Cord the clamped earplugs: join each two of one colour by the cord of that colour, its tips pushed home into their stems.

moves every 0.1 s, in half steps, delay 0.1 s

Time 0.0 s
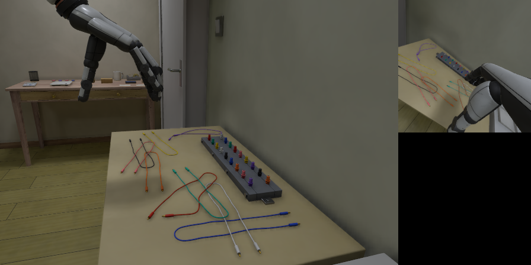C519 R453530410500600500595500531136t521485675i530648677m506649678r482650673l460647646e328427377

hold
B504497500
B513490500
B524480500
B534471501
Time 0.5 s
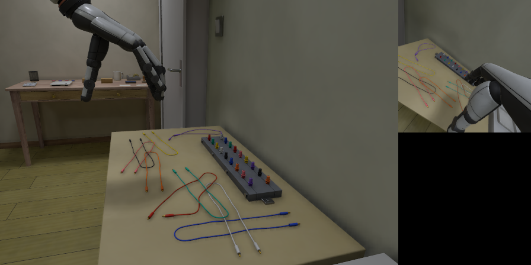C519 R458529408501600500595499531136t521484675i530648677m506649678r482650673l460647646e334427375

R505502496 B541465501
B544463501
B541466501
B535471501
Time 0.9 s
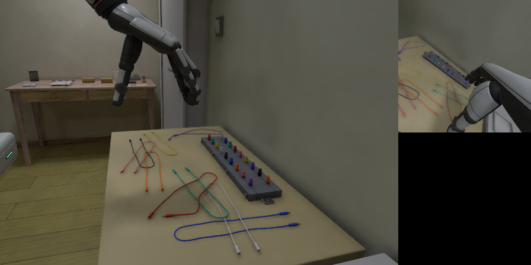C519 R481530399500600500595500531136t521484675i530648677m506649678r482650673l460647646e356427366

B524480500
R495496502 B513489500
hold
hold
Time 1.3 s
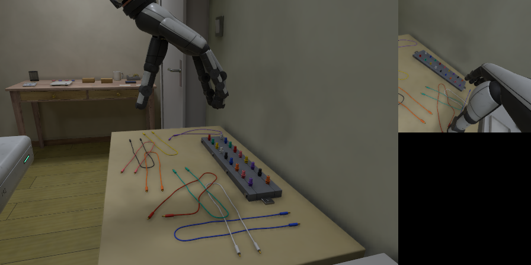C519 R489530395500600500595500531136t521484675i530648677m506649678r482650673l460647646e365427363

hold
hold
hold
hold
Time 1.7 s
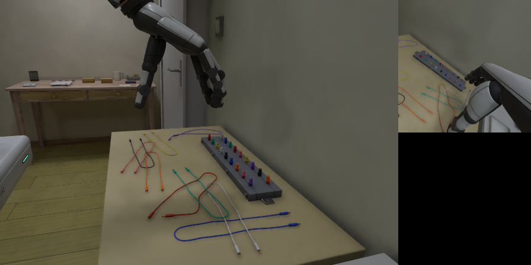C519 R489530396500600500595500531136t521484675i530648677m506649678r482650673l460647646e364427363

hold
Ri499500500m500497500
Ri497500500m500473498r500485502l500497502
Ri494500500m501437479r501441491l502469509
Ri493500499m502423446r502416458l509424494
Rm503443439r503428424l511413455
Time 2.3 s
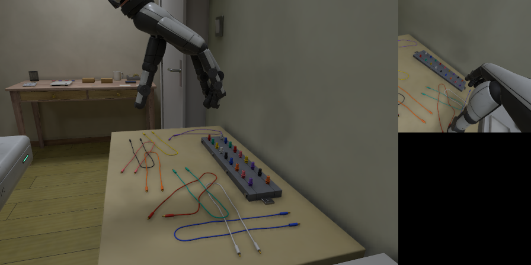C519 R489530396500600500595500531119t521484675i525648677m506602667r483610671l461628653e365427363

Rm502476455r501466433l506444432
Rm501495482r501493469l502483451
Rm500498491r501500496l501500480
Ri499501500m500500494r501501496l501501493
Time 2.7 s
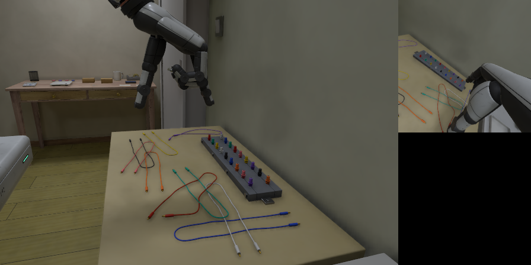C519 R489530396500600500595500531097t521484675i522643678m509562611r485556598l469554591e364427363

R501504503t500506501i499496500l501501494
R504512509502498501500t500511501i500490500
R507528520505496503500t500513501i500488500l500501499
R510542531508494502500t500513500i500489500
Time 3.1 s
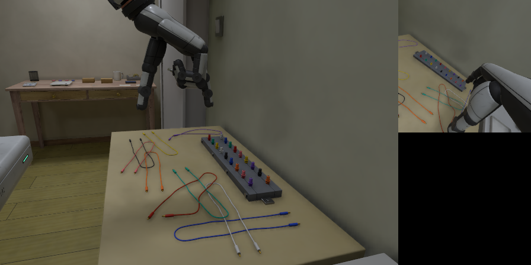C519 R489531397500600500595500532089t522490676i521638678m509562606r486557594l470555585e366427363

R514556540510494503500t500513500i500488500
R517566547511492504500t500513500i500488500
R518570545512492502500t500513500i500489500
R515570543512494502500t500512500i500488495
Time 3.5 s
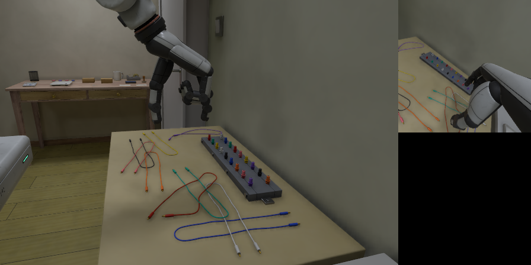C519 R492544407496600507593501538061t522509677i521621678m509562606r486557594l470556585e382427366

R512566539512494502500t500510499i500488490
R513562537511494501500t500509494i501488482
R514564536511494501500t500510486i502489483
R513564535511494501500t500509484i502490489
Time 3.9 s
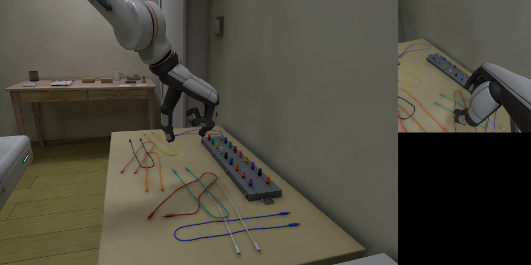C519 R495559416492599514591501542039t522523673i522604664m509562606r486557594l470556585e398430370

R510560531509496500500t500503491i502490496
R509556526507498499500t501505490i501490499
R506546517505498498500t502510494i501489500
R504534509t502511495i500495500
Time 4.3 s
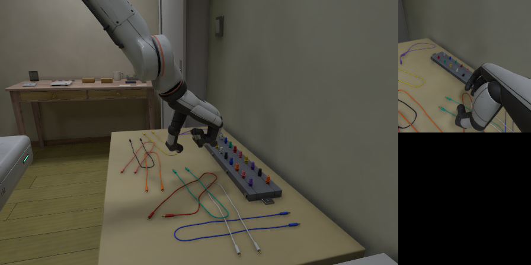C519 R497571422490598518589501545027t522529660i524593657m509562606r486557594l470556585e408434373

R502520504503500499500t502509499i501495500
R499506502t501505500
Rt500508500
Rt500500499i500497499m500500499
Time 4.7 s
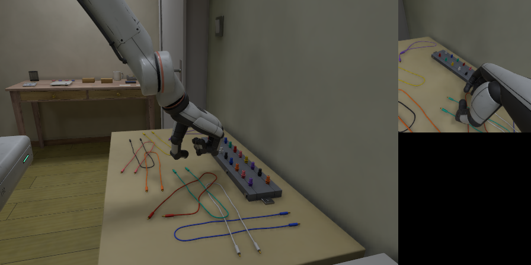C519 R498577424490597520589500546011t525542655i526586657m509562606r486557594l470556585e412437374

Rt500507496i501490495m500500496r500500496l501500497
Rt500502500i500499500m500500501r500499500l501500500
Rt500504501m500500502r500500501
R497498498t500504500i500498500m500500501r500501500l500500501
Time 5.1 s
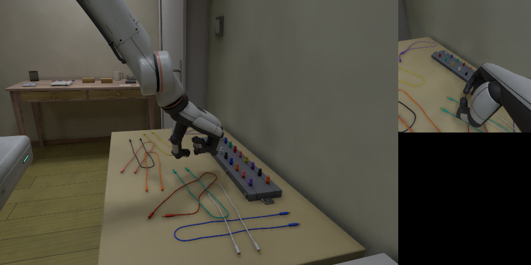C519 R498576424490597520589500546003t525547654i526581655m509561604r486557593l470555583e412437374

Rt500501501i500502501m500500501r500500501l500500501
hold
Rt500499501m500500501
Ri499501500
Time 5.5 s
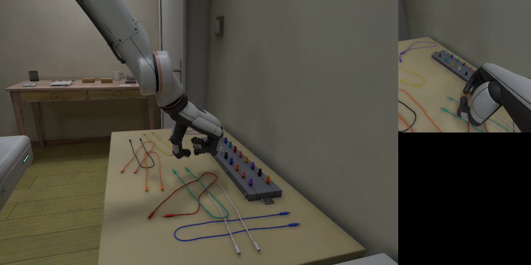C519 R497576424490597520589500546003t524549655i526584657m509562606r486557594l470555585e412436374

hold
R498504499
R500514500500498500500
R500522500
R500526500501496498500
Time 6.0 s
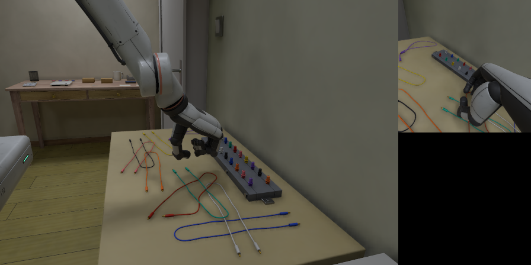C519 R497579424490597520588500547003t524549655i525584656m509561606r486557594l470555585e414438375

R500526500
R502522501501498498500
R500512500
hold
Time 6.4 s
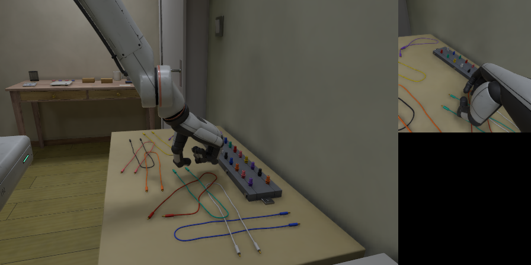C519 R498584424490597520588499548003t524549655i525584656m509561606r486557594l470555585e418440376

R498498499500500500500
R498498499
hold
R497498501
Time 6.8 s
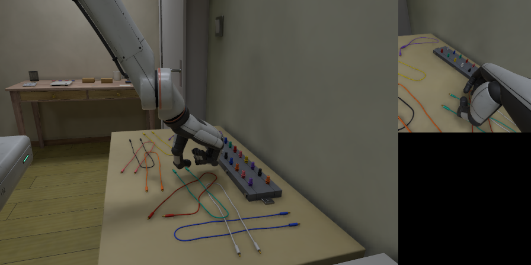C519 R498584424490597520587499549003t524549655i525584656m509561606r486557594l470555585e419440376

R494504506
R489510515
R484518523
R483522525
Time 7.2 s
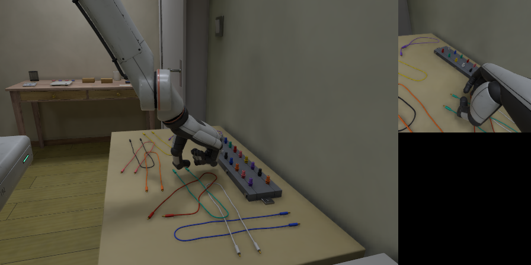C519 R496586427490597520587499549003t524549655i525584656m509561606r486557594l470555585e419441377

R487522518
R492518509
R496514502
R498512499
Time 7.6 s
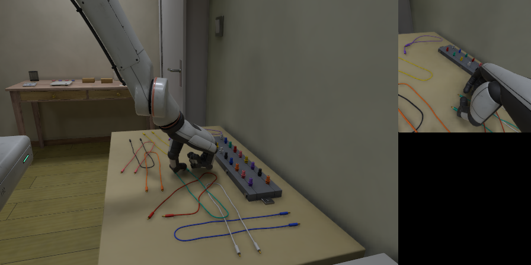C519 R494591430490597520587499549003t524549655i525584656m509561606r486557594l470555585e422443380

hold
hold
hold
Rt499504501i500496501
R498502499
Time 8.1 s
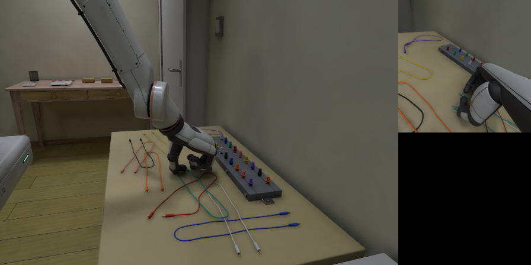C519 R494592430490597520587499548003t525549654i525584656m509561606r486557594l470555585e422443380

Ri500495500
Rt500503500i501495500
Rt500503500i501495500
Ri501495500
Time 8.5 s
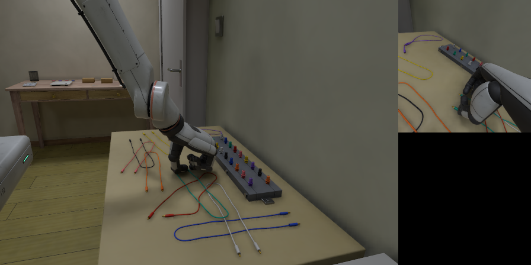C519 R494592430490597520587499548000t525554654i526579657m509561605r486557594l470555585e422443380

Rt500503500i500496500
Rt500498500i499500500
Rt500501499i500498499m500501499r500500498l500500499
Rt501503498i501496497m500500496r500500496l501500496
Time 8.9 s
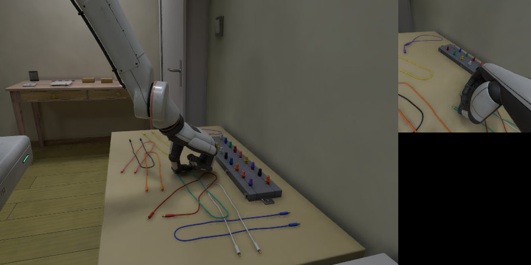C519 R495592430490597520587499548000t524555654i526576657m509561605r486557594l470555585e422443380

Rt501504499m500499495r500500496
Rt501505498i501495498m500500495r500500496l501501496
Rm500500495r500500496l501501496
Rm500500495r500500496
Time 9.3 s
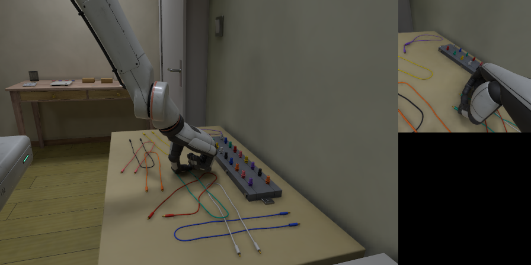C519 R495592430490597520587499548000t525555654i527575656m509561600r486557589l470556580e422443380

Rm500500496r500501496l501501497
Rm500500496r500501496l500501497
R498498499m500500496r500501496l500501497
R498494499m500500496r500501496l500501497
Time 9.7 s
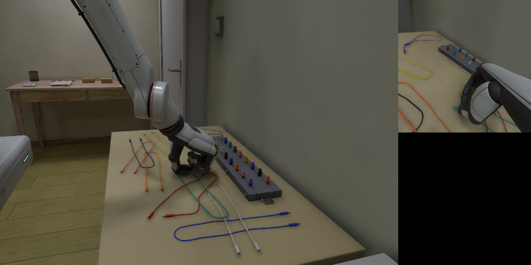C519 R495592430490597520587499548000t525555654i527575656m509561594r486557584l470557576e422443380

R498488499t500504498i500497498m500501497l500501497
R498480499t500502499i500499499m500502498r499502498l500501498
R498476499m500502501r499502500l500500501
R498474499m500500502r499501502
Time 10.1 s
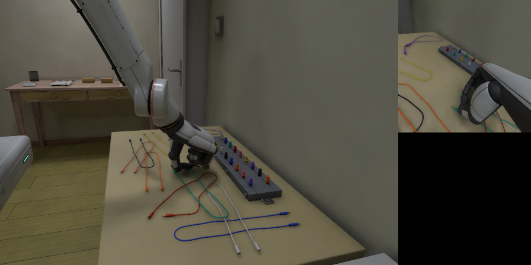C519 R494589430490597520587499548000t524555654i526575656m509563590r486559581l469559573e420442379

R498480499m500500503l501499503
Rm500499503r500500502
hold
R498498499
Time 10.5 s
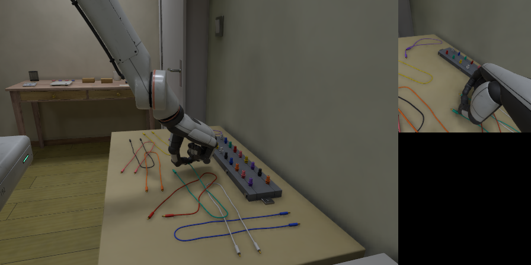C519 R494586430490597520587499548000t525555654i527575656m509562594r486559584l469558576e418440379

hold
hold
R498496499t500504498i500497498m500501499
R498490499i501496498m500501497r500501498l500501498
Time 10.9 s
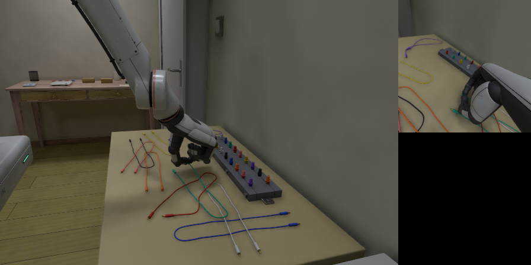C519 R494586430490597520587499549000t525555654i527575656m509562594r486559584l470558576e418440379

R500480500497496498500t501505498r500501497
R504470505490490494500m500501497r500501497l500501497
R508466514479484488500t501506498i501495498m500501498r499501497
R511466520471476482500t500505498m500501498
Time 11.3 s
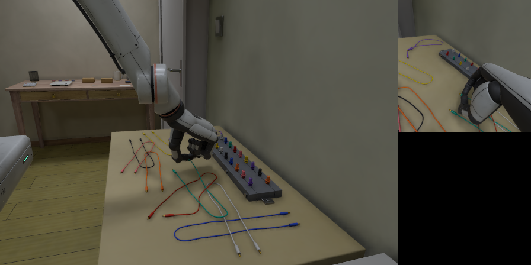C519 R495581431492599514585499553000t525555654i527576656m509564591r486560581l469559573e414438379

R517466526465470476500
R519470527463470472500r500501499
R520472530463468468500
R519472531462466465500t501506497i501494497
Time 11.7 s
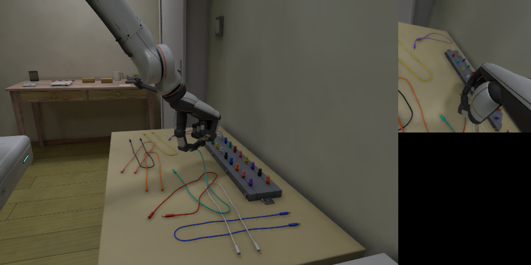C519 R500575435511599489572500570000t525555654i527575656m509564589r485561580l469559573e409437383

R519474531464466461500t501507496i501493496
R519476531469468462500t501509496i501492496
R522476533471466458500t501510495i501490495
R523480536474464457500t502512494i502489494
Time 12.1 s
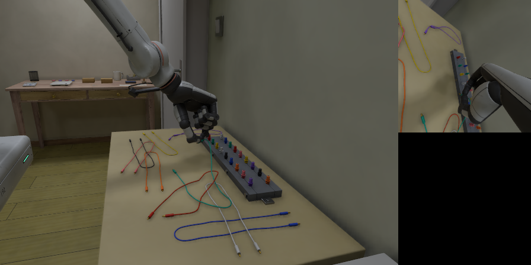C519 R506569441542586471553502585000t525555654i527575657m509564589r486561580l469559572e407437388

R524484534476462457500
R526486535482460455500
R528490536486458455500
R534496538492454457500
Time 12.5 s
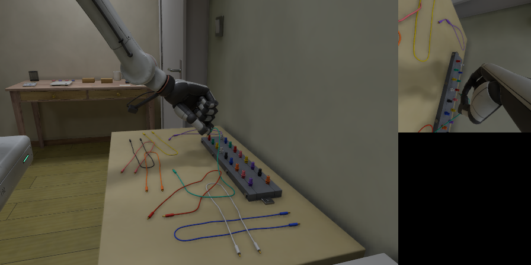C519 R513565449571565474532504595000t525556654i527575657m509564589r486561580l469559572e408439392

R538500538498452460500
R542506535503452463500
R543512534507454467500
R543524526508460474500
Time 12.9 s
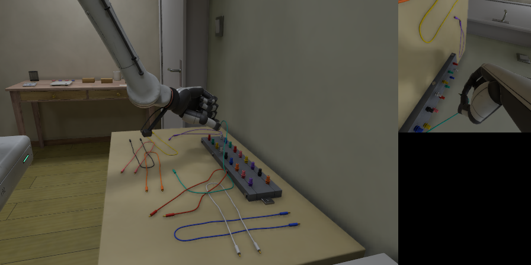C519 R522563460592539500499502600000t525556654i528575657m509564589r486561580l469559572e419446395

R540532518508470482500
R532536509506482490500
R521536503503490495500
R511528497i501490494
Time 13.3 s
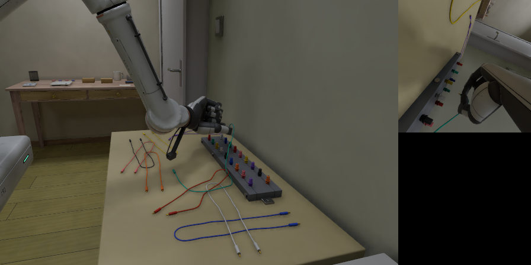C519 R530570467594525524475499597000t525556654i528575657m509564589r486561580l469559572e435460396

R505518496t500508496i500493496m500500499l500501499
Rt500505497i500496498
hold
Rl501500500
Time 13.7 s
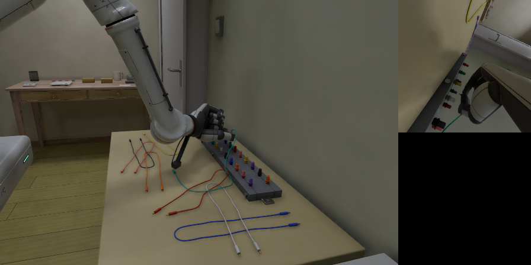C519 R531574467594525525475498597000t524555654i526575657m510564589r486561579l468560572e437463396

hold
hold
R498500499
R498502499501500498500
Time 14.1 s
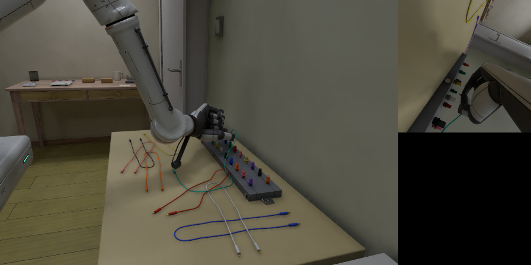C519 R531573467594525525475498597000t524555654i527575657m510564588r486561579l469560572e437463396

R498504499
R498504499
R498506499
R498506499
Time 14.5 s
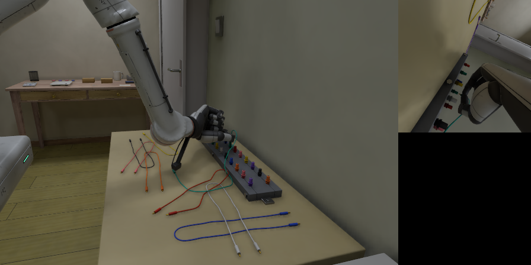C519 R531575467594524525475498597000t524555654i527575657m510564588r486561579l469560572e437464397

R499506497
R499506497t501506497i501495497
Rt502508496i501494496
Rt502509495i501492495
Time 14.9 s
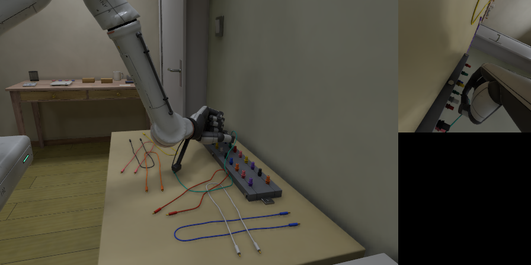C519 R531575467594524525475498597000t524556654i527575657m510564588r486561579l469560572e438464397

Rt503510495i502491495
Rt503511494i502490494
Rt504514492i503487492m500500501l501499501
Rt504520489i503482489
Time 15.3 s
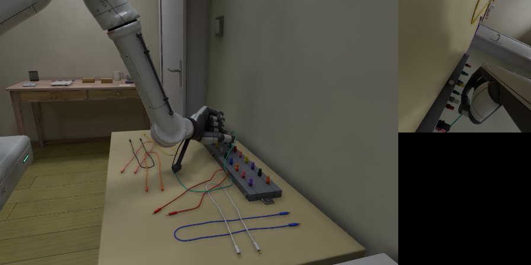C519 R531576467594524525475498597000t524556654i527575657m510564588r486561579l469560572e438464397

Rt504520488i503481488
Rt503521489i502479487
R498504496t504521488
hold
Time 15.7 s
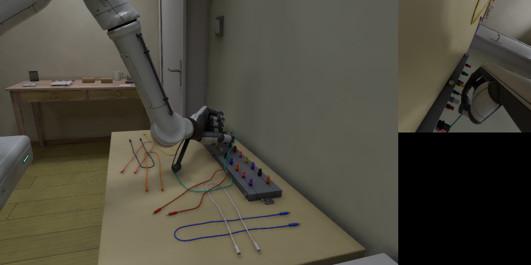C519 R531576467594524525475498597000t523556654i527575657m509564589r486561580l469559572e438465397

R499504497
R499508497
R499512497
R499514497500502500500
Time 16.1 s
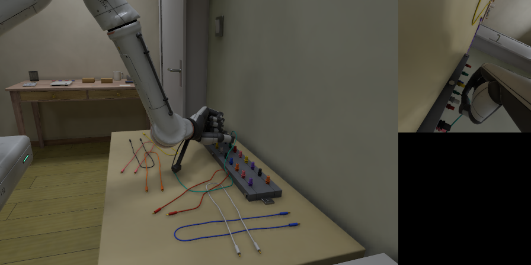C519 R531576467594524525475498597000t523556654i526575657m510564589r486561580l469559572e438465397

R499514497
hold
hold
R498514496
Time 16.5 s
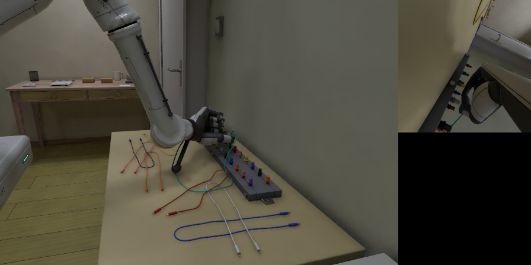C519 R531576467594523525475498597000t522556654i526575657m510564589r486561580l469559572e438465397

R498516496500500500500
R498518495
R498520495
hold
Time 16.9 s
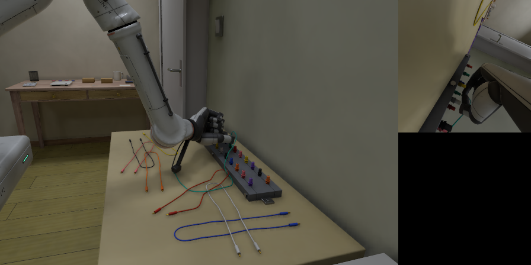C519 R531577467594524525475499597000t521556654i526575657m510564589r486561580l469559572e438465397

hold
hold
R498508496t505516492i503484490
R499502497t502505498i501494497
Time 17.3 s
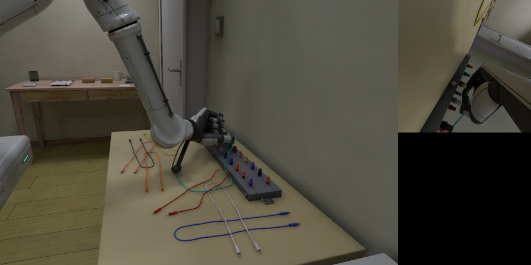C519 R531577467594524525475499597000t520557654i526575657m510564589r486561580l469559572e438465397

R499498497t500499500i499500500
R499498497t499498500i499501500
R501492498500500500500t500498500i500502500
R501486498499500502500t500497500i500503500
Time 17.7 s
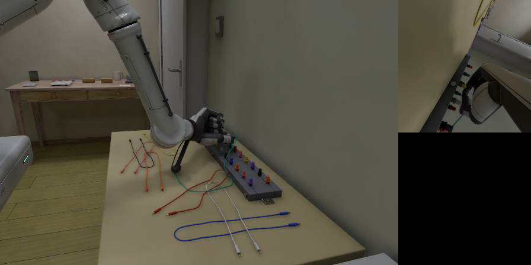C519 R531577467594525524475499597000t521556654i526576657m510564589r486561580l469559572e438465397

R503480499500500504500t501494500i499507500m500499502r500499502l500499502
R505478498498500508500t502496500i499506499m500499508r500500505
R505476498498500508500t503497500m500497511r500499506l501497507
R505476498498500508500m499498511r500495506l501499505
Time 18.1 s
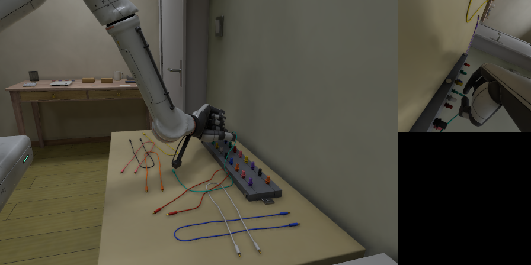C519 R532573467593529524475500597001t522550654i526583657m510563594r486561583l469558574e435461396

Rt502500500m499498506r500496506l501499503
Rm499500503r500498506l501498504
Rm500501503r500501505l501498504
R498498499r500500503
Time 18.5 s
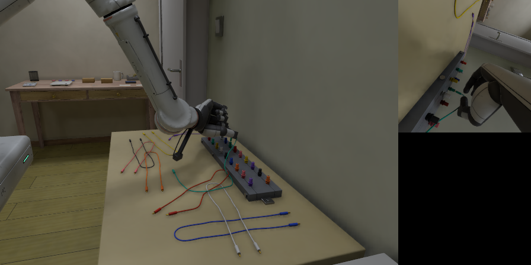C519 R533572467592532524475500597001t524550654i526584657m509561602r486556591l470555581e434459395

Rt500503500i500497500m500501503r500500502l500501503
Rt500505500i500495500
R501500498
Rt500504500i501495500
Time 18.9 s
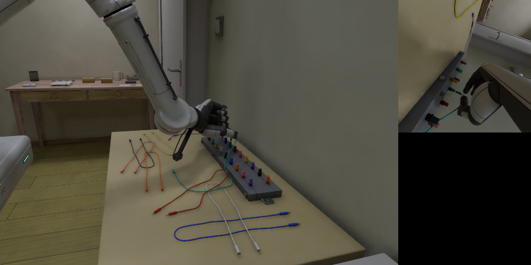C519 R533572467592532524475500597000t524552654i526582657m509561605r486557593l469555584e434459395

Rt500503500i501495500
Rt500503500i501495500
Rt500503500i500495499
R498498499t500504500i500494499
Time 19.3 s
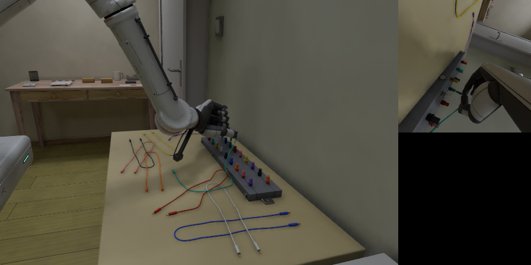C519 R533572467592532524475500597000t524557655i527576657m509562605r486557593l469556584e435460395

Rt500504500
Rt500505499
Rt501502498i501496497
Rt501506496i502493495m500500497r500501498l501500498
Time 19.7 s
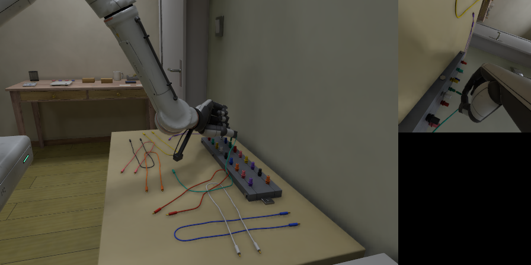C519 R533572467592532524475500597000t524558656i526575659m509562605r486557593l469556584e435460395

Rt502511494i503488493m500499495r500500496l501501496
R497500498t502517491i503483489r500500496
R496504500i503482489m500500495r500500496l501501496
R496508500m500500495r500500496l501501497
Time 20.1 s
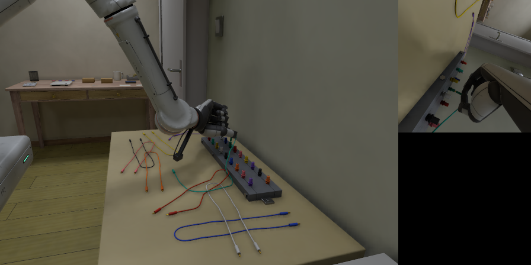C519 R533572468592532524475500597000t525559655i528574658m509561601r486557590l470557581e435460395

R496512500r500501496l501501497
R496514500i504483489m500500496r500501496l500501497
R494520499m500500496r500501496l500501497
R495524497m500500496r499501496l500501497
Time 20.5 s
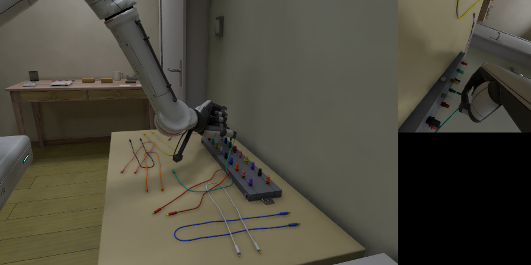C519 R532573468592531524475499597000t524559655i526574657m509561595r486558585l470558577e435461396

R494528494t503513493i503486491m500501496r499501497l500501497
R494530494t502510495i502488493m500502498r499502498
Rt502507496i502491495m500502500r500502500l500499500
Rt502504498i501494497m500500503r500501502l501499503
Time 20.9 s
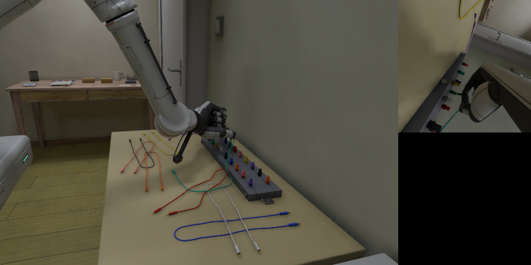C519 R532574469592530524475499597000t522559655i526575657m509562591r486559581l469559574e436462397

Rm500499505r500499504l501498504
R497524489m500499506r500499505l501499504
hold
Rm500500503r500499503l501499502
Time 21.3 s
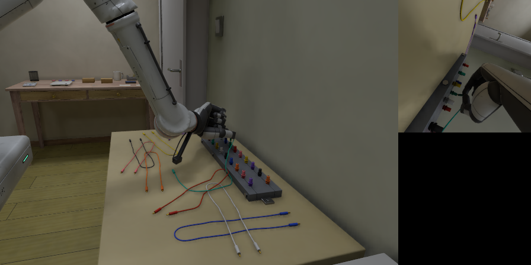C519 R532574469592531524475499597000t520559654i526576658m509562596r486559586l470557578e436462397

hold
R498516492
R497510494
R498500496
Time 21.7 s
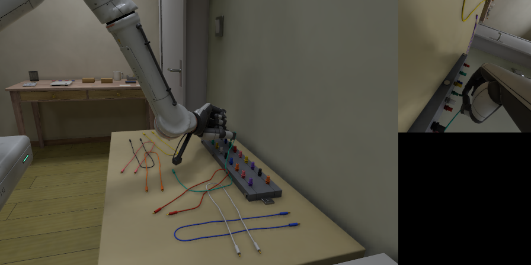C519 R532576469592531524475500597000t520557655i526576658m509561598r486558588l470556579e436462397

R498494496
R498494495t505507496i502491495r500500499
R498494495t505508496m500501499l500501499
R499496493t504509496i502490495m500501498r500501497l500501498
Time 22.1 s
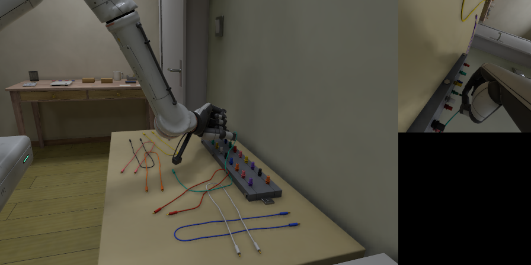C519 R532575468592532524475500597000t521557655i526576658m509561598r486558588l470556579e436461396

R498500492m500500496r500501496l500501497
R498504495t503510495i502490494m500500496r500501496l501501497
R498510495i502489494m500500496r500501496l501501497
R498514495t503511494i502488493m500501496r499501497l500501497
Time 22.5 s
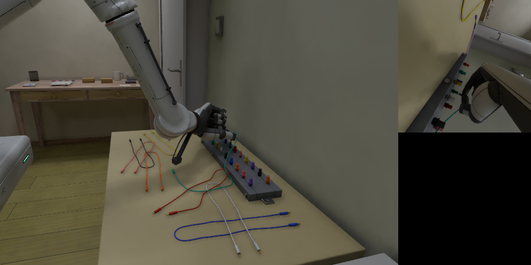C519 R532575468592531524475500597000t522557656i527576658m509562594r486559584l470558576e436462396

R496518495t504512494r499501497l500501498
Ri502487492r499501499
Rt505513493i503486492
Ri503485491m500500501l501500501
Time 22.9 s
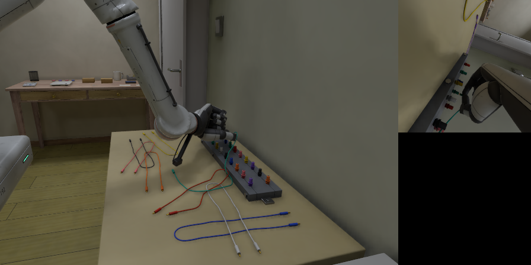C519 R532575468592531524475499597000t521557655i526576658m509563591r485560581l469559573e436462396

Rt505514493r500500501
Ri503484490
R497510494t504510495i502488493
R498504496t502503498i501496498r500500499l500500499
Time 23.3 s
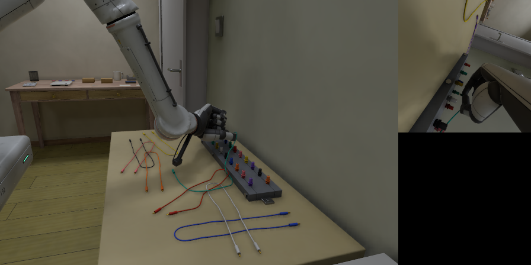C519 R532576468592531524475499597000t520557655i526576659m509563591r486560582l469559574e436462396

R498500499t500499500i500501500
R498496499t500498500
R499494497t500498500i500503500
R499490497t500497500i500503500
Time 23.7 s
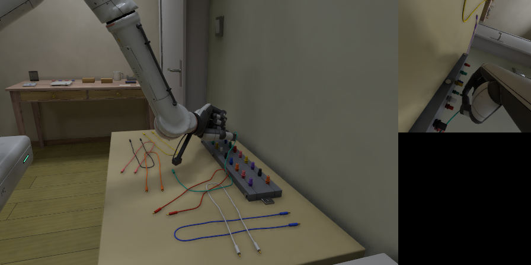C519 R532575468592532524475500597000t520556655i526577658m509563592r486560581l469559573e436462396

R499486497t501494500i499506500m500499502r500499502l500499502
R501482498t503495500i499506499m500499507
R502480497i499504499m499500509r500498508l501498507
R502486497t503499499m500500504r500499507l501499505
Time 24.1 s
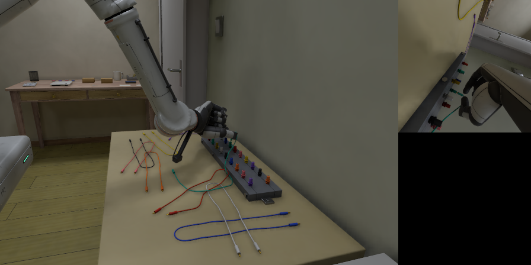C519 R532573468592532524475500597001t522551655i525584658m509562596r486559583l468558575e435460396

Ri500499499m500500503r500499505l501500505
Rm500500503r500500503l500500502
Rr500500503l500500502
Rt501503500i501496499m499500505r500500504l501498504
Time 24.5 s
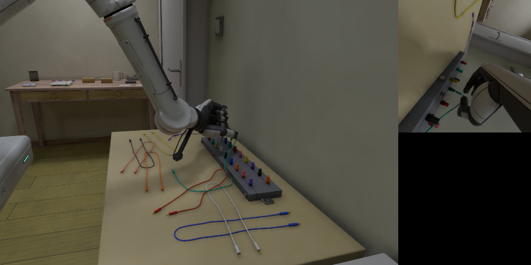C519 R533572467592532524475500597001t524550654i525584657m509562602r486557591l469557581e434459395

R499498497t501505500i501495500l501499503
Rt500504500i500495500m500500503
Rt500503500i500495500
Rt500503501i501495500
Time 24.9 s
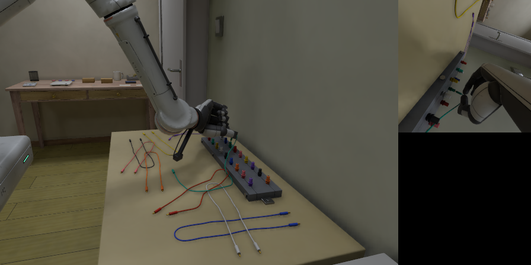C519 R533572467592532524475500597000t524554654i526580657m509561605r486557594l470556584e435459395

Rt500503500i501495499
Rt500504500i500496500
Rt500501499i500498499
Rt500503498i500496498m500500498r500500498l500500498
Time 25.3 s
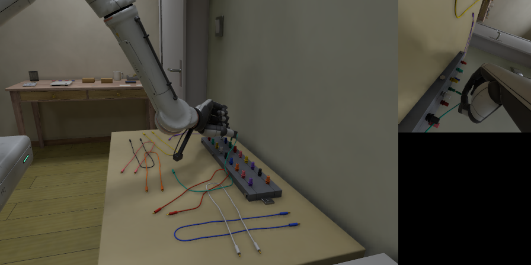C519 R533572467592532524475500597000t524557655i526576657m509561605r486557594l470556584e435459395

Rt501506497i502493496m500499495r500500496l501500496
Rr500500496l501501496
Ri501494497m500500495r500500496l501501496
Rm500500495r500500496l501501496
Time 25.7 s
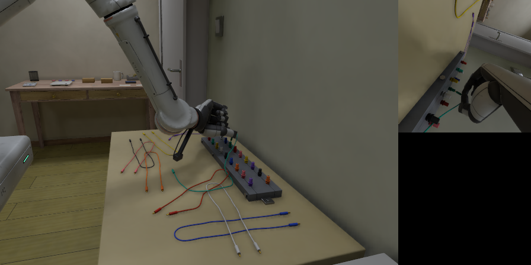C519 R533572467592532524475500597000t525558654i527574657m509561600r486557589l470556580e435459395

R499500497t501510495i501490494r500501496
R498502499t502515492i503485491m500500496r500501496l500501497
R498504499m500500496r500501496l500501497
R496506500m500500496r500501496l500501497
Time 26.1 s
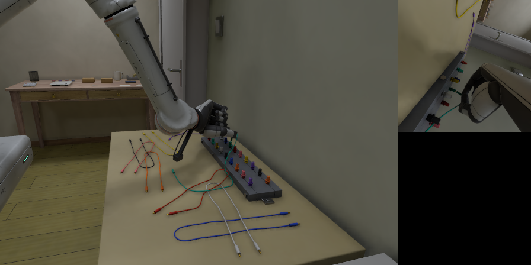C519 R533572467592531524475500597000t524558654i527574656m509561594r486558584l470558576e435460395

R497510498t503514493i503486492m500501496r499501496l500501497
R497514498t503515492i503485491r499501497
R495516497m500502498r499502498l500501498
Rt503515492m500502498
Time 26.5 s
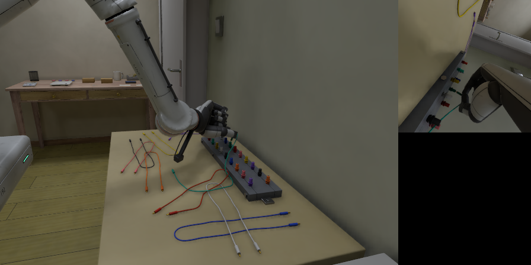C519 R533572468592531524475499597000t524559654i527574657m509562591r486559581l469559573e435460396

Ri503484490r500502499
hold
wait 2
R491512492
R488512493
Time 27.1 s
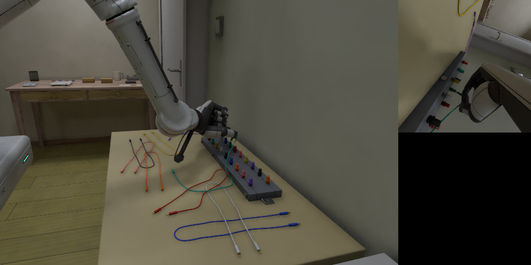C519 R533573468592531524475499597000t524559654i527574657m509564589r486561580l469559572e435461396

R488514493
R488516493
R488518493
R488520493
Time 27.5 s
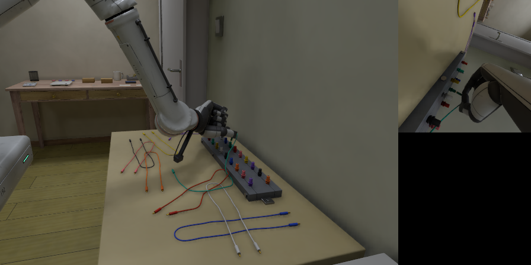C519 R533572468592530524475499597000t524560654i527574657m509564589r486561580l469559572e435461396

hold
hold
R489520491
R487520490
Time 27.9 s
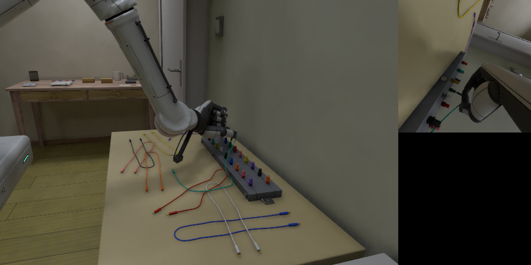C519 R533573468592530524475499597000t523560654i526574657m509564589r486561580l469559572e435461396

R485522489
R485526489
R485530489
R485532489
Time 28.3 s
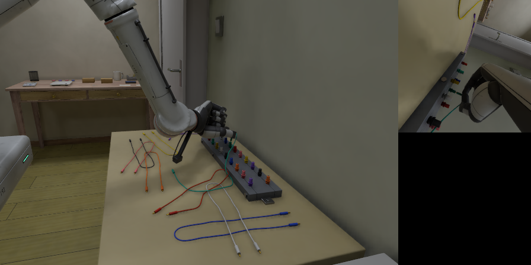C519 R532573468592530524475499597000t524560654i526574657m509564589r486561580l469559572e435461396

hold
hold
hold
hold
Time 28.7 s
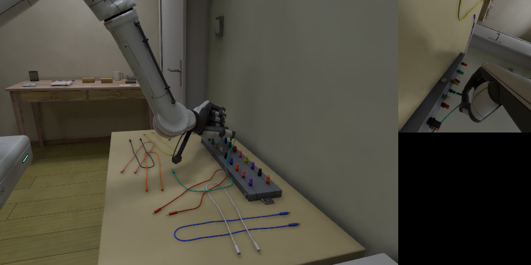C519 R532573468592530525474499597000t524560654i526575657m509564589r486561580l469559572e435461396

R491532488
R492532486
R490534485
R490536485
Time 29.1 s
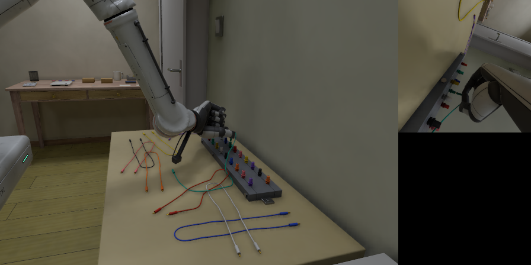C519 R532573468592530525474499597000t524560654i526575657m509564589r486561580l469559572e435461396

hold
R492538486t503514492
hold
R493532492
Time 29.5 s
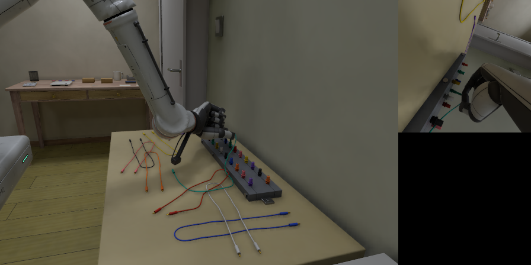C519 R531573467592530525475499597000t524560654i526575657m509564589r486561580l469559572e436461396

hold
hold
hold
hold
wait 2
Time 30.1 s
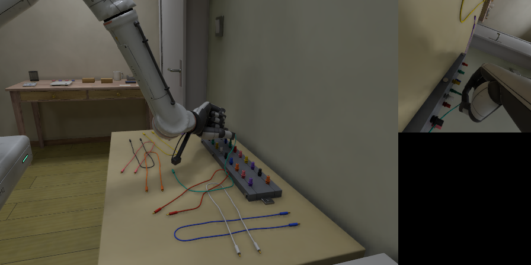C519 R531573467592530525475499597000t524560654i526575657m509564589r486561580l469559572e436461396

hold
hold
hold
hold
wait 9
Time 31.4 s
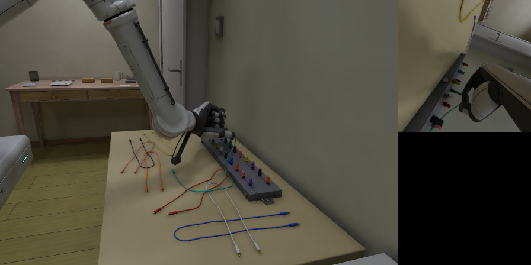C519 R531573467592530525475499597000t524560654i526575657m509564589r486561580l469559572e436461396

hold
hold
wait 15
R495528493t503513492i503484490
R495526493t502506495i502492494m500498504r500499502l501498503
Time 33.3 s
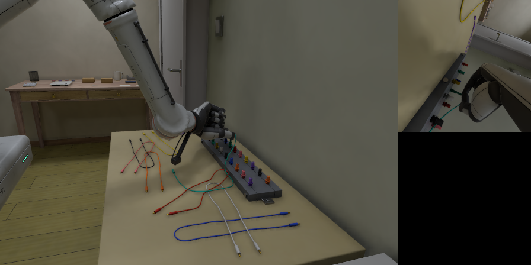C519 R531573467592530525475499597000t524560654i527575657m509564589r486561580l469559572e435461396

R494518494t501495499i500503498m500499506r500498506l501497508
R490510494t500489501i498510500m499500512r500498508l502496509
R483498493500502504500i498511501m499499512r500498506l501498509
R475486491502504505500t500492502i498510502r500499503
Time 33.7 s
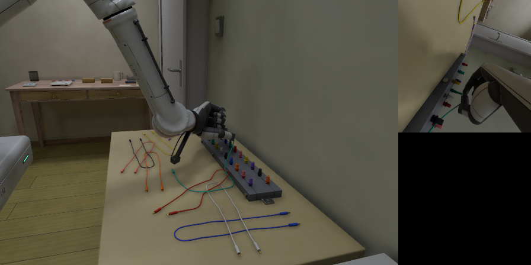C519 R530574466591533523475499597000t524551654i526583656m509562600r486558588l470555581e434459395

R470470483506510510500t500497501i499503501m500499505r500500503
R461468471510516519500i500499500r500500503l500500502
R459472463515524529500r500500503
R460478457519530539500r500500503
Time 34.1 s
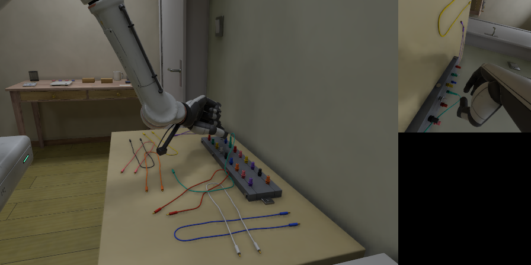C519 R523569461589541518484492598004t524548655i525586657m509561605r486558591l470555585e429453393

R462488453521534544500r500500503
R464496450521536544500r500499502
R462504449520536546500
R462510449520536546500
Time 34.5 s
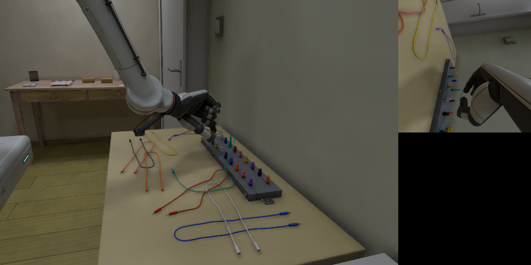C519 R515569451574566506514476596004t524548655i525585657m509561605r486557594l470555585e419444389

R462514449520536546500
R462514449521536544500
R463512452521536544500
R465514453519534543500
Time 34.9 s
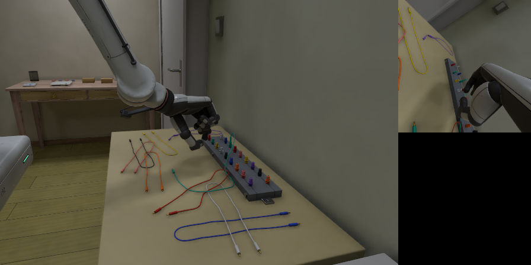C519 R505573440548587502547472584004t524548655i525585657m509561605r486557594l470555585e412438384

R467514453519530540500
R469512457516528537500
R472510464514526533500
R475510467513524530500
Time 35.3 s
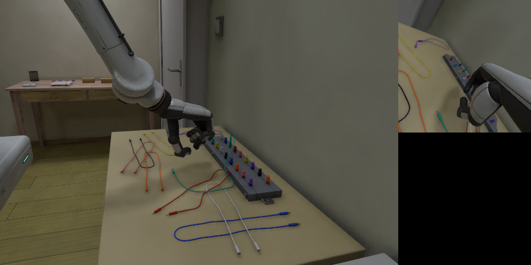C519 R497576431522597506571480567004t524548655i525585657m509561605r486557594l470555585e409436379

R477510468512522527500
R478510469513520526500
R478508474512518523500
R482510476511516522500
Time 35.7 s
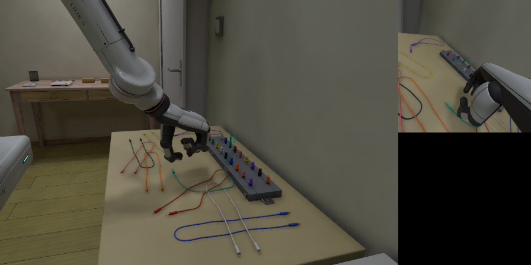C519 R492579425503599514584490553004t524548655i525585657m509561605r486557594l470555585e408435376

R484514479508514518500
R487518483506512515500
R490518490504508509500
R494516494503504506500
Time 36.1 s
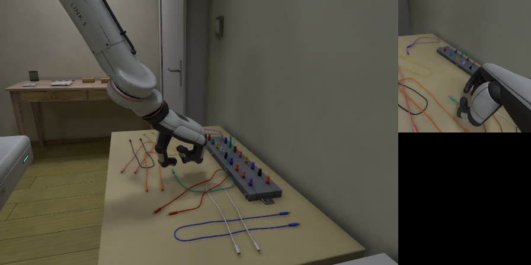C519 R488583421492598520590498544004t524548655i525585657m509561605r486557594l470555585e411436374

R498510496
hold
hold
hold
R493504508500506500500
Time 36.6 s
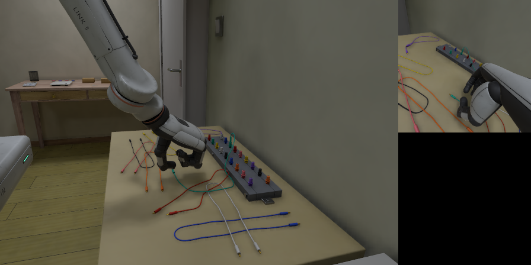C519 R488584420491597521590499543004t524548655i525585657m509561605r486557594l470555585e412436374

R489510515500512500500
R485514519500516500500
R483516522500518500500
R483520518498514499500
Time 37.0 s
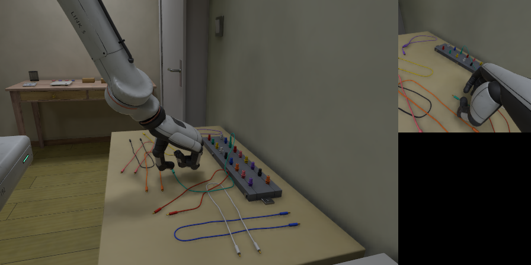C519 R486586423492597521593500537004t524548655i525585657m509561605r486557594l470555585e412437376

R489520512498510499500
R495516504
R498514499
R499510497
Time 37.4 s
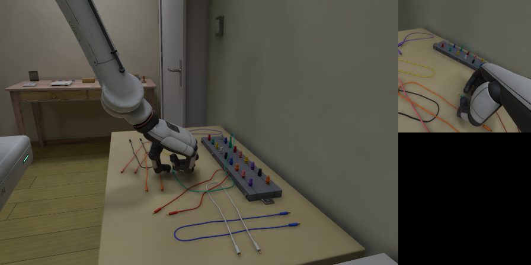C519 R484591426494598521596500529004t524548655i525585657m509561605r486557594l470555585e414438380

hold
R498502499
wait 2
Rt500504500i501495500
R497504501
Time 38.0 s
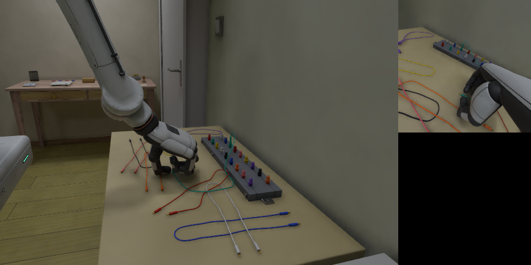C519 R484592426494598521596500529003t524548654i525585657m509561605r486557594l470555585e414439381

hold
Rt500503501i500496501
Ri500496501
Ri500496501
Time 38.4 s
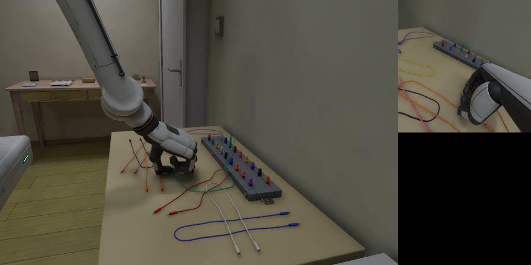C519 R484592426494598521596500529000t525552654i526580656m509561605r486557594l470555585e414439381

Rt499503500i500496500
R498502499t500503500
R498498499t500504500
R498494499t500500499i500498499l501501499
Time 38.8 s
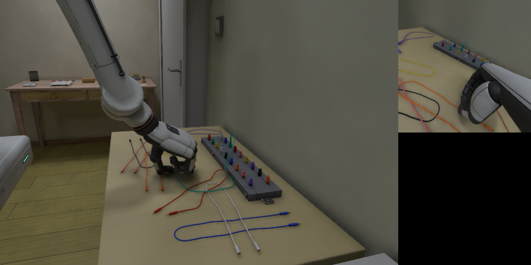C519 R484592427494598521596500529000t524555654i526576657m509561605r486557594l470555585e414438381

R498486499t501502498i501496497m500501497r500501497l501501497
R499478497m500500495r500500496l501500496
R499474497t501503499i501495498r500500496l501500496
R498476499t500502500i500497500m500500495r500500496l501500496
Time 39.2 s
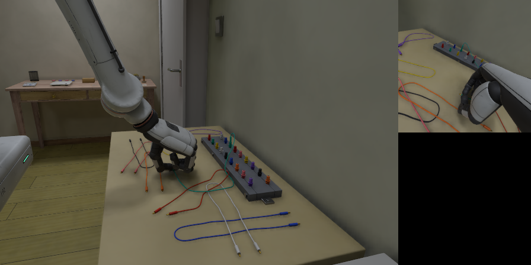C519 R483589426494598521596500529000t525555654i527575656m509562601r486557591l470556582e411437379

R500484500i500497499m500500496r500500496l500501496
Rm500500496r500501496
Rm500501497l500501498
hold
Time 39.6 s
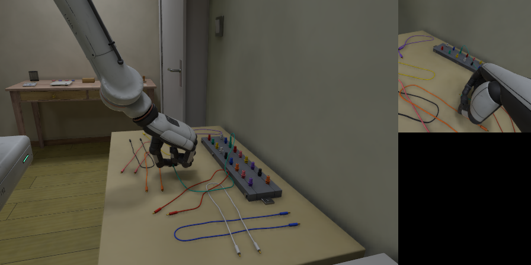C519 R484586426494598521596500529000t525555655i526575657m509562597r486557586l470557577e409436379

R498498499r499502499
hold
R498496499t500504498i501497498
R498492499t500506497i501495497m500500498r500501497l500501498
R500486500m500500496l500501497
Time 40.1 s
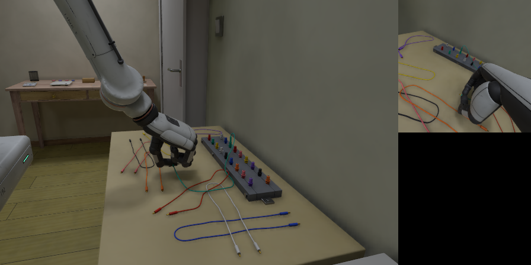C519 R483585426494598521596500529000t525555655i527575657m509563595r486559584l470557576e408435378

R501480503499498497500r500501496
R502476505497496494500m500501496l500501498
R504474509494492490500r499502498l500501498
R506474513492490486500
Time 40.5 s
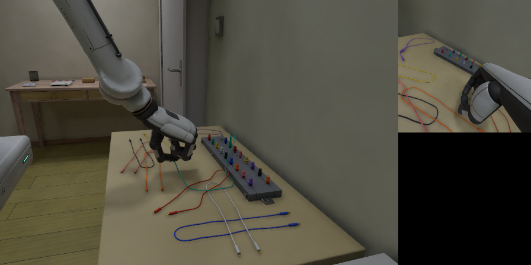C519 R484581428498598519595496532000t524555654i526575657m509564590r486560581l469559573e405434378

R508476518490486485500
R506478522488484481500
R507480525486482476500
R507480529484478472500t501507497i501494497r500500499
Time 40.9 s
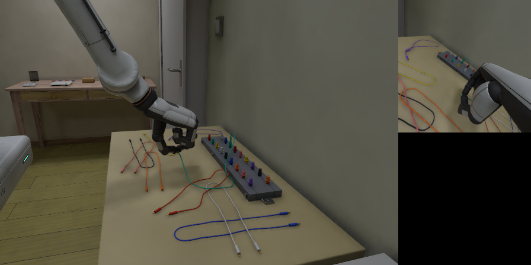C519 R486577431508599512590488542000t524555654i526575657m509564589r485561580l469559572e402433378

R507476532481474469500t501506497
R507474536480472466500t501507496i501493496
R506476538478470462500t501509496i502492496
R505478540477468459500t501510495i502491495
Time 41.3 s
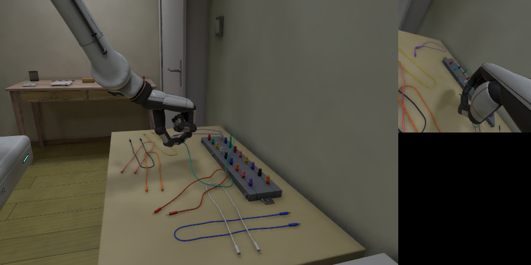C519 R489571438530595501576475560000t525555654i526575657m509564589r486561580l469559572e399432381

R506480542475466458500t501511494i502490494
R508482543474464457500t501512494i502488493
R511486545474464457500
R514488545475464458500
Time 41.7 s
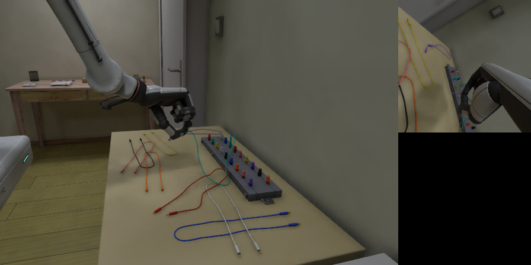C519 R493566449563578496544469585000t525555655i527575657m509564589r486561580l469559572e401435387

R520492546477466459500
R526496547476464457500
R533500547476466457500
R540502548475466458500
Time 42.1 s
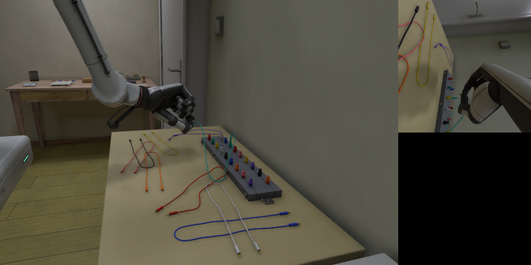C519 R500564460585553502512478597000t525555655i527575657m509564589r486561580l469559572e409441395

R549506548476466461500
R554512547480468463500
R550522538485474471500
R544528527489480480500
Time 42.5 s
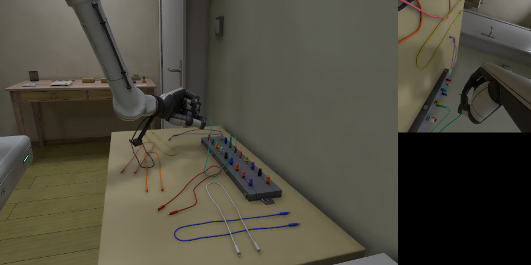C519 R511565471594530515486495599000t525555655i527575657m509564589r486561580l469559572e421450401

R532532516494488487500
R521532507
R509526500500498500500t502513493
R504516498t501511494i501489494
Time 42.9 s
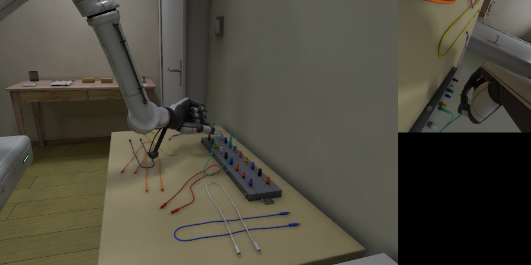C519 R516571475595524519481499598000t525555655i527575657m509564589r486561580l469559572e427457404

Rt501508496i501493496m500500499
Rt501506497i501495497r500501499
hold
hold
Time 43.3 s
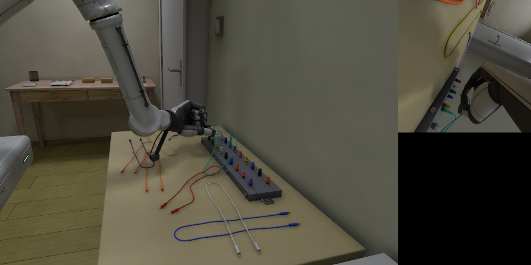C519 R516573475595525519480499598000t525555655i527575657m509564588r486562579l469559572e428459404

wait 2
R499500497501500498500
R499502497
R499506497
R499506497499500497500
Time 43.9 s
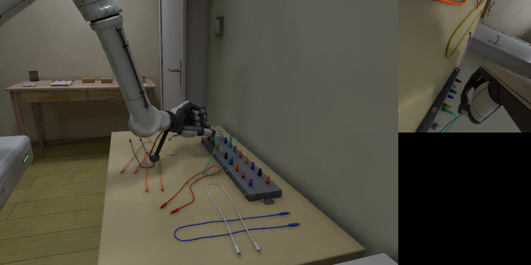C519 R516574475595524520480499598000t525555655i527575657m509564588r486562579l469559572e429460404

R498506496
R499504497
R499504497
R499506497
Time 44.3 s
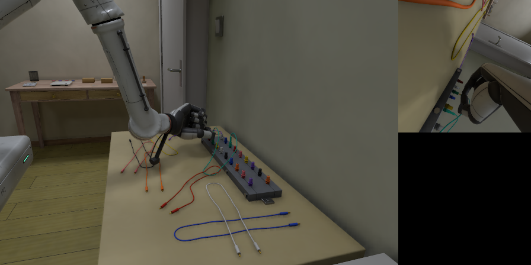C519 R516575474595523519480499598000t525555655i527575657m509564588r486562579l469559572e430461405

R499506497
R499506497t502507496i501493496
Rt502508496i501492496
Rt502510495i501491495
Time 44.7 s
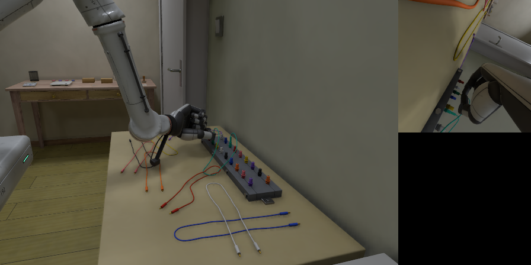C519 R516576474595523520480499598000t524555654i527575657m509564588r486562579l469559572e430461405

Rt503511494i502490494
Rt503512494i502489494
Rt503515492i503486491m500500501
Rt504521488i504481487r500499500
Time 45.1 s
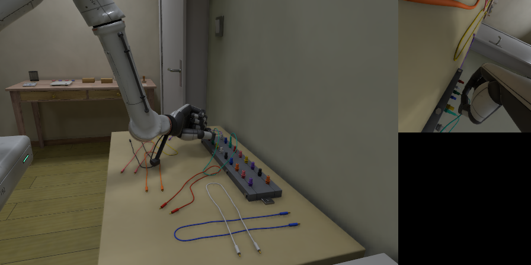C519 R516576474595523520480499598000t524556654i526575657m509564589r486562579l469559572e430461405

Ri504480487
Rt504522488
Ri504479486r500501500
R498506496
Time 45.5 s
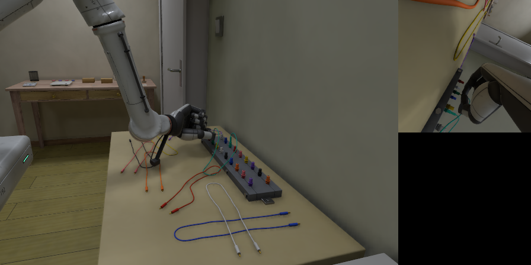C519 R516576474595523520480499598000t524556655i527575657m509564589r486561580l469559572e430461405

R498508496
R498510496
R498514496
R498516496
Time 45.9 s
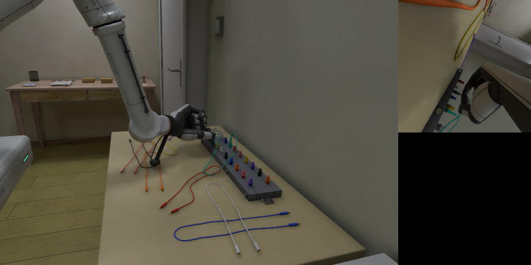C519 R516576474595523520480499598000t523556654i527575657m509564589r486561580l469559572e431462406

R498518496
R498518495
R498518495
hold
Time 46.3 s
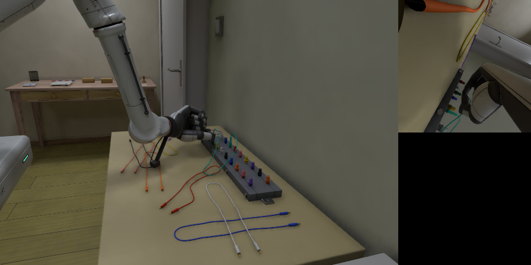C519 R516577474595523520480499598000t522556654i526575657m509564589r486561580l469559572e431462406

hold
hold
hold
hold
R498508496t503511494i502488493
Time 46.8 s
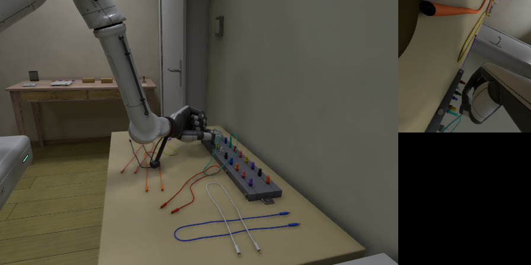C519 R516577474595523520480499598000t521556654i526575657m509564589r486561580l469559572e431463406

R498502499t499500500i500499500
R498498499t500499500i500501500
R499496497t500498500i500502500
R502492497501500503500t501497500i500503500
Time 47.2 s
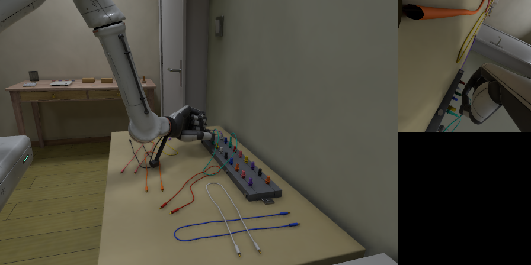C519 R516577474595524519480499598000t521555654i526576658m509564589r486561580l469559572e430462406

R503486499500500504500t500497500i499503500
R504480500499500506500t501495500i499507500m500498504r500497504l501498504
R504476500498500508500t502497500i499506499m500499508r500498504
R505476498498500508500i500504499r500497509l501497508
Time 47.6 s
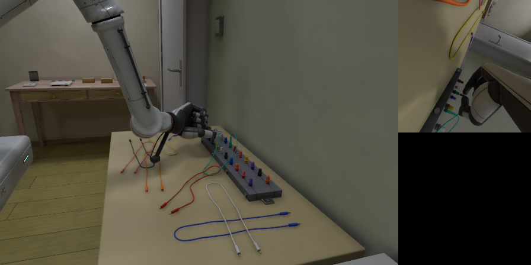C519 R517574475594528519480499598001t522551655i525583657m509562593r486559583l469557575e428458404

R504480498496500507500m500500504r500498507
R504486498t501500500m500497506r500500505
Rm500498506r500500503l501500502
R499498497r500500503l501500503
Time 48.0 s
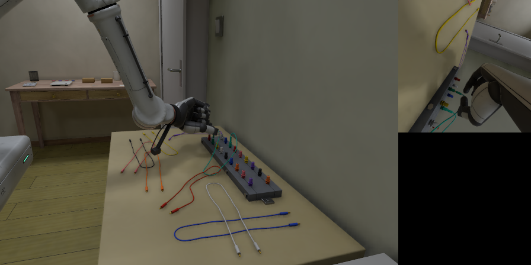C519 R518572475593531518480501598001t524550655i526584657m509560600r486558590l469556581e427456402

Rm499501503
Rt500503500i500497500m499502503r500499503l500500503
Rt500505500i500495500
R499500497502500501500m500501502
Rt500504500i500495500
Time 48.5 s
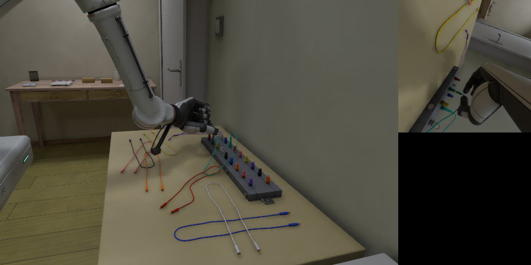C519 R518572474593531519480500598000t524554655i526581657m509562605r486557594l470556585e427456402

Rt501503500i501495500
Rt501503500i501495500
Rt500504500i501494499
Rt500504500i501494499
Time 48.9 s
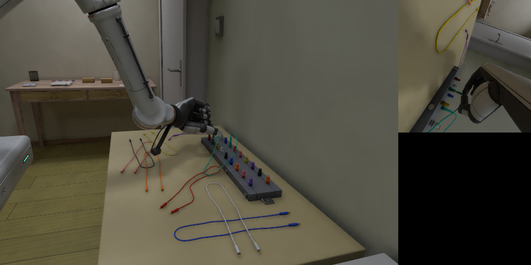C519 R518572474593531519480500598000t525557655i527576658m509562605r486557594l470556585e427456402

Rt500505499
Rt500505499i500495498
Rt500502498i500497498
Rt501505497i501495496m500500497r500501497l501500497
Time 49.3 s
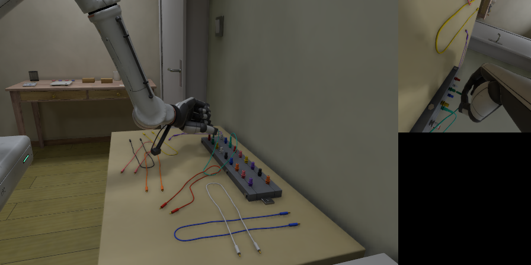C519 R518572474593532519480500598000t524558656i527575658m509562605r486557594l470556585e427456402

Rt502507496i502492495m500499495r500500496
R498500499t502510495i502490494r500500496l501501496
R497502498t501509496i501491495m500500495r499500496l501501496
R495506497m500500495r499500496
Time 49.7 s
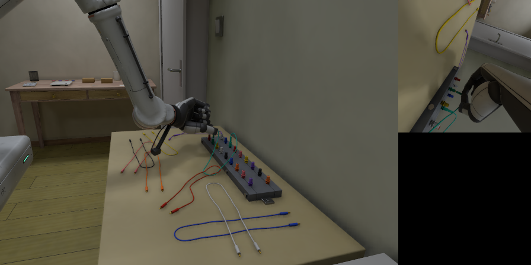C519 R518572475593531519480500598000t524559655i527574657m509561601r486557590l470556581e427456402

R494508494i502490495r500500496l501501497
R494510494t502511495i502489494m500500496r500501496l500501497
R494514494t502513493i502487492m500500496r500501496l500501497
R494516494t503514492i503486491m500500496r500501496l500501497
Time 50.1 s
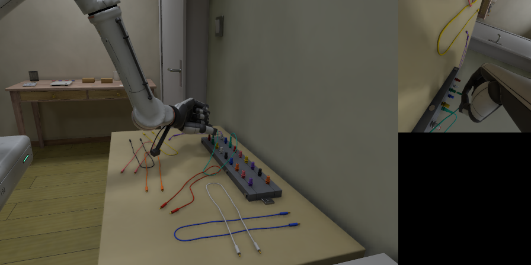C519 R517573474593531519480500598000t523559655i526574657m509561595r486558585l470558577e427456402

R495516493t503515492i503485491m500500496r500501496l500501497
Rt504516491i503483490m500501497l500501497
Rr499502498
Rm500502498
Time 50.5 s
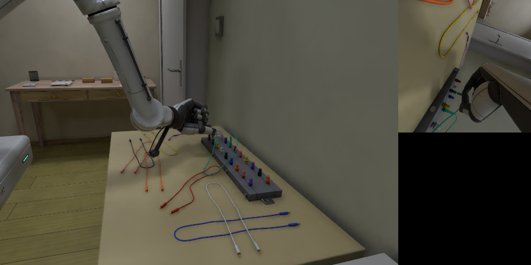C519 R516573474593531519480500598000t523560654i527574657m509562591r486558581l469559573e427456403

Ri502484490r499502499
Rr500502499
hold
hold
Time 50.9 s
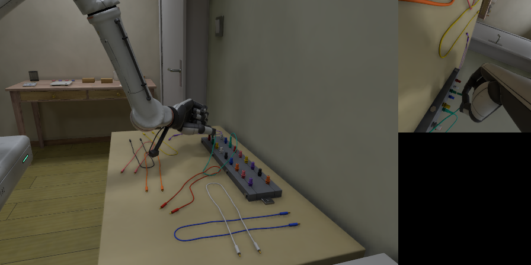C519 R516573474593531519480500598000t522560654i527573657m509564589r486560580l469559573e427456403

R502512497
R504512498
R504514498
R505518496
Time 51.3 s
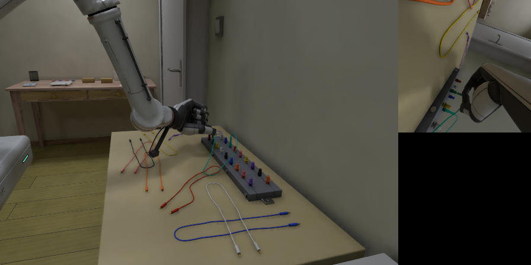C519 R516573474593531519480500598000t521560654i527573656m509564589r486561580l469559572e427457403

R501522494
R499526493
R498522492
R496524491
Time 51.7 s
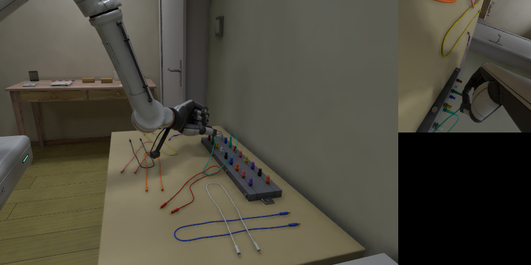C519 R517574475593531519480500598000t521560654i527573656m509564589r486561580l469559572e428458403

hold
hold
R497522494t506515492i503485491
R497518494t505507495i502493494m500500503r500499502l501499502
R492510493t504495499i500504498m500498510r500498505l501498505
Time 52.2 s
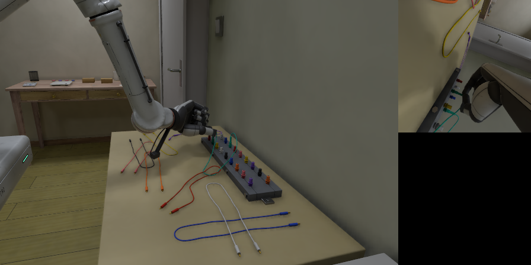C519 R517574474593531519480500598000t521560654i527574656m509564589r486561580l469559573e428458403

R488502493t503489501i498511500m500496512r500497512l501497511
R479492488496498502500t505488502i498511501m500499508r500497511
R471480482495496504500i498509502m500500504
R474476469492494509500t500497500i499502500m500500503r500500503l500500502
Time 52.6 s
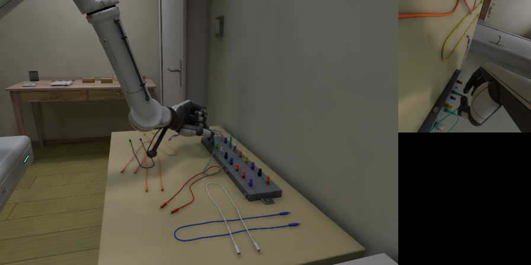C519 R513573472592534519479502598003t525548655i525585657m509561601r486557592l470556583e425454401

R475486458489490515500m499500503r500500502l500500501
R479490451487488518500t499501500i500499500m499500503
R483494449485488522500m500501502
R486496448484488523500m500501502
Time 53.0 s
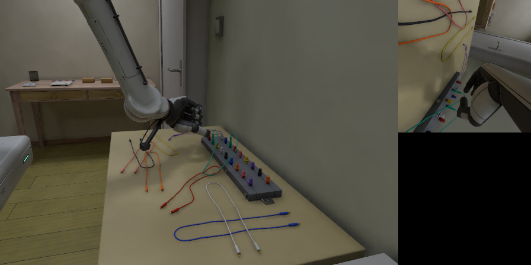C519 R508572463585547523470508595004t524548655i525586657m509561604r486557594l469556584e421446392

R488496452485488522500
R489496455486490520500
R491498456485490519500
R491498456485490519500
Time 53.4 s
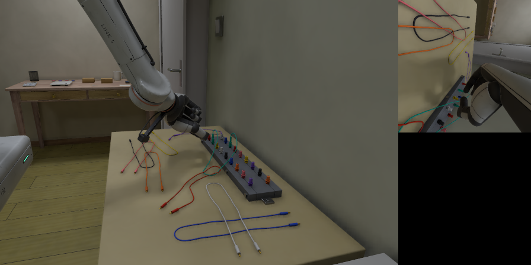C519 R506572455577559524462512592003t524549655i525586657m509561605r486557594l469556584e418442386

R488498456486490520500
R488498456486490520500
R489498455484488521500
R487500449483488522500
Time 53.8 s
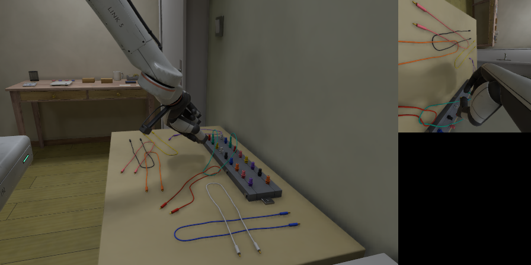C519 R503573445567571523452516586003t524549655i525586657m509561605r486557594l469556584e416440381

R486500444482486524500
R484502436480484528500
R480504429475482532500
R479506419473480535500
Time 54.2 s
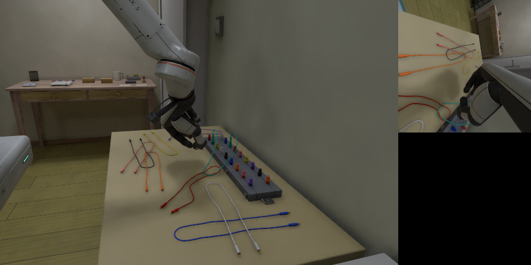C519 R499574433550584520440518578003t524549655i525585657m509561605r486557594l469556584e418440377

R477508411469480538500
R474510407467478541500
R472514404465476542500
R475516403465476542500
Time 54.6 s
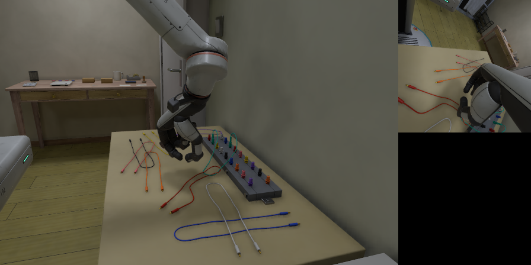C519 R492576413523597506423514562003t524549655i525585657m509561605r486557594l469556584e425445376

R474516407466476540500
R477520418470480536500
R481526436477484528500
R486526455483488518500
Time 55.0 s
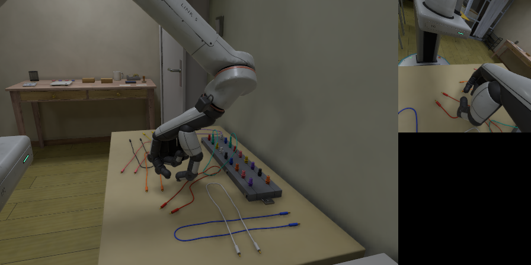C519 R486581392495599485411502546003t524549655i525585657m509561605r486557594l469556584e439457376

R491520474490494510500
R494510490
R498504496497498501500
hold
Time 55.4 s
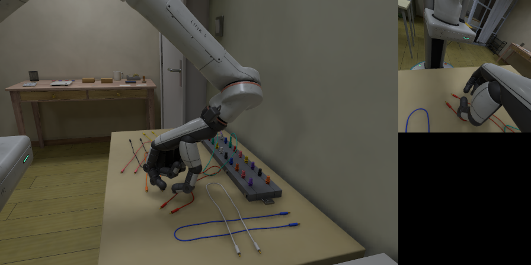C519 R484584389491598480410500543003t524549655i525585657m509561605r486557594l469556584e442461377

hold
R496504495500502500500
R493510489
R489516480500504500500
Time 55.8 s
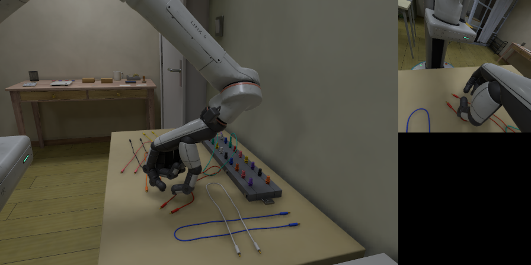C519 R484586388491597480410500543003t524549655i525585657m509561605r486557594l469556584e442461376

R486520476500506500500
R489522482
R496520491
R498514496
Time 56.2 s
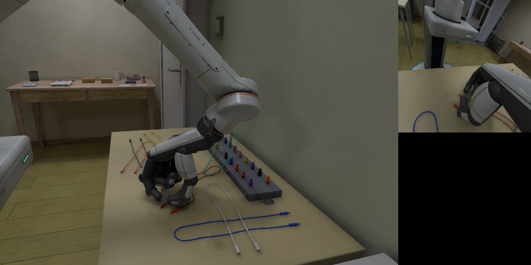C519 R482590384490597480411500546003t524549655i525585657m509561605r486557594l469556584e443461375

R498510499
R497506501
hold
R498502499
hold
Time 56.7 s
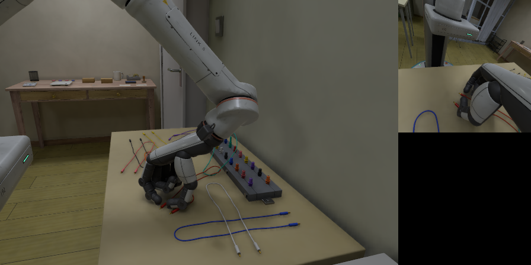C519 R482592384490597480411500545003t524549654i525585656m509561605r486557594l469556584e443463375

hold
Rt500499500i500499500
Rt500499501
Rt500503500i500495500
hold
Rt500504500i501495500
Ri501495500
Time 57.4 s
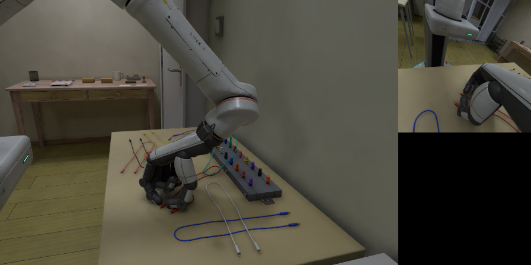C519 R482592384490597480411500545000t525552654i526581656m509561605r486557594l469556584e444463375

Rt500502501
Rt500503501i500496501
Ri500496501
Rt500503500
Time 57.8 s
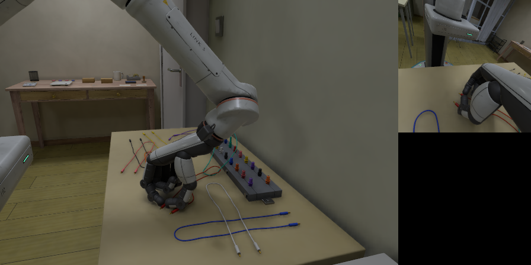C519 R482592384490597480411500545000t525555654i527577657m509561605r486557594l469556584e444463375

Rt500499500i500499500
Rt500502499i500498498m500500499r500500498l501500499
Rt500503498i500496497m500500496r500500496l501500496
Rt500504498i501496498m500500495r500500496
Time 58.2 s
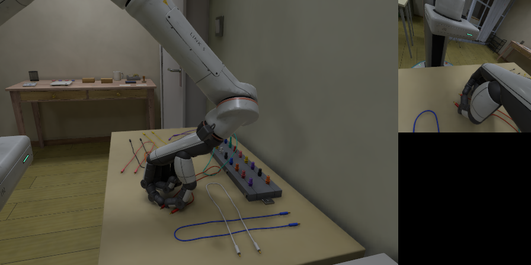C519 R482592384490597480411500545000t525555654i526576656m509562605r486557593l470556584e444463375

Rt500505498i501495498m500500495r500500496l501501496
Rm500500495r500500496l501501496
Rm500500496r500500496
Rm500500496r500501496l500501497
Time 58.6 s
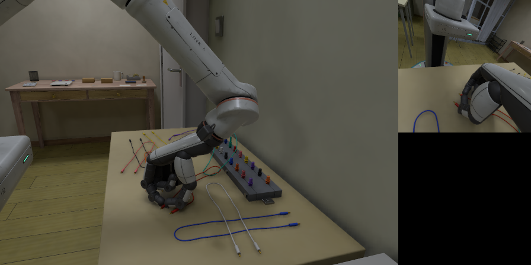C519 R482592384490597480411500546000t525555654i527575656m509562597r486557587l470557578e444463375

Rm500500496r499501496l500501497
hold
R497500498m500500496r499501496l500501497
R497494498
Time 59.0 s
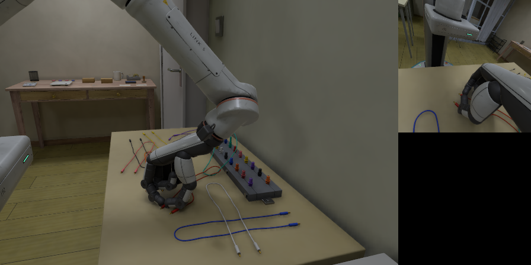C519 R482592384490597480411500546000t525555654i527575656m509562593r486557583l470558575e443463375

R498488499m500501497l500501498
R498482499i500496498m500502498r500502498
R498478499t500503499i500498499r500502499
R498474499t500502499m500500501r500502501l501499501
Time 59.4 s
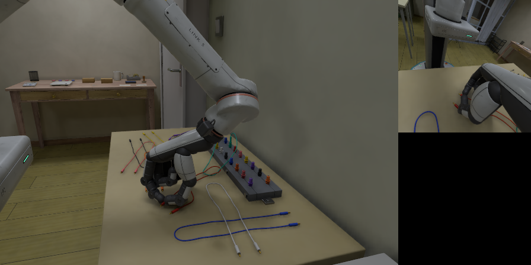C519 R482589384490598480411500545000t525555654i526575657m509563590r486559580l469559573e443461374

R498478499m500499503r500501502l501499502
Rm500499504r500500503l501499503
hold
hold
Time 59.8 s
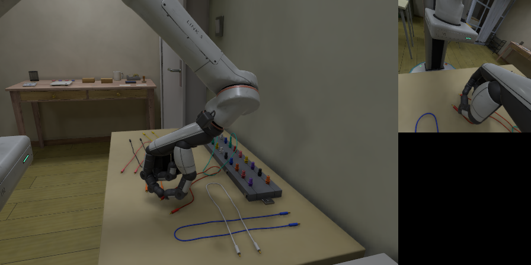C519 R482586384490598480411500545000t525555654i526575657m509562593r486560583l470558575e441459374

hold
R499492502t500503498m500500501r500500501
R501484503501500498500t501505498i501496498m500501499r500500499l500500499
R505474512504504493500t501505497m500501498r499501497l500501498
R509468521510508487500t501506497i501495497m500501497l500501497
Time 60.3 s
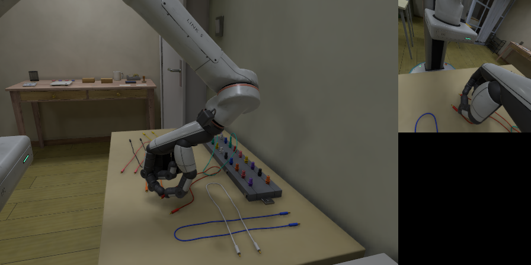C519 R482584384491598480411501546000t525555654i526575657m509562594r486559584l469558576e440459374

R515460538519512479500m500501497r499501497
R518456554527516469500i501494497r500501498
R518456565532522460500
R515462571534524457500t500508497i501493497m500500499
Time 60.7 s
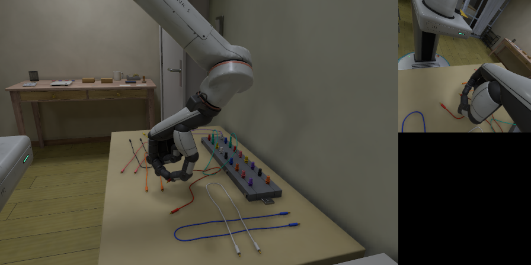C519 R487576395508600496417509555000t525555654i527575656m509564590r485561580l469559573e427446372

R512466571536524456500t501509496i502492496
R509470569536522456500t501510495i502491495
R507476564534520460500t501511494i502490494
R508482560531518462500t502513493i502488493
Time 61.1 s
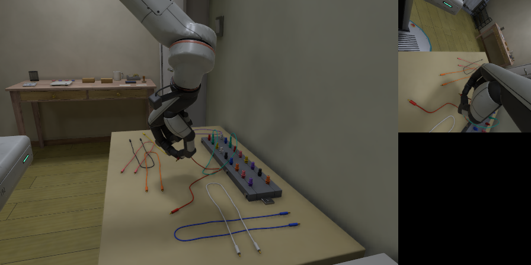C519 R491569412540590516433517572000t525556655i527575657m509564589r486561580l469559573e412436370

R513486554529518466500
R517490551527516469500
R521492549523514472500
R524496546522512473500
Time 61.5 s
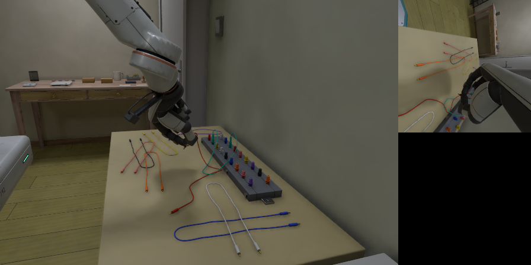C519 R495565423560576524446516582000t525556655i529575657m509564589r486561580l469559573e407434370

R527496545522512473500
R534498545521512475500
R541500546519510474500
R550502549519512474500
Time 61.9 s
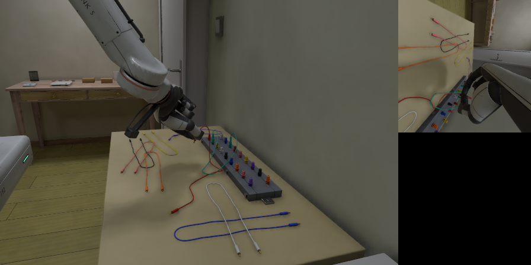C519 R503564435576558528458512590000t525556655i529575657m509564589r486561580l469559573e412436374

R557502553519512474500
R565502555520512472500
R572506555519512474500
R577510555518510476500
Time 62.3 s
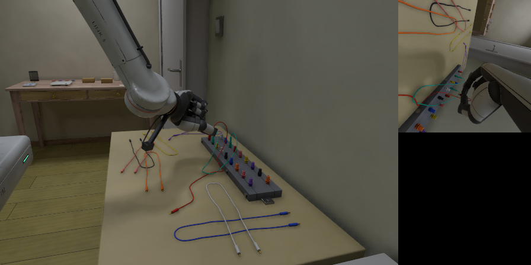C519 R515563445586542527467507594000t525556655i529575657m509564589r486561580l469559573e420442380

R570518547516508479500
R557526537512506484500
R538532522509504489500
R523534513
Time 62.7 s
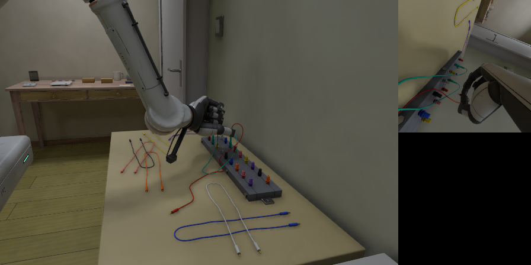C519 R531567456593527524475500597000t525556655i529575657m509564589r486561580l469559573e435457389

R511528504
R504520500t502511494i499490494l500501499
R500508500t500507497i498493496m500500499r500501499
Rt500506497i499494496
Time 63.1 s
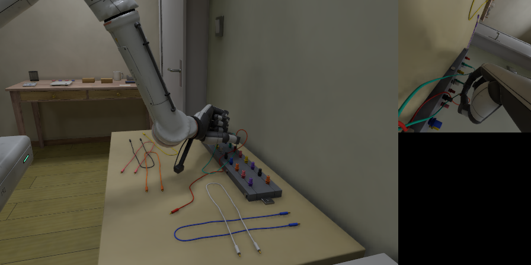C519 R534573457594525524475499597000t525556655i527575657m509564589r486561580l468560572e438461391

Ri501493497
Ri501494497
Rm500500501
R499500497499500497500
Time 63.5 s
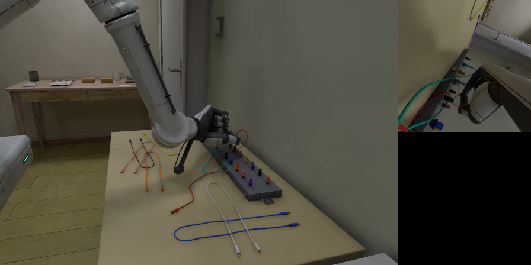C519 R534573457594525524475499597000t525555655i526575657m509564588r486562579l468560572e438461391

R498502496498500496500
R498504496497500498500
R498506496497500498500
R498506496
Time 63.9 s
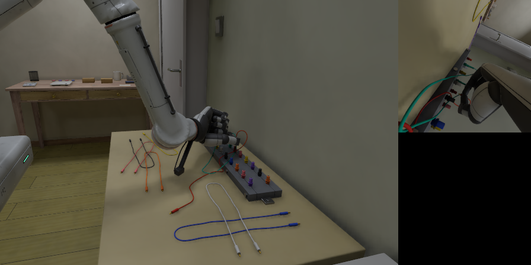C519 R534574457594524524475501597000t525555655i526575657m509564589r486562579l468560572e439462391

R498504496499500497500
R499504497
R498506499
R498506499i502493496
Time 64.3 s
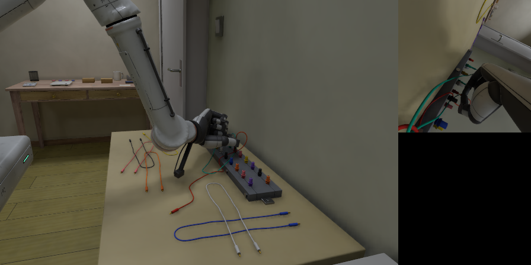C519 R534575457594522524475502597000t525555655i526575657m509564589r486562579l468560572e439463391

R498506499t501508496i502492495
Rt502510495i502491494
R499504497t502511495i501489494
Rt503512494i502488493
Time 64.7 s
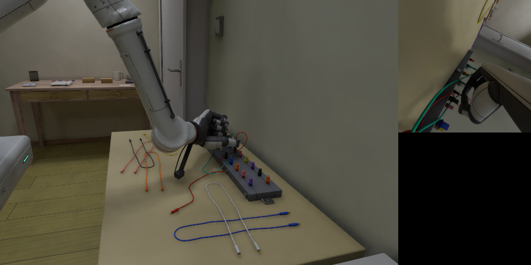C519 R534576457594522524475502597000t523555655i527575657m509564589r486562579l468560572e440463392

Rt503513493i503487492
Rt503516492i503485491l501499501
Rt504521488i503480486
Rt504522488i502479486
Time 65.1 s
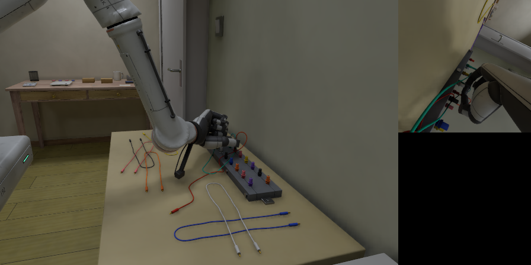C519 R534576457594522524475502597000t523556655i529575657m509564589r486562579l469559572e440464392

Rt505522487i503478485
hold
R498502499
R499504497
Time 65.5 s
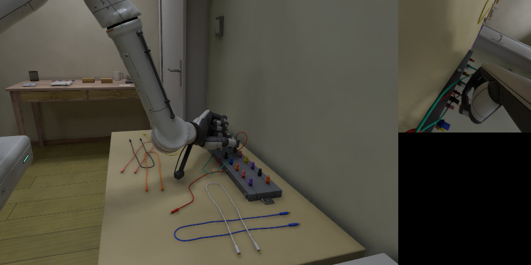C519 R534576457594523524475502597000t522556655i526575657m509564589r486562579l469559572e440464392

R499508497
R499512497
R498514496
R498516495
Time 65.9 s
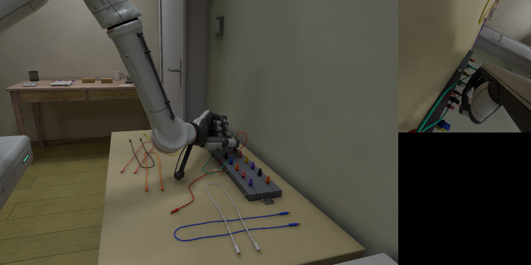C519 R534576457595522524475502597000t522556655i526575658m509564589r486562579l469559572e440464392

R498516495
R498518495
hold
hold
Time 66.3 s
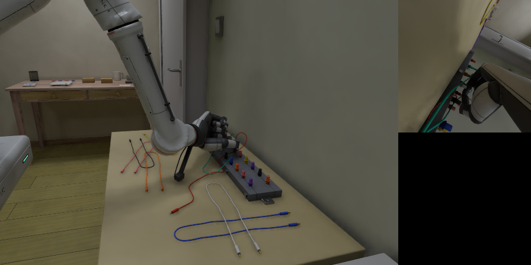C519 R534578457595522524475502597000t522556655i526575658m509564589r486562579l469559572e441465392

hold
R499506497t505520489i504480487m500500501r500499501
R499502497t504510494i502491493m500500503r499500504l501497503
R499500497t503498499i500503498m499499508r500495508l501497508
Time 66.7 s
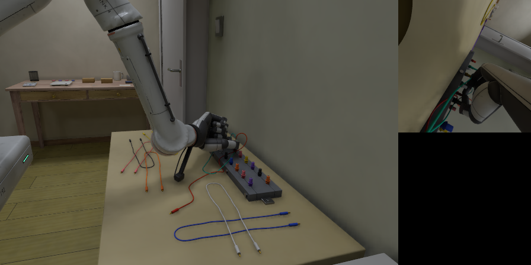C519 R534577457594522524475502597000t522556655i527575657m509564590r486561581l469558573e440465392

R499498497t503494500i499508499m499498510r500496512l501497511
R498492499501500503500t503493501i499509500
R500486500500500504500m500500504r500500506l501500505
R504478500501500507500i499502500m500500503
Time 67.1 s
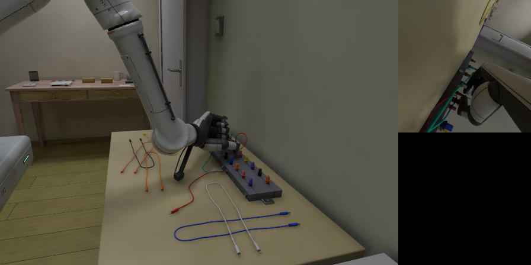C519 R534577456594524524475502597000t525551655i526583656m509562600r486557592l469555584e440464392

R509476500500500509500t499500500m500500503
R509474500500500509500m500500503
R506478501500500509500m500500503
Rm500500503
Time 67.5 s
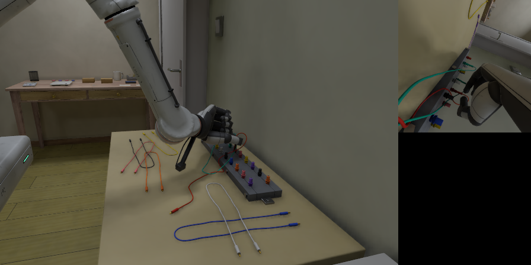C519 R535573457592530524475501597002t524550655i525584656m509562603r486557593l470556585e437460390

hold
hold
hold
R493496496t500498500i500501500
R485494494
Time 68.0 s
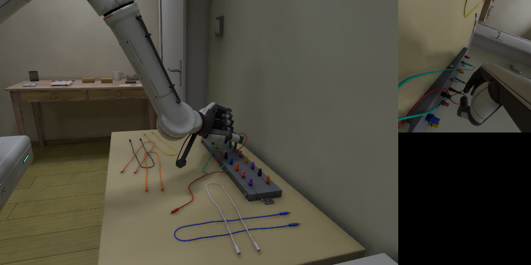C519 R535572457592531524475501597001t524550655i525584656m509561605r486557594l470556585e436459390

R476488489499500502500t500499500
R470484481496498507500
R467482470493494512500
R469482462490492517500
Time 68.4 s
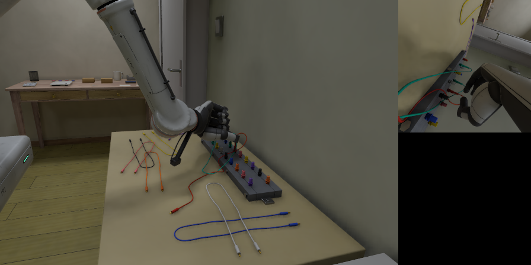C519 R530570454591535524474502596004t524549655i525585656m509562605r486557594l470556585e432453386

R473482455487492523500
R476482452485490526500
R477486450484490528500
R478492449484492528500
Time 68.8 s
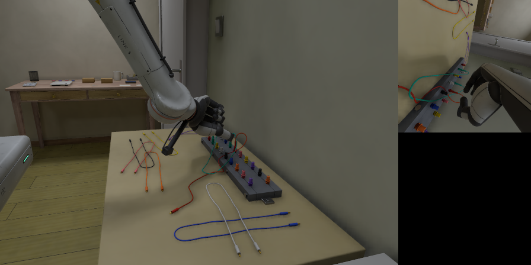C519 R524568446583549526467506594003t524549655i525585656m509562605r486557594l470556585e426447381

R478498449484492528500
R478502449482490527500
R478506446482490529500
R477508443482490531500
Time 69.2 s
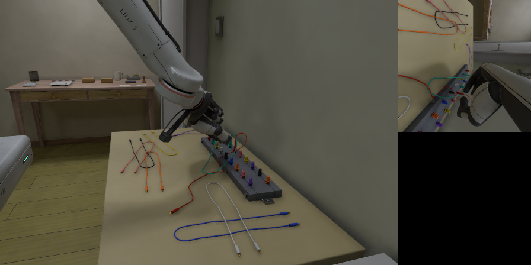C519 R518569434569568525458510590003t524549655i525585656m509562605r486557594l470556585e422443375

R474510440481488533500
R472512436478488536500
R468512427476486539500
R465514423474486543500
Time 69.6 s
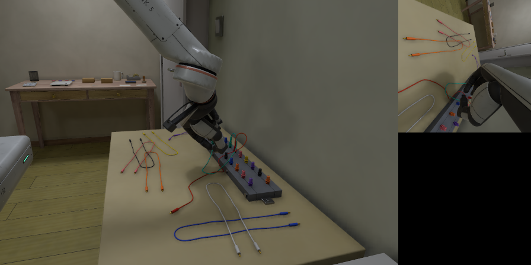C519 R512572421548585519447512584003t524549655i525585656m509562605r486557594l470556585e425444371

R461518414470484545500
R460520413469482547500
R459520410468482548500
R459522410468484548500
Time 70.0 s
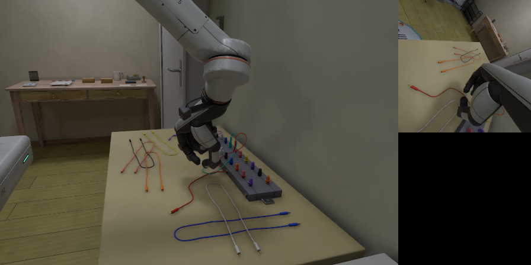C519 R502577402517598504433509574003t524549655i525585656m509562605r486557594l470556585e435452370

R465526420472484542500
R470528435478486536500
R479526456484492523500
R487524474490496513500
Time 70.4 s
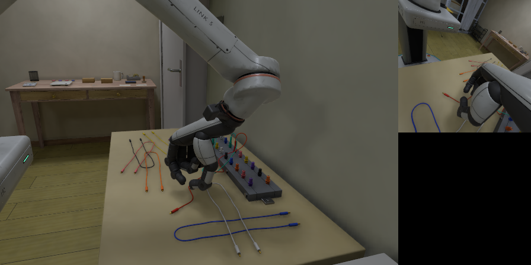C519 R495581387492599488425502566003t524549655i525585656m509562605r486557594l470556585e443461370

R494512490494498506500
hold
hold
hold
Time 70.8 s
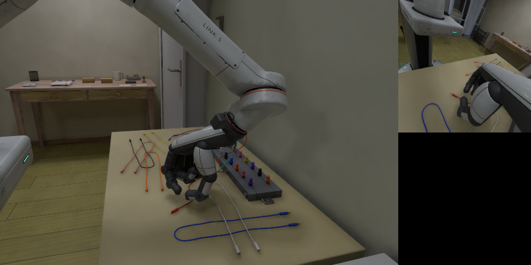C519 R493584384486598483424500565003t524549655i525585656m509562605r486557594l470556585e446465370

R492504493
R486510488500502500500
R481518480500504500500
R481520477498504499500
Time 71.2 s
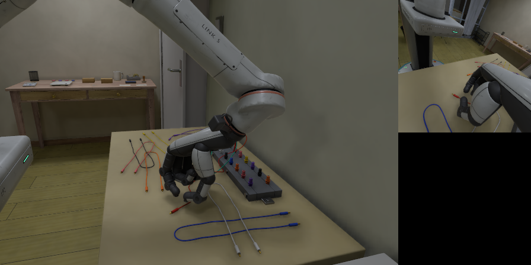C519 R491586382486598483424500565003t524549655i525585656m509562605r486557594l470556585e446465369

R484520484
R491518492500502500500
R497516498
R498512499
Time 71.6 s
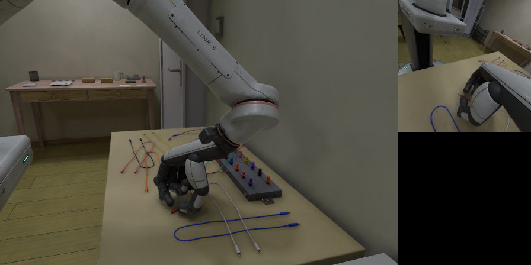C519 R489591379485597483426500567003t524549655i525585656m509562605r486557594l470556585e446465367

R498506499
hold
hold
R497504501t500504501i500496501
R499504502
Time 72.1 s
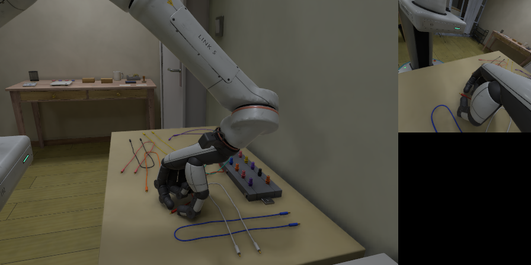C519 R489592379486597483426501567003t524549654i525585656m509562605r486557594l470556585e446466367

Ri500495500
Rt500503500i501495500
Ri500495500
Rt499502500
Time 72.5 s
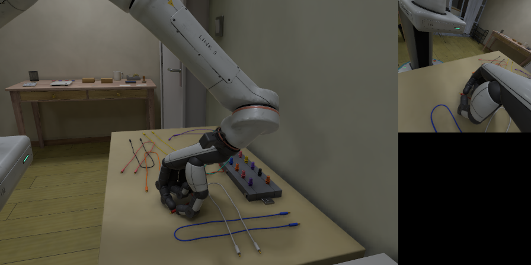C519 R489592379486597483426501567000t525555654i526578656m509562605r486557594l470556585e447466368

Rt499502501i500496501
Rt499503501i500496501
R496498500t500499501i500500501
R497494498t500500499i500499499l500500499
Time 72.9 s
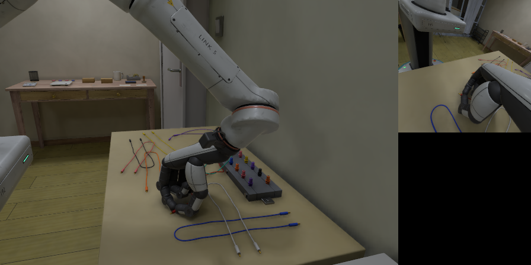C519 R489591379486597483426501567000t524556655i526576658m509561605r486557594l470556585e446466368

R498488499t501502498i501497497m500500497r500500497l500500497
R498480499t501504498i501495497m500500495r500500496l501500496
R497474501t500504499i500496499r500500496l501501496
R498474499t500503499i500497499m500500495r500500496l501501496
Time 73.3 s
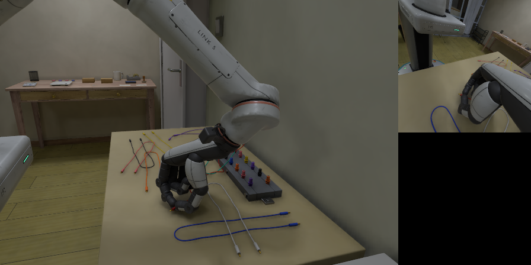C519 R489589379485597483426501567000t525555654i527576656m509562601r486557590l470556582e446464367

R500484500m500500496r500500496l501501497
Rm500500496r500501496l500501497
R498498499m500501497
hold
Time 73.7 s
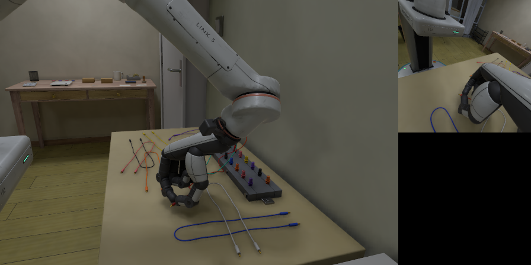C519 R489586379485597483426501567000t525555655i526575657m509562596r486558585l470557577e444463367

Rt500504498r500501499
R497494501t501506497i501495497m500500498r500502498l500501498
R498486503501500498500m500500496r500501497l500501497
R501476514504502493500r499501496
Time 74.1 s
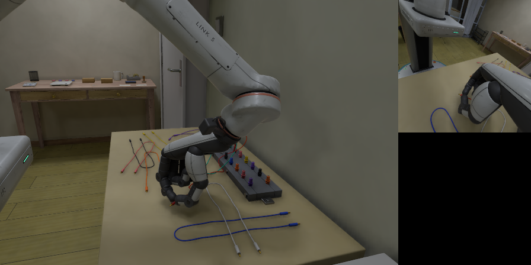C519 R489585379486598483426501567000t525556655i526575657m509563593r486559583l469558575e444462368

R500468528507504488500m500501496r499501497l500501497
R499462550511508481500
R497460570516510472500r500502498
R491460585520514465500t501507497i501494497
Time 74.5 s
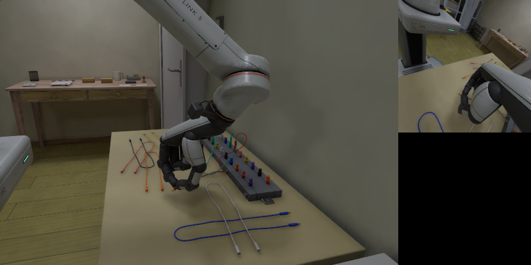C519 R490578390499600491430506571000t525556655i526575657m509564590r486560580l469559573e435452369

R486464593524516461500t501508496i502493496
R481468599526516457500t501509496i502492496
R478472596525514459500t501511495i502491495
R476474595525514459500t501512494i501489494
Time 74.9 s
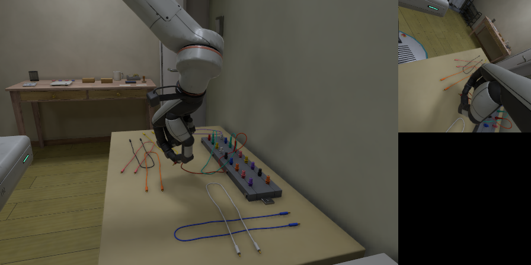C519 R488571412528596507441512580000t524556655i527575657m509564590r486561580l469559572e416438371

R478478588524514461500t502513493i502488493
R481482579522512464500i502488493
R486486573520510468500
R491490564518510471500
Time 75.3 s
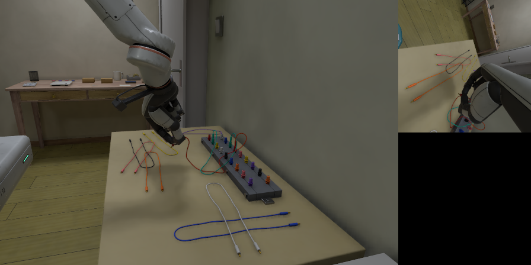C519 R486567428551585515451514586000t524556655i527575657m509564589r486561580l469559572e404433372

R494494559518508473500
R499494555516506477500
R503494552515506478500
R505496549515506478500
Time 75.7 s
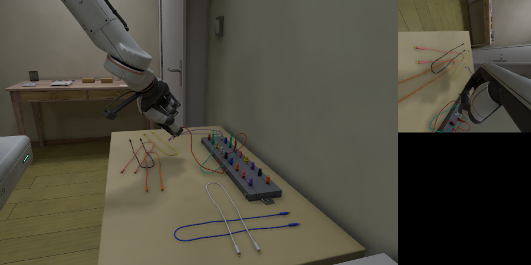C519 R486565443567571520460512591000t524556655i526575657m509564589r486561580l469559572e399432376

R507498548514506480500
R514498549514506480500
R516500553512506479500
R523500557513506477500
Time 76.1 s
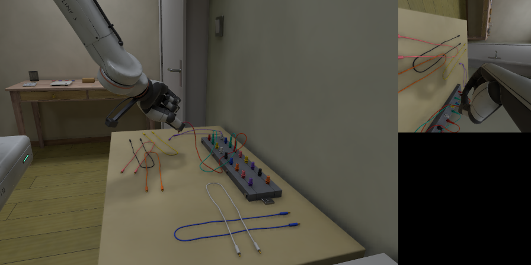C519 R488564452576561522466509594000t524556655i526575657m509564589r486561580l469559572e401433379

R529500562514508476500
R538502567515508474500
R547504575516508472500
R556506575516508472500
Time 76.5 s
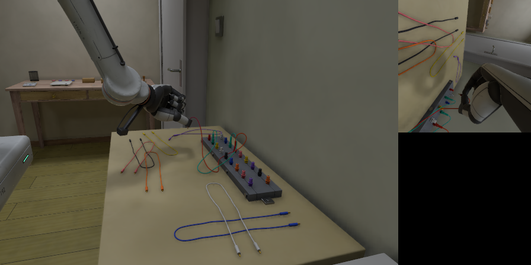C519 R497564469588543522474504596000t524556655i526575657m509564589r486561580l469559572e411441393

R560510573515508474500
R557518562513506477500
R547526547510504483500
R534530529507502488500
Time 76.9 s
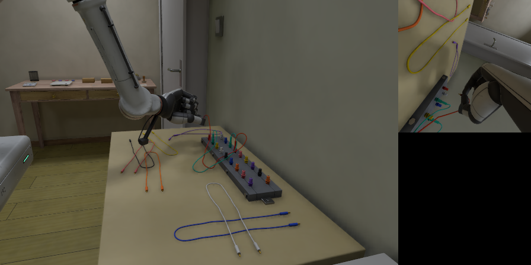C519 R509567482594527520480499598000t524556655i526575657m509564589r486561580l469559572e421453406

R522532515
R511528504
R504520500t503511494i502490494m500500499
R501508498t502507496i501494496
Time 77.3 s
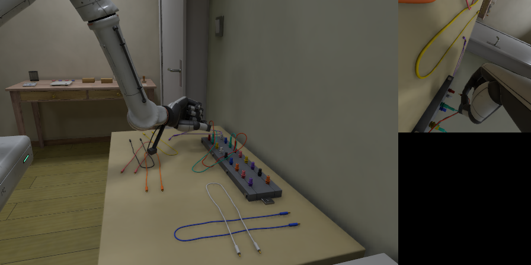C519 R513572485595525520480498598000t524556655i526575657m509564589r486561580l469559572e425459409

Rt502506497i501495497
hold
hold
Rt502506497
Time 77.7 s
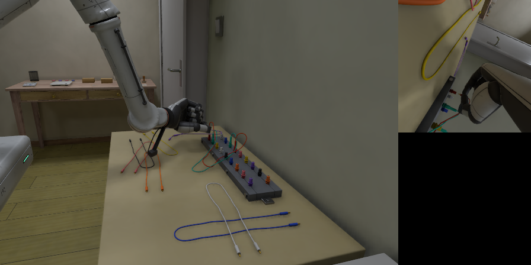C519 R513573485595525520480498598000t524556655i526576657m509564589r486561580l469559572e426460409

hold
hold
R499496497
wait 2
R499498497
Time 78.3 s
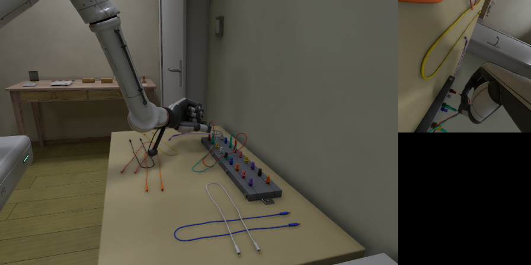C519 R513573485595525520480498598000t524556655i526576657m509564589r486561580l469559572e426460409

hold
R499500497
R499504497501500498500
R499506497
R499506497
R499506497
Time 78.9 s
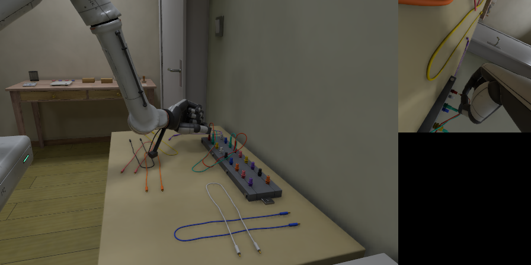C519 R513574485595524520480498598000t524556655i526576657m509564589r486561580l469559572e426461410

R499506497
R499506497
R499506497
Rt502508496i501493496
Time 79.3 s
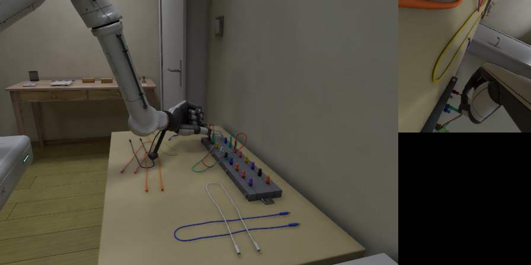C519 R513575485595524520480498598000t524556655i526576657m509564589r486561580l469559572e427462410

Rt503509495i502492496
Rt503510495i502491495
Rt503512494i502490494
R498504496t503515492i502486492m500500501
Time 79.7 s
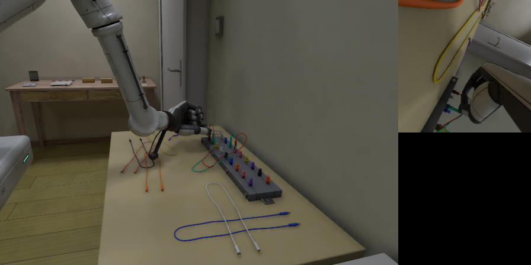C519 R513575485595524520480498598000t524556655i527576657m509564589r486561580l469559572e427462410

Rt505521488i504481488
Rt505522487i504480487
hold
hold
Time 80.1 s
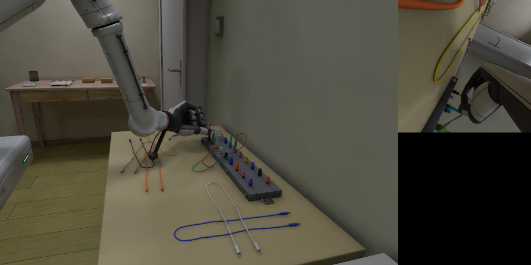C519 R513575485595524520480498598000t524556655i527576657m509564589r486561580l469559572e427462410

R498506496
R498508496
R498512496
R498514495
R498516495
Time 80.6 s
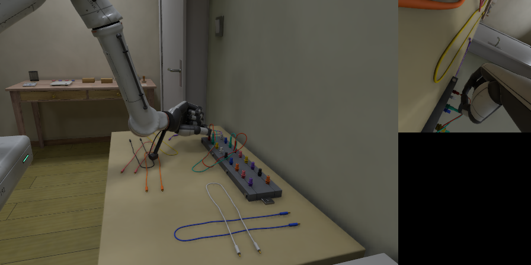C519 R513576485595523520480498598000t524557654i527576657m509564589r486561580l469559572e428463411

R498518495
R497520494
R497520494
hold
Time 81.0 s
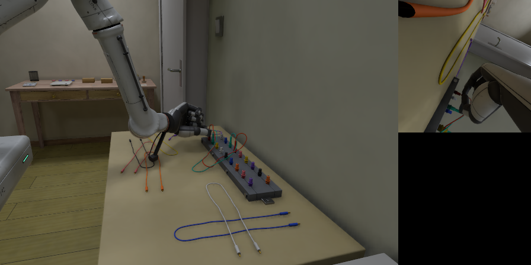C519 R513577485595523521479498598000t523557654i527576657m509564589r486561580l469559572e428464411

hold
hold
Rt507520488i503481488m500500499
R498508495t506516491i502485491r500501499l501500499
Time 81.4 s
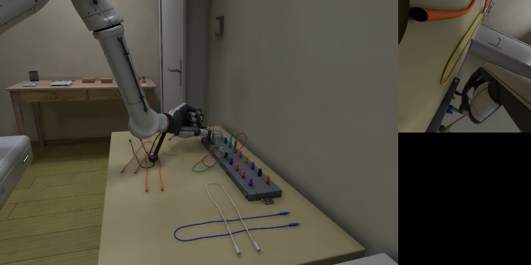C519 R513577485595524520480498598000t523557654i527576657m509564589r486561580l469559572e428464411

R498506495t506512494i501489494m500501498l500501499
R498504496t505508496i500492496
R498500496t504506497i498494497
R501492498500500500500t503505497i500496498m500500501
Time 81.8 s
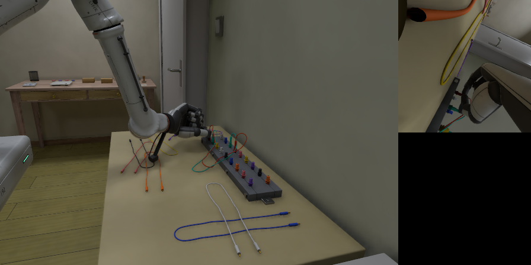C519 R513577484595524520480498598000t524556655i526576657m509565588r486562579l468560571e428464411

R501486498499500502500t502504498i501497499m500499502r499499501l501499501
R501480498499500502500t500503498i500498499m500498504r500498503l502498503
R500476500498500503500m500498505r500498504l502498504
R498478499498500503500m500499506r500498504l501498504
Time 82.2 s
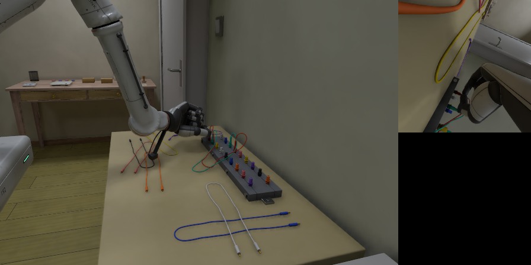C519 R513576484595526520480499598000t526556655i527576657m509564590r486561580l469559572e427462410

R498482499498500503500t499502498m500500505r500499504l501499504
R498486499498500503500t499501499m500500504r500499503
Rm499500503r500499503l501499503
Rt500501500m499500503r500499502
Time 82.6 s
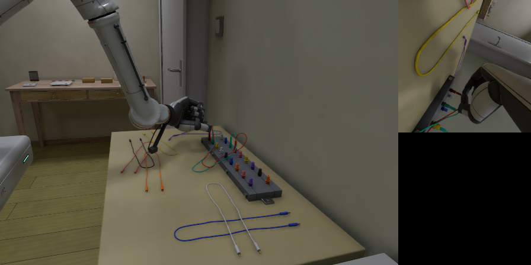C519 R513572485594528519480500598000t525556654i526575657m510562596r486559586l470557578e424458408

R499498497r500500502
Rt500501500m500500502r500500502l500500501
Rt500503499i501497498m500500502l500500501
Rt501509496i502491495m500500501r499500500
R499500497t501511495i502489494m500500496r500501496l501501497
R498504496t501511494i502489494
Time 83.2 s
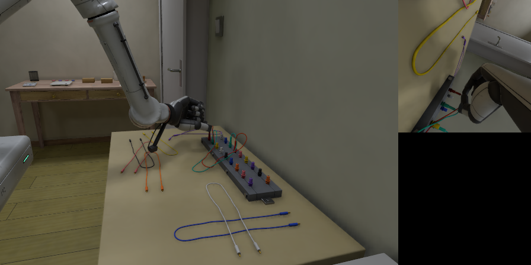C519 R513572485594528519480500598000t525558654i527574656m509562599r486558588l469556580e424458408

R498508496t502514493i503486492m500500496r500501496l501501497
R498512496t502512494i503488493m500500496r500501496l500501497
R496514495t502514493i503486492m500500496l500501497
R494518494t502516491i502484490m500501496r500501496l500501497
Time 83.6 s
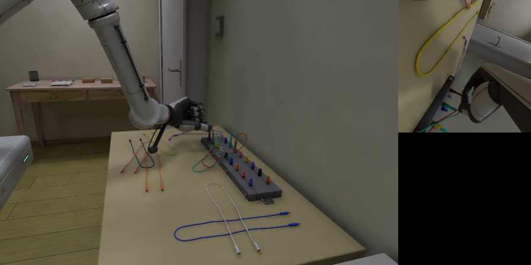C519 R513572485594527520479500598000t526558654i531573656m509562593r486559583l469558575e425459409

R493528492t500518489i498483489r499501497l500501498
Rt504520488i503480487m500502498r499502498l500501498
hold
Rr500501499
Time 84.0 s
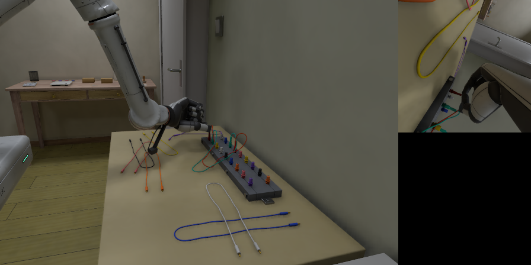C519 R513573485594527520479500598000t523559654i527574656m509563590r485561580l469559573e425459409

hold
hold
R497516494
R497512494t504513492i503487491m500500503r500499502l501499502
R492506493t502500498i500500497m500499506r500498506l501497507
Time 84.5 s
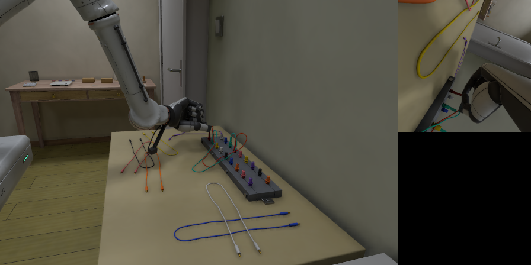C519 R513573485594528520479500598000t523559654i527574656m509564589r486561579l469559572e425459409

R484498491t502491501i499510500m500496512r500495510l501498508
R481490485496498502500t501489502i498512501m500498512r500497511l501498510
R482480476494494503500t501490502l501499506
R488480464492490507500t500496501i500504501m500502505r500501504
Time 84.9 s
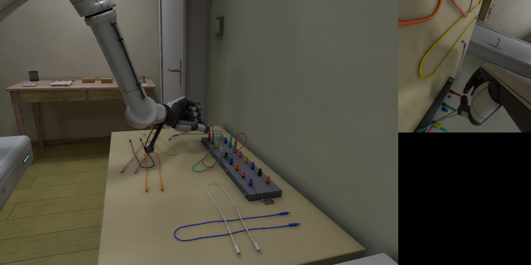C519 R510572482593530521478502597003t524549655i525585657m509561603r486557592l470556583e423455406

R494488453487488511500r500500502l500500501
R503492446484486512500i500499500r500500501
R507494442481484512500
R511496440481484512500
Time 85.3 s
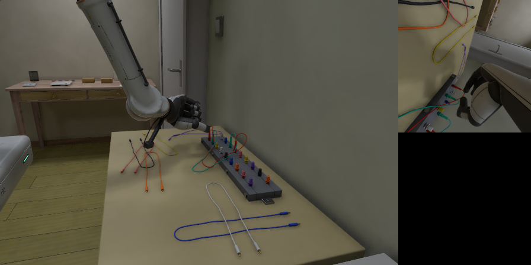C519 R510570472588539526467511594004t525548655i525585657m509562605r486557594l469556584e422448396

R510498441483484513500
R511498444483486513500
R512496447484486512500
R511498449484486512500
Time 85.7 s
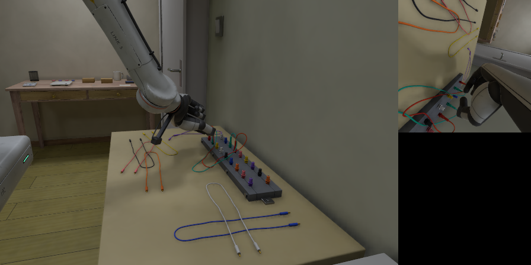C519 R512571460581550531455519587004t525548655i525585657m509562605r486557594l469556584e422445387

R508500449484486512500
R509498448482486511500
R511498444481486512500
R513498441481486512500
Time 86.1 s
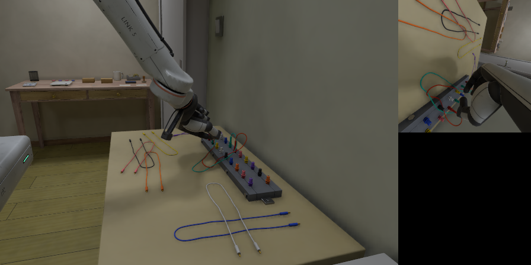C519 R513571450573559533444526579004t525548655i525585657m509562605r486557594l469556584e422444382

R512500438480484514500
R513500429477480517500
R515500421474478517500
R516502410470476520500
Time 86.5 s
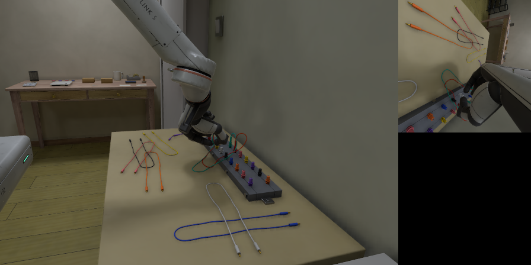C519 R516572437563570533432530567004t525548655i525585657m509562605r486557594l469556584e424445378

R517504406468474521500
R519504401466474520500
R519506398465472521500
R518508395464472523500
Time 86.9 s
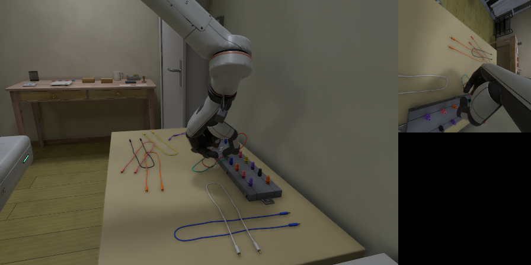C519 R519574413544586525414532540004t525548655i525585657m509562605r486557594l469556584e434452374

R520508396463472520500
R519508398463472520500
R518508400465472521500
R518510400465472521500
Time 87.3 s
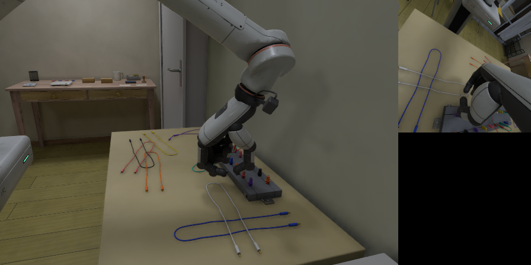C519 R522576393528595512405526516004t525548655i525585657m509562605r486557594l469556584e442461373

R518512400464472519500
R517514401464470519500
R515514405466472520500
R514518418471476515500
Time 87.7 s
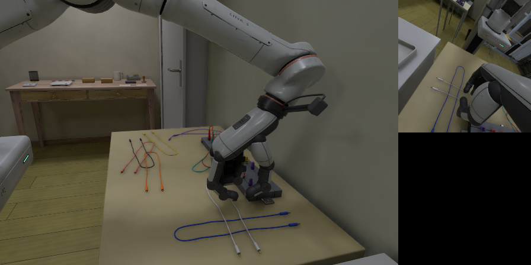C519 R526579369511599490401510488004t525548655i525585657m509562605r486557594l469556584e454480373

R511522432475482511500
R505522459484488507500
R501520478490492506500
R500510491
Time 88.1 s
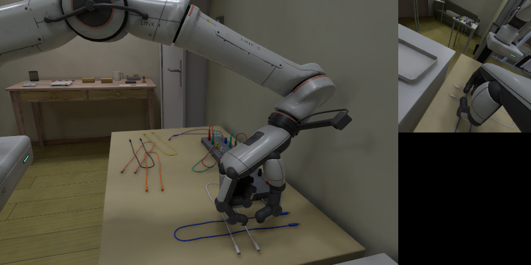C519 R528584358506598480403501477004t525548655i525585657m509562605r486557594l469556584e457489373

R499502497
R498498499
R497500501498500499500
hold
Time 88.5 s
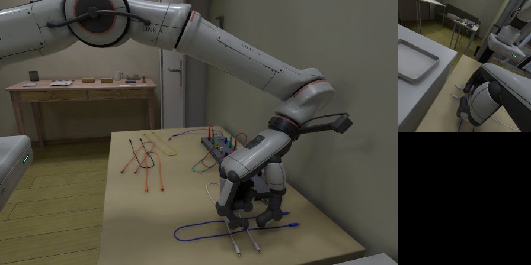C519 R528584357506597478403501477004t525548655i525585657m509562605r486557594l469556584e458490373

R498500499
R500504491
R502508485501498498500
R501516478
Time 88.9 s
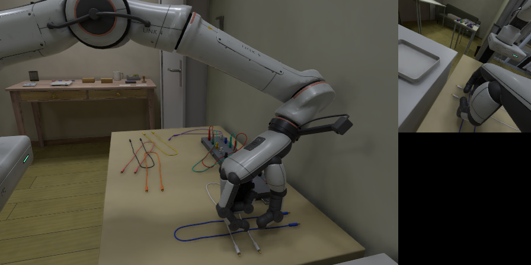C519 R528585356506597478403501476004t525548655i525585657m509562605r486557594l469556584e458491373

R501520473500498500500
R502522480
R500520491498498499500
R499514497
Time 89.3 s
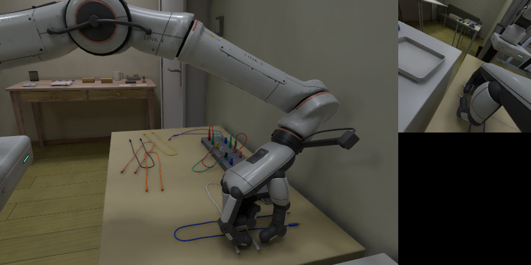C519 R529590352506597478403500475004t525548655i525585657m509562605r486557594l469556584e459494371

R497510501
R498506499
hold
hold
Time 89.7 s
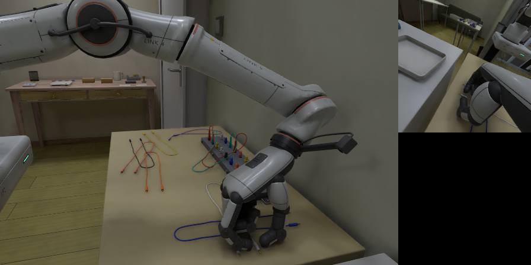C519 R529591352507597477403501475004t525548655i525585657m509562605r486557594l469556584e459494371

Rt499500500
hold
Rt499503500i500497500
R497502501t500504500i501495500
Rt500504500
Rt500504500i500495500
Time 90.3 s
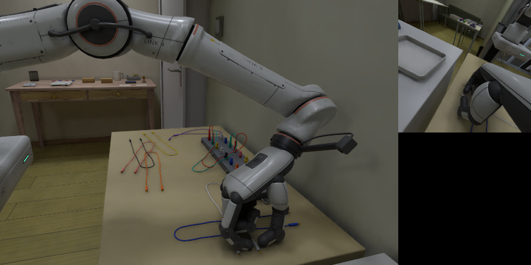C519 R529591352506597477403500475000t524552655i526581657m509562605r486557594l469556584e459494371

Rt500503500i500495500
Rt500503500i500496500
Rt500503500i500496500
Rt500504500
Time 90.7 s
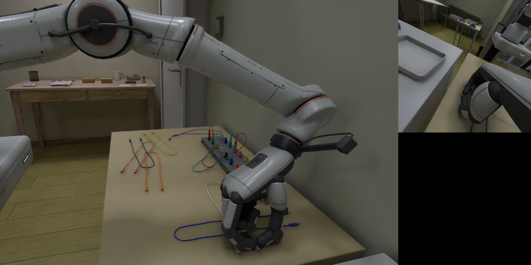C519 R529591352506597477403500475000t524555654i526576656m509562605r486557594l469556584e459494371

Rt500500499i500499500
Rt500502498i500498498m499499498r500500498l501500499
Ri501497498m500499495r500500496l501501496
Rt501504498i501497498r500500496
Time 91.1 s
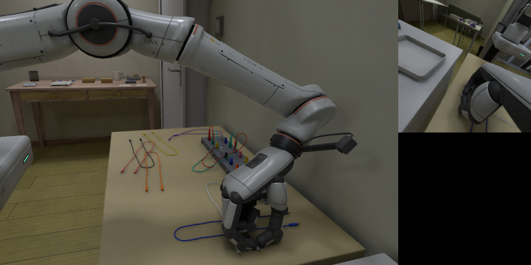C519 R529592352507597477403501475000t524555654i526575656m509562604r486557593l470556584e459494371

Ri501496499m500500495r500500496l501501496
Rt501505498i501496498m500500495r500500496l500501497
Ri500495498r500500496l500501497
Rm500500496r500501496l500501497
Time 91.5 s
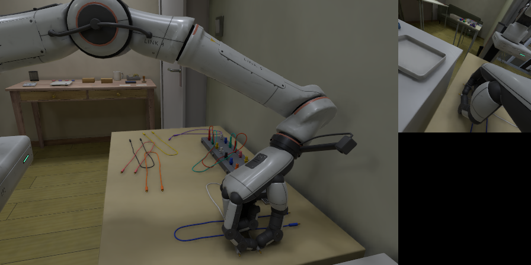C519 R529592352507597478403501475000t525555654i527575656m509562597r486557587l470557579e459494371

Rt501506498m500500496r500501496l500501497
R498496499
R498490499m500500496r499501496l500501497
R498482499t501505498i501496498m500501497l500501497
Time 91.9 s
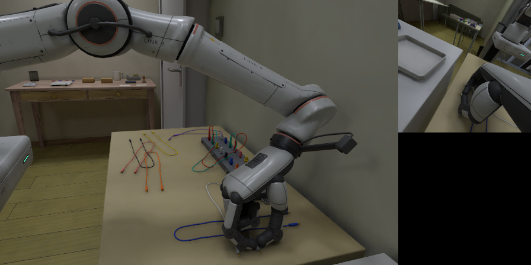C519 R529591352507597478403501475000t524555654i526575657m509562593r486558583l469559575e459494371

R497478501t500503499i500497499r499502498
R497476501t500502499i500498499m500501501r500502501l501499501
R497476501m500500503r500501502l501499502
R498484499r500500503l501499503
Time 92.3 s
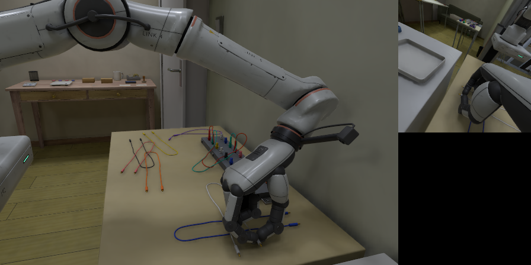C519 R529587352507597478403501474000t524555655i526575657m509563591r486560581l469559574e458492371

R498494499m500500503l501499502
hold
hold
hold
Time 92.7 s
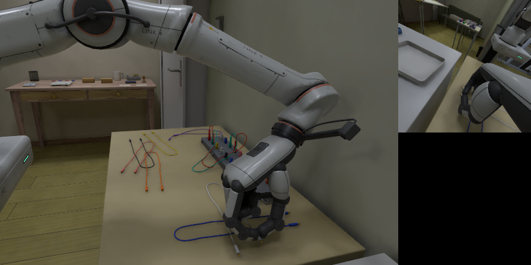C519 R529586352507597478403501475000t524555655i526575657m509563594r486559584l470558576e458491371

hold
R497500501
R496500502
hold
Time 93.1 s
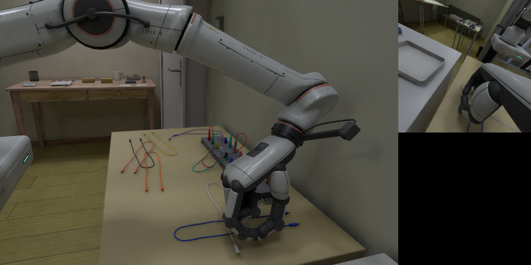C519 R529586352507597478403501475000t524555655i526575657m509563594r486559584l470558576e458491371

hold
hold
hold
hold
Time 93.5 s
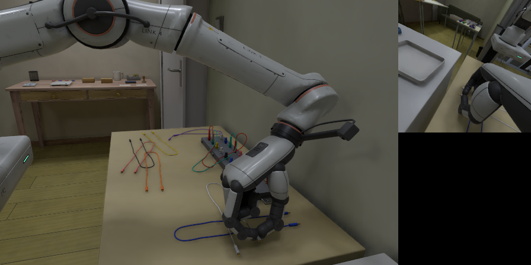C519 R529586352507597478403501475000t524555655i526575657m509563594r486559584l470558576e458491371

hold
hold
hold
hold
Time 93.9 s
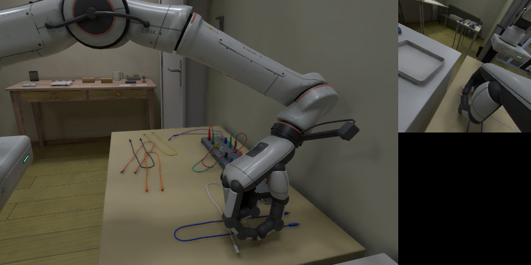C519 R529586352507597478403501475000t524555655i526575657m509563594r486559584l470558576e458491371

R497498505t501503498i501497498
R496494511t501505497i501495497m500500499r500501499l500500499
R493488517m500501497r500501497l500501498
R492480523503502499500m500501496l500501497
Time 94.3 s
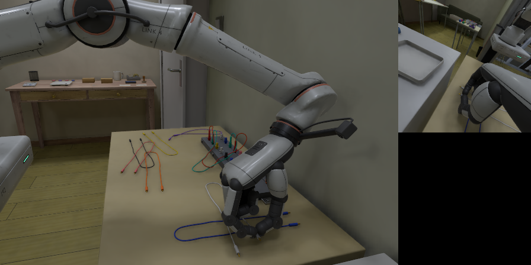C519 R528585354507597478403501475000t524555654i526575656m509563593r486560583l469558575e458489372

R488470533509506496500r500501497
R486464540514512492500t501506497i501494497m500500498
R480462551521518487500l500501499
R472464558528524484500t501508497i501493496m500500499r499501499
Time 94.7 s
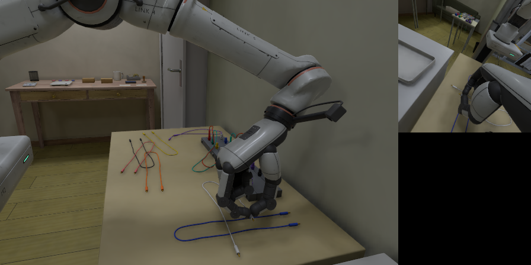C519 R526578364512598486402509483000t524555654i526575656m510563590r486560580l469559573e453478373

R464466560533528482500t501509496i501492495
R459472560533528482500t501510495i502490494
R453476558533526482500t501511495i502489494
R451480555533526482500t502512494i503488493
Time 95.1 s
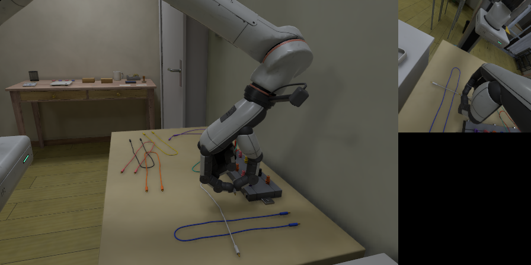C519 R519573376523597503403523503000t524555655i526575657m510564590r485561580l468560572e445463370

R449480554533526482500
R447482553532526484500i502488493
R445484556532526484500
R445484556533526482500
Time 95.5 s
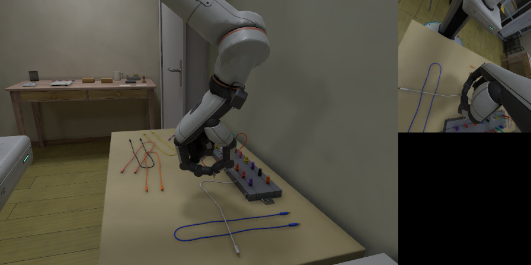C519 R509569389538591518410532528000t524556655i528575657m510564590r485561580l468560572e430447368

R448486560536526481500
R449488561536526481500
R455490564537528480500
R462490563534528480500
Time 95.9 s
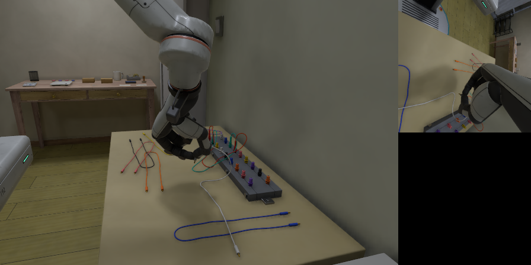C519 R499566402555578530423534554000t524556655i526575657m510564589r485561580l468560572e414437366

R471494564533526482500
R482496561531522481500
R491496557529520482500
R498498552527520485500
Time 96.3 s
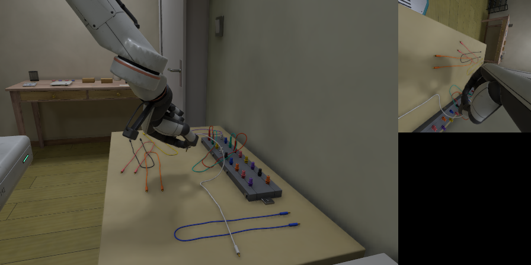C519 R495564416571562533440529574000t524556655i526575657m510564589r485561580l468560572e405433367

R505498551525518484500
R513500551523516483500
R520502555522516485500
R528502557522518485500
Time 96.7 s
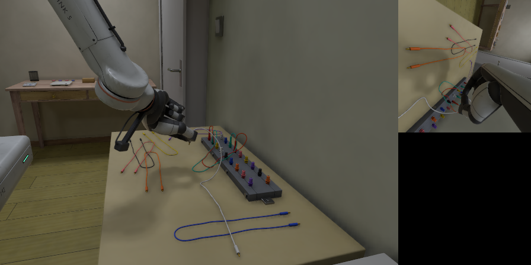C519 R498564429582548531456520588000t524556655i526575657m510564589r485561580l468560572e408434371

R538502558523518483500
R546504561523518483500
R556506564523518483500
R562508565523518483500
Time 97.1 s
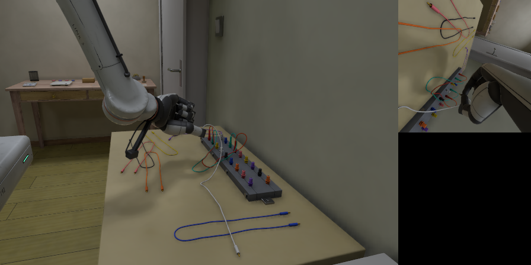C519 R508564443591534525471508595000t524556655i526575657m510564589r485561580l468560572e419442381

R560516557520514486500
R554526547515510490500
R541532530509506492500
R526534515506502494500
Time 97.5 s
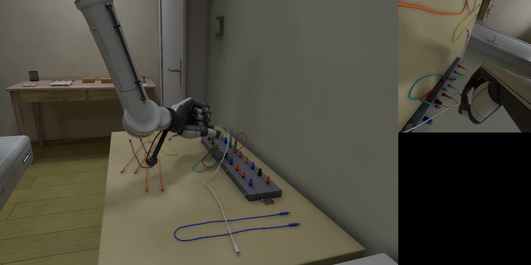C519 R520569453595526520480499598000t524556655i526575657m510564589r485561580l468560572e430453390

R513530505
R506520501501500498500t503511495i502490494m500501499
R501508498t503507497i501494496r500501499
R498502499t503505497i501495497
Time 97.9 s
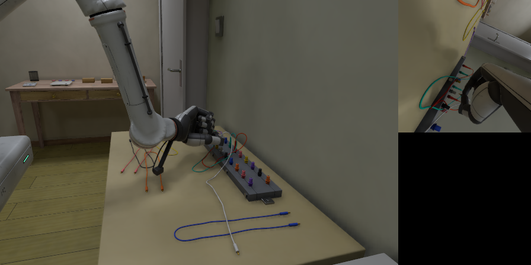C519 R522573454595524520480498598000t524556655i526575657m510564589r485561580l468560572e434457392

hold
hold
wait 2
R499498497
R500496496
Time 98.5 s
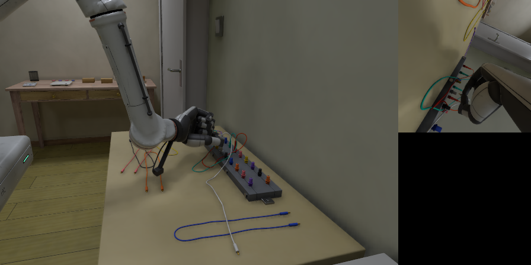C519 R522573454595524520480498598000t524555655i526575657m510564589r485562579l468560572e434458392

hold
hold
hold
R498502499
R499504497501500498500
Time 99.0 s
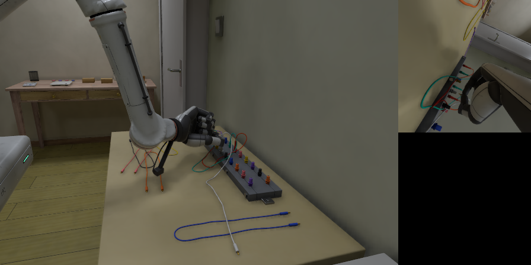C519 R522574454595524520480498598000t524555655i526575657m510564589r485562579l468560572e434458392

R499504497
R499504497
R499506497
R499508497498500499500
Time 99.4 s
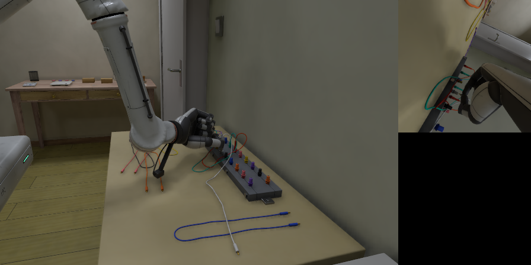C519 R522575453595523520480498598000t524555655i526575657m510564589r485562579l468560572e435459393

R499506497
R497506498500500500500t502507497i501494497
R497506498t502509496i501493496
Rt503510495i502491495
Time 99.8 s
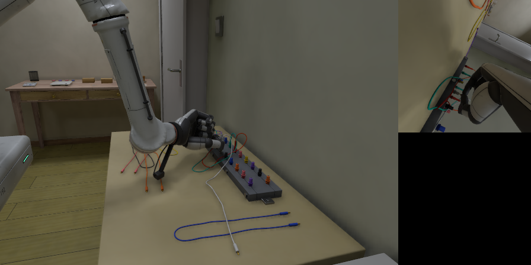C519 R522575453595523520480499598000t524555655i526575657m510564589r485562579l468560572e436460393

Rt503511495i502490494
Rt503512494i502489493
Rt504515492i503486491m500499501
Rt504521489i504481488
Rt505522488i505480487
hold
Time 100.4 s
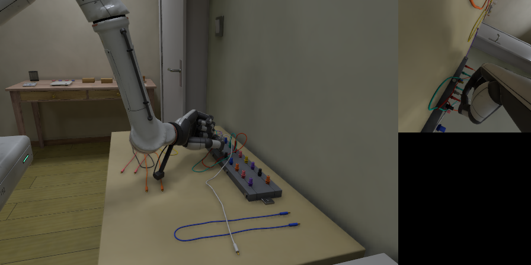C519 R522576453595523520480499598000t524556655i526575657m510564589r485562579l468560572e436460393

hold
R499506497
R499508497
R498510496
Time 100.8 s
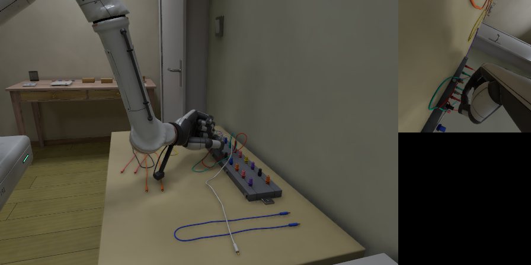C519 R522576453595523520480499598000t524556655i526575657m510563589r485562579l468560572e436460393

R498514496
R498518496
R498520496t504522487m500501499
R498520496
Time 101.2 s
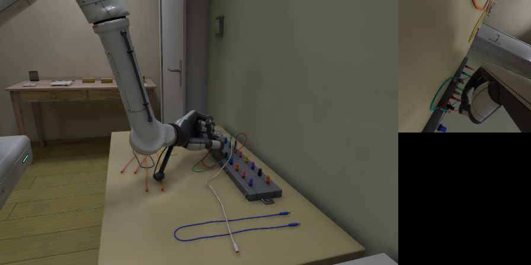C519 R522576453595522520480499598000t523556655i526575657m510564589r485562579l468560572e437461393

R498520496
hold
hold
hold
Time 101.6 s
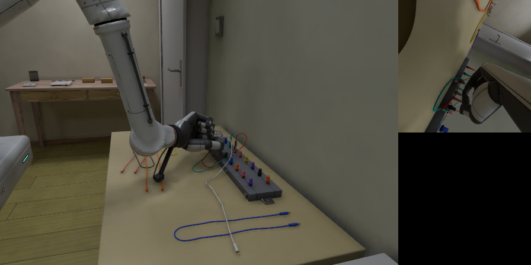C519 R522577453595523520480499598000t520557654i526576657m510564589r485562579l468560572e437461393

hold
hold
R498508496t505515492i503485491
R498502499t502504498i501495498
R498500499t500499500i500501500
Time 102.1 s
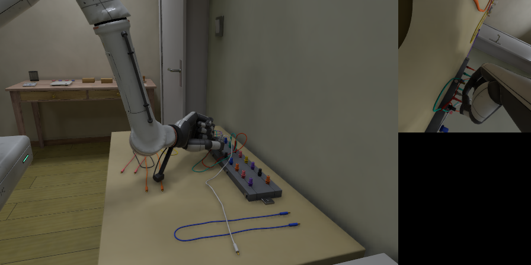C519 R522577453595523520480499598000t521557654i528576657m510564589r485562579l468560572e437461393

R499498497t499498500
R501492498500500500500t500497500i499503500
R503486499499500502500t500497500i499503500
R503480499499500506500t501494500i499507500m500499503r500499502l500499502
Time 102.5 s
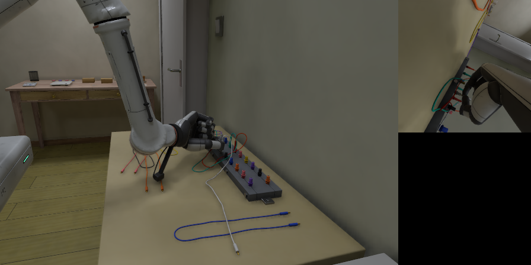C519 R522577453595524520480499598000t520554654i526578657m510564589r485562579l468560572e436460393

R505476498498500508500t502496500m500498509r500497505l501497504
R505476498497500510500t503497500i500504499m499497510r500497510l501497508
R505480498498500508500m499498511r500499506l501499504
R501488498498500503500t502500500m499500503r500500503l501500502
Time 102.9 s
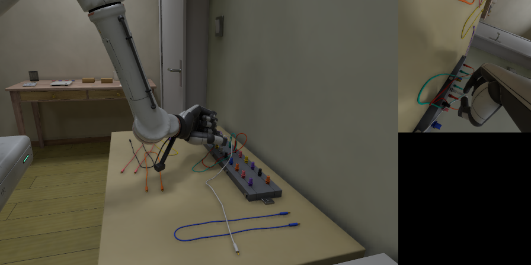C519 R523572453594530519480500598002t523550654i526584657m509562598r486558587l469556578e433456391

Rm500500503r500500503l501500502
R498496499m500500503
Rm500500503
Rm500500503r500500503l500500502
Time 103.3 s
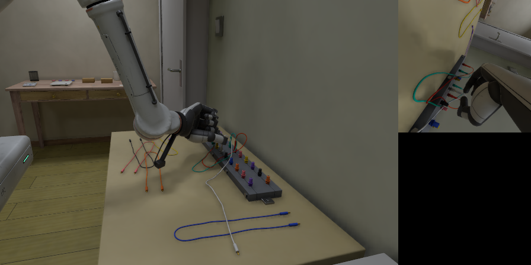C519 R523572453593531519480501598001t524550654i526584657m509561603r486558590l469556581e431454390

Rm500501502l500500502
R498500499t500505500i500495500m500501502r500499503l501499503
hold
R499500502i500495500r500499501
Rt500503500i500495500
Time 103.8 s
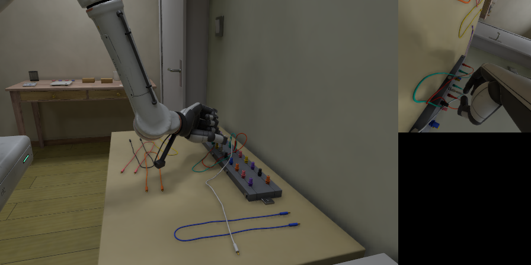C519 R523572454593531519480500598000t524553654i526581657m509562605r486558594l470556584e431454391

Rt500503500i500495500
Rt500503500i501495500
Rt500504500i500496499
Rt500504500i501494499
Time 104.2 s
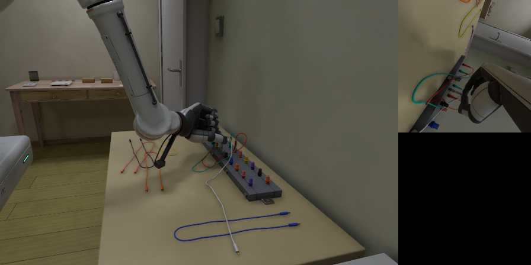C519 R523572454593531519480500598000t524557655i526576657m509562605r486557594l470555584e431454391

Rt500504500
Rt500505499
R498498496t500503498i500497497
R497500494t501509495i502491494m500500497r500500497l500500498
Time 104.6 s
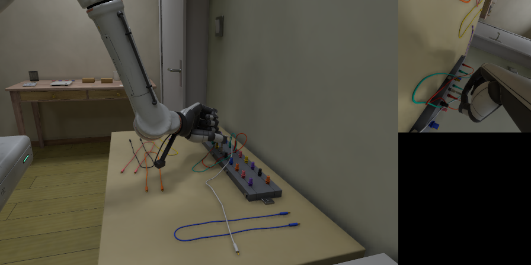C519 R523572454593531519480500598000t524558656i526575658m509562605r486557594l470555584e431454391

R497504494t502514492i503485491m500500495r500500496l501500496
R496506495t503517490i504482489r500500496l501501496
R496510495m500500495r500500496l501501496
R494514494m500500496r500500496l501501496
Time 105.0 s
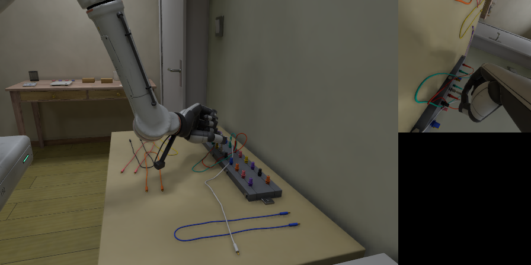C519 R523572453593530519480500598000t524559655i527574657m509562600r486557590l470556580e432454391

R494514494m500500496r500501496
R495516497m500500496r500501496l500501497
Rm500500496r500501496l500501497
Rm500500496r500501496l500501497
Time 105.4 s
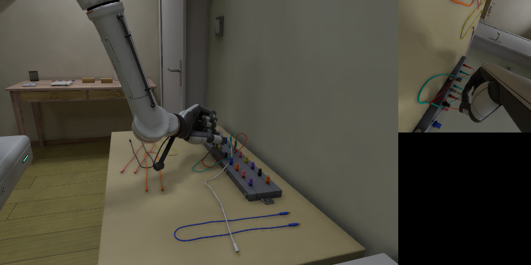C519 R523573453593530519480500598000t523559654i527574657m509562595r486558585l470557576e432455391

R498514496m500500496r499501496l500501497
Rm500501496l500501498
Rr499502498l500501499
R498514499m500502498l500501499
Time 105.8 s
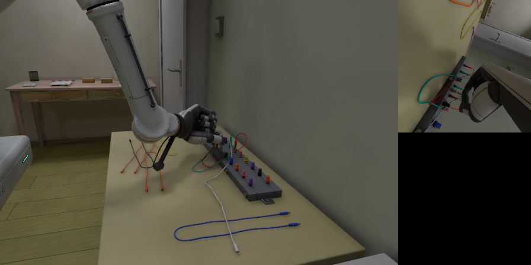C519 R523573453593530519480500598000t523559654i527574657m509563590r486559581l469559573e432455391

R500514500r500502499
R500516500
R500520500r500501499
R499524497
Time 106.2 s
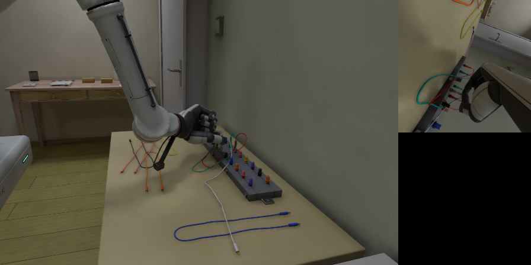C519 R523573454593530519480500598000t523559654i527574657m509564589r486561580l469559572e432455391

R498526496
R496524495
R496526495
hold
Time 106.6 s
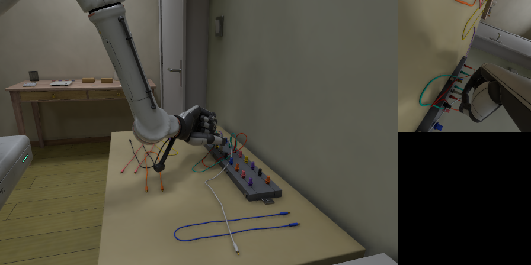C519 R523574454594530519480500598000t523559654i527574657m509564589r486561579l469559572e433456391

hold
R496522495t504514492i503486491m500499502r500500501l501499501
R496518495t503504496i501496495m500497505r500497504l501498505
R493510496t502493500i499507499m499499509r500499507l501497509
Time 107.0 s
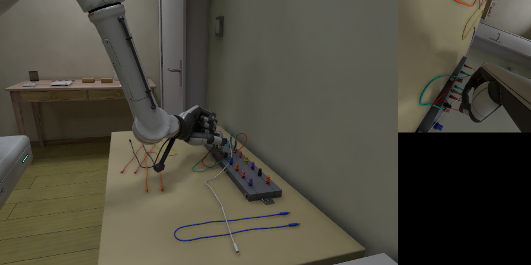C519 R523574453593530519480500598000t523559654i527574657m509564590r486561580l469559572e433456391

R487500495t502489501i499510500m500499509r500498508l501498507
R481488489499498502500t503489501i498511501
R478478483496494502500t501493501i499506501m500500503l500500502
R482480471492492507500t500498500i500501500m500500503r500500503l500500502
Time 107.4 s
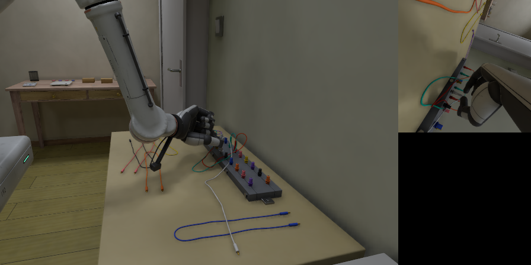C519 R520573452593532520479501598004t524548655i525585656m509562599r486558588l469556580e431454390

R487486463487488511500t500501500i500499500m499500503r500500503l500500502
R494490458484484512500m500500503r500500503l501500502
R498494451480482514500m500500503r500500503l501500502
R501496450480482514500m500500503r500499502
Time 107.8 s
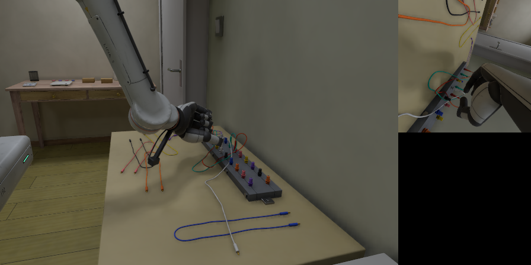C519 R517571443587542526467511594004t525549655i525585657m509562603r486558592l470556583e426446381

R504496449480484514500l500499501
R503498451480484514500r500499501
R503498451479482516500
R504498449479482516500
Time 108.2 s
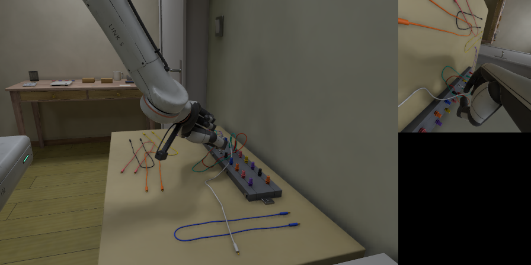C519 R517572433579554530453520586004t525549655i525585657m509561605r486557594l469555584e424444375

R505498447479484516500
R503498446478482518500
R503498442476480518500
R504500431472476521500
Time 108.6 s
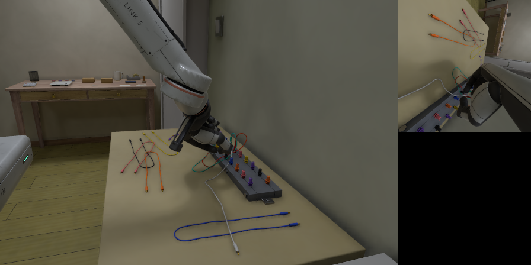C519 R518572421567567531439527574004t525549655i525585657m509561605r486557594l469555584e425444371

R504502424468472523500
R505504413463470525500
R506506404459468527500
R504508399458466529500
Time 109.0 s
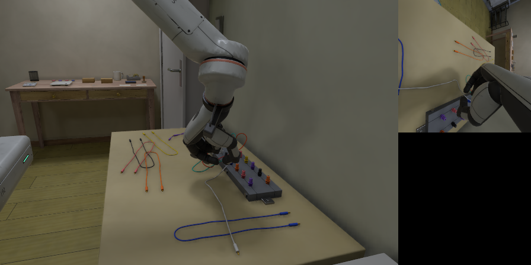C519 R518574406550582527421531554004t525549655i525585657m509561605r486557594l469555584e429447369

R504508396455464530500
R505510397455462530500
R505512397453462531500
R504516396454462529500
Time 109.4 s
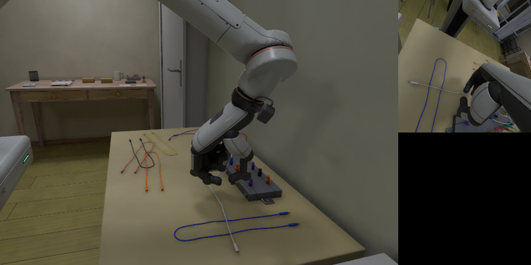C519 R518577380523597507404521516004t525549655i525585657m509561605r486557594l469555584e444462369

R503516401456464528500
R503520414461470524500
R502524432467474518500
R500524456477482512500
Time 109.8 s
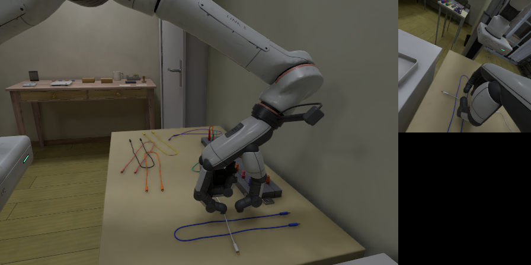C519 R518581360506599484401505490004t525549655i525585657m509562605r486557594l469555584e452476371

R499520474486490508500
R499512490492496502500m500500501
hold
R497498501
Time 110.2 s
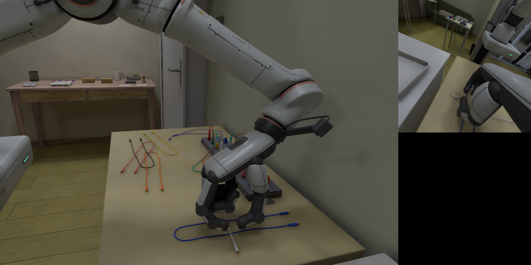C519 R518584356504597478401501485003t525549655i525585657m509561605r486557594l469555584e454480372

hold
R498500499
R499504493500498500500
R500510484
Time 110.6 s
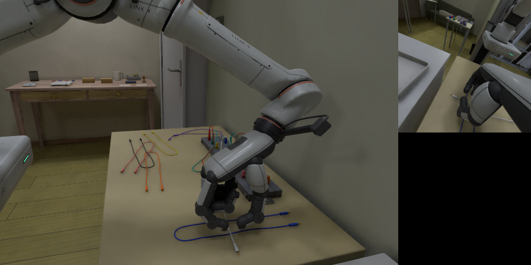C519 R518585356504597478401501485003t525549655i525585657m509561605r486557594l469555584e454480372

R501516478500498500500
R501520473500498500500
R500520479500498500500
R500518488
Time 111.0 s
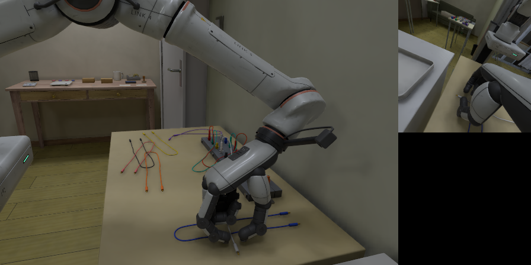C519 R519588351504597478401500483003t525549655i525585657m509561605r486557594l469555584e455482370

R498516499
R498512499
hold
R498502499
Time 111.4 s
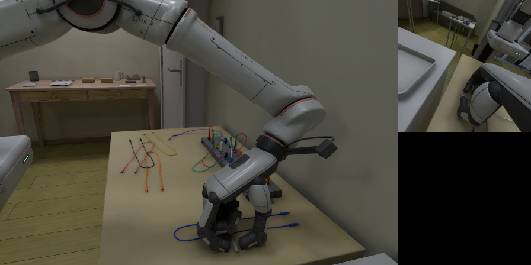C519 R519592351504597478401500483003t525549654i525585656m509561605r486557594l469555584e456484369

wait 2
R497502501t500504500i501495500
hold
R497504501
Rt500502501i500496501
R497502501t500502501i500496501
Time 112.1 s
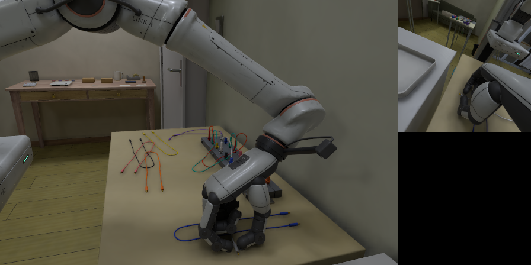C519 R519592351504597478401500483000t525553654i526581656m509561605r486557594l469555584e456484370

Ri500496501
Rt499503500i500495500
Rt499503500
R497498501t499499500i500499500
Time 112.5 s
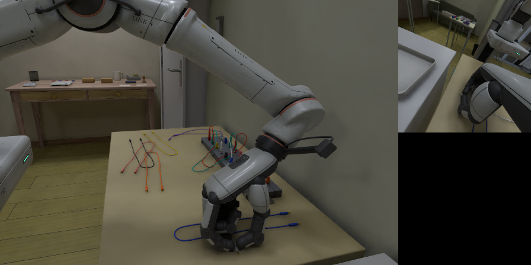C519 R519592351504597478401500483000t525555654i526576657m509561605r486557594l469555584e456484370

R497494501t500501499i500498499m500500499r500500499l501500500
R497486501t501503498i501496497m500500496r500501496l501501497
R498478499t501504498m500499495r500500496l501501496
R500474500t500503499i500497499m500500495r500500496
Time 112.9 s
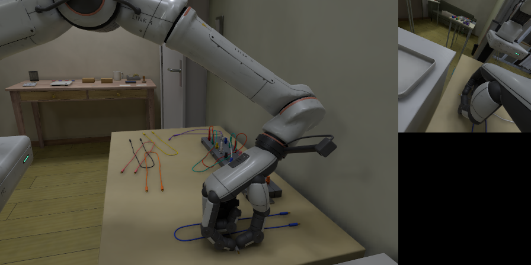C519 R519590351504597478401501483000t525554654i527575656m509561603r486557592l470556583e455482370

R498476499t500502499i500498499m500500495r500500496l501501496
R498482499m500500496r500500496
Rm500501496r500501496l500501497
Ri500498499
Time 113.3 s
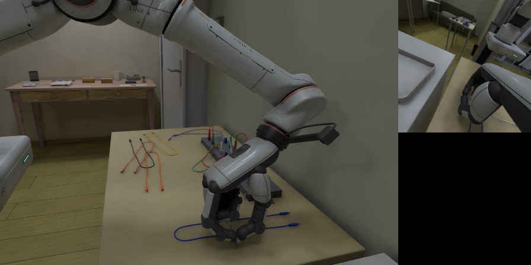C519 R519586351504597478401501483000t525554654i527575656m509561597r486557587l470557578e455481369

hold
Rr499501499
hold
R497500501
hold
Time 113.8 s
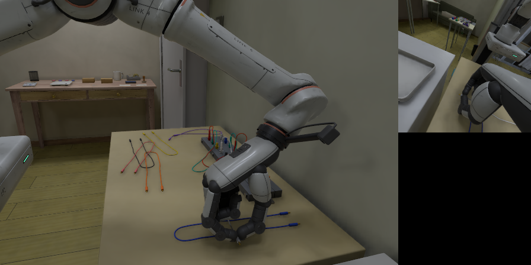C519 R519586351504597478401500483000t525554654i527575656m509562595r486558585l469558577e455481369

hold
R499498502
hold
hold
hold
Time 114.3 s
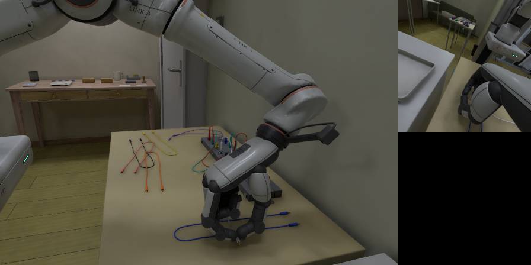C519 R519586351504597478401500483000t525554654i527575656m509562595r486558585l469558577e455481370

R497496505t501505498i501497498m500500499r500501499l500500499
R497494510i501496498m500501497r500501497l500501498
R496488516t501506497m500501496l500501497
R494482522501500498500m500501496r500501497l501501497
R493474533505504496500t500506497m500501497r500501497
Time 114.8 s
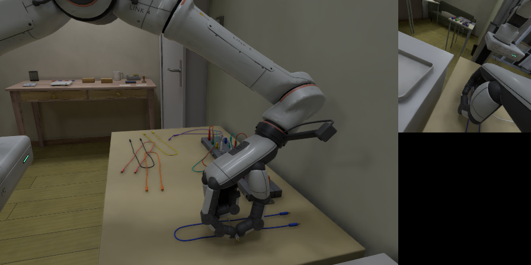C519 R518585354504597478401501483000t525555654i527575656m509563592r486559582l469559574e454479371

R493466544510508494500r500502498l500501498
R490464559519514490500t501507497i501494497
R485466572526518487500t501508496i501493496r499501499
R476468583529522485500t501510496i501492496
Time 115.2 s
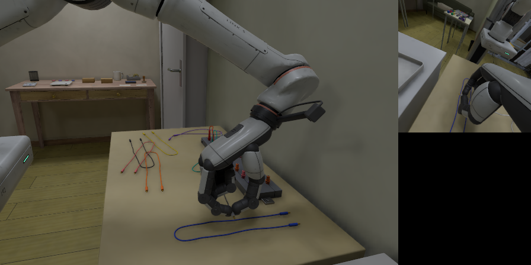C519 R517578365509599487401508491000t525555654i527575656m509564590r486561580l469560572e448469372

R468472590533524482500t501511495i502490495
R459474592536524481500t501512494i502489494
R455474592538524482500m500500499
R452476588537524484500
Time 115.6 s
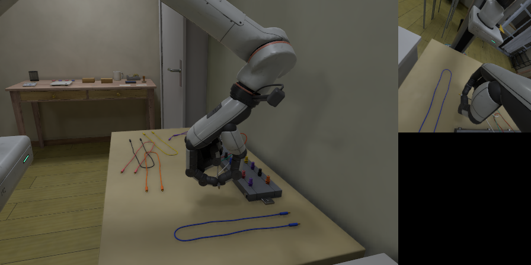C519 R510573386522597507403522511000t524555655i526575657m510564590r485561580l468560572e436453372

R450480589538526482500t502512493
R449482590538526482500
R449482593538524482500
R454484593538524482500
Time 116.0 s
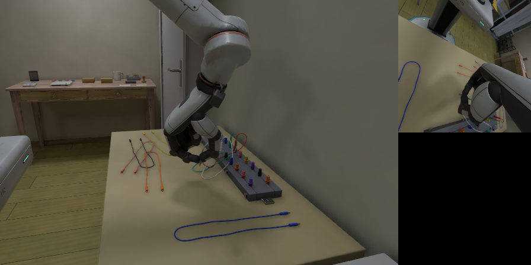C519 R502569404536590524410528533000t524555655i526575657m510564589r485561580l468560572e424443371

R458488594539524481500
R466490593537524480500
R475492589535522483500
R484494585532520484500
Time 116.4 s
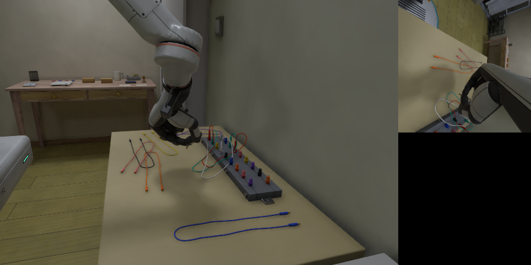C519 R493565427556574538424528558000t524555655i526575657m510564589r485561580l468560572e410435372

R493496581530520483500
R502496577529518485500
R511498573527516485500
R519500573526514487500
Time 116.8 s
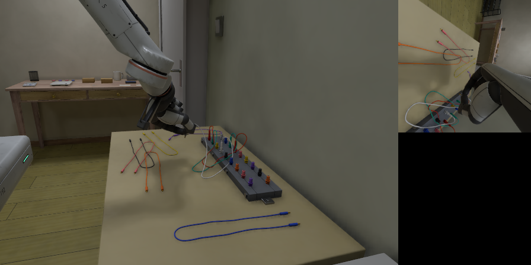C519 R493563445569559542437522574000t524555655i526575657m510564589r485561580l468560572e410436377

R526502572524514486500
R536502574525514484500
R543502577525516484500
R551502580524516486500
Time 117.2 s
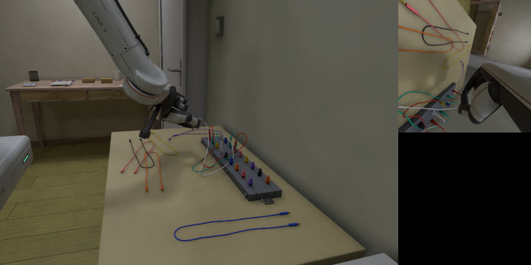C519 R499563460578547542446515583000t524555655i526575657m510564589r485561580l468560572e415439383

R558502581522514485500
R564506578522514485500
R565510571521512487500
R559516559516510488500
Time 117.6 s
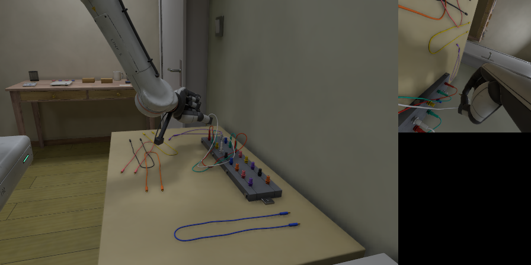C519 R514564479587532538459504591000t524555655i526575657m510564589r485561580l468560572e426452397

R551524545512508491500
R537532528508504493500
R524534514
R511526504
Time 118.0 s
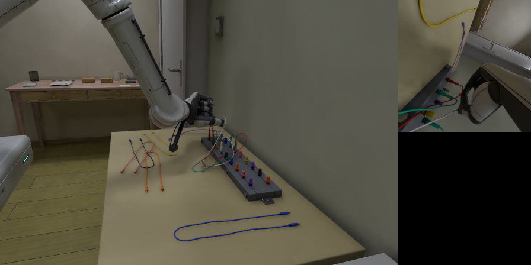C519 R523569488590525536463499593000t524555655i526575657m510564589r485561580l468560572e432461403

R504518500
Rt501509495i502491495r500501499
R499502497t500506497i501494497
hold
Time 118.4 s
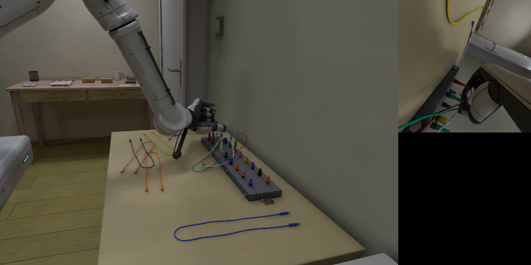C519 R525573489590524536463499593000t524555655i526575657m510564589r485561579l468560572e434465404

Rt501506497
hold
hold
R500496496
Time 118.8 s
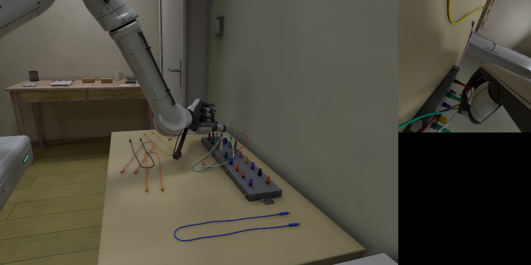C519 R525573489590524536463499593000t524555655i526575657m510564589r485561579l468560572e435466404

hold
hold
hold
R499500497
R499504497503500499500
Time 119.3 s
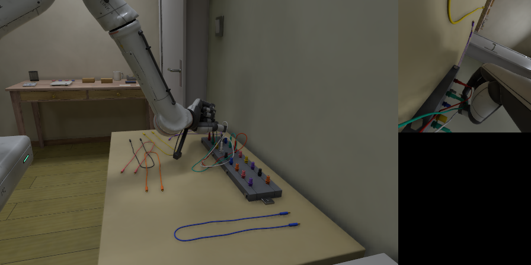C519 R525573488590524536463499593000t524555655i526575657m510564589r485561579l468560572e435465404

R499506497
R499506497
R499506497
R498506496
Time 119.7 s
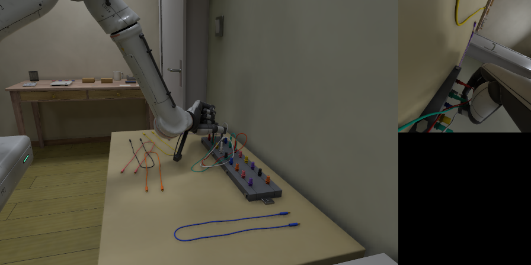C519 R525575488590524536463498593000t524555655i526575657m510564589r485561579l468560572e435467404

R497506498
R497508498t501507496i502493496
Rt501508496i502491496
Rt502510495i502490494
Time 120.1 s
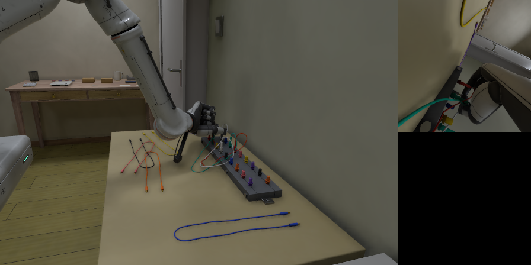C519 R525575488590524537463498593000t524555655i527575657m510564589r485561579l468560572e436468405

Rt502511495i501489494
Rt502513494i502488493
Ri503487492
Rt503516491i503484490m500500501
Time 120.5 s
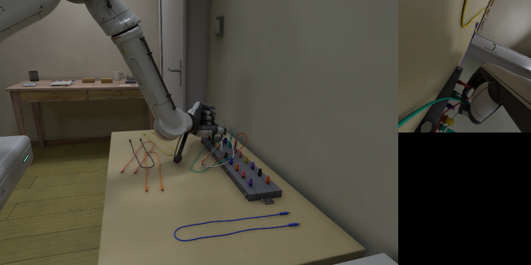C519 R525576488590524537463498593000t523555655i527575657m510564589r485561579l468560572e436468405

Rt504521488i503479486r500500501
Rt504522487
Ri502478485r499500500
R499500497m500500499r500500499
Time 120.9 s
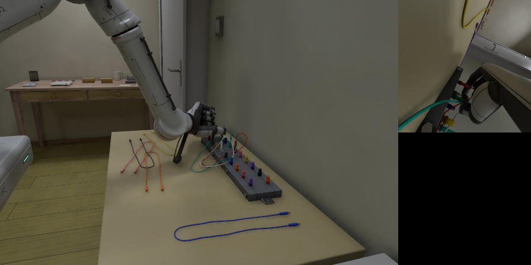C519 R525576488590524537463498593000t521556655i527575658m509564590r486561580l468560572e436468405

R499502497
R499504497
R499508497
R498510495
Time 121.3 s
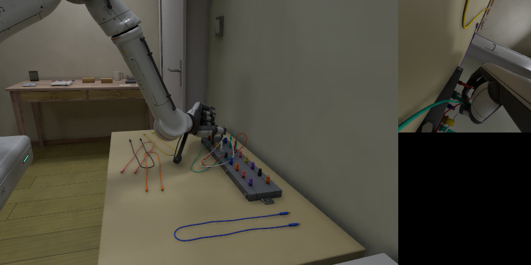C519 R525576488590524537463498593000t521556655i527575658m509564589r486561579l468560572e436468405

R498514495
R498516495
R497518494
R497520494
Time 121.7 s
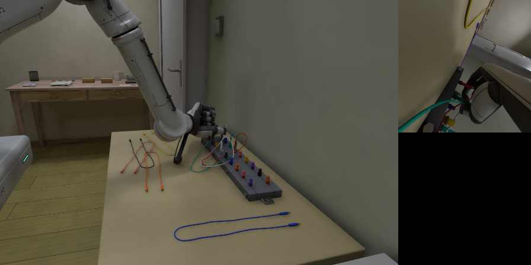C519 R525576488590523537463498593000t521556654i527575658m509564589r486561579l468560572e436469405

hold
hold
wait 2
R498520495
R497522494
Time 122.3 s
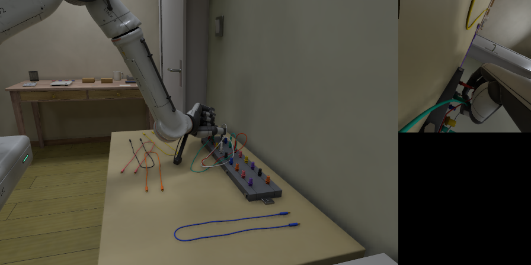C519 R525577488590523537463498593000t520557654i527575658m509564589r486561579l468560572e437469405

R498522492
hold
R499516493
hold
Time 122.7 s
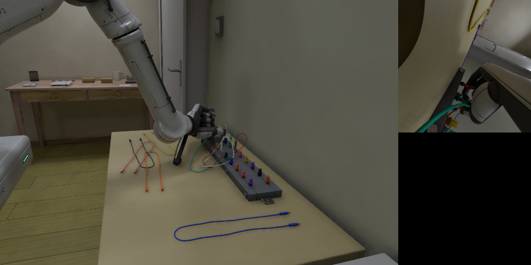C519 R525578488590524537463498593000t520557654i527575658m509564589r486561579l468560572e437469405

hold
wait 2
R498510495t507519489i503480486m500500501r500500501l501499501
R499504497t506509494i502490492m500498507r500497504l501498505
R499502497t505498499i500503497m499501510r500499507l501497509
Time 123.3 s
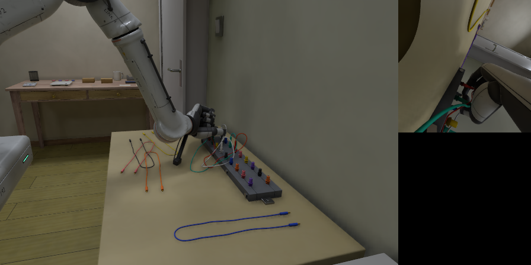C519 R525577488590524537463498593000t520557654i528575658m509563591r486560581l469558573e437469405

R498500496t504494500i498507499m499499513r500498508l501498507
Rt504493501i498508500m499499513
R497496498t501494502m500500507l500500502
R498494499i499502500m500500507r500500503l500500502
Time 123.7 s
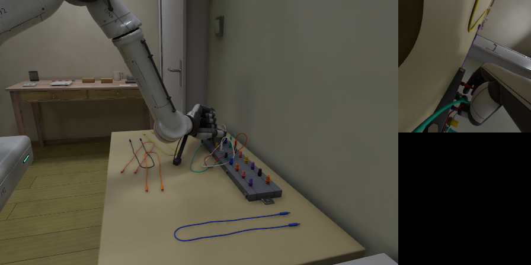C519 R525578488590524536463498593000t525551654i526582656m508562605r486558588l469556580e437469405

R501492498t499500500r500500503l500500502
R501492498i500499500m500499502r500500503l501500502
R501490498i500499500m500500498r500500503l501500502
R501490498t500501500m500499497r500499502
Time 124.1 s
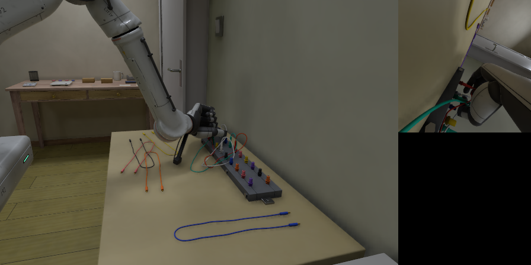C519 R525576488590524536463498593001t524550654i526583657m509562609r486558592l469556583e436468405

R501492498m500500497r500499502l501499501
hold
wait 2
R498496499t500499500i500501500
hold
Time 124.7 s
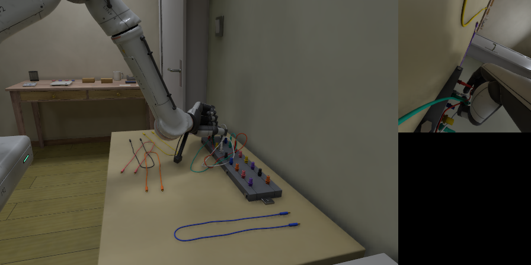C519 R525576488590524536463498593000t524551655i526583656m509562606r486557594l470555584e436468405

R501494498499500502500
R501490498
R503484499497500505500
R504482500496500507500
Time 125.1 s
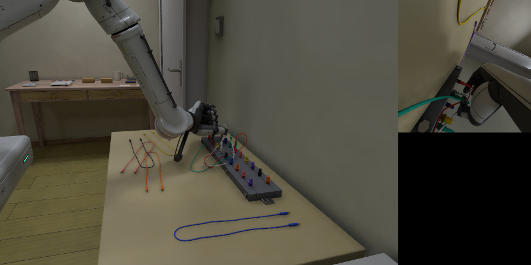C519 R525575488590525536463498593002t524550655i526583656m509562606r486557594l470555584e435466404

R505480498494500506500
R504484498494502506500
R501488498
R498494499499500502500
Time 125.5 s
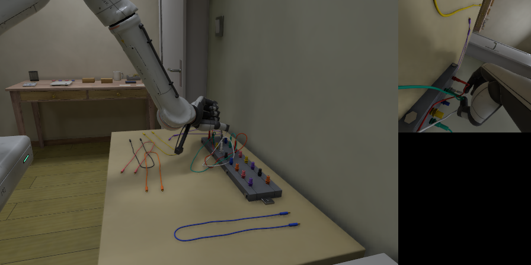C519 R527571489589530534464500593002t524550655i526583656m509562606r486557594l470555584e433463403

R499498497
hold
Rt500503500i500498500
R496498502t500505500i500495500
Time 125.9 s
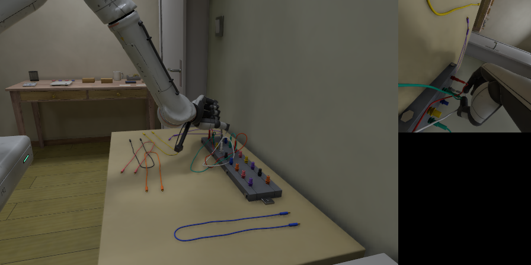C519 R527571489589531535463501593002t524550655i526583656m509562606r486557594l470555584e433463403

R494498503t500505500
R494498503t500504500i500495500
Rt500503500i500495500
Rt500503500i501495500
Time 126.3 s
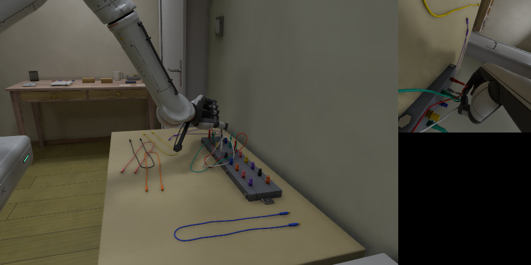C519 R526572490589531535464500593000t524556655i526578657m509561605r486557594l470555584e433463404

R499498497t500504500i501495500
Rt500504500i501495499
Rt500505499i501494498
Rt500505499i500498499
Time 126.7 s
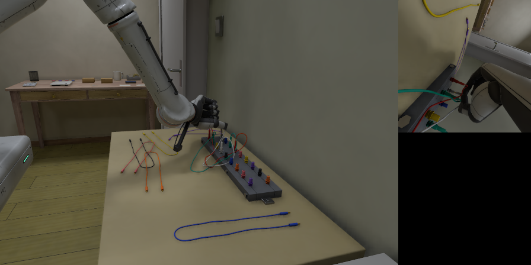C519 R526571490589531535463500593000t525557656i527575658m509561605r486557594l470555584e433463403

Rt500503498i500497498r500500499
Rt501505497i501494497m500500497r500500497l500500498
R500498496t501510494i502488494m500499495r500500496l500500496
Rt502516491i503484490r500500496l501501496
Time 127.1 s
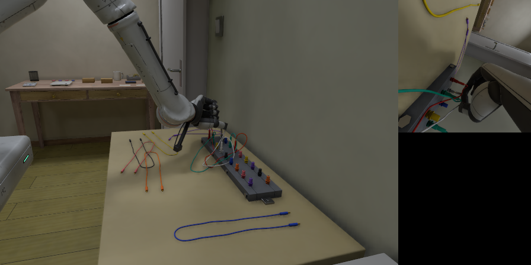C519 R526572489589531535463500593000t525558655i527574657m509561603r486557591l470555582e433463403

R503500495t502517490i503484489m500500495r500500496l501501496
R504502493i503484490m500500495r500500496l501501496
R502504492r500501496
R499506493m500500496r500501496l500501497
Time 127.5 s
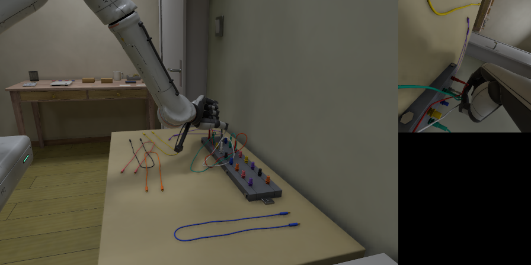C519 R527572489589531535463500593000t524559654i527574657m509561597r486557586l470557578e433463403

R498510495m500500496r499501496l500501497
R496512495m500500496r499501496l500501497
R495514497t503515492m500501496r499501497l500501497
R493516496r500502497
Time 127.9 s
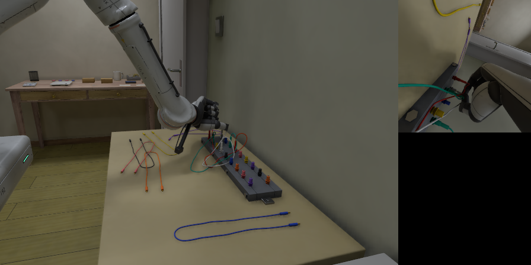C519 R527572488589531535463500593000t524560654i527573656m509561593r486558582l470558574e434463403

R495516497m500502498l500501498
Rt504515493m500502498r500502498l500501499
Rr499502499
hold
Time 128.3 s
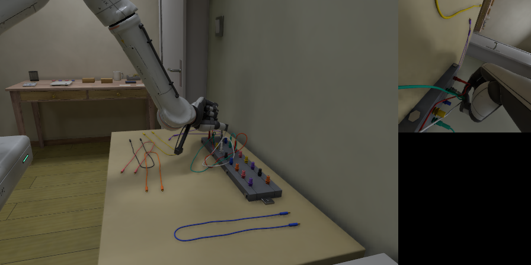C519 R527573488589531535463500593000t522561653i528571656m509564589r486560579l469559572e434464403

hold
hold
R497512501i502486491
R496514502
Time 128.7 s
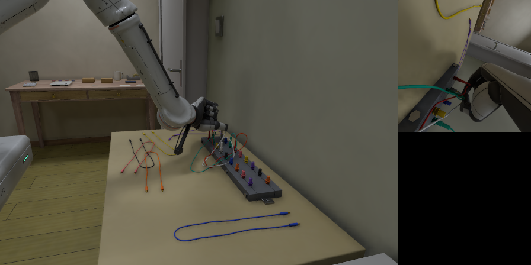C519 R527573488589531535463500593000t522562653i528571655m509564589r485561579l469559572e434464403

R495518504
R495522502t504515492
R496524500
R495528497
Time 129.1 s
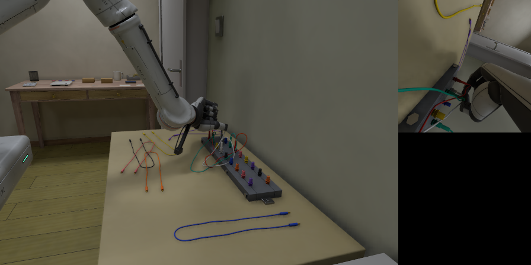C519 R526573488589530535463500593000t522561653i528571655m509564589r485561579l469559572e434464404

R495530497
R495530497
R495530497501500503500
hold
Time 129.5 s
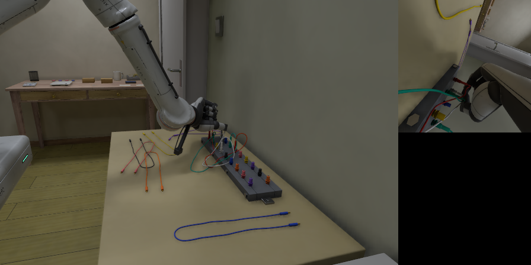C519 R526573489589530535463500593000t522561653i528571655m509564589r485561579l469559572e434464404

R498530496
hold
hold
R499530497
R500530500
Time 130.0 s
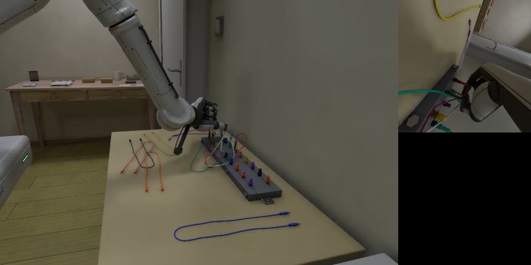C519 R526573489588531535463500593000t522561653i528571655m509564589r485561579l469559572e434464404

hold
R498532499
hold
R497528494
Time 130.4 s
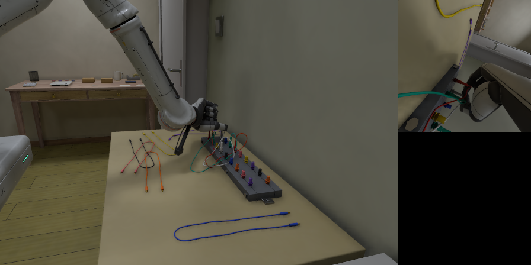C519 R526574490588531535463500593000t522562653i528571655m509564589r485561579l469559572e434465404

hold
hold
R497524494
R497520494t504508495i501492494m500499504r500499502l501499502
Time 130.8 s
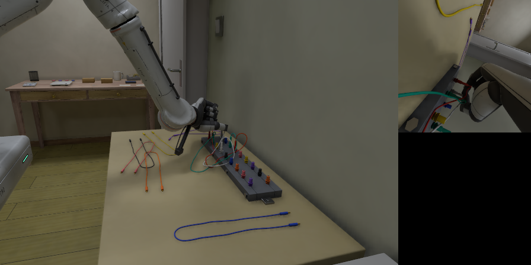C519 R527574490588531535463500593000t522562653i528571655m509564589r485561579l469559572e434465404

R494514494t503496499i499504499m500497510r500499506l501498505
R489504491t502488502i498512501m500499510r501495510l502495509
R479492488497498501500t502487502i497513501m500500509r500497511l501497509
R470480483496496502500t504488502i497512501m500500508
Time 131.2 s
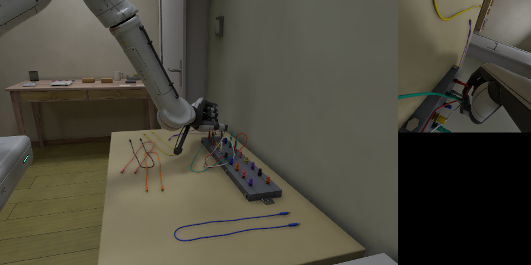C519 R525574489588532535463500593000t521555653i527579656m509562599r486557587l470555579e434464404

R463474477493494505500i498505501m500499505r500501504l500501504
R458474472487490511500t501499500i499500500m500500503
R456478468482486515500i500498500r500500501
R459482467479484516500
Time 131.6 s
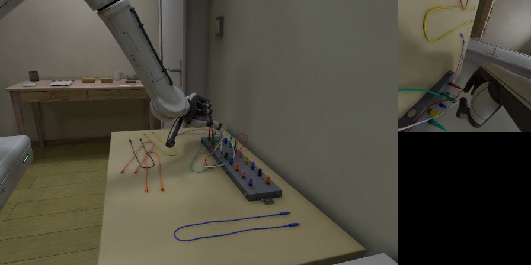C519 R517570484584540537457505590006t525547655i525586657m509562605r486557593l469556584e429456400

R461488467477484517500t499501500
R464494466477484517500
R463498468478484518500
R463502468478484518500
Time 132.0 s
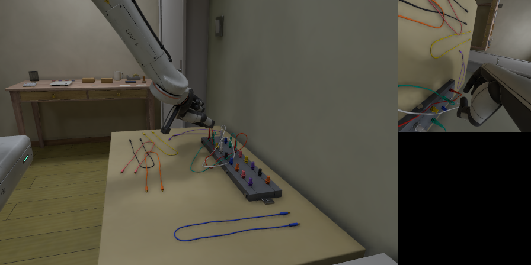C519 R508569477574554539446514583004t524548655i525585657m509562605r486557594l469556585e423448393

R464502466476484518500
R461504467476484518500
R458504465475482520500
R451506461472480521500
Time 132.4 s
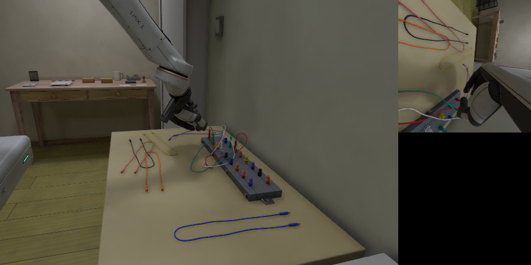C519 R499571470562569537434520572004t524548655i525585657m509562605r486557594l469556585e420445390

R448506454468478523500
R441508450464476528500
R437510446460474530500
R431512443457472531500
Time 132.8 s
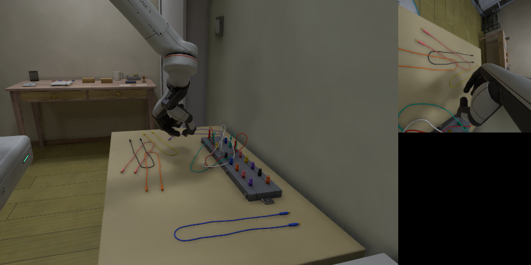C519 R487574460543586528419523554004t524548655i525585657m509562605r486557594l469556585e419444389

R426512440456470533500
R425512437455468534500
R427514438453468533500
R428518441454470532500
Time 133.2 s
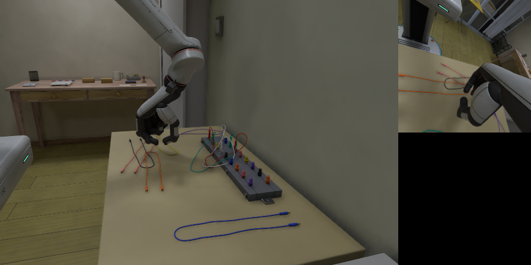C519 R468578444515599502404514524004t524548655i525585657m509562605r486557594l469556585e422448395

R437522446461474528500
R449524455468478523500
R466524471478486515500
R479520484486492508500
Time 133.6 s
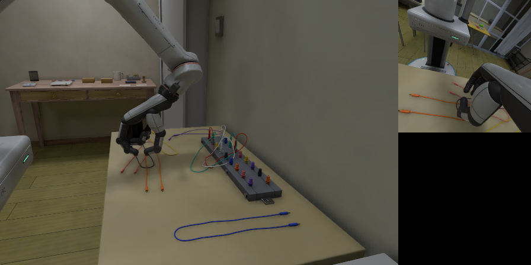C519 R458582434502598482400503507004t524548655i525585657m509562605r486557594l469556585e425453401

R489510491
hold
hold
hold
R499504493500498500500
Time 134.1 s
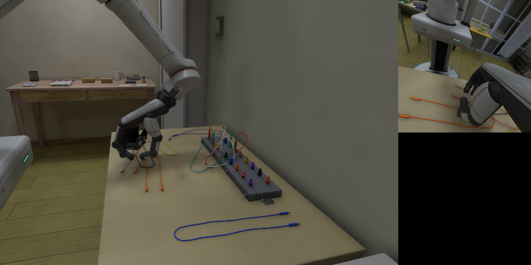C519 R456584432500598478400501505004t524548655i525585657m509562605r486557594l469556585e426456403

R498512483500496500500
R496518475500494500500
R497522473500494500500
R497522480
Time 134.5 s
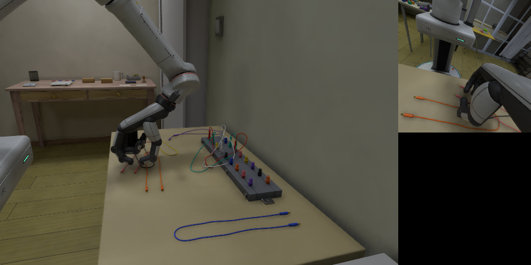C519 R456588428500598478400501501004t524548655i525585657m509562605r486557594l469556585e427457403

R498518487
R498514495
R499510497
R498504499
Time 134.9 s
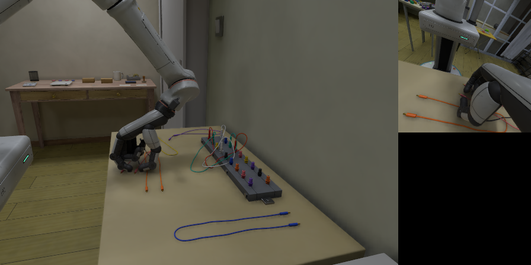C519 R456592427500597478400500501004t524548654i525585656m509562605r486557594l469556585e429458403

hold
hold
hold
R499504497t500504500i500495500
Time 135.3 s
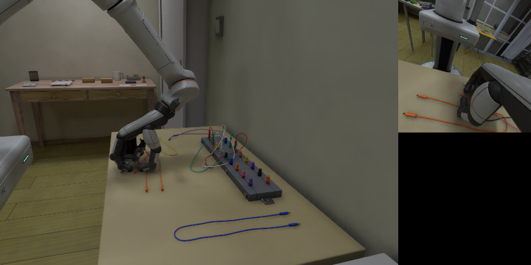C519 R456592427500597478400500500004t524548654i525585656m509562605r486557594l469556585e429458403

R498504496
R498504496500500500500
Rt500503500i500495500
Rt500503500i500496500
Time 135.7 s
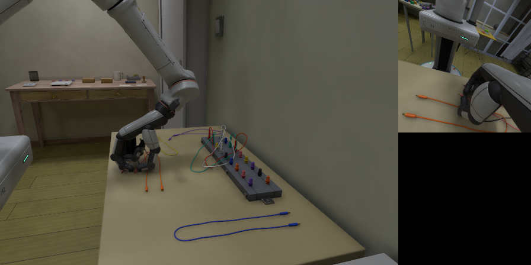C519 R455592427500598478400500500000t524552654i526580656m509562605r486557594l469556585e429459403

Ri500496501
Rt500503500i500496500
R499502497t500503501i500496501
R499498497t500499501i500500501
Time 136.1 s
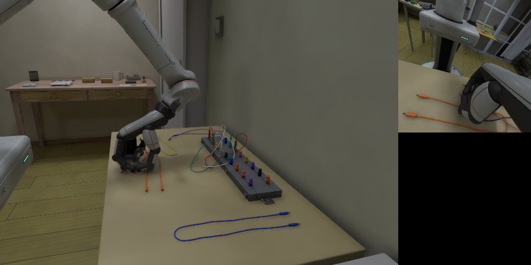C519 R456592427500598478400500500000t524555654i526576656m509562605r486557594l469556585e429459403

R498492496t500500499i500498499l501500499
R498486496t501502498i501497497m500500497r500501497l501500497
R498478499t501504498i501495497m500499495r500500496l501500496
R500474500i501496499r500500496
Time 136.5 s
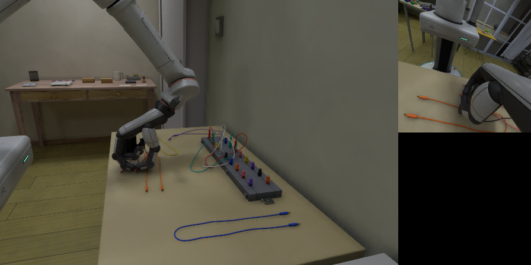C519 R455589427500597478400500500000t524555654i527575656m509562602r486557591l470556582e428457403

R499476497t500503499i500497499m500500495r500500496l501501496
R499484497m500500496r500500496
Rm500500496r500501496l500501497
Rm500501497l500501498
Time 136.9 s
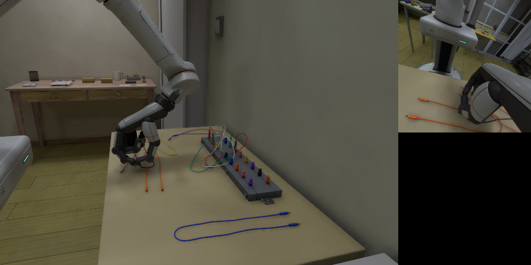C519 R456586427500598478400500500000t524555654i526575657m509561597r486557586l470557578e426455402

hold
Rr500502499
hold
hold
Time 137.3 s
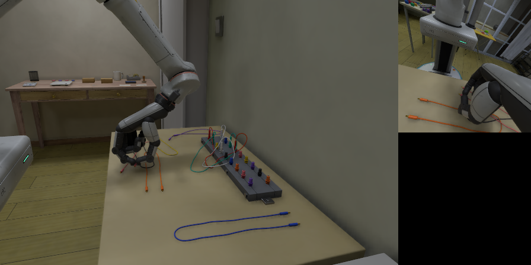C519 R456586427500597478400500500000t524555654i526575657m510563595r486559585l470558577e426455402

hold
hold
hold
hold
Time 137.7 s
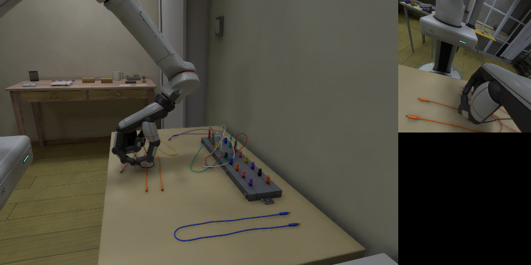C519 R456586427500597478400500500000t524555654i526575657m510563595r486559585l470558577e426455402

hold
hold
hold
hold
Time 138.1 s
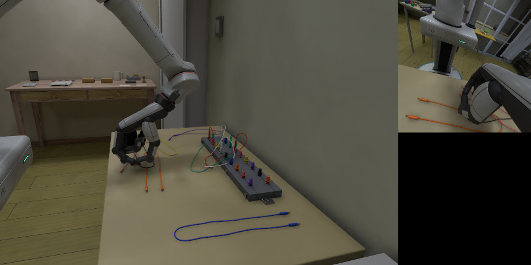C519 R456586427500597478400500500000t524555654i526575657m510563595r486559585l470558577e426455402

hold
R499492497
R501486498501500498500t501505498i501496498m500500499r499500499l500500499
R509476500506504494500t501506497i501495497m500501497r499501497l500501498
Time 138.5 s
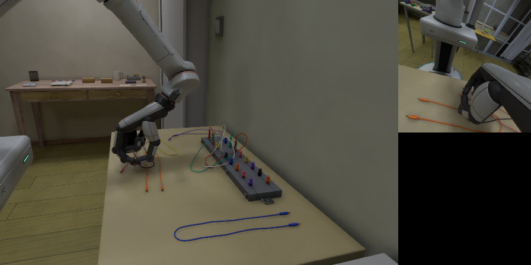C519 R456585427501598478400501500000t524555654i526575657m510563595r486559585l470558577e426455401

R521468503512510491500m500501496r499501496l500501497
R539462504521518484500m500501496l500501497
R555460508527524476500r500501497
R568460511535528471500t501507497i501494497
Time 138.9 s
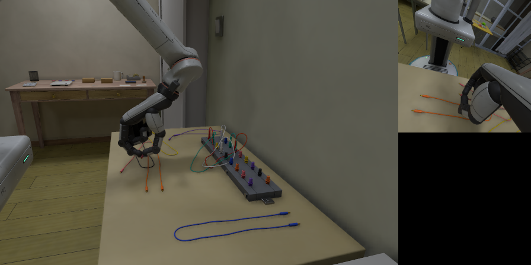C519 R463579429508599488401509511000t524555654i526575657m510564591r485560581l469559574e423450396

R571466513537530471500t501508496i501493496m500500499
R577468514539534467500t501509496i502492496r500501499l501500499
R577472514539534464500t501510495i502491495
R575474513539534464500t501512494i502489494
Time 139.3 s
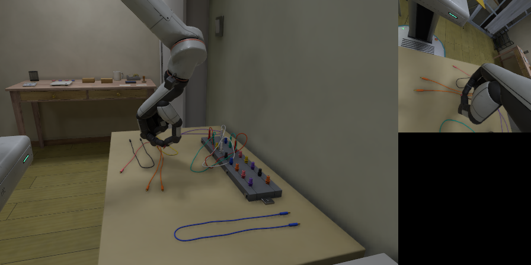C519 R480572434530595511411524538000t524555654i527575657m510564589r486561580l469559573e418442385

R571478513538532466500t502513493i502488493
R568482513537530468500
R565486511533528470500
R557490509531524474500
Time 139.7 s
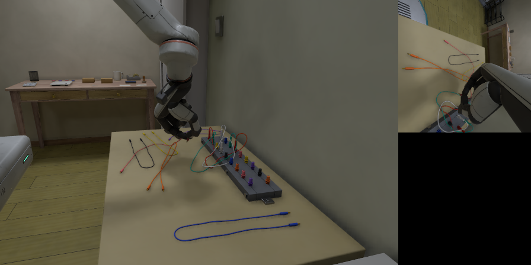C519 R497567438554580524429528565000t525555654i527575657m510564589r486561579l469559572e413438378

R552492509528522475500
R545494510525520475500
R541496509523520479500
R540498507523518481500
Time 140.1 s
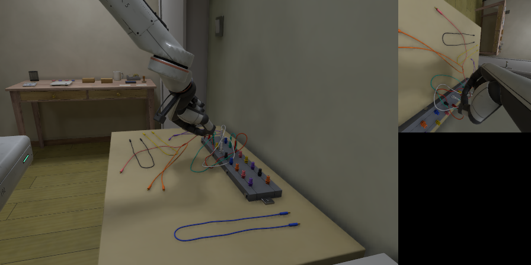C519 R510564441572563528448523582000t525555654i527575657m510564589r486561579l469559572e415438377

R539500508521516480500
R539500508521516480500
R536502509523518481500
R538502510523518481500
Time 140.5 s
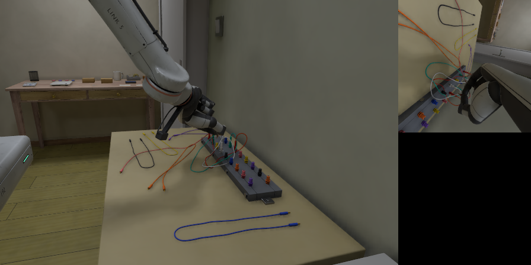C519 R519563442582551527460517590000t525555654i527575657m510564589r486561579l469559572e418441378

R542502510522518478500
R544506511522518478500
R542510510522518478500
R539518508520516481500
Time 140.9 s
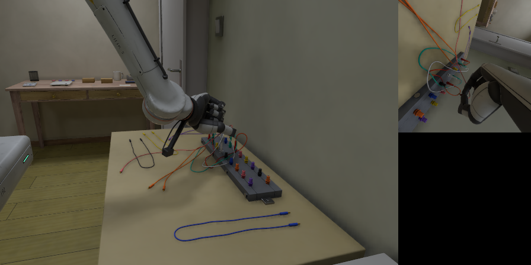C519 R529564444591535522475506597000t525555654i527575657m510564589r486561579l469559572e426446381

R535528508515512486500
R526534508509508489500
R515534506504504493500
R507526504
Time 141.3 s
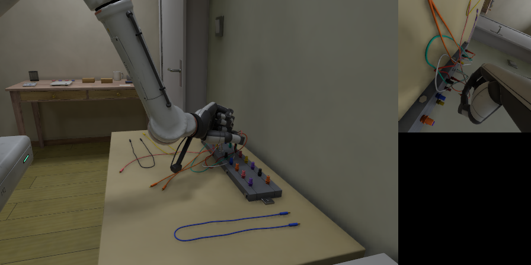C519 R537570446595525516483499599000t525555654i527575657m510564589r486561579l469559572e437458386

R502520501t501509496i501491495m500500499
Rt500506498i500494497
hold
R498498499t501506497
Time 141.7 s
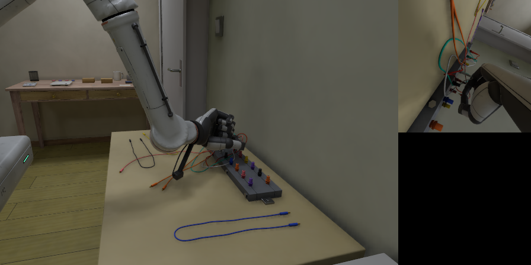C519 R537573446596524517483499599000t524555655i526575657m510564588r486561579l469559572e439460387

hold
hold
hold
hold
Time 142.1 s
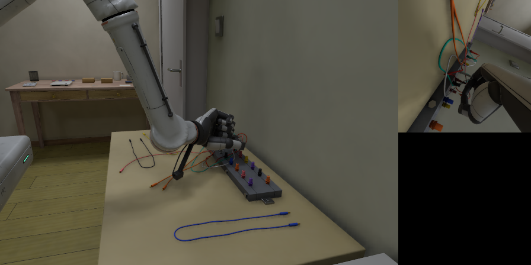C519 R537573446596524517483499599000t524555655i526575657m510564588r486561579l469559572e439461387

hold
R498500499
R497502498501500498500
R497506498
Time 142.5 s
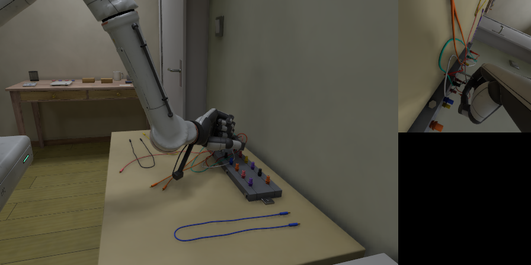C519 R537573446596524517483499599000t524555655i526575657m510564588r486561579l469559572e439461387

R497508498499500497500
R498508499
R497506501t501507497i501493496
R498504499
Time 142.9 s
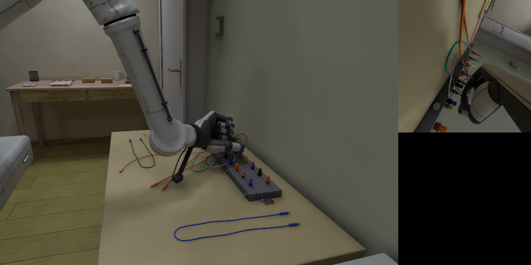C519 R537575446596523517483499599000t524555655i526575657m510564588r486561579l469559572e440462388

R498506499t502508496i502492495
Rt502509496i502491495
Rt502511495i502490494
Rt502512494i502488493
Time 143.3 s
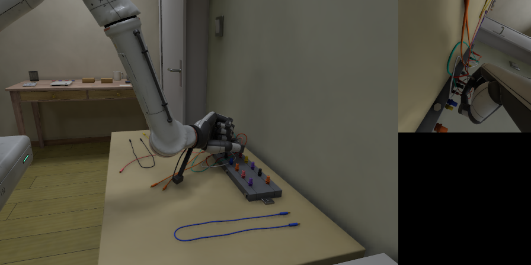C519 R537575446596523517483499599000t524556655i527575657m510564588r486561579l469559572e440463388

Rt502513493i502487492
hold
hold
hold
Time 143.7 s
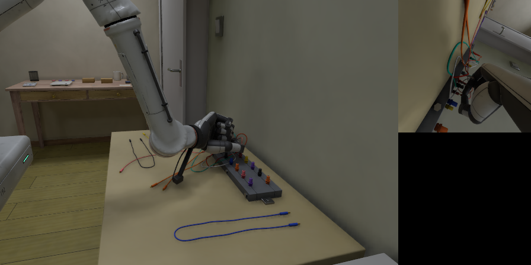C519 R537575446596523517483499599000t524556655i526575657m510564588r486561579l469559572e440463388

Rt504519490i504482489m499500501
Rt504522488i505479487
Ri505479486
R498506499t504522487
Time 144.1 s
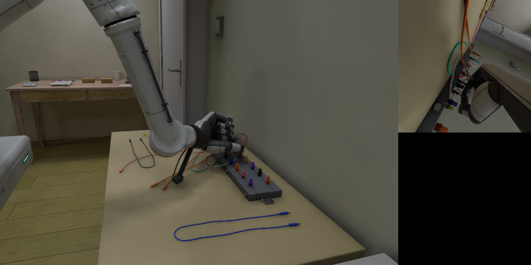C519 R537575446596523517483499599000t524556655i526575657m509564589r486561579l469559572e440463388

R499508497t504523487i505478485
R498510496
R498514496
R498516496
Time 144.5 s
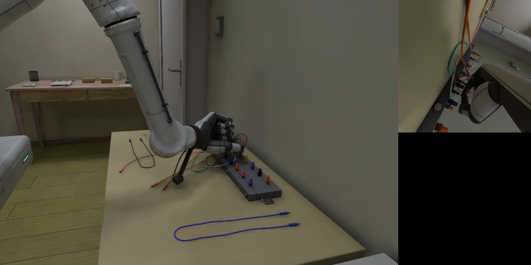C519 R537575446596522517483499599000t523556655i526575657m509564589r486561579l469559572e441463388

R496518495
R496518495
R496518495
R496518495
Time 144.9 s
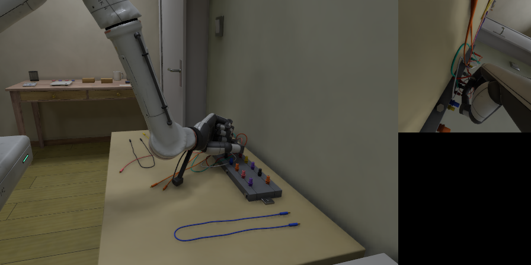C519 R537577446596522517483499599000t521556655i526575658m509564589r486561579l469559572e441464388

hold
hold
R498514496
hold
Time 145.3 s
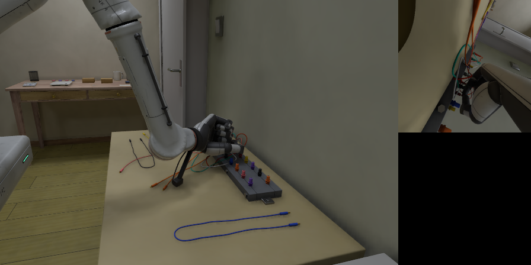C519 R536577446596522517483499599000t520557655i526575658m509564589r486561579l469559572e441464388

hold
hold
R497504498t507520489i504480487m500500501r500500501l500500501
R498498499t505510494i502491492m500497505r500497504l501498505
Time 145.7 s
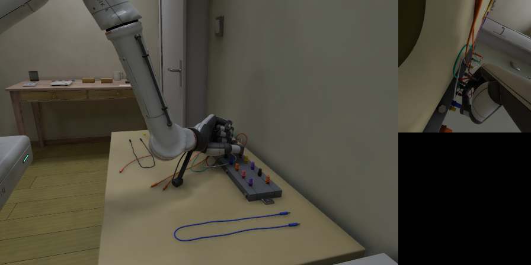C519 R536577446596523517483499599000t520557655i526575658m509564589r486561579l469559572e441464388

R498496499t504498499i500503498m500500508r500499507l502497510
R498494499t504493500i499508499m500499509r500498508l501498507
R498490499499500502500t504492501i499509500m500500507r500499505
R501486498500500504500i498509501m500500503r500500503l500500503
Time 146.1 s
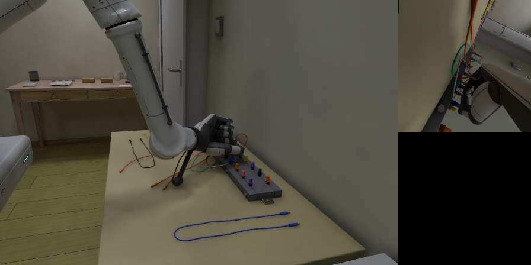C519 R536577446596524516483500599000t525551654i526580656m509562599r486558588l470556581e441463388

R506480501499500506500t500498500i499507501m500500503r500500503
R511474501498500508500m500500503
R511472501498502508500t500501500i499505502m500500503r500500503l500499502
R510478499500502509500i499502501m500500503r500499502
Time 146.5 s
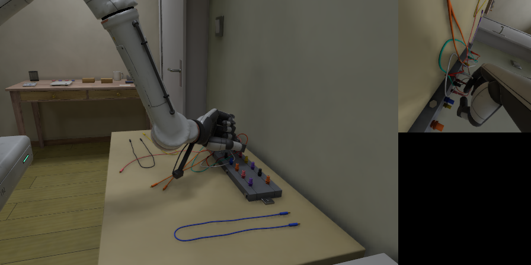C519 R538573446594529516483500599003t525549654i525586656m509562603r486558591l469556583e437459387

Rt500501500m500500503r500499502l501499501
R501492498i500500501r500499502
Ri500499501
Ri500498500
hold
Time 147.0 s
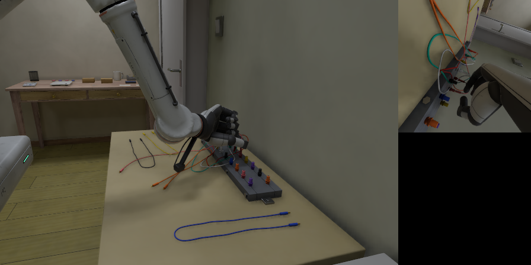C519 R538572446594531516483500599002t525550654i525586657m509562605r486557594l470555585e436457386

Ri500498500
Ri500498500
hold
R497500501t500504500i501494499
R495500504
R495500504t500504500i501494500
Rt499503500i500495500
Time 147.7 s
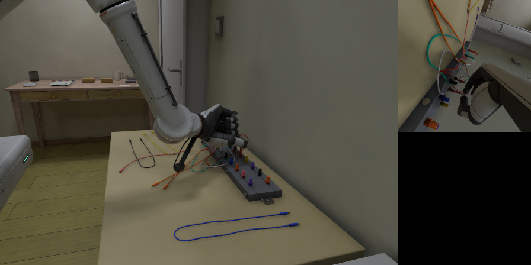C519 R538572447594531516483500599000t525553655i526580657m509562605r486557594l470555585e436458386

Rt499503500i500495500
Rt500503500i501495499
Rt500504500i501495499
Rt500505500i501495499
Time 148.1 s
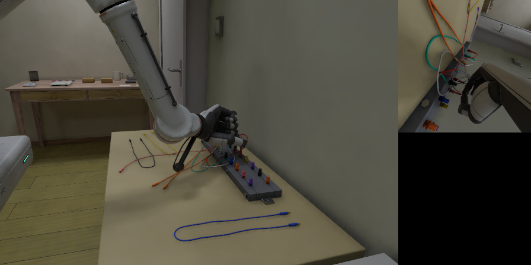C519 R538572447594531516483500599000t524556655i526575657m509562605r486557594l470555585e436458387

hold
Rt500502499
Rt501506496i501494496m500500499r500500498l500501499
R499500497t502512493i502488492m500500496r500500496l500501497
R500502496t502517490i503484489m500499495l501500496
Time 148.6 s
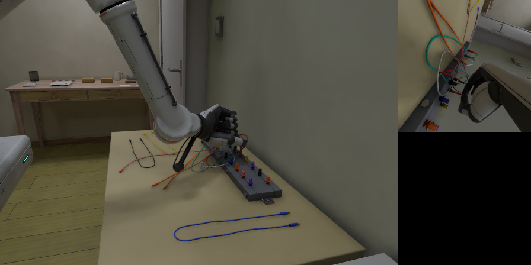C519 R538572447594531516483500599000t524558655i527573657m509562604r486557592l470556583e436458387

R500504496t503517490i504483489m500500495r500500496l501501496
R499506497t503517491m500500495r500500496l501501496
R497510498m500500495r500500496
R495512497m500500496r499501496l500501497
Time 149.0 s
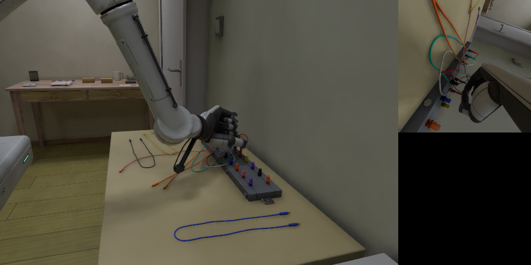C519 R538573447594531516483500599000t523559654i527573657m509562598r486557588l470557579e437458387

R496512495m500500496r499501496l500501497
R496512495m500500496r500501496l500501497
Rm500500496r500501496l500501497
Rm500501496l500501497
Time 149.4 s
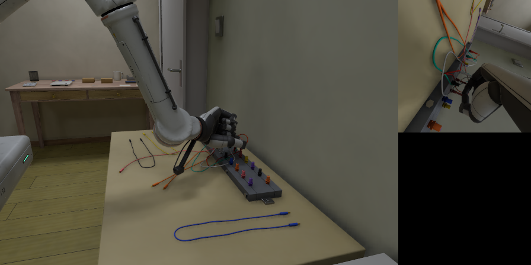C519 R538573447594531516483500599000t523558654i527573657m510562592r486558582l469558575e438459387

Rr499502498
Rm500502498r499502498
hold
Rr500502499
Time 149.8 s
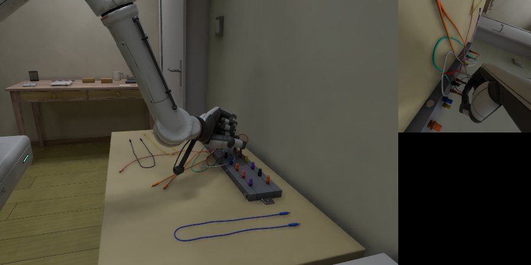C519 R538574447594531516483500599000t522558654i527573657m510563589r486560580l469559573e438459387

hold
R497512498
R497514498
R497518498
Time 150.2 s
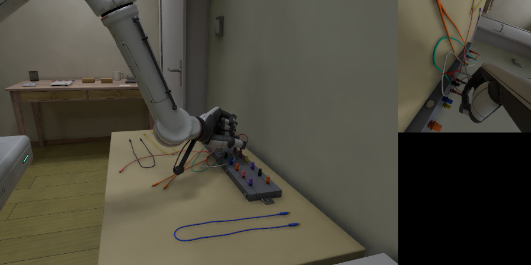C519 R538574447594531516483500599000t522558654i527573657m510564589r486561580l469559573e438459387

R496522495
R496524495
R494524494
hold
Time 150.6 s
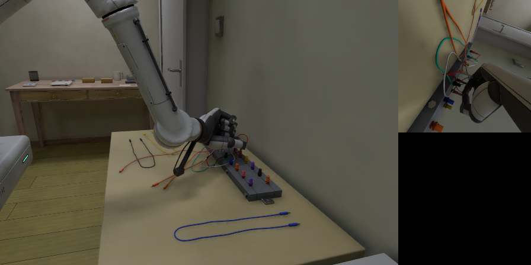C519 R538574447594531516483500599000t521559654i527573657m510564589r486561580l469559573e438460387

hold
R495518497t506516492i503484490
R495514497t505509495i502491494m500500503r500499502l501499502
R490508497t504498499i500503498m499498510r500498505l501498508
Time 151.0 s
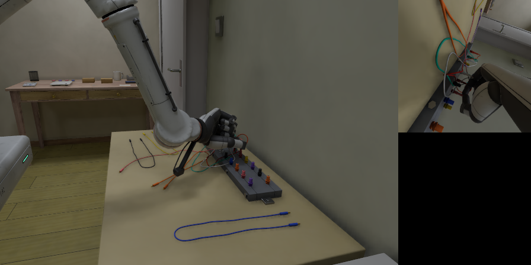C519 R538574447594531516483500599000t521559654i527573657m510564589r486561580l469559573e438460387

R484500496499500502500t504490501i498511500m499496513r500497511
R472488493496498502500t505489501i498512500m500499506r500498507l500498505
R458478492494494506500t505490501i498510501m500500503l500500502
R448472494490490510500t501496499i499503500m500500503r500500503l500500502
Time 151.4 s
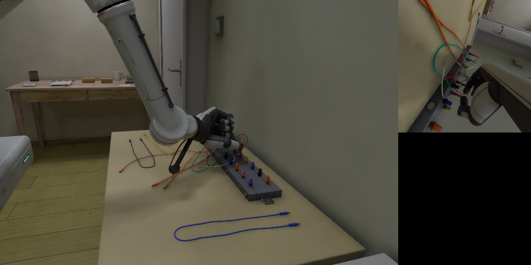C519 R533573446593534517481502598004t525548655i525585657m509561600r486558589l469556580e434455386

R445476492486486517500t500500499m500500503
R442482493482482520500t499502500i500499500m500500503r500500503l500500502
R443488491480480523500m500501503r500500502l501500502
R445494492477482524500r500499502
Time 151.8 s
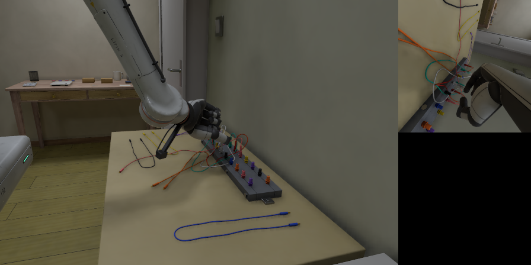C519 R522570445586546522470510595004t525548655i525586657m509561603r486558592l469557583e427447383

R448498491478482522500l501499501
R448502491481482521500l500499501
R450502490481484521500l500499501
R449504492480484523500
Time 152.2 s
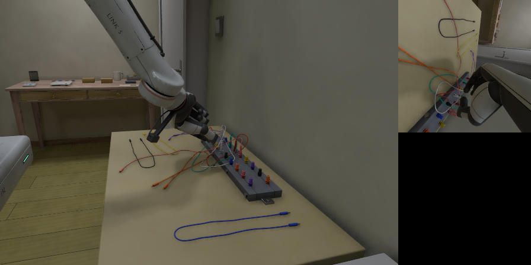C519 R510571443575561525456518588004t524549655i525586657m509561605r486557594l470556584e419441380

R448504494480482523500
R447504493477480524500
R442504493476480526500
R436506491475478527500
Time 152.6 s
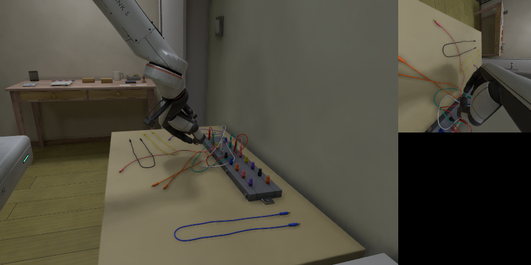C519 R498573442561576524441523577004t524549655i525586657m509561605r486557594l469555585e415439379

R430506490473476528500
R421506490469474531500
R415508491466472536500
R409510490462470538500
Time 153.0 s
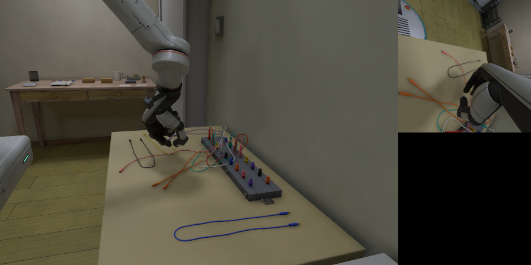C519 R478576439536592514420523556003t524549655i525586657m509561605r486557594l469555585e414439383

R406512488462468538500
R404514487462466538500
R406518488462468538500
R421520490467474534500
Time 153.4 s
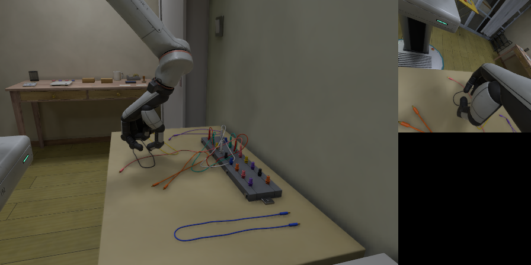C519 R457579436510599492405512530003t524549655i525586657m509561605r486557594l469555585e418445393

R436524491475478527500
R456524493482484520500
R474520497489492512500
R488510498
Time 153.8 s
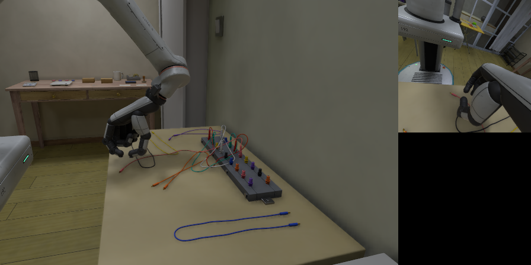C519 R447584434498598479402502517003t524549655i525586657m509561605r486557594l469555585e421450400

hold
R498498496
hold
R499500497
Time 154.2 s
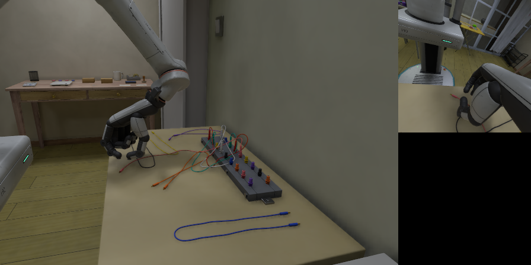C519 R446585434497597478401501517003t524549655i525586657m509561605r486557594l469555585e422452402

R498504492
R495510484
R494516474500498500500
R493522471
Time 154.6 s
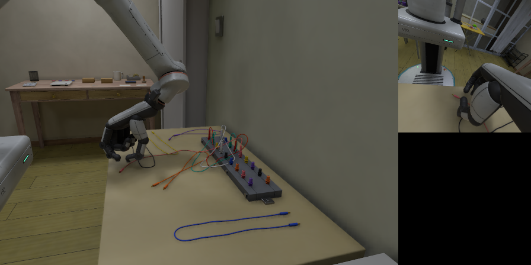C519 R445586432497597478401501517003t524549655i525586657m509561605r486557594l469555585e423452401

R492522477502498501500
R496518486
R498514495
R499512497
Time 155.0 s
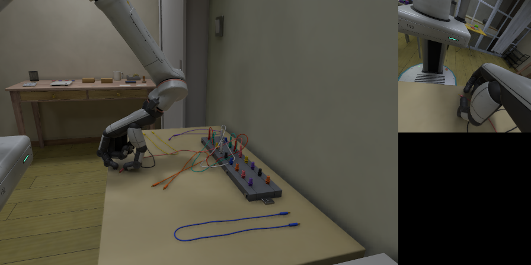C519 R445591428496598478401500516003t524549655i525586657m509561605r486557594l469555585e424453401

R498506499
Ri500499500
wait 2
Rt500504500i501495500
R498504499
hold
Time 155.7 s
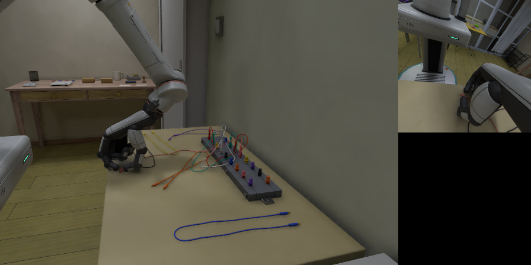C519 R445592428497598478401500516000t525551654i526583656m509561605r486557594l469555585e425454401

Rt499502501i500496501
Rt499502501i500496501
Ri500496501
Rt499503501i500496501
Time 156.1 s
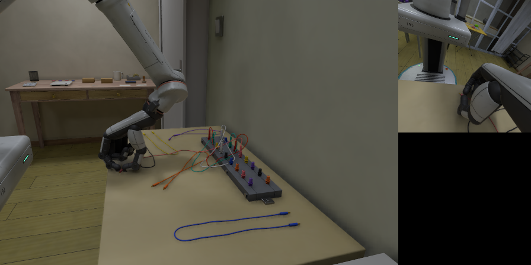C519 R445592428497598478401500516000t525554654i526578656m509561605r486557594l469555585e425454401

hold
Rt500498500i499500500
Rt500500499i500498498m500500499r500500499l501500499
Rt500502499i500497498m500500496r500501496l501501497
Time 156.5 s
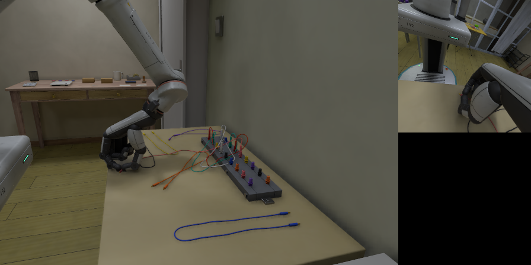C519 R445592428497598478401500516000t525555654i526576656m509561605r486557594l469555585e425454401

Rm500499495r500500496l501501496
Ri500497499m500500495r500500496
Rt501504499i501496498m500500495r500500496l500501496
hold
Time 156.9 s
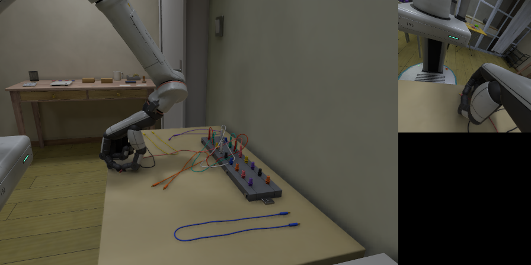C519 R445592428497598478401500516000t525555653i526575656m509561600r486557590l470556581e425454401

Ri501495498m500500496r500500496l501501497
Rt500504499m500500496r500501496l501501497
hold
R498500499m500500496r499501496l500501497
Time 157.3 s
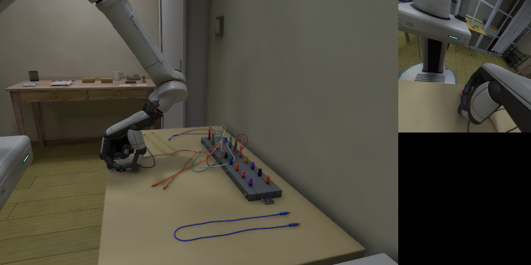C519 R445592428497598478401500516000t525555653i527575656m509562595r486557585l470558577e425454401

R498494499
R498488499m500501497r499501497l499501497
R499482497m500502498r500502498
R499478497t500503499i500498499
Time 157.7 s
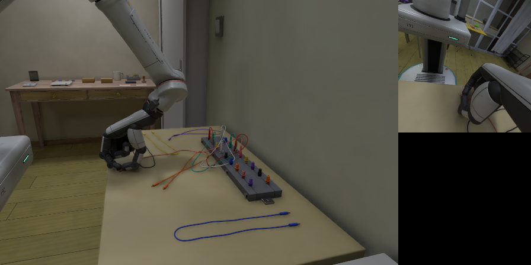C519 R445590428497598478401500516000t525555654i527575656m510562591r486558581l469559573e424453401

R499474497t500502499m500501501r500502501l501499501
R498478499m500500503r500500502l501499503
Rm500499504r500500503l501499503
Rl501499502
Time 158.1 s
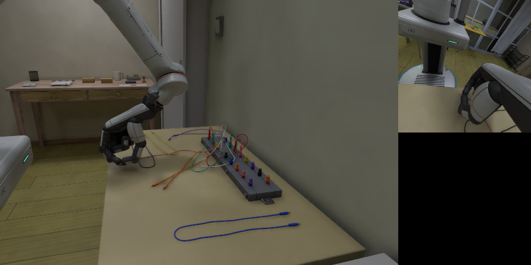C519 R445586428497598479401500516000t525555654i527575656m510563592r486560582l469558574e422451400

R499500497
hold
R499494497t501504498i501497498
R499488497t501505498i501496498m500501498r499501498l500501499
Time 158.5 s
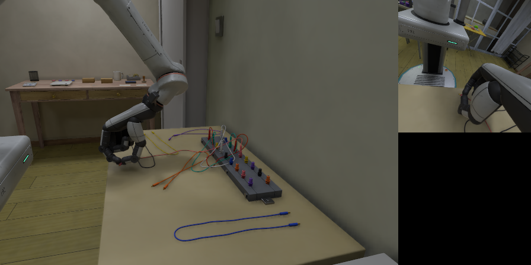C519 R445586428496598478401500516000t525555654i527575656m510562594r486560584l469558576e422451400

R507480495503502495500t501506498i501495498m500501497r499501497l500501498
R518470492508508491500m500501497l500501497
R536462486518514485500m500501497r500501497
R553458479525520475500l500501499
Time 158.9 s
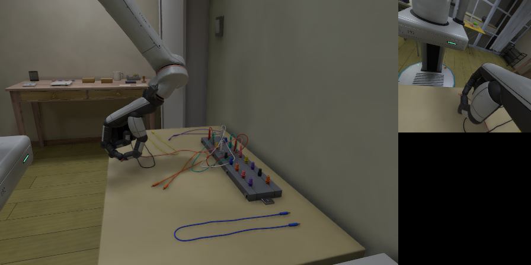C519 R448581427500598483402504520000t525555655i527575657m510564591r485560581l469559573e420448397

R565458475531526469500t501506496
R571460471537530463500t501508496i501493496
R572466470540530463500t501509495l501500500
R571470469540530463500t501510495i502491495
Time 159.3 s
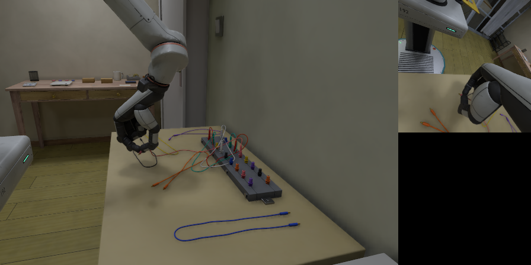C519 R464573424522597505411518542000t525555655i526575657m510564589r486561580l468560573e411438382

R567474471537530463500t501511494i502490494
R564478472534530464500t501513493i502489493
R560484474530526467500
R561488477529524468500
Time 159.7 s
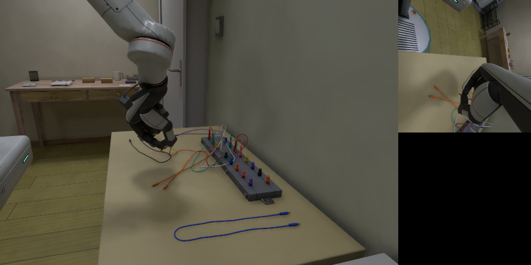C519 R482567418551583524430524568000t525555655i526575657m510564589r486561580l469560572e402432370

R560492479529524468500
R559494481528524470500
R561496482527522472500
R566498485527522472500
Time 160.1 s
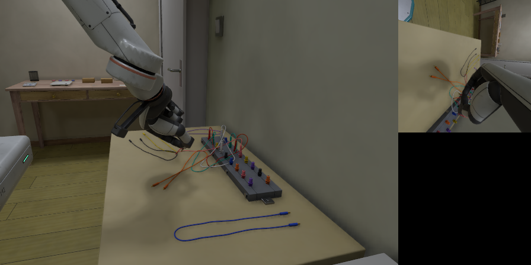C519 R494565415569567528446521582000t525555655i526575657m510564589r486561580l469560572e403432367

R570500487527522472500
R576502488527522472500
R582504489527522472500
R588506490528522470500
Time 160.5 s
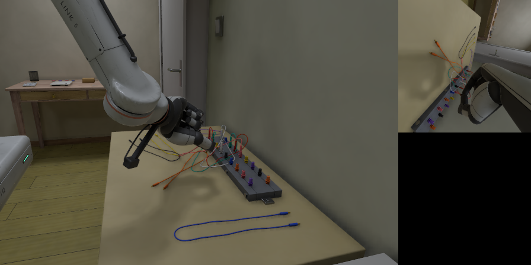C519 R511564412584547527464512592000t525555655i526575657m510564589r486561580l469560572e414437365

R586514494525520473500
R575524497520516477500
R557532500514512483500
R537536503509506489500i503488493
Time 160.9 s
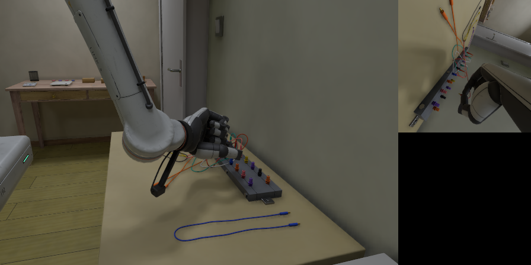C519 R531568410594527520479500598000t525555655i526575657m510564589r486561580l469560572e435452365

R519532506504502493500
R506526506
R501516503t502511495i499489494
Rt501507497i497493496m500500499l500500499
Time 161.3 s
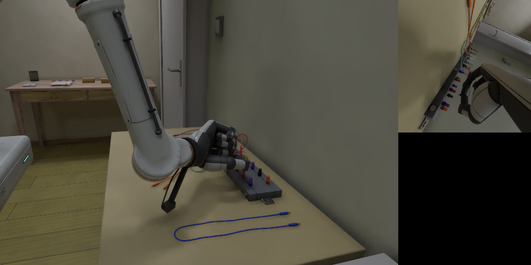C519 R534573411595524520480499598000t524556654i530574657m510564589r486561580l469560572e440458365

Rt501505498i498494497
hold
Rl501500500
hold
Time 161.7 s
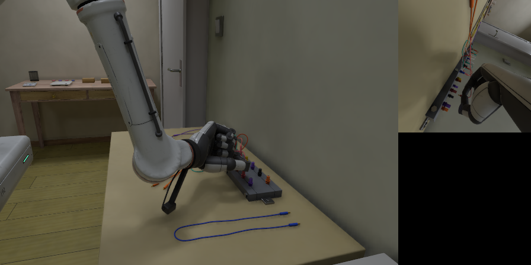C519 R534573411595524520480499598000t523555655i527575657m510564588r486561579l468560572e440458365

Rt501506497
R497498501
hold
hold
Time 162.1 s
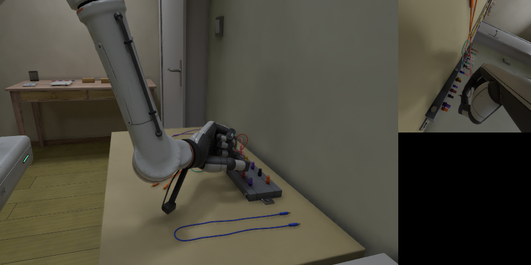C519 R533573411595524520480499598000t523555655i527575657m510564588r486561579l469560572e440458365

hold
R497500501503500502500
R496500500506500506500
R494502499508500507500
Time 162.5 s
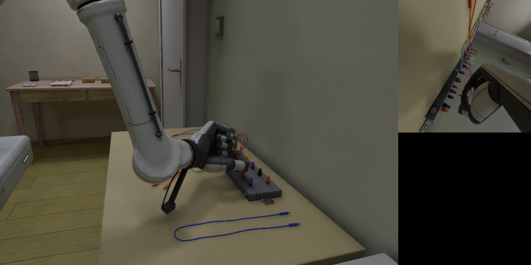C519 R533574412594526520480496598000t523555655i527575657m510564588r486561579l469560572e441458365

R494502499508500507500
R496506500
R498506499502500501500
R498506499
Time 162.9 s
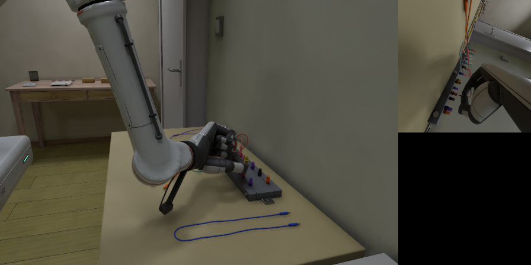C519 R532575412594528521480493598000t523555655i527575657m510564588r486561579l469560572e441459365

R498504499t500505497i501493496
R498506499t500506496i501493495m500500501
R498506499t500507496i501491494
Rt501509496i502490494
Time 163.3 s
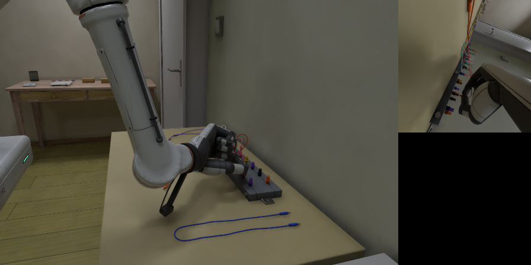C519 R533576411594528521480492598000t522555654i526575657m510564589r486561579l469560572e442460365

R497502501t502510496i502489494
Rt502511495i502488493
Rt503512494i503487492
Rt503515493i504485490
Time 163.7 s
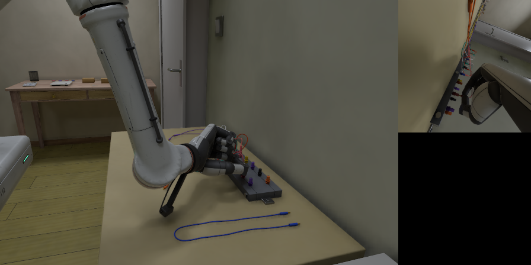C519 R533576412594528521480492598000t522555654i526575657m510564589r486561579l469560572e442460365

Rt504520489i505480486l501500501
Rt504521488i503479485
Rt505522488i505478485
hold
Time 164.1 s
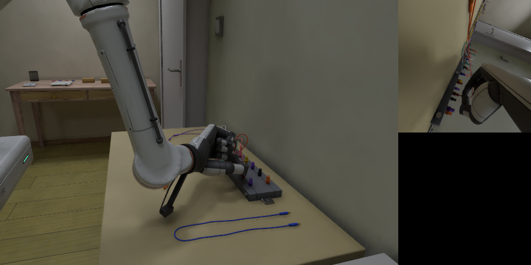C519 R533576412594528521480492598000t521556654i526575657m510564589r486561580l469560572e442460365

R498502499
R498504499
R498508499
R498510499
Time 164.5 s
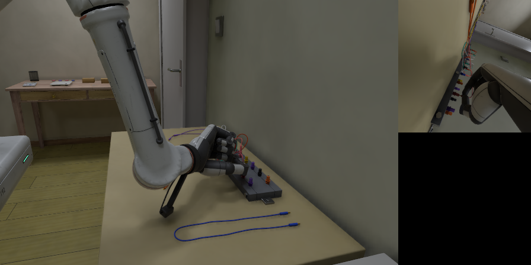C519 R533576412594528521480492598000t521556655i526575657m510564589r486561580l469560572e443460365

R498512499
R497514498
R497516498
R497516498501500503500
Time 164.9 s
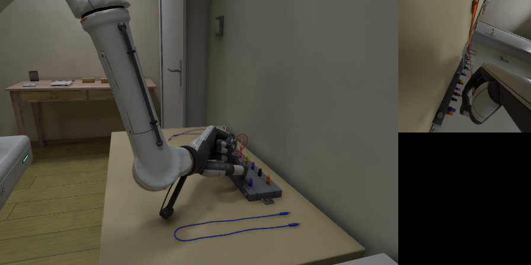C519 R533577411594527522480493598000t519556654i526575658m510564589r486561580l469560572e443461365

hold
hold
R498512499
hold
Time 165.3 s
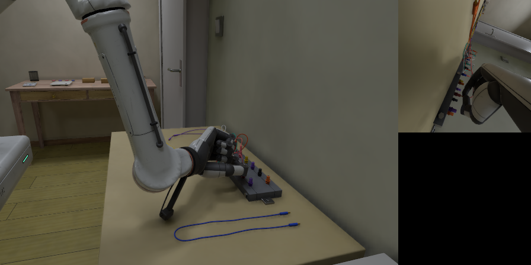C519 R533577411594528522480492598000t518557654i526575658m510564589r486561580l469560572e443461364

Rt506515492i504482488
R498506499t502505498i501494497
R497502501t500499500i500501500
R497498501t500498500
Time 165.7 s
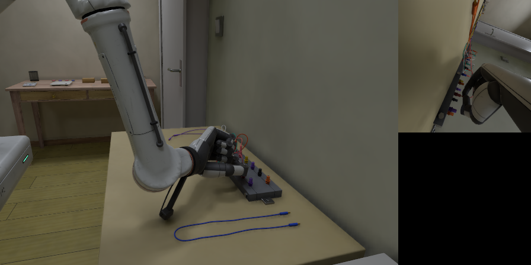C519 R532577411593528522480492598000t518556654i526575658m510564589r486561580l469560572e443461364

R500496500t500498500i500503500
R502490501498500499500t500497500
R502488501496500500500t501494500i499507500m500499502r500499502l500499502
R504482500493500501500t504495500i499506499m500499508r500500505l500500504
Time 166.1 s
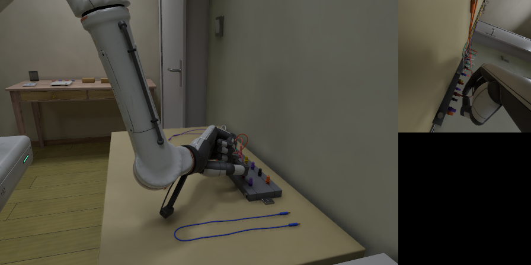C519 R533577412593529521480493598000t518554654i526578658m510564589r486561580l469560572e443460365

R507478499492500502500t504497500m499497511r500497508l500498505
R508476502492500502500t504500500m499498511r500499504l501497508
R506478501493500501500m499500507r500496506
R503488499496500500500t502500501m500500503r500498507l500500504
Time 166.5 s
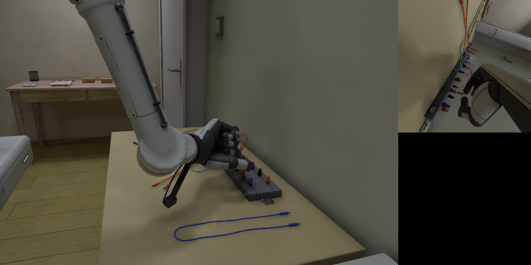C519 R535573412593531520480499598001t523550654i525584657m509561601r486559587l469556580e439456366

Rm500501503r500498505l501500503
R500498500t501500500i500499499r500500503
hold
R497498501t500503500i500496500r500501501l500499501
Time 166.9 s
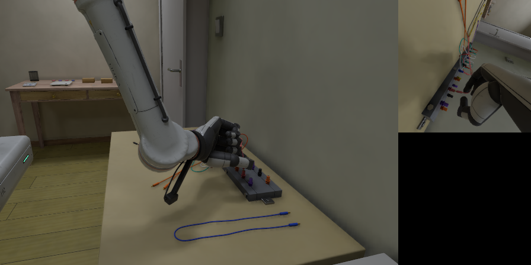C519 R535572412593531519480500598002t524550655i525584657m509562604r486557593l470556584e438455366

R493498505t500505500i500495500m500500501
R491500508
R492500507t500504500i501494500
Rt500503500i501495500
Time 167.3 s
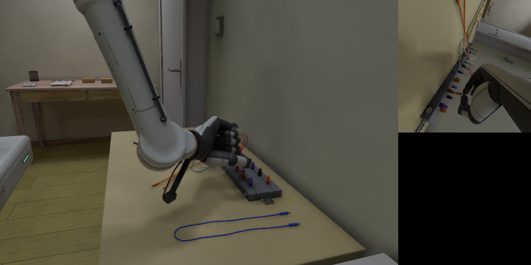C519 R534572413593531519480500598000t524554655i526579657m509561605r486557594l469555584e437454366

Rt500503500i501495500
Rt500504500i500494499
Rt500505499i500494498
Rt500505499
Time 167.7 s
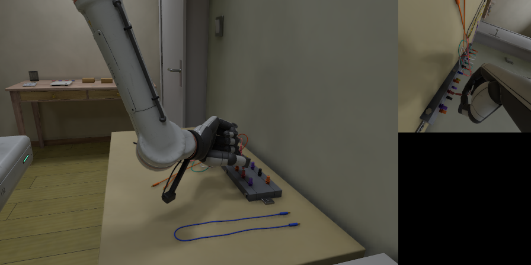C519 R534572413593531519480500598000t524557656i526574658m509562605r486557594l469555584e437454367

Rt501503498i501497498l501500500
R500498500t501508496i502492495m500500497r500500497l501501498
R501498498t502513492i503486491m500499495r500500496l501501496
R502500497t502517491i503484490r500500496
R503502495i503484490m500500495r500500496l501501496
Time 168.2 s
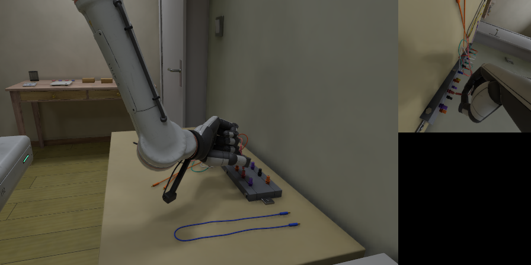C519 R534572413593531519480500598000t525558654i527573657m509561601r486557591l470556581e437455367

R501502494m500500495r500500496l501501497
R500504496t503514493i503486492r500501496l501501497
R498508496t503515492i503485491m500500496r500501496l500501497
R497512498i503484490m500500496r500501496l500501497
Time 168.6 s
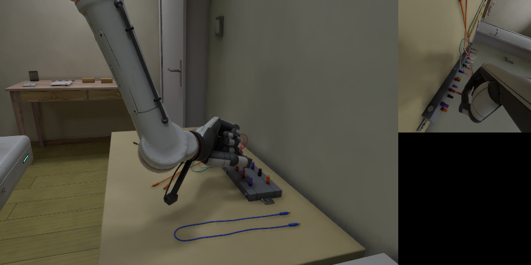C519 R535572412593531519480500598000t524559654i527573657m509561596r486558586l470557578e438455366

R495514497m500500496r499501496l500501497
R495516497m500501496r499501496l500501497
R495516497l500501497
Rt504514493m500502498r500502498
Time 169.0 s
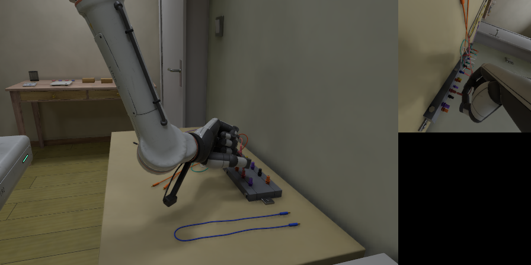C519 R534573412593530519480500598000t523560653i528572656m509562591r486559581l469559574e439456366

Rm500502498
Rr500502499
hold
R500512500
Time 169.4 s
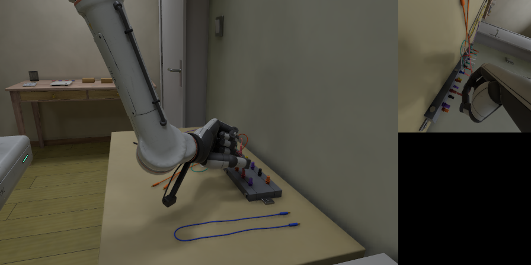C519 R534573412593531519480500598000t522560653i528571655m509564589r486561580l469559572e438456366

R502514501
R502516501
R501518503
R501522503
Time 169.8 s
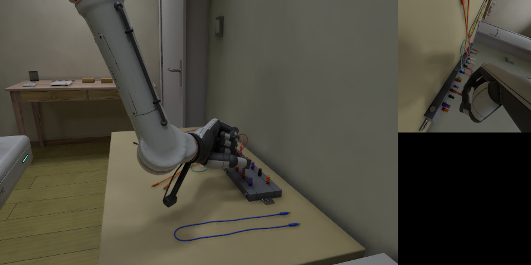C519 R535573412593531519480500598000t522560653i528571655m509564589r486561580l469559572e439456366

R499526502
R498528499
R497528498
hold
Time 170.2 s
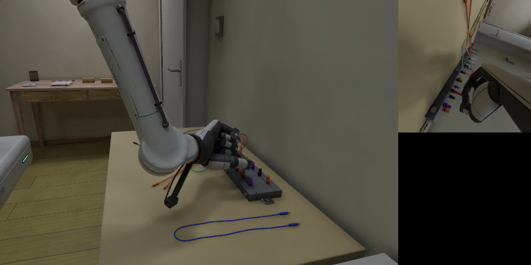C519 R535574412593530519480500598000t522560653i528572655m509564589r486561580l469559572e439457366

hold
R495520497
hold
hold
R495516497t507507496i501492495m500499504r500499502l501499502
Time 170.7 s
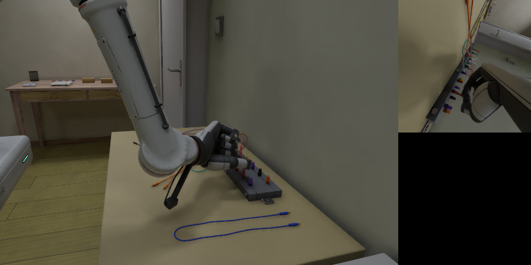C519 R535575413593531519480500598000t519561653i528571655m509564589r486561580l469559572e440457366

R495512497t505496500i499504499m500497510r500499505l501497508
R490506497t504488502i498513501m499500511r500497512l500498508
R483498497t504487503i497515502m499499513l501498509
R469488506502502505500t506487503i497513502
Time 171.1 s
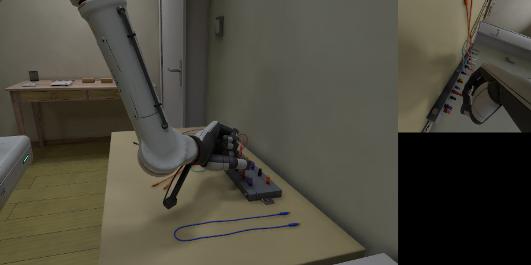C519 R534575412593532519480500598000t521552654i527582656m509562601r486558590l469557581e439456366

R459482516503506511500t505493501i498504501m500500503r500500503l501499504
R448480530506510517500t501499500i499500500m500500501r500500502
R437484542509514526500t500502500i500498500
R429490556510518535500
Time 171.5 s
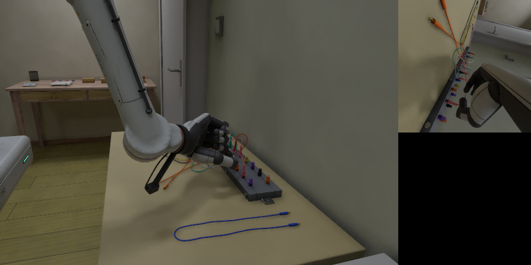C519 R525572417590541515486495599006t525546655i525586657m509562605r486557593l470555584e433450369

R424494565511520541500
R425496568511520541500
R425496568511520541500
R425498568511520541500
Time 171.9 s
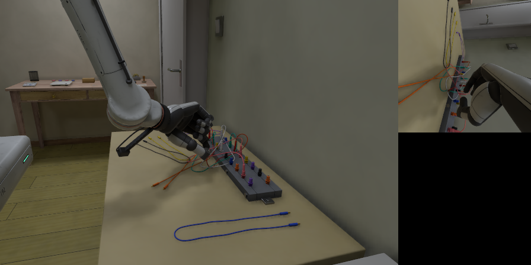C519 R506573432573568506506485599004t525548655i525585657m509561605r486557594l470555585e416439379

R426500566513522542500
R426500566514522540500
R427500564512520539500
R427502564511518541500
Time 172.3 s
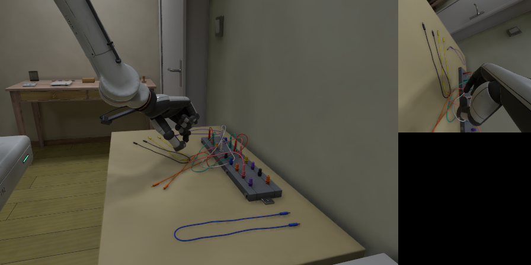C519 R488575446550586502528482594004t525548655i525585657m509561605r486557594l470555585e405435383

R430504564514518540500
R430506564514518540500
R433508561512518539500
R438508557510518535500
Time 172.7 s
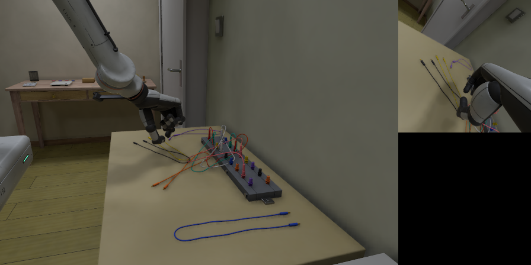C519 R473576458526597504544485589004t525548655i525585657m509561605r486557594l470555585e401434386

R442508550509516533500
R446506547510516531500
R450508543511514529500
R452508540510512527500
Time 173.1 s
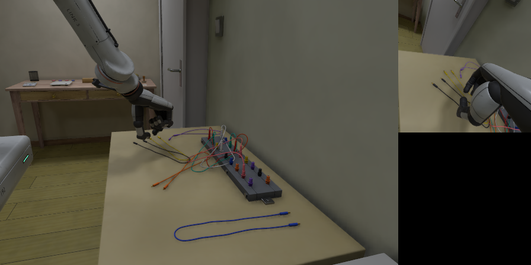C519 R460579469503600508558492581004t525548655i525585657m509561605r486557594l470555585e399435390

R456510537510512524500i501499500
R462514531507510520500
R471518523507508516500
R483518513506506510500i499500500
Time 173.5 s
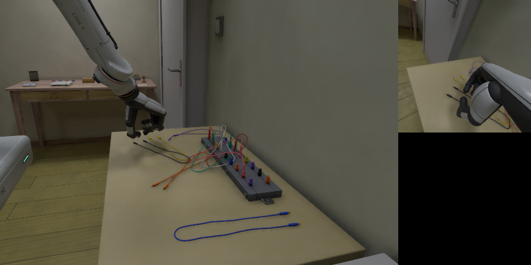C519 R450581478487598513565498576004t525548655i526585657m509561605r486557594l470555585e400436394

R490516506503502506500
R495508502
hold
hold
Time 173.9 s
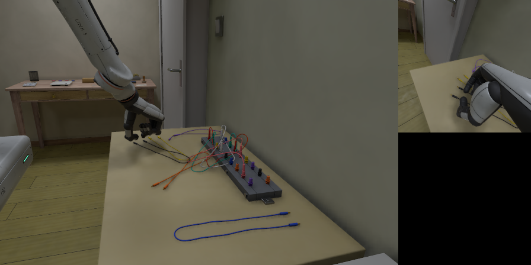C519 R448584479484597515566500575004t525548655i525585657m509561605r486557594l470555585e402438397

hold
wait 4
R495504502
R487510506
R481516512500498500500
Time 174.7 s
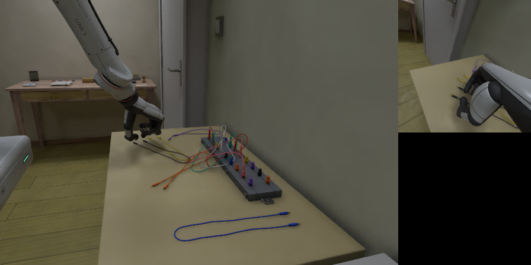C519 R447585479484597515566499575004t525548655i525585657m509561605r486557594l470555585e402438397

R480520514i501500500
R485522510500498500500
R492518502
R498514499i499500500
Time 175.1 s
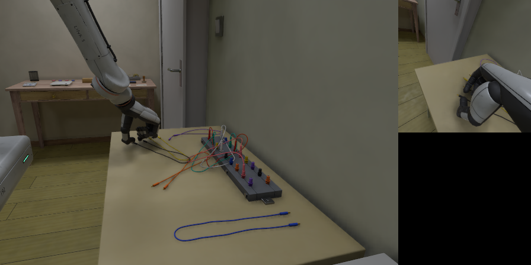C519 R444590483483598515565500576004t525548655i526585657m509562605r486557594l470555585e403441402

R499512497
hold
hold
hold
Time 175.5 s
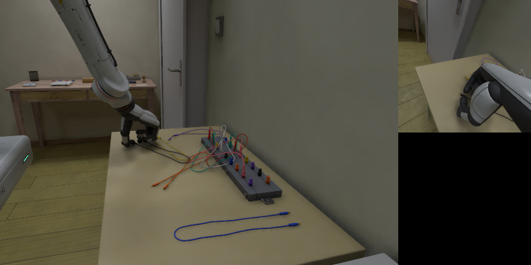C519 R443592483484597515565499576003t525549654i525585657m509562605r486557594l470555585e404442403

Rt499500500
hold
Rt499502500i500497500
Rt500504500i501495500
Ri500495500
Rt500504500i500495500
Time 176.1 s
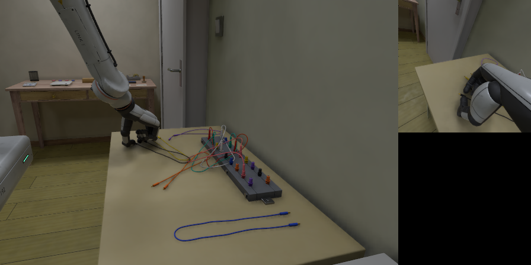C519 R444591483484597515565499576000t524551654i526582657m509561605r486557594l470555585e404442403

Rt500503500i500495500
R498504496t500503500i501495500
Rt500503500i501495500
Rt500504500i500496500
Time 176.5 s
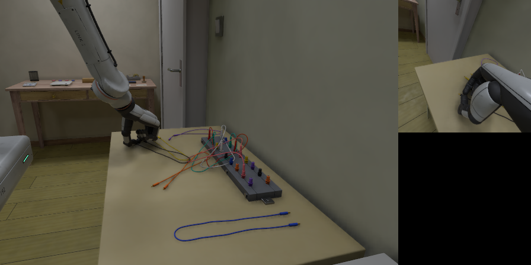C519 R444591483484597515565499576000t524555654i526578657m509561605r486557594l470555585e404442403

Rt500499500i499500500
Rt500501499i500498498m500500499r500500499l500500499
Rt501504498i501495497m500500495r500500496l501500496
Rt501505498
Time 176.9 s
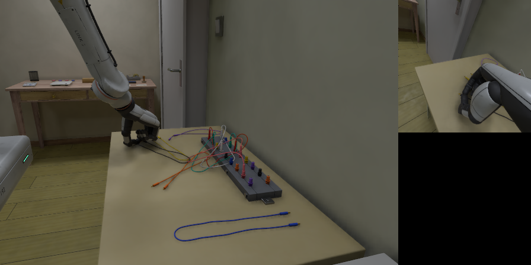C519 R444592483484597515565499576000t524555654i526576656m509561605r486557593l470555584e404442403

R498502496m500500495r500500496l501501496
Rm500500495r500500496l501501496
Rr500500496
R498498496m500500496r500501496l500501497
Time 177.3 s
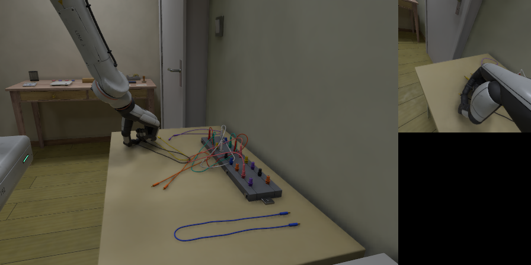C519 R444592483484597515565499576000t524555654i527575656m509562598r486557588l470556579e404442403

R498492496m500500496r499501496l500501497
R499484497t501504498m500500496r499501496l500501497
R501478498t500502499i500498499m500501496r499501496l500501497
R501474498m500502498r500502498l500501499
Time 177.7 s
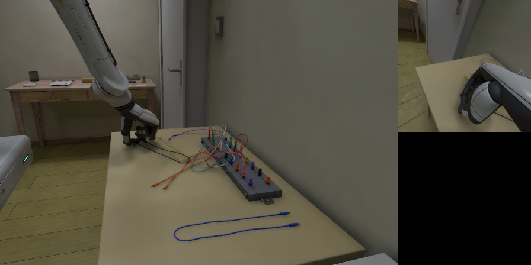C519 R443590483483597515565500576000t524555654i527575656m509562593r486558583l470558575e403441402

R499476497m500501501r500502500l500500501
R499484497r500501502
Rm500499503l501499502
R498498499
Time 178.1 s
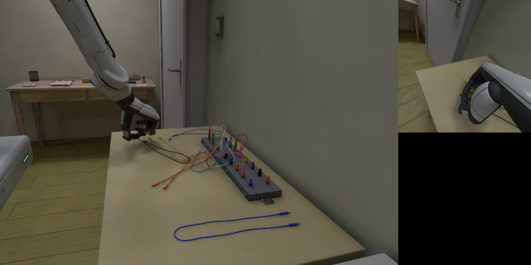C519 R443586482483597515565500576000t524555654i526576656m509563593r486560583l469558575e401439399

hold
hold
hold
hold
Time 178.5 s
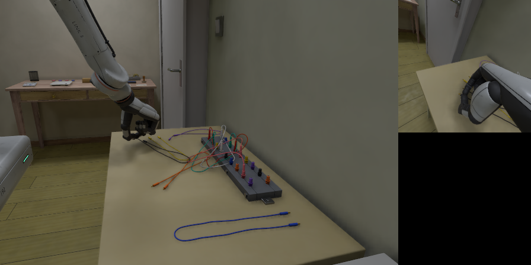C519 R443586483483597515565500576000t524555654i526576656m509562594r486560584l469558576e401439399

hold
hold
hold
hold
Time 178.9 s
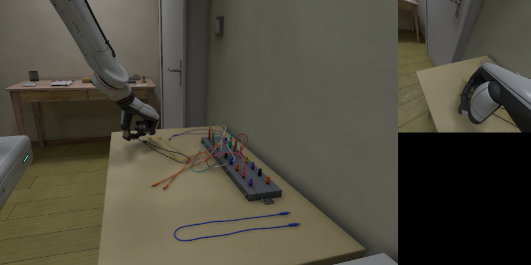C519 R443586483483597515565500576000t524555654i526576656m509562594r486560584l469558576e401439399

hold
hold
hold
hold
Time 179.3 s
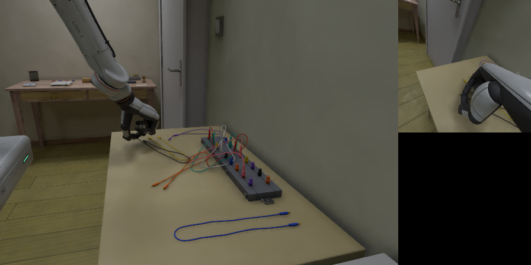C519 R443586483483597515565500576000t524555654i526576656m509562594r486560584l469558576e401439399

hold
R501492498
R502484497t501504498i501496498
R511474488500496496500t501505498m500501498r500501498l500501498
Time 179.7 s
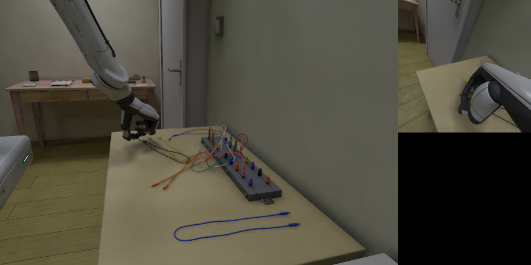C519 R444585483483597515565500576000t524555654i526576656m509562594r486560584l469558576e400438398

R523468476501492489500i501495498m500501497r500501497
R537464459504486481500m500501497l500501497
R549462445505480475500m500501497r499501498l500501498
R556464430503476470500t501506497i501494497
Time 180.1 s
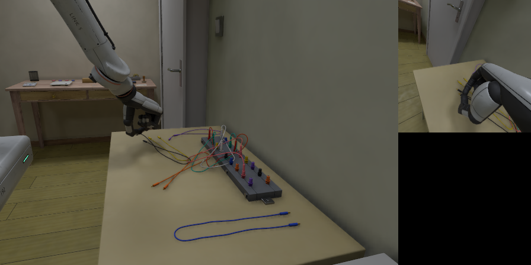C519 R450578476493598516558492581000t525555655i527575657m509563591r486560581l469559573e399435391

R559468421504474465500t501508496i501493496r500501499
R558470413501474462500t501509495i501492495
R554474413498476460500t501510495i502491495
R552476412497478457500t501511494i502490494
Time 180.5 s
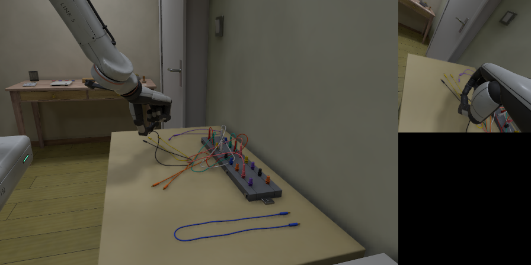C519 R463572462513597519540478589000t524555655i526575657m509564590r486561580l469559573e398433383

R555480411495478456500t502513493i503489493
R559484412493480455500i502489493r499500499
R563488416492484454500
R569490422491486456500m500500499
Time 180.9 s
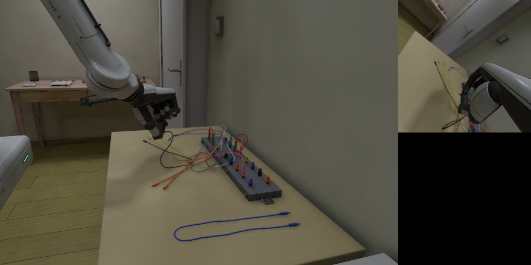C519 R477567444541589521516470594000t525556654i528575657m509564590r486561580l469559573e398431375

R574494430490488457500
R583496434488490456500
R585500443487490458500
R590500450489492459500t501511495i502490495
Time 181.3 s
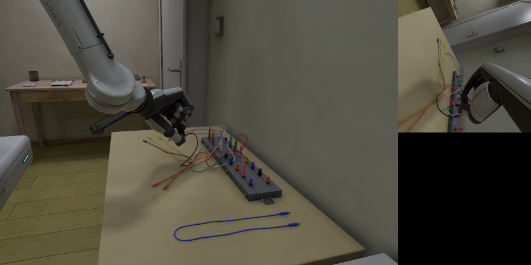C519 R497564427568570521495475597000t525556654i526575657m509564589r485561579l468559572e410435370

R594502456489492462500t501512494i502489494
R599502459489492462500t501510495i502490495
R599504467489492462500t501509495i502491495
R599506471489494462500t501510494i502490494
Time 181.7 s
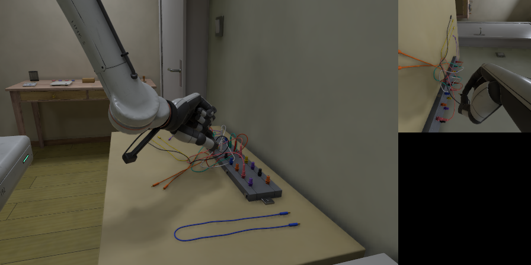C519 R516563419583552522484484597000t524556655i526575657m509564589r485561579l468559572e421441368

R596508476490494465500t501512494i502489494
R586516482492494470500t501512493i502489493
R570526489495496476500
R546532496497498485500
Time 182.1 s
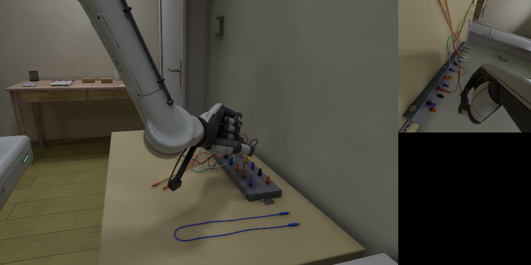C519 R538565415592531524476496597000t524556655i526575657m509564589r485561579l468559572e436453366

R526534499
R511526501
R503518502t501511494i502490494
R499510502t501509495i502491495
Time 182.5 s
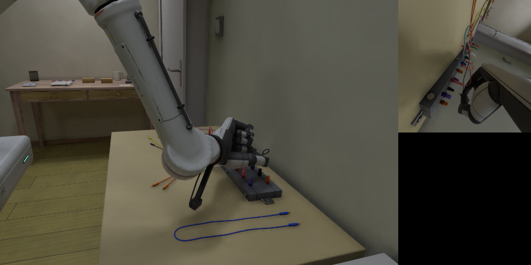C519 R546571414594525525475499597000t524556655i526575657m509564589r485561579l468559572e443461365

R498502499t501505497i501495497r500501499l501500499
Ri501494497
hold
hold
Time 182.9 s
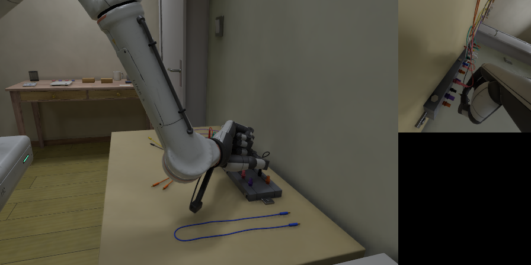C519 R546573414594525525475499597000t525555655i526575657m509564589r486562579l469559572e444462365

hold
R497498501
hold
hold
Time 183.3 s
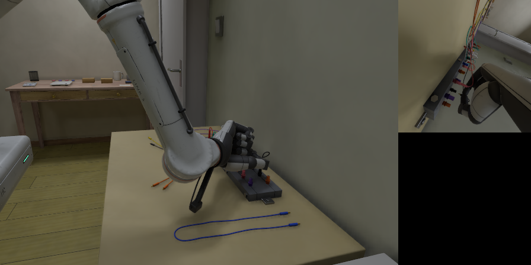C519 R546573414594525525475499597000t525555655i526575657m509564589r486562579l469559572e444462365

hold
R499500502501500498500
R499502502
R497506501501500498500
R497506501
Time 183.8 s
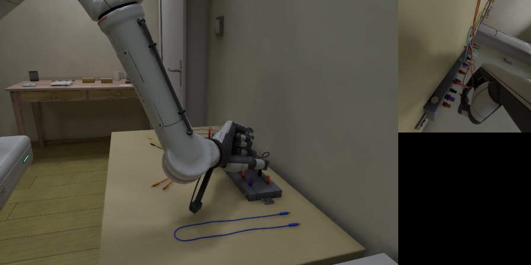C519 R546573415594525525475499597000t525555655i526575657m509564589r486562579l469559572e445463366

R497508501
R497506501
R498506499
R498506499t500507497i501494497l500500501
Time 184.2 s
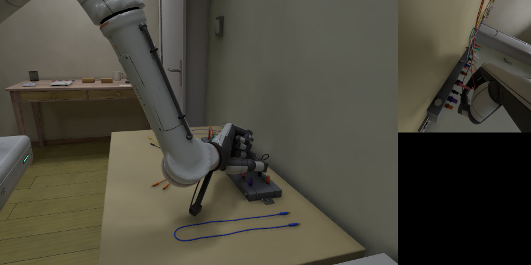C519 R545575415594524525475499597000t525555655i526575657m509564589r486562579l469559572e446465366

Rt501508496i502493496
R498504499t502509496i502491495
Rt502511495i502490494l501500500
Rt502512495i502489494
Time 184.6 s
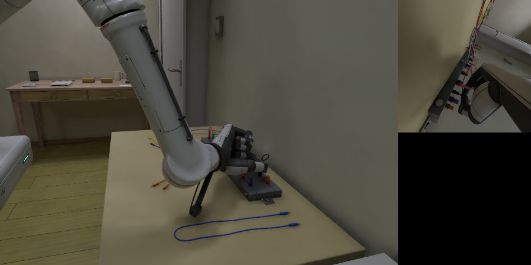C519 R546575415594524525475499597000t524555654i527575657m509564589r486562579l468559572e446465366

Rt503515492i503486491m500500501r500500501
Rt504521488i504480487
Rt504522487i504479486
hold
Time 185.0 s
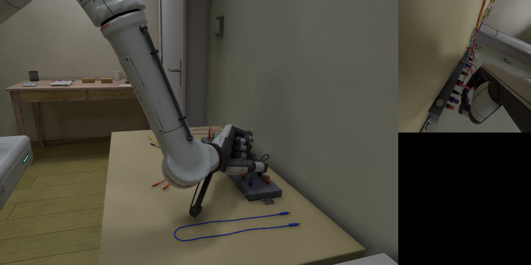C519 R546576415594524525475499597000t523556655i526575657m509564589r486561580l469559572e446465366

Rr500500499
R498504499
R497506498
R497510498
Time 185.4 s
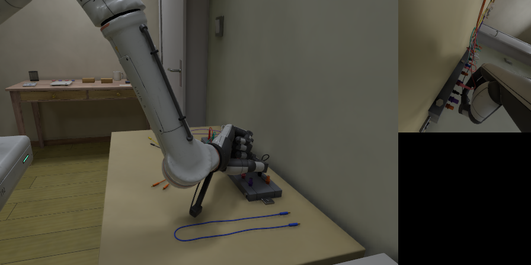C519 R546575415594524525475499597000t523556655i527575657m509564589r486561579l469559572e446465366

R497512498
R495516497
R495518497
R497518498
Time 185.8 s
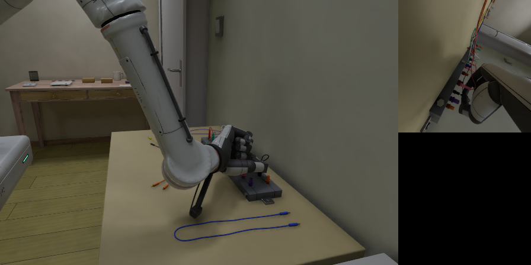C519 R545576415594523525475499597000t522556654i527575657m509564589r486561579l469559572e446466366

R497518498
hold
hold
hold
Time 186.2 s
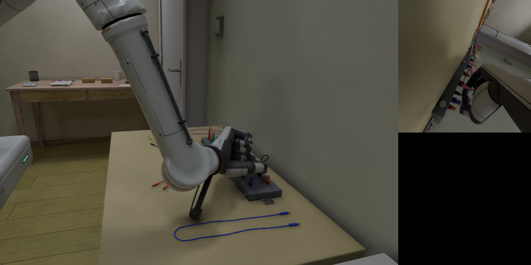C519 R545577415594523525475499597000t520557654i527576657m509564589r486561579l469559572e447466366

hold
hold
hold
R497506498t507519489i504481487m500500501r500500501l500500501
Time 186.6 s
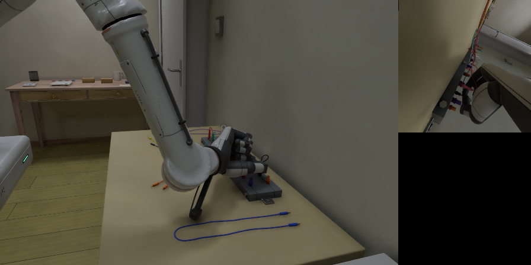C519 R545577415594523525475499597000t520557654i527576657m509564589r486561579l469559572e447466366

R498500499t506509495i502491493m500499507r500499502l501500504
R498498499t505498499i500503498m500497508r500498507l501497509
R498494499t505494500i499508499m500499508r500497508l501497507
R498492499t503492501i498509500m499500509
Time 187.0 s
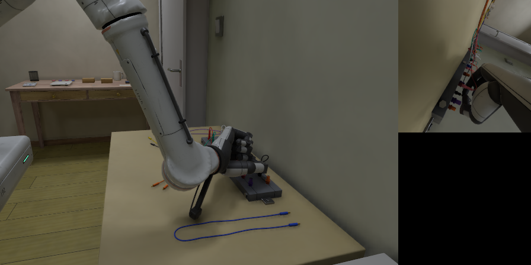C519 R546577415594524525475499597000t523556653i527577656m509562596r486560584l469557578e446466366

R500488500499500502500m500500504l500500502
R503484502497500505500t500498501i500502501m500500503r500500503l501500502
R505478503496500507500i500499500m500500503l501500502
R506476501497500510500t500501500r500500503l501500502
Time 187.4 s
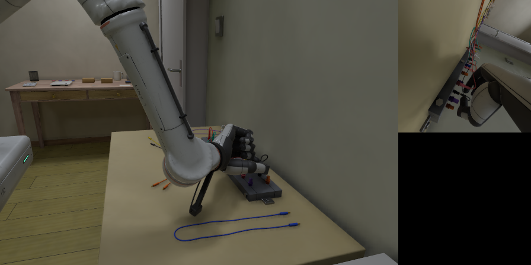C519 R546575415593526524475499597003t524549655i526585657m509562602r486558589l469556581e445464366

R504480500498500508500r500500503l500500502
R500488500498500503500
Rr500499502l501499501
R498498499l501499501
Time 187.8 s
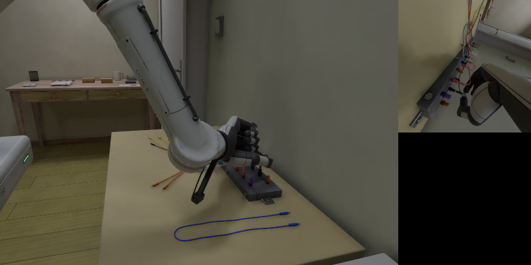C519 R547572415592531524475500597002t524550655i526584657m509562605r486558593l469556584e442460366

hold
Rt500503500i500497500
R497498501t500505500i500495500
R496500502
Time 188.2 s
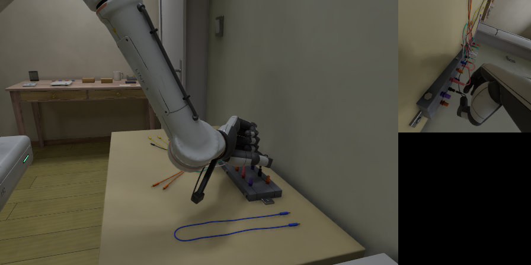C519 R547572415592531524475500597001t524550655i526584657m509562605r486557594l470555585e442460366

Rt500504500i501495500
Rt500503500i501495500
Rt500503500i501495500
Rt500504500i500495500
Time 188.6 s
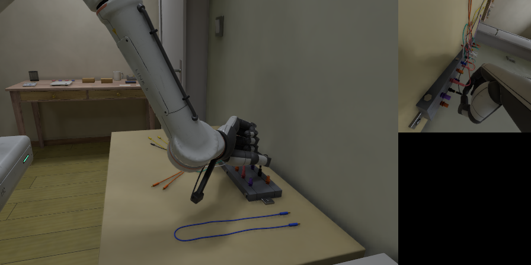C519 R547572416592531524475500597000t525556655i526578657m509562605r486557594l470555585e442460366

Rt500504500i500494499
Rt500505499
Rt500506499i501495498
Rt500502498i500497498
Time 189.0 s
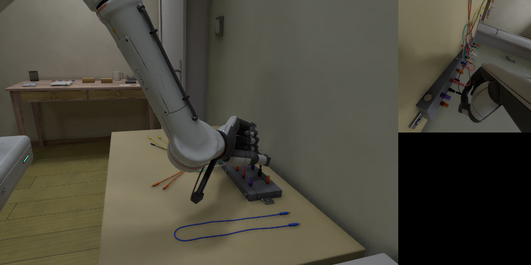C519 R547572416592531524475500597000t524558656i526574658m509562605r486557594l470555585e442460366

Rt501504497i501495497m500500498r500500498l500501498
Rt501509495i502490494m500500496r500500496l501500497
Rt502515492i503485491m500500495r500500496l501500496
R498502499t503518490i504483489m500500495r500500496l501501496
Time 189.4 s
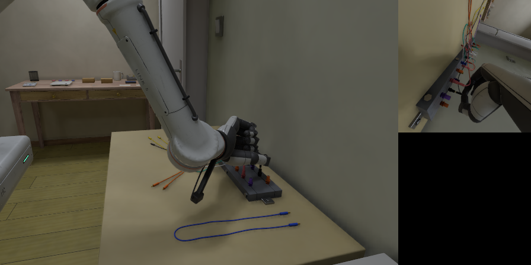C519 R547572416592531524475500597000t524558655i526574657m509562603r486557592l470556583e442460366

R498504499m500500495r500500496l501501496
R498508499m500500496r500500496l501501496
R497510498m500500496r500501496l500501497
R497512498m500500496r500501496l500501497
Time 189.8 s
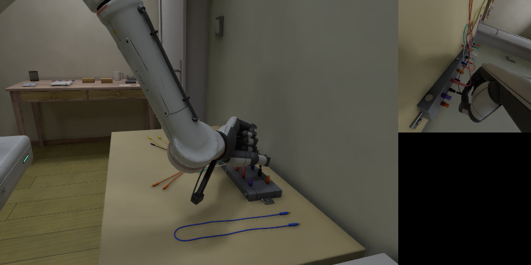C519 R547572416592531524475500597000t524559655i527574657m509562597r486557587l470557578e443460366

R497516498m500500496r499501496l500501497
Rt503517491m500500496r499501496l500501497
Rm500501497
R497514498m500501497r500502498l500501498
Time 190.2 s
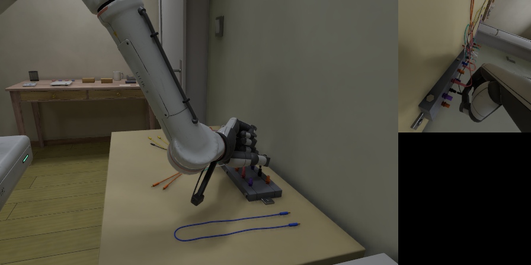C519 R547573416592531524475500597000t523561654i527573656m509562592r486558582l470558574e443461366

Rm500502498l500501499
Rr500502499
R497514498r499502499
R497516498
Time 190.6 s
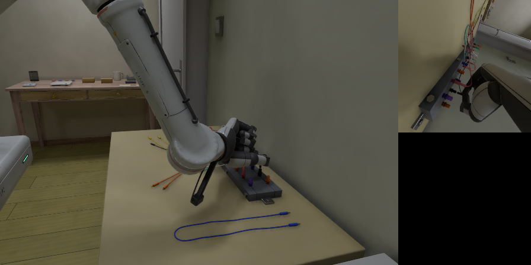C519 R547573416592531524475500597000t522561653i527573656m509564589r486560580l469559572e443461366

R497518498
R498522496
R498526496
R497528498
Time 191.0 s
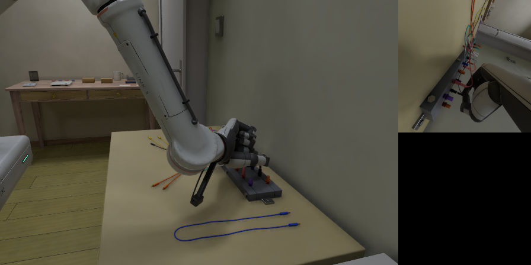C519 R547574415592531524475501597000t521562653i527572655m509564589r485561579l469559572e444462366

R497524498
hold
Ri503485491
hold
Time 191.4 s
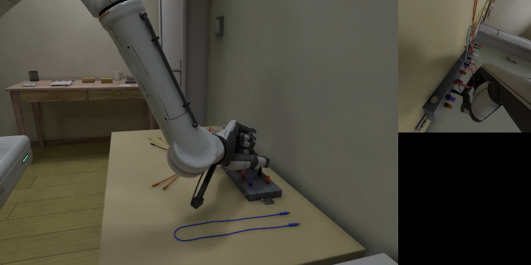C519 R547575415592531524475501597000t520562653i527572656m509564589r485561579l469559572e444462366

hold
R497518498t506511494i502488493m500499502r500500501l501499501
R497516498t505501498i500498497m500499507r500500504l501498505
R492510498t504490501i498509500m500498511r500497511l501497509
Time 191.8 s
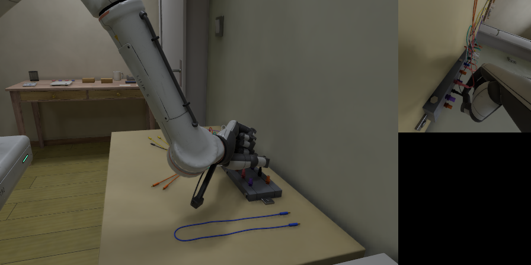C519 R547575416592531524475501597000t520561654i529572656m509564590r485561580l469559573e444462367

R489502496t504488502i497512501m499500509r500497512l501497510
R477488501502502504500t505487503i497513502m499501506
R464480507502504508500t506490501i498507501m500500503r500499504
R453468522506510515500t502497500i499502500m500500503l501500502
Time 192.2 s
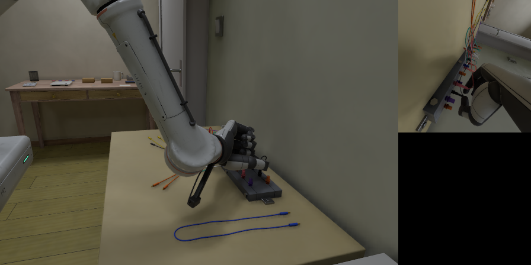C519 R544575415592533523476500597002t523550655i526584657m509563600r486558592l469555583e442460366

R441468535507514525500t500501500i500499500m500500503
R433474549509518533500m500500503r500500501
R429480561512522539500
R426488566512524544500m500499502
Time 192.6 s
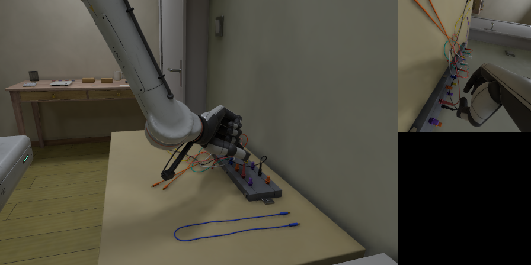C519 R530569424585550515489490599005t524548655i525586657m509562604r486557594l470555585e427446374

R426496566512524544500
R427504564512524544500
R427508564512524544500
R429510565512524544500
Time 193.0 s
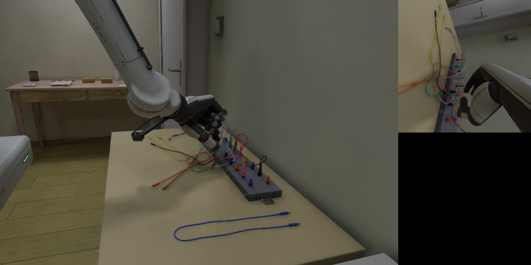C519 R515570436569572507509482598004t524548655i525585657m509562606r486557594l470555585e418440379

R428512567513522542500
R430510564513522542500
R431510562513522542500
R433510557512522539500
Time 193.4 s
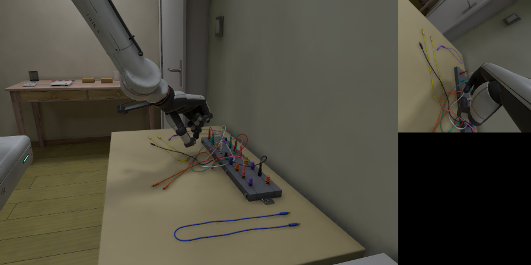C519 R496574451540592504536481591004t524548655i525585657m509562606r486557594l470555585e409437386

R437512554512520536500
R445510549511518534500
R449508545510516531500
R451508541509516528500
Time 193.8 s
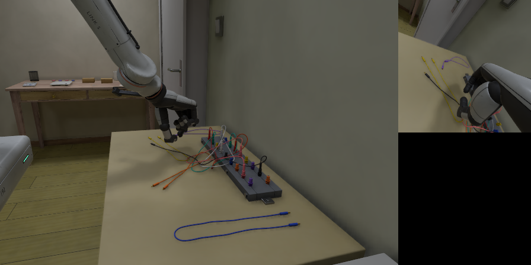C519 R483577462517598506552486584004t524548655i525585657m509562606r486557594l470555585e407438389

R454508536509514526500
R458508534509512526500
R461508533509514526500
R465512529509512521500
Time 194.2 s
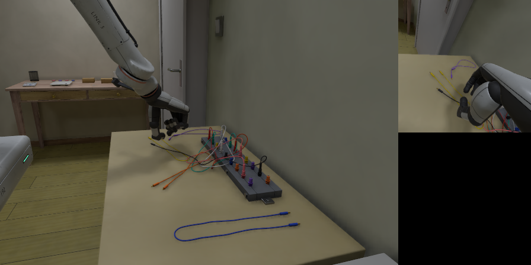C519 R472579471498599510563493578004t524548655i525585657m509562606r486557594l470555585e407439393

R470516524506510517500
R479518516504508514500
R488516509503504506500
R495510502502502504500
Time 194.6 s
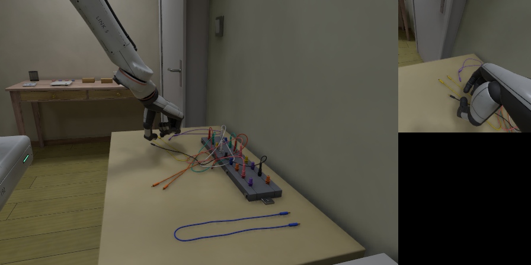C519 R465583477486598515569499572004t524548655i525585657m509562606r486557594l470555585e408441396

hold
hold
hold
R498498499
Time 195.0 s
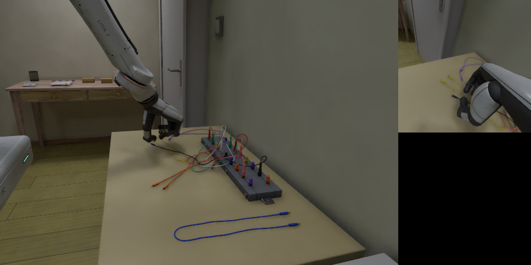C519 R465585477484597516570500572004t524548655i525585657m509562606r486557594l470555585e409441397

hold
R497500498
R492504502501498498500
R486508508
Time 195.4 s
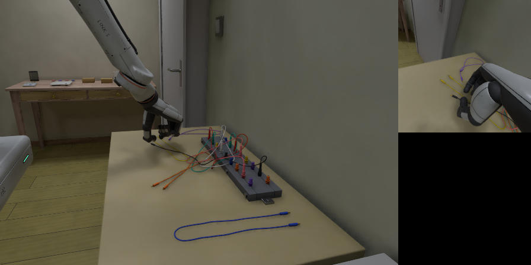C519 R464585477484597516570500572004t524548655i525585657m509562606r486557594l470555585e409442398

R483516513500496500500
R480522514
R485522510500498500500
R492516502
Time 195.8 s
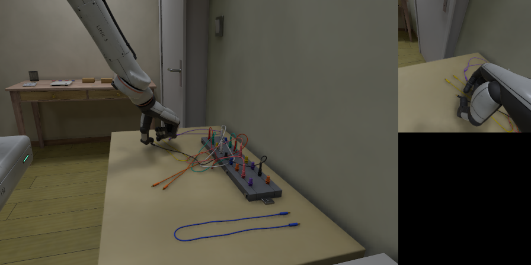C519 R461588480484598515568500573004t524548655i525585657m509562606r486557594l470555585e410443400

R496512500
R498510499
R499506497
R499504497
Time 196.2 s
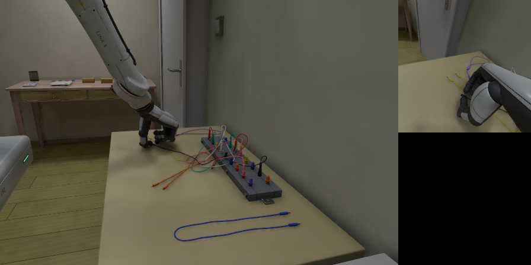C519 R460591481484598515568499573003t524549655i525585656m509561606r486557594l470555585e411445402

hold
hold
Rt500502500i500497500
Rt500504500i500496500
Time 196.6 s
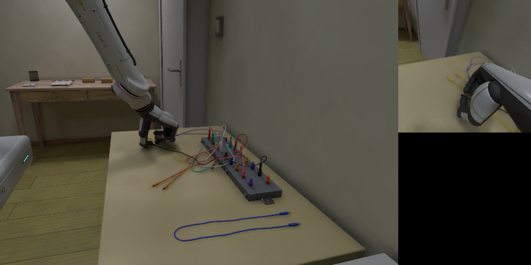C519 R460591481484598515568499574003t524549655i525585656m509561606r486557594l470555585e411445402

hold
Rt500504500i501496500
Rt500503500i501496500
Rt500503500i501496500
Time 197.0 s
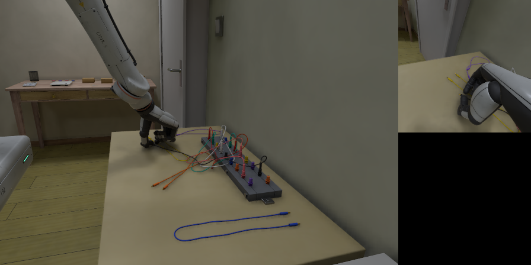C519 R460592481484598516568499574000t525553654i526581656m509561606r486557594l470555585e411445402

Rt500503501i500496501
Rt500503501i500496501
Rt500503500i500496500
Rt500504500i500501500
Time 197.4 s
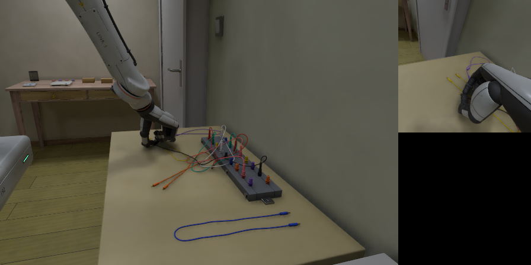C519 R460591481484598516568499573000t525557655i526577657m509561606r486557594l470555585e411445402

Rt500501499i500498499m500500499r500500499l500500499
Rt500503498i500495498m500500496r500500496l500501497
Rt501504498i501494498m500499495l501500496
Rt500505497i501494497m500500495r500500496l501501496
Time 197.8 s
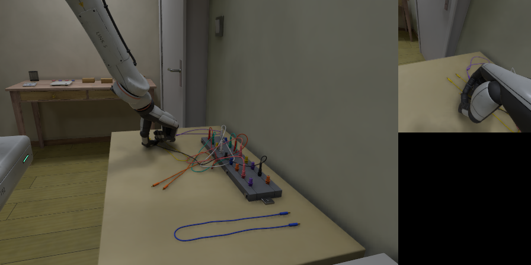C519 R460591481484598516568499574000t525557654i526577656m509562603r486557592l470556583e411445402

Ri501494497m500500495r500500496l501501496
Rm500500495r500500496
Rm500500496r500501496l501501497
Rm500500496r500501496l500501497
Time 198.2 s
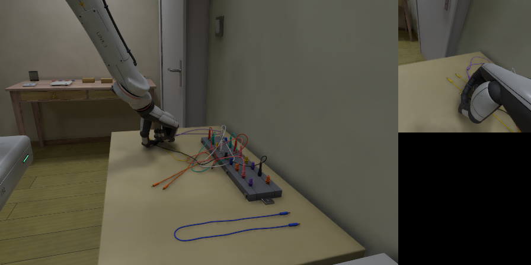C519 R460592481484598516568499574000t525557654i526577656m509562598r486557587l470557579e411445402

Rm500500496r500501496l500501497
R497498494m500500496r500501496l500501497
R497492494m500501496r500501496l500501497
R498484496
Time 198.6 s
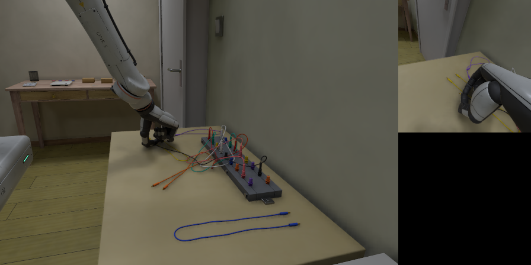C519 R460591481484598515568500573000t525557654i526577656m509562592r486558582l469558575e411445402

R500478500t501504498i501496498m500502498r499502498l500501498
R499474497t500502499i500497499m500501501r499502500l501500500
R499476497m500500503r499501502l501499502
R499484497m500499504r500500503l501499503
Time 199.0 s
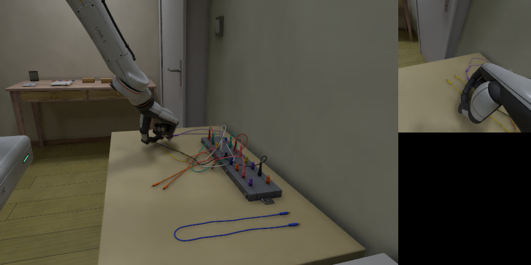C519 R460588481484598515568500573000t525557654i526577656m509563590r486560580l469559573e409443400

Rr500499503
hold
hold
R499492497t500504498m500500501l501499501
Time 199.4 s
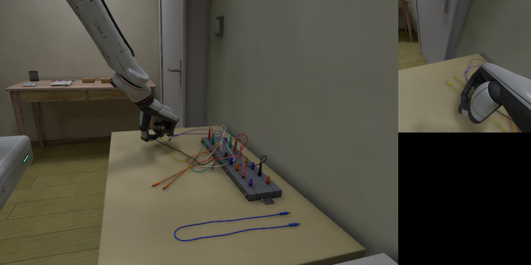C519 R460586481484598515568500573000t525556655i526577657m509562593r486559584l469558576e408442399

R501484498501498498500t501505497i501495497m500501499r500501499l501500499
R507476492502494497500t501506497m500501498r500501497l500501498
R512470486502490492500m500501497
R521462475504482484500m500501497r499501497l500501498
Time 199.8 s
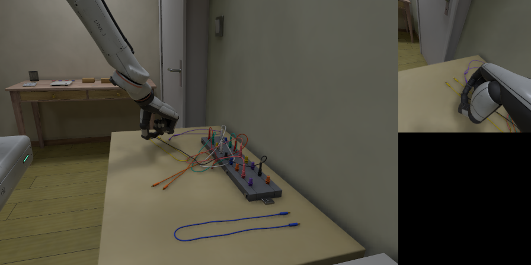C519 R461583480485598515566498575000t525556654i526577656m509563593r486560583l469558575e407441398

R526460466504474477500
R527462456505470471500i501494497l500500499
R528468451505468466500t501508496i502493496r500501499
R525470448506466462500t501509496i502492496
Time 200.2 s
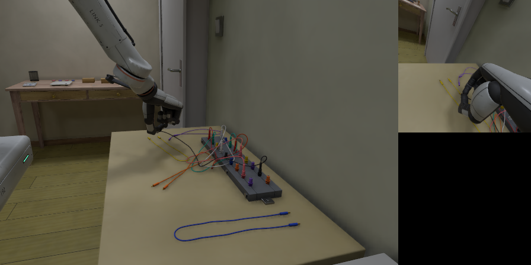C519 R468574473501598518548484586000t525557654i526577656m510564590r485560580l469559573e405437389

R523472447504468461500t501510495i502490495m500500499
R521478447503470458500t501511494i501489494
R521482447501472457500t501512493i502488493
R525484448499476453500
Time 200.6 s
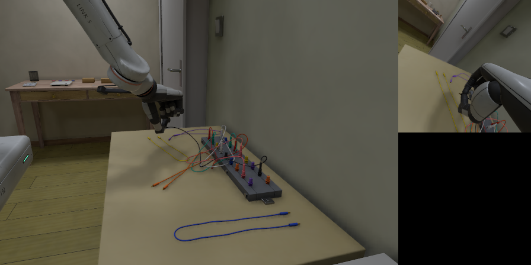C519 R475569462527593524519470594000t525557655i526576657m510564589r486561580l468559573e404434382

R531486449497478452500
R539492451496480450500
R547496453495484449500
R559498457493486448500
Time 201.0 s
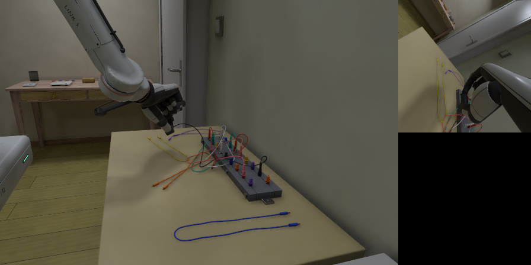C519 R483565453551581529495469595000t525557655i528576657m510564589r486561580l468559573e405434379

R569500463491488447500
R580504467489490446500
R586506473491494447500
R591508478491496451500
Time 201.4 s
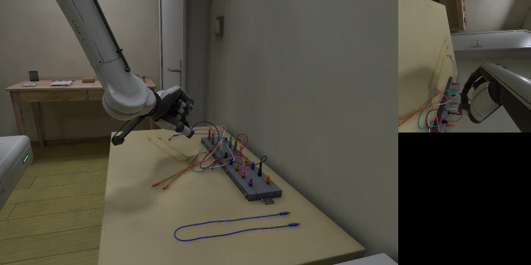C519 R499564446576556532475480595000t525557655i528576657m510564589r486561580l468559573e416439378

R588512483491498456500
R575518490493498464500
R559528494494500474500
R538532498497500485500
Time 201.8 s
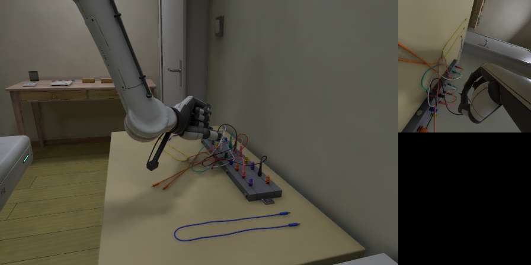C519 R520566442590529532468496595000t525557655i528576657m510564589r486561580l468559573e433452380

R521532500498500492500
R509524500
R502518501t501509496i500492496l501501499
Rt501505497i499495497r500501499
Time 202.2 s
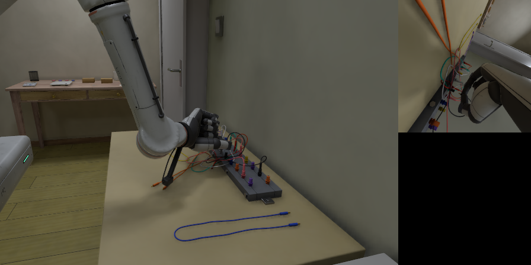C519 R525572442592524531468499595000t525557655i528576657m510564589r486561580l468559573e438457381

hold
hold
Rt502506497
hold
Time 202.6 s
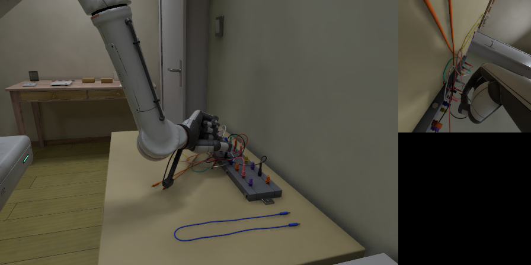C519 R525573443592524531468499595000t524556655i526576657m510564589r486562579l469560572e438458381

R498500499
R498502499
R498506499503500499500
R498506499
R499508497
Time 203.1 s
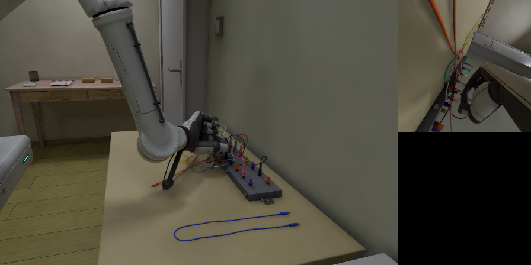C519 R525574443592524531468498595000t524556655i526576657m510564589r486562579l469560572e439459381

R498508499
R498506499
R498506499
R498506499t502507497i501494497
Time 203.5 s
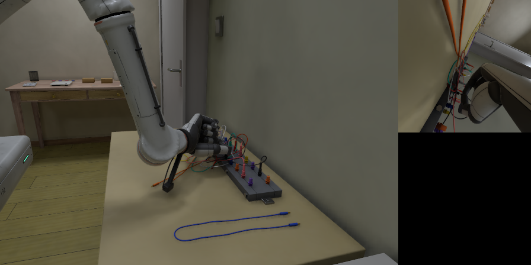C519 R525575443592524531468498595000t524556654i526576657m510564589r486562579l469560572e440460381

Rt502508496i501493496
Rt503510495i502491495
Rt503511495i502490495
Rt503512494i502489494
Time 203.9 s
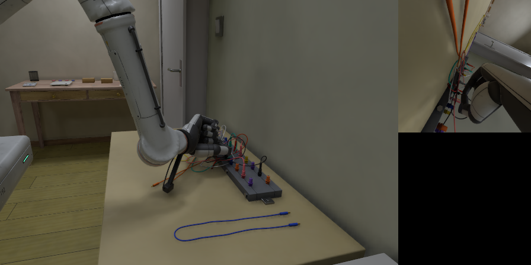C519 R525576443592524531468498595000t524556654i526576656m510564589r486562579l469560572e441461382

Rt504518490i503483490m500500501r500499501l501499501
Rt504521488i504481488
Rt504522487i504480487
Rr499501499
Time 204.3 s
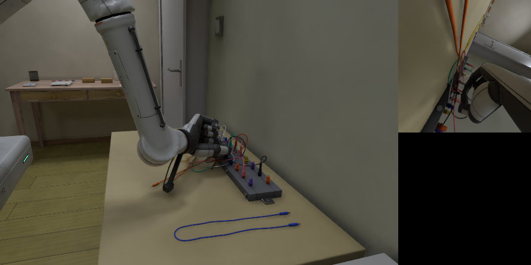C519 R525576443592524531468498595000t524557655i527576657m510564590r486561580l469559573e441461382

Rm500500499
R498506499
R497508498
R498510496
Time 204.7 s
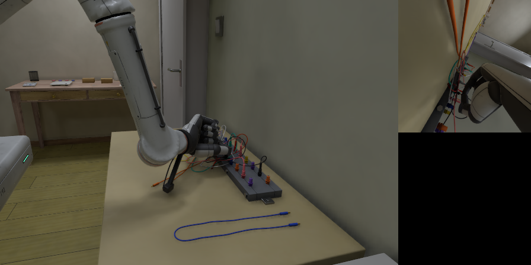C519 R525576443592524531468498595000t524557655i527577657m510564589r485561580l469559573e441461381

R498514496
R497514498
R495516497
R495518497
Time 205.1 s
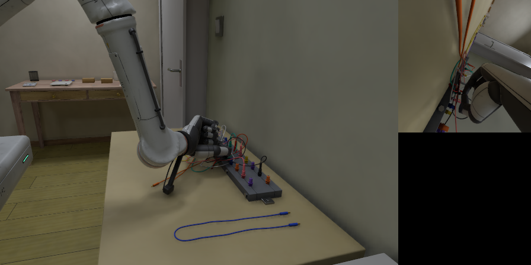C519 R525577443592523532468498595000t524557655i527577657m510564589r485561580l469559573e441461381

hold
hold
hold
hold
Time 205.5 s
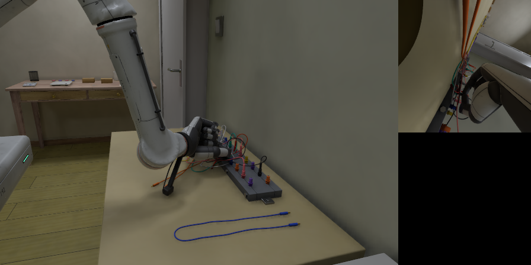C519 R525578442592524531468498595000t523557654i527577657m510564589r485561580l469559573e442462382

R497506498t502511494i502489494
R498502499t500499500i500499500l500500501
R498500499i500501500l500500501
R498496499t500498500i500502500l501500500
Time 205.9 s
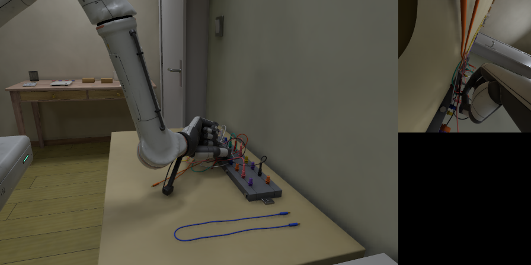C519 R525578443592524531468498595000t523557655i527577657m510564589r485561580l469559573e441462382

R500492500500500500500t500497500i500503500l501500500
R502486501499500502500t500496500i499504500m500499503r500499502l501499501
R503480502497500505500t501495500i499505500m500499508r500500505l500499502
R503476502496500507500m500497511r500499506l501497507
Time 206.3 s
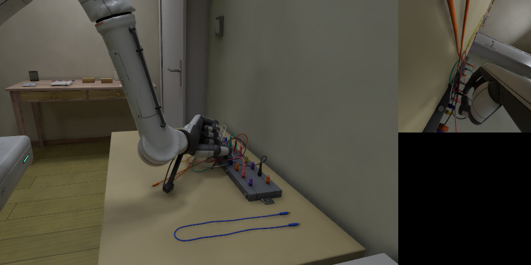C519 R525576443591526531468499595000t523553655i526581657m510563592r485561582l469558574e440459381

R503474502496500507500m499498510r501495507l501499505
R504478500496500507500t501499500m499500507r500497508l501499503
R503486499m499501505r500498506l501500502
Rr500501504l500500502
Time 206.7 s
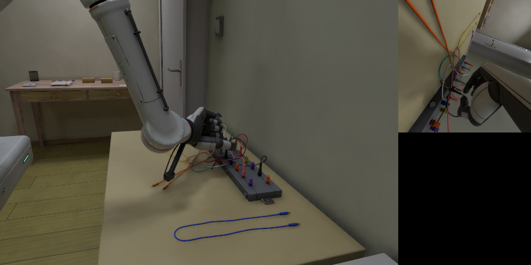C519 R526572443590531530468500595001t524550655i526584657m509561602r486557590l469557579e436455381

Rm500500503r500500503l500500502
Rl500500502
R497498498t500499500i500501499l501500502
R489496496l501500502
R476490493l501500502
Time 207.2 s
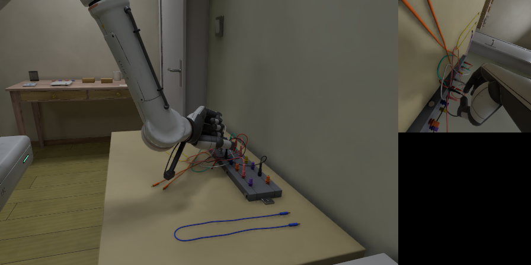C519 R526572443590531530468500595002t524550655i526585656m509561605r486557594l469556583e435454381

R460482489t500499500
R447474484l501499501
R436466480
R431460479
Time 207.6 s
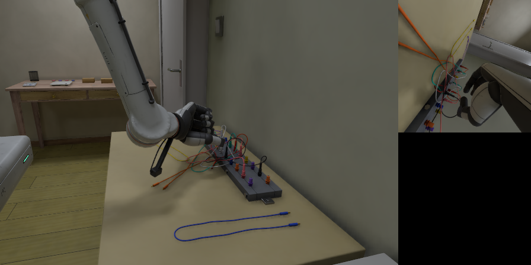C519 R517568440590531530468500595003t524549655i526585656m509561606r486557594l470556584e431450379

R432460482l500500501
R443466486
R468480491
R490492497
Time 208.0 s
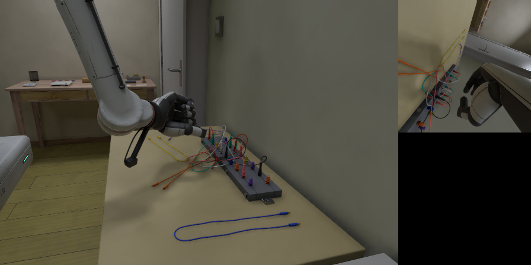C519 R504560437590531530468500595003t524549655i526585656m509561606r486557594l470556585e420441376

hold
hold
hold
hold
B500504500
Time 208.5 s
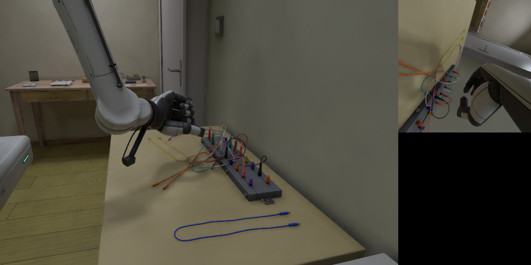C519 R504560437590531530468500595003t524549655i526585656m509561606r486557594l470556585e419440376

B500514500
R497498501 B501528499
B501541499
B501552499
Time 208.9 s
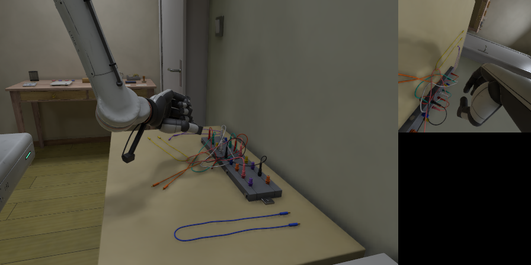C519 R501560446590531531468499595003t524549655i526585656m509561606r486557594l470556585e416440386

B502558500
B502560499
B502558499
B501553499
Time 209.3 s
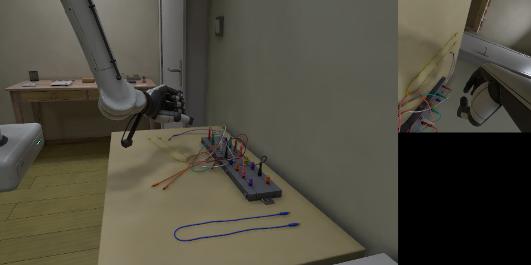C519 R494560471590531530469500595003t524549655i526585656m509561606r486557594l470556585e408440410

B501544500
R498498495500500500500 B501533500
B501519500
hold
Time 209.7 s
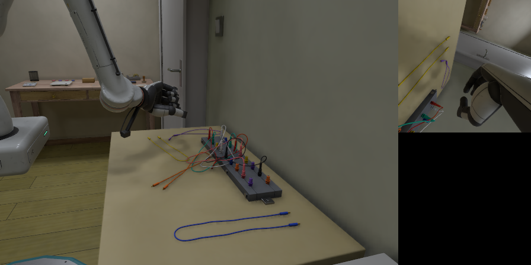C519 R489560486590531529469500595003t524549655i526585656m509561606r486557594l470556585e404440425

hold
hold
hold
hold
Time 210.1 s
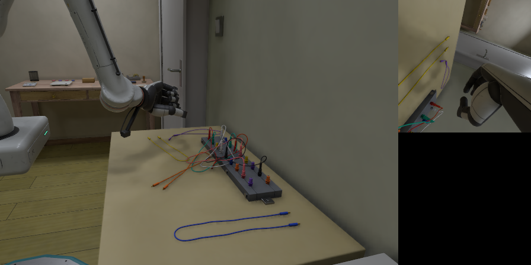C519 R489560485590531530469500595003t524549655i526585656m509561606r486557594l470556585e404440424

hold
hold
R497498501498498503500
R496500502494496506500
R496500507490492510500
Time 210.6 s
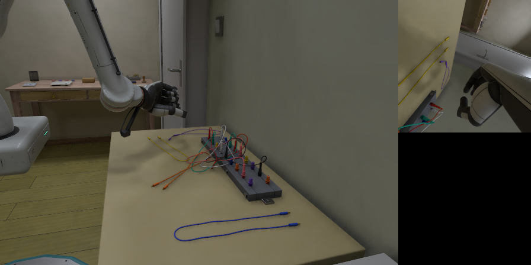C519 R489560485590532530468500595003t524549655i526585656m509561606r486557594l470556585e404440424

R495502509485488514500
R494500510480484519500
R493502512478484522500
R493504512478484522500
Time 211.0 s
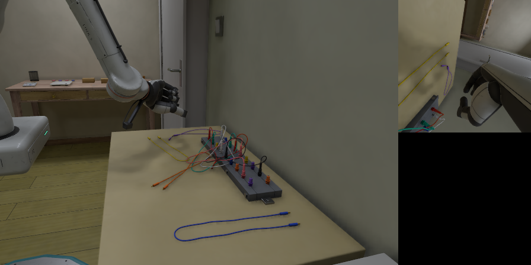C519 R488561488582546534458508591003t524549655i526585656m509561606r486557594l470556585e398437423

R493504512479484520500
R493504512479484520500
R493504512479484520500
R492506514478484522500
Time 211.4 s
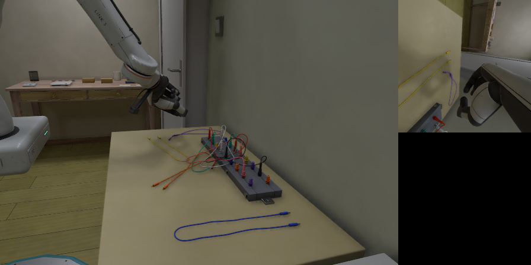C519 R486564491570563534446516583003t524549655i526585656m509561606r486557594l470556585e397436425

R492508514477484521500
R492508514477484521500
R492510514478482522500
R492512514476482526500
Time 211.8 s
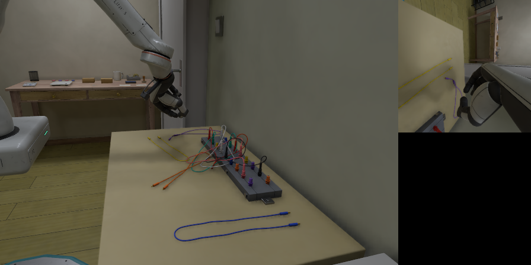C519 R484566493558576530436520574003t524549655i526585656m509561606r486557594l470556585e399438427

R491514516474482526500
R490514517472480525500
R489516519471478527500
R490516517471480527500
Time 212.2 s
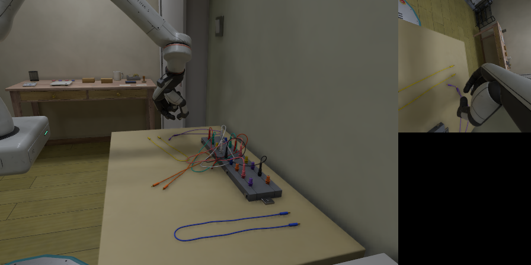C519 R481570496539590521422520559003t524549655i526585656m509561606r486557594l470556585e407444434

R491518516472480525500
R490518517472480525500
R490518517475482525500
R491518516476484523500
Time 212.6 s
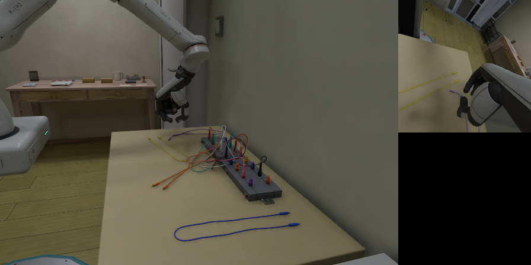C519 R479574499519598505410515542003t524549655i526585656m509561606r486557594l470556585e418457444

R491518516478484522500
R492518514479484520500
R492518514481486517500
R492520509485490514500
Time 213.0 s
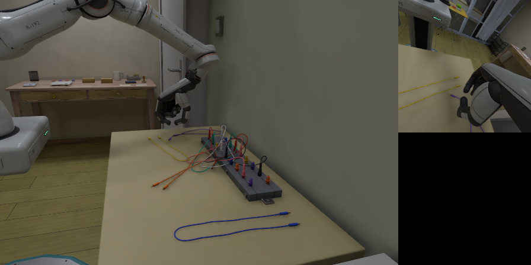C519 R476578502503599488404506528003t524549655i526585656m509561606r486557594l470556585e426475454

R493524508489492512500
R496522502493496508500
R496520500498498503500
hold
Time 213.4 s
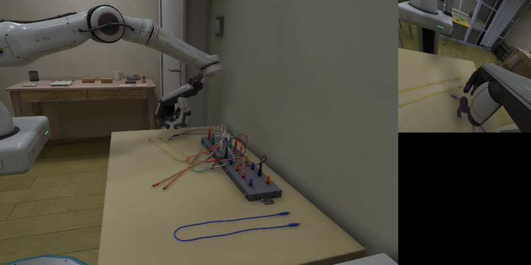C519 R475583503496598479402501522003t524549655i526585656m509561606r486557594l470556585e429489460

R497502501500500500500
R498498499
hold
hold
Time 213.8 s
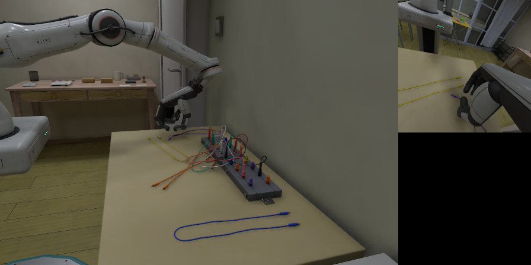C519 R475584503496597478402500522003t524549655i526585656m509561606r486557594l470556585e430491460

R496502491500498500500
R494508483500496500500
R492516473500494500500
R492520470502494501500
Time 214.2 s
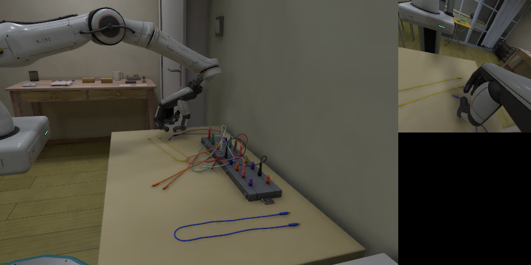C519 R474586502496597478402500520003t524549655i526585656m509561606r486557594l470556585e430490460

R494520478
R496518486
R497516494
R498512496
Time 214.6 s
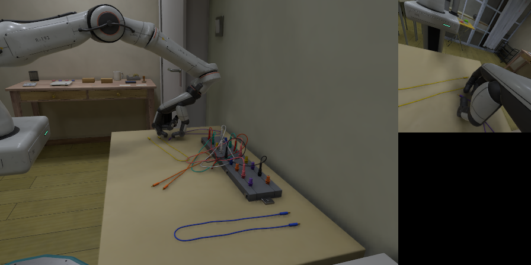C519 R473590497496598478402500517003t524549655i526585656m509561606r486557594l470556585e430488459

hold
R498502499
hold
Ri499500501
Rt500502501i500498501
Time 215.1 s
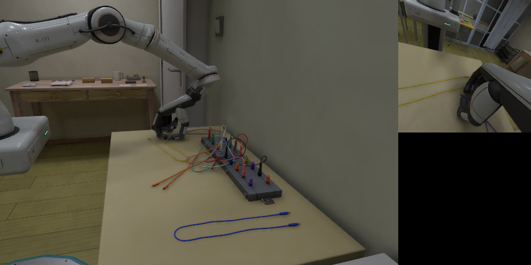C519 R473592497496598478402500517003t525549654i526585656m509561606r486557594l470556585e430489459

Rt500504501i500496501
R500502500i501495500
Rt499504500i500495500
Rt499503500i500495500
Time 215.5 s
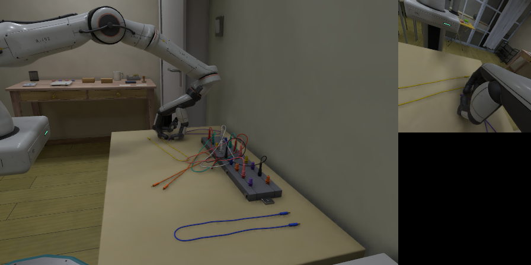C519 R474592498496598478402500517000t525553655i526581657m509561605r486557594l470556585e430489459

Ri500495500
Rt500503500i501495500
Rt500503500
Rt500498500i500499500
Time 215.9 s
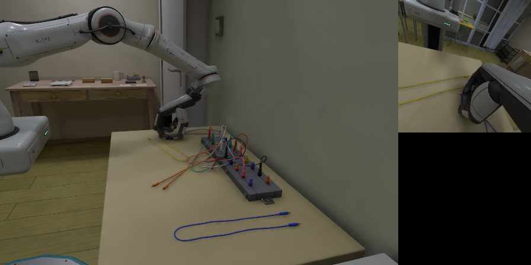C519 R474592498496598478402500517000t524555654i527576657m509561605r486557594l470556585e430490459

Rt500501499i500498499m500501499r500500499l501500499
Rt500503498i500496497m500500496r500500496l501500496
Rt501505498m500500495
Ri501495498m500500495r500500496l501501496
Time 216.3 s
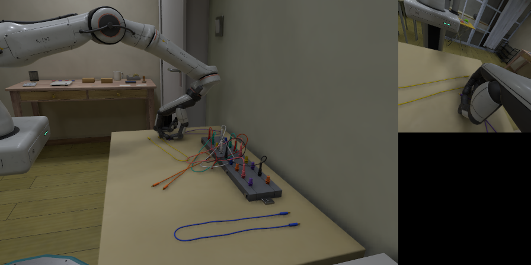C519 R474592498496598478402500517000t524555654i526575656m509562602r486557591l470556582e430490459

Rm500500495r500500496l501501496
Rm500500496r500500496
Rm500500496r500501496l500501497
Rm500500496r500501496l500501497
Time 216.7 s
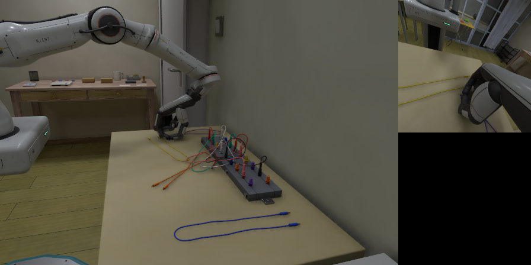C519 R474592498496598478402500517000t525555654i527575656m509562596r486557586l470557578e430490459

hold
Rm500500496r500501496l500501497
R498496496
R498490496m500501497r499501497l500501497
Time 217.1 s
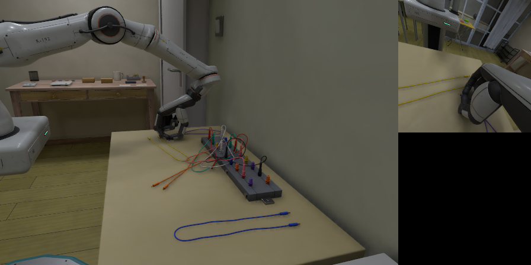C519 R473592498496598478402500517000t525555654i527575656m509562592r486558582l469558575e430490459

R499484497i500497498m500502498r499502498l500501498
R498478499t500503499i500499499
R498476499t500502499m500500501r500502501l501499501
R498474499m500499503r500500503l501499503
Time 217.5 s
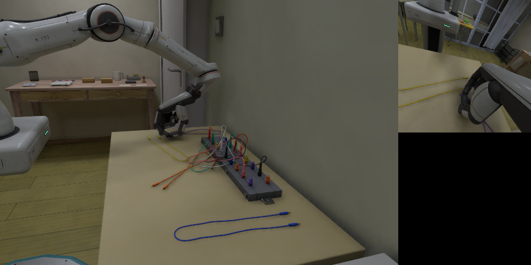C519 R473588498496598478402500517000t524555654i526575656m509564590r486560580l469559572e430488459

R499482497m500499504l501499503
Rr500499502
hold
hold
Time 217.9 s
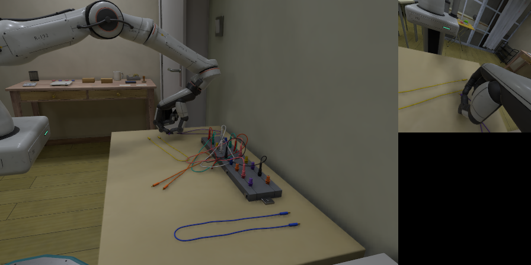C519 R473586498496598478402500517000t524555654i527576656m509563594r486559583l469558575e429486458

hold
Rm500500501r500500501l501499501
R499498497
R500498496
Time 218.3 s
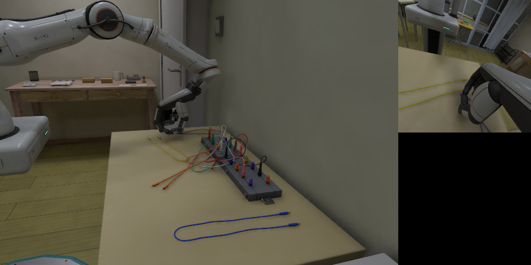C519 R473586497496598478402500517000t524555654i527576656m509562594r486559584l470557576e429486458

hold
hold
hold
R498494499t501504498i501497498r500501499
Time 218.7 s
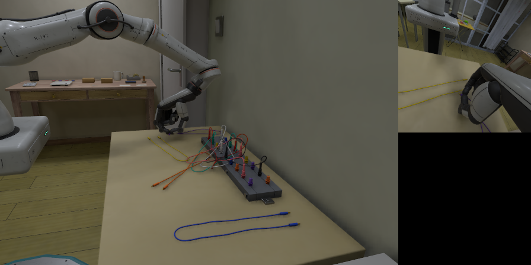C519 R474586497496598478402500517000t524555654i527576656m509562594r486559584l470557576e429486458

R499486497501500498500t501505498i501496498m500501498r499501497l500501498
R503478490503502495500i501495498m500501496
R508472482506504494500r499501497l500501497
R512466470512506491500m500501497r500501497l500501498
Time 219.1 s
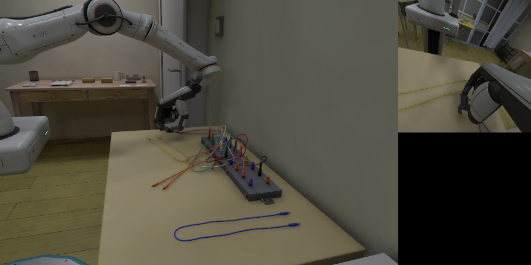C519 R475582496498598480402502519000t525555654i527575656m509563591r485560582l469558574e428481456

R515466460517510487500
R517468450521514484500t501506497r500501498
R515474442524514482500t501507496i501494496
R510476437524514482500t501509496i501493496
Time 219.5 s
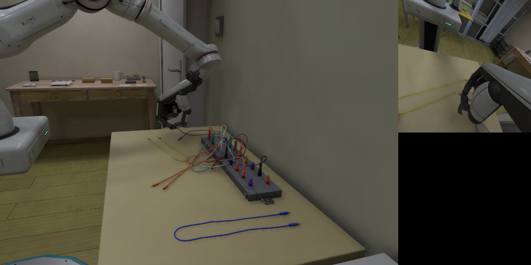C519 R479577488507599492404509527000t525555654i527575657m509564590r486561580l469559573e425468448

R505474434525516480500t501510495i501491495
R501476434525518480500t501511495m500500499
R499476428526518478500t502512494i502489494
R497478425529518477500
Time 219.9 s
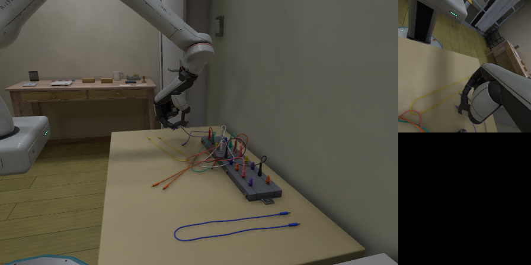C519 R481572474524596512411517543000t524556654i526575657m509564589r486561580l469559572e414448430

R497480420530518476500
R498482418530520476500
R503484417531520474500
R511486416532520472500
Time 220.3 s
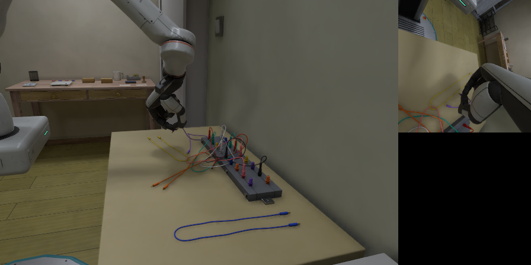C519 R483567457545585528423520560000t525556654i526575657m509564589r486561580l469559572e403438416

R519488419531520474500
R535490419532522472500
R550494425533522470500
R563498433532522472500
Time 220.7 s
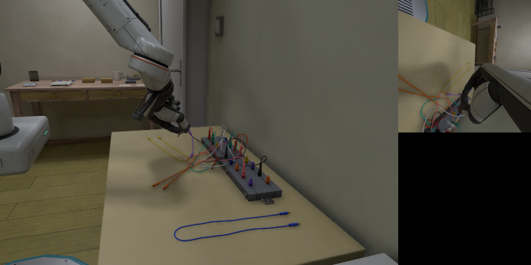C519 R492564440565565538438517577000t525556654i526575657m509564589r486561580l469559572e402439405

R575500441528520475500
R583500451525518475500
R590502459524516477500
R593504470523514481500
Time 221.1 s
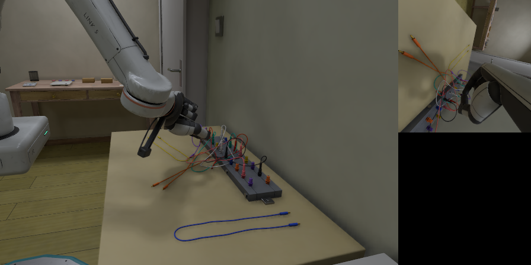C519 R510563429580545540452509587000t525556654i526575657m509564589r486561580l469559572e413448396

R596504476520514481500
R595506483517512482500
R589510488515510486500
R578518496511508488500
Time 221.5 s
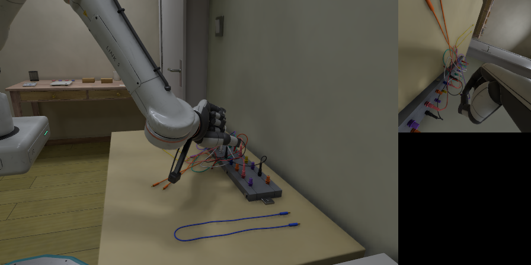C519 R529564424587532538459503591000t525556654i526575657m509564589r486561580l469559572e423458392

R562526501508506491500
R541532505506504494500
R524532507
R509526508
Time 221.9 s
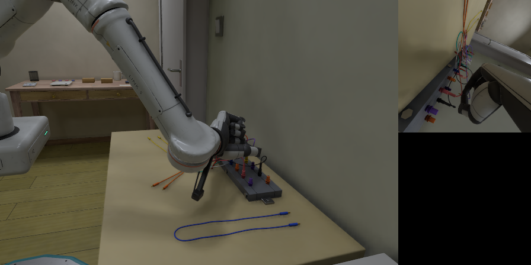C519 R542570424590525536463499593000t525556654i526575657m509564589r486561580l469559572e433472390

R502518505
Rt502510494i502491495
Rt501507496i501495497r500501499l500500499
R498498503t501505497i501496498
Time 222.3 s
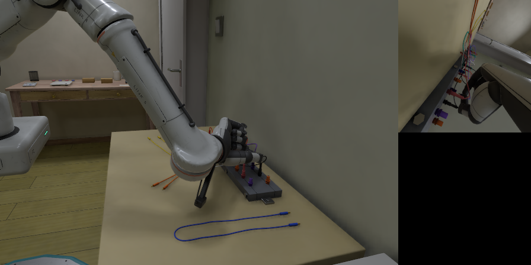C519 R543573424590525536463499593000t525556654i527575657m509564589r486561580l469559572e434474390

hold
Rl501500500
hold
hold
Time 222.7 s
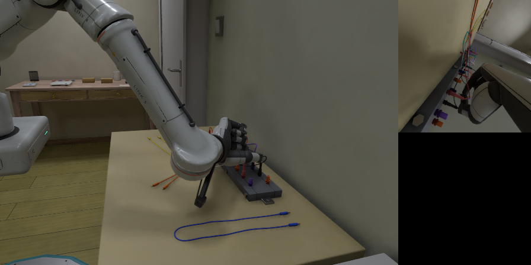C519 R543573425590525536463499593000t525555654i527575657m509564589r486561579l468559572e434474390

R496496502
hold
hold
hold
R499500502501500498500
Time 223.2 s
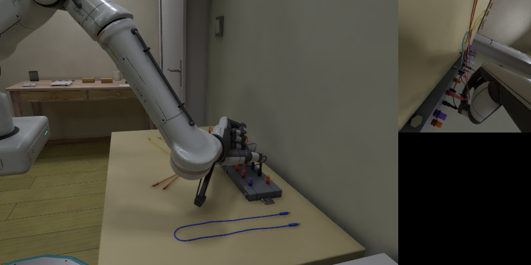C519 R542573425590525536463499593000t525555654i527575657m509564589r486561579l469559572e434474390

R499502502
R500504504
R500504504503500499500
R499506502i501494497
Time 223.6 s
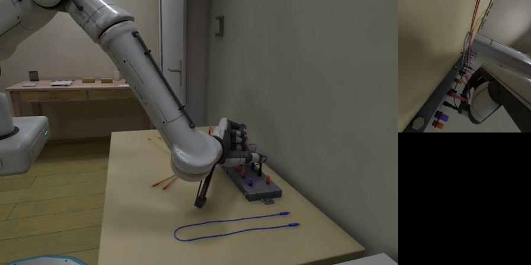C519 R543574425590524536463498593000t525555654i527575657m509564589r486561579l469559572e434475390

R497506501
R497506501
R497506501t501507497i501493497
R497508501t501508496i501492496
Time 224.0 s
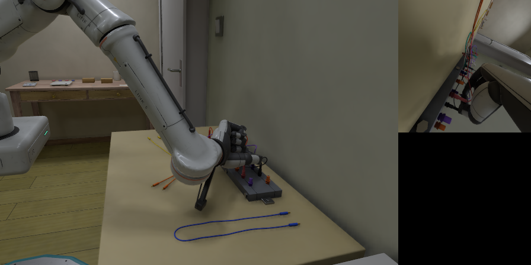C519 R543575425590524536463498593000t524555654i527575657m509564589r486561579l469559572e435476390

R497508501t502510496i502491495
Rt503511495i502489494
Rt503512494i502488493
Rt503513494i502487493
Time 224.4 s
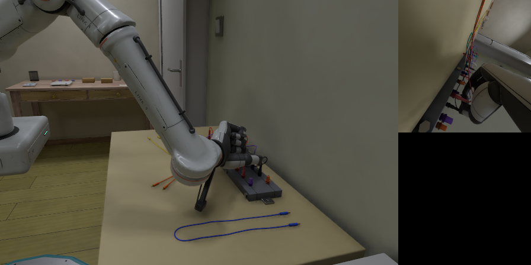C519 R543575425590524536463499593000t522556654i526575657m509564589r486561579l469559572e435476390

Rt504513494
hold
R499498502
R498492503
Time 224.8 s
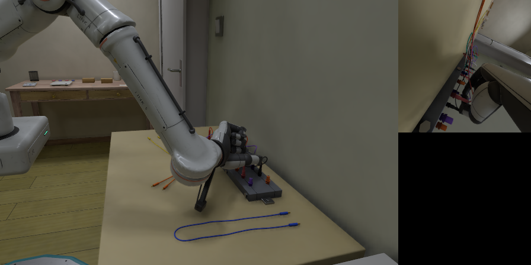C519 R543575425590524536463499593000t522556655i526575657m509564589r486561579l469559572e435476390

R498490503
R496490502t503512494i502488493
Rt503508496i502492495
Rt502506497i501493496
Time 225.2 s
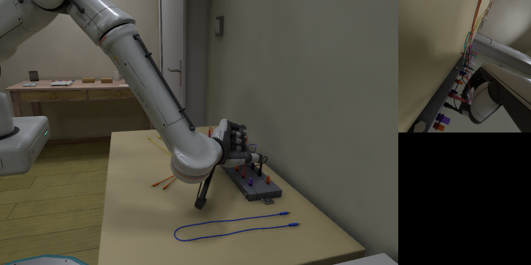C519 R543574426590524536463498593000t523556655i526575657m509564589r486561579l469559572e435475391

hold
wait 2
R497500501
R497502501
R497504501
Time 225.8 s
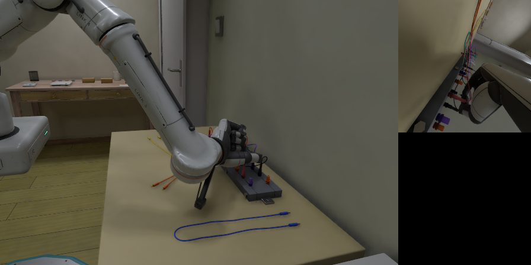C519 R543574426590524536463498593000t523556655i526575657m509564589r486561579l469559572e435475390

R500504500
R500504500
R497504501
R497506501t503508496i502492495
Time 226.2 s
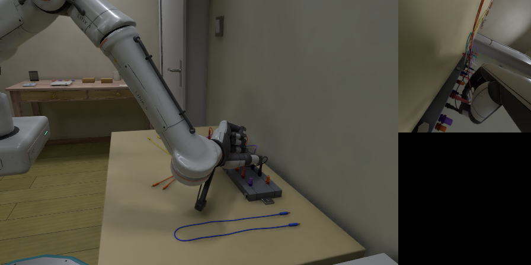C519 R543575426590524536463498593000t523556655i526575657m509564589r486561579l469559572e435476390

Rt503509496i502491495
Rt503510495i502489494
Rt503512494i502488493
Rt504513493i503487492
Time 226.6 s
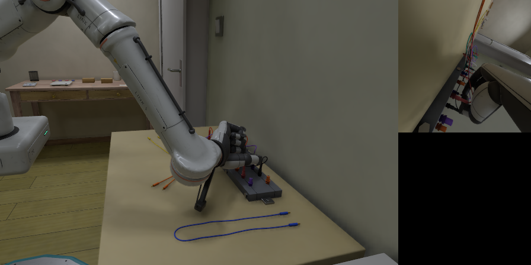C519 R543575426590524536463498593000t522556655i526575657m509564589r486561579l469559572e435476390

Rt504516492i503484490m500500501r500500501l501500501
Rt505521488i504479486
Rt505522487
Ri502478485
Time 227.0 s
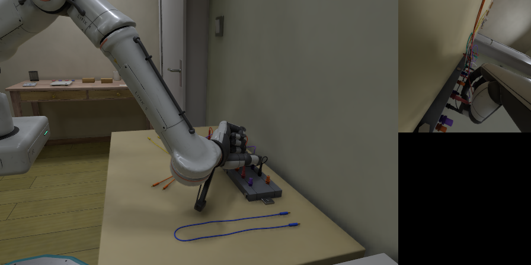C519 R543576426590524536463498593000t521557655i528575658m509564589r486561580l469559572e435477390

Rr499500499
R499500502
R500502500
R500506500
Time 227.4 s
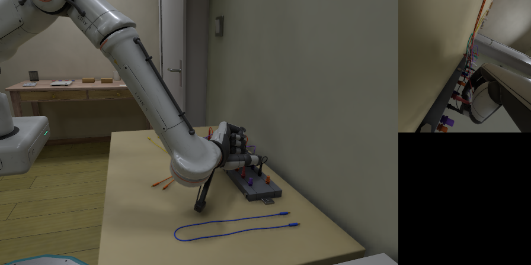C519 R543576426590524536463498593000t521557655i527575658m509564590r485561580l469559572e435477390

R498508499
hold
hold
R500508500
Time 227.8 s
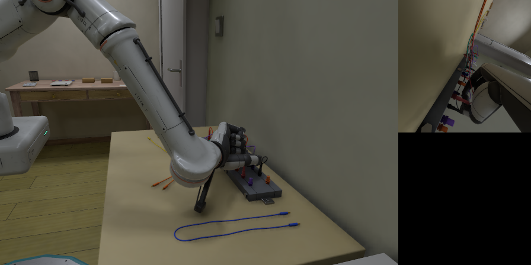C519 R542576426590523536463498593000t520557654i527576658m509564590r485561580l469559572e435477390

R500510500
R500512500
R501514498
hold
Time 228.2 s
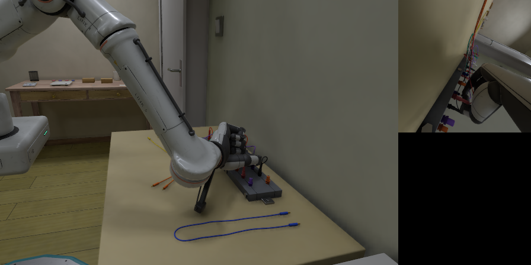C519 R542576425590523536463498593000t520557654i527576658m509564590r485561580l469559572e435477390

R501514498
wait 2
R500512500499502502500
R500510500498504503500
R502506501500506504500
R502504501499508506500
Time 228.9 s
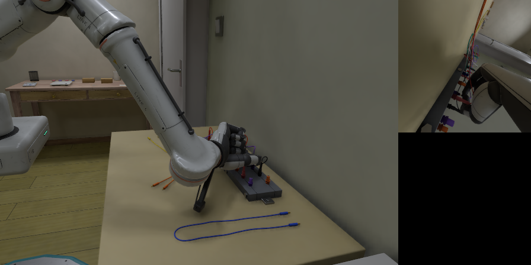C519 R543576425590525535465499594000t520557654i527576658m509564590r485561580l469559572e435476391

R502500501497508505500
R500498500498506503500
R500498500499504502500
hold
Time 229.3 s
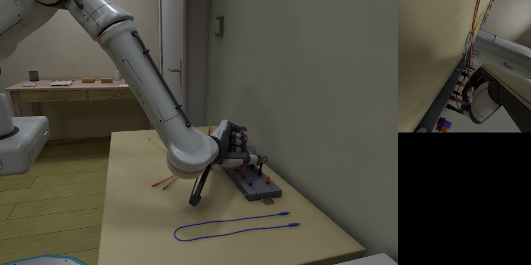C519 R543576425591529530469499595000t520557654i527575658m509564590r485561580l469559572e434473392

hold
R501498498505500503500
R501496498511500504500
R502494497515500506500
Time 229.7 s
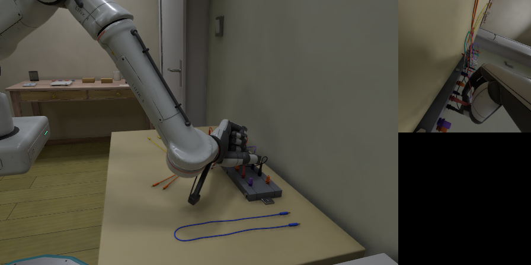C519 R543576425591530530470497595000t520557654i527575658m509564590r485561580l469559572e434473392

R501494498515500506500
R501494498510500503500
R498496499
Rt507520489i504479486m500500499
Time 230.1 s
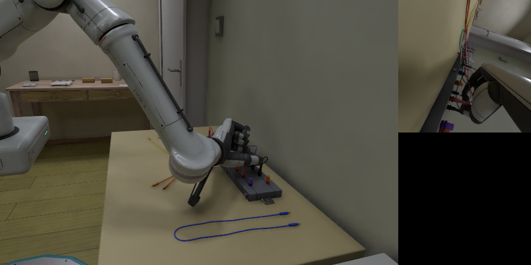C519 R543575425590531532470487595000t520557654i527575658m509564590r485561580l469559572e435475391

Rt506516492i503483489m500500498r500501498l500501499
Rt506512494i502487492m500501497l500501498
R498498503500502504500t505511495i502488493m500500499l500501499
R497498505499504506500l501500500
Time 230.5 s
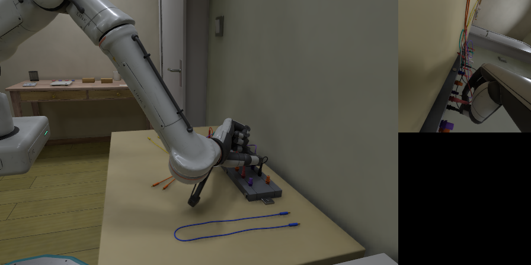C519 R543575425590531532471487595000t521556655i526575658m509565587r485562578l468560571e434475391

R497500505500504504500m500499501r500500501
R497502501499502502500
R498504499
R498504499
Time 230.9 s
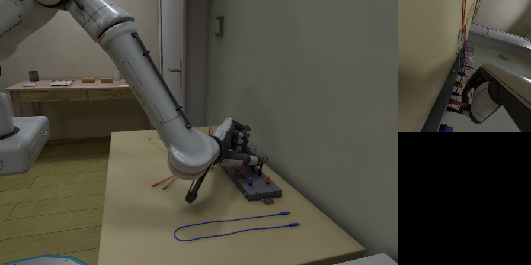C519 R543576425589534530473487595000t521556655i526575658m509564588r486562579l468560571e434474392

hold
Rt505513493i503486491m500500501l501499501
Rt505515492i504484490
Rt505517490i504482488
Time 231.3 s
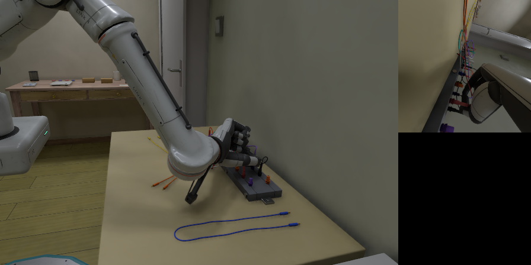C519 R543576425589534530473487595000t522556655i526575658m509564588r486562579l469560572e434474392

Rt505520489i504480487
Rt506521488i505479486
R497500501t506523486i505477484
Rt505520488i504479486
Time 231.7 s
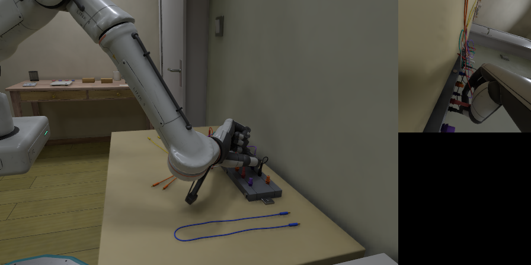C519 R543577425589534530473487595000t522556655i526575658m509564589r486562579l469559572e434474392

R497496501t505516491i504483489m500501498r500501497l500501498
R498492503t504512494i502487492
Rt504511494i503488493m500501499r500500499l500501499
R497496501m500500501l501500501
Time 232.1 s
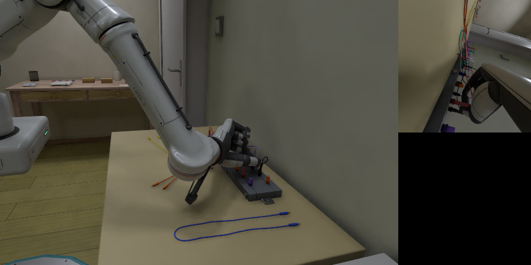C519 R543576426589534530473487595000t522556655i526575658m509565587r486562577l468560570e434474392

R498502499
R498504499
R497506501t503514493i500486491r500500501
Rt503512494i499487492
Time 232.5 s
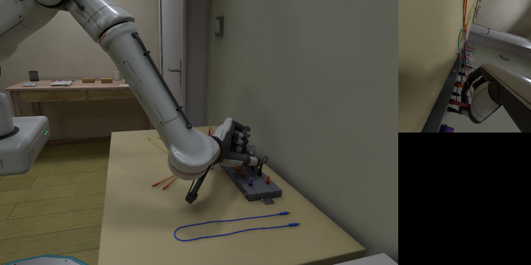C519 R543577426589534530473487595000t523556655i530575658m509565588r486562578l468560571e434474392

Rt503513493i500486491
Rt504516492i503484490
Rt505519490i504482488l501499501
R498500499t505521488i504479486m500499501
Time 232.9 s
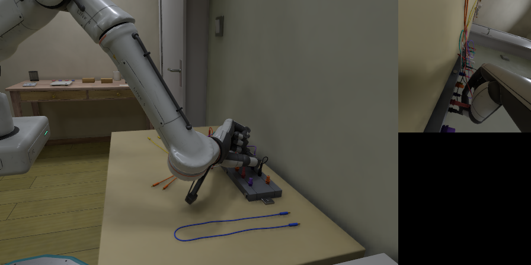C519 R543577426589534530473487595000t523556655i528575658m509565588r486562579l469560571e434474392

Rt504523486i503477483
R498504499
R498506499
hold
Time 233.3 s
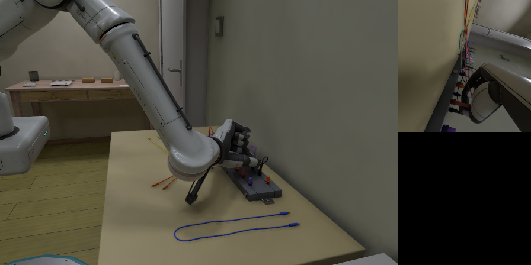C519 R543577426589534530473487595000t522557655i527575658m510564589r486562579l469559572e434475392

hold
hold
R497500501t505520488i504480486m500500502r500499501l500500501
R499496502t503509494i501492492m499499508r500497504l501499502
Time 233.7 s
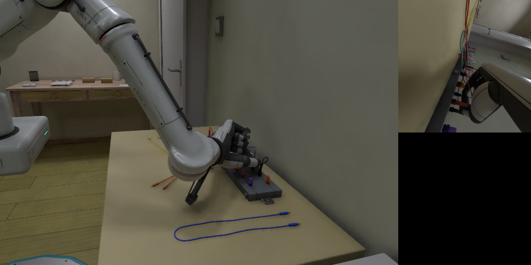C519 R543577426589534529473488596000t522557655i527575658m510564589r486561580l469559572e434474392

R500492500499502497500t502497498i499504497m499499508r500498508l501497507
R500488500496504495500t502493500i499508499m499499513r500497511l501497511
R502482501491506495500t502492501i499508500
R502478504488506493500t501493501m500500507r500498506
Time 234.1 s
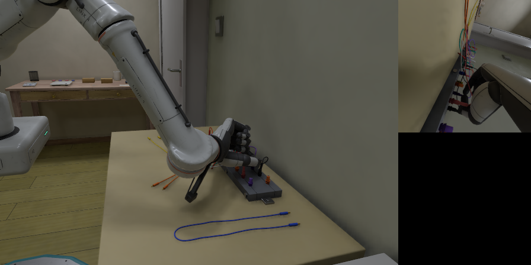C519 R544575426591533526476491597000t524551655i525583657m509562603r486558591l469556583e433471393

R502476504488508493500t500497500i500501500m500500503r500500503l501500502
R501480503489508496500t499500500r500500502
R500486500492504498500
hold
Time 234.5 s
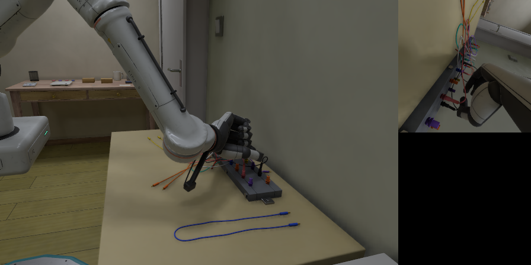C519 R545571426593532519480500598003t524549655i526584657m509562605r486557594l470556585e430466396

Rt500501500
hold
hold
hold
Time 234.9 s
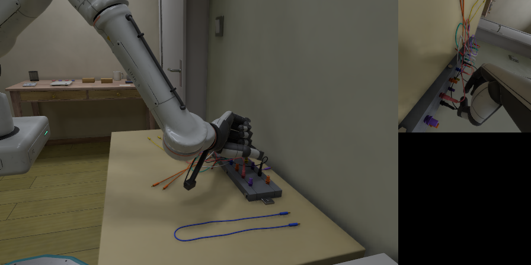C519 R545572426593532519480500598002t524550655i526584657m509562605r486557594l470556585e430466396

hold
R491496500t501499500i500501500
R485494498
R477488501503504502500t500499500
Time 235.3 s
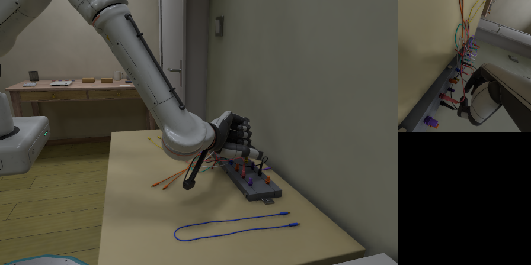C519 R543571425593532519480500598003t525549655i526585657m509562605r486557594l470556585e430465396

R470484504508510507500
R465480513515516513500
R463478520523524520500
R465476529529532526500
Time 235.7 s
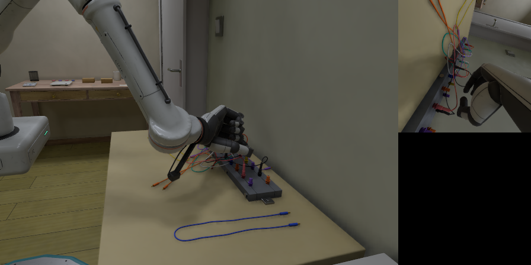C519 R536568427591539512493488599003t524549655i526585657m509562605r486557594l470556585e424458399

R469476535534536529500
R470482536536538530500
R470488536535540531500
R469494535535540531500
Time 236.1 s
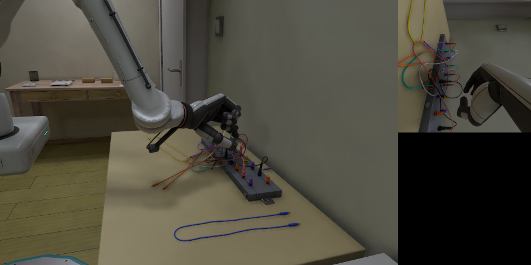C519 R529566434581558500526465590003t524549655i526585657m509562605r486557594l470556585e417449407

R469496535536540530500
R470500533536538530500
R470502536536538530500
R470502536535540531500
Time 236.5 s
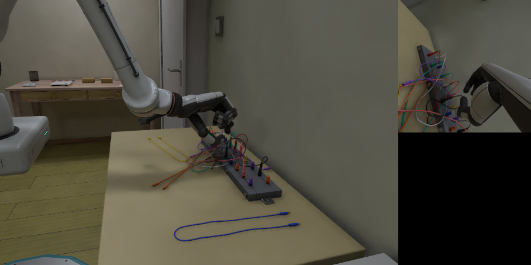C519 R522567441564577497559453565003t524549655i526585657m509562605r486557594l470556585e410443415

R469502535535540531500
R470502533536538530500
R470504533535538531500
R471502534535540531500
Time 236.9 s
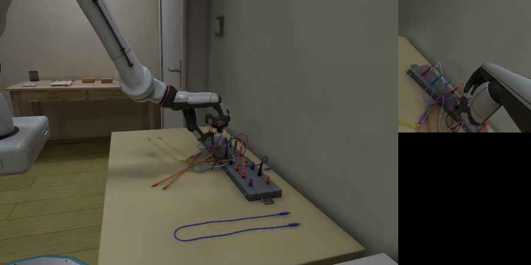C519 R514569449543590504585458531003t524549655i526585657m509562605r486557594l470556585e403439421

R470502536535540531500
R469504535535538531500
R471504532533538530500
R472504530533536530500
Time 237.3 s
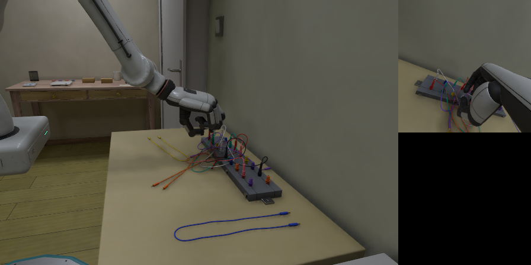C519 R507571457524595519597477494003t524549655i526585657m509562605r486557594l470556585e398437424

R472506530531534527500
R478514522525526521500
R484520516516518516500
R491522508510510510500
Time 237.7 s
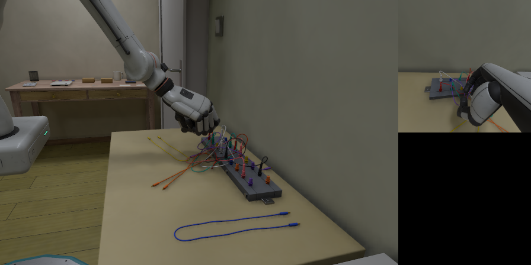C519 R502574464513593534596497471003t524549655i526585657m509562605r486557594l470556585e398437426

R494520503504504505500
R497512498502502501500
hold
hold
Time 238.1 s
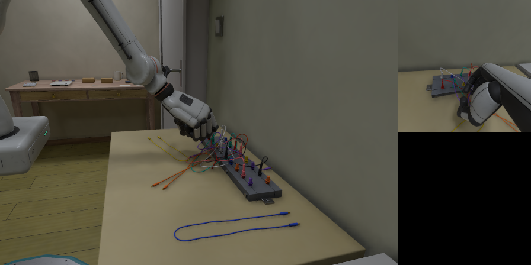C519 R501576465512593536595499469003t524549655i526585657m509562605r486557594l470556585e400438427

hold
hold
hold
R498500495
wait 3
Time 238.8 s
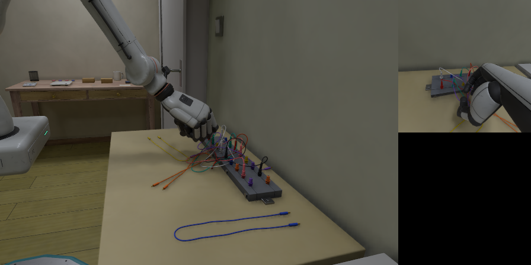C519 R501577464512593536595499469003t524549655i526585657m509562605r486557594l470556585e400438427

R500506504
R503514511
R506522515
R505526516
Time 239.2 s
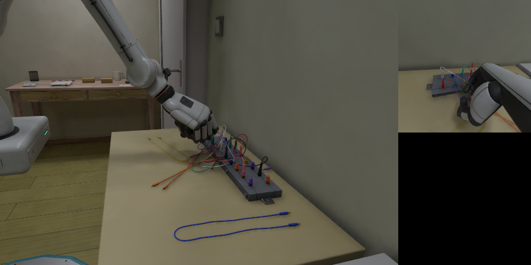C519 R502580466512593536595499469003t524549655i526585657m509562605r486557594l470556585e403440428

R502526513
R502522505
R500516500
R498514499
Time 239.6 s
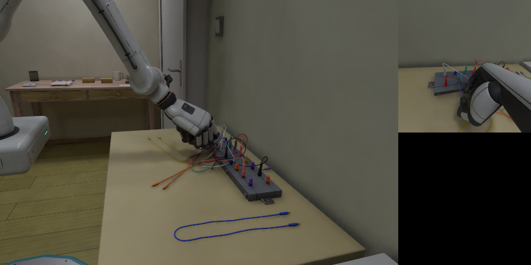C519 R503585468512593536595499469003t524549655i526585657m509562605r486557594l470556585e406442430

R498506499
hold
hold
Rt500503500i500497500
Rt500505500i500494500
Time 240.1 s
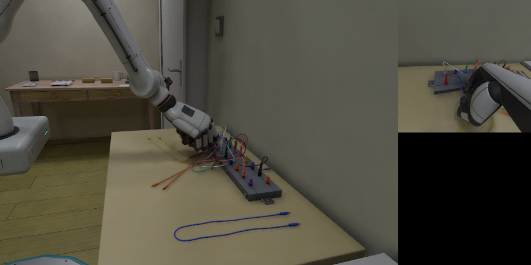C519 R503586468512593536595499469003t524549655i526585657m509562605r486557594l470556585e407443431

Rt500505500
Rt500504500i500494500
Rt500503500i501494500
Rt500503499i501494499
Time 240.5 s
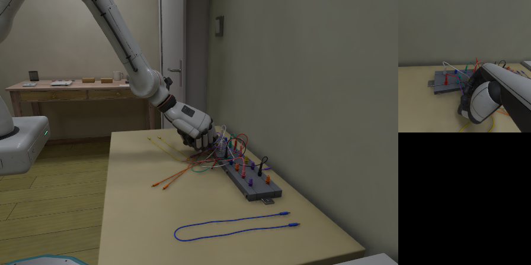C519 R503586468512593536595499469000t524554655i526579658m509561605r486557594l470556585e407443431

Rt500504500i501494499
Rt500504500i501494499
Rt500504500i501495499
Rt500501499i500498499
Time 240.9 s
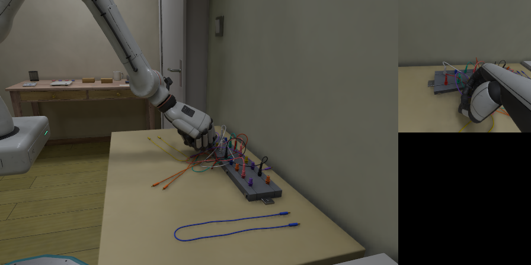C519 R503586468512593536595499469000t524557656i527574658m509562605r486557594l470556585e407443431

Rt500504498i500496497m500500499r500500499l500500499
Rt501507496i501493495m500500496r500500496l500500496
Rt502509495i502491494m500499495l501500496
R498494499m500500495r500500496l501501496
R498488499t501509496m500500495r500500496l501501496
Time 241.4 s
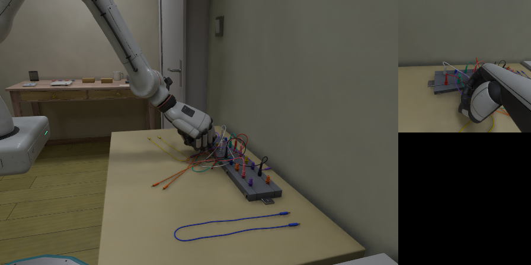C519 R503586468512593536595499469000t525557655i527574657m509561601r486557590l470556581e407443431

R498482499m500500496r500500496
R498480499m500500496r499501496l500501497
R498482499m500500496r499501496l500501497
R498484499i501491495m500500496r500501496l500501497
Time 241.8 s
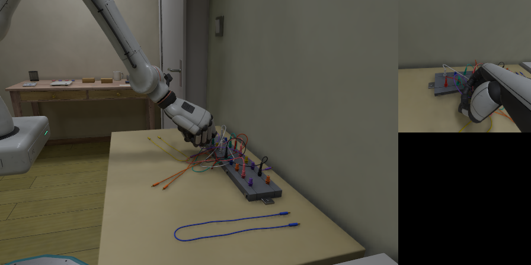C519 R503583468512593536595499469000t525558655i527574657m509561596r486557585l470557577e405442430

R498488499m500500496r500501496l500501497
Rm500501496l500501497
Rr499502498
Rm500502498l500501499
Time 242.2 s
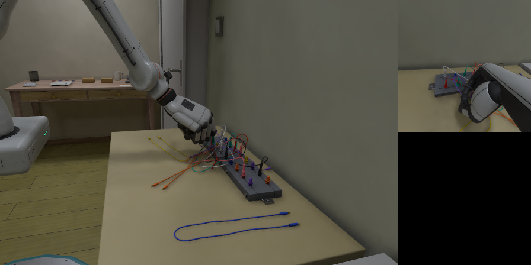C519 R503581468512593536595499469000t524558655i527574657m509562591r486558581l469559573e404441429

Rt501510495i502490494r499502499
R500494496t502512494i503488493r500502499
R503486495
R506474494
R508466491
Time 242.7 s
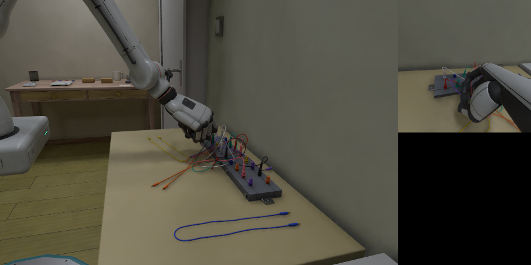C519 R503578467512593536595499469000t527557655i533572657m509564589r486561580l469559573e403440429

R510456487i496490494
R513448485
R514440483503498499500
R514438483503496499500i500488493
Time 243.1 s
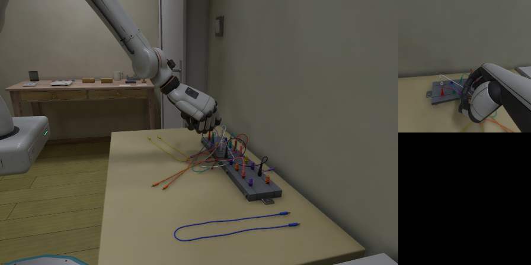C519 R506568465512592537595499470000t524558655i528573657m509564589r486561580l469559573e397437425

R510450487503494499500
R505470491
R504480493503498499500
R503478495503498499500
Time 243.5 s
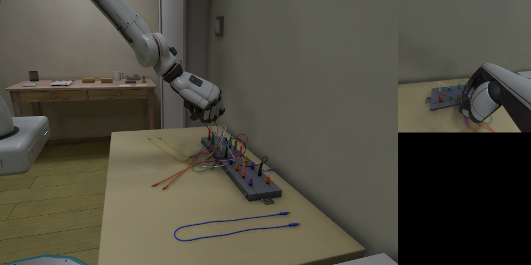C519 R508561463512592538596499472000t523558655i527573657m509564589r486561580l469559573e394435423

R503476495501496498500
R503478495501496498500
R502482492
R502480492503498499500
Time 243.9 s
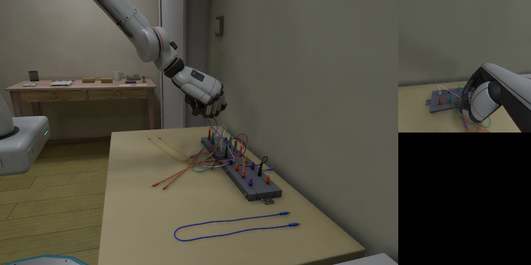C519 R509556462512591540597498475000t523558655i527573657m509564589r486561580l469559573e392434421

R502478492
R510454487503494499500
R515424478503488499500
R518404471498484499500
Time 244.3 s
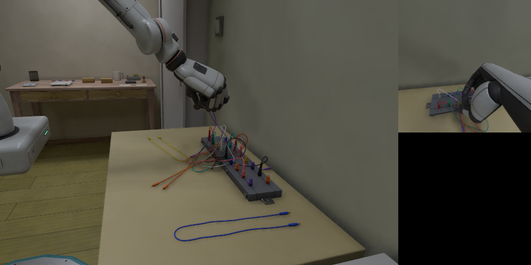C519 R511549460511590542598498478000t523558655i527573657m509564589r486561580l469559573e390433420

R519400470496484500500
R523400472495486502500
R523398472490486501500
R521398471485488503500
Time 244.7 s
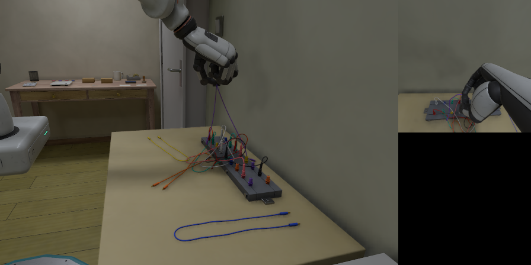C519 R515528454506592539599498489000t523558655i527573657m509564589r486561580l469559573e384431416

R521402471482490504500
R523406472479492504500
R519414474479496504500
R516430479482498504500
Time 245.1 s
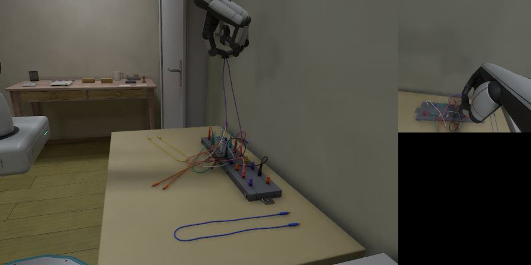C519 R520505446502597525600499496000t523558655i527573657m509564589r486561580l469559573e384431416

R512446484485500503500
R505470491490500501500
R501488498
hold
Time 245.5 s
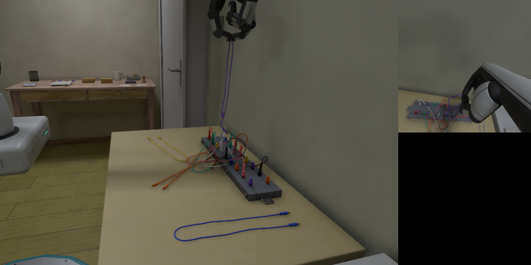C519 R522498443501598517600500496000t523558655i527573657m509564589r486561580l469559573e386431416

hold
hold
hold
hold
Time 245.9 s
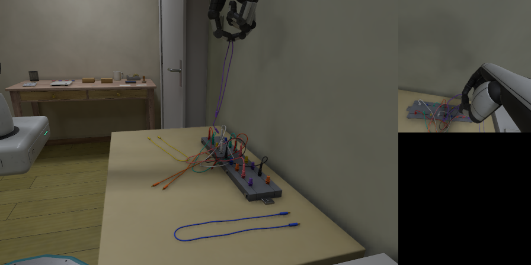C519 R522498444501598517600500496000t523558655i527573657m509564589r486561580l469559573e386431416

R497498501
hold
hold
hold
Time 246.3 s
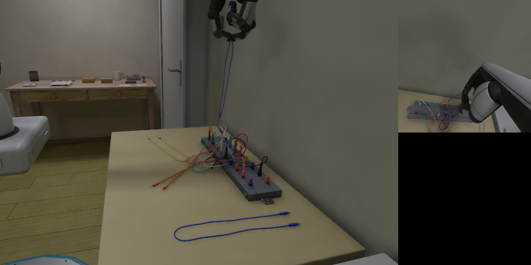C519 R522498444501598517600500496000t523558655i527573657m509564589r486561580l469559573e386431416

hold
hold
hold
hold
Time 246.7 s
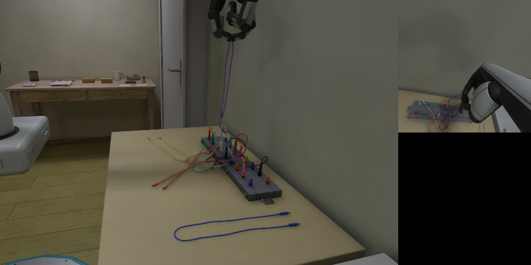C519 R522498444501598517600500496000t523558655i527573657m509564589r486561580l469559573e386431416

hold
hold
hold
hold
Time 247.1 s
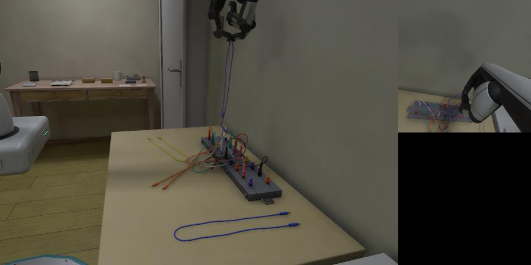C519 R522498444501598517600500496000t523558655i527573657m509564589r486561580l469559573e386431416

hold
hold
hold
hold
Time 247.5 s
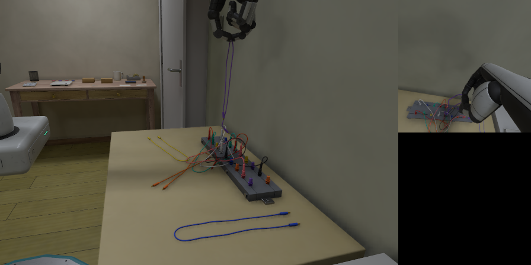C519 R522498444501598517600500496000t523558655i527573657m509564589r486561580l469559573e386431416

hold
hold
hold
hold
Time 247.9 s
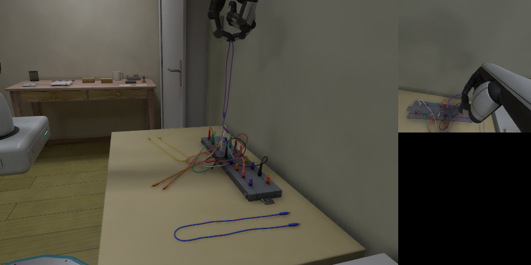C519 R522498444501598517600500496000t523558655i527573657m509564589r486561580l469559573e386431416

R495500484500498500500
R492502466500494500500
R490502444500492500500
R489504430500490500500
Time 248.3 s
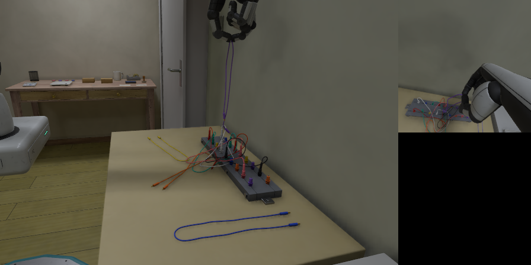C519 R522499439500599517600500499000t523558655i527573657m509564589r486561580l469559573e386431415

R488504424500490500500
R488506424500488500500
R488506424500488500500
R489506422502490501500
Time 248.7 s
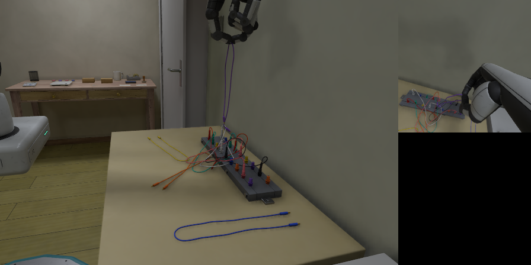C519 R520500421499599517600500509000t523558655i527573657m509564589r486561580l469559573e385431411

R488506424502490501500
R490506425500488500500
R490506425500488500500
R488506424500490500500
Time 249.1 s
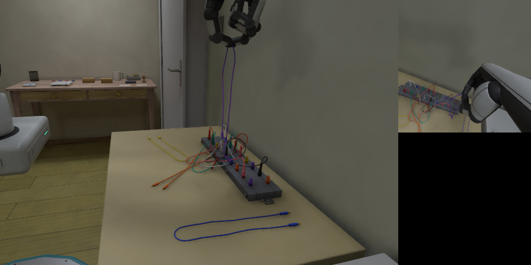C519 R518502406497598517599500516000t523558655i527573657m509564589r486561580l469559573e387432407

R488506424499490502500
R489506427499490502500
R490508432500490500500
R491514440500492500500
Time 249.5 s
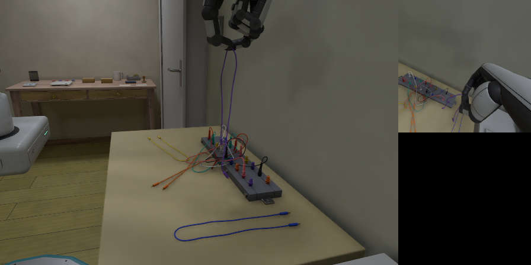C519 R516503390496598517597500524000t523558655i527573657m509564589r486561580l469559573e390433402

R492520461500494500500
R493528480
R494532490
R495532493
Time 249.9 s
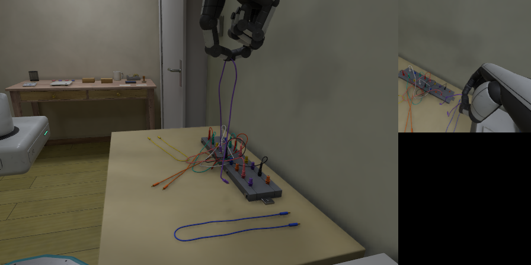C519 R515510382495598517596500527000t523558655i527573657m509564589r486561580l469559573e394435398

R494532494
R495532493
R497532494
R494532494
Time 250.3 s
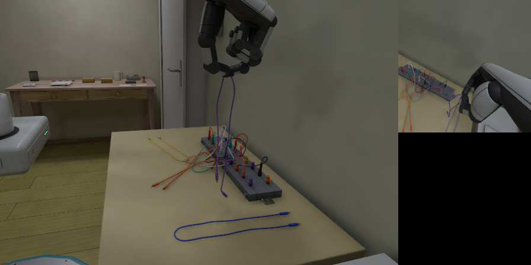C519 R515516381495598517596500527000t523558655i527573657m509564589r486561580l469559573e394436397

R493530496
R492528498
R489526503
R487522511
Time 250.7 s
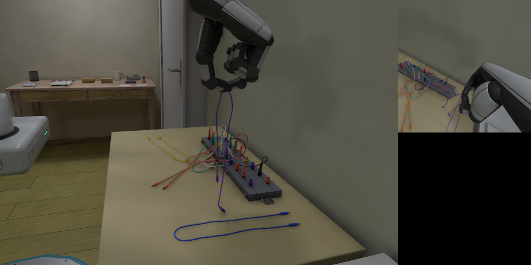C519 R513524380495598517596500527000t523558655i527573657m509564589r486561580l469559573e395436396

R485520514
R482520515
R482520515
R484520516
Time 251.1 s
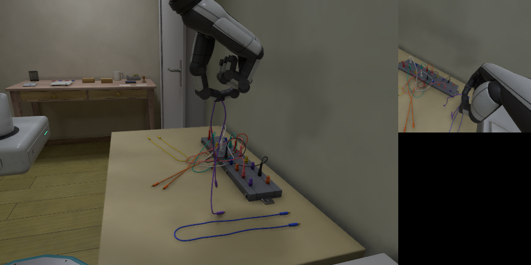C519 R511528383495598517596500527000t523558655i527573657m509564589r486561580l469559573e393435397

R483520518
R484518516
R485518514
R486516513
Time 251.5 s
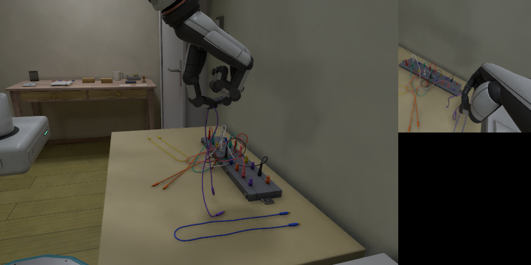C519 R507533386495598517596500527000t523558655i527573657m509564589r486561580l469559573e391434399

R491510508
hold
hold
hold
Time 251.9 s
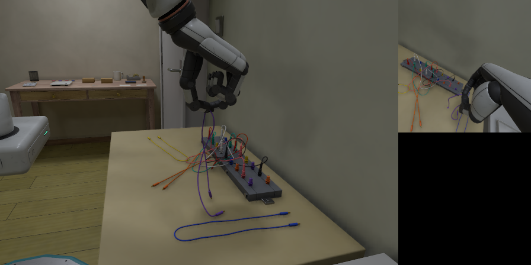C519 R506535387495598517596500527000t523558655i527573657m509564589r486561580l469559573e391434400

hold
hold
hold
hold
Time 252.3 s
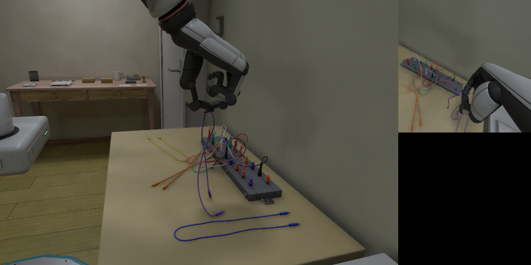C519 R506535387495598517596500527000t523558655i527573657m509564589r486561580l469559573e391434399

hold
hold
R489506499
R481516496
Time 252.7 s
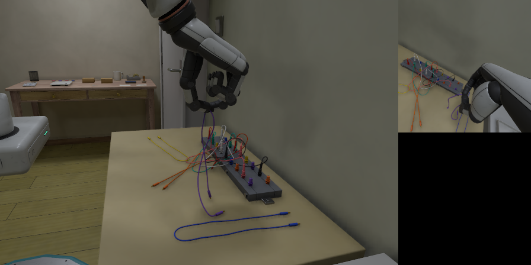C519 R506535387495598517596500527000t523558655i527573657m509564589r486561580l469559573e391434399

R472526493
R465532492
R461536492
R462538490
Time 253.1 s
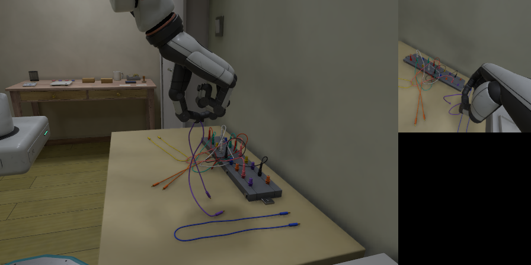C519 R499542385495598517596500527000t523558655i527573657m509564589r486561580l469559573e388433399

R462538490
R461538492
R461536492
R461538492
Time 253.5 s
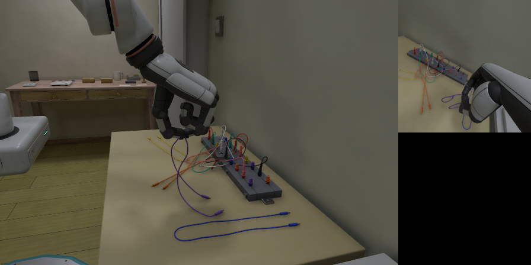C519 R492550383495598517596500527000t523558655i527573657m509564589r486561580l469559573e387433398

R460540489
R457542487
R455542486
R453544485
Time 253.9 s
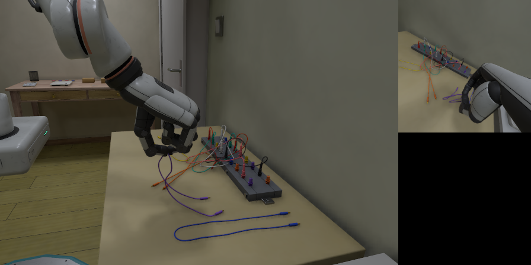C519 R483559381495598517596500527000t523558655i527573657m509564589r486561580l469559573e386433397

R452546487
R451546486
R453544485
R453544485
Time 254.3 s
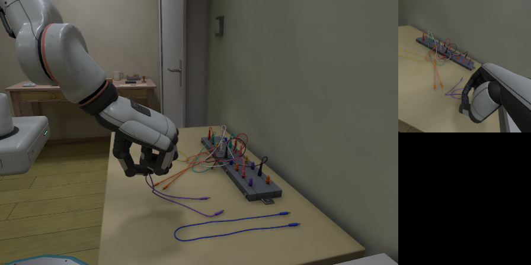C519 R472570377496598517596500527000t523558655i527573657m509564589r486561580l469559573e386434393

R455546486
R459544488
R468544491
R476540493
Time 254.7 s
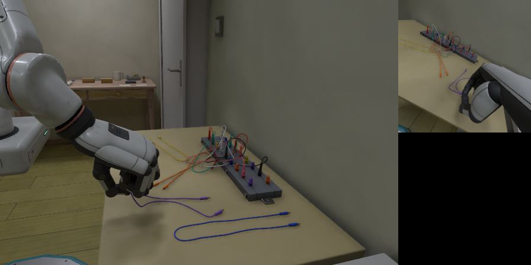C519 R464580374496598517596500527000t523558655i527573657m509564589r486561580l469559573e388436388

R481540496
R481540496
R484538496
R486532497
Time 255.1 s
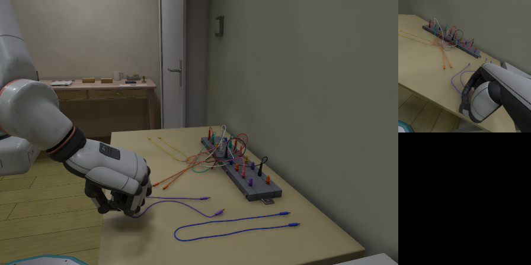C519 R460588373495598517596500527000t523558655i527573657m509564589r486561580l469559573e391438384

R491516500
hold
R500498500
hold
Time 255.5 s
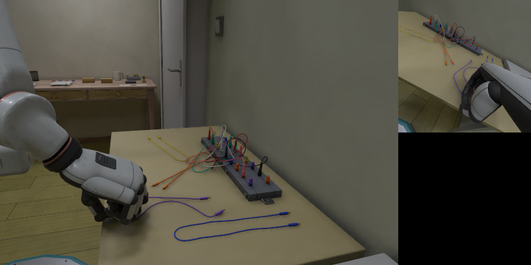C519 R459591372495598517596500527000t523558655i527573657m509564589r486561580l469559573e393440382

hold
hold
hold
R501498503
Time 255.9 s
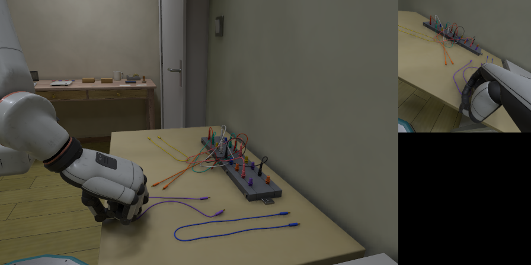C519 R459591372495598517596500527000t523558655i527573657m509564589r486561580l469559573e393440382

hold
hold
hold
hold
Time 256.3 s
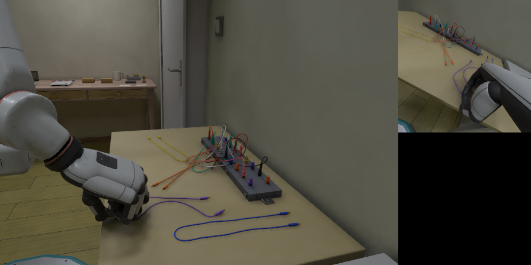C519 R459591372495598517596500527000t523558655i527573657m509564589r486561580l469559573e393440382

hold
hold
hold
hold
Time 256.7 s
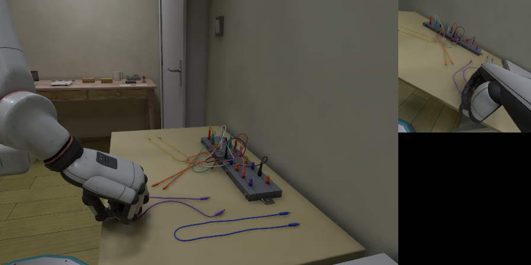C519 R459591372495598517596500527000t523558655i527573657m509564589r486561580l469559573e393440382

hold
hold
hold
hold
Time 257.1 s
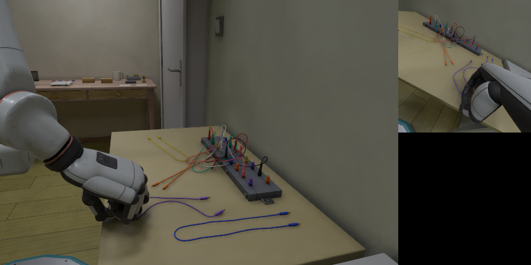C519 R459591372495598517596500527000t523558655i527573657m509564589r486561580l469559573e393440382

Rt503510494i502491494m500500501r500500501
Rt502503497i500499497m500497505r500498506l500500503
Rt502494499i499508499m500496510r500496512l502496507
Rt501491500i498511500m500499514r500498507l502495508
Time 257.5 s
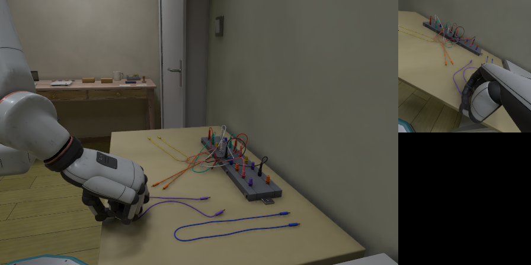C519 R459591372495598517596500527000t523557654i527575656m509561594r486559586l469558576e393440382

Rt502490501i498511501l501497508
Rt500495501i499506501r500500503
Rt500499500i500501500m500501502r500499504
Rr500499504l500500502
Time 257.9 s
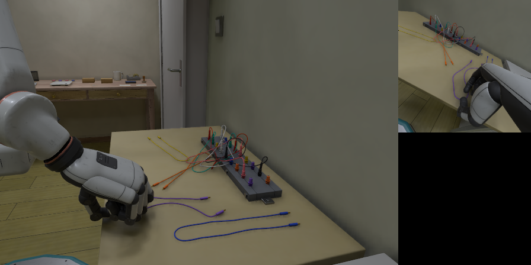C519 R459591372495598517596500527005t524548655i525586657m509562605r486557592l469555584e393440382

hold
Rr500500501
R500492500
R499486502
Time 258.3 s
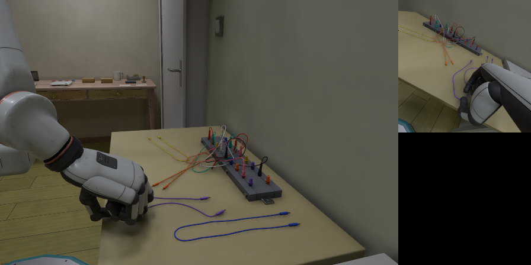C519 R460591372495598517596500527004t524549655i525585657m509562605r486557593l469555585e393440382

R501478503499504502500
R506472506498510503500
R518470508497520505500
R529474514498534508500
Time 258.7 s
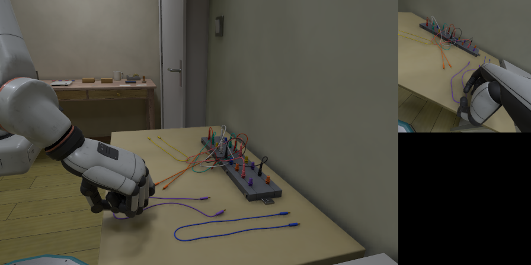C519 R461585373494598516598503519004t524549655i525585657m509562605r486557593l469555585e389436388

R539478520497546510500
R545482521495554509500
R551486524495560509500
R551490524497562505500
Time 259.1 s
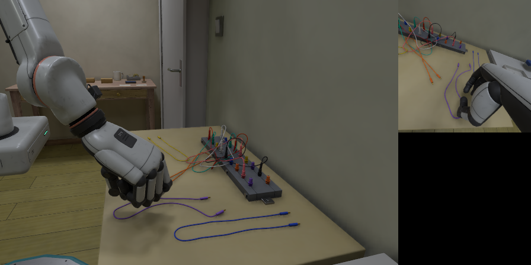C519 R470582377493598517599509486004t524549655i525585657m509562605r486557593l469555585e388434395

R550490521496560502500
R545490521497558501500
R549490523497558498500
R549492523496558495500
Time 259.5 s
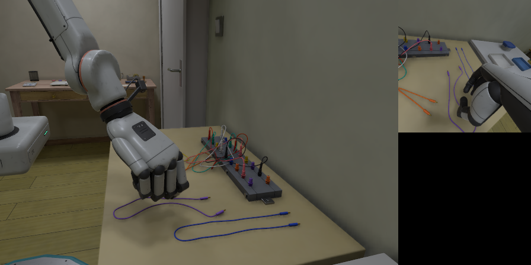C519 R482581383501598518579510440004t524549655i525585657m509562605r486557593l469555585e391433404

R552494522496560491500
R551498524495560488500
R549506523494558490500
R543512522494548490500
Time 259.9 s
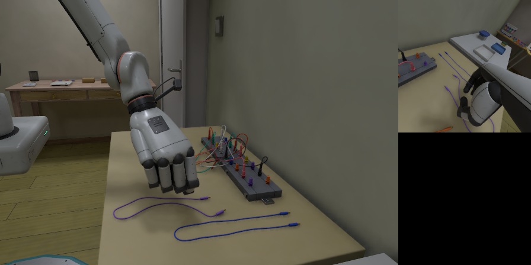C519 R493580387515598512546504411004t524549655i525585657m509562605r486557593l469555585e399437411

R534518517496538491500
R520518509497524494500
R509516505498512496500
R503508502
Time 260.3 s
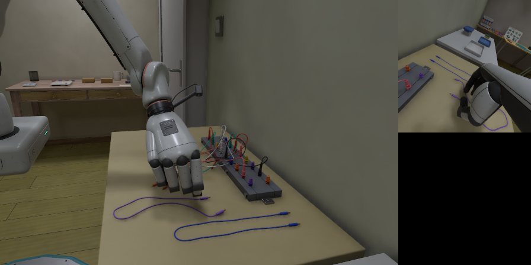C519 R499584390522597506526500404004t524549655i525585657m509562605r486557593l469555585e408442414

hold
R498498499500500500500
hold
hold
R506504501500502500500
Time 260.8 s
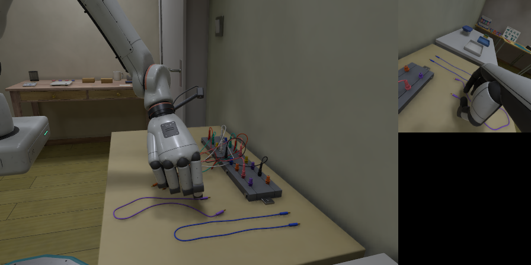C519 R499584390522597506526500403004t524549655i525585657m509562605r486557593l469555585e408442415

R514510503500506500500
R522518506500510500500
R523520504500512500500
R517520503
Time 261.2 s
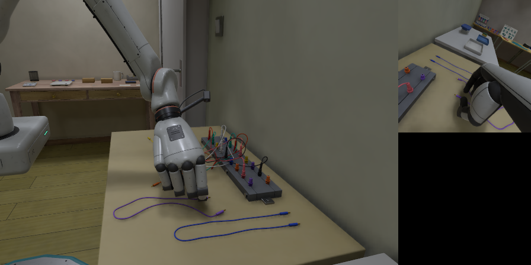C519 R504588391522597505520500402004t524549655i525585657m509562605r486557593l469555585e414446416

R508518502
R502514501499502497500
R500512500
R498506499500500500500
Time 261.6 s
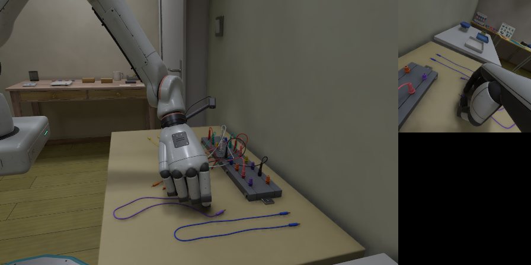C519 R505591391523597504518500402003t524549654i525585657m509562605r486557593l469555585e417449416

hold
hold
Rt500502500i500497500
R496502500t500504500i500495500
hold
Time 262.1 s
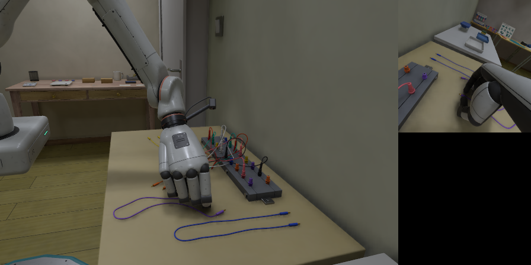C519 R505592391523597504518500402002t524550654i525584656m509562605r486557593l469555585e417449416

Rt500503501i501496501
Rt500502501i501496501
Rt500502501i501496501
Rt500503500i500495500
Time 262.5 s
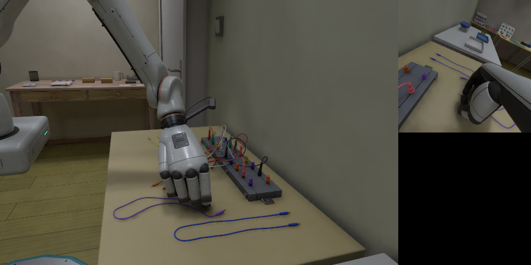C519 R505591391523597504518500402000t525554654i527577657m509562605r486557593l469555585e417449416

Rt500504500
R498498499
R497492501t500500499i500498499l501500499
R496486500t500502498i501496497m500500497r500500497l501501497
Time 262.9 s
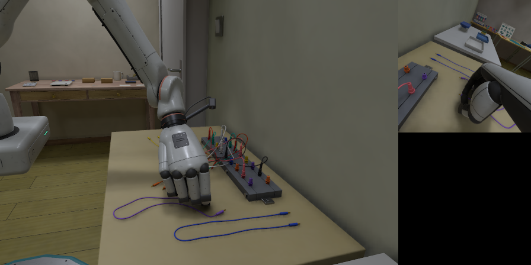C519 R505591391522597504518500402000t525556655i526576657m509562605r486557593l469555585e417448416

R498478499m500499495r500500496l501501496
R498474499t500503499r500500496
R498476499i500497499m500500495r500500496l501501496
R498484499m500500496r500500496
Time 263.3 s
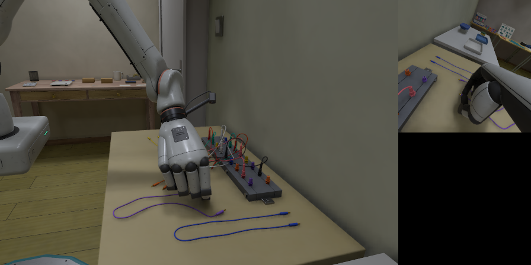C519 R505587391523597504518500402000t525555654i527575656m509561600r486557589l470556581e414446416

Rm500500496r500501496l500501497
Rm500501497l500501498
hold
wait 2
R497492501t500505498i501495498r499501498l500500499
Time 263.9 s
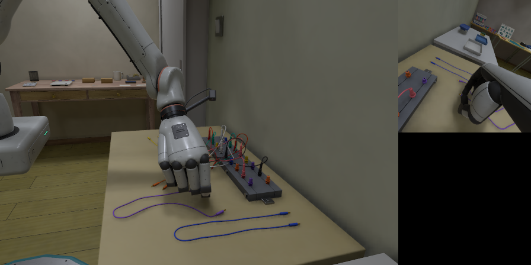C519 R505586391522597504518500402000t525555654i526575657m510563595r486558585l470558577e413446416

R499486502498498499500i501494497m500500497r499501497l500501498
R501478503495492502500t500506497m500500496r499501497l500501497
R504472505489484503500t501506497r500501497l500501497
R508468509480474503500m500501497r500502497
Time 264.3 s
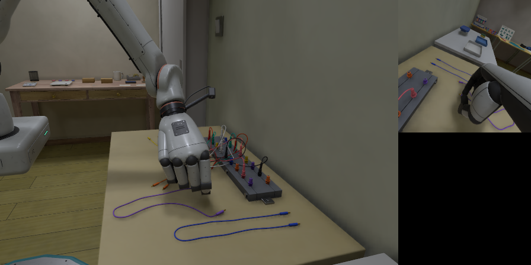C519 R505584391522598503521498402000t524555655i526574657m510563593r486559583l469559575e412445416

R512472511472466505500t501507497
R514476515467458506500t501508496i502492496
R517478519464452507500t501509496i502491495
R517480519463452504500t501511495i502490494r500501499
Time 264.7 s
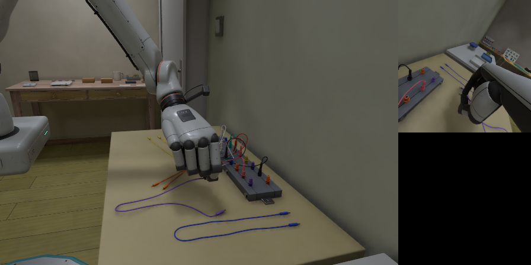C519 R508577393519597486549478415000t525555655i527574657m510564590r486560580l469559573e409443420

R517480519463452504500t501512494i502489493l501500499
R517482519463450504500t501513493i502488492
R517482519462450502500
R516484521462450502500
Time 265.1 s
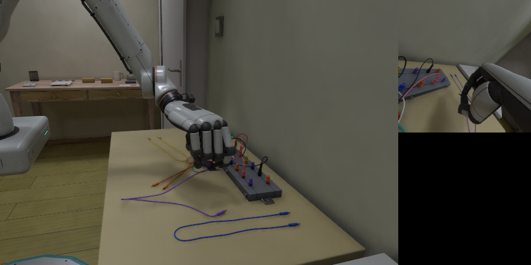C519 R512573396524591466576461448000t524555655i526575657m510564590r486561579l469559572e409443421

R516484521465452501500
R517484519463450500500
R519486520464448498500
R518488522467448497500
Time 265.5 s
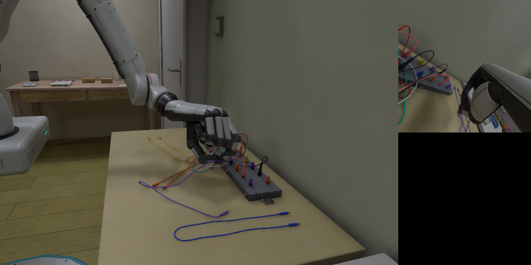C519 R517569400536581454587453486000t524555655i526575657m510564590r486561579l469559572e409443421

R519488520467448497500
R519490520468448496500
R520492521469448494500
R520492521470448492500
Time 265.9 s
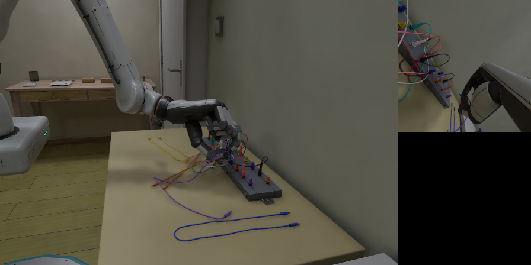C519 R522566405556567451583454532000t524555655i526575657m510564590r486561579l469559572e411444417

R520494521471448490500
R520496521474446490500
R523498520474446490500
R524498518475446488500
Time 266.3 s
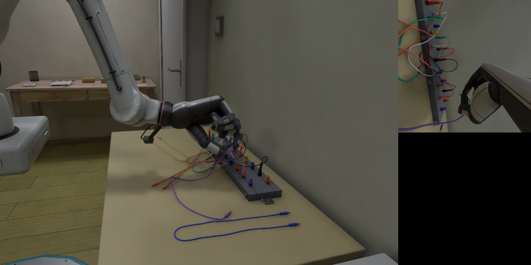C519 R529564412579551465556463574000t524555655i526575657m510564590r486561579l469559572e415448408

R524500518474446485500
R524500518474446485500
R524502518474446485500
R523504516473448482500
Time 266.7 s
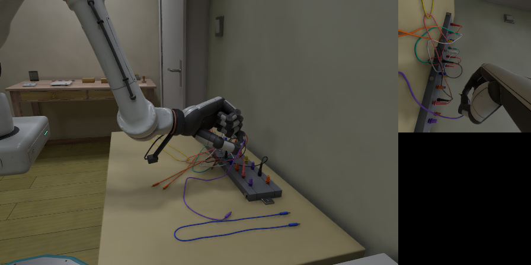C519 R535563419593537490519477596000t524555655i527575657m510564590r486561579l469559572e421454400

R523510516475450483500
R524518514479460488500
R525524509483470490500
R519530506491480492500
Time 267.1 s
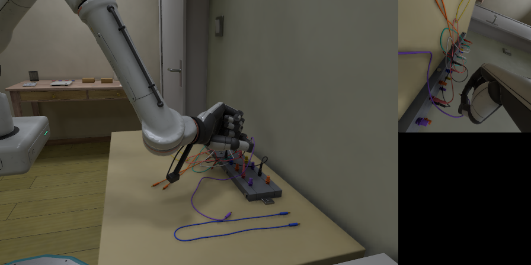C519 R539565423595527514488493599000t524555655i527575657m510564590r486561579l469559572e426461396

R513534505496490495500
R507528504
R503518502t502509496i502491495m500500499
Rt501506497i501494496l500501500
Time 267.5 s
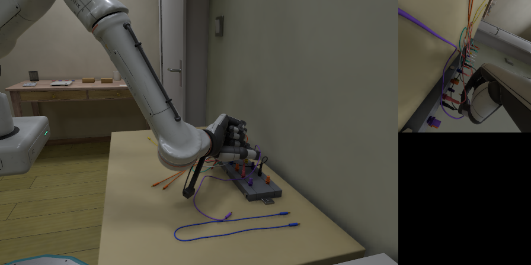C519 R543572425595524522478499597000t524555655i527575657m510564590r486561579l469559572e432469394

R498500499
hold
hold
hold
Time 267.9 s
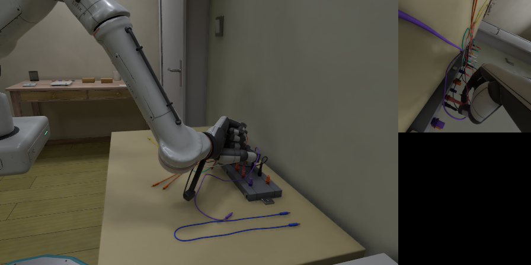C519 R543573425595524522478499598000t524555655i526575657m510564589r486561579l469560572e432470394

hold
hold
hold
hold
R496500500
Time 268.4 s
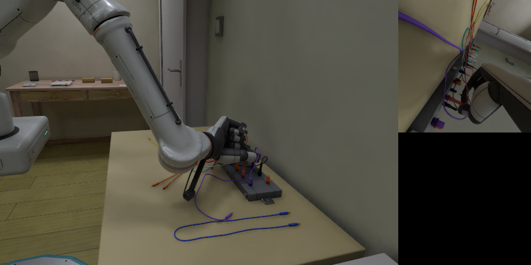C519 R543573425595524522478499598000t524555655i526575657m510564589r486561579l469560572e432469394

R495502502502500501500
R495504502
R497506501502500501500
R497508501
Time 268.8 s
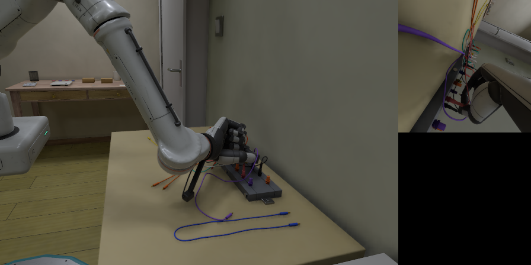C519 R543574425594525522478498598000t524555655i526575657m510564589r486561579l469560572e432470394

R497508501
R497506501
R498506499i501493496
Rt502508496i502491495l501499500
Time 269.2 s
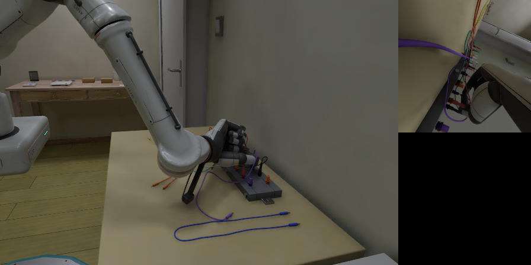C519 R543575425594525522478498598000t523555655i526575657m510564589r486561579l469560572e433471394

R497504501t502509496i502490495
Rt502510495i502489494
Rt502512494i502488493
Rt503515492i503485491m499500501
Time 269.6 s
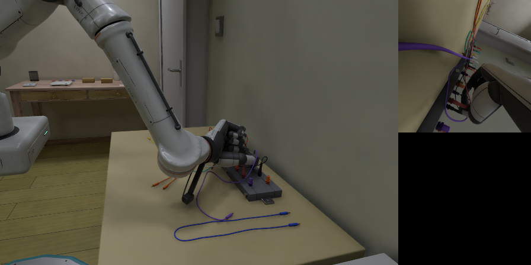C519 R543576425594525522478498598000t523555655i526575657m510564589r486561579l469559572e433471394

Rt504521488i504480486
Ri505479486
Rt504522488
Ri504478486
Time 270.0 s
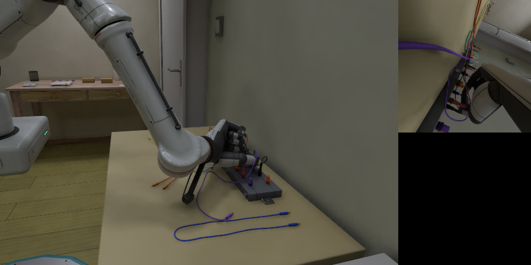C519 R543576425594525522478498598000t523556655i527575657m509564589r486561579l469559572e433471394

R497504501
R498506499
R498510499
R497512498
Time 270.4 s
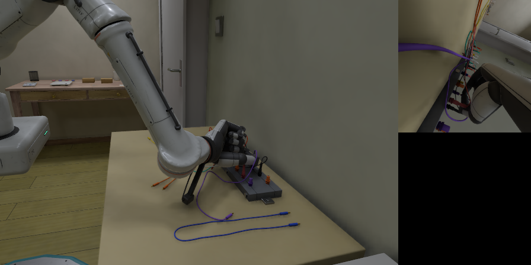C519 R543576425594525522478498598000t523556655i526575658m509564589r486561579l469559572e433471393

R497516498
R497518498
R496518500
R497518498
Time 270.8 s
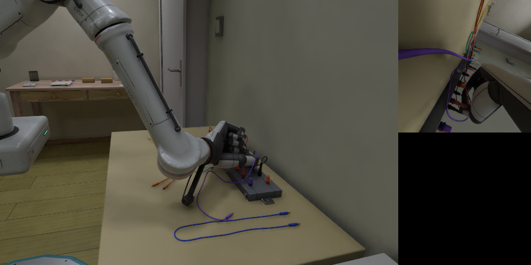C519 R542577425594524522478498598000t521557655i526575658m509564589r486561579l469559572e433472393

hold
Rt507522487i505477484m500500499
hold
R497514498503500499500
hold
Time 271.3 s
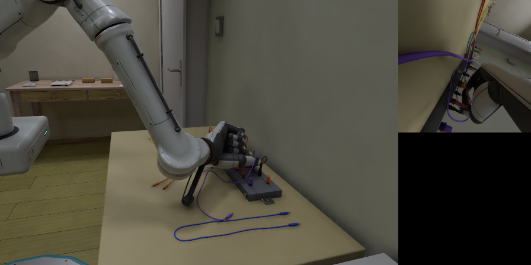C519 R542577425594525522478498597000t520557655i526575658m509564589r486561579l469559572e434472393

hold
R497508501
R497500501t506515491i503484489m500500503r500499502l501499502
R496498500t505503497i501497495m500498510r500499506l501497508
R497496498t504494499i499507498m500500512r500495510l501498507
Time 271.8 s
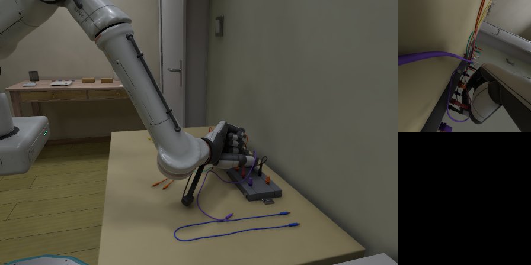C519 R542577425594525522478498597000t521557655i527575658m509564589r486561580l469559572e433472393

R499494497502500501500t503493500i497509499m500501510r500497511l501498509
R500490500499500502500t503492501i498509500m500500503
R503484502498500503500t502494502i499504501m500500503r500501504l501499504
R505476503497500505500t501496501i500500501r500500502l500500502
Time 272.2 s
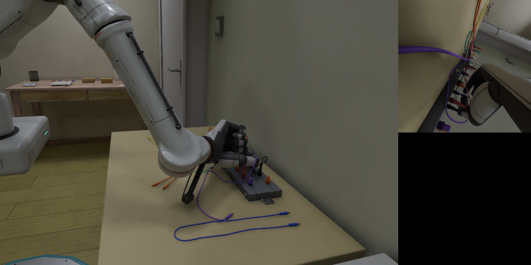C519 R543576425594526522478498598001t524551654i525583656m509563601r486557592l470556583e433471394

R506476501494500506500t499500500i500499500m500500503
R505480503494500506500t499502500
R502488501m500499502
R500492500m500499502
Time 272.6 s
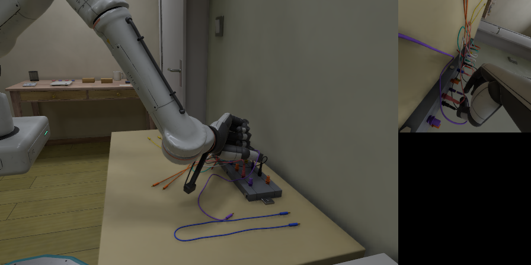C519 R544572426593531521478501598003t525549655i525584657m509562604r486557594l470556584e430466395

Rt499501500
hold
Rt499503499i500497500
R499500502t500505499i501495500
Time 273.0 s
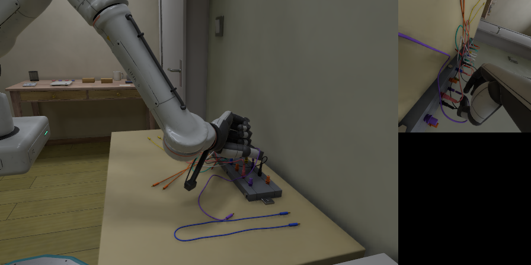C519 R544571425593531521478501598002t524550655i525584657m509561605r486557594l470556585e430466395

R499502502t500505500
R499502502i500495500
Rt500503500i500495500
Rt500503500i500495500
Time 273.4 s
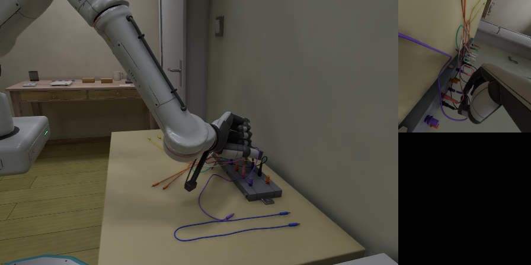C519 R544572426593531521478501598000t524555655i526579657m509561605r486557594l470556585e431467395

Rt500504500i501495500
Rt500504500i501495499
Rt500505500i501494499
Rt500505499
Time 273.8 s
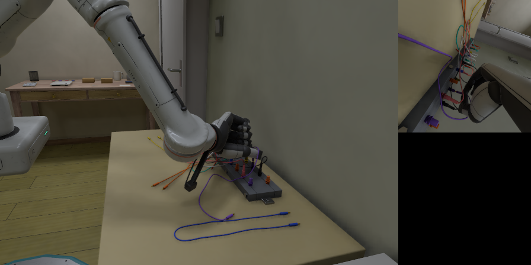C519 R544572426593531521478501598000t524558656i527575658m509561605r486557594l470556585e431467395

Rt500503498i500497498
R500500500t501508495i501492495m500500497r500501497l501500497
Rt501509495i502491494m500499495r500500496
R502502501r500500496l501501496
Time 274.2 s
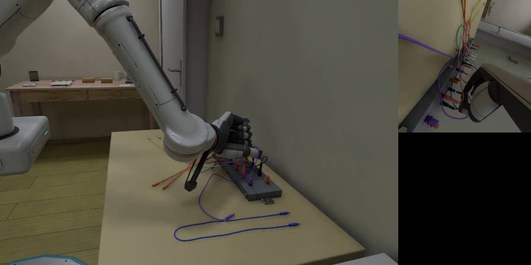C519 R545572426593531521478501598000t524559655i526574657m509561604r486557592l470556583e431467395

R502504501i502491495m500500495r500500496l501501496
R499508502t502510495i502490494m500500495r500500496
R496512500t502511494i502488493r499500496l500501497
R493516501t502512494i502487493m500500496r499501496l500501497
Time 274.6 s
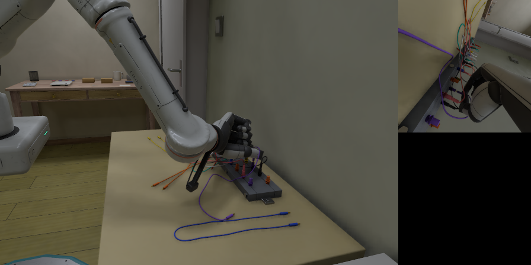C519 R545572426593531521478501598000t524560654i527574657m509561598r486557588l470557579e431467396

R493518501t503513494i502486492m500500496r500501496l500501497
Rt504514493i502486491m500500496r500501496l500501497
Rt504516492i503484490m500501496r500501496l500501497
Rl500501497
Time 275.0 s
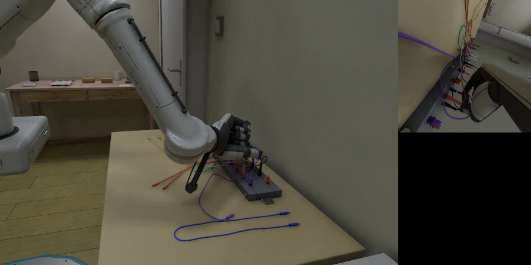C519 R545573426593531521478501598000t522561653i527573656m509561593r486558582l469558575e431468395

Rm500502498r499502498
Rm500502498
R499514502r499502499
R499516502r500502499
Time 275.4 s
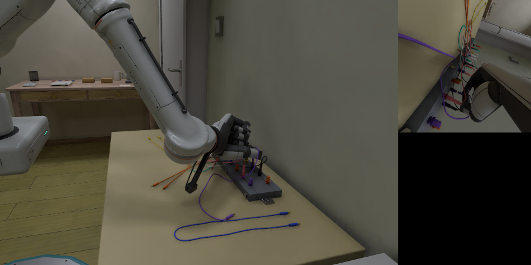C519 R545573426593531521478501598000t522561653i527573656m509563589r486560580l469559572e431468395

R499520502
R497524501
R495526502
R495526502
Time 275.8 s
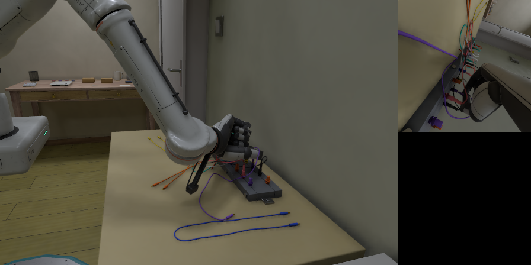C519 R545574426593531521478501598000t521562653i527572656m509564589r486561579l469559572e432469395

hold
R493522501
hold
hold
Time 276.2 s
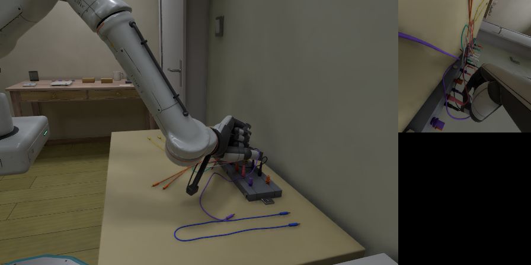C519 R545575426593531521478501598000t520562653i527572656m509564589r486561579l469559572e432469395

hold
R493520501
R491522500
R490524501
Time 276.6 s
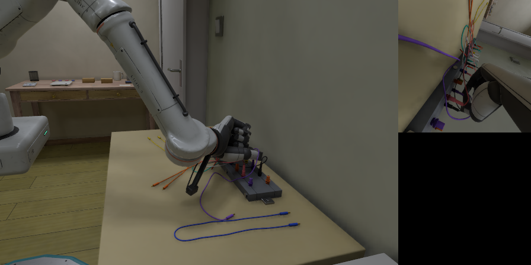C519 R545575426593531520478501598000t520562653i527572656m509564589r486561579l469559572e432469395

hold
hold
hold
R494520499t507512494i503488492m500500501r500500501l500500501
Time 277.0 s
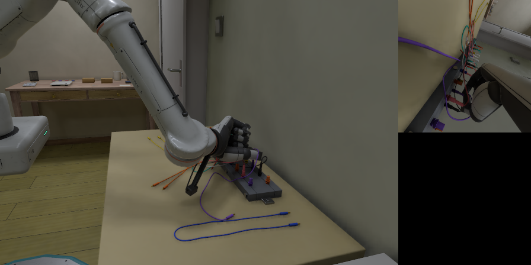C519 R545575426593531520478501598000t520562653i527572656m509564589r486561579l469559572e432469396

R494516499t506502498i501497497m500501505r500497504l501498505
R489508499t504491501i499509500m499498512r500497508l501497510
R484500496t503487502i498513501m499499509r500497512l501498507
R477490492503506502500t505486502i498513501m500499506
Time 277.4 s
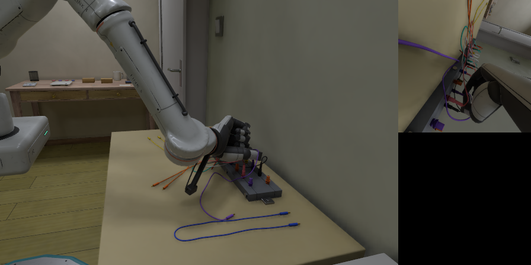C519 R544575426593532520478501598000t519559653i527576655m509562597r486558586l469556579e432468396

R474480485505514503500t506488502i499506501m500500503r500500506l500500502
R473470478508524507500t503495501m500500503l500500502
R473470471510536510500t501500500m500500503l500500502
R477472464513546514500t499503500i500499500m500500503l501500502
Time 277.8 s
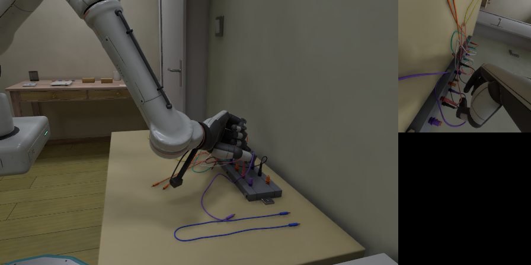C519 R539570420593536506496494600007t525546655i525586657m509562602r486557593l469556583e425459397

R481476461513552517500m500500503
R482480458517556519500l501499501
R483486456518556517500m500500502l500499501
R483490453520556518500
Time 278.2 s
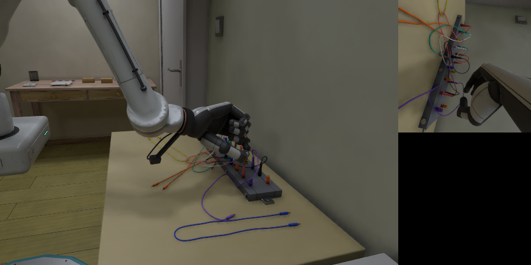C519 R535567409583550476536484592004t524548655i525585657m509562605r486557594l470556584e417449402

R481496452521556519500
R481500452521556519500
R483504453524554518500
R484506454528554516500
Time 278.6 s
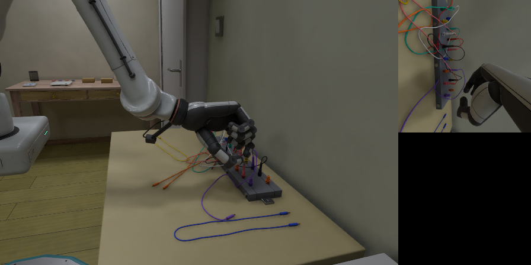C519 R531568399564564458568479570004t524549655i525585657m509562605r486557594l469555584e412445406

R484508454529552514500
R484512454531550515500
R484512454533548514500
R485510457535548511500
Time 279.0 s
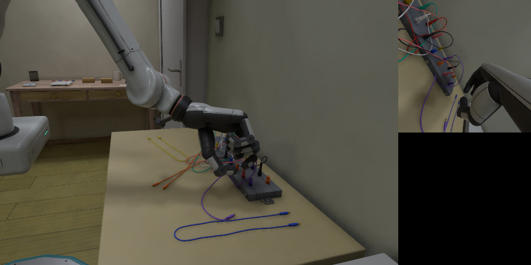C519 R526571389538581456591476534004t524549655i525585657m509562605r486557594l469555584e410443408

R485510457536548509500
R486512455539546508500
R486514455540546507500
R485512457541546505500
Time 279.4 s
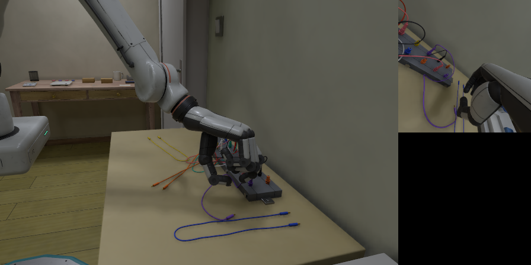C519 R522576379516596476597480488004t524549655i525585657m509562605r486557594l469555584e410444405

R484512459542544503500
R482514458541542500500
R483516461540540498500
R485518469536534497500
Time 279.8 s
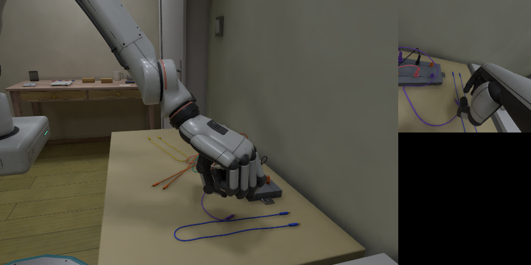C519 R519579373511599500590490458004t524549655i525585657m509562605r486557594l469555584e410444401

R489520475529526498500
R491522483519518499500
R492520491509510500500
R496510495503504499500
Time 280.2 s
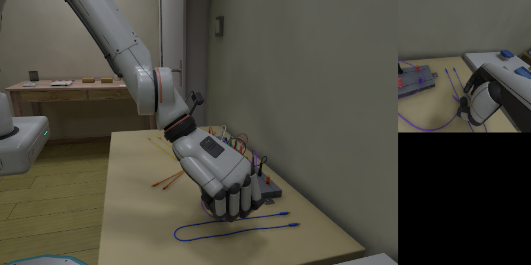C519 R517584369513598518580500441004t524549655i525585657m509562605r486557594l469555585e412447395

hold
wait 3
R497498501500500500500
hold
hold
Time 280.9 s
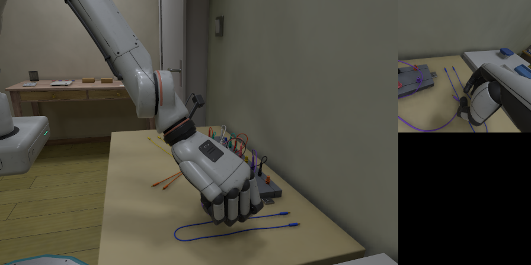C519 R517584368513598518580500440004t524549655i525585657m509562605r486557594l469555585e412447395

R500498500
hold
hold
R503498506498506499500
R506500513500514500500t501504498i501496498m500500498r500500499l501500499
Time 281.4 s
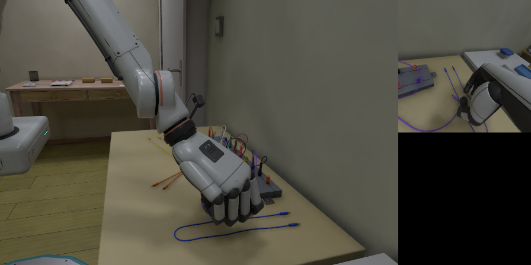C519 R518584368513598518580500440004t524549655i525585657m509562605r486557594l469555585e413447395

R510504519499524502500t500500499i500499500m499500500r500499500l501500500
R515506527499532502500t501506498i501494498m500500498r500500498l501500498
R515510531499534502500t501510496i501491496m500500496r500500496l501500496
R509516526499528502500t500499501i500500501m500500501r500500501l500500501
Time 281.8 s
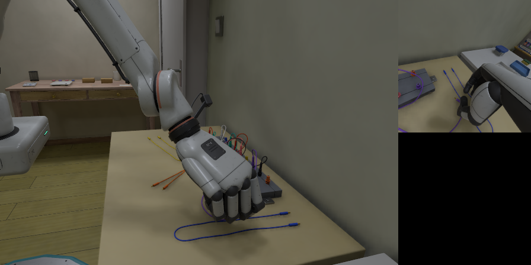C519 R521585372517597515569500427000t525552653i526582655m509562604r486557593l470555583e416449400

R504518514499514502500t499497502i499503502
R500520504l500500503
R499518502
R498514499
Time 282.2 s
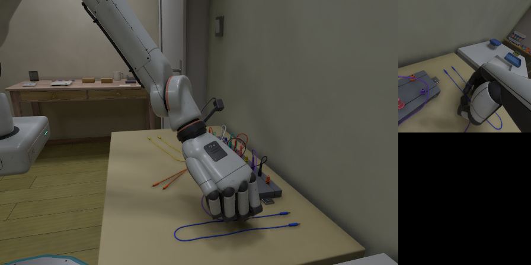C519 R522590375517598513561500421000t524552655i526582656m509562605r486557594l470555585e419452402

R495508497
R490504494
R484502491
R483502490t500499500
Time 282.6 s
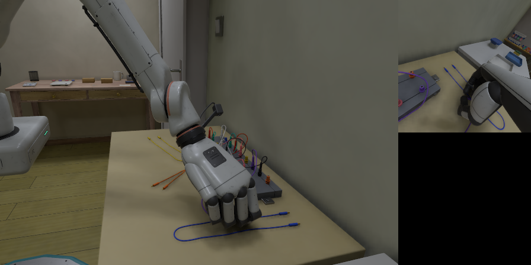C519 R521591374517598513561500421000t524552654i526582656m509562605r486557594l470555585e419452401

R484502491i500501501
R486502492
R493502496
R499502502
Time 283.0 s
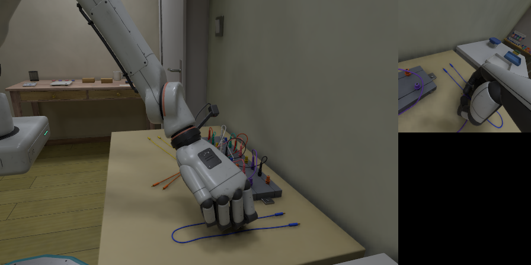C519 R519591372517598513561500421000t525551654i526582656m509562605r486557594l470555585e418451400

Ri499501502
Rt500499501
Ri499502502
Rt500500501
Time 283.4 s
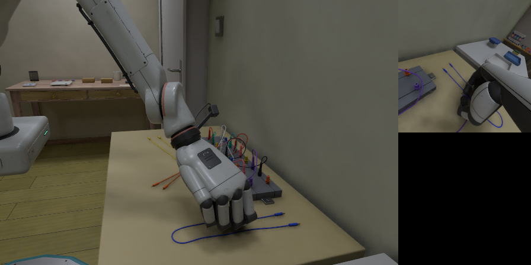C519 R519591373517598513561500421000t525551654i526581656m509561605r486557594l470555585e418451401

Rt500502500i500499501
R495502497t500505500i501496500
R490504494i501495500
R487504495t500504500i501495500
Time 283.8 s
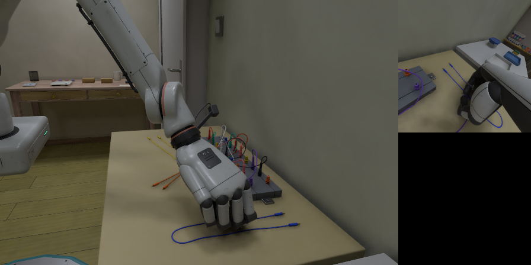C519 R519591372517598513561500421000t525553655i526581657m509561605r486557594l470555585e418451401

Rt500503500i500496500
R496502500t499499500i499499500
Rt500501499i500498499m500500499r500500499l500500499
Rt500503498i500496498m500500496r500500496l500501497
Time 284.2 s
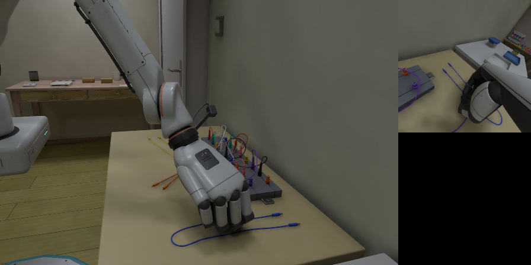C519 R518591372517598513561500421000t525556655i527576657m509561605r486557594l470555585e418451400

Rm500500495l501500496
R496498500t500504498m500500495r500500496l501501496
R496494500t501505498i501496498m500500495r500500496l501501496
R497486501i501495498m500500496r500500496
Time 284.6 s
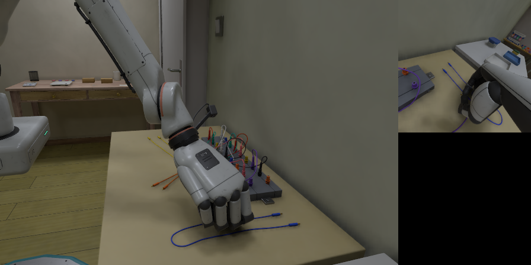C519 R518591372517598513561500421000t524556654i526576656m509562600r486557590l470556580e418450400

R499478502t501504498i501496498m500500496r500501496l501501497
R499474502t500502499i500498499m500500496r500501496l500501497
R498474499m500501497r499501497
R498482499r499502498
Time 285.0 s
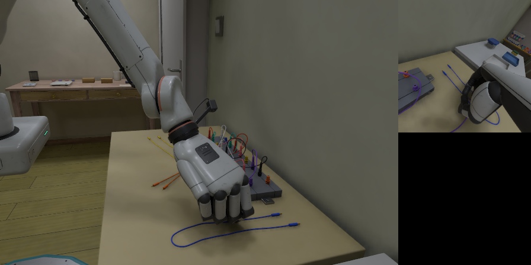C519 R518587372517598513561500421000t525556654i526576656m509562594r487558585l470558576e415448401

Rm500501500
hold
hold
R492498498t500503499m500500501r500500501l501500501
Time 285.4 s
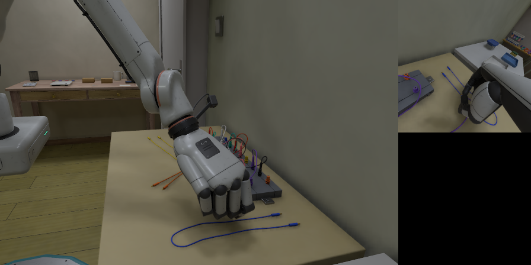C519 R518586372517598513561500421000t524556654i526576656m509563594r486559583l469558575e415448401

R489496496
R488494500i500497499m500500499r500500499l501500500
R490496510l500500499
R493504521r500501498
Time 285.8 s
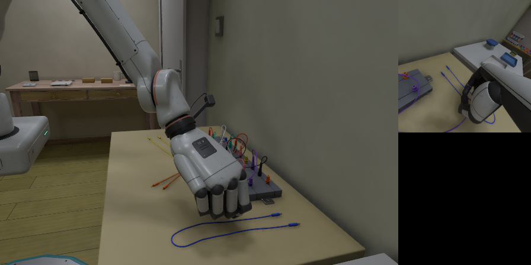C519 R516585372517598513561500421000t524556655i526576657m509563593r486559583l470558576e413447401

R497512526
R498520524
R500524521
R499520513
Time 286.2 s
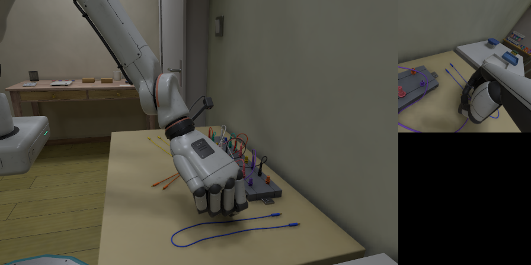C519 R516588376517598513561500421000t524556655i526576657m509563593r486560583l469558575e415447403

R500510504
hold
R498500499
hold
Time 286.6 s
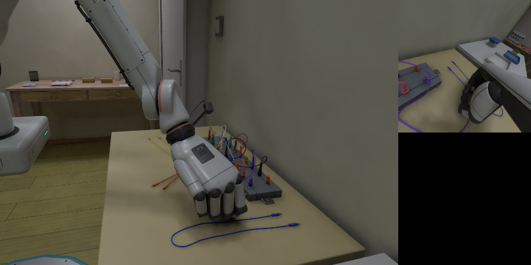C519 R516591377517598513561500421000t524556655i526576657m509563593r486560583l469558575e417449403

hold
Rt500502499i500498499
Rt500501500i500499500
Rt500499500i500501500
Rt500498500i500502500
Rt500497500i500503500
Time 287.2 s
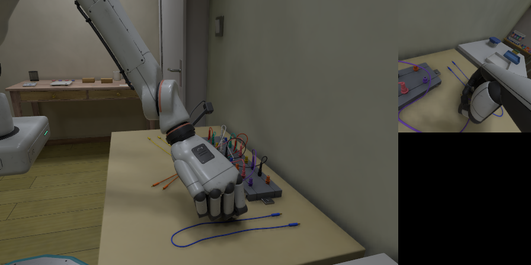C519 R516591377517598513561500421000t524556655i526576657m509563593r486560583l469558575e417449403

Rt500494500i499507500m500500503r500499503l500499502
Ri499507500m500501505r500500505l500500504
Rt500496500m500501506r500500506l500499505
Rm499501505r499500505l500500504
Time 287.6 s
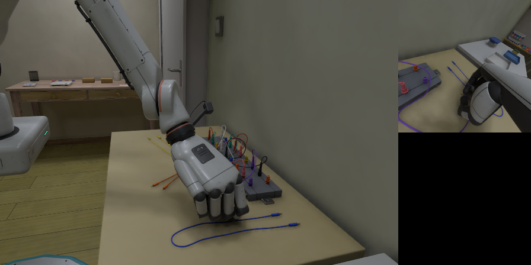C519 R516591377517598513561500421002t524550655i525584657m509563597r486559586l469557578e417449403

hold
Rm500500503r500500503l501500502
Rm500500503r500500502l501500502
Rr500499502
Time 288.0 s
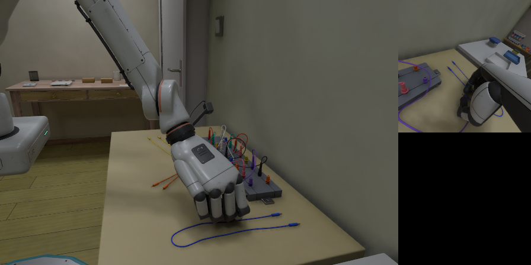C519 R516591377517598513561500421005t524548655i525585657m509563601r486559591l469557582e417449403

R497494501m500500502r500499502l500499502
R497490501m500499502
R493484496r500499502l501499501
R489478491m500499502r500499501l501499501
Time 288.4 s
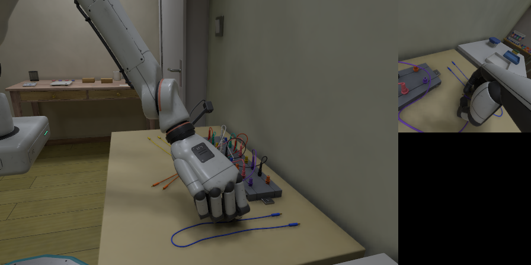C519 R516590377517598513561500421004t524548655i525585657m509563603r486558593l469556584e416449403

R480474486
R475474483
R473482482
R477488484
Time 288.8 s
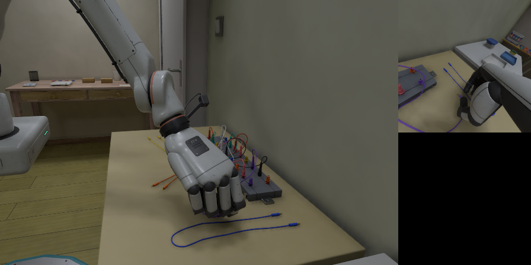C519 R512585375517598513561500421004t524548655i525585657m509562605r486557594l470555585e412445402

R485494489
hold
hold
hold
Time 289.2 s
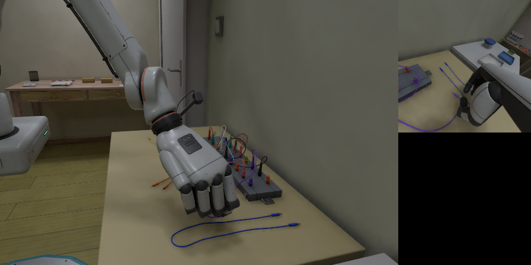C519 R509584372517598513561500421004t524548655i525585657m509562605r486557594l470555585e409444402

hold
hold
hold
hold
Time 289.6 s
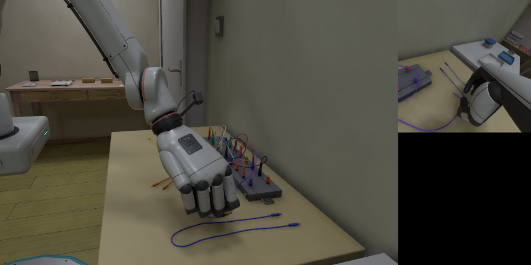C519 R509584372517598513561500421004t524548655i525585657m509562605r486557594l470555585e409444402

hold
hold
hold
hold
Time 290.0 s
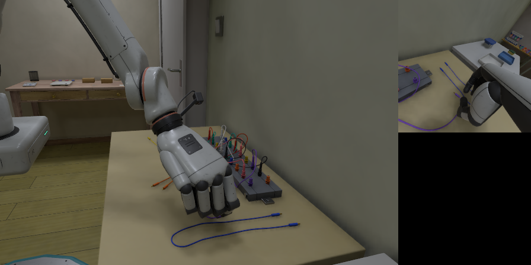C519 R509584372517598513561500421004t524548655i525585657m509562605r486557594l470555585e409444402

R502502501500504500500t500503500i500497500
R507508504500512500500t501504498i501496498r500500499l500500499
R512514507500520500500t500502500i500497500r500500499l501500500
R516518509499524497500t500503498i500496498m500500499l501501499
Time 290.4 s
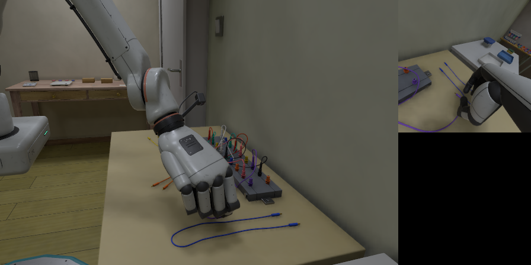C519 R510585373517598513558500419000t524551655i526583657m509562605r486557594l470555585e411445402

R514518508498520499500t501507497i501493497m500500496r500500496l501501497
R509518505500514500500t500500499i500499500m500500501r500500501l500500501
R503514502500508500500t500498502i500502502l500500501
R498512499i499504502
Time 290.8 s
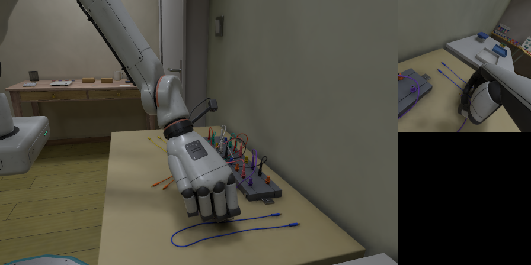C519 R514590374520598510545500411000t525555652i526579655m509561604r486557592l470555583e417449405

R498508499
R497506501
R497504501
Rt500499500
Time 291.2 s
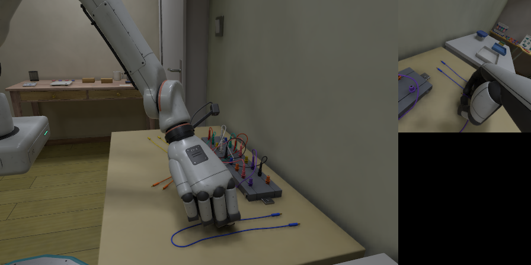C519 R514591374520598509544500410000t525552654i526582656m509562606r486557594l470556584e418450405

hold
hold
Rt500504501i501496501
R496502500
Ri500496501
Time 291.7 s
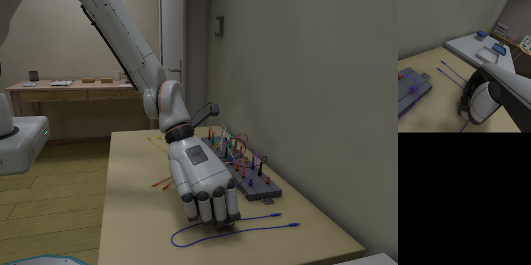C519 R514592374520598509545499410000t525554654i526580657m509562606r486557594l470556584e418450405

Rt499503500i500495500
Rt499503500i500495500
Rt500499500i500499500
Rt500502499i500497499m500500499r500500499
Rt500505498i501495497m500500496r500500496l500500497
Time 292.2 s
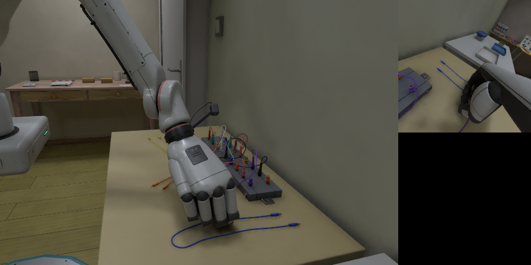C519 R514591374520598509545500410000t525556655i526576657m509562606r486557594l470556584e418450404

R496498500t500506498i501494497m500499495l501500496
R496494500t500506497i501494497m500500495r500500496l501501496
R497486501m500500495r500500496l501501496
R499478502t500504498i501496498m500500495r500500496
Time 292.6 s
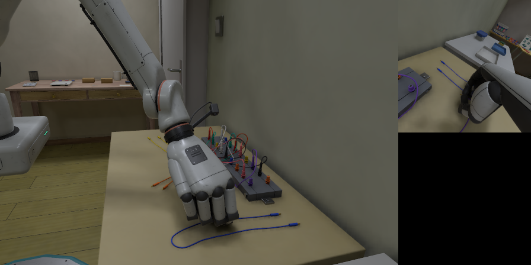C519 R513591374520598510544500410000t525556655i526576657m509561600r486557590l470556580e417449405

R499474502t500503499i500497499m500500496r500501496l500501497
R497476501m500500496r500501496l500501497
R497484501m500501498
Rr499502499l500500499
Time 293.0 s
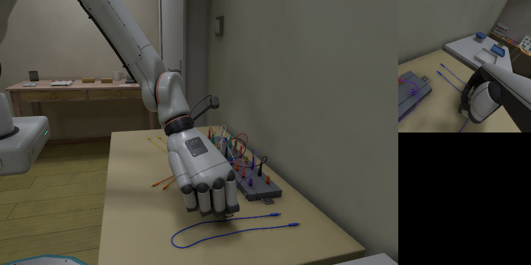C519 R513586374520598509545500410000t524556655i526576657m510562595r486558585l470558577e415447405

R498498499
hold
Ri501497498l501500501
R499496502500504500500r500500499l501500500
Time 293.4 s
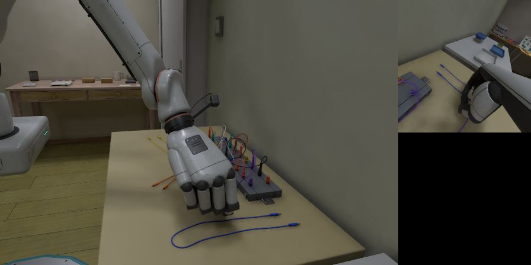C519 R513586374520598510545500410000t524556655i526576657m510562594r485559584l469558576e414447405

R500494504500512500500m500500499
R500492509500524500500t500504498
R501492514498536499500i500496498r500501499l500501499
R503492520498548499500t500505497m500501498r500501498l500501498
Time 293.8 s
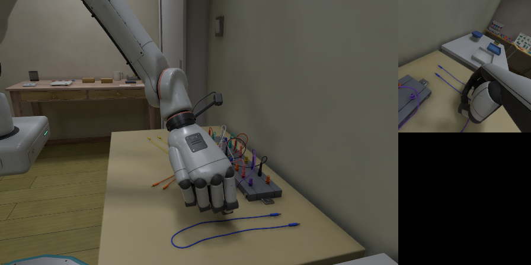C519 R514585375521597507532500405000t525556655i527576657m510562593r486559584l469558576e416448408

R502494524500558500500i501495497m500501497r500501497
R501498526499562502500t501506497i501494497r500501497l500501498
R501506526499562502500t501507496i502493496m500501498
R503514523501558503500t501508496r500501498
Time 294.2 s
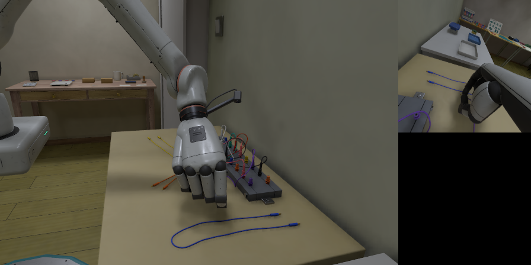C519 R514584379523597497490499401000t525556655i526576657m510563591r486561581l469559573e423455414

R503520520501550503500
R502524517499538502500m500500499
R501524510500524500500
R500520504500512500500
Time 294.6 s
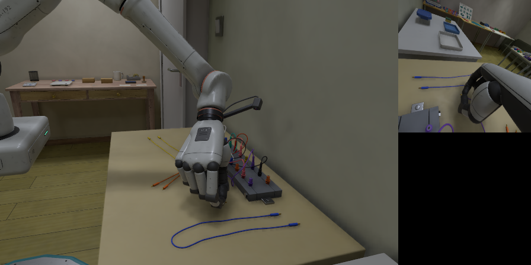C519 R515589383520597490458499409000t525556655i527576657m510564589r486561580l469559573e431464417

R498512499
R497504501502500501500t500506497l501500499
Rt500504498i500496498
Rt500503498m500500501r500500501l501500501
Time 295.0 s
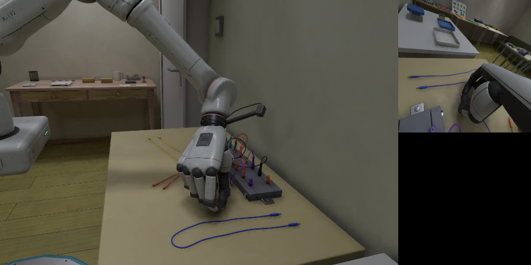C519 R515591383519598489455499411000t525556655i527576657m510564589r486561580l469559572e432466417

Rm500499502l501499502
Rt500503499i500497499
Rt500501500i500499500m500500499r500500499l500500499
Rt500499500i500501500
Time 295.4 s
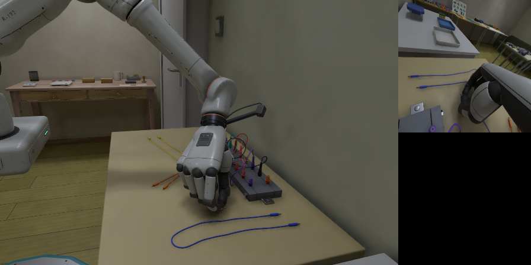C519 R515591383519598490455499411000t525556655i527576657m510563591r486561581l469559574e432466417

Ri500502500
Rt500498500i500503500
Rt500496500i500505500m500500502r500500501l500500501
Rt500493500i499507500m500499507r500498506l501498505
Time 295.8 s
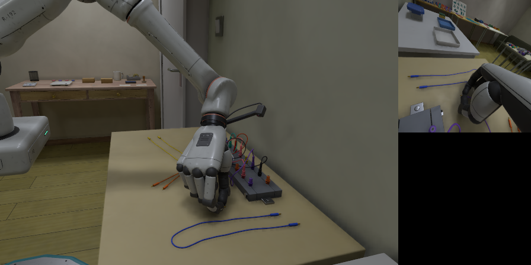C519 R515591383519598490455499411000t525555655i527577657m510564589r486561580l469559572e432466417

Rt500495500m499497510r500498505
Rm499498511r500498509l501497508
Rm499500508l500499505
Ri500500499r500499507l500500504
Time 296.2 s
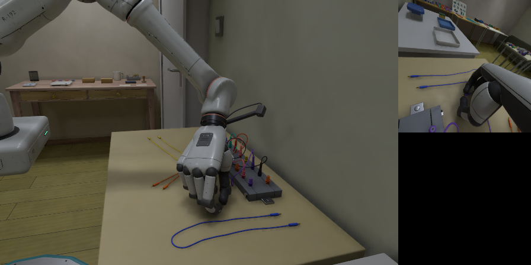C519 R515591383519598490455499411003t524549655i526585657m509561600r486558588l469556579e432466417

Rm500500503r500499504l501500502
Rm500500503l501500502
Rr500500502l501500502
Rl500500502
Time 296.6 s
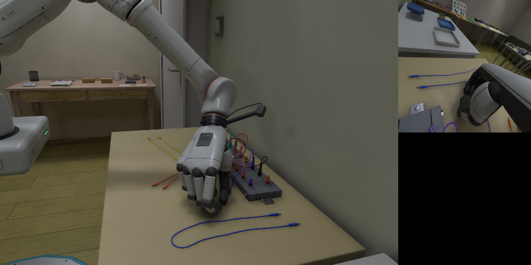C519 R515591383519598490455499411003t524549655i526585657m509561604r486557593l470556582e432466417

R498494499
R498492499
R494484503
R487478506
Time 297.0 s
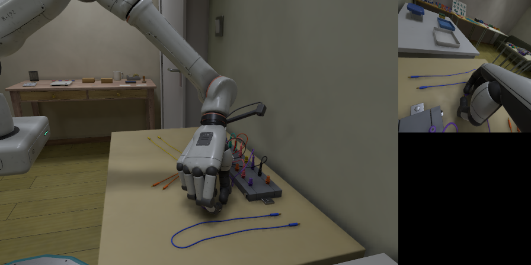C519 R515590383519598490455500411003t524549655i526585657m509562605r486557594l469556584e431465417

R481472510
R474474513
R472482514
R473488512
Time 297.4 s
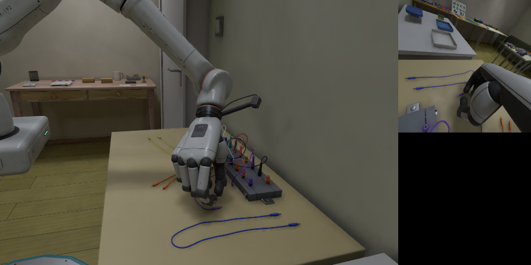C519 R510585386520597490455500411003t524549655i526585657m509562605r486557594l469556584e427459418

R483494506
hold
hold
hold
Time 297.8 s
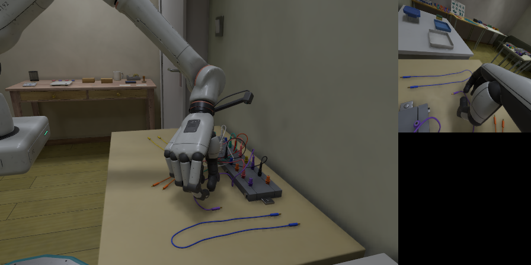C519 R507584387520597490455500411003t524549655i526585657m509562605r486557594l469556584e426458419

R498500499500494500500
R500500496500484500500
R502502492501474498500
R502504488501468498500
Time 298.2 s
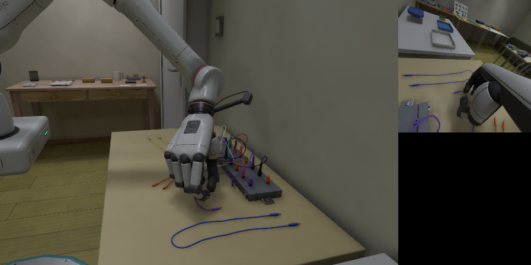C519 R508585387520598491460499408003t524549655i526585657m509562605r486557594l469556584e425457418

R503504486500464500500
R503504486498464499500
R502504488499464497500
R504504489501464498500
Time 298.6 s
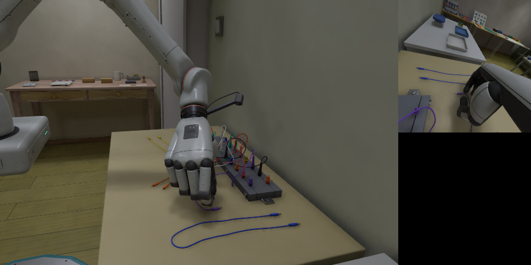C519 R509586384521598496484499401003t524549655i526585657m509562605r486557594l469556584e422453416

R505504487501464498500
R505504487501462498500
R502506488501464498500
R501506489499468497500
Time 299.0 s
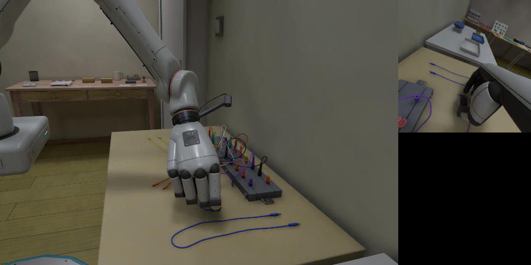C519 R511588382522598504516500401003t524549655i526585657m509562605r486557594l469556584e418449412

R499510493498478499500
R499512497500488500500
R501514498501496498500
R499512497
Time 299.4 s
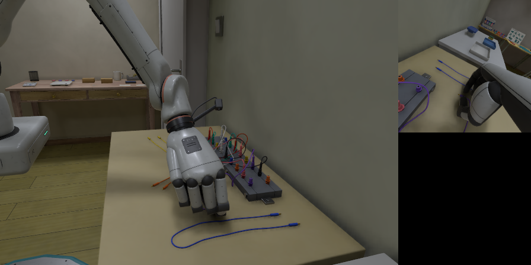C519 R511590381521598506530500405003t524549655i526585657m509562605r486557594l469556584e418450410

R498506499
hold
hold
Rt500504500i500495500
hold
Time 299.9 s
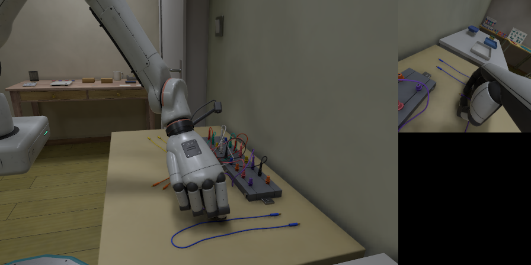C519 R511591380521597507530500405003t525549654i526585656m509562605r486557594l469556584e418450410

Ri500495500
Rt499503500i500495500
hold
Rt500503500i501495500
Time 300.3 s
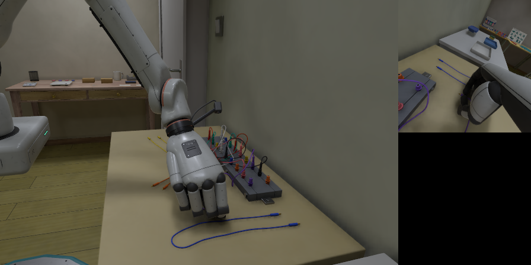C519 R511592380521597506530500405000t525553654i526580656m509561605r486557594l469556584e418450410

Rt500503500i500496500
hold
Rt500499500i500499500
Rt501501499i501497498m500500498r499500498l501500499
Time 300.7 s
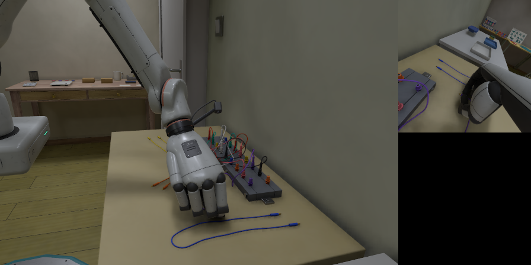C519 R511591380521597506530500405000t524555654i526576657m509561605r486557594l469556584e418450410

Rt501502499m500500496r500500496l501500496
Rt500503499i500496498m500500495r500500496
Rt500504499m500500495r500500496l501501496
Rm500500495r500500496l501501497
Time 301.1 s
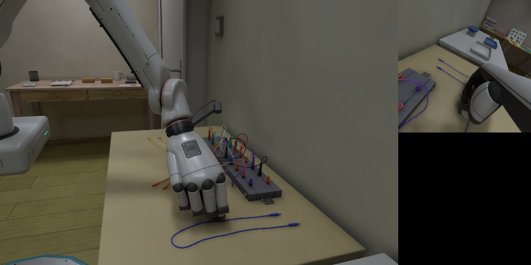C519 R511592380521597506530500405000t524555654i526575656m509562601r486557590l470556581e418450410

Rt501505498i501495498m500500496r500500496l501501497
Rm500500496r500501496l500501497
R497498501m500500496r500501496l500501497
R497494501
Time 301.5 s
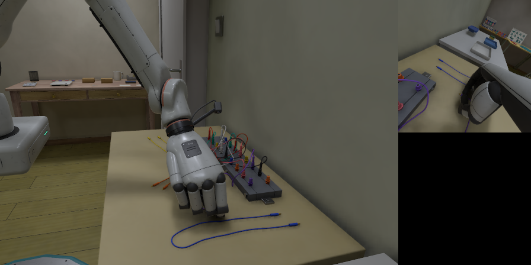C519 R511592380521597506530500405000t525555654i527575656m509562596r486558586l470558577e418450410

R500488500t500504498i500496498m500500496r499501496l500501497
R500480500t500503499i500498499m500501497
R498476499t500502499m500501499r499502498l500500499
R497474501m500501502r500501501l500499501
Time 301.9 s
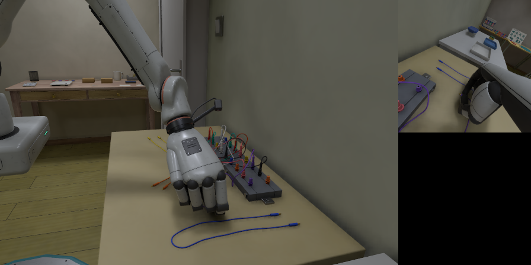C519 R511589380521597506530500405000t524555654i526575656m509562591r486559582l469559574e416448410

R497478501m500500503r500501502l501499502
Rr500500502l501499502
R498498499
hold
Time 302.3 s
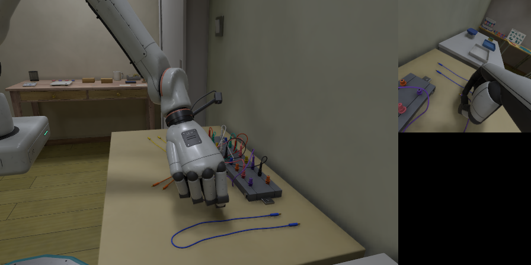C519 R511586381521597506530500405000t524555654i526575656m509562593r486559583l470558575e415447410

hold
R497492501500498500500t501504498i501497498
R499484502497498501500t501505498i501496498m500501498r500501498l500501499
R502476501493492501500t501506498i501495498m500501497r500501497l500501498
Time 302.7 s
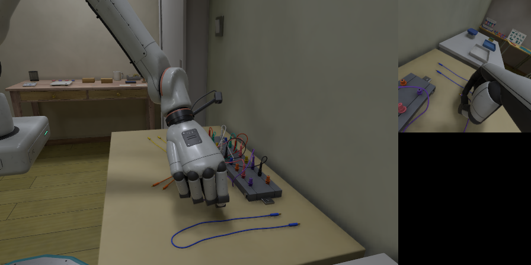C519 R511584380521598506531499405000t525555654i527575656m509563593r486559583l469558576e414446410

R502472504487486502500m500501497l500501497
R504470505478476506500t501506497i501494497m500501498r499501497l500501498
R507472508468466507500t501507496i501493496
R510474510461458508500t501506497i501494497m500500498
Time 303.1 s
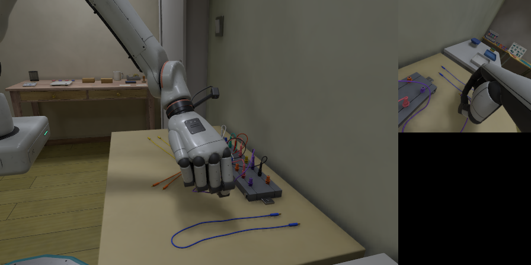C519 R512579381518598496544489411000t525555655i527575657m509564590r486560580l469559573e412445411

R511476513459456507500t501507496i501493496m500500499r500501499
R511480513458454506500t501509495i502492495
R511480513459454504500t501510495i502491495
R511482513459454504500t501511494i502490494
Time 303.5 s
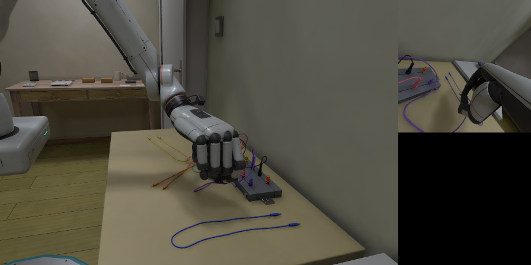C519 R515574382519593469573466442000t525556655i527575657m509564589r486561580l469559573e411444415

R511482513460452502500t502512493i502489493
R509484512461452501500
R509484512461452501500
R512486511463450500500
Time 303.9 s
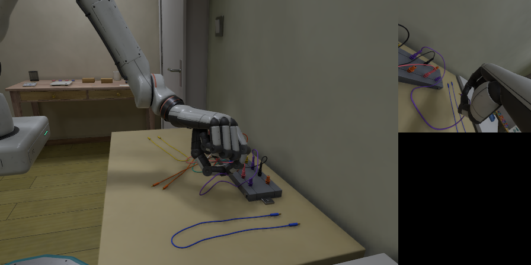C519 R518570384530582452587456479000t525556654i527575657m509564589r486561580l469559573e411444415

R512488511464450498500
R510488510466448495500
R510490510469448494500
R510490510472448493500
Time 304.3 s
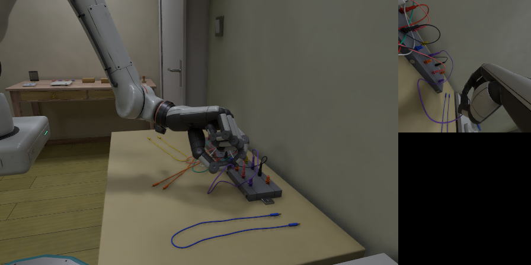C519 R523566387554565446584455530000t525556654i527575657m509564589r486561580l469559573e412445410

R512492511474450492500
R513494510475450491500
R511496509478448490500
R511496509479446488500
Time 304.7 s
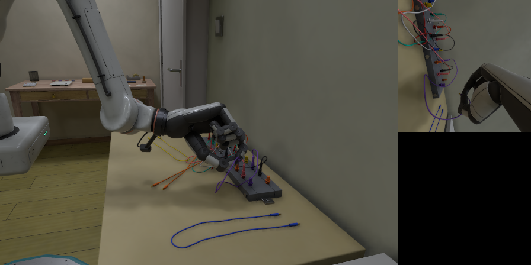C519 R526564391573552457566459563000t525556654i527575657m509564589r486561580l469559573e414447404

R512496507479446488500
R512498507478446485500
R512500507478444485500
R512502507476442486500
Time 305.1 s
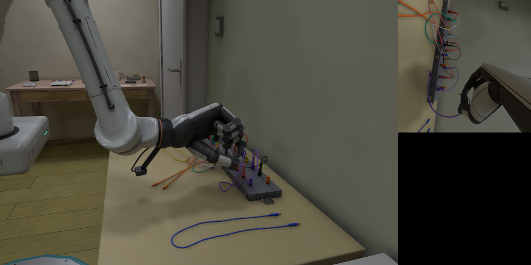C519 R530563395590539482531468589000t525556654i527575657m509564589r486561580l469559573e417452393

R511502504474444485500
R511506504474446485500
R513508505476450486500
R514516503478458490500
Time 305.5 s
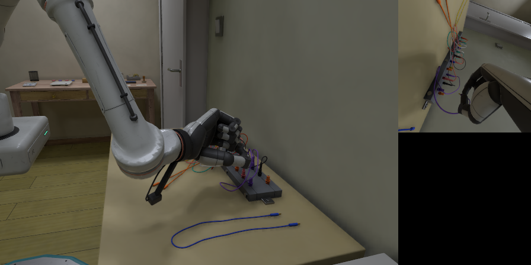C519 R533564399595527518485489598000t525556654i527575657m509564589r486561580l469559573e423463382

R516524504482468492500
R514530503487480495500
R511532504495492497500
R505526503498498499500
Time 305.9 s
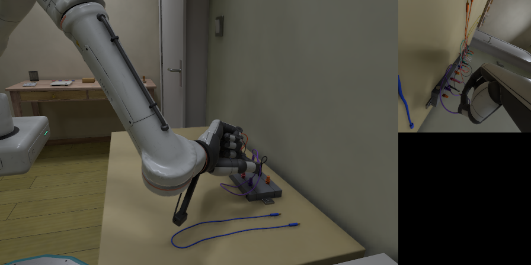C519 R536569401592525531468499595000t525556654i527575657m509564589r486561580l469559573e427470379

R502518501t501509496i501491495l501500499
R500508500t500505497i500494497m500500499
hold
hold
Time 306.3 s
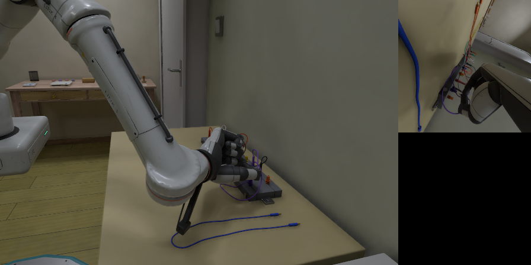C519 R537573401592525531468499595000t524555654i526575657m509564589r486561579l469559572e429474379

hold
R496498502
R496502502502500501500
R498504503504500500500
R499506502
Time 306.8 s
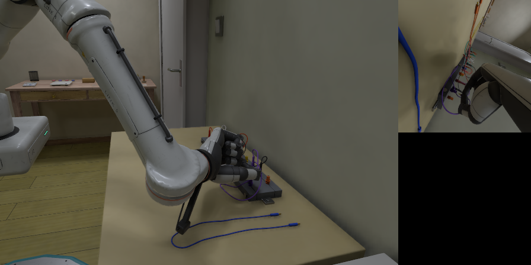C519 R537574401592525531468499595000t524555654i526575657m509564588r486561579l469559572e429474379

R497506501
R497506501
R497506501
R497506501
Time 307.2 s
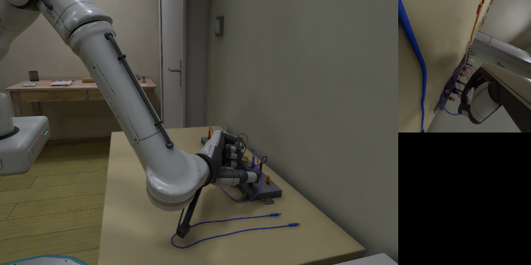C519 R537575401592525532468497595000t524555654i526575657m509564588r486561579l469559572e430476378

Rt501507497i501493497m500500501
Rt502509497i502492496
Rt502510496i502491495
Rt502511495i502490494
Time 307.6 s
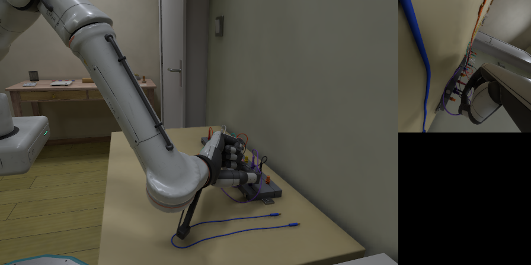C519 R537576401592525532468498595000t523555655i526575657m509564589r486561579l469559572e430476378

Rt502512494i502488493
Rt503515492i503485491l500500501
Rt504520488i504480487
Rt504521488i504479486
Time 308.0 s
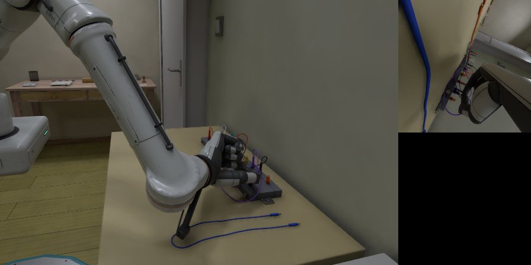C519 R537576401592525532468498595000t523556655i526575657m509564589r486561579l469559572e430476378

Rt505522488i505479486l501500500
hold
R497504501
R496506502
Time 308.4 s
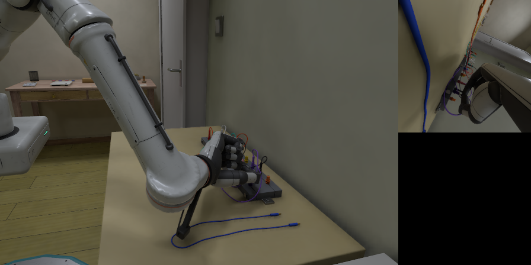C519 R537576401592525532468498595000t523556655i526575657m509564589r486561579l469559572e430476378

R497508501
R497512501
R497514501
R497518501
R497518501
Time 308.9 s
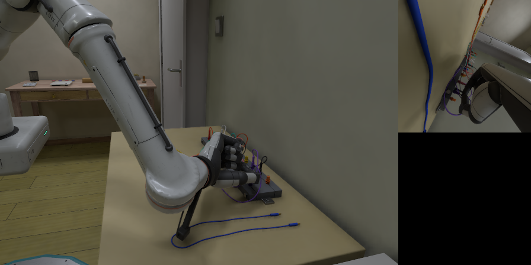C519 R537576401592524532468498595000t523556655i526575657m509564589r486561579l469559572e431477378

R497518501
R497516501
hold
hold
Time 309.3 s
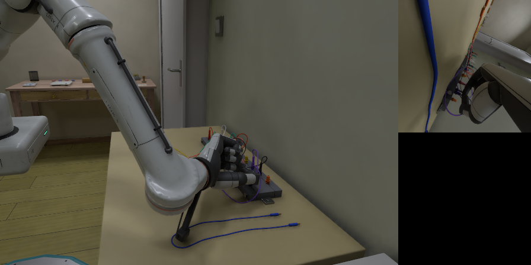C519 R536577401592524532468498595000t521557655i526576657m509564589r486561579l469559572e431477378

hold
hold
R497506501t506521488
R497500501t505514492i503486490m500500503r500499502l501499502
R497496501t504502497i501499496m500498510r500496508l501497508
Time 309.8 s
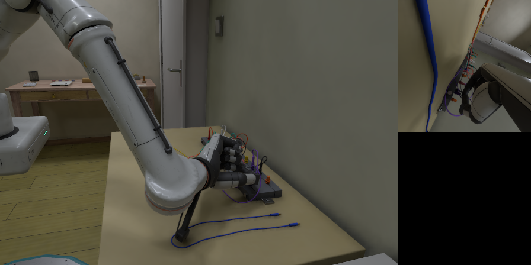C519 R536577401592525532468498595000t521557655i526575658m509564589r486561579l469559572e431477378

R497496501t503494500i499507499m499499511r500495509l501498508
R498494499499500502500t502492500i497508499m499500509r500498510l500498505
R499488502496500502500i498509501m500500508r500500506l500500502
R502480504495500504500t500497501i499503501m500500503r500501505l500500502
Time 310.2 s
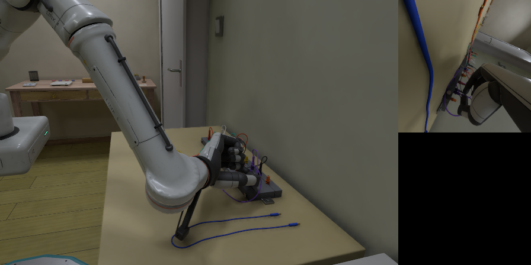C519 R537576401591526531468498595002t525550654i526583656m509563602r486557591l469556580e430476378

R504476505494500506500m500500502
R507476504494500506500m500499501l501500502
R504480505495500504500m500499502l501500502
R501488503498500503500
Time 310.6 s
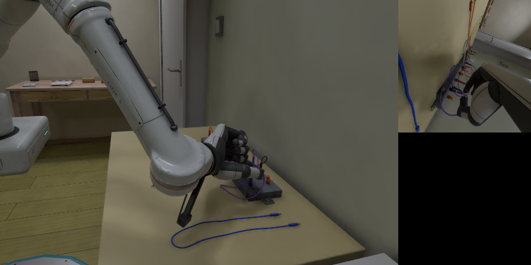C519 R538572402590531530468501595002t525550655i526584657m509562605r486558594l469556583e428471381

Rl501499502
hold
hold
R498500499t500505500i501494500
R500502500
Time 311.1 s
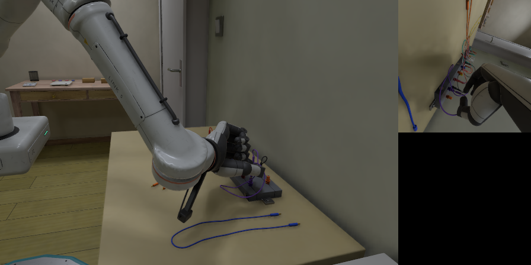C519 R538571402590532530468500595002t525550655i526584657m509561605r486557594l470556585e428471381

Ri500494500
Rt499504500i500494500
Ri500494500
Rt500504500i501494499
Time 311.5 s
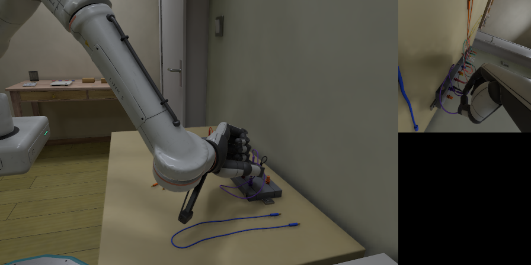C519 R538572402590532530468500595000t524555655i526576658m509561605r486557594l470556585e428471381

R497498501t500505499i501494498
Rt500506499
Rt500502499i500498499
Rt501504497i501495497m500500499r500500499l500500499
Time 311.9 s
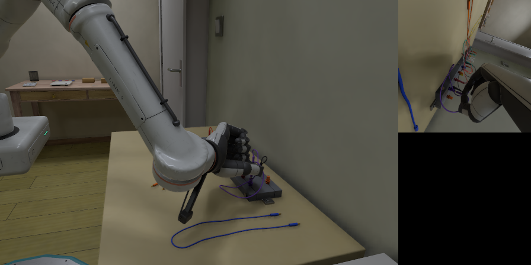C519 R538572402590532530468500595000t524558656i526574658m509561605r486557594l470556585e428471381

R497500501t501509495i502490494m500500496r500500496l500501497
Rt502515492i503485491m500499495l501500496
R498502503t502517491i503483490m500500495r500500496l501501496
R498506503t502515492i503485491m500500495r500500496l501501496
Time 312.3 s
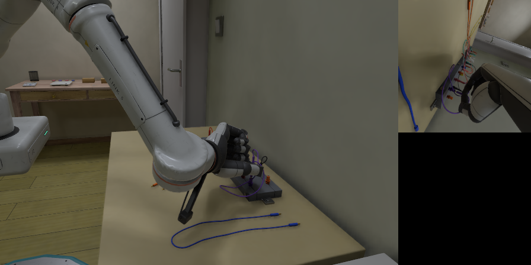C519 R538572402590532530468500595000t524558655i527573657m509561601r486557591l470556581e429471381

R496508502t502513493i502487492m500500495r500500496
R495512502t502515492i502485491m500500496r500501496l500501497
R495514502t503516491i503484489m500500496r500501496l500501497
R495516502i502485490m500500496r500501496l500501497
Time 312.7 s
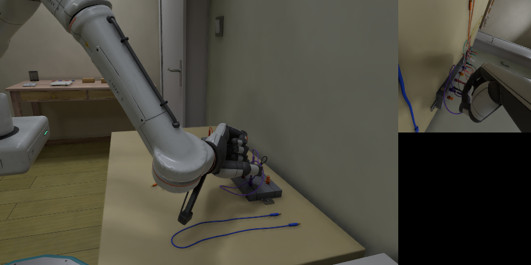C519 R538573402590532530468501595000t523560653i528572656m509561596r486558586l470558577e429472381

Rm500500496r500501496l500501497
R497514501t505514493m500501497r500501496l500501497
Rm500502498
Rm500502498r499502498
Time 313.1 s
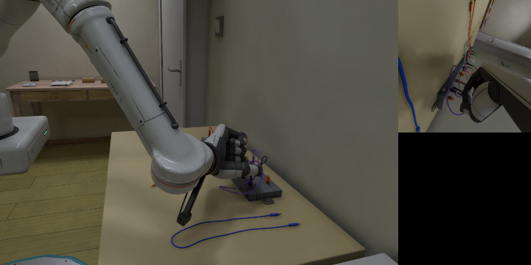C519 R538573402590532530468501595000t521561653i528571655m509562591r486559581l469559573e429472381

R498512503m500502498
Rr499502499
hold
R499514506
R499518506
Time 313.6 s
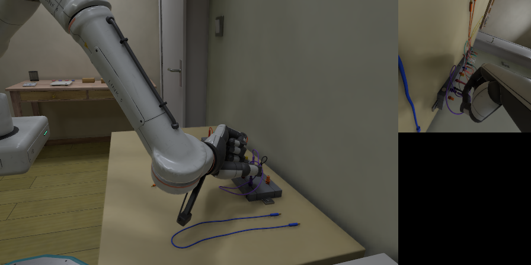C519 R538573402590532530468501595000t521561653i528571655m509564589r486561580l469559572e429472381

R497524505
R498526503
R496528502
R495528504
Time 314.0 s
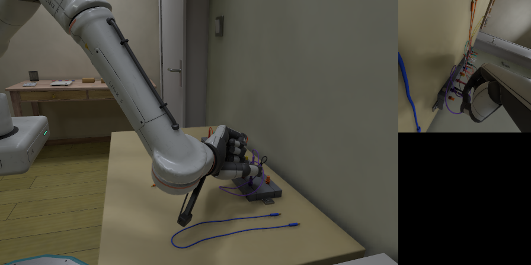C519 R538574402590532530468501595000t521561653i528571655m509564589r486561580l469559572e429473381

R495526504
hold
hold
hold
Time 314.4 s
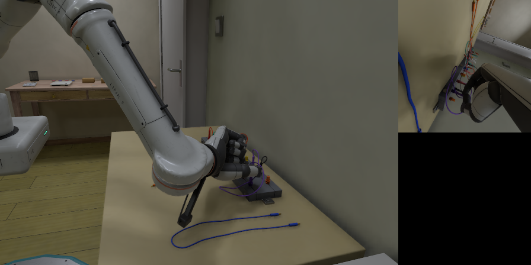C519 R538575402590532530468501595000t520561653i528571655m509564589r486561580l469559572e429473381

hold
R495524502
R495526502
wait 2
R496522500t506511494i502488493m500499501r500500501l500500501
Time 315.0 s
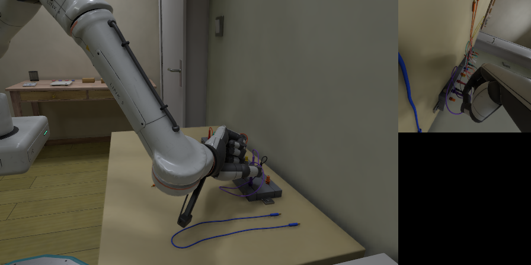C519 R538575402590532530468501595000t520561653i527571655m509564589r486561580l469559572e429473381

R496518500t505502498i500498497m500497505r500499502l501498505
R491510500t504491501i498510501m500499509r500497509l502497510
R486500497t504488502i498513501m500499510r500498507l501498506
R481488494502504504500t505487503i498514502
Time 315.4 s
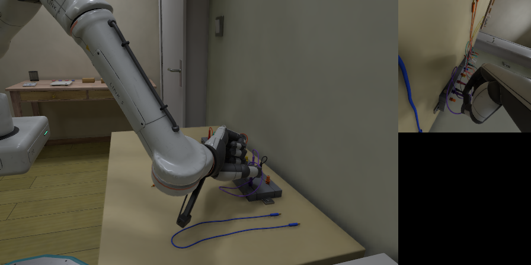C519 R537575402590532530468501595000t518557652i527576655m509562595r486558586l470556579e429473381

R478478490504510509500t507490502i499508501r500500503l500500502
R484470488506518517500t503497501i500502501m500500503
R488470489509526526500t501501500i500499500m500500503r500500503
R497474489513536535500m500500503r500500503l501500502
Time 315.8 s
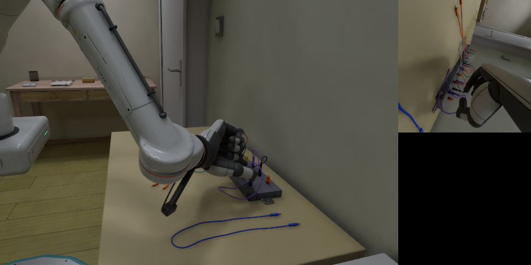C519 R534571399589541522479495598007t526546655i525586657m509562601r486558590l469556582e425466381

R502480488515542538500m499500503r500500503
R505484487517544539500t499501500i500499500m499500503l501499502
R506486485518546538500r500499502
R506490485519548536500
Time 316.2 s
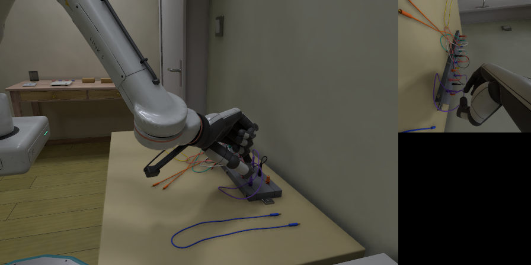C519 R534569395577564502513482597004t525548655i525586657m509561605r486558593l470556584e419456387

R506492485519548531500
R506496485520550530500
R504498484521552528500
R504500484522552526500
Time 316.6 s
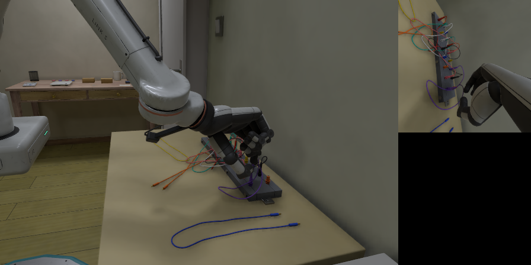C519 R535569391557581488552476582004t524549655i525586657m509561605r486557594l470555585e415450392

R506502485521554523500
R506506485522554522500
R504508484520556521500
R505506482520556518500
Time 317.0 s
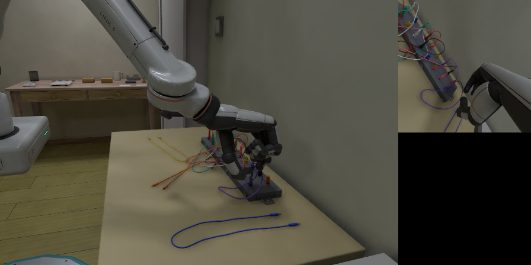C519 R535571387532594485587478545004t524549655i525586657m509561605r486557594l470555585e414448397

R504506484520556514500
R504506484521558512500
R504506484517554510500
R505502487512540507500
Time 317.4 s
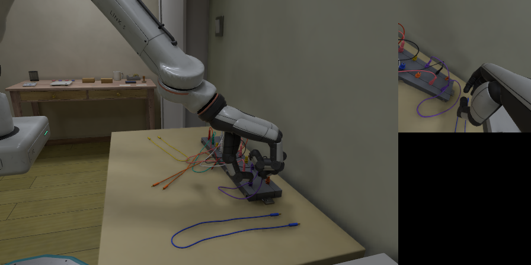C519 R536574384517598491599483502004t524549655i525586657m509561605r486557594l470555585e416449400

R502500492507524504500
R502498492503516502500
R502498497
R501498498500502500500
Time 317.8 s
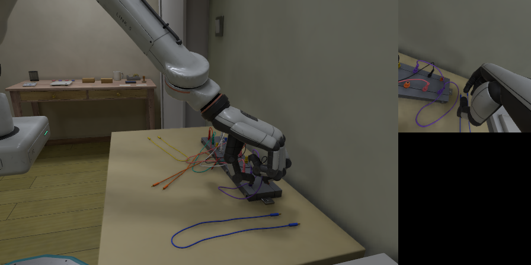C519 R536575383513599493598486487004t524549655i525586657m509561605r486557594l470555585e416449401

R500496500
hold
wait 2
R499498497502506501500i501499500
R499498493506514501500
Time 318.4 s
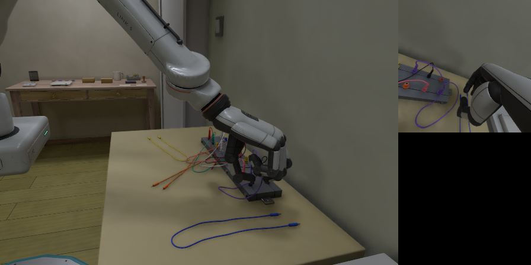C519 R536574382513599493598486487004t524549655i525586657m508561605r486557594l470555585e417449401

R498502492508524502500
R496504491511532504500
R495506488514542503500i499500500
R494506483517554503500
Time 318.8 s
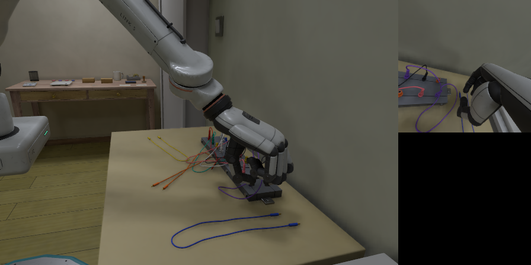C519 R536575381510599498595490471003t524549655i526585657m508562605r486557594l470555585e417450402

R494508483516560500500
R493510484514562499500
R492510486513562498500
R492510486509562496500
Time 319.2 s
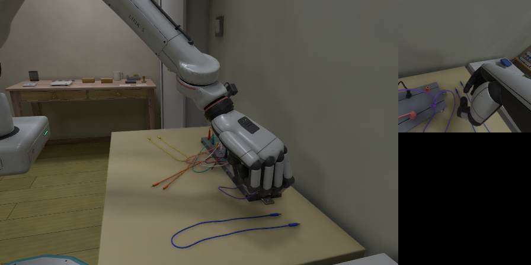C519 R535578378510599507574497433003t524549655i526585657m508562605r486557594l470555585e420452404

R491510488506560494500
R493510489504556493500
R493508489502548492500
R495506493501536494500
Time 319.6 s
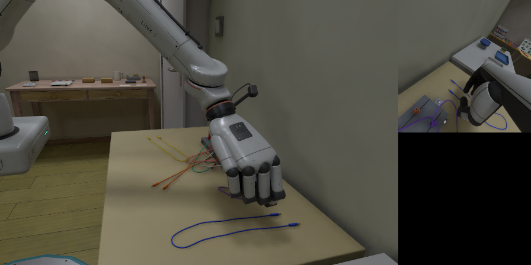C519 R534580375518598508538500407003t524549655i526585657m508562605r486557594l470555585e423455407

R495504497499522497500
hold
hold
R500498500500500500500
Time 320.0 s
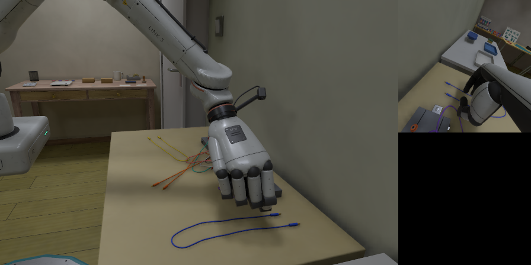C519 R533581374522597504520500402003t524549655i526585657m508562605r486557594l470555585e425457408

hold
R502502501
R510506503
R522514506
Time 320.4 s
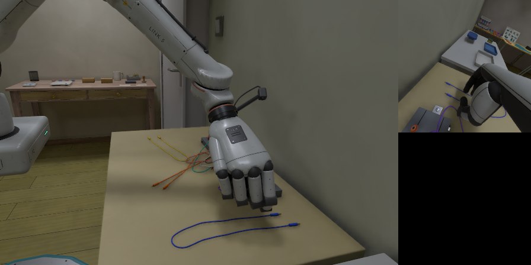C519 R534581374522597504520500402003t524549655i526585657m508562605r486557594l470555585e426458408

R533520507500502500500
R535524506
R535524506
R525522505499502497500
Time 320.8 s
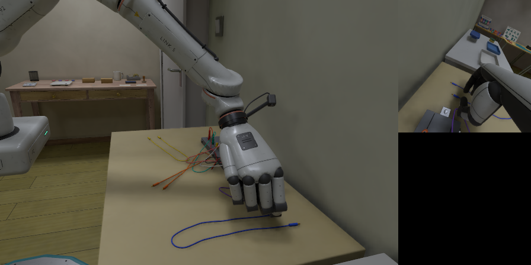C519 R540586375522597504519500402003t524549655i526585657m508562605r486557594l470555585e431464409

R512520502
R504514500
R500512500
R500508500
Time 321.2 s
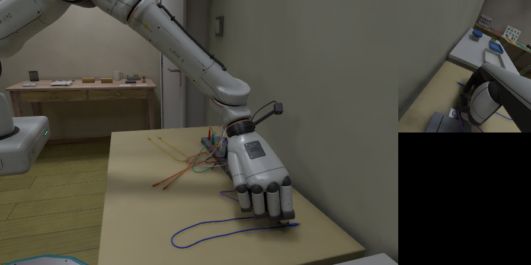C519 R544591376522597504518500402003t524549655i526585657m508562605r486557594l470555585e435470409

R497504501500500500500
hold
Rt500499500
Ri499499499
R496502500t500504500i500495500
hold
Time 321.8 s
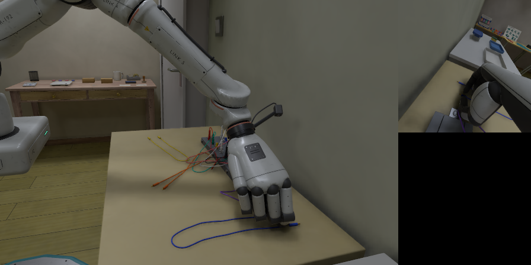C519 R544591376523597504519500402002t524549654i525584656m508562605r486557594l470555585e435470409

hold
R496502500t500503500i501495500
Rt500503500i501495500
hold
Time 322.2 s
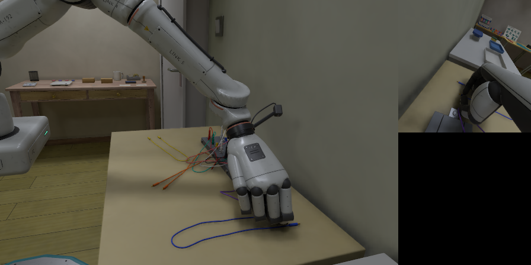C519 R544591376523597504518500402000t525554654i526578657m509561605r486557594l470555585e435470409

Rt500503500i500495500
Rt500503501i500495500
R497498501t500499500i500499500
R497494501t500502499i500497498m500500499r500500499l500500499
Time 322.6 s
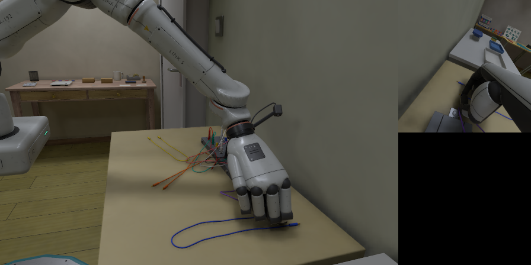C519 R544591376523597504518500402000t524555655i526576658m509561605r486557594l470555585e435470409

R497488501t501505497i501494496m500500496r500500496l501500496
R497480501t501507497i501494497m500500495
R497474501t501505498i501495498m500500495r500500496l501501496
R498474499t500503499i500497499m500500495r500500496l501501496
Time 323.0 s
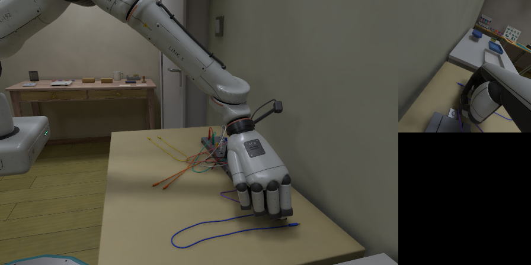C519 R544588376523597504518500402000t525555655i527575657m509562600r486557590l470555581e433468409

R498480499m500500496r500500496
Rm500500496r500501496l500501497
R497496501m500501497
hold
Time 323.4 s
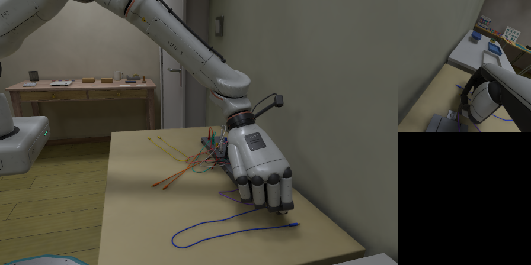C519 R544586376523597504518500402000t524555655i526575657m509562595r486558585l470557577e433467409

Rr499502499
R497494501t501506497i501495497m500500499r499502498l500501499
R497488501i501494497m500500497r499501497l500501498
R498480503504504500500m500501496r500501497l500501497
R495472509510512503500r500501497l500501497
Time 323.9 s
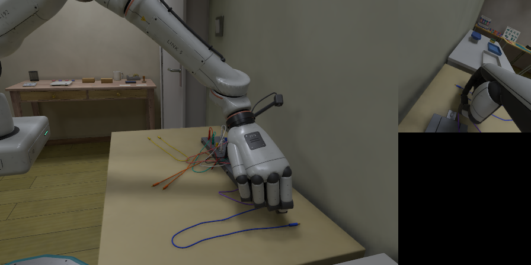C519 R544585376523597504518500402000t524555655i526575657m509563594r486559583l469558576e432466409

R488468514519520506500t501507497m500501498
R480466523528530507500i501494496m500500498r500502498
R473468528536538509500t501509496i502492496
R470472533542542510500t501510495i502491495m500500499
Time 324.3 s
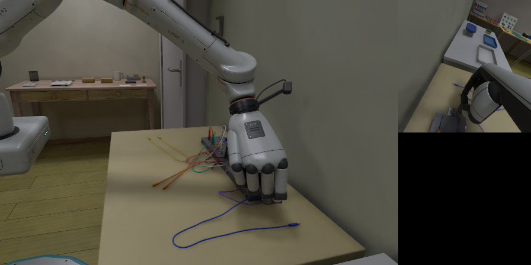C519 R541578381521597516499516401000t525555655i526575657m509564590r486561580l469559573e431464408

R464476535544542511500t501511494i502490494
R460478535546544512500t501512494i502489493
R456478533546544512500t501513493i502488492
R453478533546544512500t502513493
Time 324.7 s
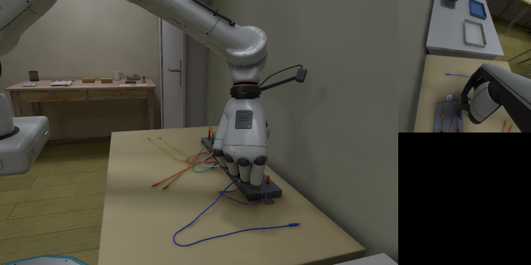C519 R533573389523589539467544417000t525556655i527575657m509564589r486561580l469559573e429462404

R452480532546544512500
R452482532548546513500
R453486531548546513500
R453486531546544512500
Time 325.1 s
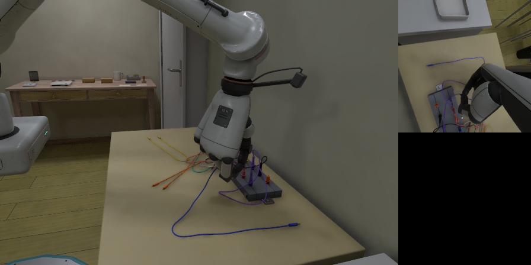C519 R524568397532576557439562451000t524556655i526575657m509564589r486561580l469559573e425459398

R456488533547544510500
R458488534547544510500
R461490536546544512500
R468490537546544512500
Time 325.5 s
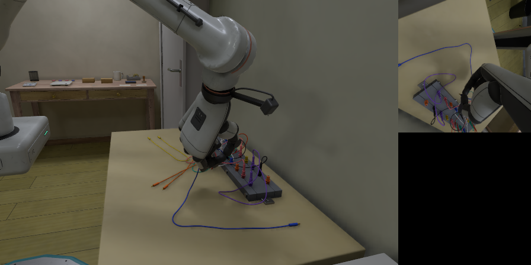C519 R516565404548558566425566497000t524556655i526575657m509564589r486561580l469559573e420455393

R474494538544544511500
R477496540547544510500
R485496542547544510500
R494498543546546512500
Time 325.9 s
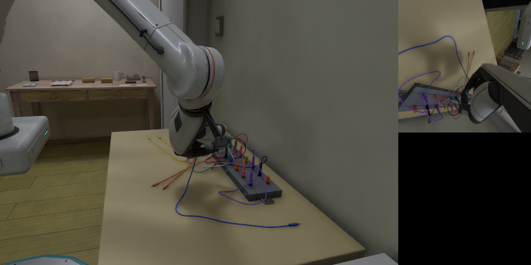C519 R512563413565542563426553541000t524556655i526575657m509564589r486561580l469559573e417453391

R506500547544546511500
R514502549545544510500
R523504550543544509500
R533506551543544509500
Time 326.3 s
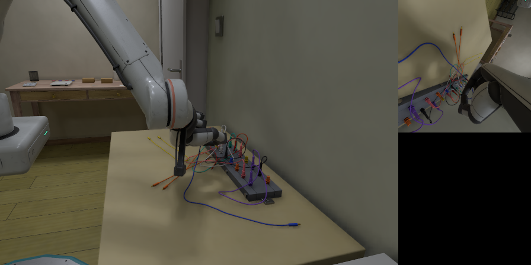C519 R516563422582530549443527578000t524556655i526575657m509564589r486561580l469559573e418454391

R537514548537538507500
R536524541528530507500
R532530529520520505500
R523536520512510502500
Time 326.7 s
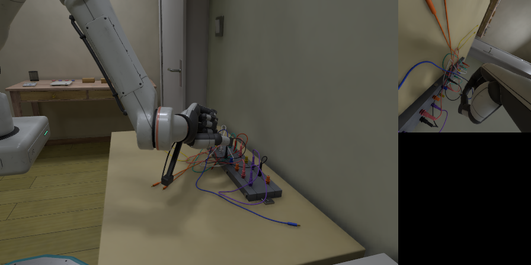C519 R524565430590526535463505593000t524556655i526575657m509564589r486561580l469559573e423458394

R513532510505504498500
R504524505
R497514501t502512494i503488493l500501499
Rt501508496i502492496r499500499
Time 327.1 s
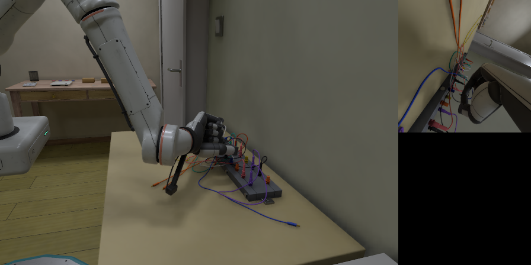C519 R528572432592524532467499594000t524556655i526575657m509564589r486561580l469559573e428464395

Rt500506497i500494497
hold
Rt501507497
hold
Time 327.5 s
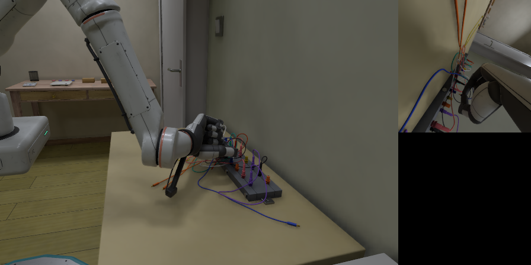C519 R528573432592524532467500594000t524555655i526575657m509564589r485561579l468560572e429464394

hold
R500502500502500501500
R500504500
R497506501503500502500
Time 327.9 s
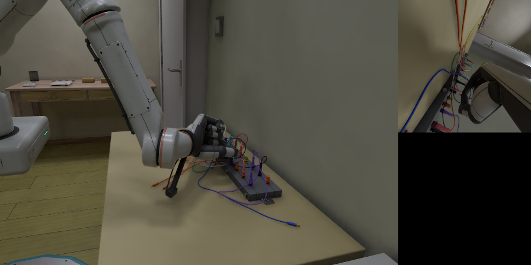C519 R528574432591525532467499594000t524556655i526575657m509564589r485561579l468560572e429465394

R496506500
R496508500
R498506499
R500506500
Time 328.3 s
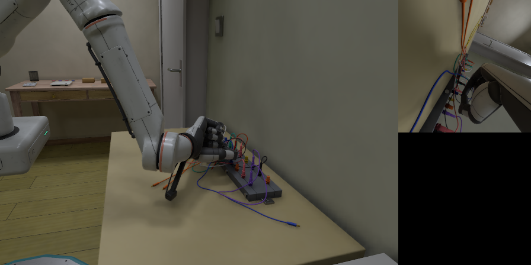C519 R528575433591525532467497594000t524556655i526575657m509564589r485561579l468560572e430466394

R497506501
R497506501i502493496
R497506501t502509496i502492495
R497504501500500500500t503510495i502490494
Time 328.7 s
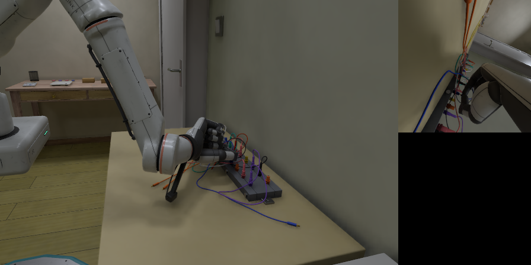C519 R528576432591525532467497594000t523556655i527575657m509564589r485561579l468560572e431467394

Rt503511494i502489493
Rt503512494i502488493
Rt503514493i502487492
Rt504520489i503481488r500500501l501499501
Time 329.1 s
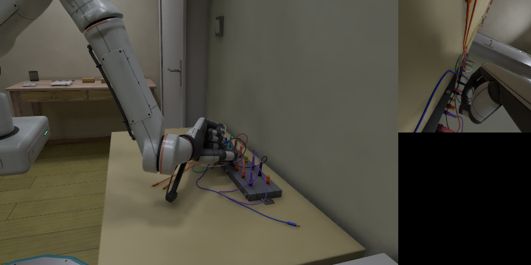C519 R528576432591525532467497594000t523556655i527575657m509564589r485561579l468560572e431467394

Rt505522487i505479486
Rt505523487i505478485
Rr500501499l501500500
R497504501
hold
R497508501
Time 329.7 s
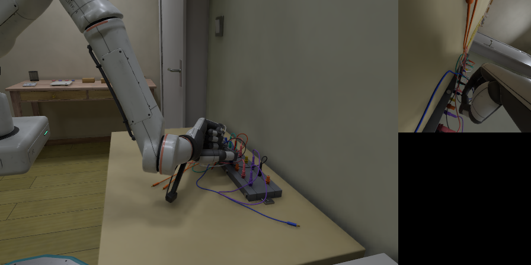C519 R528576432591525532467497594000t522556655i526575658m509564589r486561579l469559573e431467394

R497510501
R496514500
R496516500
R497518501
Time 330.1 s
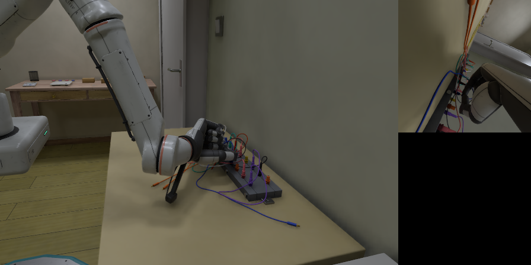C519 R528576432591524532467497595000t521556655i526575658m509564589r486561579l469559572e431468394

R498518499
R498516499
hold
hold
R497508501i505478485
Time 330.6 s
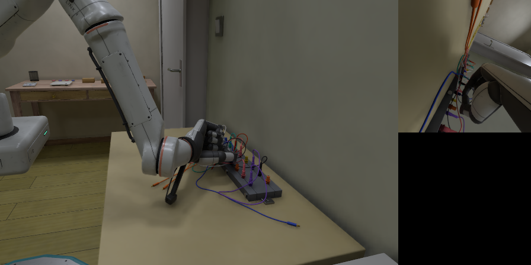C519 R528577432591524532467497594000t521557655i526576658m509564589r486561579l469559572e431468393

R499502502t506515492i503486490m500500503r500499502l501499502
R500498500t504502497i501499496m500498510r500497509l501498504
R500498500t503494500i499507499m500495513r500498509l501497510
R498496499t502492500i497508499m500498511r500498506l501498506
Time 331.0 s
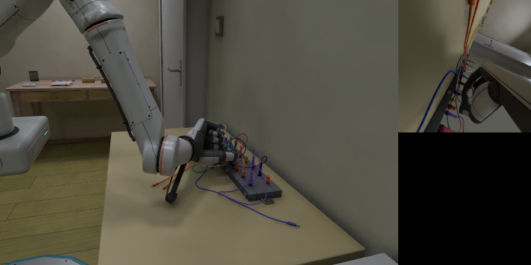C519 R528577432591525532467497594000t522557655i529576657m509563593r486560582l469558574e431468394

R500488500497500501500t501492501i498508501m500501508r500500503
R503480502495500504500t500497500i499503500m500501503r500500503l500500503
R504476505494500506500m500501502r500500503
R502476504494500506500t500501500i500499500r500500503
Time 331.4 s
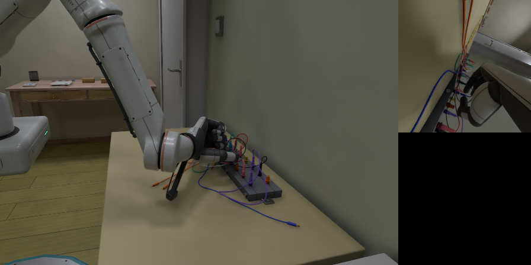C519 R529574432591527532467499595002t524549654i526584656m509561605r486559590l469556582e429464395

R503480502494500506500r500499502l501500502
R502488501r500499502
R500494500
hold
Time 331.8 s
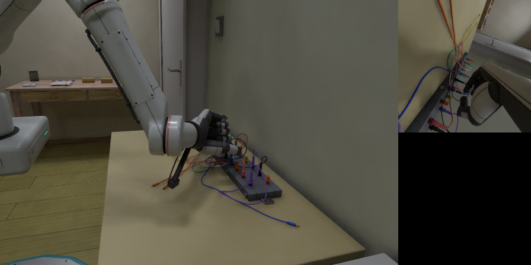C519 R530571433590531531467501595001t524550654i526584657m509561605r486558593l470556585e427461396

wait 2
R495500502t500504500i500495500
R494502503
Rt500504500i501495500
Rt500503500i501495500
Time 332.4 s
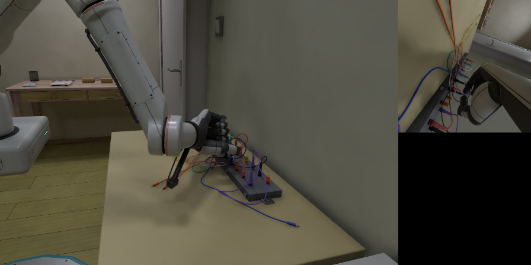C519 R529572433590531531467501595000t525553654i526580657m509561605r486557593l470556585e427461396

R497498501t500503500i501495500
Rt500503500i500495500
Rt500504500i500495499
Rt500504500i501495499
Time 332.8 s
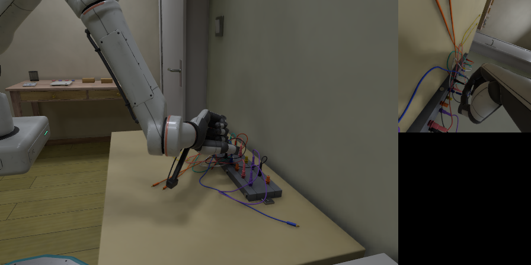C519 R529572433590531531467500595000t525556655i526575657m509562605r486557593l470556585e427461396

Rt500505499i501495498
Rt500501499
Rt500503498i500497498m500500499l500500499
Rt500508496i501492495m500500496r500500497l500500497
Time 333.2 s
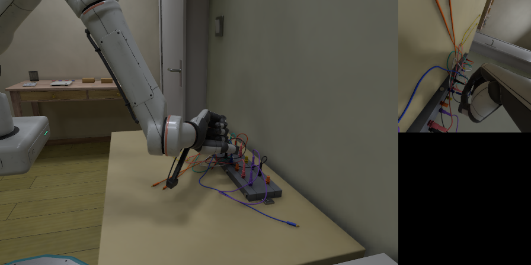C519 R529572433590531531467501595000t525557655i527574657m509562605r486557593l470556585e427461396

R500500500t502514493i503487492m500499495r500500496l501500496
R500502500t502517491i503484490m500500495r500500496l501501496
R498504499m500500495r500500496l501501496
R497508498t502514492i503486491m500500495r500500496l501501497
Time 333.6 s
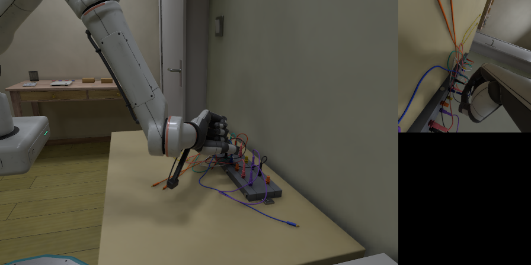C519 R529572433590531531467500595000t524559654i528573657m509562599r486557589l470557580e427462396

R497512498t502515492i502485490m500500496r500501496l501501497
R496514500t503516492i503484490m500500496r500501496l500501497
R496516500i503484490m500500496r500501496l500501497
R496516500m500500496r500501496l500501497
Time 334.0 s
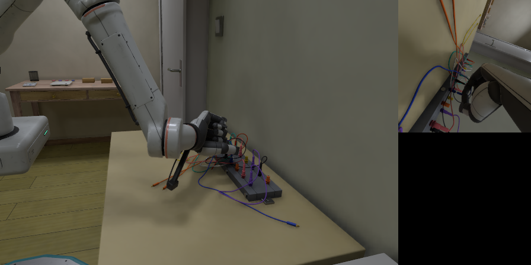C519 R529573433590531531468500595000t523559654i527574657m509562594r486558584l470558576e428462396

Rm500501497r499501496l500501497
Rt504514492m500501497r499501497
Rm500502498r499502498l500501498
hold
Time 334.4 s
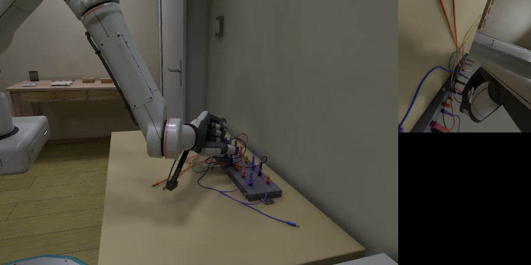C519 R529573433590531531468500595000t522560654i527573657m510563590r486559580l469559573e428462396

Rr500502499
hold
R497514501
R499516502
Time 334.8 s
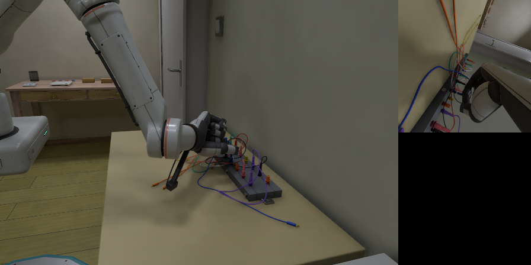C519 R529573433590531531468500595000t522560653i527573656m510564589r486561579l469560572e428462396

R499518502
R500522500
R498526499
R497528501
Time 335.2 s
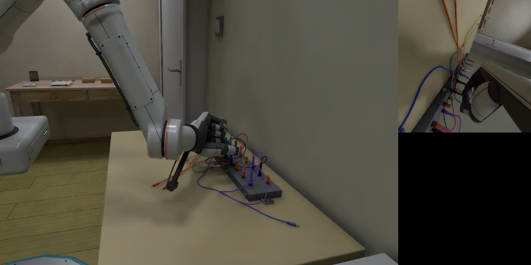C519 R529574433590531531468500595000t522560653i527573656m510564589r486561579l469560572e428463396

R496526500
R496526500
hold
hold
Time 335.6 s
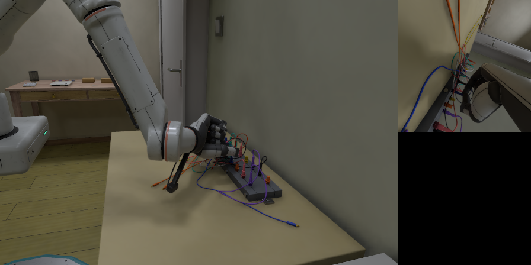C519 R529575433590531530468500595000t521560653i527573656m510564589r486561579l469560572e429464396

R497522501t506512494i503487492m500500501r500500501l501499501
R496516500t505502498i501497497m500497505r500497504l502497503
R491510500t504492501i499508500m499500508r500497508l502497509
R486500497t503488502i498512501m499499509r500497512l501498507
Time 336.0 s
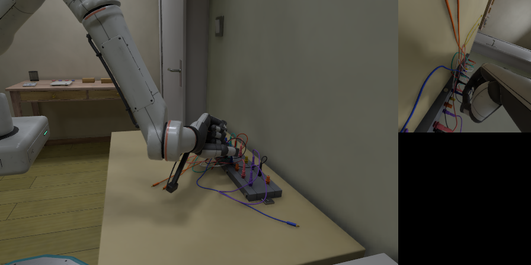C519 R529575433590532530468501595000t521559653i527574655m509562594r486558584l470557576e428463396

R483486490497494498500t504488502i498512501m499500507l500499505
R483472481490488497500t503493501i499507501m500500503r500500506l500499502
R490468473481480496500t501498500i500502500m500500503l500500502
R498472467472470496500t500501500i500499500m500500503l500500503
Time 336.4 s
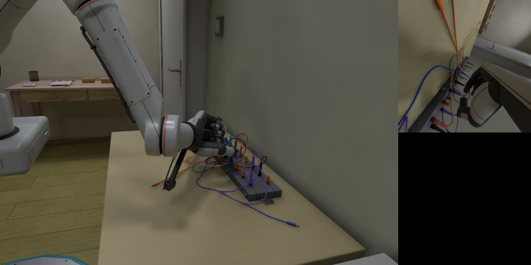C519 R525571430588533536460508591005t525547654i525586656m509562600r486557593l470556581e425459394

R509478459465462496500m500500503
R517484454460458498500m500500503l500500502
R519488451458456497500m500500503
R519490451456454496500
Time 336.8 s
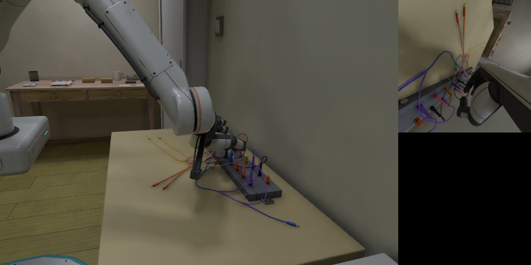C519 R527568422578540549439530573004t525549654i525585656m509562603r486557594l469556584e424459392

R520492452455454498500
R520492452454454497500
R520492452454454497500
R519492454455454495500
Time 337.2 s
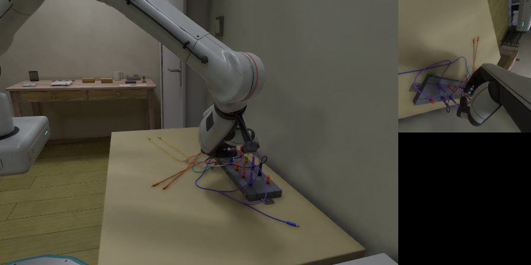C519 R531567411558558558420552529003t525549654i525585656m509561605r486557594l469556584e430466393

R520492456455454495500
R520492456455454495500
R521498455455454495500
R519504454455454495500
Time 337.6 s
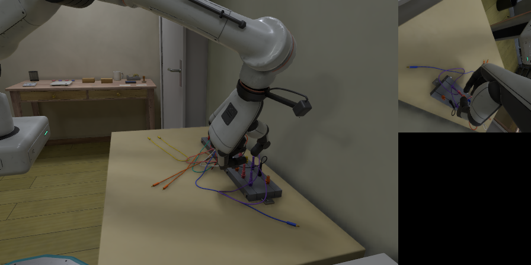C519 R534567402543572555419558488003t525549654i525585656m509561605r486557594l469556584e434471396

R519512454454454497500
R520516456453456494500
R520520456453454494500
R518518455453454494500
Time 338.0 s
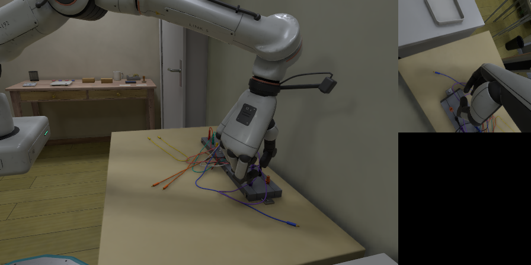C519 R538572389528588539436547439003t525549654i525585656m509561605r486557594l469556584e438477402

R519520454453454494500
R518520455455454495500
R517520454455454495500
R517520457456456493500
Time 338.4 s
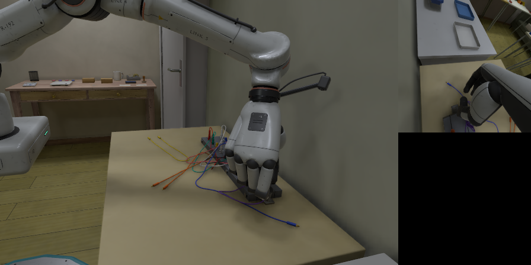C519 R542577378521596517464524410003t525549654i525585656m509561605r486557594l469556584e438476407

R514524462460460493500
R511526472468468496500
R508524482477480496500
R503520490486488497500
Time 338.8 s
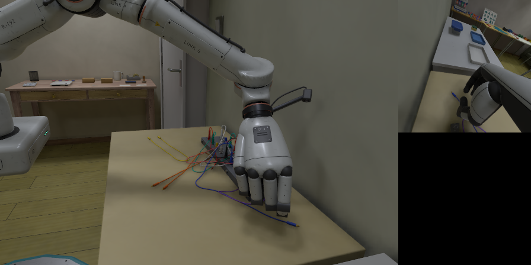C519 R545582371521598501487504401003t525549654i525585656m509561605r486557594l469556584e437475408

R499512497
hold
hold
R497500501
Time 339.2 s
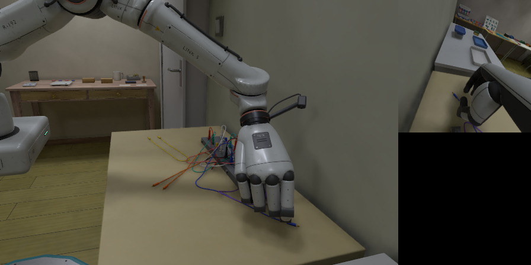C519 R546584370523597498490500400003t525549654i525585656m509561605r486557594l469556584e438475409

hold
hold
R505502498
R514508496
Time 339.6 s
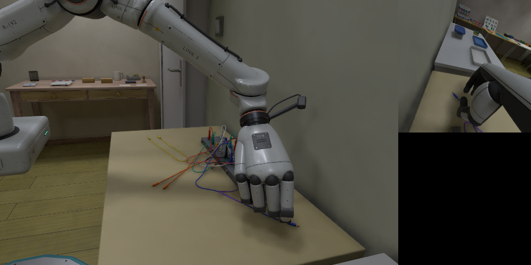C519 R546584370523597498490500401003t525549654i525585656m509561605r486557594l469556584e438475409

R521518496
R524520495
R516520495
R508516498
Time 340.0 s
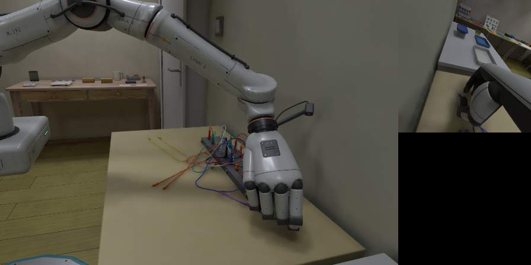C519 R551588369522597498490500401003t525549654i525585656m509561605r486557594l469556584e441482409

R502514501
R499510502
R497506501
hold
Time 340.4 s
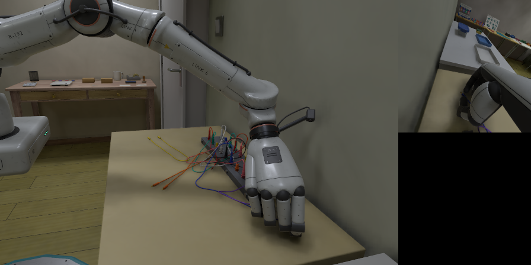C519 R551591369523597498490500401003t525549654i525585656m509561605r486557594l469556584e442485408

hold
Rt500504500i501495500
hold
hold
Rt499503501i500496501
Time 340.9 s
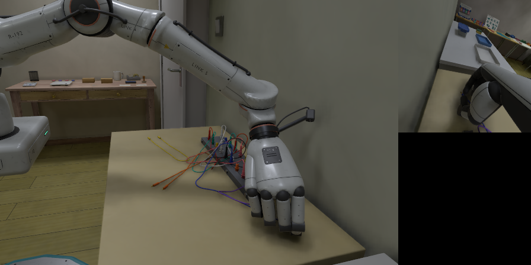C519 R551591369523597498490500401000t525552654i526581656m509561605r486557594l469556584e442485408

Ri500496501
Rt500502500i500496500
Rt500503500i500495500
Rt500504500
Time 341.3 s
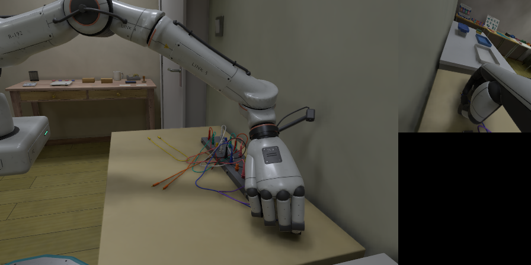C519 R551591369523597498490500401000t525555654i526577657m509561605r486557594l469556584e442485408

Rt500500499i500499499
Rt501502498i501497497m500500497r500500497l501500498
Rt501504497i501495496m500500495r500500496l501501496
Rr500500496
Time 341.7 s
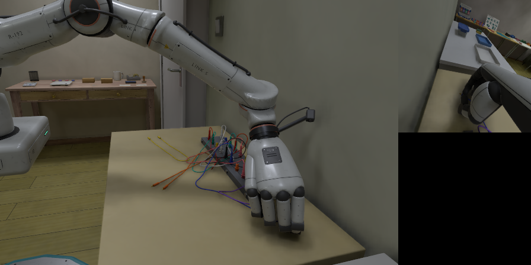C519 R551592369523597498490500401000t525555654i527576656m509562602r486557591l470556582e442485408

Ri500496498m500500495r500500496l501501496
Rm500500496r500500496l501501497
Rm500500496r500500496l500501497
Rm500500496r500501496l500501497
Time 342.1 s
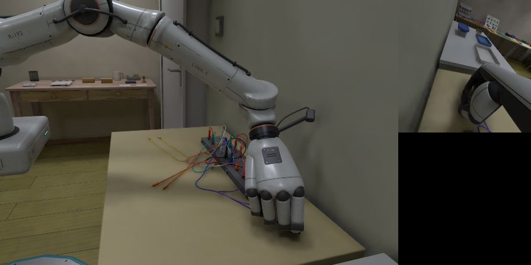C519 R551592369523597498490500401000t525555654i527575656m509562597r486557586l470558578e442485408

Rm500500496r500501496l500501497
Rm500500496r499501496l500501497
R497498501m500500496r499501496l500501497
R497494501
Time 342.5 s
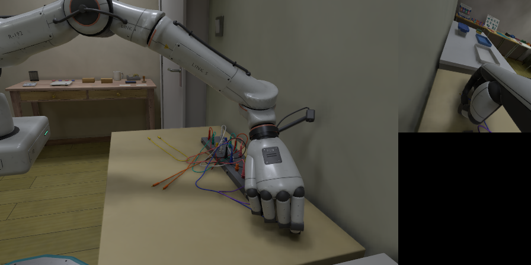C519 R551592369523597498490500401000t525555654i527575656m509562593r486558582l469559574e442485408

R497486501i500497499m500501497r500502498l500500498
R498478499t500502499i500499500m500502499r500502499l500500499
R500474500t500501500m500501501r500501501l501499501
R499474502m500500503r500500503l501499503
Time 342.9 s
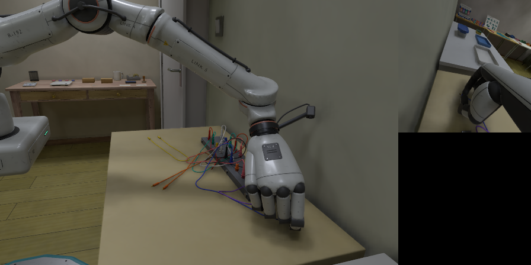C519 R551588368523597498490500401000t525555654i526576656m509563590r486560580l469559573e441483408

R497478501m500499504
Rt500502499r500500502l501499502
Rm500500502
Rr500499501l501499501
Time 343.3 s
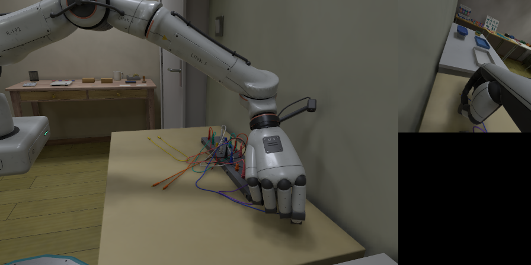C519 R551586369523597498490500401000t525555654i526576656m509562594r486560583l470558576e441482408

Rm500500501
R493496501t500504498i500496498
R484494500t501505498i501496498m500501498r499501498l500501498
R469488498i501495498m500501497r499501497
R452484496m500501496l500501498
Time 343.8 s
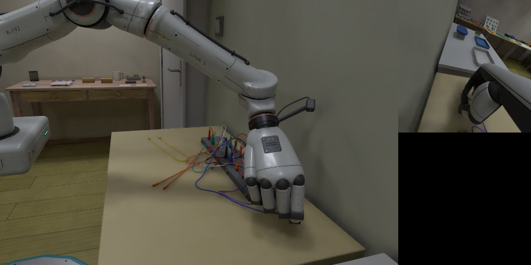C519 R550585368523597498490500401000t525555654i526576656m510562594r486559584l470557576e440480408

R436480496t500506498r500501497l500501498
R425478499502502501500t500507497i501494497r500502498
R426474509506508501500t501508496i502493496m500501499
R438474525515516502500t501509495i501491495r500501499
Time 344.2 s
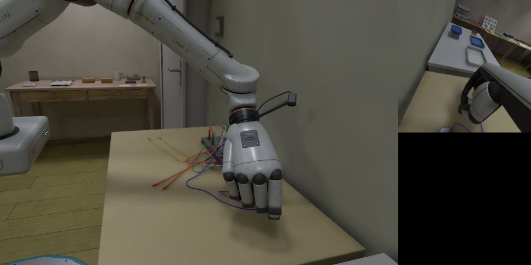C519 R535581368523597499489501401000t524556654i527575657m510563590r486561580l469559573e430463408

R451474541526526503500t502511494i502490494
R461474556535534504500t502512494i502489494
R467474566540540502500
R467476571545542502500
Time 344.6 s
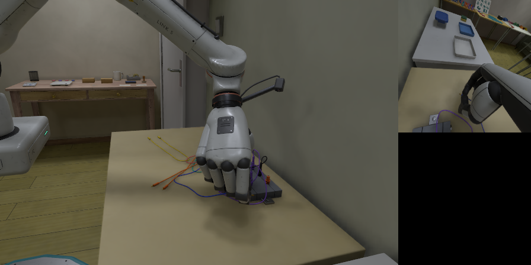C519 R525576378524596513469520407000t524556654i527575657m510564589r486561580l469559572e425457408

R461476572546544503500
R458478570546542503500
R453480570549542503500
R450482568549544503500
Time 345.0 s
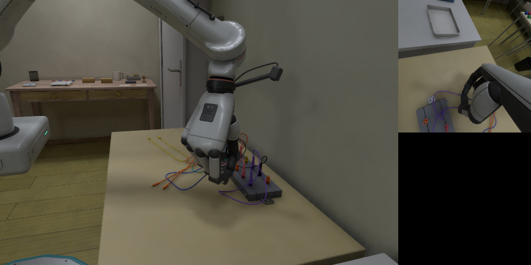C519 R518572392530590531444543429000t525556654i528575657m510564589r486561580l469559572e422453407

R450482568547544502500
R452484569547542502500
R453486570547542502500
R455486571547542502500
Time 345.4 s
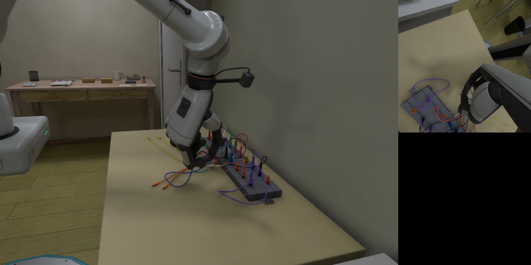C519 R508568407543577547427560468000t525556654i528575657m510564589r486561580l469559572e414446405

R460488571547542502500
R464488572547542502500
R473490572547542502500
R481492574547542499500
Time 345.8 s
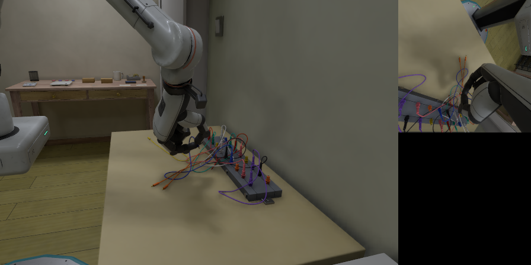C519 R499565425561559553423561520000t525556654i528575657m510564589r486561580l469559572e404440404

R490496575544540500500
R499494575542538499500
R509496574539536499500
R517498572539534499500
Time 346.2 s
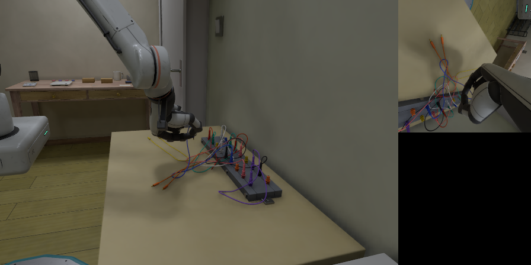C519 R498563440576544548435549559000t525556654i528575657m510564589r486561580l469559572e403439406

R526500572538534498500
R536500571536534497500
R545500571536532497500i501487493
R553502573535532499500
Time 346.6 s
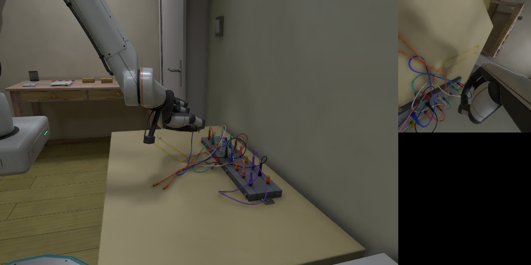C519 R505563455587533536454529584000t525556654i528575657m510564589r486561580l469559572e409443411

R562504574533530498500
R567504572530530496500
R566510565527526497500
R559518554522520498500
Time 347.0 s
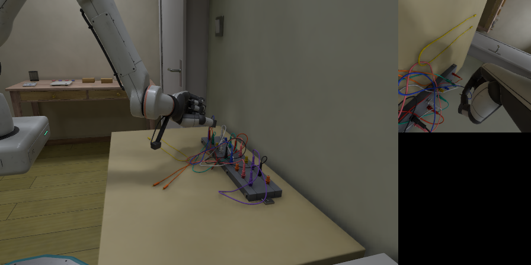C519 R519564470594527522475508596000t524556655i526575657m510564589r486561580l469559572e419451420

R547528536515512497500
R532532520509506496500
R519530511504504498500
R509522505
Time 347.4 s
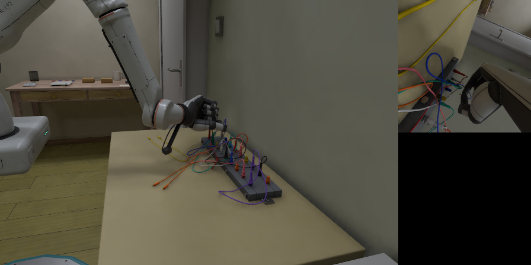C519 R527570477595525517483499598000t524556655i526575657m510564589r486561580l469559572e425458425

R502512501
R500504500i502489494
Rt501508496i502493496m500500499l500501499
Rt500506497i501494497
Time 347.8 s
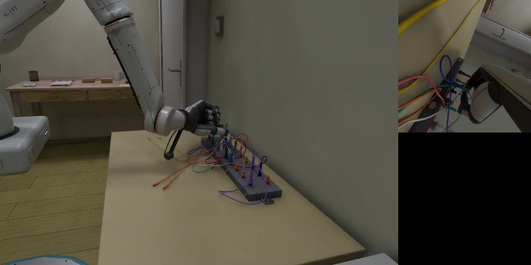C519 R528573477596525516483499599000t524556655i526575657m510564589r486561580l469559572e427461426

hold
R499500497t501506497l501500500
hold
R499504497501500498500
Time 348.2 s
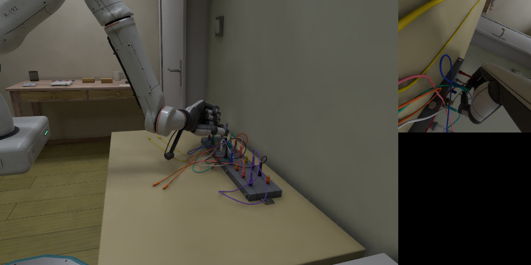C519 R528574477596525516483499599000t524555655i526575657m510564588r486561579l469560572e428461425

R498506499
R498508499
R498504499
R498504499
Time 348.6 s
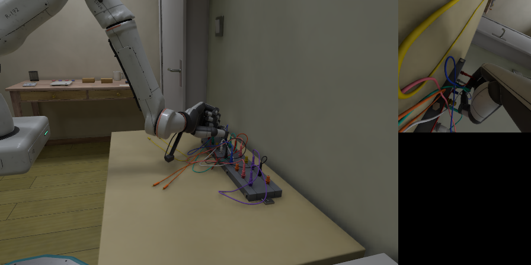C519 R528575477596524516483499599000t524555655i526575657m510564588r486561579l469560572e429463426

R498504499
R498504499
R498506499t501508496i502493496m500500501
R498506499t501509496i502491495
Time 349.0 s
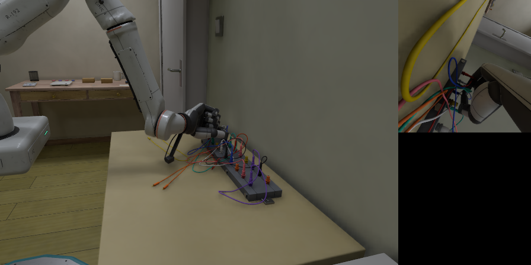C519 R528576477596524517483499599000t524555655i526575657m510564588r486561579l469560572e429463426

Rt502510495i502490494
Rt502511494i502489493
Rt502513494i502488493
Rt502513493i502487492
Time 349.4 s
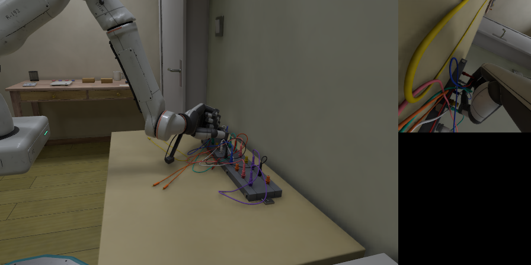C519 R528576477596524517483498599000t524556655i527575657m510564589r486561579l469560572e429463426

Rt503519490i503482489l501499501
Rt504522487i505479486
hold
hold
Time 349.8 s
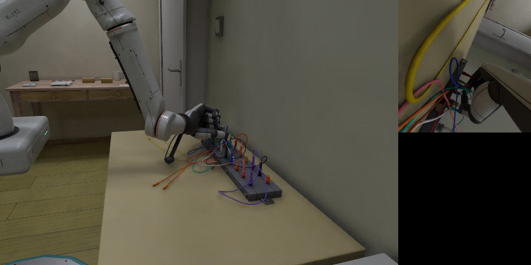C519 R528576477596524516483499599000t524556655i526575657m510564589r486561580l469559572e429463426

R498504499
R497506498
R497510498
R498514496
R498516496
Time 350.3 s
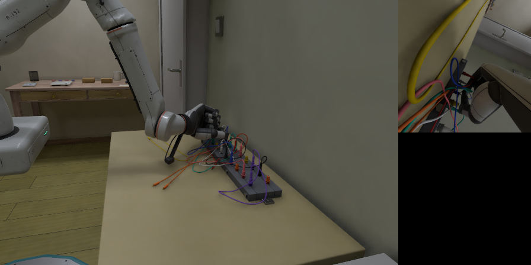C519 R528576477596524516483498599000t524556655i526575657m510564589r486561580l469559572e430464426

R496518495
R496518495
hold
hold
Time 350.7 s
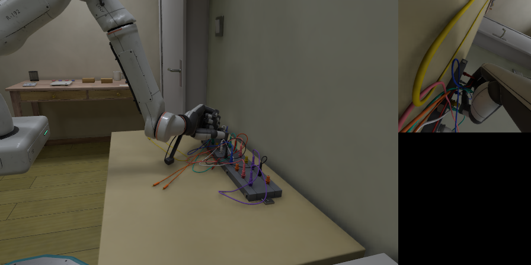C519 R528577477596524516484498599000t522556655i526575657m510564589r486561580l469559572e430464426

R498516496
R498516496498498499500
hold
hold
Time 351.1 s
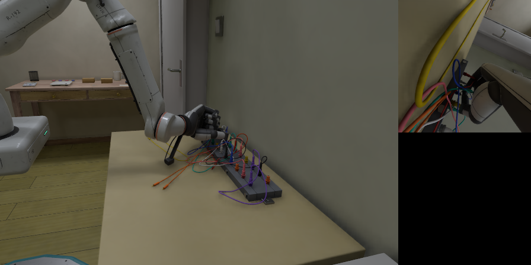C519 R528577477596524517483498599000t522556654i526575657m510564589r486561580l469559572e430464426

hold
R498516496
R498518496
R496520495
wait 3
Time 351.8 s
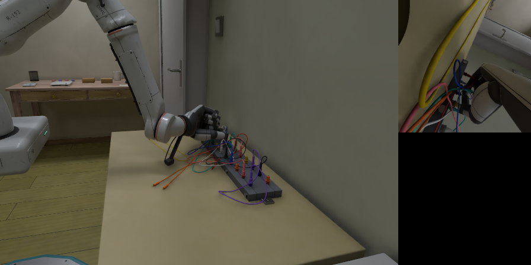C519 R528577477596524517483498599000t521556654i526575657m510564589r486561580l469559572e430465426

hold
hold
R498508496
R499502497t505515492i503485490m499500503r500499502l501499502
R499498497t504503497i501498496m499499505r500497509l501499505
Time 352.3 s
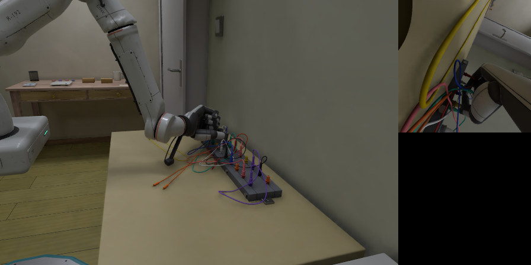C519 R528577477596524517483498599000t521556654i526575657m510564589r486561580l469559572e430464426

R499498497t503495500i499507499m499498513r500498507l501497510
R499496497500500500500t502493500i497509499m500499509r500498510
R501488498499500502500t501492501i498509501r500499507
R503478502497500505500t500496501m500500503r500498505l500500503
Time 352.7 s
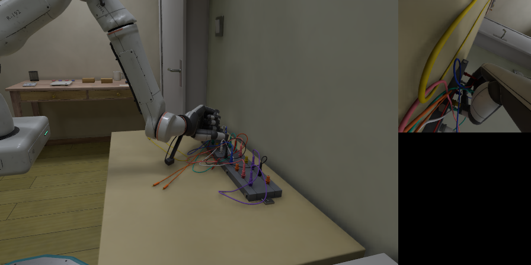C519 R528577477595525517483499599000t525552654i526580655m509562601r486558590l470556582e429463425

R505476503498500508500t500499501i498506502m500500503r500500502l500500502
R508474502498502508500t500501500m500500503r500500501
R506478501496502507500i499503501m500500502
R502484501i500499500m500499502
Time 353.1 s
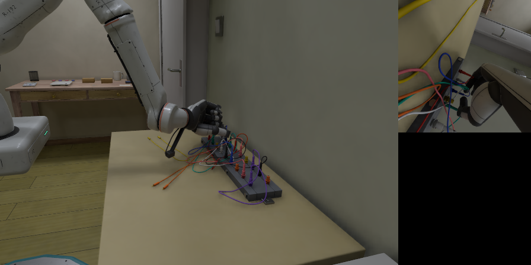C519 R530573477594530516483500599004t525550655i525586657m509563604r486557594l469556584e425458425

Ri500498500
Ri500497500
hold
Rt500502500i501497499
R497500501t500504500i501494499
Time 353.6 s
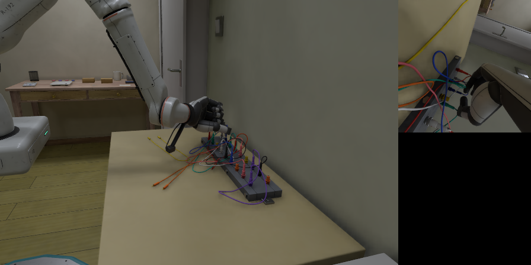C519 R530572477594531516483501599002t525550654i525584657m509561605r486557594l469556584e425458425

R496500502
Rt500504500i500495500
Rt500503500i500495500
Rt500503500
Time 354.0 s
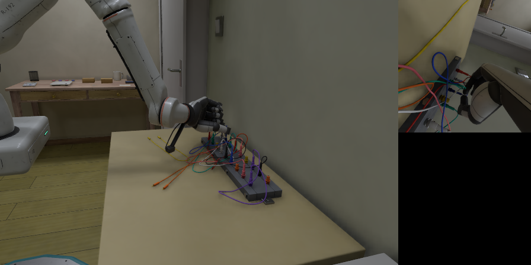C519 R529572478594531516483501599000t525554655i526579656m509561605r486557594l469556584e425458425

Rt500503500i501495500
Rt500504500i501495500
Rt500504500i501495499
Rt500505499i501495498
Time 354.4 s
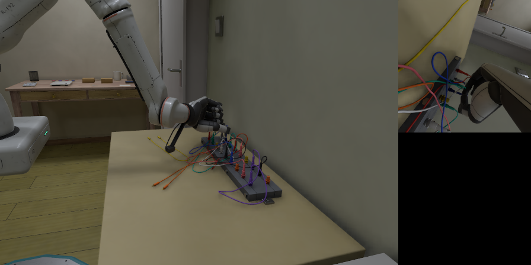C519 R529572478594531516483501599000t525557655i527575658m509561605r486557594l469556584e425458425

Rt500506499i500499499
Rt500504498i500496498m500500499r500500499
R500500500t501509495i502491495m500500496r500500496l501500497
R500502500t502514491i503484490m500499495l501501496
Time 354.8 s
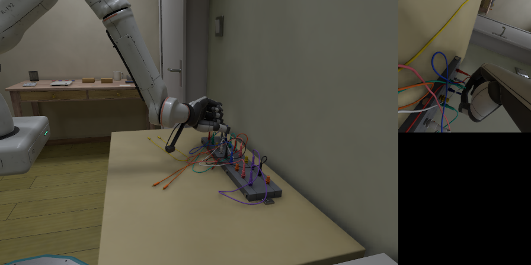C519 R529572478594531516483501599000t524559656i526575658m509561605r486557594l470556584e425458425

R500504500t502517490i503483489m500500495r500500496
R498506499m500500495r500500496l501501496
R497510498m500500495r500500496
R497512498m500500496r500501496l501501497
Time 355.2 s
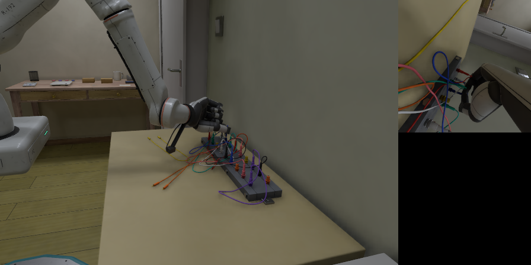C519 R530572478594531516483501599000t524559655i527574657m509561599r486557589l470557580e425458426

R495514497m500500496r500501496l500501497
R495516497m500500496r500501496l500501497
R495516497m500500496r499501496l500501497
Rm500501497r499501497l500501497
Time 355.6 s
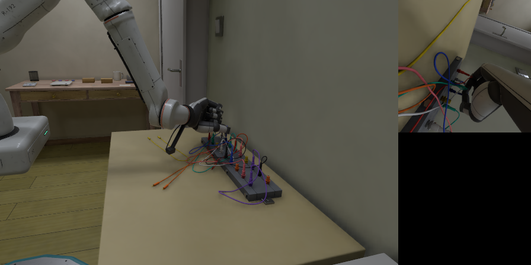C519 R530573478594530516484500599000t522561654i527574657m509561594r486558584l470558576e426459426

Rm500502498r499501497
Rm500502498r500502498l500501498
Rm500502498
Rr500502499
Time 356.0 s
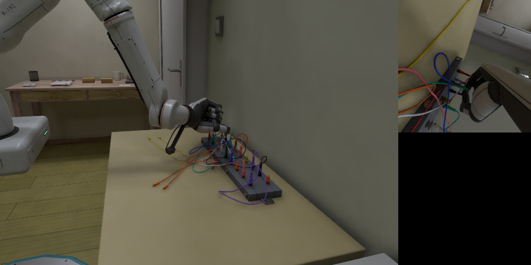C519 R530573478594531516484500599000t522561654i527574657m509564589r486560580l469560572e426459426

R497516494
R497518494
R497522494
R497526494
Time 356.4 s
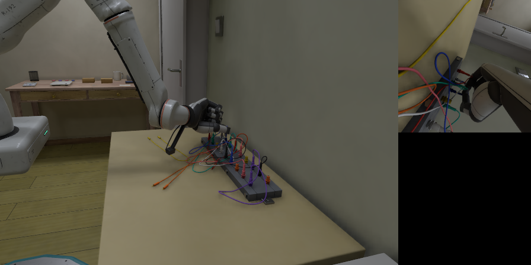C519 R530573478594531516484500599000t522561653i528573656m509564589r486561579l469560572e426459426

R495528493
R496524495
R494526494
hold
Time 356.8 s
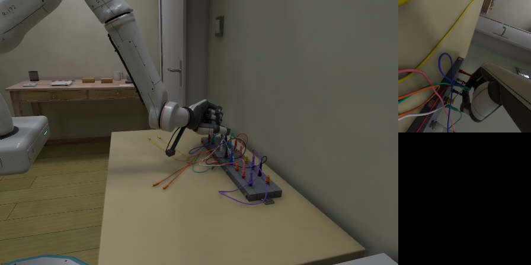C519 R530574478594530516484500599000t521562653i527573656m509564589r486561579l469560572e427460426

R496526495
hold
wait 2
R496522495t505513493
R495518497t505506496i501492495m500499504r500499502l501498503
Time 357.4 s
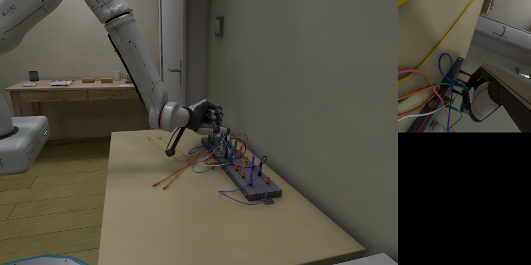C519 R530574478594531516484500599000t521562653i527573656m509564589r486561579l469560572e427460426

R491512495t504495500i499504499m500499508r500497508l502496505
R486504497t503488502i498511501m500498514r500495510l501498508
R479492497495496497500t504487502i498512501r500498511l500498506
R471478498491494492500t504489501i498509501
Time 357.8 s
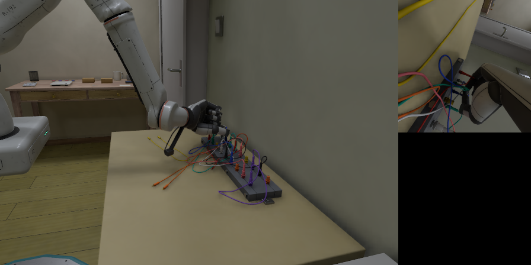C519 R527574477594531516482502598000t524551655i526582657m509562602r486556590l470557580e425458425

R469468501484492484500t501496500i500503500m500500503r500501504l500500502
R466472504473488478500t500500499m500500502l501500502
R467474506464482470500t499502500i500499500l501500502
R470472508460478466500l500500502
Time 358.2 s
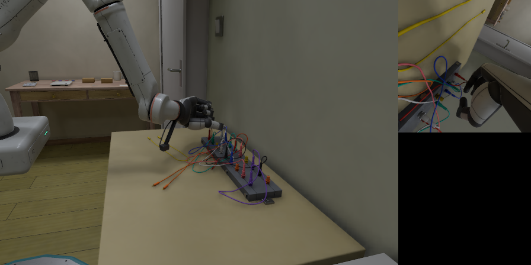C519 R521567478596519520476524594005t525548654i526586657m509562605r486557594l470556582e419452425

R473474508457478466500l500500502
R473476508456476464500
R470482508456476464500
R470490508455474465500
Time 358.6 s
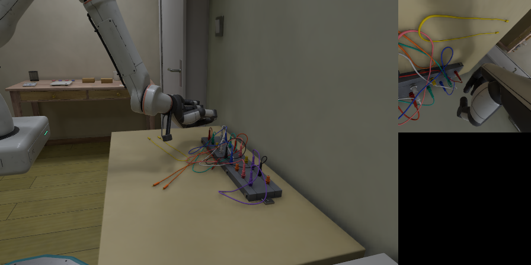C519 R514562481594501534472559576004t524548655i525585657m509562605r486557594l470556584e414447426

R473496508457474466500
R471502507457474466500
R471508507456472468500
R474510506458472469500
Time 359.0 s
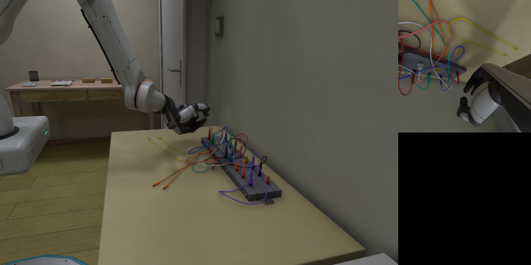C519 R509562484586492551477583550004t524548655i525585657m509562605r486557594l470556584e412445426

R474510506459470467500
R471508507459470467500
R473506508459470467500
R473508508459468467500
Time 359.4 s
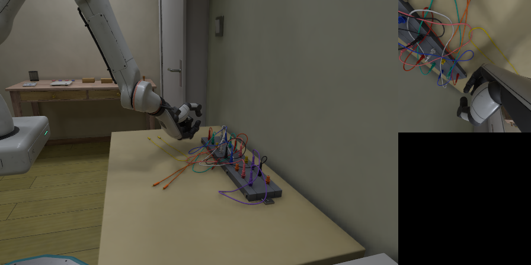C519 R502564486569492572493598518004t524548655i525585657m509562605r486557594l470556584e410444426

R474508506460466468500
R474508506460466468500
R474506506461466467500
R475506507463464468500
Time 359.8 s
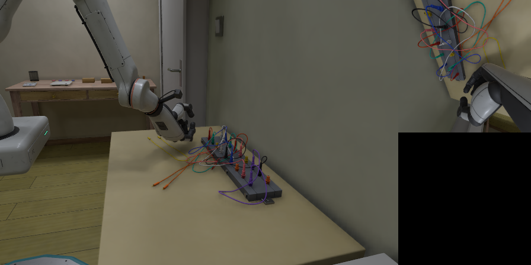C519 R496567488547501588517598489004t524548655i525585657m509562605r486557594l470556584e409443426

R476506505463464468500
R476506505465464469500
R475506507465462469500
R475506507465462469500
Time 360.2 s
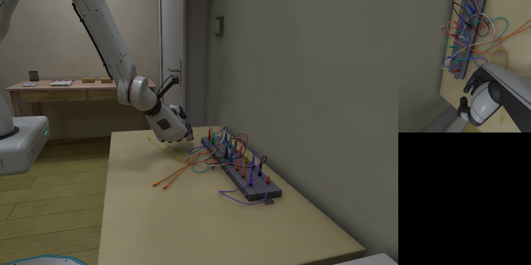C519 R489569490524517596546585473004t524548655i525585657m509562605r486557594l470556584e407442426

R475504507465460469500
R477504508465462469500
R477506508465460469500
R474508509467458470500
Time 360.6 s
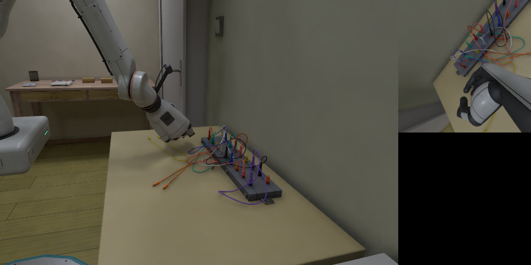C519 R482572492500543590576559472004t524548655i525585657m509562605r486557594l470556584e404440426

R477506508468458471500
R477506508468458471500
R478506511468456471500
R476506510468456471500
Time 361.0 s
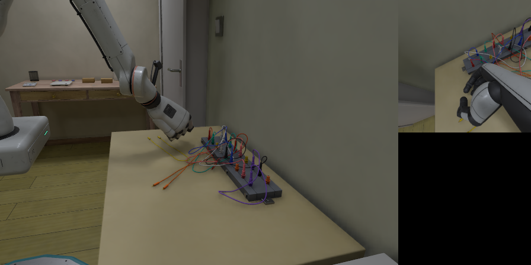C519 R477575493485565575593535488004t524548655i525585657m509562605r486557594l470556584e401439428

R477506508468456471500
R476504510470456472500
R478504511470456472500
R478506511469454473500
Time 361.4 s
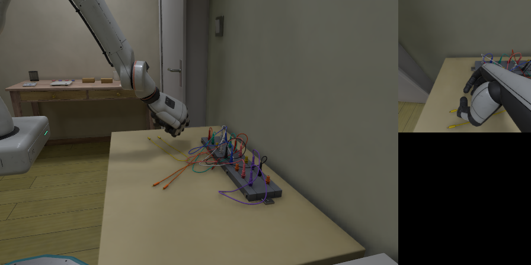C519 R472578494481582554598515511004t524548655i525585657m509562605r486557594l470556584e399438429

R478508511471454474500
R478508511473456475500
R480512507478462478500
R483516506482470483500
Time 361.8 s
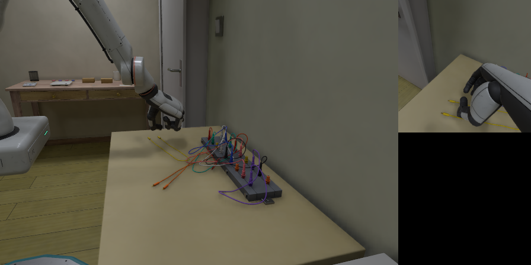C519 R468581495485595527590501544004t524548655i525585657m509562605r486557594l470556584e396437432

R487520502488480489500
R493516501494488494500
R497510498
R498502499500498500500
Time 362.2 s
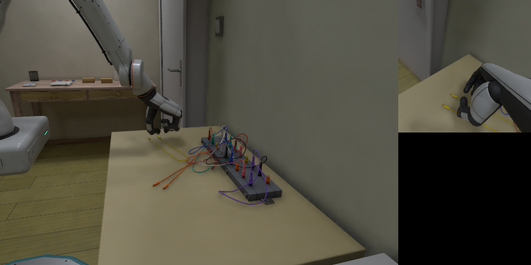C519 R466585495488597519584500554004t524548655i525585657m509562605r486557594l470556584e397438433

hold
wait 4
R499498497
hold
hold
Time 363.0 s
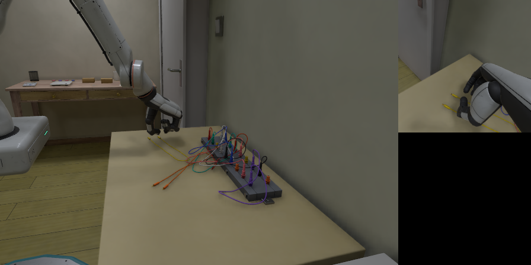C519 R466585495488597519584500554004t524548655i525585657m509562605r486557594l470556584e397438433

hold
R495504504
R491510511
R488516521
R486520524
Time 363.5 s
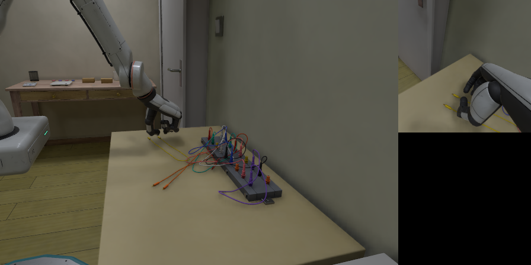C519 R465586497488597519584500554004t524548655i525585657m509562605r486557594l470556584e398439435

R488520516
R494518506
R497514501
R498512499
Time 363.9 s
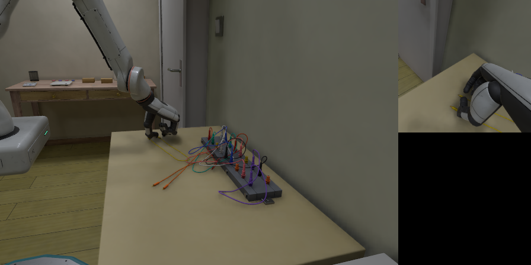C519 R464590500488597519584500554004t524548655i525585657m509562605r486557594l470556584e400441438

hold
R499504497
hold
hold
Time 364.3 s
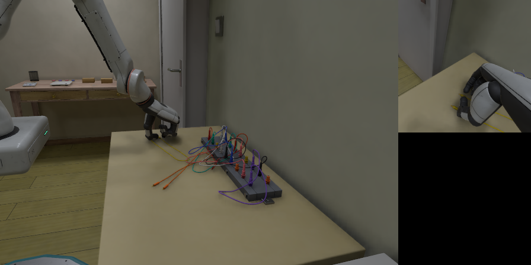C519 R464592500488597519584499554003t524549654i525585656m509562605r486557594l470556584e401442439

Rt500504501i501496501
R500502496
Ri500495500
Rt500503500i500495500
Rt499503500i500495500
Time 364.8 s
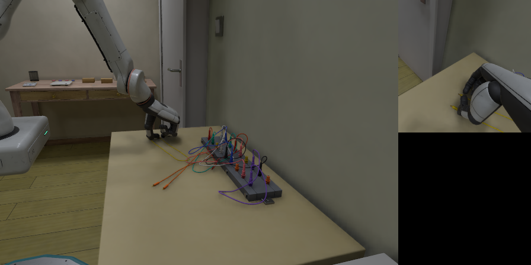C519 R464592500488597519584499554000t525553654i526581657m509562605r486557594l470556584e401442438

Ri500495500
Rt499503500i500496500
Rt500499500i500499500
R498498496t500501499i500498499m499500499r500500499l501500499
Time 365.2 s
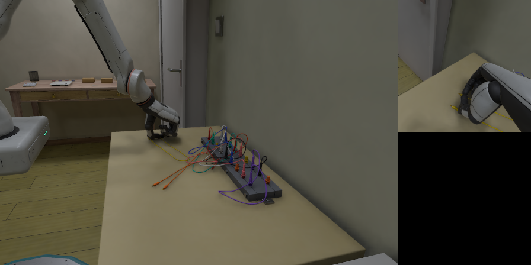C519 R464592500488597519584499554000t525555654i526576657m509562605r486557594l470556584e401442438

R498494496t501503498i501496497m500500496r500500496l501500496
R499484497t501504498m500500495
R498478499i501497499m500500495r500500496l501501496
R498474499t500502500i500499500m500500495r500500496l500501497
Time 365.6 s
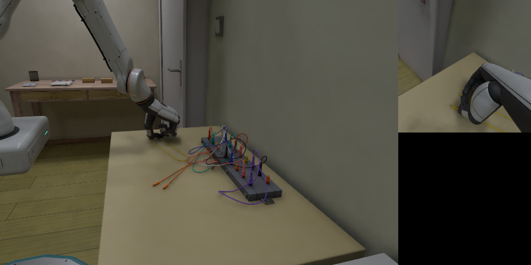C519 R464590500488597519584499554000t525555654i527575656m509562601r486557590l470556581e399440437

R498476499m500500496r500500496l500501497
R499484497t500502499m500500496r499501497l500501497
R499494497i500498499r499502498
hold
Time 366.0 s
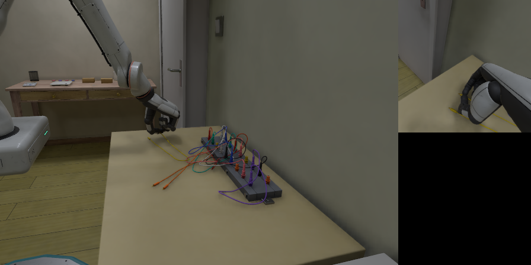C519 R464586500488597519584500554000t525555654i527575657m509562595r486557586l470558577e397439436

hold
R498492499t500503499r500501499
R500484496498498499500t501505498i501496498m500501498r500502498l500500499
R507474488494496494500m500501497r500501497l500501497
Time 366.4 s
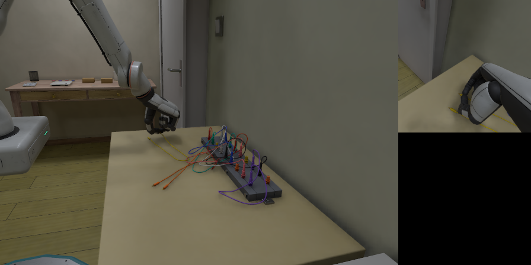C519 R464585500488597519584500554000t525555654i526575657m509562595r486558585l470558576e397439436

R516468477489494491500t501506497i501495497m500501496r500501496
R522462457481492489500m500501497r500501497
R526458441473490482500i501494497r499502498l500501499
R526460425466490479500m500501499r499502498
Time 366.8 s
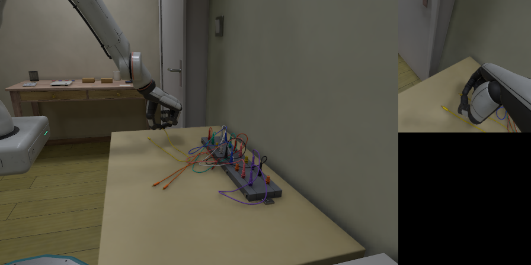C519 R468578493495600508581500558000t525555654i526575656m509564590r486560581l469559573e390434431

R522464413460490477500t501508496i501493496m500500499l500500499
R515468409456490475500t501509496i501492496
R508474413456486473500t501510495i502491495
R507480419455482470500t501511494i502490494
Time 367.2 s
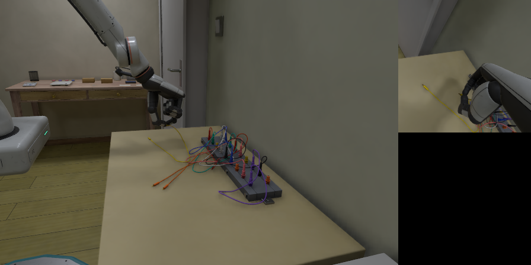C519 R474570473513597480577503564000t525555654i526575657m509564589r485561580l468559572e381431426

R508484424453476469500t502513493i503488493
R510488434458474469500
R511494444463474472500
R517496450469472473500
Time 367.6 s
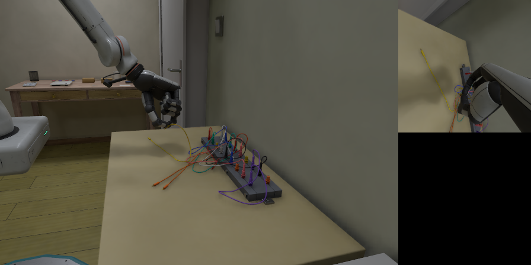C519 R477566459536584459567506574000t525556654i530575657m509564589r485561579l468559572e377429424

R522496453473472475500
R528496454477474476500t502511495i498490494
R534496457482474476500t502510496i498491495m500500499
R542498459488474477500t502508496i498492495
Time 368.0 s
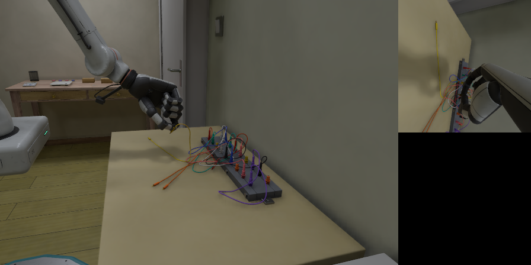C519 R485564448563563455551511585000t524556654i528575657m509564589r485561579l468559572e380430423

R549498461492474477500t503507496i500493496
R557500464497474480500t504508496i501492496
R566502464499472481500t503508496i501493496
R579502466502470480500t503509496i502492496
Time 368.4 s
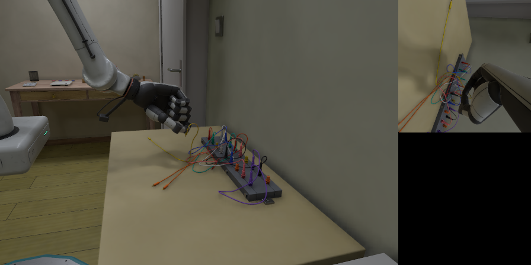C519 R497563440580550466535508593000t524555655i526575657m509564588r485561579l468559572e392434419

R587502469505468480500t503510495i502491495
R591502473507464479500t503511494i502490494
R593504477507462479500t503513493i502489493
R593506482505462480500i502488493
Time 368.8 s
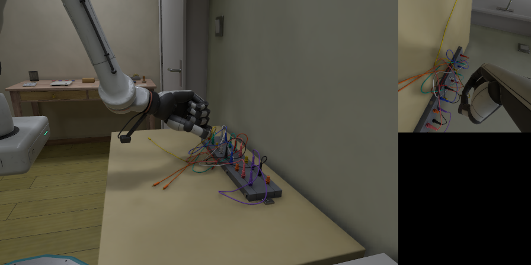C519 R517563436592538490511500599000t524555655i527575657m509564588r485561579l468559572e411444410

R587508485503466483500t502513493i502487492
R572516490502472485500
R556522495500478488500
R539528499499488493500
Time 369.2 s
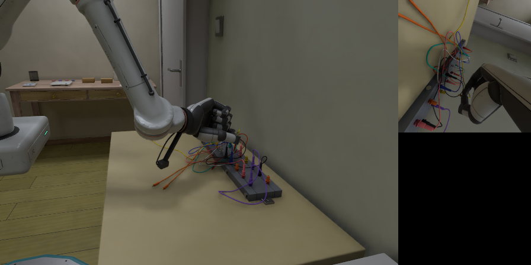C519 R535566435595527512488499599000t524556655i526575657m509564588r485561579l468559572e426458402

R524530502500494496500
R511528504
R503518502t502512494i502488493
R500508500t502508496i502491495
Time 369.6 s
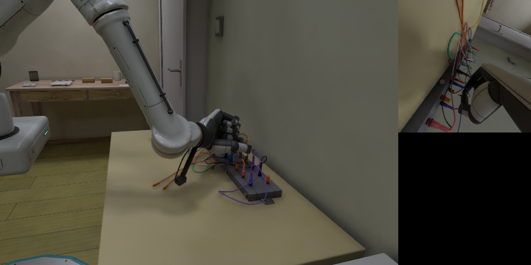C519 R540572435595525517483499599000t524556655i526575657m509564588r485561579l468559572e431465401

Rt501506497i501493496r500500499
hold
hold
hold
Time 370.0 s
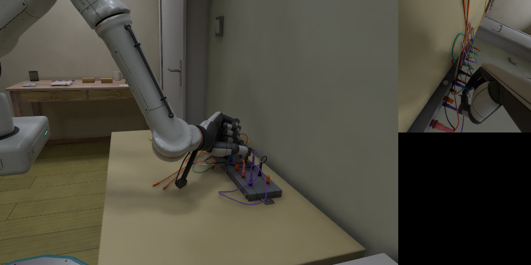C519 R540573435595525517483499599000t524555655i526575657m509564588r485561579l468559572e431465401

hold
R497498501502500501500
R495500502505500503500
R493502501507500504500
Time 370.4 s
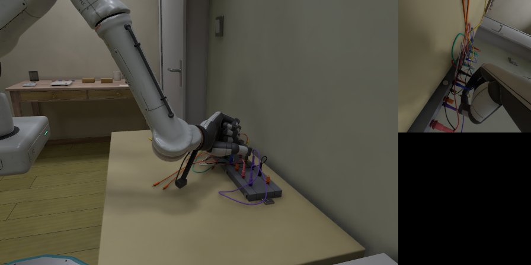C519 R540573435595525517483498599000t524555655i526575657m509564588r485561579l468559572e431465401

R493504501506500506500
R496504500504500505500
R497506501
R497506501
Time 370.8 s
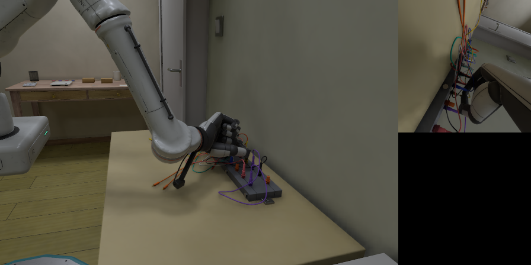C519 R539574435594528518483493598000t524555655i526575657m509564588r485561579l468559572e431466400

R499504502
R500504500t501507497m500500501
R500506500t502508496i502491495
Rt502510495i502490494
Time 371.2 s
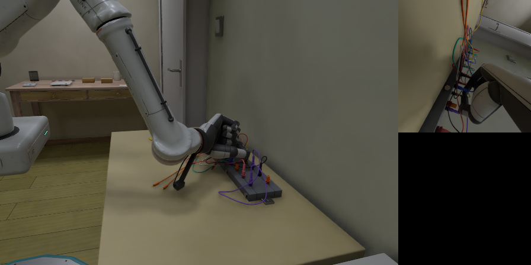C519 R539575436594528518483493598000t523556655i526575657m509564589r485561579l468559572e432467400

Ri502489494
Rt503512494i503488493
Rt503513494i503487492
Rt503516492i503484490r500500501
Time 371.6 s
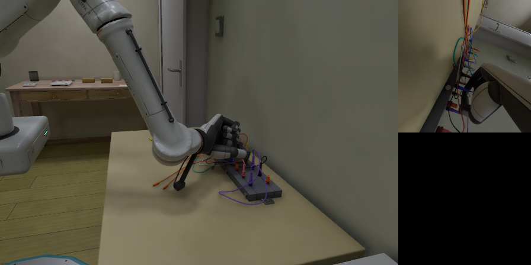C519 R539576436594528518483493598000t523556655i527575658m509564589r485561579l468559572e432467400

Rt504521489i502479486
Rt505521488i503478485
Rt506522488r500500499
hold
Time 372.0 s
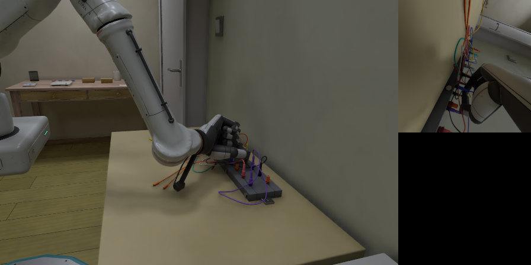C519 R539576436594528518483493598000t521556655i526575658m509564589r486561580l468559572e432467400

R498500499
R500502500
R501506498
R499508497
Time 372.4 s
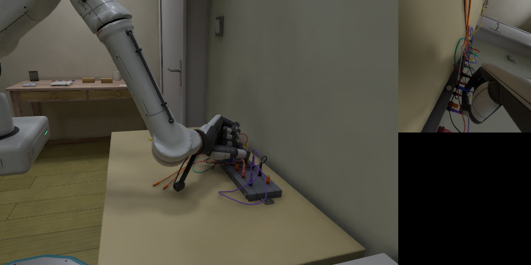C519 R539576436594528518483493598000t521556655i526576658m509564589r486561579l468559572e432468400

R499512497
R497516498
R497516498
R498516496502500501500
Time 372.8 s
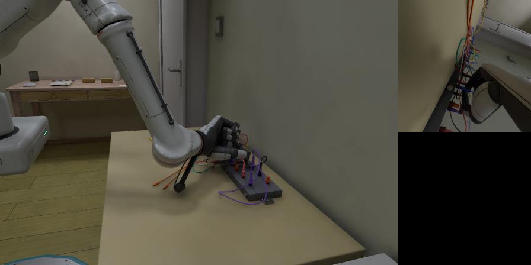C519 R539577435594528518483494598000t521557655i526576658m509564589r486561579l468559572e433468400

hold
R498516499
R498514499
hold
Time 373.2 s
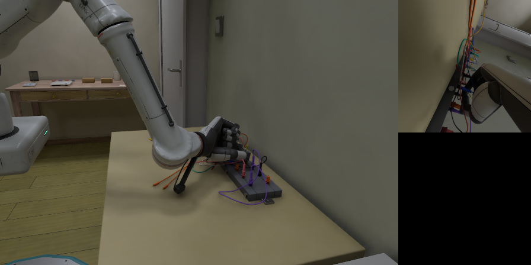C519 R539577435594528518483493598000t521557655i526576658m509564589r486561579l468559572e433469400

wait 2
R498508499
R498506499
R498502499
R498500499
R498496499
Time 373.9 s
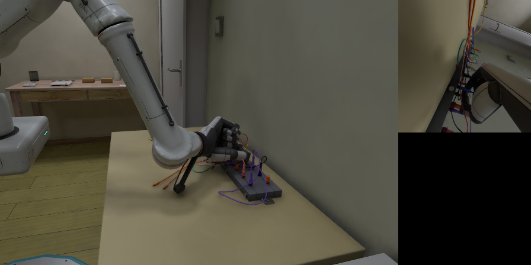C519 R539577435594528518483493598000t521557655i526576658m509564589r486561579l468559572e433469400

R498494499
R500492500t506520488i505479485m500500499
Rt506521488i505478485
Rt506522487i505477484
hold
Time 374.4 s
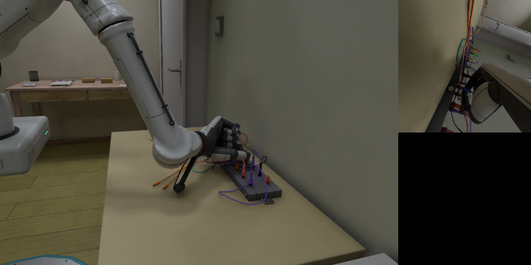C519 R539577435594529518483493598000t521556655i526575658m509564589r486561579l468559572e433468400

Rt506522487
Rm500500501
Rt505516491i503484489m500499504r500499502l501499502
R498496499t503504497i500498495m500497510r500498505l502498507
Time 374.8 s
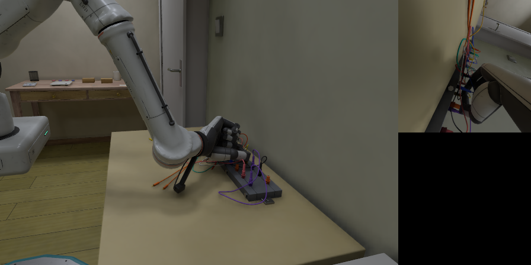C519 R539577435594528518483493598000t522556655i527575658m509564590r486561580l468559572e433468400

R500492500498500499500t503495499i499507498m499500511r500497511l501498508
R502488501496500500500t502493500i499508499m499499508r500498507l501498510
R502484504494500503500t501492501i499508501
R503482502491500504500t500496501i499504501m500500503r500500503l501499504
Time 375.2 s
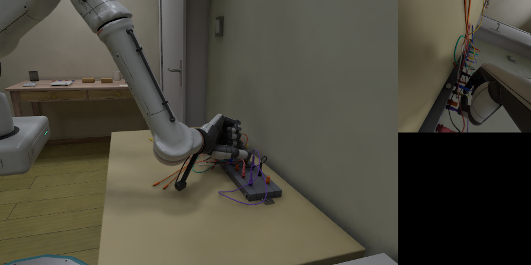C519 R540575435594529517483495598000t525550654i526582656m509562601r486558589l470556583e431466401

R505480503492500502500t500499500m500500503
R503484502494500503500t500501500m500500503r500500503
R502488501i500499500m500500503r500500503
hold
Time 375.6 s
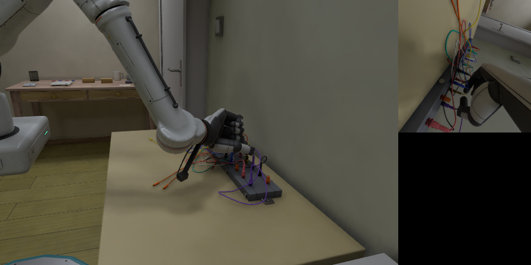C519 R541572436594531516483500599002t525549655i525584657m509561603r486558592l470555585e429463402

hold
Ri500499500
hold
R497498501
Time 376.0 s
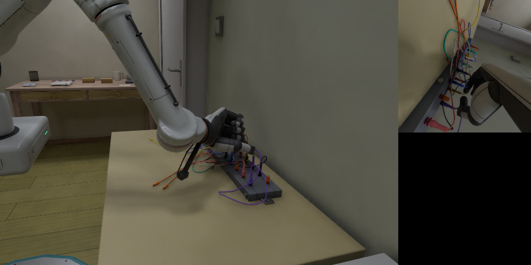C519 R541572436594531516483500599001t525550655i525583657m509562605r486558594l470555585e429463402

hold
R498498503
hold
hold
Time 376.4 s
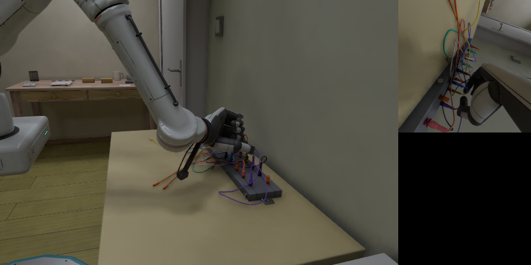C519 R541572436594531516483500599001t525550655i526583657m509562605r486558594l470555585e429463402

R498498499
Rt500505500i501495500
R497500498
Ri500495500
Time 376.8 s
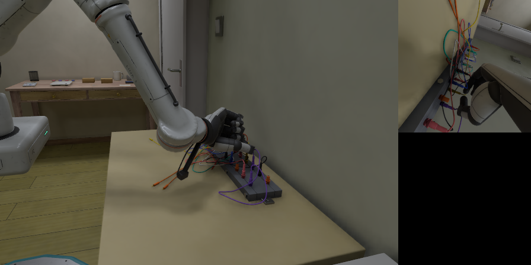C519 R541572436594531516483500599000t525552655i526581657m509562605r486558594l470555585e429463402

Rt499504500i500495500
Ri500495500
Rt500503500i501494499
Rt500504500i501494499
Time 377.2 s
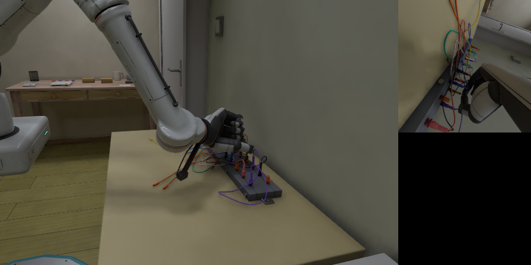C519 R541572436594531516483500599000t524556655i526576658m509562605r486558594l470555585e429463402

Rt500505499i501494498
Rt500505499
Rt500502498i500497498
Rt501504497i501495496m500500499r500500498l500500498
Rt501509495i502491494m500500496r500500496l501500496
R500500500t502515492i503486491m500500495r500500496
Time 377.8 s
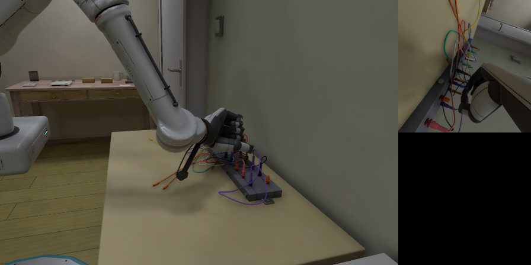C519 R541572436594531516483500599000t524557655i526574657m509562604r486557593l470555584e429463402

R500502500t502517491i503483490m500500495r500500496l501501496
R497504501i503483490m500500495r500500496l501501496
R497506501t502516491m500500496r500500496
R496510500m500500496r500501496l500501497
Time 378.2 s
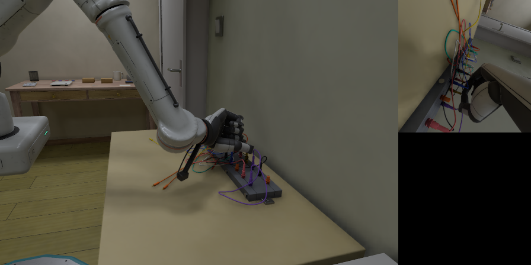C519 R541572436594531516483500599000t525559654i527573657m509562599r486557588l470556579e429463402

R496512500m500500496r500501496l500501497
R496512500m500500496r499501496l500501497
R497512498m500500496r499501496l500501497
Rm500501496
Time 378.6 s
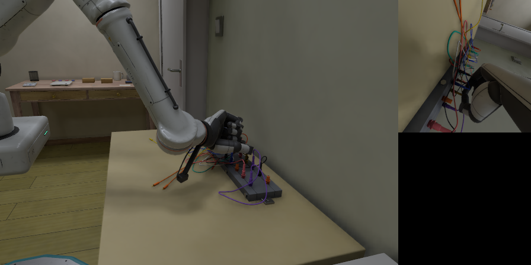C519 R541573436594531516483500599000t523559654i527573657m509562593r486558582l470558575e430464402

Rr500502498l500501498
Rm500502498l500501499
Rr500502499
hold
R496512502
R496514502
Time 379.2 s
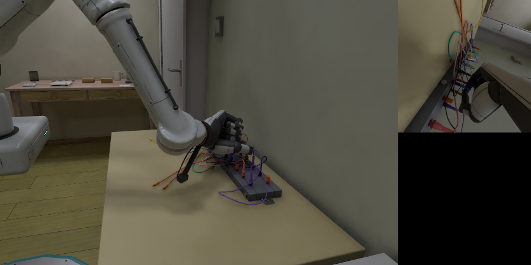C519 R541574436594531516483500599000t523559654i527573657m509564589r486560580l469559572e430464402

R495520502
R496524500
R496526500
hold
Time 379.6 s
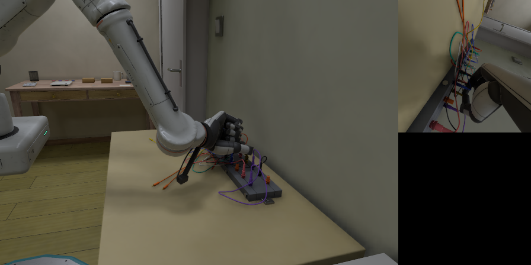C519 R541575436594531516483500599000t520561653i527572656m509564589r486561580l469559572e431465402

R494522499
hold
Rt508514493
hold
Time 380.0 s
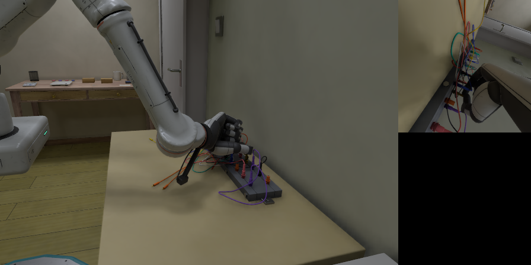C519 R541575436594531516483500599000t519561653i527572656m509564589r486561580l469559572e431465402

R497520498t508512494i503488492m500500501r499500500l500500501
R497516498t507502498i501498496m500497505r500499502l501497503
R492510498t505492501i499509500m500498513r500497509l502496507
R485502498t504488502i498513501m500499509r500497512l501497510
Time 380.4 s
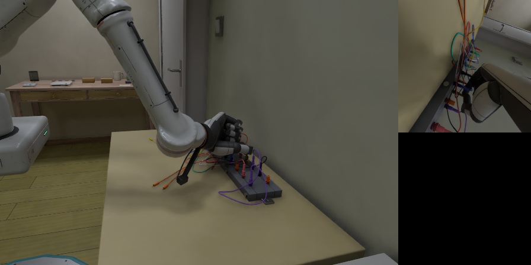C519 R541575436594531516483500599000t518561653i527572656m509563590r486560580l469559573e431465402

R473488503502502504500t506487503i498514502m500500506l501499508
R458476513504506509500t507490502i498512502m500500503r500500506l500501504
R447466525508512518500t503497500i500503500l501500502
R434466539512518527500t501501500i500499500m499500503
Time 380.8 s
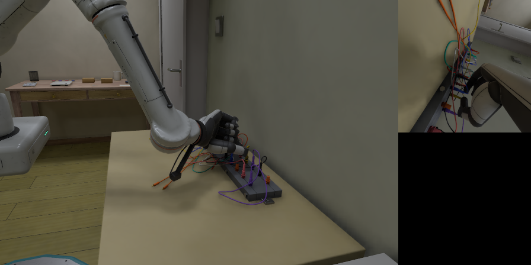C519 R534573438592536514486497599007t524547655i525587657m509561601r486557593l470556583e425457404

R425472552516524537500i500497500m499500503
R420480560517528544500m500500503
R418490564519528548500
R420502565519528548500
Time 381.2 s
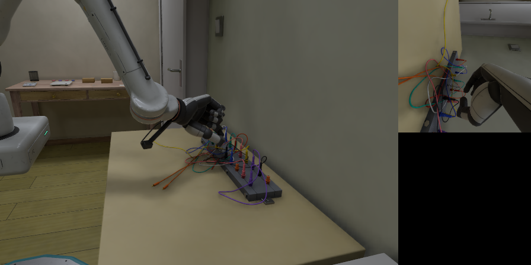C519 R517569448580561503508485599004t525548655i525586657m509561604r486557594l470555584e410443414

R421510563519528548500
R422512561520528546500
R420512560520528546500
R420514560520528546500
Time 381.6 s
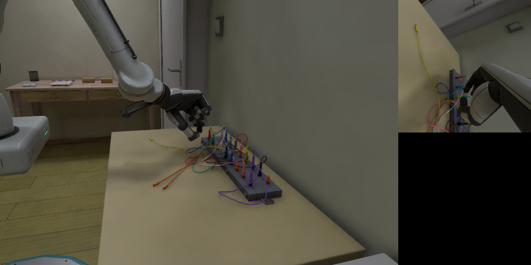C519 R501572460557582499532479592004t525548655i525585657m509561605r486557594l470555584e401438419

R423514560518526545500
R426514557518524542500
R432512551517524539500
R436514549517524539500
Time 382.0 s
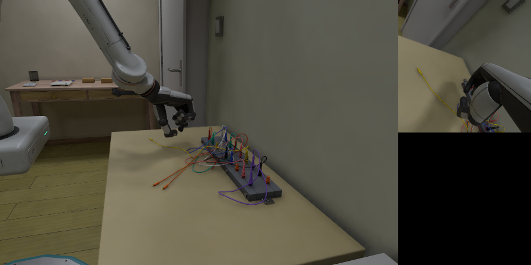C519 R483576473527596502557482580004t525548655i525585657m509561605r486557594l470555584e394435424

R442512545516520537500
R443512544515520534500
R448514539513518530500
R454518532511516525500
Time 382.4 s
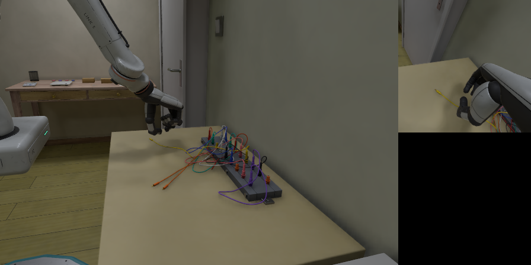C519 R466580484498599512574493567004t525548655i525585657m509561605r486557594l470555584e392435428

R467522522510510519500
R481520512507506511500
R491514504503504506500
R496506500
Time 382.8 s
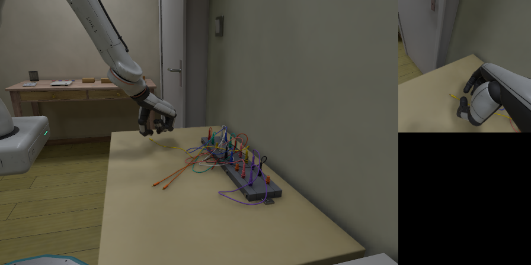C519 R460584489487598517579499561004t525548655i525585657m509561605r486557594l470555584e395436430

hold
hold
hold
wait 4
R495504504
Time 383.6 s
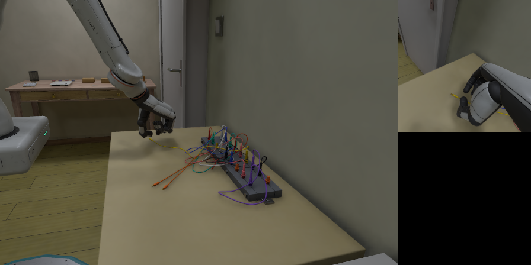C519 R460585489487598518580500560004t525548655i525585657m509561605r486557594l470555584e395436430

R491510511500498500500
R487516518
R486518520501498498500
R488520514501498498500
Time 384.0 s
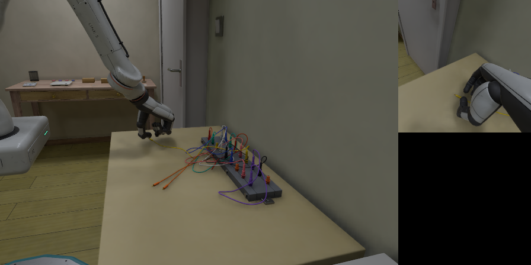C519 R457588493487598517579500561004t525548655i525585657m509561605r486557594l470555584e397438433

R493518505
R498514499
R501510498
R499506497
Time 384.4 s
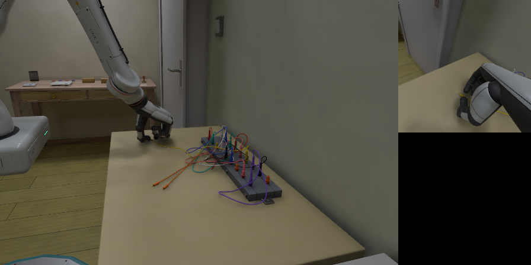C519 R457592494487598518579499562003t525549654i525585656m509561605r486557594l470555584e399440435

R498504499
hold
Rt500499500
Rt500501499i501497499m500501499r500500499l500500499
Rt500503499i501495498m500500496r500500496l500500497
R496502500t500505499i501495498m500500495l501501496
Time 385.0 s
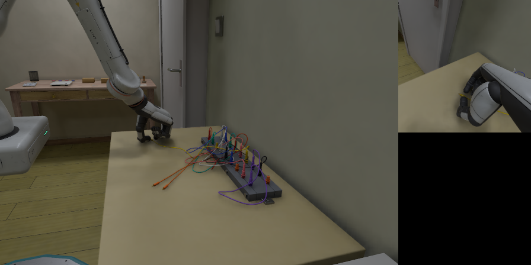C519 R457592494487598518579499562002t525549653i526583656m509562604r486557593l470555584e400440435

Ri500496499m500500495r500500496l501501496
Rt500504499i500497499m500500495r500500496l501501496
R500500500t500503500m500500496r500500496l501501497
Ri500498500m500500496r500501496l500501497
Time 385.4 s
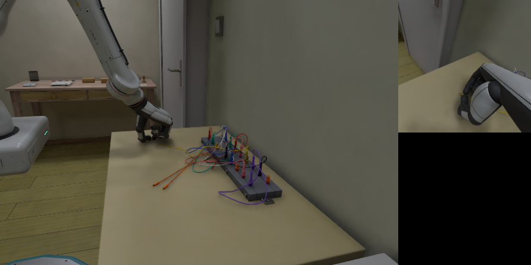C519 R456592494487598518579500562000t525553652i526579654m509562598r486557588l470556579e399440435

Rt500502500i500498500m500500496r500501496l500501497
Rt500502500i500498500m500500496r500501496l500501497
R499494497t500503500i500498500m500500496r499501496l500501497
R499490497i500497500m500501497r499501497l500501497
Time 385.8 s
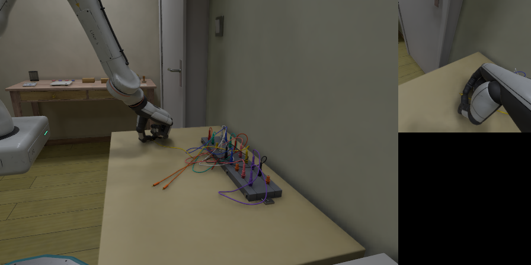C519 R456592494487598518579500562000t525555652i527577654m510562593r486558583l470558575e399440435

R498484499r499501497l500501498
R498480499t500501500i500498500m500502499r500502499
R498474499i500499500m500501501r500501501l501500501
R499474497m500500503r500501502l501499503
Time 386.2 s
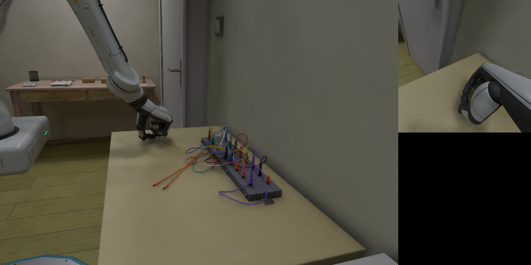C519 R456589494487598518579499562000t525556653i526576656m510563590r486559580l469559573e397438434

R499484497m500499504r500500503
Ri500498499
Rl500499501
Rm499500501r500500501
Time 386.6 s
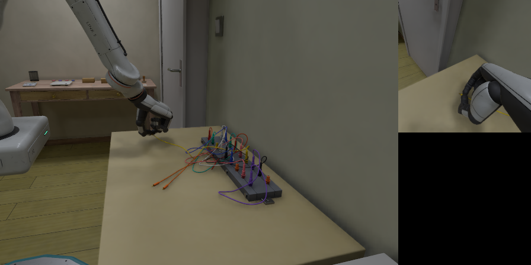C519 R456586494487598518579499562000t525556653i526577656m510562594r486560583l470558575e395437432

R498498499t500502499
R498492499t501504499i501496498m500501499r500500499l501501499
R501486498m500501497r499501497l501501498
R505478496498496495500
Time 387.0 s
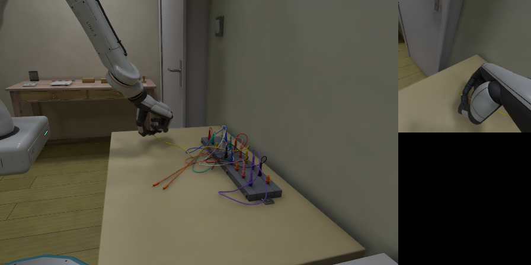C519 R456585494487598518579499562000t525556654i527576656m509563593r486560583l469558575e394436432

R509470492496494491500t500504499i501495498m500501497r499501497l500501498
R515466486493490484500t500504498
R522468482492486477500r500501498
R524472477490484473500m500500499
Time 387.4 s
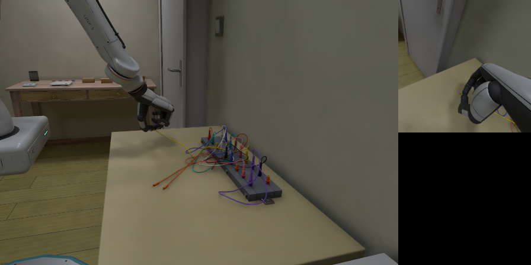C519 R460579492495599513574494567000t525556654i527576656m509564590r485561580l469559573e389434429

R524474474489484471500t500505498l500500499
R523476472490482469500t500504498
R521476471488480468500t501506497i501494496
R522478469487480465500t501505498i501495497
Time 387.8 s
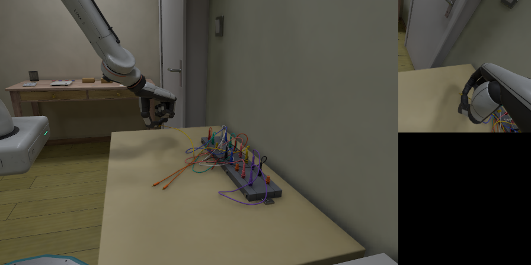C519 R466574487513599508565485575000t525556654i527576656m509564589r486561580l468559572e385432426

R522478464486478460500t500504498
R525478459485474457500t501505498i501494497
R529480457483472453500t501507497i501493496
R534482457482472451500t501508496i501492495
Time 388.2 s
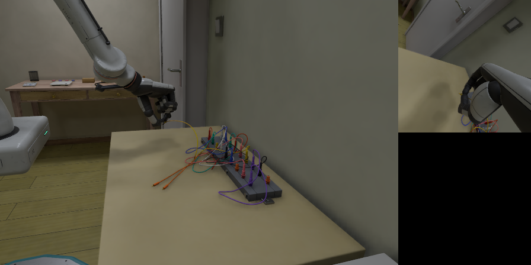C519 R472569479541591503545477586000t525556654i527576656m509564589r486561580l468559572e383431423

R541486456481470448500t501509495i501491494
R550492457480470450500t501510495i502489494
R560496458480470450500t501511494i502489493
R574498464482470451500
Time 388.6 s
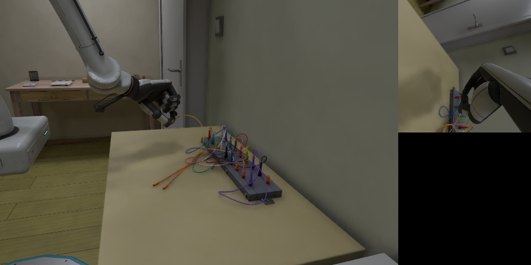C519 R485564469574567505512479597000t525557654i526576656m509564589r486561579l468559572e393434421

R582502468484472452500
R591506473484474454500
R592512479485476457500
R582520485489482466500
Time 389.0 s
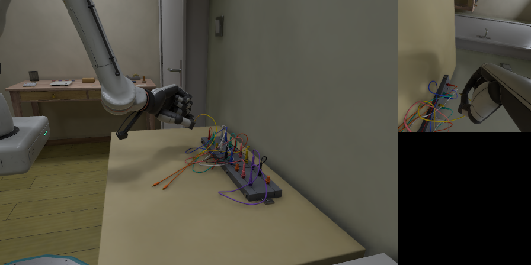C519 R502563464590542515489489599000t525557654i526576656m509564589r486561579l468559572e408442418

R567528492492486477500
R545532498495492488500
R528534500498496495500
R511526501499500497500
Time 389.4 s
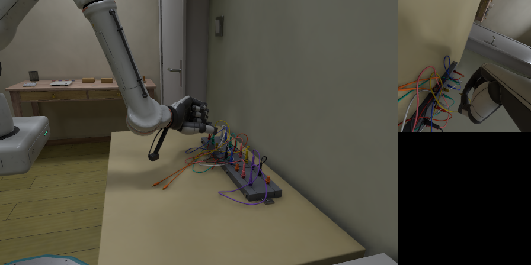C519 R518568463594526523476499597000t525557654i526576656m509564589r486561579l468559572e422454415

R502518501t501509496i502490494
R497508501t501508497i502492495
Rt501504499i501495497m500500499r500501499l501501500
hold
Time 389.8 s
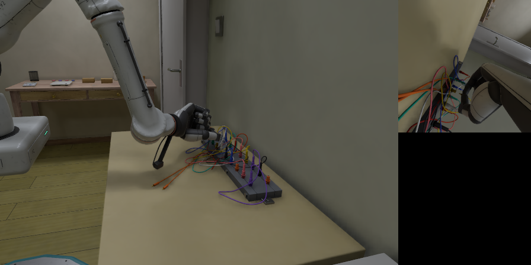C519 R519573463594524523476500597000t525557654i527576656m509564589r486561579l468559572e426458415

hold
hold
hold
hold
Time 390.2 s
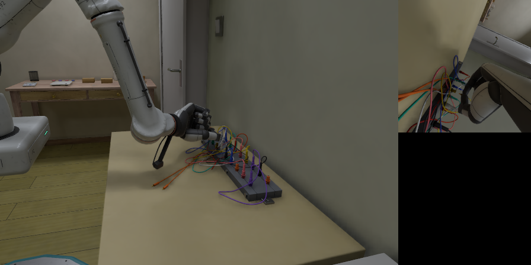C519 R519573463594525523476500597000t525556654i526576656m509564588r486562579l469560572e426458415

R497498501
hold
hold
hold
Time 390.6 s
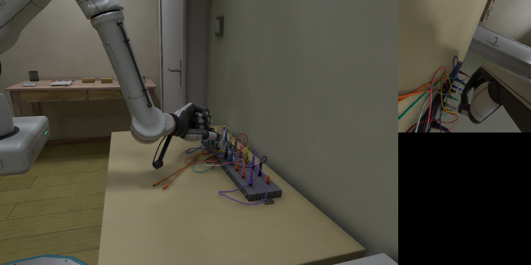C519 R519573463594525523476500597000t525556654i526576656m509564588r486562579l469560572e426458415

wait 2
R498502499
R498504499501500498500
R498506499
R498506499501500498500
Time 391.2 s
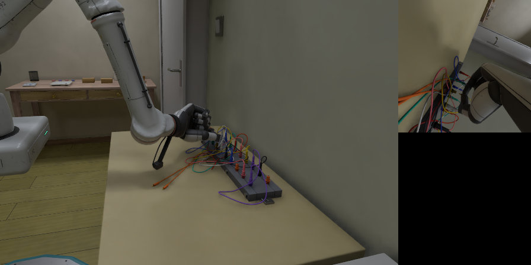C519 R519573463594524523476499597000t525556654i526576656m509564588r486562579l469560572e427459415

R498506499
R498506499
R498506499
R498504499
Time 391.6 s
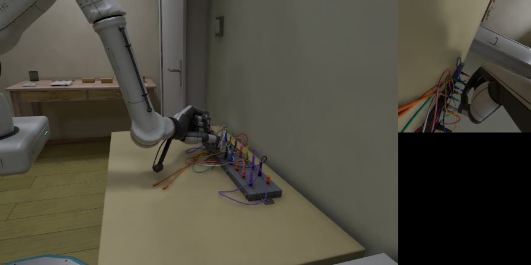C519 R519575463594524523476499597000t525556654i526576656m509564588r486562579l469560572e428460415

R498504499
R498506499t500505497i501494496m500500501
Rt501507496i502492495
Rt502508496i502491495
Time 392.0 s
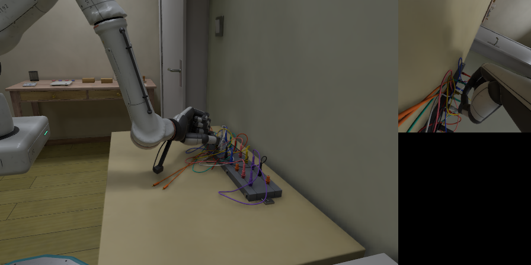C519 R519576463594523523476499597000t524556654i526576656m509564588r486562579l469560572e428461415

Rt502509496i502490494
Rt502511494i502489494
Rt502514493i502486492r500499500l501499501
Rt503520489i504481488
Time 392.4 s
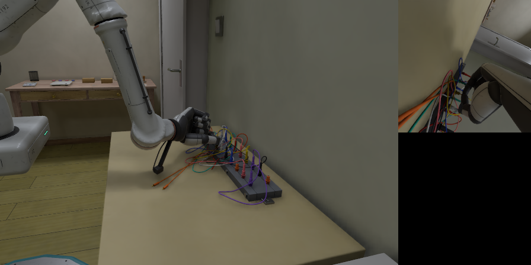C519 R519576463594523523476499597000t524556654i526576656m509564589r486562579l469560572e428461415

hold
Rt504521488i505480487
hold
R498502499
R498504499
R498508499
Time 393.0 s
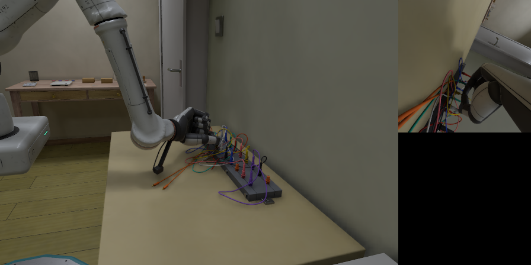C519 R519576463594523523476499597000t524557654i526576656m509564589r486561580l469559572e428461415

R498510499
R497514498
R497516498
R495516497
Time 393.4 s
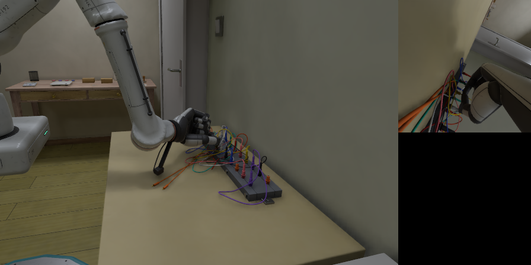C519 R519577463595523523476499597000t523557654i526577657m509564589r486561580l469559572e429462415

R495516497
hold
hold
hold
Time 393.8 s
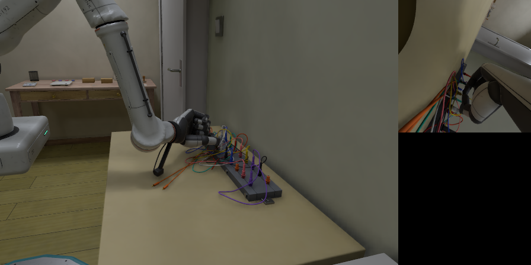C519 R519577463595523523476499597000t522557654i526577657m509564589r486561580l469559572e430462415

R498508499t506518490i504481488m500500501r500500501l500500501
R498502499t504509495i502491494m500500503r500497504l501498505
R498500499t503497499i500502498m500499508r500499507l501497510
R498498499t503493501i499507500m500498509r500498508l500499507
R500492500499500502500t503492501i499508500m500499507r500499505l500499504
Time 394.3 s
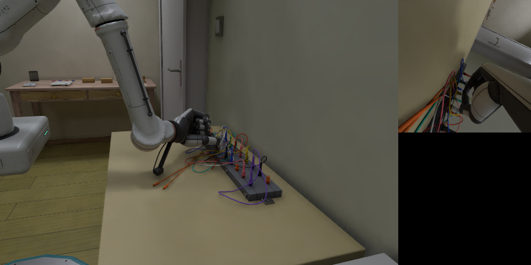C519 R519577463594524523477499597000t522557654i526577656m509563592r486559584l469557577e429462415

R499486502i499506501r500500503l501500502
R501478503497500505500t500498500i500502500m500500503r500500503l501500502
R503474502498500508500i500500501m500500503l501500502
R506474501498500508500m499500503r500500503l500500502
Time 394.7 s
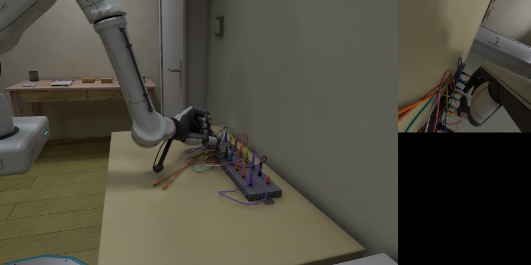C519 R519575463594526523476500597002t525550655i526584656m509562600r486558590l469556582e427459415

R504478500496500507500m499500503r500499502
R502486501m500500503r500499502l501499501
Rm500500503
hold
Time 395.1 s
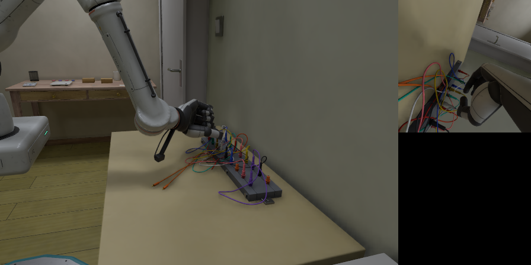C519 R521571464593531522476501597002t525550654i526584657m509562603r486558593l469556584e423455416

Rr500500501
Rt499502500i500497499
R498500499t499505500i500494499
R498504499
Rt500504500i500495500
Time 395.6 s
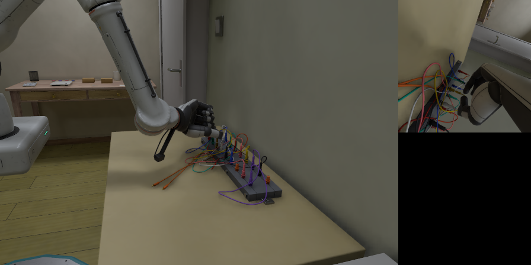C519 R521571464593531522476501597000t524553654i526581656m509562605r486557594l470555584e423455416

Rt500503500i500495500
Rt500503500
Rt501503500i501495500
Rt501504500i501495499
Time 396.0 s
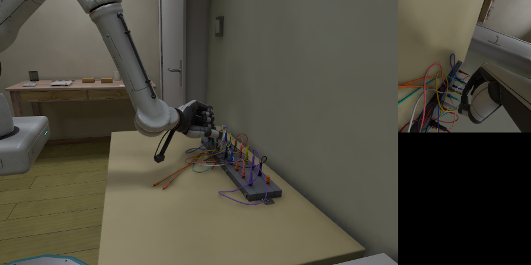C519 R521572464593531522476501597000t524556655i526577657m509562605r486557594l470555584e424455416

Rt500504500i501495499
Rt500505499i501495498
Rt500500499i500499499
Rt501505497i501494497m500500499r500500498l500500499
R497500501t502511494i502489493m500500496r500500496l500501497
R497504501t502517491i503484490m500500495r500500496l501500496
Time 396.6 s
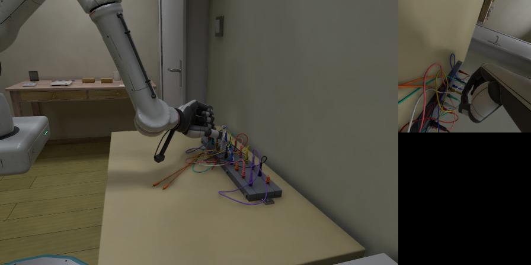C519 R521572464593531522476501597000t524558655i527574657m509562605r486557593l470555584e424455416

R496506500t502517491i503484490m500500495r500500496l501501496
R497508498m500500495r500500496l501501496
R497510498m500500496r500500496
R497512498m500500496r500501496l500501497
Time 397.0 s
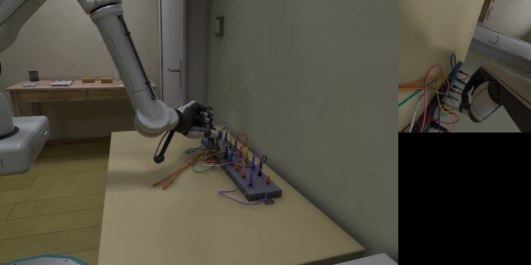C519 R520573464593530522476501597000t524559654i527574657m509562598r486557588l470557579e424456416

R496514500m500500496r499501496l500501497
Rm500500496r499501496l500501497
R498512499m500500496r499501496l500501497
Rm500501496l500501497
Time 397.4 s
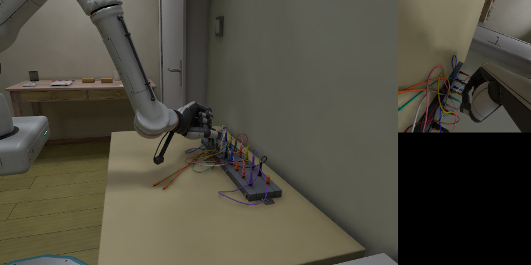C519 R520573464593531522476501597000t521560653i527572656m509562593r486558583l469558575e425456416

Rr500502498
Rm500502498r500502498l500501499
hold
Rr499502499
hold
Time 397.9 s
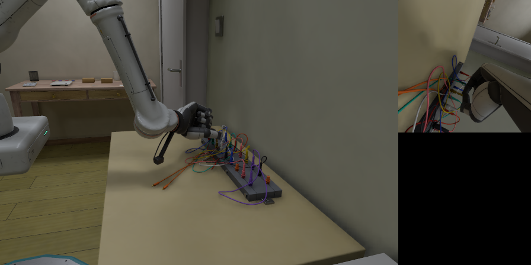C519 R520573464593531522476501597000t521561653i527572656m509564589r486560580l469559572e425456416

R501514498
R499518497
R499522497
R497526498
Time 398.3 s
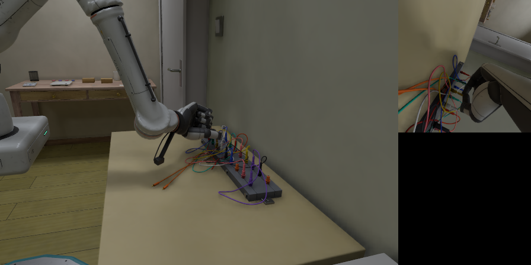C519 R520574464593530522476501597000t521561653i527572656m509564589r485561580l469559573e425457416

R497528498501500503500
R496528500
hold
hold
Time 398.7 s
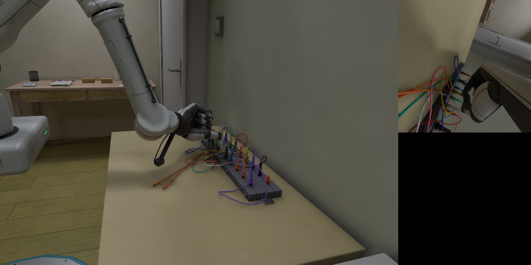C519 R520575464592531523476501597000t519561653i527572656m509564589r485561580l469559573e426457416

hold
hold
R495518497
R495516497
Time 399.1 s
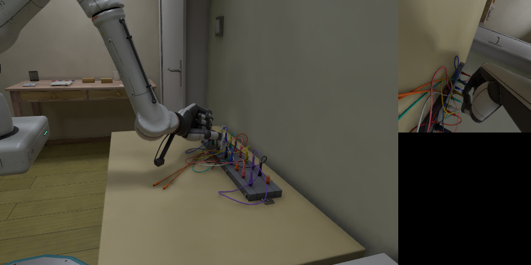C519 R520575464592531523476501597000t519561653i527572656m509564589r485561580l469559573e426457416

R495514497
R495512497
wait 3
R496514495
R495516497
R495518497
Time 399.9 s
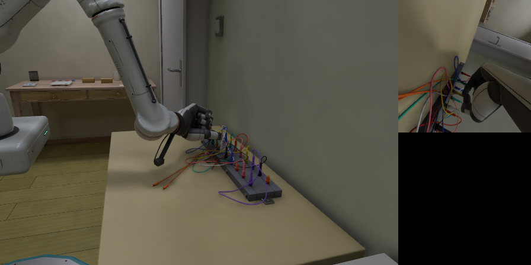C519 R520575464592531523476501597000t519562653i527572656m509564589r485561580l469559573e426457416

R495520497
R496522495
hold
hold
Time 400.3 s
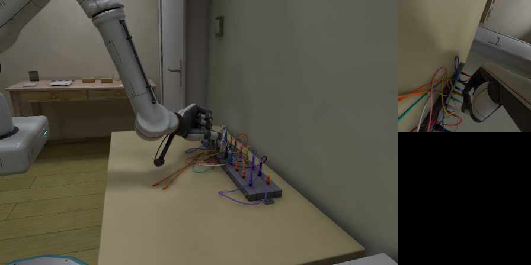C519 R520575464592531523476501597000t518562653i527572656m509564589r485561580l469559573e426458416

hold
R493522496
hold
R493522496
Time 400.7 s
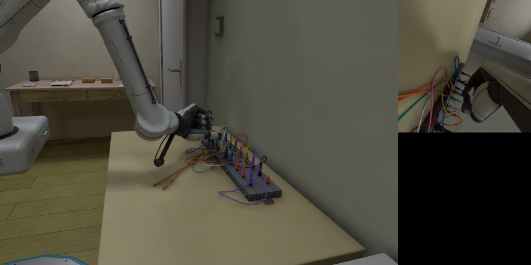C519 R520575464592531523476501597000t518562653i527572656m509564589r485561580l469559573e426457416

R493524496
hold
hold
R493520496
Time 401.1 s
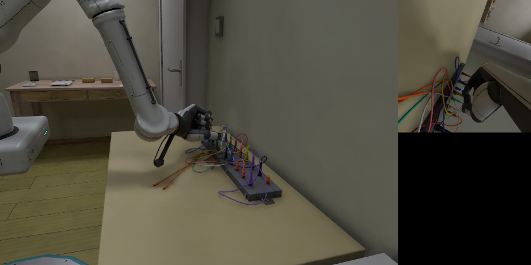C519 R520575464592531523476501597000t517562653i527572656m509564589r485561580l469559573e426458416

R493516496t509507496i502492494m500500503r500499502l501499502
R491508495t506496500i500504499m500499505r501497509l501498504
R485502494t504488502i498512501m500498513r500498507l501497510
R476494489499498502500t505486502i498513501m500499508r500498510
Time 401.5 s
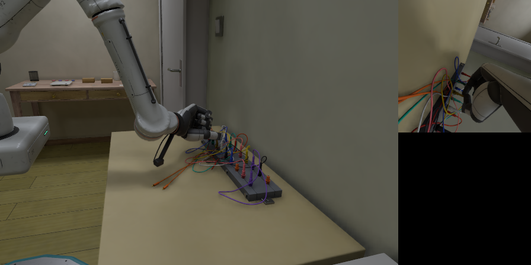C519 R519575464592532522476501597000t517560652i527573655m509563593r486559585l469558576e425457416

R472484484495496504500t507487502i498513502r500499507l501499506
R469480478492494509500t506494501i500504501m499500503r500498505l501499503
R470484476489490515500t503499500m499500503r500500502
R474490469485488519500t501502500i500498500m500500503r500500501
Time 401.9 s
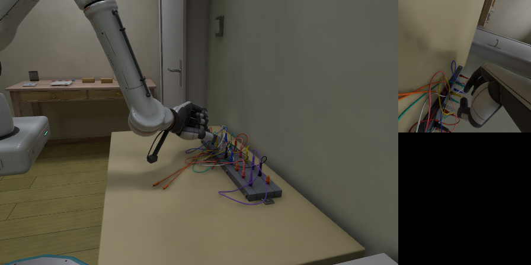C519 R514573461590537524473504596007t525546655i525587657m509562601r486557593l470556584e419451413

R479494465480486523500m500500503l500500501
R481494464479484525500
R482494462481484526500t499501500
R481496461478484527500m500500501
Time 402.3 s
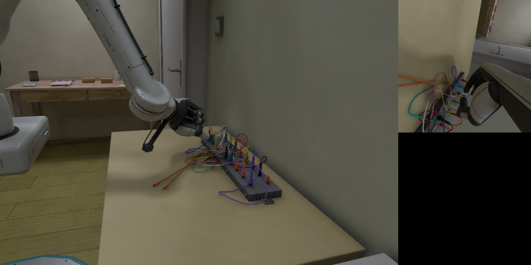C519 R509573455581552527462511592004t525548655i525586657m509562604r486557594l470555585e414446411

R479498460477484528500
R479498460477484528500
R479498456474482529500
R475500451472480533500
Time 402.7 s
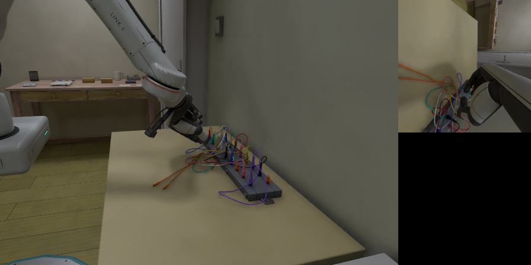C519 R503574445564572526447517583004t524549655i525586657m509562605r486557594l470555585e411444409

R472502448470480536500
R471504447467478539500
R468506443466476540500
R467508440463474541500
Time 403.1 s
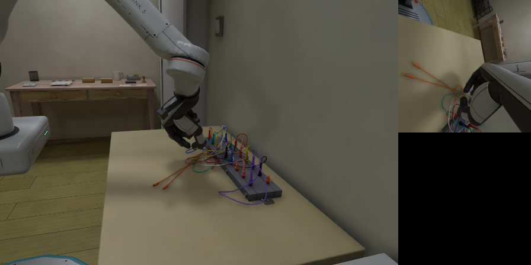C519 R497575435543589518432518571004t524549655i525586657m509562605r486557594l470555585e415447409

R468510438462474543500
R468514438462474543500
R467518440463474541500
R469520450469478535500
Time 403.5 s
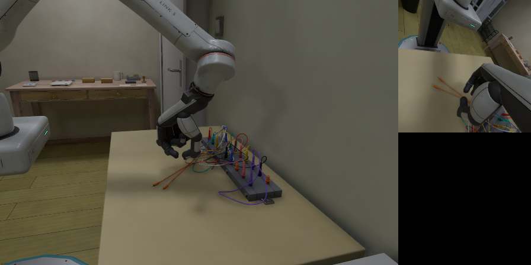C519 R488579419509600496413510549004t524549655i525586657m509562605r486557594l470555585e427459412

R474522460475482527500
R484522475483488518500
R492520486490494510500
R495510493493496505500
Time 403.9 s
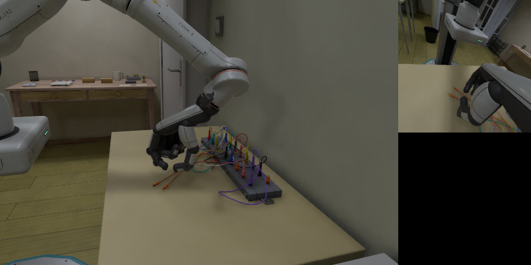C519 R483583411494598482408501539004t524549655i525586657m509562605r486557594l470555585e432466414

hold
hold
hold
R497506494501502498500
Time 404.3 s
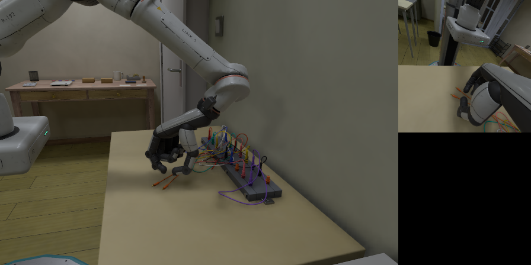C519 R483584410492597479407500537004t524549655i525586657m509562605r486557594l470555585e433468414

R492512486
R489518480500504500500
R488522477500504500500
R490524481500504500500
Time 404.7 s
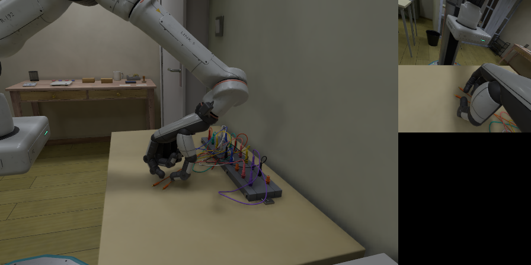C519 R481588406492597479408500539004t524549655i525586657m509562605r486557594l470555585e434468412

R494520490
R497514498
R500510500
R499510502
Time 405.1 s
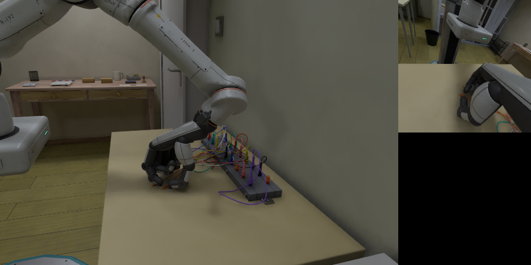C519 R480591405491597479408500540003t524549655i526584655m509562605r486557594l470555585e435470411

hold
R497506501i499502502
hold
Rt500502500i499500502
Rt500505500i500498502
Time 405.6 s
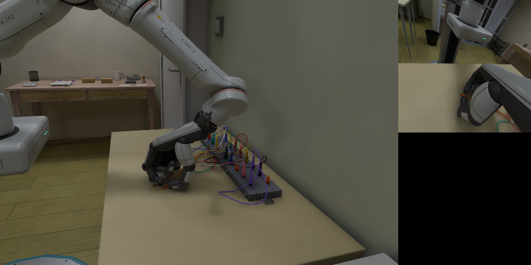C519 R480591405491597480408500540002t524549655i526583655m509562605r486557594l470555585e435470411

Ri500497502
Rt500505500i500497502
R497504501t500504500i500497501
Ri500497501
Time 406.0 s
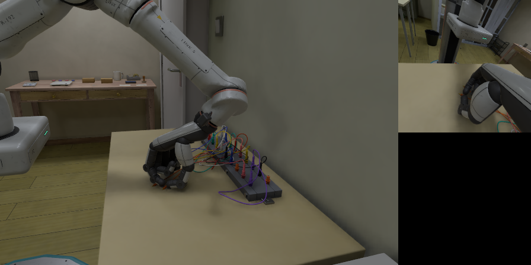C519 R481592405491597480408500540000t524555655i526578656m509562605r486557594l470555585e435470411

Rt500503500i500496501
Rt500500499i500501500
Rt500502498i500499498m500500498r500500498l501500498
Rt501504497i501497497m500499495r500500496l501501496
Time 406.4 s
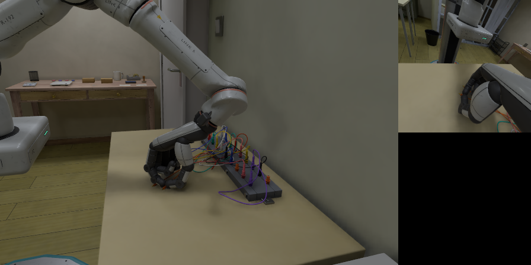C519 R480592405491597480408500540000t524556654i527577656m509562605r486557594l470555585e435470411

Rt501505498r500500496
Rm500500495r500500496l501501496
Rm500500495r500500496l501501496
Rr500500496
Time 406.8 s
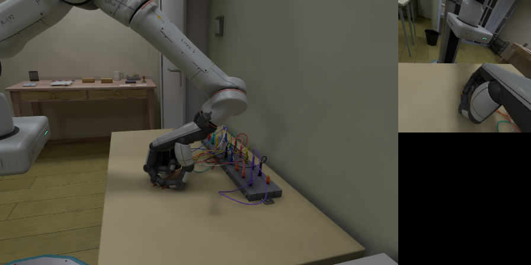C519 R480592405491597480408500540000t525556654i527577655m509562598r486557588l470557579e435470411

Rm500500496r500501496l500501497
Rm500500496r500501496l500501497
hold
R498498499m500500496r500501496l500501497
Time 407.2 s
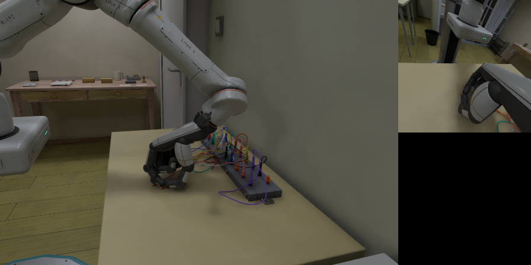C519 R480592405491597480408500540000t525556654i527577655m509561593r486558583l470558575e435470411

R498492499
R498486499i500495498m500501497r499501497l500501498
R497478501t500502499i500497499m500502498r499502498
R499474502t500501500i500498500m500502500r499502500
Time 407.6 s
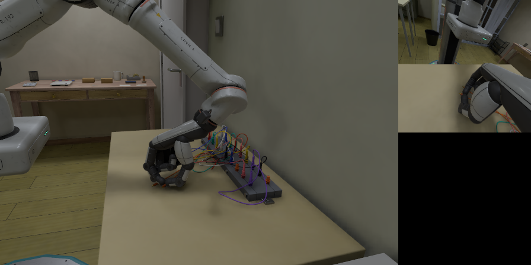C519 R480590405491597479408500540000t525556654i526577656m509562590r486559580l469559573e434469411

R499476502m500501503r500501502l501499502
R498486499m500500504r500500503
Rt500502499m500499504l501499503
R498498499
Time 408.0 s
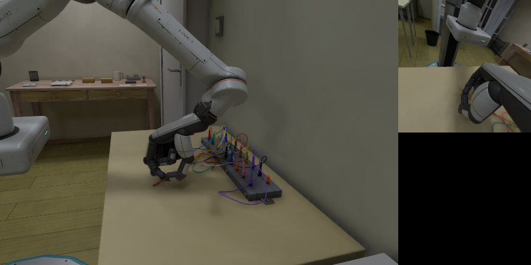C519 R480586405491597479408500540000t524556655i526576656m509563593r486559583l470558575e433467411

hold
Rt500503498i500497498m500500501r500500501
R498492499t501505498i501495498m500501499r500500499l500500499
R500484500501502498500i501495497m500501497r500501497l500500498
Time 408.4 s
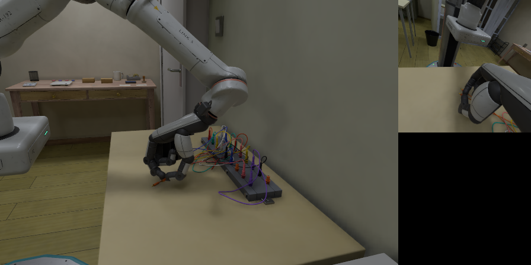C519 R480586405491597479408500540000t524556654i526576656m509562594r486559584l469558576e433467411

R510472499507504492500l500501497
R523466497512508486500m500501497r499501497
R540458495519516474500t501506497i501494497r499501498
R554456494526522466500i501495497m500500498
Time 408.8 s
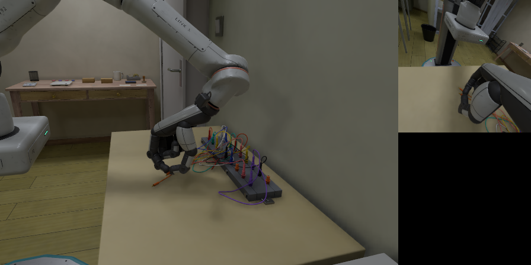C519 R485580405498599486411505545000t525556655i526576656m509564591r486560580l469559573e430463410

R564458493532524460500i501494497m500500499
R571464492535526455500t501507497i502493496l500500499
R573468493534528452500t501509496i502492495
R573470493535528451500t501510495i502490494
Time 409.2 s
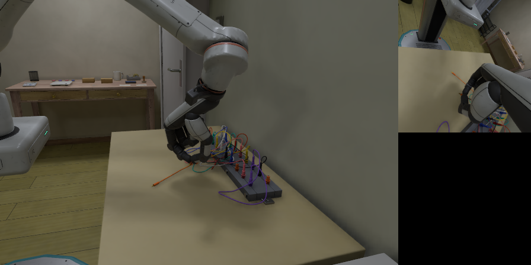C519 R501572405527596507424517563000t525556655i527576656m509564589r485561580l468559572e423456402

R573476493537528452500t501511495i501489494l501500500
R573480493537528452500t501512494i502488493
R571486492537528452500
R568490493535528451500
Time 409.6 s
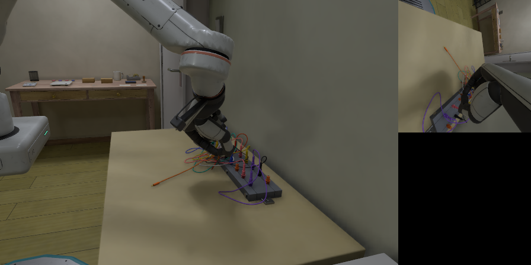C519 R521565405563574522449519584000t524557655i527576657m509564589r485561580l469559572e418453393

R568496493534528452500
R566500494532526456500
R563504494531524458500
R556510495527522460500
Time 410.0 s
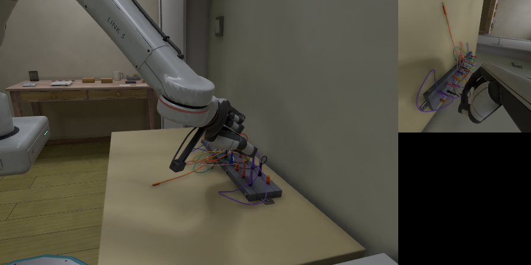C519 R537563404586546522471510595000t525557655i527576657m509564589r485561580l469559572e422458388

R549520498523520467500
R541528500517516475500
R530536503510508483500
R519538506506504490500
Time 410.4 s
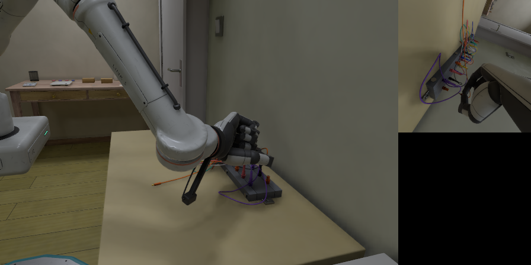C519 R547568403595527517483501598000t525557655i527576657m509564589r485561580l469559572e429469385

R509530505503502495500t501511494i501489494
R502520504t501510495i501491495m500500499r500501499
R499510502t501508496i501492496
Rt501506497i501494497
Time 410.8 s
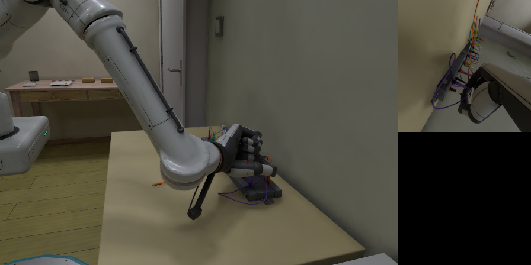C519 R549573404596525516483500599000t524557655i526577657m509564589r485561579l469559572e432474385

hold
hold
hold
R497500501501500498500
R496502502503500499500
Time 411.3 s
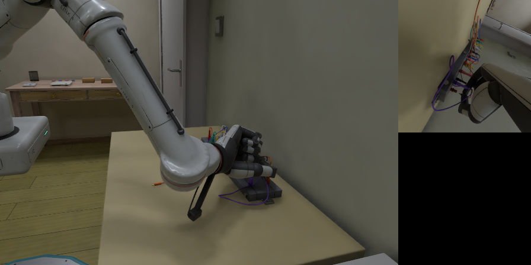C519 R549573404596524516483500599000t524557655i526577657m509564588r485561579l469559572e432474385

R496506502503500499500
R498506503
R497506501
R497506501
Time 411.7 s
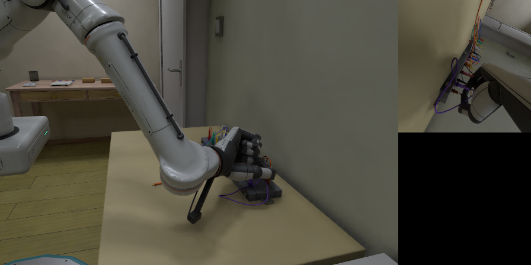C519 R549575404596524517483498599000t524557655i526577657m509564588r485561579l469559572e432475384

R497508501t501508496i501492496m500500501
Rt502509495i502491495
R497506501t502510495i502490495
Rt502512494i502489494
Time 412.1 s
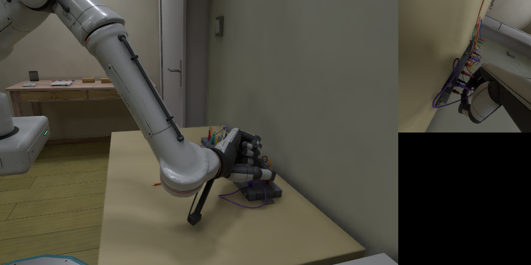C519 R549575404596524517483498599000t524557655i526577657m509564589r485561579l469559572e433476384

Rt502513493i503488493
hold
Rt503515492i503485492
Rt503521488i503480487r500500501
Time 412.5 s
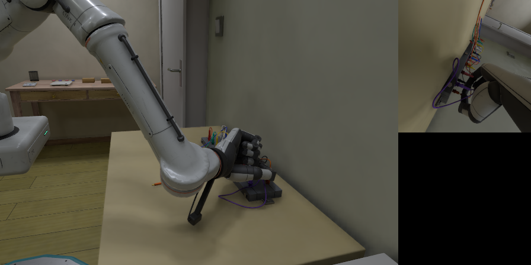C519 R549575404596524517483498599000t525557655i528577657m509564589r485561579l469559572e433476384

Rt503521487i502479486
R497508501t504522487i501479486r500500499
Rr500500499
hold
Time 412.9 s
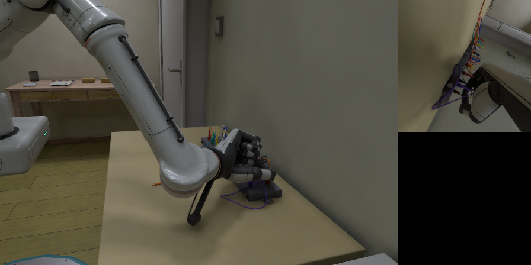C519 R549576404596525516483498599000t522557655i526577657m509564589r486561580l469559572e433476384

R499506502
R497510501
R497512501
R497516501
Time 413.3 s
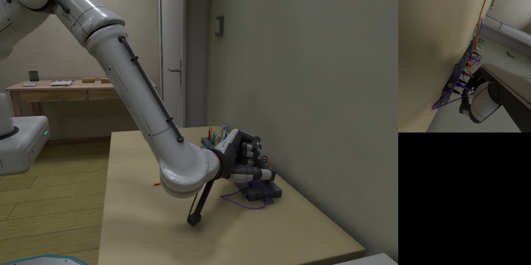C519 R549576404596524517483499599000t522558655i526577657m509564589r486561579l469559572e433476384

R497518501
R496522500
hold
R496522500
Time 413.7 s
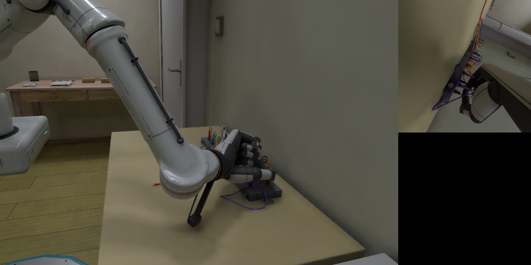C519 R549576404596524517483498599000t521558655i526577658m509564589r486561579l469559572e433477384

hold
hold
R497518501t507519489i505480487
R496512502t507518490i504481488
R496504502t507516491i504483490
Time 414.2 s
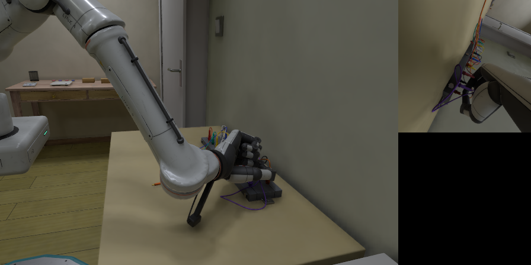C519 R549576404595525516484498599000t520558655i526577658m509564589r486561579l469559572e433477384

R497496501t506515492
R499488502i503484491
R499484502i503485491
Rt505513493i502487492m500500499
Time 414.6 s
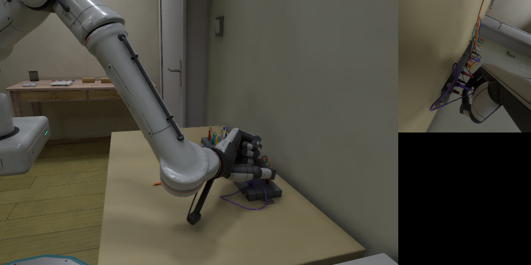C519 R549574404596525516484498599000t523558655i531576658m509564589r486561579l469559572e432475384

R497496501i498487492
hold
Rt504509496i502491495
Rt504507497i502493496
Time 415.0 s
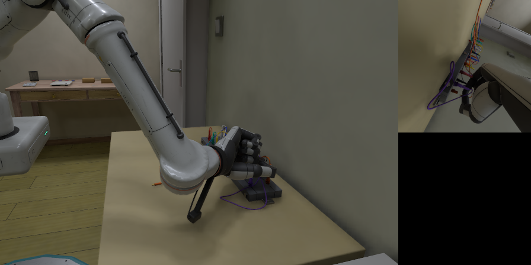C519 R549574404596524516483499599000t522557655i526576658m509564588r486561579l469559572e432475384

hold
R497500501503502502500
R495500502507504504500
R495502502510506506500
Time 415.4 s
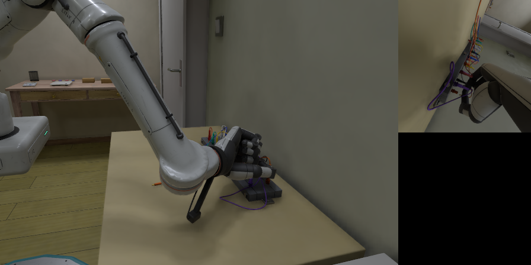C519 R549574404596525516484497599000t523557655i527576658m509564588r486561579l469559572e432475384

R496504502510506506500
R496506502507504504500
R497506501503502502500
R497506501
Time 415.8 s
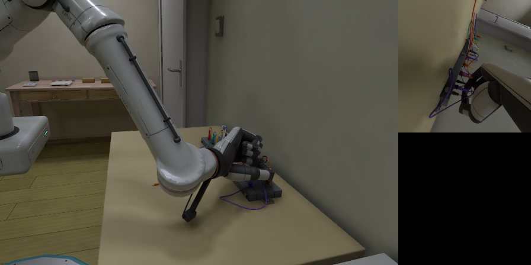C519 R548576404595528514488490599000t523557655i527576658m509564588r486561579l469559572e432475385

R498508499
Rt503508496i501491495
R497506501t503510495i501490494m500500501
Rt503511494i501489493
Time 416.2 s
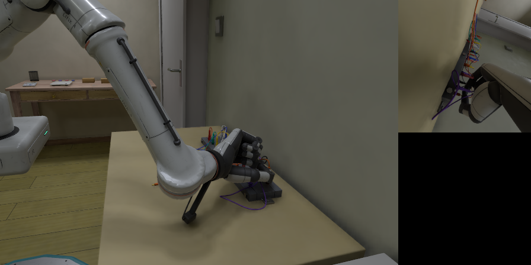C519 R548577404595528514488490599000t523557655i527576658m509564589r486561579l469559572e433476384

Rt503512494i502488493
Rt504514493i503487492
Ri503486492
Rt505520489i504481488
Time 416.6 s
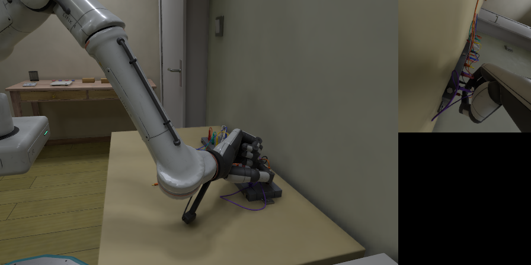C519 R548576404595528514488490599000t523557655i527576658m509564589r486561579l469559572e433476384

Rt505522486i504478485
Rt505523486
hold
hold
R499504502
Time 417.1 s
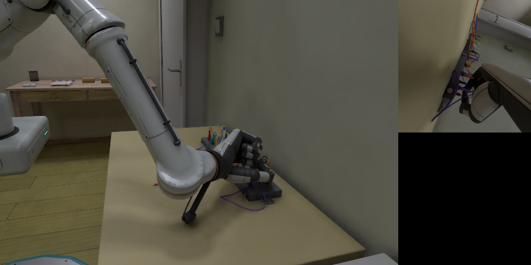C519 R548577404595528514488490599000t522557655i526576658m509564589r486561579l469559572e433476384

R499506502
R499508502
R500512500
R500514500
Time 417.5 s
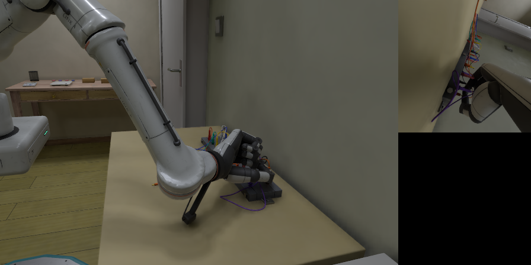C519 R548577404595528514488490599000t522557655i526577658m509564589r486561579l469559572e433477384

hold
hold
hold
R499514502501500503500
R499516502500500504500
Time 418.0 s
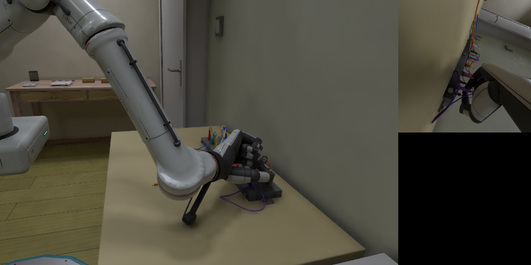C519 R548577404595528514488490599000t521558655i526577658m509564589r486561579l469559572e433477384

R499516502500500504500
R499518502499500506500
hold
hold
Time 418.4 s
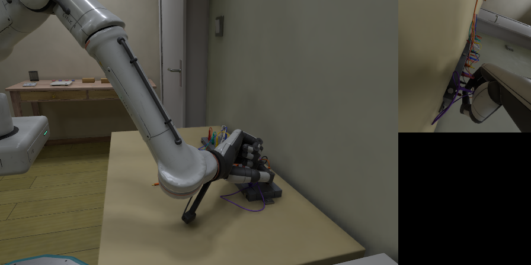C519 R548578404594530514488490599000t520558655i526577658m509564589r486561579l469559572e433476384

R500518500
hold
R500520500501502503500
R502518501500502504500
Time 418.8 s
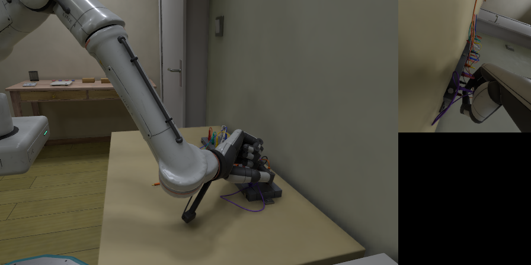C519 R548578404594532514488490599000t520558655i526577658m509564589r486561579l469559572e433476384

hold
hold
R500516500500500500500
R500514500t508522487
R499508502t507515491i504484489m500500503r500499502l501499502
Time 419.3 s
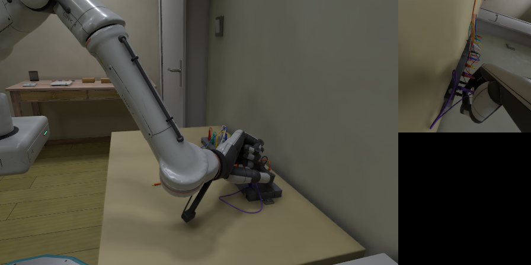C519 R548578404593533514489490599000t520558655i526577658m509564589r486561579l469559572e433476385

R497502501t505503496i501496495m500499505r500499506l501498504
R497500501t505493499i500506498m499498513r500495510l501497510
R499498502t504492500i499507499m499498512r500497511l501498506
R499494502498500499500t503491502i499508501m499500511
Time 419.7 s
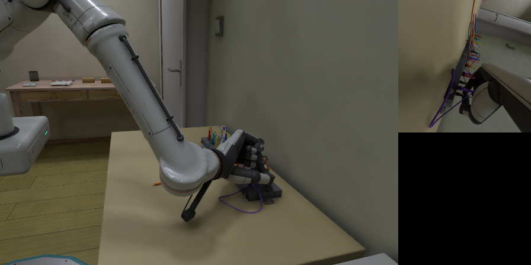C519 R548578404593534514489490599000t524553653i526579655m509561601r486557589l469556580e433476385

R498490503497498498500t501496501i499508502m500500504r500500503l500500502
R502484505495498497500i499507502m500501502r500500502l501499503
R504480505492498498500t500501500m500500501l500500502
R506476506490498497500i498506502l501500502
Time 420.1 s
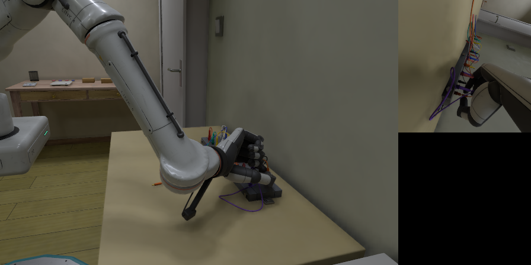C519 R548576403593533514487493599002t525549654i526582655m509562605r486557593l470555583e432474385

R508474507491498495500l500500502
R506480506492498498500i499504502
R503482502492498498500i500501501
Ri500499501
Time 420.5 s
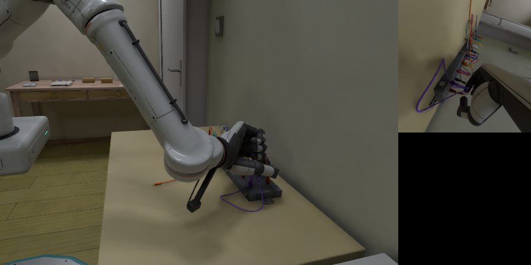C519 R550572404594532514485500599004t525550655i525587658m509562606r486557594l469555585e431471387

Rl501500500
Ri500498500
Ri500498499
Rt499502500i500495499
Rt500504500i501493499
hold
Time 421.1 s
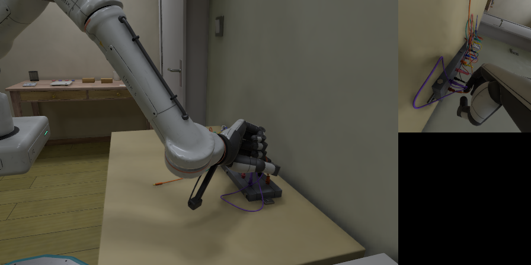C519 R550572404594531514485500599002t525550655i525585657m509561606r486557594l470555585e430471387

Rt500504500i501494499
Rt500503500i501494500
Rt500503500
Rt500503500i500495500
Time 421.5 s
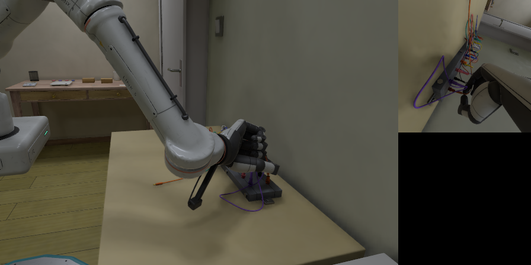C519 R550572404594531514485500599000t524555655i526578657m509561605r486557594l470555585e430471387

Rt500504500i500494499
Rt500504499
Rt500505499
Rt500501499i500498498
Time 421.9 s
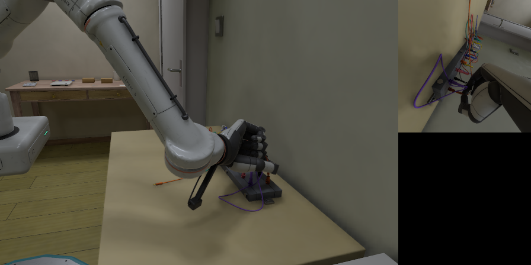C519 R550572404594531514485500599000t524557655i526574658m509561605r486557594l470555585e430471387

R499500502t500505497i501495496m500500498r500501499l500500499
Rt501510494i502489493m500500496r500500496l500500496
R501500503t502516492i503484490m500500495l501500496
R502502504t503517491i504483489m500500495r500500496l501501496
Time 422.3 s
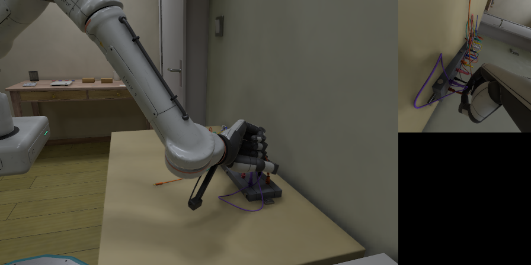C519 R550572405594531514485500599000t524558654i527573657m509562603r486557591l470555582e431471387

R502506504t502512494i503488493m500500495r500500496l501501496
R499508502t502509496i502489494m500500496r500500496
R497512501t502511495i502488493m500500496r500501496l501501497
R496516500t502512494i500487492m500500496r500501496l500501497
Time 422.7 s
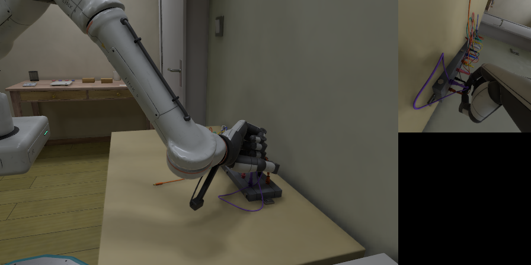C519 R551572405594531514485500599000t524559653i529572656m509562597r486557587l470556578e431471387

R496518500t503513493i499487492m500500496r500501496l500501497
Rt504515493i499487492m500500496r499501496l500501497
Ri501486491m500501496
Rr499502498l500501498
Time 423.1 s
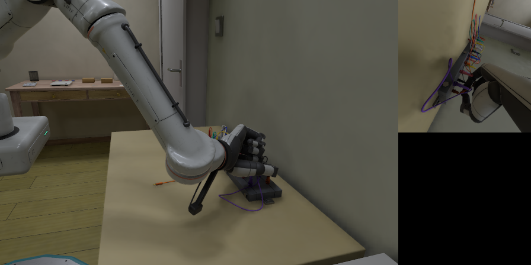C519 R550575405594532514485500599000t520560653i529570656m509562592r486558582l470558574e432473386

Rt507515492m500502498r500502498l500501499
Rl500501499
Rm500501499r500502499
hold
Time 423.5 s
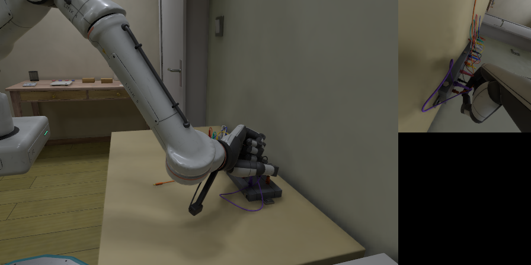C519 R550575405594531514485500599000t519559653i527571656m509564589r486560580l469559573e432473386

hold
hold
hold
hold
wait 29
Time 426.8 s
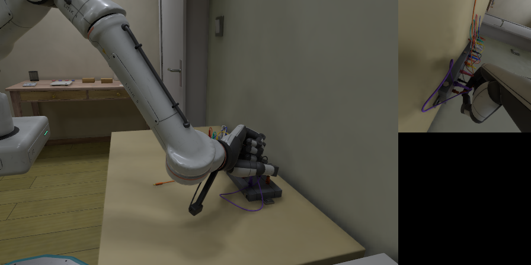C519 R550575405594531514485500599000t519559653i527571656m509564589r486561580l469559572e432473386

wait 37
R498494503
R499488506
R496478507
R494472506
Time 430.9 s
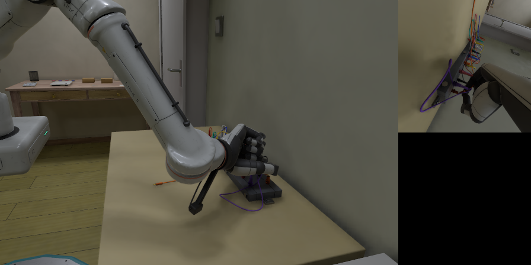C519 R550574405594531514485500599000t519559653i527571656m509564589r486561580l469559572e432472387

R492464507
R487460511
R486456513
R487464511
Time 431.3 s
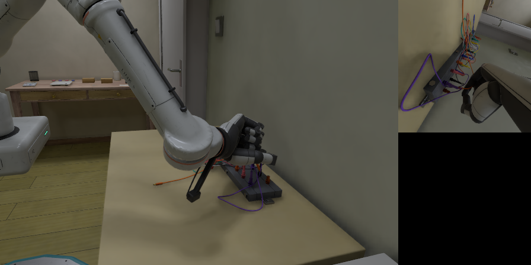C519 R548566407594531514485500599000t519559653i527571656m509564589r486561580l469559572e427465389

R493478505
hold
hold
hold
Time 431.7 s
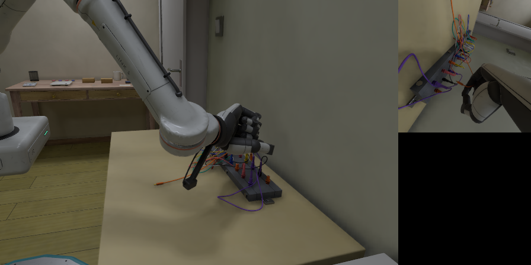C519 R547563408594532514485500599000t519559653i527571656m509564589r486561580l469559572e426463390

hold
hold
hold
hold
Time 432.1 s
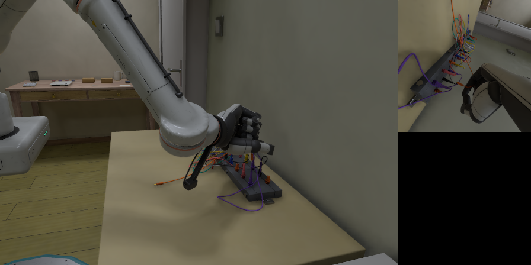C519 R547563408594531514485500599000t519559653i527571656m509564589r486561580l469559572e426463390

hold
hold
hold
hold
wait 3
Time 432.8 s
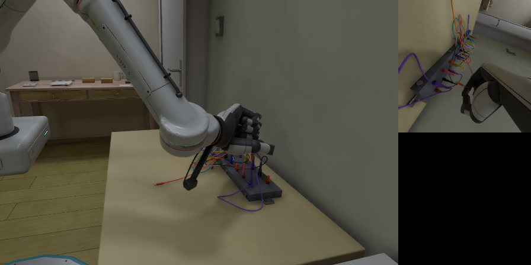C519 R547563408594531514485500599000t519559653i527571656m509564589r486561580l469559572e426463390

hold
hold
hold
hold
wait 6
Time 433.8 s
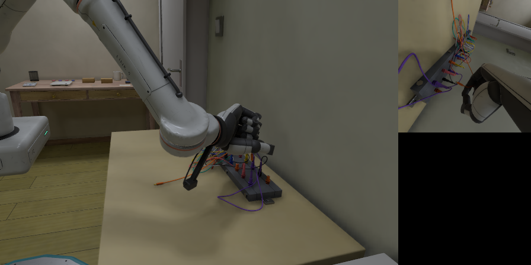C519 R547563408594531514485500599000t519559653i527571656m509564589r486561580l469559572e426463390

hold
R497496501
R496492502
R496490502
R494486503499498502500
R489484503495496504500
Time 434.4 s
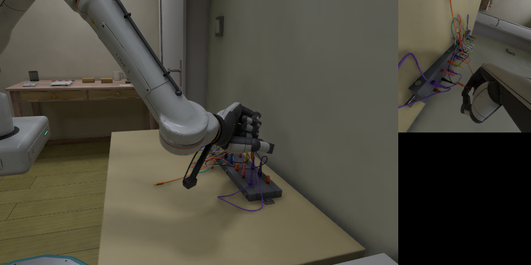C519 R547562409594532514485500599000t519559653i527571656m509564589r486561580l469559572e425462390

R486482501493494508500
R481486501491492511500
R479486497489490515500
R474488497487488518500
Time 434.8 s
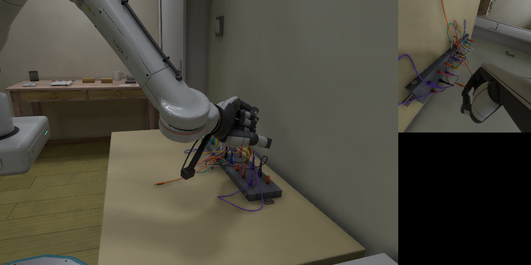C519 R544559409592537516481504598000t519559653i527571656m509564589r486561580l469559572e423458391

R471492495483484522500
R469498494481482526500
R468500491480480528500
R465502492477480528500
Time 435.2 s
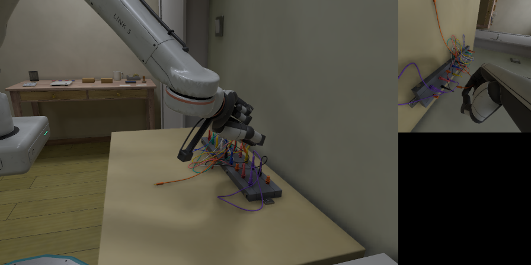C519 R537559408581555521467513593000t519559653i527571656m509564589r486561580l469559572e420455392

R463504493476480530500
R463504493475478532500
R461506492475478532500
R461510492474478534500
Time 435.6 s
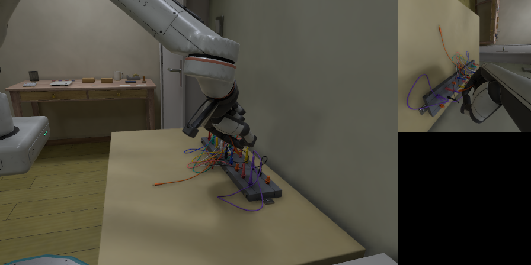C519 R530561406566572522451519585000t519559653i527571656m509564589r486561580l469559572e420455393

R458510492474476534500
R460512493474476534500
R460514493474478534500
R460516493474478534500
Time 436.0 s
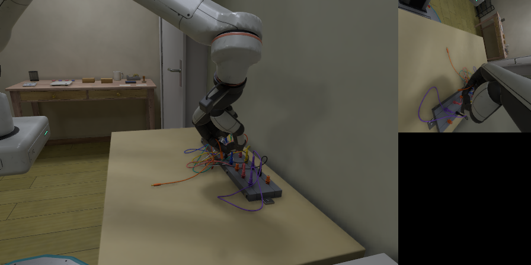C519 R519565403541590514431521569000t519559653i527571656m509564589r486561580l469559572e426460397

R458518492474476534500
R458520492474476534500
R460522493474476534500
R460524493475478532500
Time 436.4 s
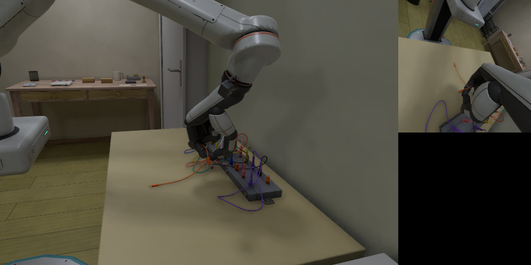C519 R511568400521598503418516555000t519559653i527571656m509564589r486561580l469559572e431466401

R464526495477480528500
R468524496480484523500
R474522497484486521500
R479520497488488516500
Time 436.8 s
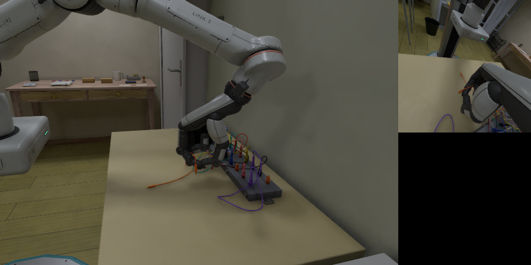C519 R502574397501599488409506540000t519559653i527571656m509564589r486561580l469559572e437474406

R485518498491492511500
R490514501
R495506502498498503500
hold
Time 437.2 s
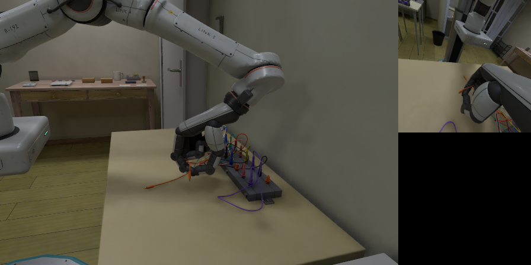C519 R499578397494598481406501534000t519559653i527571656m509564589r486561580l469559572e440480408

hold
hold
hold
hold
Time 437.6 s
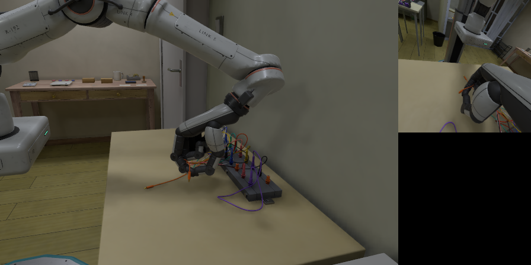C519 R499578396493598480406500534000t519559653i527571656m509564589r486561580l469559572e440480408

hold
hold
hold
hold
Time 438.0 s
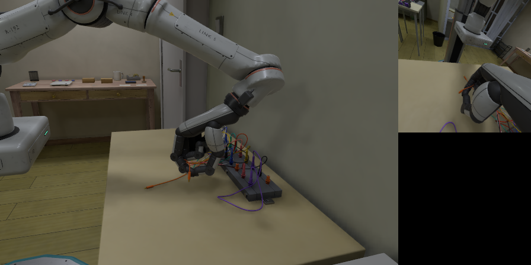C519 R499578397493598480406500534000t519559653i527571656m509564589r486561580l469559572e440480408

hold
R497500501
R499506502
R498512503
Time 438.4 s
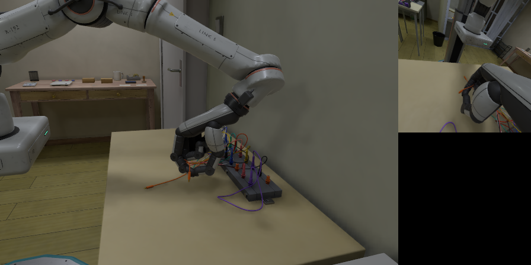C519 R499578397493598480406500534000t519559653i527571656m509564589r486561580l469559572e440480408

R500522504
R501530507
R502534505
R500530504
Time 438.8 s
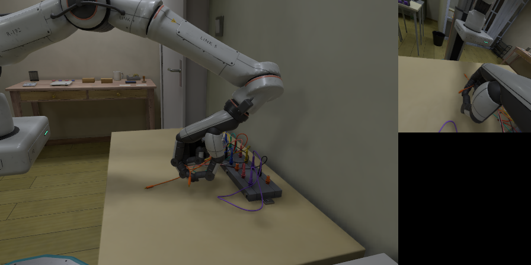C519 R499583398493598480406500534000t519559653i527571656m509564589r486561580l469559572e441483409

R500524504
R499518502
R499514502
R498510499
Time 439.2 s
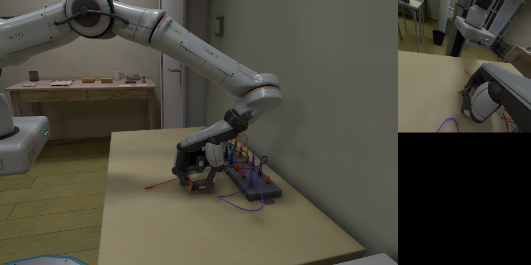C519 R499590398493598480406500534000t519559653i527571656m509564589r486561580l469559572e443487409

hold
R498500499
hold
hold
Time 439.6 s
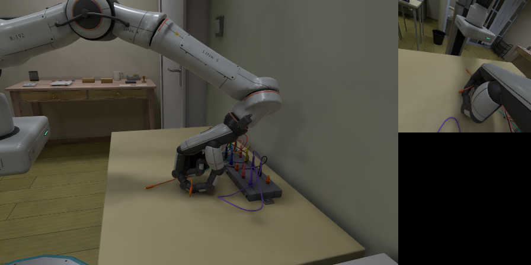C519 R499591398493598480406500534000t519559653i527571656m509564589r486561580l469559572e443487409

hold
hold
hold
R497498501t507512494i502489492m500499501r500500501l501499501
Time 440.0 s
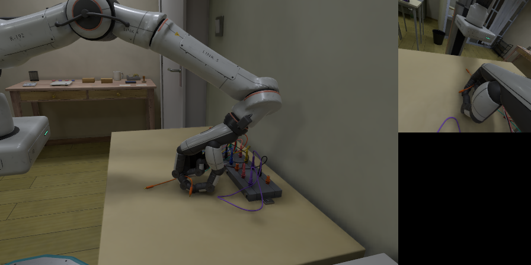C519 R500591398493598480406500534000t519559653i527571656m509564589r486561580l469559572e443487409

Rt506500498i500502497m500498507r499500504l501498505
R497498501t504487503i498516500m500498512r500497511l501497509
Rt503484502i496519501m499502511r500497512l501497510
Rt503486502i497518502m499501511
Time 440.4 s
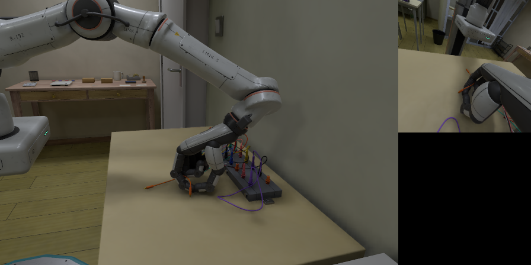C519 R499591398493598480406500534000t523553654i527579655m509562598r486559587l469557579e443487409

Ri497512501m499500508r500499504
Ri498507500m500498507l500500502
hold
Rm500499501
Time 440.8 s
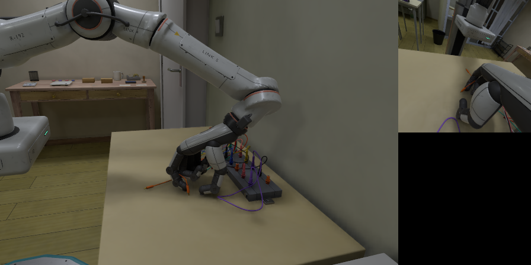C519 R499591398493598480406500534014t525543655i524594657m509563609r486557593l470555584e443487409

R497498501i499500500m500499499
Ri499499500m500499498
R495496502i500498500m500499497
R495496502i500498500m500499497
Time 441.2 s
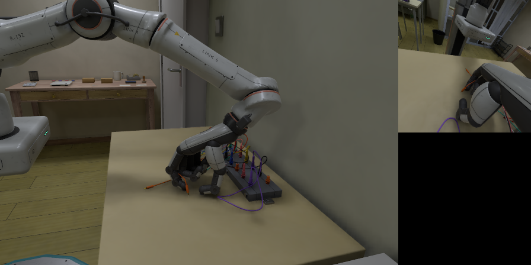C519 R499591399493598480406500534014t525543655i524594657m509562609r486557593l469555585e443487409

R495496502i500498500m500500497
R495498502
R495498502i500499500m500500498
R495498502
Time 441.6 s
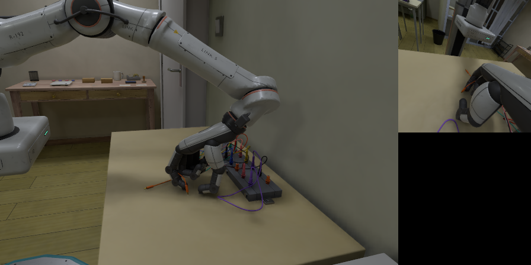C519 R499590399493598480406500534012t525543655i524592656m509562606r486557593l469555585e442486409

Ri500499500
hold
Ri499499500
Rt500499500i499500500
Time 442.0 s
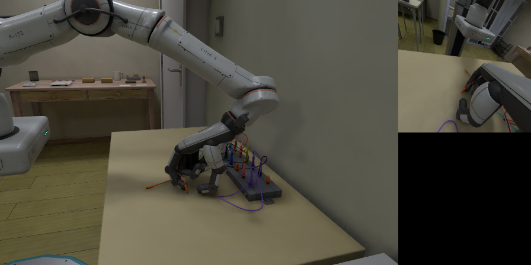C519 R498590399493598480406500534011t525543655i525590656m509561605r486557593l469555585e442485409

R497496501t499493500i498507500m500501501
R496496500t498488501i497513501
R495494502t499490501i497514501
R492494502i497511500
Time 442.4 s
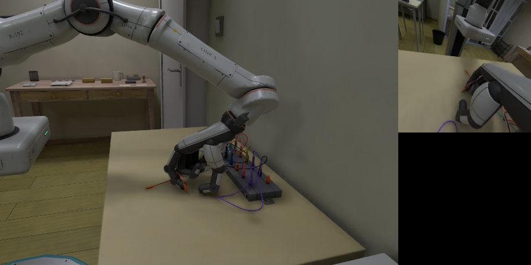C519 R498590399493598480406500534025t523535655i523600657m509562606r486557593l469555585e442484409

R491492504i499503500
R492492502i500497500
R492490502
R489492503
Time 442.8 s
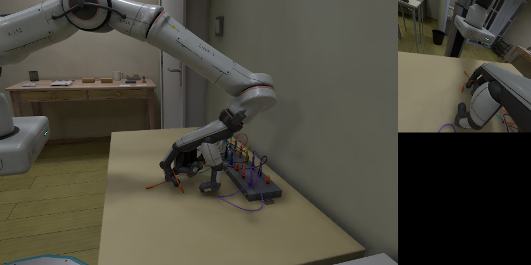C519 R497589400493598480406500534031t523531656i523605657m509562606r486557593l469555585e441482409

R490492501
R492492502i500499500
hold
hold
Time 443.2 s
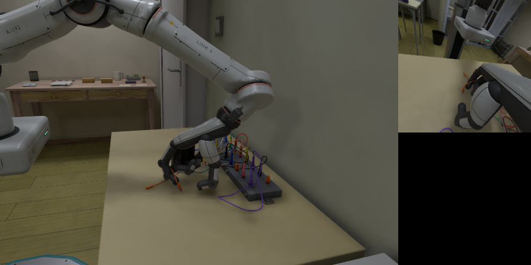C519 R495587400493598480406500534030t523531656i523602657m509562606r486557593l469555585e440480410

Rm500499500
hold
hold
R497496501i500499500
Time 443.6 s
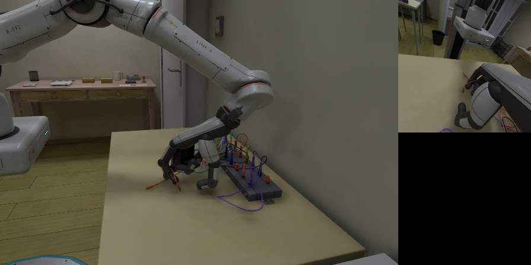C519 R495587400493598480406500534029t523531656i523602657m509561606r486557593l469555585e440480410

R497492501
R498488499i500499499
R498484499m499501500
R498488499
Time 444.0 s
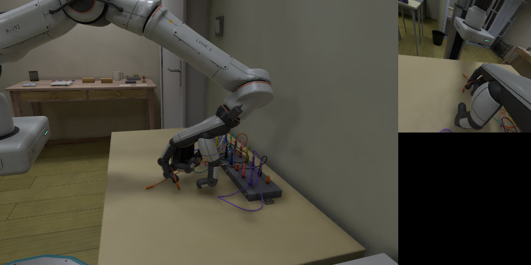C519 R495586400493598480406500534028t523531656i523601657m509561605r486557593l469555585e439479410

hold
R497498501i500501500
hold
Rm501500500
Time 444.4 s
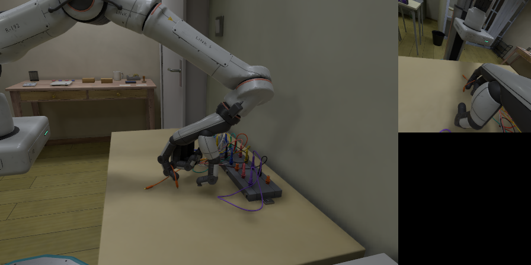C519 R495585400493598480406500534029t523531656i523601657m508562605r486557593l469555585e439478410

Ri502497502m500494499
Ri504494503m499499492
Rm499499492
Ri503494503m500499492
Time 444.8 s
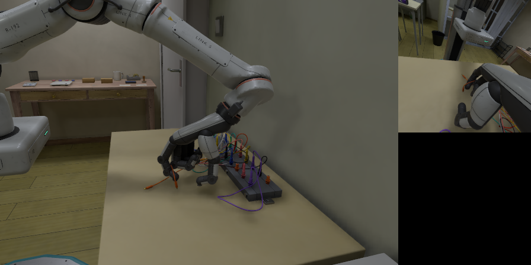C519 R495585400493598480406500534026t523531656i525599658m508558603r486557593l469555585e439478410

Ri503504504m500498494
Rm500498494
Ri501508504m500499495
Ri500505503
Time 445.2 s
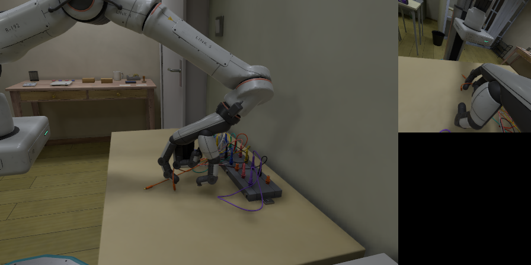C519 R495585400493598480406500534026t523532656i530600663m508558592r486557593l469555585e439478410

Ri500504503
Ri500504503
Ri500504503
Ri500504503
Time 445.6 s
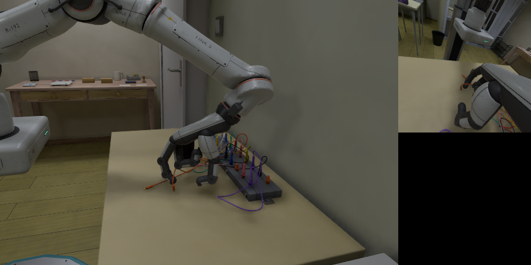C519 R495585400493598480406500534028t523532656i530605667m508557591r486557593l469555585e439478410

Ri500504503
Ri500505502
Ri501495502
Ri500501502
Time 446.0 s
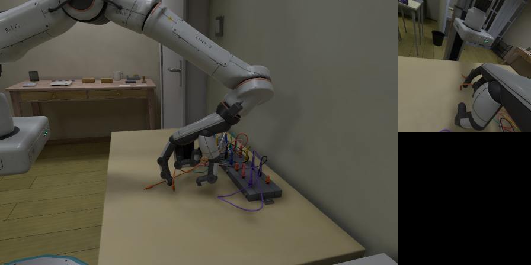C519 R495585400493598480406500534031t523532656i530611671m508557591r486557593l469555585e439478410

Ri499494502
Ri499498502
Ri499498502
Ri500502502
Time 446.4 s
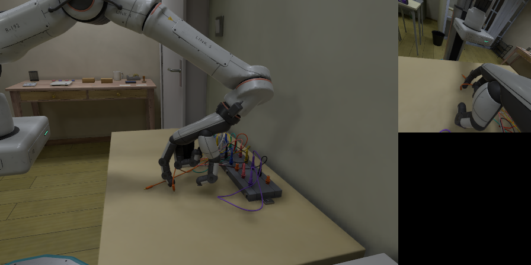C519 R495585400493598480406500534029t523532656i529606674m508557591r486557593l469555585e439478410

Ri500504502
Ri500504502
Ri500504502
Ri500504502
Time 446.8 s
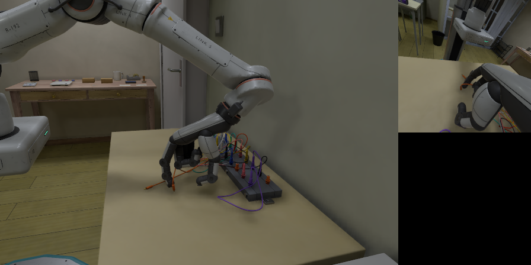C519 R495585400493598480406500534031t523532656i529611676m508557591r486557593l469555585e439478410

Ri500505502
Ri500505501
Ri500506501
Ri500506501
Ri500505501
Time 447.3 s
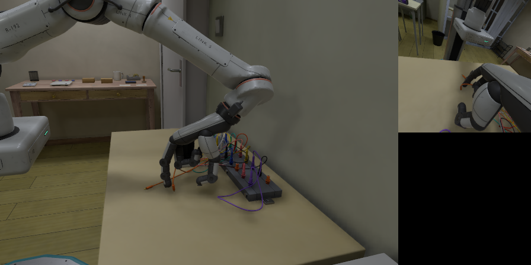C519 R495585400493598480406500534035t523532656i529618679m508557591r486557593l469555585e439478410

R498500503i500505501
R498500508i500505501
R496500511i500505500
R495500513i500506500
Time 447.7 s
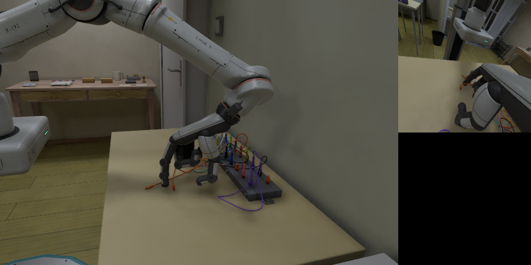C519 R495585401493598480406500534038t523532656i529625680m508557591r486557593l469555585e439478410

R495502513i500507500
R495502513i500505500
R496502511i500506500
R496500507i501506499
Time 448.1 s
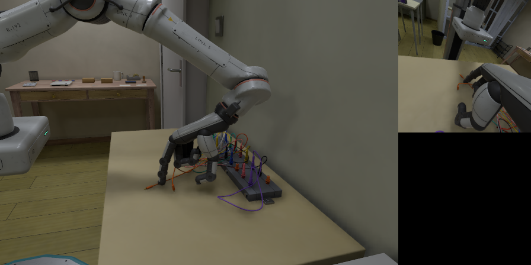C519 R494585404493598480406500534042t523532656i529634680m508557591r486557593l469555585e439478412

Ri501507499
Ri501509498
Ri500507498
Ri500506498
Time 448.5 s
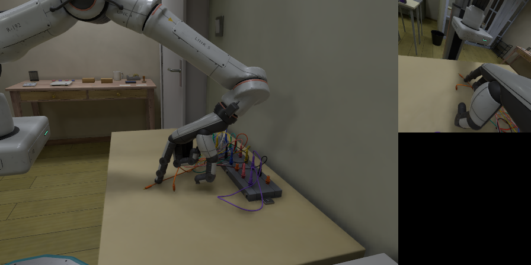C519 R494586405493598480406500534048t523532656i530644678m508557591r486557593l469555585e439478412

hold
hold
hold
hold
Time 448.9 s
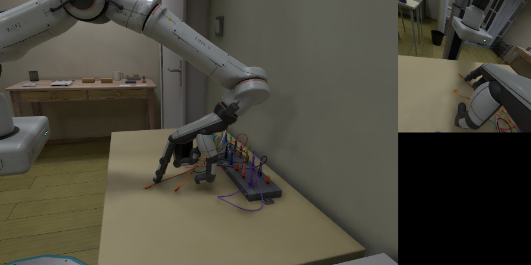C519 R494586405493598480406500534049t523532656i530646678m508557591r486557593l469555585e439478412

hold
hold
hold
Rt501496507i494481500m501503513
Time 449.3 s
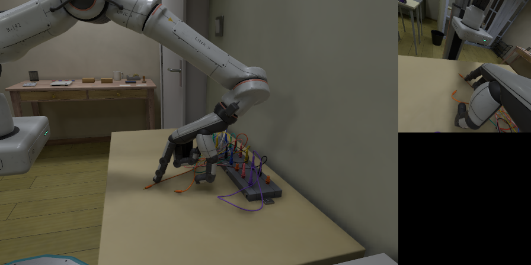C519 R494586405493598480406500534049t523532656i530646678m508557591r486557593l469555585e439478412

Rt497493514i492465498
Rt498486519i493474499
Rt498483513i497496499m500503505
Rt500483506i499512501
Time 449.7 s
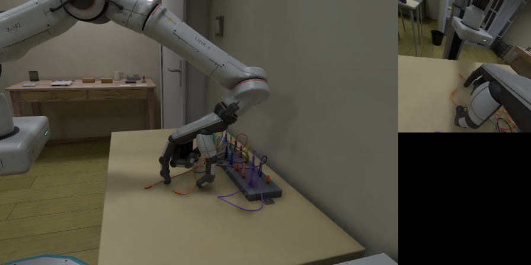C519 R494586405493598480406500534046t521521673i522616677m509560603r486557593l469555585e439478412

Rt500481502i499516501
Rt500479500i500517500
Rt500484501i500516500
Rt500485498i500515498
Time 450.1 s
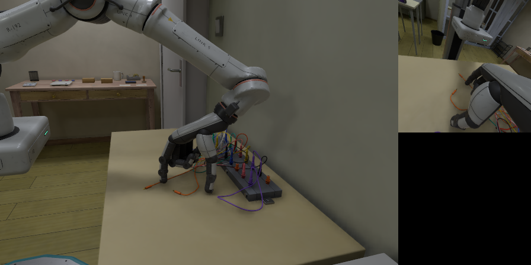C519 R494586405493598480406500534077t521499677i521634678m509562605r486557593l469555585e439478412

Ri500509498
hold
Rt500505501i500493502
R498496499t500512502i500487502
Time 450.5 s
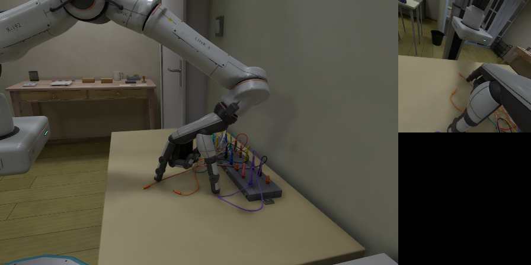C519 R494586405493598480406500534099t521485675i521648676m509562605r486557593l469555585e439478412

R498492499t500517502i500483502
R498488499t500513500i500488500
R497484501t500510500i500490500
R496482502500506500500t500510500i500490500
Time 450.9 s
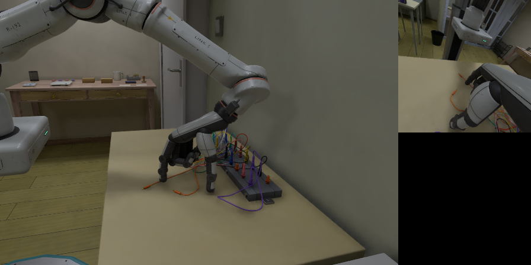C519 R494584405493598480406500534074t521501677i521630678m509562605r486557593l469555585e439477412

R494480503500512500500t500512500i500489500
R488484505500522500500t500510500i500490500
R481488510500534500500t500509500i500489495
R474494513500546500500t500508496i500489487
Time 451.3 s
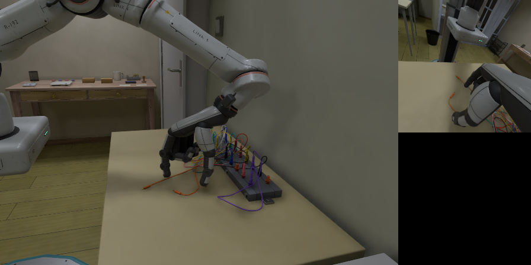C519 R493581405491598481409500542055t521514677i521618678m509562605r486557593l469555585e437474411

R473498515500554500500t500509490i502488481
R472502514499556502500t501510484i502490484
R472504514502556501500t501507486i502490491
R473506512502550501500t501504491i502490497
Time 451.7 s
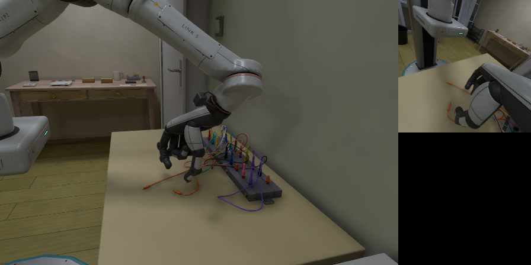C519 R486581409484597485436501576032t522528664i523600658m509562606r486557594l469555585e432467405

R477510508502540501500t501507492i501490499
R484514507500526500500t502511495i502489500
R491514504501514498500i500495500
R495510502501506498500t501507499i500495500
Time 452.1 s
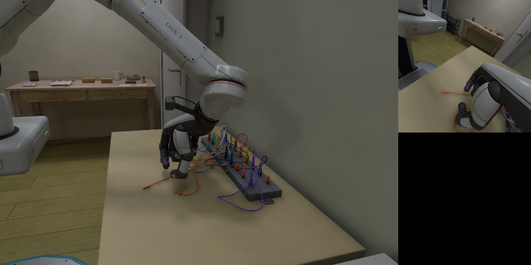C519 R482584411480597490457501590017t524537655i525588657m509562605r486557594l469555585e430463402

Rt500506500
Rt500503500i500498499
R497498501500500500500t500504498i501492497m500500498r500500498l501500498
Rt500501500i500499500m500500501r500500501l501500500
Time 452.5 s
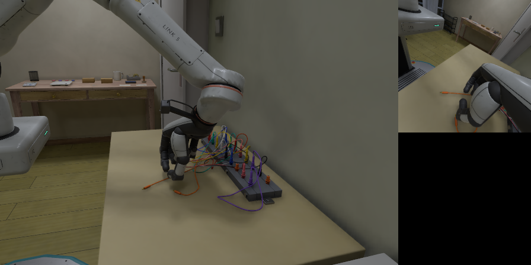C519 R482585411480598491459500591009t524544655i525585657m509562605r486557593l469555585e430463402

Rt500504500m500500501r500500501
Rt500502500i500501500m500500501r500500501
R494500499500496500500t500501500i500501500
R487502495500488500500t500502500
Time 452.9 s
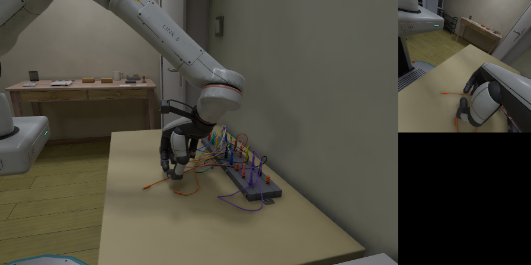C519 R481585411480598491459500591005t524547654i525584657m509562606r486557594l470555585e430463402

R475506491500478500500
R468508487500472500500
R465508485500468500500
R461508483500466500500
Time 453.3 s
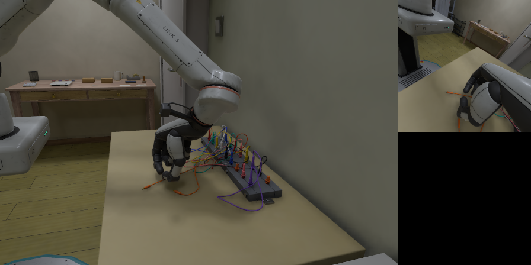C519 R476587408482598487444500583003t524549654i526584656m509562605r486557594l470555585e429463403

R465508485500468500500
R466510487499470502500
R475512491499480502500
R487514495500490500500
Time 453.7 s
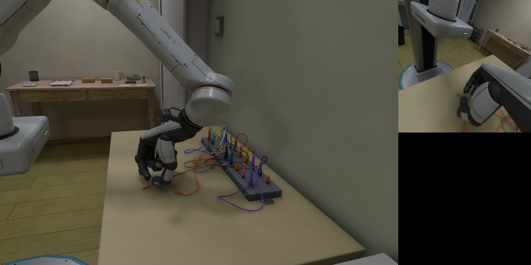C519 R469589405485598484426500568003t524549654i526584656m509562605r486557594l470555585e428461405

R495514497500496500500
R497512501
R497508501
hold
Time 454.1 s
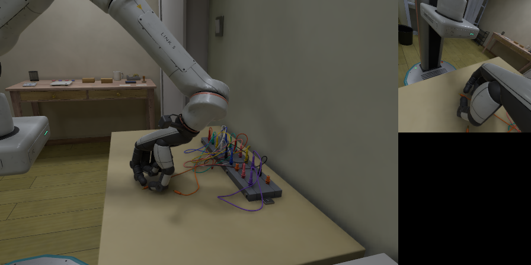C519 R469592405486598483424500565003t525549654i526584656m509562605r486557594l470555585e429462405

hold
Rt500503501i500496501
hold
Ri500496501
Rt499503500i500495500
hold
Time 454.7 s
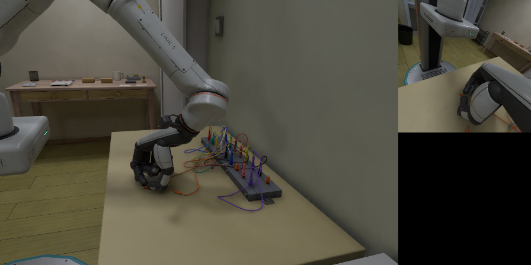C519 R469592405486598483424500565000t525552654i526580657m509561605r486557594l470555585e429462405

Rt500503500i501495500
Rt500503501i501496501
hold
Rt500499500i499500500
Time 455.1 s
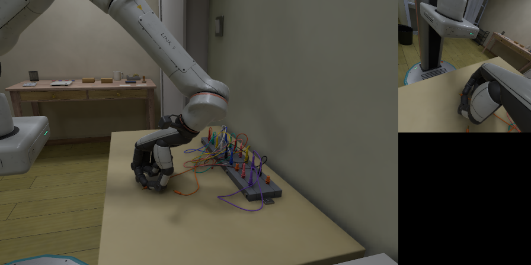C519 R469592405486598483424500565000t525555654i527576656m509561605r486557594l470555585e429462405

R498504499t500501499i500498498m500500499r500500499l500500499
Rt500503498i500496497m500500496r500500496l500500496
Rm500500495l501500496
Rt501504499i501495498m500500495r500500496l501501496
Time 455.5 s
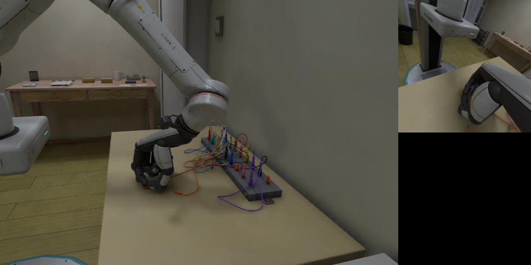C519 R469592405486598483424500565000t525555653i526575656m509562603r486557591l470555582e429463405

Rm500500495r500500496l501501496
hold
Rm500500496r500501496l501501497
Rm500500496r500501496l500501497
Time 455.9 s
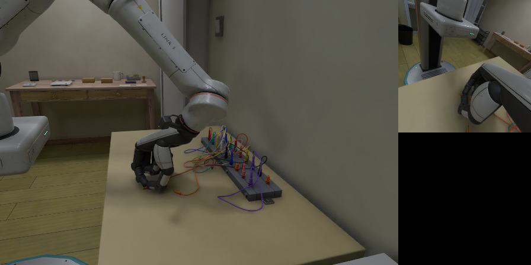C519 R469592405486598483424500565000t525555654i527575656m509562597r486557587l470556578e429462405

hold
R498500499m500500496r499501496l500501497
R497496501
R497490501t500504498m500501497r499501497l500501497
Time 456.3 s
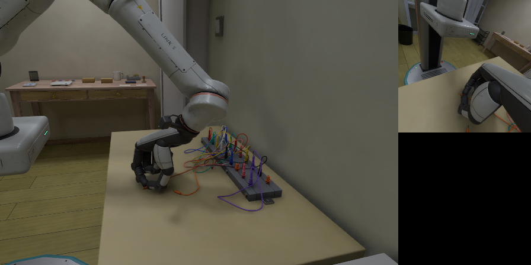C519 R469592405486598483424500565000t525555654i527575656m509562593r486558583l470558575e429462405

R498482499t500504498i500497498m500502498r500502498l500501498
R498476499t500502499i500499499
R498476499m500501501r500502501l500500501
R497478501t500501499m500499503r500500502l501499503
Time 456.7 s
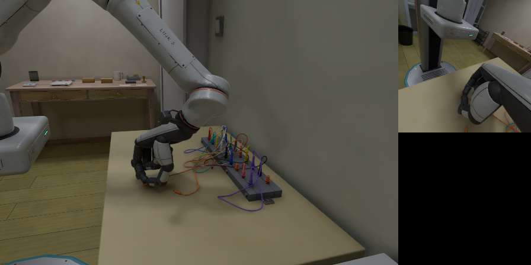C519 R469588405486598483424500565000t525555654i527575656m509564590r486560580l469559572e427460406

Rm500499504r500500503
Rl501499502
hold
hold
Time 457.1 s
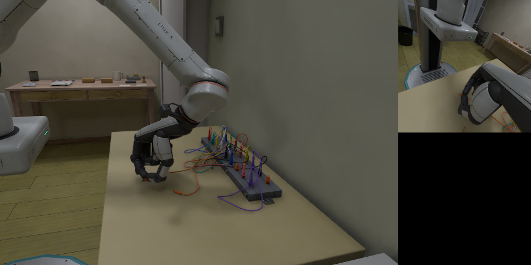C519 R469586405486598483424500565000t525554654i527575656m509563593r486560583l469558575e427459406

R500492500t500503499i500498499m500500501r500499501l501500501
R502484501501500498500t501505498i501496498m500500499r499500499l500501500
R511474501504502493500m500501497r499501498l500501498
R519464504509506484500r499501497
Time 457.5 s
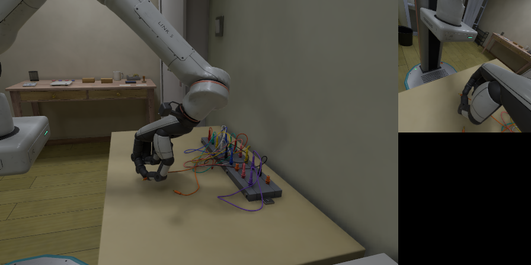C519 R469585405486598484424500565000t525555654i527575656m510562594r486559584l470558576e426459406

R535456508516510472500t501506497i501494497m500501497r500501497l500501498
R549454511521514463500t500505498i500495498r500501498l500501498
R558456515527516456500t501507497i501494497
R566460517532518452500t500506498i501495498m500500499r500501499
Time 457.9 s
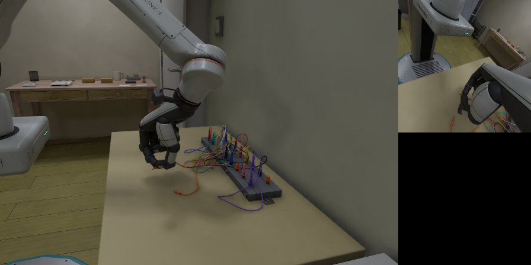C519 R477576407504600494430507571000t525555654i527575656m510564590r486560580l469559573e419451404

R566466517531518449500t500507497i501494497
R568470518531520449500t501508496i502493496
R566476517531518449500t501509495i502491495
R565482516530518448500t501510494i502490494
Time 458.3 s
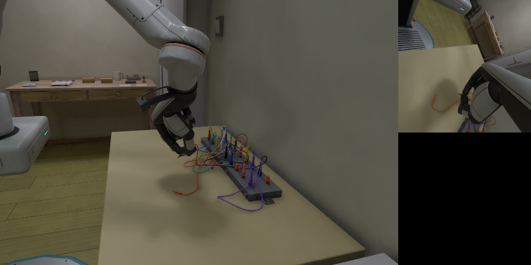C519 R494569412539591514444512582000t525555654i527575656m510564589r486561580l468560572e410444400

R560488516528518451500t501512494i501489494
R560490516529518452500
R558496515528516454500
R556500515526514455500
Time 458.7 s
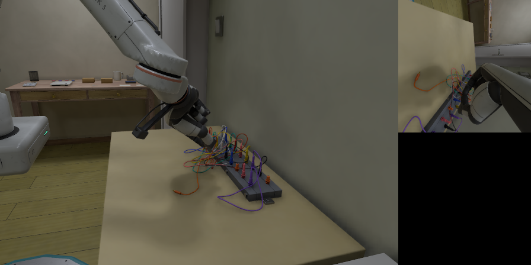C519 R511564417573564524461509592000t524555654i526575657m510564589r486561580l468560572e410445396

R553506516525514456500
R552510513524514458500
R546522512520512465500
R540530511515510474500
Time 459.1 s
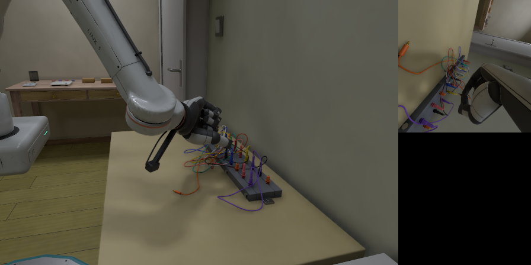C519 R524564420590536525473503596000t524555654i526575657m510564589r486561580l468560572e420454393

R528536511510506483500
R517536510506502490500
R506528506
R502520501t502510495i502491495
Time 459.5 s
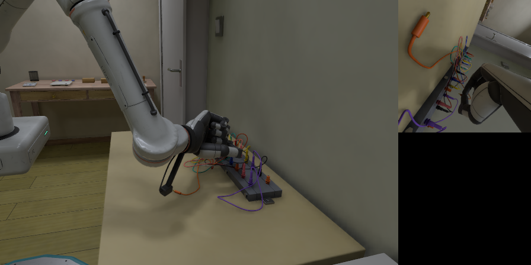C519 R530570422594525523476499597000t524555654i526575657m510564589r486561580l468560572e426462392

Rt502506497i501494497r500501499
Rt502505497i501496497
R499498502
Rt501505497i501496498
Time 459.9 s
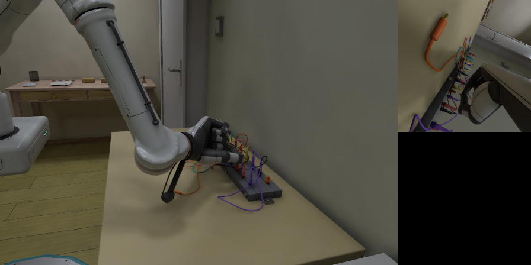C519 R531572422594525523476499597000t524555654i527575656m510564589r486562579l468560572e428464391

hold
hold
R496500500
R496502500
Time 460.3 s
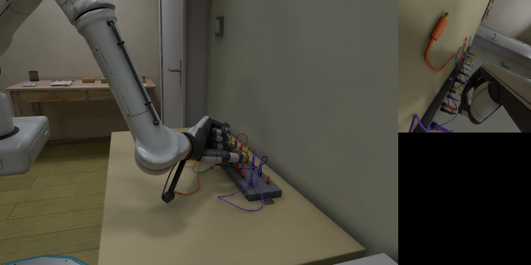C519 R531573422594525523476499597000t524555654i527575656m510564589r486562579l468560572e428464391

R498504499499500497500
R498506499
R498506499
R498506499
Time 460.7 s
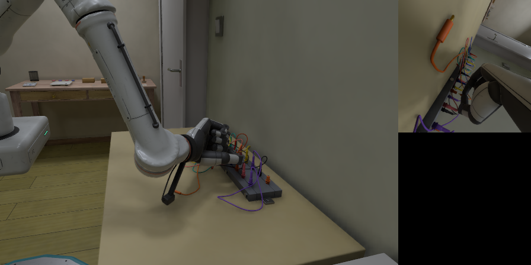C519 R531574422594524523476499597000t524555654i527575656m510564589r486562579l468560572e428465391

R498506499
R497504501
R497504501r499500500
R497506501t502507497i501494497
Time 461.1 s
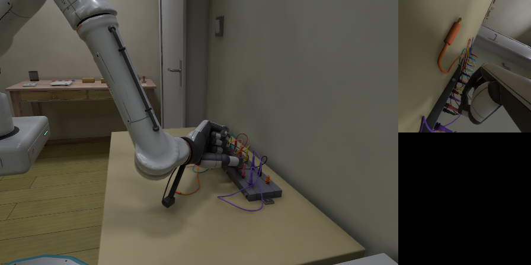C519 R531575422594524523476499597000t524555654i527575656m510564589r486562579l468560572e429467391

Rt502508496i501493496
Rt503509495i502491495
Rt503510495i502490495
Rt503512494i502489494
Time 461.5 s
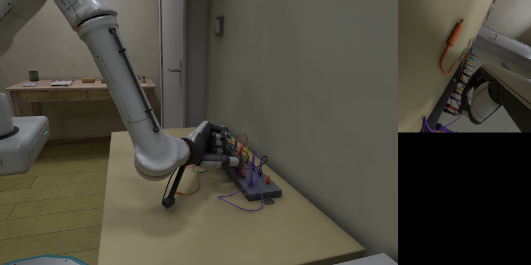C519 R531576422594524523476500597000t524555654i527575656m510564589r485562579l468560572e429467391

Rt503514492i502487492
Rt504520489i503482489
Rt505521488i504481488
Ri503480488
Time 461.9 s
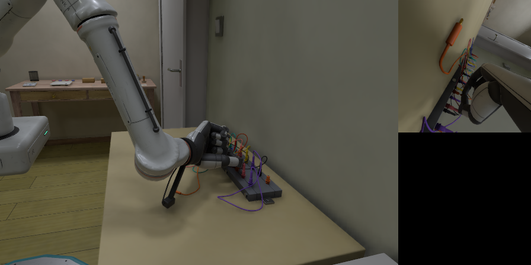C519 R531575422594524523476500597000t524556654i527575657m510564589r485562579l468560572e429467391

Ri504480487
R497504501
R497506501
R497510501
R497512501
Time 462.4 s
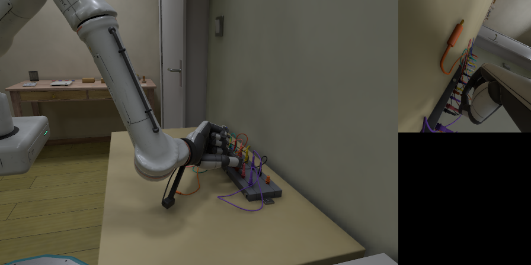C519 R531576422594523523476500597000t523556654i526575657m510564589r485562579l468560572e430467390

R497514498
R497516498
R496518500
R496520500t504521488
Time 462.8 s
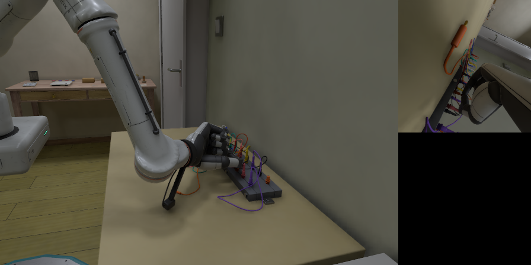C519 R531576422594523523476500597000t523556654i526575657m510564589r485562579l468560572e430468390

hold
hold
hold
R497504501t503511495i502489494
R497500501t500499500i500499500
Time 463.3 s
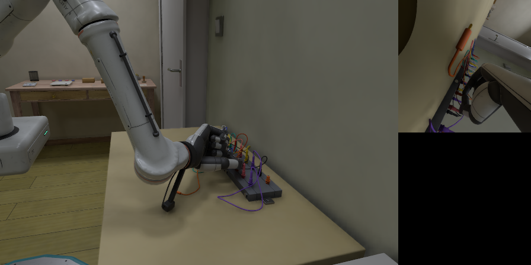C519 R531578422594523523476500597000t522556654i526575657m510564589r485562579l468560572e430468390

R497498501i500501500
R497496501t500498500i500502500
R500492500t500497500i500503500
R502486501499500502500t500497500i499504500m500500501r500500501l500500501
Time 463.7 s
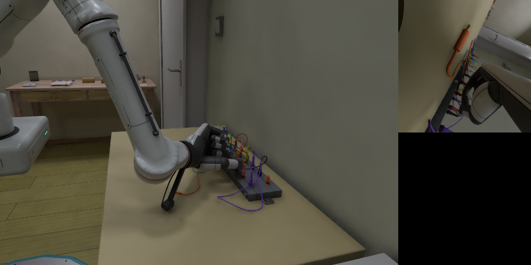C519 R530577422594524523476499597000t522555654i526576657m510564589r485562579l468560572e430468390

R502480501497500505500t501495500i499507500m500499507r500500504l500499502
R503474502497500510500t502497500m500497510r500497508l501497507
R505474503497500510500i499506500m499499506r500496510l502497509
R503478502496500507500m499500503l501499505
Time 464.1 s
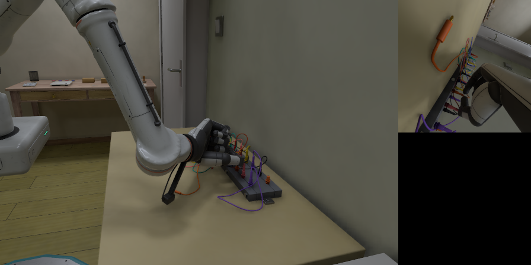C519 R532573422593529523476500597001t523550654i525583657m510561597r485560585l469557577e427463392

R499488502i500500499m500500503r500500503l500501504
Ri500499500m500500503r500500503l500500502
Rm500500503
Rm500500503l501499501
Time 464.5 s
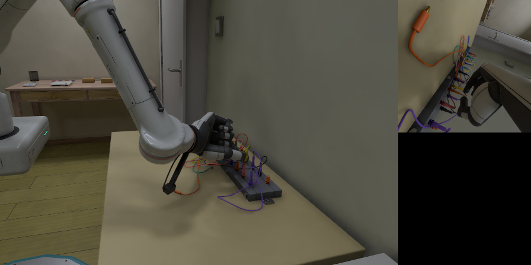C519 R532572422592531522476501597002t524550654i525584657m509561600r485558591l469557582e426461393

Rt501499500i500501500m500500503r500499502l501499501
R494496499m500500503l501499501
R488492498m500500503l501499501
R485486494502500501500m500501503l501500501
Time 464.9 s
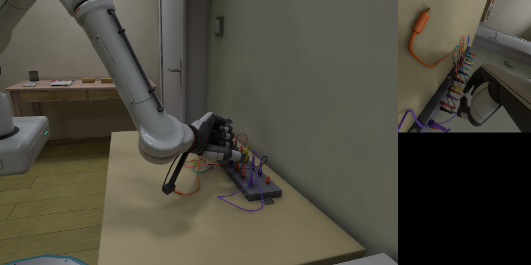C519 R531571422592531522476501597003t525549654i525585657m509561604r486557594l470555584e425461393

R488480489501498503500
R505474480498498503500
R522474473498496503500
R541484473499494506500
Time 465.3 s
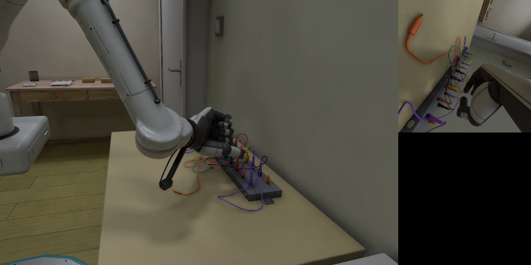C519 R532566418591533523475501597004t525549654i525585657m509562606r486557594l470556585e423459391

R551498476499494506500
R549512482500496504500
R540522490
R529522498499500502500
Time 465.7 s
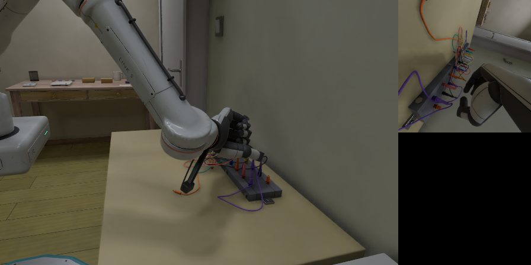C519 R541568415589537527471500596004t525549654i525585657m509562606r486557594l470556585e427464389

R521516503
R515508506
R509504505
hold
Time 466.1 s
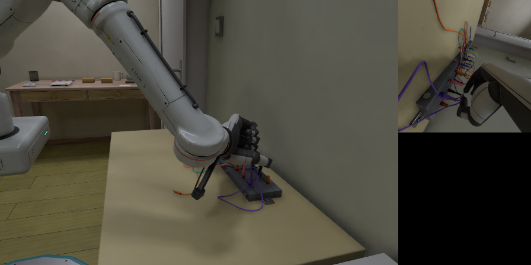C519 R546572415589538527471500596004t525549654i525585657m509562606r486557594l470556585e431470389

R499498502i500499500
hold
hold
R500498500t499503500i500497500
R502500501t500505500i501495500
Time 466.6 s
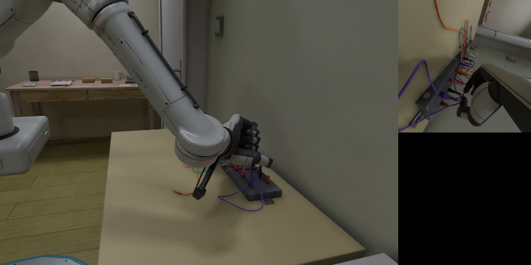C519 R547572415589538526471500596004t525549654i525585657m509562606r486557594l470556585e431470389

Ri501495500
Rt500504500i500494499
Rt500503500i500494499
Rt500503500
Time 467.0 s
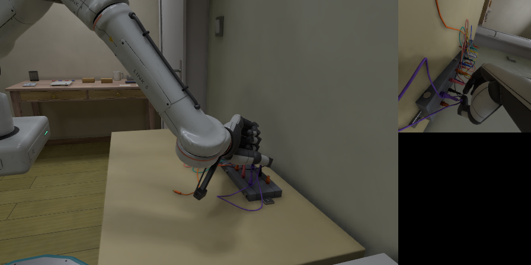C519 R547572415589538526471500596000t525553654i526580657m509562606r486557594l470556585e431471389

Rt500503500i501495500
Rt500504500i501495499
Rt500504500i501495499
Rt500504500i501494498
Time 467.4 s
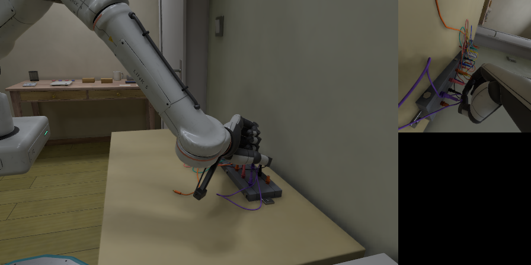C519 R547572415589538526471500596000t525556655i527576658m509562606r486557594l470556585e431471389

Rt500504500
Rt500505500i500499499
R497500501t500503498i501496497m499500499r500501499
R497502501t501509495i502490494m500500496r500501496l500500497
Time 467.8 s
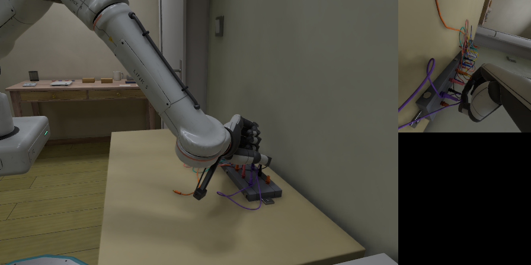C519 R547572415589538526472500596000t525559656i526576658m509562606r486557594l470556585e431471389

R497504501t502514491i503484490m500499495r500500496l501500496
R497506501t502517490i503482488m500500495r500500496
R496508500m500500495r500500496l501501496
R496510500m500500496r500500496
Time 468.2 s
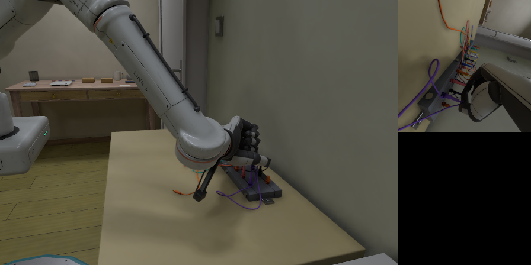C519 R547573415589537526471500596000t525560655i527575658m509562599r486557589l470556580e432471389

R495512502m500500496r500501496l501501497
R495512502500500500500m500500496r500501496l500501497
Rm500500496r500501496l500501497
Rm500500496r500501496l500501497
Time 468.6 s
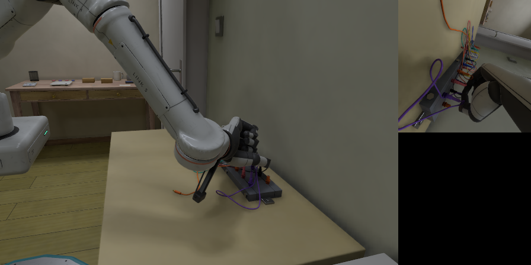C519 R547574415589537526472501596000t524560655i527575658m509562594r486558584l470558576e432471389

Rm500500496r500501496l500501497
Rm500501497
Rm500501497r499502498l500501498
R496512502m500502498
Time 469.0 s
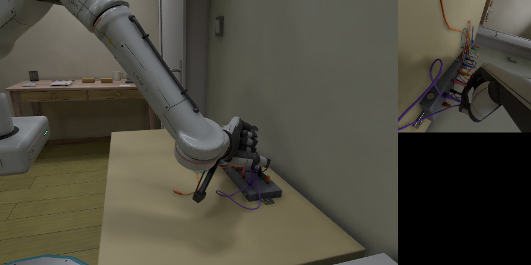C519 R547574415589537526472501596000t524560655i527575658m509563589r486560580l469559572e432471389

Rr499502499
R496516502t503516491r500502499
R496522502
R496526502
R495528502
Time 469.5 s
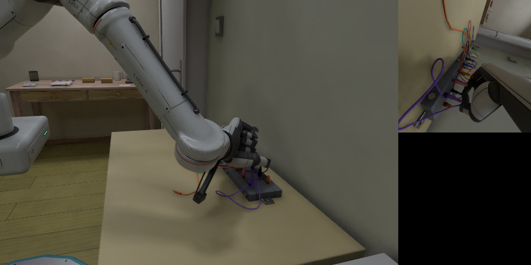C519 R547574415589537526471501596000t522561653i527575657m509564589r486561579l469559572e432472389

R495528502
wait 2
R495524502t505514493i503483490m500500501
R495522502t505507496i502490493m500499505r500499502l501499502
R495518502t504495500i500502497m500499508r500497509l501498504
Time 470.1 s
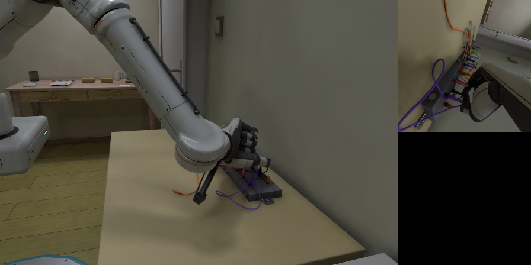C519 R547575415589537526471501596000t521561653i527575657m509564589r486561579l469559572e432472389

R495512502t503488502i498509499m500498513r500495510l501497511
R491504500t504487502i498510500m500499506r500498511l501498507
R489496499t505488503i498510502m500500503l500499504
R484488496t506491502i499504501m499500503r500500503l500500503
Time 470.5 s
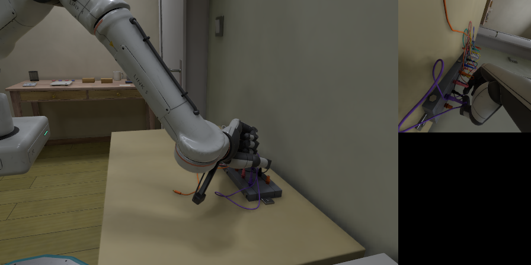C519 R546575415589538526471501596000t520553653i526582656m509562601r486557590l470556581e432472389

R476484493502502501500t505494501r500500502
R466478490502504508500t500501500i500499500m500500503
R459476488503508515500m500500503
R454474483505514528500t498504500l501499501
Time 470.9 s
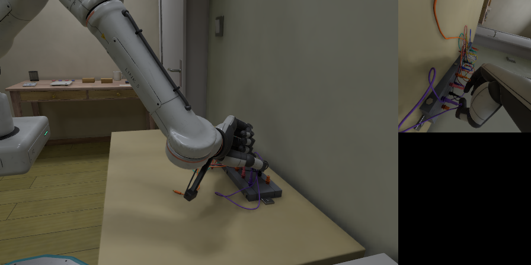C519 R542572414588540525473499596008t526545655i525586657m509562603r486557594l469556584e429467389

R452476480506518538500
R453480478507522545500
R453490478508526551500
R453500478509526553500
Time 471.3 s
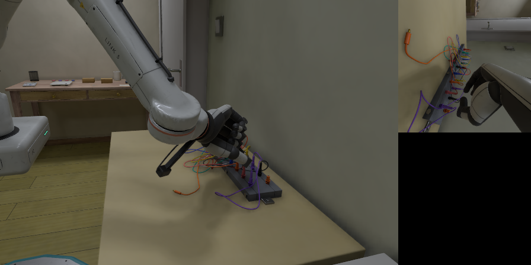C519 R530569408575564515491489599004t524549655i525586657m509561605r486557594l470555585e418454391

R453508478508524551500
R455512479507524548500
R457514478507524548500
R459514479507524548500
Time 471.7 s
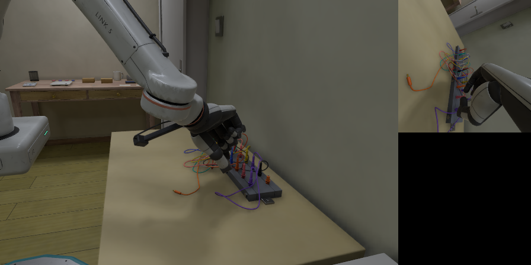C519 R519572403549587507514484598004t524549655i525586657m509561605r486557594l470555585e415451391

R459514479508524546500
R458514481507522545500
R458516481507522545500
R459516479508522543500
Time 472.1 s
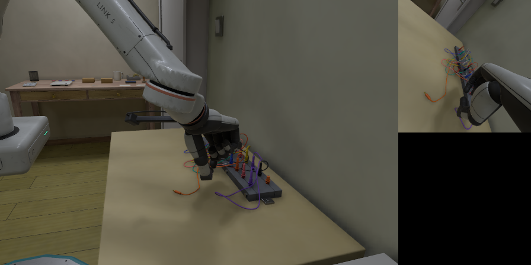C519 R508577398517598507536487592004t524549655i525586657m509561605r486557594l470555585e416452390

R459516479506522542500
R464520482506518538500
R470524488506516531500
R480522491503510520500
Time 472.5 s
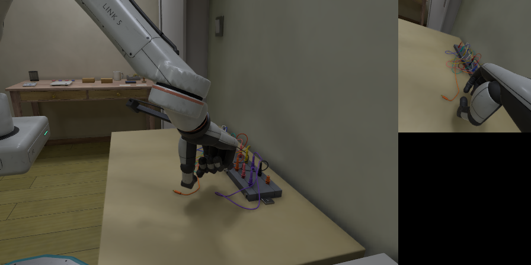C519 R499581394489599511552496585004t524549655i525586657m509561605r486557594l470555585e419456387

R489518496500504512500
R496510500500502504500
hold
R497496501
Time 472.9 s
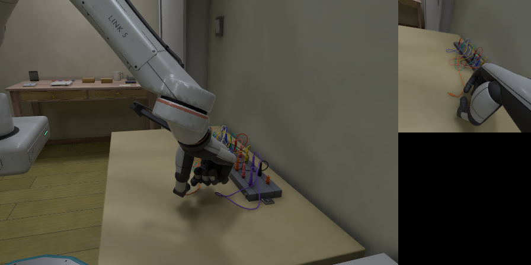C519 R497585393482598513556500583004t524549655i525586657m509561605r486557594l470555585e421458386

hold
R496498502
R490502506
R481508512500498500500
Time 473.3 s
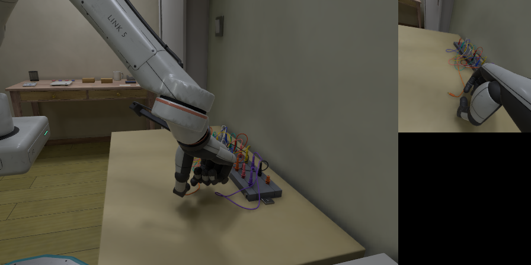C519 R497585393482598512556500583004t524549655i525586657m509561605r486557594l470555585e421458386

R472514521500496500500
R466518524
R472520516500498500500
R483518509
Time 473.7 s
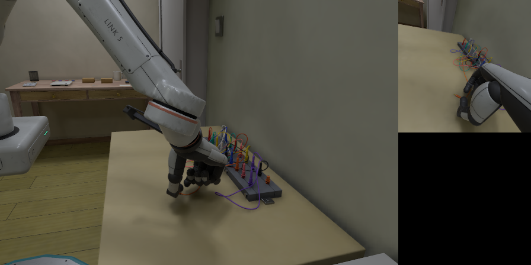C519 R491588397482598512554500584004t524549655i525586657m509561605r486557594l470555585e420456387

R494516503
R496514502
R499508502
Rt500499500
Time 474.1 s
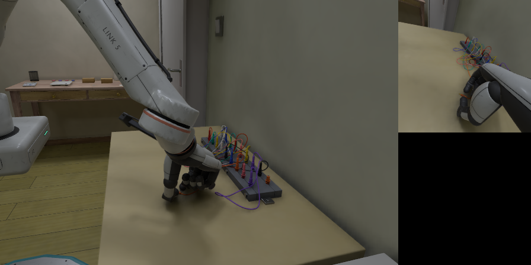C519 R490592398482598512554500584004t525549655i525586657m509561605r486557594l470555585e420457387

Rt500501499i500497499m500500499r500500498l500501499
Rt500504498i501494498m500500496r500500496l501500496
Rt500506498i501493497m500500495r500500496l501501496
R498500499m500500495r500500496l501501496
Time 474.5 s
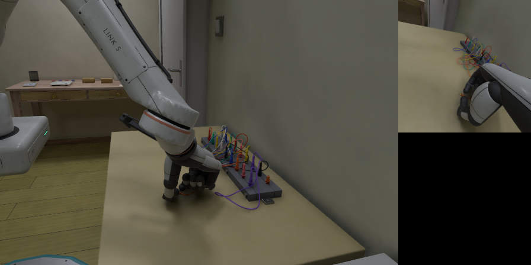C519 R490592398482598512554500584000t525551653i526582655m509561602r486557591l470556582e421458387

R501500498t500504499i500496499m500500495r500500496l501501496
Rt500502500i500498500m500500496r500500496
Rt500502500i500498500m500500496r500501496l500501497
Rt500502500i500498500m500500496r500501496l500501497
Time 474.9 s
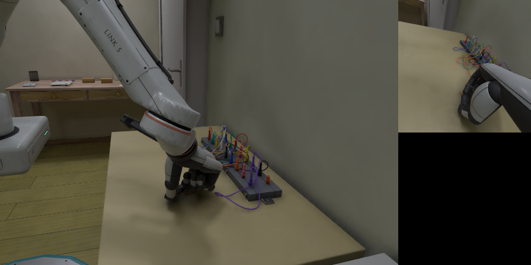C519 R490592397482598512554500584000t525555652i527577654m509561596r486557587l471557578e421458387

R497498501m500500496r499501496l500501497
Rt500502500m500501496r499501496l500501497
Rt500501501i500500501
R497494501t500500501m500502500r500502499
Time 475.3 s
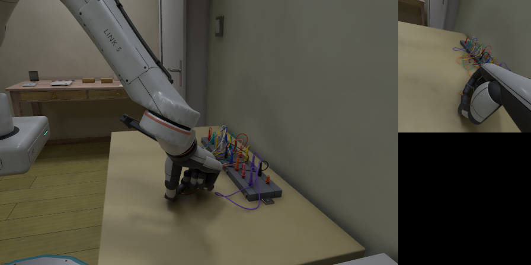C519 R490592397482598512554500584000t525556653i526577655m509562591r486558581l469558574e421458387

R497488501m500501502r500502501l500500501
R499482502
R500480500t500501500i500499500m500500502r500500502l501499502
R498476499m500500502
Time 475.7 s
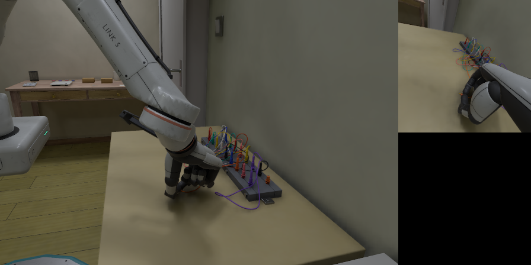C519 R490590398482598512554500584000t525556653i526577655m509563593r486560582l469558575e420457387

R498476499t500503501i500497501m500499513r500497511l501497510
R497482501t500500501i500500501
Rt500502499i500498499m500499507r500499506l500499505
Rt501504497i501496497m500500496r500501497l501501497
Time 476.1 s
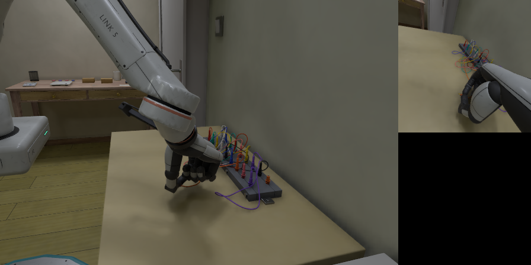C519 R490586397482598512554500584000t525556655i526577657m509562604r486557593l470555584e418455388

Rt501506497i501494497m500500495r500500496
Rm500500495r500500496l501501496
Rt501508497i501493497m500500496r500500496l501501497
R500492500t501512495i502490495m500500496r500501496l500501497
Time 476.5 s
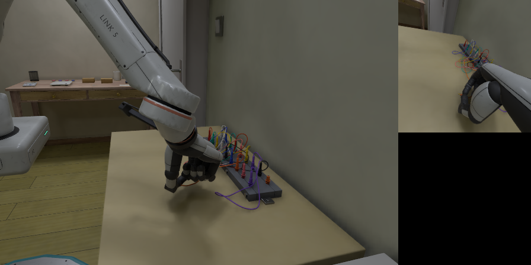C519 R490586397482598512554500584000t525556655i526576656m510562598r486557587l470557579e418455388

R502486501499498497500t501513494i502489494m500500496r500501496l500501497
R506476501498496492500i502488493m500500496r499501496l500501497
R514466503496496486500t502513493m500500496r499501496l500501497
R528458504493492475500m500501496l500501497
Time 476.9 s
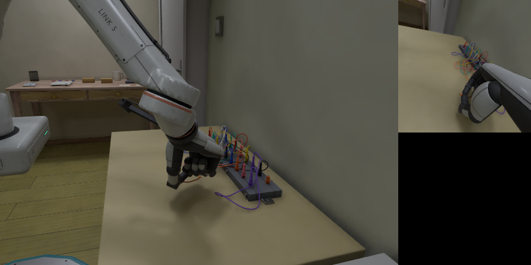C519 R492581398487599510552498585000t524557655i526576657m510562593r486558582l469558575e416452389

R535456506492488466500r500502498
R543460506491486458500m500502498r500502498l500501498
R549464507489484455500
R547470506489484455500
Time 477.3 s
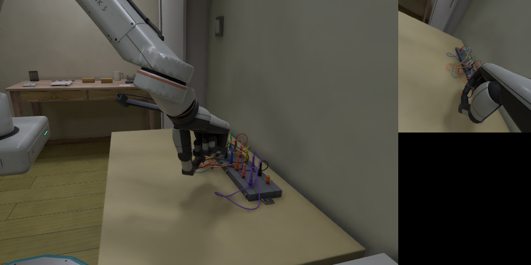C519 R503573399515599503541491591000t524557655i526576657m510564590r486560580l469559572e410446393

R547474506491486456500
R545478505491486456500
R544482504490486457500
R544484504490486457500
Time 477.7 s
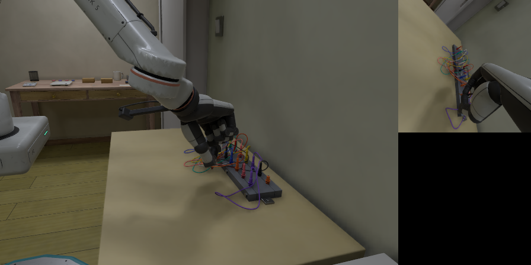C519 R514568400543591500528486595000t524557655i526576657m510564590r486560580l469560572e409445394

R544486504490484457500
R545490505491484456500
R548492504490484453500
R551494504489484450500
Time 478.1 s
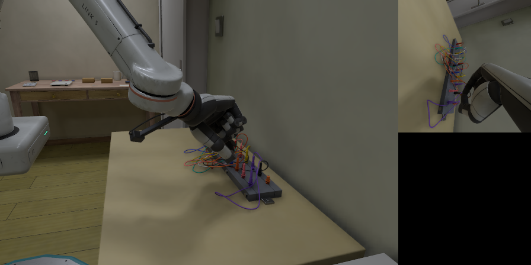C519 R527564401572570501511488599000t524557655i526576657m510564590r486560580l469560572e412448393

R553498505490482448500
R554504505488482447500
R554512505489484450500
R549520507491486458500
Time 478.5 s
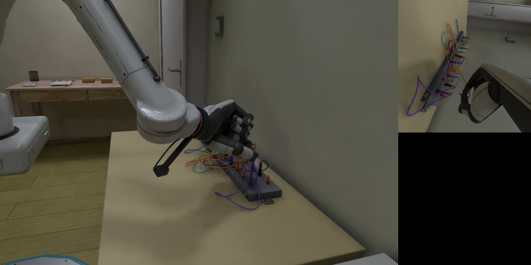C519 R540564403592540507495494600000t524557655i526576657m510564590r486560580l469560572e422458389

R541530505493488468500
R528532504495494481500
R516532504499498490500
R507526504
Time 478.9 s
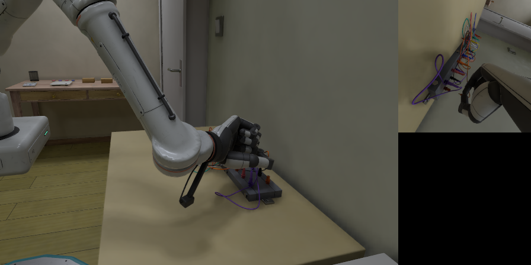C519 R548570404596525511489499599000t524557655i526576657m510564590r486560580l469560572e430469387

R501518503
R499508502
hold
hold
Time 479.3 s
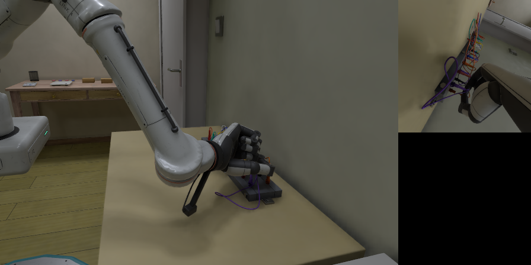C519 R548572404596524511489499599000t524557655i526576657m510564590r486560580l469560572e431472386

hold
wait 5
R497500501
R497502501
R497504501
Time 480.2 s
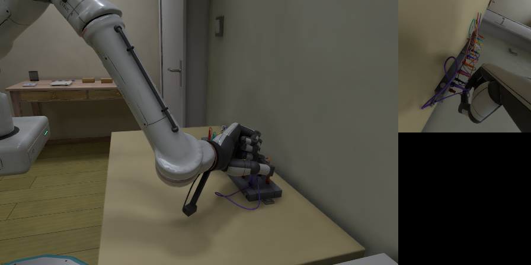C519 R548573404596525511489499599000t524557655i526576657m510564590r486560580l469560572e431472386

hold
hold
hold
hold
hold
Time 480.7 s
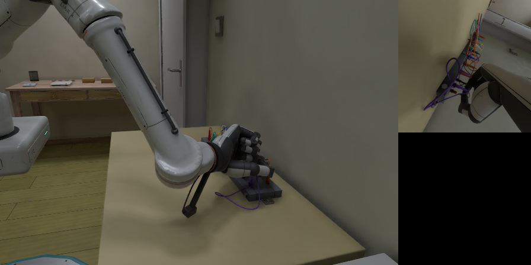C519 R548573404596525511489499599000t524557655i526576657m510564590r486560580l469560572e431472386

hold
hold
hold
hold
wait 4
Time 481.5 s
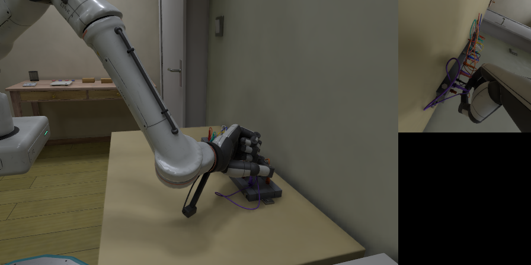C519 R548573404596525511489499599000t524557655i526576657m510564590r486560580l469560572e431472386

hold
hold
hold
hold
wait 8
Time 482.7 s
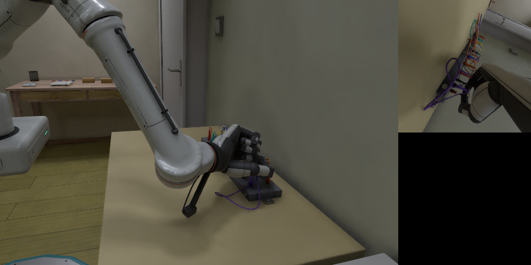C519 R548573404596525511489499599000t524557655i526576657m510564590r486560580l469560572e431472386

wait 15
R498500499
R498502499
R498504499501498498500
R498504499
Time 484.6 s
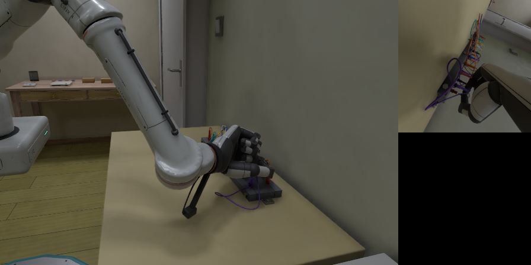C519 R548574404596524511489499599000t524557655i526576657m510564590r486560580l469560572e431472386

R498506499
R499506502
R499506502
R497506501
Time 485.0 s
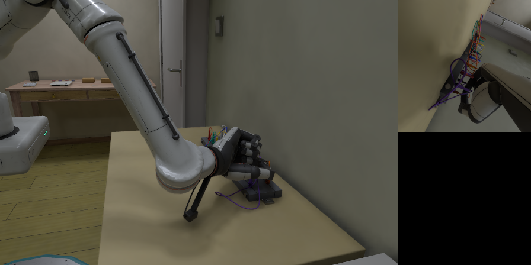C519 R549575404596524512488498599000t524557655i526576657m510564590r486560580l469560572e432474385

R496506502
hold
hold
hold
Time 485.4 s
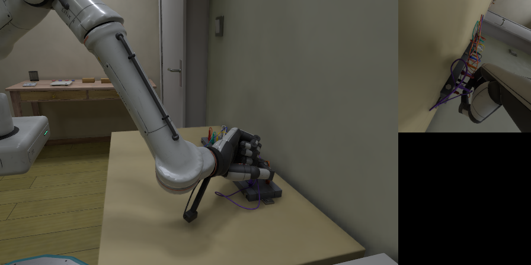C519 R548575404596524512488499599000t524557655i526576657m510564590r486560580l469560572e432474385

R499504502
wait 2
Rt504519489i504482489r499501500
Rt504521487i505480487
Rt504522487i505479487
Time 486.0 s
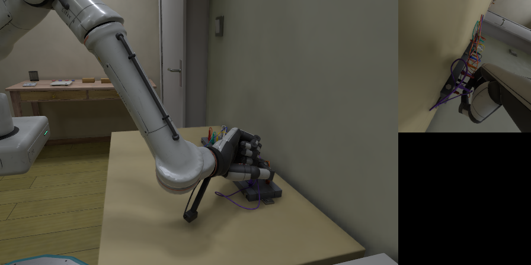C519 R548575404596524512488499599000t524557655i526576657m510564590r485561580l469560572e432474385

hold
hold
R499506502
R499508502
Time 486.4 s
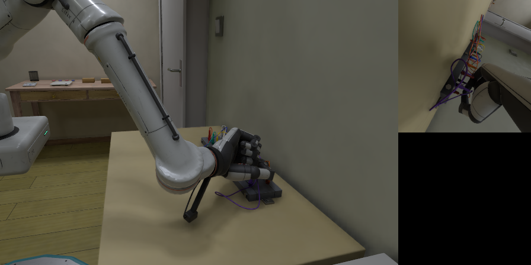C519 R548575404596524512488499599000t524557655i526576657m510564590r485561580l469560572e432474385

R497512501
R497514501
R497514501
R499514502
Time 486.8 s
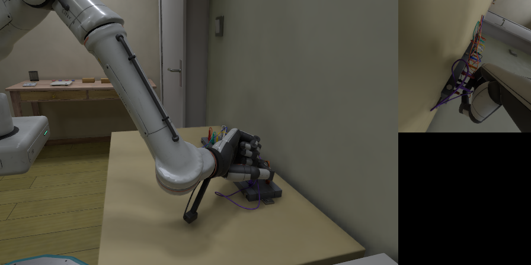C519 R548576404596523512488499599000t522558655i526577657m510564590r485561580l469560572e432475385

hold
hold
R497512501
hold
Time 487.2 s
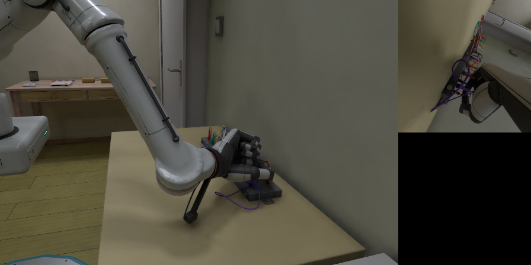C519 R548576404596524512488498599000t522558655i526577657m510564590r485561580l469560572e433475385

R497514501
R497516501
R497518501
R498518499
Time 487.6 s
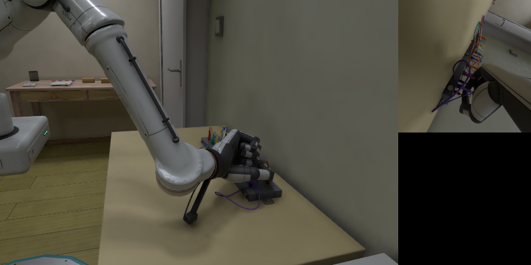C519 R548576404596523512488499599000t522558654i526577657m510564590r485561580l469560572e433475385

R498520499
hold
hold
R496520500
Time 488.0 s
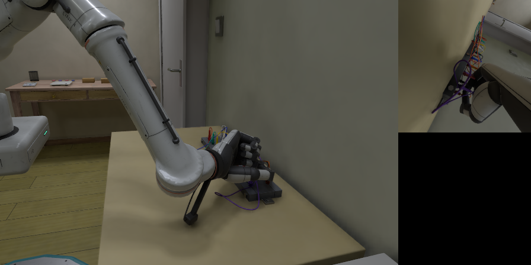C519 R548577404596523512488498599000t521558654i526577657m510564590r485561580l469560572e433476385

hold
R496524500
hold
R496524500
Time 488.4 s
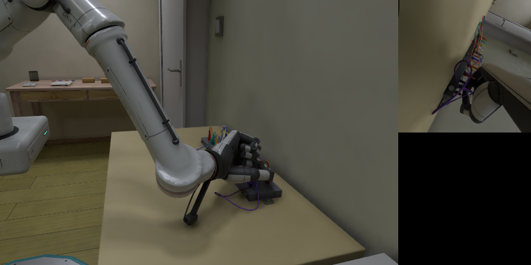C519 R548577404596523512488499599000t520558654i526577657m510564590r485561580l469560572e433476385

hold
hold
hold
R497510501t508519489i504480487m500500501l501499501
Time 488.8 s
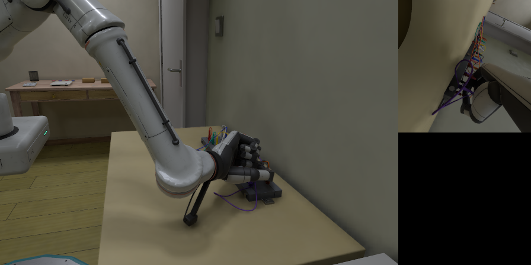C519 R548577404596523512488499599000t519559654i526577657m510564590r485561580l469560572e433476385

R499502502t506508495i502490493m499498506r500498505l502497503
R499498502t505496499i500502498m499496509r501497512l501497506
R499496502t505492500i499507499m499498514r500498508l501497511
R500494500500500500500t504491501i499508500r500499504
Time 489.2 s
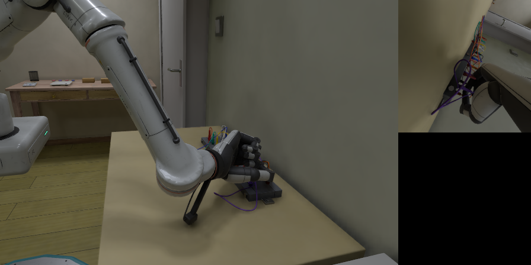C519 R548577404596524512488498599000t524555653i526578655m509560599r486558589l470556579e433475385

R502488501499500502500i499508501m500502505r500500503
R504480505497498505500t500498501i499507502m500501502
R506474506496496507500i499507502r500500503
R508474507496496507500i498507503r500499502
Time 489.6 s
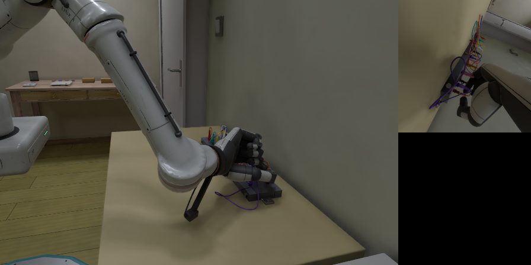C519 R549575403595527513487499599001t525549655i526582655m509562604r486558592l470555584e432474385

R506480506496498507500
R502486501i499501501r500500501
hold
R497498501i501497499
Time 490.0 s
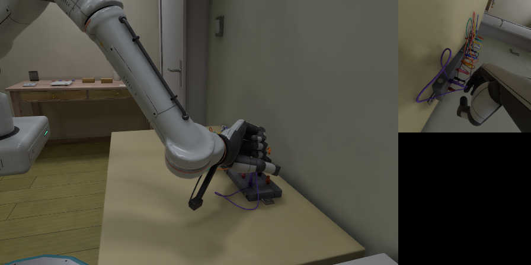C519 R550572404594531514485501599004t525550655i525587658m509562605r486557593l470555584e431471387

Ri501496499
hold
hold
hold
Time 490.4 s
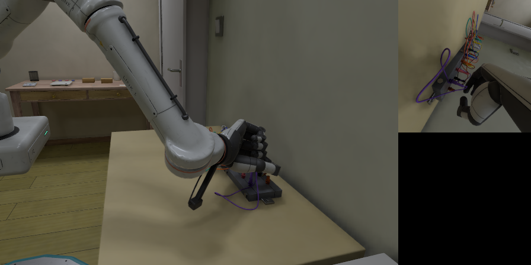C519 R550572404594531514485501599002t525550655i526584657m509562605r486557593l470555584e430471387

hold
hold
hold
hold
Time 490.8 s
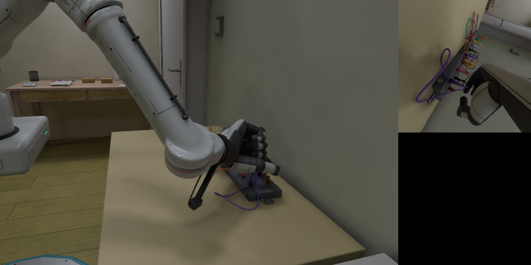C519 R550572404594531514485501599002t525550655i526584657m509562605r486557593l470555584e430471387

hold
hold
hold
hold
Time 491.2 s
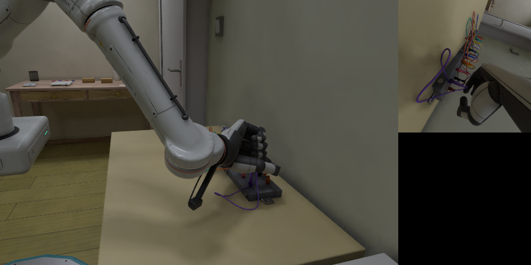C519 R550572404594531514485501599002t525550655i526584657m509562605r486557593l470555584e430471387

R497494501t500499500i500501500
R495488502501500503500
R493480505499500506500
R492474509499498511500
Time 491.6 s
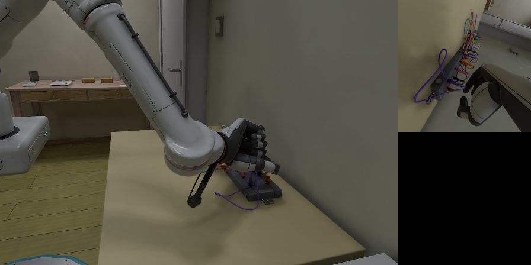C519 R550570404594532514485500599003t525549655i526584657m509562605r486557593l470555584e430470387

R491470516497498521500
R489470519495498529500
R488472525494498535500
R487478527493498540500
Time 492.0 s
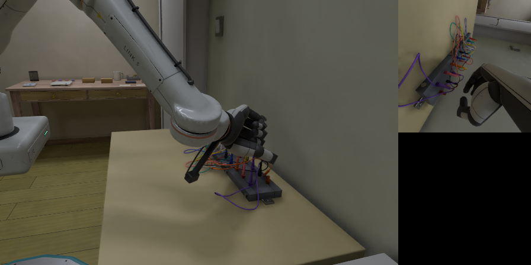C519 R547565409585551514483501599003t525549655i526585657m509562605r486557593l470555584e425461391

R489484528493498540500
R490488526494498538500
R490492526495496536500
R488494525494498535500
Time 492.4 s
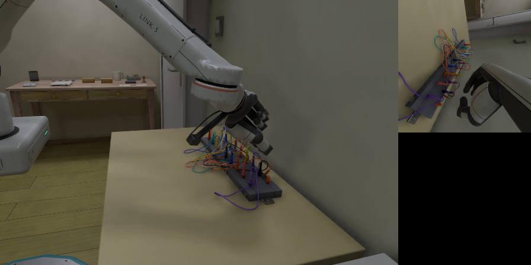C519 R544564414567573512481501598003t525549655i526585657m509562605r486557593l470555584e425460396

R488498525494498535500
R489502524495498534500
R492508518495498529500
R492512514496500523500
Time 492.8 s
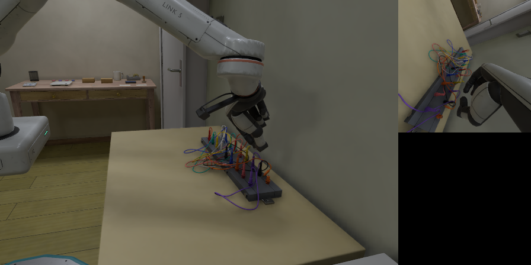C519 R541566419547588509479501598003t525549655i526585657m509562605r486557593l470555584e430464399

R494512510498500515500
R496512507
hold
R497500501500500500500
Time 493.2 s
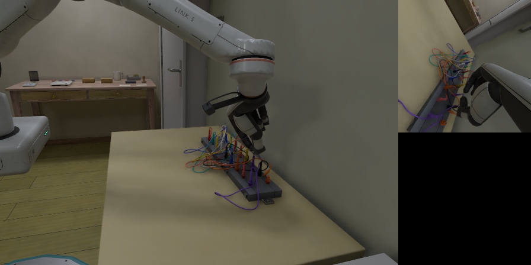C519 R540569420540591508479501598003t525549655i526585657m509562605r486557593l470555584e432467400

hold
hold
R500504500
R501512498
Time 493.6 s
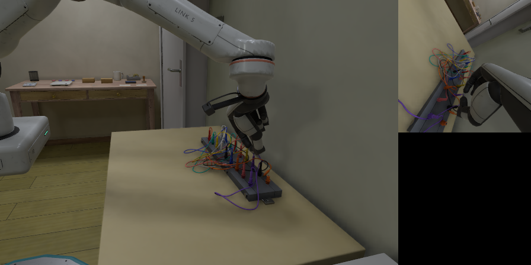C519 R540569420540591508479501598003t525549655i526585657m509562605r486557593l470555584e432468400

R501522498
R501526498
R500524500
R500520500
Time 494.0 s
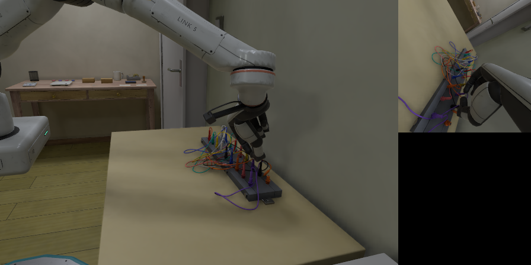C519 R541574420540591508479501598003t525549655i526585657m509562605r486557593l470555584e434471400

R497516501
R497512501
hold
hold
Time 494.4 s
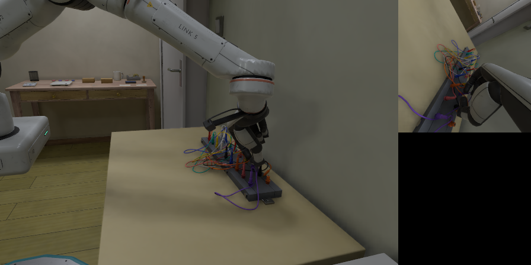C519 R541577420540591508479501598003t525549655i526585657m509562605r486557593l470555584e435472399

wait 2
Rt500503500i500497500
Rt500505500i500495500
Rt500505500i500495500
Rt499504500i500495500
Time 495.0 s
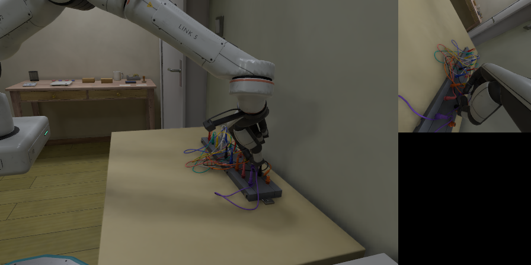C519 R541577420540591508479501598000t525553655i526581657m509561605r486557593l470555584e435472399

Rt500503500i501495500
Rt500504500i501495500
Rt500504499i500494499
Rt500504500i500495499
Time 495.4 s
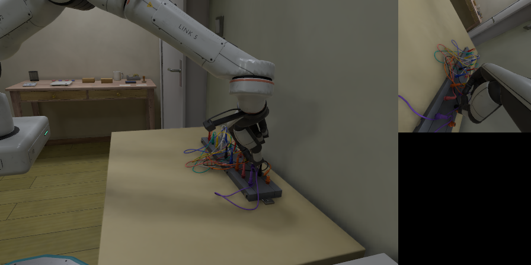C519 R541577420540591508479501598000t524556655i527576657m509561605r486557593l470555584e435472399

Rt500505499i501494498
hold
Rt500501499i500498499
Rt500504497i500496497m500500499r500500499
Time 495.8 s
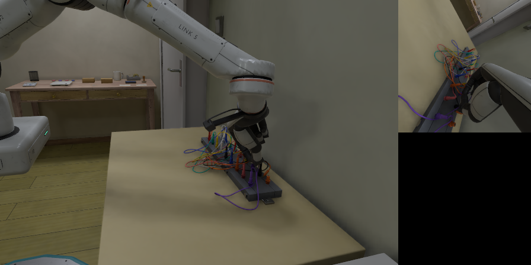C519 R541577420540591508479501598000t524558656i527574658m509561605r486557593l470555584e435472399

Rt501507496i501493496m500500496r500500496l501501497
R498494499t502509495i502491495m500500495l501501496
R498488499t501508496m500500495r500500496
R500480500m500500495r500500496l501501496
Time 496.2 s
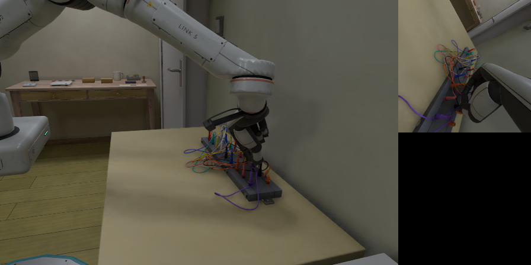C519 R541577420540591508479501598000t525558655i527574657m509562601r486557590l470556581e435472399

R499476502m500500496r500500496
R497472501m500500496r500501496l500501497
R497472501m500500496r500501496l500501497
R498474499m500500496r500501496l500501497
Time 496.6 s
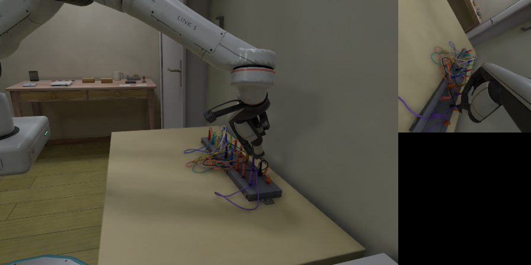C519 R541571420540591508479501598000t525558655i527574657m509562595r486558585l470558577e433469400

R497478501m500500496r499501496l500501497
R497486501m500501497l500501497
Rm500501497r499502498
Rm500502498r500502498
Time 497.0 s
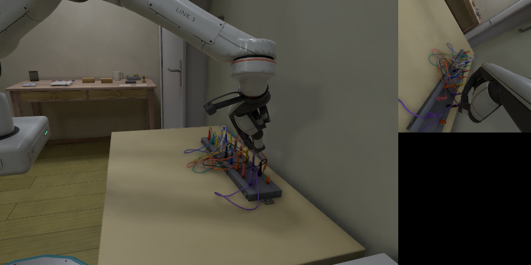C519 R541568420540591508479501598000t525558655i527574657m509562591r486559581l469559573e432468400

hold
Rr500502499
hold
hold
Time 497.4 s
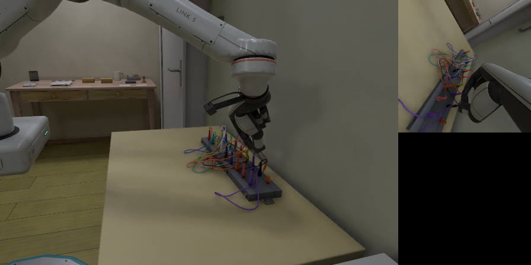C519 R541568420540591508479501598000t525558655i527574657m509564589r486561580l469559572e432468400

hold
R499494502t501509496i501491495
R499488502
R501480503
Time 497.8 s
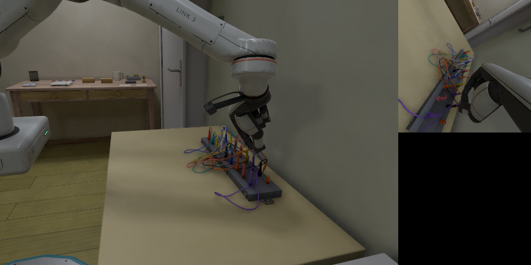C519 R541568420540591508479501598000t524558655i527574657m509564589r486561580l469559572e432468400

R501476503t501510495
R500472504
R499468506
R496464507
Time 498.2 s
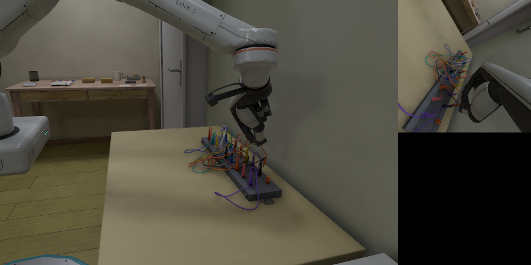C519 R541562421540591508479501598000t524558655i527574657m509564589r486561580l469559572e431466401

R494464506
R492468507
R493472505
R494482503502500501500
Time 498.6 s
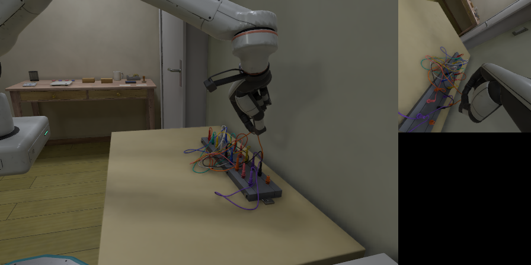C519 R540556422540591508479501598000t524558655i527574657m509564589r486561580l469559572e429463401

hold
hold
hold
hold
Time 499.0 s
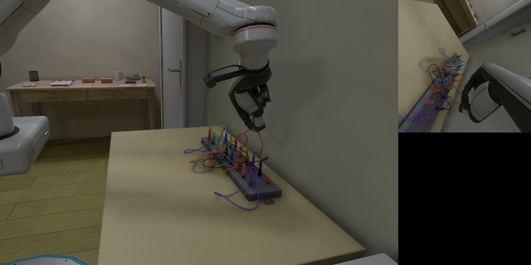C519 R540555422540591508479500598000t524558655i527574657m509564589r486561580l469559572e429462401

hold
hold
hold
hold
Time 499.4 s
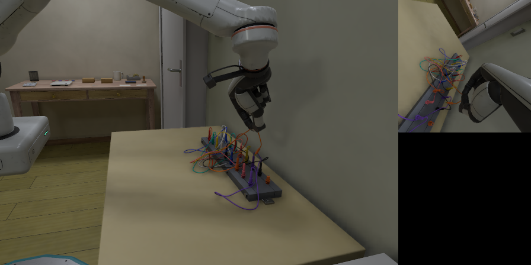C519 R540555422540591508479500598000t524559655i526574657m509564589r486561580l469559572e429462401

hold
hold
hold
hold
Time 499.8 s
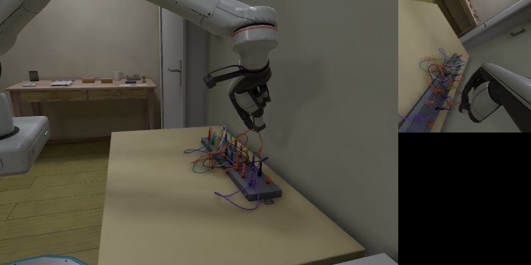C519 R540555422540591508479500598000t524559654i526574657m509564589r486561580l469559572e429462401

hold
hold
hold
hold
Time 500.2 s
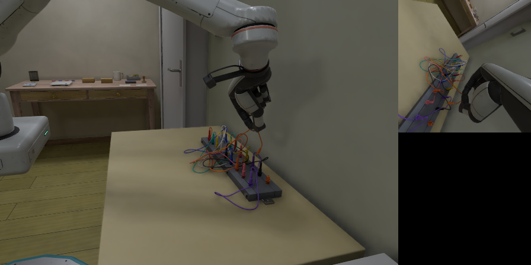C519 R540555422540591508479500598000t524559654i526574657m509564589r486561580l469559572e429462401

hold
R484496496499502502500
R467494488500506504500
R447490479499508506500
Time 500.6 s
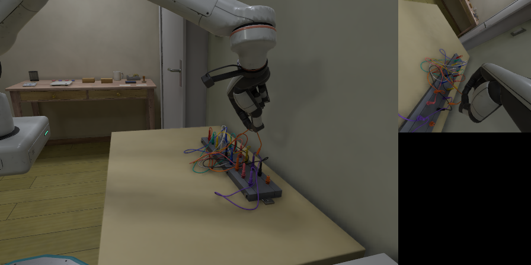C519 R538554422539592508480500598000t524559654i526574657m509564589r486561580l469559572e428461401

R432492473500510509500
R427502470500512512500
R429518471499512513500
R432534470499514513500
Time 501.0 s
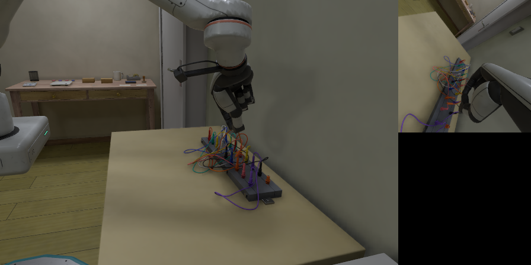C519 R524555416534594505489499599000t524559654i526574657m509564589r486561580l469559572e420452400

R430542470499514513500
R430544470499514513500
R431544468498514515500
R433542471499512513500
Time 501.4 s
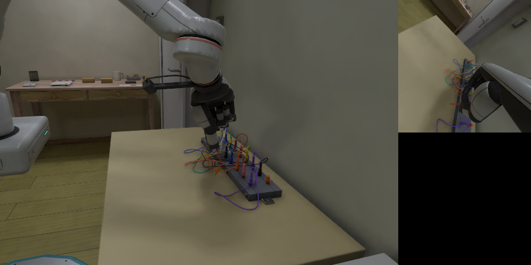C519 R509564408525597501500499600000t524559654i526574657m509564589r486561580l469559572e414448398

R437542473499512511500
R448536478498508508500
R461526483
R470520488
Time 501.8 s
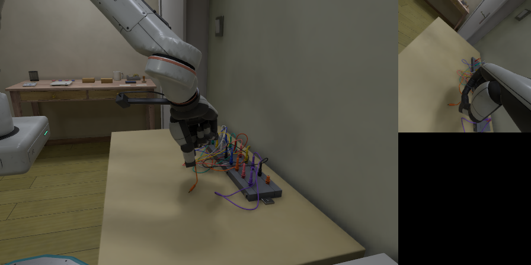C519 R496574402518598499507500600000t524559654i526574657m509564589r486561580l469559572e411446395

R475518491
R485510494
hold
hold
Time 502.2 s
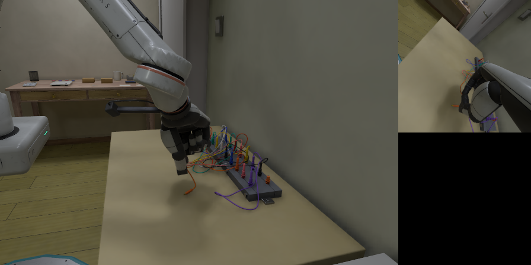C519 R493576401518598499507500600000t524559654i526574657m509564589r486561580l469559572e410446394

hold
hold
hold
R497498501
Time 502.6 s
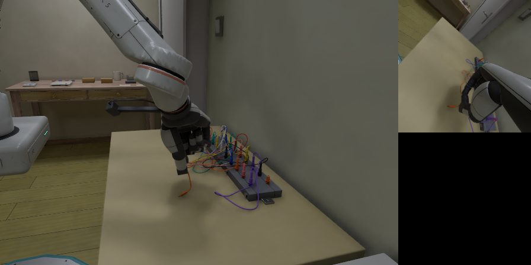C519 R493576401518598498507500600000t524559654i526574657m509564589r486561580l469559572e410446394

hold
R499504502
R502512505
R506520510
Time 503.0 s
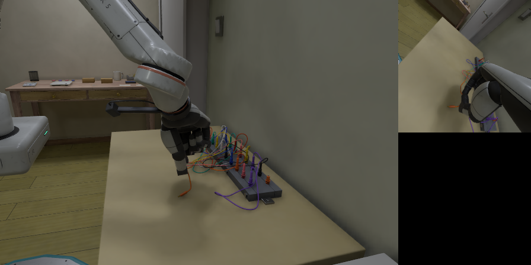C519 R493578401518598498507500600000t524559654i526574657m509564589r486561580l469559572e411446394

R508524514501500503500
R510528519500498509500
R514526524500498512500
R516524528501498514500
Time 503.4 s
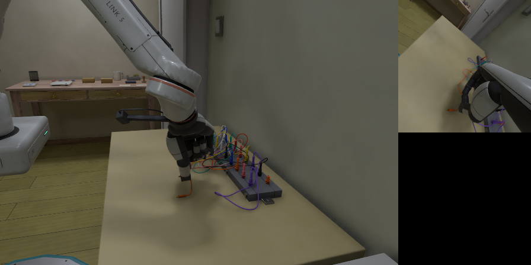C519 R495583404513599498506501600000t524559654i526574657m509564589r486561580l469559572e415450395

R516524525501498514500
R514524524502496513500
R513520521503498511500
R507512516501500507500
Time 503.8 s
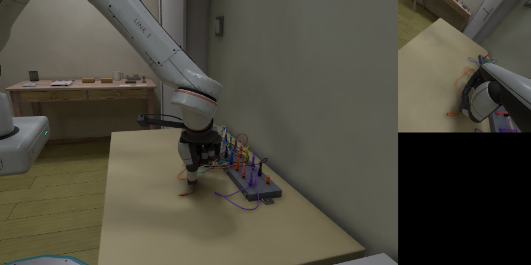C519 R498589411501600500504500600000t524559654i526574657m509564589r486561580l469559572e425459396

hold
hold
hold
hold
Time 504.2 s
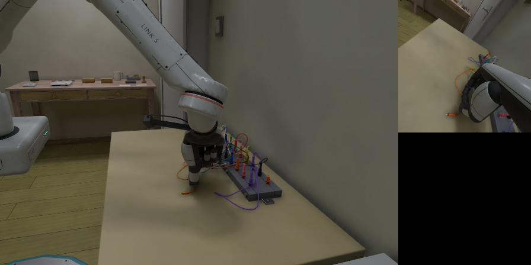C519 R499590411500600499504501600000t524559654i526574657m509564589r486561580l469559572e425459397

hold
hold
Rt502508496i502492495m500500501
Rt501501498i500499497m500499506r500499502l500500503
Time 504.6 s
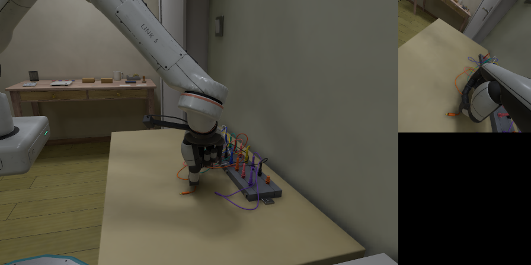C519 R499590411500600500504500600000t524559654i526574657m509564589r486561580l469559572e425459397

Rt500493500i499507499m500496509r500497509l501498505
Rt500490501i498511500m500498513r500496512l501497510
Rt501490501i499511501m500500510
Ri499506501r500499506l500499506
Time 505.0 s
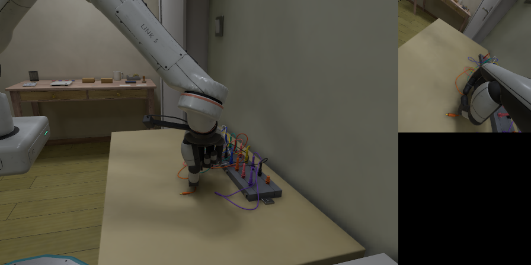C519 R499590411500600500504500600001t524550655i525584657m509561602r486557591l470556582e425459397

Rt500498500i500501500m499501503
Rl500500502
Rt500501500
Rm500500501
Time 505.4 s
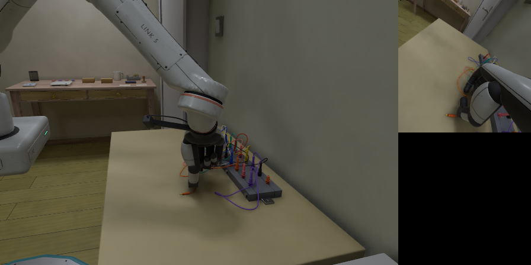C519 R499590411500600500504500600005t524548655i525586657m509562605r486557593l469556584e425459397

R498496499
R498492499
R500486500500498500500
R498480499
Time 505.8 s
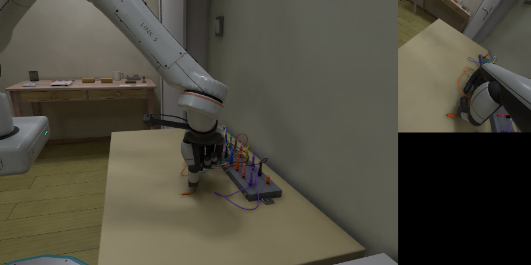C519 R499589411500600500504500600004t525549655i525586657m509561605r486557594l469556585e425459397

R501476498501494503500
R500478496499484506500
R504484493499476511500
R505488491498472512500
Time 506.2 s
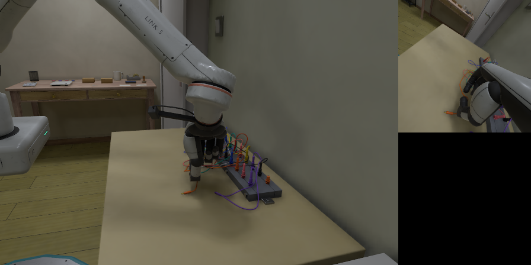C519 R499584410498600499495501600004t525549655i525586657m509561605r486557594l469556585e425459397

R504490489498470512500
R504490489498468512500
R504490489498468512500
R503492490498472512500
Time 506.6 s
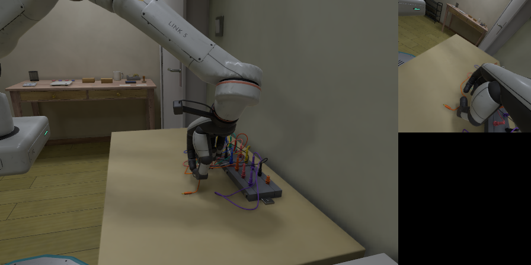C519 R500582408489599496472501596004t525549655i525586657m509561605r486557594l469556585e432468398

R501494494497480510500
hold
R498498499499498502500
R498498499
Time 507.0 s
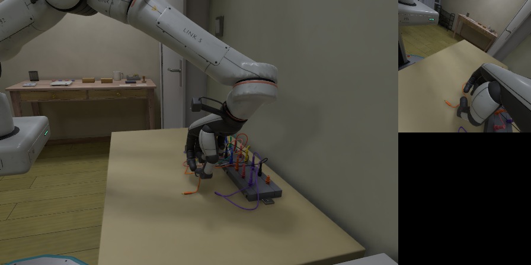C519 R500581406485599493461501592004t525549655i525586657m509561605r486557594l469556585e436474399

hold
R497500498500502500500
R495506493500504500500
R491514483501510503500
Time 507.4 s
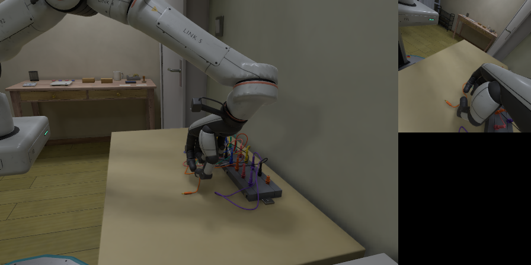C519 R500582405484598493462501593004t525549655i525586657m509561605r486557594l469556585e436475398

R484522475500514504500
R483526470499516506500
R485526471498516503500
R488522477499514502500
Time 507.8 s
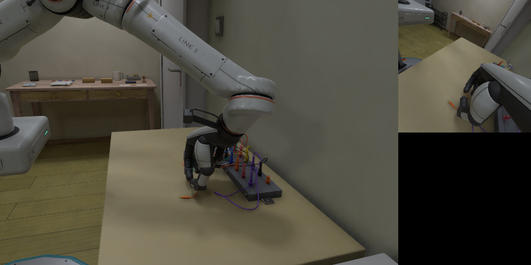C519 R497588400480598494473500596004t525549655i525586657m509561605r486557594l469556585e436477394

R492518486499508502500
R497516494
R498514499
R497510501
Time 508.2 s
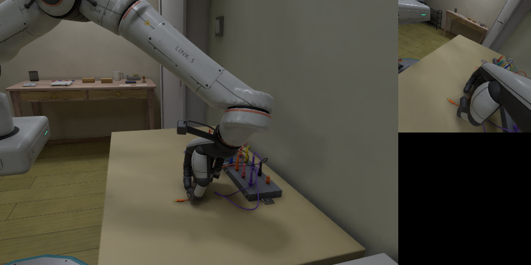C519 R496591397478597495476500597004t525549654i525586657m509561605r486557594l469556585e437479392

hold
Ri500499500
Ri500498499
Rt500502499i500496498m500500497r500500498l501500498
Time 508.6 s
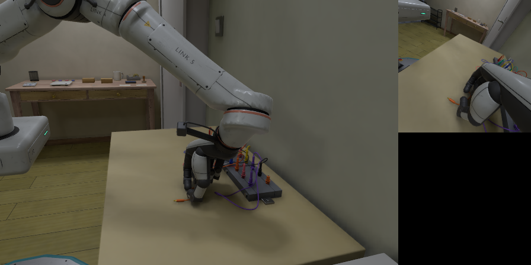C519 R496592397479598495476500597003t525549654i525585656m509561605r486557594l469556585e437478392

Rt500505499i501495498m500499495r500500496l501501496
Rt500504499r500500496
Rt500504499i501497499m500500495r500500496l501501496
Rt500503499i500497499m500500495r500500496l501501497
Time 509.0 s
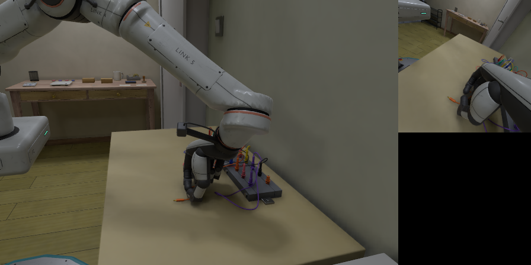C519 R496592397479598495476500597000t525552653i526581655m509561601r486557590l470557581e437479392

Rt500503500r500500496l501501497
Rt500503500i500498500m500500496r500501496l500501497
Rt500503500i500498500m500500496r500501496l500500497
Rt500503500m500500496r500501496l500500497
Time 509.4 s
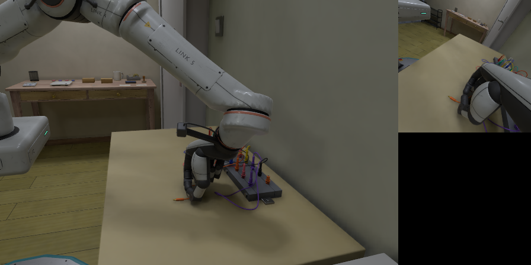C519 R496592397479598495476500597000t525555652i527577654m509561594r486558584l470558576e437479392

Rt500503500i500498500m500501496r499501496l500501497
Ri500498500l500501497
Rm500502498r499502498
R497494501t499503500i500498500m500502498
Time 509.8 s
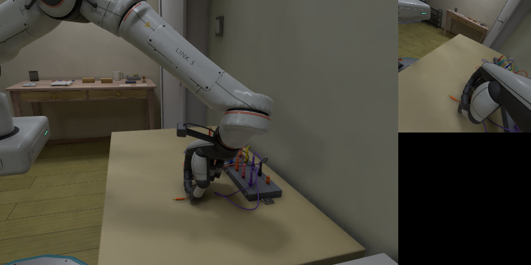C519 R496592397479598495476500597000t525557652i527576654m509562590r486559580l469559573e437479392

R497490501r500502499
R497484501i500497499r500502499
R497478501t500503499
R497474501
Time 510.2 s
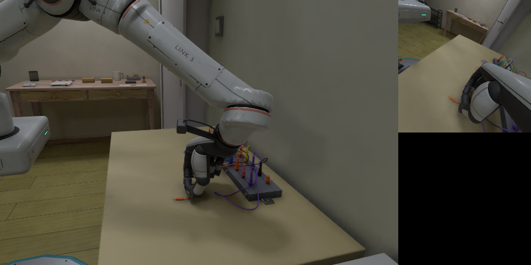C519 R496590397479598495476500597000t525558653i527576655m509564589r486561580l469559572e436478392

R499476502
R499484502i501497499
hold
Rt500501500i500498500m500501499r499501498l500501499
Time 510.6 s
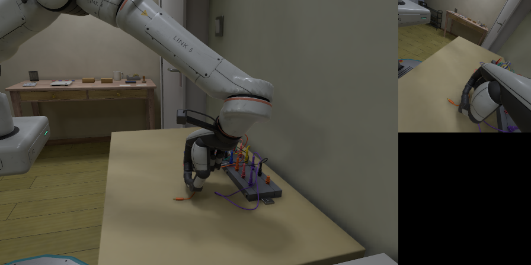C519 R496586398479598495476500597000t525558653i527575655m509564589r486561579l469559572e435475393

Rt500500501i500500501m500500501r500500501l500500501
Rm500499503r500499502l501499502
R498494499t500498500i500502500m500500503l501498505
R498492499500502500500t500494500i499506500m500497510r500498508
R496488495500504500500t500492500i499508500m500496510r500496508l500499506
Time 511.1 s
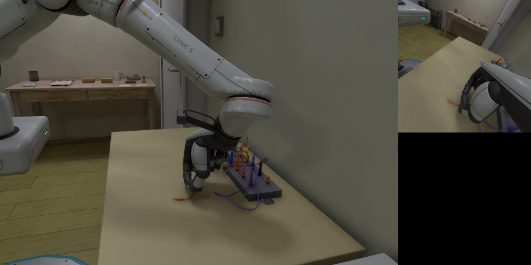C519 R496586398478598495476500597000t525557654i527576656m509563591r486560581l469558574e435475393

R492486491500508500500t500493501i499507501m500499512r500498510l500499504
R489486482500514500500l500499503
R486490476500518500500m500502505r500500503l501500502
R485494473500518500500r500500502l501500502
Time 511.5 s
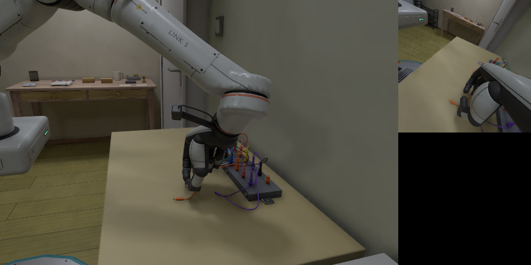C519 R495583395478597496484500599003t524549655i526585657m509562604r486557592l469557580e432471390

R486498476500516500500l501500502
R493500484500512500500l500500502
Rl500500502
Rl500499502
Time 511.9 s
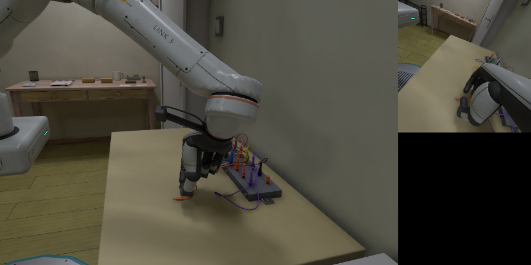C519 R493583391477597499494500600004t524548655i526585657m509562606r486557594l470557582e430470388

hold
R496498500l501499501
R495504502
R493512501
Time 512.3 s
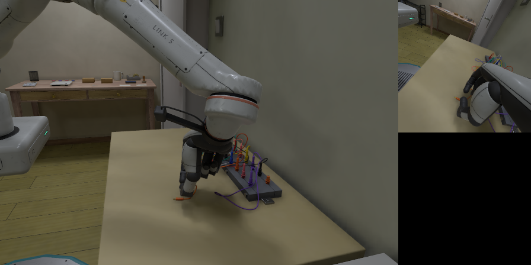C519 R493584391478597499494500600004t524548655i526585657m509562606r486557594l470555585e430470388

R490524501
R488530500
R493526501
R496518500499500497500
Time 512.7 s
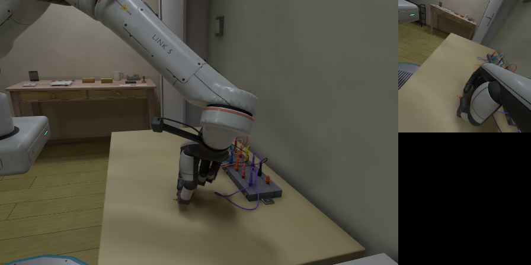C519 R491589391477597499494500600004t524548655i526585657m509562606r486557594l470555585e431471387

R498512499
R497510501
hold
R499502502
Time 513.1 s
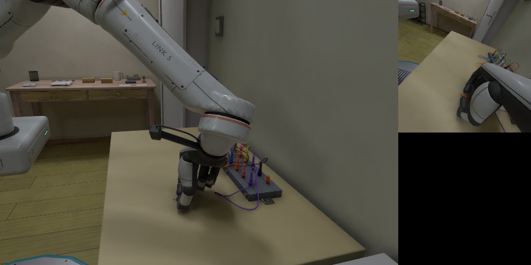C519 R491592390478598499494500600004t525549654i526585657m509562606r486557594l470555585e432472387

hold
Ri499500500
Rt499502500i500497500
Rt499504500i500495500
hold
Rt500503500i501495500
Rt500503500i501495500
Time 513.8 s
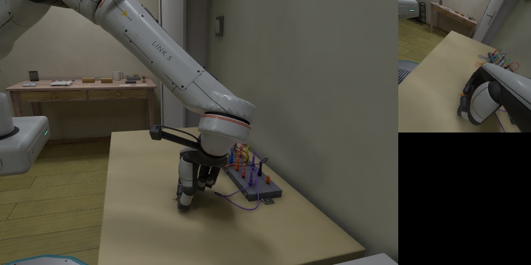C519 R491592390478598499494500600000t524552654i526581656m509562606r486557594l470555585e432472387

hold
Rt500503501i500496501
Rt500503501
Rt500499500i499500500
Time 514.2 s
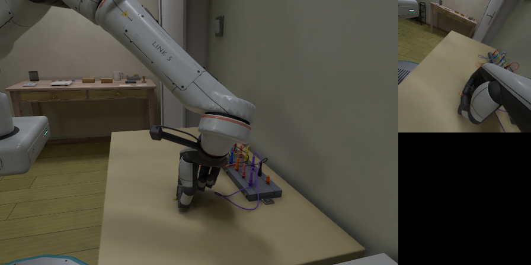C519 R491592390478598499494500600000t525555654i527576657m509562606r486557594l470555585e432472387

Rt500500499i500498498m500500499r500500499l500500499
Rt500502498i500497497m500500496r500501496l500501497
Rm500499495r500500496l501500496
Ri500497499m500500495r500500496l501501496
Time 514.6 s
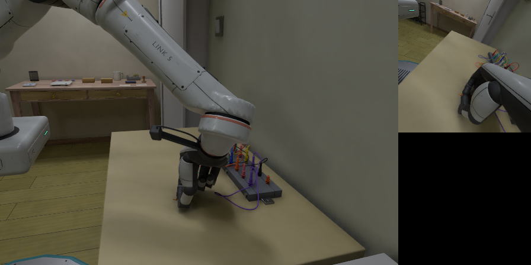C519 R491592390478598499494500600000t525555654i527575656m509562604r486557593l470556583e432472387

Rm500500495r500500496l500501497
Rr500501496l500501497
Rm500500496
Rr500501498l500500498
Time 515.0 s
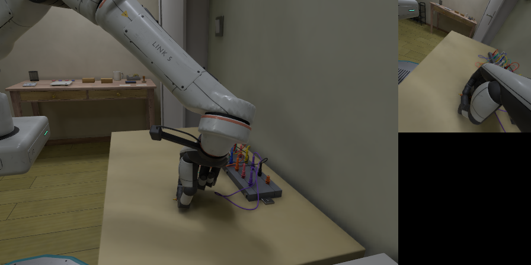C519 R491592390478598499494500600000t524555654i527575656m510562598r486558587l470557578e432472387

R497496501
R497490501
R497482501t501503499r499501499
R497476501m500501498r499501498l501501499
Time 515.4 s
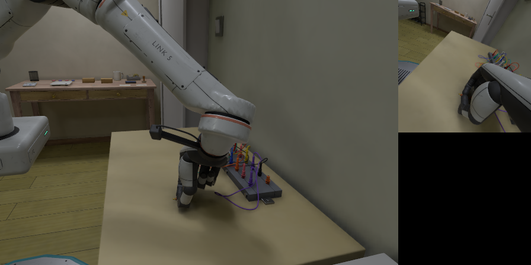C519 R491591390478598499494500600000t524555654i527575656m510562596r486558585l469557577e432472387

R497474501t500502500i500498500
R497476501i500498499m500500499
hold
R500494500
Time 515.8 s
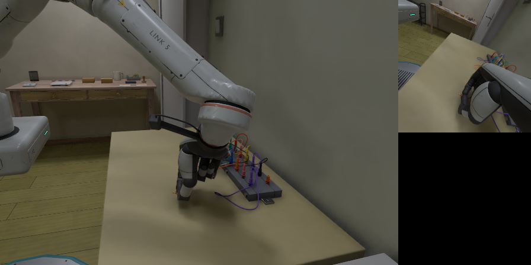C519 R491586390479598499494500600000t524555654i526575657m510563594r486559584l470558576e430469388

hold
R497498501
hold
hold
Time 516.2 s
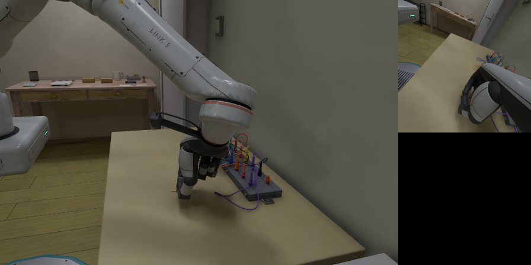C519 R491586390478598499494500600000t524555654i526575657m510562594r486559584l470558576e430469387

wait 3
R499492502t501503498m499500501r500500501
R502484501t501505498i501496498m499501499r500501499l500500499
R510472503500500491500m500501497r500501497l500501498
R518462505502500480500t501506498i501495498m500501496l500501497
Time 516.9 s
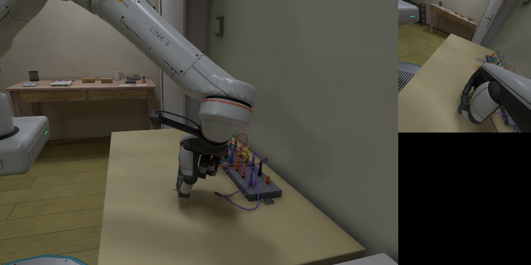C519 R492584391478598499495500600000t525555654i526575657m509562595r486559584l469558576e430469388

R532454509503498467500m500501496r500501497
R544452511504498456500t501506497i501494497
R551456515504498449500t500505497r500501498
R556460515505498446500t500507496i501493496
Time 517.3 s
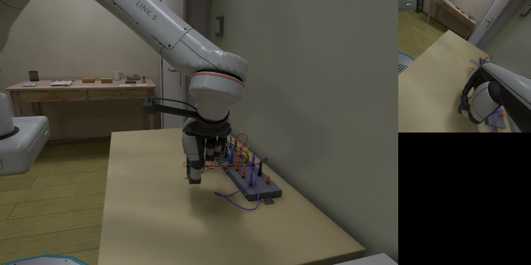C519 R501575393505600501493499600000t525555655i527575657m509564590r486560580l469559573e421457390

R556466515506498444500t500506497i501494497l500500499
R554472514505498446500t501507496i501493496
R550478512505498447500t501509495i502492495
R549482511505498450500t501510495i502490495
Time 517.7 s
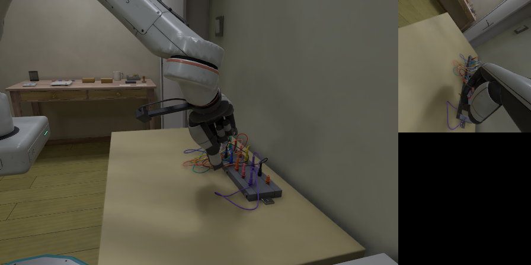C519 R516568397544590506491498600000t524555654i526575657m509564589r486561579l468559572e415451391

R547488510504500452500t501511494i502489494
R549490511504500452500t501512494i502488493
R548494513504498452500
R548498513505498450500
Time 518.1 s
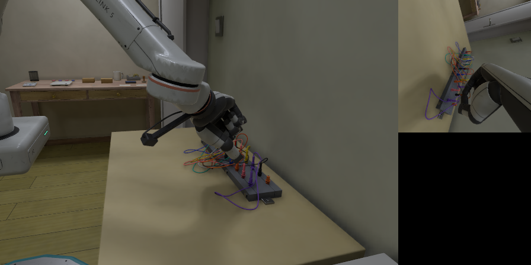C519 R527564399569572508490498599000t524555654i526575657m509564589r486561579l468559572e415451391

R552504513506498448500t502513494i503487493
R554510514506498448500
R550520512505498455500
R544528511503498463500
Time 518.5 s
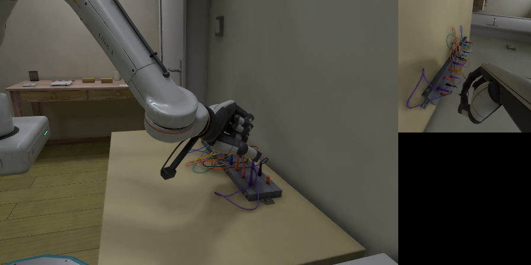C519 R541564403591539512487498599000t524556655i533574658m509564589r486561579l468559572e424461387

R532534509502500476500
R519536506501500487500
R509528505
R501520503t502512494i495489493m500500499
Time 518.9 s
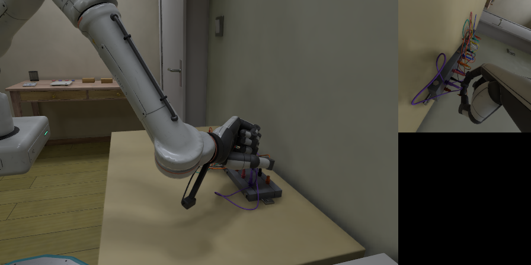C519 R548570404596525513487499599000t523556655i534573658m509564589r486561579l468559572e430471386

R499508502t502508496i494493495l501501500
Rt503507497i496493496
hold
hold
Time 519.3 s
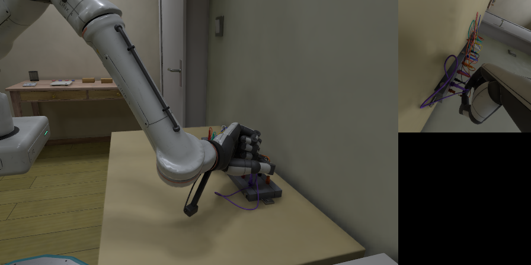C519 R548572404596525513487499599000t522555655i526575658m509564588r486561579l469560572e431472386

R497498501
hold
hold
R497500501502500501500
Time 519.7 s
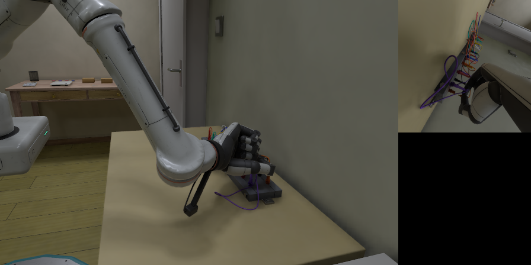C519 R548572404596525513487499599000t523555655i527574658m509564588r486561579l469560572e431472386

R497502501505500503500
R497506501507500504500
R497508498509500505500
R496508500507500504500
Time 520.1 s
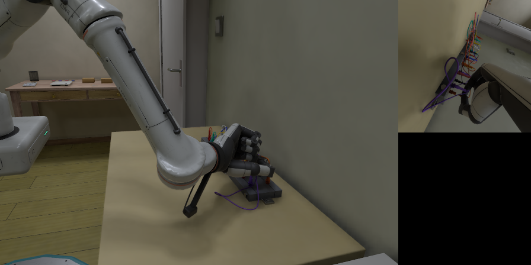C519 R548574405595527514487495599000t523555655i527574658m509564588r486561579l469560572e431473386

R498506499
R499504502
R497504501
R497506501i501492495
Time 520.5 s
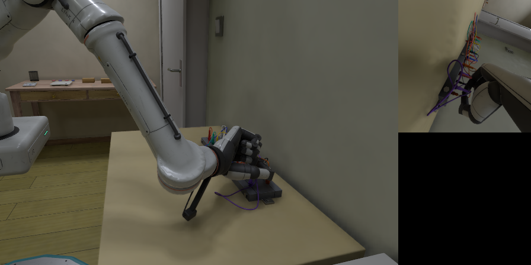C519 R548575404595528515487493599000t523555655i527575658m509564588r486561579l469560572e432474385

R500508500t503509495i502491494
Rt503511495i502490494
Rt503512494i502488493
Rt503513493i502487492
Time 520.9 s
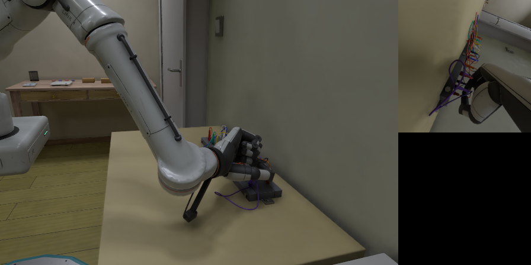C519 R548576404595528515487493599000t523555655i526575658m509564588r486561579l469560572e432475385

Rt504514492i503486491
Rt504517491i504484489m500500501l500499501
Rt505522487i505479485
Rt505523487i505478485
Rl501500500
hold
R496504502
R496506502
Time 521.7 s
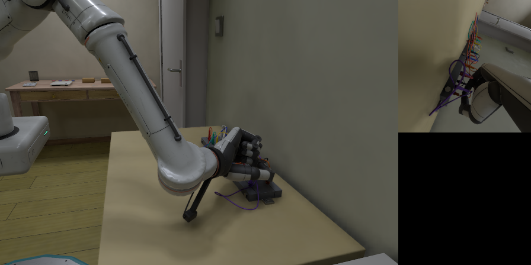C519 R548576404595528515487493599000t522555655i526575658m509564589r486561579l469559572e432475385

R496508502
R497512501
R497514501
R497514501
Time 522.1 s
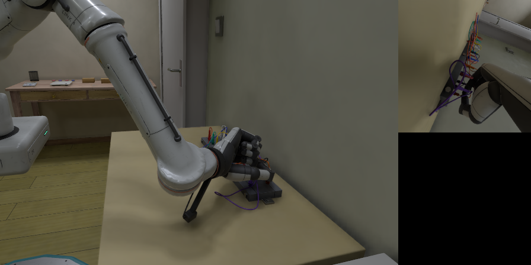C519 R548576404595527515487493599000t522556655i526575658m509564589r486561579l469559572e433476385

hold
hold
R499512502500500504500
R499510502501500507500
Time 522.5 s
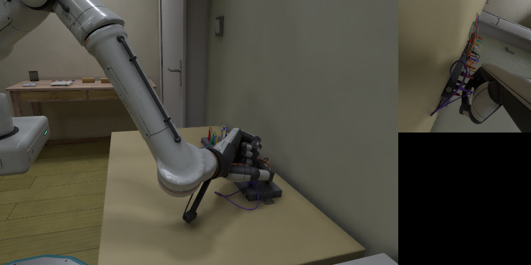C519 R548576404595528515487493599000t521556655i526575658m509564589r486561579l469559572e433475385

R499506502500500512500
R502504501501500514500
R502502501501500514500
R502502501500500512500
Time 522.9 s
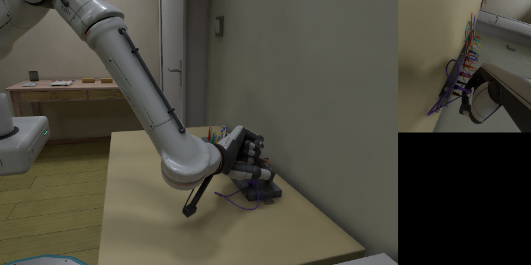C519 R548576404592537515487492599000t521556655i526575658m509564589r486561579l469559572e432473385

R500502500501500507500
R499502502
hold
hold
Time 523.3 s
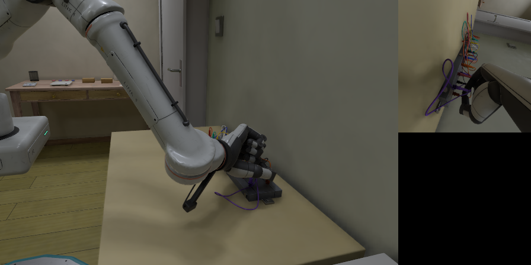C519 R548576404591540515488491599000t521556655i526575658m509564589r486561579l469559572e431473386

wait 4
R499504502
R499506502
R499510502499500502500
R497512501
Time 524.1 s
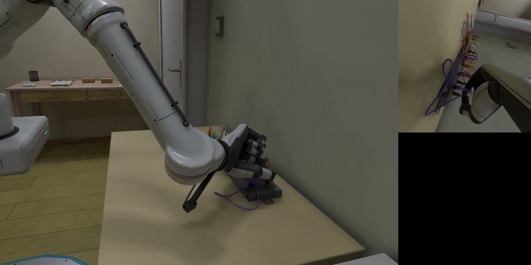C519 R548576404591539515488491599000t521556655i526575658m509564589r486561579l469559572e432473386

R497514501501500503500
R497516501
R497518501
hold
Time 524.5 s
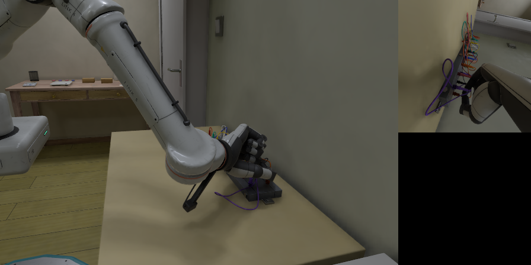C519 R548576404590540515487491599000t521556655i526575658m509564589r486561579l469559572e432473386

hold
hold
hold
R497516501
R497518501
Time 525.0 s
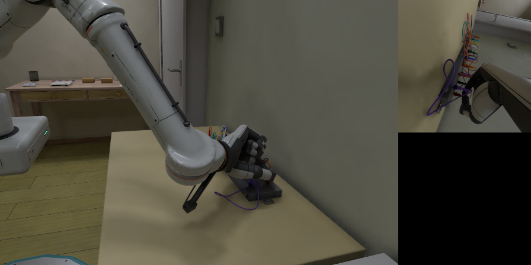C519 R548577404590540515487491599000t521556655i526575658m509564589r486561579l469559572e432473386

R497520501
hold
hold
hold
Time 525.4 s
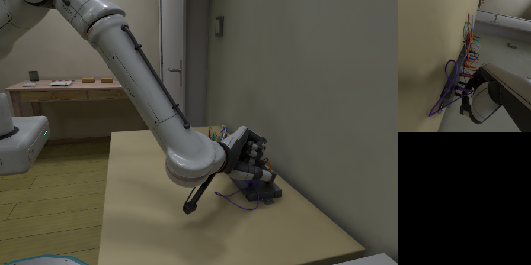C519 R548578404590540515487491599000t520556655i526575658m509564589r486561579l469559572e432474385

hold
hold
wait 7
R498506499t507521488i505479485m500500501r500500501
R500502500t506511493i503490491m500498506r499500504l500500503
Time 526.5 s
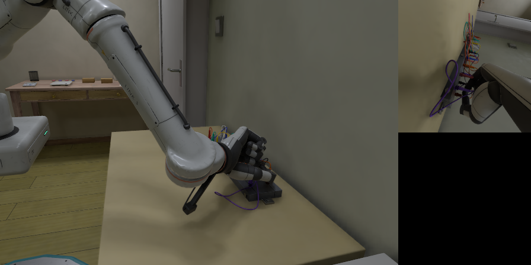C519 R548578404590540515487491599000t520556655i526575658m509564589r486561579l469559572e432474385

R500500500t505498499i500504497m500496509r500495508l502496506
Rt504492501i499510499m500499513r500497512l501497510
R497500501t503491501i497511500m500499510l501498508
R497496501t502490501i497511501m500500503r500500506l500500505
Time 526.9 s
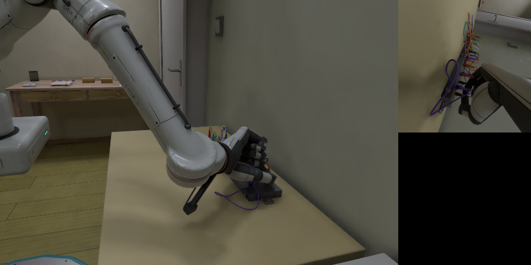C519 R549578403590541515488491599000t524550655i526580655m509561602r486557591l470556582e432474385

Rt500497500i497510502m500501503l500500503
Ri498509502l501500502
Rt500502500i498509503r500500501
Rt500501500
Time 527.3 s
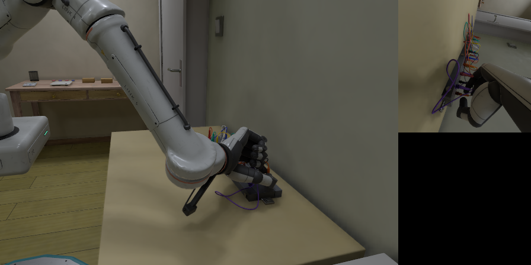C519 R548578403590541515487491599004t525547655i526584655m509562605r486557594l470556585e432474385

Ri498508504
hold
Ri498508504
R500496509
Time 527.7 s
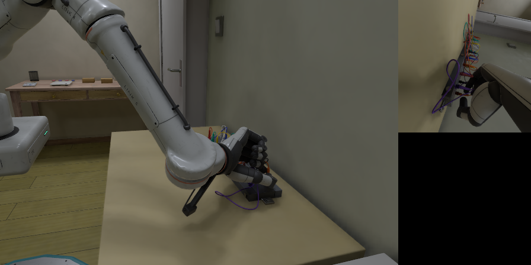C519 R548578403590541516487490599004t525548655i525585656m509562605r486557594l470556585e432474385

R497496510
R493496508
R490496506
R489496503i499503501
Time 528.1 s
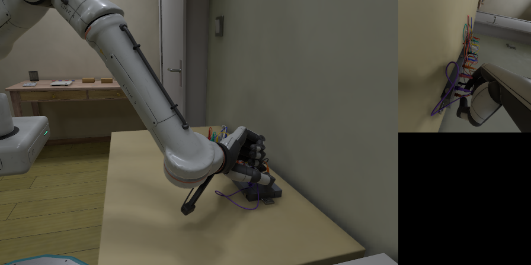C519 R547578404590541516487491599007t525548655i524591659m509562605r486557594l470556585e431473385

R488494500i499500500
R487492499i500498500
R487492499i500497499
R488492500i500496499
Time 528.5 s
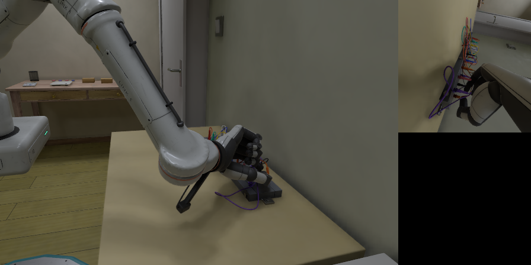C519 R545577404590541515488491599007t525548655i524590659m509562605r486557594l470556585e430471385

R491494500i500496498
R493496501
Ri501497499
Ri500498499
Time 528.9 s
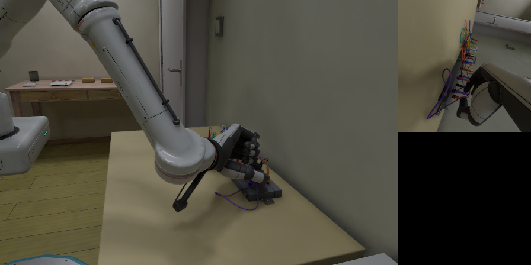C519 R543576404590541515488491599005t525548655i525586657m509562605r486557594l470556585e429470385

hold
Rt500502500i500498500
R497494501t500502499i500497499r500500499l500500499
R497488501t500501500i500498500r500500499
R499480502498500496500t500503499i501497499m500500499
R500474504493500492500t499500500i500500501m499500500r500500501
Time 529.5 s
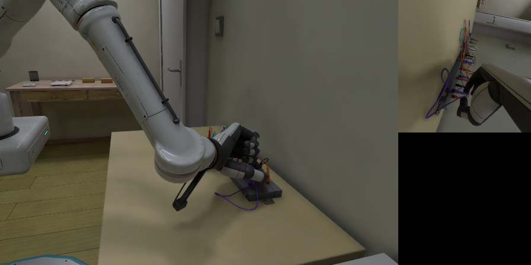C519 R543575403590541515488491599002t525549655i525584656m509562605r486557593l470556584e429469385

R503474506489500487500r500500501l500500501
R508478507488500484500t500499500i500501500m500500501
R515484506493500489500
R519492506497498494500
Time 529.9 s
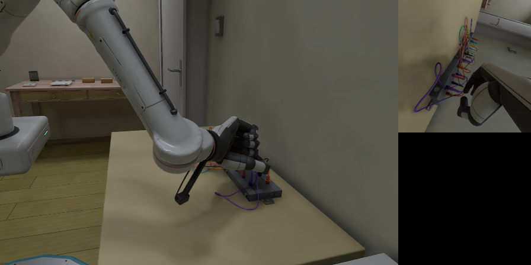C519 R545570405594533512487499599002t524550654i526583657m509562605r486557594l470556585e428466387

R517500507
R510506506
R503506502
R500508500
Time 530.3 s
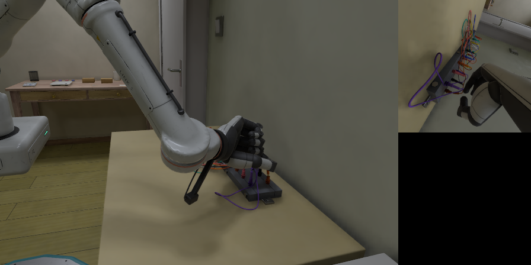C519 R549570406594531513486500599002t524550654i526584656m509562605r486557594l470556585e429468388

hold
Ri499500500
hold
hold
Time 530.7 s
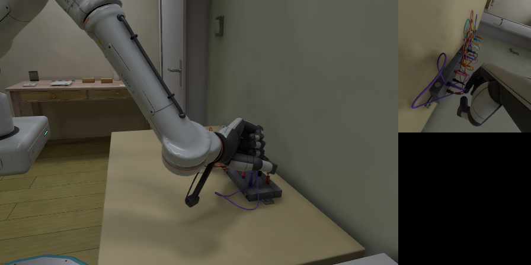C519 R549571406594531513486500599002t524550654i525584656m509562605r486557594l470556585e430469388

R498500499t500501500i500499500
R498502499t501505498i501496498m500500498r500500497l501500498
R498504499t500501500i500499500m499500500r500500499l500500499
R498504499t501505498i501495498m500500497r500500497l500500498
R499504497t500499501i500500501m500500501r500500501l500500501
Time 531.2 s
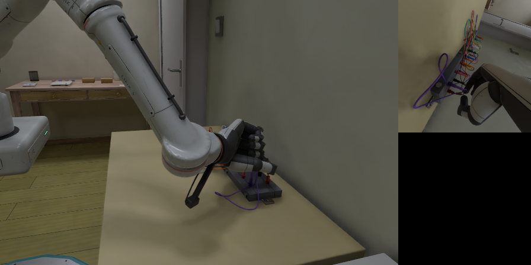C519 R549572406594531513486500599000t525552653i526582656m509562604r486557593l470556584e430470387

R500502496t500501500i500498499m501500500r500501500l501500500
Rt499498502i499501501m500500502r500500502l501500501
Ri499501501
hold
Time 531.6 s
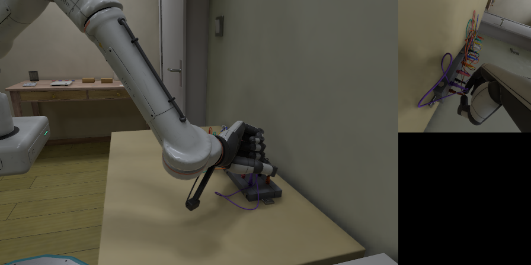C519 R549573405594531513486500599000t525553654i526581656m509562604r486557593l470556584e431471387

Rt500499500
hold
Rt500503500i500497500
R499496502t500505500i501495500
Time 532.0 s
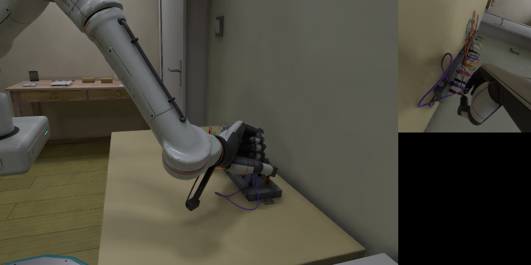C519 R549573405594531513486500599000t524552655i525582657m509562605r486557594l470556584e431471387

Ri501494500
Rt500504500i501494499
Rt500499500i501494499
Ri501493498
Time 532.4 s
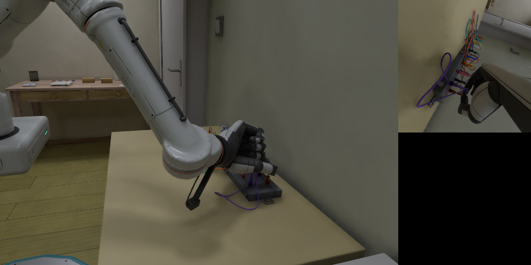C519 R549573405594531513486500599000t524555655i526579658m509562605r486557594l470556584e431470387

hold
Rt500501499i500498498
Rt501505498i501497498m500500499r500500499l500500499
Rt501506497i501496497m500500496r500500496l500500497
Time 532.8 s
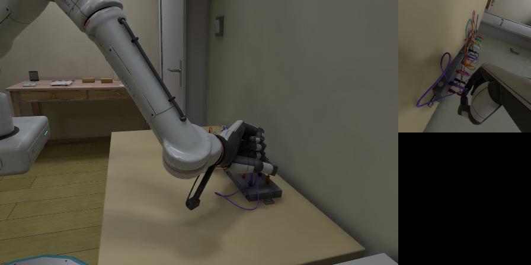C519 R549572405594531513486500599000t524553655i527575657m509562605r486557594l470556584e430470387

Rt501505498m500500495l500500496
Rr500500496
R500500500i500496498m500500497r500501497l500501498
R500502500
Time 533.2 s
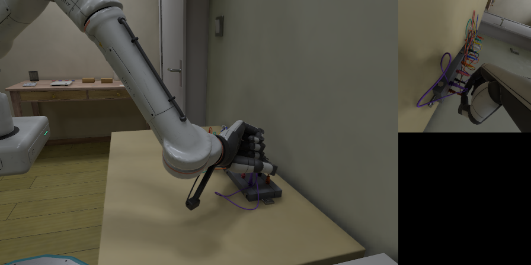C519 R549573405594531513486500599000t524555654i527575657m509562600r486557590l470556581e430470387

hold
R497502501
hold
R497502501m500500501r499500501
hold
Rl501499501
hold
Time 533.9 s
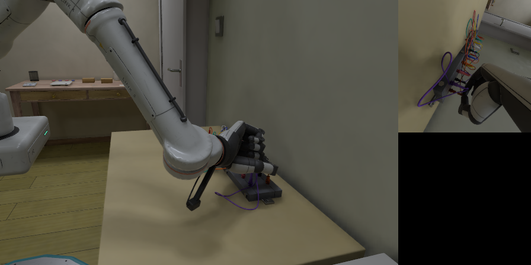C519 R550573405594531513486500599000t523555654i526575657m509562599r486557589l470556581e431471387

R497504501
Rm499500501
R497506501
R496508500
R496508500
R497510501
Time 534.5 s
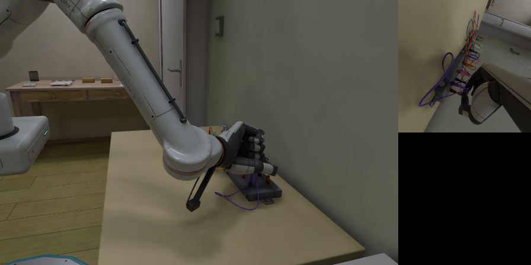C519 R549573405594531513486500599000t523555654i526575657m509562600r486557589l470556581e431471387

hold
hold
hold
R496508502
R496510502
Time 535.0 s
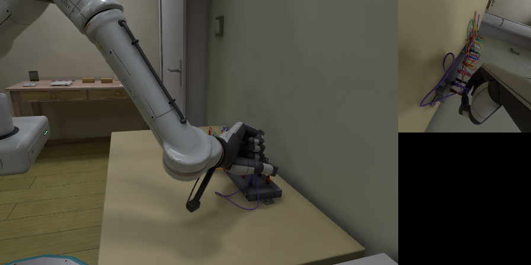C519 R549573405594531513486500599000t522555654i526575657m509562600r486557589l470556581e431471387

R497512501
R497514501
R496514502
R496514502
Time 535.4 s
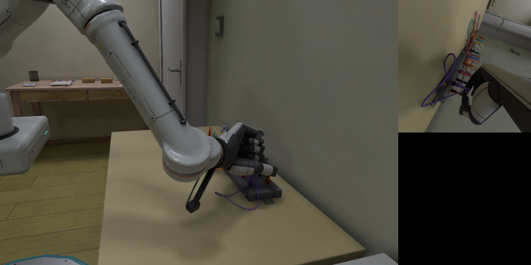C519 R549574404594531513486500599000t521555654i526575657m509562600r486557589l470556581e431472387

R498514503
hold
hold
hold
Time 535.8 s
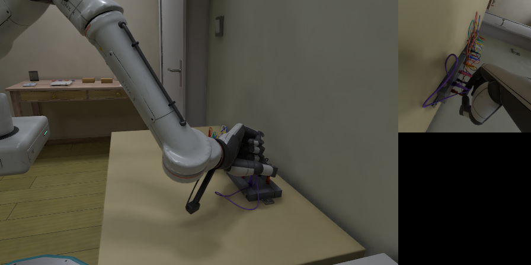C519 R549574404594531513486500599000t520554654i526575657m509562600r486557589l470556581e431472387

hold
R496512502
R496514502
hold
R498514503
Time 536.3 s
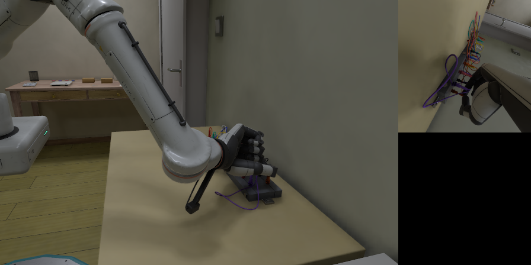C519 R549574404594531513486500599000t520554654i526575657m509562600r486557589l470556581e431472386

R498516503
hold
R498516503
hold
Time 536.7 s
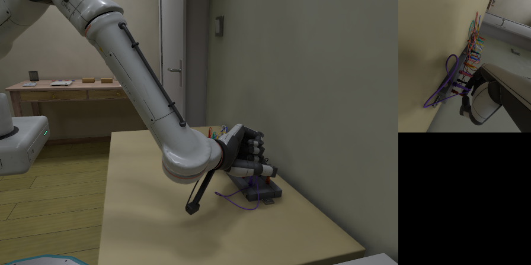C519 R549575404594531513486500599000t520554654i526575657m509562600r486557589l470556581e431472386

hold
hold
R496516502
hold
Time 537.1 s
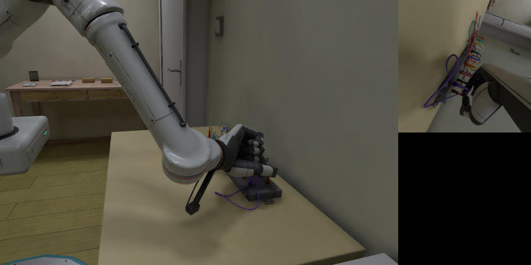C519 R549575404594531513486500599000t519554654i526575657m509562600r486557589l470556581e431472386

R495516502
hold
hold
R498514503
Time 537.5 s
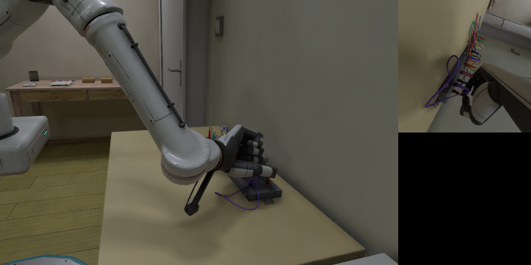C519 R549575404594531513486501599000t519554654i526575657m509562600r486557589l470556581e431472386

hold
hold
hold
R500514504
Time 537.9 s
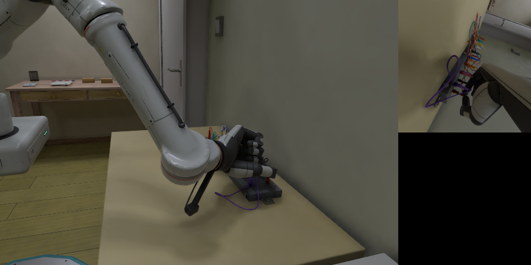C519 R549575404594531513486501599000t519554654i526575657m509562600r486557589l470556581e431472386

R502512505
R501512507
R501512507
R501512507
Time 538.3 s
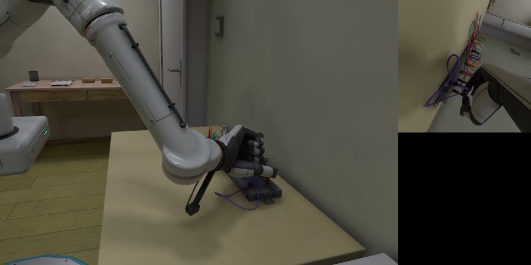C519 R549575404594531513486500599000t519554654i526575657m509562600r486557589l470556581e431472386

hold
R499512506
hold
hold
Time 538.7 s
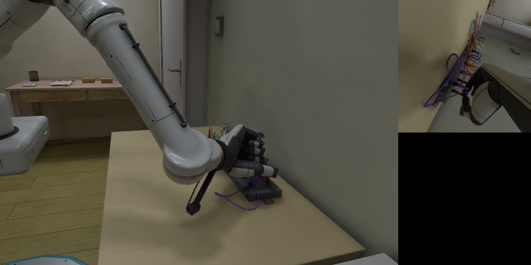C519 R550575404594531513486500599000t519554654i527574656m509562600r486557589l470556581e432473386

R500510504500496500500
R498510503500490500500
R496510502500484500500
R495510502500482500500
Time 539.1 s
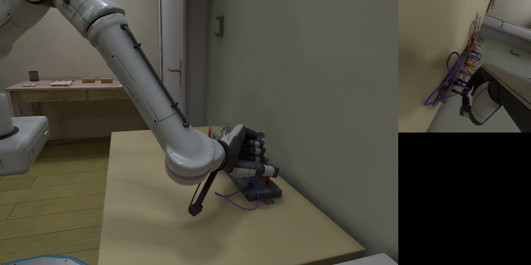C519 R550575405593531518481501598000t519554654i527574656m509562600r486557589l470556581e432475385

R494512499502486501500
R493514501502492501500
R495516502
R495516504
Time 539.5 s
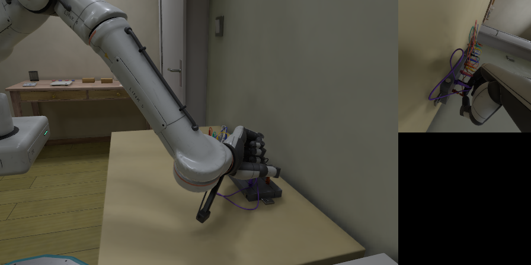C519 R549575404592531525473501596000t519554654i527574657m509562600r486557589l470556581e433477383

R495516504
hold
hold
hold
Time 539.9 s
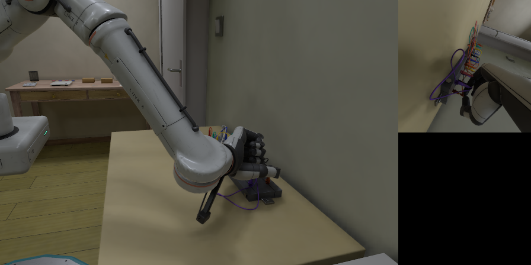C519 R549575404591531525473501596000t519554654i526575657m509562600r486557589l470556581e433477383

R494516506
hold
R496516507
R497512505
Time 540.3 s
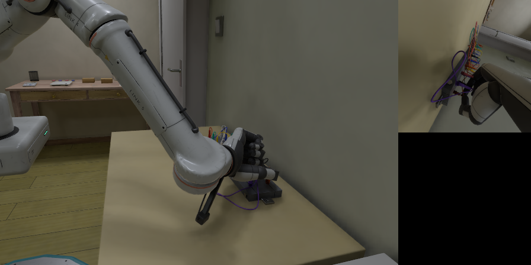C519 R549576405591532526473500596000t522555654i526575657m509562600r486557589l470556581e433478383

R495514504
R496514502
R496516502
Rt503505498i501495497m500500499
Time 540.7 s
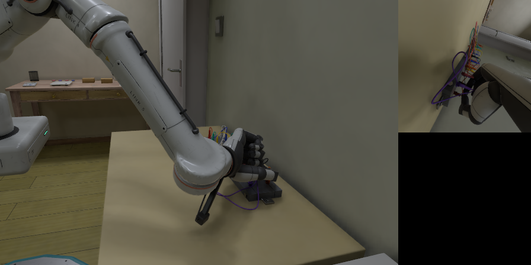C519 R549577405591532526473500596000t522555654i526575657m509562600r486557589l470556581e434478383

hold
Rt503507497i501494497r500501499l500501499
hold
Ri501493497m500500499r500501498
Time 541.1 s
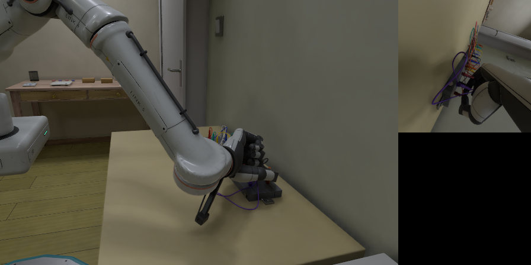C519 R549577405591533525473499596000t522555654i527574656m509562599r486558588l470557580e434478383

R496512502t503504498i501497498m500500501r500500501l501499500
R496510502t502499499i499504499m500500503r500500503l500500502
R497506501t502495500i499509500
R497504501t502494501i499510501m500500503r500500503l500500502
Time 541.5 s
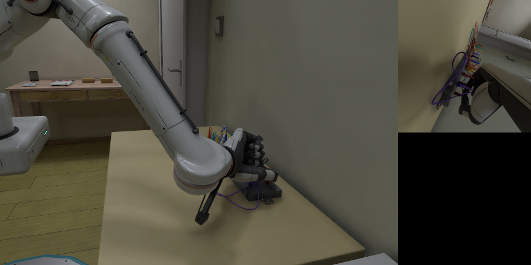C519 R549578405591533526473499596000t523554654i526577656m509562601r486558590l469557581e434478383

R500496500t501495501i499508501m500500503r500500503l500500502
R499494502i499507502m500500503
R499494502i499505501r500499502l501499502
R499492502t500501500
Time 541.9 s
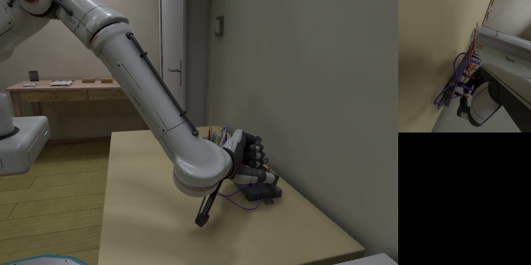C519 R549578405591532526473500596003t525549655i526584656m509562604r486558593l469557583e434478383

R497492501t500501500
R496490500i499500500
R496488500
R496486502i500497500
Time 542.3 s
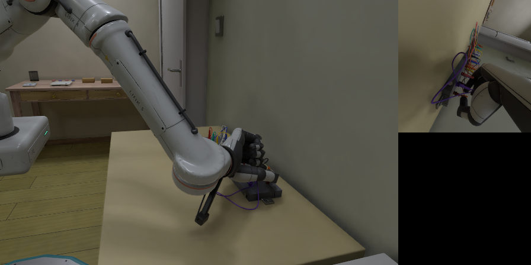C519 R548576405591532526473500596004t525549655i525587657m509562605r486557594l470556584e433477383

R496486502
R499484502
R500486500
R501486503
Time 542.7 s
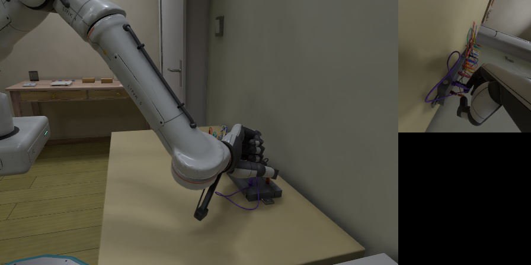C519 R548573405591532526473500596003t525549655i525585657m509562605r486557594l470556584e432475384

R501486503
R502488501
R500492500
hold
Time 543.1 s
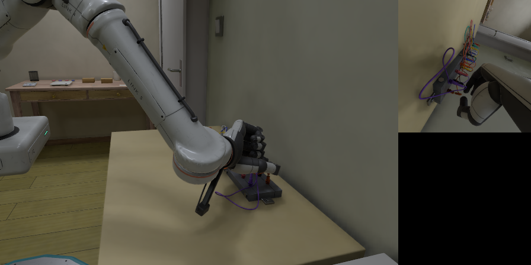C519 R549571405591532526473500596003t525549655i525585657m509562605r486557594l470556584e432474384

hold
hold
R499498502t500504500i501494500
hold
Ri501494500
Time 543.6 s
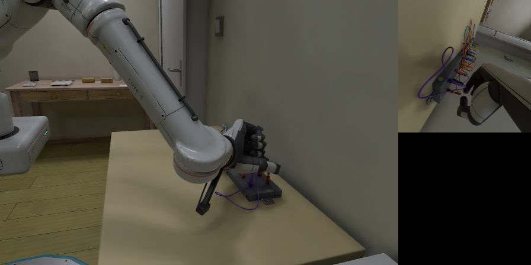C519 R549571405591532526473500596000t525552655i526581657m509562605r486557594l470556584e432474384

Rt500503500i501494500
Rt500503500i501494500
Rt499504500
R500498500t500504500
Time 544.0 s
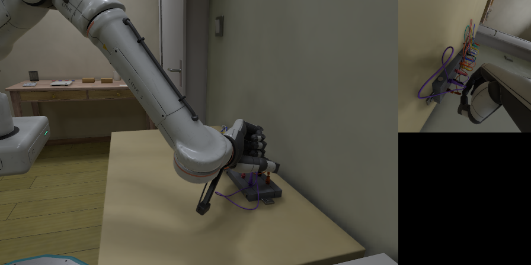C519 R549571405591532526473500596000t525555655i527575658m509562605r486557594l470556584e432474384

R502500501t500500499i500499499
Rt500502499i500497498m500500498r500500498l500500499
R501498503i500496498m500500496r500500496l500501497
Rt501508496i501491495m500500496r500500496l501500496
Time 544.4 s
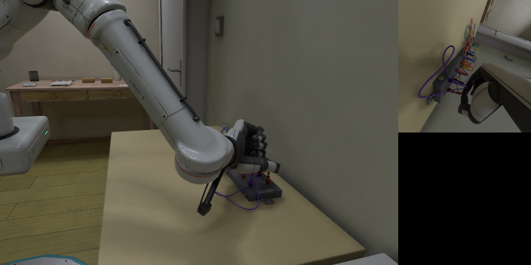C519 R549571406591532526473500596000t524556655i527574657m509562604r486557593l470556584e432475384

Rt502513493i503486492m500500495r500500496l501501496
Rt502516491i503484490m500500495r500500496l501501497
Rr500500496l501501497
Rm500500496r500501496l501501497
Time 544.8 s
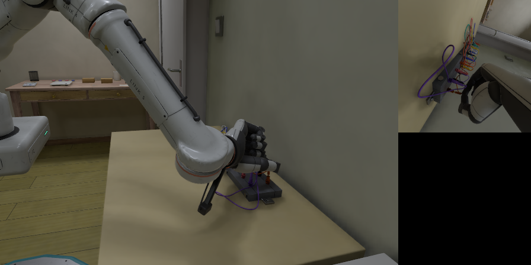C519 R550571406591532526473500596000t524557654i528572656m509562597r486557587l470557578e432475384

Rm500500496r500501496l500501497
Rt502516492m500500496r500501496l500501497
Rm500500496r500501496l500501497
Rm500501496l500501497
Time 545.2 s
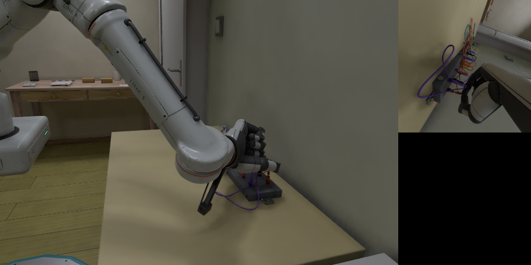C519 R550571406591532526473500596000t524557654i528572656m509562593r486558583l470558575e432475384

Ri502485491r499502498
Rm500502498r499502498
hold
Rr500502499
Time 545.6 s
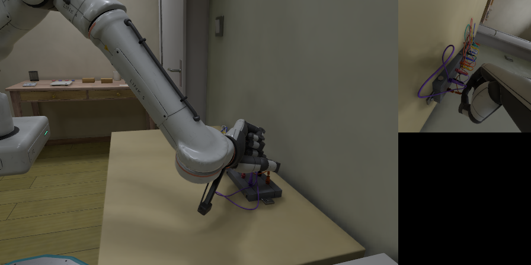C519 R550571406591532526473500596000t524557654i527572656m509564589r486560580l469559573e432475384

hold
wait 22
R498500499
hold
R497500501
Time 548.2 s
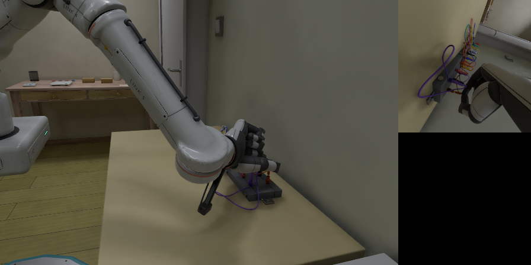C519 R550571406591532526473500596000t524557654i527572656m509564589r486561580l469559572e432475384

R497502501
hold
R498502499
R498504499
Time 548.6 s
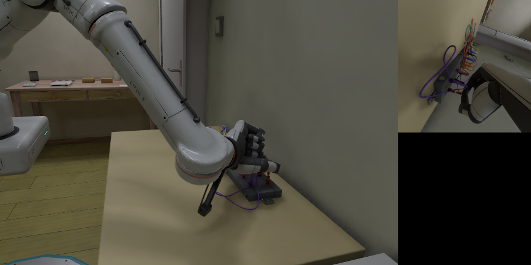C519 R550572406591531526473500596000t524557654i527572656m509564589r486561580l469559572e432475384

R498504499
R498504499
hold
R498504499
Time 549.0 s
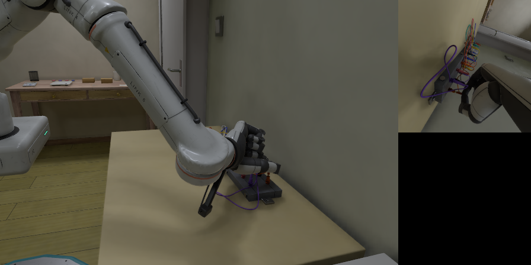C519 R550572405591531526473500596000t524557654i527572656m509564589r486561580l469559572e432476384

hold
hold
hold
hold
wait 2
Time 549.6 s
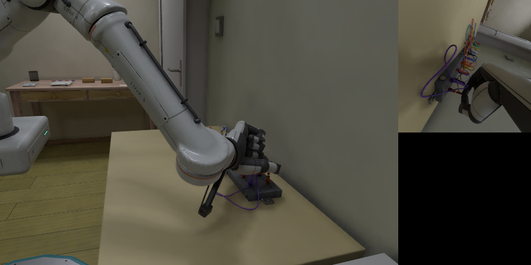C519 R550572405591532526473500596000t524557654i527572656m509564589r486561580l469559572e432476384

hold
hold
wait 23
R497504498
hold
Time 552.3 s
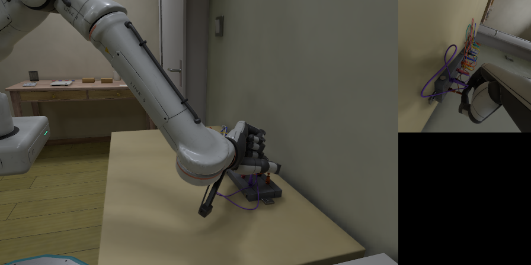C519 R550572405591532526473500596000t524557654i527572656m509564589r486561580l469559572e432476384

R498504496
hold
R498506496
R497508498
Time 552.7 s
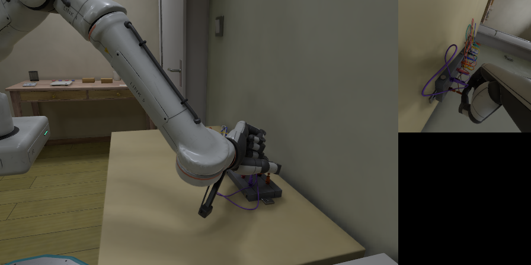C519 R550572405591531526473500596000t524557654i527572656m509564589r486561580l469559572e432476384

R497510498
R496512500
hold
hold
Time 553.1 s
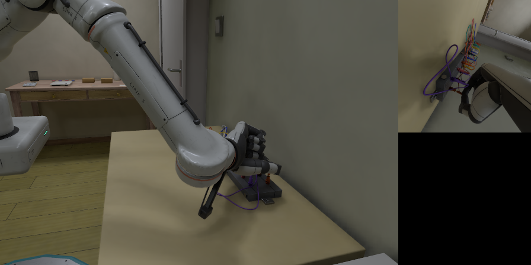C519 R550572404591531526473500596000t524557654i527572656m509564589r486561580l469559572e432476384

hold
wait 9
R496514502
R496516502
R496520502
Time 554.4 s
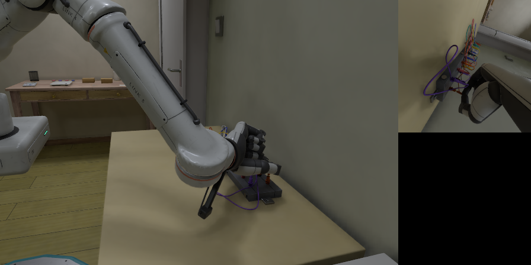C519 R550572404591531526473501596000t524557654i527572656m509564589r486561580l469559572e432476384

R496522502
R496524502
hold
hold
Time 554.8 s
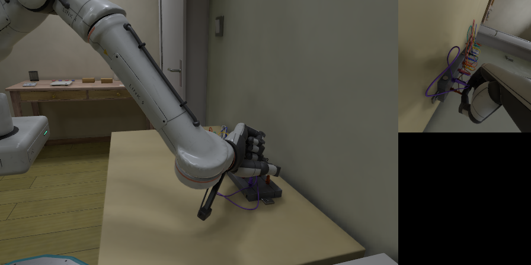C519 R550573404591531526473501596000t524557654i527572656m509564589r486561580l469559572e433477383

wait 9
R498514503
R499510502
R499504502
R497496501
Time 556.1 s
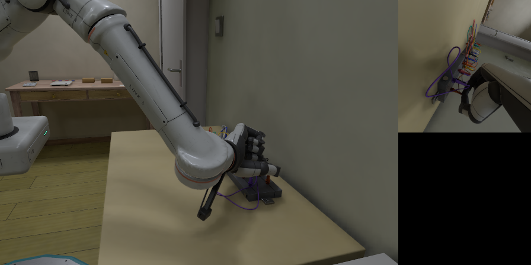C519 R550573404591532526473500596000t524557654i527572656m509564589r486561580l469559572e433476383

R497490501
R497486501
R497488501
hold
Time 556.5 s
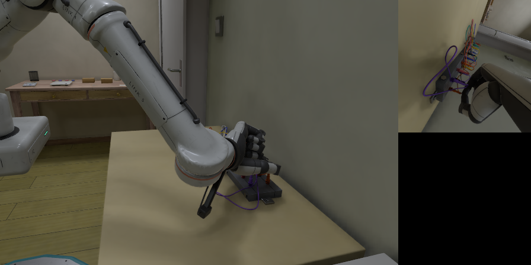C519 R550571404591532526473500596000t524557654i527572656m509564589r486561580l469559572e432475384

hold
hold
Rt502510495i502493495m500501498r499501498l500501498
Rt501506497i501497497m500501496r499501497l500501497
Rt501502498i500500499r500501497l499501497
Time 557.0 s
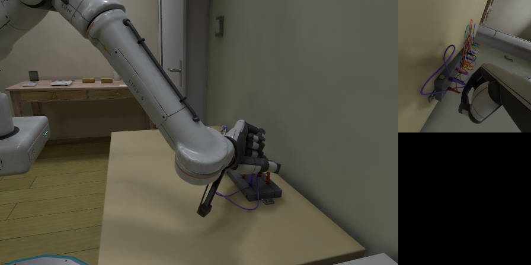C519 R550571404591532526473500596000t524557654i528572656m509565588r486561579l469560571e432475384

Rt500500499i499501500m500500499r500501499l500501500
R496498500i500501500m500499505r500499503l501499503
R489494499t500500499m500498508r500498506l502498505
R481492496m500498508r500497506l501497506
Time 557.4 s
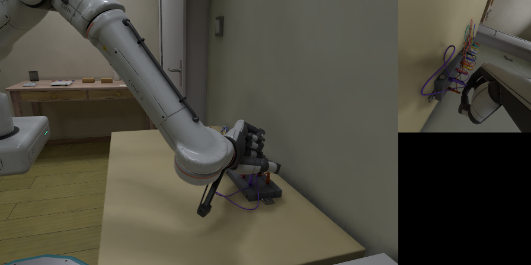C519 R549571404591532526473500596000t524556654i527575656m509564588r486561579l468560572e432475384

R470490492i500499499m500499506r500498505
R464492491t501507497i501493496l501499503
R461494492t502513493i502487492m499500500r500501500l501500500
R465498492t502514493i502487492m500501496r500501497l501501498
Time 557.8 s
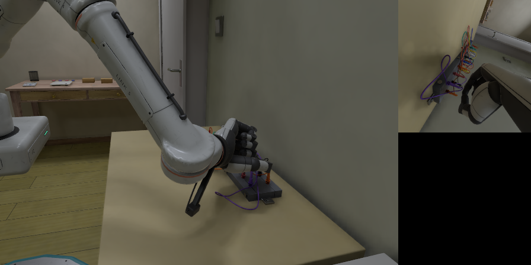C519 R543570402591531525473500596000t524557653i528573655m509563596r486559585l469557577e429471383

R473500494t502508496i501492495m500500496r500501496l500501497
R481500496t501503499i500498499m500500496r500501496l500501497
Rt501498501i500502501m500501496r500501496l500501497
Rt500497501i499503501m500501498r500501498
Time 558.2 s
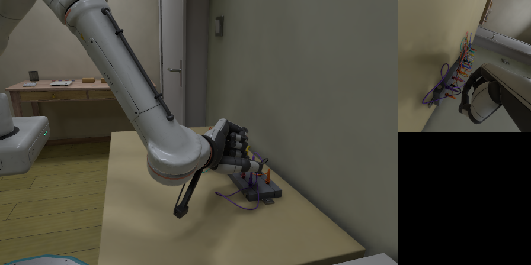C519 R538570401591531526473500596000t524557653i528574656m509563590r486560580l469559573e427468382

Rm500500502r500500502l501500502
Rt500499500i500500499m500499505r500499504l501499504
R497500501t501507497i501493496m500499505r500499505l501498504
R497502501t502514493i502487492m500500502r500499502l500499502
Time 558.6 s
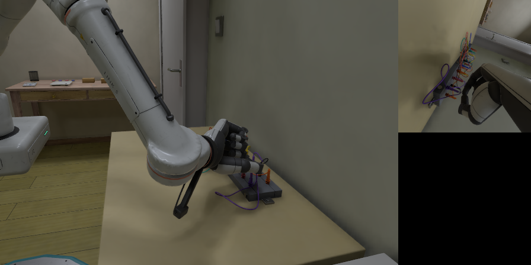C519 R538570401591532526473500596000t524555653i528575656m509563593r486560583l469558575e427468382

R498502499t502515493i502486493m500500498r499501498l500501498
R498504499t502511495i501488494m500500496r499501496
R498508499t503513494i501485492m500501496l501501497
R498508499t503514494m500501497r500501497l500501498
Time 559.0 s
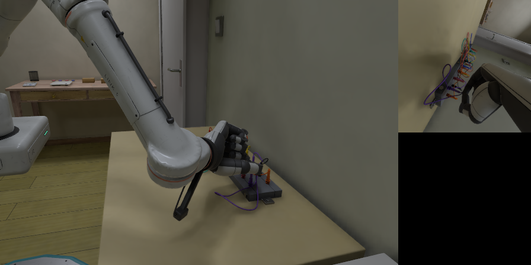C519 R538571401591532526473500596000t523558652i527573655m509563591r486560581l469559574e427469381

R498506499
R496508500i503485491
R496508500t504515493i504484491
R497508501
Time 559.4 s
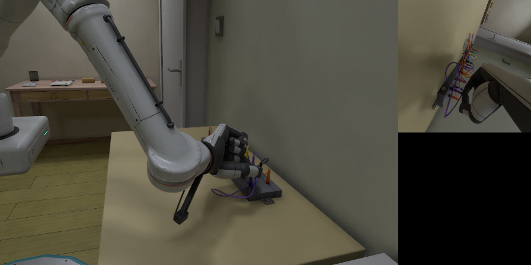C519 R538573401591531526473500596000t523559653i527573656m509564589r486561579l468560572e428470381

R497508501l501500500
hold
hold
hold
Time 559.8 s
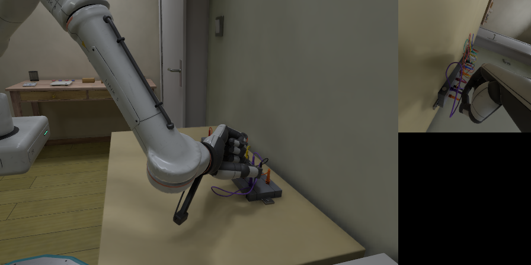C519 R538573401591531526473500596000t523558653i527573656m509564589r486561579l469560572e428471381

hold
R497508501
R497510501
R495512502
R495516502
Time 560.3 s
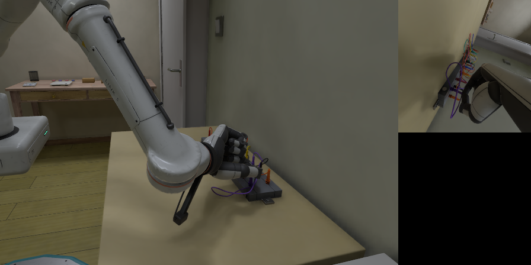C519 R538573401591531526473501596000t523559653i527573656m509564589r486561579l469560572e428471381

R495518502
R496520502
R497520501
Rt503514494i503485492
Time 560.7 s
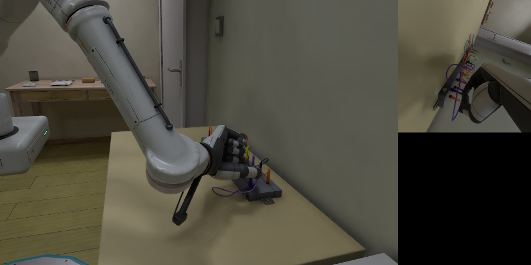C519 R538574401591531526473501596000t523559653i527573656m509564589r486561579l469560572e428471381

Rt503511495i503487493m500500501r500500501l501499501
Rt503508497i502490495m500499502r500499502l501499502
Rt503506498i502492496m500500503r500499502
R497516501t502502498i501496497m500500503r500498503l501499502
R497512501t501496500i499505499m500499510r500496505l500499505
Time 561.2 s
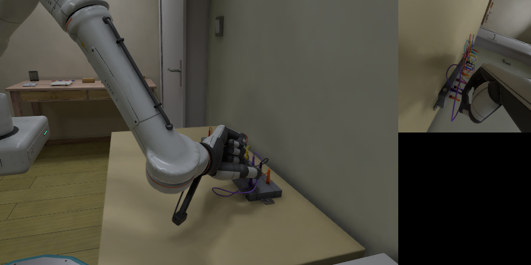C519 R538574401591531526473501596000t523558654i527573656m509563591r486560581l469559574e428471381

R497506501t501491501i498510500m500499507r500499507l501497509
R499498502i498511501m499499510r500499506
R495490502t500494501i498510502m499500507r500500504l501499505
R490486501m500499505r500500503l500500503
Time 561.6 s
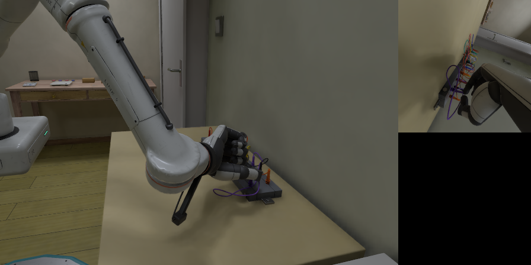C519 R538573400591532525473500596001t524550654i526582656m509562601r486558589l470556582e428470381

R487484499t500499500i500502501m500500502r500500503
R485486498i500499500m500500501r500500503
R489492499i500498499
hold
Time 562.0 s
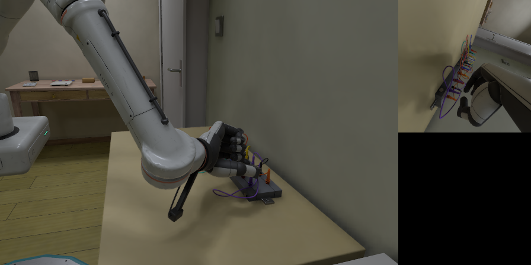C519 R535571400591532525473500596004t524549655i525587657m509562605r486557592l469556585e426468381

Rr500500501
Ri500499500
Rt500501500i500497500
R495504502t501503499i501497499m500500499r500500499l501500499
R492510502t500501500i500498500m500500501r499500500l501500500
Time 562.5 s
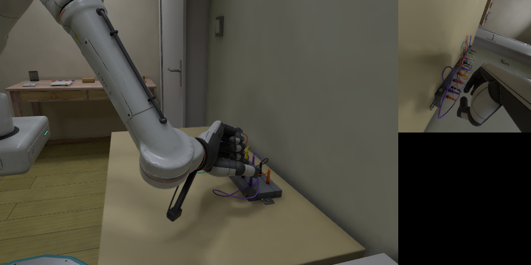C519 R535571400591532526473500596002t524549654i525584657m509562605r486557594l470556585e426468381

R492516502t501503499i501497499m500500499r500500499l501500499
R492520502t500500501i500499500m500500501r500500501l500500501
R496520502
R502516504
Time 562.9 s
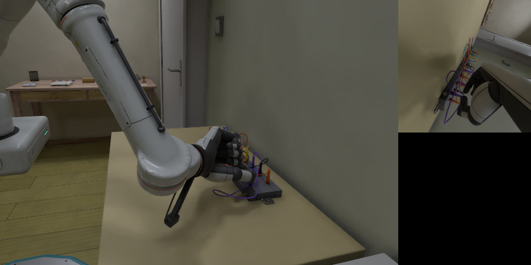C519 R534575400591532526473500596000t525551654i526583656m509561605r486557594l470556585e427469380

R507510504
R508504502t500499500
R506498501
R506498501
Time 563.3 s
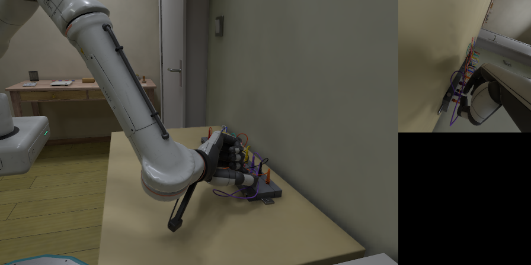C519 R536577401591531526473500596001t525550655i526583656m509561605r486557594l470556585e429472380

hold
R499498502
hold
hold
hold
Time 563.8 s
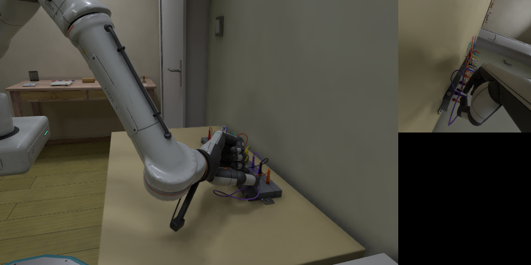C519 R536577401591532526473500596001t525550655i526583656m509561605r486557594l470556585e429472380

Rt500505500i500496501
hold
Rt500505500i500495500
Rt500504500i501494500
Rt500504500i501494500
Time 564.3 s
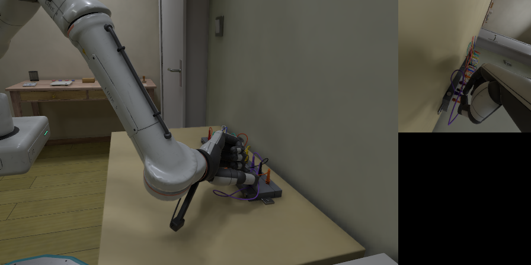C519 R536577401591532526473500596000t525555655i526578657m509561605r486557594l470556585e429472380

Rt500499499i501494499
Rt500502498i500498498m500500499r500500499l500500499
Rt500503497i500497497m500500497r500500497l500500497
Rt500505498i500497498m500500496r500500496l501500496
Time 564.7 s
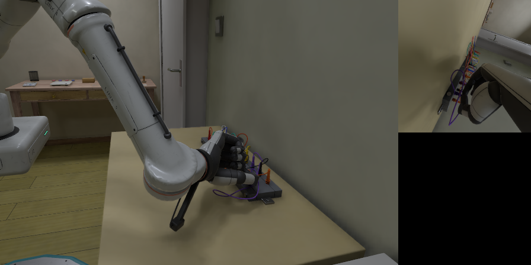C519 R536577401591532526473500596000t525555655i527575657m509561605r486557594l470556585e429472380

Rt501506498m500500496r500500496
Ri501496498m500500496r500501496l501501497
Rt501507497i501495497m500500495r500501496l500501497
Rr500500496l500501497
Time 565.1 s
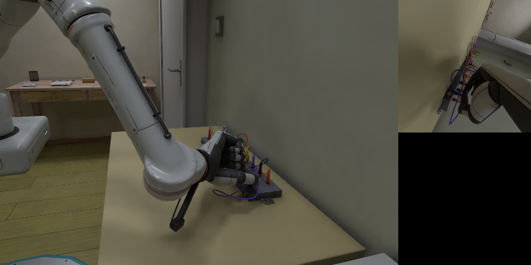C519 R536577401591532526473500596000t525556655i527575657m509562599r486558588l470557580e429472380

Rm500500496r500501496l500501497
R497496501m500500496r500501496l501501497
R497494501m500500496r500501496l500501497
Rm500500496r499501496l500501497
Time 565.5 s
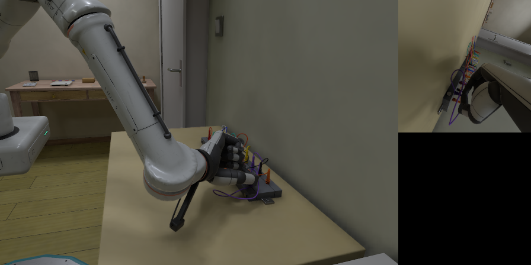C519 R536577401591532526473500596000t525556655i526575657m509562594r486558583l470558576e429472380

R497492501t501508496i501494496m500501496l500501497
Rt501509496i502492496r499502498
Rt501510495i502491495m500502498
Rt501512494i502490495r500502499l500500499
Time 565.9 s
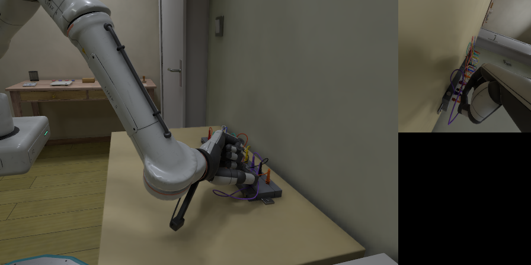C519 R536577401591532526473500596000t526556655i527575657m509563590r486560580l469559573e429472380

Ri501489494
Rt501513493
Ri502489493
R499494502
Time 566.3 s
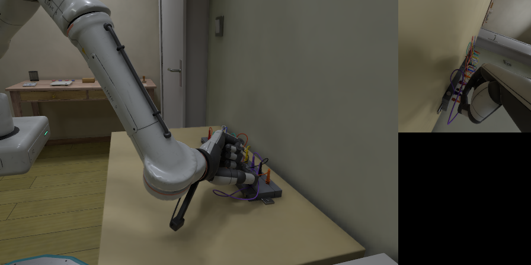C519 R536577401591531526473500596000t525556655i526575657m509564589r486561580l469559572e429472380

hold
R497492501
hold
hold
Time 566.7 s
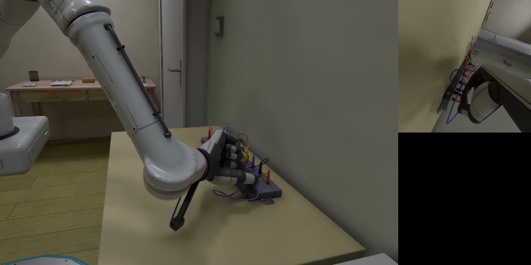C519 R536577401591531526473500596000t526556655i526575657m509564589r486561580l469559572e429472380

R497494501
R497496501
R497500501
R497504501
R497506501t499514492
R496508502t499510495i502492496m500500499r499501499
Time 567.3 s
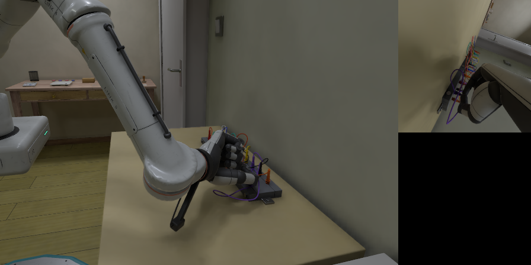C519 R536577401592531526473501596000t526556655i526575657m509564589r486561580l469559572e429472380

R496506502t500511494i502491495
R497502501t500512493i502490494
R497500501t501514492i502488493
R497498501
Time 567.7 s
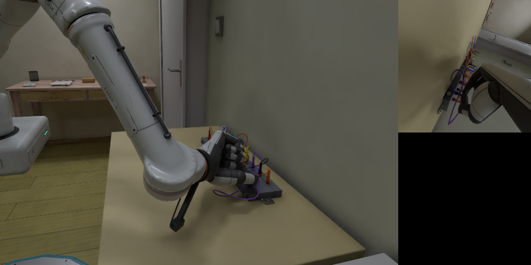C519 R536577401591531526473500596000t524556655i526575657m510564588r485561579l469559572e429472380

Rt501510495i502492496
Rt500507496i501495497
hold
hold
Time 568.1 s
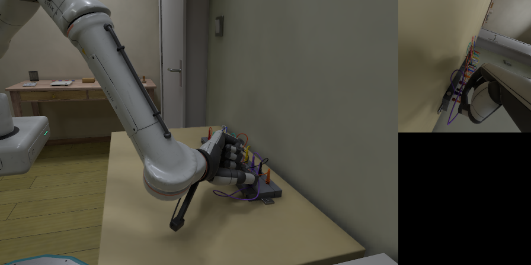C519 R536577401591532526473500596000t525555655i527576657m510564588r485561579l469559572e429472380

Rt500503498i500497499
Rt501500500i501500500
Rt500499500i500501500
Rt500498500i500502500
Rt500497500i500503500
R499496502t500497500i500504500m500500501r500500501l500500501
Rt500494500i499508500m500499508r500499502l500499502
Rr500497508l501497507
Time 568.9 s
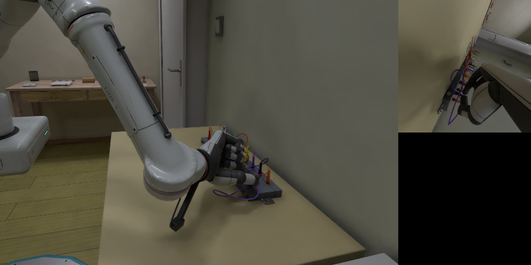C519 R536577401591532526473500596000t524552655i527579657m510564589r485561580l468559573e429472380

Rt500497500i499504500m499499508r500498505l501498505
Ri499502500m499500508r500498509l502498508
Rm499499507r500499507l501499506
Rm500499505r500499507
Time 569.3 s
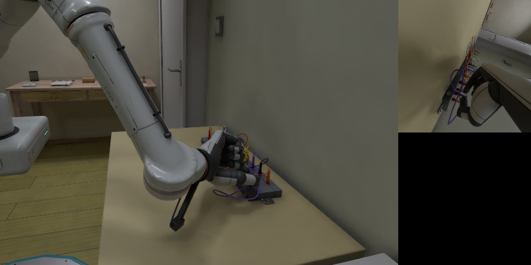C519 R536577401591532526473500596004t524548655i525585657m509562601r485558590l469556582e429472380

Rm500500503r500500503l501500503
Ri500499500m500501503r500499502
R497498501m500501502
R494496499
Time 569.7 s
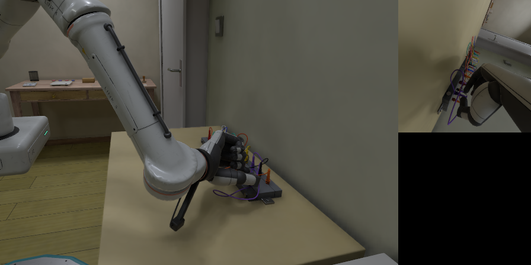C519 R536577401591532526473500596004t524548655i525585657m509562605r486557594l470555585e429472380

R489494499
R485492498
R483488497
R483482497
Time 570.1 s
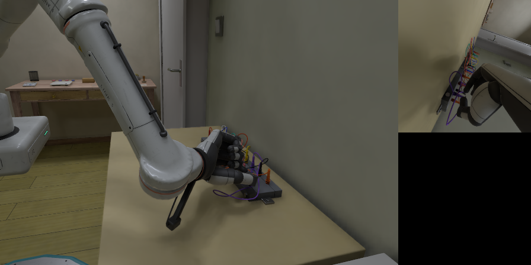C519 R534576400591531526473500596004t524548655i525585657m509562605r486557594l470555585e427470380

R485480498
R489478499
R491482500
hold
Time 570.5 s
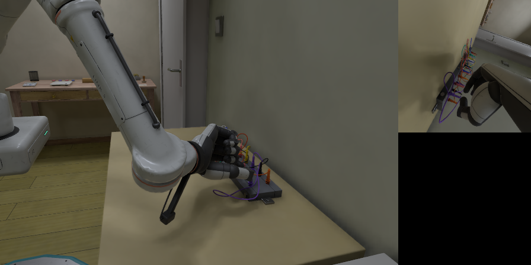C519 R532572400591532526473500596004t524548655i525585657m509562605r486557594l470555585e426467380

hold
hold
R496490500t500495500i499505500
R493480501t500493500i499507500
R490470506
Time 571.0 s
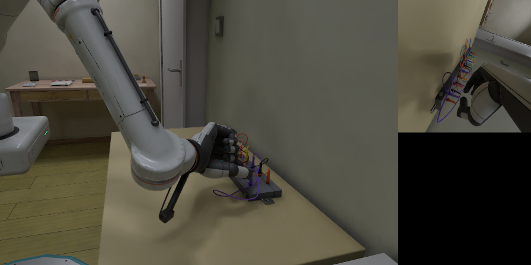C519 R531571400591531526473500596007t524546655i525587657m509562605r486557594l470555585e424465381

R487464515499500502500
R483458534499500506500
R479458553499500511500
R479464573497500514500
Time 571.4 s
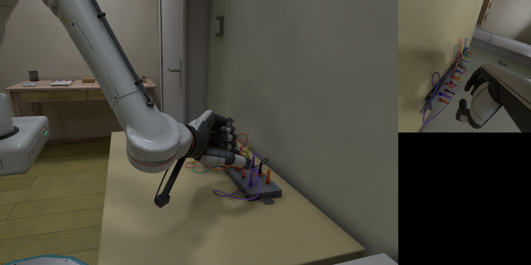C519 R528563405590534525473500596014t524541655i524592657m509562605r486557594l470555585e419457386

R480474588495500518500
R480484597495500518500
R479490598496498519500
R481494590496498519500
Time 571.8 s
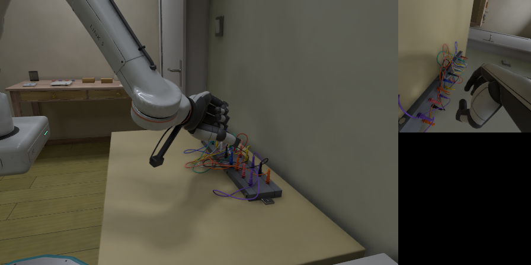C519 R524560424586546523474501596014t524541655i524592657m509562605r486557594l470555585e414448398

R483496582496498516500
R485500563498500512500
R488502546500500509500
R493500524
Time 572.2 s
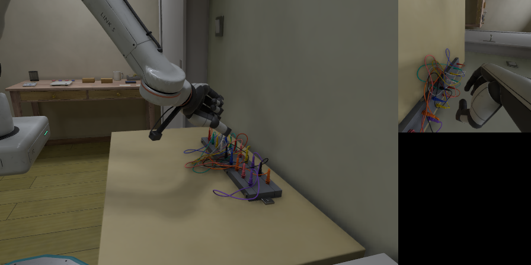C519 R520560439580557521474501597014t524541655i524592657m509562605r486557594l470555585e411444405

hold
hold
hold
R500498488501498498500t500507500i501494500
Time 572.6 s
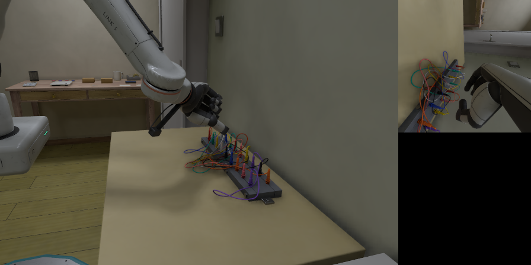C519 R520560442579557522474500596014t524541655i524592657m509562605r486557594l470555585e411444406

R504498477500498496500
R508500458501500494500
R510504441503500490500i500495499
R514508423505500487500
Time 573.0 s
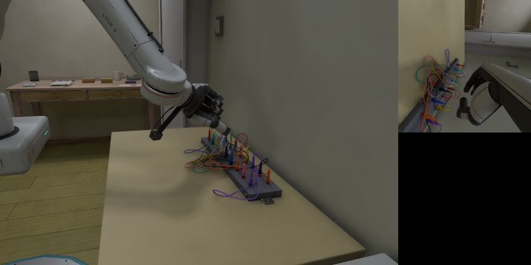C519 R521560437580555522473500596005t524548655i525587657m509562605r486557594l470555585e412445403

R519512414504500484500t500501500i500497500
R520518408504500484500t500500499i500498499r500500499l500500499
R521524406503502486500t500505497i501494497m500500497r500501496l500501497
R519530414502502485500t500500499i500499499m500500501r500501500l501500500
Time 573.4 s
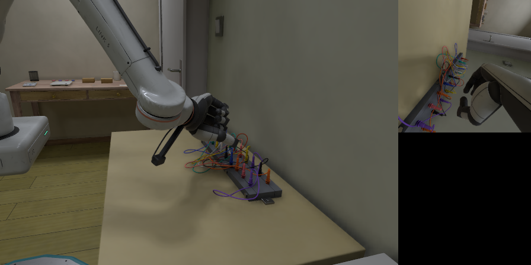C519 R526563419586545525472499596003t524549655i525584657m509562605r486557594l470555585e417452393

R518532427503502486500t501504499i501496499m500500499r500500499l501500499
R518538444501502489500t500499502i499503502m500500502r500500502l500499502
R519538462499502493500t500499501l500500501
R518536480
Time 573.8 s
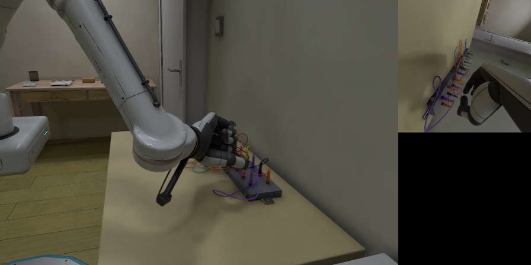C519 R531570403589537526473499596000t525552654i526581655m509562604r486557593l470556584e423463383

R516528495501500498500
R514518503
R510510506
R507502504498502499500
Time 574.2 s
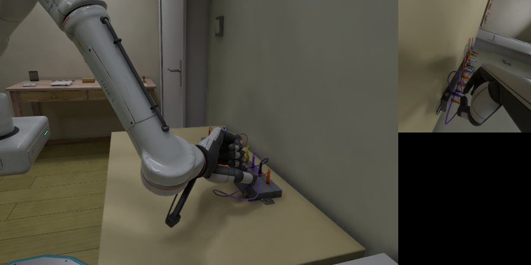C519 R535576401590535526472499596001t524550655i525583657m509562605r486557594l470556585e428470380

R503500502
R502498501
hold
hold
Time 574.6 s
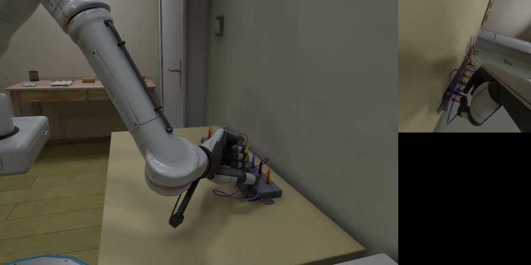C519 R536577401590535525473500596001t524550655i525583657m509562605r486557594l470556585e428471381

hold
Rt500505500i501495500
hold
Rt500505500i501495500
Rt500504500i500495500
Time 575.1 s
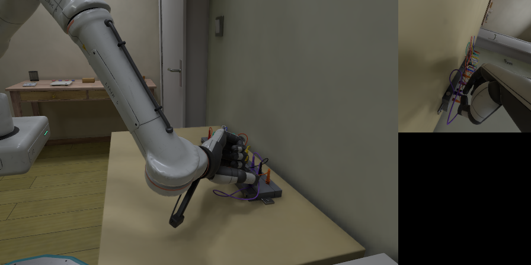C519 R536577401590535525473500596000t525554654i526579657m509562605r486557594l470556585e428471381

Ri500495500
Rt500499499i500499499
Rt500502498i500498498m500500498r500500498l501500498
Rt501505497i501495496m500500495r500500496l501500496
Rt501509496i502491496r500500496
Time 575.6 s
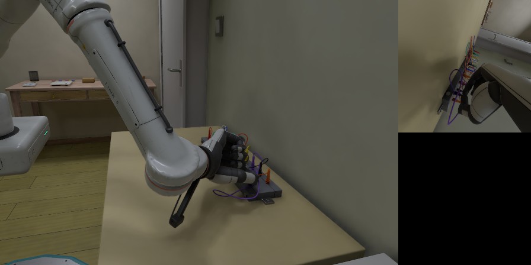C519 R536577401590535525473500596000t524555654i526576656m509562603r486557592l470556583e428471381

Rt501506498i501494498m500500495r500500496l501501496
Rt500504499i500496499m500500496r500500496l501501496
Ri500497498m500500496r500501496
Rm500500496r500501496l500501497
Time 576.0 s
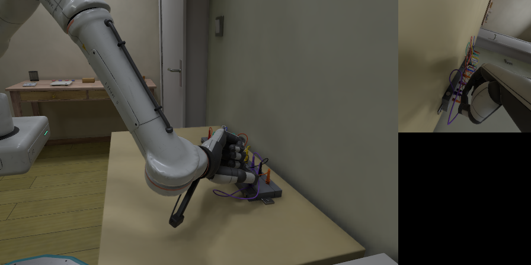C519 R536577401590535525473500596000t524556655i526576657m509562597r486557587l470557578e428471381

Rm500500496r500501496l500501497
Rm500500496r500501496l500501497
hold
R499494502m500501497r499502498l500501498
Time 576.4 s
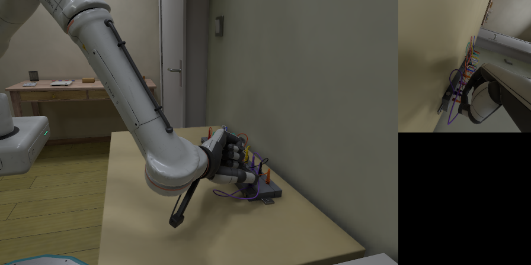C519 R536577401590535525473500596000t524556655i526576657m509562593r486558583l470558575e428471381

hold
R499492502t501504498i501496498m500502498r499502498
R497492501t501505497
Rt500506497i501495497l500500499
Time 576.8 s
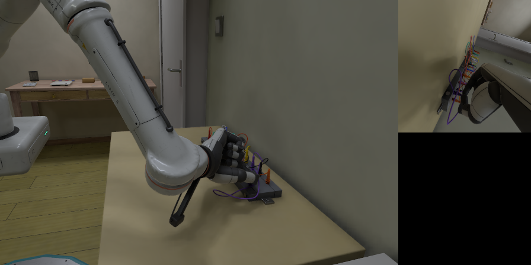C519 R536576401590535525473500596000t525556655i527576656m509564590r485560581l469559573e428471381

Rt500507496i501493496r500501499
Rt500508496
Rt500509496i501492496m500500499r500501499
hold
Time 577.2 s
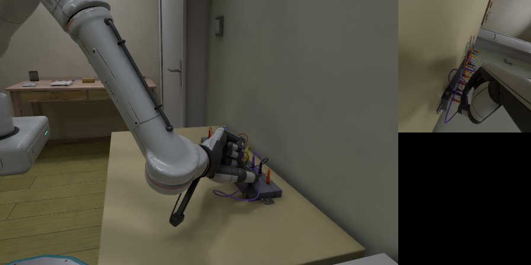C519 R536576401590535525473500596000t525556655i526575656m509564590r486561580l469559572e428471381

R499496502
Rt501510495i502491495
hold
R497496501
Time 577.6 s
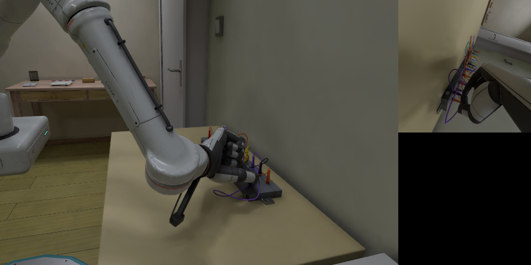C519 R537576401590535525473500596000t525556655i527575657m510564589r486561580l469559572e428471381

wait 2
R497498501t500508496i501493496m500500501r500500501l500500501
Rt500502498i500500498m500498507r500498506l502497503
Rt499494500i499508500m499501510r500496512l501499506
Rt499491501i498511500m499498513r500498507l501498507
R493498501t499491501i498510501l500499505
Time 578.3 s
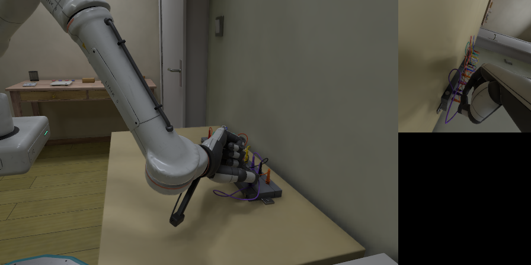C519 R537576401590535525473500596000t525555654i527577656m509563595r486559585l469557576e428471381

R487496499t500495500m500498505r500500503l500500502
R483492497t500499499i500501500m500500503r500500503l501500502
R481486496l501500502
R481480496r500500502l501500502
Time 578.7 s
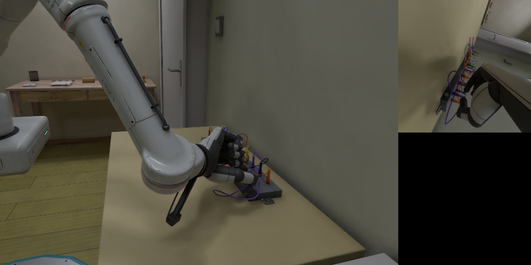C519 R534576401590535525473500596006t524547655i525587657m509561604r486558591l469556581e427469381

R482476499r500499502l500500502
R489484499l500500502
R496492500
Rl501499501
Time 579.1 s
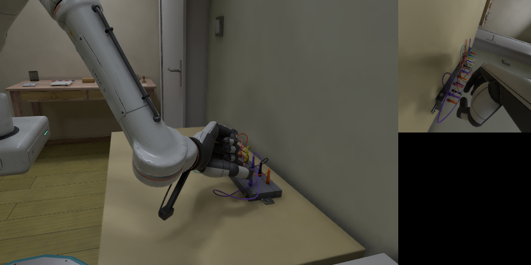C519 R531572400590535525473500596006t524547654i525587657m509562605r486557594l469556583e425466381

hold
Rt500497500i499503500
R496492500t500494500i499505500
R493484501
R488470500499500502500
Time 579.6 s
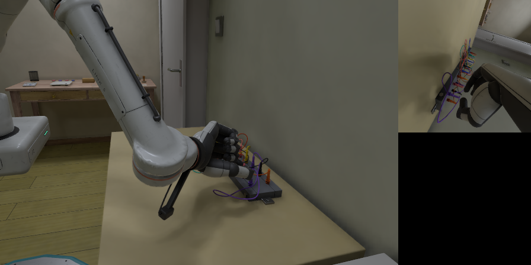C519 R531571400590535525473500596011t524543654i525590657m509562605r486557594l470555584e424465381

R480458503499500506500
R468448507499500511500
R457442515496500516500
R450446520493500521500
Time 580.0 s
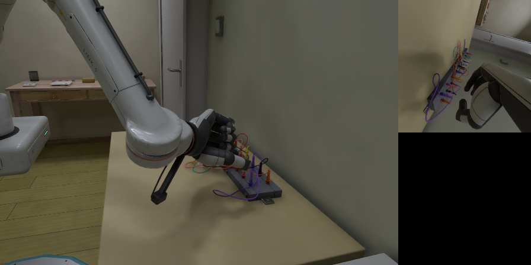C519 R526563401588540525473500596014t524541654i524592657m509562605r486557594l470555584e416454385

R449456524493500524500
R456472521494498522500
R465484517496498519500
R481492510
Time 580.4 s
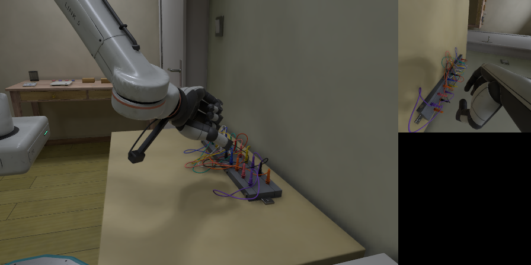C519 R517556404582553522473501596014t524541654i524592657m509562605r486557594l470555584e408446390

hold
R497500501
hold
hold
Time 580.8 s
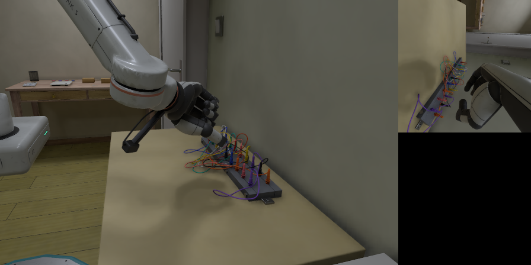C519 R514555405579557522473500596014t524541654i524592657m509562605r486557594l470555584e407444391

hold
hold
hold
hold
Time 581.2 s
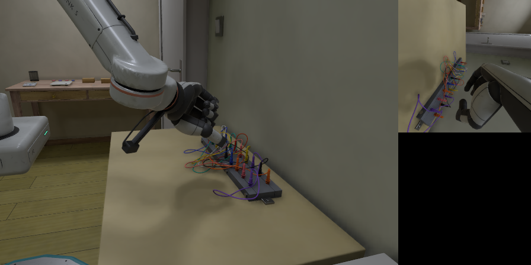C519 R514555405579557522473500596014t524541654i524592657m509562605r486557594l470555584e407444391

hold
hold
hold
hold
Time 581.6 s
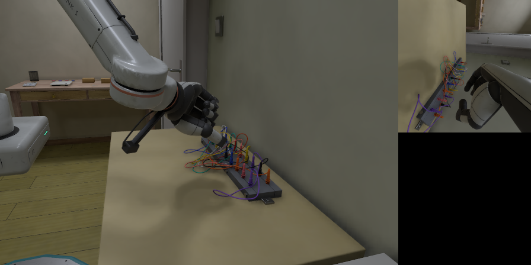C519 R514555405579557522473500596014t524541654i524592657m509562605r486557594l470555584e407444391

done
